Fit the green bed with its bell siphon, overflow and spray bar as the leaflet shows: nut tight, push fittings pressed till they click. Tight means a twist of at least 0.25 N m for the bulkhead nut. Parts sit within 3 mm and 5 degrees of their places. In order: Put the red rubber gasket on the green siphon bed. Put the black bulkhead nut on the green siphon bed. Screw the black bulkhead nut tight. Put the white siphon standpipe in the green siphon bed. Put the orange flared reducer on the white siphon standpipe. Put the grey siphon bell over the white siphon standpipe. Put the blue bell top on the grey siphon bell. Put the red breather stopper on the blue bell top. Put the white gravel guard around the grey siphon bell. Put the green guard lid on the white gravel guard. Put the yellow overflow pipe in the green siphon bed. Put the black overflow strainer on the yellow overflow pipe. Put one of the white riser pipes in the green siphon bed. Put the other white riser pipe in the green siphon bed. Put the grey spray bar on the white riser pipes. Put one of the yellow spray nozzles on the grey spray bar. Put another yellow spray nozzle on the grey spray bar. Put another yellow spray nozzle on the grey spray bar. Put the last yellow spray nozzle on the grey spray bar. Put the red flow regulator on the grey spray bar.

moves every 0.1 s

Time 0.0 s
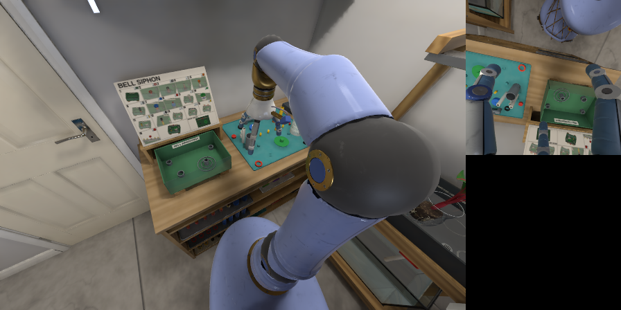C549 R518595350500600500402500481142t500418647i571541647m429541647e530533270

hold
R500497500
R500490500e500491500
R500482500e500482500
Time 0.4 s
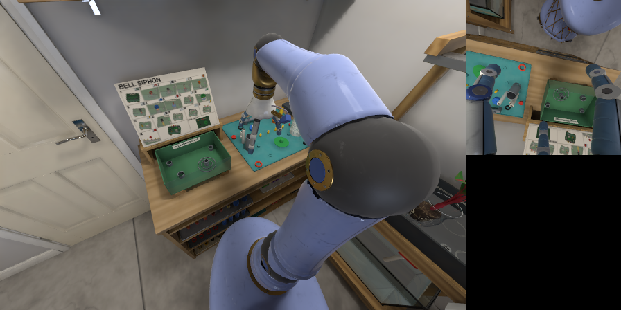C549 R518594350500600499402500481142t500418647i571541647m429541647e530534270

R500477500e500478500
R500475500e500479500
R500477500e500479500
R500482500e500479500
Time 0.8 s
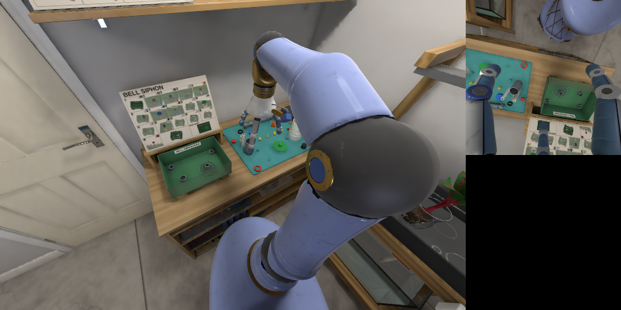C549 R518593350500600500402500481142t500418647i571541647m429541647e530533270

R500489500e500483500
hold
hold
hold
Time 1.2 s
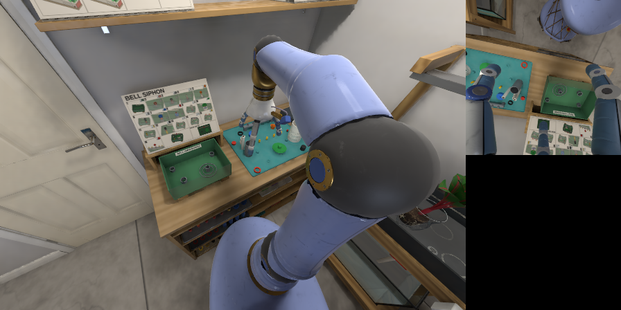C549 R518595350500600500402500481142t500418647i571541647m429541647e530533270

hold
hold
R503496506
R507492514500501500500
R512493525500504500500
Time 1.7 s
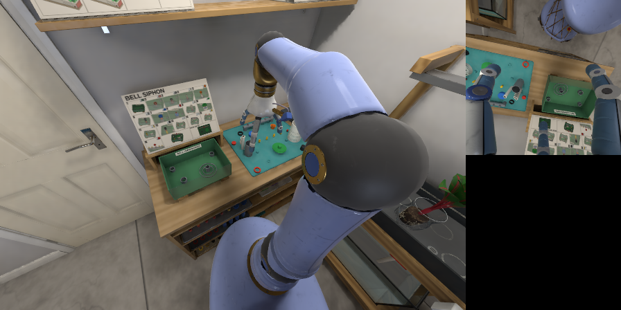C549 R520593353500600499402500482142t500418647i571541647m429541647e529534273

R516497534500507500500
R518508537500510500500
R517520535501512500500
R514532527501513499500
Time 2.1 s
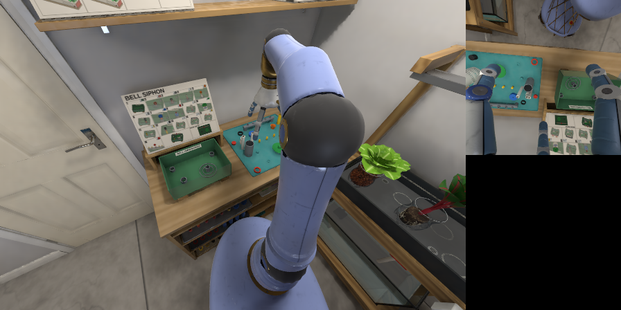C549 R526596368499600499400499496142t500418647i571541647m429541647e525537287

R509541518501513499500
R506546512501513500500
R504548508501513500500
R503549505501513500500
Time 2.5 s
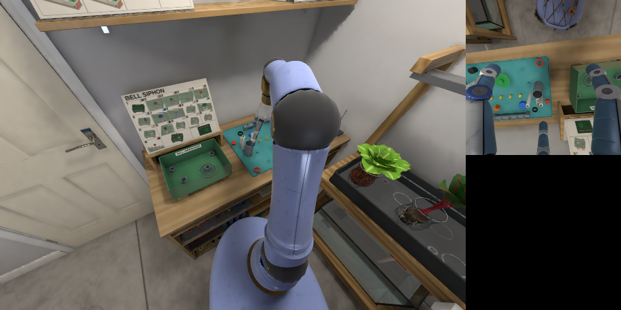C549 R529615374500600499401500515142t500418647i571541647m429541647e524539295

R501548503501513500500
R501545501501511499500
R501540500501507499500
R500530500501504500500
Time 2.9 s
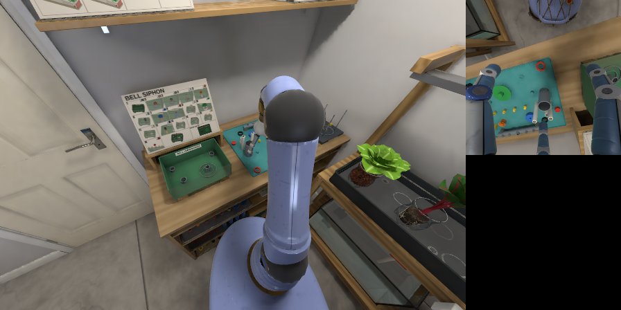C549 R530635375500600499405501531142t500418647i571541647m429541647e522542301

R500520500
R500510499
hold
hold
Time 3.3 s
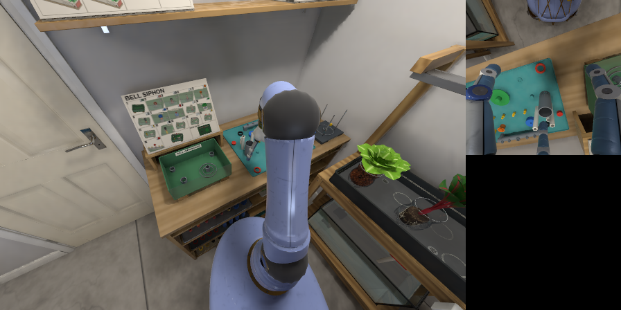C549 R530641375500600500405500532142t500418647i571541647m429541647e522543303

hold
hold
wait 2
R503495505t500505500i495497500m505497500
R505494510500498500500t500511500i490495500m509495500
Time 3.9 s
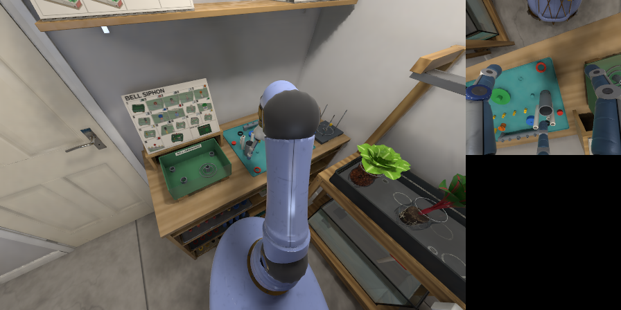C549 R530640376500600500405500532142t500419647i569540647m431540647e522543303

R505511510500492500500t500511500i490494500m510494500
R504530506500486500500t500509500i491495500m509495500
R502539504500482500500t500507500i491494500m509495500
R501542502500482500500t500505500i491495500m509495500e499513519
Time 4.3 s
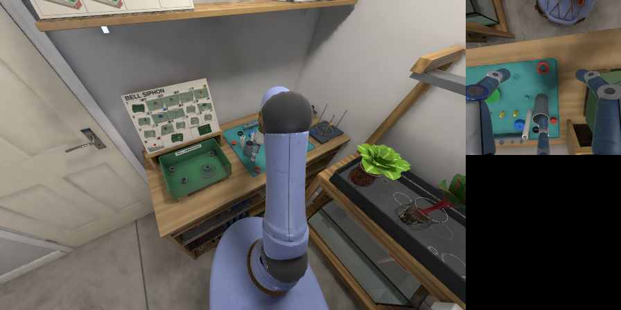C549 R532652379500600499401500510113t500434647i555532647m444532647e523547310

R501546501501486500500t500505500i491495500m509495500e498515521
R501548500501490500500t500506500i491495500m509495500
R501549500t500508500i491495500m509495500
R500546500t500508500i490494500m510494500
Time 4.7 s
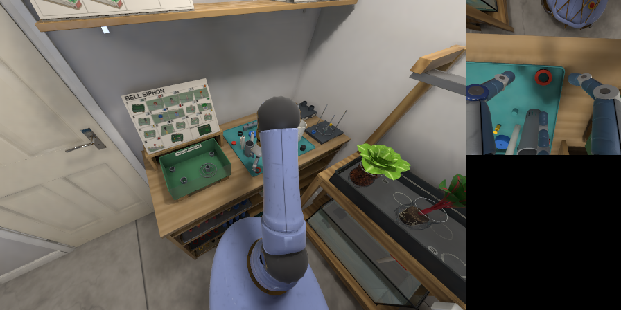C549 R532674380500600499400500498091t500442647i544526647m455526647e522555320

R500536499t500508500i490494500m510494500
R500524499t500508500i490494500m510494500
R500512500t500508500i489494500m510494500
Rt500509500i495497500m505497500
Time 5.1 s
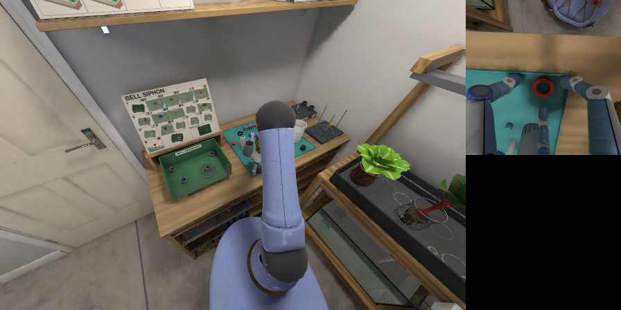C549 R532683380500600500400500498066t500452647i532519647m467519647e523561326

R500500500t500512500i495497500m505497500
Rt500512499
Rt500504499i493496498m507496498
Rt500512496i482489493m519489493
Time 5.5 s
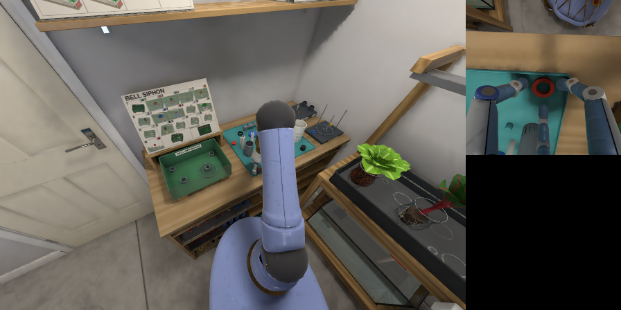C549 R532683380500600500400500498050t500463646i526515646m473516646e523561326

Rt500501500i499500500m501499500
Rt500509499i494497498m506496498
Rt500498502i510506503m490506503
hold
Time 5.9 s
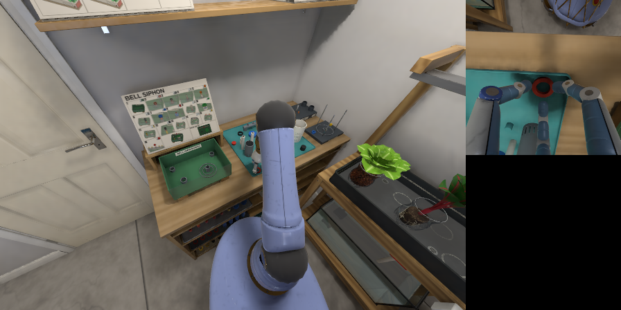C549 R532683380500600500400500498041t500469646i524514645m476514645e523561326

Rt500497501i507504502m494504502
R500502500
R500504500
R501505500
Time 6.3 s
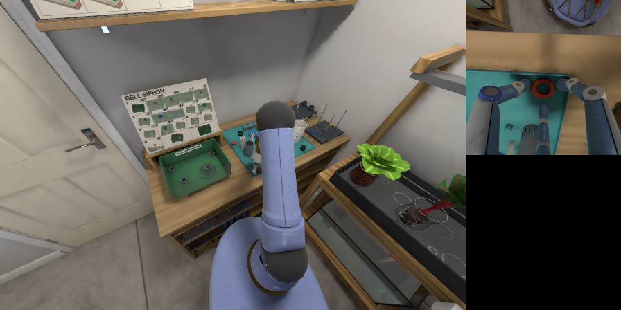C549 R532684380500600500400500498049t500467646i528517647m472516647e523561326

R501506500
R500506500
R500506500
R500504500
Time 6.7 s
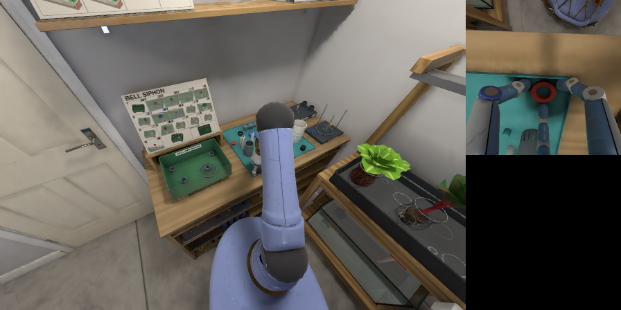C549 R532686380500600500400500498049t500467646i528517647m472516647e523563327

hold
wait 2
Rt500505500i496498500m504497500
hold
Rt500505500m504497500
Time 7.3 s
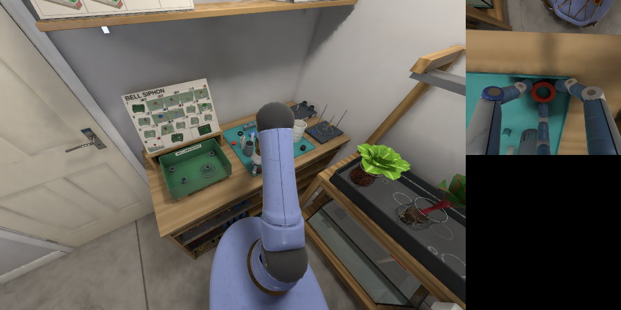C549 R532687380500600500400500498042t500472646i526515646m475514646e523563328

Rt500505500i496498500m504498500
Rt500505500i496498500m504498500
Rt500500501i496498500m504498500
Rt500502499i498499499m503498499
Rt500505498i494496498m507496497
Rt500509496i490494496m511494495
Rt500509496m511494495
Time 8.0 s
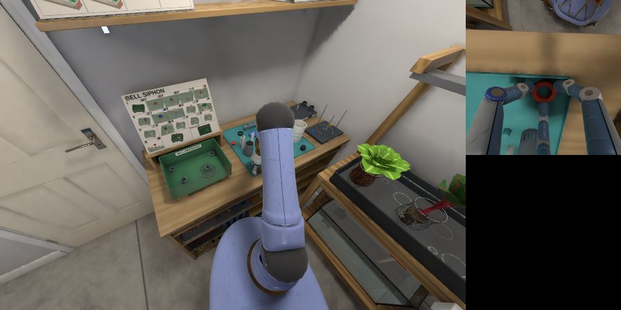C549 R532687380500600500400500498037t500475647i523514646m477513646e523563327

R500497500i490494496
R500491500t500508497
R500481500m510493496
R500472500
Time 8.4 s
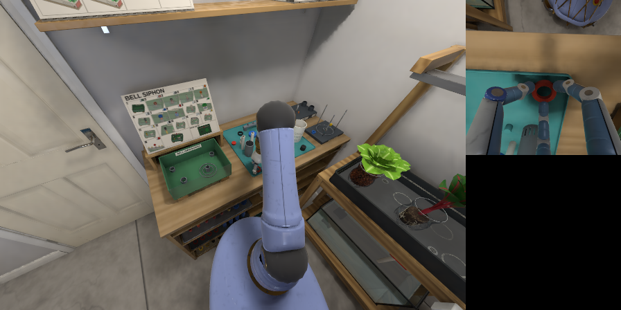C549 R532682380500600500400500498035t500475646i523514646m478513646e523560325

R497463500500503500500
R493454499500507500500
R486450499499511500500e488480475
R478452498499514500500e485483476
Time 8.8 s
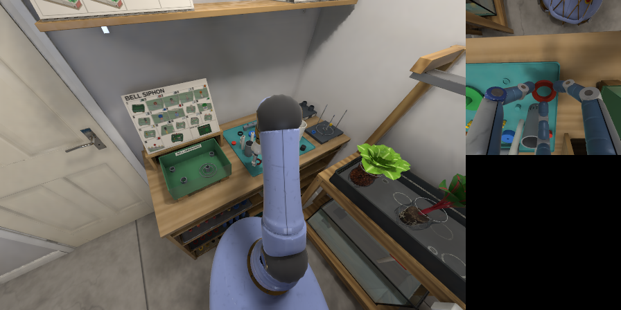C549 R529664380500600501400500508035t500475646i523514646m478513646e521552316

R469458498499515500500
R461464497500516500500
R455473496500516500500
R450482495499516501500
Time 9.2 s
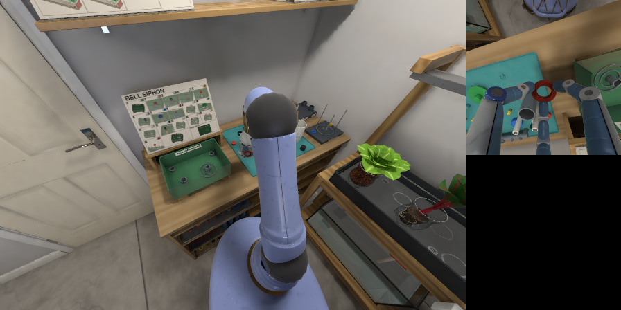C549 R513648378500600501405500531035t500475646i523514646m478513646e514546306

R447489496499516501500
R446495496500516500500
R446500495500515500500
R446505495500515501500
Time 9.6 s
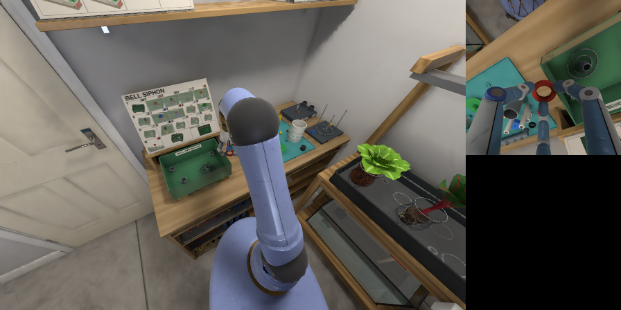C549 R490645375501600500415501553035t500475646i523514646m478513646e505548304

R447510495500516501500
R449515495500516501500e471514501
R455522496500514501500
R464531497501510501500
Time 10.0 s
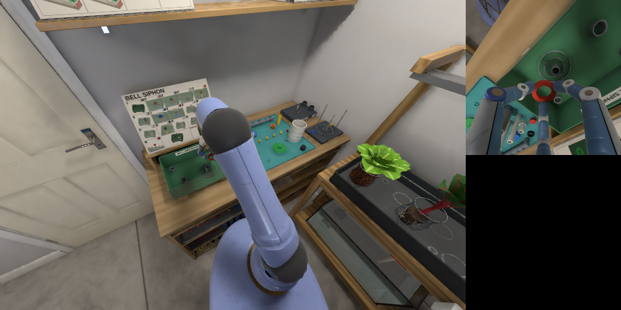C549 R468652373500600499430501571035t500475646i523514646m478513646e493554305

R477532498501506501500
R489526499
R496517499
R500508500500500500500
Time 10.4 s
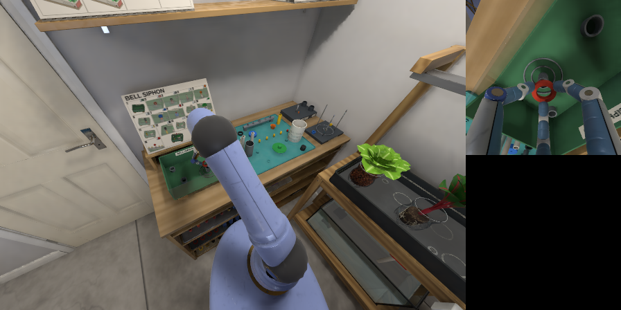C549 R461663372500600500434500575035t500475646i523514646m478513646e488559307

hold
hold
R500499500
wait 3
R501503500500500501500
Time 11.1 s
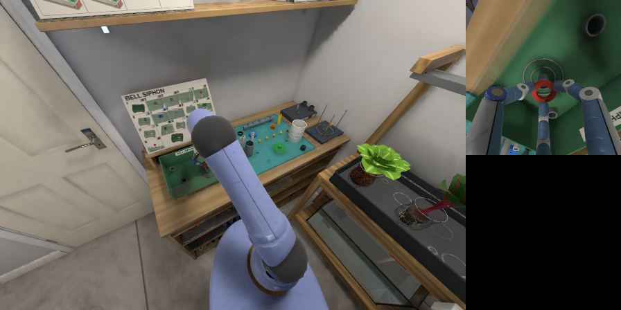C549 R461663372500600500434500575035t500475646i523514646m478513646e487560308

R501507501
R501509502500500501500
R501508502500500502500
R502508501
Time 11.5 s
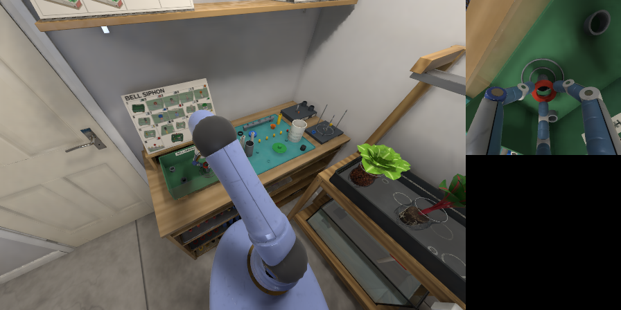C549 R461667373498600500434499575035t500475646i523514646m478513646e488561309

R501509500
R500509499t500507498i489494496m509492496
R500508499
R500507500
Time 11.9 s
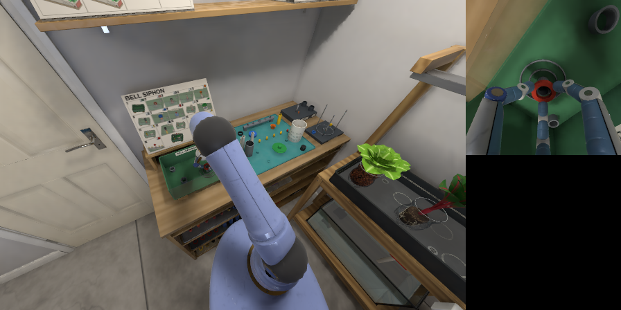C549 R462671373498600500434499575035t500475646i522513646m477512646e487562311

R500508500
R500508500t500509497i491495496m511495496
R500508500
R501508500
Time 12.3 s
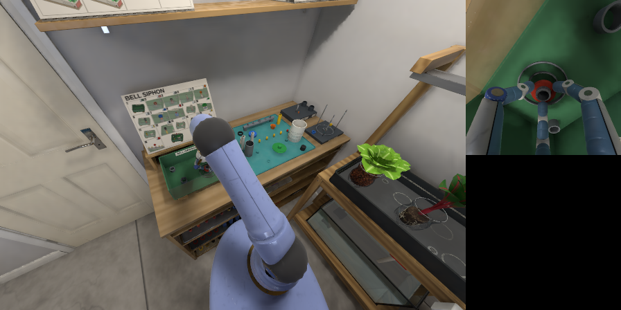C549 R461674373498600500434499575035t500475647i522513646m477512646e486564312

R501507500
R500504500
hold
hold
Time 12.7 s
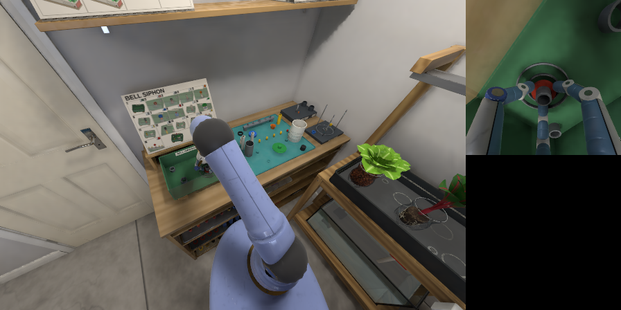C549 R461676373498600500434499575035t500475647i522513646m477512646e486565313

hold
R500500500t500504498i495497498m505497498
R500501500t500501500i499500500m501500500
Rt500499500i501500500m499500500
R500501500t500498500i501501500m499501500
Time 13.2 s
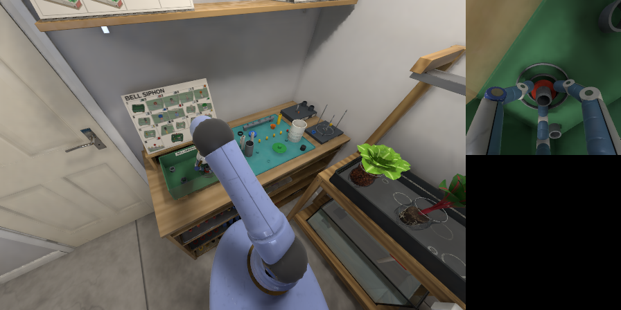C549 R461677373498600500434498575038t500474647i523514646m476513647e486565313

R500501500t500498500i502501500m498501500
Rt500497500i502501500m498501500
Rt500491500i505503500m495503500
Rt500490500
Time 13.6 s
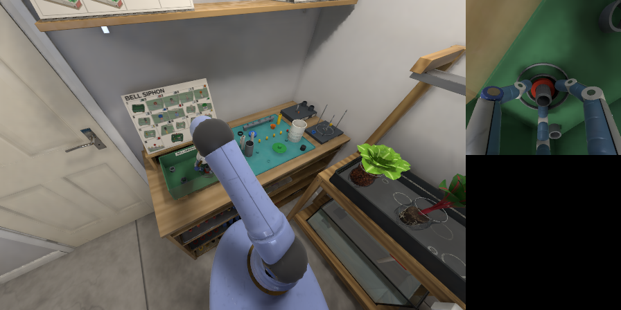C549 R461677373498600500434499575047t500468647i527516646m473515646e486565313

Rt500493500m496503500
R500498500t500499500m497503500
R500489500t500502500i501500500m499501500
R500477500
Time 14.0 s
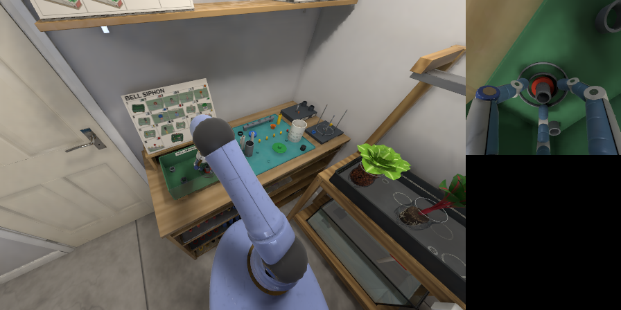C549 R461674373498600500434498575053t500465646i529517646m470517646e486564312

R500464500
R500454500
R500448500
R500446500e508484484
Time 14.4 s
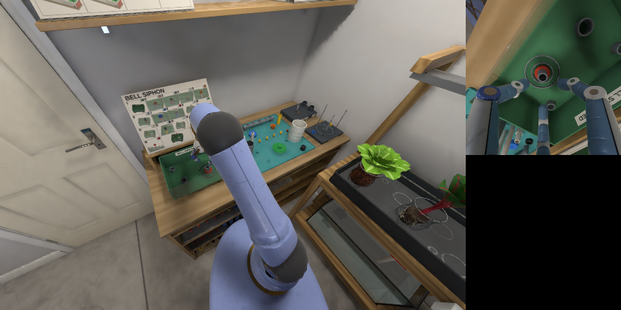C549 R461653373497600500434498575053t500466646i530517646m470517646e491556306

R499447501
R499451500
R500462500
R500475500
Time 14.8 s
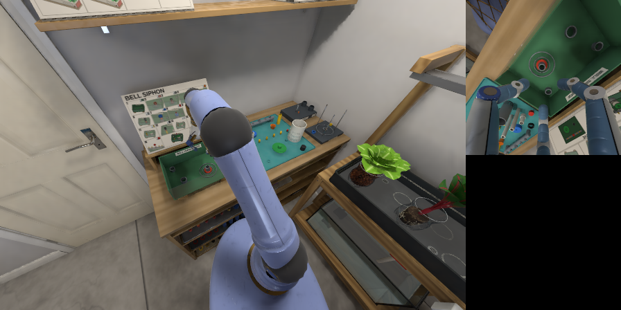C549 R461634373497600500434498575053t500466646i530517646m470517646e494551301

R500487500
hold
hold
hold
B502498502
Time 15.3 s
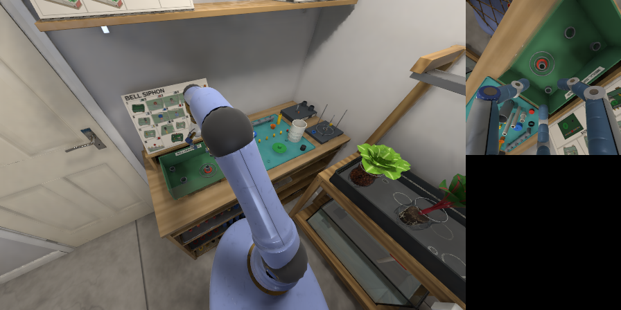C549 R461632373498600500434498575053t500466646i530517646m470517646e495550301

B506493506
B513485513
B521478520
B527472525
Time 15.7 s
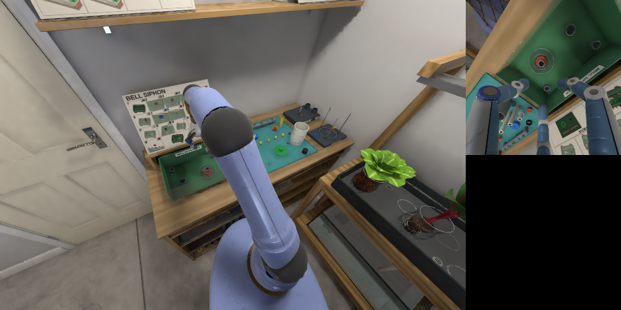C549 R461632373498600500434498575053t500466646i530517646m470517646e496550303

B532466530
B537461535
B541458538
B543456540
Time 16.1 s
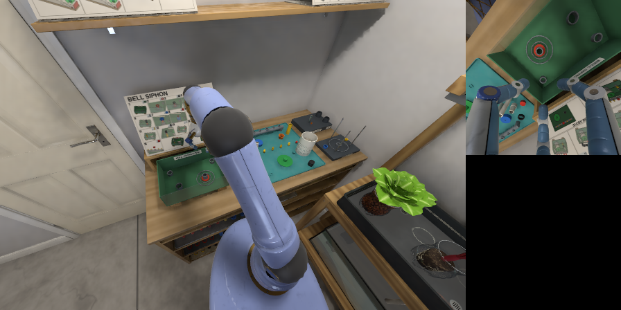C549 R461632373498600500434498575053t500466646i530517646m470517646e496550303

B543455541
B542456540
B540459537
B537462534
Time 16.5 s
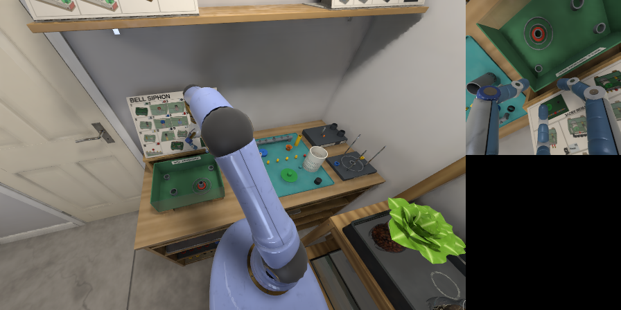C549 R461632373498600500434498575053t500466646i530517646m470517646e495551301

R499500500 B532466530
B526472525
B520479519
B513486513
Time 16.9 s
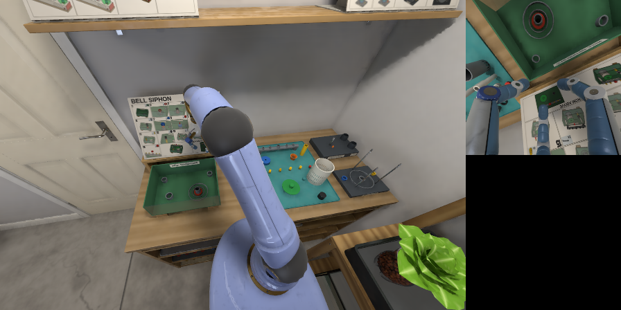C549 R461632373498600500434499575053t500466646i530517646m470517646e495551301

hold
hold
hold
hold
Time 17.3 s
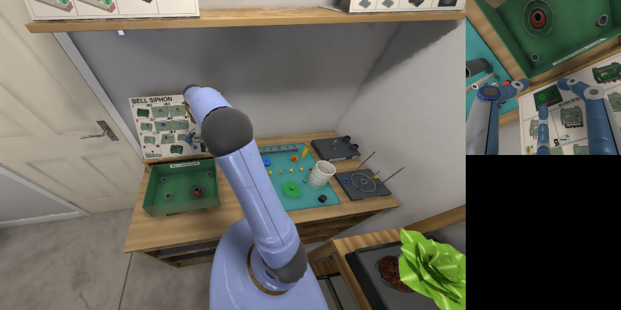C549 R461632373498600500434498575053t500466646i530517646m470517646e495551301

hold
hold
R508496499
R518492499
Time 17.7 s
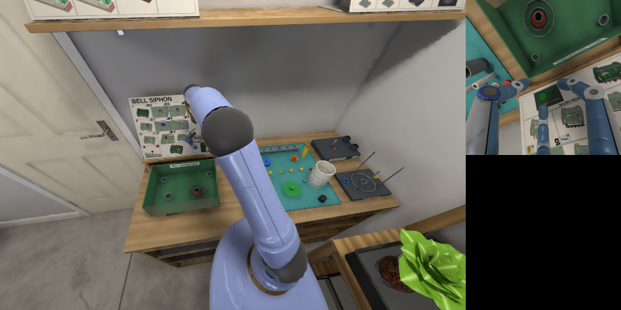C549 R463632373498600500434498575053t500466646i530517646m470517646e496550301

R531492498500498500500
R542495498500496500500
R548497498500493500500
R551499499500491499500
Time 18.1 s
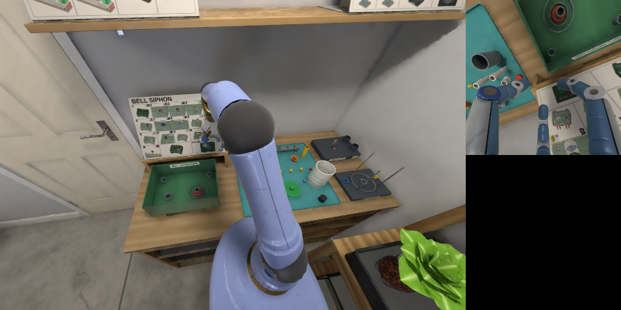C549 R479630372497600500429498571053t500466646i530517646m470517646e504545298

R551500504500490499500
R551500510500490499500
R548500517500490499500
R545500523500490499500
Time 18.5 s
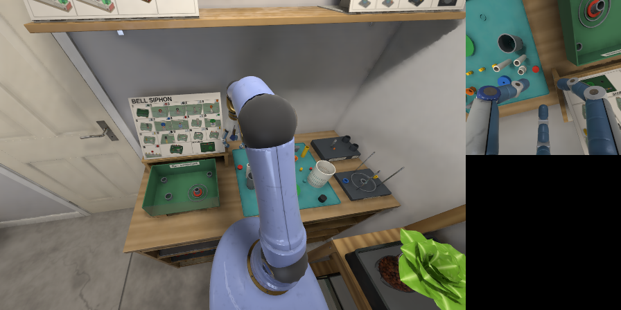C549 R501630377498600500419498559053t500466646i530517646m470517646e512543300

R541500531500489499500
R537502535500489499500
R532512536500490499500e504522533
R527523533501490499500
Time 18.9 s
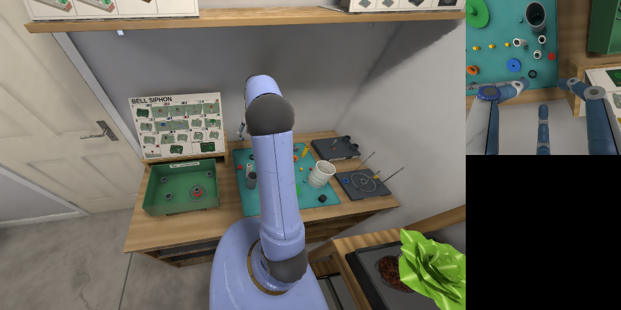C549 R516630390498600499412499547053t500466646i530517646m470517646e515551313

R521534527501490499500
R516543520501490499500
R511548514501490499500
R506550510501490500500
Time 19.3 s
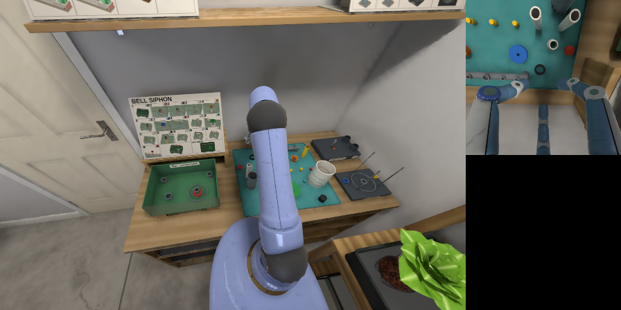C549 R525649401499600499405500530053t500466646i530517646m470517646e518561325

R504551507501490500500
R503551504501491500500
R501548502501493500500
R500544501501496499500
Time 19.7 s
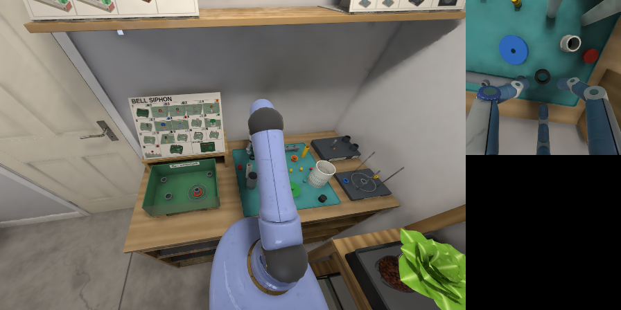C549 R527671404499600499401500517053t500466646i530517646m470517646e519571333

R499534500501498499500e496515509
R499523499501499500500e496510506
R500511499
R500503500
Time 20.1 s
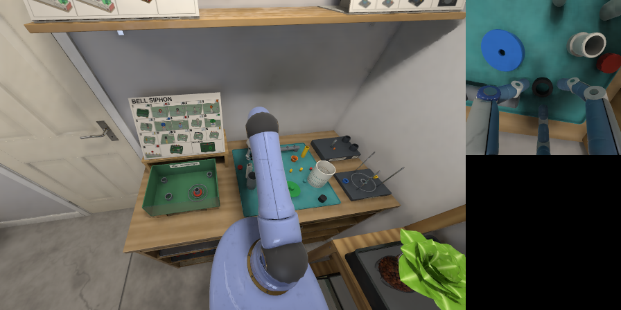C549 R526682404500600499401500515053t500466646i530517646m470517646e518576336

hold
hold
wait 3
R500501500t500501500i498499500m502499500
R501503501t500505499i494496499m506496499
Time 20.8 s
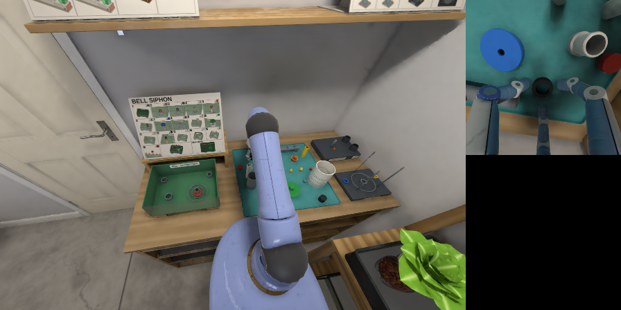C549 R526683404500600500401500515051t500466646i529517646m471517646e518576336

R501505501t500501500i499499500m501499500
R501505501
R500505500
R500505500
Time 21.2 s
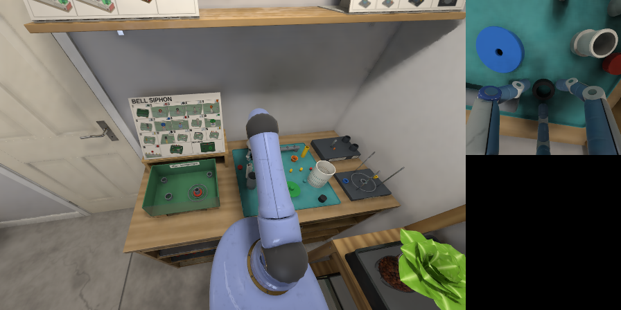C549 R527685404500600500401500515049t500467646i528516646m472516646e518577337

R500505500i501501500
R500505500
R500504499
hold
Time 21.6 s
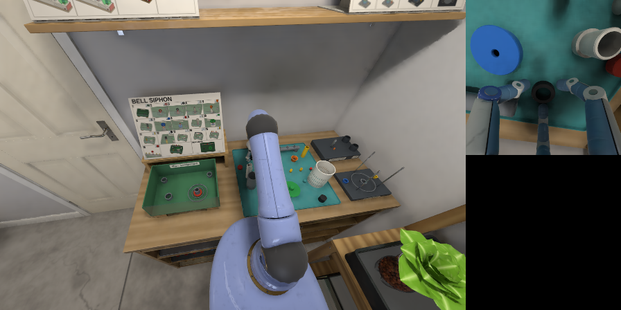C549 R527687404500600500401500515049t500467646i528516646m471516646e518578338

hold
Rt500502500i499499500m502500500
Rt500505500i497498500m504498500
hold
Rt500504500m504498500
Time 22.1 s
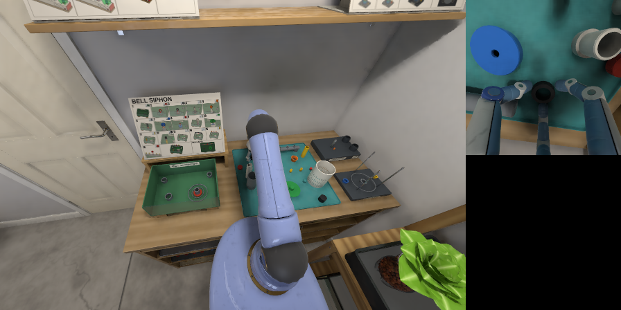C549 R527687404500600500401500515043t500471646i526515646m475515646e518578337

Rt500504500i497498500m504498500
Rt500504500
Rt500504500i497498500m504498500
Rt500502500i497498500m504498500
Rt500502499i498499499m502498499
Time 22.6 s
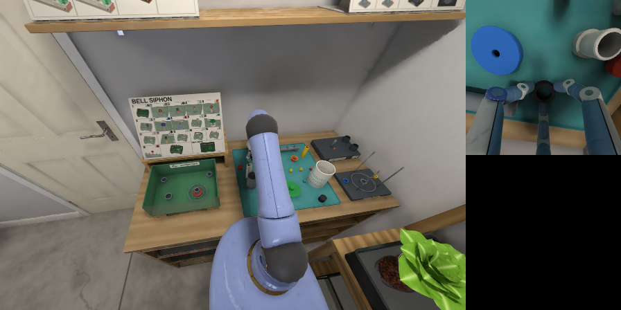C549 R527686404500600500401500515037t500475647i524514646m478513647e518578337

R500501500t500505498i494497498m506496497
Rt500509497i490494496m510494496
Rm510494496
R500500500t500508497
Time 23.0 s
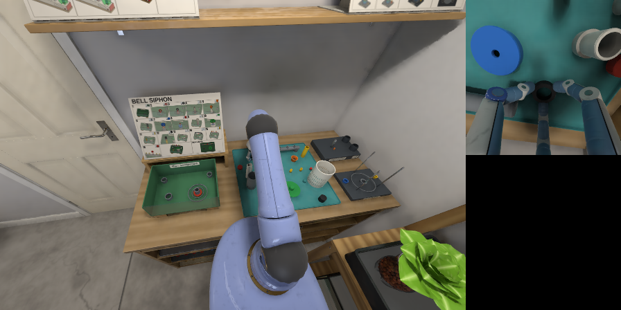C549 R527687404500600500401500515034t500476646i523513646m478513646e518578337

R500495500
R500487500
R500477500
R499468499500498500500
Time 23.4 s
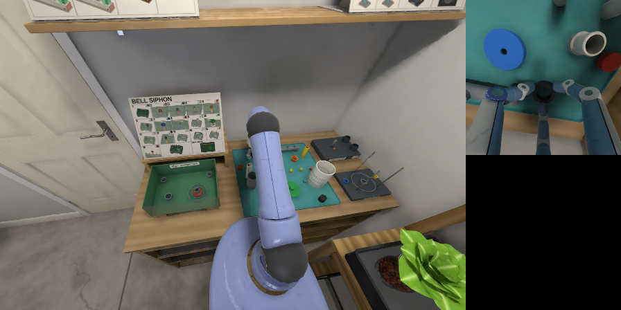C549 R527679404500600500401500515034t500476646i523513646m478513646e519575336

R497460498500493500500
R495455496499488500500
R493458494499484500500
R492465493500482500500
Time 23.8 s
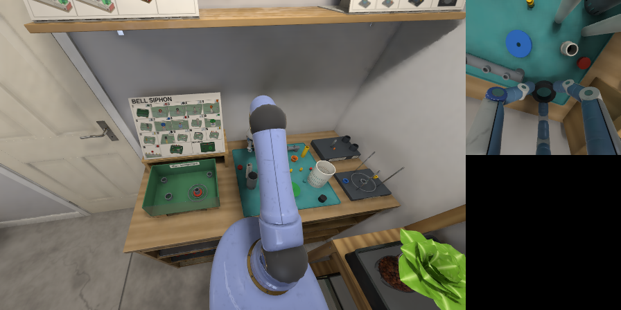C549 R525663402500600500400500499034t500476646i523513646m478513646e519565329

R491470492500481500500
R490472492499481500500
R488475490499481500500
R485477488500481500500e496486485
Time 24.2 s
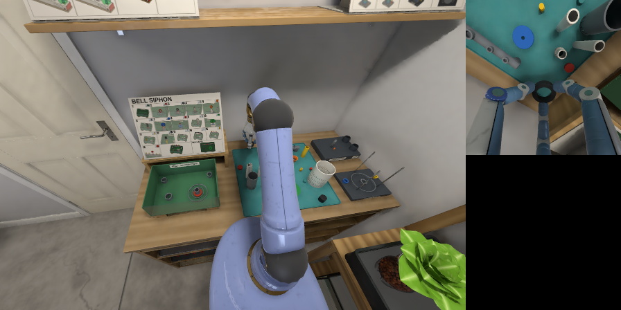C549 R520651398500600500405500470034t500476646i523513646m478513646e520558323

R483479485499481500500e495486484
R482481485499481500500e497487485
R481484484500481500500
R480487482500482500500
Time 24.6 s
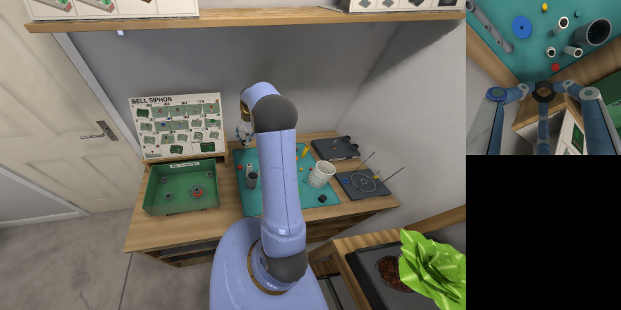C549 R512642391500600501419500441034t500476646i523513646m478512646e519552315

R478489481499482500500
R478491482499481500500
R477494481499481500500
R478496480500481500500
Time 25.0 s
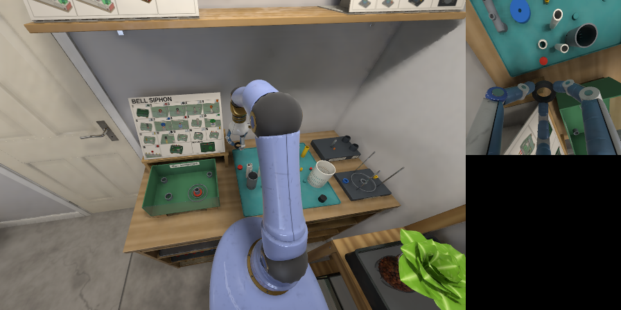C549 R502639382500600500439500421034t500476646i523513646m478513646e518547309

R477497481500481500500
R477498481499481500500
R477499481499482500500
R477500480500482500500
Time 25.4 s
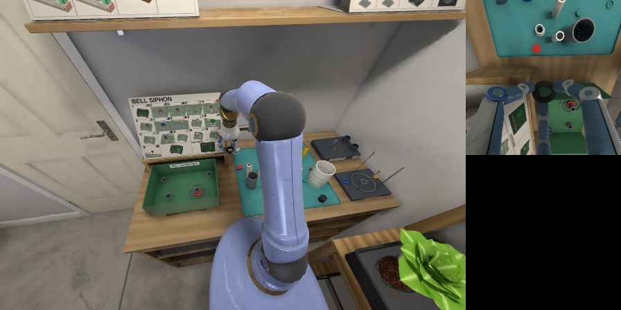C549 R493638374500600500461500408034t500476646i523513646m478513646e517544303

R477500480500481500500
R477499480499481500500
R477500480499481501500
R477500480500481501500m510495496
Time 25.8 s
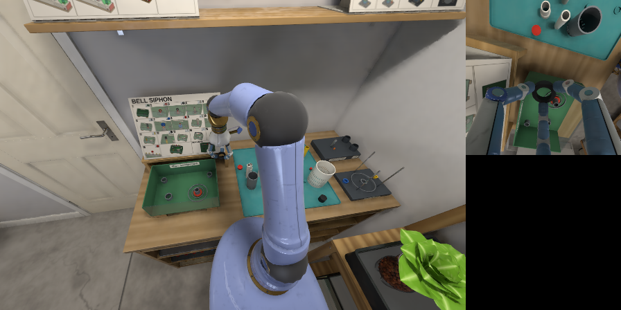C549 R482638364500600500493500400034t500476646i523513646m478513646e516542299

R477500480500481500500
R477501481500482500500
R477502481499482500500
R477503480499481500500
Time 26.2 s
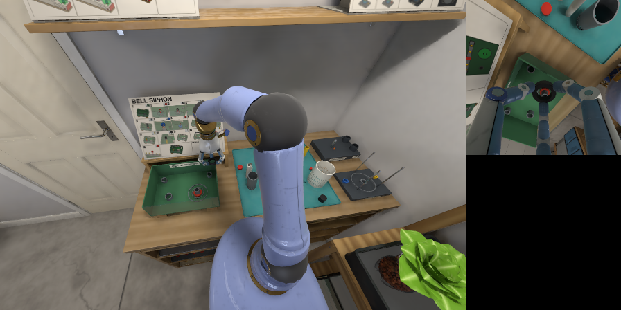C549 R472639356500600500521500402034t500476646i523513646m479513646e514541296

R477506480500481500500
R478507481500481501500
R479509482500482501500
R479512482500482500500
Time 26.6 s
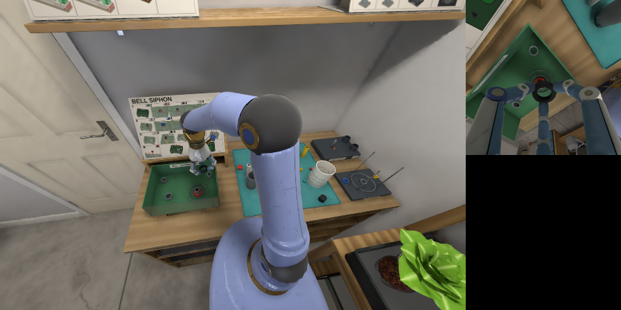C549 R464642348500600500545500411034t500476646i523513646m479513646e512541295

R478516482500481500500e488504501
R479521482499481500500
R482530483499484500500
R485536487500487501500e492512520
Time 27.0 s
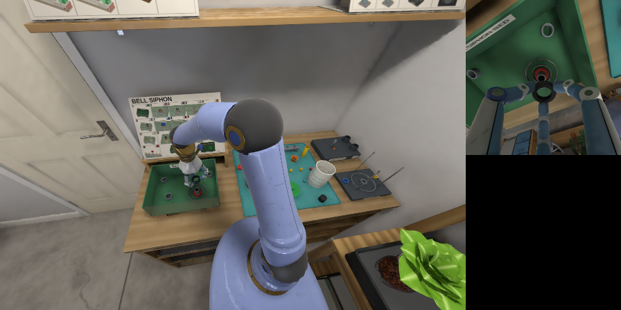C549 R454654340501600499569499428034t500476646i523513646m479513646e506544298

R490533492500492501500e498512522
R496525496e500510518
R499513498e501505510
hold
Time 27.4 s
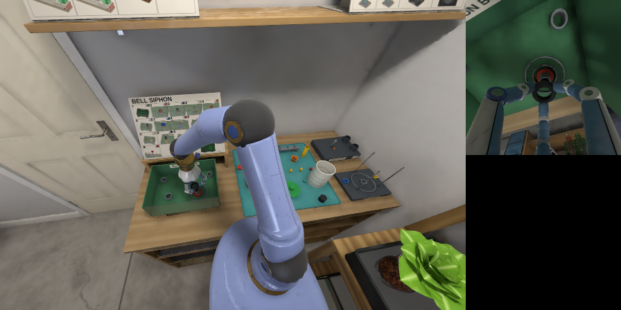C549 R452663338500600499572499431034t500476646i523513646m479513646e505549305

R501500500
hold
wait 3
R500503500
R501506500e501503505
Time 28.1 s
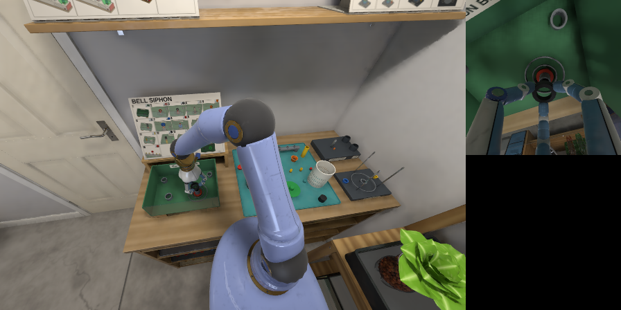C549 R452663338500600499572499431034t500476646i523513646m479513646e505549306

R501508501e502504507
R501508500e501504507
R501507500e500504505
R500507500e498504504
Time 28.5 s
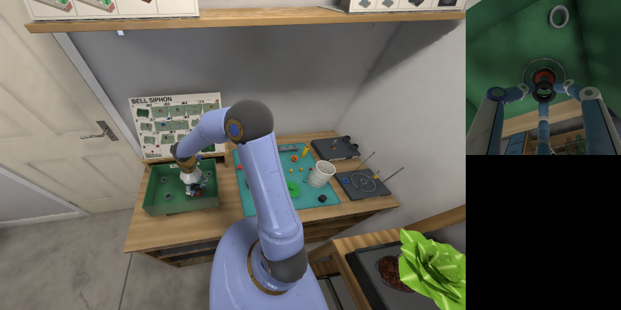C549 R453667338500600499572499431034t500476646i523513646m479513646e505551309

R500507500e497503503
R500507500e497503503
R500508500e497504504
R501509500
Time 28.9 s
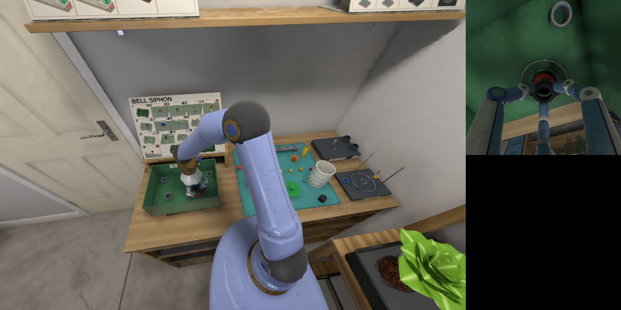C549 R453670338500600499572499431034t500476646i523513646m479513646e504552310

R501509500
R500508500
R500508500
R500508500
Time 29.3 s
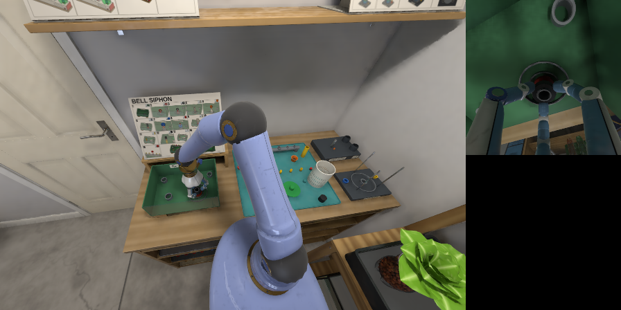C549 R453674338500600499572499431034t500476646i523513646m479513646e503554312

R500505499
hold
hold
R500501500500522500500t500509497i488493495m511494496
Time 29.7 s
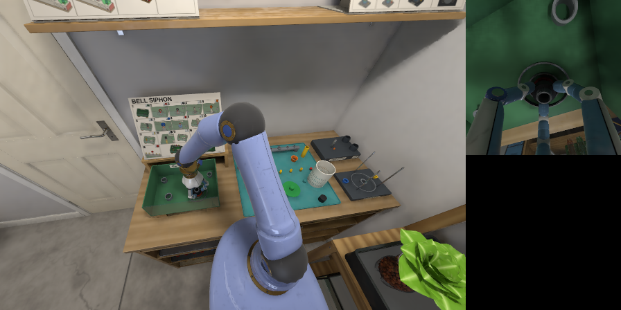C549 R453676338500600500572499431034t500476646i523513646m479513646e502554312

R500501500500544499500t500511496i485491493m514492494
R500501500500552499500m514491494
R500501500500553500500i484492493
R500501500500554500500
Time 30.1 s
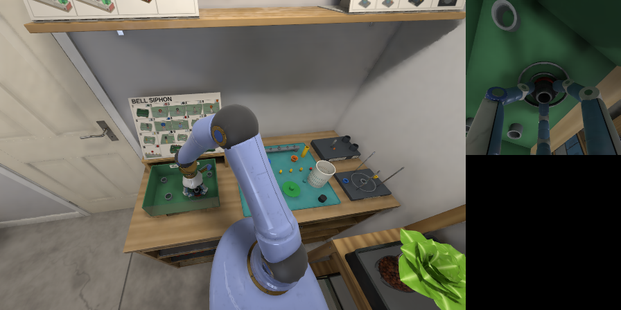C549 R453676338500600500509500400034t500476646i523512646m480513646e498553308

R500501500500554500500
R500501500500553499500
R500501500500553499500
R500501500500553500500e486499486
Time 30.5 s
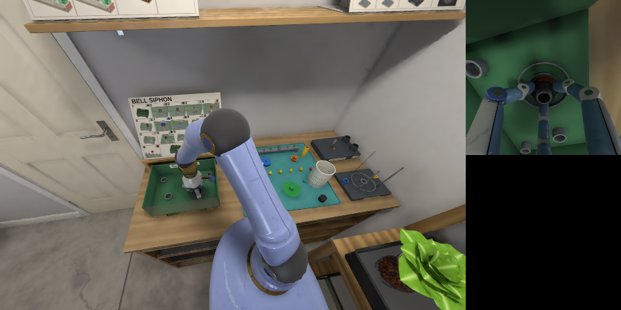C549 R453676339501600500435500424034t500476646i523512646m479513646e493553303

R500501500501553500500
R500501500500553500500
R500501500500553500500
R500501500500553500500
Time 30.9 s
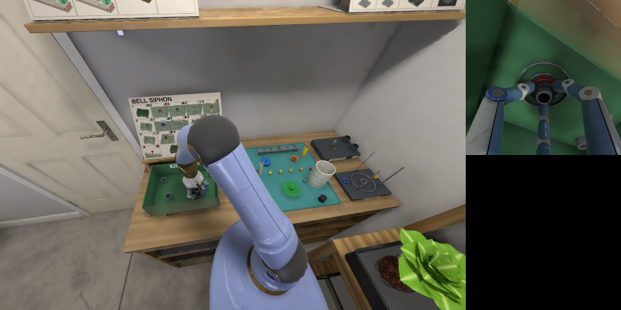C549 R453676339500600500401500483034t500476646i523512646m479513646e488553298

R500501500500553500500
R500501500500554500500
R500500500501554500500t500512495i484494493m513491494
R499500500501553500500
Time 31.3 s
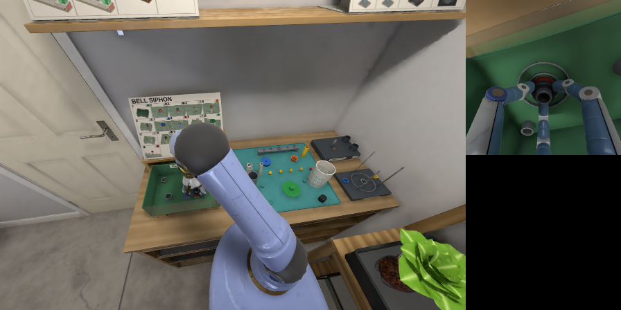C549 R453676338501600500426501567034t500476646i523512646m479512646e483553293

R499501501501553500500e485505487
R500501501501553500500
R500500501501552500500
R500500501501552501500
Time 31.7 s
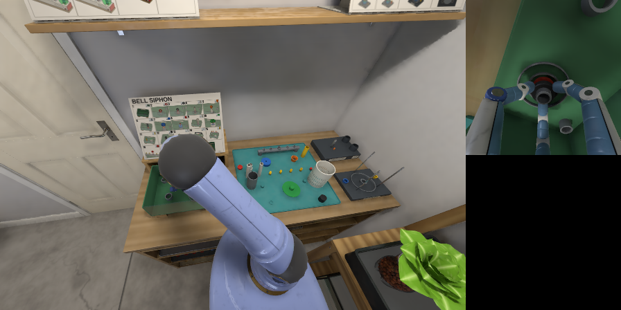C549 R453676338501600500496500600034t500476646i522513645m478511646e478555287

R500500502501553501500
R501500502501553500500i486493494e485509487
R501500502501552500500
R501500501501552500500
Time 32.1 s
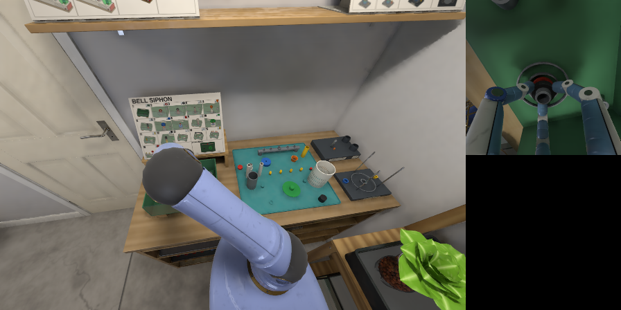C549 R453676338501600500569500573034t500475646i522512645m478511646e473558282

R501500501501553500500
R501500502501553500500
R501500502501552500500e486513486
R501500502501553500500t500513495i487492494m515493493
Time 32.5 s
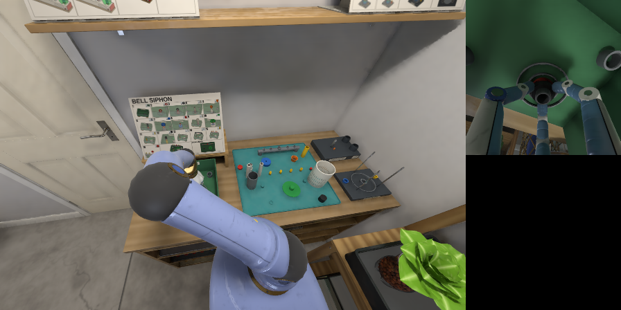C549 R453676338500600499600500502034t500475646i521513645m478511646e467563277

R501500501501553500500
R502500501501552500500
R502500502501552500500
R502500501501553499500
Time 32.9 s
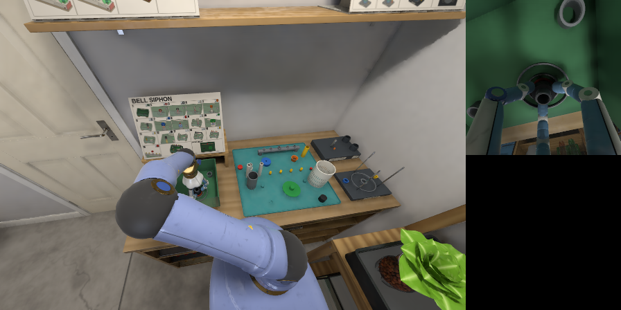C549 R452676338500600499571500430034t500476646i521513645m478512646e462568272

R502500501501549499500e487516489
R502500501501530500500
R502500501500511500500
Ri488490494m516492493
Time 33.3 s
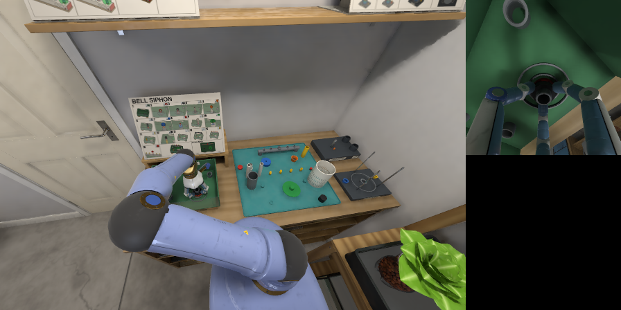C549 R452676338500600500532500405034t500476646i521513645m478512646e459572269

hold
R500500500500500500500
hold
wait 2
R500500500500500500500
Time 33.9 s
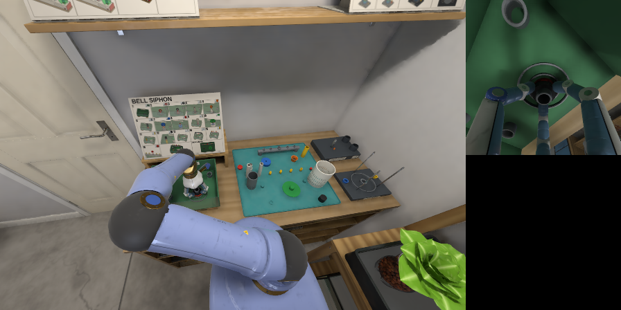C549 R452676338500600500531500405034t500476646i522513646m478512646e459572269

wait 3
Rt500511496m515493494
R501500501500497500500t500505498i494496497m507496497
R502500501500494499500t500499500i500500501m500500501
R502499501500494499500i501500500m499500500
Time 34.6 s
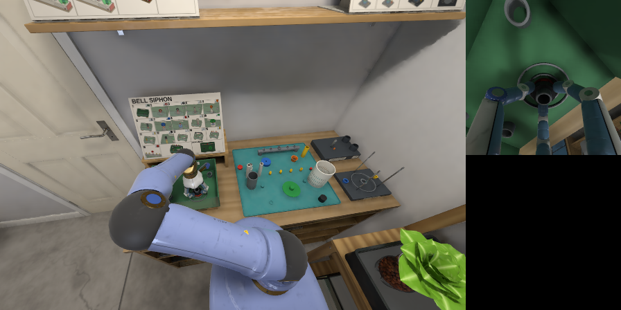C549 R452676338500600500534499406035t500475646i522514646m477512646e459572269

R502499501500491500500t500498500i502500500m500501500
R501500501500475500500t500498500i502501500m500501499
R501500500500457499500t500497500i503502500m499502499
R500500500499449499500t500495500i504502500m497503499
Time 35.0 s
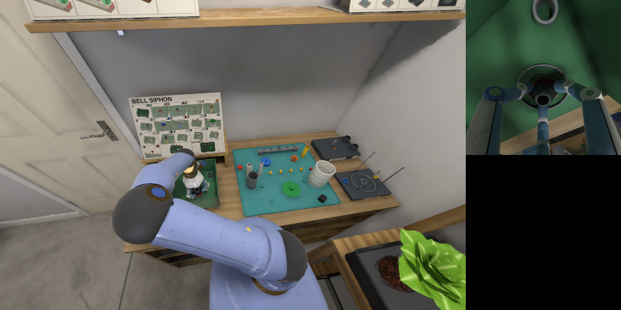C549 R453676338501600500567499425041t500473646i524514646m474514646e462569271

R500500500499448500500t500495500m497503500e510488510
R500499500499447500500m498502500
R500499500499447500500
R500500500499448500500
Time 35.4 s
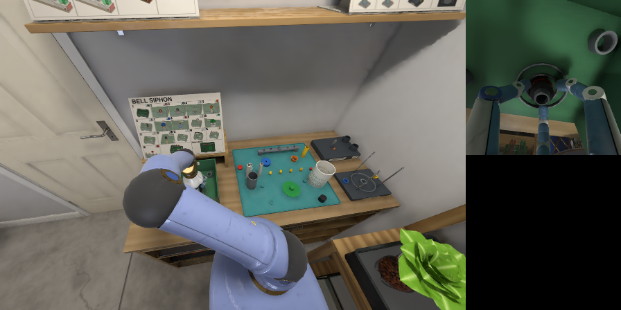C549 R453676338501600500599499486048t500468646i527516646m472517646e466563276

R500500500500448500500
R500499500499448500500i501500501m500500501e512491510
R500499500499448500500
R500500500499448500500
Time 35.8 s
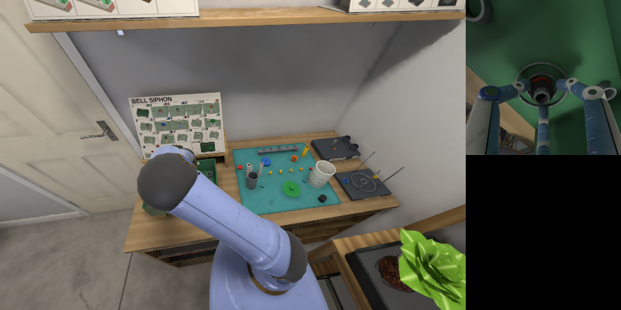C549 R453676338501600500573499568049t500468646i528516647m472517647e472559281

R500500500499448500500
R500500500499448500500
R500499500499448500500
R500500500499447500500e511495511
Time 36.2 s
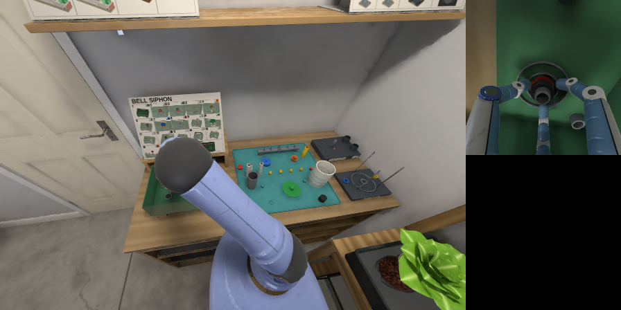C549 R453676338501600500502500600049t500468646i528516647m472517647e478556287

R500500500499447500500
R499500500499448500500
R500499500499448500500
R500499500499448500500
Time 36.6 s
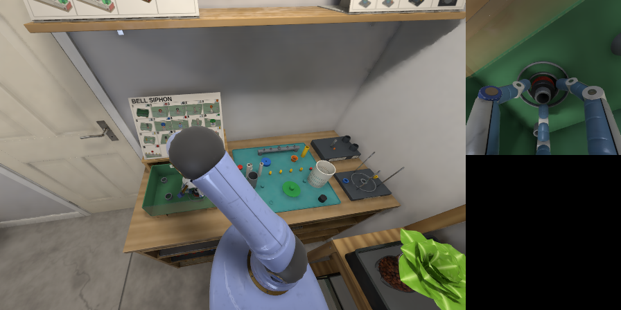C549 R453676338501600500430501571049t500468646i528516647m472517647e483554293

R500500499500448500500
R500500500500448500500e509498509
R500500500499448500500
R500500500499448500500
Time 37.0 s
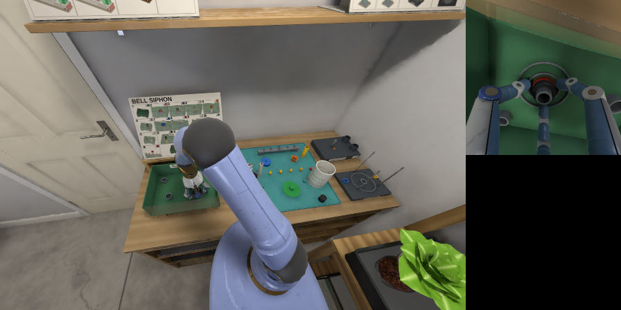C549 R453676338501600500400501499049t500468646i528516647m472517647e487553298

R500500500499448500500
R500499499500448500500
R500500500500448500500
R500500500499448500500e510501510
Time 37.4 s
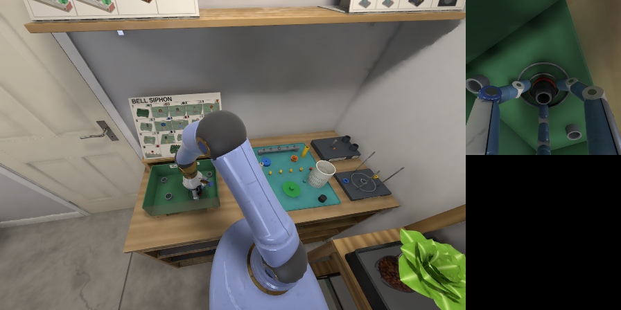C549 R453676339501600500431501428049t500468646i528516647m472517647e493553303

R500500500499448500500
R499499499500448501500
R500499500500448501500
R500500500500448500500
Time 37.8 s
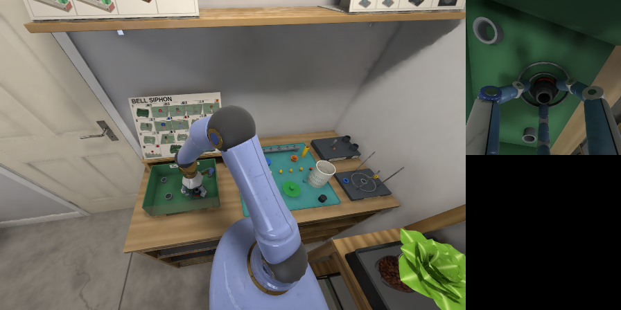C549 R453676339500600500503500400049t500468646i528516647m472517647e497553308

R500500500500448500500
R500500500500448500500e510503510
R500500499499451500500
R500500499499470500500
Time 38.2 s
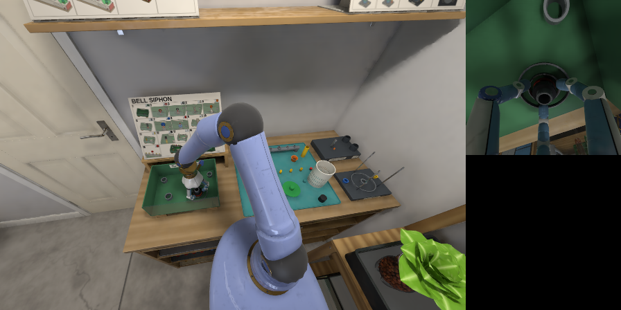C549 R453676338501600500572499431049t500468646i528516647m472517647e502555313

R500500501500490501500
hold
hold
hold
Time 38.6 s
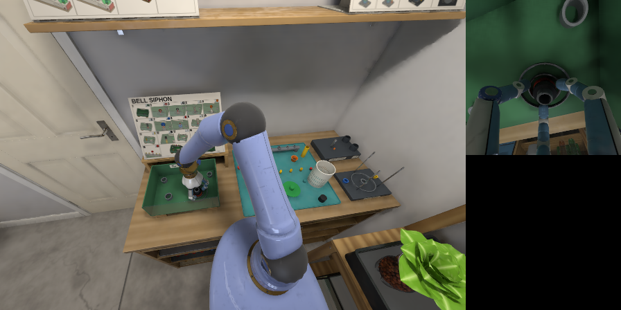C549 R453676339500600500578500438049t500468646i528516647m472517647e503555313

R501500500500502500500t500504501i495498500m505497500e503501503
R501500501500504500500e504501504
R501500501500505500500t500505500i495497500m505497500e503501504
R501500501500509500500t500506500i495497500m505497500e502501502
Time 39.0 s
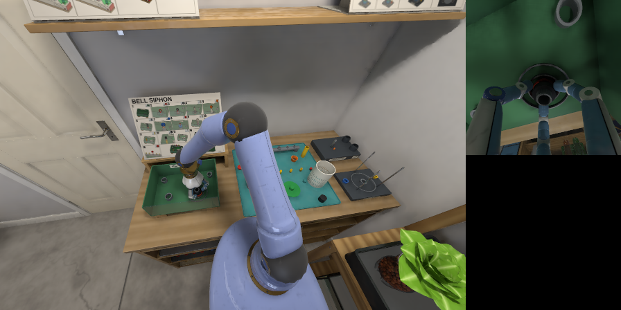C549 R453676339501600500574499433039t500472647i523513647m476514647e504556315

R501500500500526500500t500506500i495497500m501499500
R500500500500543500500t500506500i499500500
R500500500500551499500t500504498i494497497m506495497
R500500500500553499500t500509495i486493493m515489493
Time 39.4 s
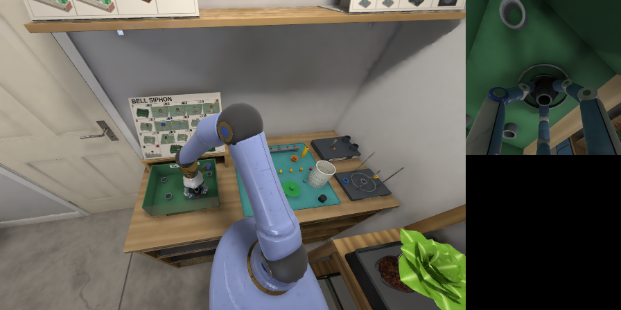C549 R453676339501600500519499402036t500476647i523512647m477515647e501554312

R500500500500553500500t500515493i478489489m522486489
R500499500500553500500t500516492i477489488m522486488
R500499501500553500500t500516493
R500499501501553499500
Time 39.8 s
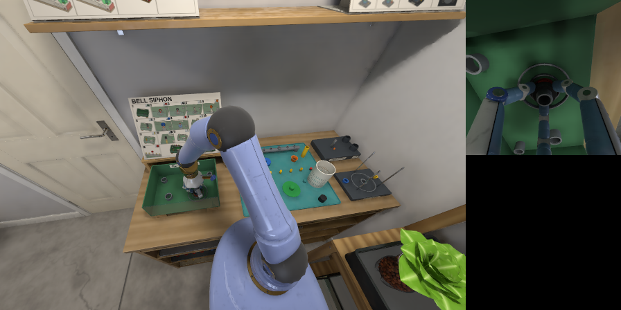C549 R453676339500600499442500419033t500477646i522512647m478514646e497553307

R500499501501553499500i477490489m521486489
R500499501501553500500
R500499501500553500500
R499499502500553500500e486500487
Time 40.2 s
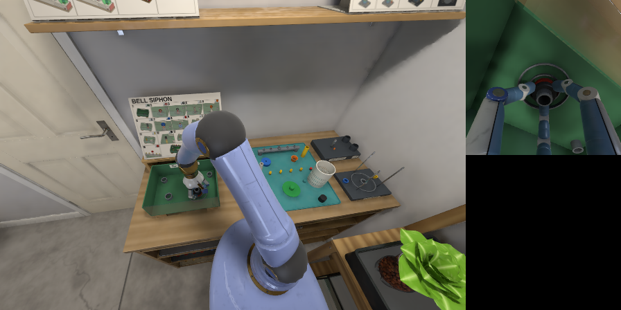C549 R453676338501600499401501485033t500477646i523512647m479514646e492553302

R499499502501553500500
R500499502501553500500
R500499503501553500500
R500499503501553500500
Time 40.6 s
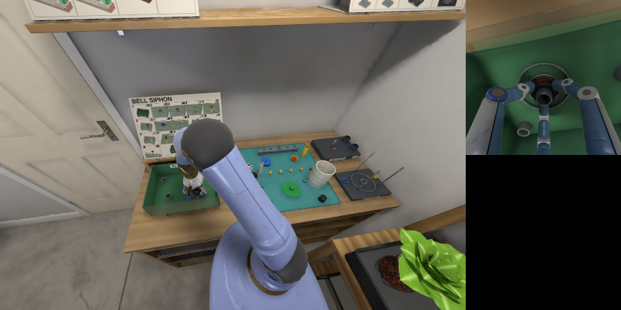C549 R453677338500600499421501561033t500476646i523511647m479513646e486553297

R500499503501553500500i476492489m519488490
R501499503501553500500
R501499502501553500500
R501499502501553500500
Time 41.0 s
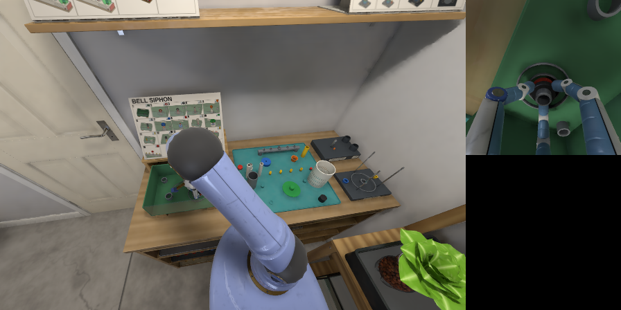C549 R453677338500600500489501599033t500476646i522511646m479513646e482554292

R501499502501553500500
R502499502501553500500e485506486
R502499502501553500500
R502499502501553499500
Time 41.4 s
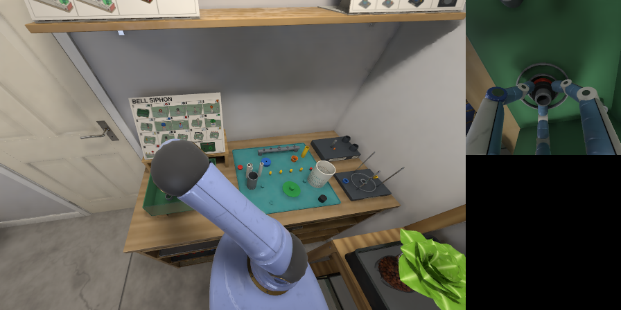C549 R453677339500600500565500576033t500475647i521511646m478512647e476557286

R502499502500553499500
R502499502501552500500
R503499502501552500500
R503499501501553500500m523490489
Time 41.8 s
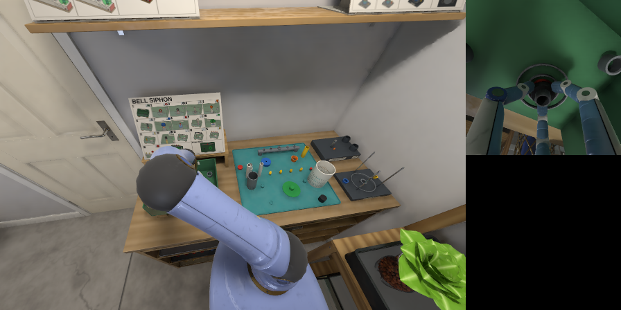C549 R453677339500600499600500507033t500475647i520512646m477511647e470560281

R502499501501553499500
R502499501501553499500e485514485
R502499501501553500500
R503499501501553500500e484517484
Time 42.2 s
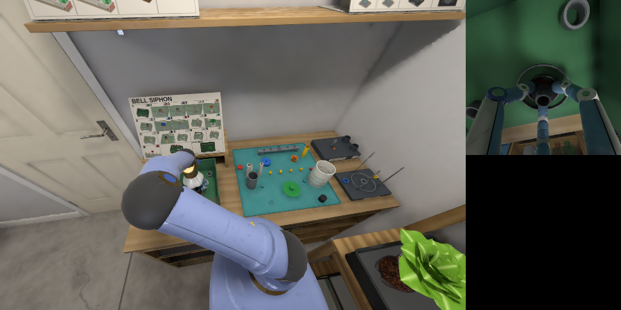C549 R453677339500600500581500441033t500476646i520512646m477512647e465565275

R503499501501553500500
R502499501501550499500i480489490m524491489
R502498501500531499500
R502498500500511500500
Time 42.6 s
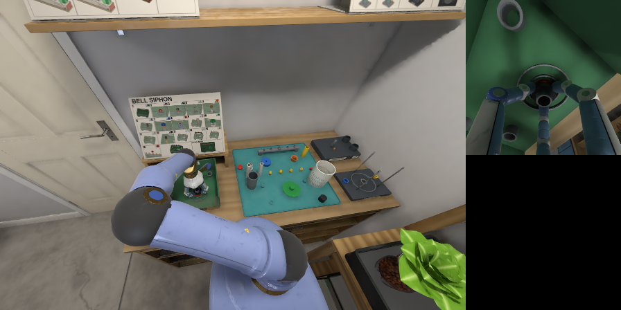C549 R453677339500600499526499403033t500477646i521513647m477514647e460571270

R502499500i479488488m523489489
hold
R502499500500499499500t500512495i483491492m518491492
R502498500500497499500t500504499i494497498m506497498
R502498500500495500500t500499500i501500500m500501500
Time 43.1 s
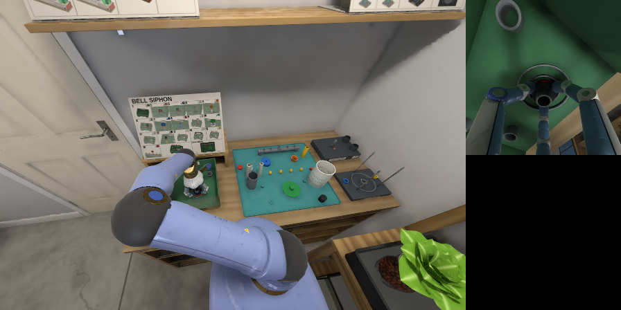C549 R453677339500600500526500404034t500476647i521513647m477514647e460571270

R502498501500494500500t500499500i501501500m499501500
R501498500500491499500t500498500i502501500
R501499500500474499500t500498500i502501500m500501500e504495503
R500499500499456500500t500495500i506503500m497502499
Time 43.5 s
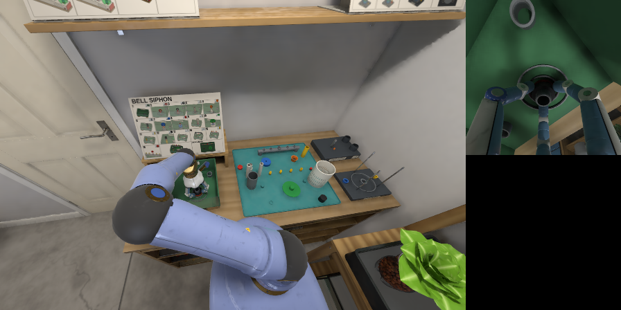C549 R453676339501600500546500411039t500474647i523514647m474515648e461569271

R500499500499448500500t500494500m496503499
R501500500499447500500m497502499
R500500499499447500500m499500500e511489510
R500500500499447500500t500499500m501499500
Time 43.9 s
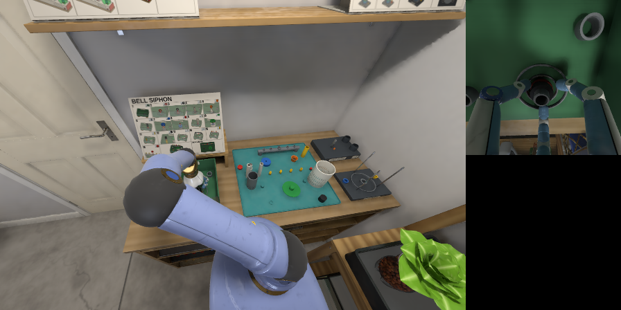C549 R453676339501600499596499471049t500468647i528516647m471518647e466564276

R500499500500447500500
R500499500500447500500
R500500500499447500500
R500500500499448500500
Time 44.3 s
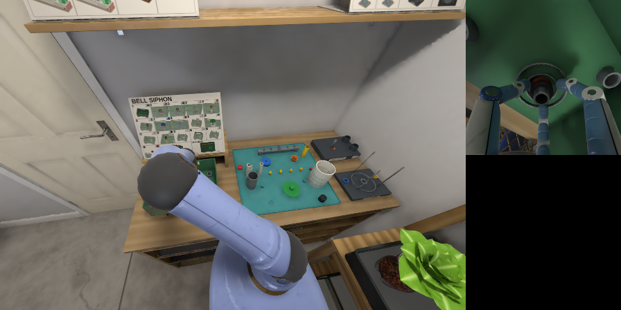C549 R453676339501600500591499540049t500468647i528516647m472517647e472559282

R500499500499448500500e511493511
R500499500499447500500
R500500500499447500500
R500500500500447500500
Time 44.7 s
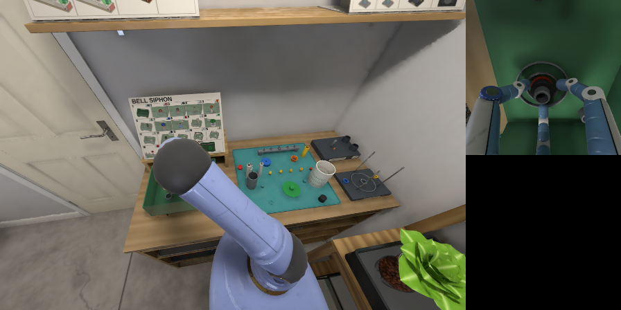C549 R453676339501600500534500594049t500468647i528516647m472517647e477556287

R500500500500447500500
R500500500499447500500
R500500500499447500500
R500499500499447500500e510497510
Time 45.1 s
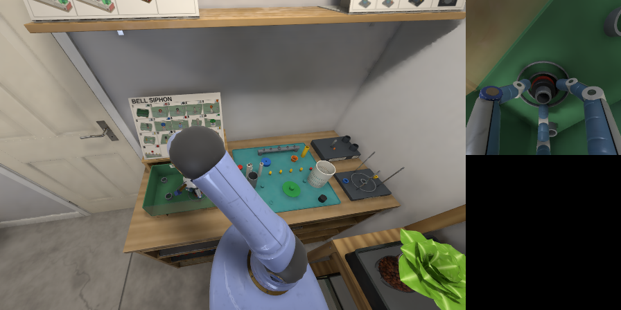C549 R453676339500600500447500585049t500468647i528516647m472517647e483554293

R500499499499448500500
R499500499499448500500
R500500500500447500500
R500500500500447500500
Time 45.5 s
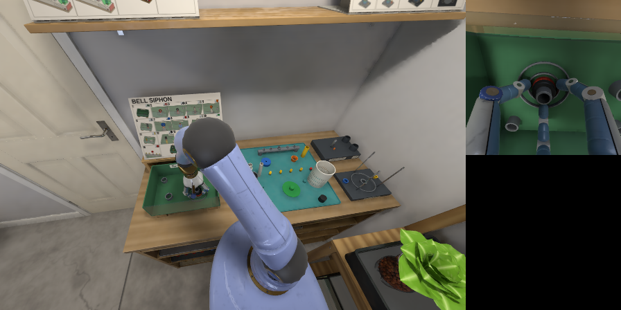C549 R453676339501600500405501531049t500468647i528516647m472517647e487553298

R500499500500447500500
R500499500499447500500
R500500500499448500500e509501510
R500500500500447500500
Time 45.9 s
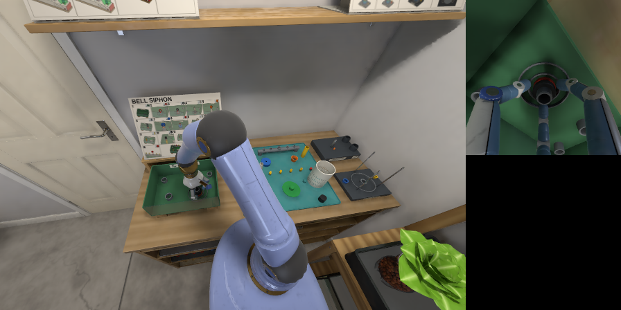C549 R453676339501600500417500444049t500468647i528516647m472517647e492553303

R499500499500447500500
R500500500500447500500
R500500500500447500500
R500499499499448500500
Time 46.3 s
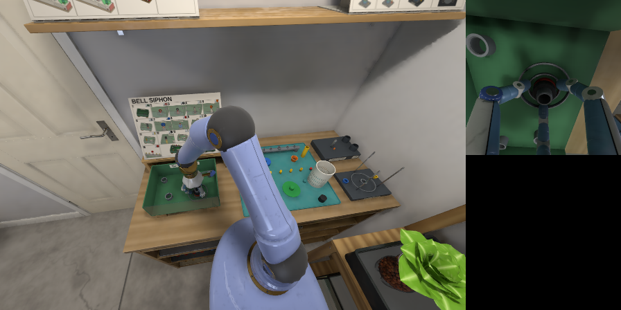C549 R453676339501600500484500401049t500468647i528516647m472517647e497553308

R500500499499447500500
R500500500500447501500e511503510
R500500500500448501500
R500499500500451500500
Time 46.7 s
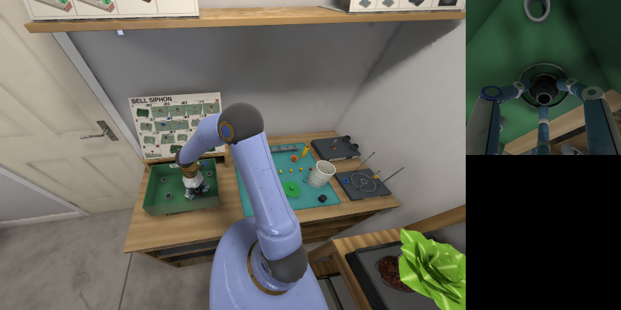C549 R453676339501600500552500414049t500468647i528516647m472517647e502555313

R500500501500469500500
R500500500
hold
hold
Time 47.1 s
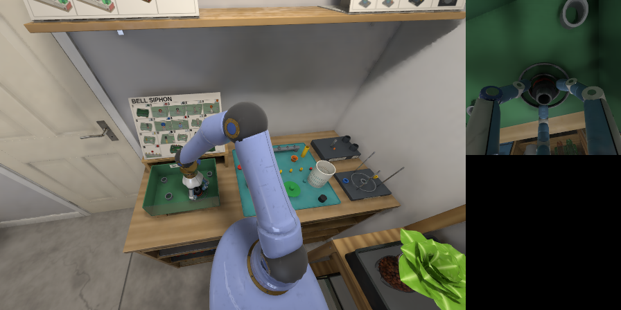C549 R453676339501600500579499439049t500468647i528516647m472517647e504556315

hold
R501500500500502500500t500503500i496498500m503498500
R501500500500504500500t500506500i495497500m505497500
R501500500500505500500i495497500
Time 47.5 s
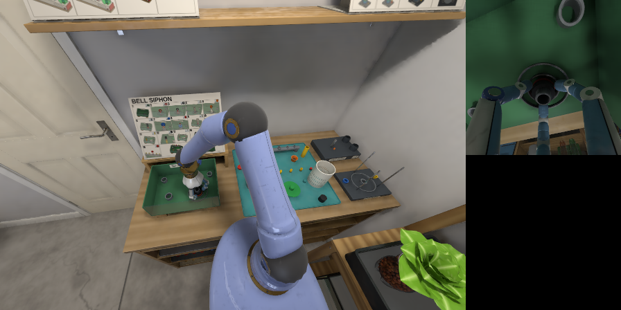C549 R453676339501600500577499436041t500472647i524515647m475515647e504555315

R500500500500509500500t500506500i494496500m505497500
R500500500500525500500t500506500i495496500m505497500
R501500500500541500500t500501500i499499499m502499500
R501500500500549500500t500509496i488494494m511493495
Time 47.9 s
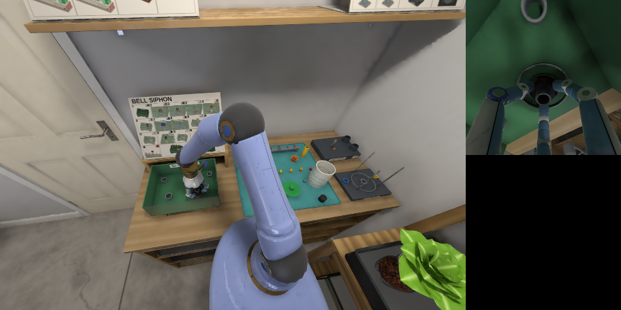C549 R453676339500600500542500409036t500474648i523512647m477514647e502555312

R500500500500550500500t500517492i477488488m521487489
R500500500500550500500t500524488i470484482m528482482
R500499500500550499500
R500499501500551499500t500522489
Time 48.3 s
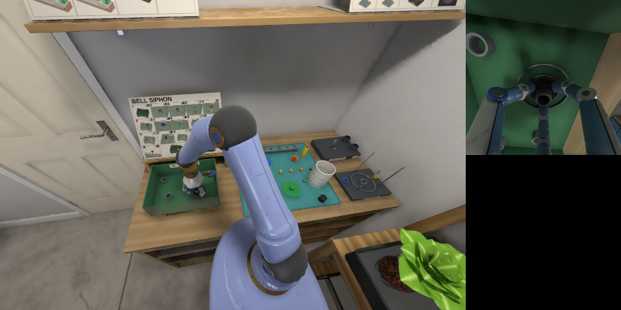C549 R453676339501600499467500406033t500476646i521512646m479513646e498553308

R500499501500551500500i472485483m527483483
R501499501501550500500
R500499501501550500500
R500499501500551500500
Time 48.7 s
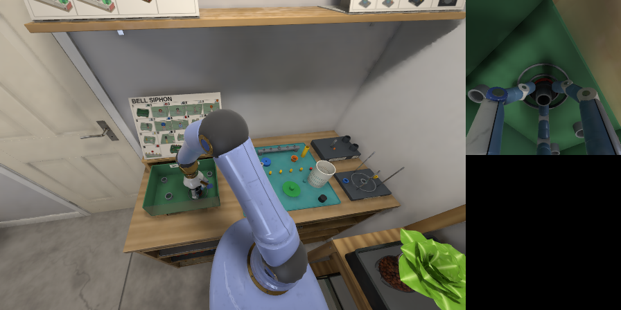C549 R453676339500600500411500455033t500477646i521512646m479513646e493553303

R500499501500550500500
R500499502501550499500
R501499502501551499500
R501499502501550500500e487501487
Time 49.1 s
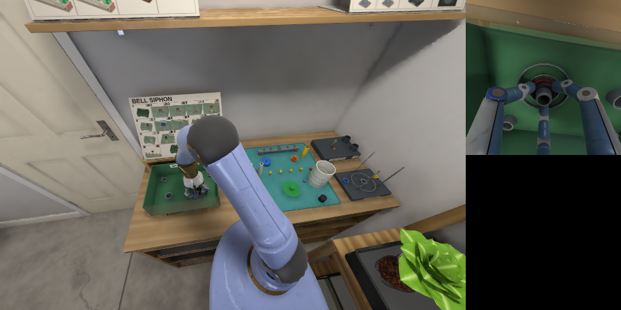C549 R453676339501600500402501520033t500476646i521512646m479513646e489553299

R501499502501550500500
R501499502501550500500
R502499502501551500500
R502499502500551500500
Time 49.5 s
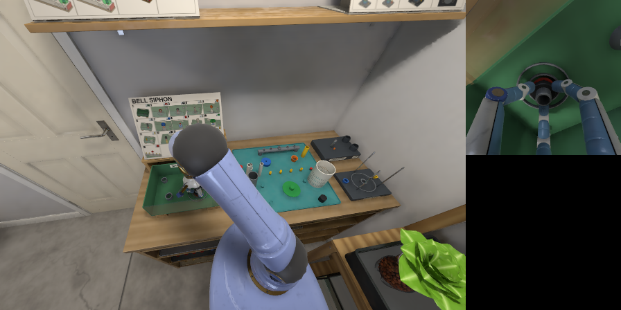C549 R453676339500600500452501588032t500476646i522511646m479513646e484554294

R502499502500550500500
R502499502501550500500
R502499502501551499500i470487482m525483484
R502499502501550499500
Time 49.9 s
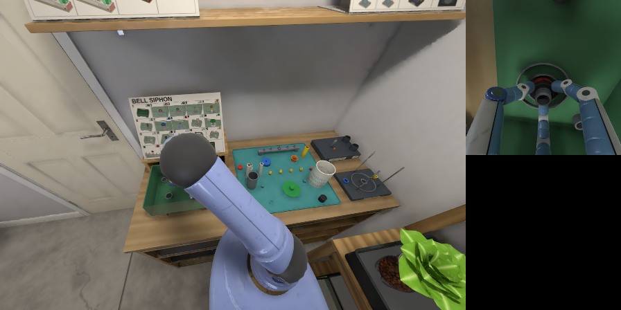C549 R453677339501600499526501597033t500476646i521511646m479512646e479555289

R502499502501549500500e486506486
R503498502501545500500i472487483
R503498501501538500500
R502499501501529500500
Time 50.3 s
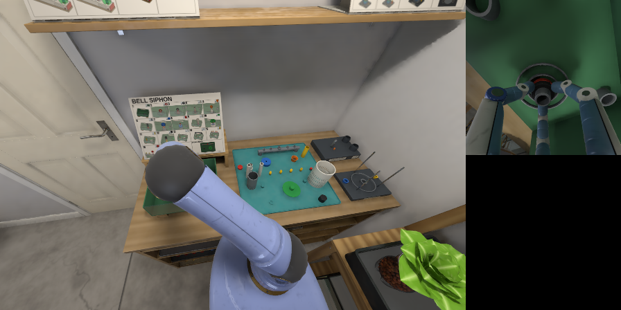C549 R453677339500600500578500563033t500475646i520512646m478511646e474558284

R502499501500521499500
R502498501500517499500
R502498501500516500500
R502498501501516500500
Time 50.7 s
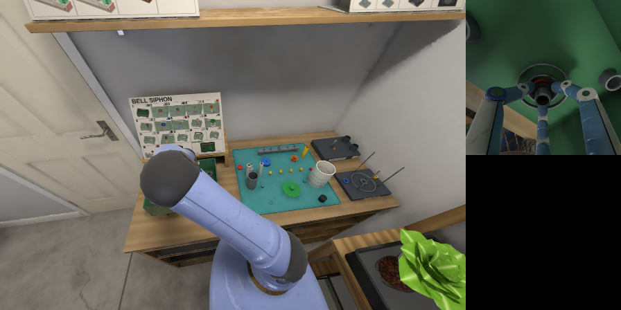C549 R453677339500600499592500540033t500475646i520512646m478511646e472559282

R502498501501516500500
R502498501500516500500i473486484m528485483
R502498500500516499500
R502498500500517499500
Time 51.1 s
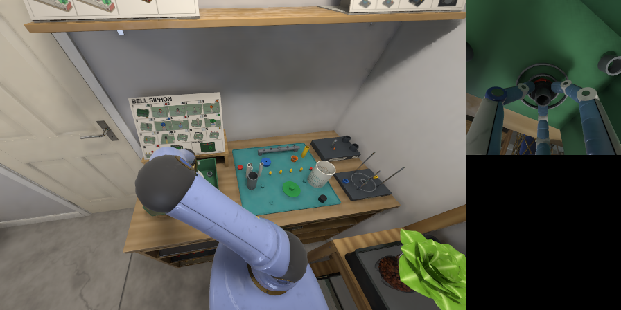C549 R453677339501600499599500516033t500475646i520512646m478512646e470560280

R502498501500517500500
R502498501501516500500
R502498501501516499500
R502498501500517500500
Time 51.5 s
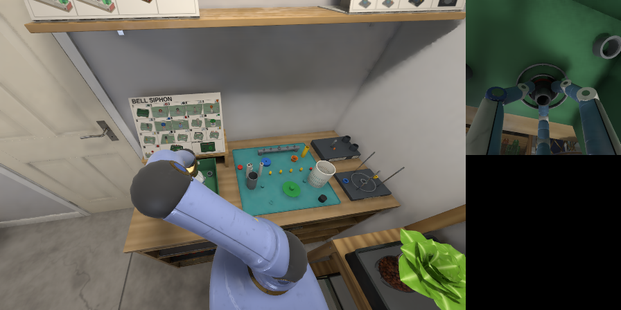C549 R453677339501600500600499490033t500476646i521511646m479513646e469562279

R502498501500517500500
R502498501500516500500
R502498501500517500500
R502498501500517499500m525481483
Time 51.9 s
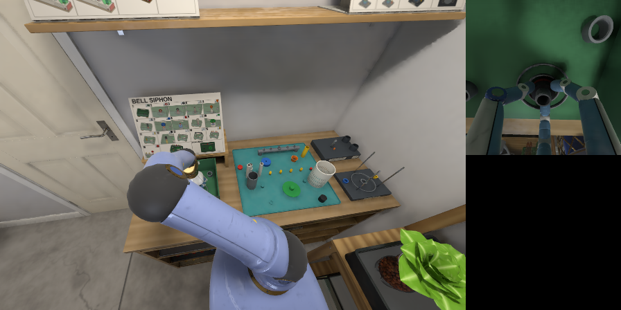C549 R453677339500600499594500466033t500476646i522509646m480516646e467563277

R502498501501516499500i470490483m524479483e494506493
R502498500501512500500i470492484m524478483
R502498500500508500500i470494484m523476483
R501498500500507500500i470496484m522475483
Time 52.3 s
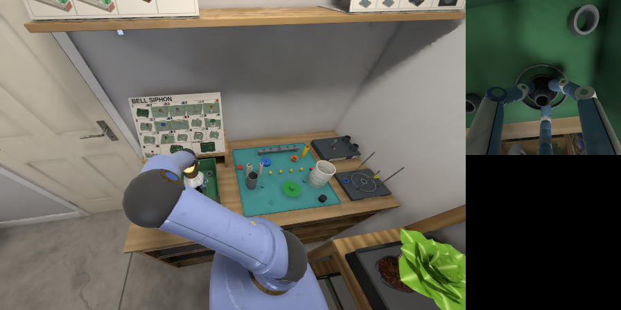C549 R453677339500600500587500452032t500476646i521506646m480517646e465564275

R501498500500506500500
R501498500500506500500i469498485m522473483
R500500500500500500500
Ri469499484m521472482
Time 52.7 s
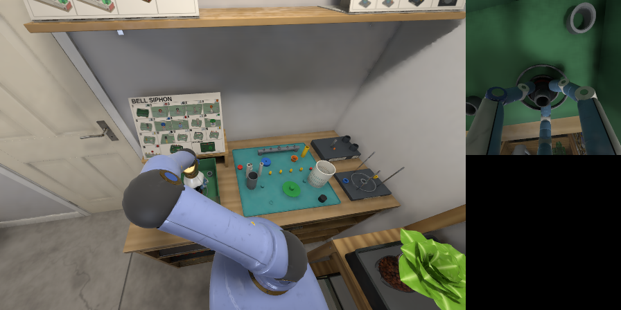C549 R453677339500600500586500450032t500476646i521507646m480517646e465565275

hold
Ri469499485m521471482
hold
hold
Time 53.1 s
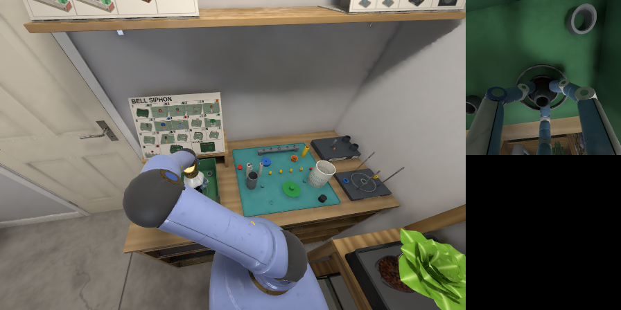C549 R453677339500600500587500450032t500476646i520508646m479516646e465565276

R500499499500506500500i470500485m521470481
R500499499500512500500
R500499499500512500500i470501485m521469481
hold
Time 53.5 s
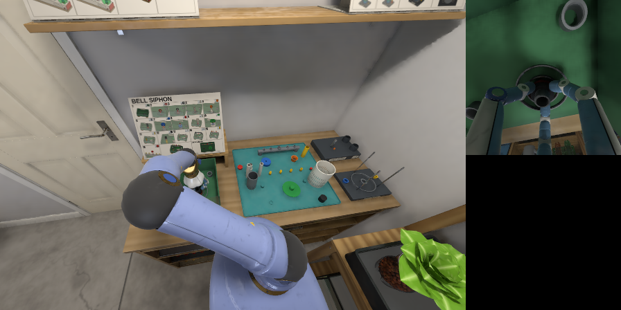C549 R453677339500600500580500440032t500476646i520508646m479517646e465565275

Ri469503486m521468481
hold
Rt500520491i472500487m522471482
R499499500501500500500t500510496i490496496m511487494
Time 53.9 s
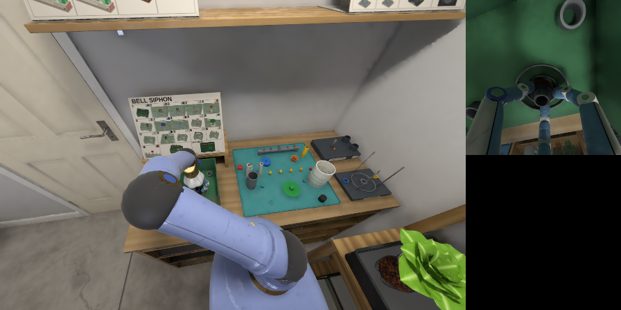C549 R453676339500600500580500440032t500475646i508520643m479515646e464565275

R499500500500497500500t500501500i506491501m500501500
R499500500500495500500t500500499i512491503m498501500
R499500501500494500500t500500499i511492502m498502500
R499501500500495500500t500499499i507494501m498501500
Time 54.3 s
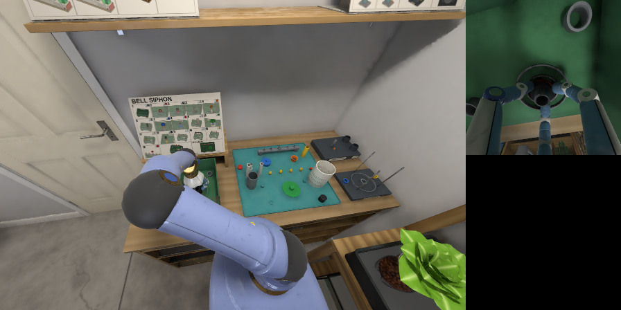C549 R453676339500600500585500447037t500473646i520513646m477518647e465565275

R500499500t500497500i505499500m497502500
R500497500t500493500i510502500m493501500
R500496500t500495501i509504500m495500500
R500490500i505504500m497499500
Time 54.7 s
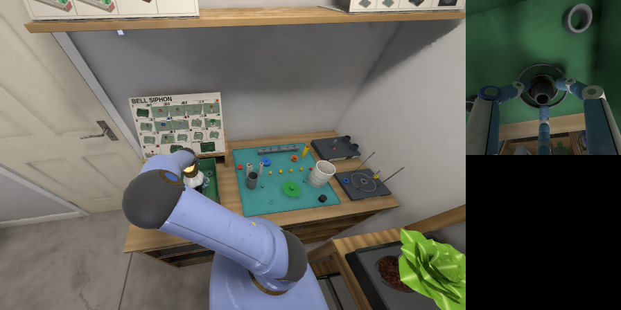C549 R453675339500600500585500447050t500467647i529515646m472518647e466564275

R500482500t500499500m499498500
R500484499
Rm500499500
hold
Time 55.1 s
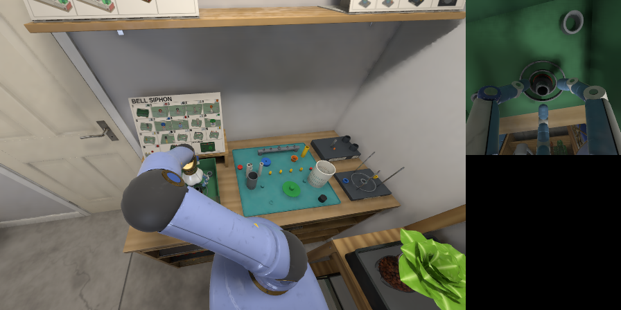C549 R453670339500600500585500447051t500467646i529516646m471517647e468561273

hold
R502489501500499500500i499500500m501499500
R503478502500497500500t500504500i496498500m505497500
R506473503500492500500
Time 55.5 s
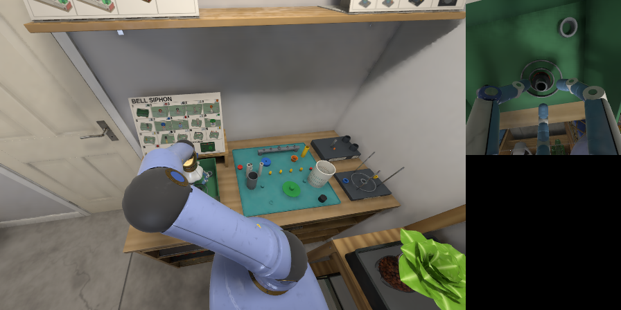C549 R454665339500600500586500449049t500467646i528516646m472516647e470559272

R509472505500486500500t500504500i496498500m505497500
R512476507500483500500i499499500m501500500
R513482507500482500500t500506498i493496497m508496497
R513486507500481500500t500501500i498499500m501500500
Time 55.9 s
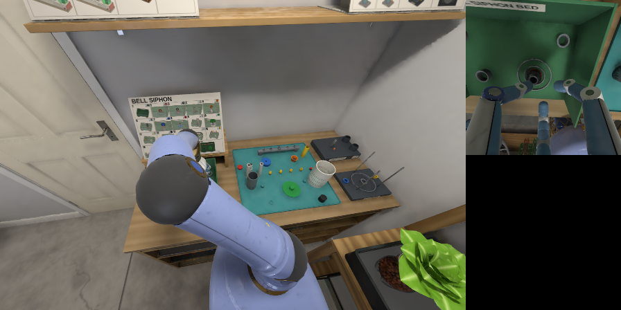C549 R459655342499600501597501475035t500474645i523513645m479512646e477552273

R514488508500481500500t500504499i494497498m506496498
R516489509500481499500t500510497i487492495m514492494e510494506
R516490510500481499500t500501500i499499500m501499500
R516492510500481500500t500496502i505503503m493504503
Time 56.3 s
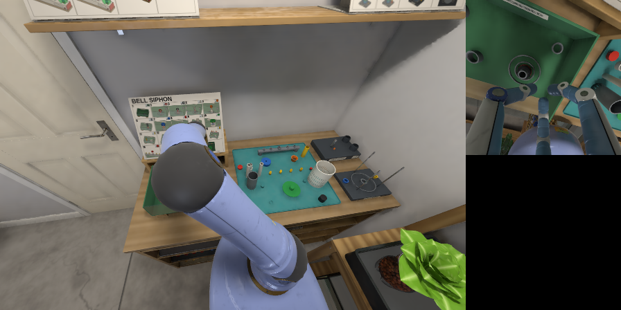C549 R466650347499600501600501504022t500478645i516509644m485509644e483549276

R517494510500482500500
R517495510500482499500m494503502
R517495510500481499500
R517496510500481499500
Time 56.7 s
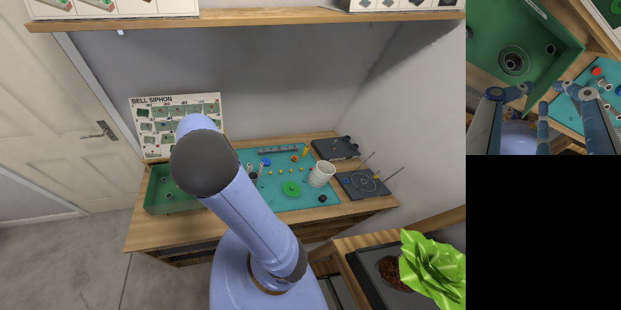C549 R473648351499600501595500532037t500473647i523513647m477513647e488546280

R517496510500482500500
R518497511500482500500
R518498510500481500500
R518498510500481499500
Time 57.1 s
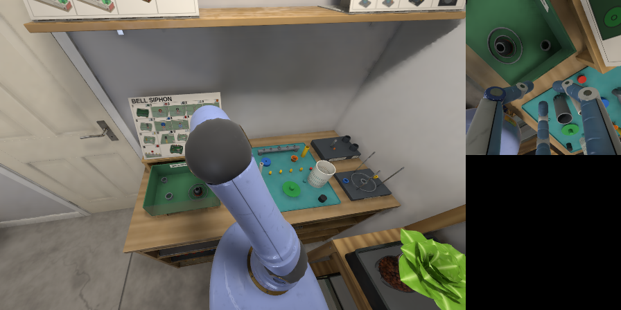C549 R481647356499600501582500558037t500473647i523513647m477513647e493545285

R518499510500482499500
R518500511500482500500
R518500511500481500500
R518499510500481500500
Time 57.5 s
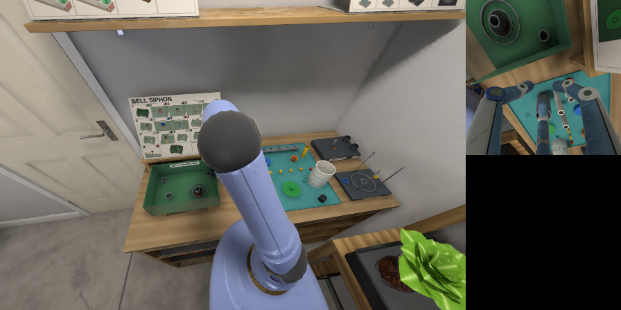C549 R488647360499600500565500576037t500473647i523513647m477513647e496544289

R517500510500482500500
R517500510500482499500
R518500510500481499500e504502509
R518501510500481500500
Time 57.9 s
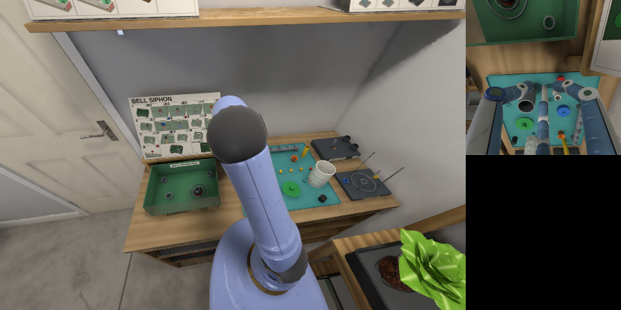C549 R496647365499600500537500593037t500473647i523513647m477513647e499545293

R518502511500482500500
R518502511500482500500
R517502510500481500500
R517502510500481500500
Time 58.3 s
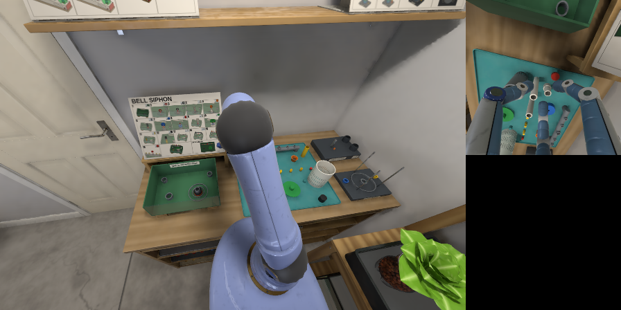C549 R504648370499600500510500600037t500473647i523513647m477513647e503546298

R518502510500481500500
R518503510500481499500
R518504510500482499500
R517505510500482500500
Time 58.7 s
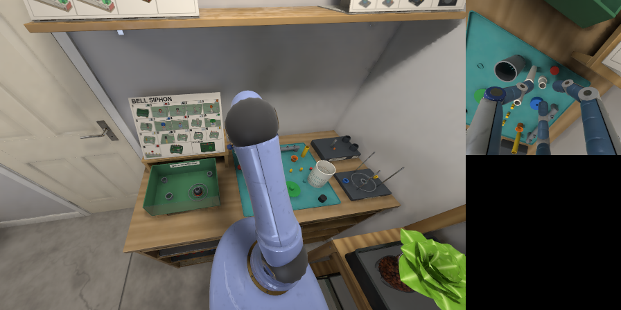C549 R512649374500600500481500598037t500473647i523513647m477513647e506547303

R519507511501482500500
R521512512501483500500
R522516513500485500500
R517519510500490500500
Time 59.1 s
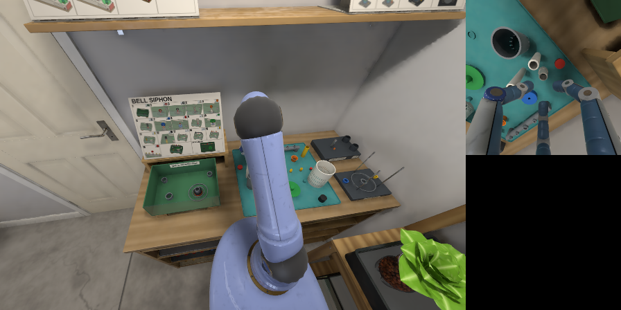C549 R521655380499600500458500591037t500473647i523513647m477513647e510550310

R509519505
R503511501
Re496502502
hold
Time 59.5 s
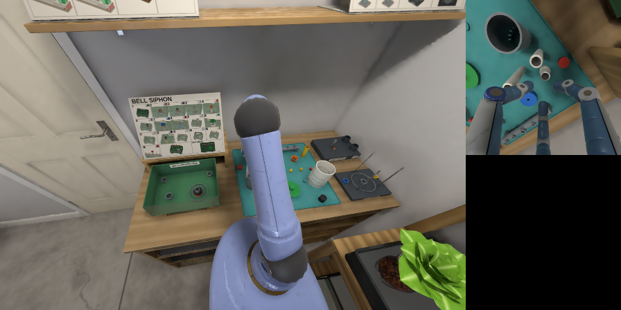C549 R522659381499600500457500590037t500473647i523513647m477513647e510553314

R500500500500499500500
hold
R500499500
hold
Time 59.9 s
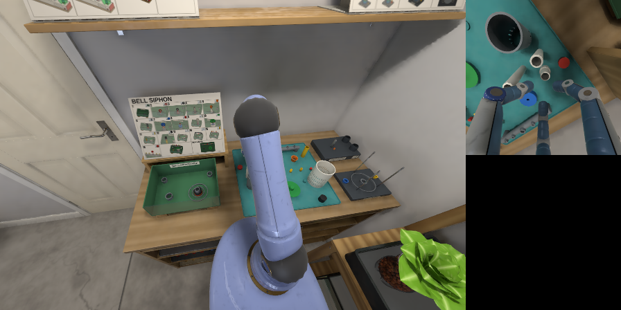C549 R522659381499600500456500590037t500473647i523513647m477513647e510553314

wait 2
R500501500t500501500i499500500m501500500
R500504500
R500505500
R499505500
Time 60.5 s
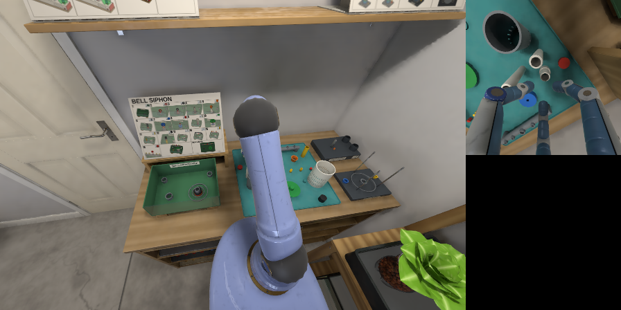C549 R522661381499600500456500590035t500474647i522513647m478513647e510553314

R499506499
R500506499
R500505500
R500505500
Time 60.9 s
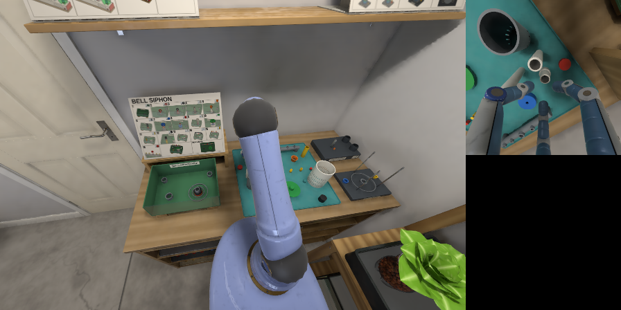C549 R522663381499600500456500590035t500474647i522513647m478513647e509554315

R500505500
R500505500
R500506500
R500506500
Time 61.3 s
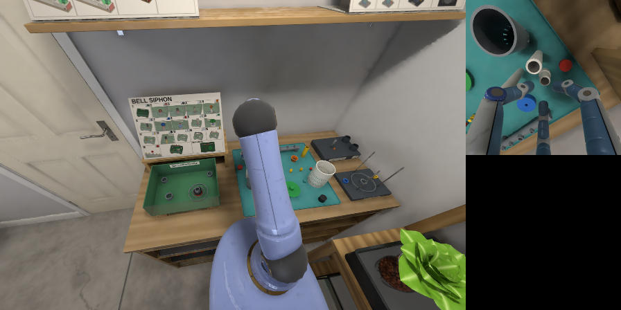C549 R522666381499600500456500590035t500474647i522513647m478513647e509555316

R500505500
R499505500
R499505500
R500505500
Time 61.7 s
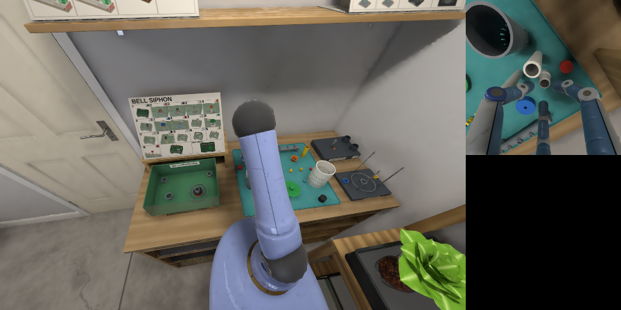C549 R521668381499600500456500590035t500474647i522513647m478513647e509556318

R500505500
R499506500
R499506500
R500505500
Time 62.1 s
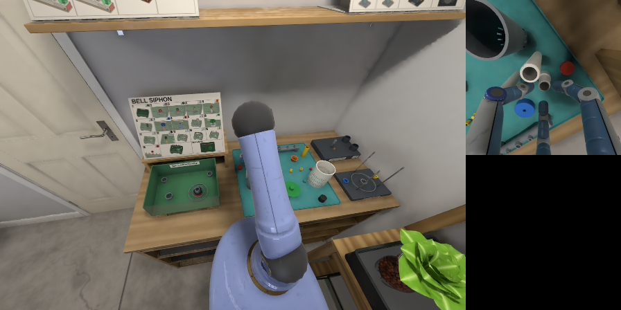C549 R521671381499600500456500590035t500474647i522513647m478513647e509557319

R500505499
R500505499
R500505500
R500506501
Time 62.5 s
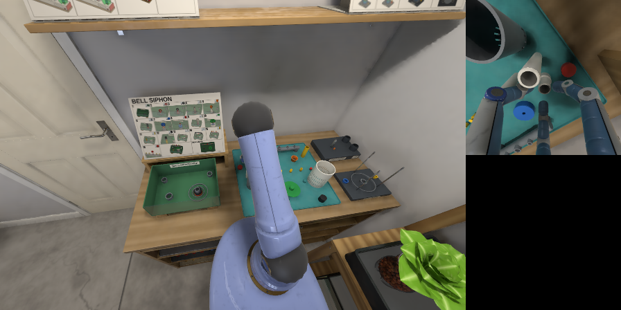C549 R521673381499600500456500590035t500474647i522513647m478513647e509558320

R500506501
R500505500
R500505499
R500505500
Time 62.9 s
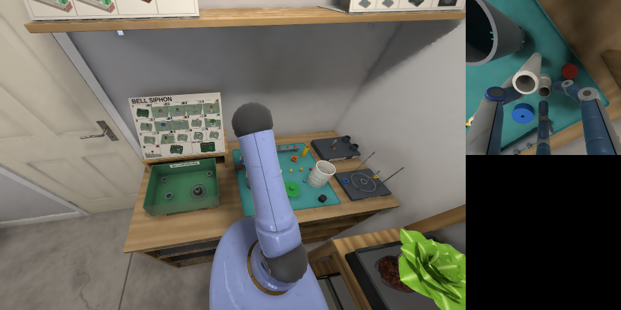C549 R521676381499600500456500590035t500474647i522513647m478513647e508559321

R500505500
R500506500
R500506500
R500505500
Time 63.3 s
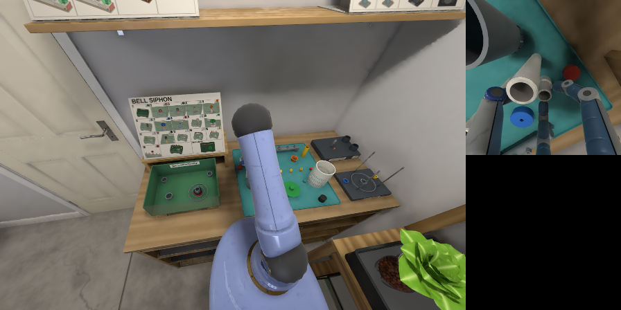C549 R521678381499600500456500590035t500474647i522513647m478513647e508561322

R500504500
R500503500
R500501500
hold
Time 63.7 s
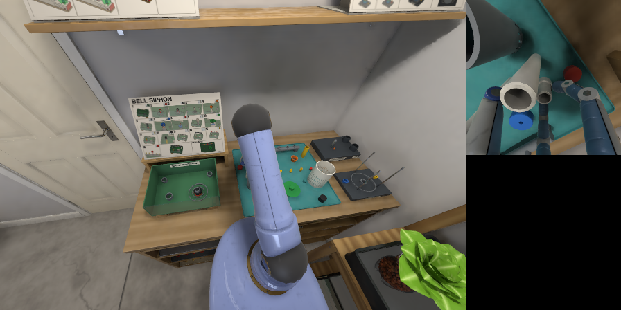C549 R521680381499600500456500590035t500474647i522513647m478513647e508561323

hold
Rt500503500i497498500m503498500
Rt500505500i496497500m505497500
Rt500505500i496497500
Rt500505500i495497500m505497500
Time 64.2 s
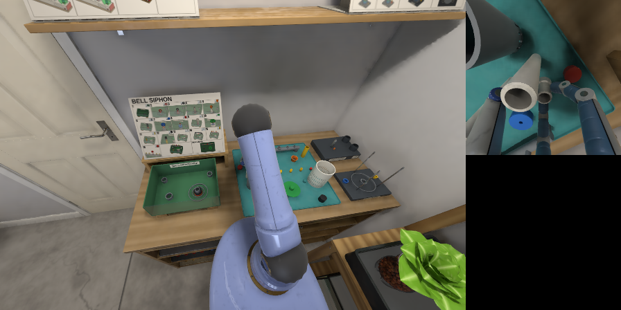C549 R521679381499600500456500590025t500479647i518510647m482510647e508561323

Rt500505500i495497500m505497500
Rt500505500i495497500m505497500
Rt500501500i498499499m503499499
Rt500508496i489494494m511494494
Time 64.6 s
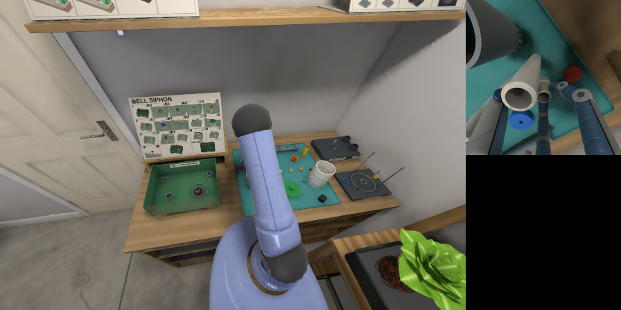C549 R521679381499600500456500590021t500482647i516509648m484509648e508561323

Rt500514492i480489488m519489488
Rt500518490i476487484m523487484
R500498500i477487485m523487485
R500493500
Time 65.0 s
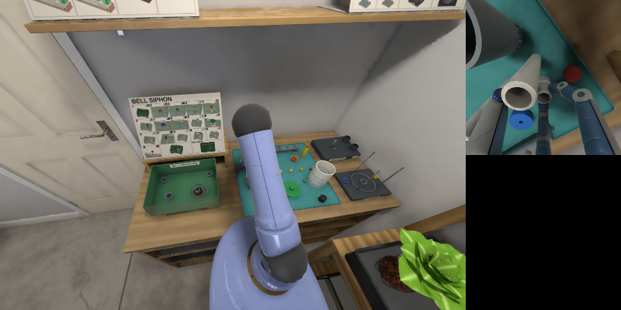C549 R521679381499600500456500590018t500483646i515508646m485509646e508561323

R500486499
R500478499
R500470499
R498460498500498500500
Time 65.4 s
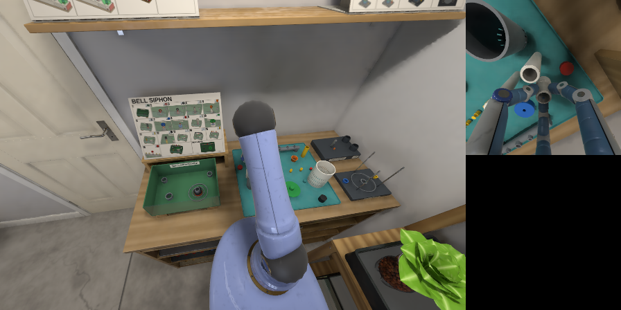C549 R521668380499600500456499590018t500483646i515508646m485509646e509557318

R496452497500496500500
R491449494499494500500e501481474
R485452491499492500500e500482473
R474461486500491500500e499483472
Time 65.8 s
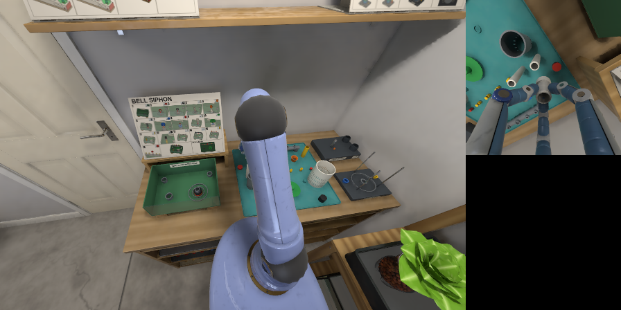C549 R516647377499600501447499585018t500483646i515508646m485509646e510548306

R465471480500491500500
R459485476499492500500
R455495474499492500500
R453500473499491500500
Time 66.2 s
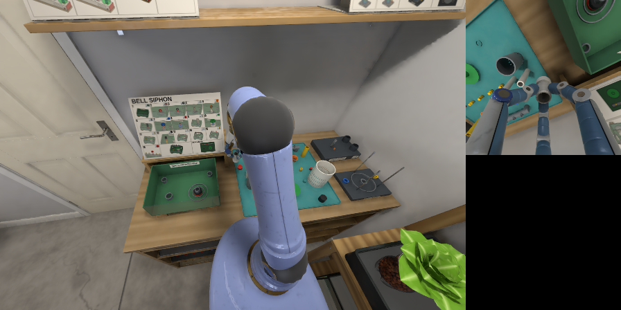C549 R498641366499600501436499577018t500483646i515508646m485509646e509542295

R453500472499491500500
R454500473499491500500
R454501473500491501500
R454505473500491501500
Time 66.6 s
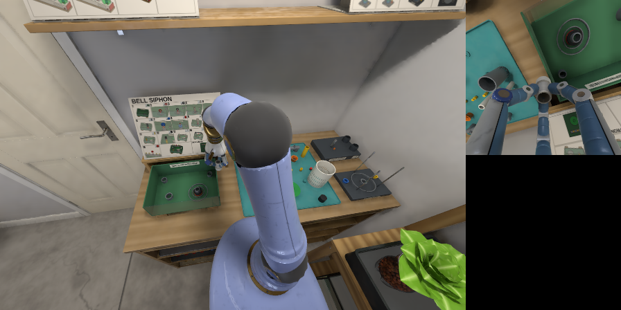C549 R477642354499600501426499568018t500483646i515508646m485509646e506540288

R455508473499492501500
R456513474499492500500
R459519476500492500500e480507496
R466526480500493501500e478509500
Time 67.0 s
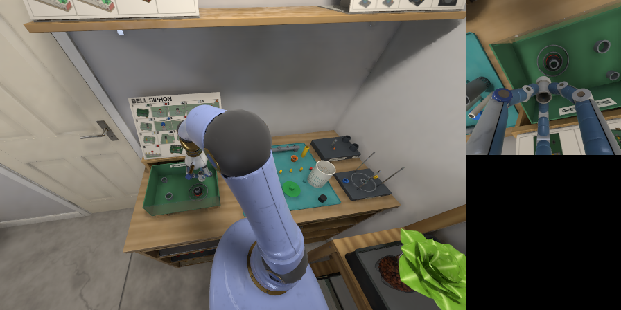C549 R461647344500600500420500559018t500483646i515508646m485509646e499542286

R475531485500496501500
R486528492500498501500
R495520497
R499510499
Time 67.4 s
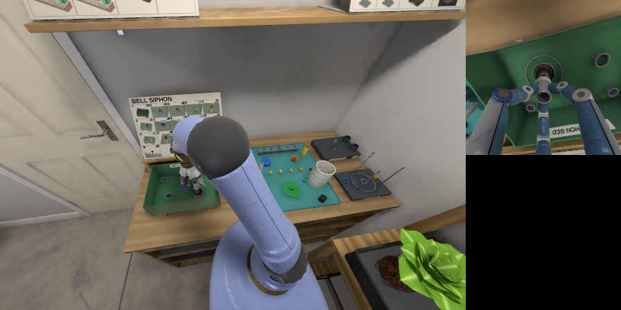C549 R454659339499600500417500556018t500483646i515508646m485509646e492546288

Ri476488485m522487486
hold
hold
hold
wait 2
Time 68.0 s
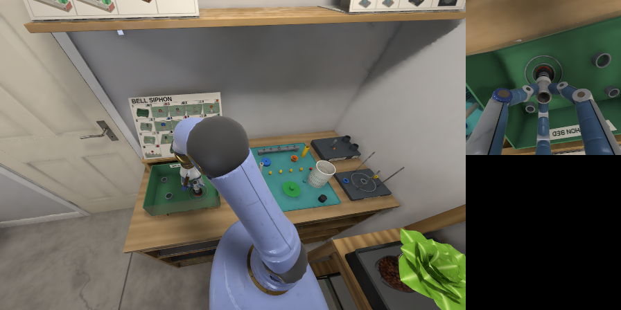C549 R454660339499600500417499556018t500483646i515509646m485508646e492546288

R500503500
R499505500499500500500
R499506500
R499506500
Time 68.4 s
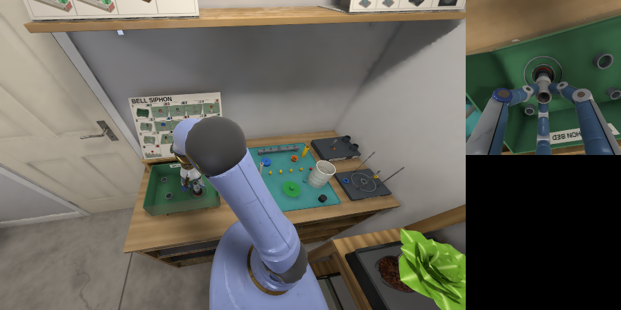C549 R453662339499600499417500556018t500483646i515509646m485508646e491547289

R500506500
R500506500
R500506499
R500506499
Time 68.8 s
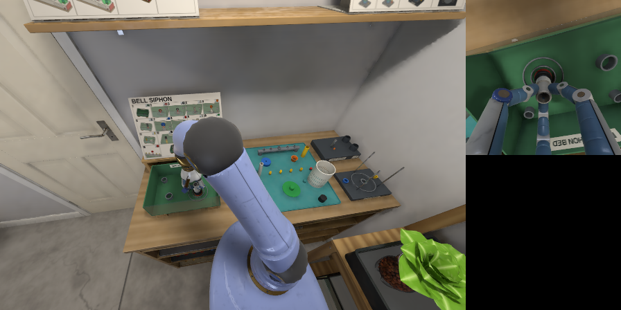C549 R453665339499600499417500556018t500483646i515509646m485508646e490548290

R500506500
R500506501
R500506500
R500506500
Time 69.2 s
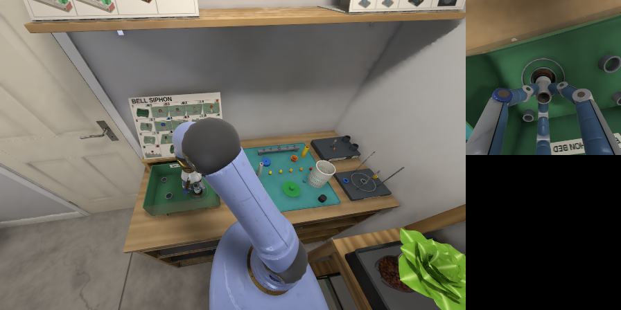C549 R453667339499600499417500556018t500483646i515509646m485508646e489549292

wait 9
R500505501t500509496i488494494m512493494
R500505500t500501500i499500500m501500500
R501506500500501500500t500499500i501500500m499500500
Rt500498500i501501500m499501500
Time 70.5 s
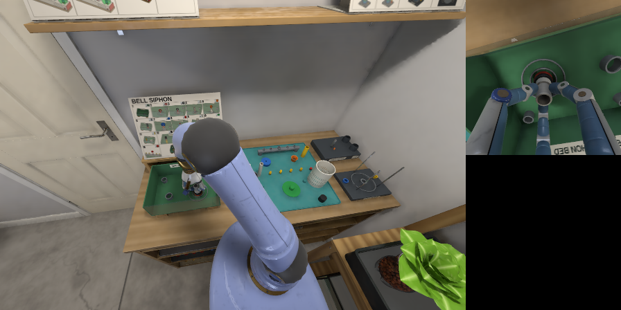C549 R453668339499600499418500557022t500482646i517509647m484509647e489549292

Rt500498500i501501500m499501500
R500500500t500498500i501501500m498501500
Rt500494500i505503500m494504500
Ri505503500m495503500
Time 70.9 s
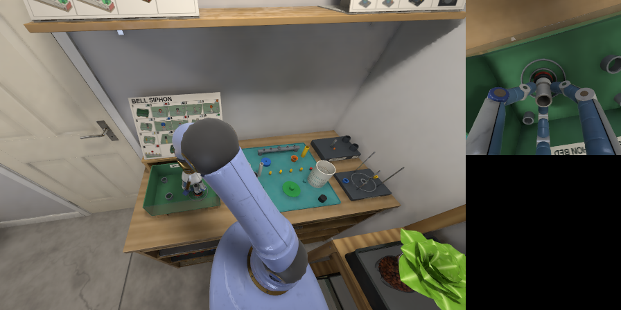C549 R453669339499600499418500557030t500477646i520511647m480511647e488550292

hold
R500498500t500498500m498501500
R500490500t500493500i506503500m494504500
R501480501t500492500i507504500m493504500
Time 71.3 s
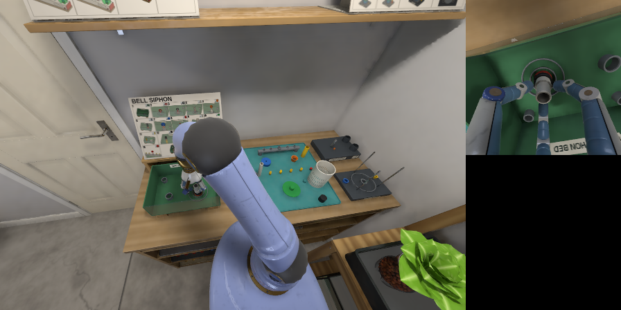C549 R453666339499600499418499557042t500471646i525514647m475514647e489549291

R506469503
R513462505500501500500
R526467511500502500500
R539476517500503500500
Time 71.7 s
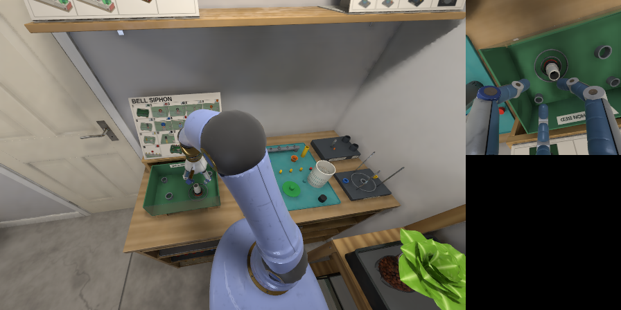C549 R462651343498600500419499558051t500467646i529517647m471517647e498543287

R545485520500503500500
R548491520499504499500
R549495521500505499500
R549498521500505499500e510499506
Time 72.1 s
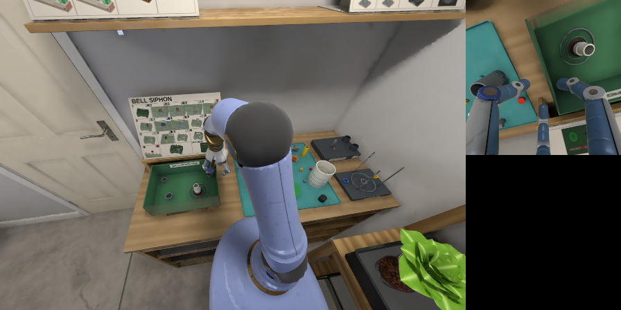C549 R482648352498600500423499564051t500467646i529517647m471517647e507540289

R549499521500506499500e507501507
R548500521500506499500
R549500521500505499500
R549500520500505499500
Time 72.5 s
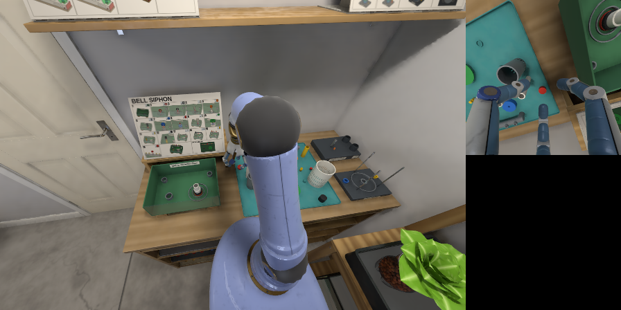C549 R504647361498600499428499570051t500467646i529517647m471517647e511541293

R548500520500506499500
R548500521501506499500
R549500521501505499500
R549500520500505499500
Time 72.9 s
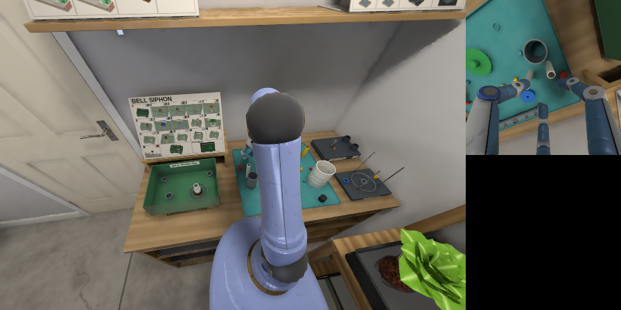C549 R525647371499600499434500575051t500467646i529517647m471517647e515543301

R549501520500505500500
R549501521500506500500
R549500521501506499500e511513523
R548500520501505499500e512514523
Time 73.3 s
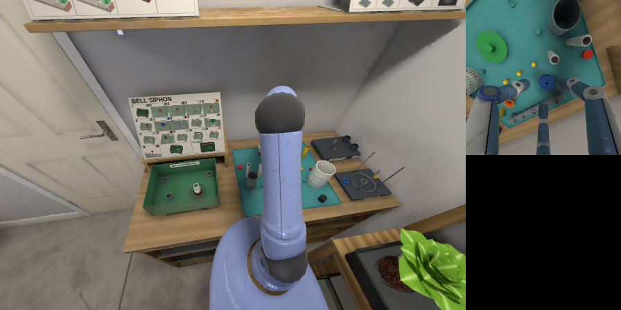C549 R543648379499600499440500580051t500467646i529517647m471517647e520549311

R548501520501505499500
R549502521501506499500
R549505521501506500500
R547509520501505500500
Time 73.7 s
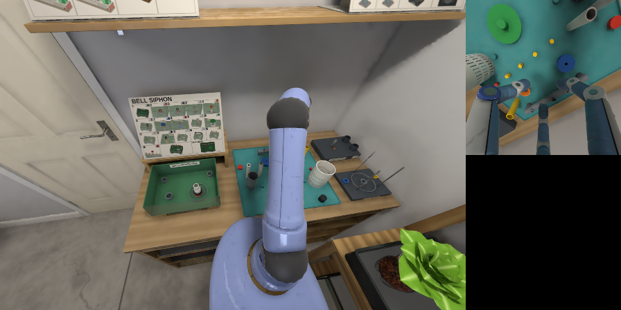C549 R567649390499600499448500585051t500467646i529517647m471517647e529557322

R546515519501505499500
R543521518501505499500
R538530517501505499500
R532537514501504500500
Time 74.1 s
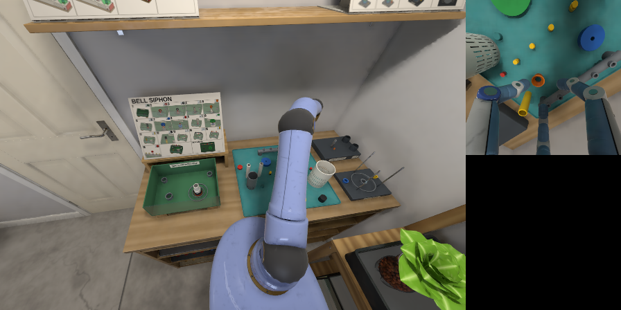C549 R585660398499600499454500589051t500467646i529517647m471517647e541571333

R522542510501503500500
R514542506e509528513
R506534503501501499500
R501523501
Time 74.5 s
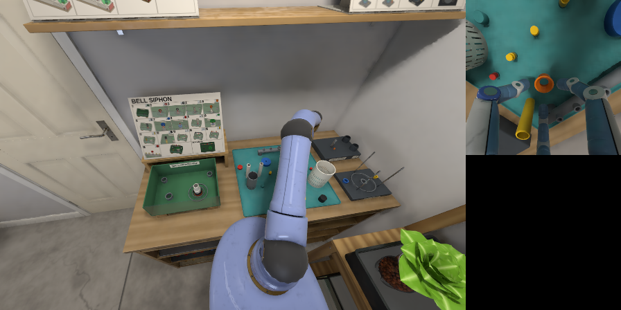C549 R591676400499600499456500590051t500467646i529517647m471517647e547583339

R500512500
hold
hold
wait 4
R500501500i499500500
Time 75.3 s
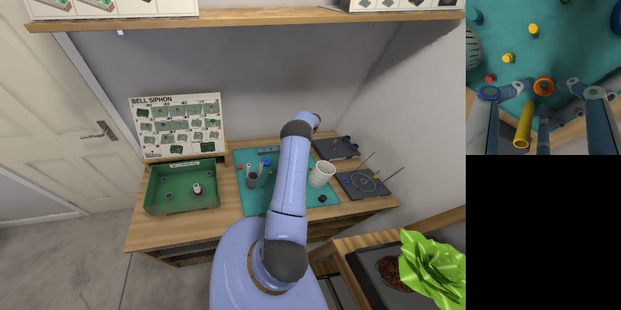C549 R591678400500600500456500590051t500467646i529517647m471517647e547584339

R500504500
R500505500
R499505500
R499506500
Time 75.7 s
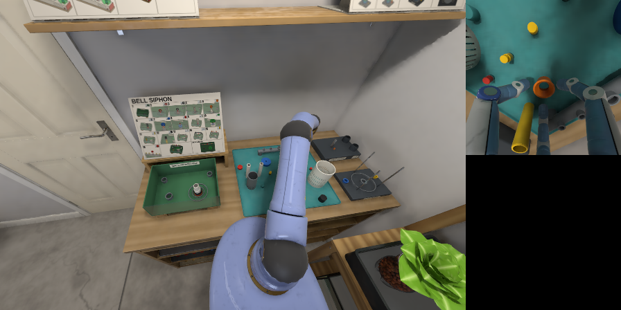C549 R591680400500600500456500590051t500467646i529517647m471517647e547585340

R500506500
R501505501
R500505500
R500505500
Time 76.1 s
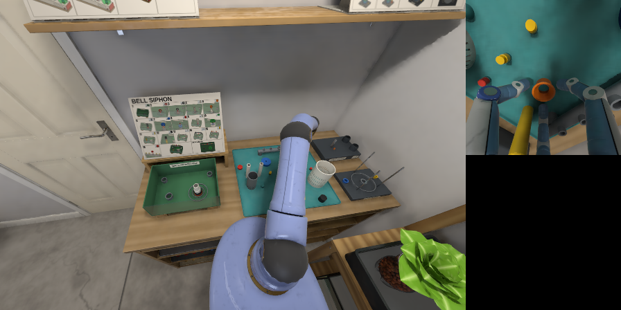C549 R591682400500600500456500590051t500467646i529517647m471517647e547587340

R500505500
R500506499
R500506499
R500505499
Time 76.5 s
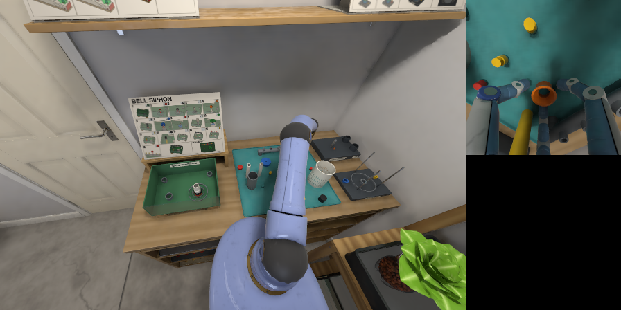C549 R591685400500600500456500590051t500467646i529517647m471517647e548588341

R500504500
R500503500
hold
hold
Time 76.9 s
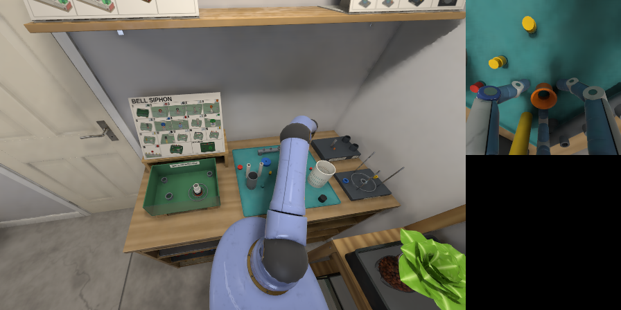C549 R591686400499600500456500590051t500467646i528517647m471517647e548589341

Rt500504500i496497500m504498500
hold
Rt500504500i496497500m504497500
Rt500504501i495497500m504497500
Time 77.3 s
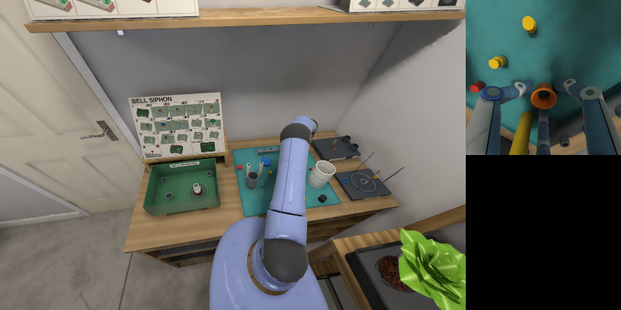C549 R591686400499600500456500590042t500471646i525514647m475514647e548589341

Rt500504500m504497500
Rt500505500i495498500m505498500
Rt500505500i495498500m505498500
Rt500505500i496498500m505498500
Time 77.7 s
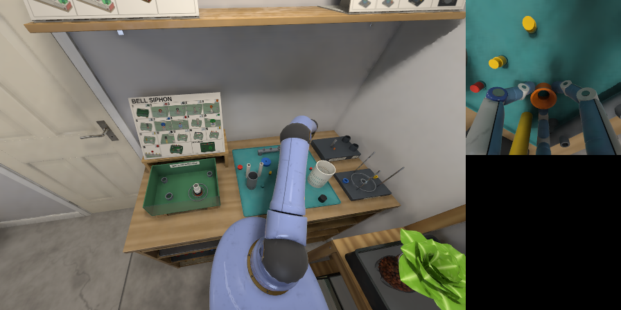C549 R591686400500600500456500590030t500477647i520512647m480512647e548589341

Rt500505500i496497500m505497500
Rt500502499i498498499m502498499
Rt500508496i489493494m511493494
Rt500515493i481489489m519489489
R500497500t500518491i477487486m523487486
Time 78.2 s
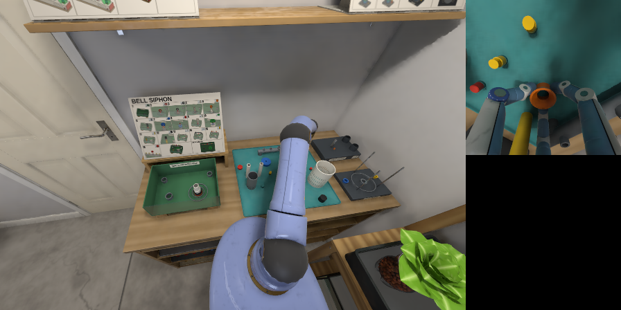C549 R591686400500600500456500590026t500479646i518510646m482510646e548589341

R500491500i478488487m522488487
R500483499
R499473499
R497463498
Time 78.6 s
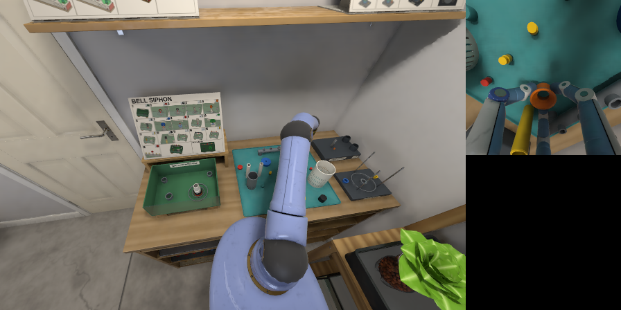C549 R590679400500600500456500590025t500480646i517510646m482510646e547584339

R492455496500499501500
R486451494500497501500
R478453491499496500500
R470458487499495500500e475467482
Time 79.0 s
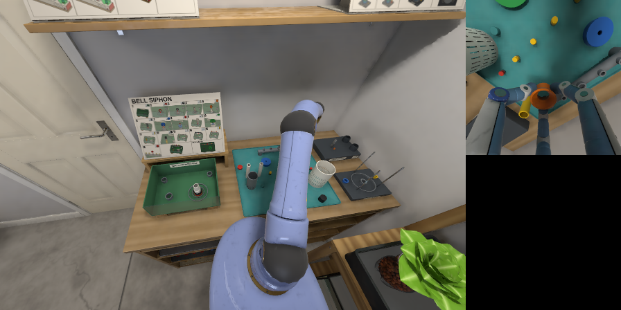C549 R586661398499600501454499589025t500480646i517510646m482510646e542571333

R462466484499495500500
R456474482499495500500
R453482480499494500500
R450488479499494501500
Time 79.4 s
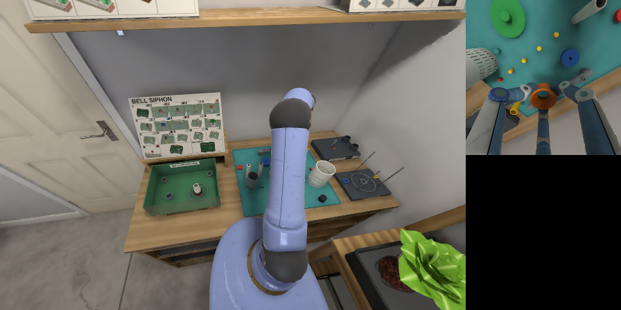C549 R567647389500600501446499584025t500480646i517510646m482510646e530557322

R449494479499494501500
R449498479499494500500
R449499479499494500500
R450499479499494500500
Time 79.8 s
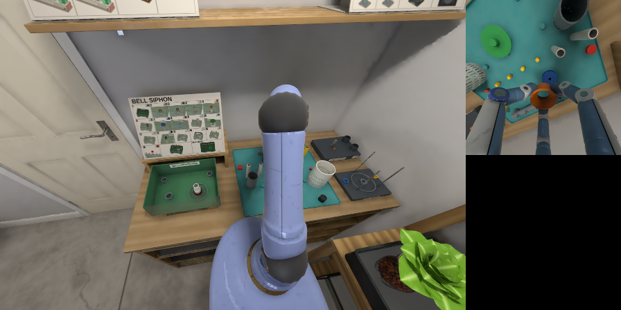C549 R545646380500600501439499579025t500480646i517510646m482510646e521548310

R450499479499494501500e483489477
R449500479500495501500
R449500479499495500500
R450499479499494500500
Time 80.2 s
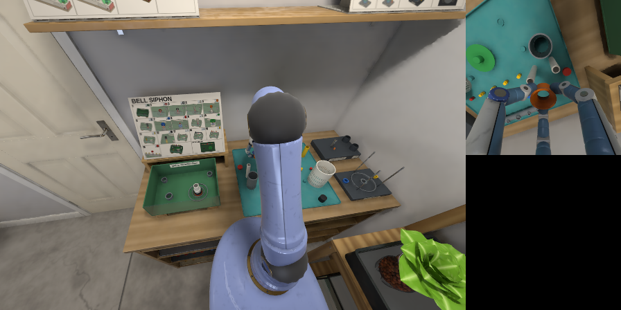C549 R523645370500600501433499574025t500480646i517510646m482510646e515543300

R450500479500494501500
R450500479500494501500
R450499479499494501500
R450500479499495501500
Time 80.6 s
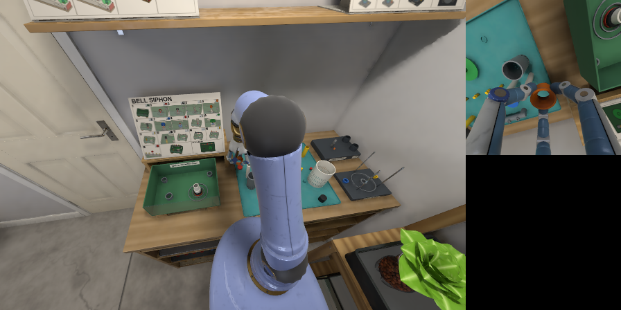C549 R501645360499600500426499567025t500480646i517510646m482510646e512540292

R450500479500495500500
R450500478500494500500
R450502479499494501500
R450504479499495501500
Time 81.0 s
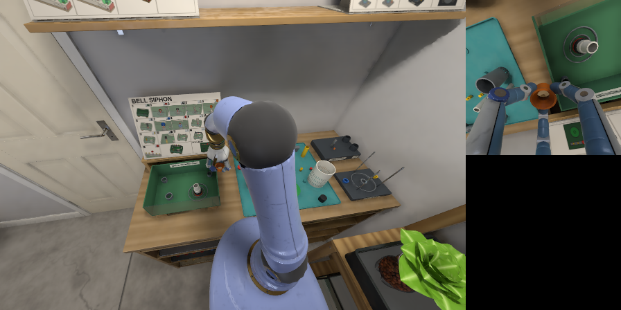C549 R479646351500600500421500561025t500480646i517510646m482510646e507540288

R451507479500495501500e480504495
R453510480500496501500
R458517482500497501500
R466521486
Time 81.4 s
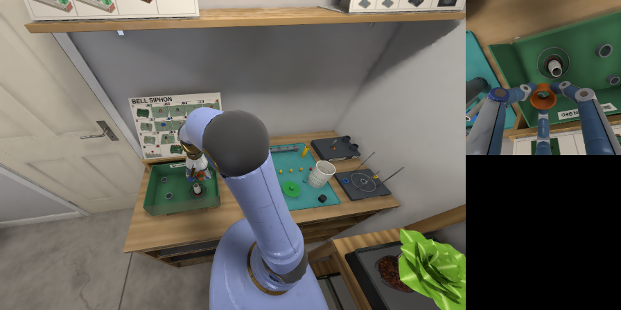C549 R459651342500600500417500556025t500480646i517510646m482510646e498543286

R480521491
R492516496
R498508499
R500502500
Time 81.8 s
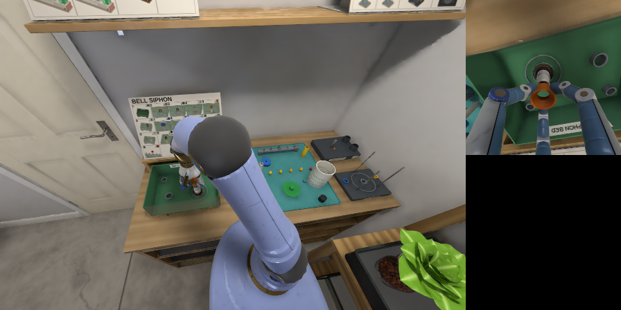C549 R453658339499600500417499556025t500480646i517510646m482510646e493546288

hold
hold
hold
Ri479487488m523489487
hold
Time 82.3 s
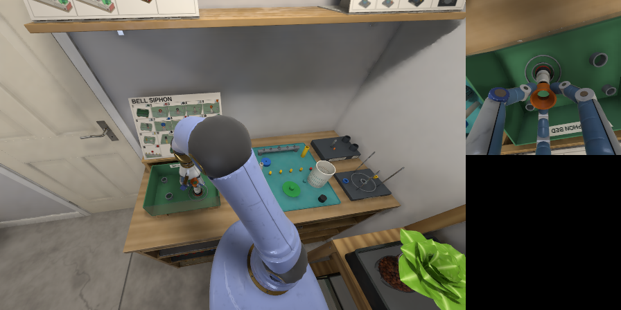C549 R453658339499600500417499556025t500480646i517510646m482510646e493546288

hold
R500503500499500499500
R499505500
R499506500500500499500
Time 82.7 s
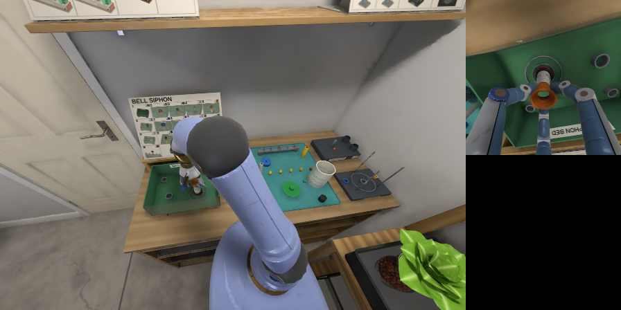C549 R453659339500600499417500556025t500480646i518510646m483511646e492546289

R500506500
R500507500
R500507500t500516493i478488487m522487487
R500507500
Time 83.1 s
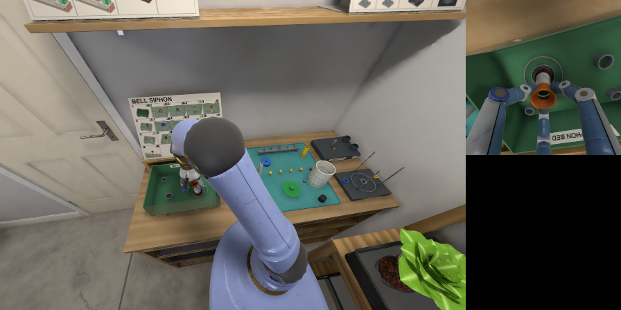C549 R453662339500600500417501556025t500480646i518510646m483511646e490548289

R500507500
R500508500
R500507500
R500505500
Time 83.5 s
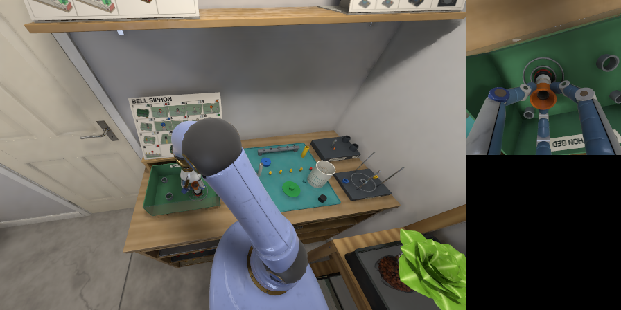C549 R453665339500600500417500556025t500479646i518510646m483510646e489549291

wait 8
R500504500t500509497i488494495m511494495
Rt500501500i499500500m501500500
R501505500t500499500i501500500m499500500
R500506500t500498500i501501500m499501500
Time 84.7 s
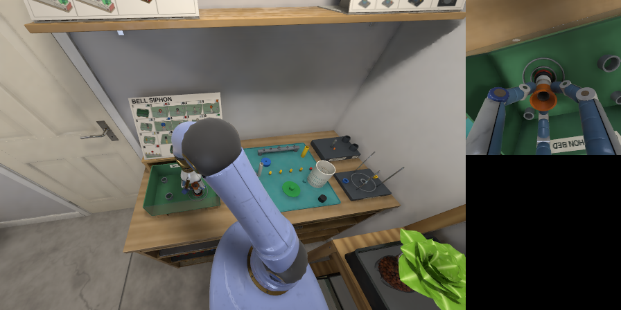C549 R453666339500600500417500556029t500478646i520511646m481511646e489549291

Rt500498500i501501500m499501500
Rt500498500i502501500m498501500
Rt500491500i508505500m492504500
Rt500491500i508505500m491505500
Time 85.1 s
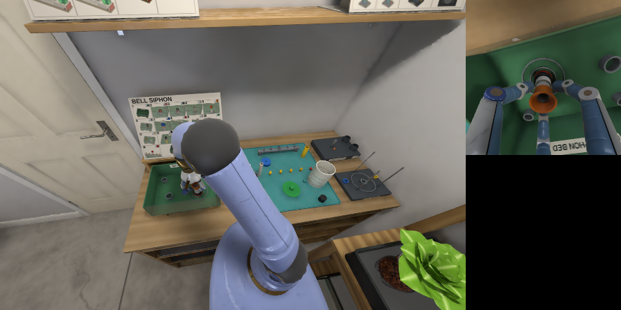C549 R453667339500600500417500556040t500471647i524514646m477514646e489549291

hold
hold
R500490500t500498500i502501500m498501500
R501479500t500493500i506504500m494504500
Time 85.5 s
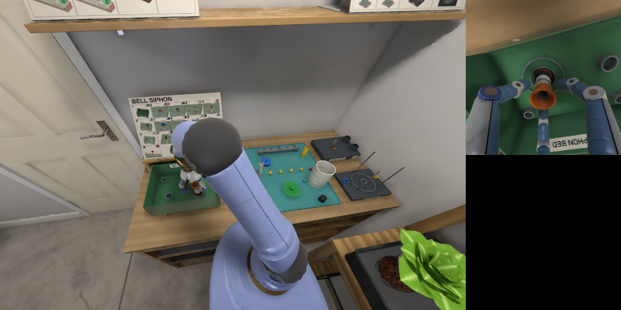C549 R453664339500600500417500556051t500466646i529517646m471517646e489548290

R504468501t500493500i507504500m494504500
R509461502500498500500m495503500
R521465505500492500500
R534475508500486500500
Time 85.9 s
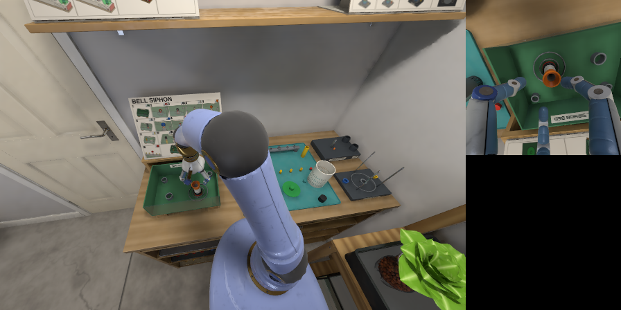C549 R460649341499600500413499549064t500460646i535520646m466520646e499542286

R539484509500484500500
R539490508500483499500
R538494508500482499500
R539496508500482499500
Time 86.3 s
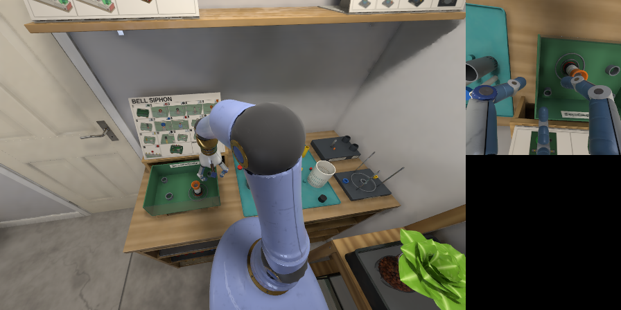C549 R475645344499600500404499527065t500460646i535520646m465520646e509538285

R540498508499482499500
R539499509500482499500
R539501509500482499500
R539502508500482499500
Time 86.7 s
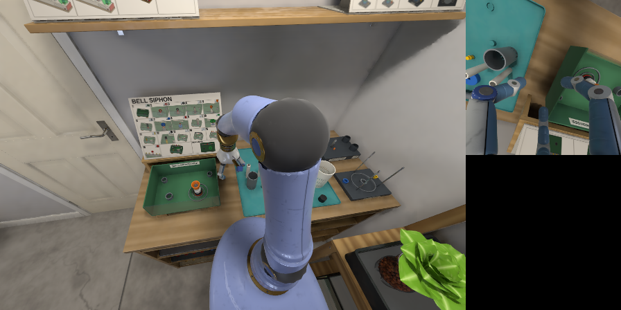C549 R494645348499600500400499497065t500460646i535520646m465520646e516537285

R539503508500483499500
R539505509500483499500
R539508508500482499500e504502506
R538512507500482499500e502503509
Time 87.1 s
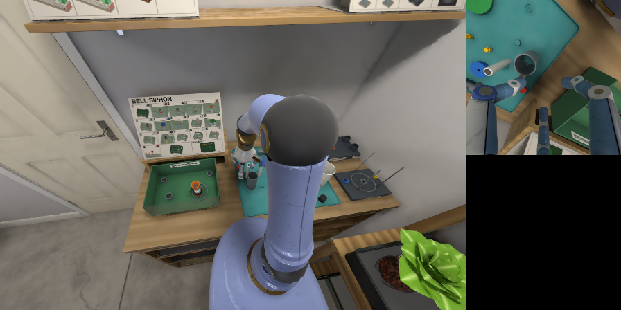C549 R511648352499600500405499470065t500460646i535520646m465520646e519537287

R534518507500485500500
R529524507500488500500
R519524504501493499500
R508519501501497499500
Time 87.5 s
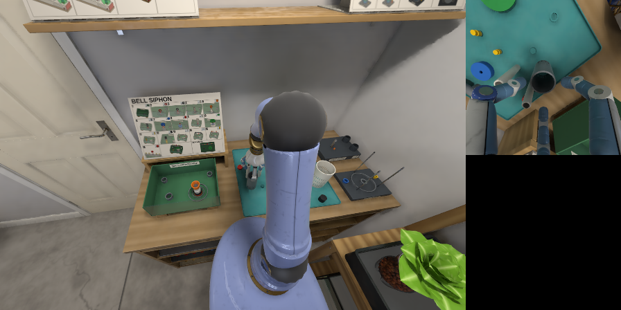C549 R521657354499600500410499456065t500460646i535520646m465520646e519540294

R502511500
hold
R500500500
hold
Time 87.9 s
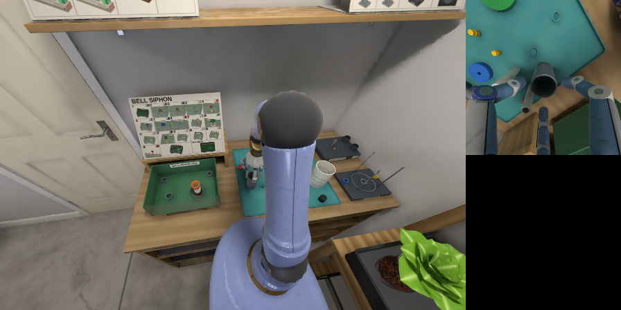C549 R522659355500600500410500456065t500460646i535520646m465520646e519540296

hold
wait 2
R500501500t500502500i498499500m502498500
R500503500t500506499i493496499m507496499
R500505500t500502500i498499500m502499500
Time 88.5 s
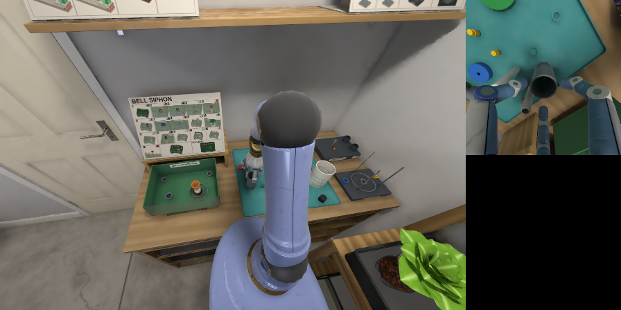C549 R522660355500600500410500456057t500463646i532518646m469518646e519541297

R500506500t500498500i501501500m498501500
R500506500i503502501
R500505499
R500505499
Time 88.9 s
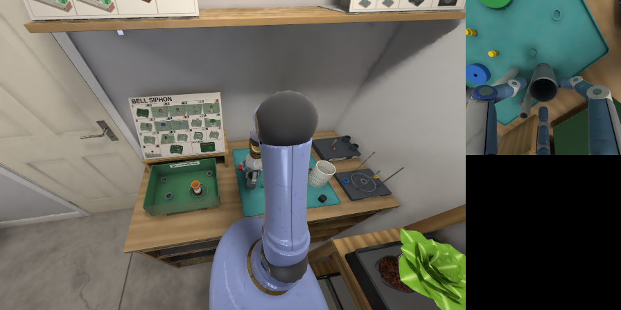C549 R522663354500600500410500456063t500460646i534520647m466520646e518541298

R500505500
R501505500
R501506500
R500506500
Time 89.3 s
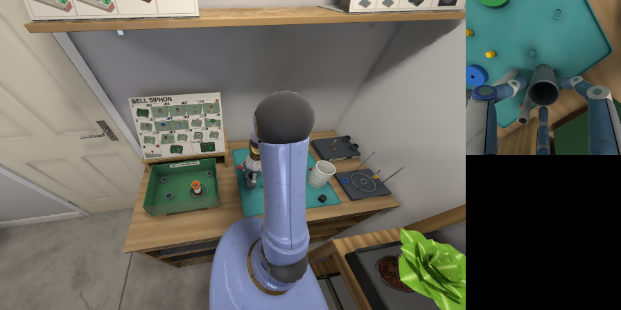C549 R522665355500600500410500456063t500460646i534520647m466520646e518542300

R500505500
R500505500
R500505500
R500503500
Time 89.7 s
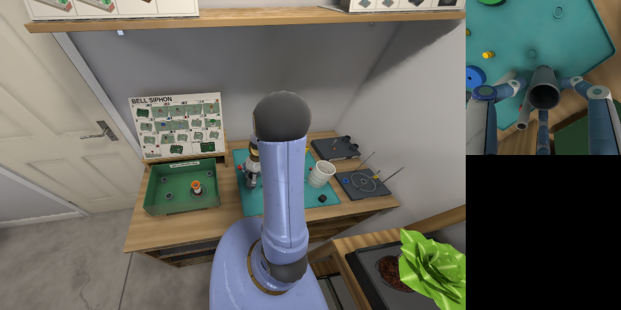C549 R522667355500600500410500456063t500460646i534520647m466520646e518543302

hold
hold
Rt500502501i497498500m502499501
Rt500504501i495497500m504498501
Rt500505500m504498500
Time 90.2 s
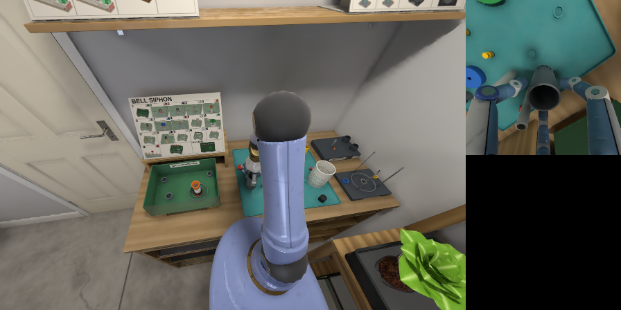C549 R522668355500600500410500456057t500463647i531518647m468519647e518543302

Rt500506500i495497500m505497500
Rt500506500i495497500m505497500
Rt500506500i495497500m505497500
Rt500502499i498499499m502499499
Rt500507498i491495497m508495497
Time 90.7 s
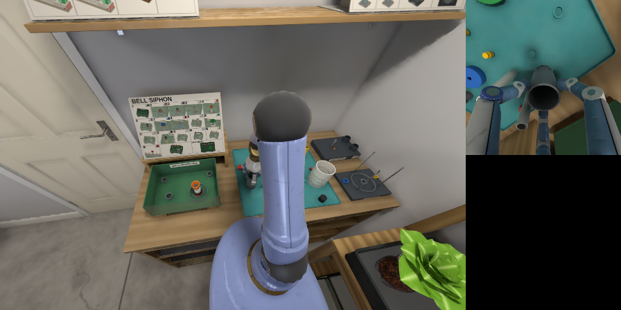C549 R522668355500600500410500456049t500468647i528516647m471517647e518543302

Rt500512496i485491494m515491494
Rt500516494i481489492m519489492
R500499500
R500493500
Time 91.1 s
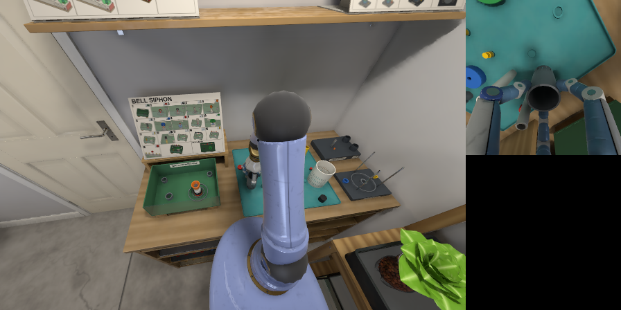C549 R522667355500600500410500456047t500469646i527516646m472517646e518543302

R500485500t500514495
R499475499
R498466499500501500500
R494457499500505500500
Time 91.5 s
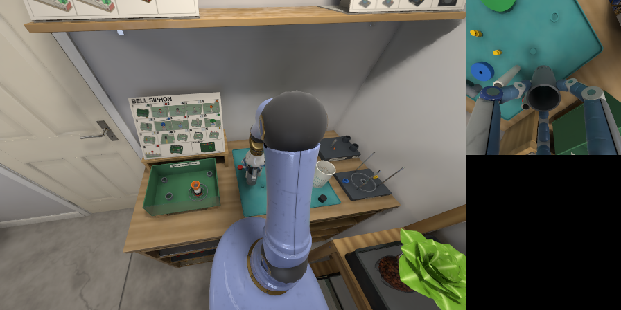C549 R521655354500600500410500457047t500469646i527516646m472517646e520540294

R488452498500507500500
R478452496499509500500
R469457494499510500500
R460466493500511500500
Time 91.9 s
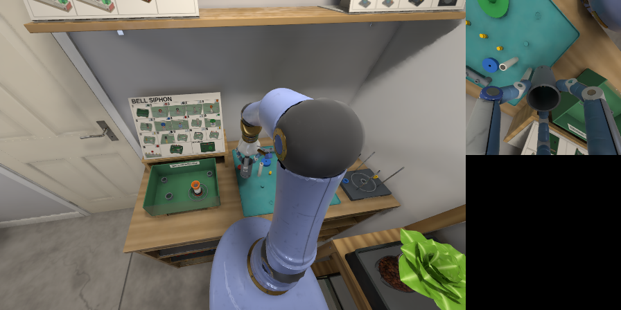C549 R510635352500600501405500470047t500469646i527516646m472517646e523535282

R454474491500511501500
R449483490499511501500
R447490489499511501500
R446496489499510501500
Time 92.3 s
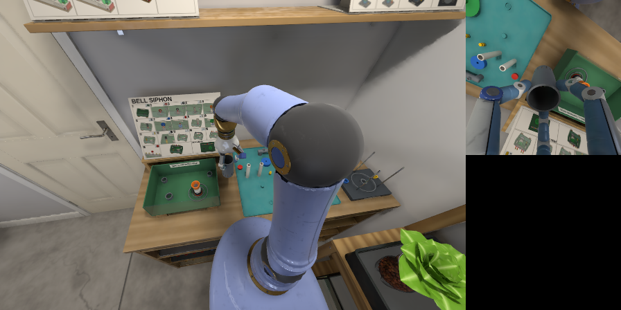C549 R489629347500600500401500487047t500469646i527516646m472517646e521535279

R446500489500510501500
R445503489500511501500
R446505488500510501500
R450508489500508501500e475507507
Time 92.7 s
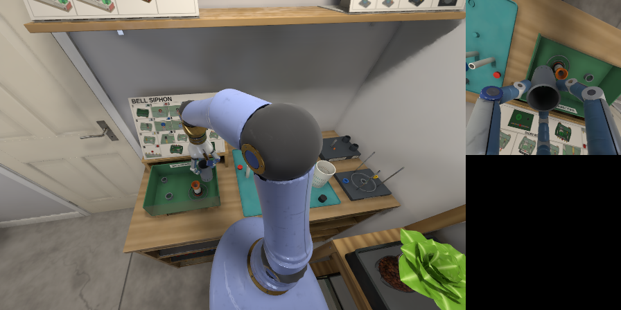C549 R465630342500600501400500502047t500469646i527516646m472517646e513537282

R456511491500506501500e475508506
R469513493500504501500
R483514496
R493509499
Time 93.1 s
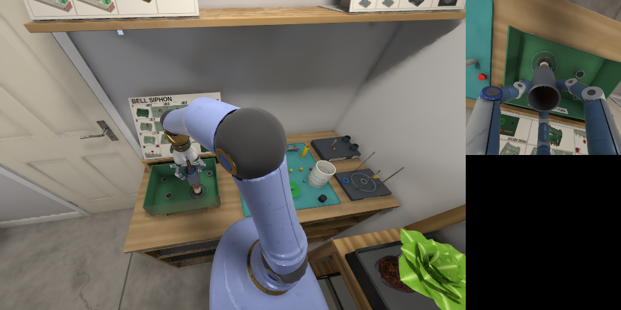C549 R454635339500600500400500507047t500469646i527516646m472517646e504540284

hold
hold
hold
hold
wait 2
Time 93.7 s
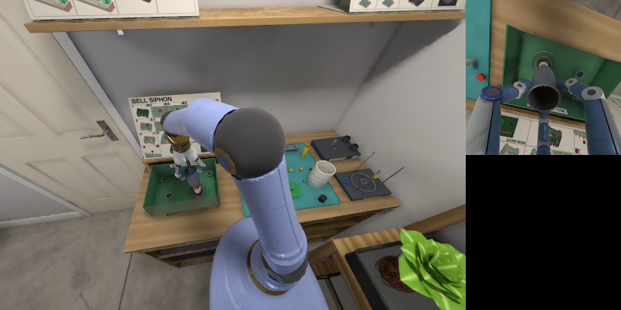C549 R453636339500600500400500507047t500469646i527516646m472517646e503540284

R501504499499500500500
R501509499
R500511500
R500511500
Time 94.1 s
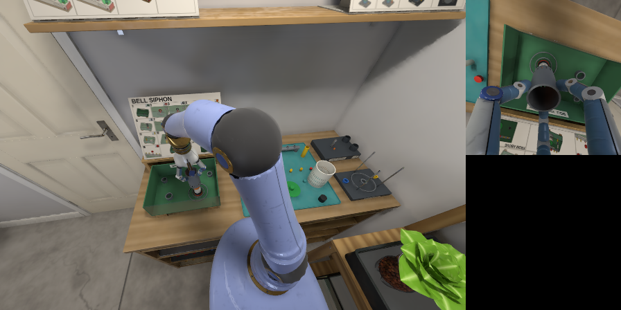C549 R453639339500600500400500507047t500469646i527516646m472517646e502541285

R500515499
R500519500
R500522500
R501524499
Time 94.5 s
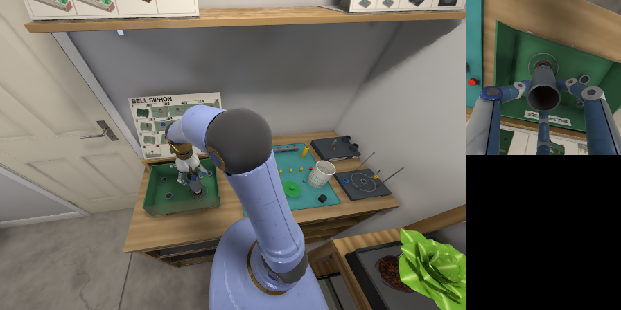C549 R453647339500600499400500507047t500469646i527516646m472517646e500543288

R501521499
R501516500
R500509500
hold
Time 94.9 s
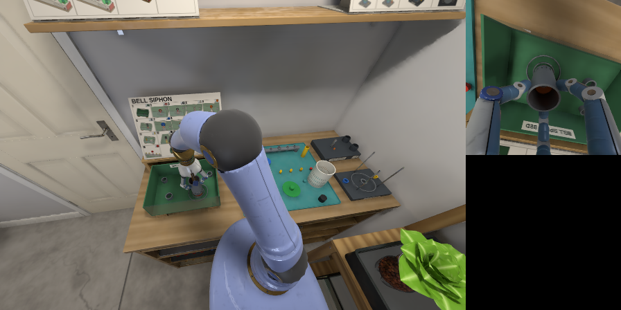C549 R453655339500600499400500507047t500469646i527516646m472517646e497544290

R500500500
hold
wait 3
R500502500
R500504501500500499500
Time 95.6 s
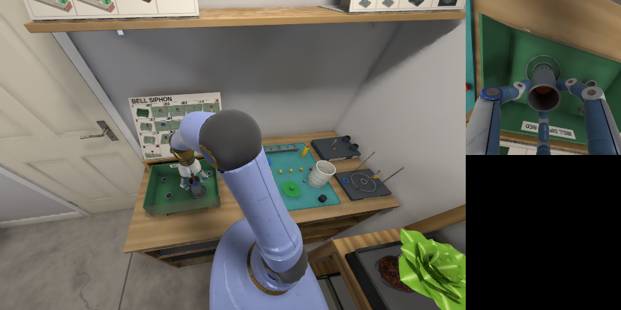C549 R453655339500600500400500507047t500469646i527516646m472517646e497545290

R501505501
R500505500
R500504499
R500504500m518488492
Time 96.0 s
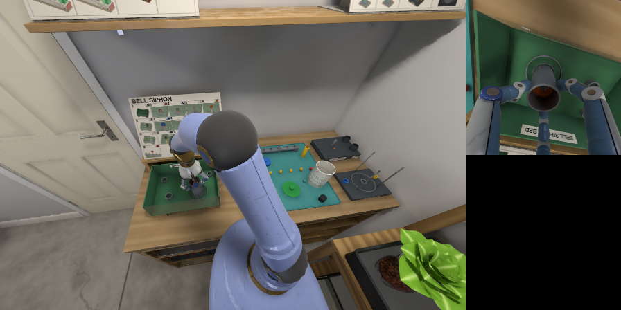C549 R453658339501600500400501507047t500469646i527516646m472517646e495546291

R500505500
R500505500
R500503500
R501501500
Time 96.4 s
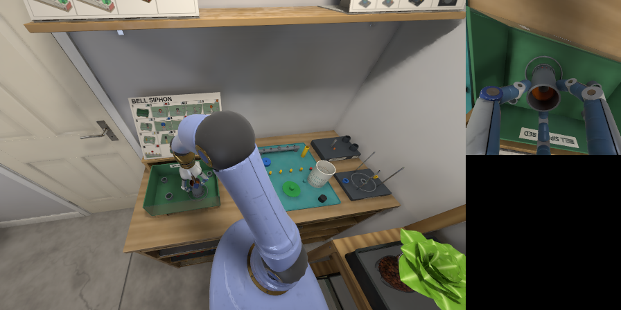C549 R453660339501600500400501507047t500469646i527516646m472516646e495546292

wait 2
R500501500t500510497i486492495m513491495
Rt500504499i495497499m505497499
R500502500t500499500i501500500m499500500
Rt500499500i501501500m499501500
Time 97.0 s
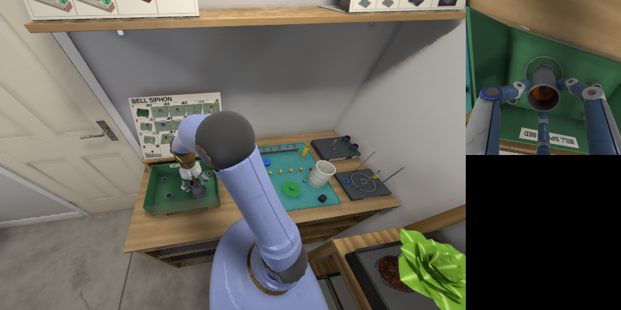C549 R453660339500600500400500507049t500468647i528516647m472517646e495546292

Rt500498500i501501500m499501500
Rt500498500i502501500m498501500
Rt500494500i505503500m495503500
Rt500494500i506503500m495503500
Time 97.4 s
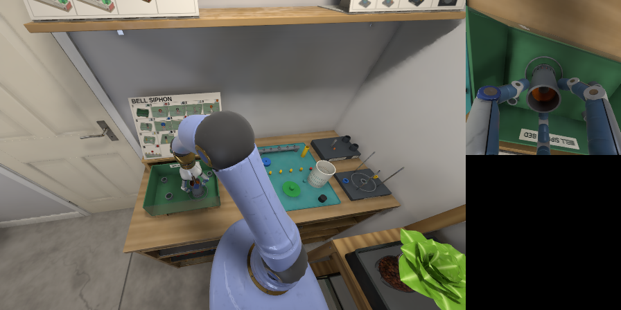C549 R453660339501600500400501507055t500465647i530518647m469518647e494546292

R500500500i504502500m497502500
R500498500m499500500
R500489500t500495500i504502500m496502500
R502479501
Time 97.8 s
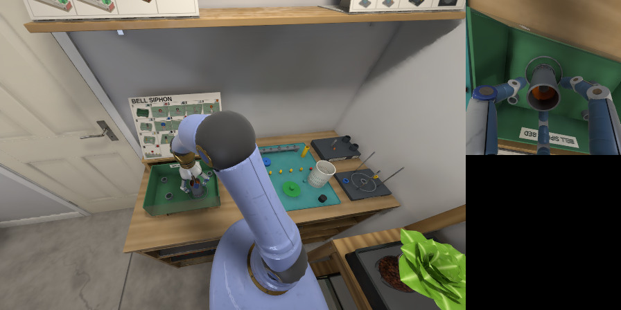C549 R453659339501600500400501507063t500460647i534520647m466520647e495546291

R510471506
R520468512500499500500
R533475519500497500500
R543485524500496499500
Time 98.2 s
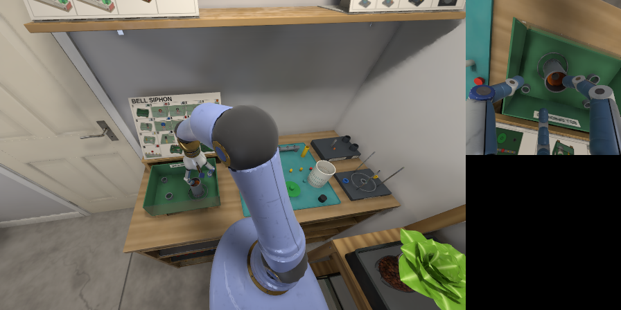C549 R462646344500600500400500505071t500456647i538522647m462522647e503541289

R547493527500494499500
R548496527500493500500
R548498527500493500500e510500508
R548499527500493499500
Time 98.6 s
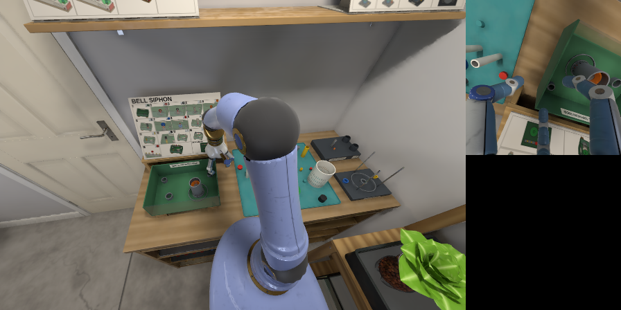C549 R480644354500600500400500497071t500456647i538522647m462522647e510540292

R547499527500492499500
R549500527500492499500
R549500527500493499500
R548500527501493500500
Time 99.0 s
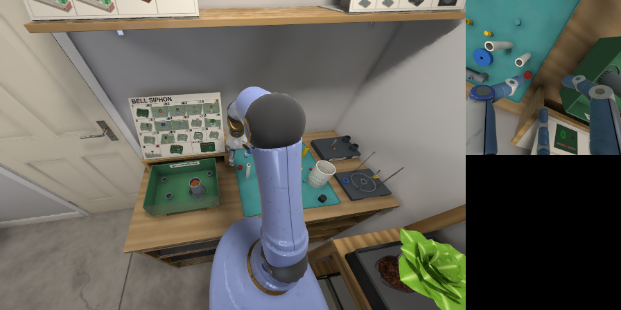C549 R503644368500600499401500483071t500456647i538522647m462522647e515542299

R548501527501492500500
R548503527500492500500
R547508527500493499500
R546513526501493499500
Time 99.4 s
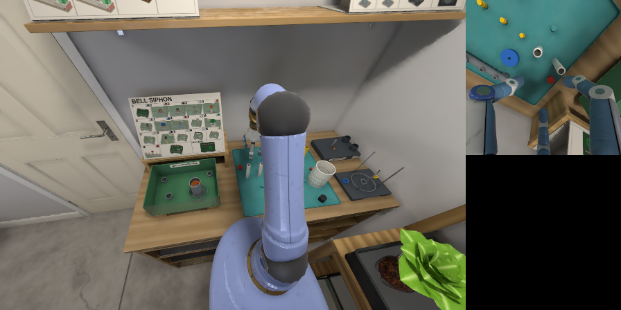C549 R521645379499600499404499473071t500456647i538522647m462522647e521547309

R544520524501493500500
R540527522501493500500e513521528
R533537519501493499500
R526543515501493499500
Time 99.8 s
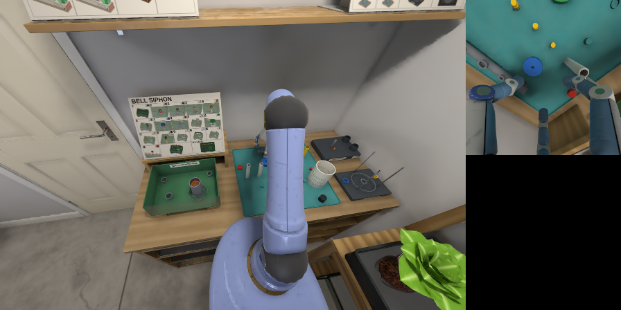C549 R541657390500600499408499461071t500456647i538522647m462522647e527556321

R518546510501495500500
R510546506501496500500
R504537503
R501525501
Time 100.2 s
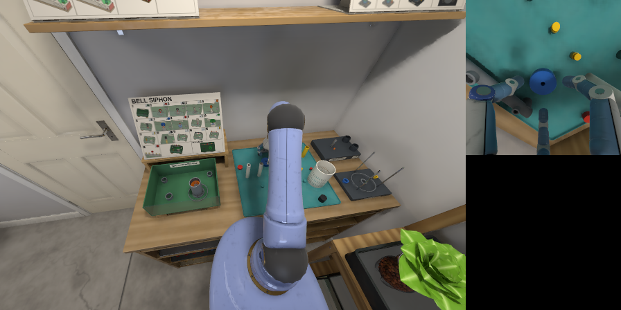C549 R547676394500600499410499456071t500456647i538522647m462522647e531566330

R499513499
hold
R499500500
hold
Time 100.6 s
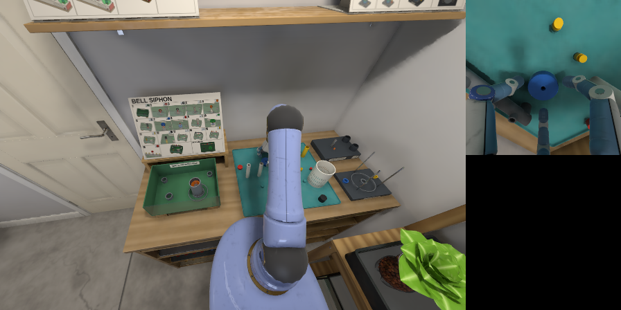C549 R547679394500600500410500456071t500456647i538522647m462522647e531567332

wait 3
R500501500t500501500
R500503501
R500505501
R499506501
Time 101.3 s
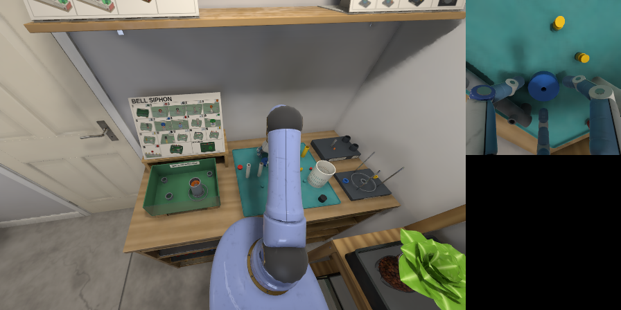C549 R547681394500600500410500456071t500457647i538522647m462522647e531568332

R499505501
R499505501
R500506500
R500506500
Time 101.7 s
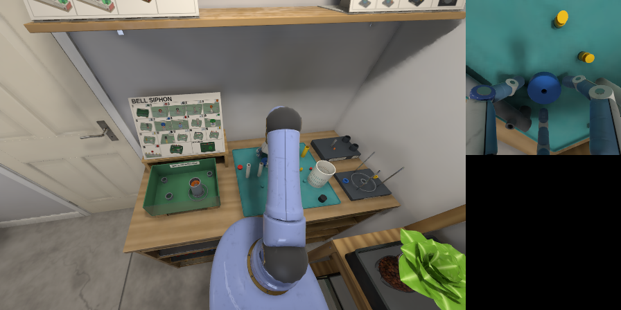C549 R547683395500600500410500456071t500457647i538522647m462522647e532570333

R500505499
R500505500
R500505500
hold
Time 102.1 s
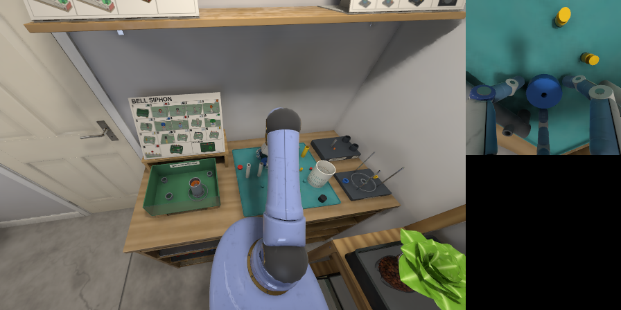C549 R547686395500600500410500456071t500457647i538522647m462522647e532571334

hold
hold
Rt500503500i497498500m503498500
Rt500505500i495497500m504497500
Rt500505500m504497500
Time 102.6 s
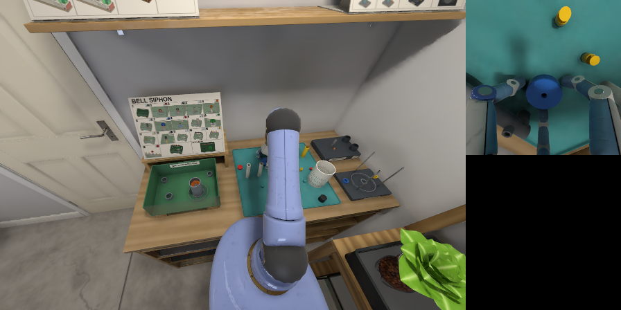C549 R547686395500600500410500456066t500459647i536520647m464521647e532571334

Rt500505500i495497500m504497500
Rt500505500i495497500m504498500
Rt500505500i495497500m504498500
Rt500501500i499500500m501500500
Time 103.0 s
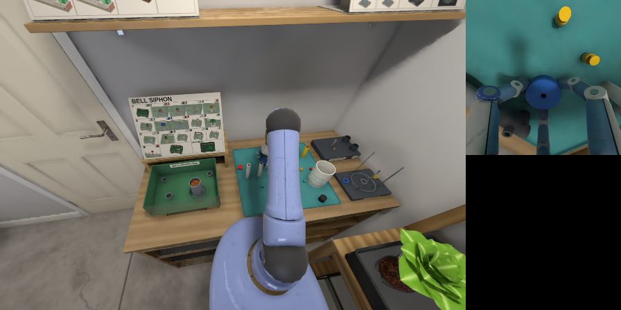C549 R547686395500600500410500456056t500464647i531518647m468518647e532571334

Rt500507498i490494497m509495497
Rt500515495i481489492m518489493
Rt500520493i475486489m524486490
R500499500
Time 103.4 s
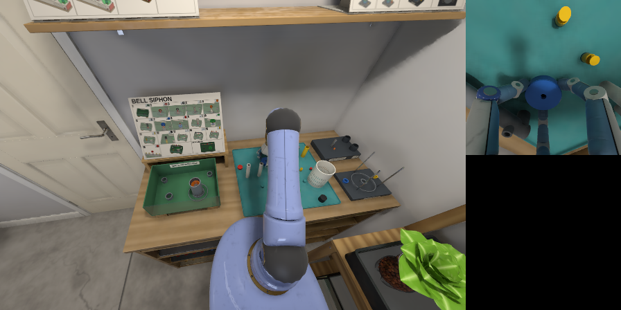C549 R547686395500600500410500456053t500466646i529517646m469517646e532571334

R500493500i477487490
R500485500t500518494i477486490
R500477500e496488492
R499469499e495485489
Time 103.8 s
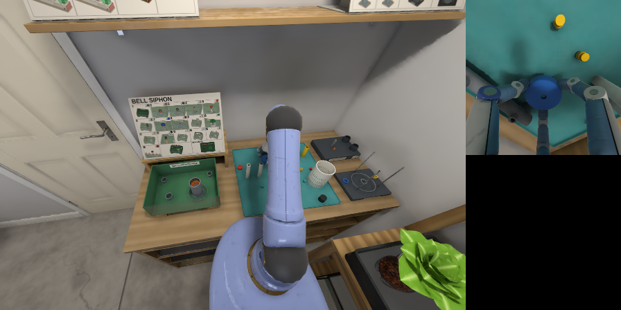C549 R546678395500600500410500456053t500466646i530517646m469517646e531568332

R496460498500502500500e494480484
R492453495500504500500e493476480
R486452492500505500500e490475477
R480455488499506500500
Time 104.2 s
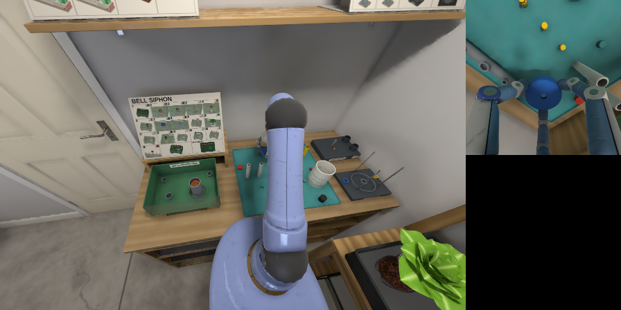C549 R542658392500600501408500461053t500466646i530517646m469517646e528558323

R472460484499507500500
R466466481499507500500
R461474478499507501500
R457481476499507501500
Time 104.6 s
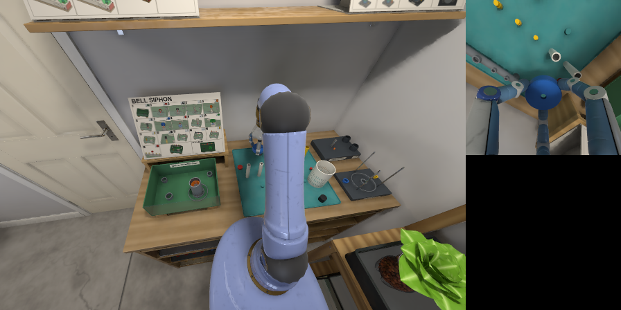C549 R527645383500600501404500472053t500466646i530517646m469517646e522548311

R455488474499507500500
R454494474499507500500
R454497474499507500500
R454499474500507501500
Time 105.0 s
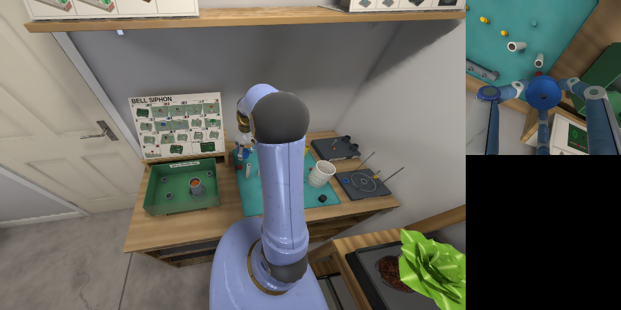C549 R507643371500600500402500482053t500466646i530517646m469517646e517543300

R454500474500507501500
R454500474499507500500
R454500474499507500500i477487490m524488491
R454500474499507501500
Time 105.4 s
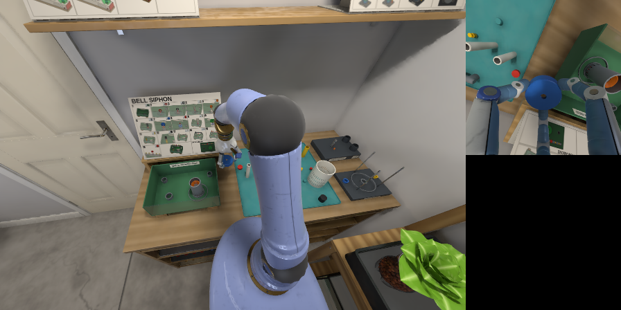C549 R487643359500600500400500493053t500466646i530517646m469517646e512541293

R455500474500507501500
R455501473500506501500e486499489
R455503473499506501500
R455505475499506501500
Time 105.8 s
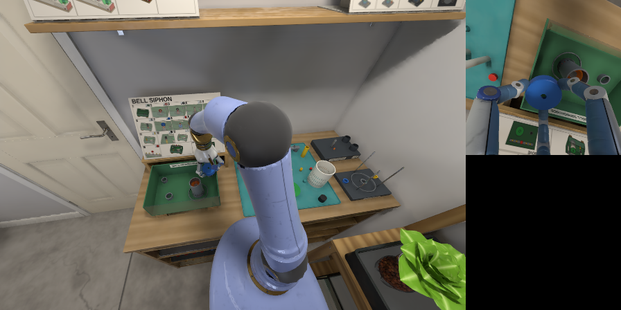C549 R468644347500600500400500503053t500466646i530517646m470518646e507540289

R458508477500505500500
R464511479
R476513485500501501500
R487513492
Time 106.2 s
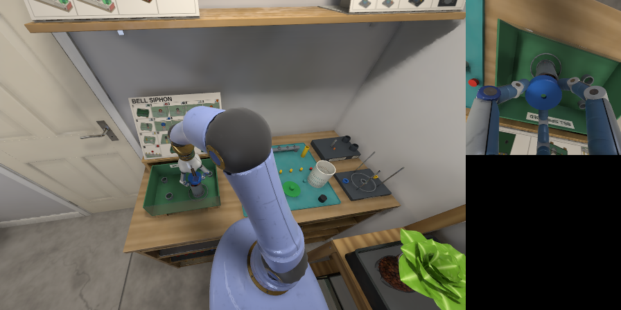C549 R454649339500600500400500507053t500466646i530517646m470518646e500542288

R495508497
hold
hold
hold
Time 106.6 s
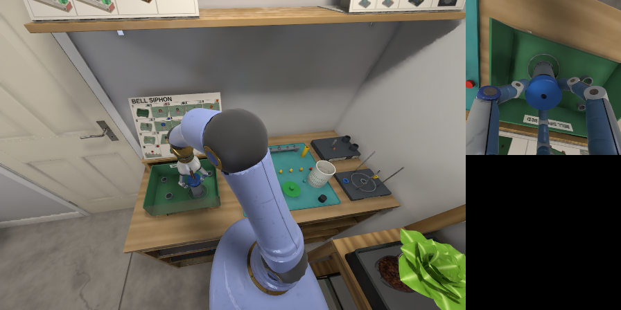C549 R453650339500600500400500507053t500466646i530517646m470518646e499543288

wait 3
R500502501499500499500
R500505501498500498500
R500506501
R500506501
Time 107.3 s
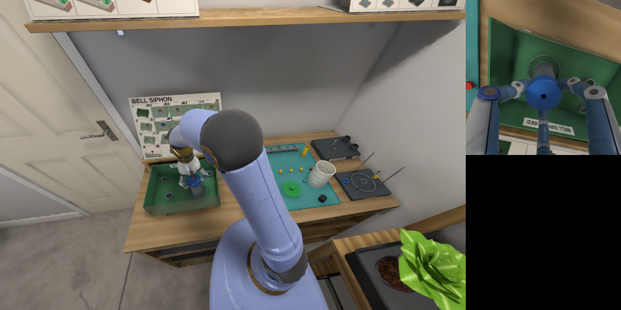C549 R454652339501600498400502507053t500466646i530517646m470518646e497544290

R500506500
R500506500
R500506500i476488490m523487491
R500506499
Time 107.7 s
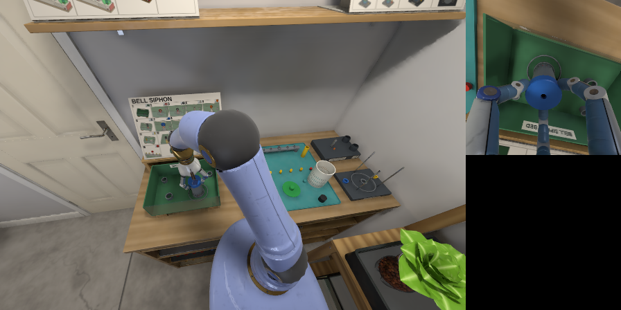C549 R453655339501600498400502507053t500466646i530517646m470517646e496545291

R500506499
R500506500
R500506500
R500506500
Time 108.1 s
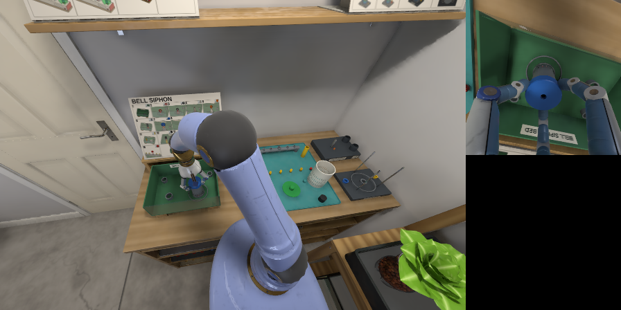C549 R453657339501600498400501507053t500466646i530517646m469517646e495546292

hold
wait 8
R500505500t500509497i488493496m512494496
Rt500499500i499500500m501500500
R501506500i501500500m499500500
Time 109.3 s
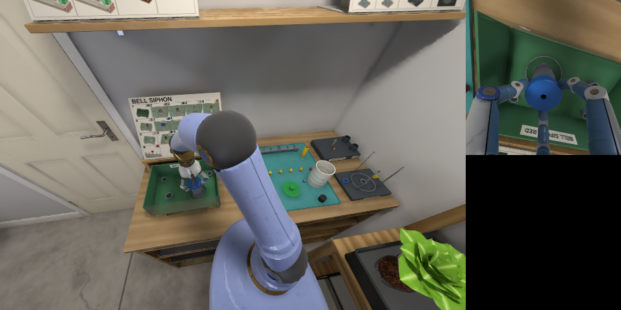C549 R453658339501600499400501507053t500466646i530517646m469517646e495546292

Rt500499500i501501500m499501500
Rt500498500i501501500m499501500
R500499499t500497500i501501500m498501500
R500497499t500493500i506503500m494504500
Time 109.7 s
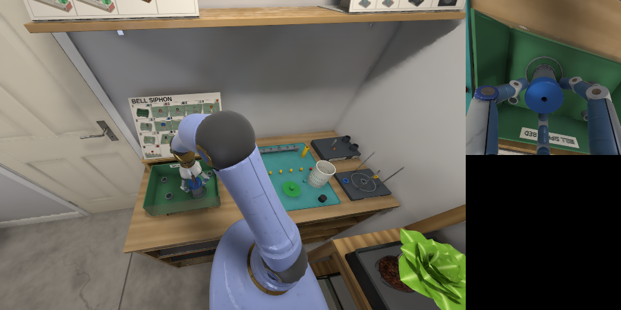C549 R454659339501600498400501507059t500463646i533519646m467519646e495546292

R500495500
R500491500i504502500m497502500
R500487500m499501501
R500485500
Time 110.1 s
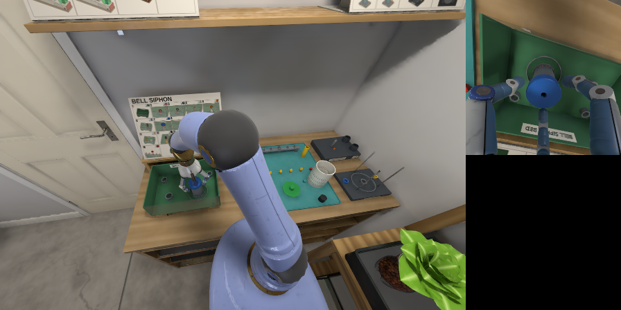C549 R453655339501600498400501507070t500457646i537521646m462522646e496545291

R500486500
R500492500
hold
hold
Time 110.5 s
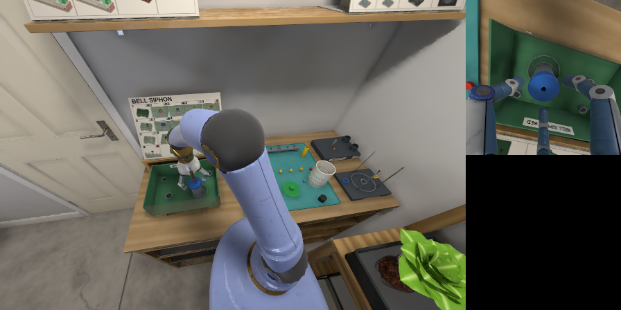C549 R453651339501600498400501507070t500457646i537521646m462522647e498544290

R509496503t500502501i498499501m502498500
R519493505t500508501i493496501m507496500
R531494508t500512500i490494500m510494500
R540496511500499500500t500513500i489494500m511494500
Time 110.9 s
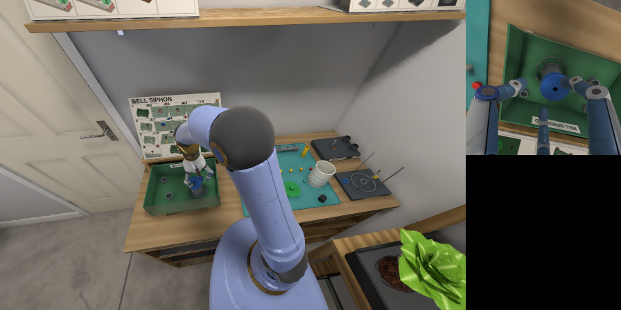C549 R461649341501600499400501507057t500464647i532518647m468519647e502542289

R547497512t500513500i489494500m511494500
R550497513500498500500t500512500i489494500m511494500
R550498514500497499500t500506500i495497500m507496500
R550499514500497499500t500504500i494497500m505497500
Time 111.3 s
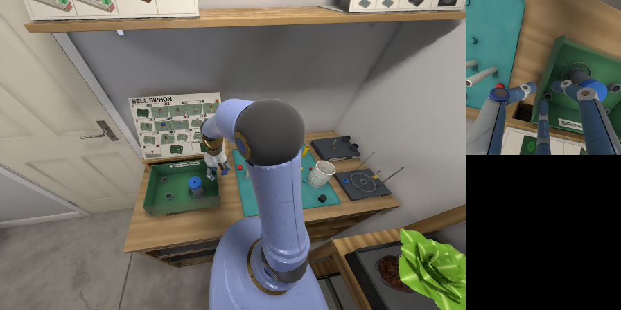C549 R482648347501600499400501503029t500479647i520512647m480512647e511539289

R550500513500497499500t500503499i496498498m503498498e512498500
R551500513500497499500t500508496i489494495m509495495e510499501
R550499513t500501500i499499500m501499500
R551500513500498500500t500498501
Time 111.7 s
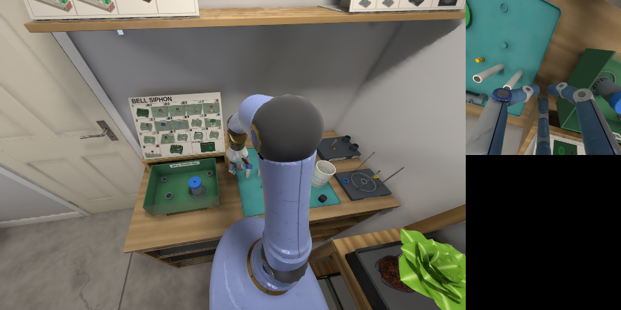C549 R504648353501600499400501500015t500484645i513508644m486508644e517538289

R551500513500497500500
R550500514500497499500m499501501
R550500514501497499500
R550500514501497499500
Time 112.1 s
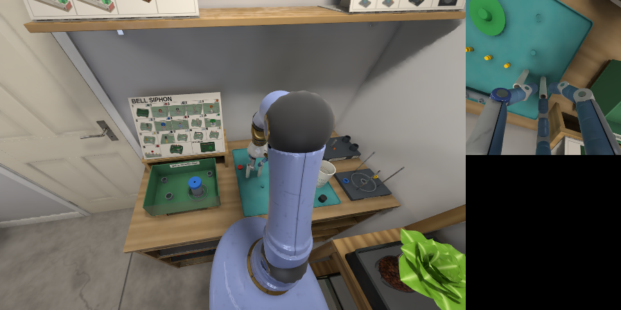C549 R526648359500600499400500495022t500481646i516509647m483510647e522539294

R551499513500497499500
R550500513500497499500
R550500513
R550500513501498500500
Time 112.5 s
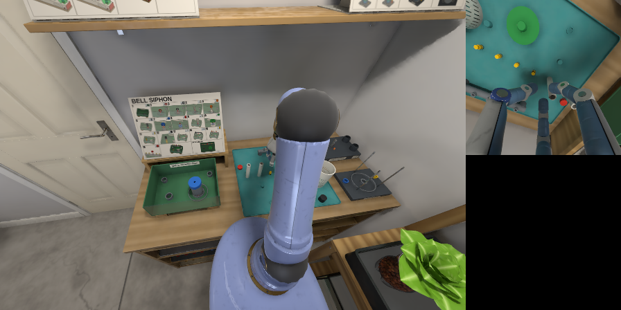C549 R548648366500600499400500491023t500481646i516509647m483510647e528542301

R550500514501497500500e514510519
R550500513501497499500
R550500513501497499500
R550500513500497500500
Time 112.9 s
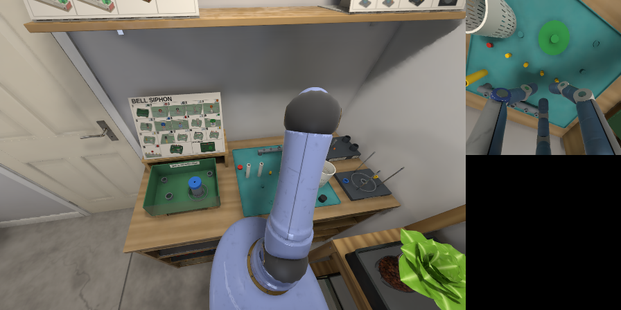C549 R570648372500600499401500486023t500481646i516509647m483510647e536547310

R550501514500497500500
R550502514501498499500
R550503513501498499500
R549504513501498499500
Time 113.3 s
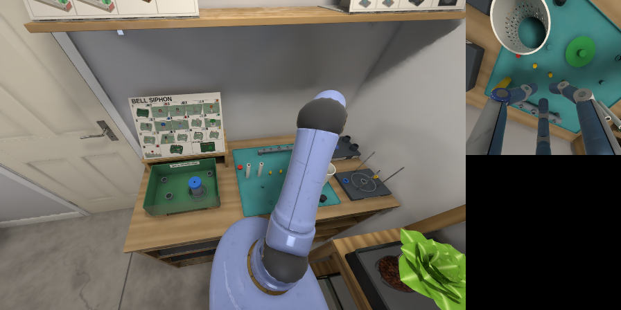C549 R592649378500600499402499482023t500481646i516509647m483510647e547556319

R546507512e526526517
R541509511501499500500e524526515
R529511508
R517512505
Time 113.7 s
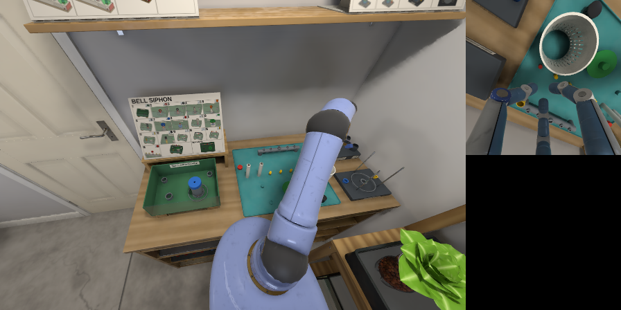C549 R609653383499600499402499480023t500481646i516509647m483510647e558567325

R507508502
hold
hold
hold
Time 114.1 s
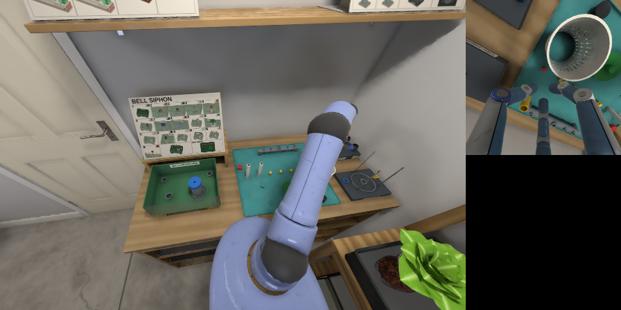C549 R611655384500600500402500480023t500481646i516509647m483510647e559569326

hold
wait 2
R500501500t500501500i499500500m501499500
R500503500
R500505500
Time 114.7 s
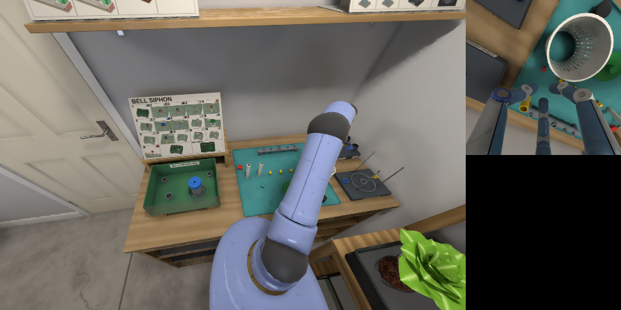C549 R611656384500600500402500481021t500482646i516509647m484509647e559569326

R500506500
R500506500
R500505500
R500505499
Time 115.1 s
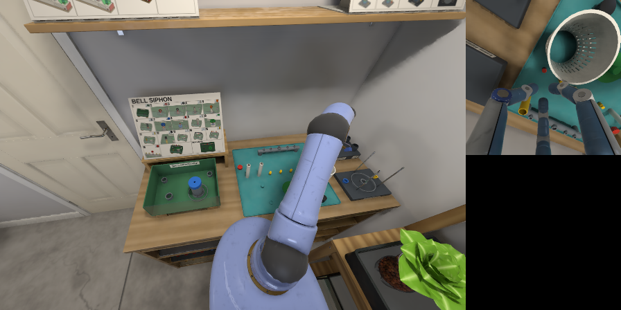C549 R611658384500600500402500481021t500482646i516509647m484509647e559570326

R500506499
R500506500
R500506500i501500500
R500505500
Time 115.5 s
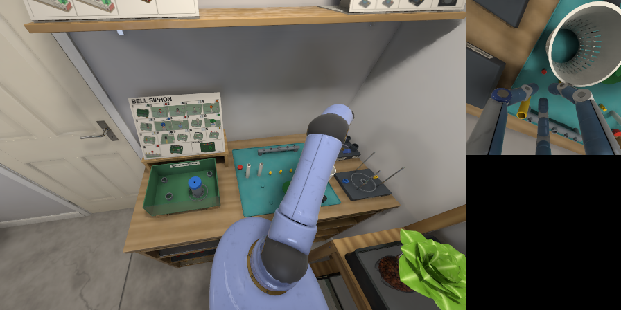C549 R611661384500600500402500481020t500482646i515509646m484509647e560570327

R500505499
R500505499
R500505500i501500500
R500506500
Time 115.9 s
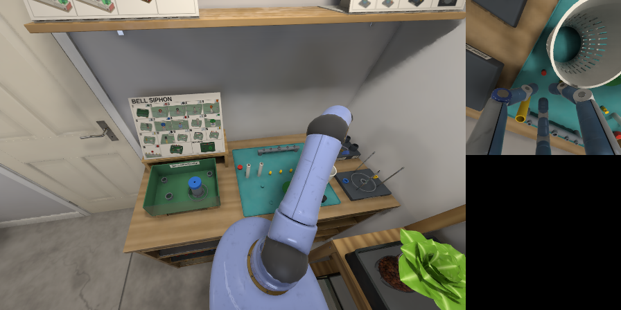C549 R611663384500600500402500481021t500482646i516509646m484509647e560571327

R500506500i501500500
R500505499
R500505499
R500506500
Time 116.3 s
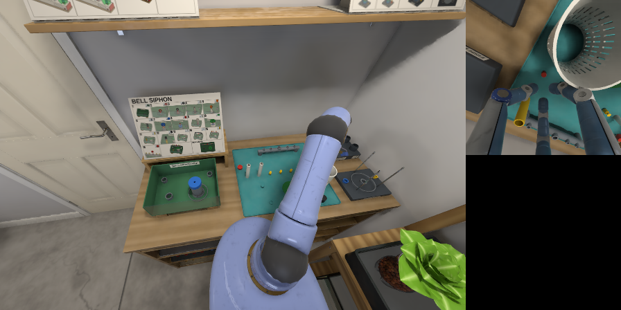C549 R611666383500600500402500481021t500482646i516509646m484509647e560572328

R500506500
R500505500
R500505499
R500506500
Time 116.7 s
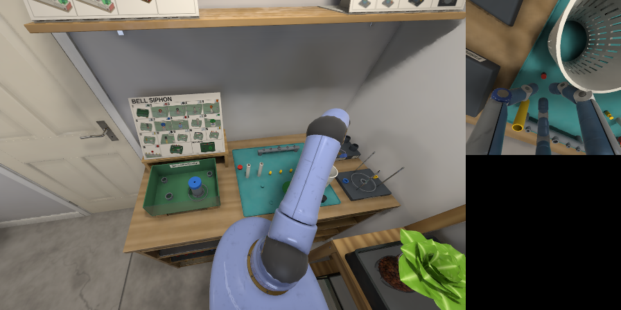C549 R611668383500600500402500481021t500482646i516509646m484509647e561573328

R500506500
R500505500
R500505500
R500505500
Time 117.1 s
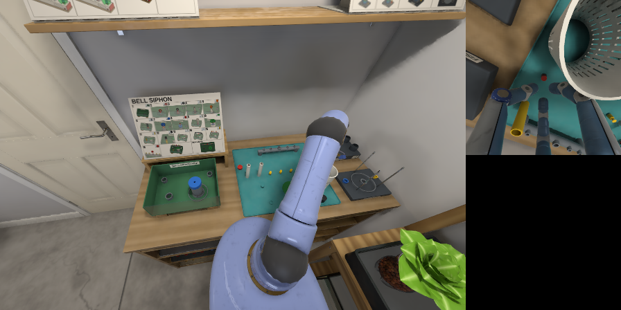C549 R611670383500600500402500481021t500482646i516509646m484509647e561574329

R499506500
R499506500
R500505500
R500505500
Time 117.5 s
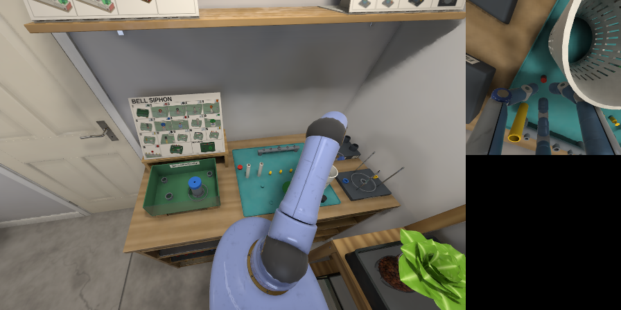C549 R611673383500600500402500481021t500482646i516509646m484509647e562575329

R500505500
R500505500
R500505499
R500506499
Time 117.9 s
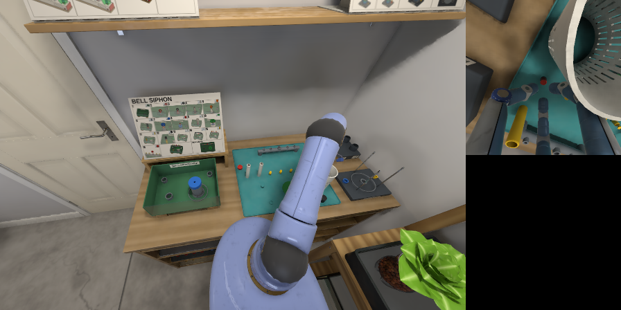C549 R611676383500600500402500481021t500482646i516509646m484509647e562576330

R500506500
R500505500
R500505500
R500505500
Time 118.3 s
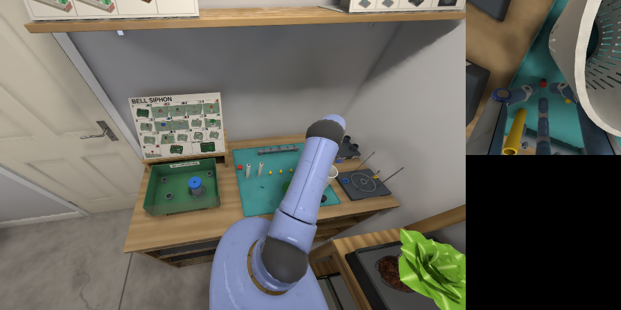C549 R611678383500600500402500481021t500482646i516509646m484509647e562577330

R500505500
R500505500
R500506500
R500506500
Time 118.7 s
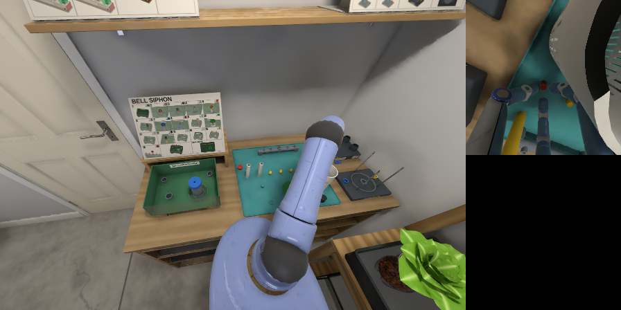C549 R611681383500600500402500481021t500482646i516509646m484509647e563579331

R500505499
R500505499
R500505500
R500505500
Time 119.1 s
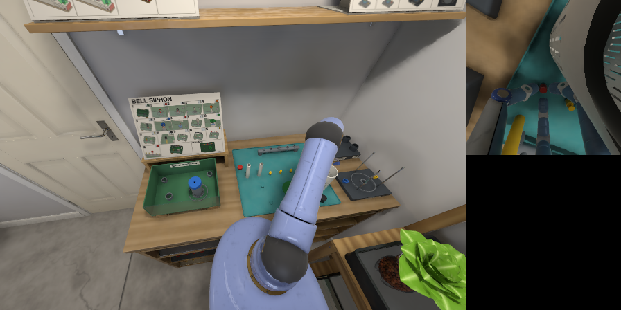C549 R611683383500600500402500481021t500482646i516509646m484509647e563580331

R500505500
R500506500
R500504500
hold
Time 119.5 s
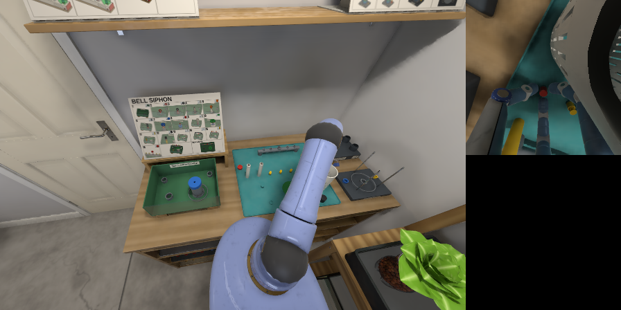C549 R611685383500600500402500481021t500482646i516509646m484509647e564581332

R500500500
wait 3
Rt500505500i496498500m504498500
hold
Rt500505500i496498500m504498500
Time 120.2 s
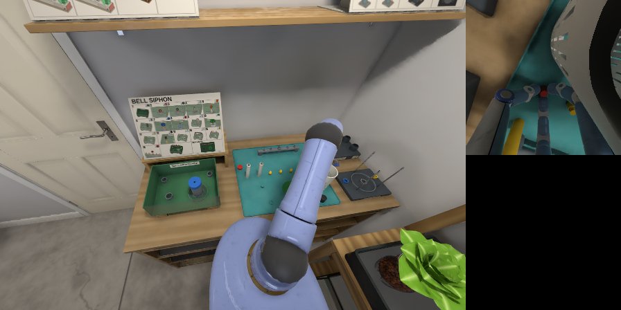C549 R611685383500600500402500481014t500486646i513508647m487507647e564581332

Rt500505500i496497500m505497500
Rt500503500i496497500
Rt500501499i498499499m502499499
Rt500506496i492495495m508495495
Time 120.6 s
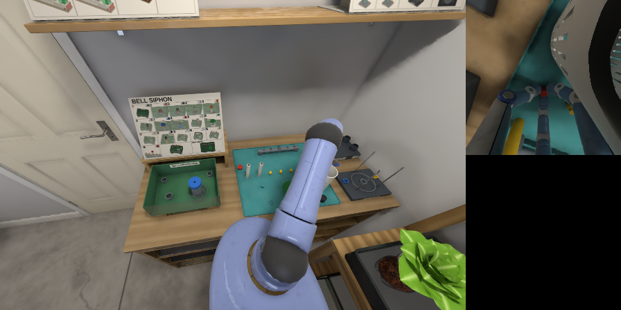C549 R611685383500600500402500481011t500487647i512507647m489506647e564581332

Rt500512493i485492490m514492490
Rt500514492i482490488m517490488
Ri483490489m517491489
R500496500m516491490
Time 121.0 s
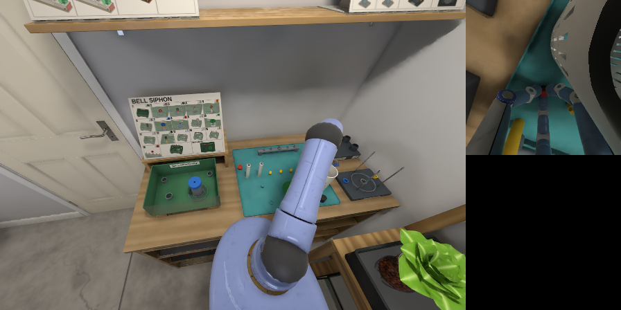C549 R611685383500600500402500481008t500488646i511507646m490506646e564581332

R500489500t500513494e495495499
R500480500
R499471500
R496461501
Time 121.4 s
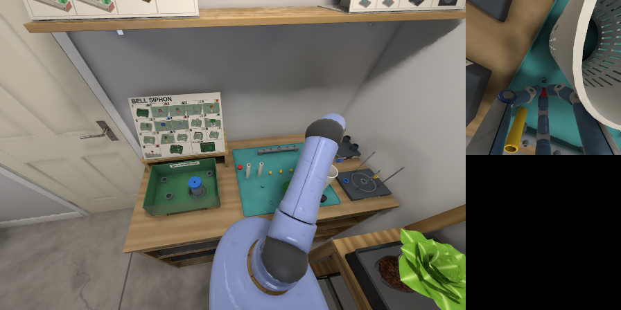C549 R611675383500600500402500481008t500488646i511507646m490505646e562577330

R492452501500501500500
R486449502
R479451504499501500500
R470456506499502501500
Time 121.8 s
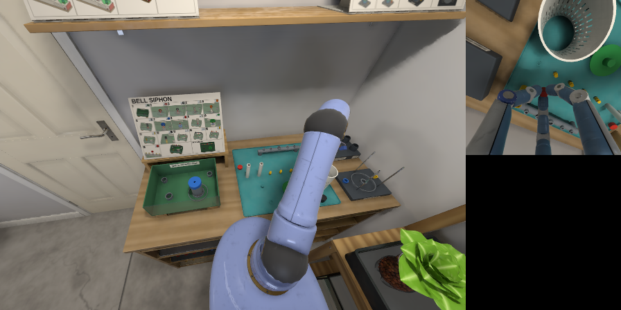C549 R605656384500600501402500482008t500488646i511507646m490505646e556566325

R462462507500503501500e473480492
R456471508500503500500
R450479509499502500500
R447486509499502501500
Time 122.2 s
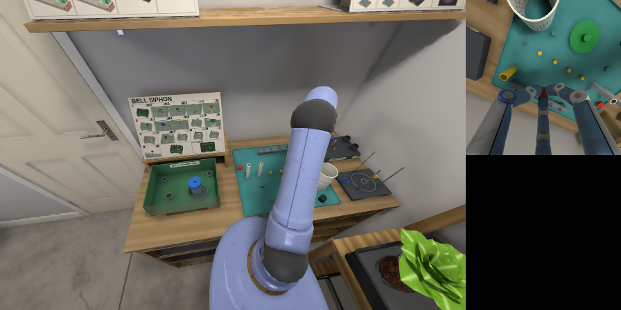C549 R583642388500600501401500486008t500488646i511507646m490505646e543557321

R447492509500502501500
R446497509500502500500
R445499509499502500500
R445500507499503501500
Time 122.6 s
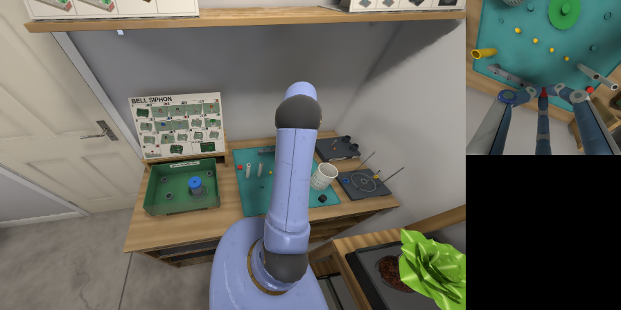C549 R559640391500600500401500490008t500488646i511507646m490505646e533554319

R445500504500503501500
R445500501
R445500497500502501500e475495492
R445500494500503501500
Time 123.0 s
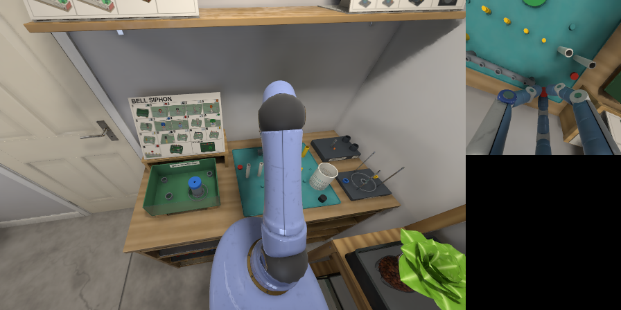C549 R535641390500600500400500494008t500488646i511507646m490505646e523551315

R446499491500503500500
R447499486
R448500483500502501500
R449500480500503501500
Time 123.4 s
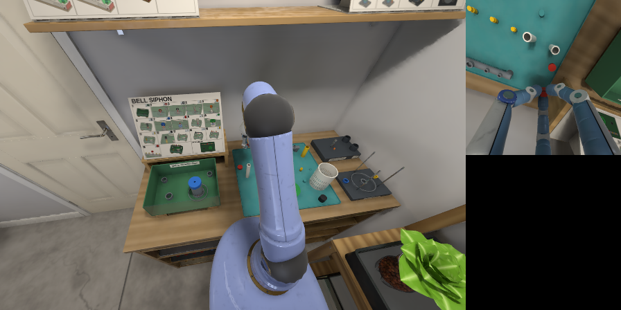C549 R512641384500600501400500498008t500488646i511507646m490505646e514548309

R451499476
R452499473499502500500
R454500471499503500500
R455500468
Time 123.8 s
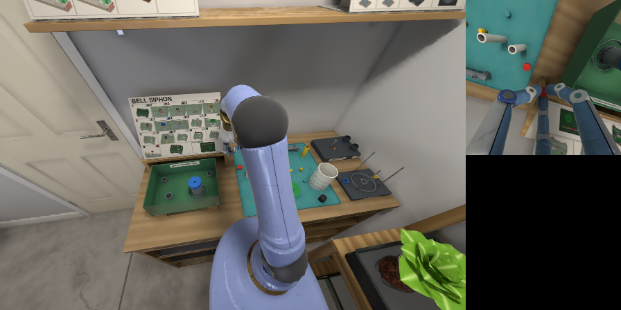C549 R491641371500600500400500501008t500488646i511507646m490505646e509544300

R457499466500502501500
R457499465500502501500t500513493i484489490m516492491
R458500465499502501500e490495482
R458500466499502500500
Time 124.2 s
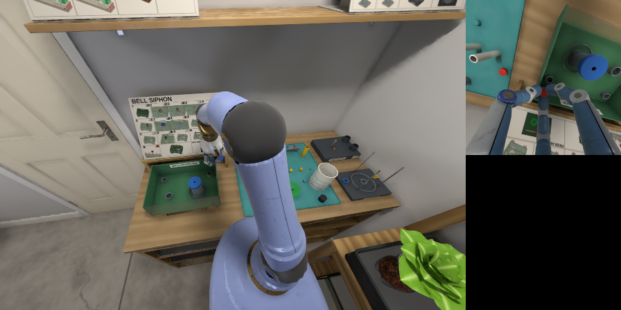C549 R473641355500600501400500504008t500488646i512506646m490506646e505542291

R457500466499502500500
R459504467
R463509469500501501500
R472514477
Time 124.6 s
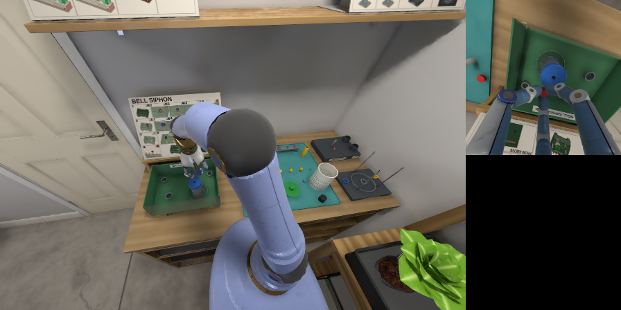C549 R456644341500600501400500506008t500488646i512506646m490506646e501541286

R485518487
R494514495
R498506499
hold
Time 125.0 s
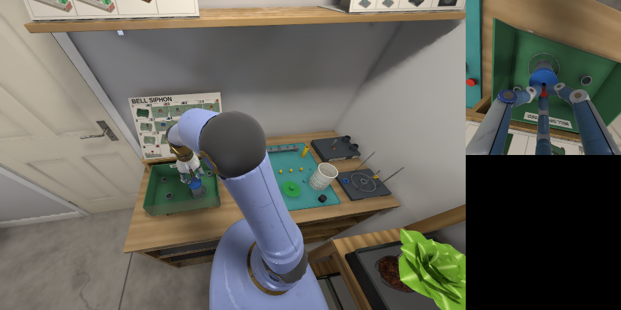C549 R453648339500600500400500506008t500488646i512506646m490506646e498543286

hold
hold
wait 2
R501503501499500501500
R501506501498500502500
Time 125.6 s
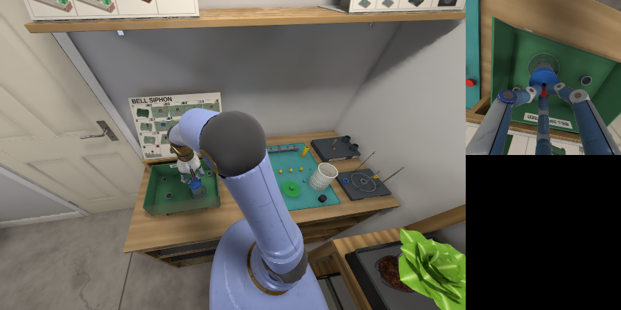C549 R453649339499600499400499507008t500488646i512506646m490506646e498543287

R500507501
R500507501
R500507500
R501506500
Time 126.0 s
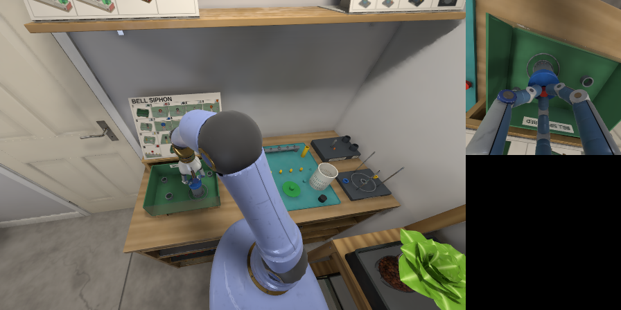C549 R453652340498600499400498506008t500488646i512506646m490506646e497544288

R501506499
R500506499
R500505500
R500505501499500500500
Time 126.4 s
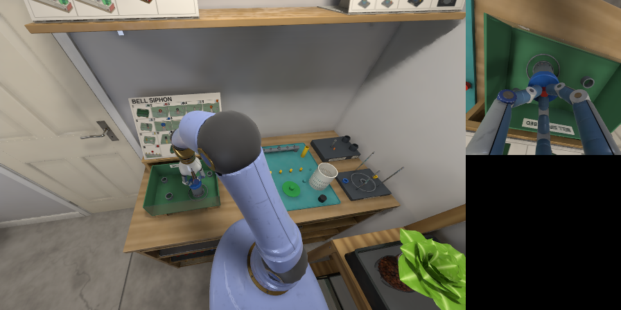C549 R453653340498600499400498506008t500489646i512507646m490506646e496544289

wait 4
Ri483490489m514491491
hold
hold
R500503500t500507497i491494495m507495496
R500502499t500499500i500499500m500499500
R500501499i501500500m499500500
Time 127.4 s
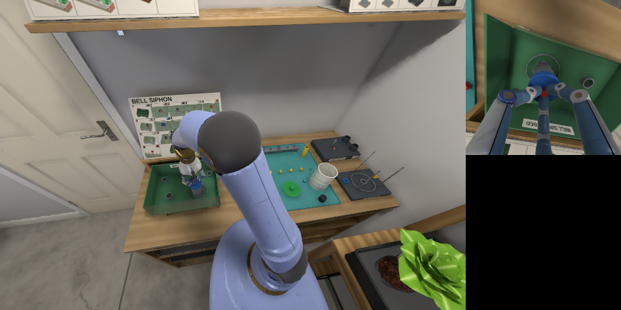C549 R453653339498600498400498507009t500489646i512507646m490506646e496544289

R500500500t500498500i501501500m499501500
Rt500498500i502501500m498501500
Rt500497500i502501500m498502500
Rt500493500i505503500m493504500
Rt500492500m493504500
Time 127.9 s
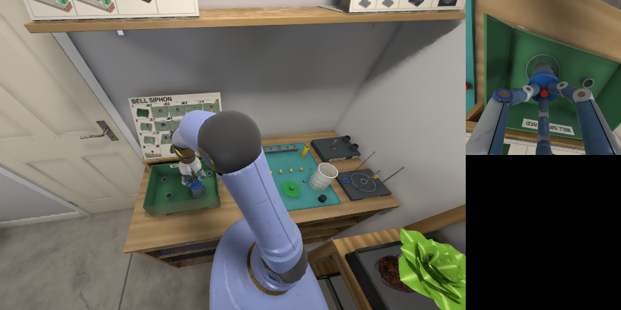C549 R453653339498600498400498507020t500483646i517509646m485509646e497544289

Rt500492501i503502500m495502501
R500498500t500493501i502502500m497501501
R500490500t500488501i506504500m492504501
R503482500t500488500i511506500m489507500
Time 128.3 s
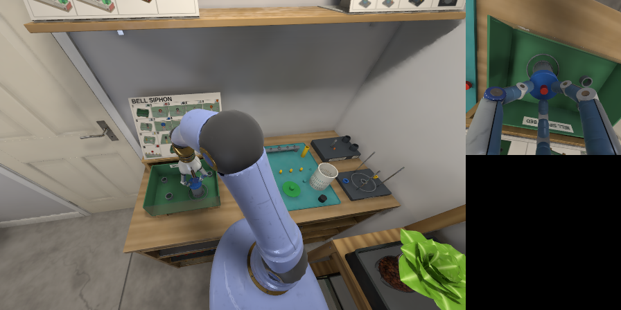C549 R454651339498600498400498506032t500473647i520512646m480511647e497544288

R517480502t500487500i514508500m486508500
R534484504t500486500i516509500m485509500
R546490506t500485500i516509500m484509500
R551495506t500483500i516509500m484509500
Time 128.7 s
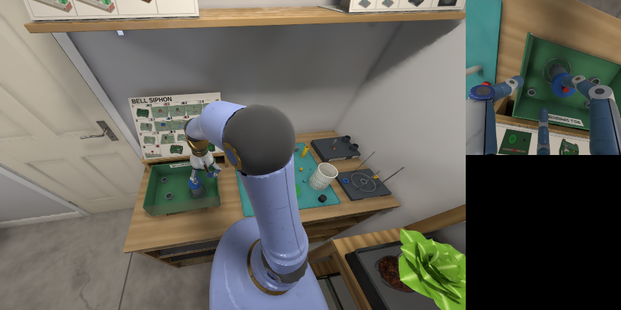C549 R466645341497600498400497506071t500456647i537521647m463521647e506539285

R553498506500500499500t500485500i514508500m486508500
R553498506
R554499506t500496500
R554500506
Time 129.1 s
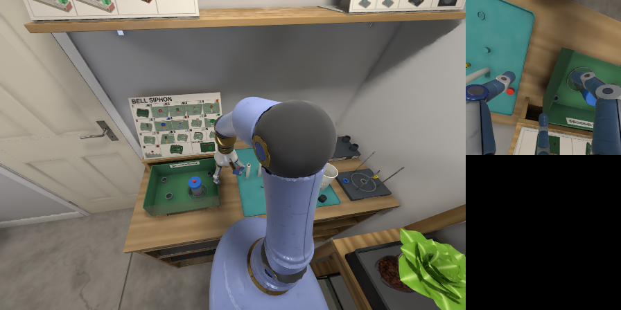C549 R492644344497600498400497506101t500441647i551529647m450529647e516536282

R553500506500500498500
R553499506
R553499506
R553500506
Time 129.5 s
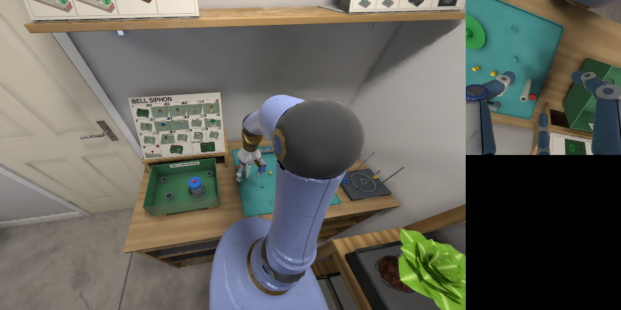C549 R515644347498600498400498506101t500441647i551529647m450529647e523535281

R553500506
R553500506e503502506
R554500506
R553500507501500498500
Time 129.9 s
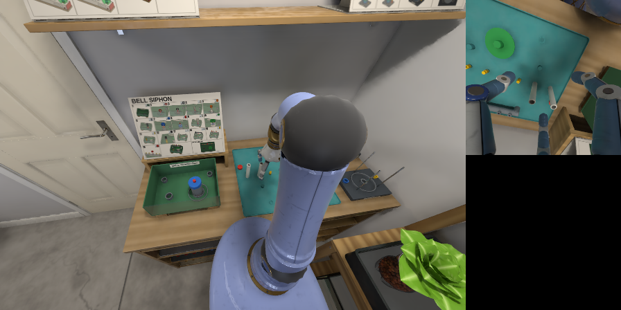C549 R539643350498600499400498506101t500441647i551529647m450529647e525536284

R554500507
R554500506
R553500506
R553500506
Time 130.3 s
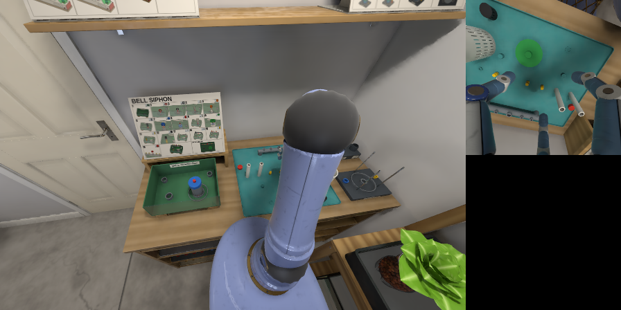C549 R562643353498600499400498506101t500441647i551529647m450529647e528538292

R553500506
R553500506500500498500
R553501506
R552502506e518515525
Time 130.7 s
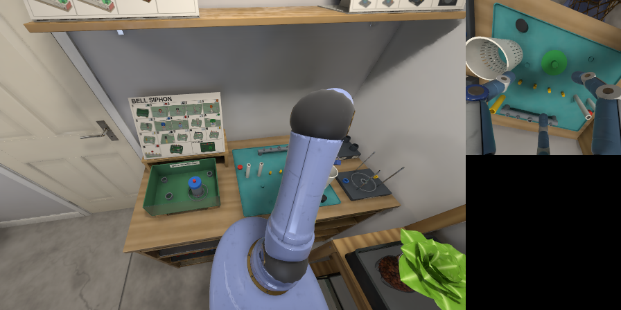C549 R585644356499600499400499506101t500441647i551529647m450529647e535543303

R553504506e521517525
R552506506e525518523
R549509505e527519520
R542513505e526520517
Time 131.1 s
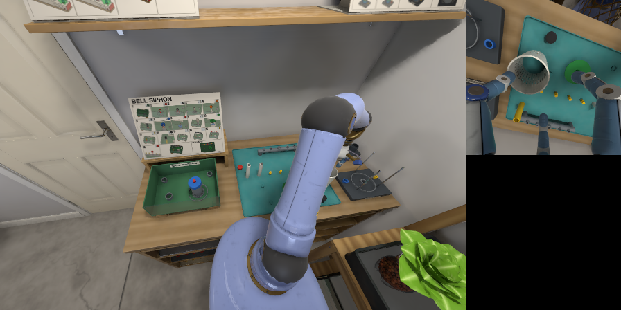C549 R607647359499600499400499506101t500441647i551529647m450529647e546552314

R529515503e519516513
R516515502
R506509501
hold
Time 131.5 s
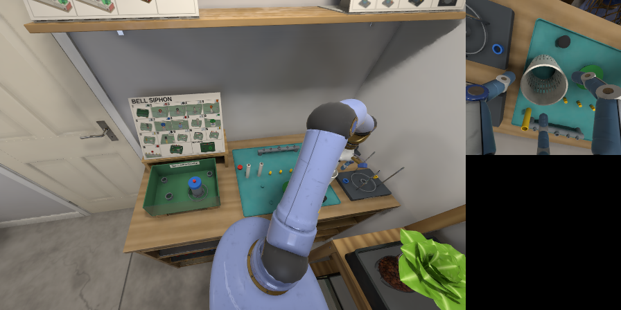C549 R614652360500600499400500506101t500441647i551529647m450529647e552557318

hold
hold
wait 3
R500501500t500501500i499500500
R500504500
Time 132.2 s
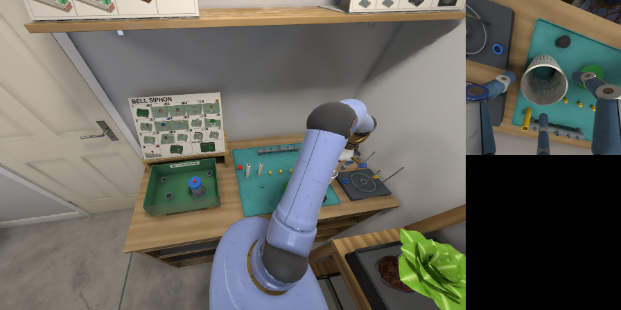C549 R614652360500600500400500506101t500441647i551529647m450529647e552557318

R500505500
R499505500
R499505500
R500505500
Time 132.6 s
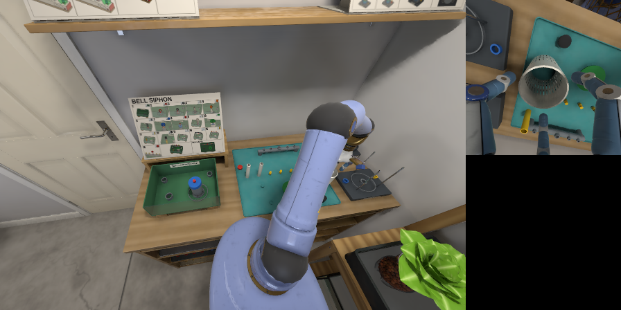C549 R613655360500600500400500506100t500442647i550529647m450529647e553558319

R500506500
R500506500
R500505500
R499505500
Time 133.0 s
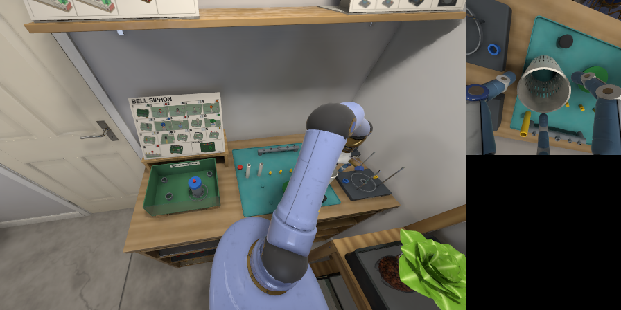C549 R614657360500600500400500506100t500442647i550529647m450529647e553558319

R499506500
R500506500
R500506500
R500505500
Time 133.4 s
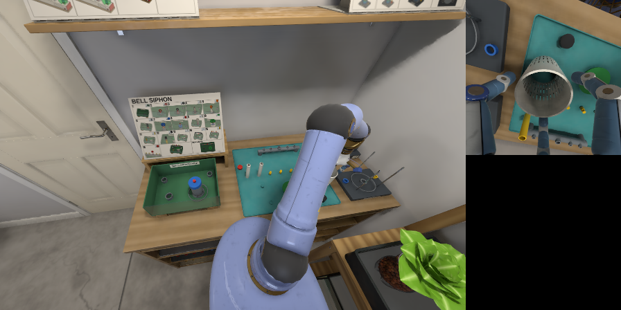C549 R613660360500600500400500506100t500442647i550529647m450529647e554559320

hold
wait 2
Rt500503500i497498500m502499500
Rt500504500i496497500m503498500
Rt500504500i496497500
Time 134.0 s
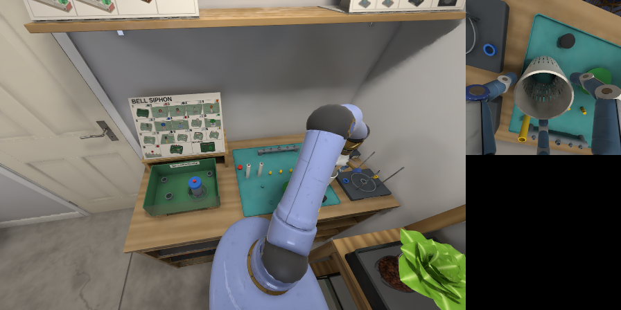C549 R613661360500600500400500506095t500445647i548527647m451528647e554560320

Ri496497500m504498500
Rt500502500i496498500m504498500
Ri496498500m504498500
Rt500502500i496498500m504498500
Rt500503500i500501500m504498500
Rt500501500i499499500m501499500
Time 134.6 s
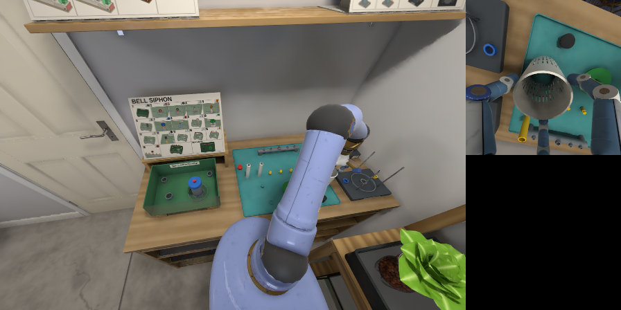C549 R613661360500600500400500506086t500448647i543525647m456525647e554560320

Rt500506500i491495499m508495499
Rt500512499i483490498m515491498
Rt500516498i479488496m520489496
R500498500
R500493500i481489496
R500485500
R499475500
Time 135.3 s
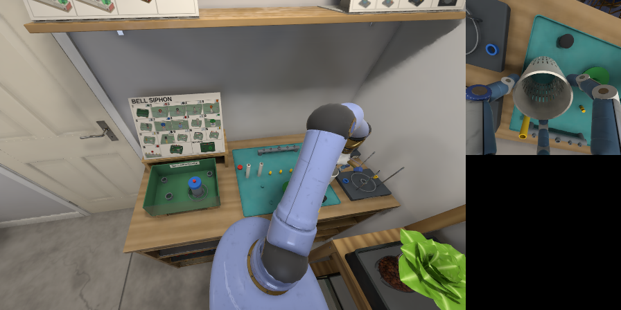C549 R613657360500600500400500506084t500449647i543525647m457525647e553558319

R498466500
R495457500
R490451499e485484486
R481451498
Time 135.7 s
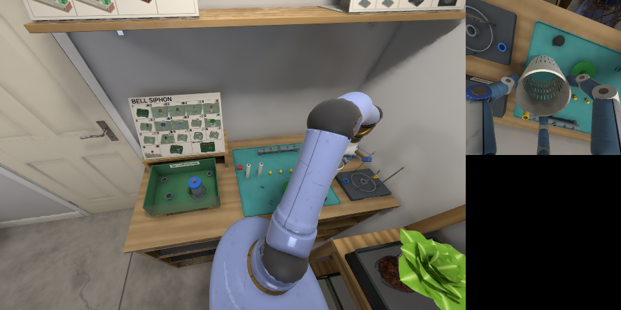C549 R612642360500600500400500506084t500449647i542524646m457525647e549552313

R473455498
R465461496
R459468495
R453476495
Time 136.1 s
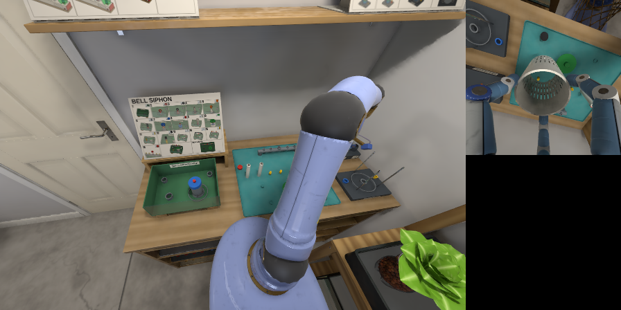C549 R596623358501600500400501506084t500449647i542524646m457525647e539543302

R449484495
R447491495
R445495495
R445497494
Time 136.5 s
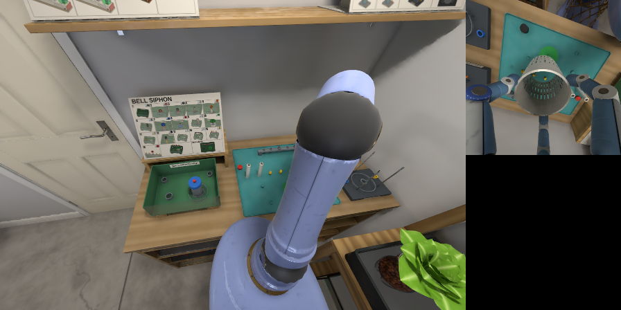C549 R574618355501600500400501506084t500449647i542524646m457525647e532536287

R446499494500500501500
R446500494
R445500494m518488497
R445500494
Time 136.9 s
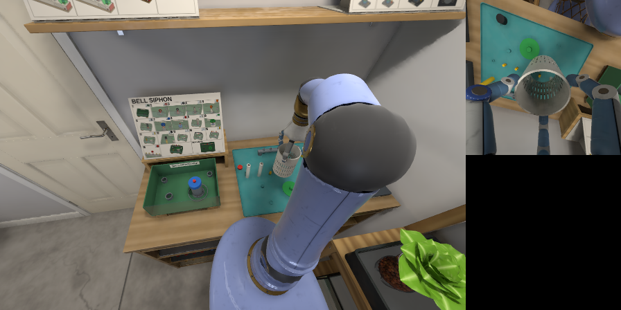C549 R554618352501600500400501506084t500449647i542524646m457525647e531534276

R446500494
R446499494
R445499494
R445500494
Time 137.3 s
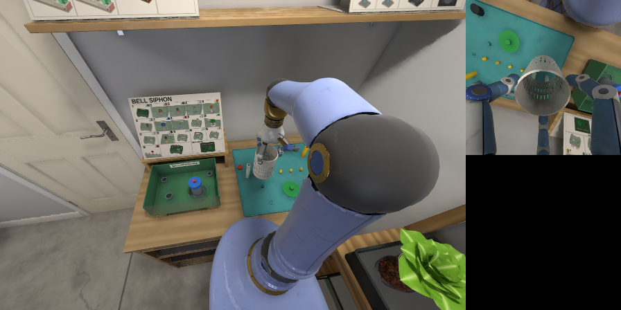C549 R527617349501600500400501506084t500449647i542524646m457525647e530533271

R445500494
R446500494
R446500494
R446500494
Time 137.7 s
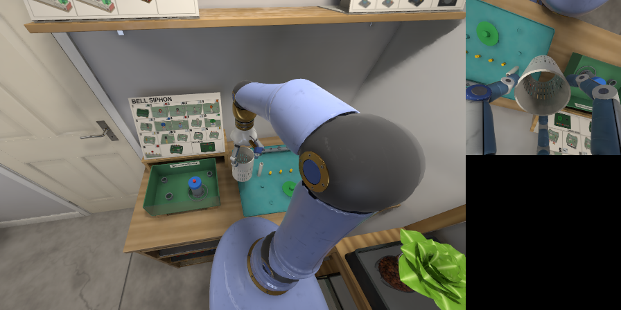C549 R507618346501600500400501506084t500449647i542524646m457525647e527533272

R446500494
R446500494500500502500
R446500495
R446500495
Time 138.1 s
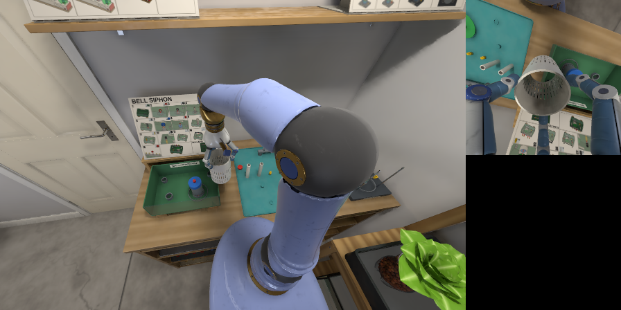C549 R480618343501600500400501507084t500449647i542524646m457525647e521534276

R447500494
R450502494
R456504495e477507510
R468506497
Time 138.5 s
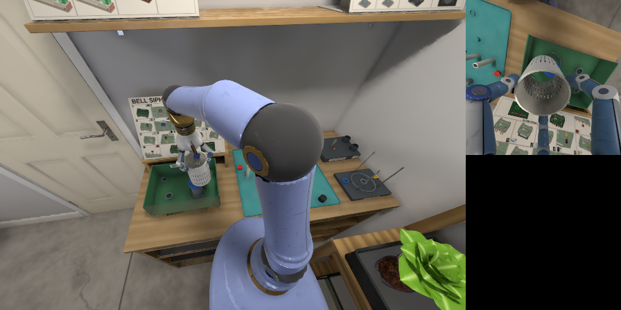C549 R459618340501600499400501507084t500449647i542524646m457525647e511537282

R480507498
R491505499
hold
hold
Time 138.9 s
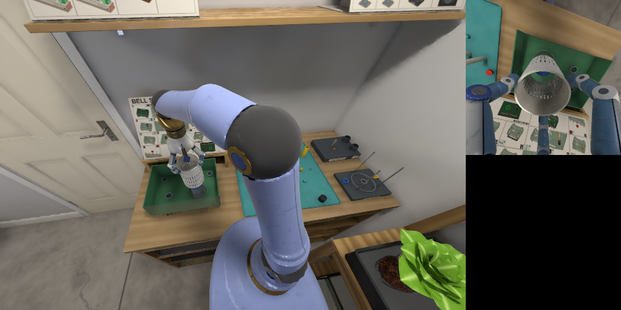C549 R453621339500600499400500506084t500449647i542524646m457525647e508538283

hold
hold
hold
hold
R500495499
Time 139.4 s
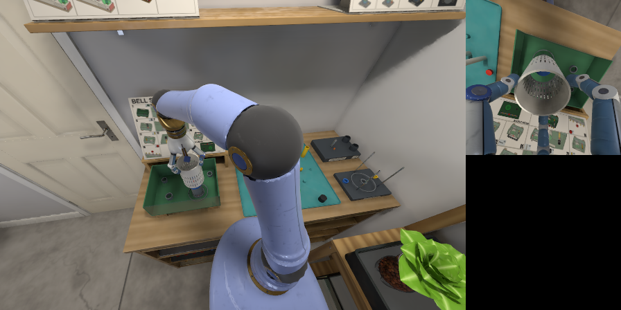C549 R453621339500600500400500506084t500449647i542524646m457525647e508538283

R499491499501500500500
R499493499
hold
hold
hold
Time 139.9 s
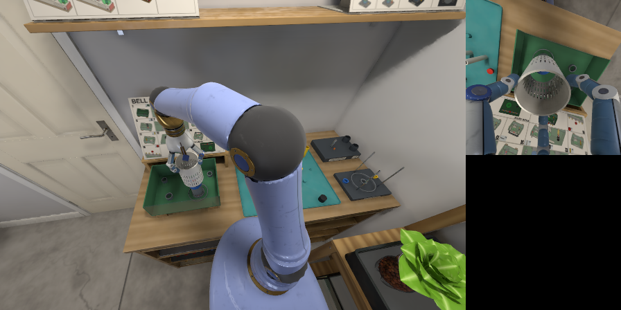C549 R453618339500600500400500506084t500449647i542524646m457525647e509538282

hold
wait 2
R501504499
R501510499499500500500i482488497m519489497
R501512499
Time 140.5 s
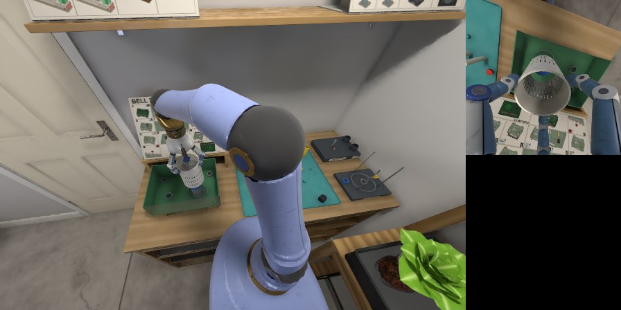C549 R453621339500600500400500506084t500449647i542524646m457525647e508538283

R501512500
R501517499
R500522500
R500526500
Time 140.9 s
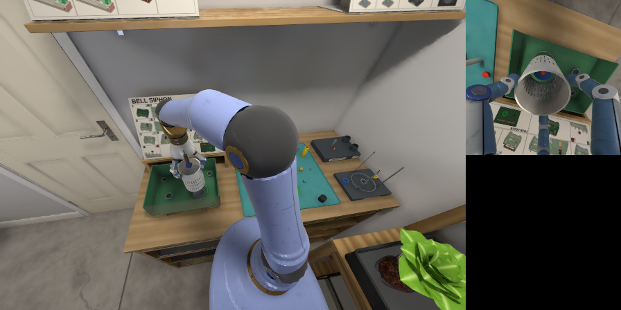C549 R453628339500600499400500506084t500449647i543524646m457525647e507539284

R500527500
R500527499
R501527499
R501524500
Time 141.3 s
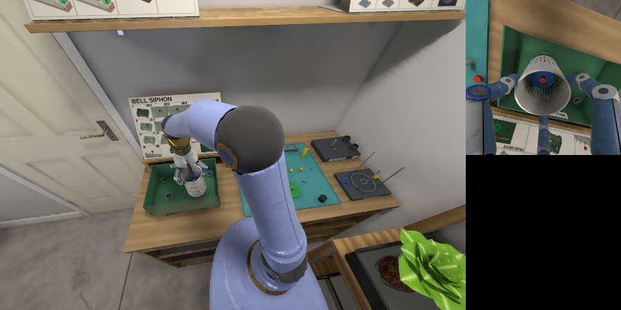C549 R453641338500600499400500507084t500449647i543524646m457525647e503541287

R500519500
R500510500
hold
hold
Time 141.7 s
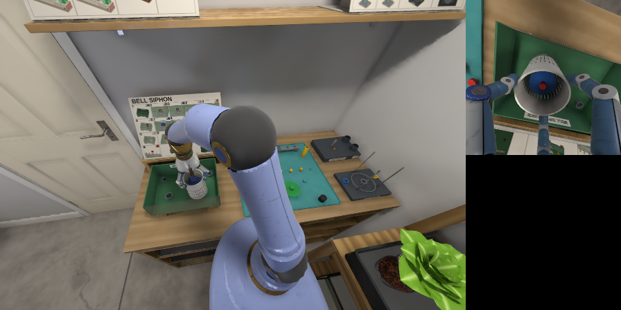C549 R453646338500600499400500507084t500449647i543524646m457525647e502542289

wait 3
R500499500i481489497m517488497
hold
hold
R500501501
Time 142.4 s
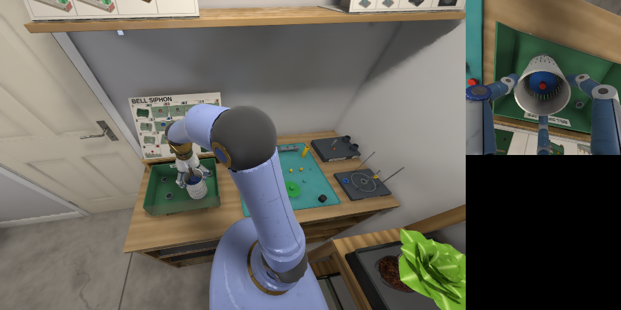C549 R453646338500600500400500507084t500449647i542524647m457525647e502542289

R499503502
R499504502
R500505501
R500505500
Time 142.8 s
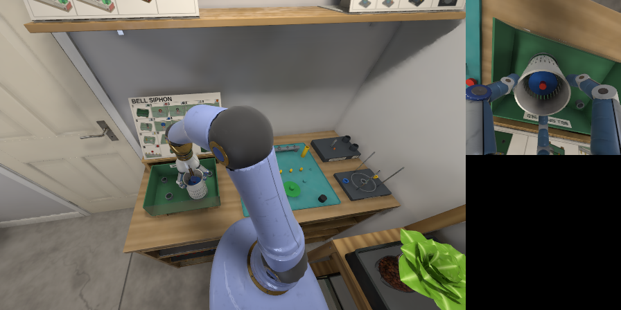C549 R453648339500600500400500507084t500449647i542524647m457525647e501543290

R500504499
R500504499
R501505500
hold
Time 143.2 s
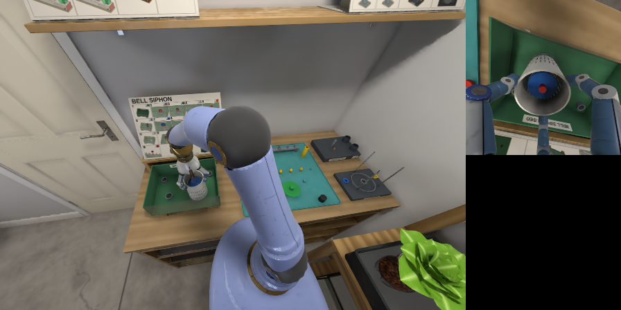C549 R453650339500600500400500507084t500449647i542524647m457525647e500543291

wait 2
R500501500t500511499i486492498m514492498
Rt500504500i495497500m505497500
R500502500t500499500i501500500m499500500
R500502501t500499500i501501500m499501500
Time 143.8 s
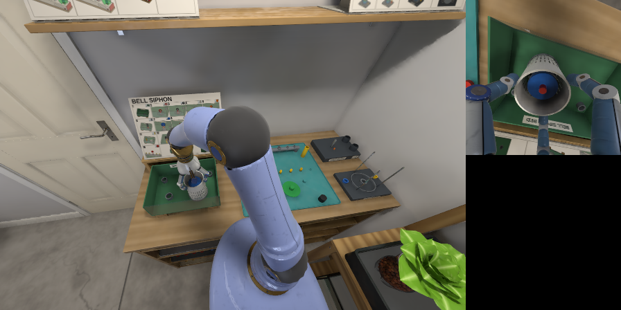C549 R453651339500600500400500507087t500447647i544525647m456525647e500543291

R500501501499500500500t500498500i501501500m498501500
Rt500498500i501501500m498501500
R500498500t500495500i505503500m495503500
R500495500t500495500i507504500m494503500
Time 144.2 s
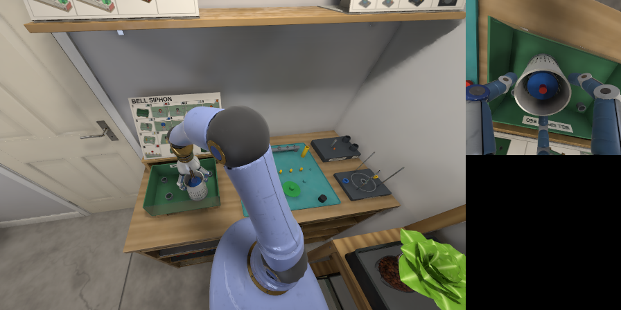C549 R453650339500600499400500507094t500443647i547527647m453527647e500544291

R500491500t500497500i505503500
R500487500
R500486500
R501487500
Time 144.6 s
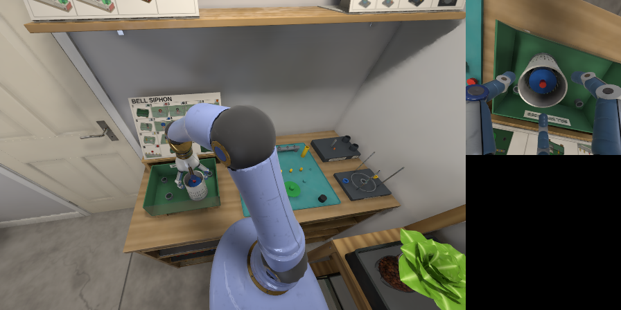C549 R453645339500600499400500507101t500442647i551529647m449529647e502542289

R500492500
R500497500
hold
hold
R509497501t500508500i495498500m505498500
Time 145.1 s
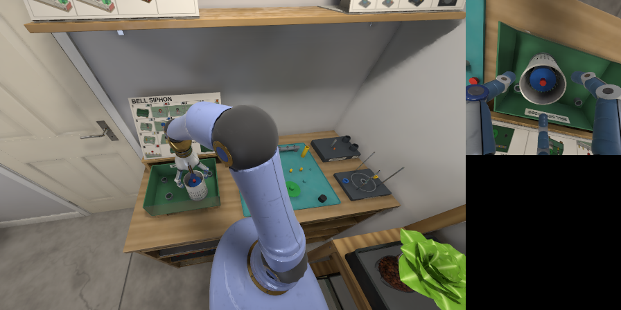C549 R453644339500600499400500507101t500442647i551529647m449529647e502542289

R519494501t500513500i490495500m510495500
R532493502500501500500t500512500i490494500m510494500
R542495503500502500500i490494500m510494500
R549496503500503499500t500507500i490494500m510494500
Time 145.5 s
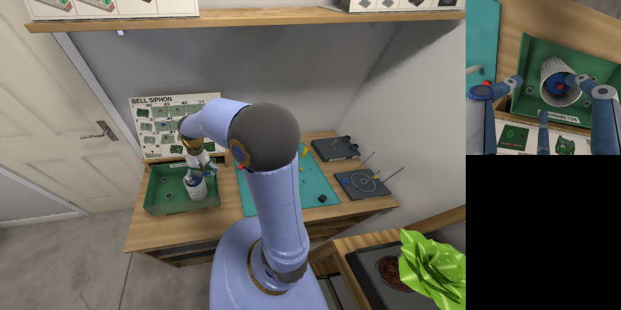C549 R463642340499600499400500508079t500454647i542524647m458524647e510539286

R551497503500503499500t500511500i490494500m510494500
R552498504500504499500t500512500i489494500m511494500
R553499504500504499500t500512500i489494500m511494500
R553500503500505499500t500502499i497498499m503498499
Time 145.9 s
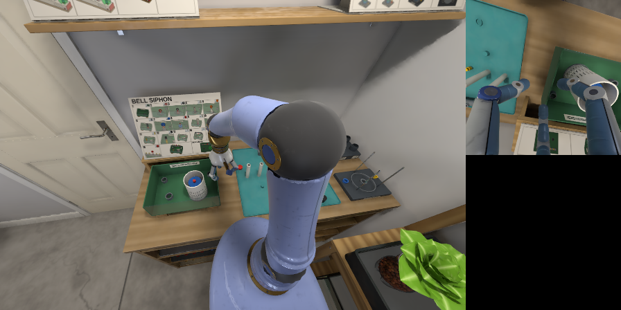C549 R488641342499600499401499513049t500468647i528516647m472516647e519535281

R552500503500505499500t500507498i492495497m509495497
R552499504500504499500t500505500i496498500m504498500
R553499504500504499500t500505499i495497499m505497499
R552500504500504499500t500499501i501501501m499501501
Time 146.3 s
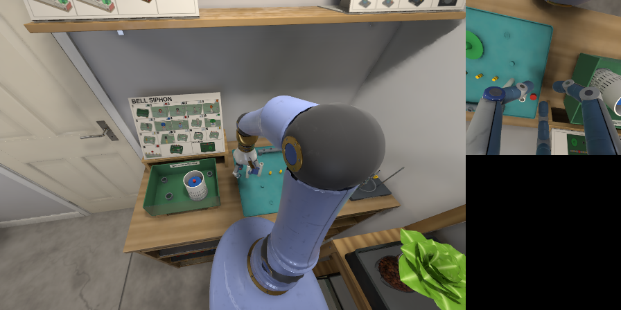C549 R511641344499600499402499520036t500474646i522513646m478513646e526534277

R552500504500505499500t500501500i498499500m502499500
R553500504500505499500t500507498i492495497m508495497
R552500503500504499500t500501500i499499500m501499500
R552502503500504499500i502501501m497501501
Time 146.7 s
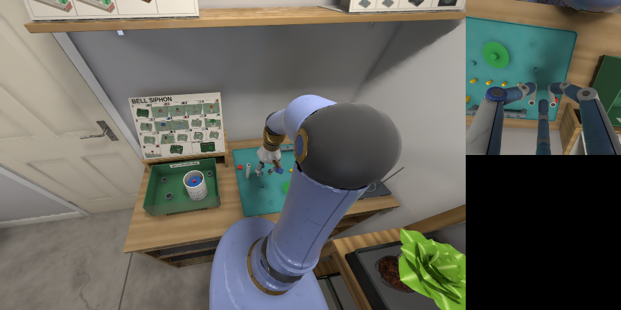C549 R534641346499600500404499527026t500478645i518510644m483510644e529534278

R552505504500505498500i505503502m495503502
R551510504500505498500
R549515503500504499500e502507525
R546522503500504499500e502510532
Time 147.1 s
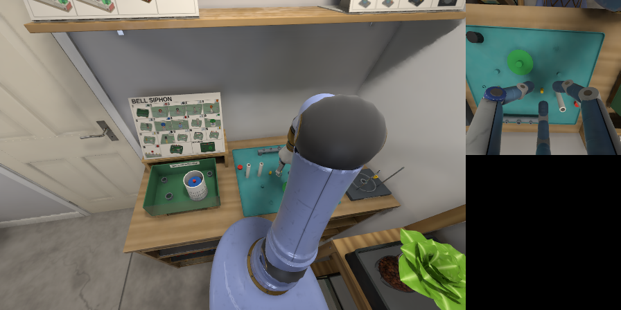C549 R556645347499600499406499533035t500474646i522513646m478513646e530536286

R541530503500504499500
R534538503501504499500
R527544502501504499500
R517545501
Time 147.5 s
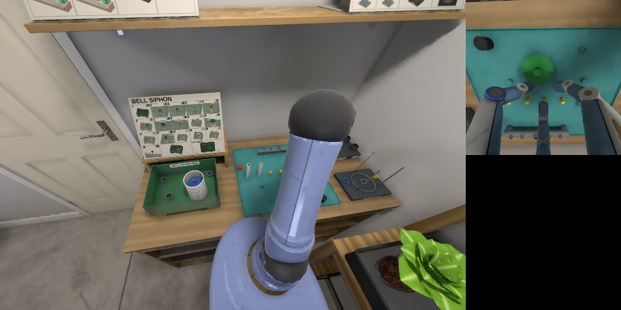C549 R570658349499600500408499538036t500474646i523513646m478513646e534543303

R510542501500502499500
R504534500
R501524500
R500512500
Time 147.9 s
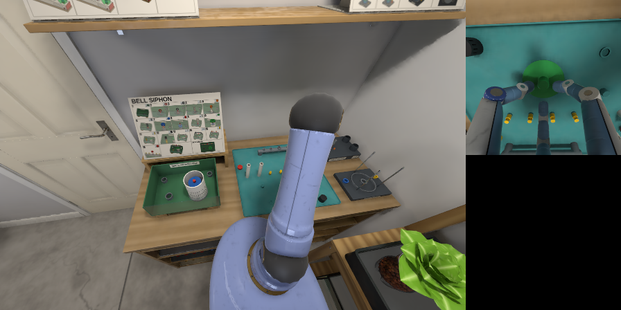C549 R574675349500600499409500540036t500474646i523513646m478513646e539550313

hold
hold
hold
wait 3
R500501500t500501500i498499500m502499500
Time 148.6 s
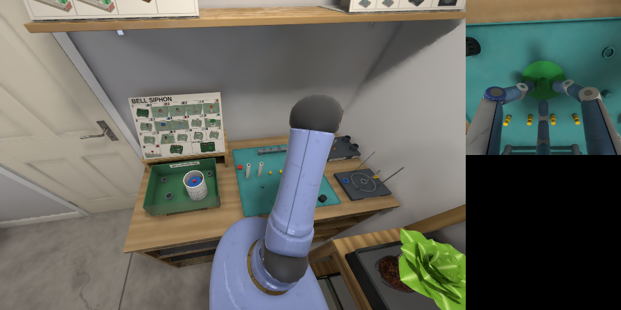C549 R574676349500600500409500540036t500474646i523513646m478513646e539550314

R500504500t500505498i492496497m508496497
R500505500t500502500i497498499m503498499
R500505500t500499501i501501501m498501501
R500505500i504502502m496502502
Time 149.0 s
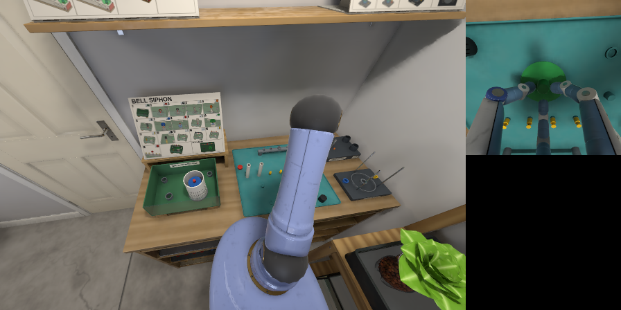C549 R574679349500600500409500540031t500476646i520512646m480511646e540551315

R500505501
R500506501
R500506500
R500505500
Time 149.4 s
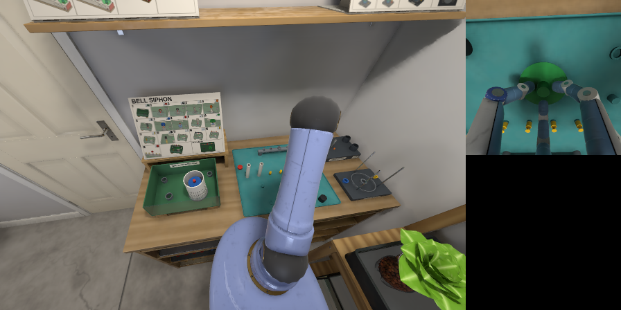C549 R574681349500600500408500540033t500475647i521512647m479512647e541552316

R500505500
R500504500
R500502499
hold
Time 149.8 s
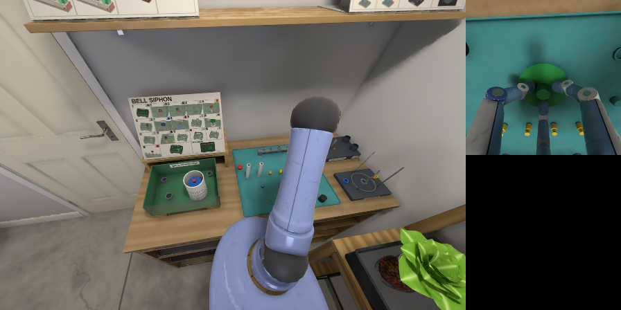C549 R574683349500600500409500540033t500475647i521512647m479512647e541553317

R500500500
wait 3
Rt500505500i496497500m504497500
hold
Rt500505500i496497500m505497500
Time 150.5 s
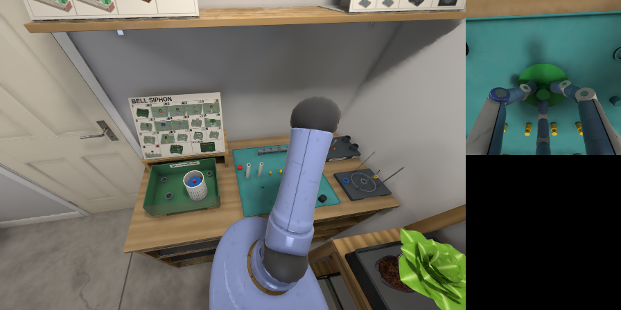C549 R574683349500600500409500540026t500479647i518510647m482510647e541553317

Rt500505500i495498500m505498500
Rt500505500i495498500m505498500
Rt500501500i499500500m505497500
Rt500504498i494496497m506496497
Rt500509495i488493493m512493493
Rt500510495i487493493
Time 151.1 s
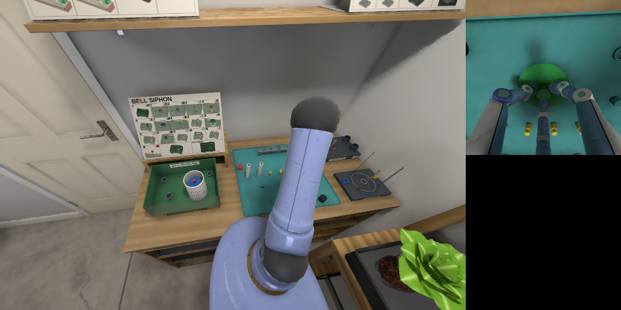C549 R574683349500600500409500540019t500482647i516509647m486508647e541553317

hold
R500497500i488493494
R500491500
R500483500m512494493
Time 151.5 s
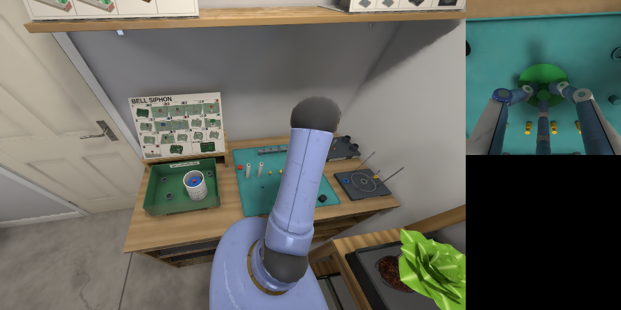C549 R574681349500600500409500540019t500483646i516509646m486508647e541552316

R500475500
R498466500i487492493m512493493e486485481
R495457500t500510495i486492492m513493493e483481475
R490451500t500512495i484491492m514492492
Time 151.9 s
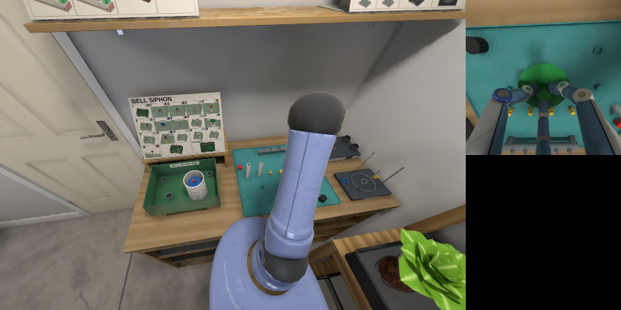C549 R573667349500600500409500540019t500483646i516509646m486508646e536546307

R485450499t500512494i484491491m515491491
R477453499
R469458499i484490491
R461464498
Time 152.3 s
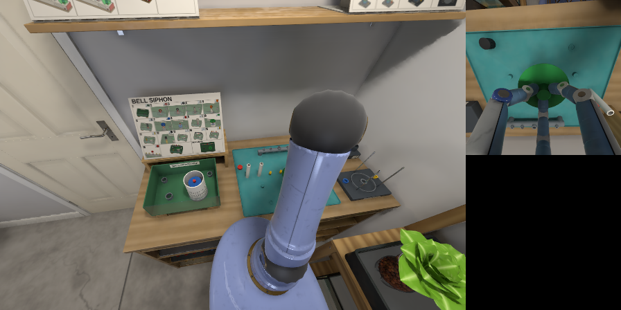C549 R566649349500600500409500540018t500483646i516509646m486508646e531537291

R455472497
R451480497
R448487497
R446492497500500501500
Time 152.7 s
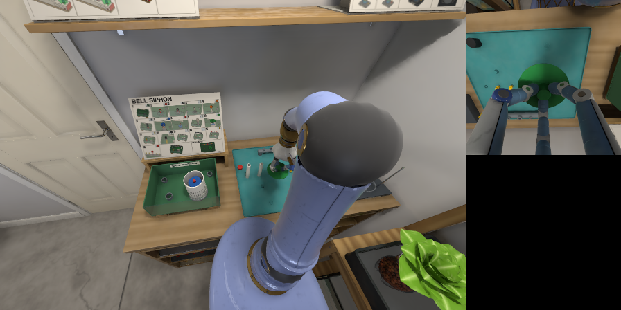C549 R543637347501600500409501540018t500483646i516509646m486508646e530534278

R445497496
R445499496
R445500496
R445500496
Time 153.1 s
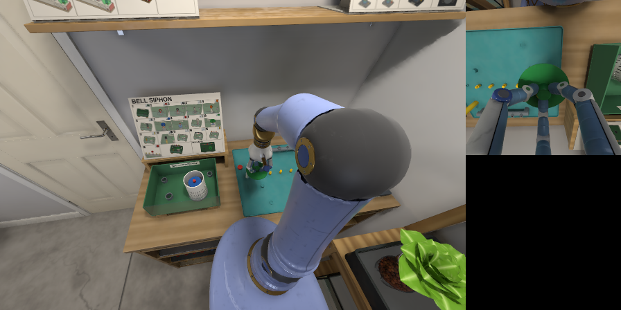C549 R520636345501600500409501541018t500483646i516509646m486508646e528534275

R445500496
R446500496
R446500496
R445501496
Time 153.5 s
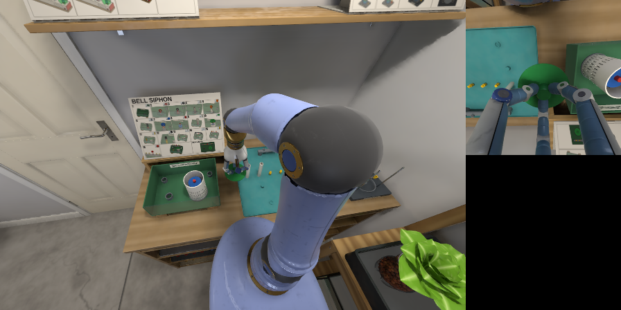C549 R497636343501600500409501541018t500483646i516509646m486508646e523534277

R445501496
R445501496
R446501496
R447502496
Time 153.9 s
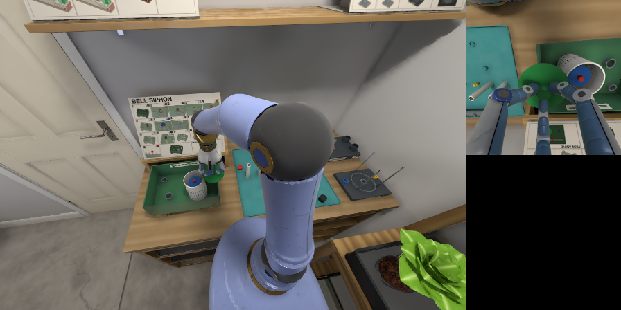C549 R473637340501600500409501541018t500483646i516509646m486508646e514537282

R451503496
R458505497
R470506498
R482506499e488505502
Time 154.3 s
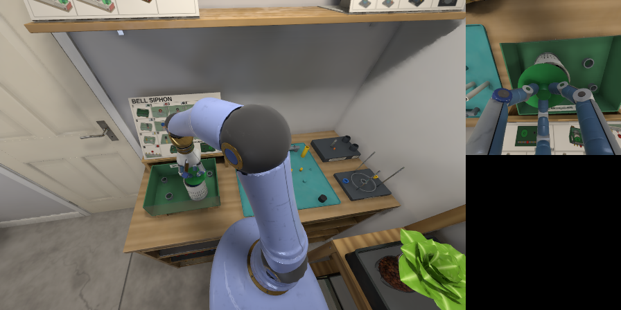C549 R455639339501600500409502541018t500483646i516509646m486508646e505540286

hold
hold
R500499500500500501500
hold
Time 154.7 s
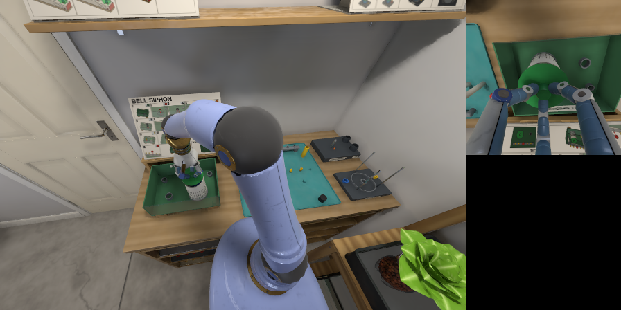C549 R453639339501600500409501541018t500483646i516509646m486508646e503541286

R500500500m515492492
hold
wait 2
R501502501499500500500
R501505503498500501500
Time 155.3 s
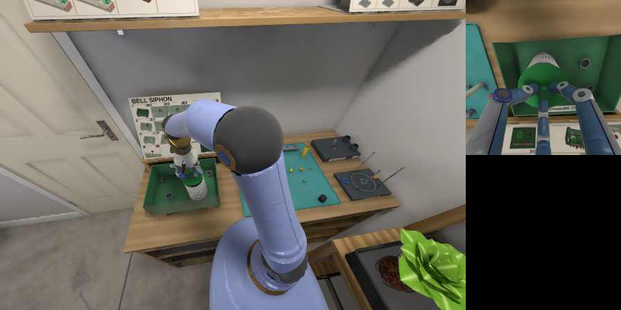C549 R453640339500600499409500541018t500483646i516509646m486508646e503541287

R501507502498500501500
R500507501
R500506500
R500506500
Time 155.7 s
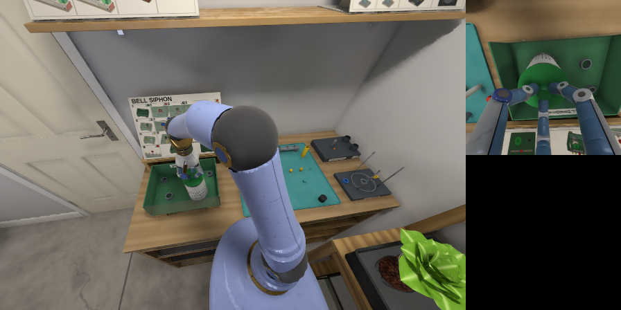C549 R453643339499600497409500541018t500483646i516509646m486508646e502542288

R500506500
R500505500
R500503500
hold
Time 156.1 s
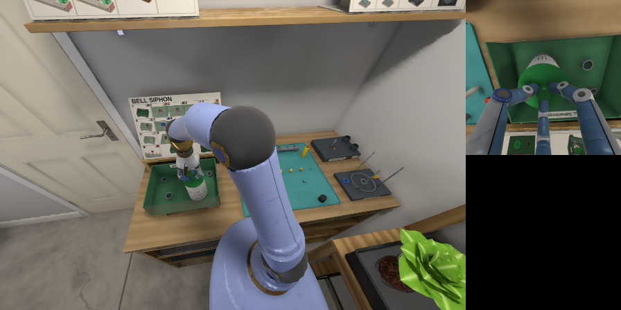C549 R453645339499600497409500541018t500483646i516509646m486508646e501542289

hold
R501502500t500506498i492494496m508496497
Rt500500501i499500500m501500500
R500503501t500499500i501500500m499500500
Rt500498500i501501500m499501500
R500502500t500498499i501501499m498501499
Rt500498500i502501500m497502500
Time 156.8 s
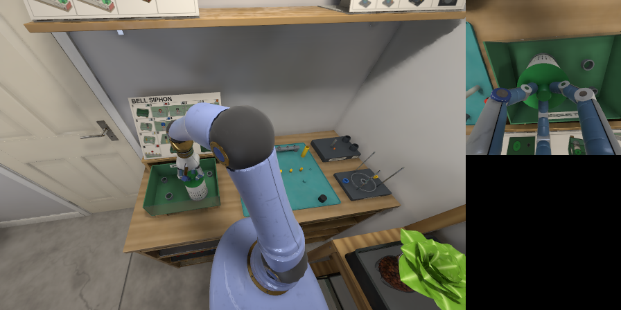C549 R453646339499600497409500541023t500480646i518510647m485509646e501542289

Rt500494500i505503500m493504500
Rt500493500i504502500m493504501
Rt500493500i503502500m493504501
R500498500i502501500m494504501
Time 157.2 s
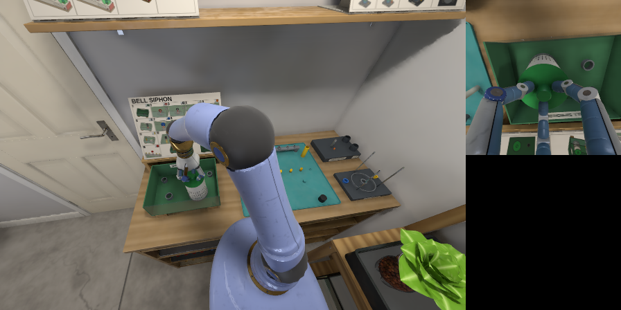C549 R453646339499600497409500541035t500474646i522512646m479512646e501542289

R500489500t500499500i501501500m494503501
R503480501t500501500m498501500
R517479507m501499500
R532483515m503499500
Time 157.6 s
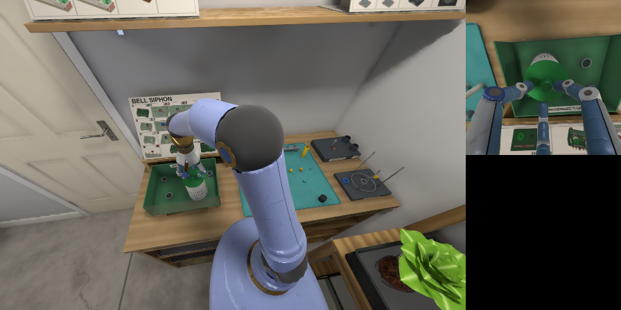C549 R457639341499600498409500541039t500473646i523513646m475515647e505540288

R543490519m502499500
R548495521
R551498522501500499500
R551499523
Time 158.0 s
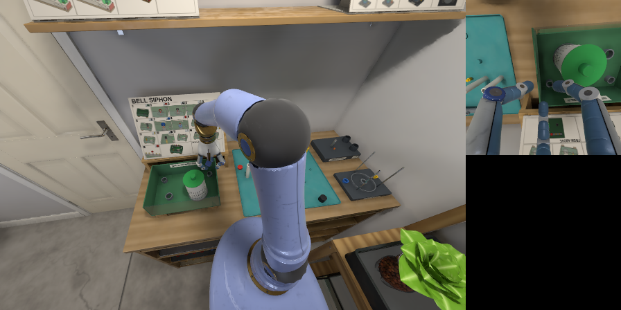C549 R477636350499600498409500540038t500473646i523513646m477514647e512538287

R551499522
R551500522501500499500
R551500522
R551500522
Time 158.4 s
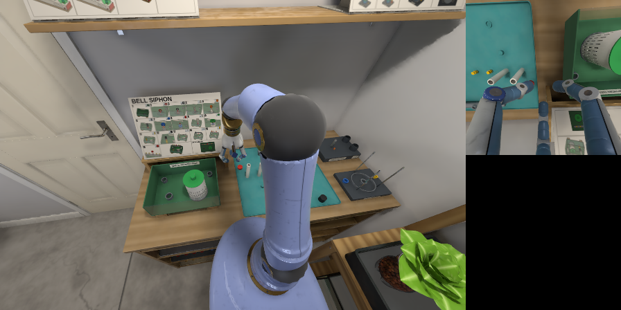C549 R499636360499600499408500540038t500473646i523513646m477514647e518538290

R551500523
R550499523501500499500
R551500522
R551500521501500499500e506507517
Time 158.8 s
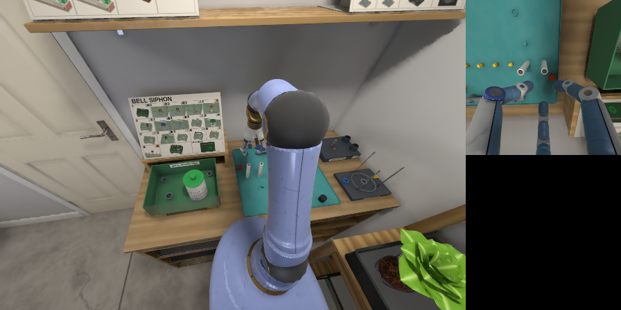C549 R518636369499600499408500540038t500473646i523513646m477514647e522540297

R551500522
R550500522501500499500
R551500522
R551500522501500499500
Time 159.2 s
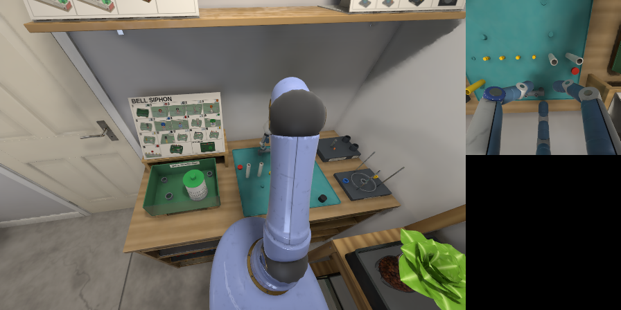C549 R543636380500600500408500540038t500473646i523513646m477514647e526545307

R550500522
R550500522502500499500
R551500522
R551501522
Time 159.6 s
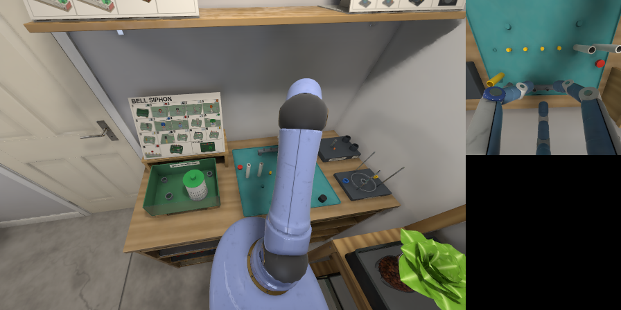C549 R565636391500600501408500540038t500473646i523513646m477514647e535553317

R551503522501500499500
R550505522
R548510522502500499500
R547516521
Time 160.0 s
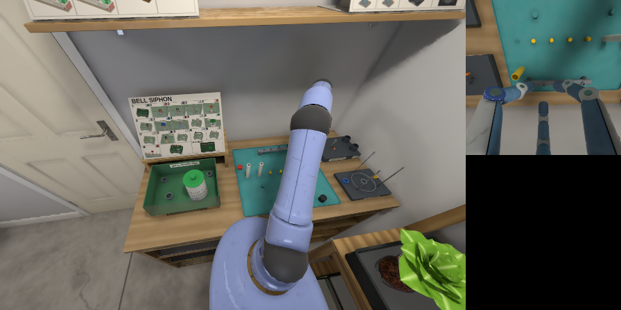C549 R587638400501600502408500540038t500473646i523513646m477514647e548567328

R544524520
R539532518
R529540514
R519542509502501499500
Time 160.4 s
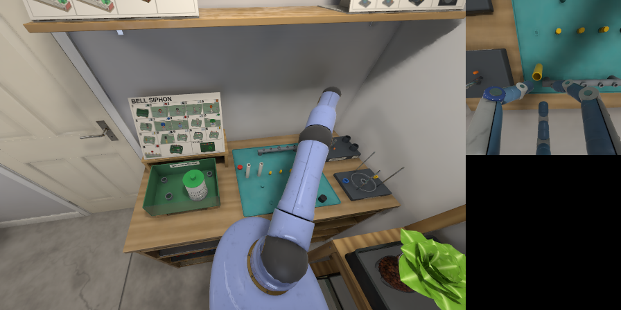C549 R603651408501600502408500540038t500473646i523513646m477514647e562589336

R510535505
R504525503
R500513502
hold
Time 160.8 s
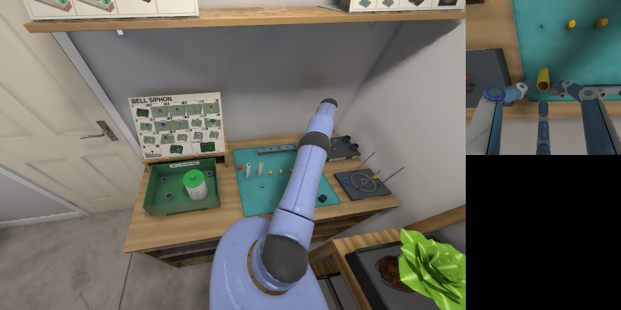C549 R606663409501600503409500541038t500473646i523513646m477514647e564595337

hold
hold
R500500500
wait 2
Rt500501500i499500500m501499500
R500502500t500503499i496497498m505497498
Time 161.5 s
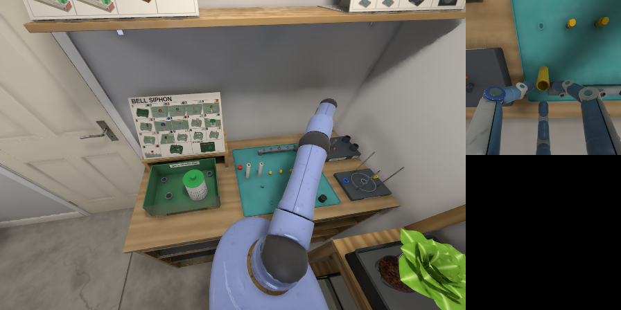C549 R606663409502600503409500541038t500473646i523513646m477514647e564595337

R500504499t500501500i499500500m501499500
R501505499t500503499i495497498m505497498
R501505499t500499501i501501501m499501501
R501506499t500499501
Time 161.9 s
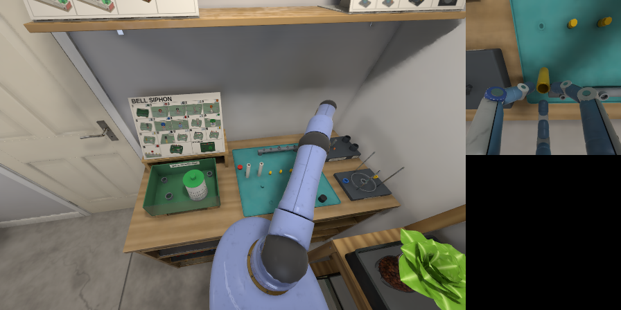C549 R607665409502600503409500541030t500476646i519511645m480511645e564595337

R500505499
R500505499
R500505500
R500506500
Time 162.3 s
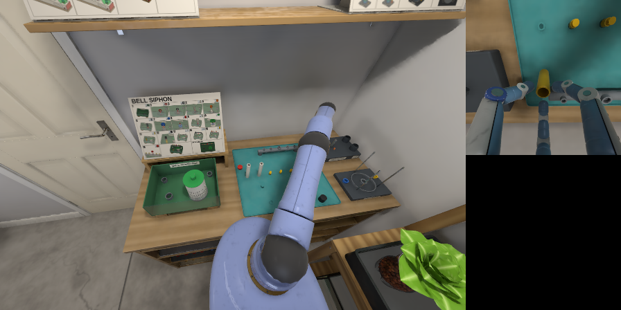C549 R607667409502600503409500541034t500474647i521513646m479513647e564595338

R500506500
R500505500
R500505500
R500505499
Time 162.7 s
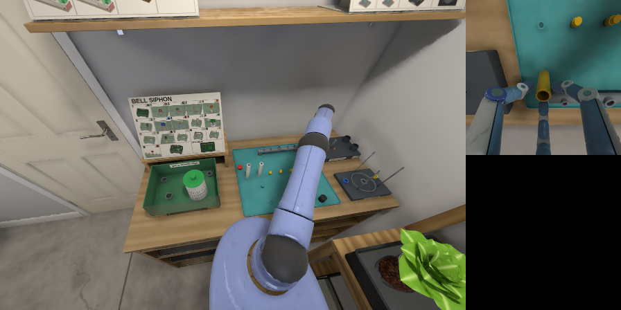C549 R607670409502600503409500541034t500474647i521513646m479513647e564596338

hold
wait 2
Rt500501500i499500500m501499500
R500500500t500505500i496498500m504497500
Rt500505500
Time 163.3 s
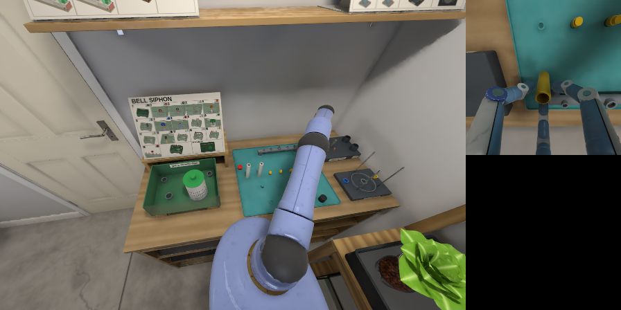C549 R607671409502600503409500541032t500476647i520512646m480512647e564596338

Rt500505500i496497500m504497500
Rt500505500i496497500m505497500
Rt500505500i496497500m505498500
Rt500501499i499499499m502499499
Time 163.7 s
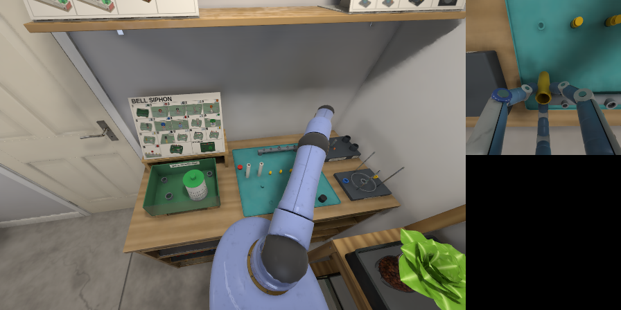C549 R607671409502600503409500541022t500481647i517510647m484509647e564596338

Rt500508496i490494494m510494494
Rt500515493i481489489m518489489
Rt500518491i477487486m522487486
Ri478488487
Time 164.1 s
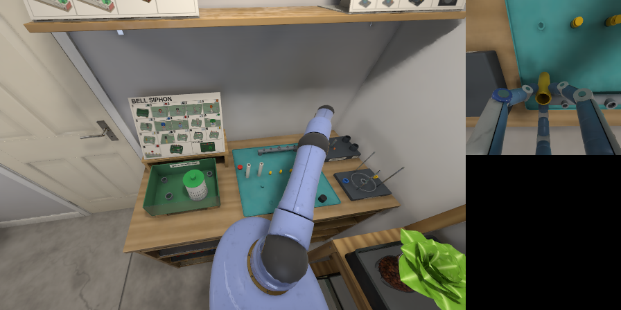C549 R607671409502600503409500541019t500483646i516508646m485509646e564596338

R500494500
R500487500
R500475500m520487487
R499464500
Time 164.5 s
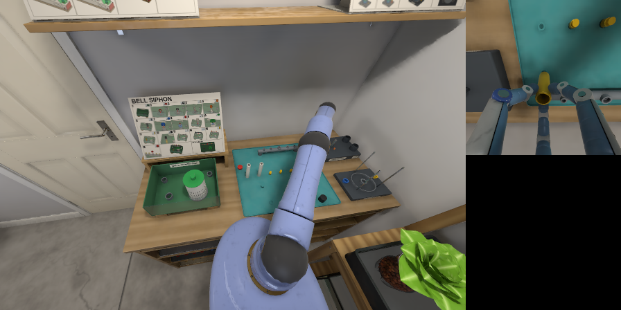C549 R607665409502600504409500541019t500483646i515508646m486509646e564594337

R496455499
R492450498
R485449497
R479450496
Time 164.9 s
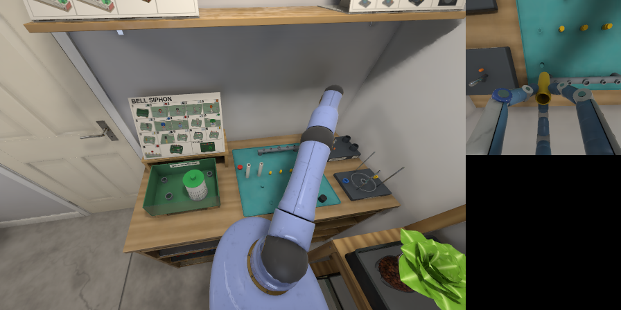C549 R603644408502600504409500541018t500483646i515508646m485508646e562586335

R471455494e477468494
R463461493e470463491
R456469492e467461487
R452477490
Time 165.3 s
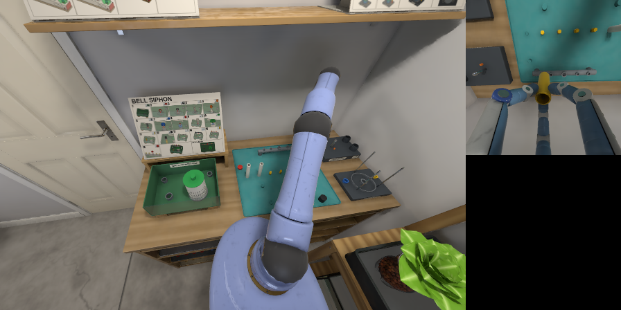C549 R590628406502600504409500541018t500483646i515508646m485508646e550570330

R449485489
R447491490
R446495490
R446498490
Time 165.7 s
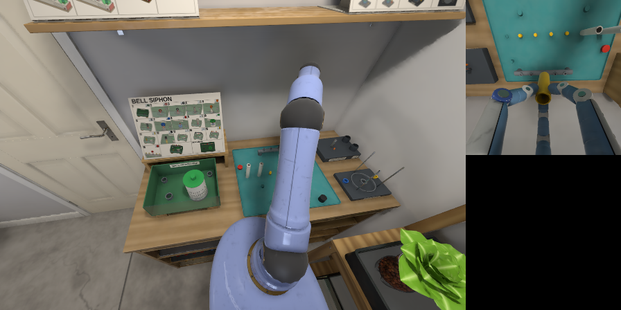C549 R565623400502600504409500541018t500483646i515508646m485508646e536556321

R446499489
R447499488
R447499488
R447500487t500517491i478490487m520487487
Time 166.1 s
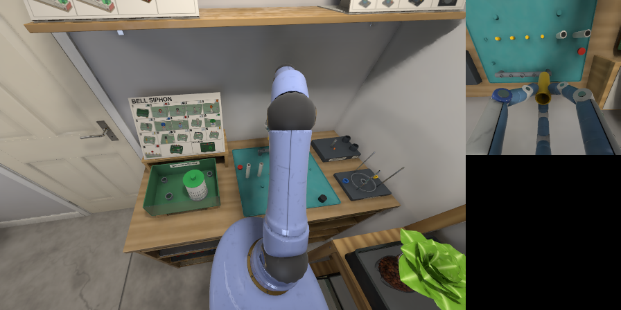C549 R542623395502600504409501541018t500483646i515508646m485508646e526549313

R447500486
R448499484
R448499483e482492483
R448499482e482493484
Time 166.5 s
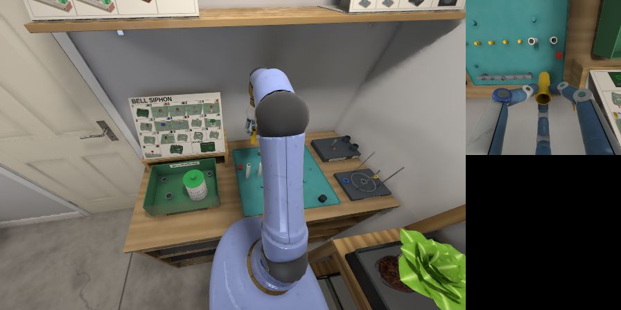C549 R519623387502600504409501541018t500483646i515509646m485508646e518545305

R448500481e485494484
R450500480
R450499479
R450500478
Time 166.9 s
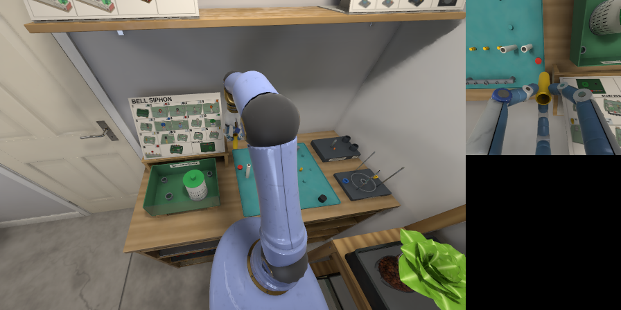C549 R499623380502600503409501541018t500483646i515509646m485508646e512543299

R451500476500499501500
R451500475
R452499474i479488487
R452500473
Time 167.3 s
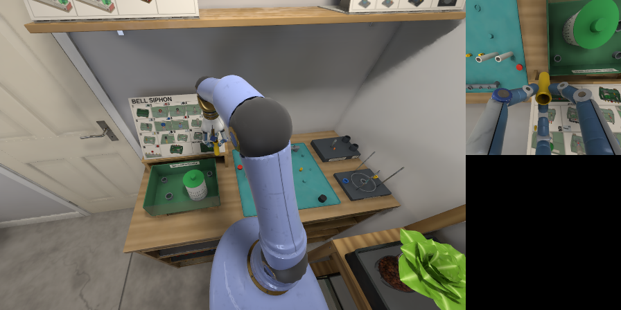C549 R475623367502600504408500540018t500483646i515509646m485508646e508542293

R453500473
R453500472
R453500471
R453501471
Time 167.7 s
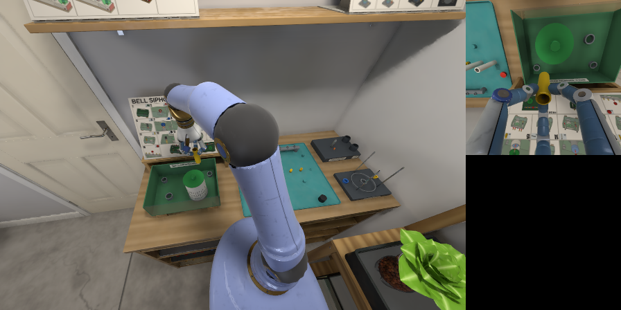C549 R455623355502600504408501540018t500483646i515509646m485508646e502542290

R454504471
R455508471
R457514473
R458521474e476512496
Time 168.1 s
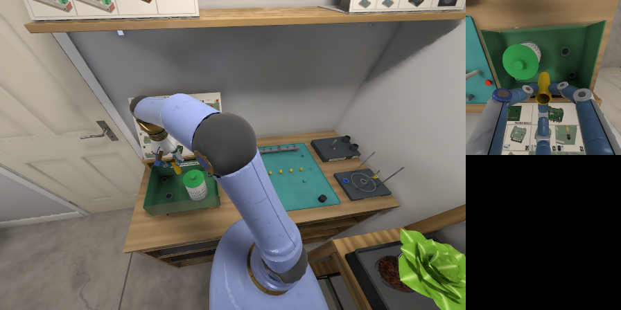C549 R435627342503600504408501540018t500483646i515509646m485508646e493545288

R463530477e475513496
R469537480
R478542486
R486545491
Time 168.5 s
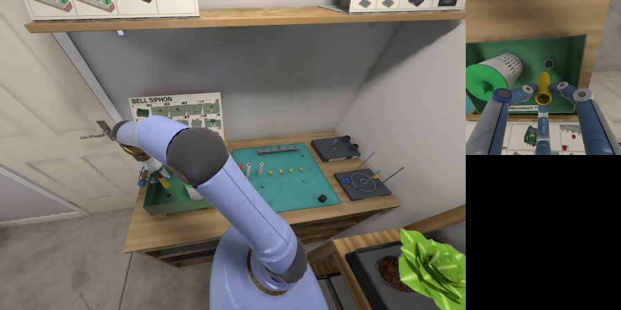C549 R422642333503600503408501540018t500483646i515509646m485508646e483552288

R492538495
R498528498
R500516499
R501505500500500501500
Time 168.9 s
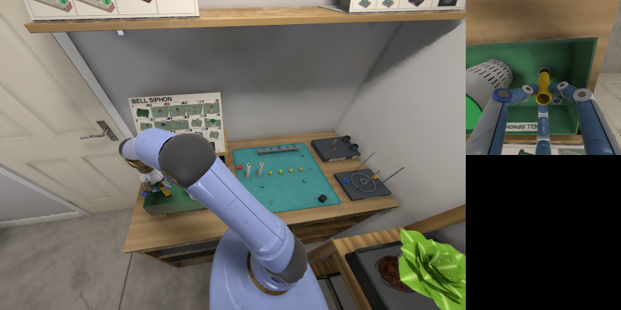C549 R419655331502600503408501540018t500483646i515509646m485508646e478556289

hold
hold
R500500500
hold
hold
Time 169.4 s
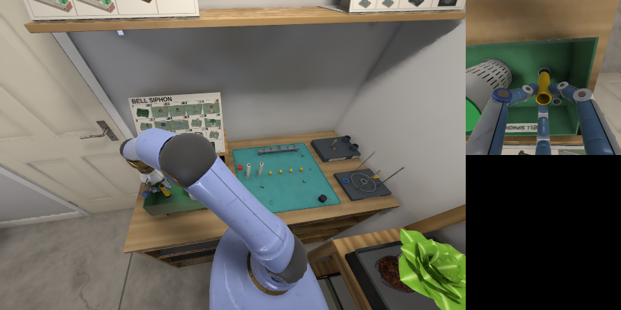C549 R419655332502600503408500540018t500483646i515509646m485508646e478556289

R500502501499500500500
R499505502498500499500
R499507501
R500507500
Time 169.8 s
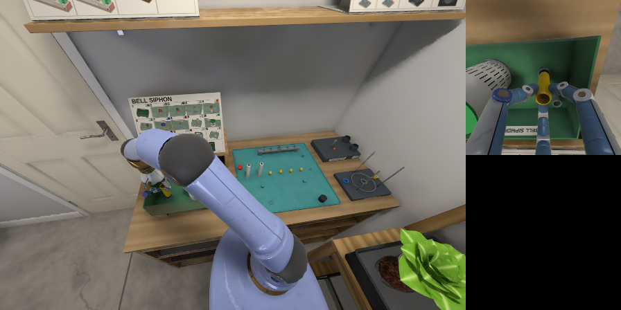C549 R419657332503600502408502540018t500483646i515509646m485508646e477557290

R500507499
R500507500
R500507500
R501507500
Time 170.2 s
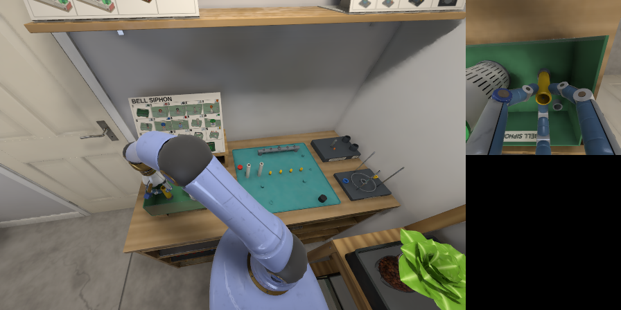C549 R419661332503600502408502540018t500483646i515509646m485508646e476559291

R500507500
R500507500
R500507500
R501506500
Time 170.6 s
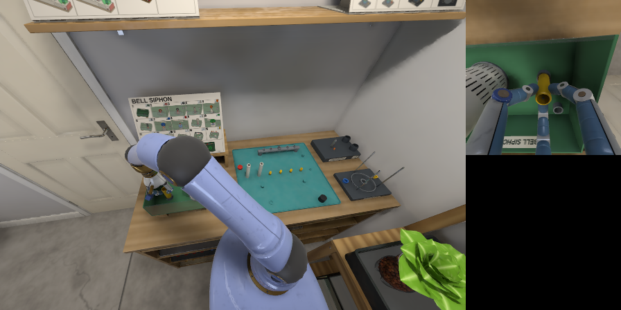C549 R419663332503600502408502540018t500483646i515509646m485508646e475560292

R500505500
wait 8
R500505500t500509496i489494495m510493495
R501506500t500501500i499500500m501500500
Rt500499500i501500500m499500500
R501506500t500498500i501501500m499501500
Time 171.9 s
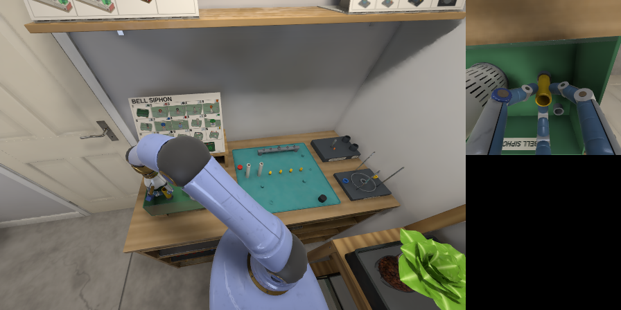C549 R419664332502600502408502540021t500482646i516510646m484509646e475560292

Rt500498500i501500500m499501500
R500501500t500497500i502501500m498501500
Rt500495500i505503500m495503500
Rt500495500i506503500m495503500
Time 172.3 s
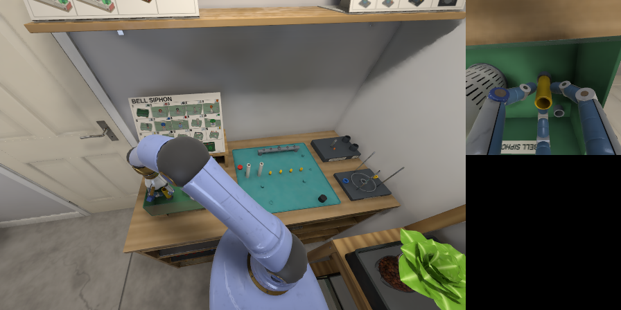C549 R419666332503600502408502540026t500479646i518511646m482510646e475560292

Ri504502500
R500497500t500497500m497502500
R500489500t500495500i503502500m496503500
R501479500
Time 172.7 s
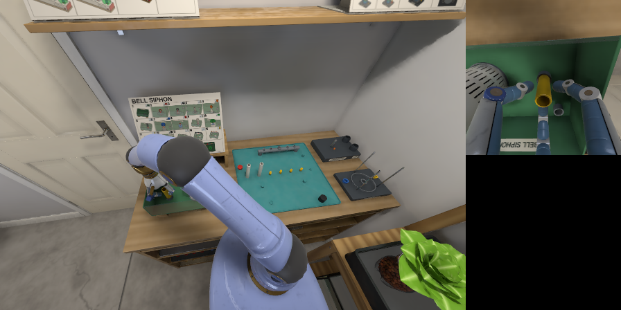C549 R419663332503600502408502540038t500473646i523513646m477513646e476559292

R502467500
R505457500
R514454500
R525456501
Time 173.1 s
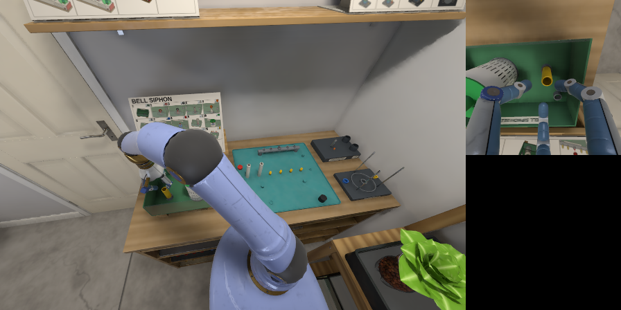C549 R422646332502600502408501540043t500470646i525515646m474515646e483552289

R536463501
R544472500
R549481500499499499500
R553487500
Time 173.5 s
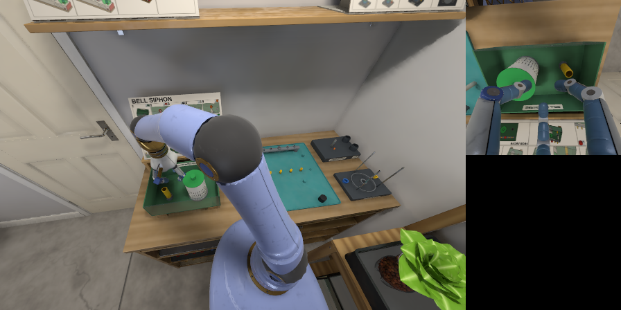C549 R437634332502600502408501540043t500470646i525515646m474515646e498542284

R554492501
R554496501500499499500
R554499500
R555500500
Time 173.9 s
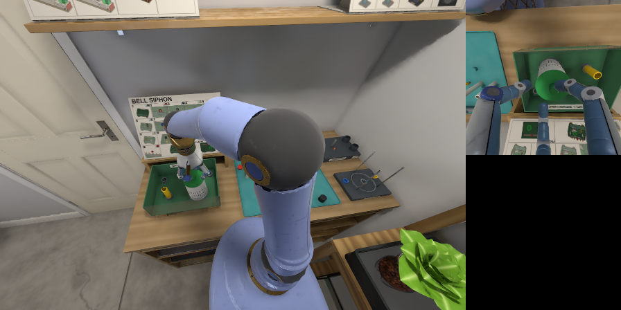C549 R461631333501600502408501538043t500470646i525515646m474515646e513536278

R555500500
R555500501499499499500
R555500500
R555500500
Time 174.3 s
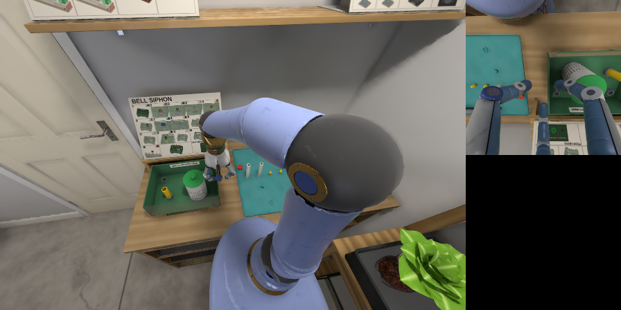C549 R487631333501600501407501537043t500470646i525515646m474515646e526533271

R555500500
R555500501500499499500
R555500501
R555500500499499499500e516501489
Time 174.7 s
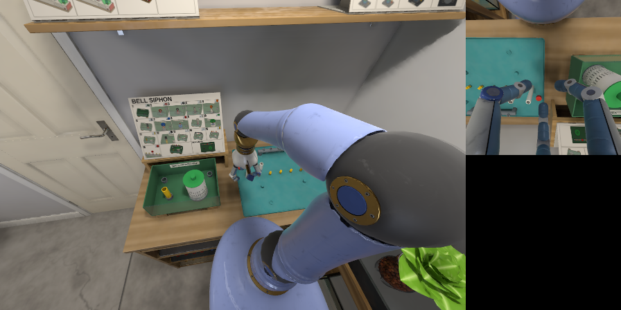C549 R511631333501600501407500537043t500470646i525515646m474515646e534533264

R555500500
R554501501
R555500501
R555500500500499499500
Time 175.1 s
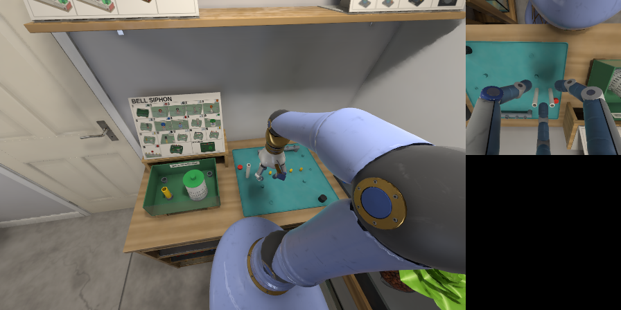C549 R534631334500600501407500536043t500470646i525515646m474515646e539533260

R555500500
R555501501
R555501501
R556500500499499499500
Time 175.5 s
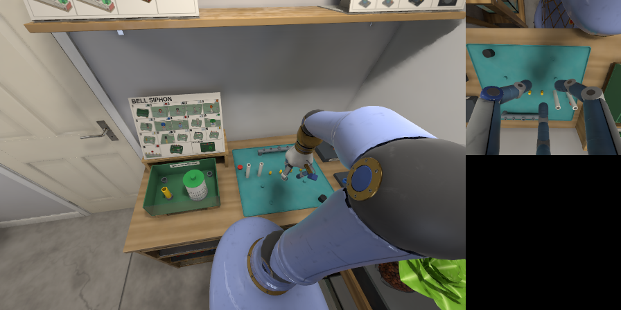C549 R555631334500600501406499535043t500470646i525515646m474515646e538533264

R556500500
R555502501
R555507500500499498500
R555512500
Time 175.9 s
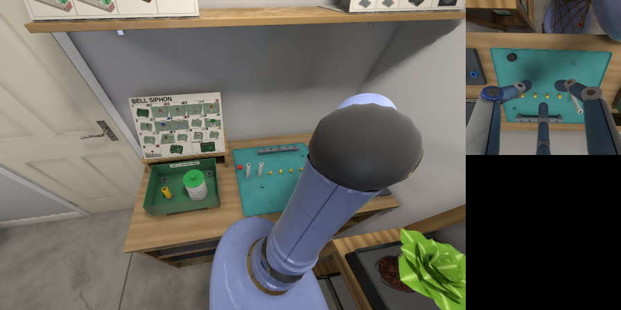C549 R581632335499600500406499533043t500470646i525515646m474515646e532535280

R551520500
R548528500499500499500e513520553
R542535499499499499500e519523548
R534542499e523523539
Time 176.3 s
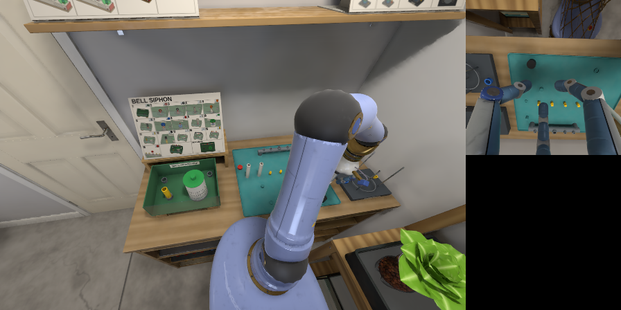C549 R601644335499600499405499533043t500470646i525515646m474515646e537543303

R526547499e525523532
R520550499e524524527
R513550499e522523523
R508546499e519521519
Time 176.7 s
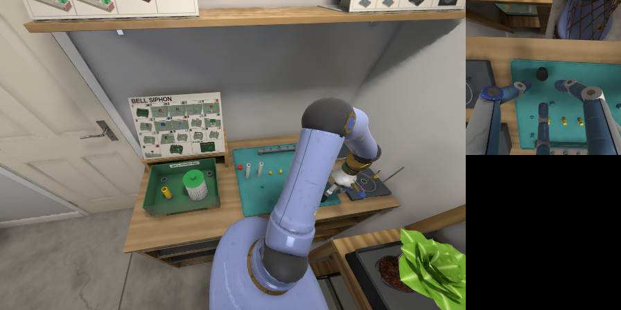C549 R610664335499600499405500532043t500470646i525515646m474515646e548554316

R504536499e515516514
R501525500e510511509
R500513500e505506504
R500505499e502502501
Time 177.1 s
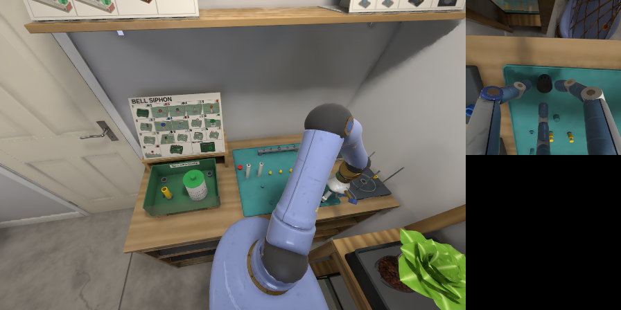C549 R611676335500600500405500532043t500470646i525515646m474515646e552559320

hold
hold
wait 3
R500501500t500501500i499499500m502499500
R499503501t500506499i493496498m507496498
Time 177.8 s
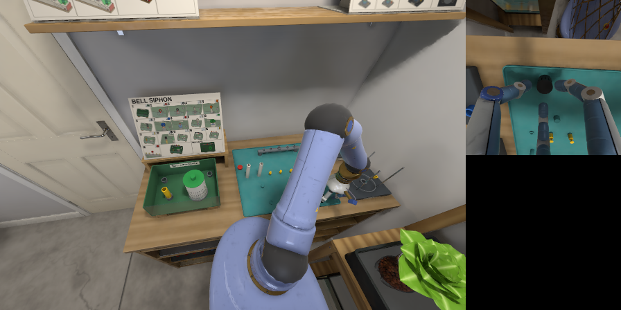C549 R611677335500600500405500532043t500470646i525515646m475515646e552559320

R499505501t500502500i498499500m502499500
R499505501500499501500t500499501i501501501m498501501
R499505501
R499505501
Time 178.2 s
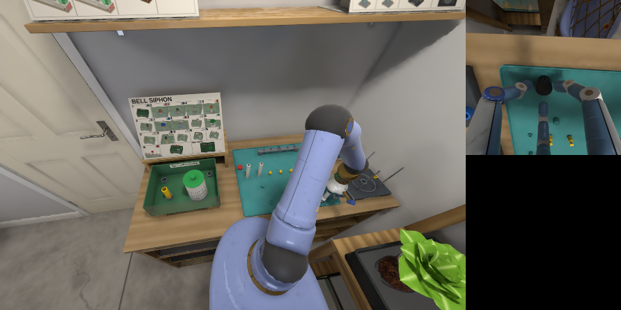C549 R610679336500600500405500532040t500471647i524514646m476514647e553560321

R499505500
R500506500i501500500
R500506500
R500505500
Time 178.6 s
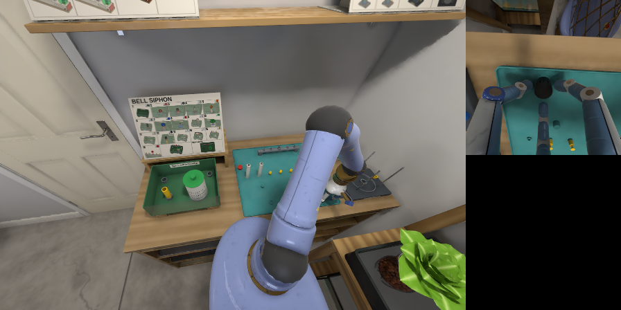C549 R610681336499600500405500532042t500471647i525514647m475515647e554562322

R500505500
R500505500
R500504500
hold
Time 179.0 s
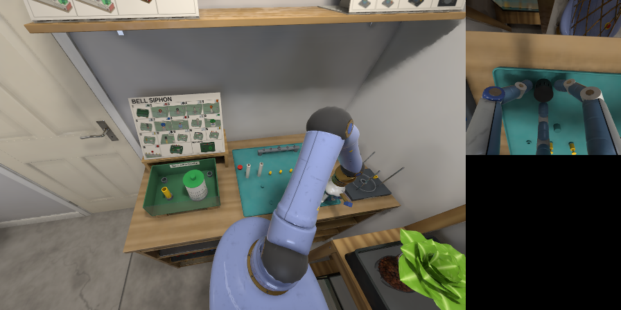C549 R610683336500600500405500532042t500471647i525514647m475515647e555563322

hold
hold
Rt500506500i496498500m505497500
hold
Rt500506500i496498500m505497500
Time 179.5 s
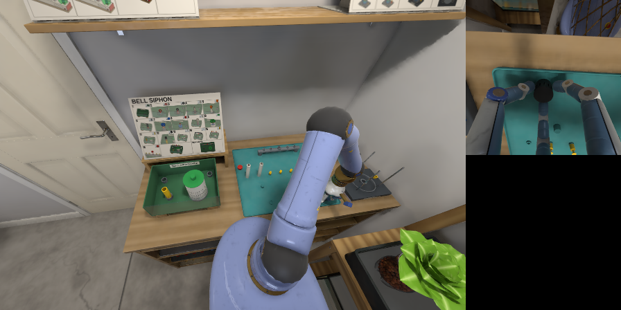C549 R610684336500600500405500532034t500476647i522513647m479512647e555563322

Rt500506500i496497500m505497500
Rt500506500i496497500m505497500
Rt500501500i499500500m505497500
Rt500507496i491495496m509495495
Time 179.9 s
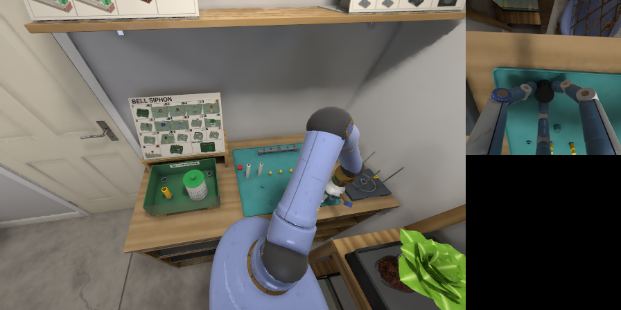C549 R610683336500600500405500532029t500479648i521512647m481511648e555563322

Rt500514493i483490491m517490490
Rt500515493i482490491
hold
R500497500t500513494
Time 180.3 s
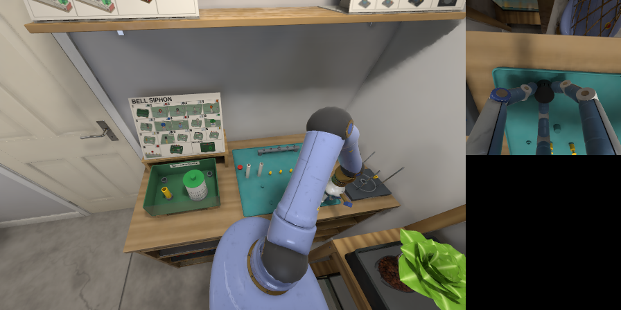C549 R610684336500600500405500532026t500480646i520511646m483511646e555563322

R500491500
R500483500
R499475500e488489494
R498466501e483485490
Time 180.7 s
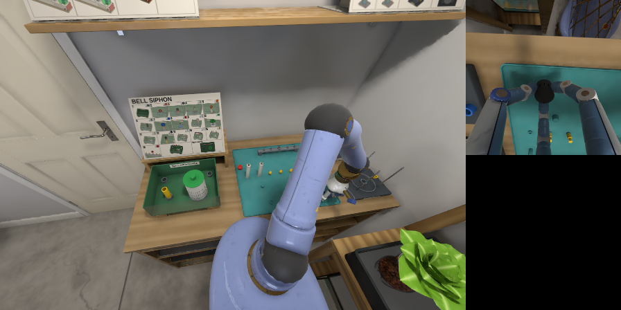C549 R610675336500600500405500532026t500480646i520511646m483511646e552559320

R496457501t500514494i482490491m516489491e481480484
R493451500t500516492i480489489m518488489e479477480
R488449500t500518492i478488488m520487488e477476477
R481451500t500518491i477487487m521487487e475477473
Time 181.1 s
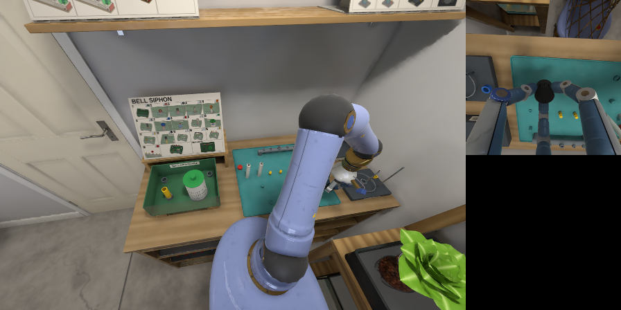C549 R606653336500600500405500532025t500481646i520511646m483510646e543549311

R474454500
R467459500m521486487
R460466501
R454474501
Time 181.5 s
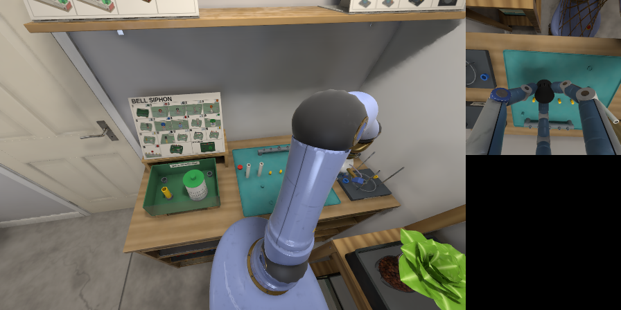C549 R590637336500600500405500532025t500481646i520511646m483510646e533539295

R450481500
R448488500500500501500
R446494500
R445498500
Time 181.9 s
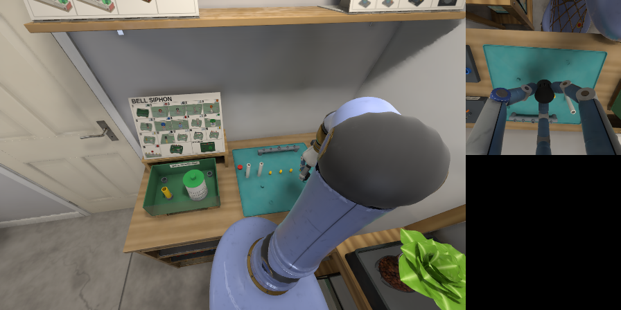C549 R568632335500600500405500532025t500481646i519511646m483510646e534534273

R445499500
R445499500
R445500500
R445500500
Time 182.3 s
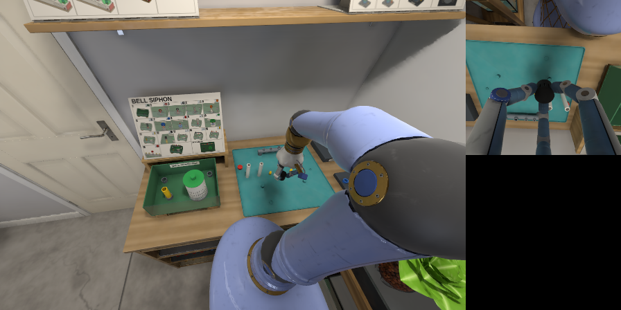C549 R544632335501600500405501532025t500481646i519511646m483510646e539533263

R445500499
R446500499
R445500499
R445500500
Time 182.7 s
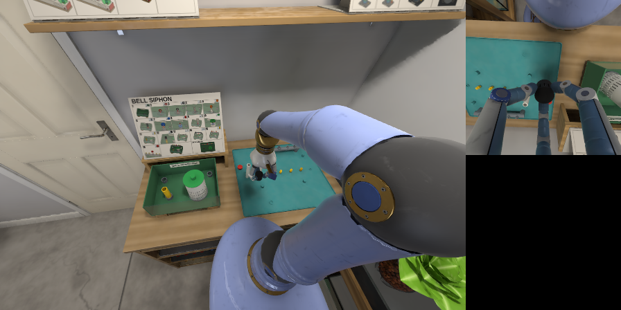C549 R521632334501600500405501532025t500481646i520511646m483510646e537533263

R445501500
R445501499500500502500i476488486
R445500499
R445500499
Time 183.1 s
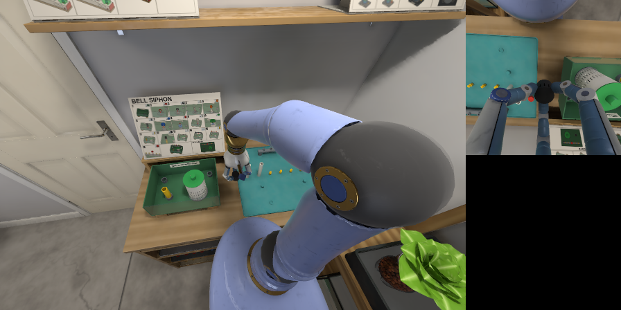C549 R498632333501600500405501532025t500481646i519511646m483510646e530533268

R445500500
R445501500
R445501499
R445500499
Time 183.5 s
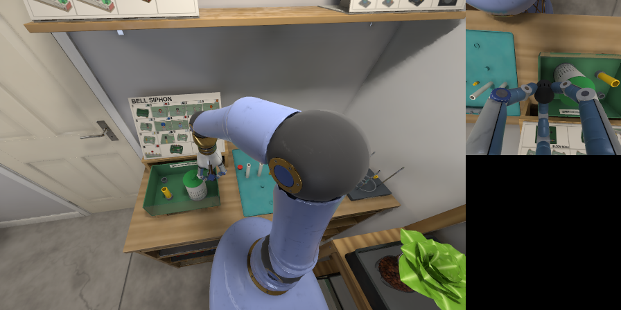C549 R474632333501600499405501532025t500481646i519511646m483510646e520534274

R445500500
R445501500e467509511
R445502499
R445504499
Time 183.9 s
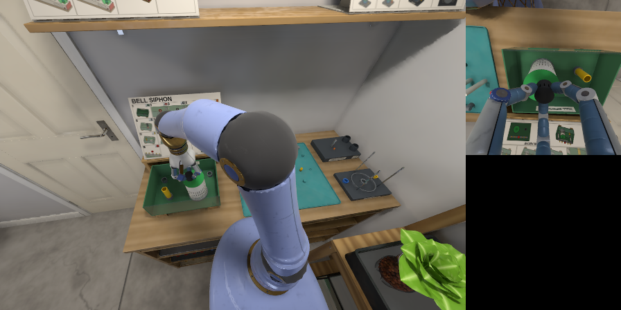C549 R451632332501600499405501532025t500481646i519511646m483510646e505538280

R446507499i478487487
R447511500
R448517499
R454524499
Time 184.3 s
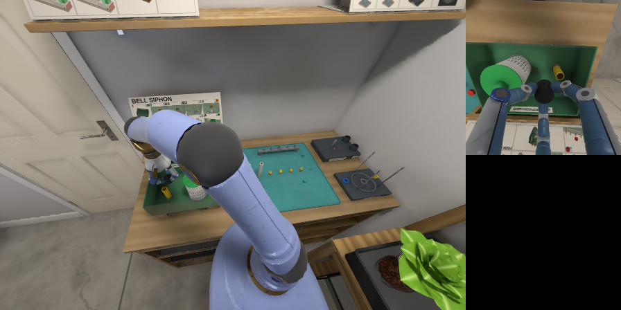C549 R428638332501600499405501532025t500481646i519511646m483510646e490546285

R463531499
R475531499
R488527500
R496518500
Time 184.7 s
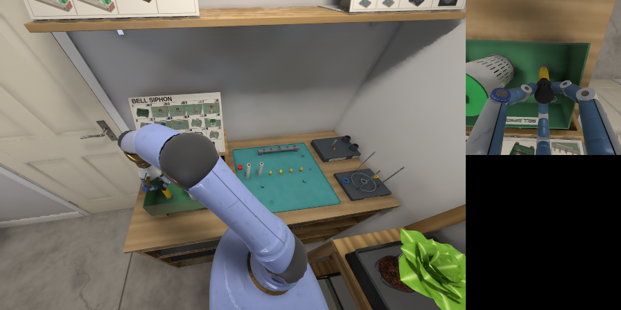C549 R419650331501600499405501532025t500481646i519511646m483510646e480554288

R499508500
hold
hold
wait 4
R501502501
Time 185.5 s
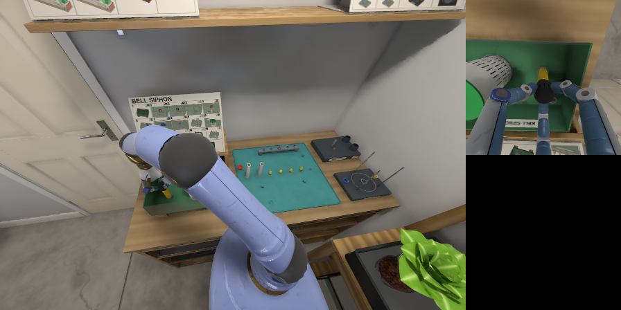C549 R419651331500600500405500532025t500481646i519511646m483510646e479555288

R502505502499500500500
R501506502
R500506501
R500507499
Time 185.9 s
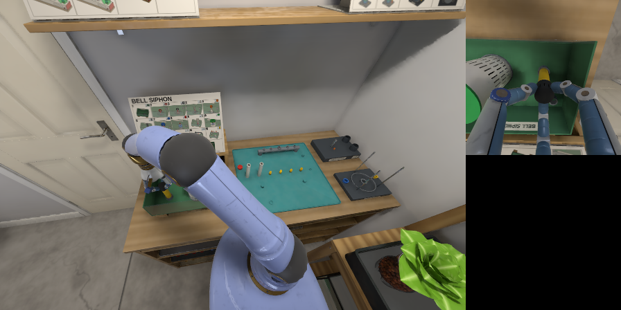C549 R419654332500600499405500532025t500481646i519511646m483510646e478556289

R500508499
R500507500
R500507500
R501507500
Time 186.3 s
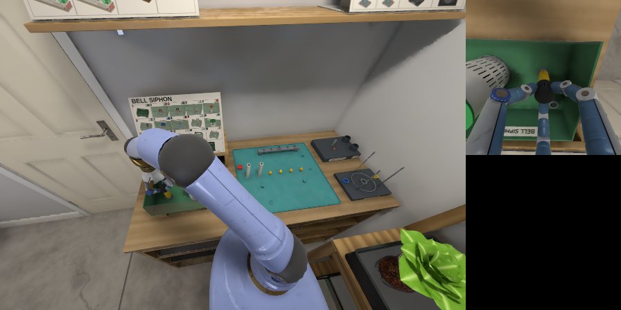C549 R419657332500600499405500532025t500481646i519511646m483510646e477557290

R501507500
R500506501
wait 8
R501506500t500509497i488494495m511493495
Rt500501500i499500500m501500500
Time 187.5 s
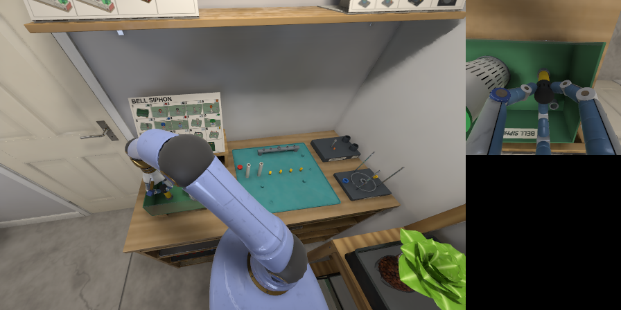C549 R419658332500600499405500532025t500480646i519511646m483510646e477557290

R501507500t500499500i501500500m499500500
Rt500498500i501500500m499500500
Rt500498500i501500500m499501500
Rt500497500i502501500m498501500
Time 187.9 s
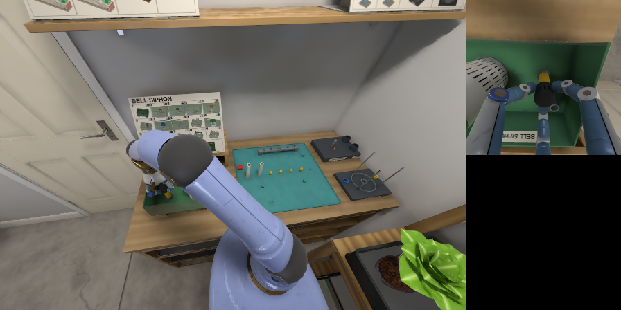C549 R420659332500600499405500532030t500478647i522512646m481511646e477558290

Rt500493500i506503500m493504500
Ri506504500
R500500500i503502500m496503500
R500498500i500501500
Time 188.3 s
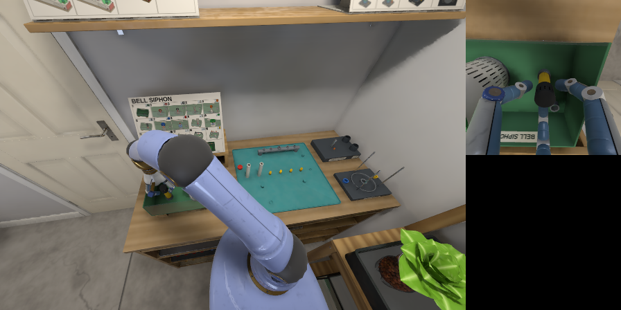C549 R420660332500600499405500532043t500471647i527515646m475514646e477558290

R500490500i499499500
R501480500
R504469503
R508463507e511488494
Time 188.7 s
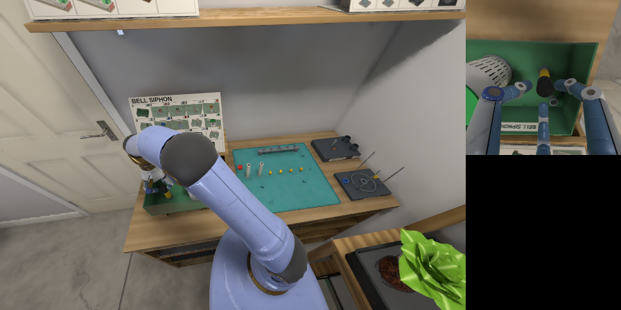C549 R420651332500600499405500532043t500471647i526515646m475515647e480555289

R519467517
R530475525
R537484531
R539491532
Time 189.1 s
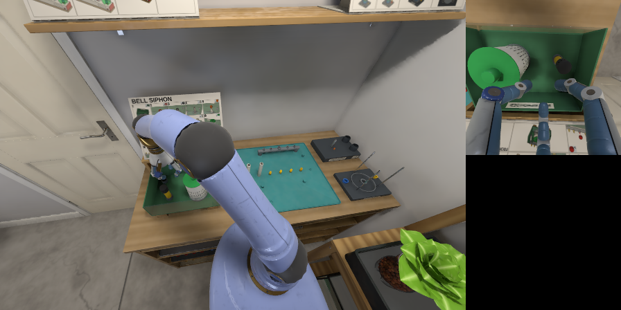C549 R432640342499600499405500532043t500471647i526514646m475515647e487550290

R540497532
R541499532
R543499530501500499500
R544500527
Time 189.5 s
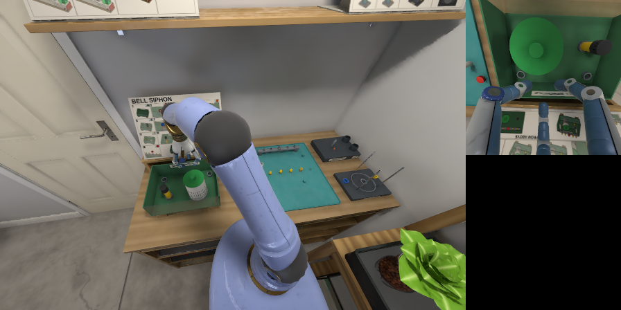C549 R447639355499600499405500532043t500471647i526514646m475515647e494548295

R546500523
R547500519
R548499516
R550499512
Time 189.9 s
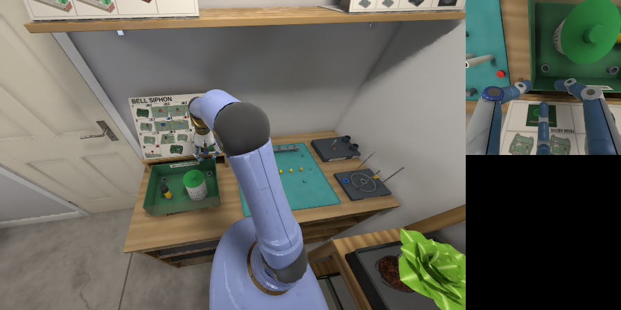C549 R470639365499600499405500531043t500471647i526514646m475515647e502546298

R551500508500501499500e516494497
R552500505e515494496
R551501502
R551503501
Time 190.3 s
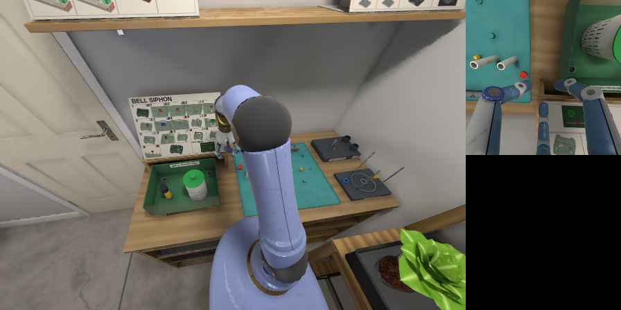C549 R492639368500600500405500532043t500471647i526514646m475515647e510543297

R550509500
R547516500
R539524500
R528530500
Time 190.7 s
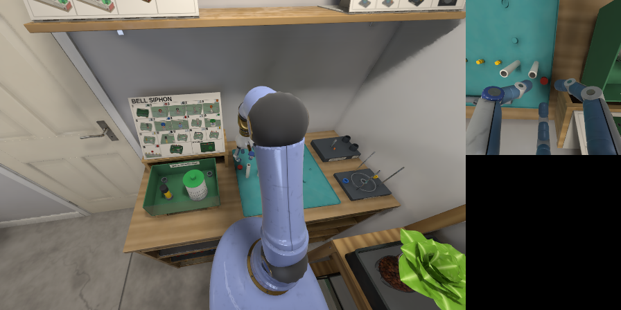C549 R512646369500600499405500532043t500471647i526514646m475515647e516542299

R515527500
R506521499
R502511499
hold
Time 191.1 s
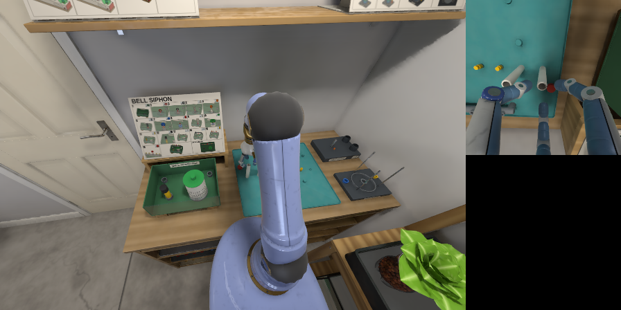C549 R516656368500600499405500532043t500471647i526514646m475515647e516545304

hold
hold
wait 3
R500501500t500505500i496498500m504497500
R500503500
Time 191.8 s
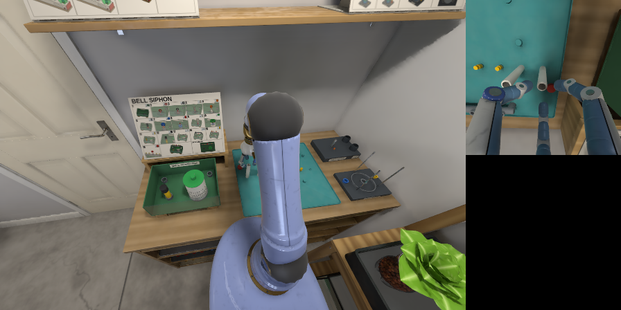C549 R516656368500600500405500532041t500472647i525514646m475515647e516545304

R501505500t500505500i496498500m504497500
R501506500t500501500i499500500m501499500
R501505500501500500500t500506498i493496498m507496498
R501505500t500501500i499499500m501499500
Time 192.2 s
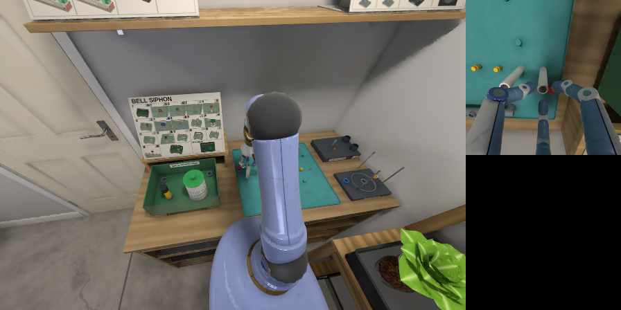C549 R517658368500600500405500532028t500479646i520511646m481511646e516545305

R501505500t500504499i496498499m505497499
R500506500t500498501i501501501m498501501
R500506500
R500505500
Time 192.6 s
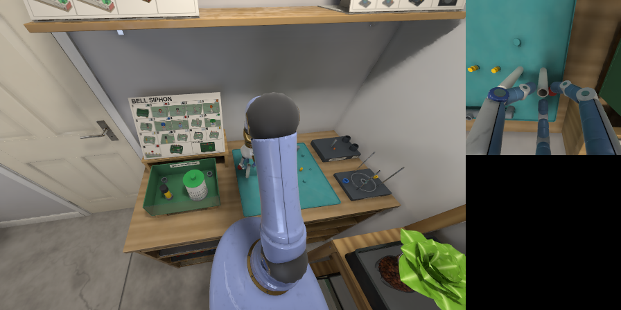C549 R517661369500600500405500532029t500478647i519511646m481511646e515546306

R501505499
R501505499
R500505500
R500504500
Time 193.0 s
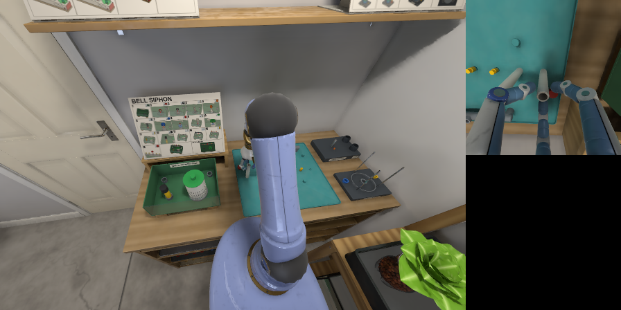C549 R517663368500600500405500532030t500477647i520511646m480511647e515547307

hold
hold
Rt500501500m501500500
Rt500505500i496498500m504498500
hold
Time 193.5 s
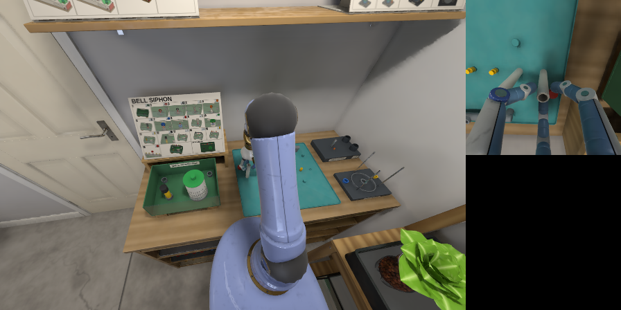C549 R517664368500600500405500532025t500480647i518511647m482510647e515547308

Rt500505500i496498500m504498500
Rt500505500i496498500m505497500
Rt500505500i496498500
Rt500503500i496497500m502499500
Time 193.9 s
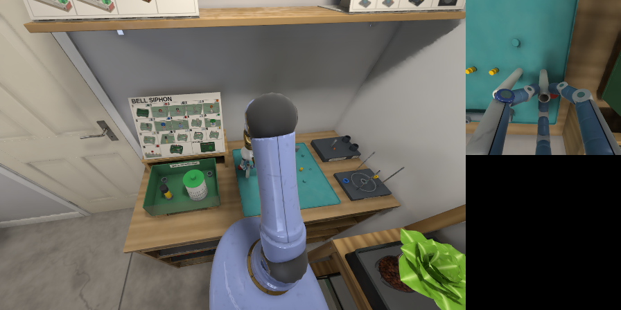C549 R517664368500600500405500532017t500484647i515509647m485508647e515547307

Rt500505497i494496496m507496496
Rt500511494i486491491m516491491
Rt500518490i478488485m523487485
Rm523487485
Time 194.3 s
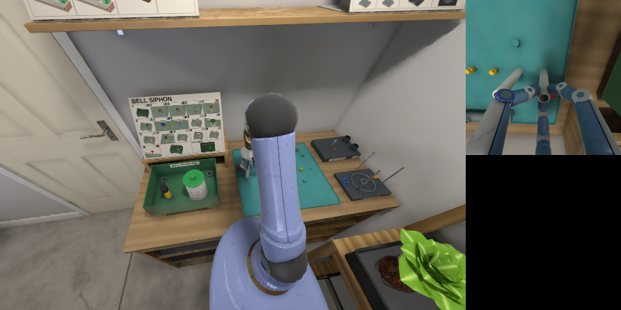C549 R517664368500600500405500532014t500486646i513508646m487507646e515547307

R500495500m522488485
R500489500i479488486
R500481500
R500473500
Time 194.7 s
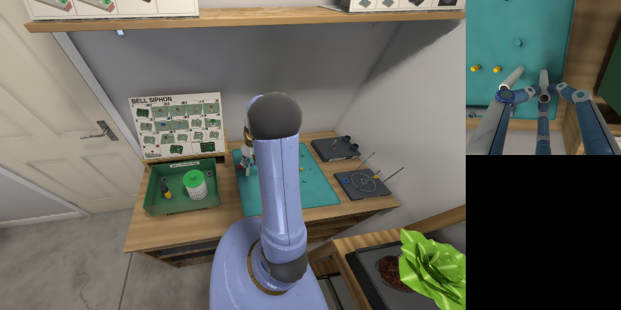C549 R517657368500600501405500532014t500486646i513508646m487507646e516545305

R497464500500499500500
R492456500500497500500
R485453499499495500500
R477454498499493500500
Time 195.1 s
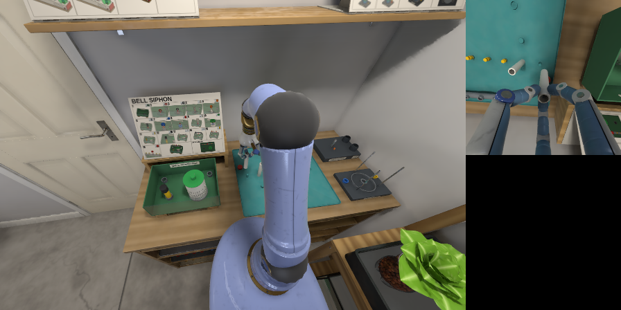C549 R514641368500600501404500528014t500486646i513508646m487507646e518540296

R468460497500491500500
R461466496500490500500
R454474495499490500500e488500494
R450482495499490500500i480487487
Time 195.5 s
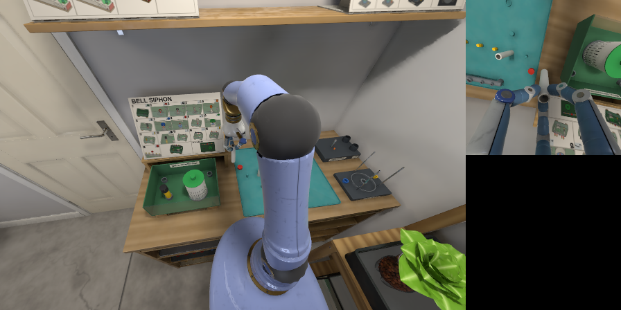C549 R495625366500600501401500513013t500486646i513508646m487507646e516539290

R448490495500490500500
R448494495500490501500
R447497494500490501500
R446500494500490501500
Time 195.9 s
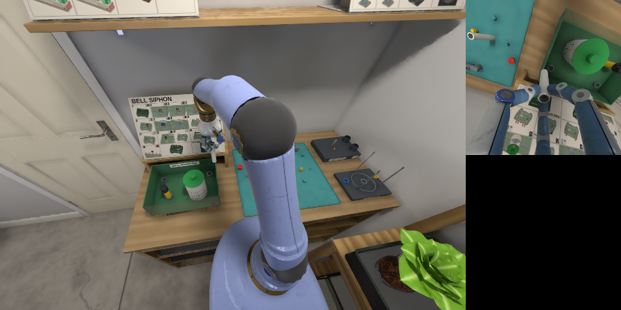C549 R475622363500600501400500500013t500486646i513508646m487507646e509541292

R447500494500490501500
R448500494500490500500
R447500495500490500500
R447501494500490501500
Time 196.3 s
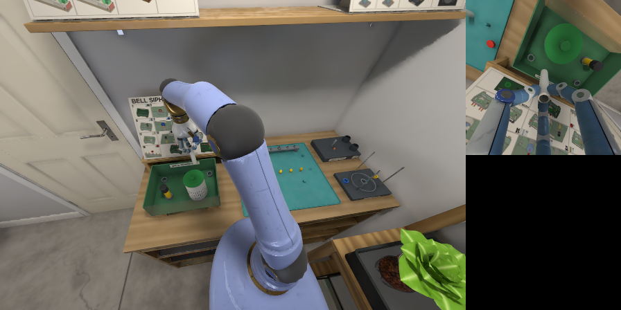C549 R449622360501600500402501482013t500486646i513508646m487507646e499546296

R447502494500490501500m522489486
R448504495500491501500
R448508495500491501500
R450513494500490501500
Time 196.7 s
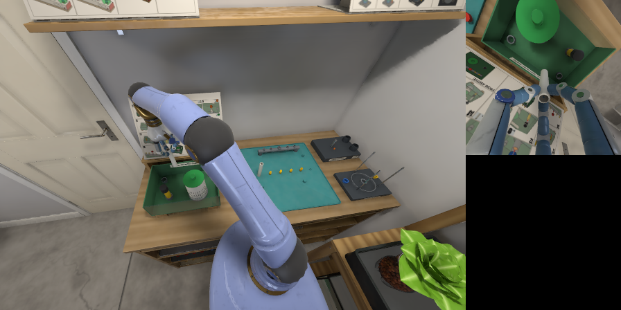C549 R426625357501600500405501468013t500486646i513508646m487507646e486556301

R453520495500490501500
R456527495501491501500
R465534497501493501500
R476539498500495501500e482524502
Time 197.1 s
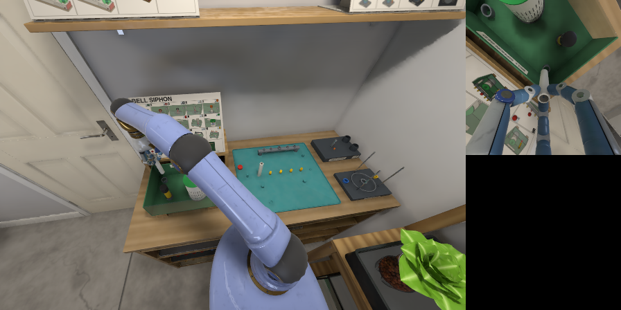C549 R409638355501600500410501457013t500486646i513508646m487507646e474571305

R487535499
R495526500
R500515501
hold
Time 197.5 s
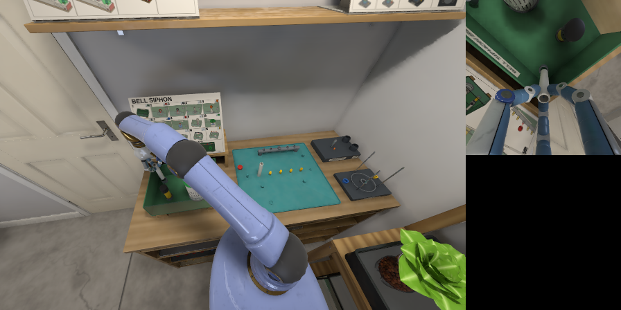C549 R406648355500600500410500456013t500486646i513508646m487507646e470576306

hold
R500499500
hold
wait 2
R501502500502500500500
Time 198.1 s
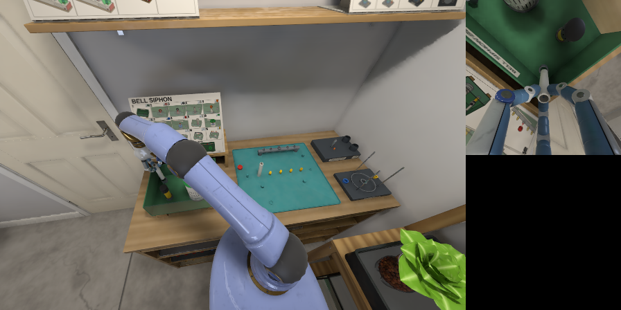C549 R406648355500600500410500456013t500486646i513508646m487507646e470576306

R502505499
R501506499501500500500
R500506500
R500507500
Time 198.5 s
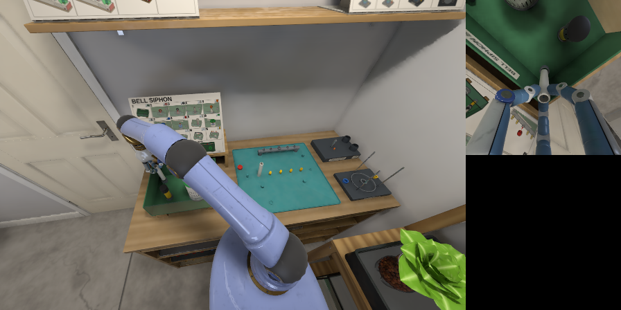C549 R406651355500600502410501456013t500486646i513508646m487507646e470575305

R500507499
R500507500
R500507500
R501507500
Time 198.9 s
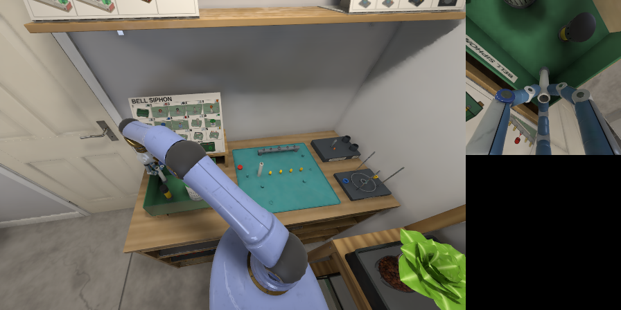C549 R406654355500600502410501456013t500486646i513508646m487507646e470576305

R500507500
R500507500
R500507500
hold
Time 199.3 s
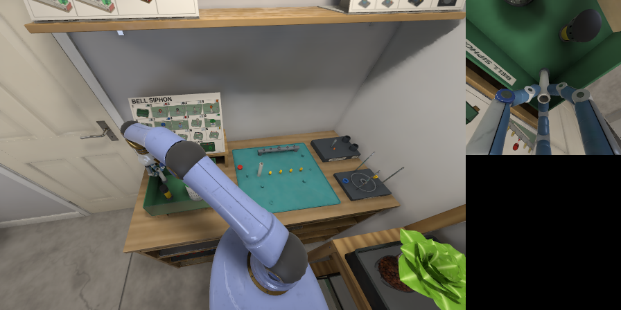C549 R406656355500600502410501456013t500486646i513508645m487507646e469576306

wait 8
R500504500t500509496i490493495m512494494
R500505500t500499500i499500500m501500500
Ri501500500m499500500
R500506500t500499500i501501500m499501500
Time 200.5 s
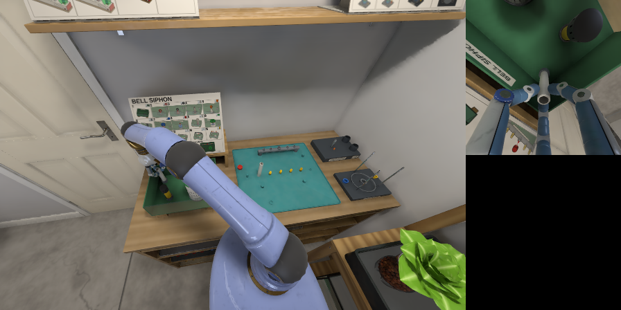C549 R406657355500600502410501456017t500484646i515509646m486508646e469576305

Rt500499500i501501500m499501500
Rt500498500i502501500m498501500
Rt500492500i506503500m494503500
Rt500493500m495503500
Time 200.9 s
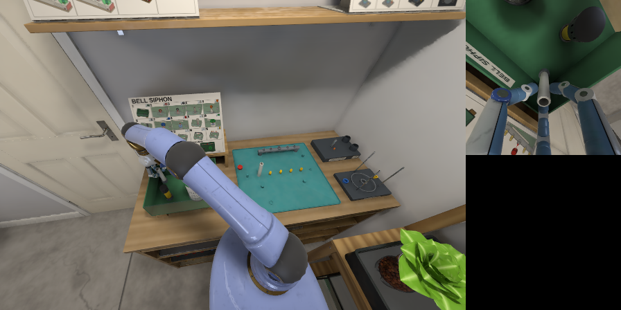C549 R406658355500600502410501456026t500479646i518511646m482510646e469577305

Ri503502500
R500498500
R500489500
R501478500
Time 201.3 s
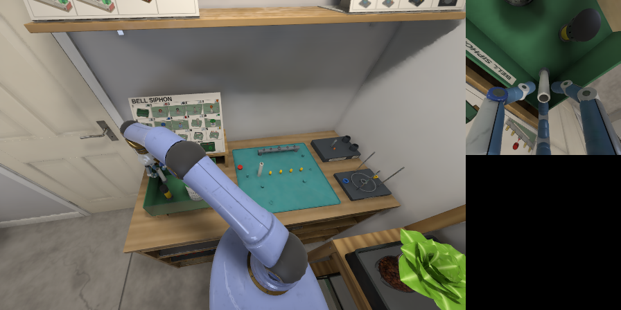C549 R406654355500600502410501456031t500476646i520512646m480512647e470576305

R507467500
R516461502500501500500
R531467504500502500500
R544476505500504500500
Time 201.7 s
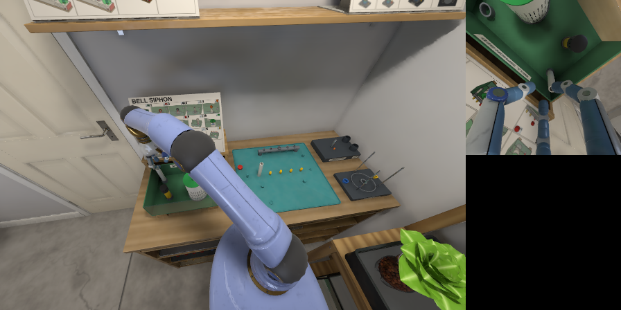C549 R416640356499600502409500458031t500476646i520512646m480512647e476566303

R552485506499505499500
R555491506499506499500
R555495507499507499500
R555496507499507499500e526479491
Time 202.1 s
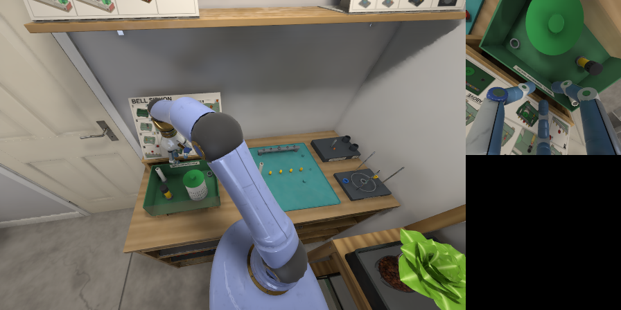C549 R439637359499600502406500467031t500476646i520512646m480512647e490553300

R555498506499507499500e524482490
R554499506500507499500
R555500507500507499500
R555500507499507500500
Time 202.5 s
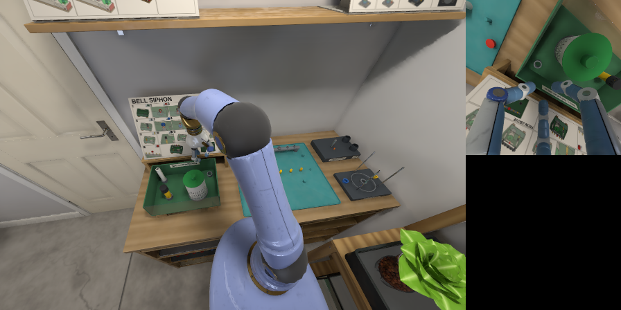C549 R463636362499600502403500477031t500476646i520512646m480512647e501545297

R555500506499507500500
R555500506499507499500
R554499506500507499500
R554500507500507499500
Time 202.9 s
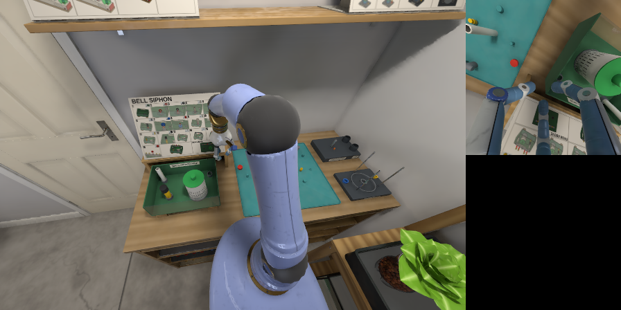C549 R487636365499600501401499488031t500476646i520512646m480512647e511541295

R555500506499506499500
R555502506499506499500
R554504506500507499500
R553507506500507499500
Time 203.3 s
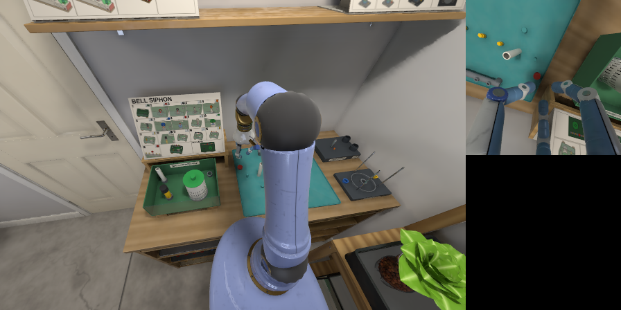C549 R511638368500600501400500498031t500476646i520512646m480512647e518540295

R552513506499507500500
R549520506499506500500e506506514
R541528505500505499500
R531533503
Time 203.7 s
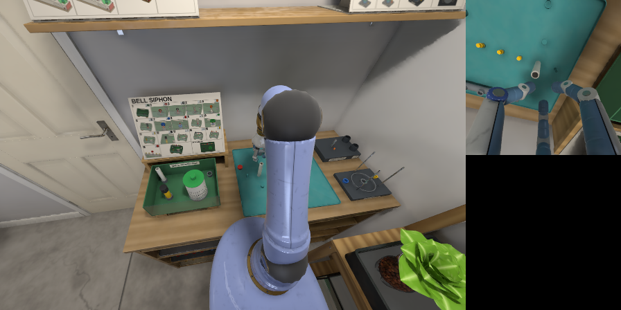C549 R528646371499600500400499505031t500476646i520512646m480512647e521542301

R518530501
R507522501
R501512500
hold
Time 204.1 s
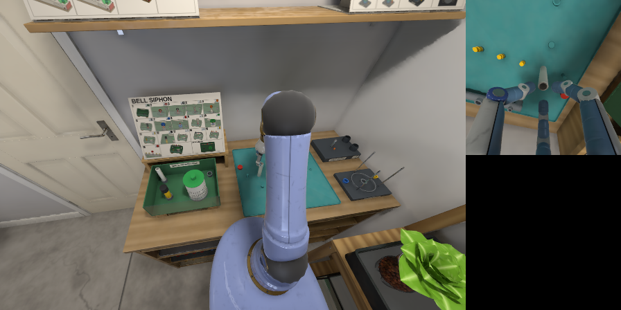C549 R534656371500600500400500506031t500476646i520512646m480512647e522545307

R500500500500501500500
hold
hold
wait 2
R500501500t500502499i499499499m502498499
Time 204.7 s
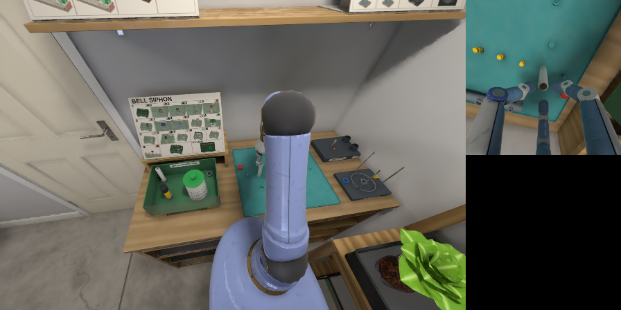C549 R533656371500600500400500507031t500476646i520512646m480512647e522546307

R500503499t500505498i494496498m507496497
R500505499t500501500i499499500m502499500
R500506500t500503499i496498499m504498498
R500506500501500500500t500497502i503502502m496502502
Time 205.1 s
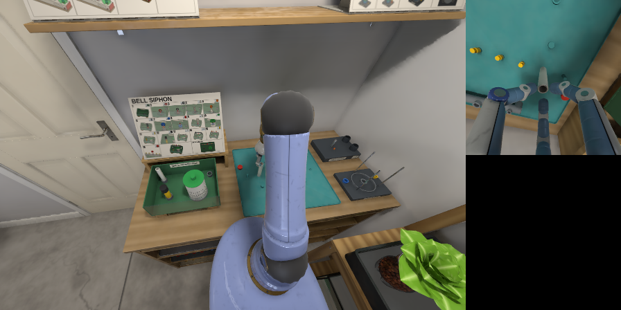C549 R533658371500600500400500507023t500480645i517510645m484509645e522546308

R501505500t500498501
R501505499
R500506499
R500505500
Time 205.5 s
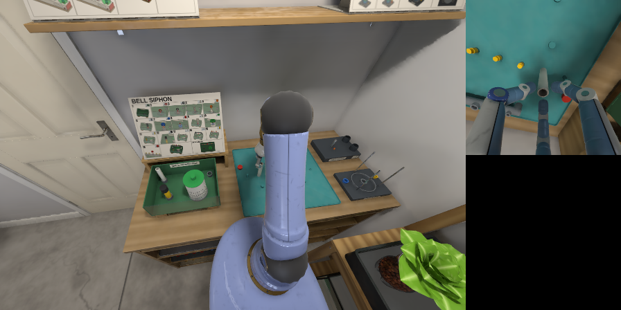C549 R534661371500600500400500507030t500477647i520512647m480511647e522547309

R500505500
R500505500
R500506500
R500505500
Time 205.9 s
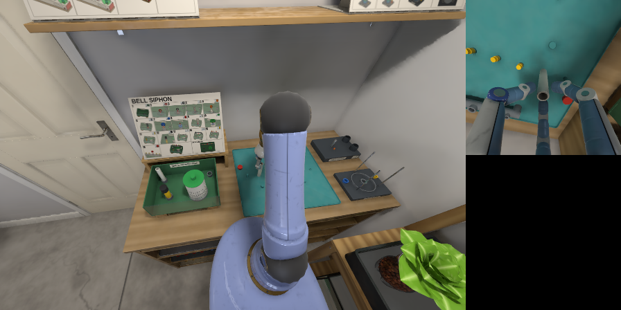C549 R534663371500600500400500507030t500477647i520512647m480511647e522548310

hold
R500500500
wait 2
Rt500503500i497498500m503498500
Rt500505500i495497500m505497500
Rt500505500
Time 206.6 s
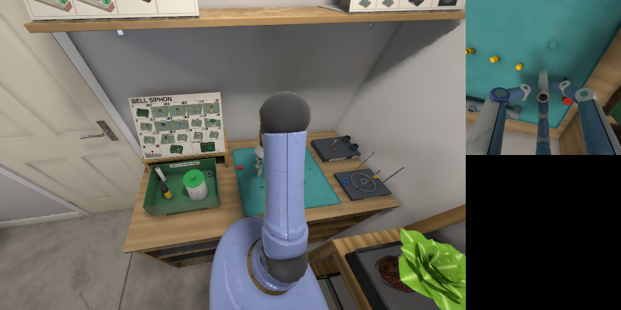C549 R534664371500600500400500507027t500479647i519511647m481511647e522548311

Rt500505500i495497500m505497500
Rt500505500i495497500m505497500
Rt500505500i495497500m505497500
Rt500504498i494497497m506497497
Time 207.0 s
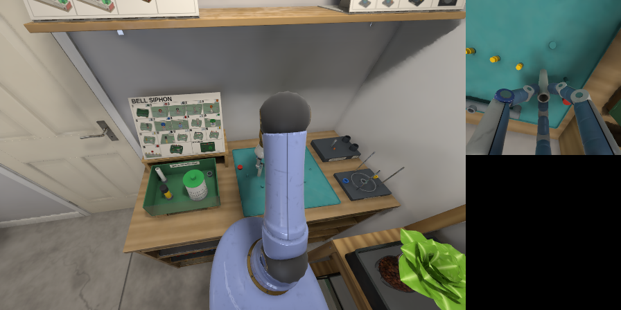C549 R534664371500600501400500507016t500484647i514508648m486508648e522548311

Rt500510494i486492491m514492491
Rt500517490i478487484m522488484
Rt500518490i477487484m523487484
R500498500m522488485
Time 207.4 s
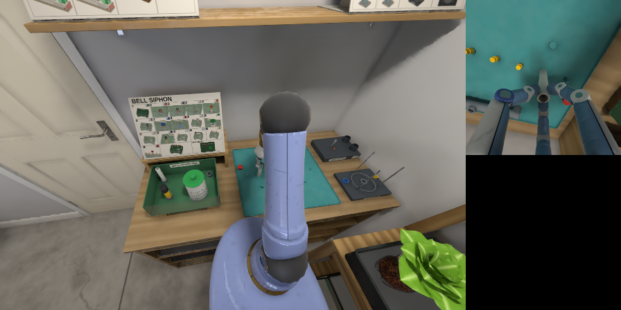C549 R534664371500600500400500507013t500485646i513507646m487507646e522548311

R500493500
R500486500
R500477500
R500468500500501500500
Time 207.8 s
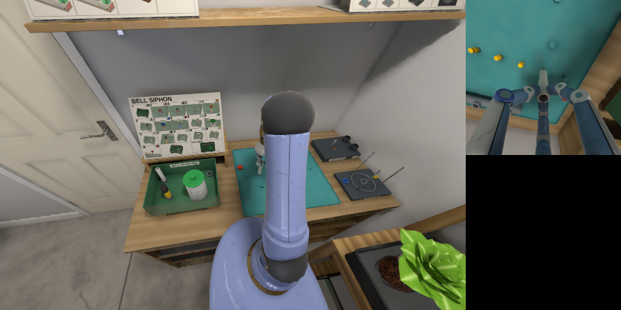C549 R533658371500600501400500507013t500485646i513507646m488507646e522546307

R498458499500504500500
R494452499500507500500
R489450499499510500500
R484451500499514500500
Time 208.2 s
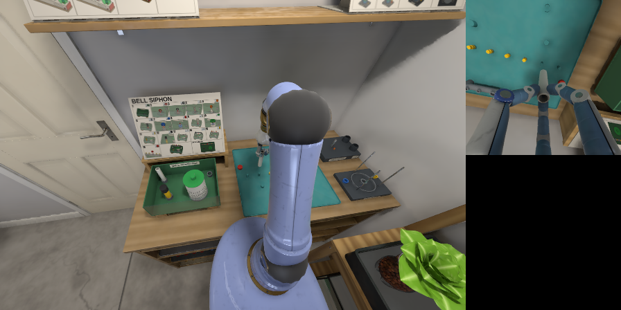C549 R531638371500600501401500517013t500485646i513507646m488507646e523540297

R476455499499515500500
R469459498500515500500
R461466498500516500500
R455474498499516501500
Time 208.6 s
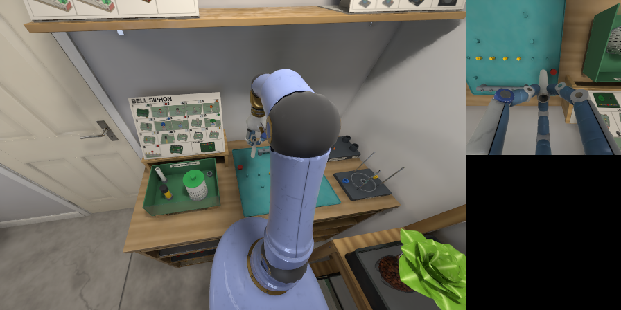C549 R518620370501600501408500539013t500485646i513507646m488507646e521538290

R451484497499516501500
R449491497500516501500
R448496496500516501500
R447499496500515501500e480505503
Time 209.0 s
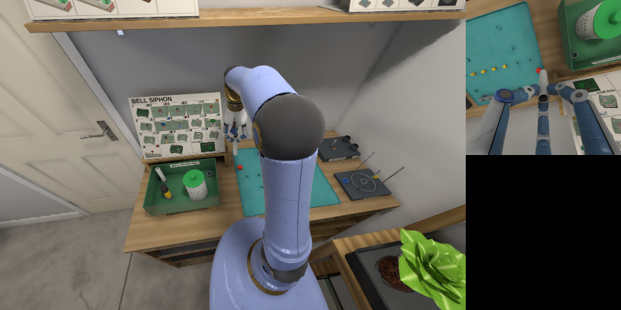C549 R496615368500600501420500560013t500485646i513507646m488507646e516539290

R448500496500515500500
R449504496500515500500i478487485m521487486
R454516497500516501500
R462529498500516501500
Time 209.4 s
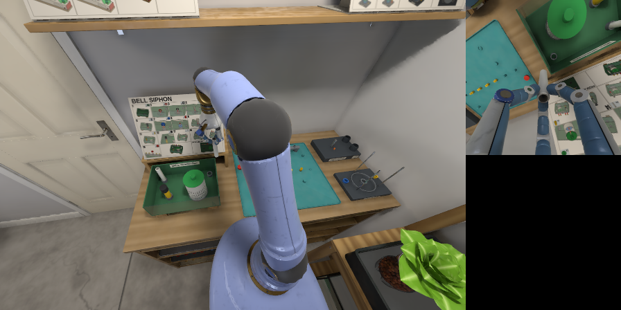C549 R475618366501600500437500577013t500485646i513507646m487507646e506542293

R474540498500515501500
R483547498501513501500
R491547499501510501500
R496542500500507501500
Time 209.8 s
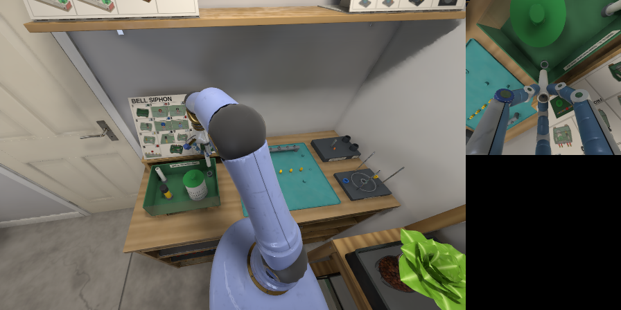C549 R466634365501600500452500588013t500485646i513507646m487507646e499546297

R499533500
R501522499
R501510499
R501503500501500500500
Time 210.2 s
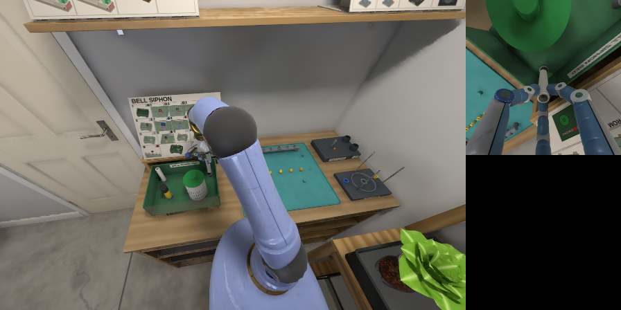C549 R465647365500600500456500590013t500485646i513507646m487507646e496549299

hold
hold
hold
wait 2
R499503500
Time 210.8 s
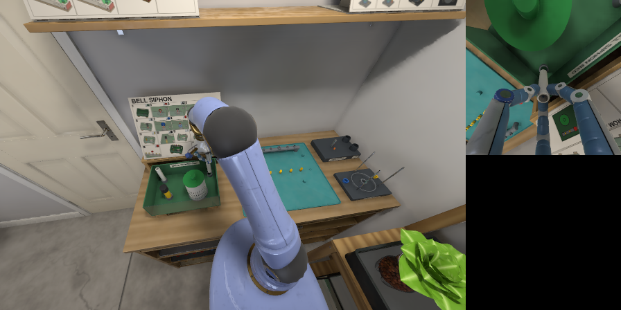C549 R465647365501600501456500590013t500485646i513507646m487507646e496549299

R498506500499500501500
R498507500
R500506500
R501506500
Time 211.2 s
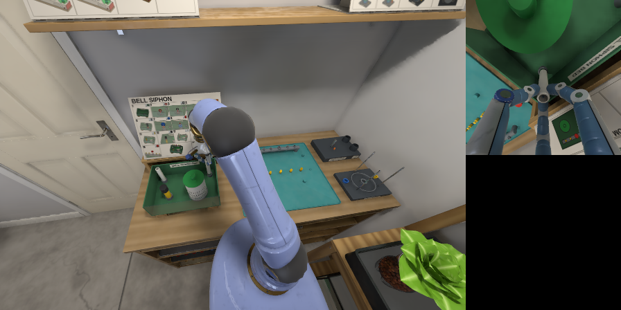C549 R465650365500600500456500590013t500485646i513507646m487507646e496550300

R501507500
R500508500
R500508500
R500507500
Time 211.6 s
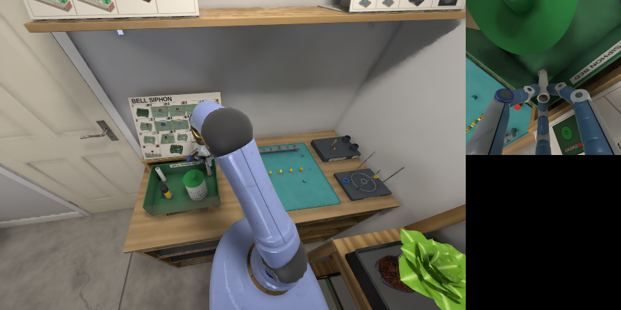C549 R465654365500600500456500590013t500485646i513507646m487507646e495551301

R500507500
R500507500
R500506500
R500504499
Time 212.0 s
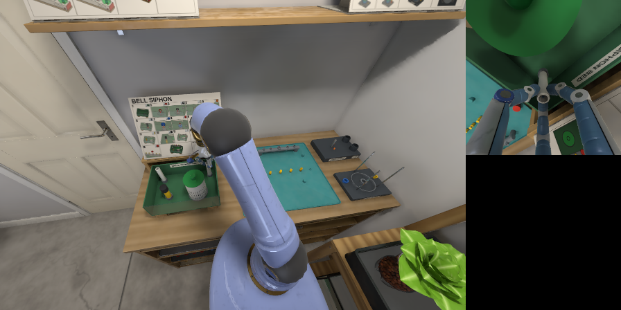C549 R465656365500600500456500590013t500485646i513507646m487507646e494552302

R500504500
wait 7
R500504500t500509496i489493494m511493494
R500505500t500501500i499500500m501500500
Rt500499500i501500500m499500500
R500505500t500499500i501501500m499501500
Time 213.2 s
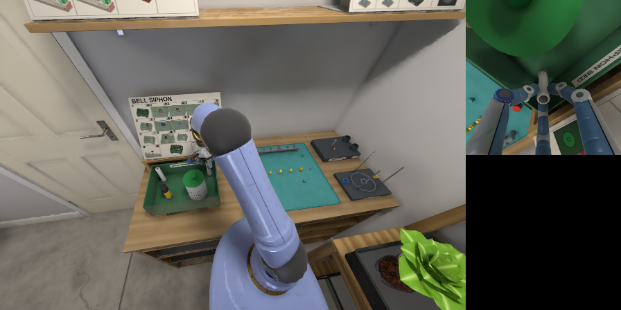C549 R465656365500600500456500590015t500484647i514508647m486507647e494552303

Rt500498499i501501499m499501499
Rt500498500i502501500m498501500
Rt500493500i506503500m494504500
Rt500495500i505503500
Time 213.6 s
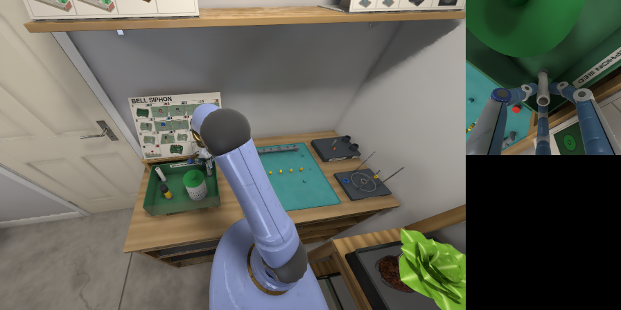C549 R465657365500600500456500590023t500480646i517509646m483509646e494552303

hold
R500499500t500498500i502502500
R500490500i502501500m498501500
R502480500
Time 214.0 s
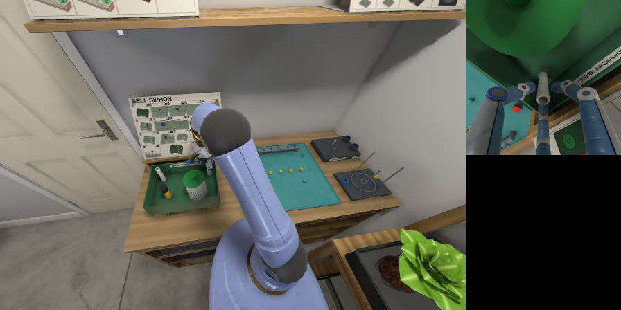C549 R465656365500600500456500590032t500476646i521512646m479512646e494551302

R512475502
R524476504
R537483507500501500500
R548492508500503500500e516492499
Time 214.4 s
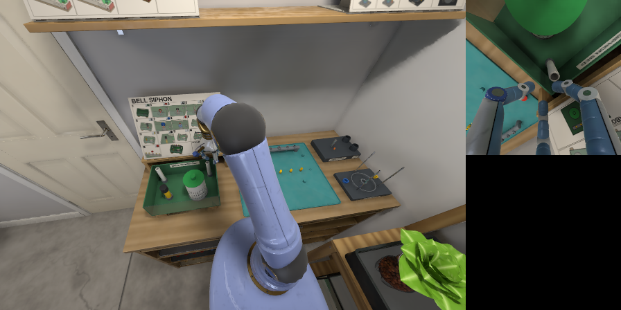C549 R475646367499600500456500590033t500476646i522512646m478512646e501547300

R552497509499503499500
R552498509499503499500
R553499510500504499500
R552500511500504500500
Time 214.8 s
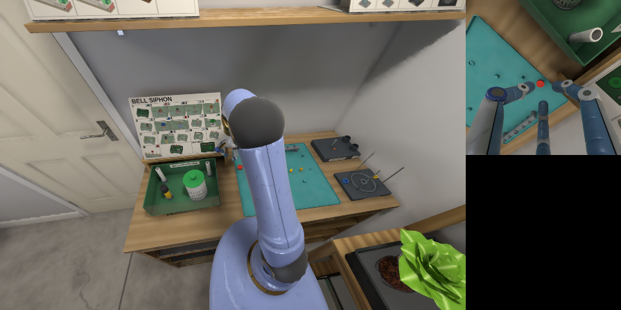C549 R497646371500600500461500592034t500476646i522512646m478512646e508545301

R550500514500504500500
R550500517500504499500
R549500519500504499500
R548500522500504499500
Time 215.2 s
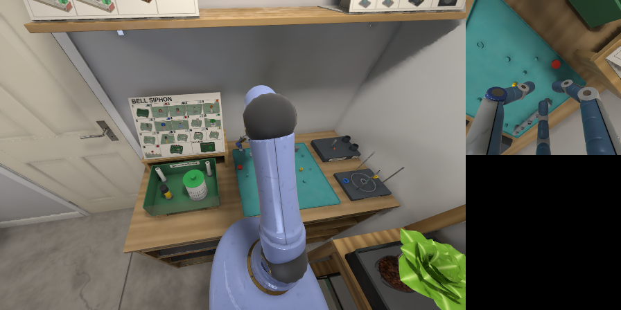C549 R519646379499600499467501594034t500476646i522512646m478512646e515547307

R546500526501504499500
R544500528501504500500
R542500530500504500500
R541501534501504499500e513525530
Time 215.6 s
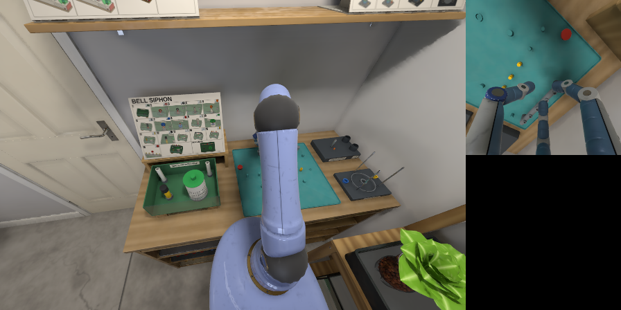C549 R536646389499600499472501596034t500476646i522512646m478512646e521554318

R539502536501505499500
R537504536501504500500
R537509536501504500500
R535516536501504500500
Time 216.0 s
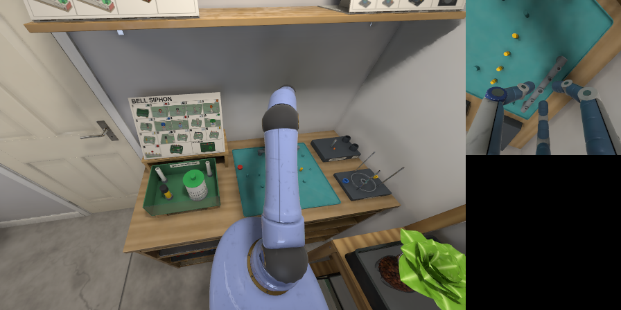C549 R555647407500600499478501598034t500476646i522512646m478512646e530569332

R530526532501504500500
R526534527501504500500
R519540519502503499500
R511541512
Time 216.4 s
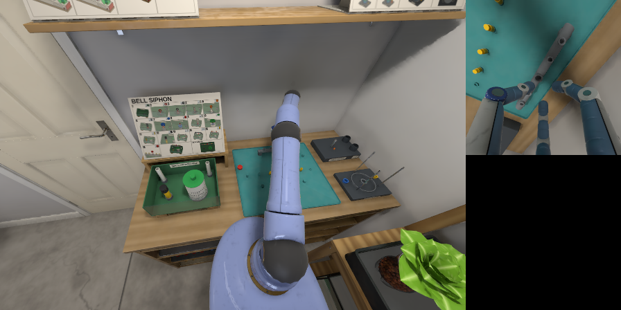C549 R566661419500600499484501599034t500476646i522512646m478512646e541590343

R504533507
R501523503
R500512501
hold
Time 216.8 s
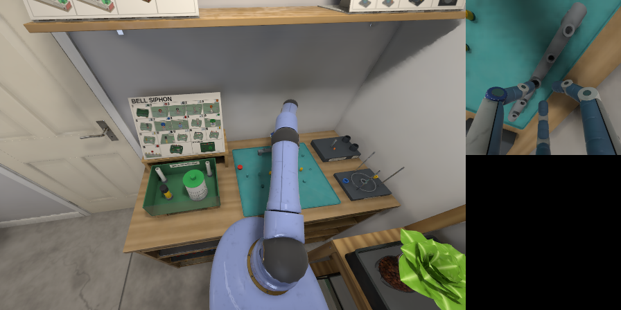C549 R568672421500600500484500599034t500476646i522512646m478512646e542597344

hold
hold
R500500500
Rt500489500i495497501m505497501
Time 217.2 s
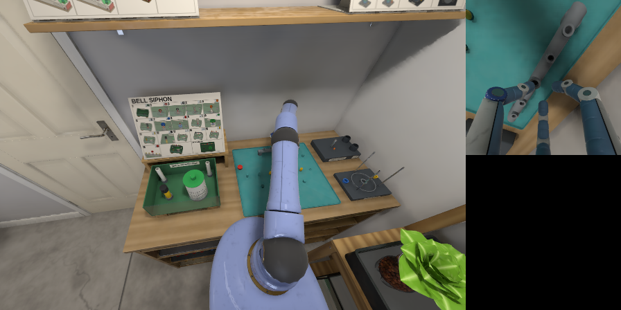C549 R568672421500600500484500599034t500475646i521512646m478512646e542596344

hold
Rt500488500i495497501m505497501
Rt500489500i495497501m505497501
Ri495497500m505497500
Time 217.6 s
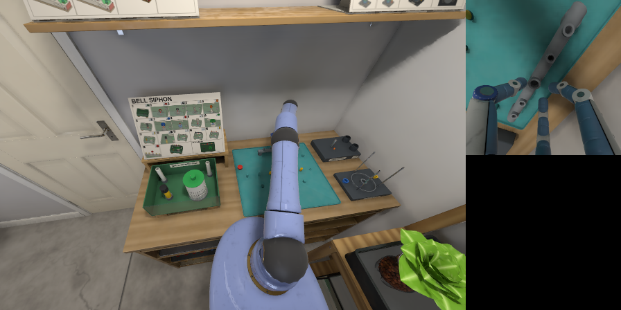C549 R568672421500600500484500599035t500461646i516509648m484509648e542596344

Rt500496500i495497500m505497500
Ri494497499m507496499
Ri494497499m506497499
hold
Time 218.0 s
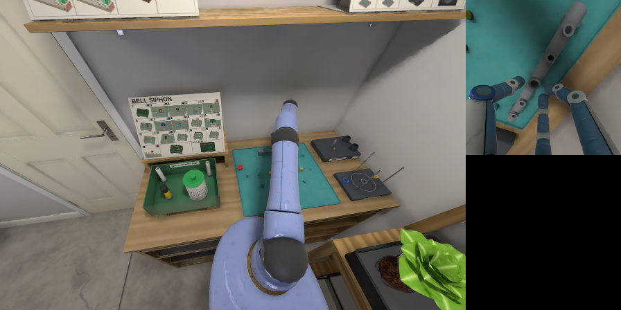C549 R568672421500600500484500599026t500457646i509505647m491505647e542596344

hold
hold
R500501500
R500503500
R501505500500501501500
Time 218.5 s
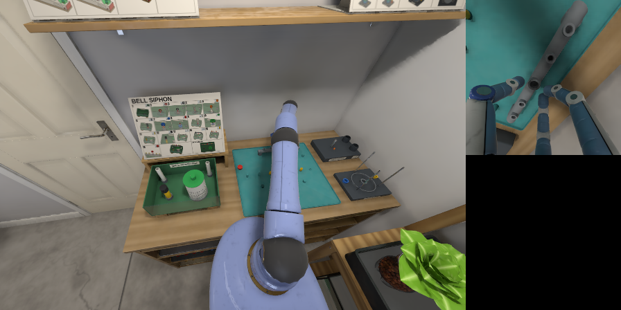C549 R568673421500600500484500599024t500457646i508504647m492504647e542597345

R501505500
R501505500
R500506500
R500506500
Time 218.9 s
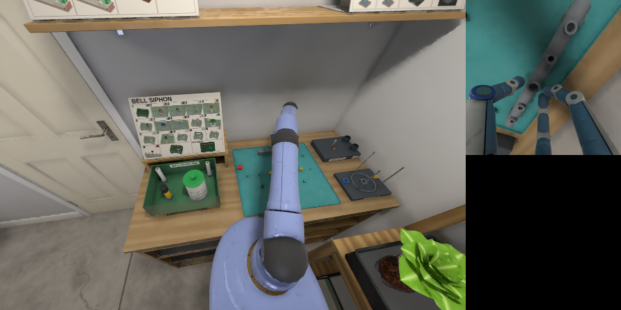C549 R568676421500600500485500599024t500457646i508504647m492504647e543598345

R500506500
R500505500
R500505500
R500505500
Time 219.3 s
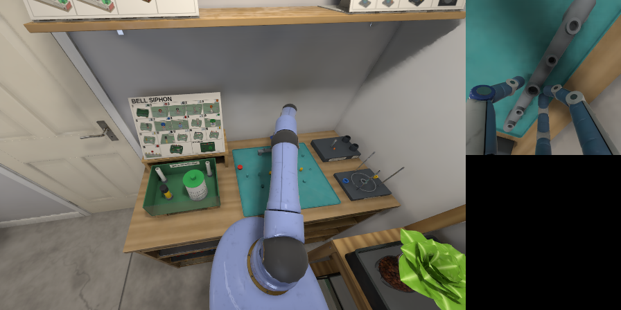C549 R568678421500600500485500599024t500457646i508504647m492504647e543600345

R500505500
R500506500
R500506500
R500504500
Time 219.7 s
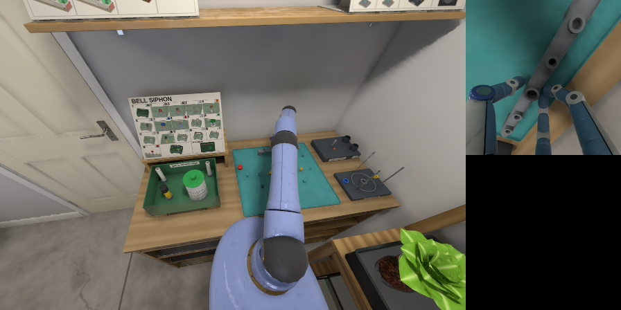C549 R568681421500600500485500599024t500457646i508504647m492504647e543601345

hold
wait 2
Rt500505500i496498500m504498500
hold
Rt500505500
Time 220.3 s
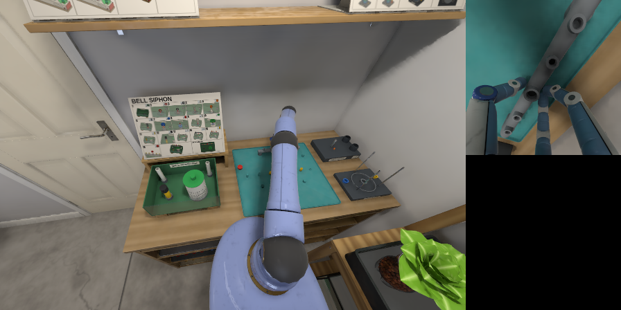C549 R568681421500600500485500599020t500461647i507503648m493503648e543601345

Rt500505500
Rt500505500
Rt500505500
Rt500502499i495498497m506497497
Rt500506498i489494493m511494493
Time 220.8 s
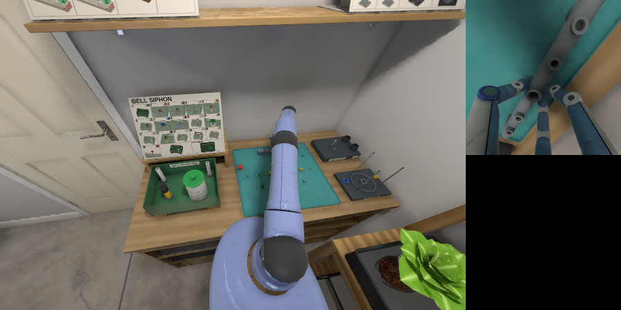C549 R568681421500600500485500599016t500465646i506503648m494503648e543601345

Rt500510497i483491489m517491489
Rt500512497i482491488m518491488
R500496500
R500490500
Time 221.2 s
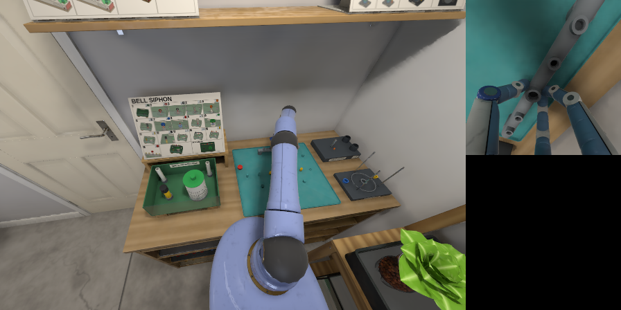C549 R568680421500600500485500599014t500467646i505502647m494502647e543601345

R500480499m518491488
R500470499
R498459498
R495452496
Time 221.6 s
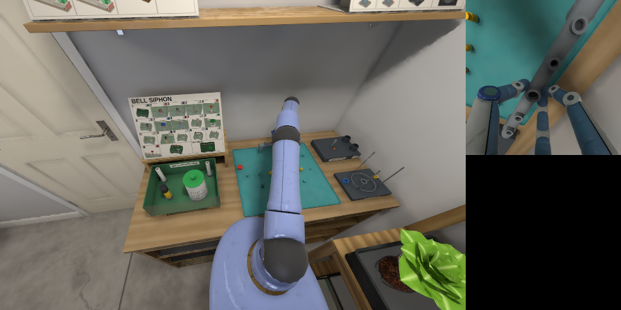C549 R567665420500600501485499599014t500467646i505502647m495502647e542594344

R489448493
R485449489
R479453484
R472458479e473458480
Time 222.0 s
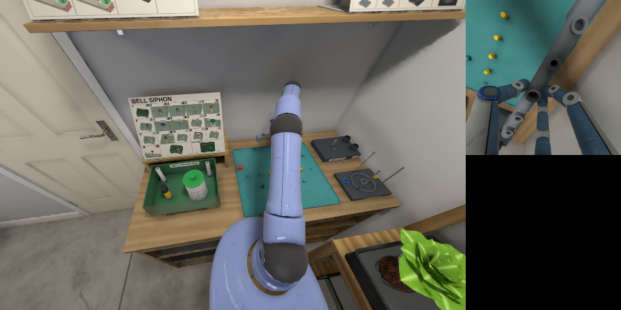C549 R560644415500600501485499599014t500467646i505502647m495502647e537578338

R465466475
R461475471
R459483469499499500500
R456490468
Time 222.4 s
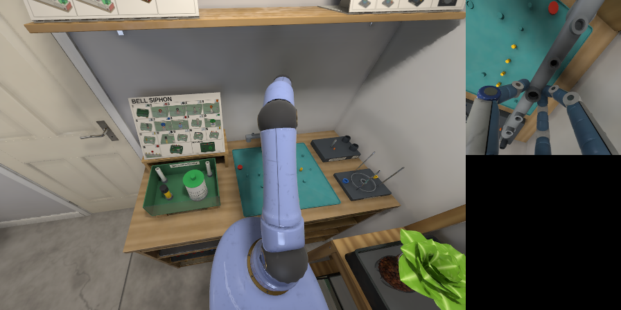C549 R543635402500600501484499599014t500467646i505502647m495502647e524560325

R455495468
R454498468
R454499470
R453499472499499500500
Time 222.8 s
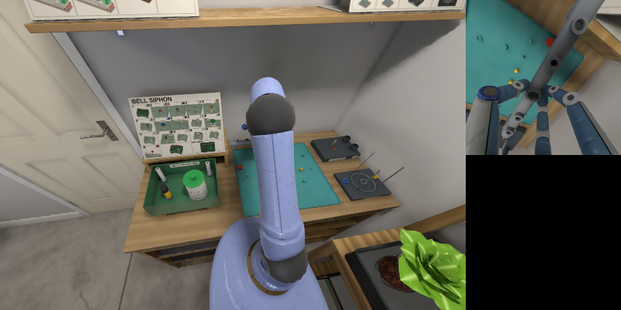C549 R526634390500600501484499599014t500467646i505502647m495502647e516549312

R451500474
R450500476
R450499479
R449499481
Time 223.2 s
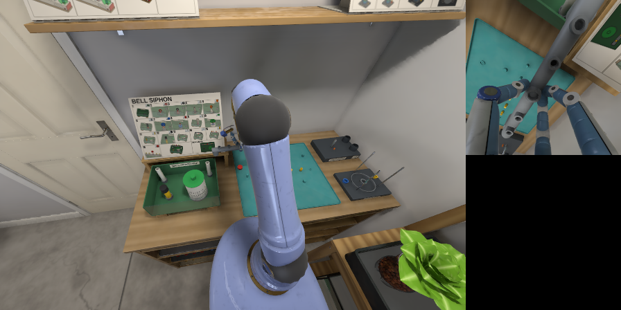C549 R502634378500600501483499599014t500467646i505502647m495502647e510545302

R448500483
R447500484e481502491
R447500487
R447499489500499500500
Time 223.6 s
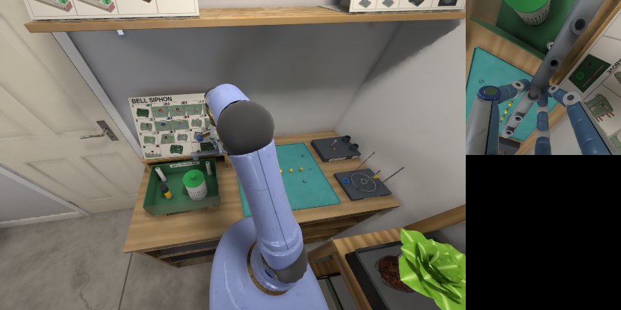C549 R481634372500600500483500599014t500467646i505502647m495502647e503545298

R447500491
R446501492
R445502492
R446503492
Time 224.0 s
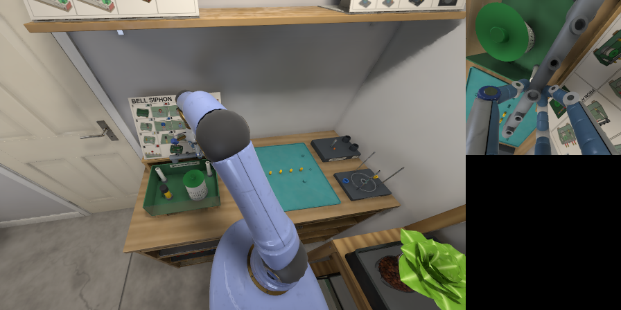C549 R458634367501600500483500598014t500467646i505502647m495502647e493550298

R448505493
R452509494
R462513495
R476515496
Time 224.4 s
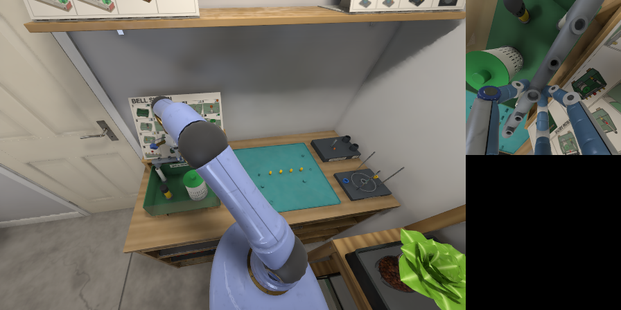C549 R436639364501600500483500598014t500467646i505502647m495502647e483558300

R488511498
hold
R500501500
hold
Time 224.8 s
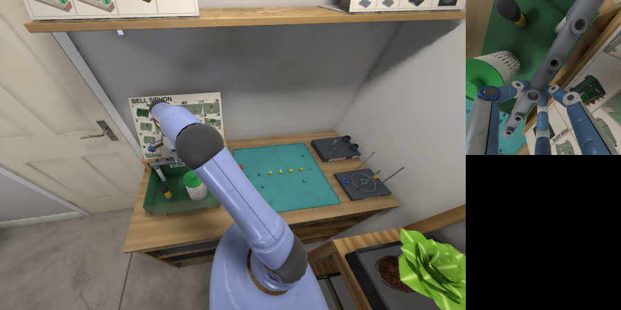C549 R434642364501600500483500598014t500467646i505502647m495502647e481559301

hold
R500499500
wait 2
R501502500499500500500
R502505501498499500500
R501506501
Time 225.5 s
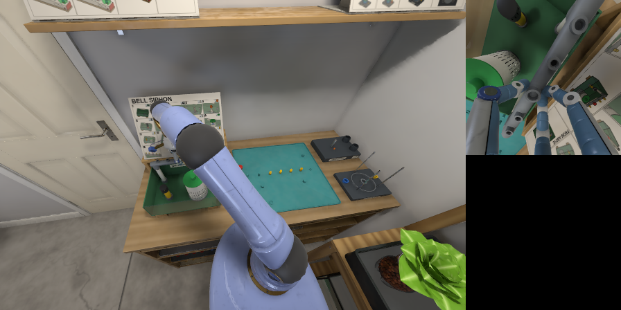C549 R435643364501600499482501598014t500467646i505502647m495502647e481560301

R500505501499500500500
R500505500
R500506500
R500506500
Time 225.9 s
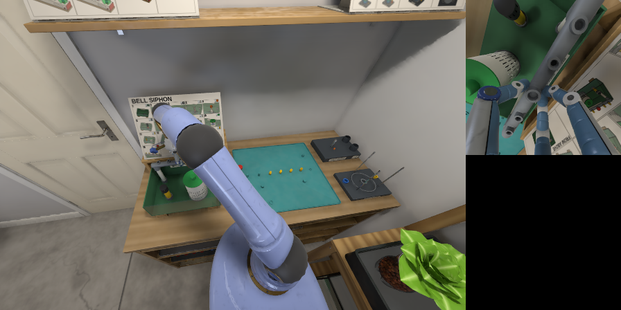C549 R434645364501600498482502598014t500467646i505502647m495502647e480561302

R501505500
R501505500
R501506500
R500506500
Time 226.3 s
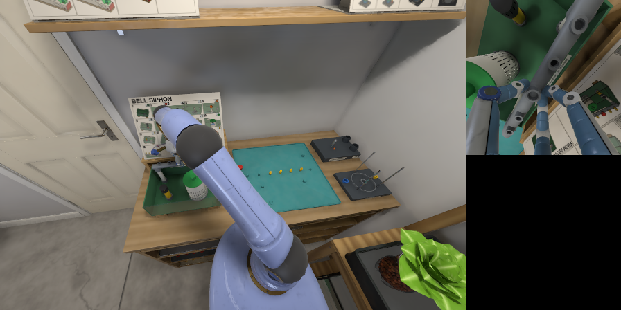C549 R435648364501600498482502598014t500466646i505502647m495501647e480562303

R500504500
R500502500i482491489
hold
hold
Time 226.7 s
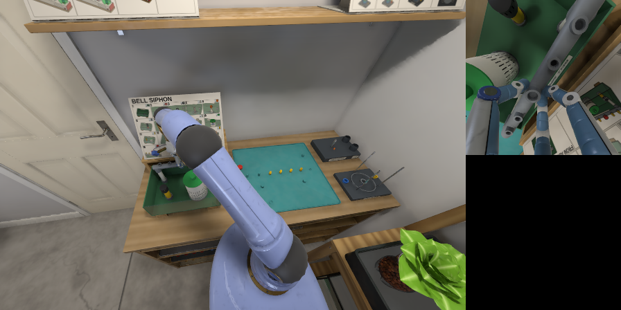C549 R434649364501600498482502598014t500466646i505501647m494501647e480562303

Rt500492500i500502499m500502499
R500502500i502503500m498503500
Rt500491500i503503500m498504500
Rt500492500i503503500m497503500
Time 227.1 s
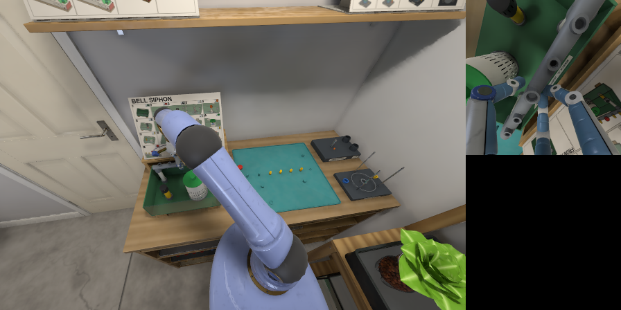C549 R435650364501600498482502598024t500457646i508504647m492504647e480562303

Rt500497500i503503500m497503500
Rt500501500i503502500m497502500
Rt500502500i503502500m497502500
Ri503502500m497502500
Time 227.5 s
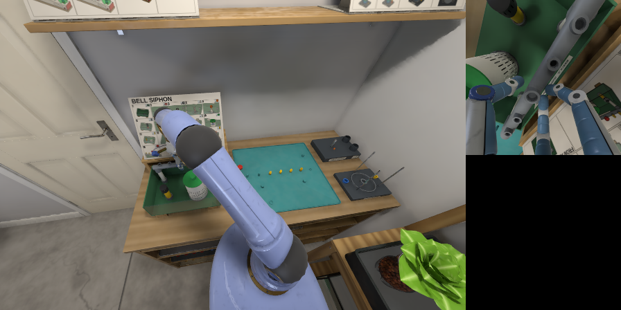C549 R435650364501600498482502598030t500457646i511506647m489507647e480562303

Ri503502500m497502500
Ri503502500m497502500
Ri503502499m497502499
Ri503502500m497502500
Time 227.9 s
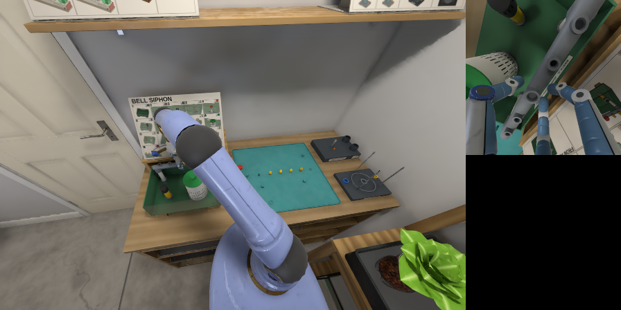C549 R435650364501600498482502598035t500457646i514508647m486508647e480562303

R500498500t500502500i509505500m492505500
R500489500t500508500
R503479500t500512500i506503500
R514472501t500512500
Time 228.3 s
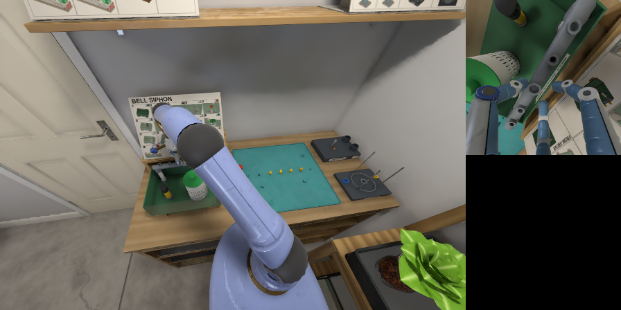C549 R436643364501600498482502598041t500466646i522513647m478513647e481561302

R527471502500499500500t500505500i499499500m501499500
R540478503500496500500t500501499i495497498m505497498e521479491
R550487503499494500500t500505498i490494496m510494496
R555493504499492500500t500504500i502501500m498501500
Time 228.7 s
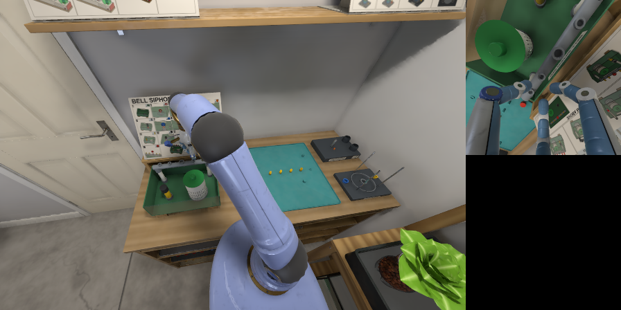C549 R454635366500600498475502597027t500472645i516509644m484509644e491552299

R556496504500490499500
R555498503500489499500t500498501i505503502m494503502
R555499503500489499500t500501501i503502501m497501501
R555499504500490499500
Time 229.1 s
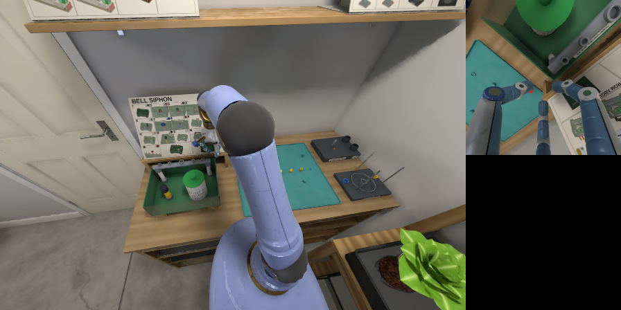C549 R478635368500600499460501592036t500473647i522512646m478512646e503545297

R555499504500490499500
R555500504500490500500
R555500504500490500500
R556499504500490499500
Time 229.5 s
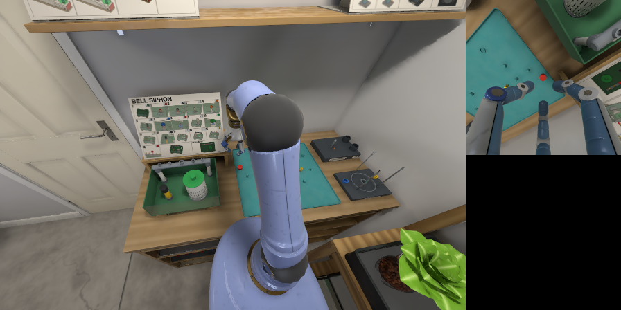C549 R499635370499600499448500585035t500474647i522513646m478512646e513541296

R555500503500489499500
R555504503500489499500
R555508504500490499500e511502508
R552515504500490499500
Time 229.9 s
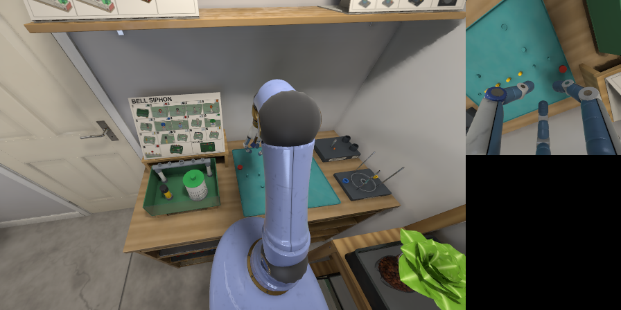C549 R526637372500600500433500575035t500474647i522513646m478512646e519541298

R548522503500490500500
R544530502500490500500
R538538502500490499500
R529545502501490499500
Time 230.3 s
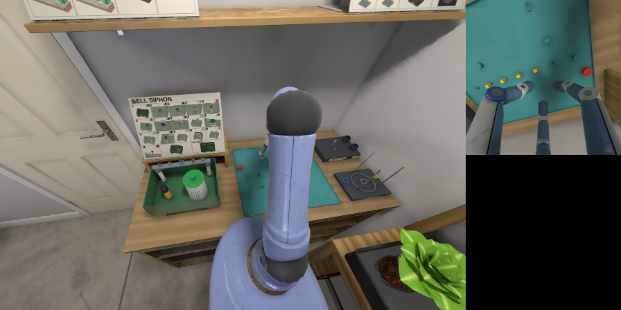C549 R544652373500600499423500563035t500474647i522513646m478512646e525545306

R521549501501491499500
R514549500501493500500
R508546500501495500500
R503537500
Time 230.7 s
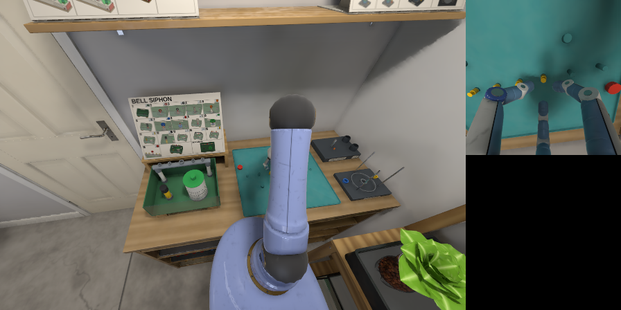C549 R550671373499600500417500556035t500474647i522513646m478512646e529553318

R501525500
R499513500
hold
hold
hold
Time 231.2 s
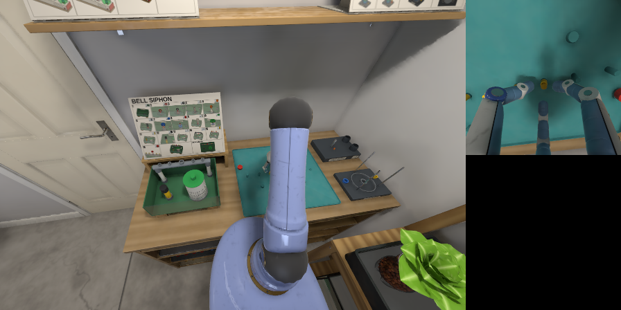C549 R550678374500600500417500556035t500474647i522513646m478512646e530556321

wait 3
R500501500t500506500i496498500m504498500
R500503500e496503503
R500505500i496498500m504498500
R499505500t500503499i497498499m503499499
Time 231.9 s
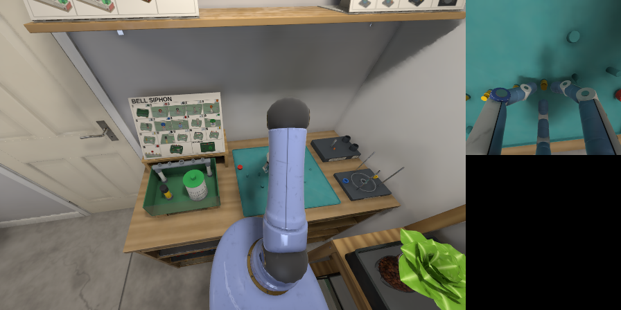C549 R550679374500600500417500556027t500480647i519511646m481511646e529557322

R500505500t500506497i493496497m507496497
R500506500t500499500i499499500m501500500
R499506500t500498501
R499505500
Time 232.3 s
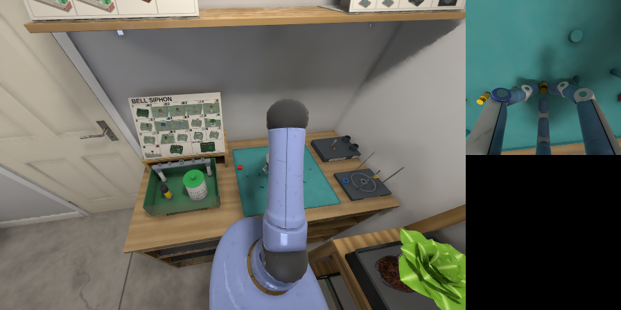C549 R550681374500600500417500556021t500481646i516509646m484509646e529558324

R500505500
R501506500
R500505500
hold
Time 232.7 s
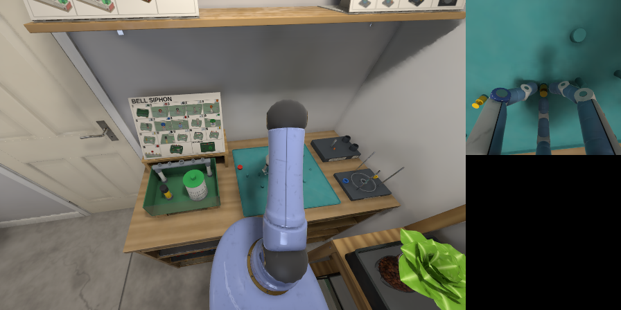C549 R550684374500600500417500556023t500480647i517510646m483510646e529560325

R500500499
hold
hold
Rt500502500i499500500m501499500
Rt500505500i496498500m503498500
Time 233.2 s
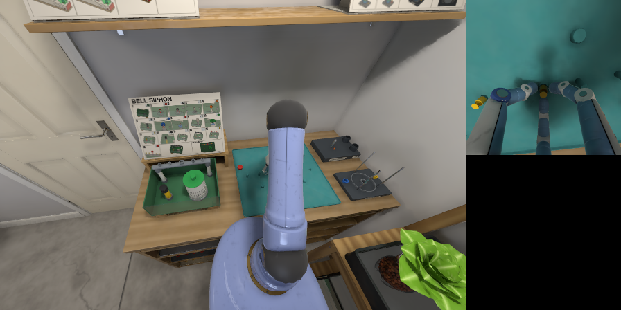C549 R550684374500600500417500556022t500481647i517510646m484510646e529559325

Rt500505500
Rt500505500i496498500m503498500
Rt500505500i496498500m504498500
Rt500505500i496498500m504498500
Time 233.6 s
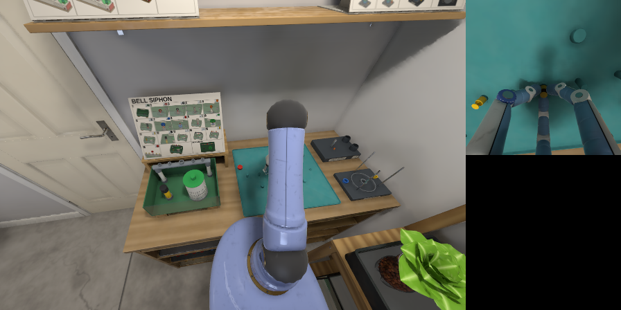C549 R550684374500600500417500556011t500488647i512507646m488507646e529559325

Rt500505500i496498500m504498500
Rt500500499i500499500m504497500
Rt500504498i496498498m503498498
Rt500509495i489494494m509494494
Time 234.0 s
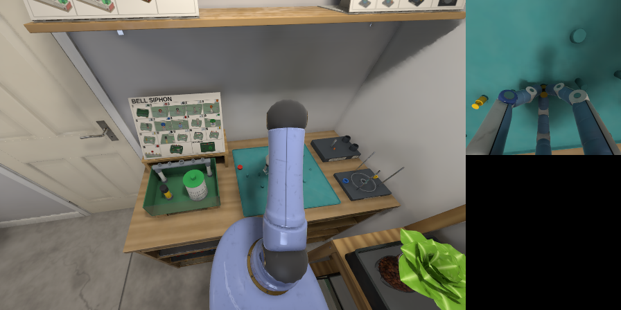C549 R550684374500600500417500556008t500489647i511506647m490506647e529559325

R500499500t500511494i487493492m511493492
R500494500t500510495
R500487500
R500477500m511494494
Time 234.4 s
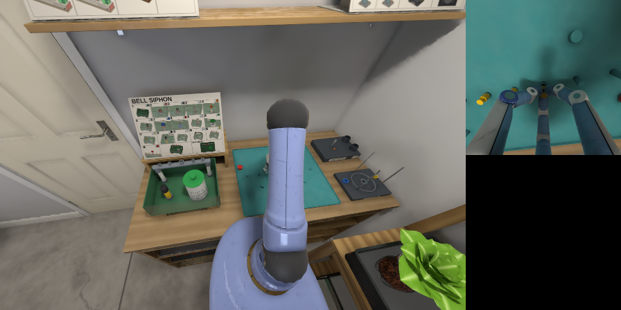C549 R550680373500600500417500556006t500490646i510506646m490506646e529558323

R499468500
R496460500i488493493m512494493
R494453500t500511495i487491492m514493492
R489450499t500512493i485490490m515492490
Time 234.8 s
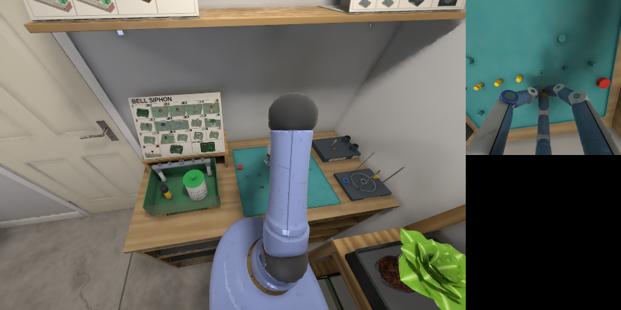C549 R548661373500600501417499556005t500491646i510506646m490506646e527550314

R484451498t500513493i484490489m516491490
R476454498
R469458498
R462465497
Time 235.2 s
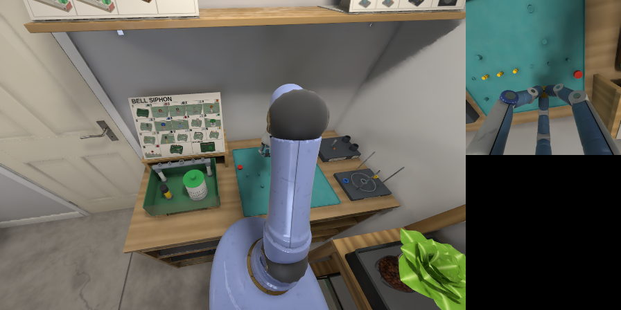C549 R537642372500600501417500556005t500491646i510506646m491506646e524542302

R457471496
R452480495
R449487494
R449492494
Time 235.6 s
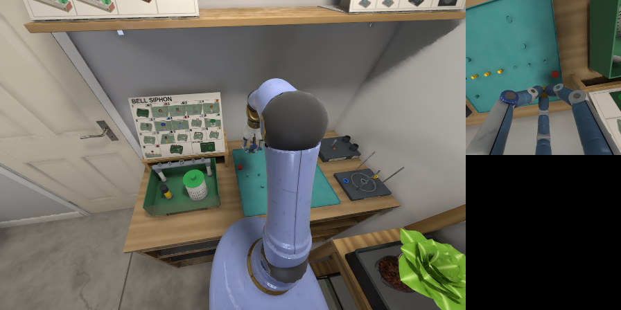C549 R518634369500600500417500556005t500491646i510506646m491506646e520540295

R448497494
R448499495
R448500495
R448500494e481504500
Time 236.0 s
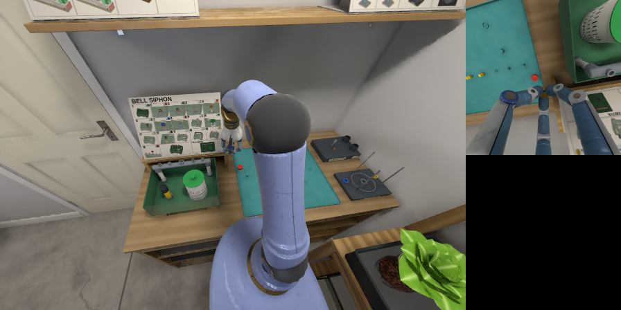C549 R496633367501600500417501556005t500491646i510506646m491506646e514540294

R448500494
R447500494
R448500494
R448501493
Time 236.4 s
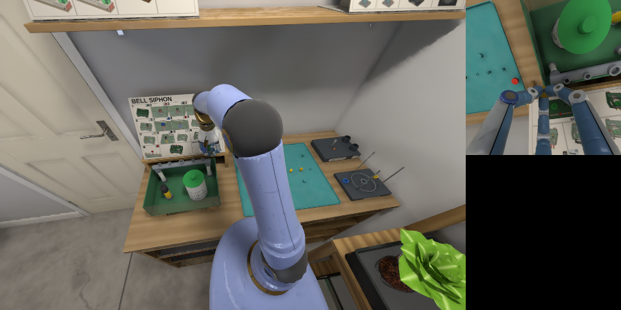C549 R470633363501600500417501556005t500491646i510506646m491506646e505543295

R448500494
R448500494
R448500494
R448500494
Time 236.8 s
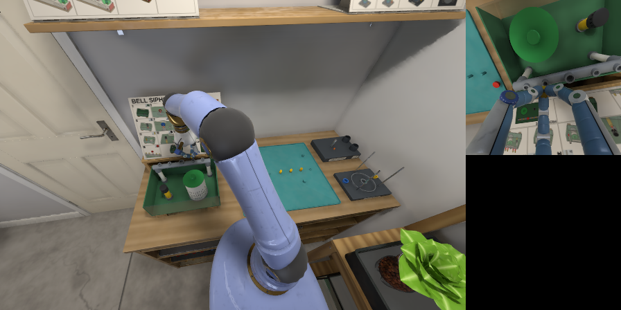C549 R447633360501600500417501556005t500491646i510506646m491506646e495549298

R448501494
R448502494
R448502494
R451503495
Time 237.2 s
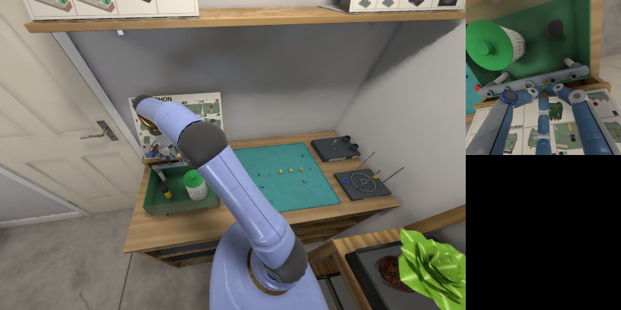C549 R424634357501600500417501556005t500491646i510506646m491506646e483558301

R456504495
R466505496
R477506497
R489505499
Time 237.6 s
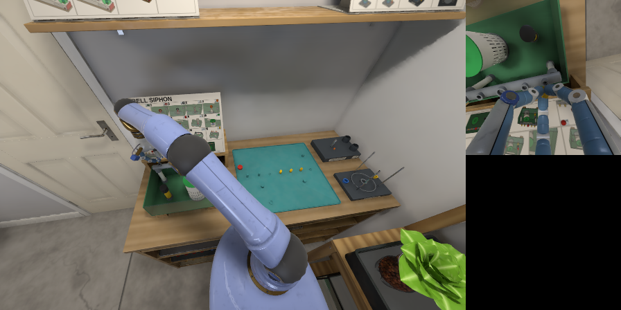C549 R411636355501600500417501556004t500493645i510503645m490505646e473569303

Rt500510495i483493490
R500500500t500505497i487498493m512495493
R500499500500500501500i487498494m512495494
Ri486498493
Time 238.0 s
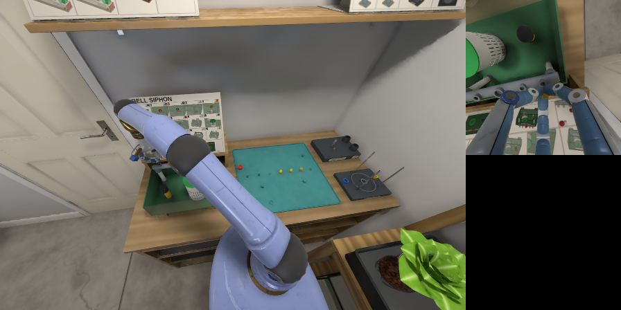C549 R411637355500600500417500556004t500493645i510504645m490505646e473570303

hold
hold
R501502501501500501500
R502504501502500502500
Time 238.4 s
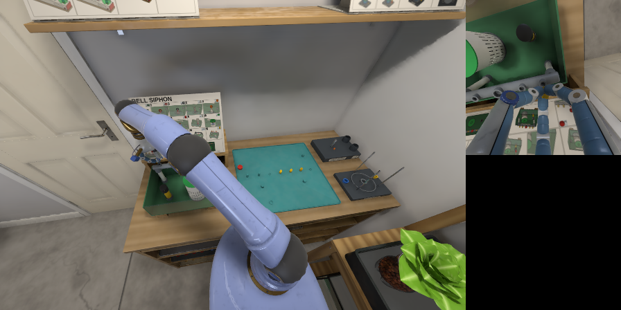C549 R411637356499600501417499556004t500493645i510504645m489506646e473569303

R501504500502500502500
R500504499t500505498i485499493m513495493
R500506500
R500506500
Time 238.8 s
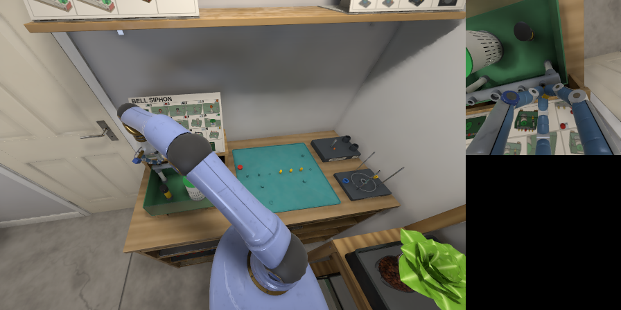C549 R411639356498600502417497556004t500493645i510505645m489506646e474567302

R500507500
R500507499m515495492
R500507500t500506497i483498492m516494491
R500507500t500507496i482497490m518494490
Ri481497490m519493489
Rt500507496
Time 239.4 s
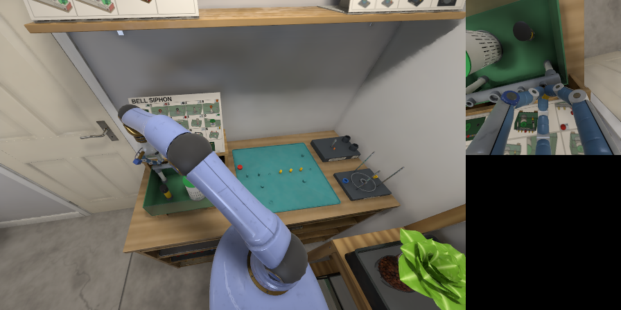C549 R411640356497600503417496556003t500494645i510505645m489506645e474567302

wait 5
R500505500499500499500t500503498i490498495m510497495
R500503500t500500501i499500500m501500500
R500502500t500499500i501500500m499500500
R500500500t500498500i501501500m499501500
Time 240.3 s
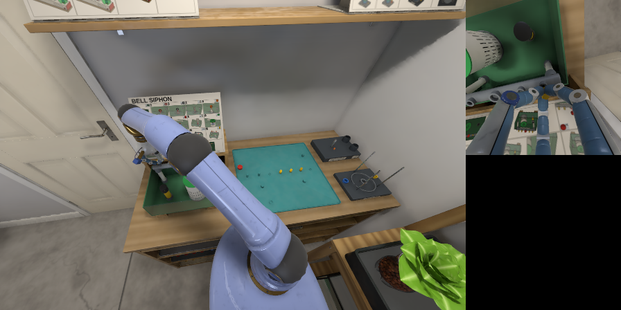C549 R411640356498600502417497556006t500493646i511505645m488506646e474567302

R500496500i502501500m499501500
R500491500t500497500i502502500m498501500
R500489500t500492500i505504500m495503500
R500490500t500491501i505504501m495504501
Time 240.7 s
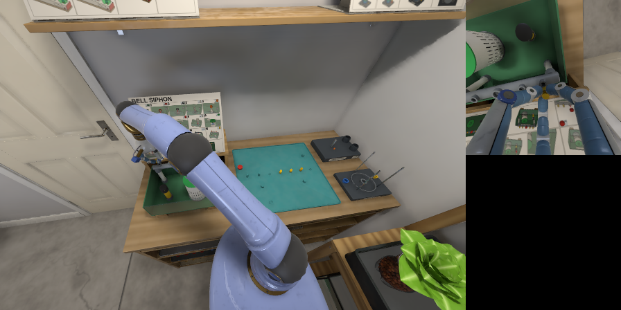C549 R411637356498600502417497556013t500488645i514507645m486508646e474567302

R500494500i503503501m497502501
Ri501501501m500500501
R500499500
Rt500499500m501500500
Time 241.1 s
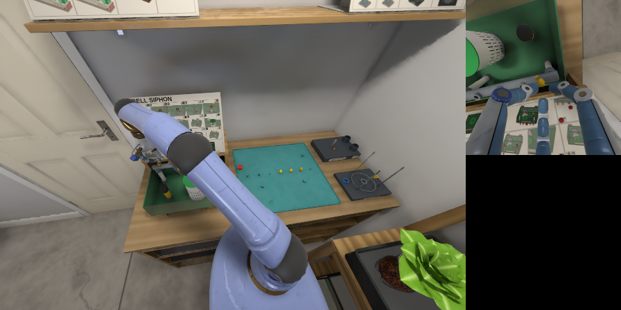C549 R411635356498600502417497556022t500482646i517510647m483509647e474567302

hold
hold
hold
hold
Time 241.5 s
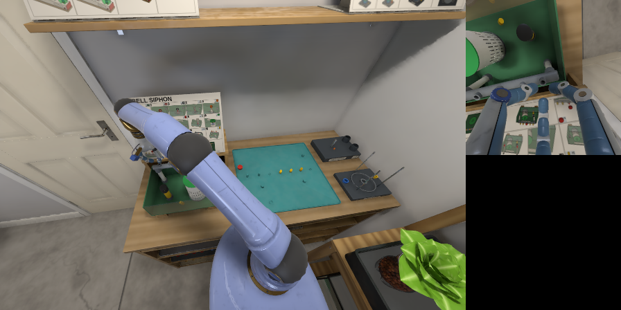C549 R411635356498600502417497556022t500481646i517510647m484510647e474567302

hold
hold
hold
hold
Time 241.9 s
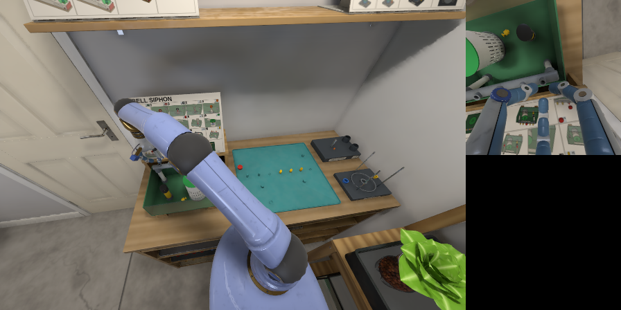C549 R411635356498600502417497556022t500481646i517510647m484510647e474567302

hold
hold
hold
hold
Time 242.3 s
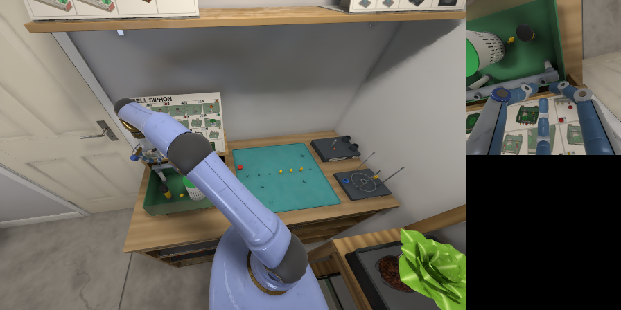C549 R411635356498600502417497556022t500481646i517510647m484510647e474567302

hold
hold
hold
hold
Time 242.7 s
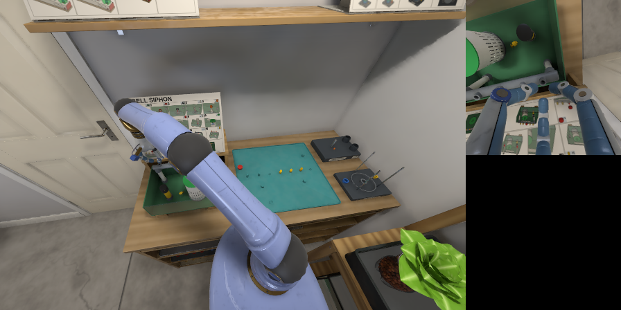C549 R411635356498600502417497556022t500481646i517510647m484510647e474567302

hold
hold
hold
Rt500499501i501500500m499500500
Rt500493501i505503500m494503500
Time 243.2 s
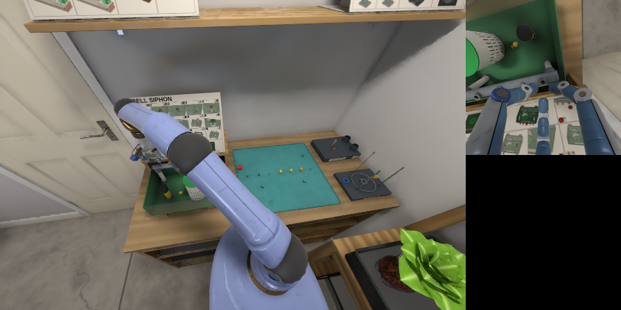C549 R411635356498600502417497556022t500481646i517510647m484510647e474567302

Rt500491500i507504500m492504500
hold
hold
Ri502501500
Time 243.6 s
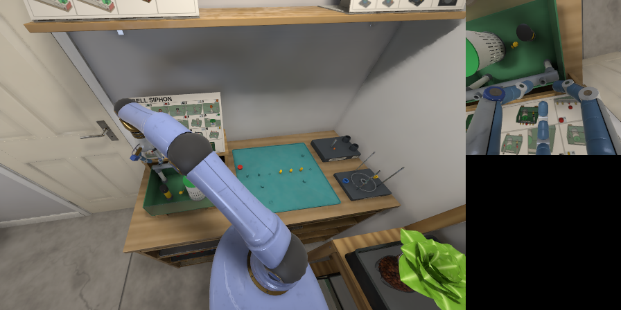C549 R411635356498600502417497556039t500472646i524513647m476514647e474567302

Ri501501500
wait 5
Rt500505502i496497500m505498500
Rt500507501
Rt500515494i496498500m504498500
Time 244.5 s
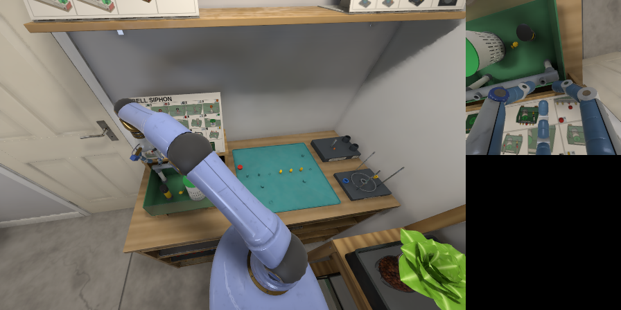C549 R411635356498600502417497556031t500478647i521512647m479512647e474567302

Rt500516493
Rt500515492
Rt500514491
Rt500514490
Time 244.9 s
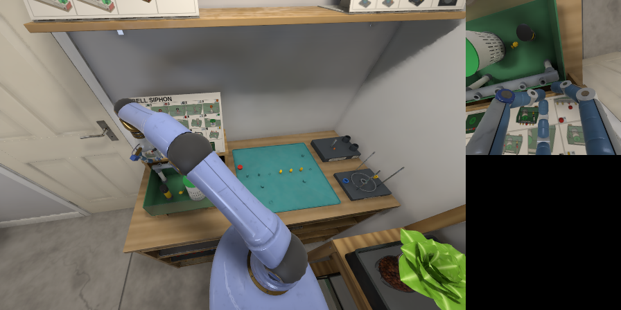C549 R411635356498600502417497556016t500498636i520512647m480512647e474567302

Rt500513490
Rt500510491
Rt500509493
Rt500508494
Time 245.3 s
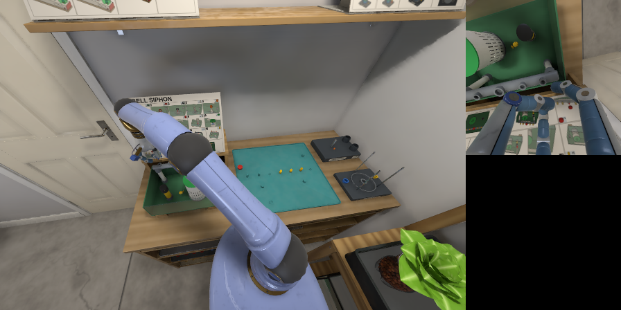C549 R411635356498600502417497556022t500512626i520512647m480512647e474567302

Rt500509489
R501499499t500506495
R504496495500502500500t500506494
R507493491500505500500t500505494
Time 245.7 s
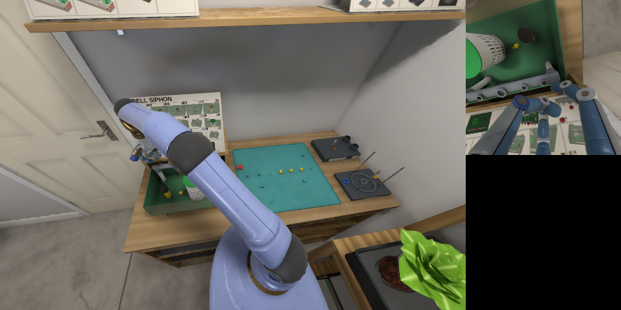C549 R412634354498600502418497557028t500520617i520512647m480511647e475566301

R508493489501510501500t500505494e504485485
R507496490501515501500t500504495e503486484
R506498490501517500500t500503496
R506498491501518500500
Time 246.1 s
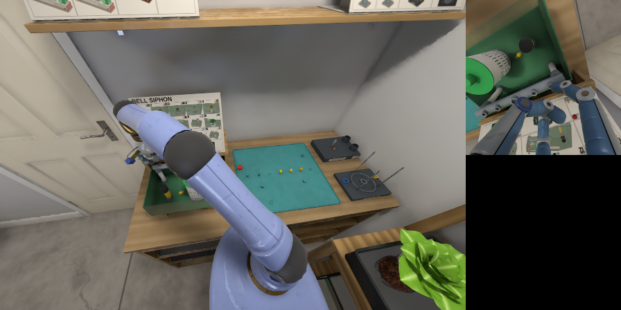C549 R415633350498600504433495574031t500525610i520512647m480511647e477560295

R507498492501519501500t500501497
R506499491501518501500t500501498
R506499492502518501500t500501498
R506499491502518501500t500501498
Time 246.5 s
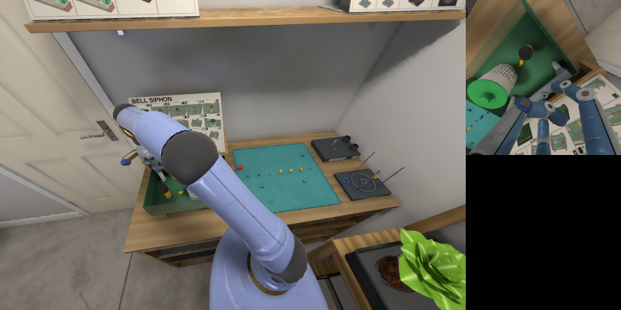C549 R418633346497600507457492590032t500527608i520512647m480511647e479555290

R506499491501518501500t500501498
R506499492501518502500t500501498
R506499492501518502500t500501498
R506499491501518502500t500501498
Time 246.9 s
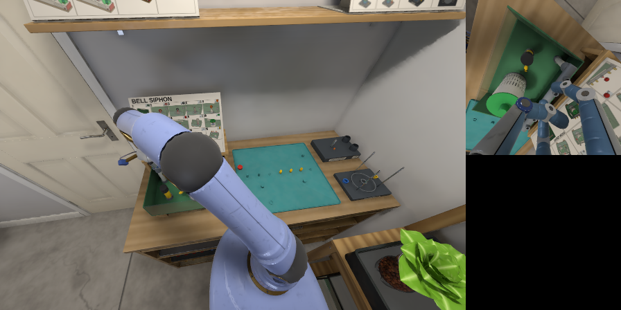C549 R420632343497600509480490597033t500528605i520512647m480511647e482552285

R506500491501518502500t500500498
R506500491501518502500t500500498
R506499491501519502500
R506499491501519502500
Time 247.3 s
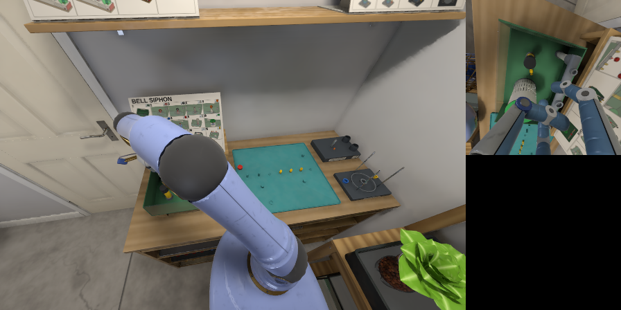C549 R423632339496599512512489599033t500528603i520512647m480511647e484549280

R506500491501518502500
R507500492501518502500
R506500492501518503500t500500499
R506500491501518503500
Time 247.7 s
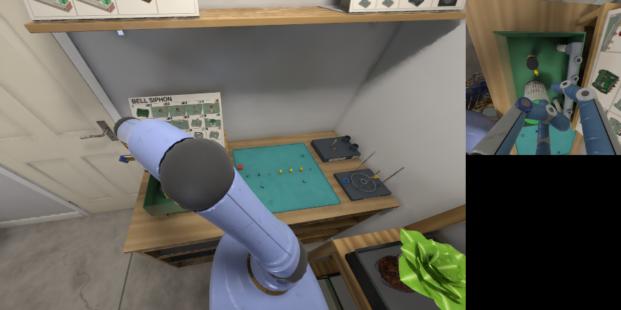C549 R426633336496599514536488593033t500528603i520512647m480511647e486546276

R506500491501518502500
R506501491501518502500
R506501492501518503500
R506501491501517503500
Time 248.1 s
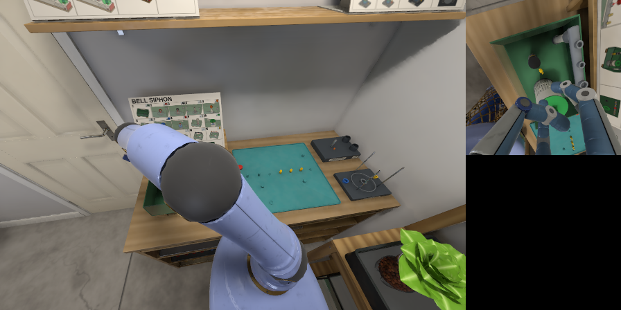C549 R429633332496598517563489577033t500528602i520512647m480511647e489544272

R507502491501517503500
R507503490501515503500
R507506490501510502500t500500499
R507508491500506501500t500501500
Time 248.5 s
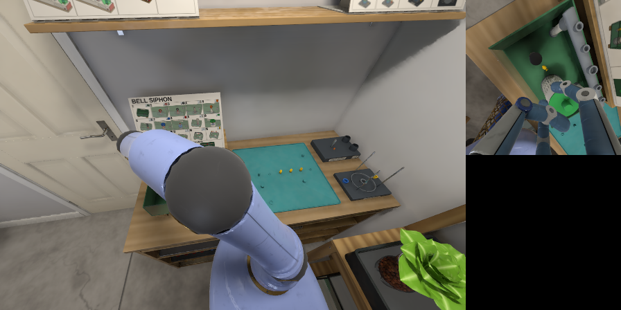C549 R431635328496598519576491564033t500528602i520512647m480511647e492542268

R504506495t500500501
Rt500500501
hold
hold
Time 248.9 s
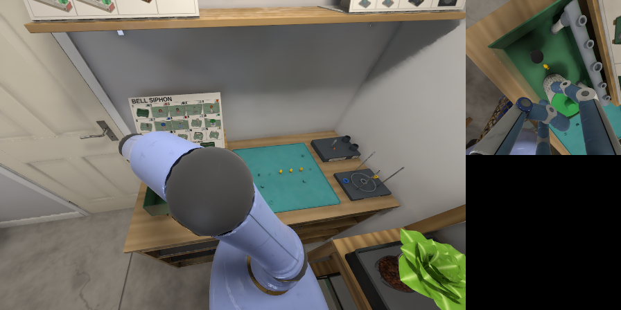C549 R432636327496598519578491562033t500528603i520512647m480511647e492542268

R500508501501500500500t500500499
R499516503
R499520504
R500522504t500500501
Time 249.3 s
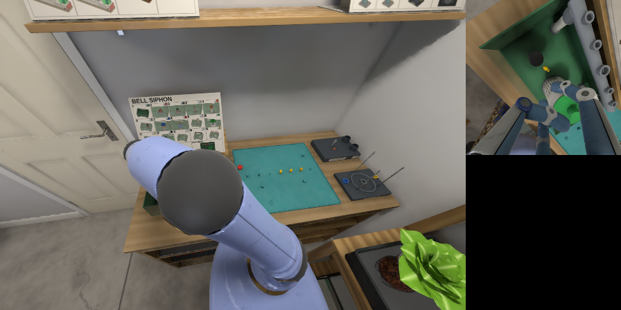C549 R432643328496598519578491562033t500528602i520512647m480511647e489544268

R500522504
R500522504
R500522505
R499521504t500500499
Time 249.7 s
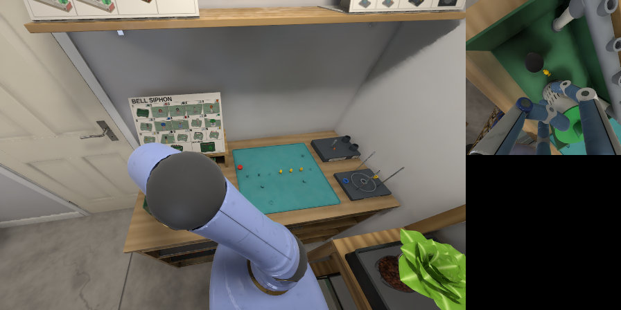C549 R432653330496598519578491562033t500528603i520512647m480511647e484547270

R500522504
R500522504
R500521504t500500501e487510504
R499521504t500500501e488511504
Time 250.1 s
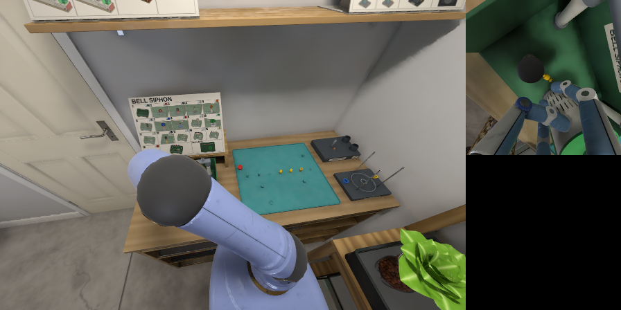C549 R431663332496598519578491562033t500528602i520512647m480511647e478551273

R499519504e490510506
R500516503
R500510502t500500499
hold
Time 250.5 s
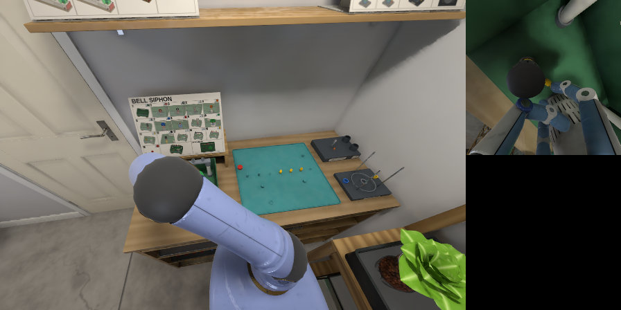C549 R431669333496598519578491562033t500528602i520512647m480511647e475555275

hold
Rt500500501
Rt500500501
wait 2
Rt500500499
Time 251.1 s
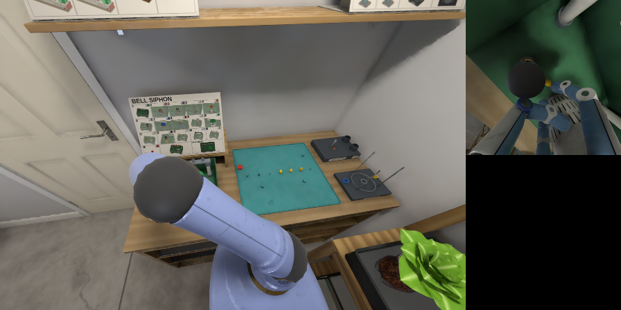C549 R431669333496598520578491562033t500528602i520512647m480511647e475555275

hold
hold
R500501501t500500501
R500503502t500500501
R499504502
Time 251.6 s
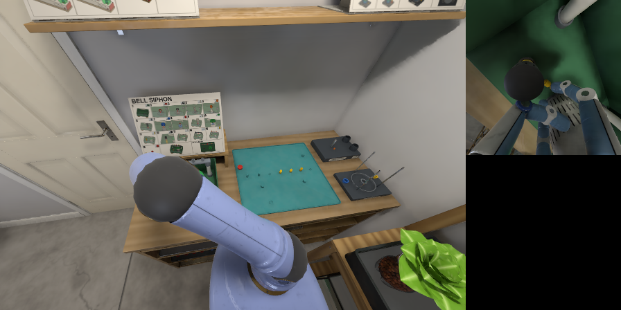C549 R431669333496598520578491562033t500528603i520512647m480511647e474555275

R499505502
R500505502t500500499
R500505502
R500505502500501500500
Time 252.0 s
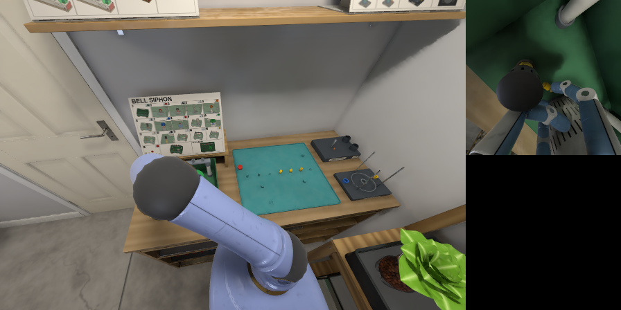C549 R430672334496598519578491562033t500528602i520512647m480511647e473556276

R499505502t500500501
R499505502t500500501
R500505502
R500505501
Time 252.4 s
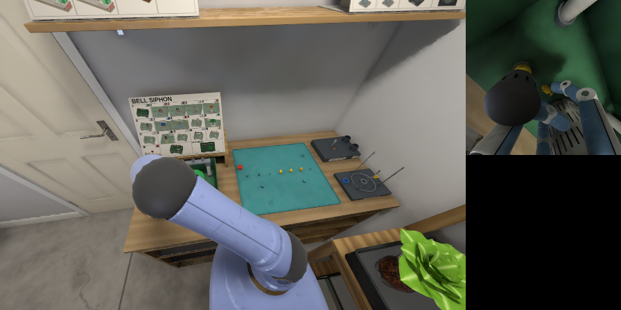C549 R430674335496598519578491561033t500528603i520512647m480511647e472558277

R500505501t500500499
R500505501
R500505501
R500505501
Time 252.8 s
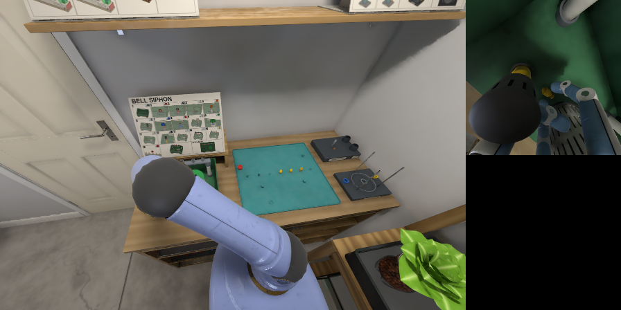C549 R430676335496598520578491562033t500529602i520512647m480511647e470559278

R500505501t500500501
R500503501
hold
Rt500500499
Rm499500500
hold
Rt500500501
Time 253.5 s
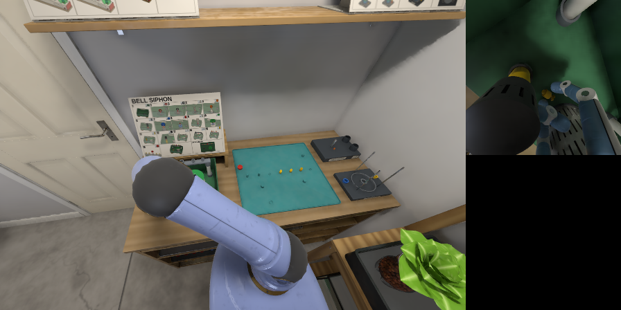C549 R430678336496598520578491562033t500529602i520512647m480511646e470560279

Rt500500501
Rm499501500
Ri498498500
Rt500500499m503499500
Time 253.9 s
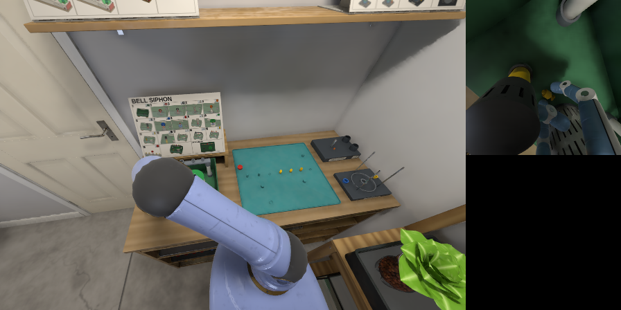C549 R430678336496598520578491562033t500529603i519511647m480512646e470560279

Ri498498501m502498501
Ri497499501m502498501
Rt500500501m502498500
Rt500500501i497499501m502498501
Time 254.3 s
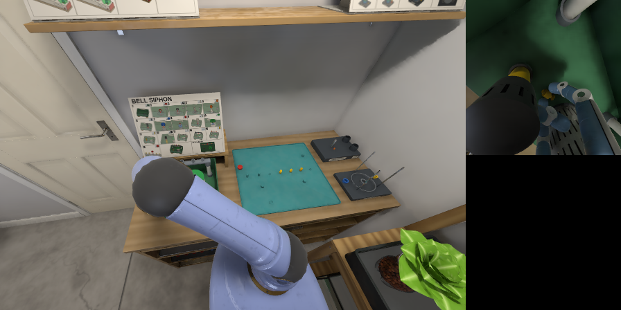C549 R430678336496598520578491562029t500529602i516509648m483510647e470560278

Ri497498500m502498500
Rm502498500
R500500500t500500499i496498499m502498500
Ri496498499m503499500
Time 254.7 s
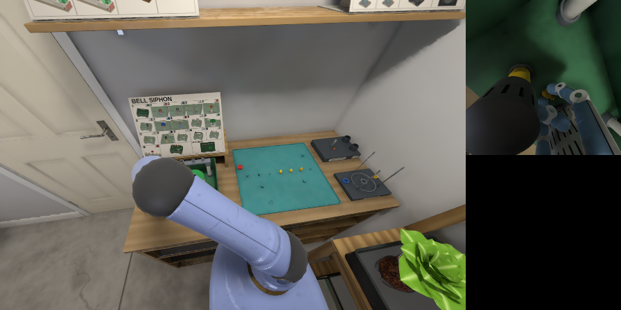C549 R430678336496598520578491562024t500529602i513507648m485508647e470560278

hold
Ri497498499
Rt500500501i497498500
hold
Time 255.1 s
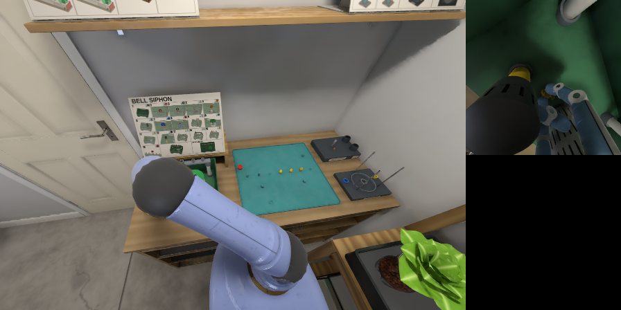C549 R430678336496598520578491562023t500529602i512506648m486508648e470560278

Ri496499500
Rt500499499i494499498
Ri493499497
hold
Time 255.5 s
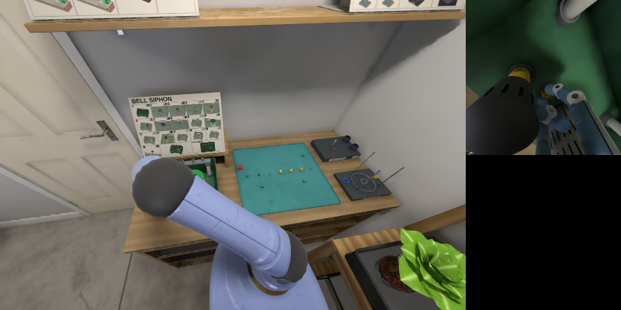C549 R430678336496598520578491562021t500528602i510506648m486508648e470560278

hold
hold
hold
hold
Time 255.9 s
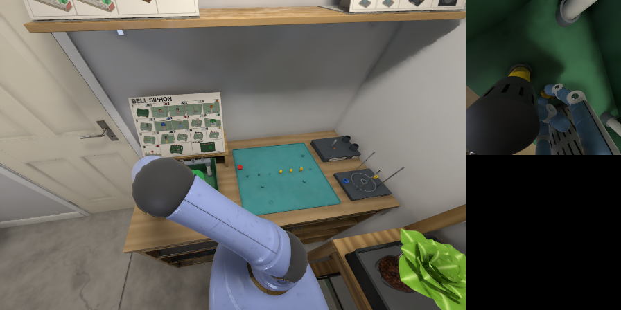C549 R430678336496598520578491562021t500528602i510505648m485508648e470560278

hold
hold
R500492498
R501484496
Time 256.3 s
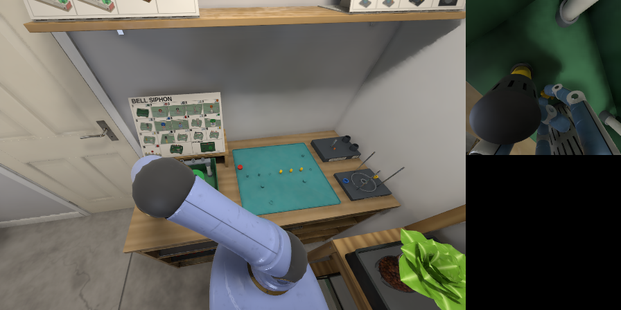C549 R430676335496598520578491562021t500528601i509505647m485508648e471559278

R502480494
R502479493
R502479493
R502478494
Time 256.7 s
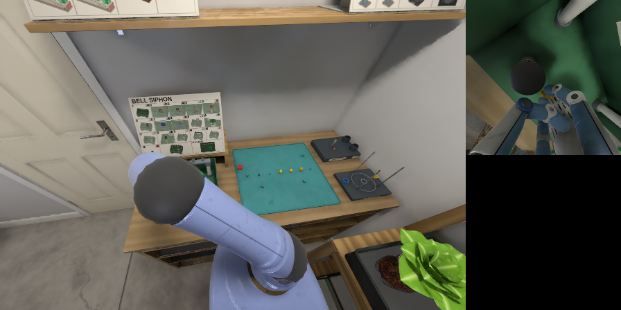C549 R431666332496598520578491562021t500528602i509505647m484508648e475554274

R501478496
R500478496
R500478496
R501478496
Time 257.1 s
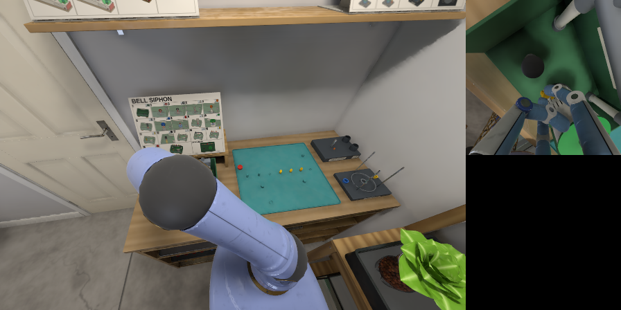C549 R431656330496598520578491562021t500528601i509505647m484508648e480549271

R501479496
R501478496
R501478496
R501479496
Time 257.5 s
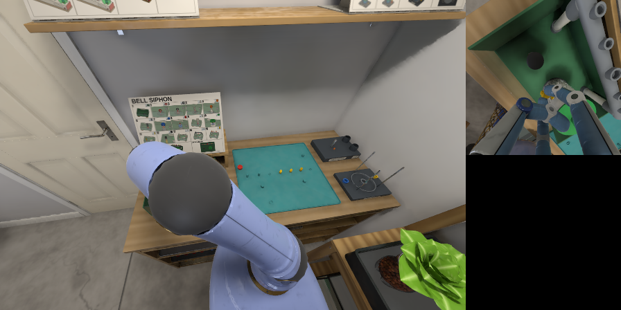C549 R432648329496598520578491562021t500528602i509505647m484508648e486546269

R500479496
R500478496
R501479496
R501483497
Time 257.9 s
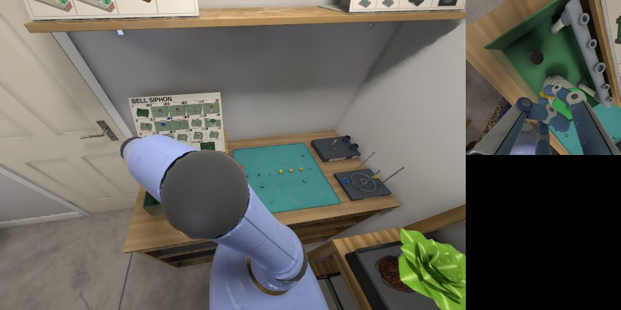C549 R432638327496598520578491562021t500528601i509505647m484508648e491543267

R500490498
hold
hold
hold
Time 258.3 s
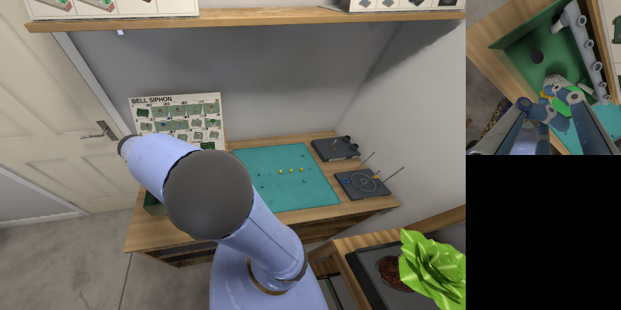C549 R432636326496598519578491562021t500528602i509505647m484508648e492542267

hold
hold
hold
R505492504
R512486509
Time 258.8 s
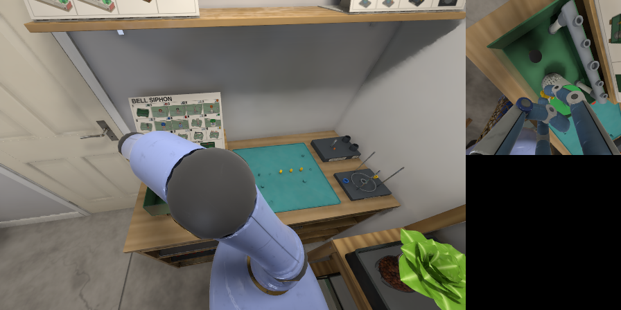C549 R434634328496598520578491562021t500528601i509505647m484508648e493542267

R524485516499503501500
R534488523498507501500
R540491527498511501500
R542494529497514502500
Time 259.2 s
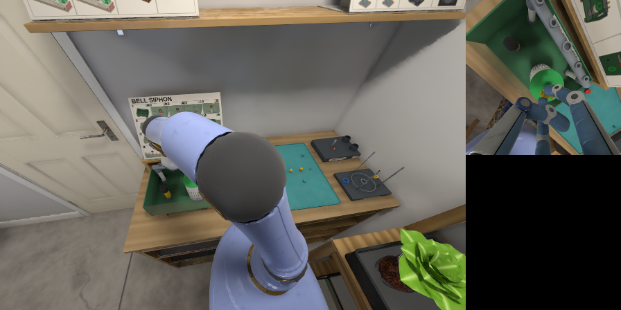C549 R446630336496598518584493554021t500528602i509505647m484508648e500539270

R540496527497516502500
R537498526497518502500
R535499525496518502500
R535499525496518502500
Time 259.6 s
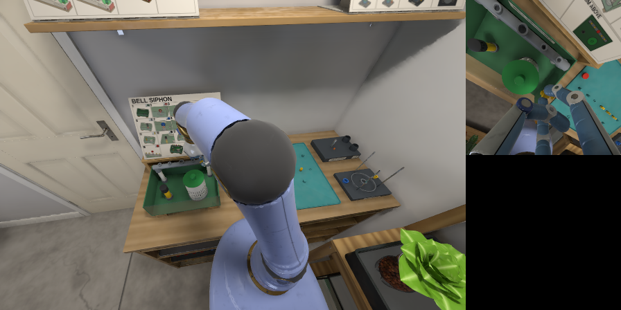C549 R464629349496599512596500528021t500528601i509505647m484508648e504538275

R536500525497518502500
R536500524497518501500
R536500524497518501500
R535500525497518501500e492506516
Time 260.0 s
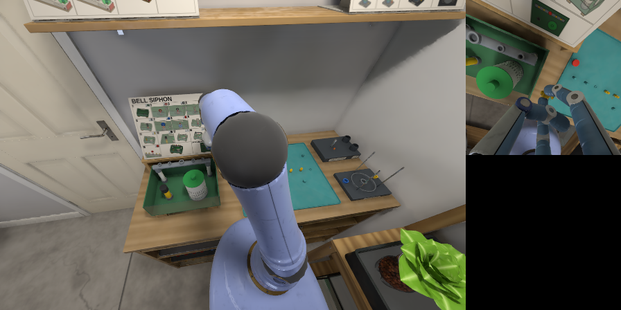C549 R480629360497600508600503500021t500528601i509505647m484508648e503539280

R535500525496518501500e491508518
R535500524496518501500e493509521
R536500524497518501500e494510523
R536500524497517500500
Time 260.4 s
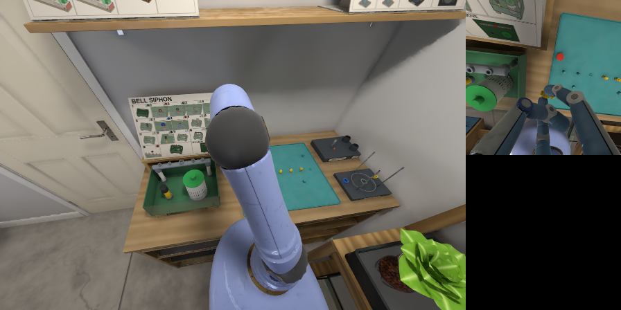C549 R495629371497600503596504473021t500528602i509505647m484508648e499543290

R535500524497517500500
R535500525497518500500
R536500525497518500500
R536500525497518500500
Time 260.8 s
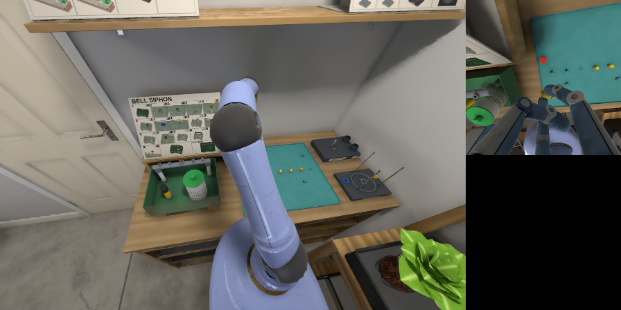C549 R510629382497600498585502448021t500528601i509505647m484508648e499550303

R535500524497518499500
R535500524497518499500
R535500524497518499500
R536501525497518499500
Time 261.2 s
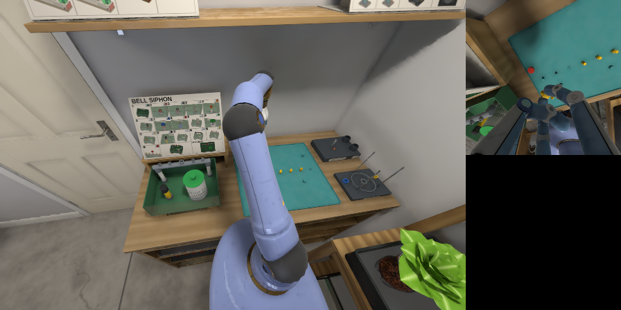C549 R525628393497600493568497427021t500528602i509505647m484508648e503558317

R535504525497518499500
R534507524497518499500
R534511523497518498500
R533516522497518498500
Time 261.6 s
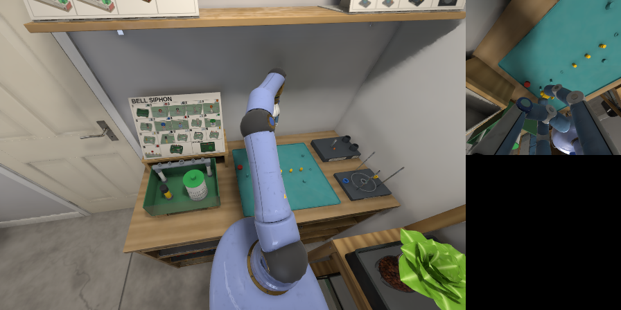C549 R540632403497599488545491411021t500528601i509505647m484508648e514571332

R530521521497518498500
R528526520498517498500
R524531517498517498500i500500499
R520534515497518498500
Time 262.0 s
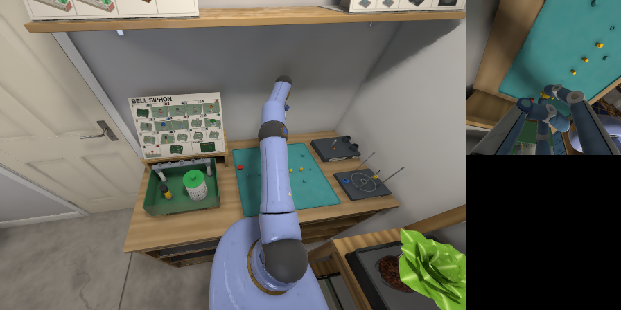C549 R552644411497599483520484403021t500527602i509505647m484508648e530589343

R516534511498517498500t500500499e549554512
R509524505499510499500e535538505
Ri497501499e514514501
Rt500500499i495501499
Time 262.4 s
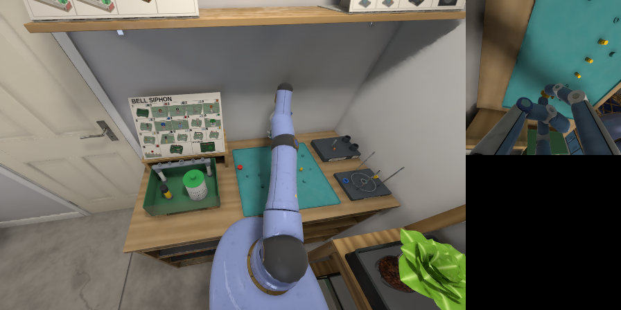C549 R555652413497598482507482402021t500528601i510505647m485508648e544604346

hold
hold
R500500500
R500501500e495495501
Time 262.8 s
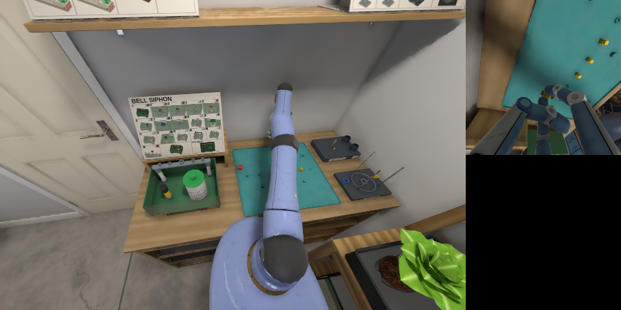C549 R555652413497598482508482402021t500528600i509506647m485508648e544604346

R500503500e490491501
R500504499e490491501
R501504500e493495501
R500504500e496497501
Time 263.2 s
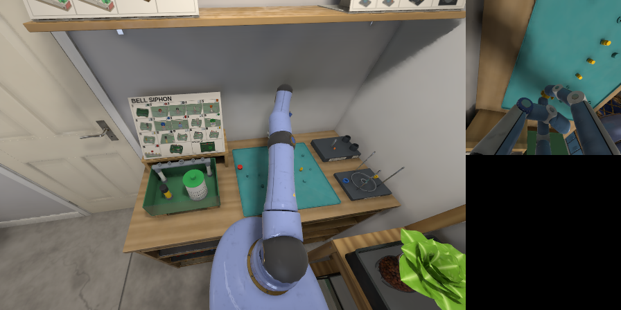C549 R555654413497598482508482402021t500528600i509506647m485508648e540601346

R500504500e497497501
Re498498501
R500500500
hold
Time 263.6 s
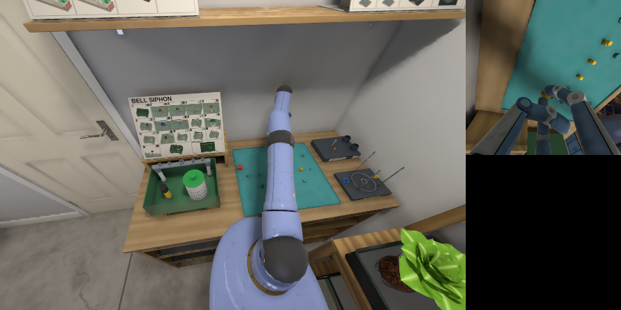C549 R555655413497598482508482402021t500528600i509506647m485508648e539600346

hold
Ri503501500m497502500
Rt500499499
Ri503502500
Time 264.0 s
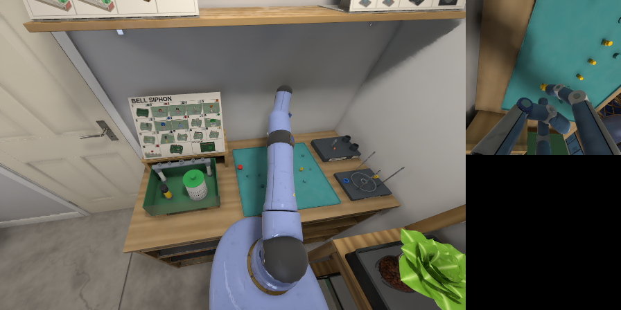C549 R555655413497598482508482402024t500527599i511506647m482510648e539600346

Ri503502500m497502500
Rt500500499
Ri503501500m498502500
Rt500501500m498502499
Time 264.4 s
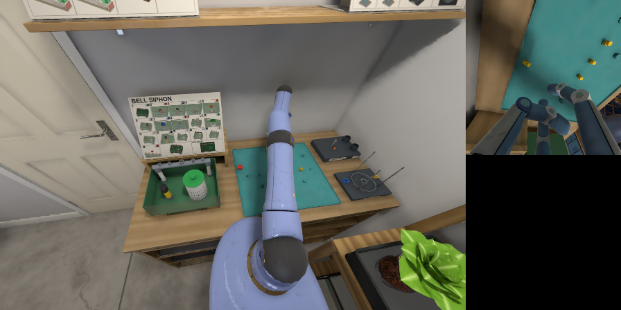C549 R555655413497598482508482402028t500527598i513508647m480511648e539600346

Rt500501501i503501499m498502499
Rt500501502i503501500m498501499
Rt500501502m500500499
Rt500501503i503502500
Rt500500502
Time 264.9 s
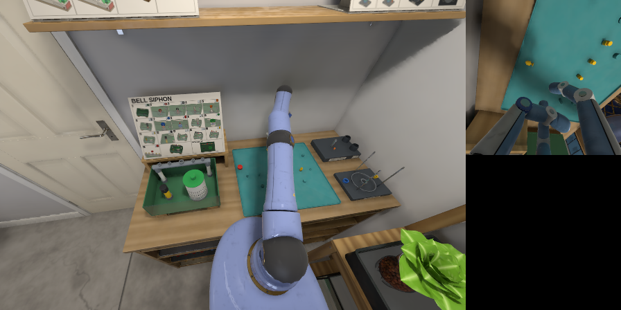C549 R555655413497598482508482402033t500529602i517510646m479512647e539600346

R500499500i503502500
R500493500i503502500
R500487499i503502500
R500484498t500500499e514507500
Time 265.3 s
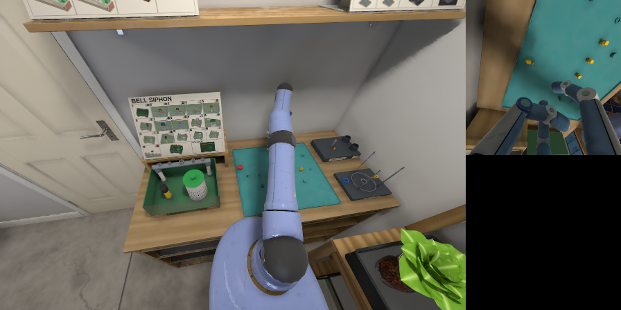C549 R555651413497598482508482402035t500528602i521512646m479512646e540600346

R500489499e512508500
Rt500500501e505503500
Rt500500501
hold
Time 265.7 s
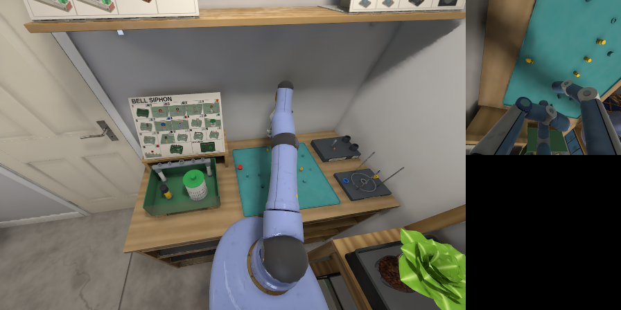C549 R555649413497598482508482402036t500528602i521512646m479512646e543603346

hold
R500492499501498500500t500500499e498493500
R500485500502495501500e496487499
R499484501503490502500e487479496
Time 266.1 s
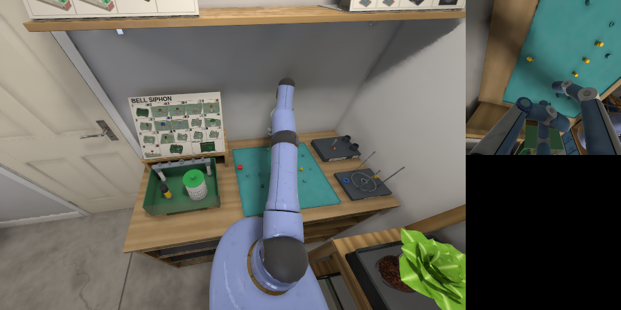C549 R555645413497599484513484402036t500528601i521512646m479512646e542600345

R499488502505486502500t500500501e481471496
R498490503506484502500e483472495
R498493503506483502500e485477494
R499498504506483502500
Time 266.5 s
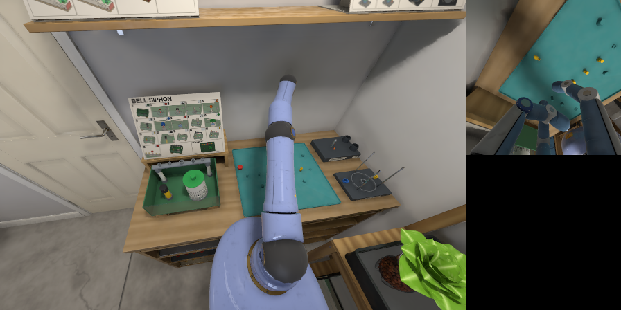C549 R554642415496600491537493407036t500528603i521512646m479512646e535589343

R498503504506483502500t500500499
R499505502507482501500
R499506501507482501500
R499506500506483501500t500500501
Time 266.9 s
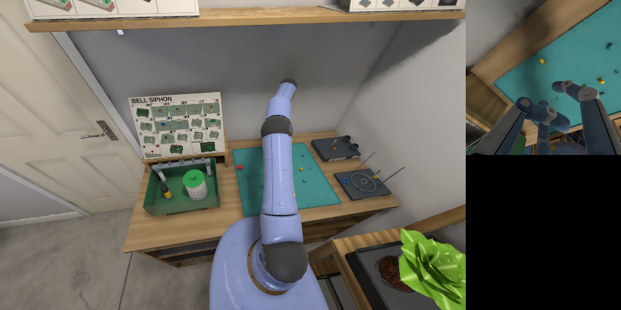C549 R553645416494600499561503421036t500528602i521512646m479512646e531581340

R500507501506483500500t500500501
R500507500507483499500
R500506499507483499500
R500506500507483499500t500500499
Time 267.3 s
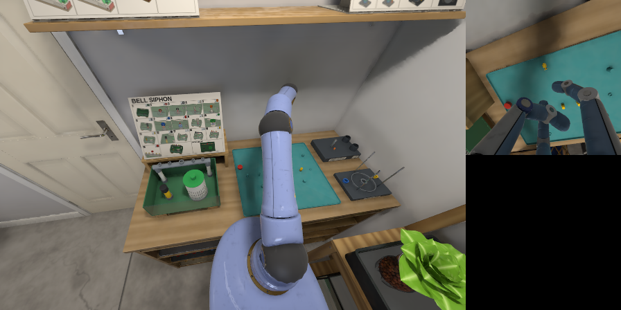C549 R553647416494600507577509437036t500528603i521512646m479512646e528575337

R500507500506483499500
R499507500506483499500
R500507500507482498500t500500501
R500506500507483498500t500500501
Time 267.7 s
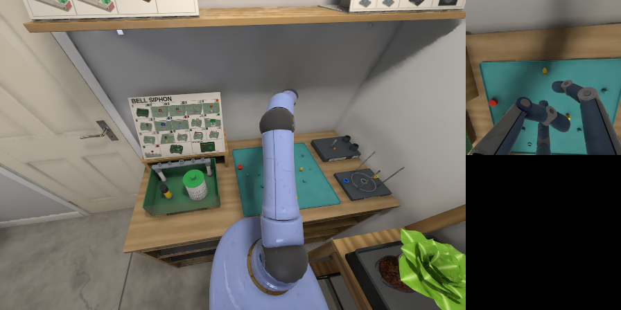C549 R553651417492598516592513464036t500528602i521512646m479512646e528571334

R500506499507483498500
R500507499507483497500
R500507499507483497500t500500499
R500507500507483497500
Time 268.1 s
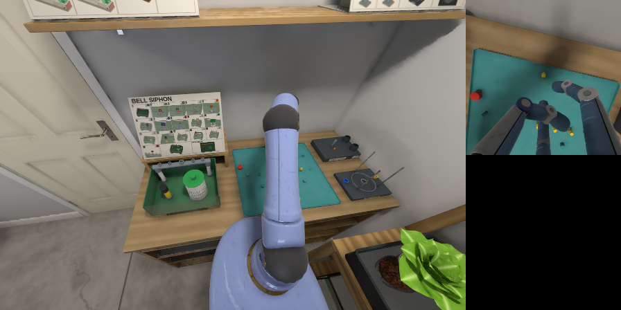C549 R553654417491597525599512491036t500528602i521512646m479512646e529567331

R501507500507484496500
R500507499507484496500t500500501
R500507499507483495500t500500501
R501507499507484495500
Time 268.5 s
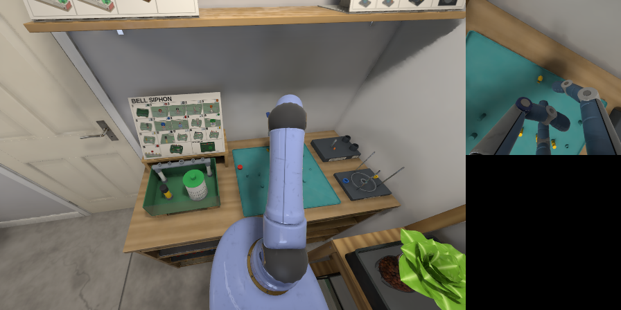C549 R553658417490594533598504517036t500528603i521512646m479512646e532564329

R500507499507484495500
R500507499507484494500t500500499
R500507500507484494500
R500507500507484494500e508497497
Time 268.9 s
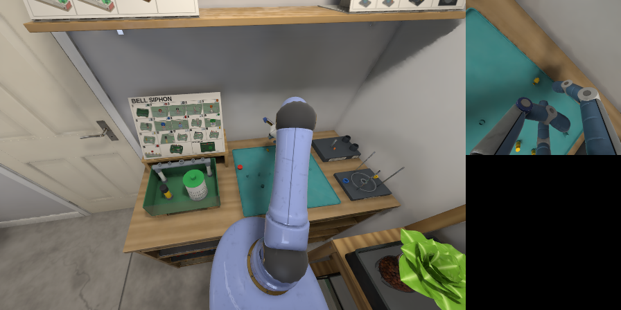C549 R553661417489591540591493540036t500528602i521512646m479512646e536562327

R500507499507484494500t500500501
R500508499507485493500t500500501
R501508499507485493500
R500507499507485493500
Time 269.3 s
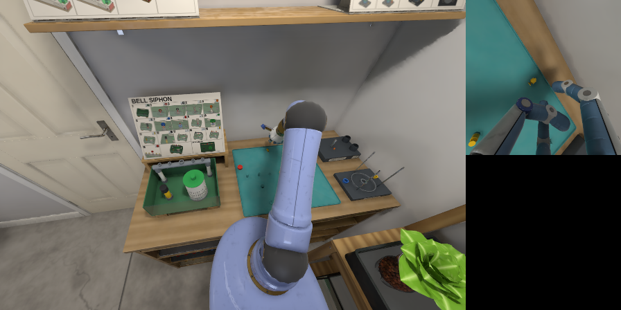C549 R553664417488588546580481557036t500528603i521512646m479512646e541561325

R500507499507485492500t500500499
R500507499508485492500
R500507500508485492500
R500507500507485492500
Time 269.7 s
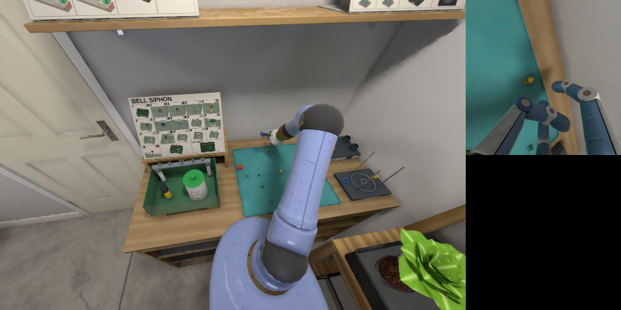C549 R553667417487583555559462571036t500529602i521512646m479512646e550561323

R500508499507485491500t500500501
R500508499508486491500
R500507499508486491500
R500507500508486490500t500500499
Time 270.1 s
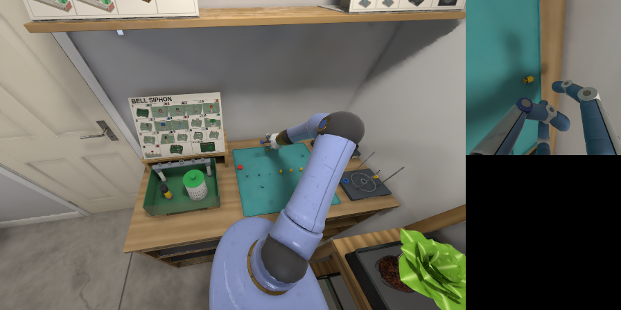C549 R553671417486578561537447576036t500529603i521512646m479512646e562565321

R500507500508487490500
R500507499508487490500
R500507499508487490500t500500501
R500507500508487490500
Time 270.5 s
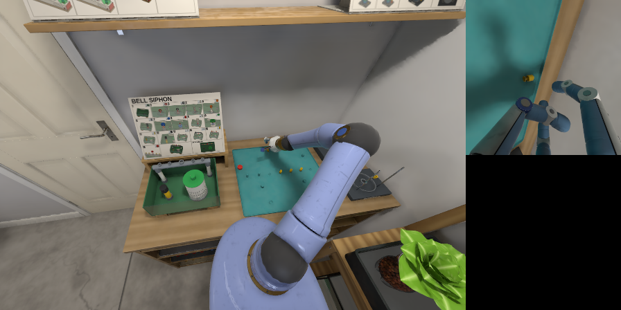C549 R553673417486573567515435575036t500529602i521512646m479512646e574571319

R500509500508487489500
R500510500508489489500
R500512500507490490500t500500499
R500514499505493493500
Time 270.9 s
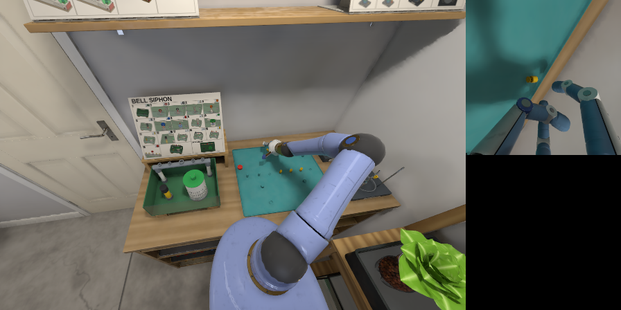C549 R553679417485567572489426566036t500529602i521512646m479512646e582579318

R499515499503496497500
R500510500
Rt500500501
hold
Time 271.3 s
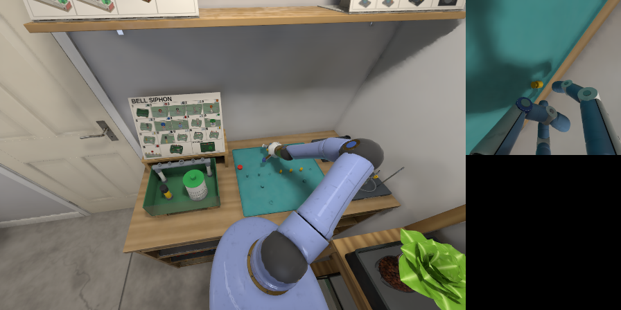C549 R553682417485566573487425565036t500529602i521512646m479512646e585584318

hold
R500500500500500499500t500500499
hold
hold
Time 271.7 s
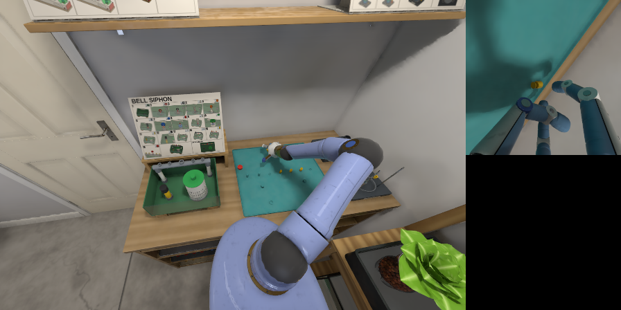C549 R553682417485566573486425565036t500529602i521512646m479512646e585583318

Rt500500501
hold
hold
R500501500
R500503500t500500499
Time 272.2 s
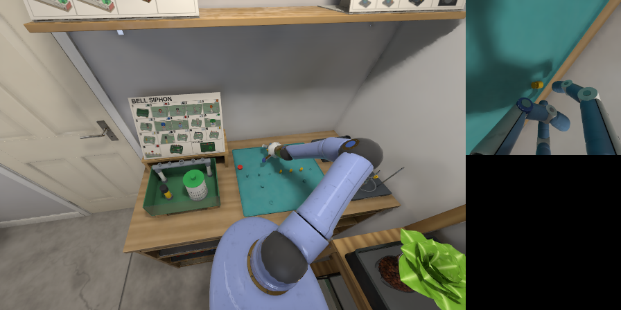C549 R553682417485566573486425565036t500529603i521512646m479512646e585584318

R500505500
R500506500500499500500
R500506500
R500505500
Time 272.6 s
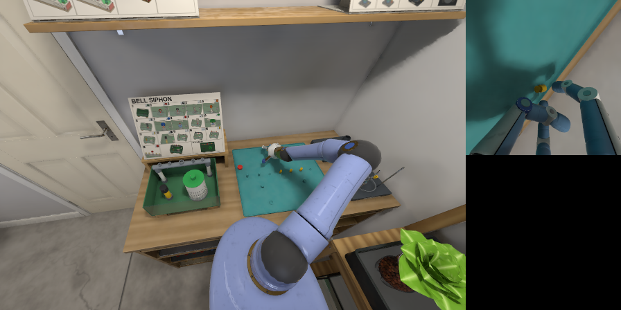C549 R553685417484566573486425565036t500529602i521512646m479512646e586586319

R500505500t500500501
R500505500
R501505500t500500499
R501505500
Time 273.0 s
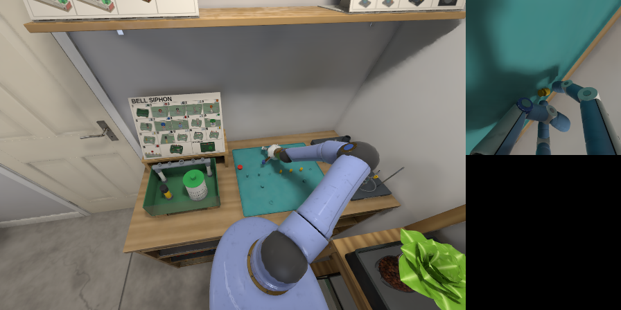C549 R553687417484566573486425565036t500529602i521512646m479512646e586588319

R500504500t500499500
Rt500500501
Rt500500501
hold
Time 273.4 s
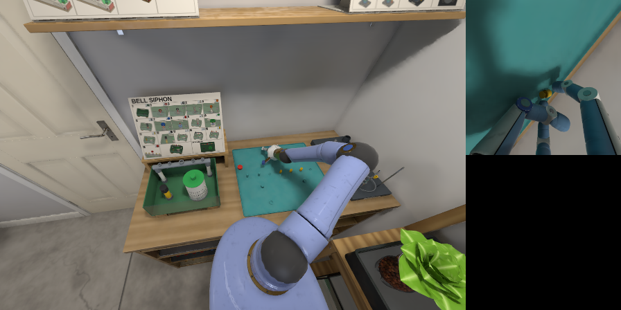C549 R553688417484566573486425565036t500528602i521512646m479512646e586589320

hold
Rt500500499
Ri498498501m502498501
hold
Rt500500501i497499501m502498501
Ri497499500m503499500
hold
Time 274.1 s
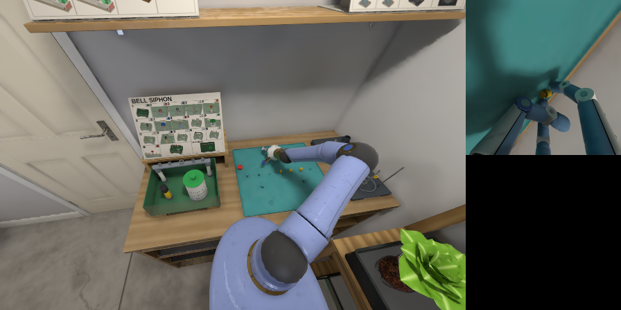C549 R553688417484566573486425565032t500529602i519511647m481510648e586589320

Ri498498500m503499500
Rt500500499i498498500
Ri497498500m502498500
Rm502498500
Rt500500501i497499500m503498500
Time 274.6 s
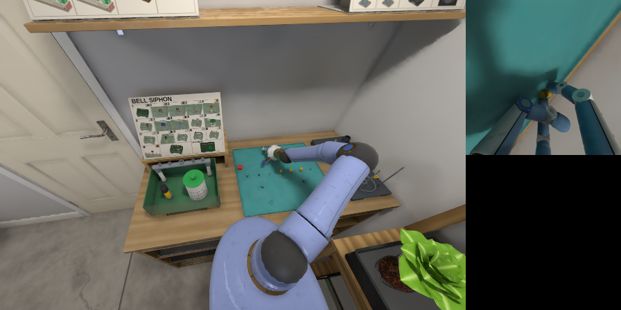C549 R553688417484566573486425565027t500529602i515509647m485509647e586589320

Ri497499500
Ri497499500m503499500
Ri497498500m503499500
Rt500500499
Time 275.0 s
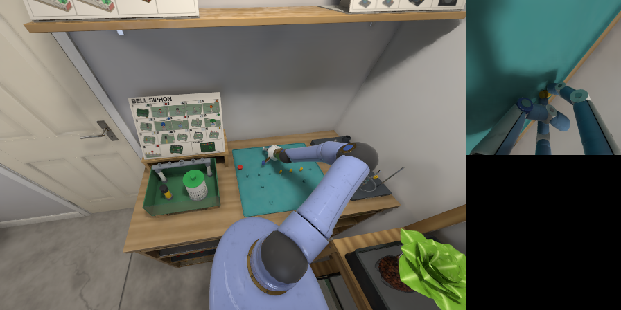C549 R553688417484566573486425565024t500529603i514508648m486508648e586589320

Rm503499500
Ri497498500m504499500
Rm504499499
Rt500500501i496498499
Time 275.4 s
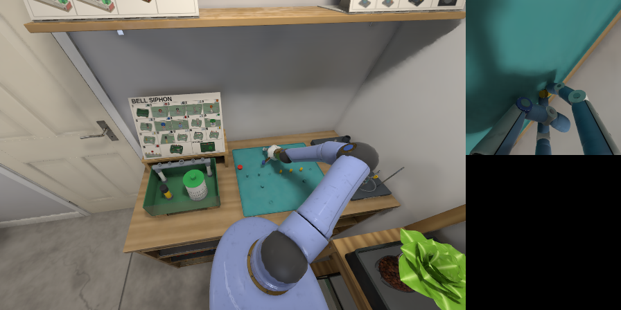C549 R553688417484566573486425565023t500529602i513507649m487507649e586589320

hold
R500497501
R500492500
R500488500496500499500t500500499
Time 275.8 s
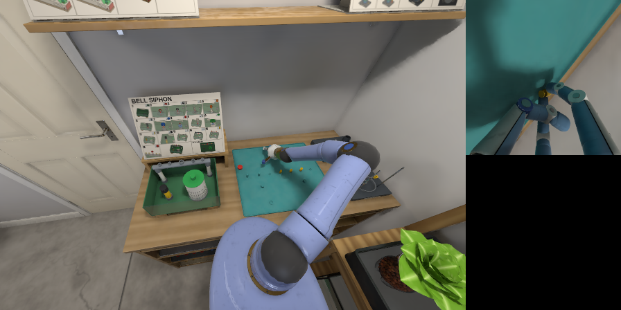C549 R553686417485567573486426565021t500529603i512506648m489507648e586587319

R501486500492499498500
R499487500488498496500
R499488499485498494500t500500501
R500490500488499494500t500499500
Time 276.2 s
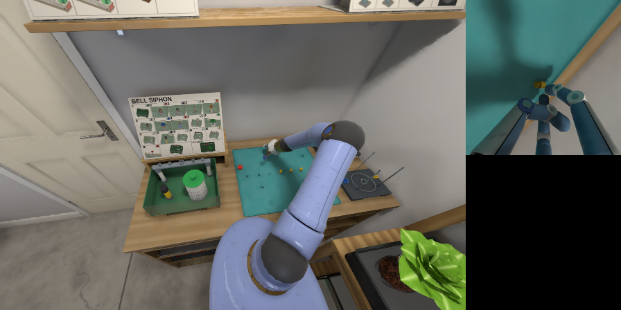C549 R553681417488579560479439577018t500528602i510506648m490507648e570573324

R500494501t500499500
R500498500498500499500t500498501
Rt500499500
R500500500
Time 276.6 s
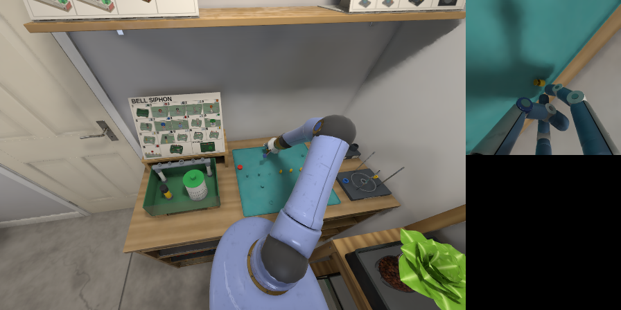C549 R553680416489581557478442578017t500527602i510506648m490507648e563570325

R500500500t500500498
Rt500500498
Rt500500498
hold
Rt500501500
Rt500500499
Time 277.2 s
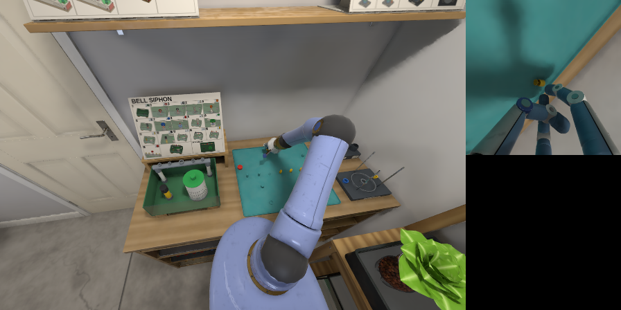C549 R553680416489581557478442578017t500527600i510506648m490507648e563570325

hold
Rt500499500
Rt500499500
Rt500500499i503502500m497501500
Rt500500498
hold
Rt500501500i503501500m497501500
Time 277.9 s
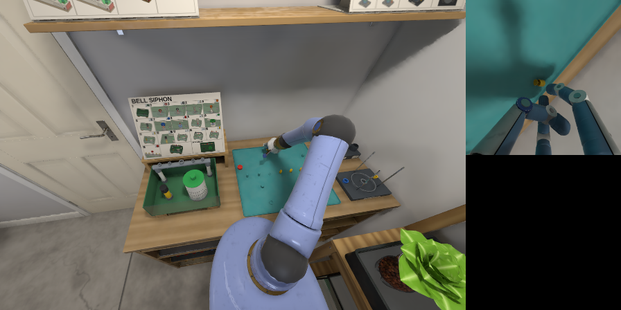C549 R553680416489581557478442578021t500527597i512507648m488508648e563570325

Ri503501500m497501500
Rt500501502i503502500
Rt500500502m497501500
Rt500500503i502502500m497501500
Ri503502500m498502500
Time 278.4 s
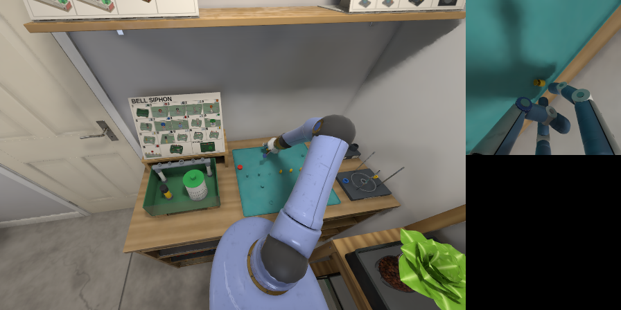C549 R553680416489581557478442578027t500528600i516509648m484509647e563570325

Rt500501502m498502499
Ri503501499m498502499
Ri503501500m497501500
Ri502501499
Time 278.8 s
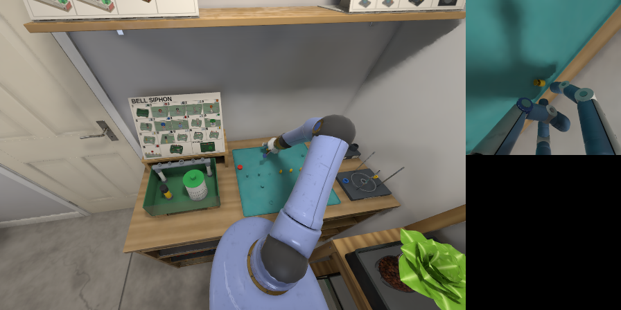C549 R553680416489581557478442578031t500529602i518510647m482511647e563570325

Rt500500499m498501500
R500502500t500499500
R500504501501500501500
R500504501502500501500t500500501
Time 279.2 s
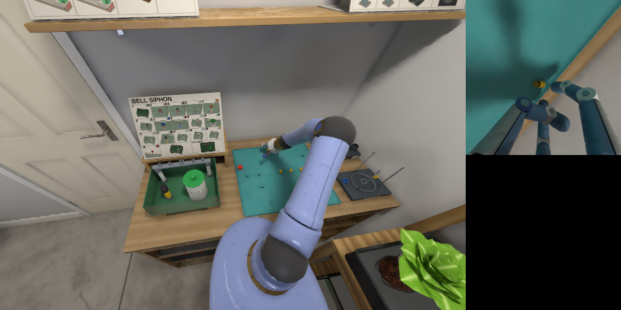C549 R553681417488581558479441578033t500528602i520511646m480511647e564571325

R500504500502500501500
R499504500502500501500
R500504501502501501500t500500499
R500504501502501501500
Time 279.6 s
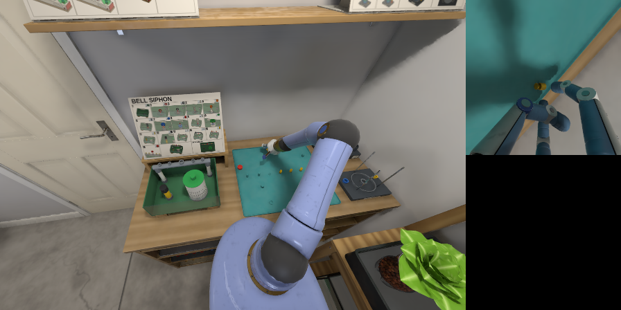C549 R553683417488579560480439577034t500529602i520511646m480512647e567574325

R500504500502501501500
R500503500502500501500
R500503500502500501500t500500501
R499504500502500501500
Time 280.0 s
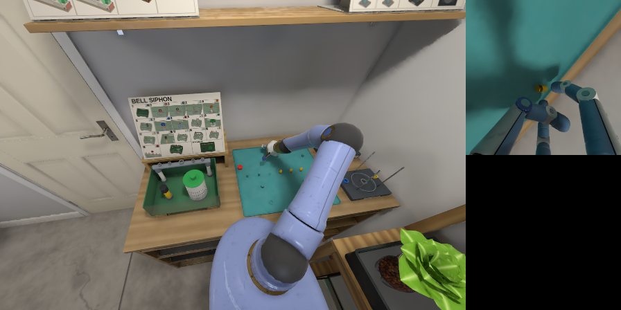C549 R553684417487577562481437575034t500528602i520511646m480512647e571576325

R499504500503500501500
R500503500503500501500t500500499
R501504500502501501500
R500504500502501501500
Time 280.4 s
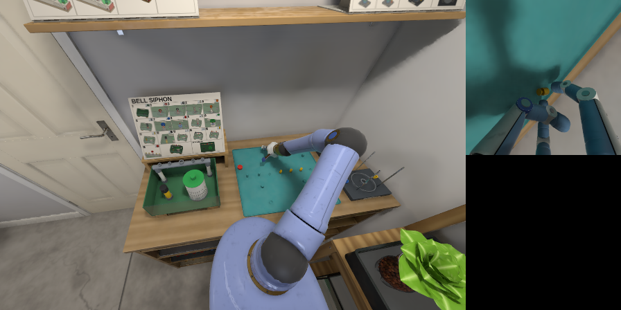C549 R553686418486575565482434573034t500528602i520511646m480512647e575579324

R500504500502500501500t500500501
R500504500502500501500t500500501
R500503500502500501500
R500504500502500501500
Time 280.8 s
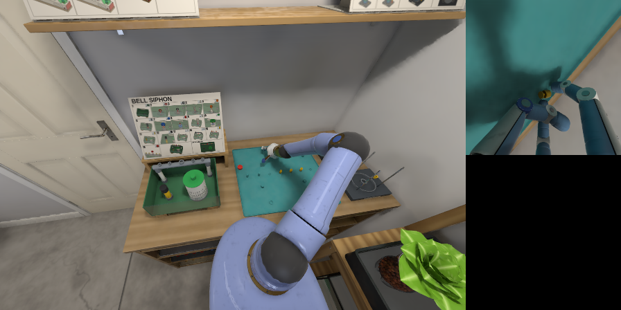C549 R553688418486573567484431571034t500528603i520511646m480512647e579583323

R500505500502500501500t500500499
R500504500
R500500500500500500500
R500499500t500500501i500498501m500499500
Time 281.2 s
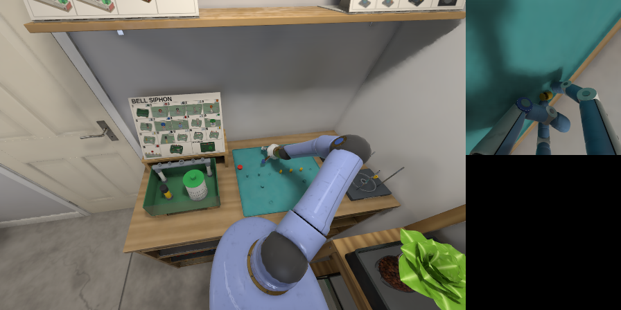C549 R553689418485572568484430570034t500529602i520512646m480512647e580585323

hold
hold
Ri499499499
Rt500500499i499498499
Ri500498499
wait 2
Rt500500501i501499499
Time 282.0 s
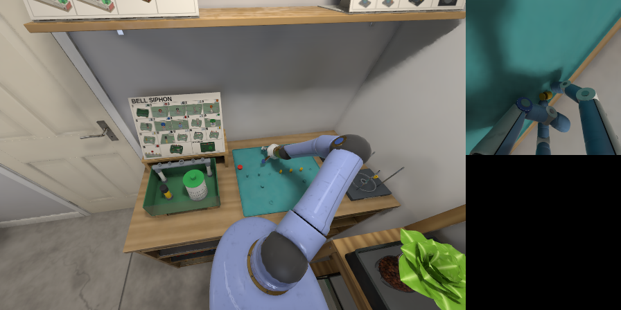C549 R553689418485572568484430570034t500529602i520511646m480511647e580584323

hold
Ri501499500
Rt500500499
Ri499499501
Ri498499501
Rt500500501i497499501
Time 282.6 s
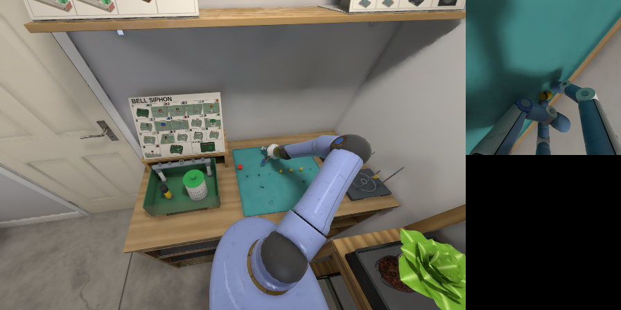C549 R553689418485572568484430570033t500529602i519511647m480511647e580584323

R500500500500501500500i498500500
R500499500i499500500
R500498499500501500500i501499499
R500498499t500500499i502500499
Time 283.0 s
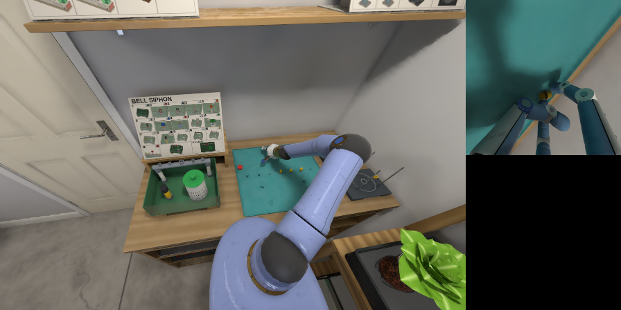C549 R553688417486572568485430570033t500529603i518511647m480511647e580584323

R500498499500501500500i502500500
R500498499
R500498499501501500500
R500498498501502500500t500500501
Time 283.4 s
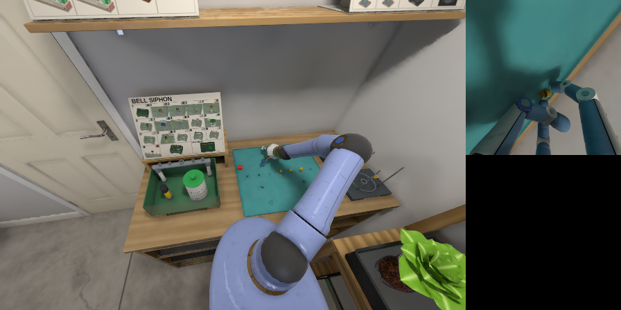C549 R553688417487571569486430570034t500529602i520511647m480511647e580583322

hold
hold
Rt500500499
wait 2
Rt500500501i497498500m503498500
Ri497499501
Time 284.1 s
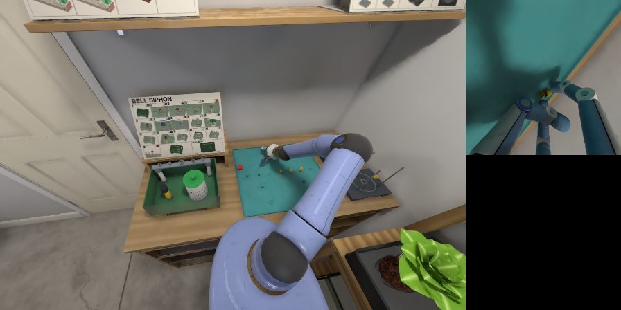C549 R553687417487571569487430570033t500529602i520511647m481511647e580583322

hold
Ri497499501m503499501
Rt500500499m503499500
Ri498498500m503499500
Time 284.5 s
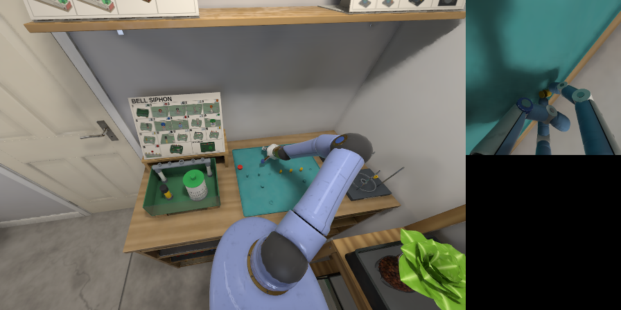C549 R553687417487571569487430570028t500529603i516510648m484509647e580583322

Ri498498500m502498500
Ri497498500m502498500
Rm502498500
Rt500500501i497499500m503499500
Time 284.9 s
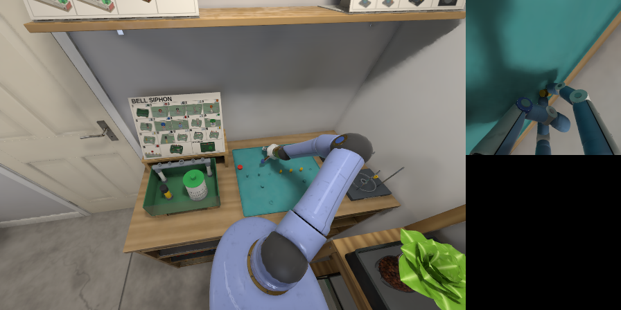C549 R553687417487571569487430570024t500529602i514507648m487507647e580583322

Ri497498499m503499500
Rt500499500i497499500
Ri497499500m503499500
hold
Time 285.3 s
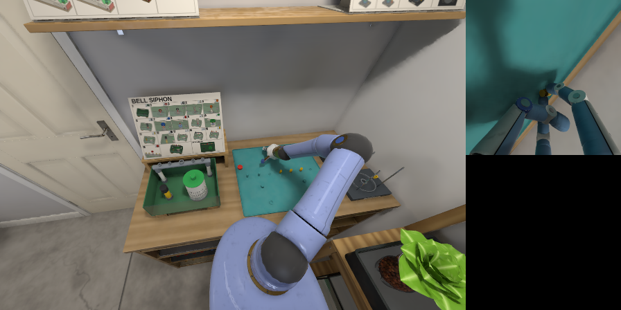C549 R553687417487571569487430570022t500528602i513507649m487507648e580583322

Rm503499500
Rt500501500
Rm504499499
hold
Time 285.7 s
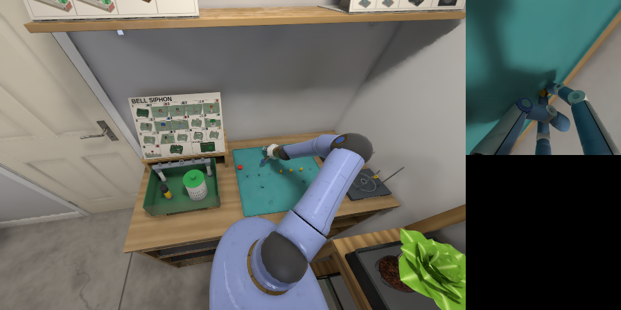C549 R553687417487571569487430570022t500529602i513507649m488507649e580583322

hold
hold
hold
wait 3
Ri503502500m497502500
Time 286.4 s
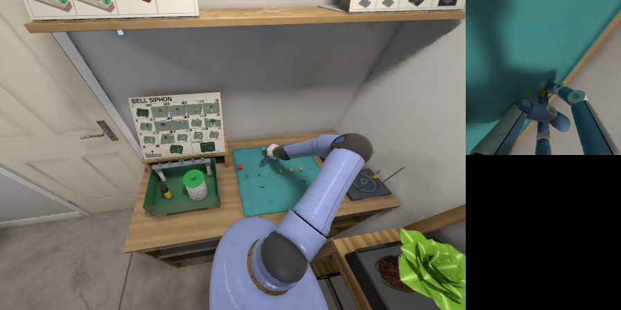C549 R553687417487571569487430570022t500529602i513507649m488507649e580583322

Rt500499499
hold
Ri503502500m497502500
hold
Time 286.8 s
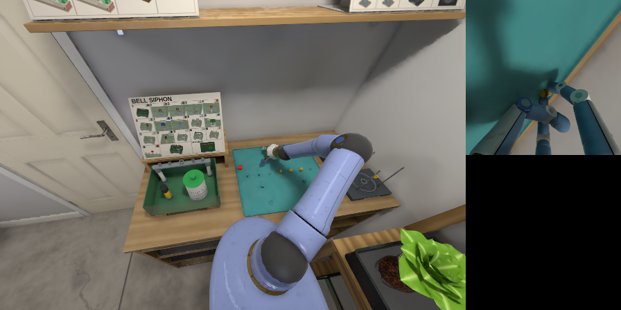C549 R553687417487571569487430570027t500528601i516509649m485509649e580583322

Rt500500502i503502500m497501500
Rm497501500
Rt500500501i503501500m497501500
Ri502501500
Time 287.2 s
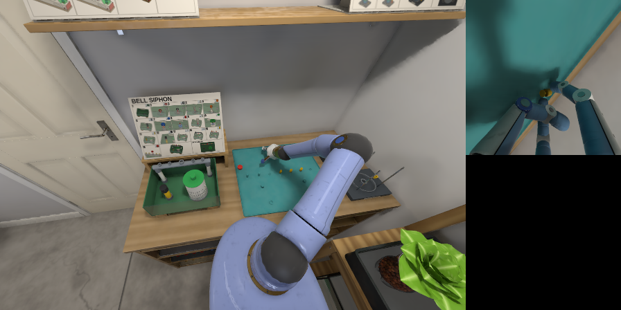C549 R553687417487571569487430570031t500528603i518511649m482510649e580583322

Rt500500498i502501499m499501499
Ri501501499
Rt500501500i500500499m500500499
Ri498499499m501500499
Rt500500501i498499499
hold
hold
Rt500500499
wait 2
R499500501t500500501
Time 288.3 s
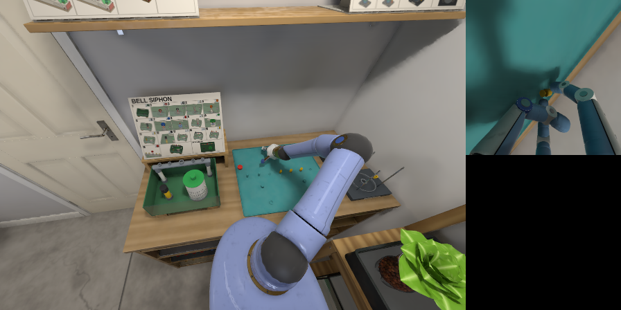C549 R553687417487571569487430570031t500528601i519511647m482511647e580583322

R499501502500501500500
R499502502
R500501502500501500500
R500501502t500500499
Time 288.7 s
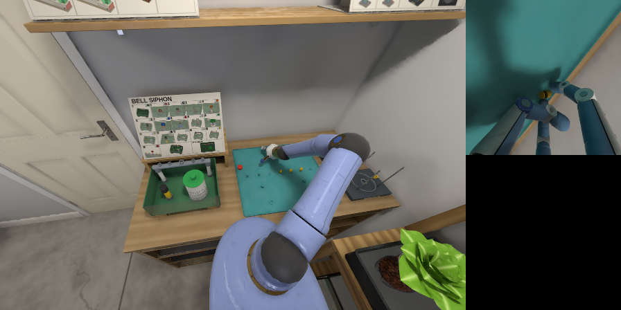C549 R553688417488571569488430570031t500528603i519511647m482511647e579583323

R499501502500501500500
hold
Rt500500501
hold
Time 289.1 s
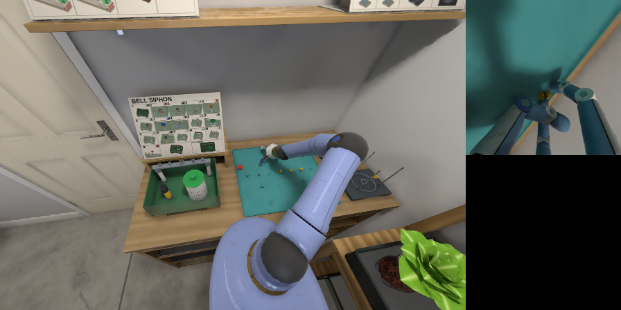C549 R552688418489571569488430570031t500528602i519511647m482511647e578583324

hold
Ri497499500m502498500
Rt500500499
Rm502498501
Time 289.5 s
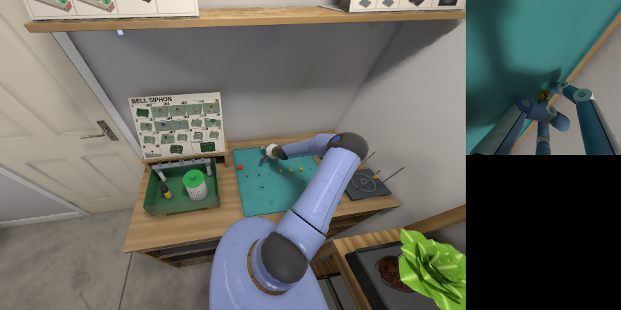C549 R552688418489571569488430570029t500528602i517510647m483510647e578583324

Ri498498500m503499500
Ri498498500m503499500
Ri498498500m503499500
Rt500500501i498498500m503499500
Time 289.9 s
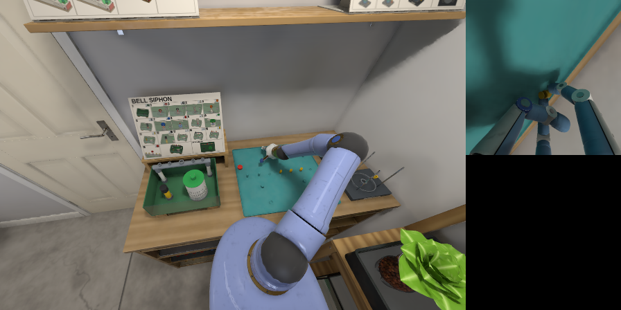C549 R552688418489571569488430570026t500528602i515509648m486509648e578583324

Ri498498500m502498500
Rt500500499m502498500
Rt500500499i498497500m502497500
hold
Rt500500501i498497500
Rm502497500
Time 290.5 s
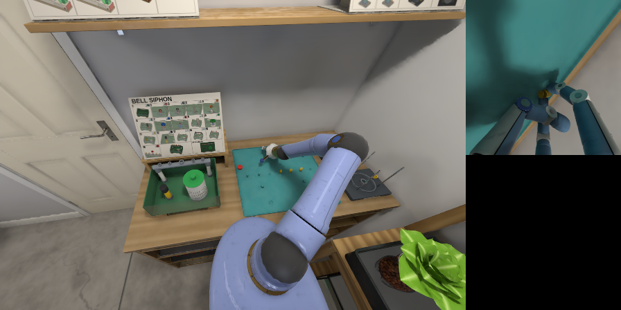C549 R552688418489571570488429570024t500528602i514508649m487508649e578583324

Ri498498500
hold
hold
hold
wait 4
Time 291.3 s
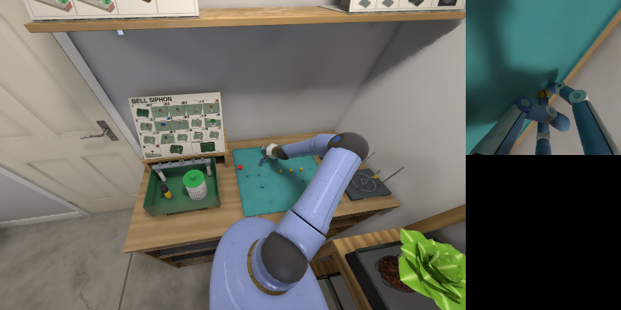C549 R552688418489571570488429570024t500528602i514508649m487507649e579583324

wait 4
R500501500
hold
hold
R500500500i497498499
Rt500500499
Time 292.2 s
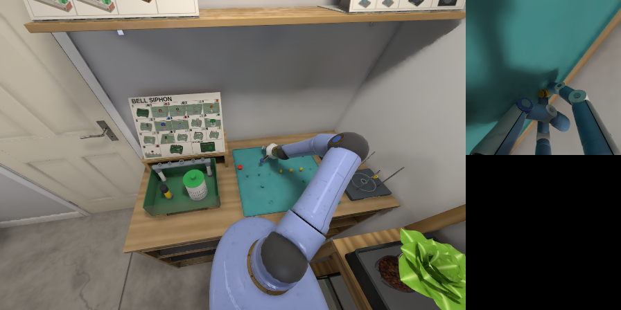C549 R553688418489571570488430570023t500528602i514507649m487507649e578583324

hold
Ri496499499
R500500500t500500501
hold
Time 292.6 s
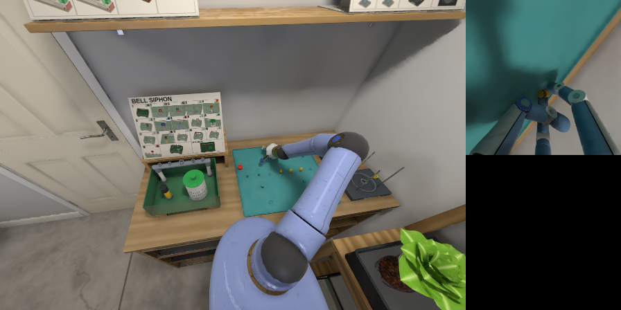C549 R553687418489571569488430570023t500529602i513507649m487506649e578583324

R500499500i496498499
hold
R500498500
R500496500
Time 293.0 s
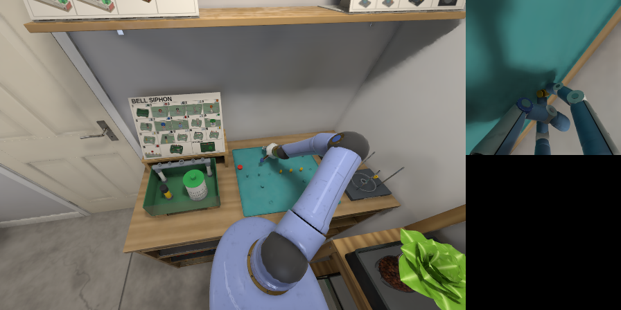C549 R553687418489571569488430570022t500529603i513506649m486505649e578582323

R500494500
R500492500
R500490500
R500489500
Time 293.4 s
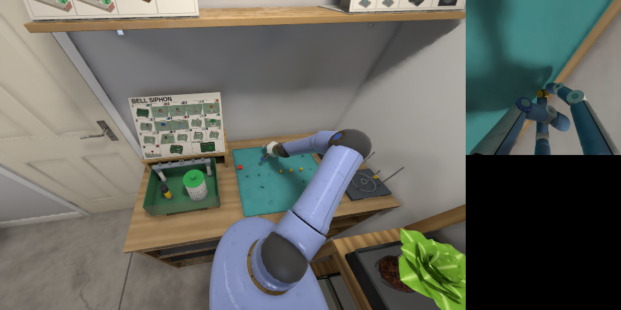C549 R553683418489571569488430570022t500528603i513506649m486505649e577579323

R500489500
R500490501
R500493500
R500496500
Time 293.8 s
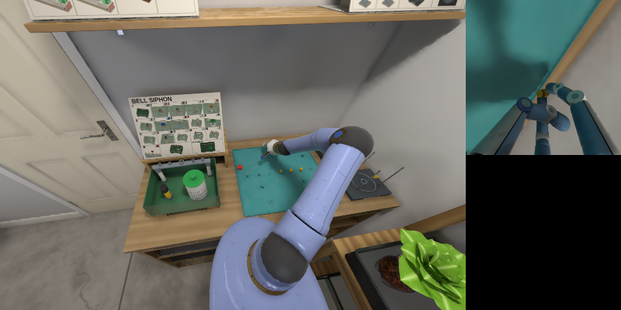C549 R552680418489571569488430570022t500529603i513506649m486505649e576576321

hold
hold
hold
hold
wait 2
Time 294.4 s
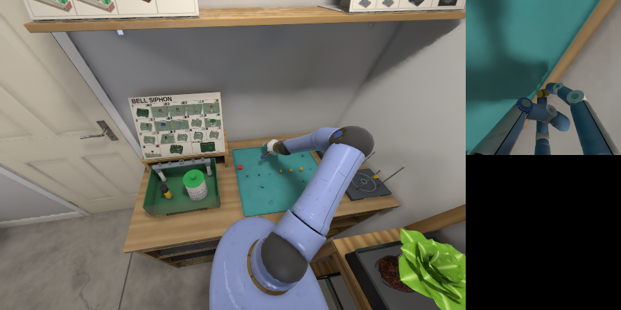C549 R552679418489571569488430570022t500529603i513506649m486505649e575576321

R500496499496500500500
R500492498493500499500
R499492497492499498500
R499494496491498497500
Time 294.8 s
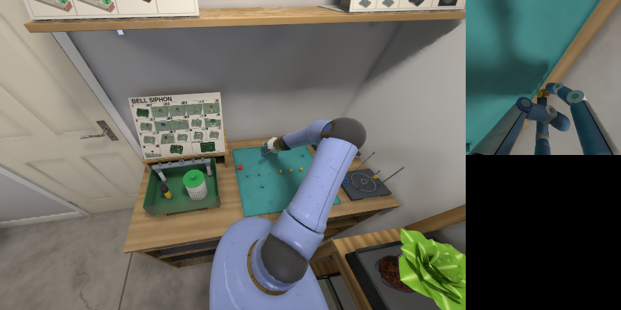C549 R552677417489578562486437576022t500528603i513506649m486505649e568570323

R500495497490498496500
R499496497490498496500
R499497497490498496500
R499497496490498495500
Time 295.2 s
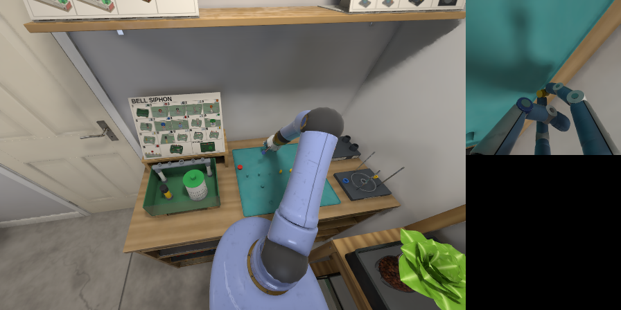C549 R552676415492586550480449584022t500529603i513506649m486505649e553565326

R499497496490497495500
R499497497490496495500
R499498496490496494500
R499499496490496494500
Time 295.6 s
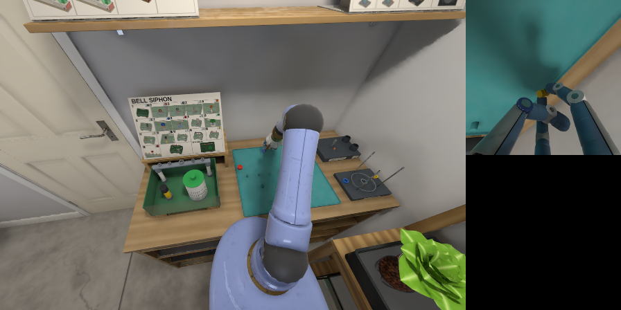C549 R552675413497593537471464589022t500528603i513506649m486505649e542565328

R499499495490495494500
R499499495490495494500
R498499495490494493500
R498499495489493493500
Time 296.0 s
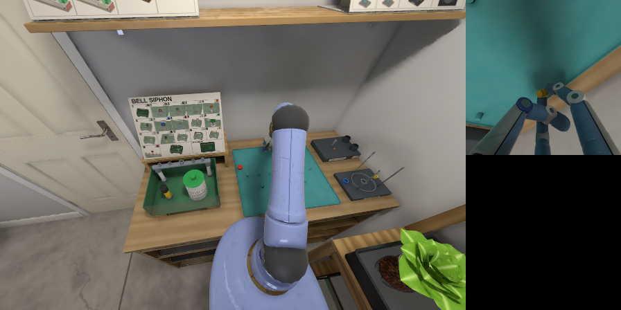C549 R551674410503597523461480590022t500529603i513506649m486505649e535567331

R499498495489493493500
R499499494489492492500
R498499493489491492500
R498499493488490492500
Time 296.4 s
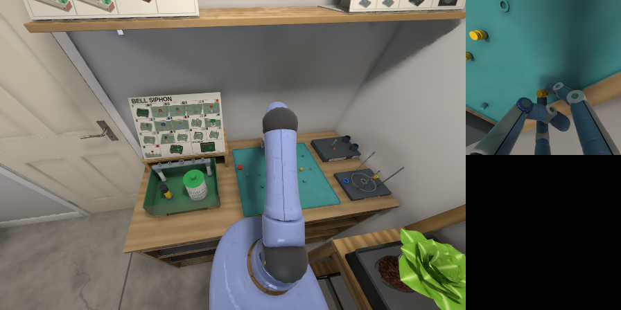C549 R551674407512599510450497587022t500528603i513506649m486505649e529570333

R498500493488489491500
R498500493488489491500
R498500493488489491500
R498500493489488491500
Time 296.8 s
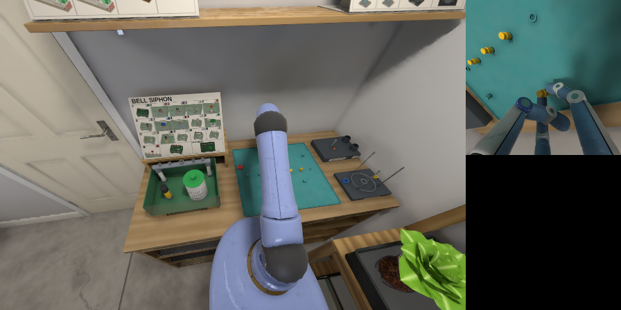C549 R551674403526596494436522574022t500529603i513506649m486505649e524575336

R498501492489487491500
R497501492489487492500
R498502493489487492500
R498503493489487491500
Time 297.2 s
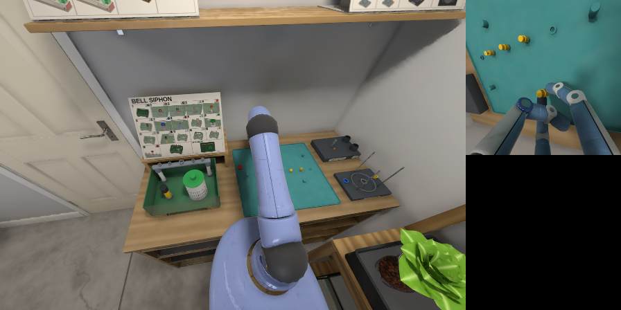C549 R551674400540590485427541554022t500529603i513506649m486505649e519579338

R498504493489488491500
R498504494489488492500
R499506495489487492500
R499507495489487491500
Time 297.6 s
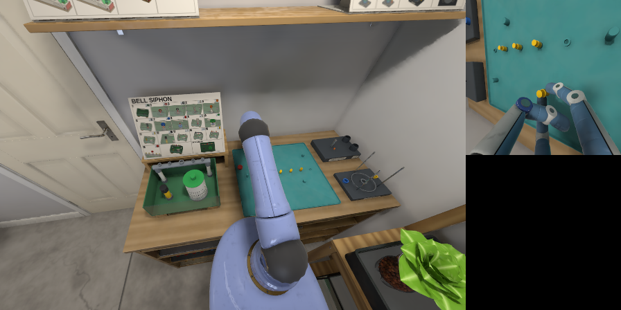C549 R551676397554582480425558532022t500528603i513506649m486505649e513584339

R498508496490488492500
R498510497491489493500
R499513498494492495500
R500515499497496497500
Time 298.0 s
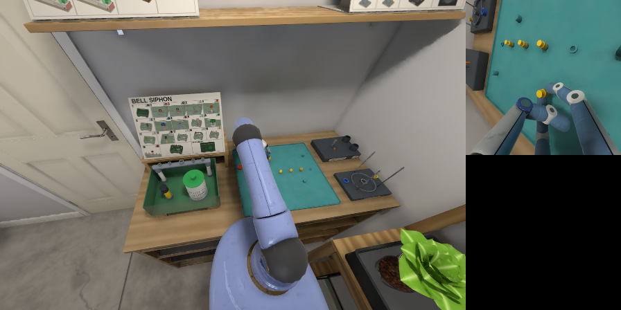C549 R550681396564574480427567514022t500529603i513506649m486505649e509590340

R500510499
hold
R500500500500500500500
hold
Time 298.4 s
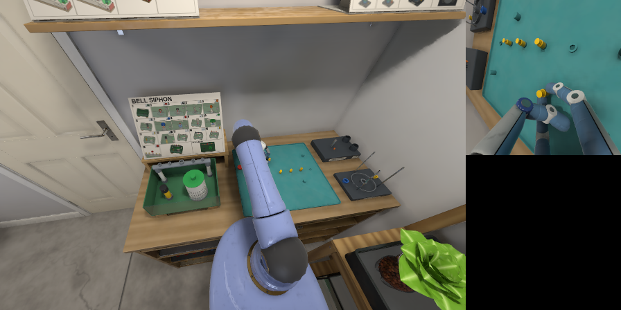C549 R550683396565573479428568514022t500528603i513506649m486505649e508592341

hold
hold
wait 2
R500501499
R500502499500500499500
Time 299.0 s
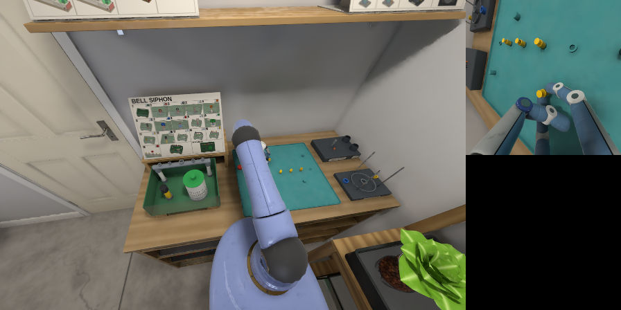C549 R550683396565573479428568514022t500529603i513506649m486505649e508592341

R500502500501500499500
R499502500
hold
R500501500
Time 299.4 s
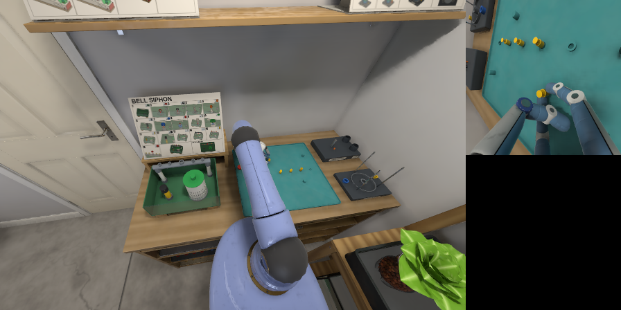C549 R550684396566573480428568514022t500529603i513506649m486505649e507592341

R500502500501500499500
R500502500
R500502499
hold
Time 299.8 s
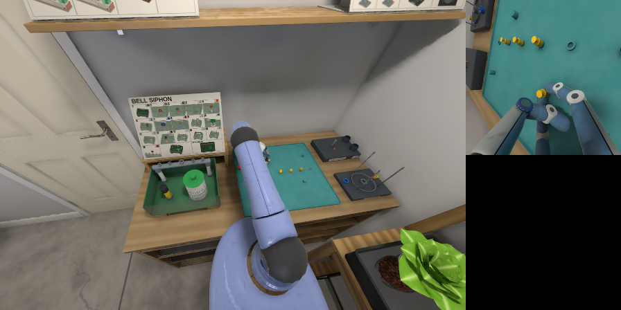C549 R550685396566572481429569515022t500528603i513506649m486505649e507593341

R500501500501500499500
R500502500
R500502500
R500500500
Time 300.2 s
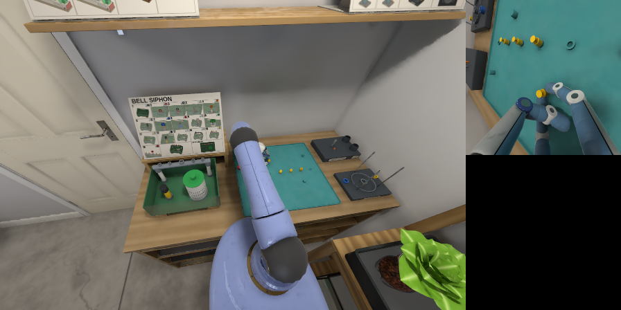C549 R550685396567572481430569516022t500529603i513505649m486505649e506593341

hold
hold
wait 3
Rt500499499i501501500m499501500
Ri503501500m497501500
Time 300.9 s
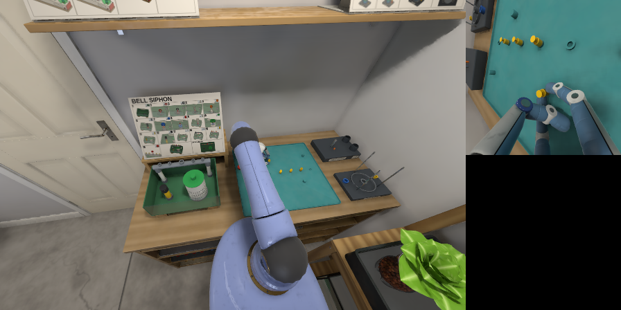C549 R550685396567572481430569515022t500528602i513506649m486505649e506593341

hold
Rt500501501i502502500m498502500
Rt500501501i503502500m497502500
Ri503503500m497503500
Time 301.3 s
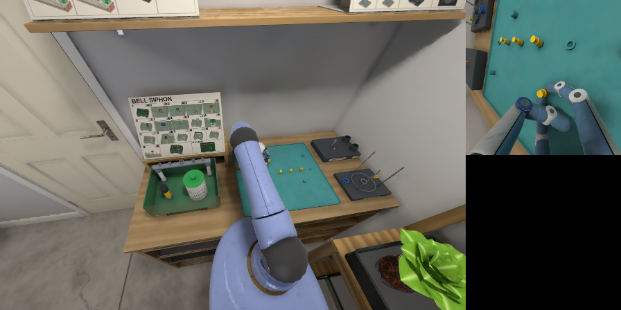C549 R550685396567572481430569515026t500529603i516507649m483506649e506593341

Ri504504501m497504501
Rt500500499i505505502m496505502
Ri504504502m496505502
Ri503504502
Rt500500501i501504502m496505502
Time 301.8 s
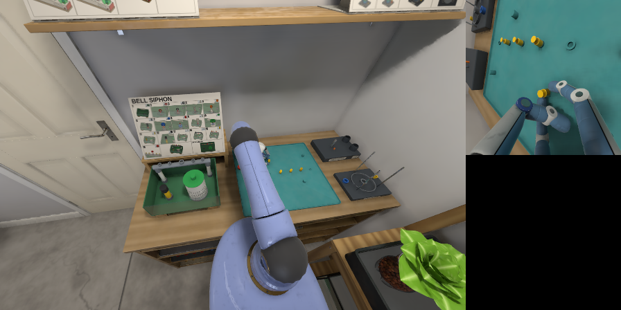C549 R550685396567572481430569516029t500529602i517508649m482507649e506593341

hold
hold
hold
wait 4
R496495501
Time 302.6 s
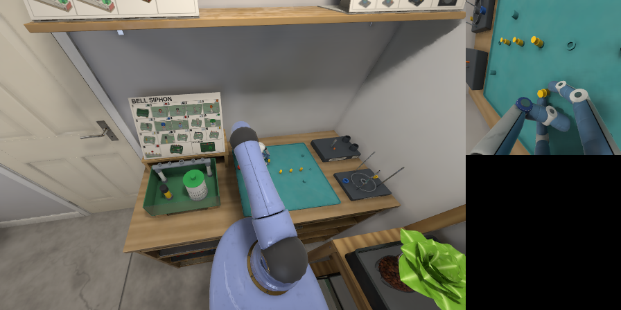C549 R550684396567572481430569516030t500529603i517508650m481508649e506593341

R492487502
R491477503501500499500i501499499m501498499
R492472502t500500499i503500500m499500499
R495478501i503501500m498502500
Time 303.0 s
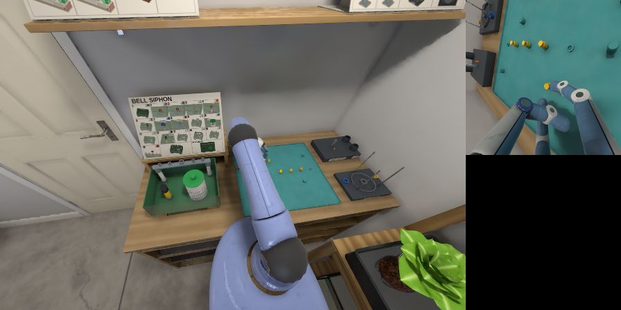C549 R546675397567572482430570516033t500529602i519510650m479510650e505588339

Ri502502500m498503500
Ri502502499
R500500500500500500500t500496510i494497497m506497498
R501496499501500502500t500463541i495497497m506497497
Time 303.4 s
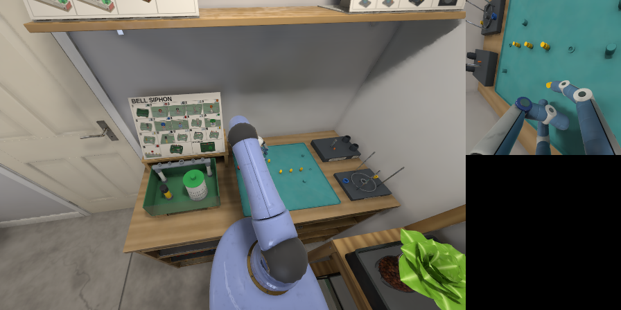C549 R546674397567572482430569516030t500526609i518510649m480511649e505587338

R503492499502500504500t500454541i498499497m503499497
R505491499503500509500t500460527
R506493499504500513500t500480509
R508496498505500516500
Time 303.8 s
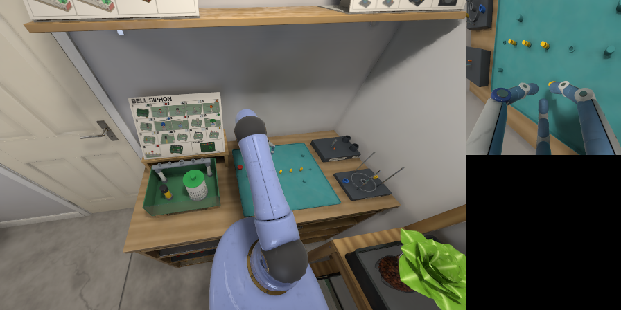C549 R548671396555582486420557519024t500481646i518510646m482510646e510579336

R508499498505500518500
R508501498505500518500t500498500
R507503499505500518500
R506504499505500519500t500499500
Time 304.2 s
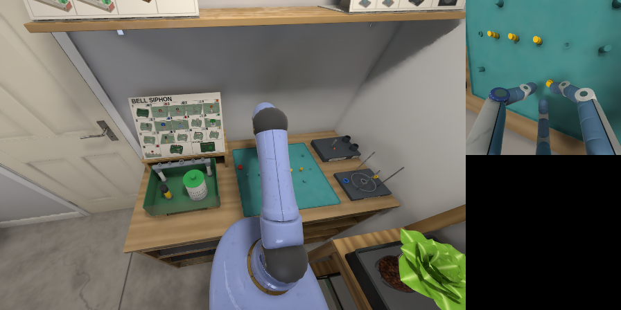C549 R550672396532595493408532522026t500479646i518510646m482511646e522570333

R505505499505500519500
R504506499505500518500
R503507499504500517500
R503508499504500513500
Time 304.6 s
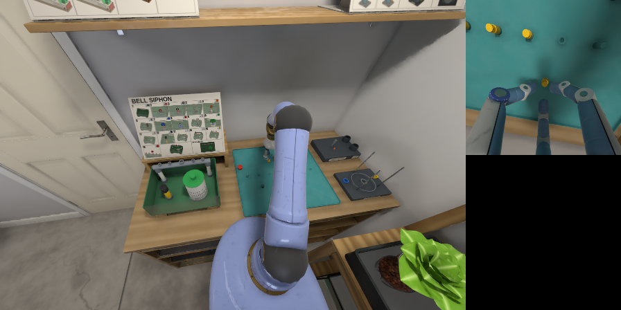C549 R551675396507600499403507524026t500479646i518510646m482511646e536567331

R502509500503500509500
R501507500501500505500
hold
hold
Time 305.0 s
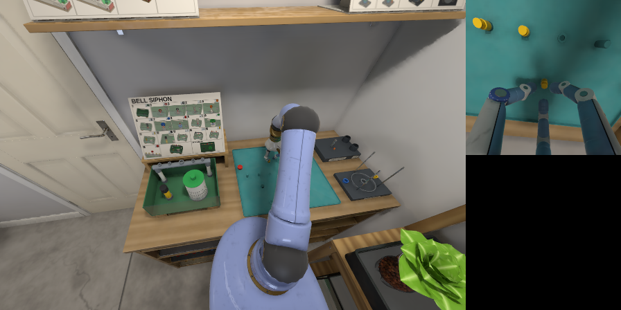C549 R551678396501600501403501523026t500479646i518510646m482511646e541567330

R500500499
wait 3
Rt500501500i499500500m501499500
R500503500t500504499i495497498m505497498
R500505499t500501500i499500500m501500500
R500506499
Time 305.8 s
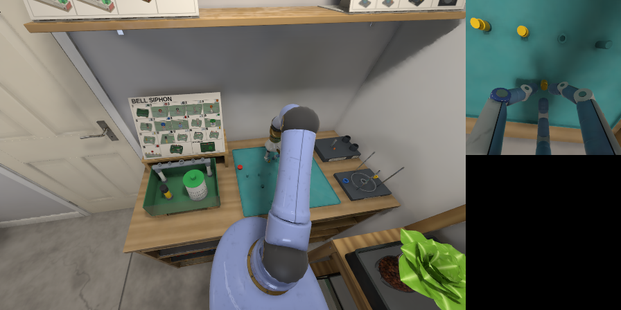C549 R551679396501600501403501523020t500481646i515509646m484509646e541568331

R500506499500500501500i502501501m498501501
R500505500
R500505500
R499505500
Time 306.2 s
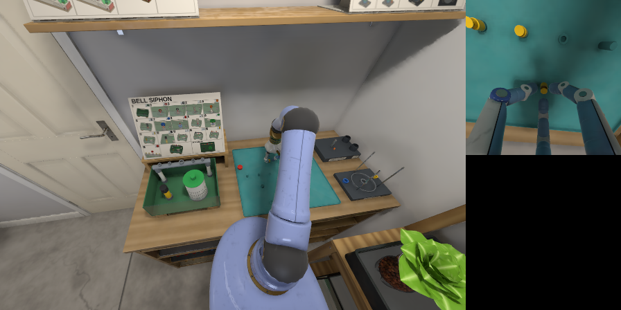C549 R551681395500600501403500523023t500480646i517510646m483510646e542569332

R499505500
R500506500
hold
hold
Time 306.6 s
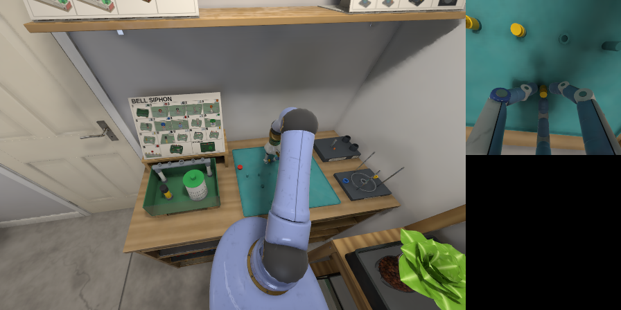C549 R551684395500600500403500523023t500480646i517510646m483510646e542570332

R500500500
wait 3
Rt500505500i496498500m504498500
hold
Rt500505500i496498500m504497500
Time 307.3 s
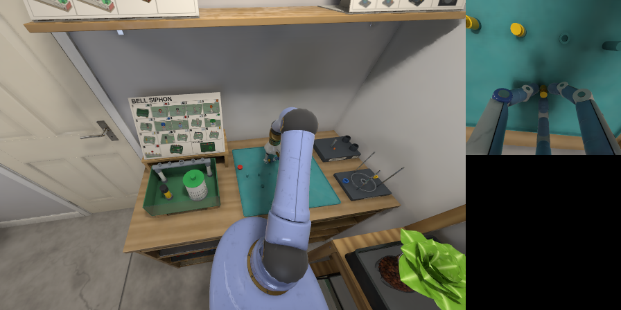C549 R551684396500600501403500523020t500483647i515509647m484509647e542570333

Rt500505500i496497500m504497500
Rt500505500i496497500m504497500
Rt500505500i496497500m505498500
Rt500500499i499500500m505498500
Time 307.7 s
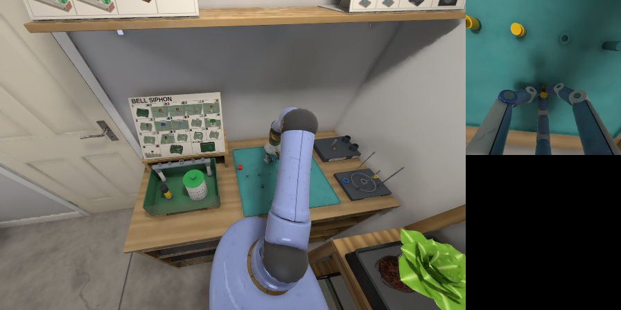C549 R551684396500600501403500523009t500489647i511507647m489506647e542570333

Rt500504498i495497497m505497497
Rt500506497i492495495m507496495
Ri491495495m507496495
R500499500t500506497i491495495m508496495
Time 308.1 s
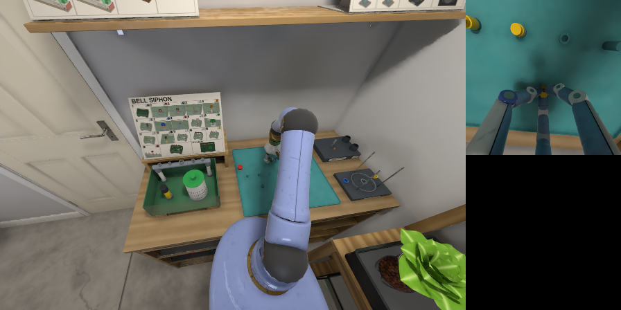C549 R551684396500600501403500523007t500489646i510506646m490505646e542570333

R500497500t500507497i490494495m509495495
R500495500t500508496i489494494m510494494
R500493499t500509496i488493493m511494494
R500490499
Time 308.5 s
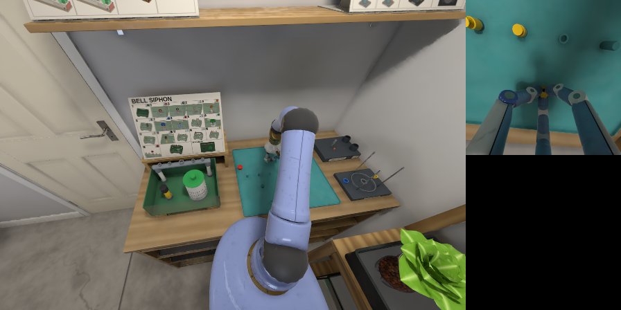C549 R551682395500600501403500523006t500490646i510506646m490505646e542569332

R500487500500500499500
R500490500
R500496500500500500500
hold
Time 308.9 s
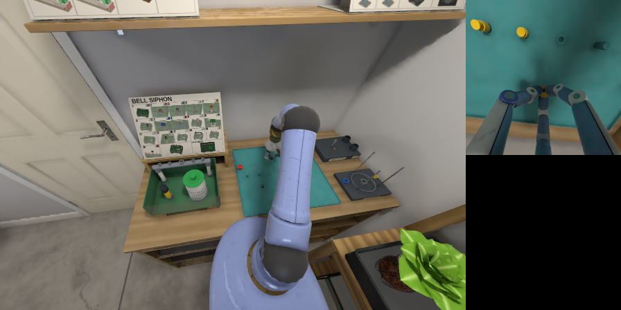C549 R551678395501600501403500523006t500490646i510506646m490505646e542567330

hold
hold
hold
hold
R500489500
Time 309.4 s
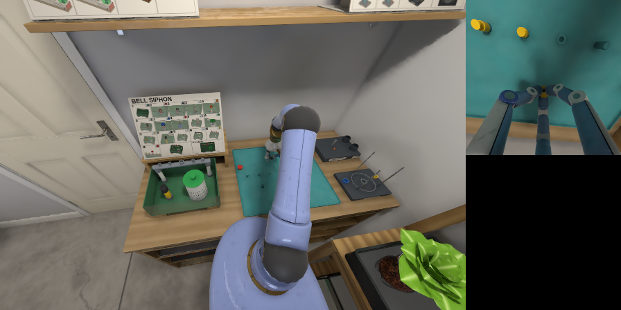C549 R551678395500600501403500524006t500490646i510506646m490505646e542567330

R499477500
R497465499
R494456498t500508495i488492492m512494493
R488450496500500500500t500509495i488491492m512493492
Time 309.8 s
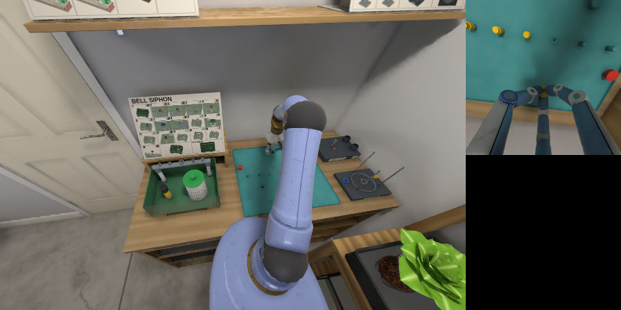C549 R549661395500600501403500524006t500490646i510506646m490505646e540560325

R483450495t500510494i486490491m514492491
R476453494t500512493i484490489m516492490
R468458492i483489489m516491490
R461465490
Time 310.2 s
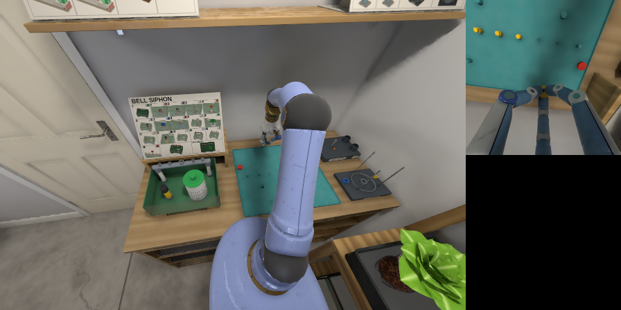C549 R537641391501600502403500524005t500490646i510506646m491505646e535551315

R456472488
R452481487
R449488487
R447493487
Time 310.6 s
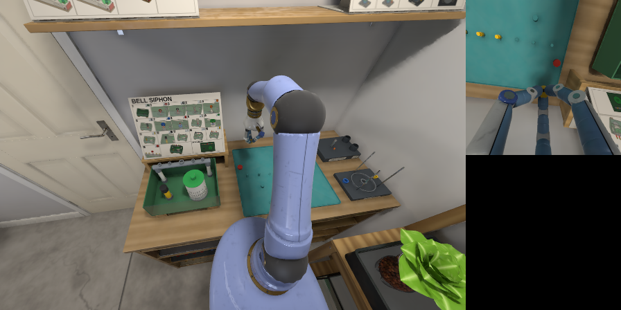C549 R519634386501600501403500524005t500490646i510505646m491505646e528546309

R447497486
R448500486
R447500486500500501500
R447500486
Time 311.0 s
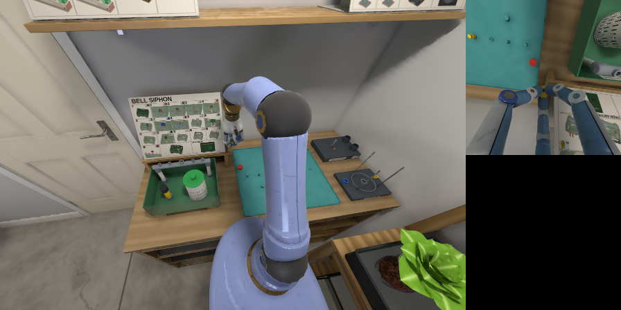C549 R493633379501600501403500524005t500490646i510505646m491505646e520545306

R448500486
R447501486
R447500486
R447500485
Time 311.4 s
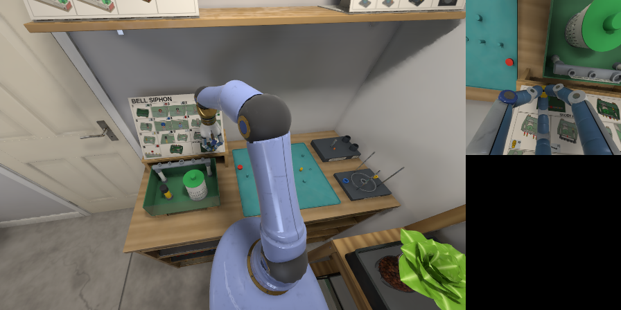C549 R473634373501600501403501524005t500490646i510505646m491505646e512547306

R447500486
R448501486
R448501486
R448500486
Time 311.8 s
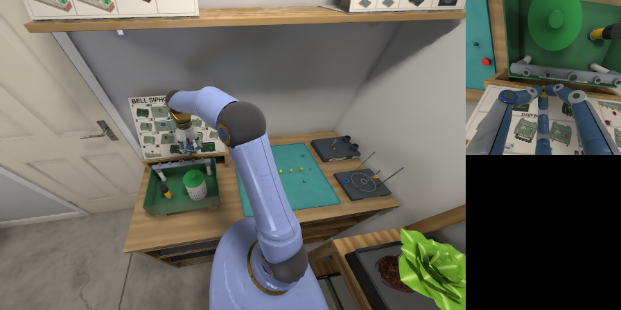C549 R447634366501600501403501524005t500490646i510505646m491505646e502551307

R447500485500500501500
R447502485
R448503486
R451503487
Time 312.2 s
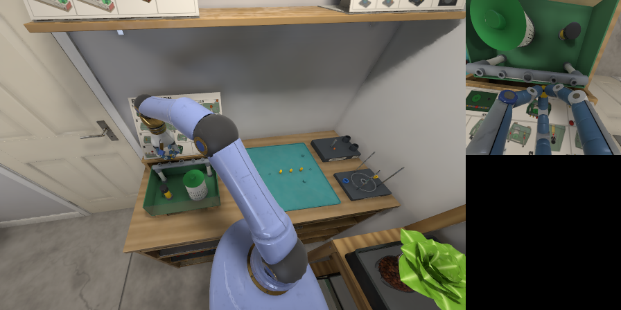C549 R427634360501600501403501524005t500490646i510505646m491505646e489559309

R455504488
R466506491
R478507494
R490504497
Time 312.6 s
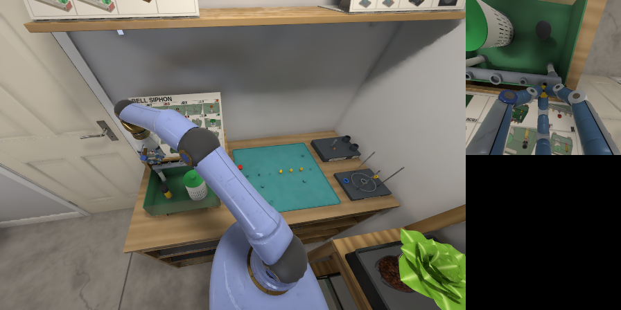C549 R411637355501600501403501524005t500490646i510505646m491505646e478569309

hold
hold
R500499501500500501500
hold
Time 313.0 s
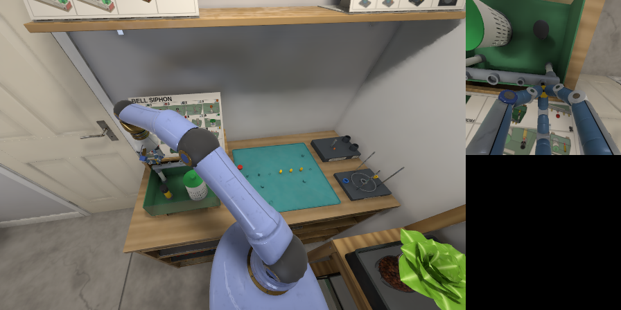C549 R411637355500600501403500524005t500490646i510505646m491505646e478569309

hold
hold
R501502501499500501500
R502505502498500503500
R501506502
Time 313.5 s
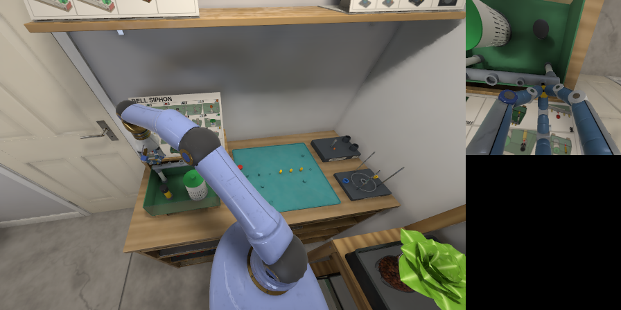C549 R411638356498600500403498524005t500490646i510505646m491505646e479569310

R500505501
R500506500
R500507500
R501508500
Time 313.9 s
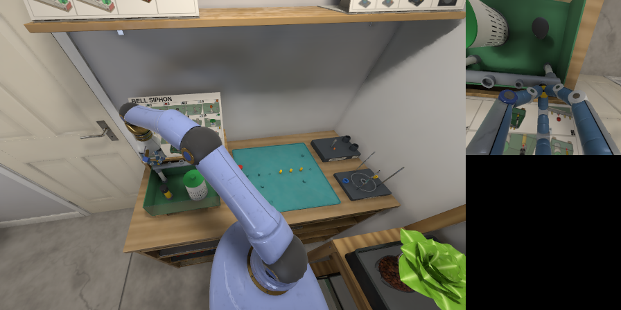C549 R411640356497600500403497524005t500490645i510505646m491505646e479569310

R500510500
R500510500
R500507500i484491490
hold
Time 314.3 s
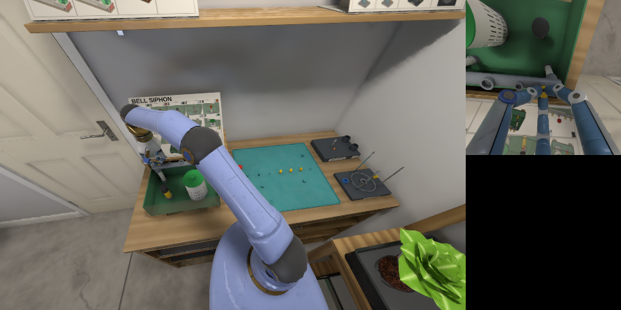C549 R411641356497600500403497524005t500490645i509505646m491505645e479569310

hold
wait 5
R499506500t500506497i491495495m508495495
R499504501t500500499i499500500m501500500
R500503501t500499500i501500500m499500500
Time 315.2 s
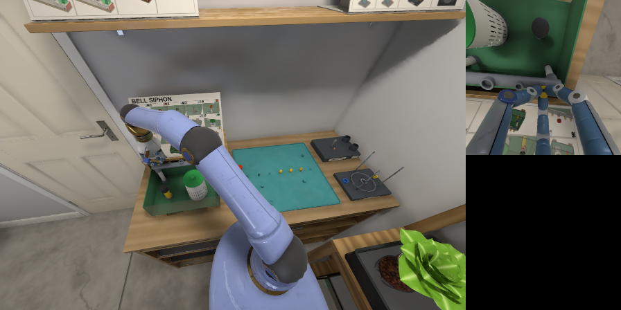C549 R411641356497600500403497524005t500490645i510505646m490505646e479569310

R500503500t500499500i501501500m499501500
Rt500498500i502501500m498501500
Rt500497500i502502500m498502500
Rt500492501i507504501m493504501
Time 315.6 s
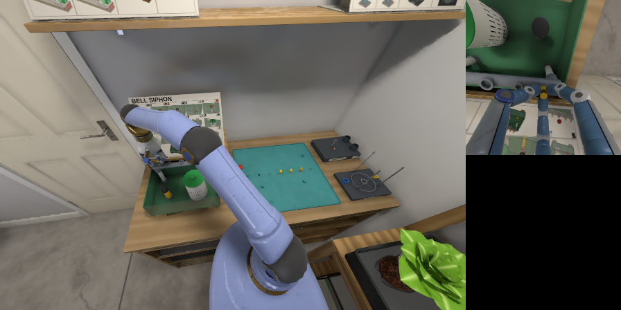C549 R411641356497600499403497524012t500486645i513507646m488506646e479569310

Rt500491501i507504500m493505500
Rt500494501i505503500m495504501
R500499500i502501500
R500498500
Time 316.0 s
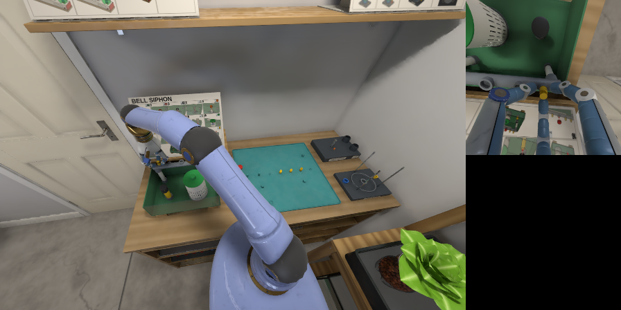C549 R411642356497600499403497524026t500479646i518510646m482511647e479569310

R500490500
R503482500
R516480501
R531483503500499500500
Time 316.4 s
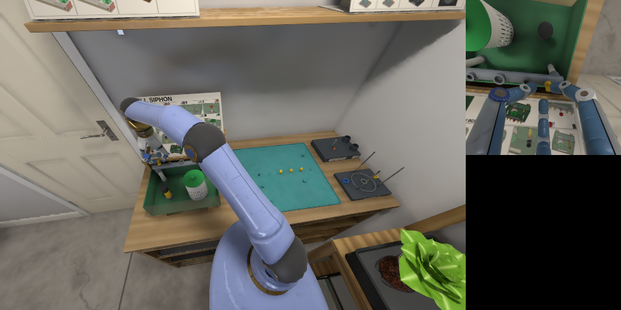C549 R416635356497600500403497523027t500479646i518510646m482511647e482566309

R543488504500498500500
R550494505500497499500e531471490
R552497506500495499500
R552498506500494499500
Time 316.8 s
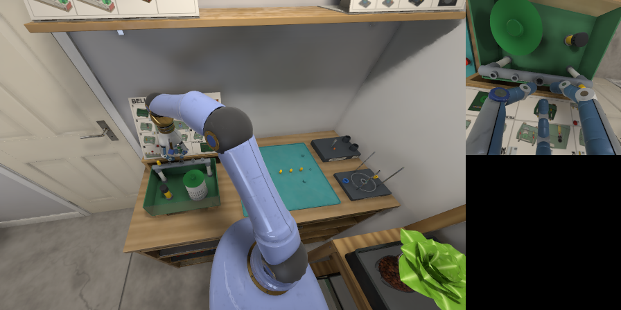C549 R434632359497600500402497519027t500479646i518510646m482511647e495553306

R553499506500494499500
R553499506500493499500
R553499507500493499500
R553499507500493499500
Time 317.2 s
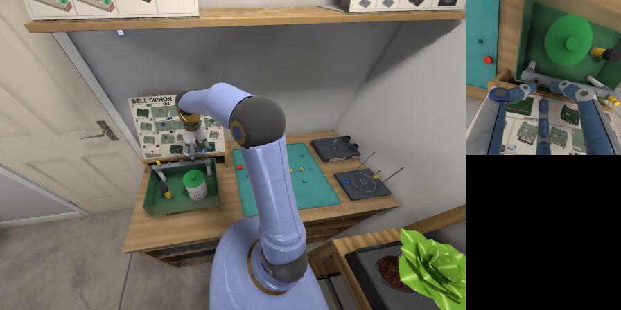C549 R457632362497600500400497509027t500479646i518510646m482511647e508545302

R553500506500493498500
R552500506500494498500
R552500506500494499500
R552499506500493499500
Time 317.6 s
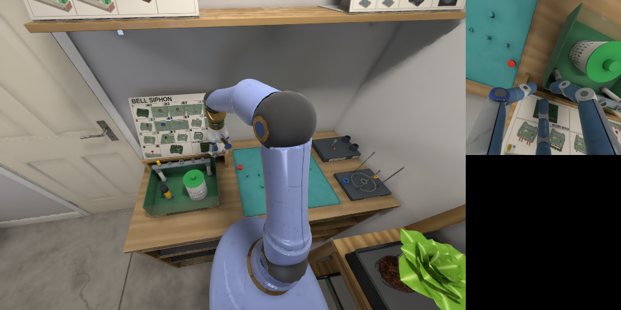C549 R480632365498600501400498499027t500479646i518510646m482511647e518541298

R553499506500493499500
R553500506499493499500
R553500507499494499500
R553499507500494499500
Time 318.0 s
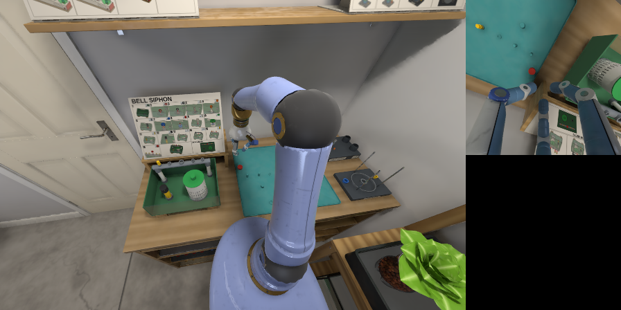C549 R503632368498600500401498488027t500479646i518510646m482511647e525539296

R552499506500493499500
R552500506500493498500
R552501506500493498500
R552503506500493499500
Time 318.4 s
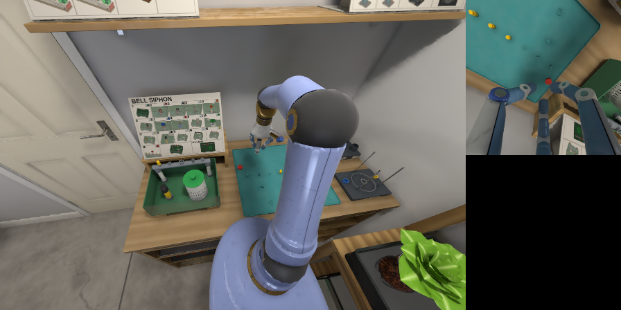C549 R529632371499600500403499476027t500479646i518510646m482511647e531539296

R552508506501494499500
R551513506501494499500
R547521505500493499500
R543529505500493499500
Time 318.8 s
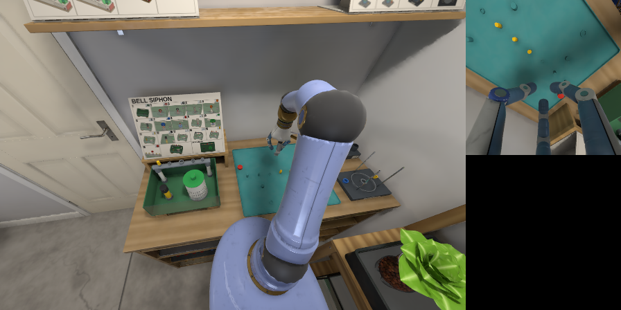C549 R550640374499600500406499466027t500479646i518510646m482511647e538542301

R536536505500494499500
R530541504501494499500
R522546503501494499500
R516549502501495499500
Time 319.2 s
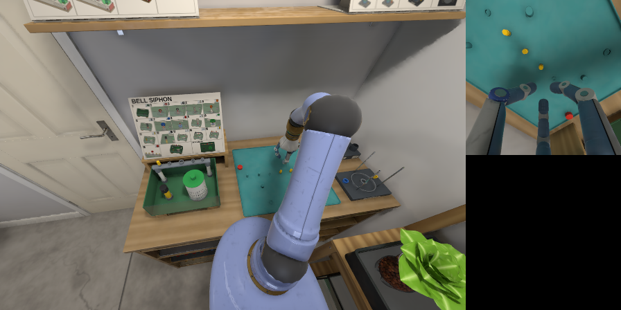C549 R563659376500600500409500458026t500479646i518510646m482511647e545549310

R510548501501497499500e508519522
R505544500501498499500e505518521
R501534500
R500523500
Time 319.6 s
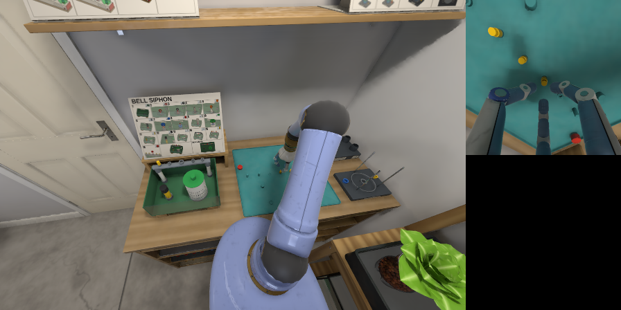C549 R565676376500600500410500456026t500479646i518510646m482511647e549557319

R500512500
R500504500500500500500
hold
hold
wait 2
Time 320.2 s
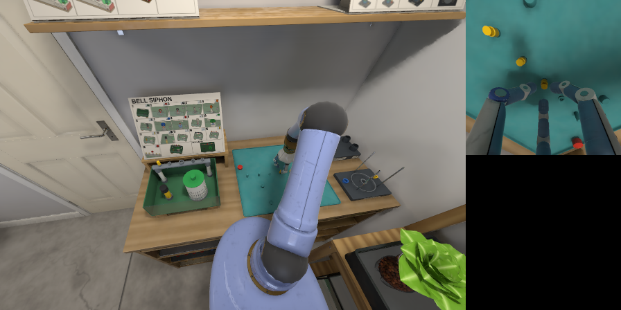C549 R565678376500600500410501456026t500479646i518510646m482511647e549558321

hold
R500501500t500502500i498499500m503498499
R500503500t500506498i493496497m508495497
R500505500t500502499i498499499m503498499
R500505499t500499501i501501501m498501501
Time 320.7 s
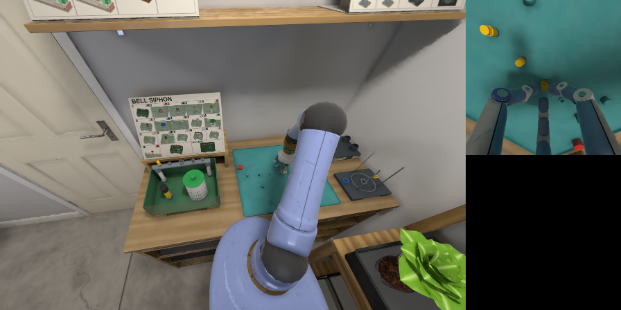C549 R565679376500600500410501456018t500482645i515508645m486508645e549559321

R500505499
R500506499
R500506500
R500505500
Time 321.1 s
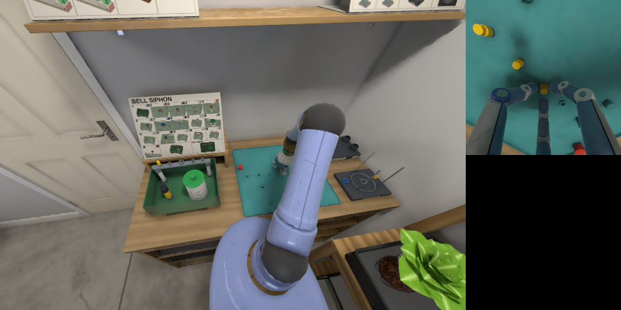C549 R565682376500600500410501456024t500480647i517510647m483510647e550560322

R500505500
R500505500
R500503500
hold
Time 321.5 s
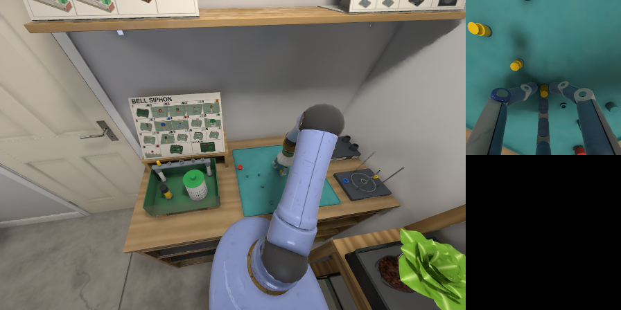C549 R565684376500600500410501456024t500480647i517510647m483510647e550561323

hold
Rt500506500i496497500m504497500
hold
Rt500506500i495497500m505497500
Rt500506500i495497500m505497500
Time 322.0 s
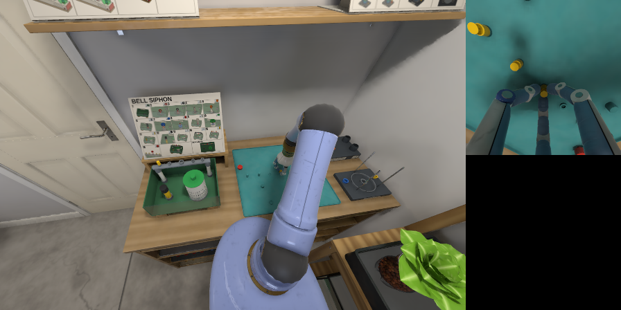C549 R565684376500600500410501456013t500486647i513507647m487507647e550561323

Rt500506500i495497500m505497500
Rt500506500i495497500m505497500
Rt500502499i497499499m502499499
R500501500t500507496i491495495m508496495
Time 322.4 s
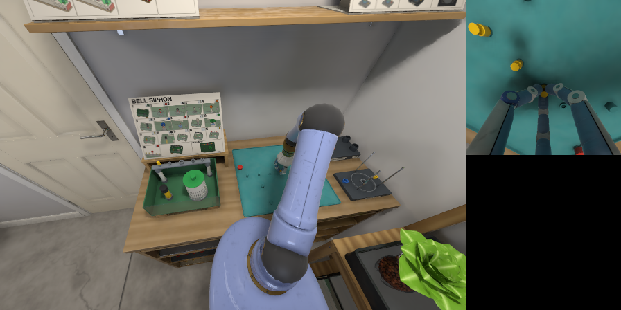C549 R565684376501600500410501456008t500489648i511506648m489506648e550561323

Rt500512493i485491490m514492491
Rt500516491i481489487m518490488
R500497500
R500490500t500514492
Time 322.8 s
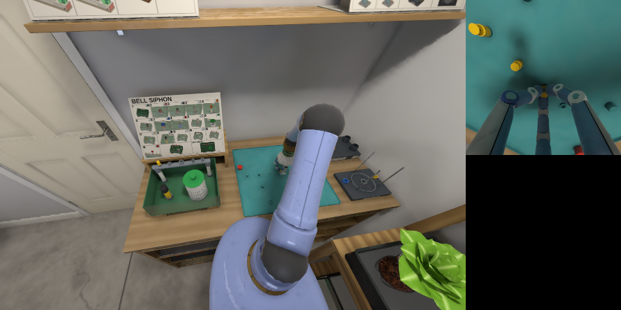C549 R565683376501600500410501456005t500491647i510506647m491505646e550561323

R500481500
R499472500
R498463500t500510495i487491492m512493493
R495454500500501500500i487491491m513493492
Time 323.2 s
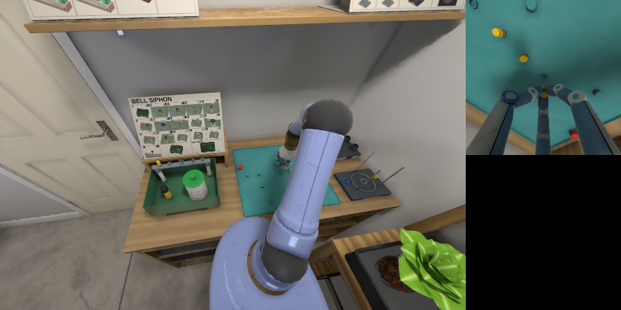C549 R565672376501600501410501456005t500491647i510506647m491505646e548555317

R491449499500502500500t500512494i485490490m515492491
R486449498500503500500t500513492i483489488m517491489
R479452498500504500500t500514492i482489488
R471455497499505500500
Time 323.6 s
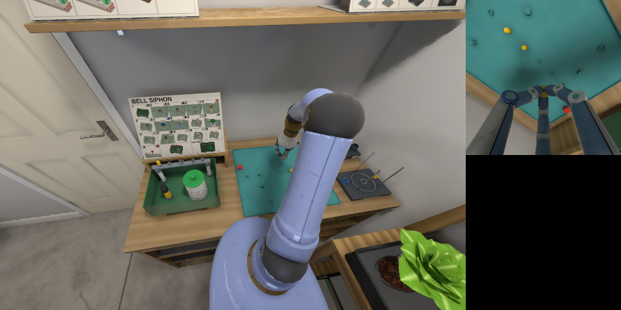C549 R557647375501600502408502460005t500491646i510506647m491505646e542546306

R464462497499505501500
R458469496499505501500
R453477495499505500500
R449485494499504500500
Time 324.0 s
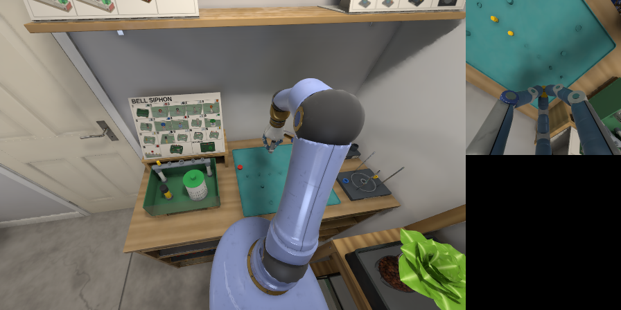C549 R541636373501600501406502467005t500491646i510506647m491505646e535541298

R447491494500504501500
R447496494500505501500
R446499494499505501500
R446499495499504501500
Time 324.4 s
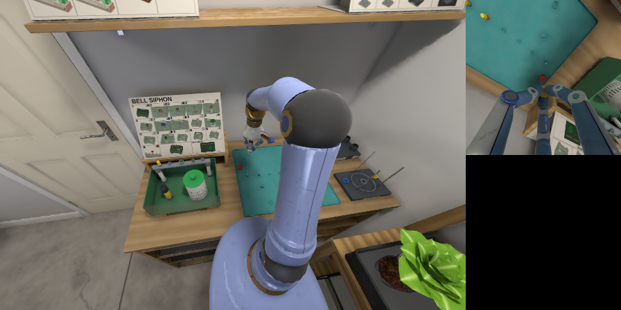C549 R518633370501600501404501474005t500491646i510506647m491505646e529539296

R447500495500504501500
R447500494500505501500
R446500494500505501500
R447500494500504500500
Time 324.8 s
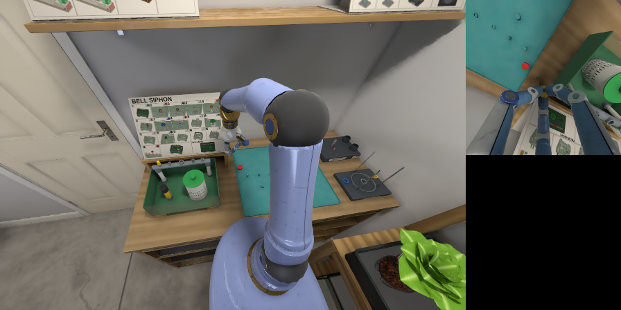C549 R491633367501600501402501481005t500491646i510506647m491505646e522540297

R446500493500504500500t500513493i483488488m517491489
R446500494500505501500
R447500494500505501500
R447501494500504501500
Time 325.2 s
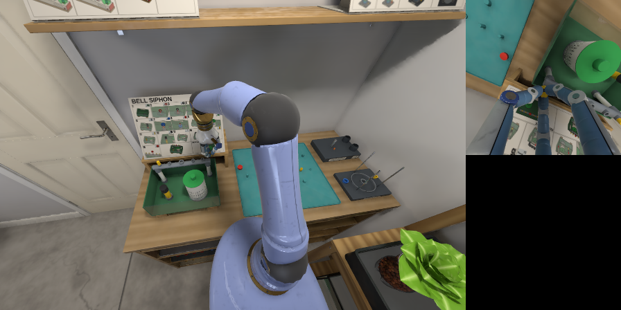C549 R468633363502600500401502488005t500491646i510506647m491505646e514544301

R447501494500504501500
R447501494500505501500
R447501494501505501500
R447501494501504501500
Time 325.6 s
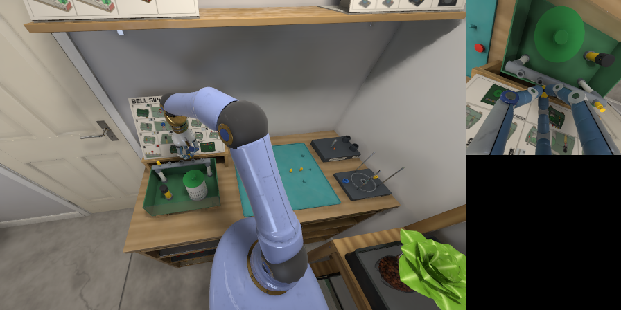C549 R448634361501600500400501494005t500491646i510506647m491505646e502550305

R448502494500503501500
R451504495
R459505495
R471506496501501501500
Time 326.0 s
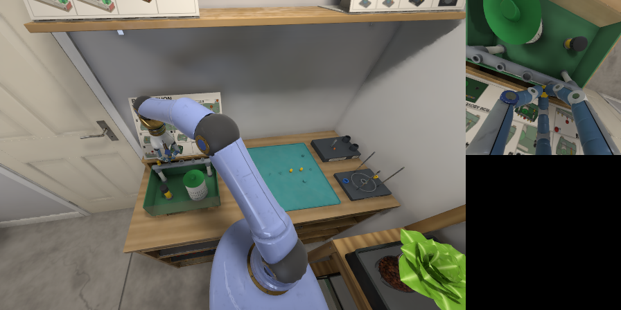C549 R425635358501600500400501497005t500491646i510506647m491505646e489559309

R483505498
R493503500
hold
hold
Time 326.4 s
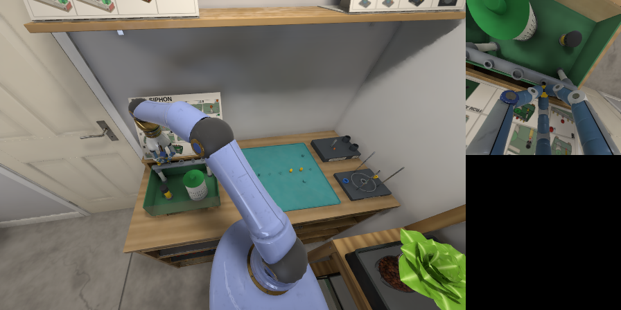C549 R422637358501600501400501498005t500491646i510506647m491505646e486562309

hold
hold
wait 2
R500502501497500500500
R501505502495500500500
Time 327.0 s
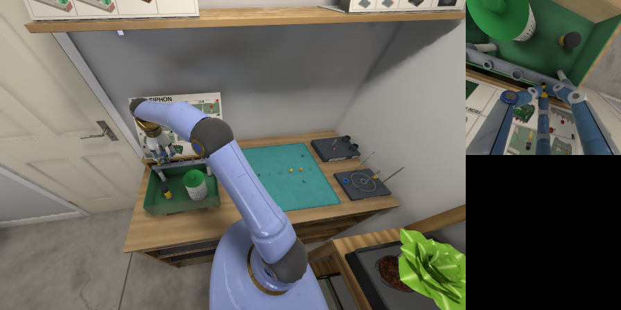C549 R422637358500600498400500498005t500491646i510506647m491505646e486563310

R501506502
R501506500
R500506499
R500507500
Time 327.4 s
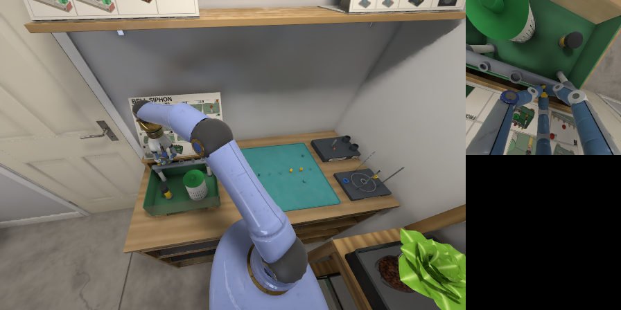C549 R422640358501600496400500498005t500491646i510506647m491505646e485564312

R500507500
R501507500
R500506500
R500506500500500500500
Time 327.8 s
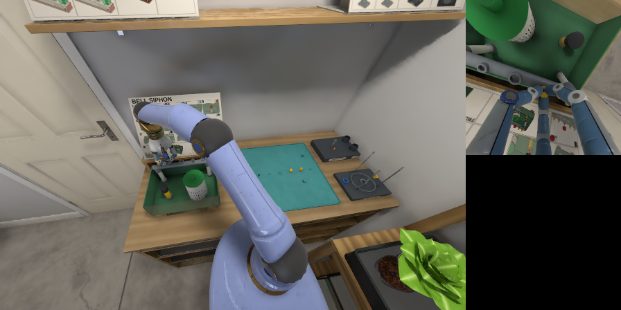C549 R422641358500600497400500498004t500491646i510505646m491505646e485564312

hold
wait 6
R500505501t500507497i490494495m509496496
R500503501t500501500i499500500m501500500
R500502501t500499500i501500500m499500500
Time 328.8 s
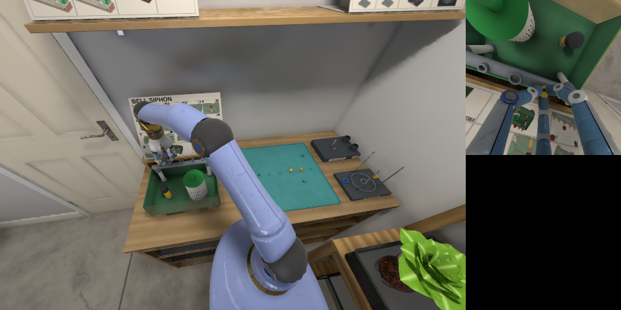C549 R422641358500600497400500498007t500490647i511506647m490506647e486564312

R500502500t500498500i501500500m499501500
R500502500t500498499i502501499m498501499
Rt500497500m498501500
Rt500490500i507504500m492505500
Rt500489500i508505500m491505500
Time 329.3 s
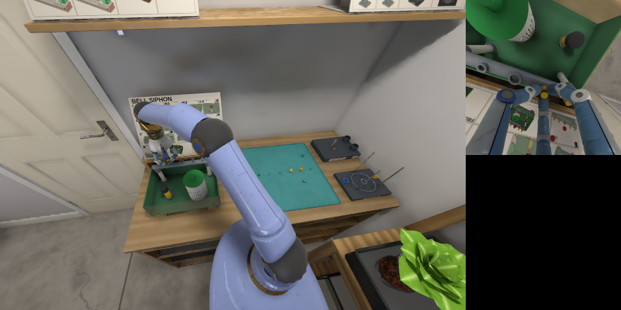C549 R422641358500600497400500498012t500487646i513507646m488507646e486564312

Rt500494500i506504500m494503500
Ri501501500m498501501
R500498500
R500489500
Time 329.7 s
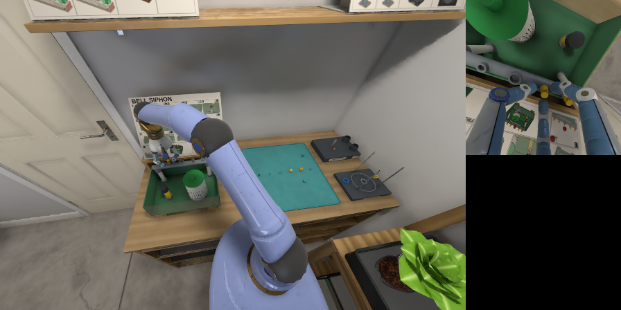C549 R422641358500600497400500498027t500479646i519511646m481511647e486564312

R503481500
R517480501
R534484504500501500500
R546490505500503500500
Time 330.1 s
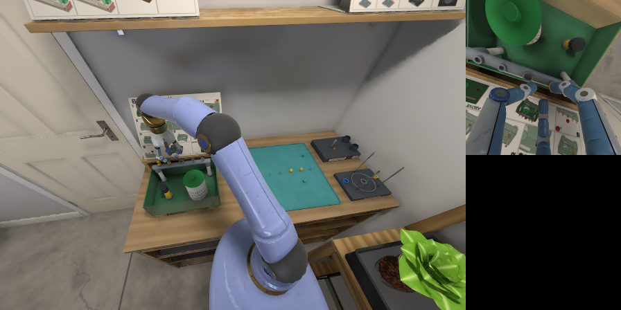C549 R430633359500600497400500499026t500479646i518510646m482511647e492558310

R552495505500506499500e528476487
R554497506500508499500
R554498506500509499500
R555499507500510499500
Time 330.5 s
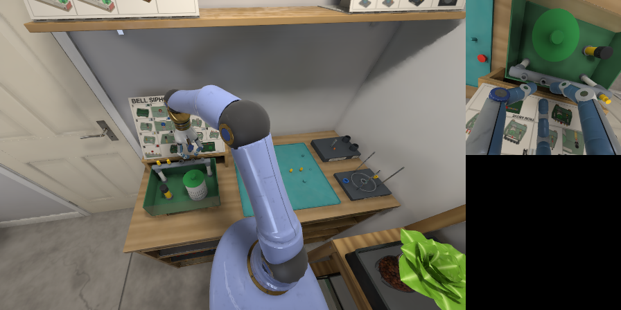C549 R453632362500600498400500510026t500479646i518510646m482511647e504548304

R554499506500511499500
R553499506500511499500
R553499506500511499500
R554500506500511499500
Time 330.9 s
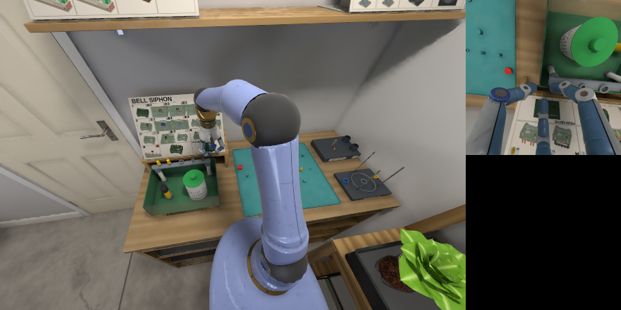C549 R476632365500600498403500526026t500479646i518510646m482511647e514543299

R554500506500511499500
R554500506500511499500
R553499506500511499500
R553499506500511499500
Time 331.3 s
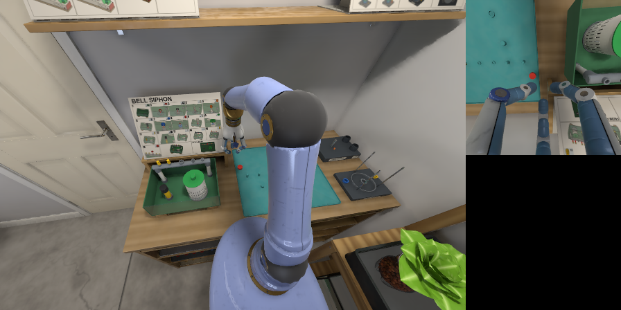C549 R500632368500600499409500542026t500479646i518510646m482511647e522540296

R554500506500511499500
R554500506500511499500
R554500506500511499500
R553500506500511499500
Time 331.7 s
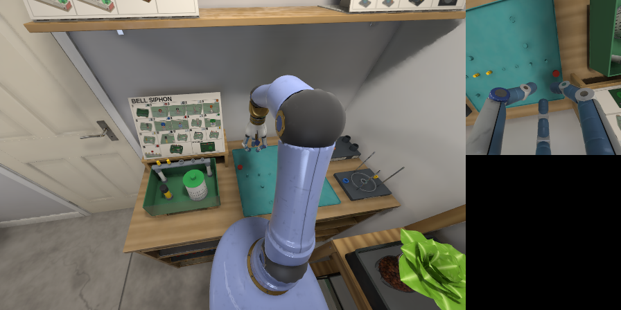C549 R523632371500600499418500557026t500479646i518510646m482511647e527540296

R553500506500511499500
R554500506501511499500
R554502506501511499500
R553507505500511499500
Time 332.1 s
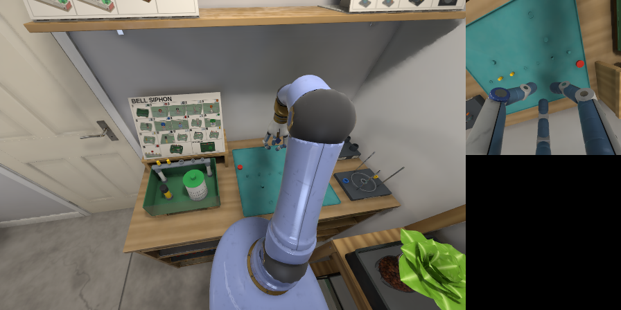C549 R547632374500600499428500570026t500479646i518510646m482511647e533541300

R551513506500511499500
R548520506501510499500
R545527504501511500500
R538535504501511500500
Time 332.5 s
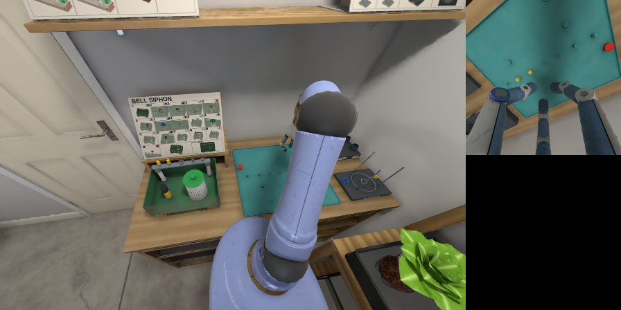C549 R568640377500600499441500581026t500479646i518510646m482511647e540546308

R532542503501510499500
R523547503501509499500
R517550502501508499500
R511549502501506499500
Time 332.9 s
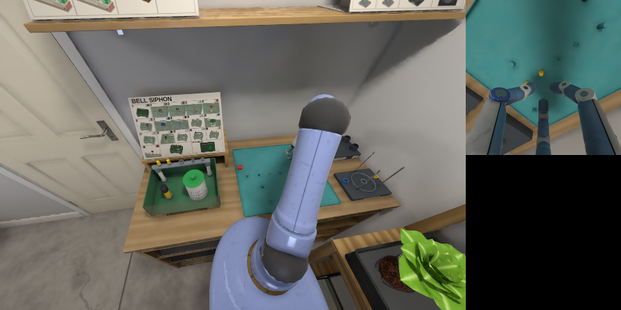C549 R579661378500600500453500588026t500479646i518510646m482511647e547555318

R506545501501504500500
R502535500
R500525500e500511511
R499513500e498506506
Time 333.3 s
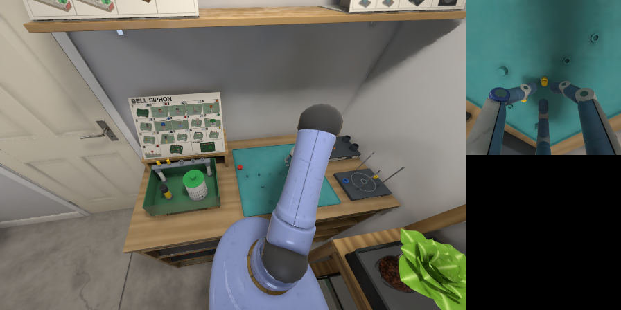C549 R581676378500600500456500590026t500479646i518510646m482511647e549562325

hold
hold
hold
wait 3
R500501500t500502499i498499499m503498498
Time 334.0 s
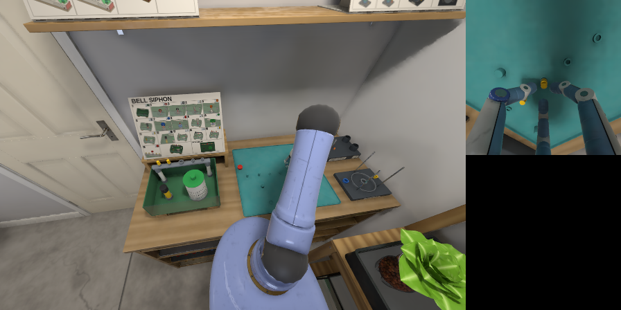C549 R581677378500600500456500590026t500479646i518510646m482511647e549563325

R499503500t500505498i494496498m507496497
R499505500t500501499i499499499m502499499
R499506500t500503499i496497498m505497498
R499505500t500498502i503502502m497502502
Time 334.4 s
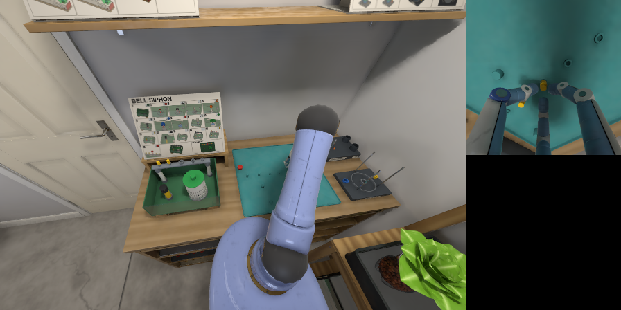C549 R581679378500600500456500590018t500482645i515508645m486508645e549564326

R499505500
R499505500t500498501i503502502
R500506500
R500506500
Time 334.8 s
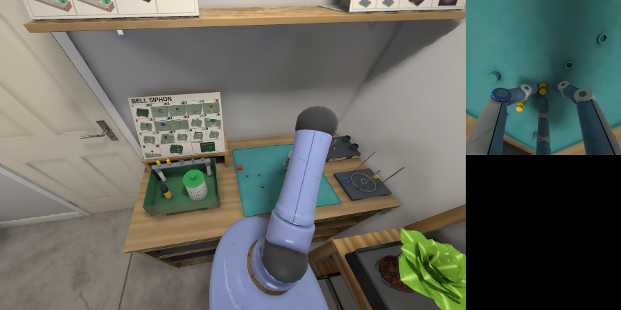C549 R580682378500600500456500590023t500480647i517510647m483510647e550565327

R500505500
R500503500
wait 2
Rt500501500i499499500m501499500
Rt500505500i495497500m504497500
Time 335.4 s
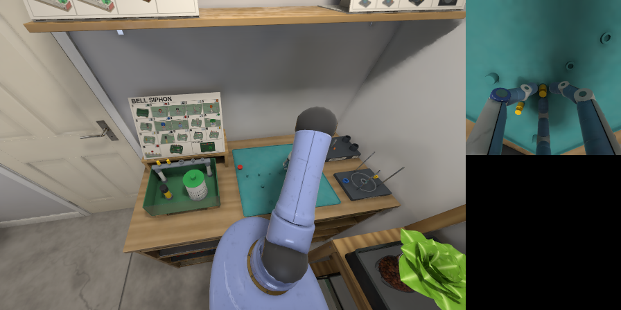C549 R580683379500600500456500590023t500481646i517510647m483510647e550566327

hold
Rt500505500i495497500m505497500
Rt500505500i495497500m505497500
Rt500505500i495497500m505497500
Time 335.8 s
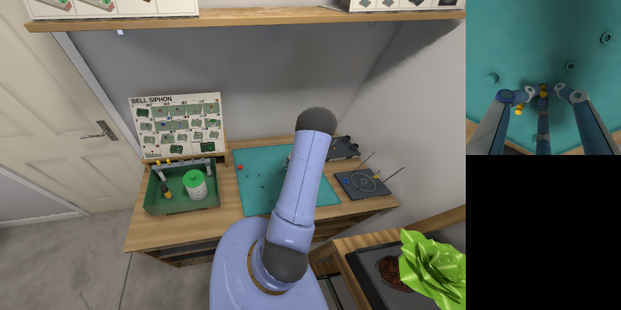C549 R580683379500600500456500590010t500487646i512506647m488506647e550566327

Rt500505500i495497500m505497500
Rt500503498i495497497m505497497
Rt500508495i488493492m512494492
Rt500513492i482490487m517490487
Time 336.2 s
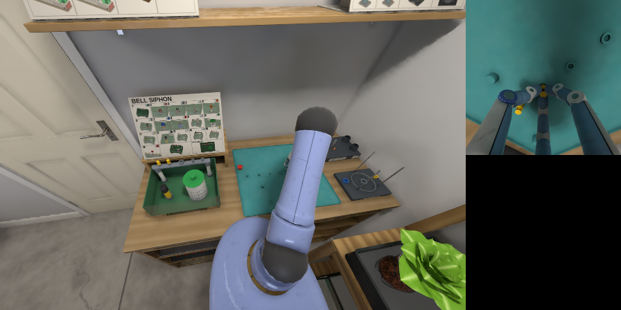C549 R580683378500600500456500590007t500488647i510505647m490505647e550566327

Rt500514492m518490488
R500495500t500513493m517491489
R500488500
R500478500
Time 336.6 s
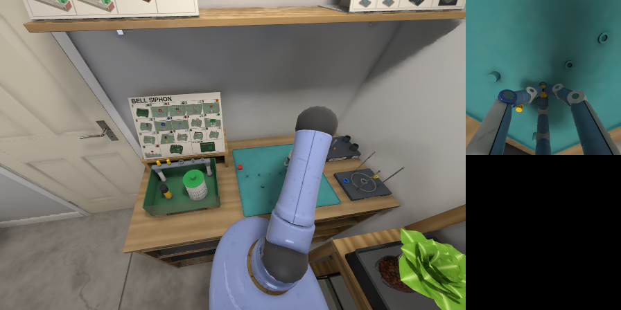C549 R580681378500600500456500590005t500489646i509505646m491505646e550564326

R500469500
R497460500500499500500
R494452499500498500500
R489449499500497500500
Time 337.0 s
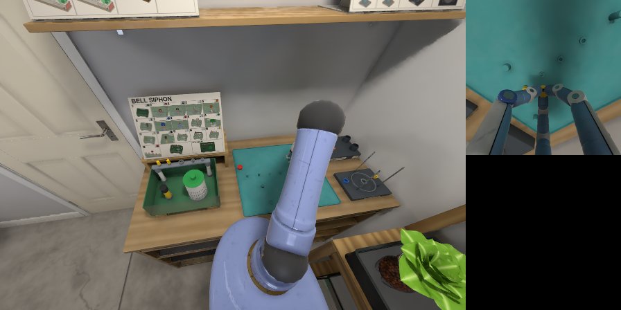C549 R579664378500600501454499589005t500489646i509505646m491505646e546556319

R484449499499496500500
R476453498499496500500
R469458497499495500500
R461465496499495500500
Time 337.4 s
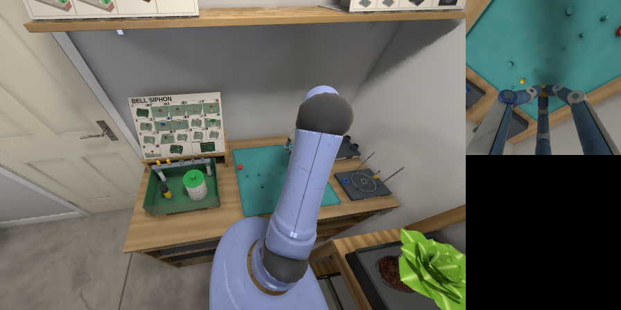C549 R569643377501600501449499586005t500489646i509505646m491505646e540547309

R455472495499495501500
R451480495500495501500
R449487495500495500500
R447493495499495500500
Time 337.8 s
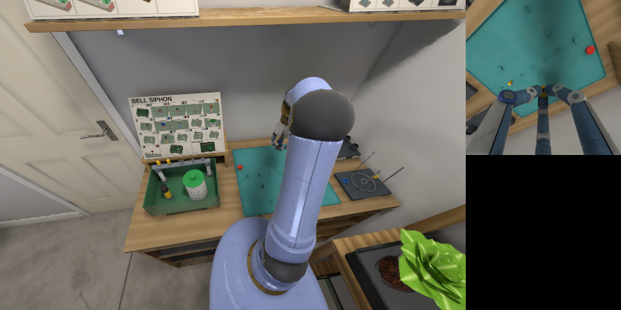C549 R549634375501600501442499582005t500489646i509505646m491505646e533541300

R447497495499495501500
R446499494499495501500
R446499494500495501500
R446500494500495501500
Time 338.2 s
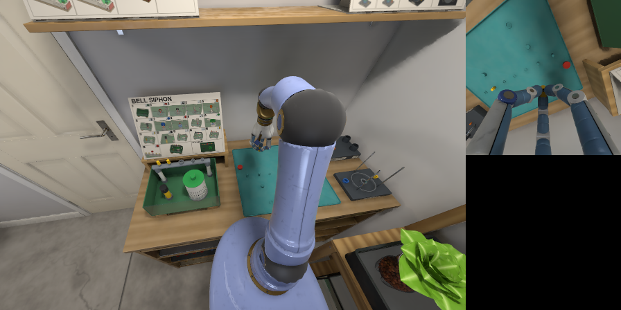C549 R525633372501600501436500577005t500489646i509505646m491505646e527540296

R448500495500495501500
R448500495500495501500
R447500494500495500500i483489488
R446500494500495500500
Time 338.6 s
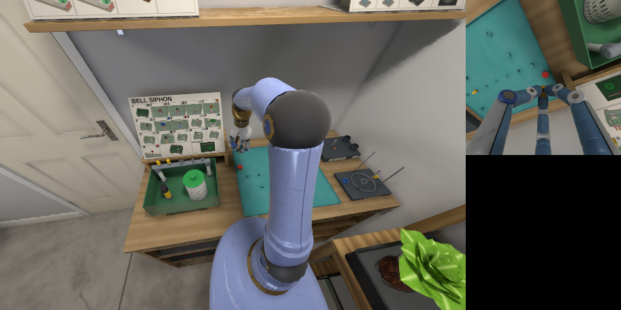C549 R502633369501600501431500572005t500489646i509505646m491505646e521540296

R446500494500495501500
R447501494500495501500
R448501494500495501500
R447501495500495501500
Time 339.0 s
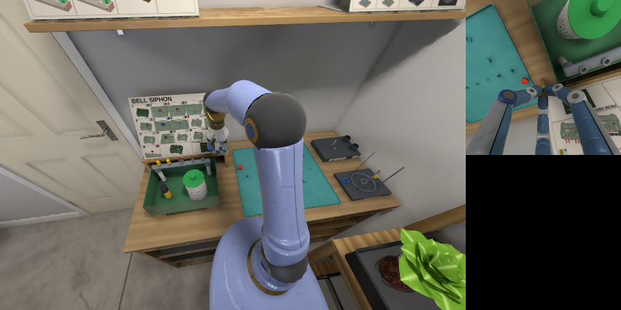C549 R479633366501600501426500567005t500489646i509505646m491505646e514542298

R447501495500495501500
R449502495
R453504495500498501500
R463505495
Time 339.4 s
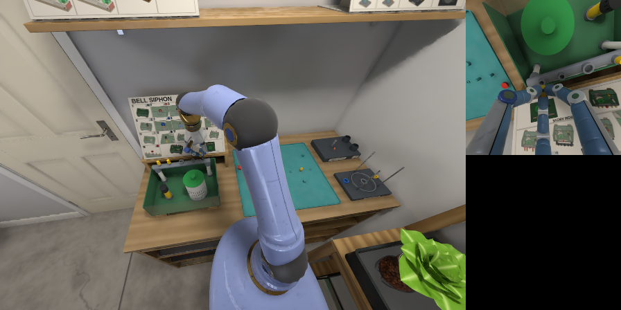C549 R457635363501600500422500563005t500489646i509505646m491505646e504547303

R474506497
R486505499
hold
hold
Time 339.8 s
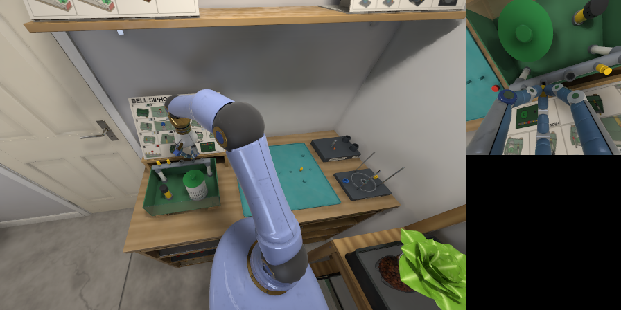C549 R449637362500600500422500563005t500489646i509505646m491505646e500550304

hold
Rm516491490
hold
hold
R500502500500500501500
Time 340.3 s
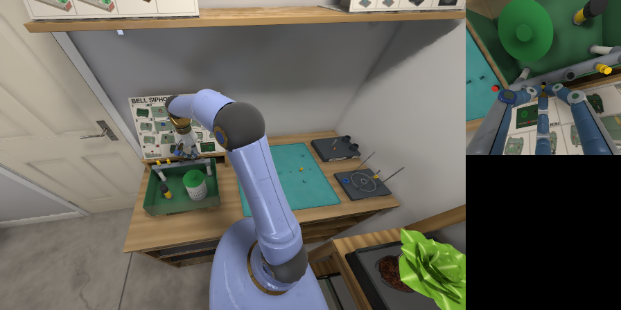C549 R449637362500600500422500563005t500489646i509505646m491505646e501550304

R499504500500500502500
R499505500500500502500
R500505500
R500505500
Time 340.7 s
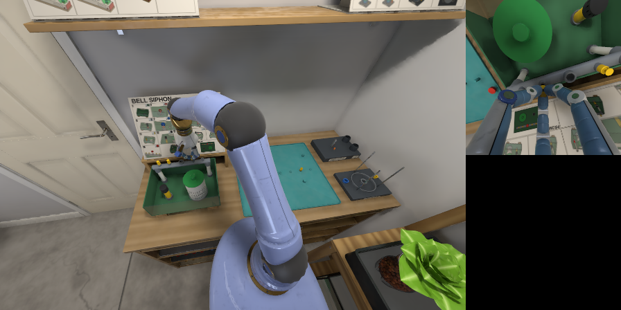C549 R449639363497600500422498563005t500489646i509505646m491505646e501550305

R500506500
R501507500
R501506500
R500504500
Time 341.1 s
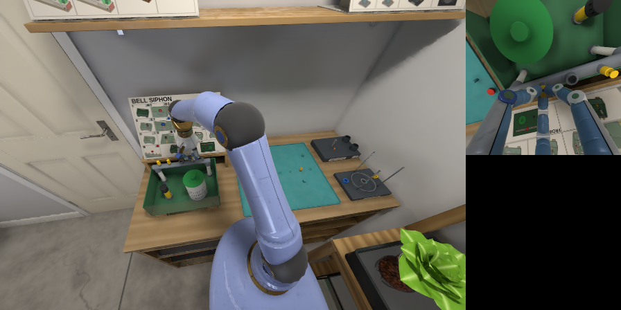C549 R449641363497600501422497563005t500489646i509505646m491505646e500550305

R500504500
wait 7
R500503500t500507497i491495495m508496496
R500502500t500499500i499500500m501500500
R500501500i501500500m499500500
R500501500t500498500i501500500m499501500
Rt500498500i501501500m498501500
Rt500497500i502501500m498501500
Rt500492500i507505500m493505500
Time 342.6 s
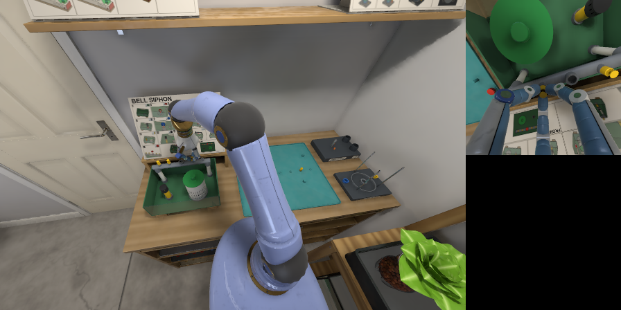C549 R449641362497600500422498563012t500485646i512506647m488506646e501550305

Rt500492501i508506500m492505500
Rt500496500i506504500m495504500
Ri502501500
R500498500
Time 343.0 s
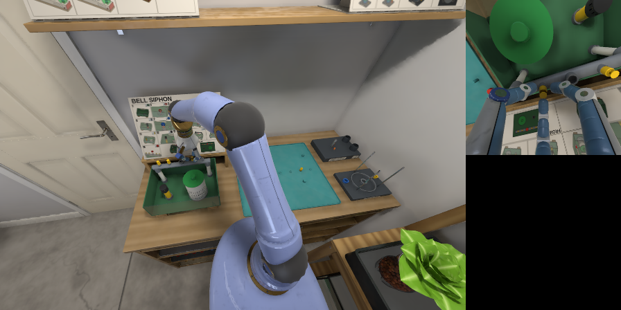C549 R449641362497600500422498563026t500480646i518511647m482511646e501550305

R500489500
R503481500
R517479501
R533483504
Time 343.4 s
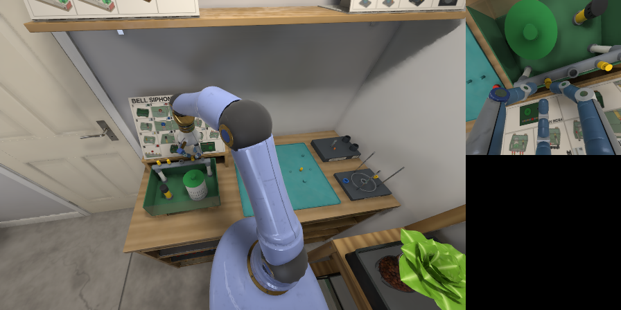C549 R454634363497600501422497563025t500480646i518510647m482511646e503548303

R546489505
R552495506500499499500
R553497506
R554498506
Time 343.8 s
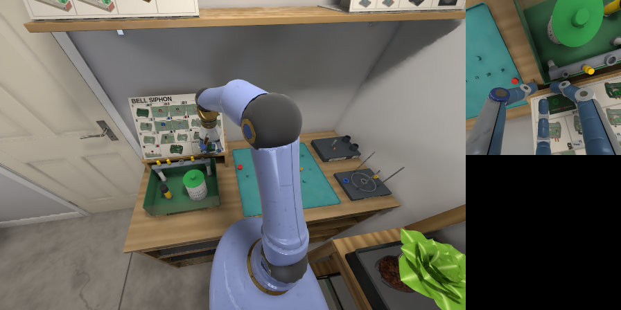C549 R473631365497600501421497562025t500480646i518510647m482511646e513542299

R554499506
R554500506499499499500
R554500506
R554499506500499499500
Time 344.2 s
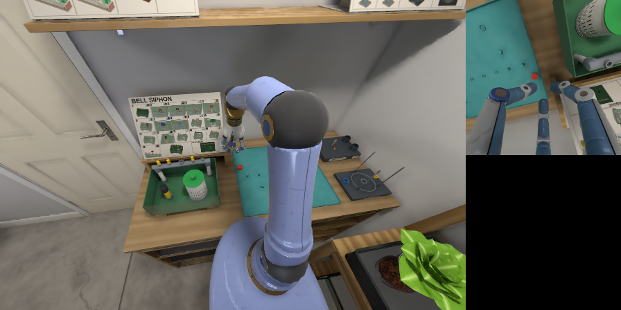C549 R500631369497600500421498561025t500480646i518510647m482511646e521540296

R554499506
R553500506500499499500
R554500506500499498500
R554500506
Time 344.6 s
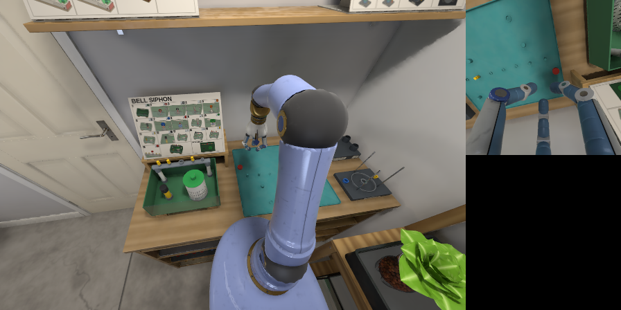C549 R523631372498600501420498560025t500480646i518510646m482511646e527539296

R554500506500499499500
R554500506
R554500506
R553500505500499499500e511505511
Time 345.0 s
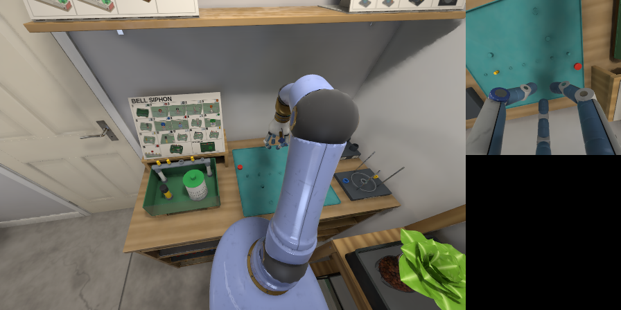C549 R547631375498600500419498559025t500480646i518510646m482511646e533541299

R553501505
R553502506500499499500
R554507506
R552513506500499499500
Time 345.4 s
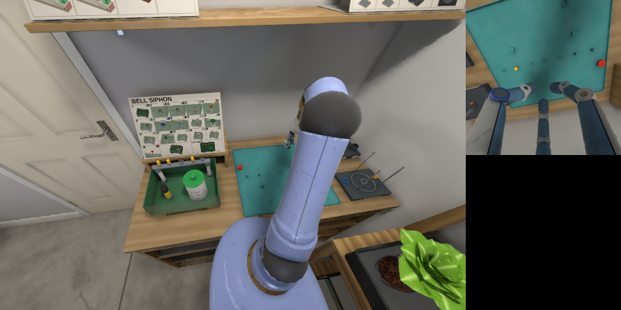C549 R567633377498600500418499558025t500480646i518510646m482511646e540545306

R548521505
R544528505
R537536504501499499500
R531543503
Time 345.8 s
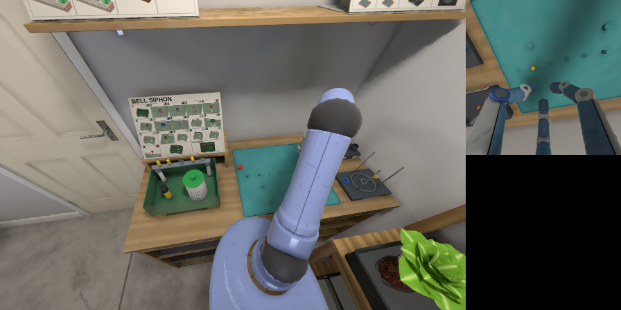C549 R588647380499600500417499556025t500480646i518510646m482511646e550553314

R523547502
R517550502500499499500
R510549502
R505546501
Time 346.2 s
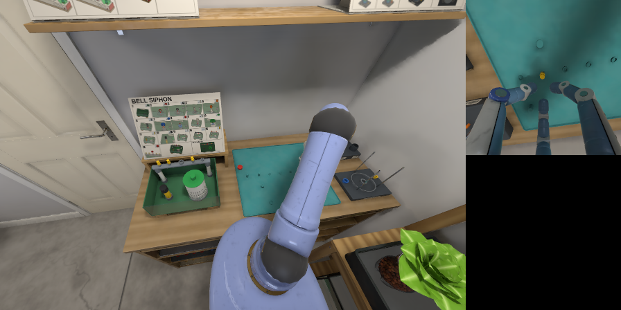C549 R595668381499600499417500555025t500480646i518510646m482511646e557563322

R502536500501500499500
R500525500
R499512500
hold
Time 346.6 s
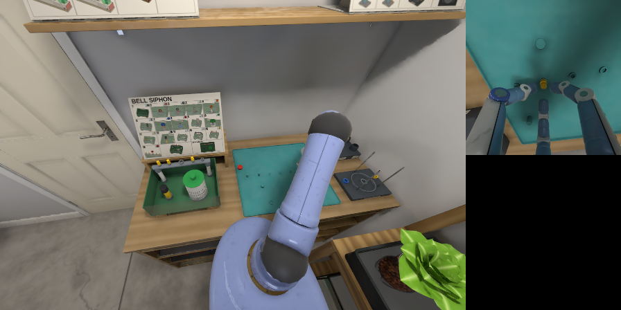C549 R596678381500600500417500555025t500480646i518510646m482511646e559568325

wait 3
R500500500
hold
hold
R500501500t500501500i498499499m502498499
R500503500t500505498i493496497m507496497
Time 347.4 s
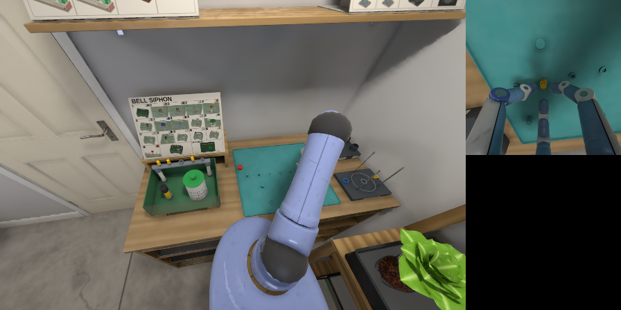C549 R596678381500600500417500555025t500480646i518510646m482511646e559568326

R500505500t500501500i498499499m502499499
R500506499t500504499i494497498m505497498
R500505499t500497502i503502502m497502502
R500505499
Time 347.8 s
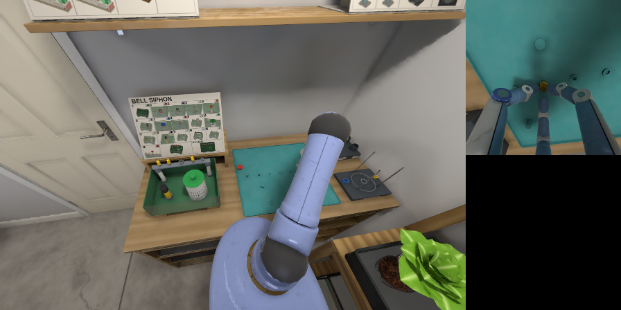C549 R596680381500600500417500555016t500483646i513508645m487508645e560569326

R500506500t500497501m496502502
R500506500
R500505500
R500505500
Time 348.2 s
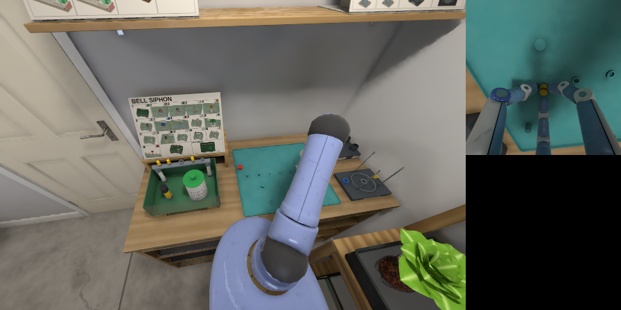C549 R596683381500600500417500555023t500480647i517510647m483510646e560571327

R500504500
hold
hold
Rt500502500i499499500m501499500
Rt500505500i496497500m504498500
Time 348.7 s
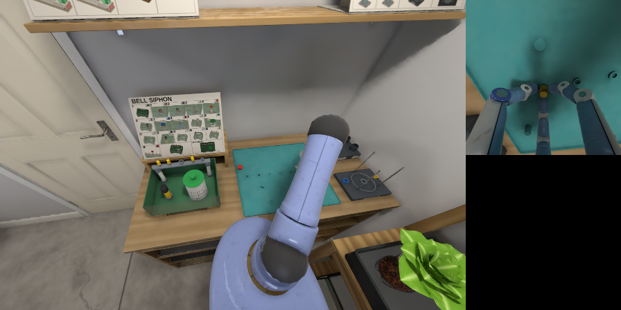C549 R596684381500600500417500555022t500481647i516509647m483509647e561571327

hold
Rt500505500i495498500m504498500
Rt500505500i495498500m504497500
Rt500505500i495498500m504497500
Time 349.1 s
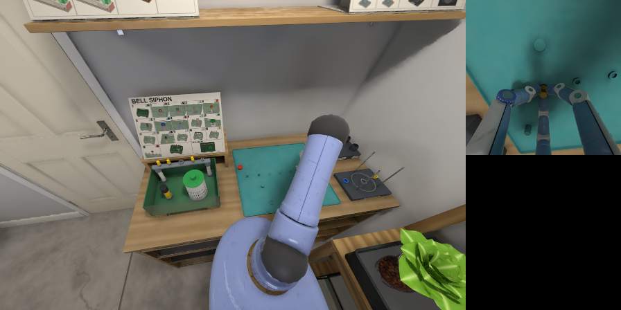C549 R596684381500600500417500555010t500487647i511507647m488507647e561571327

Rt500505500i495497500m505497500
Rt500501499i498498499m502499499
Rt500506496i491494494m508495495
Rt500512493i485491489m515492490
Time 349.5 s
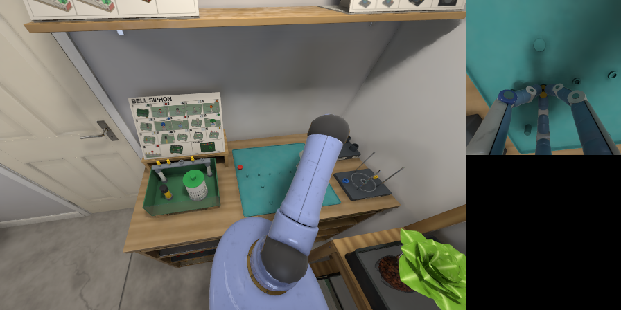C549 R596684381500600500417500555008t500488647i510506647m490506647e561571327

R500499500t500514492i482490487m517490488
R500494500i483490489
R500487500t500512494i485491491m515492491
R500476500t500509496i489493494m511494494
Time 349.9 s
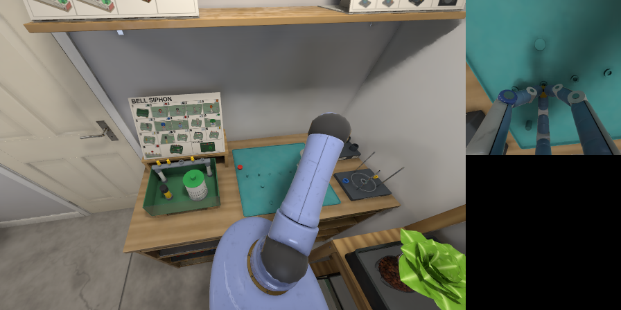C549 R596681381500600500417500555005t500490646i509505646m491505646e560570326

R499467500
R497457500i488493493
R494450499500499500500t500510494i486492491m513492492
R488448498500498500500t500512494i485491490m515491491e483476484
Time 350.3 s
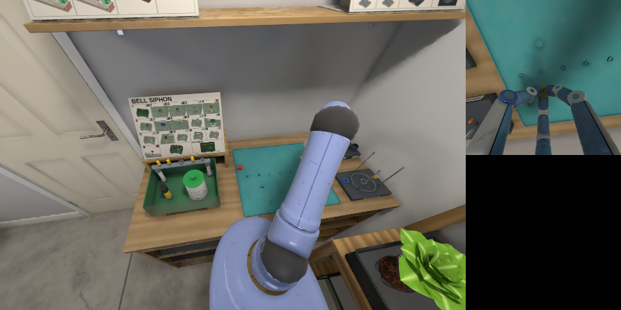C549 R594660380500600501416500554005t500490646i509505646m490505646e556561320

R481449498499497500500t500513493i483490489m516490489
R473453498499497500500
R466458497499497501500
R459466496500497501500
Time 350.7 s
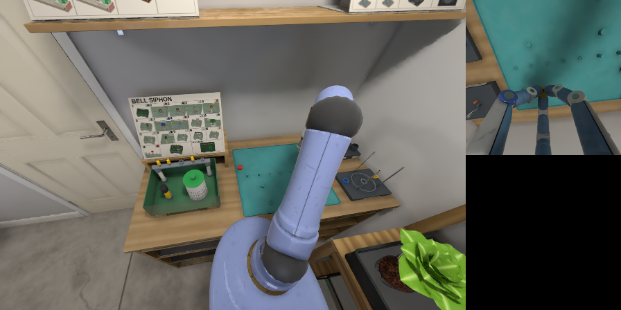C549 R581640379500600501414500551005t500490646i509505646m490505646e548551312

R453474496500497500500
R449482495499497500500
R447488495499497501500
R446494495499497501500
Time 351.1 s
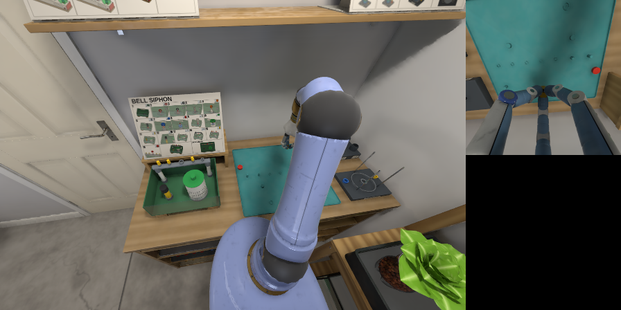C549 R562634377501600501412500547005t500490646i509505646m490505646e538544303

R445498494499497501500
R444500494500497501500t500509495i488492492m512493493
R445500495500497501500t500510495i487492492m513493492
R446500495499497500500t500509495i488492492m512493493
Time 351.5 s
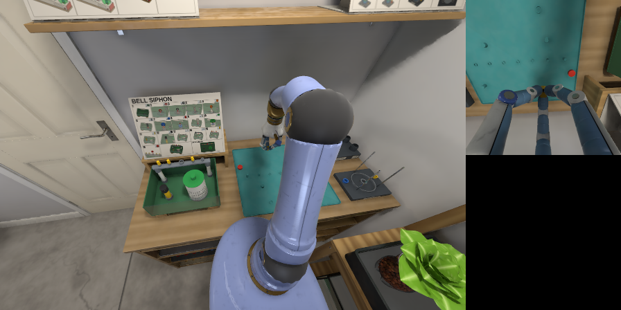C549 R535633373500600501410500543005t500489646i509505646m490505646e531541298

R446500495499497500500i489493493m511494493
R445500494500497501500
R445500494500497501500t500510495i488493492m512493493
R445500494500497501500t500509496i489493493m511494494
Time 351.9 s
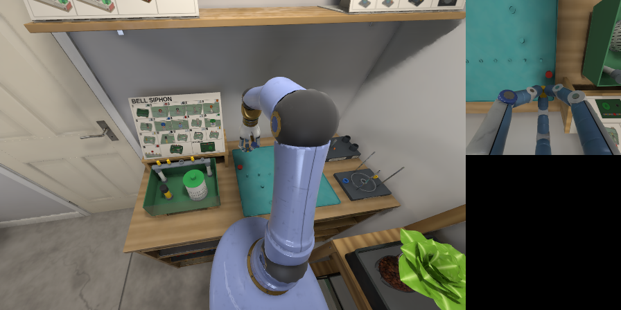C549 R514633371501600500408501539005t500489646i509505646m490505646e525540297

R445500495500497501500
R446500494500497501500
R446500494500497501500
R446500495500497501500
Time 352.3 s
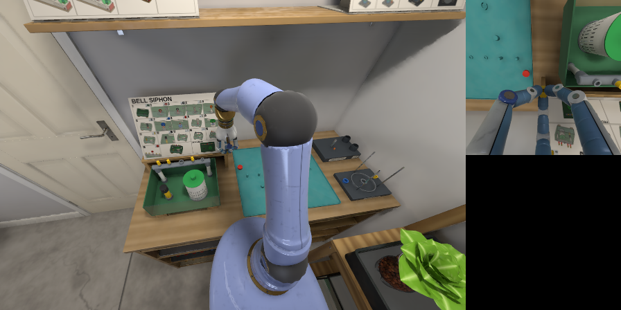C549 R490633368500600500406500535006t500489646i509505646m490505646e518541298

R446502495500497500500
R448503494t500510495i487492492m513492492
R451503494500499501500i488493493m512493493
R462505496
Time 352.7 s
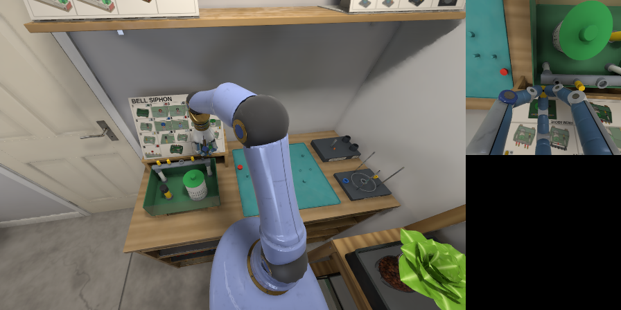C549 R465635365501600500405501532005t500490646i509505646m490505646e510545302

R474507497t500511494i486491491m514492491
R487505498i487492492m513492492
R496501500t500509495i489493493m512493493
hold
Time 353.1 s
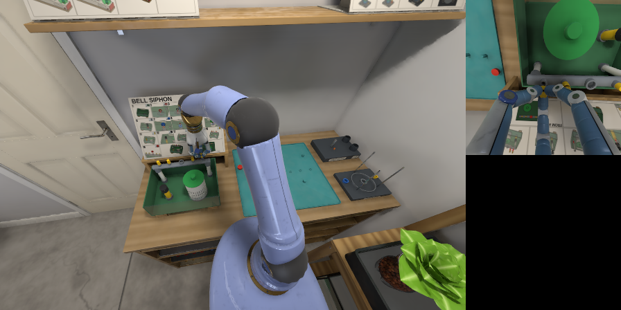C549 R460636364500600500405500532005t500490646i509506646m490505646e506547304

hold
hold
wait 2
R500502500
R500505500499500501500
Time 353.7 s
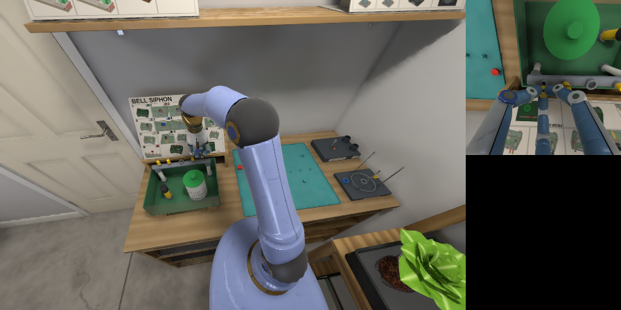C549 R460637364500600500405500532005t500490646i509506646m490505646e506547304

R500506500
R500505500500500500500
R500506499
R500506499
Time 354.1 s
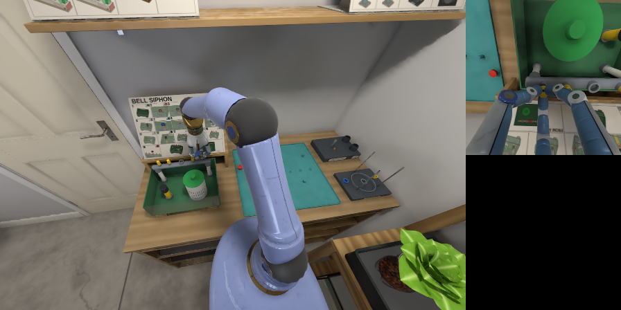C549 R460640364500600500405500532005t500490646i509506646m490505646e506548305

R500506500
R500506500
hold
R500504500t500510495i487492492m513493492
Rt500512494i486491491m515492491
Rt500513493i484490489m516491489
Ri484490490m516491490
hold
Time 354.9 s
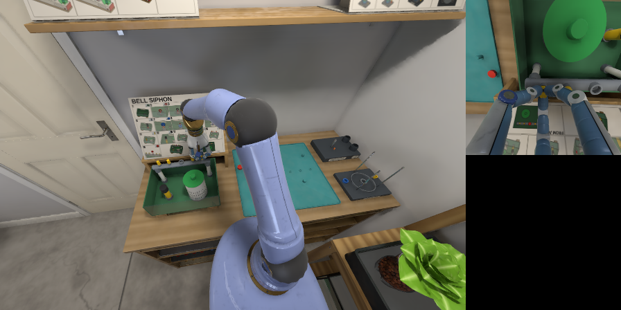C549 R460641364500600500405500532005t500490646i509505646m490505646e506548305

R500503500
hold
hold
R500504500
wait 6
R500503500t500506497i492495496m508495496
R500502500t500499500i499500500m501500500
R500501500i501500500m499500500
Rt500499500i501501500m499501500
R500501500t500498500i502501500m498501500
Rt500497500i502502500m498502500
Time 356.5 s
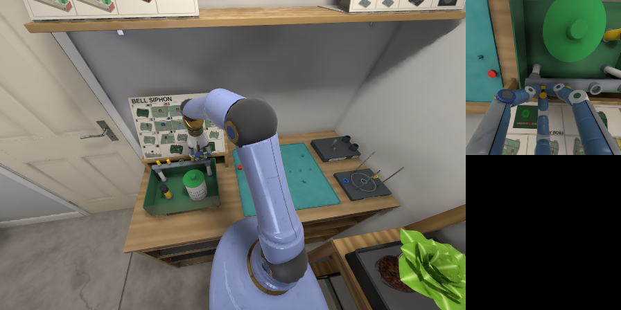C549 R460641364500600500405500532010t500487646i511506646m488506646e506548305

Rt500492500i508504500m493504500
Rt500491500i508505500m493505500
Rt500495500i505503500m496503500
hold
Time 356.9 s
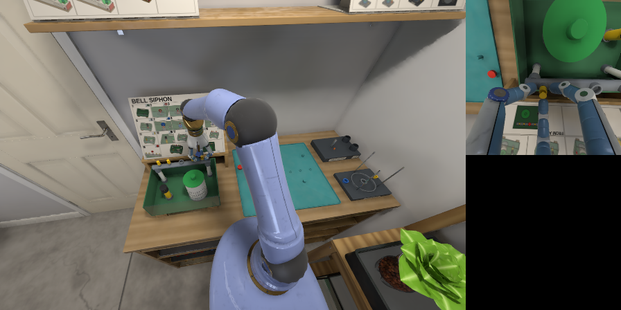C549 R460641364500600500405500532026t500479646i518510646m482510646e506548305

R500498500t500497501i504502501m497502501
R500489500t500492501i507504501m493504501
R503480501i507504500
R516479506500499500500
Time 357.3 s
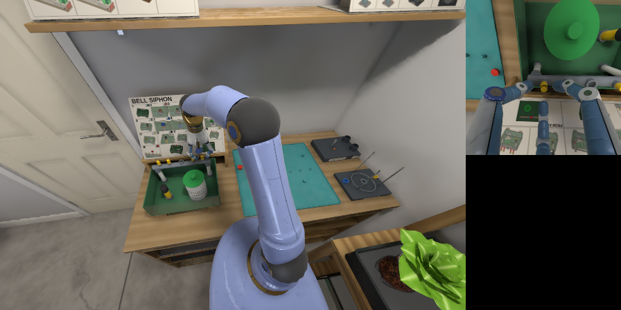C549 R460637364500600500405500532038t500472647i523513647m477513647e507547304

R531482512500498500500
R544488516500495500500
R549495518500492500500
R551501519500490499500
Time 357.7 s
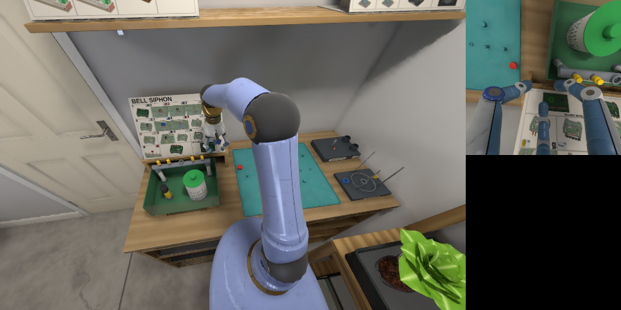C549 R477631371499600500403499525042t500471647i525515646m475514647e514544303

R550507519500490499500
R546519517500490499500
R540531515500490499500
R531541512501491500500
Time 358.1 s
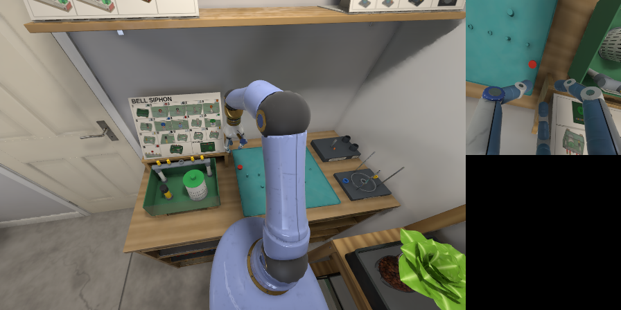C549 R499642380500600499400500508042t500471647i525515646m475514647e521546308

R523547508501491500500
R516550505501490499500
R511552504501490499500
R507551502500492500500e498519522
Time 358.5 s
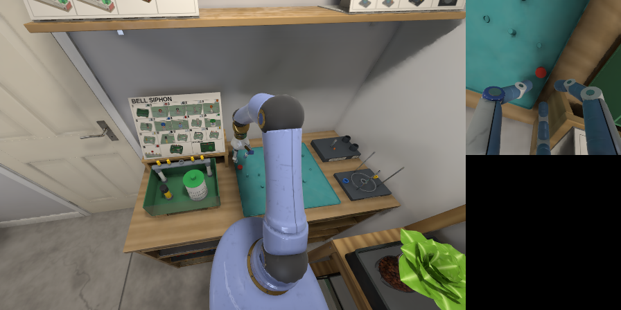C549 R506664382500600500400500493042t500471647i525515646m475514647e523553317

R504547501500494500500
R501537500501497500500
R500525499501499500500
R500512499
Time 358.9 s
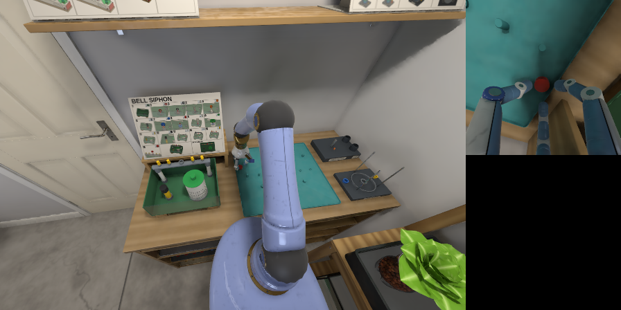C549 R506678382500600499401500489042t500471647i525515646m475514647e522560325

R500504500
hold
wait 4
R500501500t500501499i499499500
R501503501
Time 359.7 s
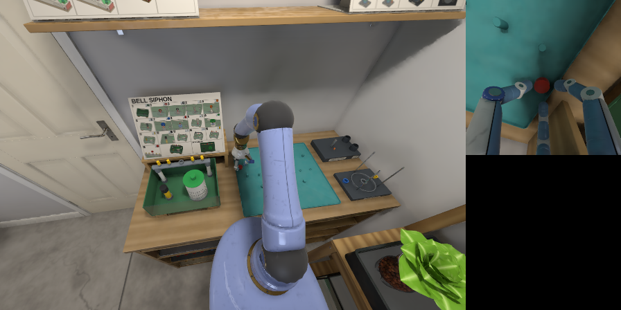C549 R506679382500600500401500489042t500471647i525514646m475514647e522561325

R501505501t500501500
R501505501
R501505501
R501505501
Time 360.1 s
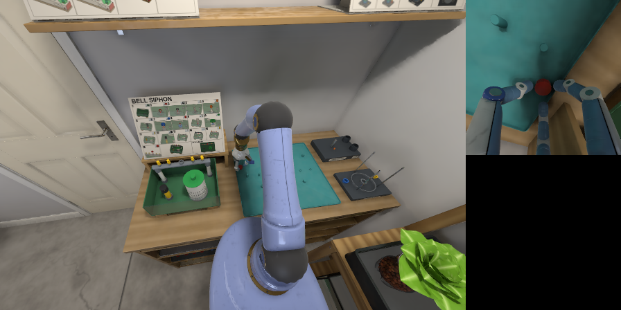C549 R507681383500600500401500489040t500472647i524514646m475514647e522562327

R501505501
R500505500
R500506500
R500506500
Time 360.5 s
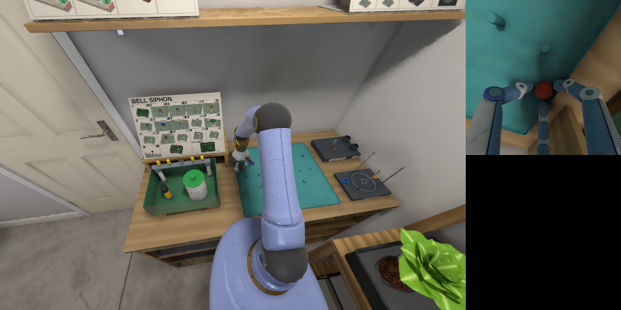C549 R507684383500600500401500489040t500472647i524514646m475514647e522564328

R500505500
hold
hold
R500500500
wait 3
Rt500505500i496498501m505497500
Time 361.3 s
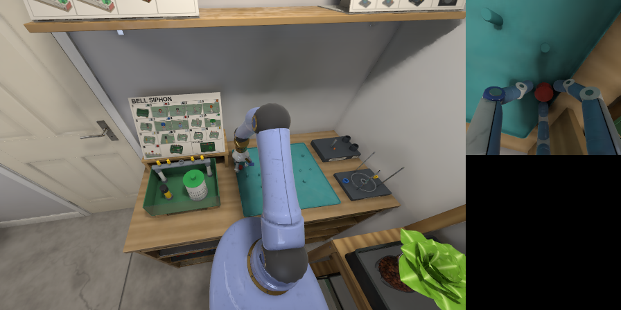C549 R507685383500600500401500489040t500472647i524514646m475514647e522564329

hold
Rt500505500i496498500m505497500
Rt500505500i494497500m505497500
Rt500505500m505497500
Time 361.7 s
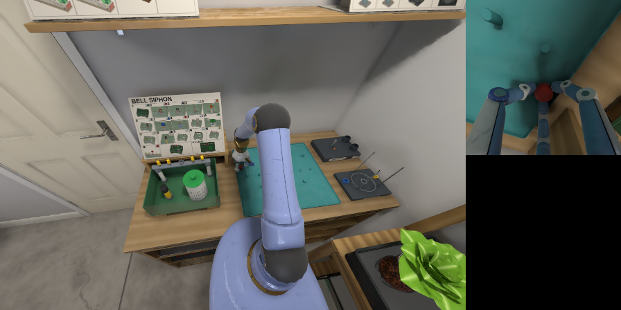C549 R507685383500600500401500489030t500478647i520512647m480511647e522564329

Rt500503500i497498500m506497500
Rt500503498i495497497m505497497
Rt500507496i490494494m510494494
Rt500512494i485491491m514492491
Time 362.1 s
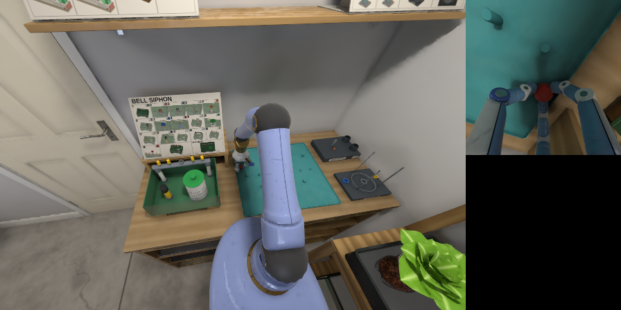C549 R507685383500600500401500489025t500480646i518510647m483510647e522564329

hold
R500496500i486492493
R500489500m514493493
R500480499
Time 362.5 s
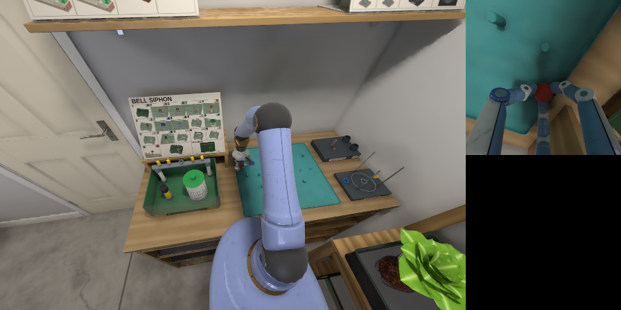C549 R507682383500600500401500489024t500480646i518510646m483510646e522563328

R500470500
R500460500
R499452500500501500500
R497447499500502500500
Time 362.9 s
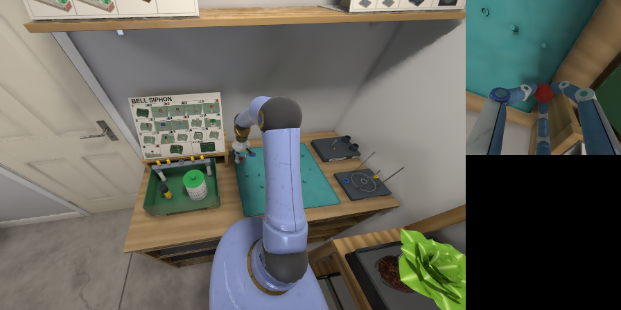C549 R507663383500600501400500490024t500480646i518510646m483510646e523555320

R494446499499503500500
R491446498499503500500
R488447497499503500500
R481451494
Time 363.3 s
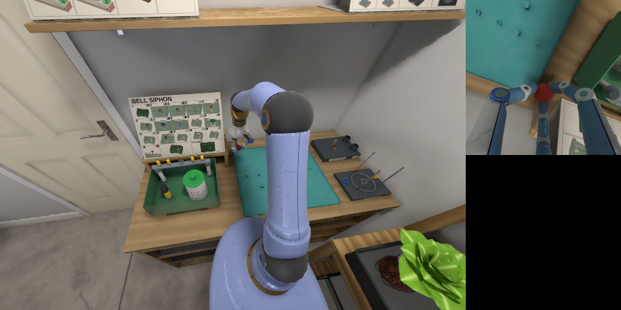C549 R502640382500600500400500495024t500480646i518510646m483510646e523547310

R471459492500502500500
R460472489500503500500
R452487485499503500500
R448497484499503500500
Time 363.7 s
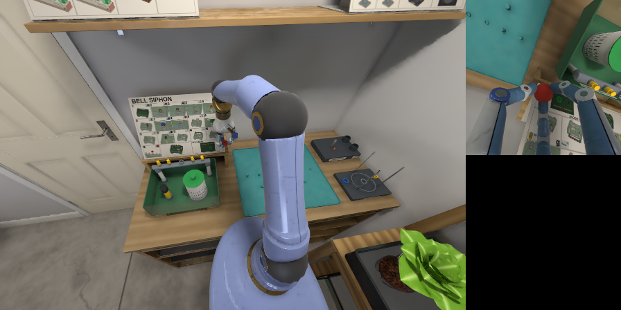C549 R484630376500600500400500499024t500480646i518510646m483510646e518545305

R447500484500503500500
R448500484500503500500
R448501484500503501500
R448503484500503501500
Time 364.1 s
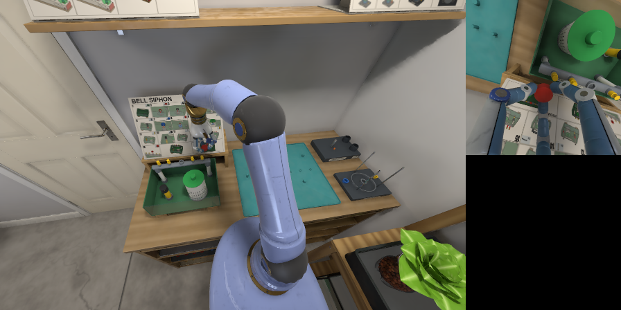C549 R461630368500600500400500503024t500480646i518510646m483510646e509547305

R447504483
R449506484500502500500
R454509486500502501500
R463513488500501501500
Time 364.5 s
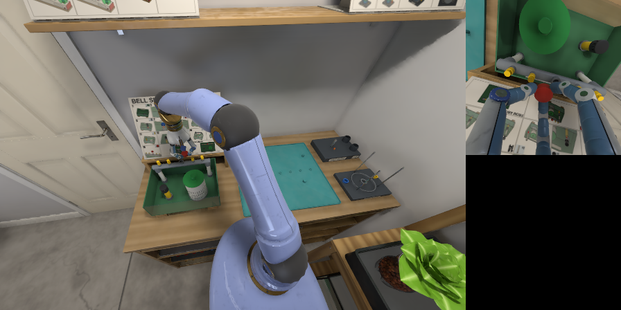C549 R440634361501600500400501506024t500480646i518510646m483510646e499552307

R477515492
R488512496
R496505499
hold
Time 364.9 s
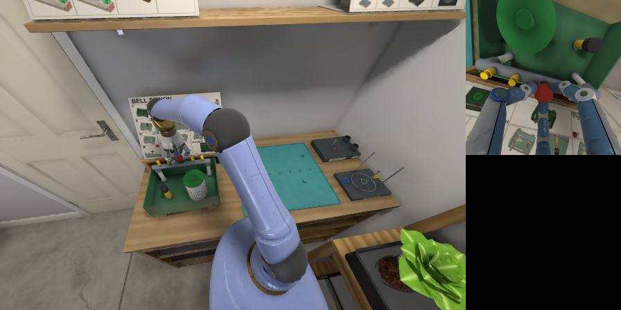C549 R436638360501600500400501506024t500480646i518510646m483510646e494555308

hold
hold
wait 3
R500503501
R500506501499500499500
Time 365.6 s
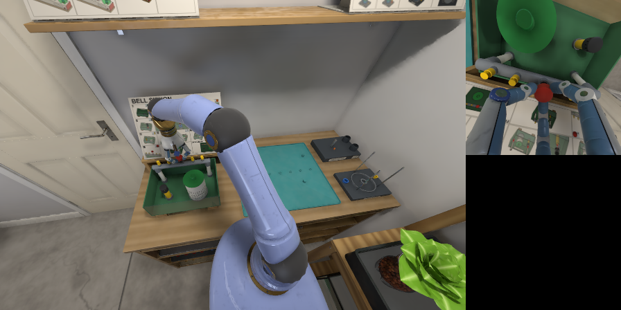C549 R436638360500600500400500506024t500480646i518510646m483510646e494555308

R500507501
R500506500
R500505499
R500505500
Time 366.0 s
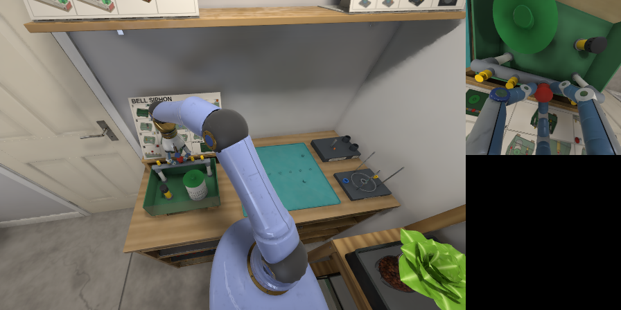C549 R436641360501600499400501506024t500480646i518510646m483510646e493556309

R500505500
R501505500
R501505500
R500505500
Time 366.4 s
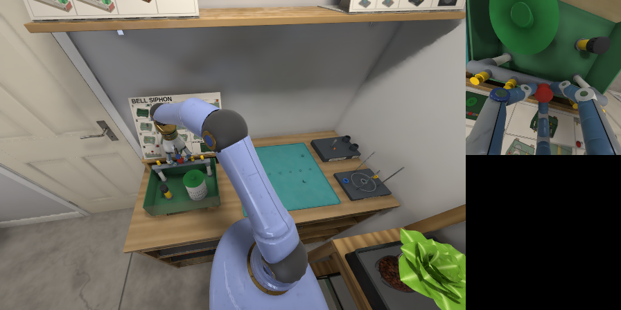C549 R436643360501600500400501506024t500480646i518510646m483510646e493557310

R500505500
hold
Ri487491493m513493494
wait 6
Rt500506498i493495497m507497497
R500505500t500501500i499500500m501500500
R500506500t500499500i501500500m499500500
Rt500498500i501501500m499501500
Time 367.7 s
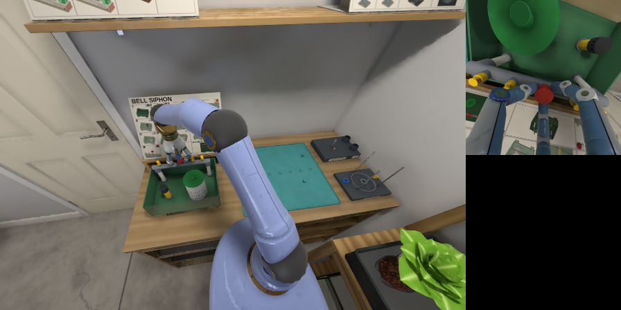C549 R436644360501600500400501506027t500479646i520511646m482510646e493557310

Rt500498500i501501500m498501500
R500500500t500497500i502501500m498501500
R500499500t500493500i505503500m495503500
R500496500t500492500i504502500m495503500
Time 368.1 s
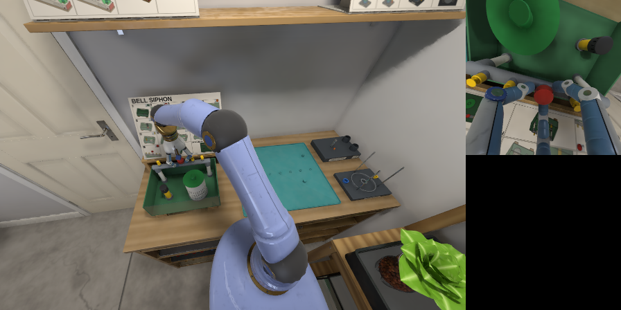C549 R436644360501600499400501506036t500474646i523513646m478512646e493557310

R500491500t500495500
R500487500t500499500
R500485500
R501483500
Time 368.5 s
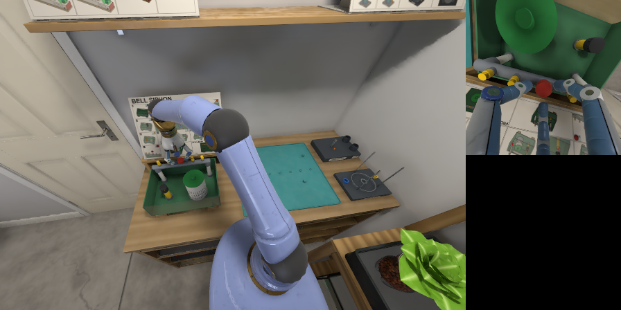C549 R436638360501600500400501506041t500471646i525514646m475514646e494556309

R501477499
R503470497
R506464494
R509462491t500500501
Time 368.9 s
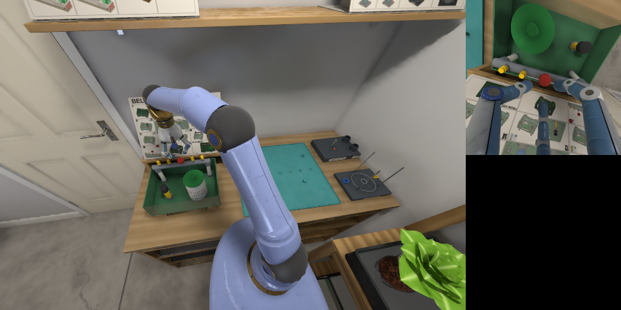C549 R438624358501600500400501506041t500471646i525514646m475514646e496552306

R511464488
R513468486
R513474486
R511480488
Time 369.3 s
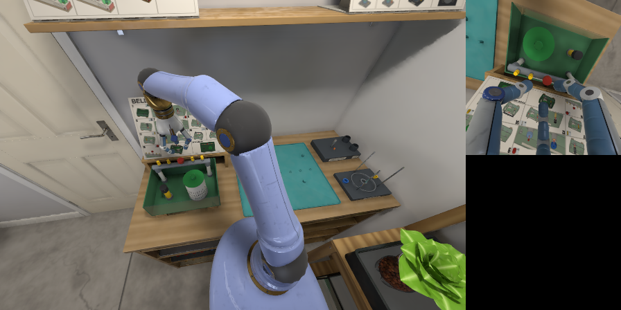C549 R442613353501600500400501506041t500471647i525514646m475514646e502546299

R508487492500500499500
R506492495
R503496498
hold
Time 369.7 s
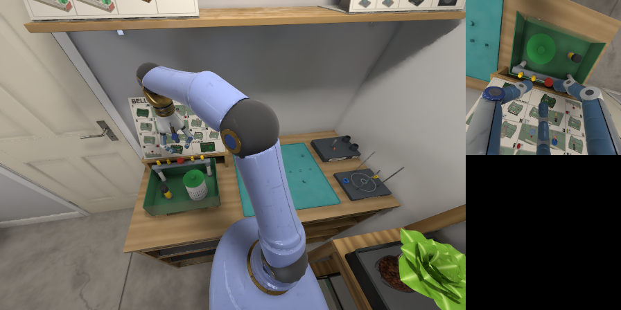C549 R445608351501600500400501506041t500471647i525514646m475514646e504544296

R500500500
hold
hold
hold
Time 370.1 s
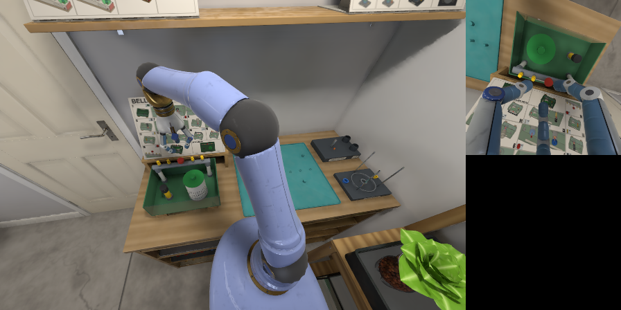C549 R445609350501600500400501506041t500471647i525514646m475514646e504544296

hold
hold
hold
hold
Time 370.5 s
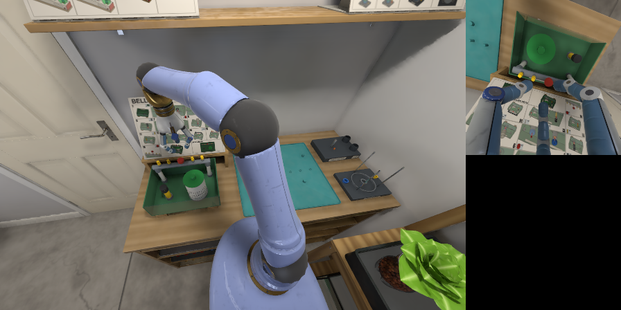C549 R445609351501600500400502506041t500471647i525514646m475514646e504544296

done
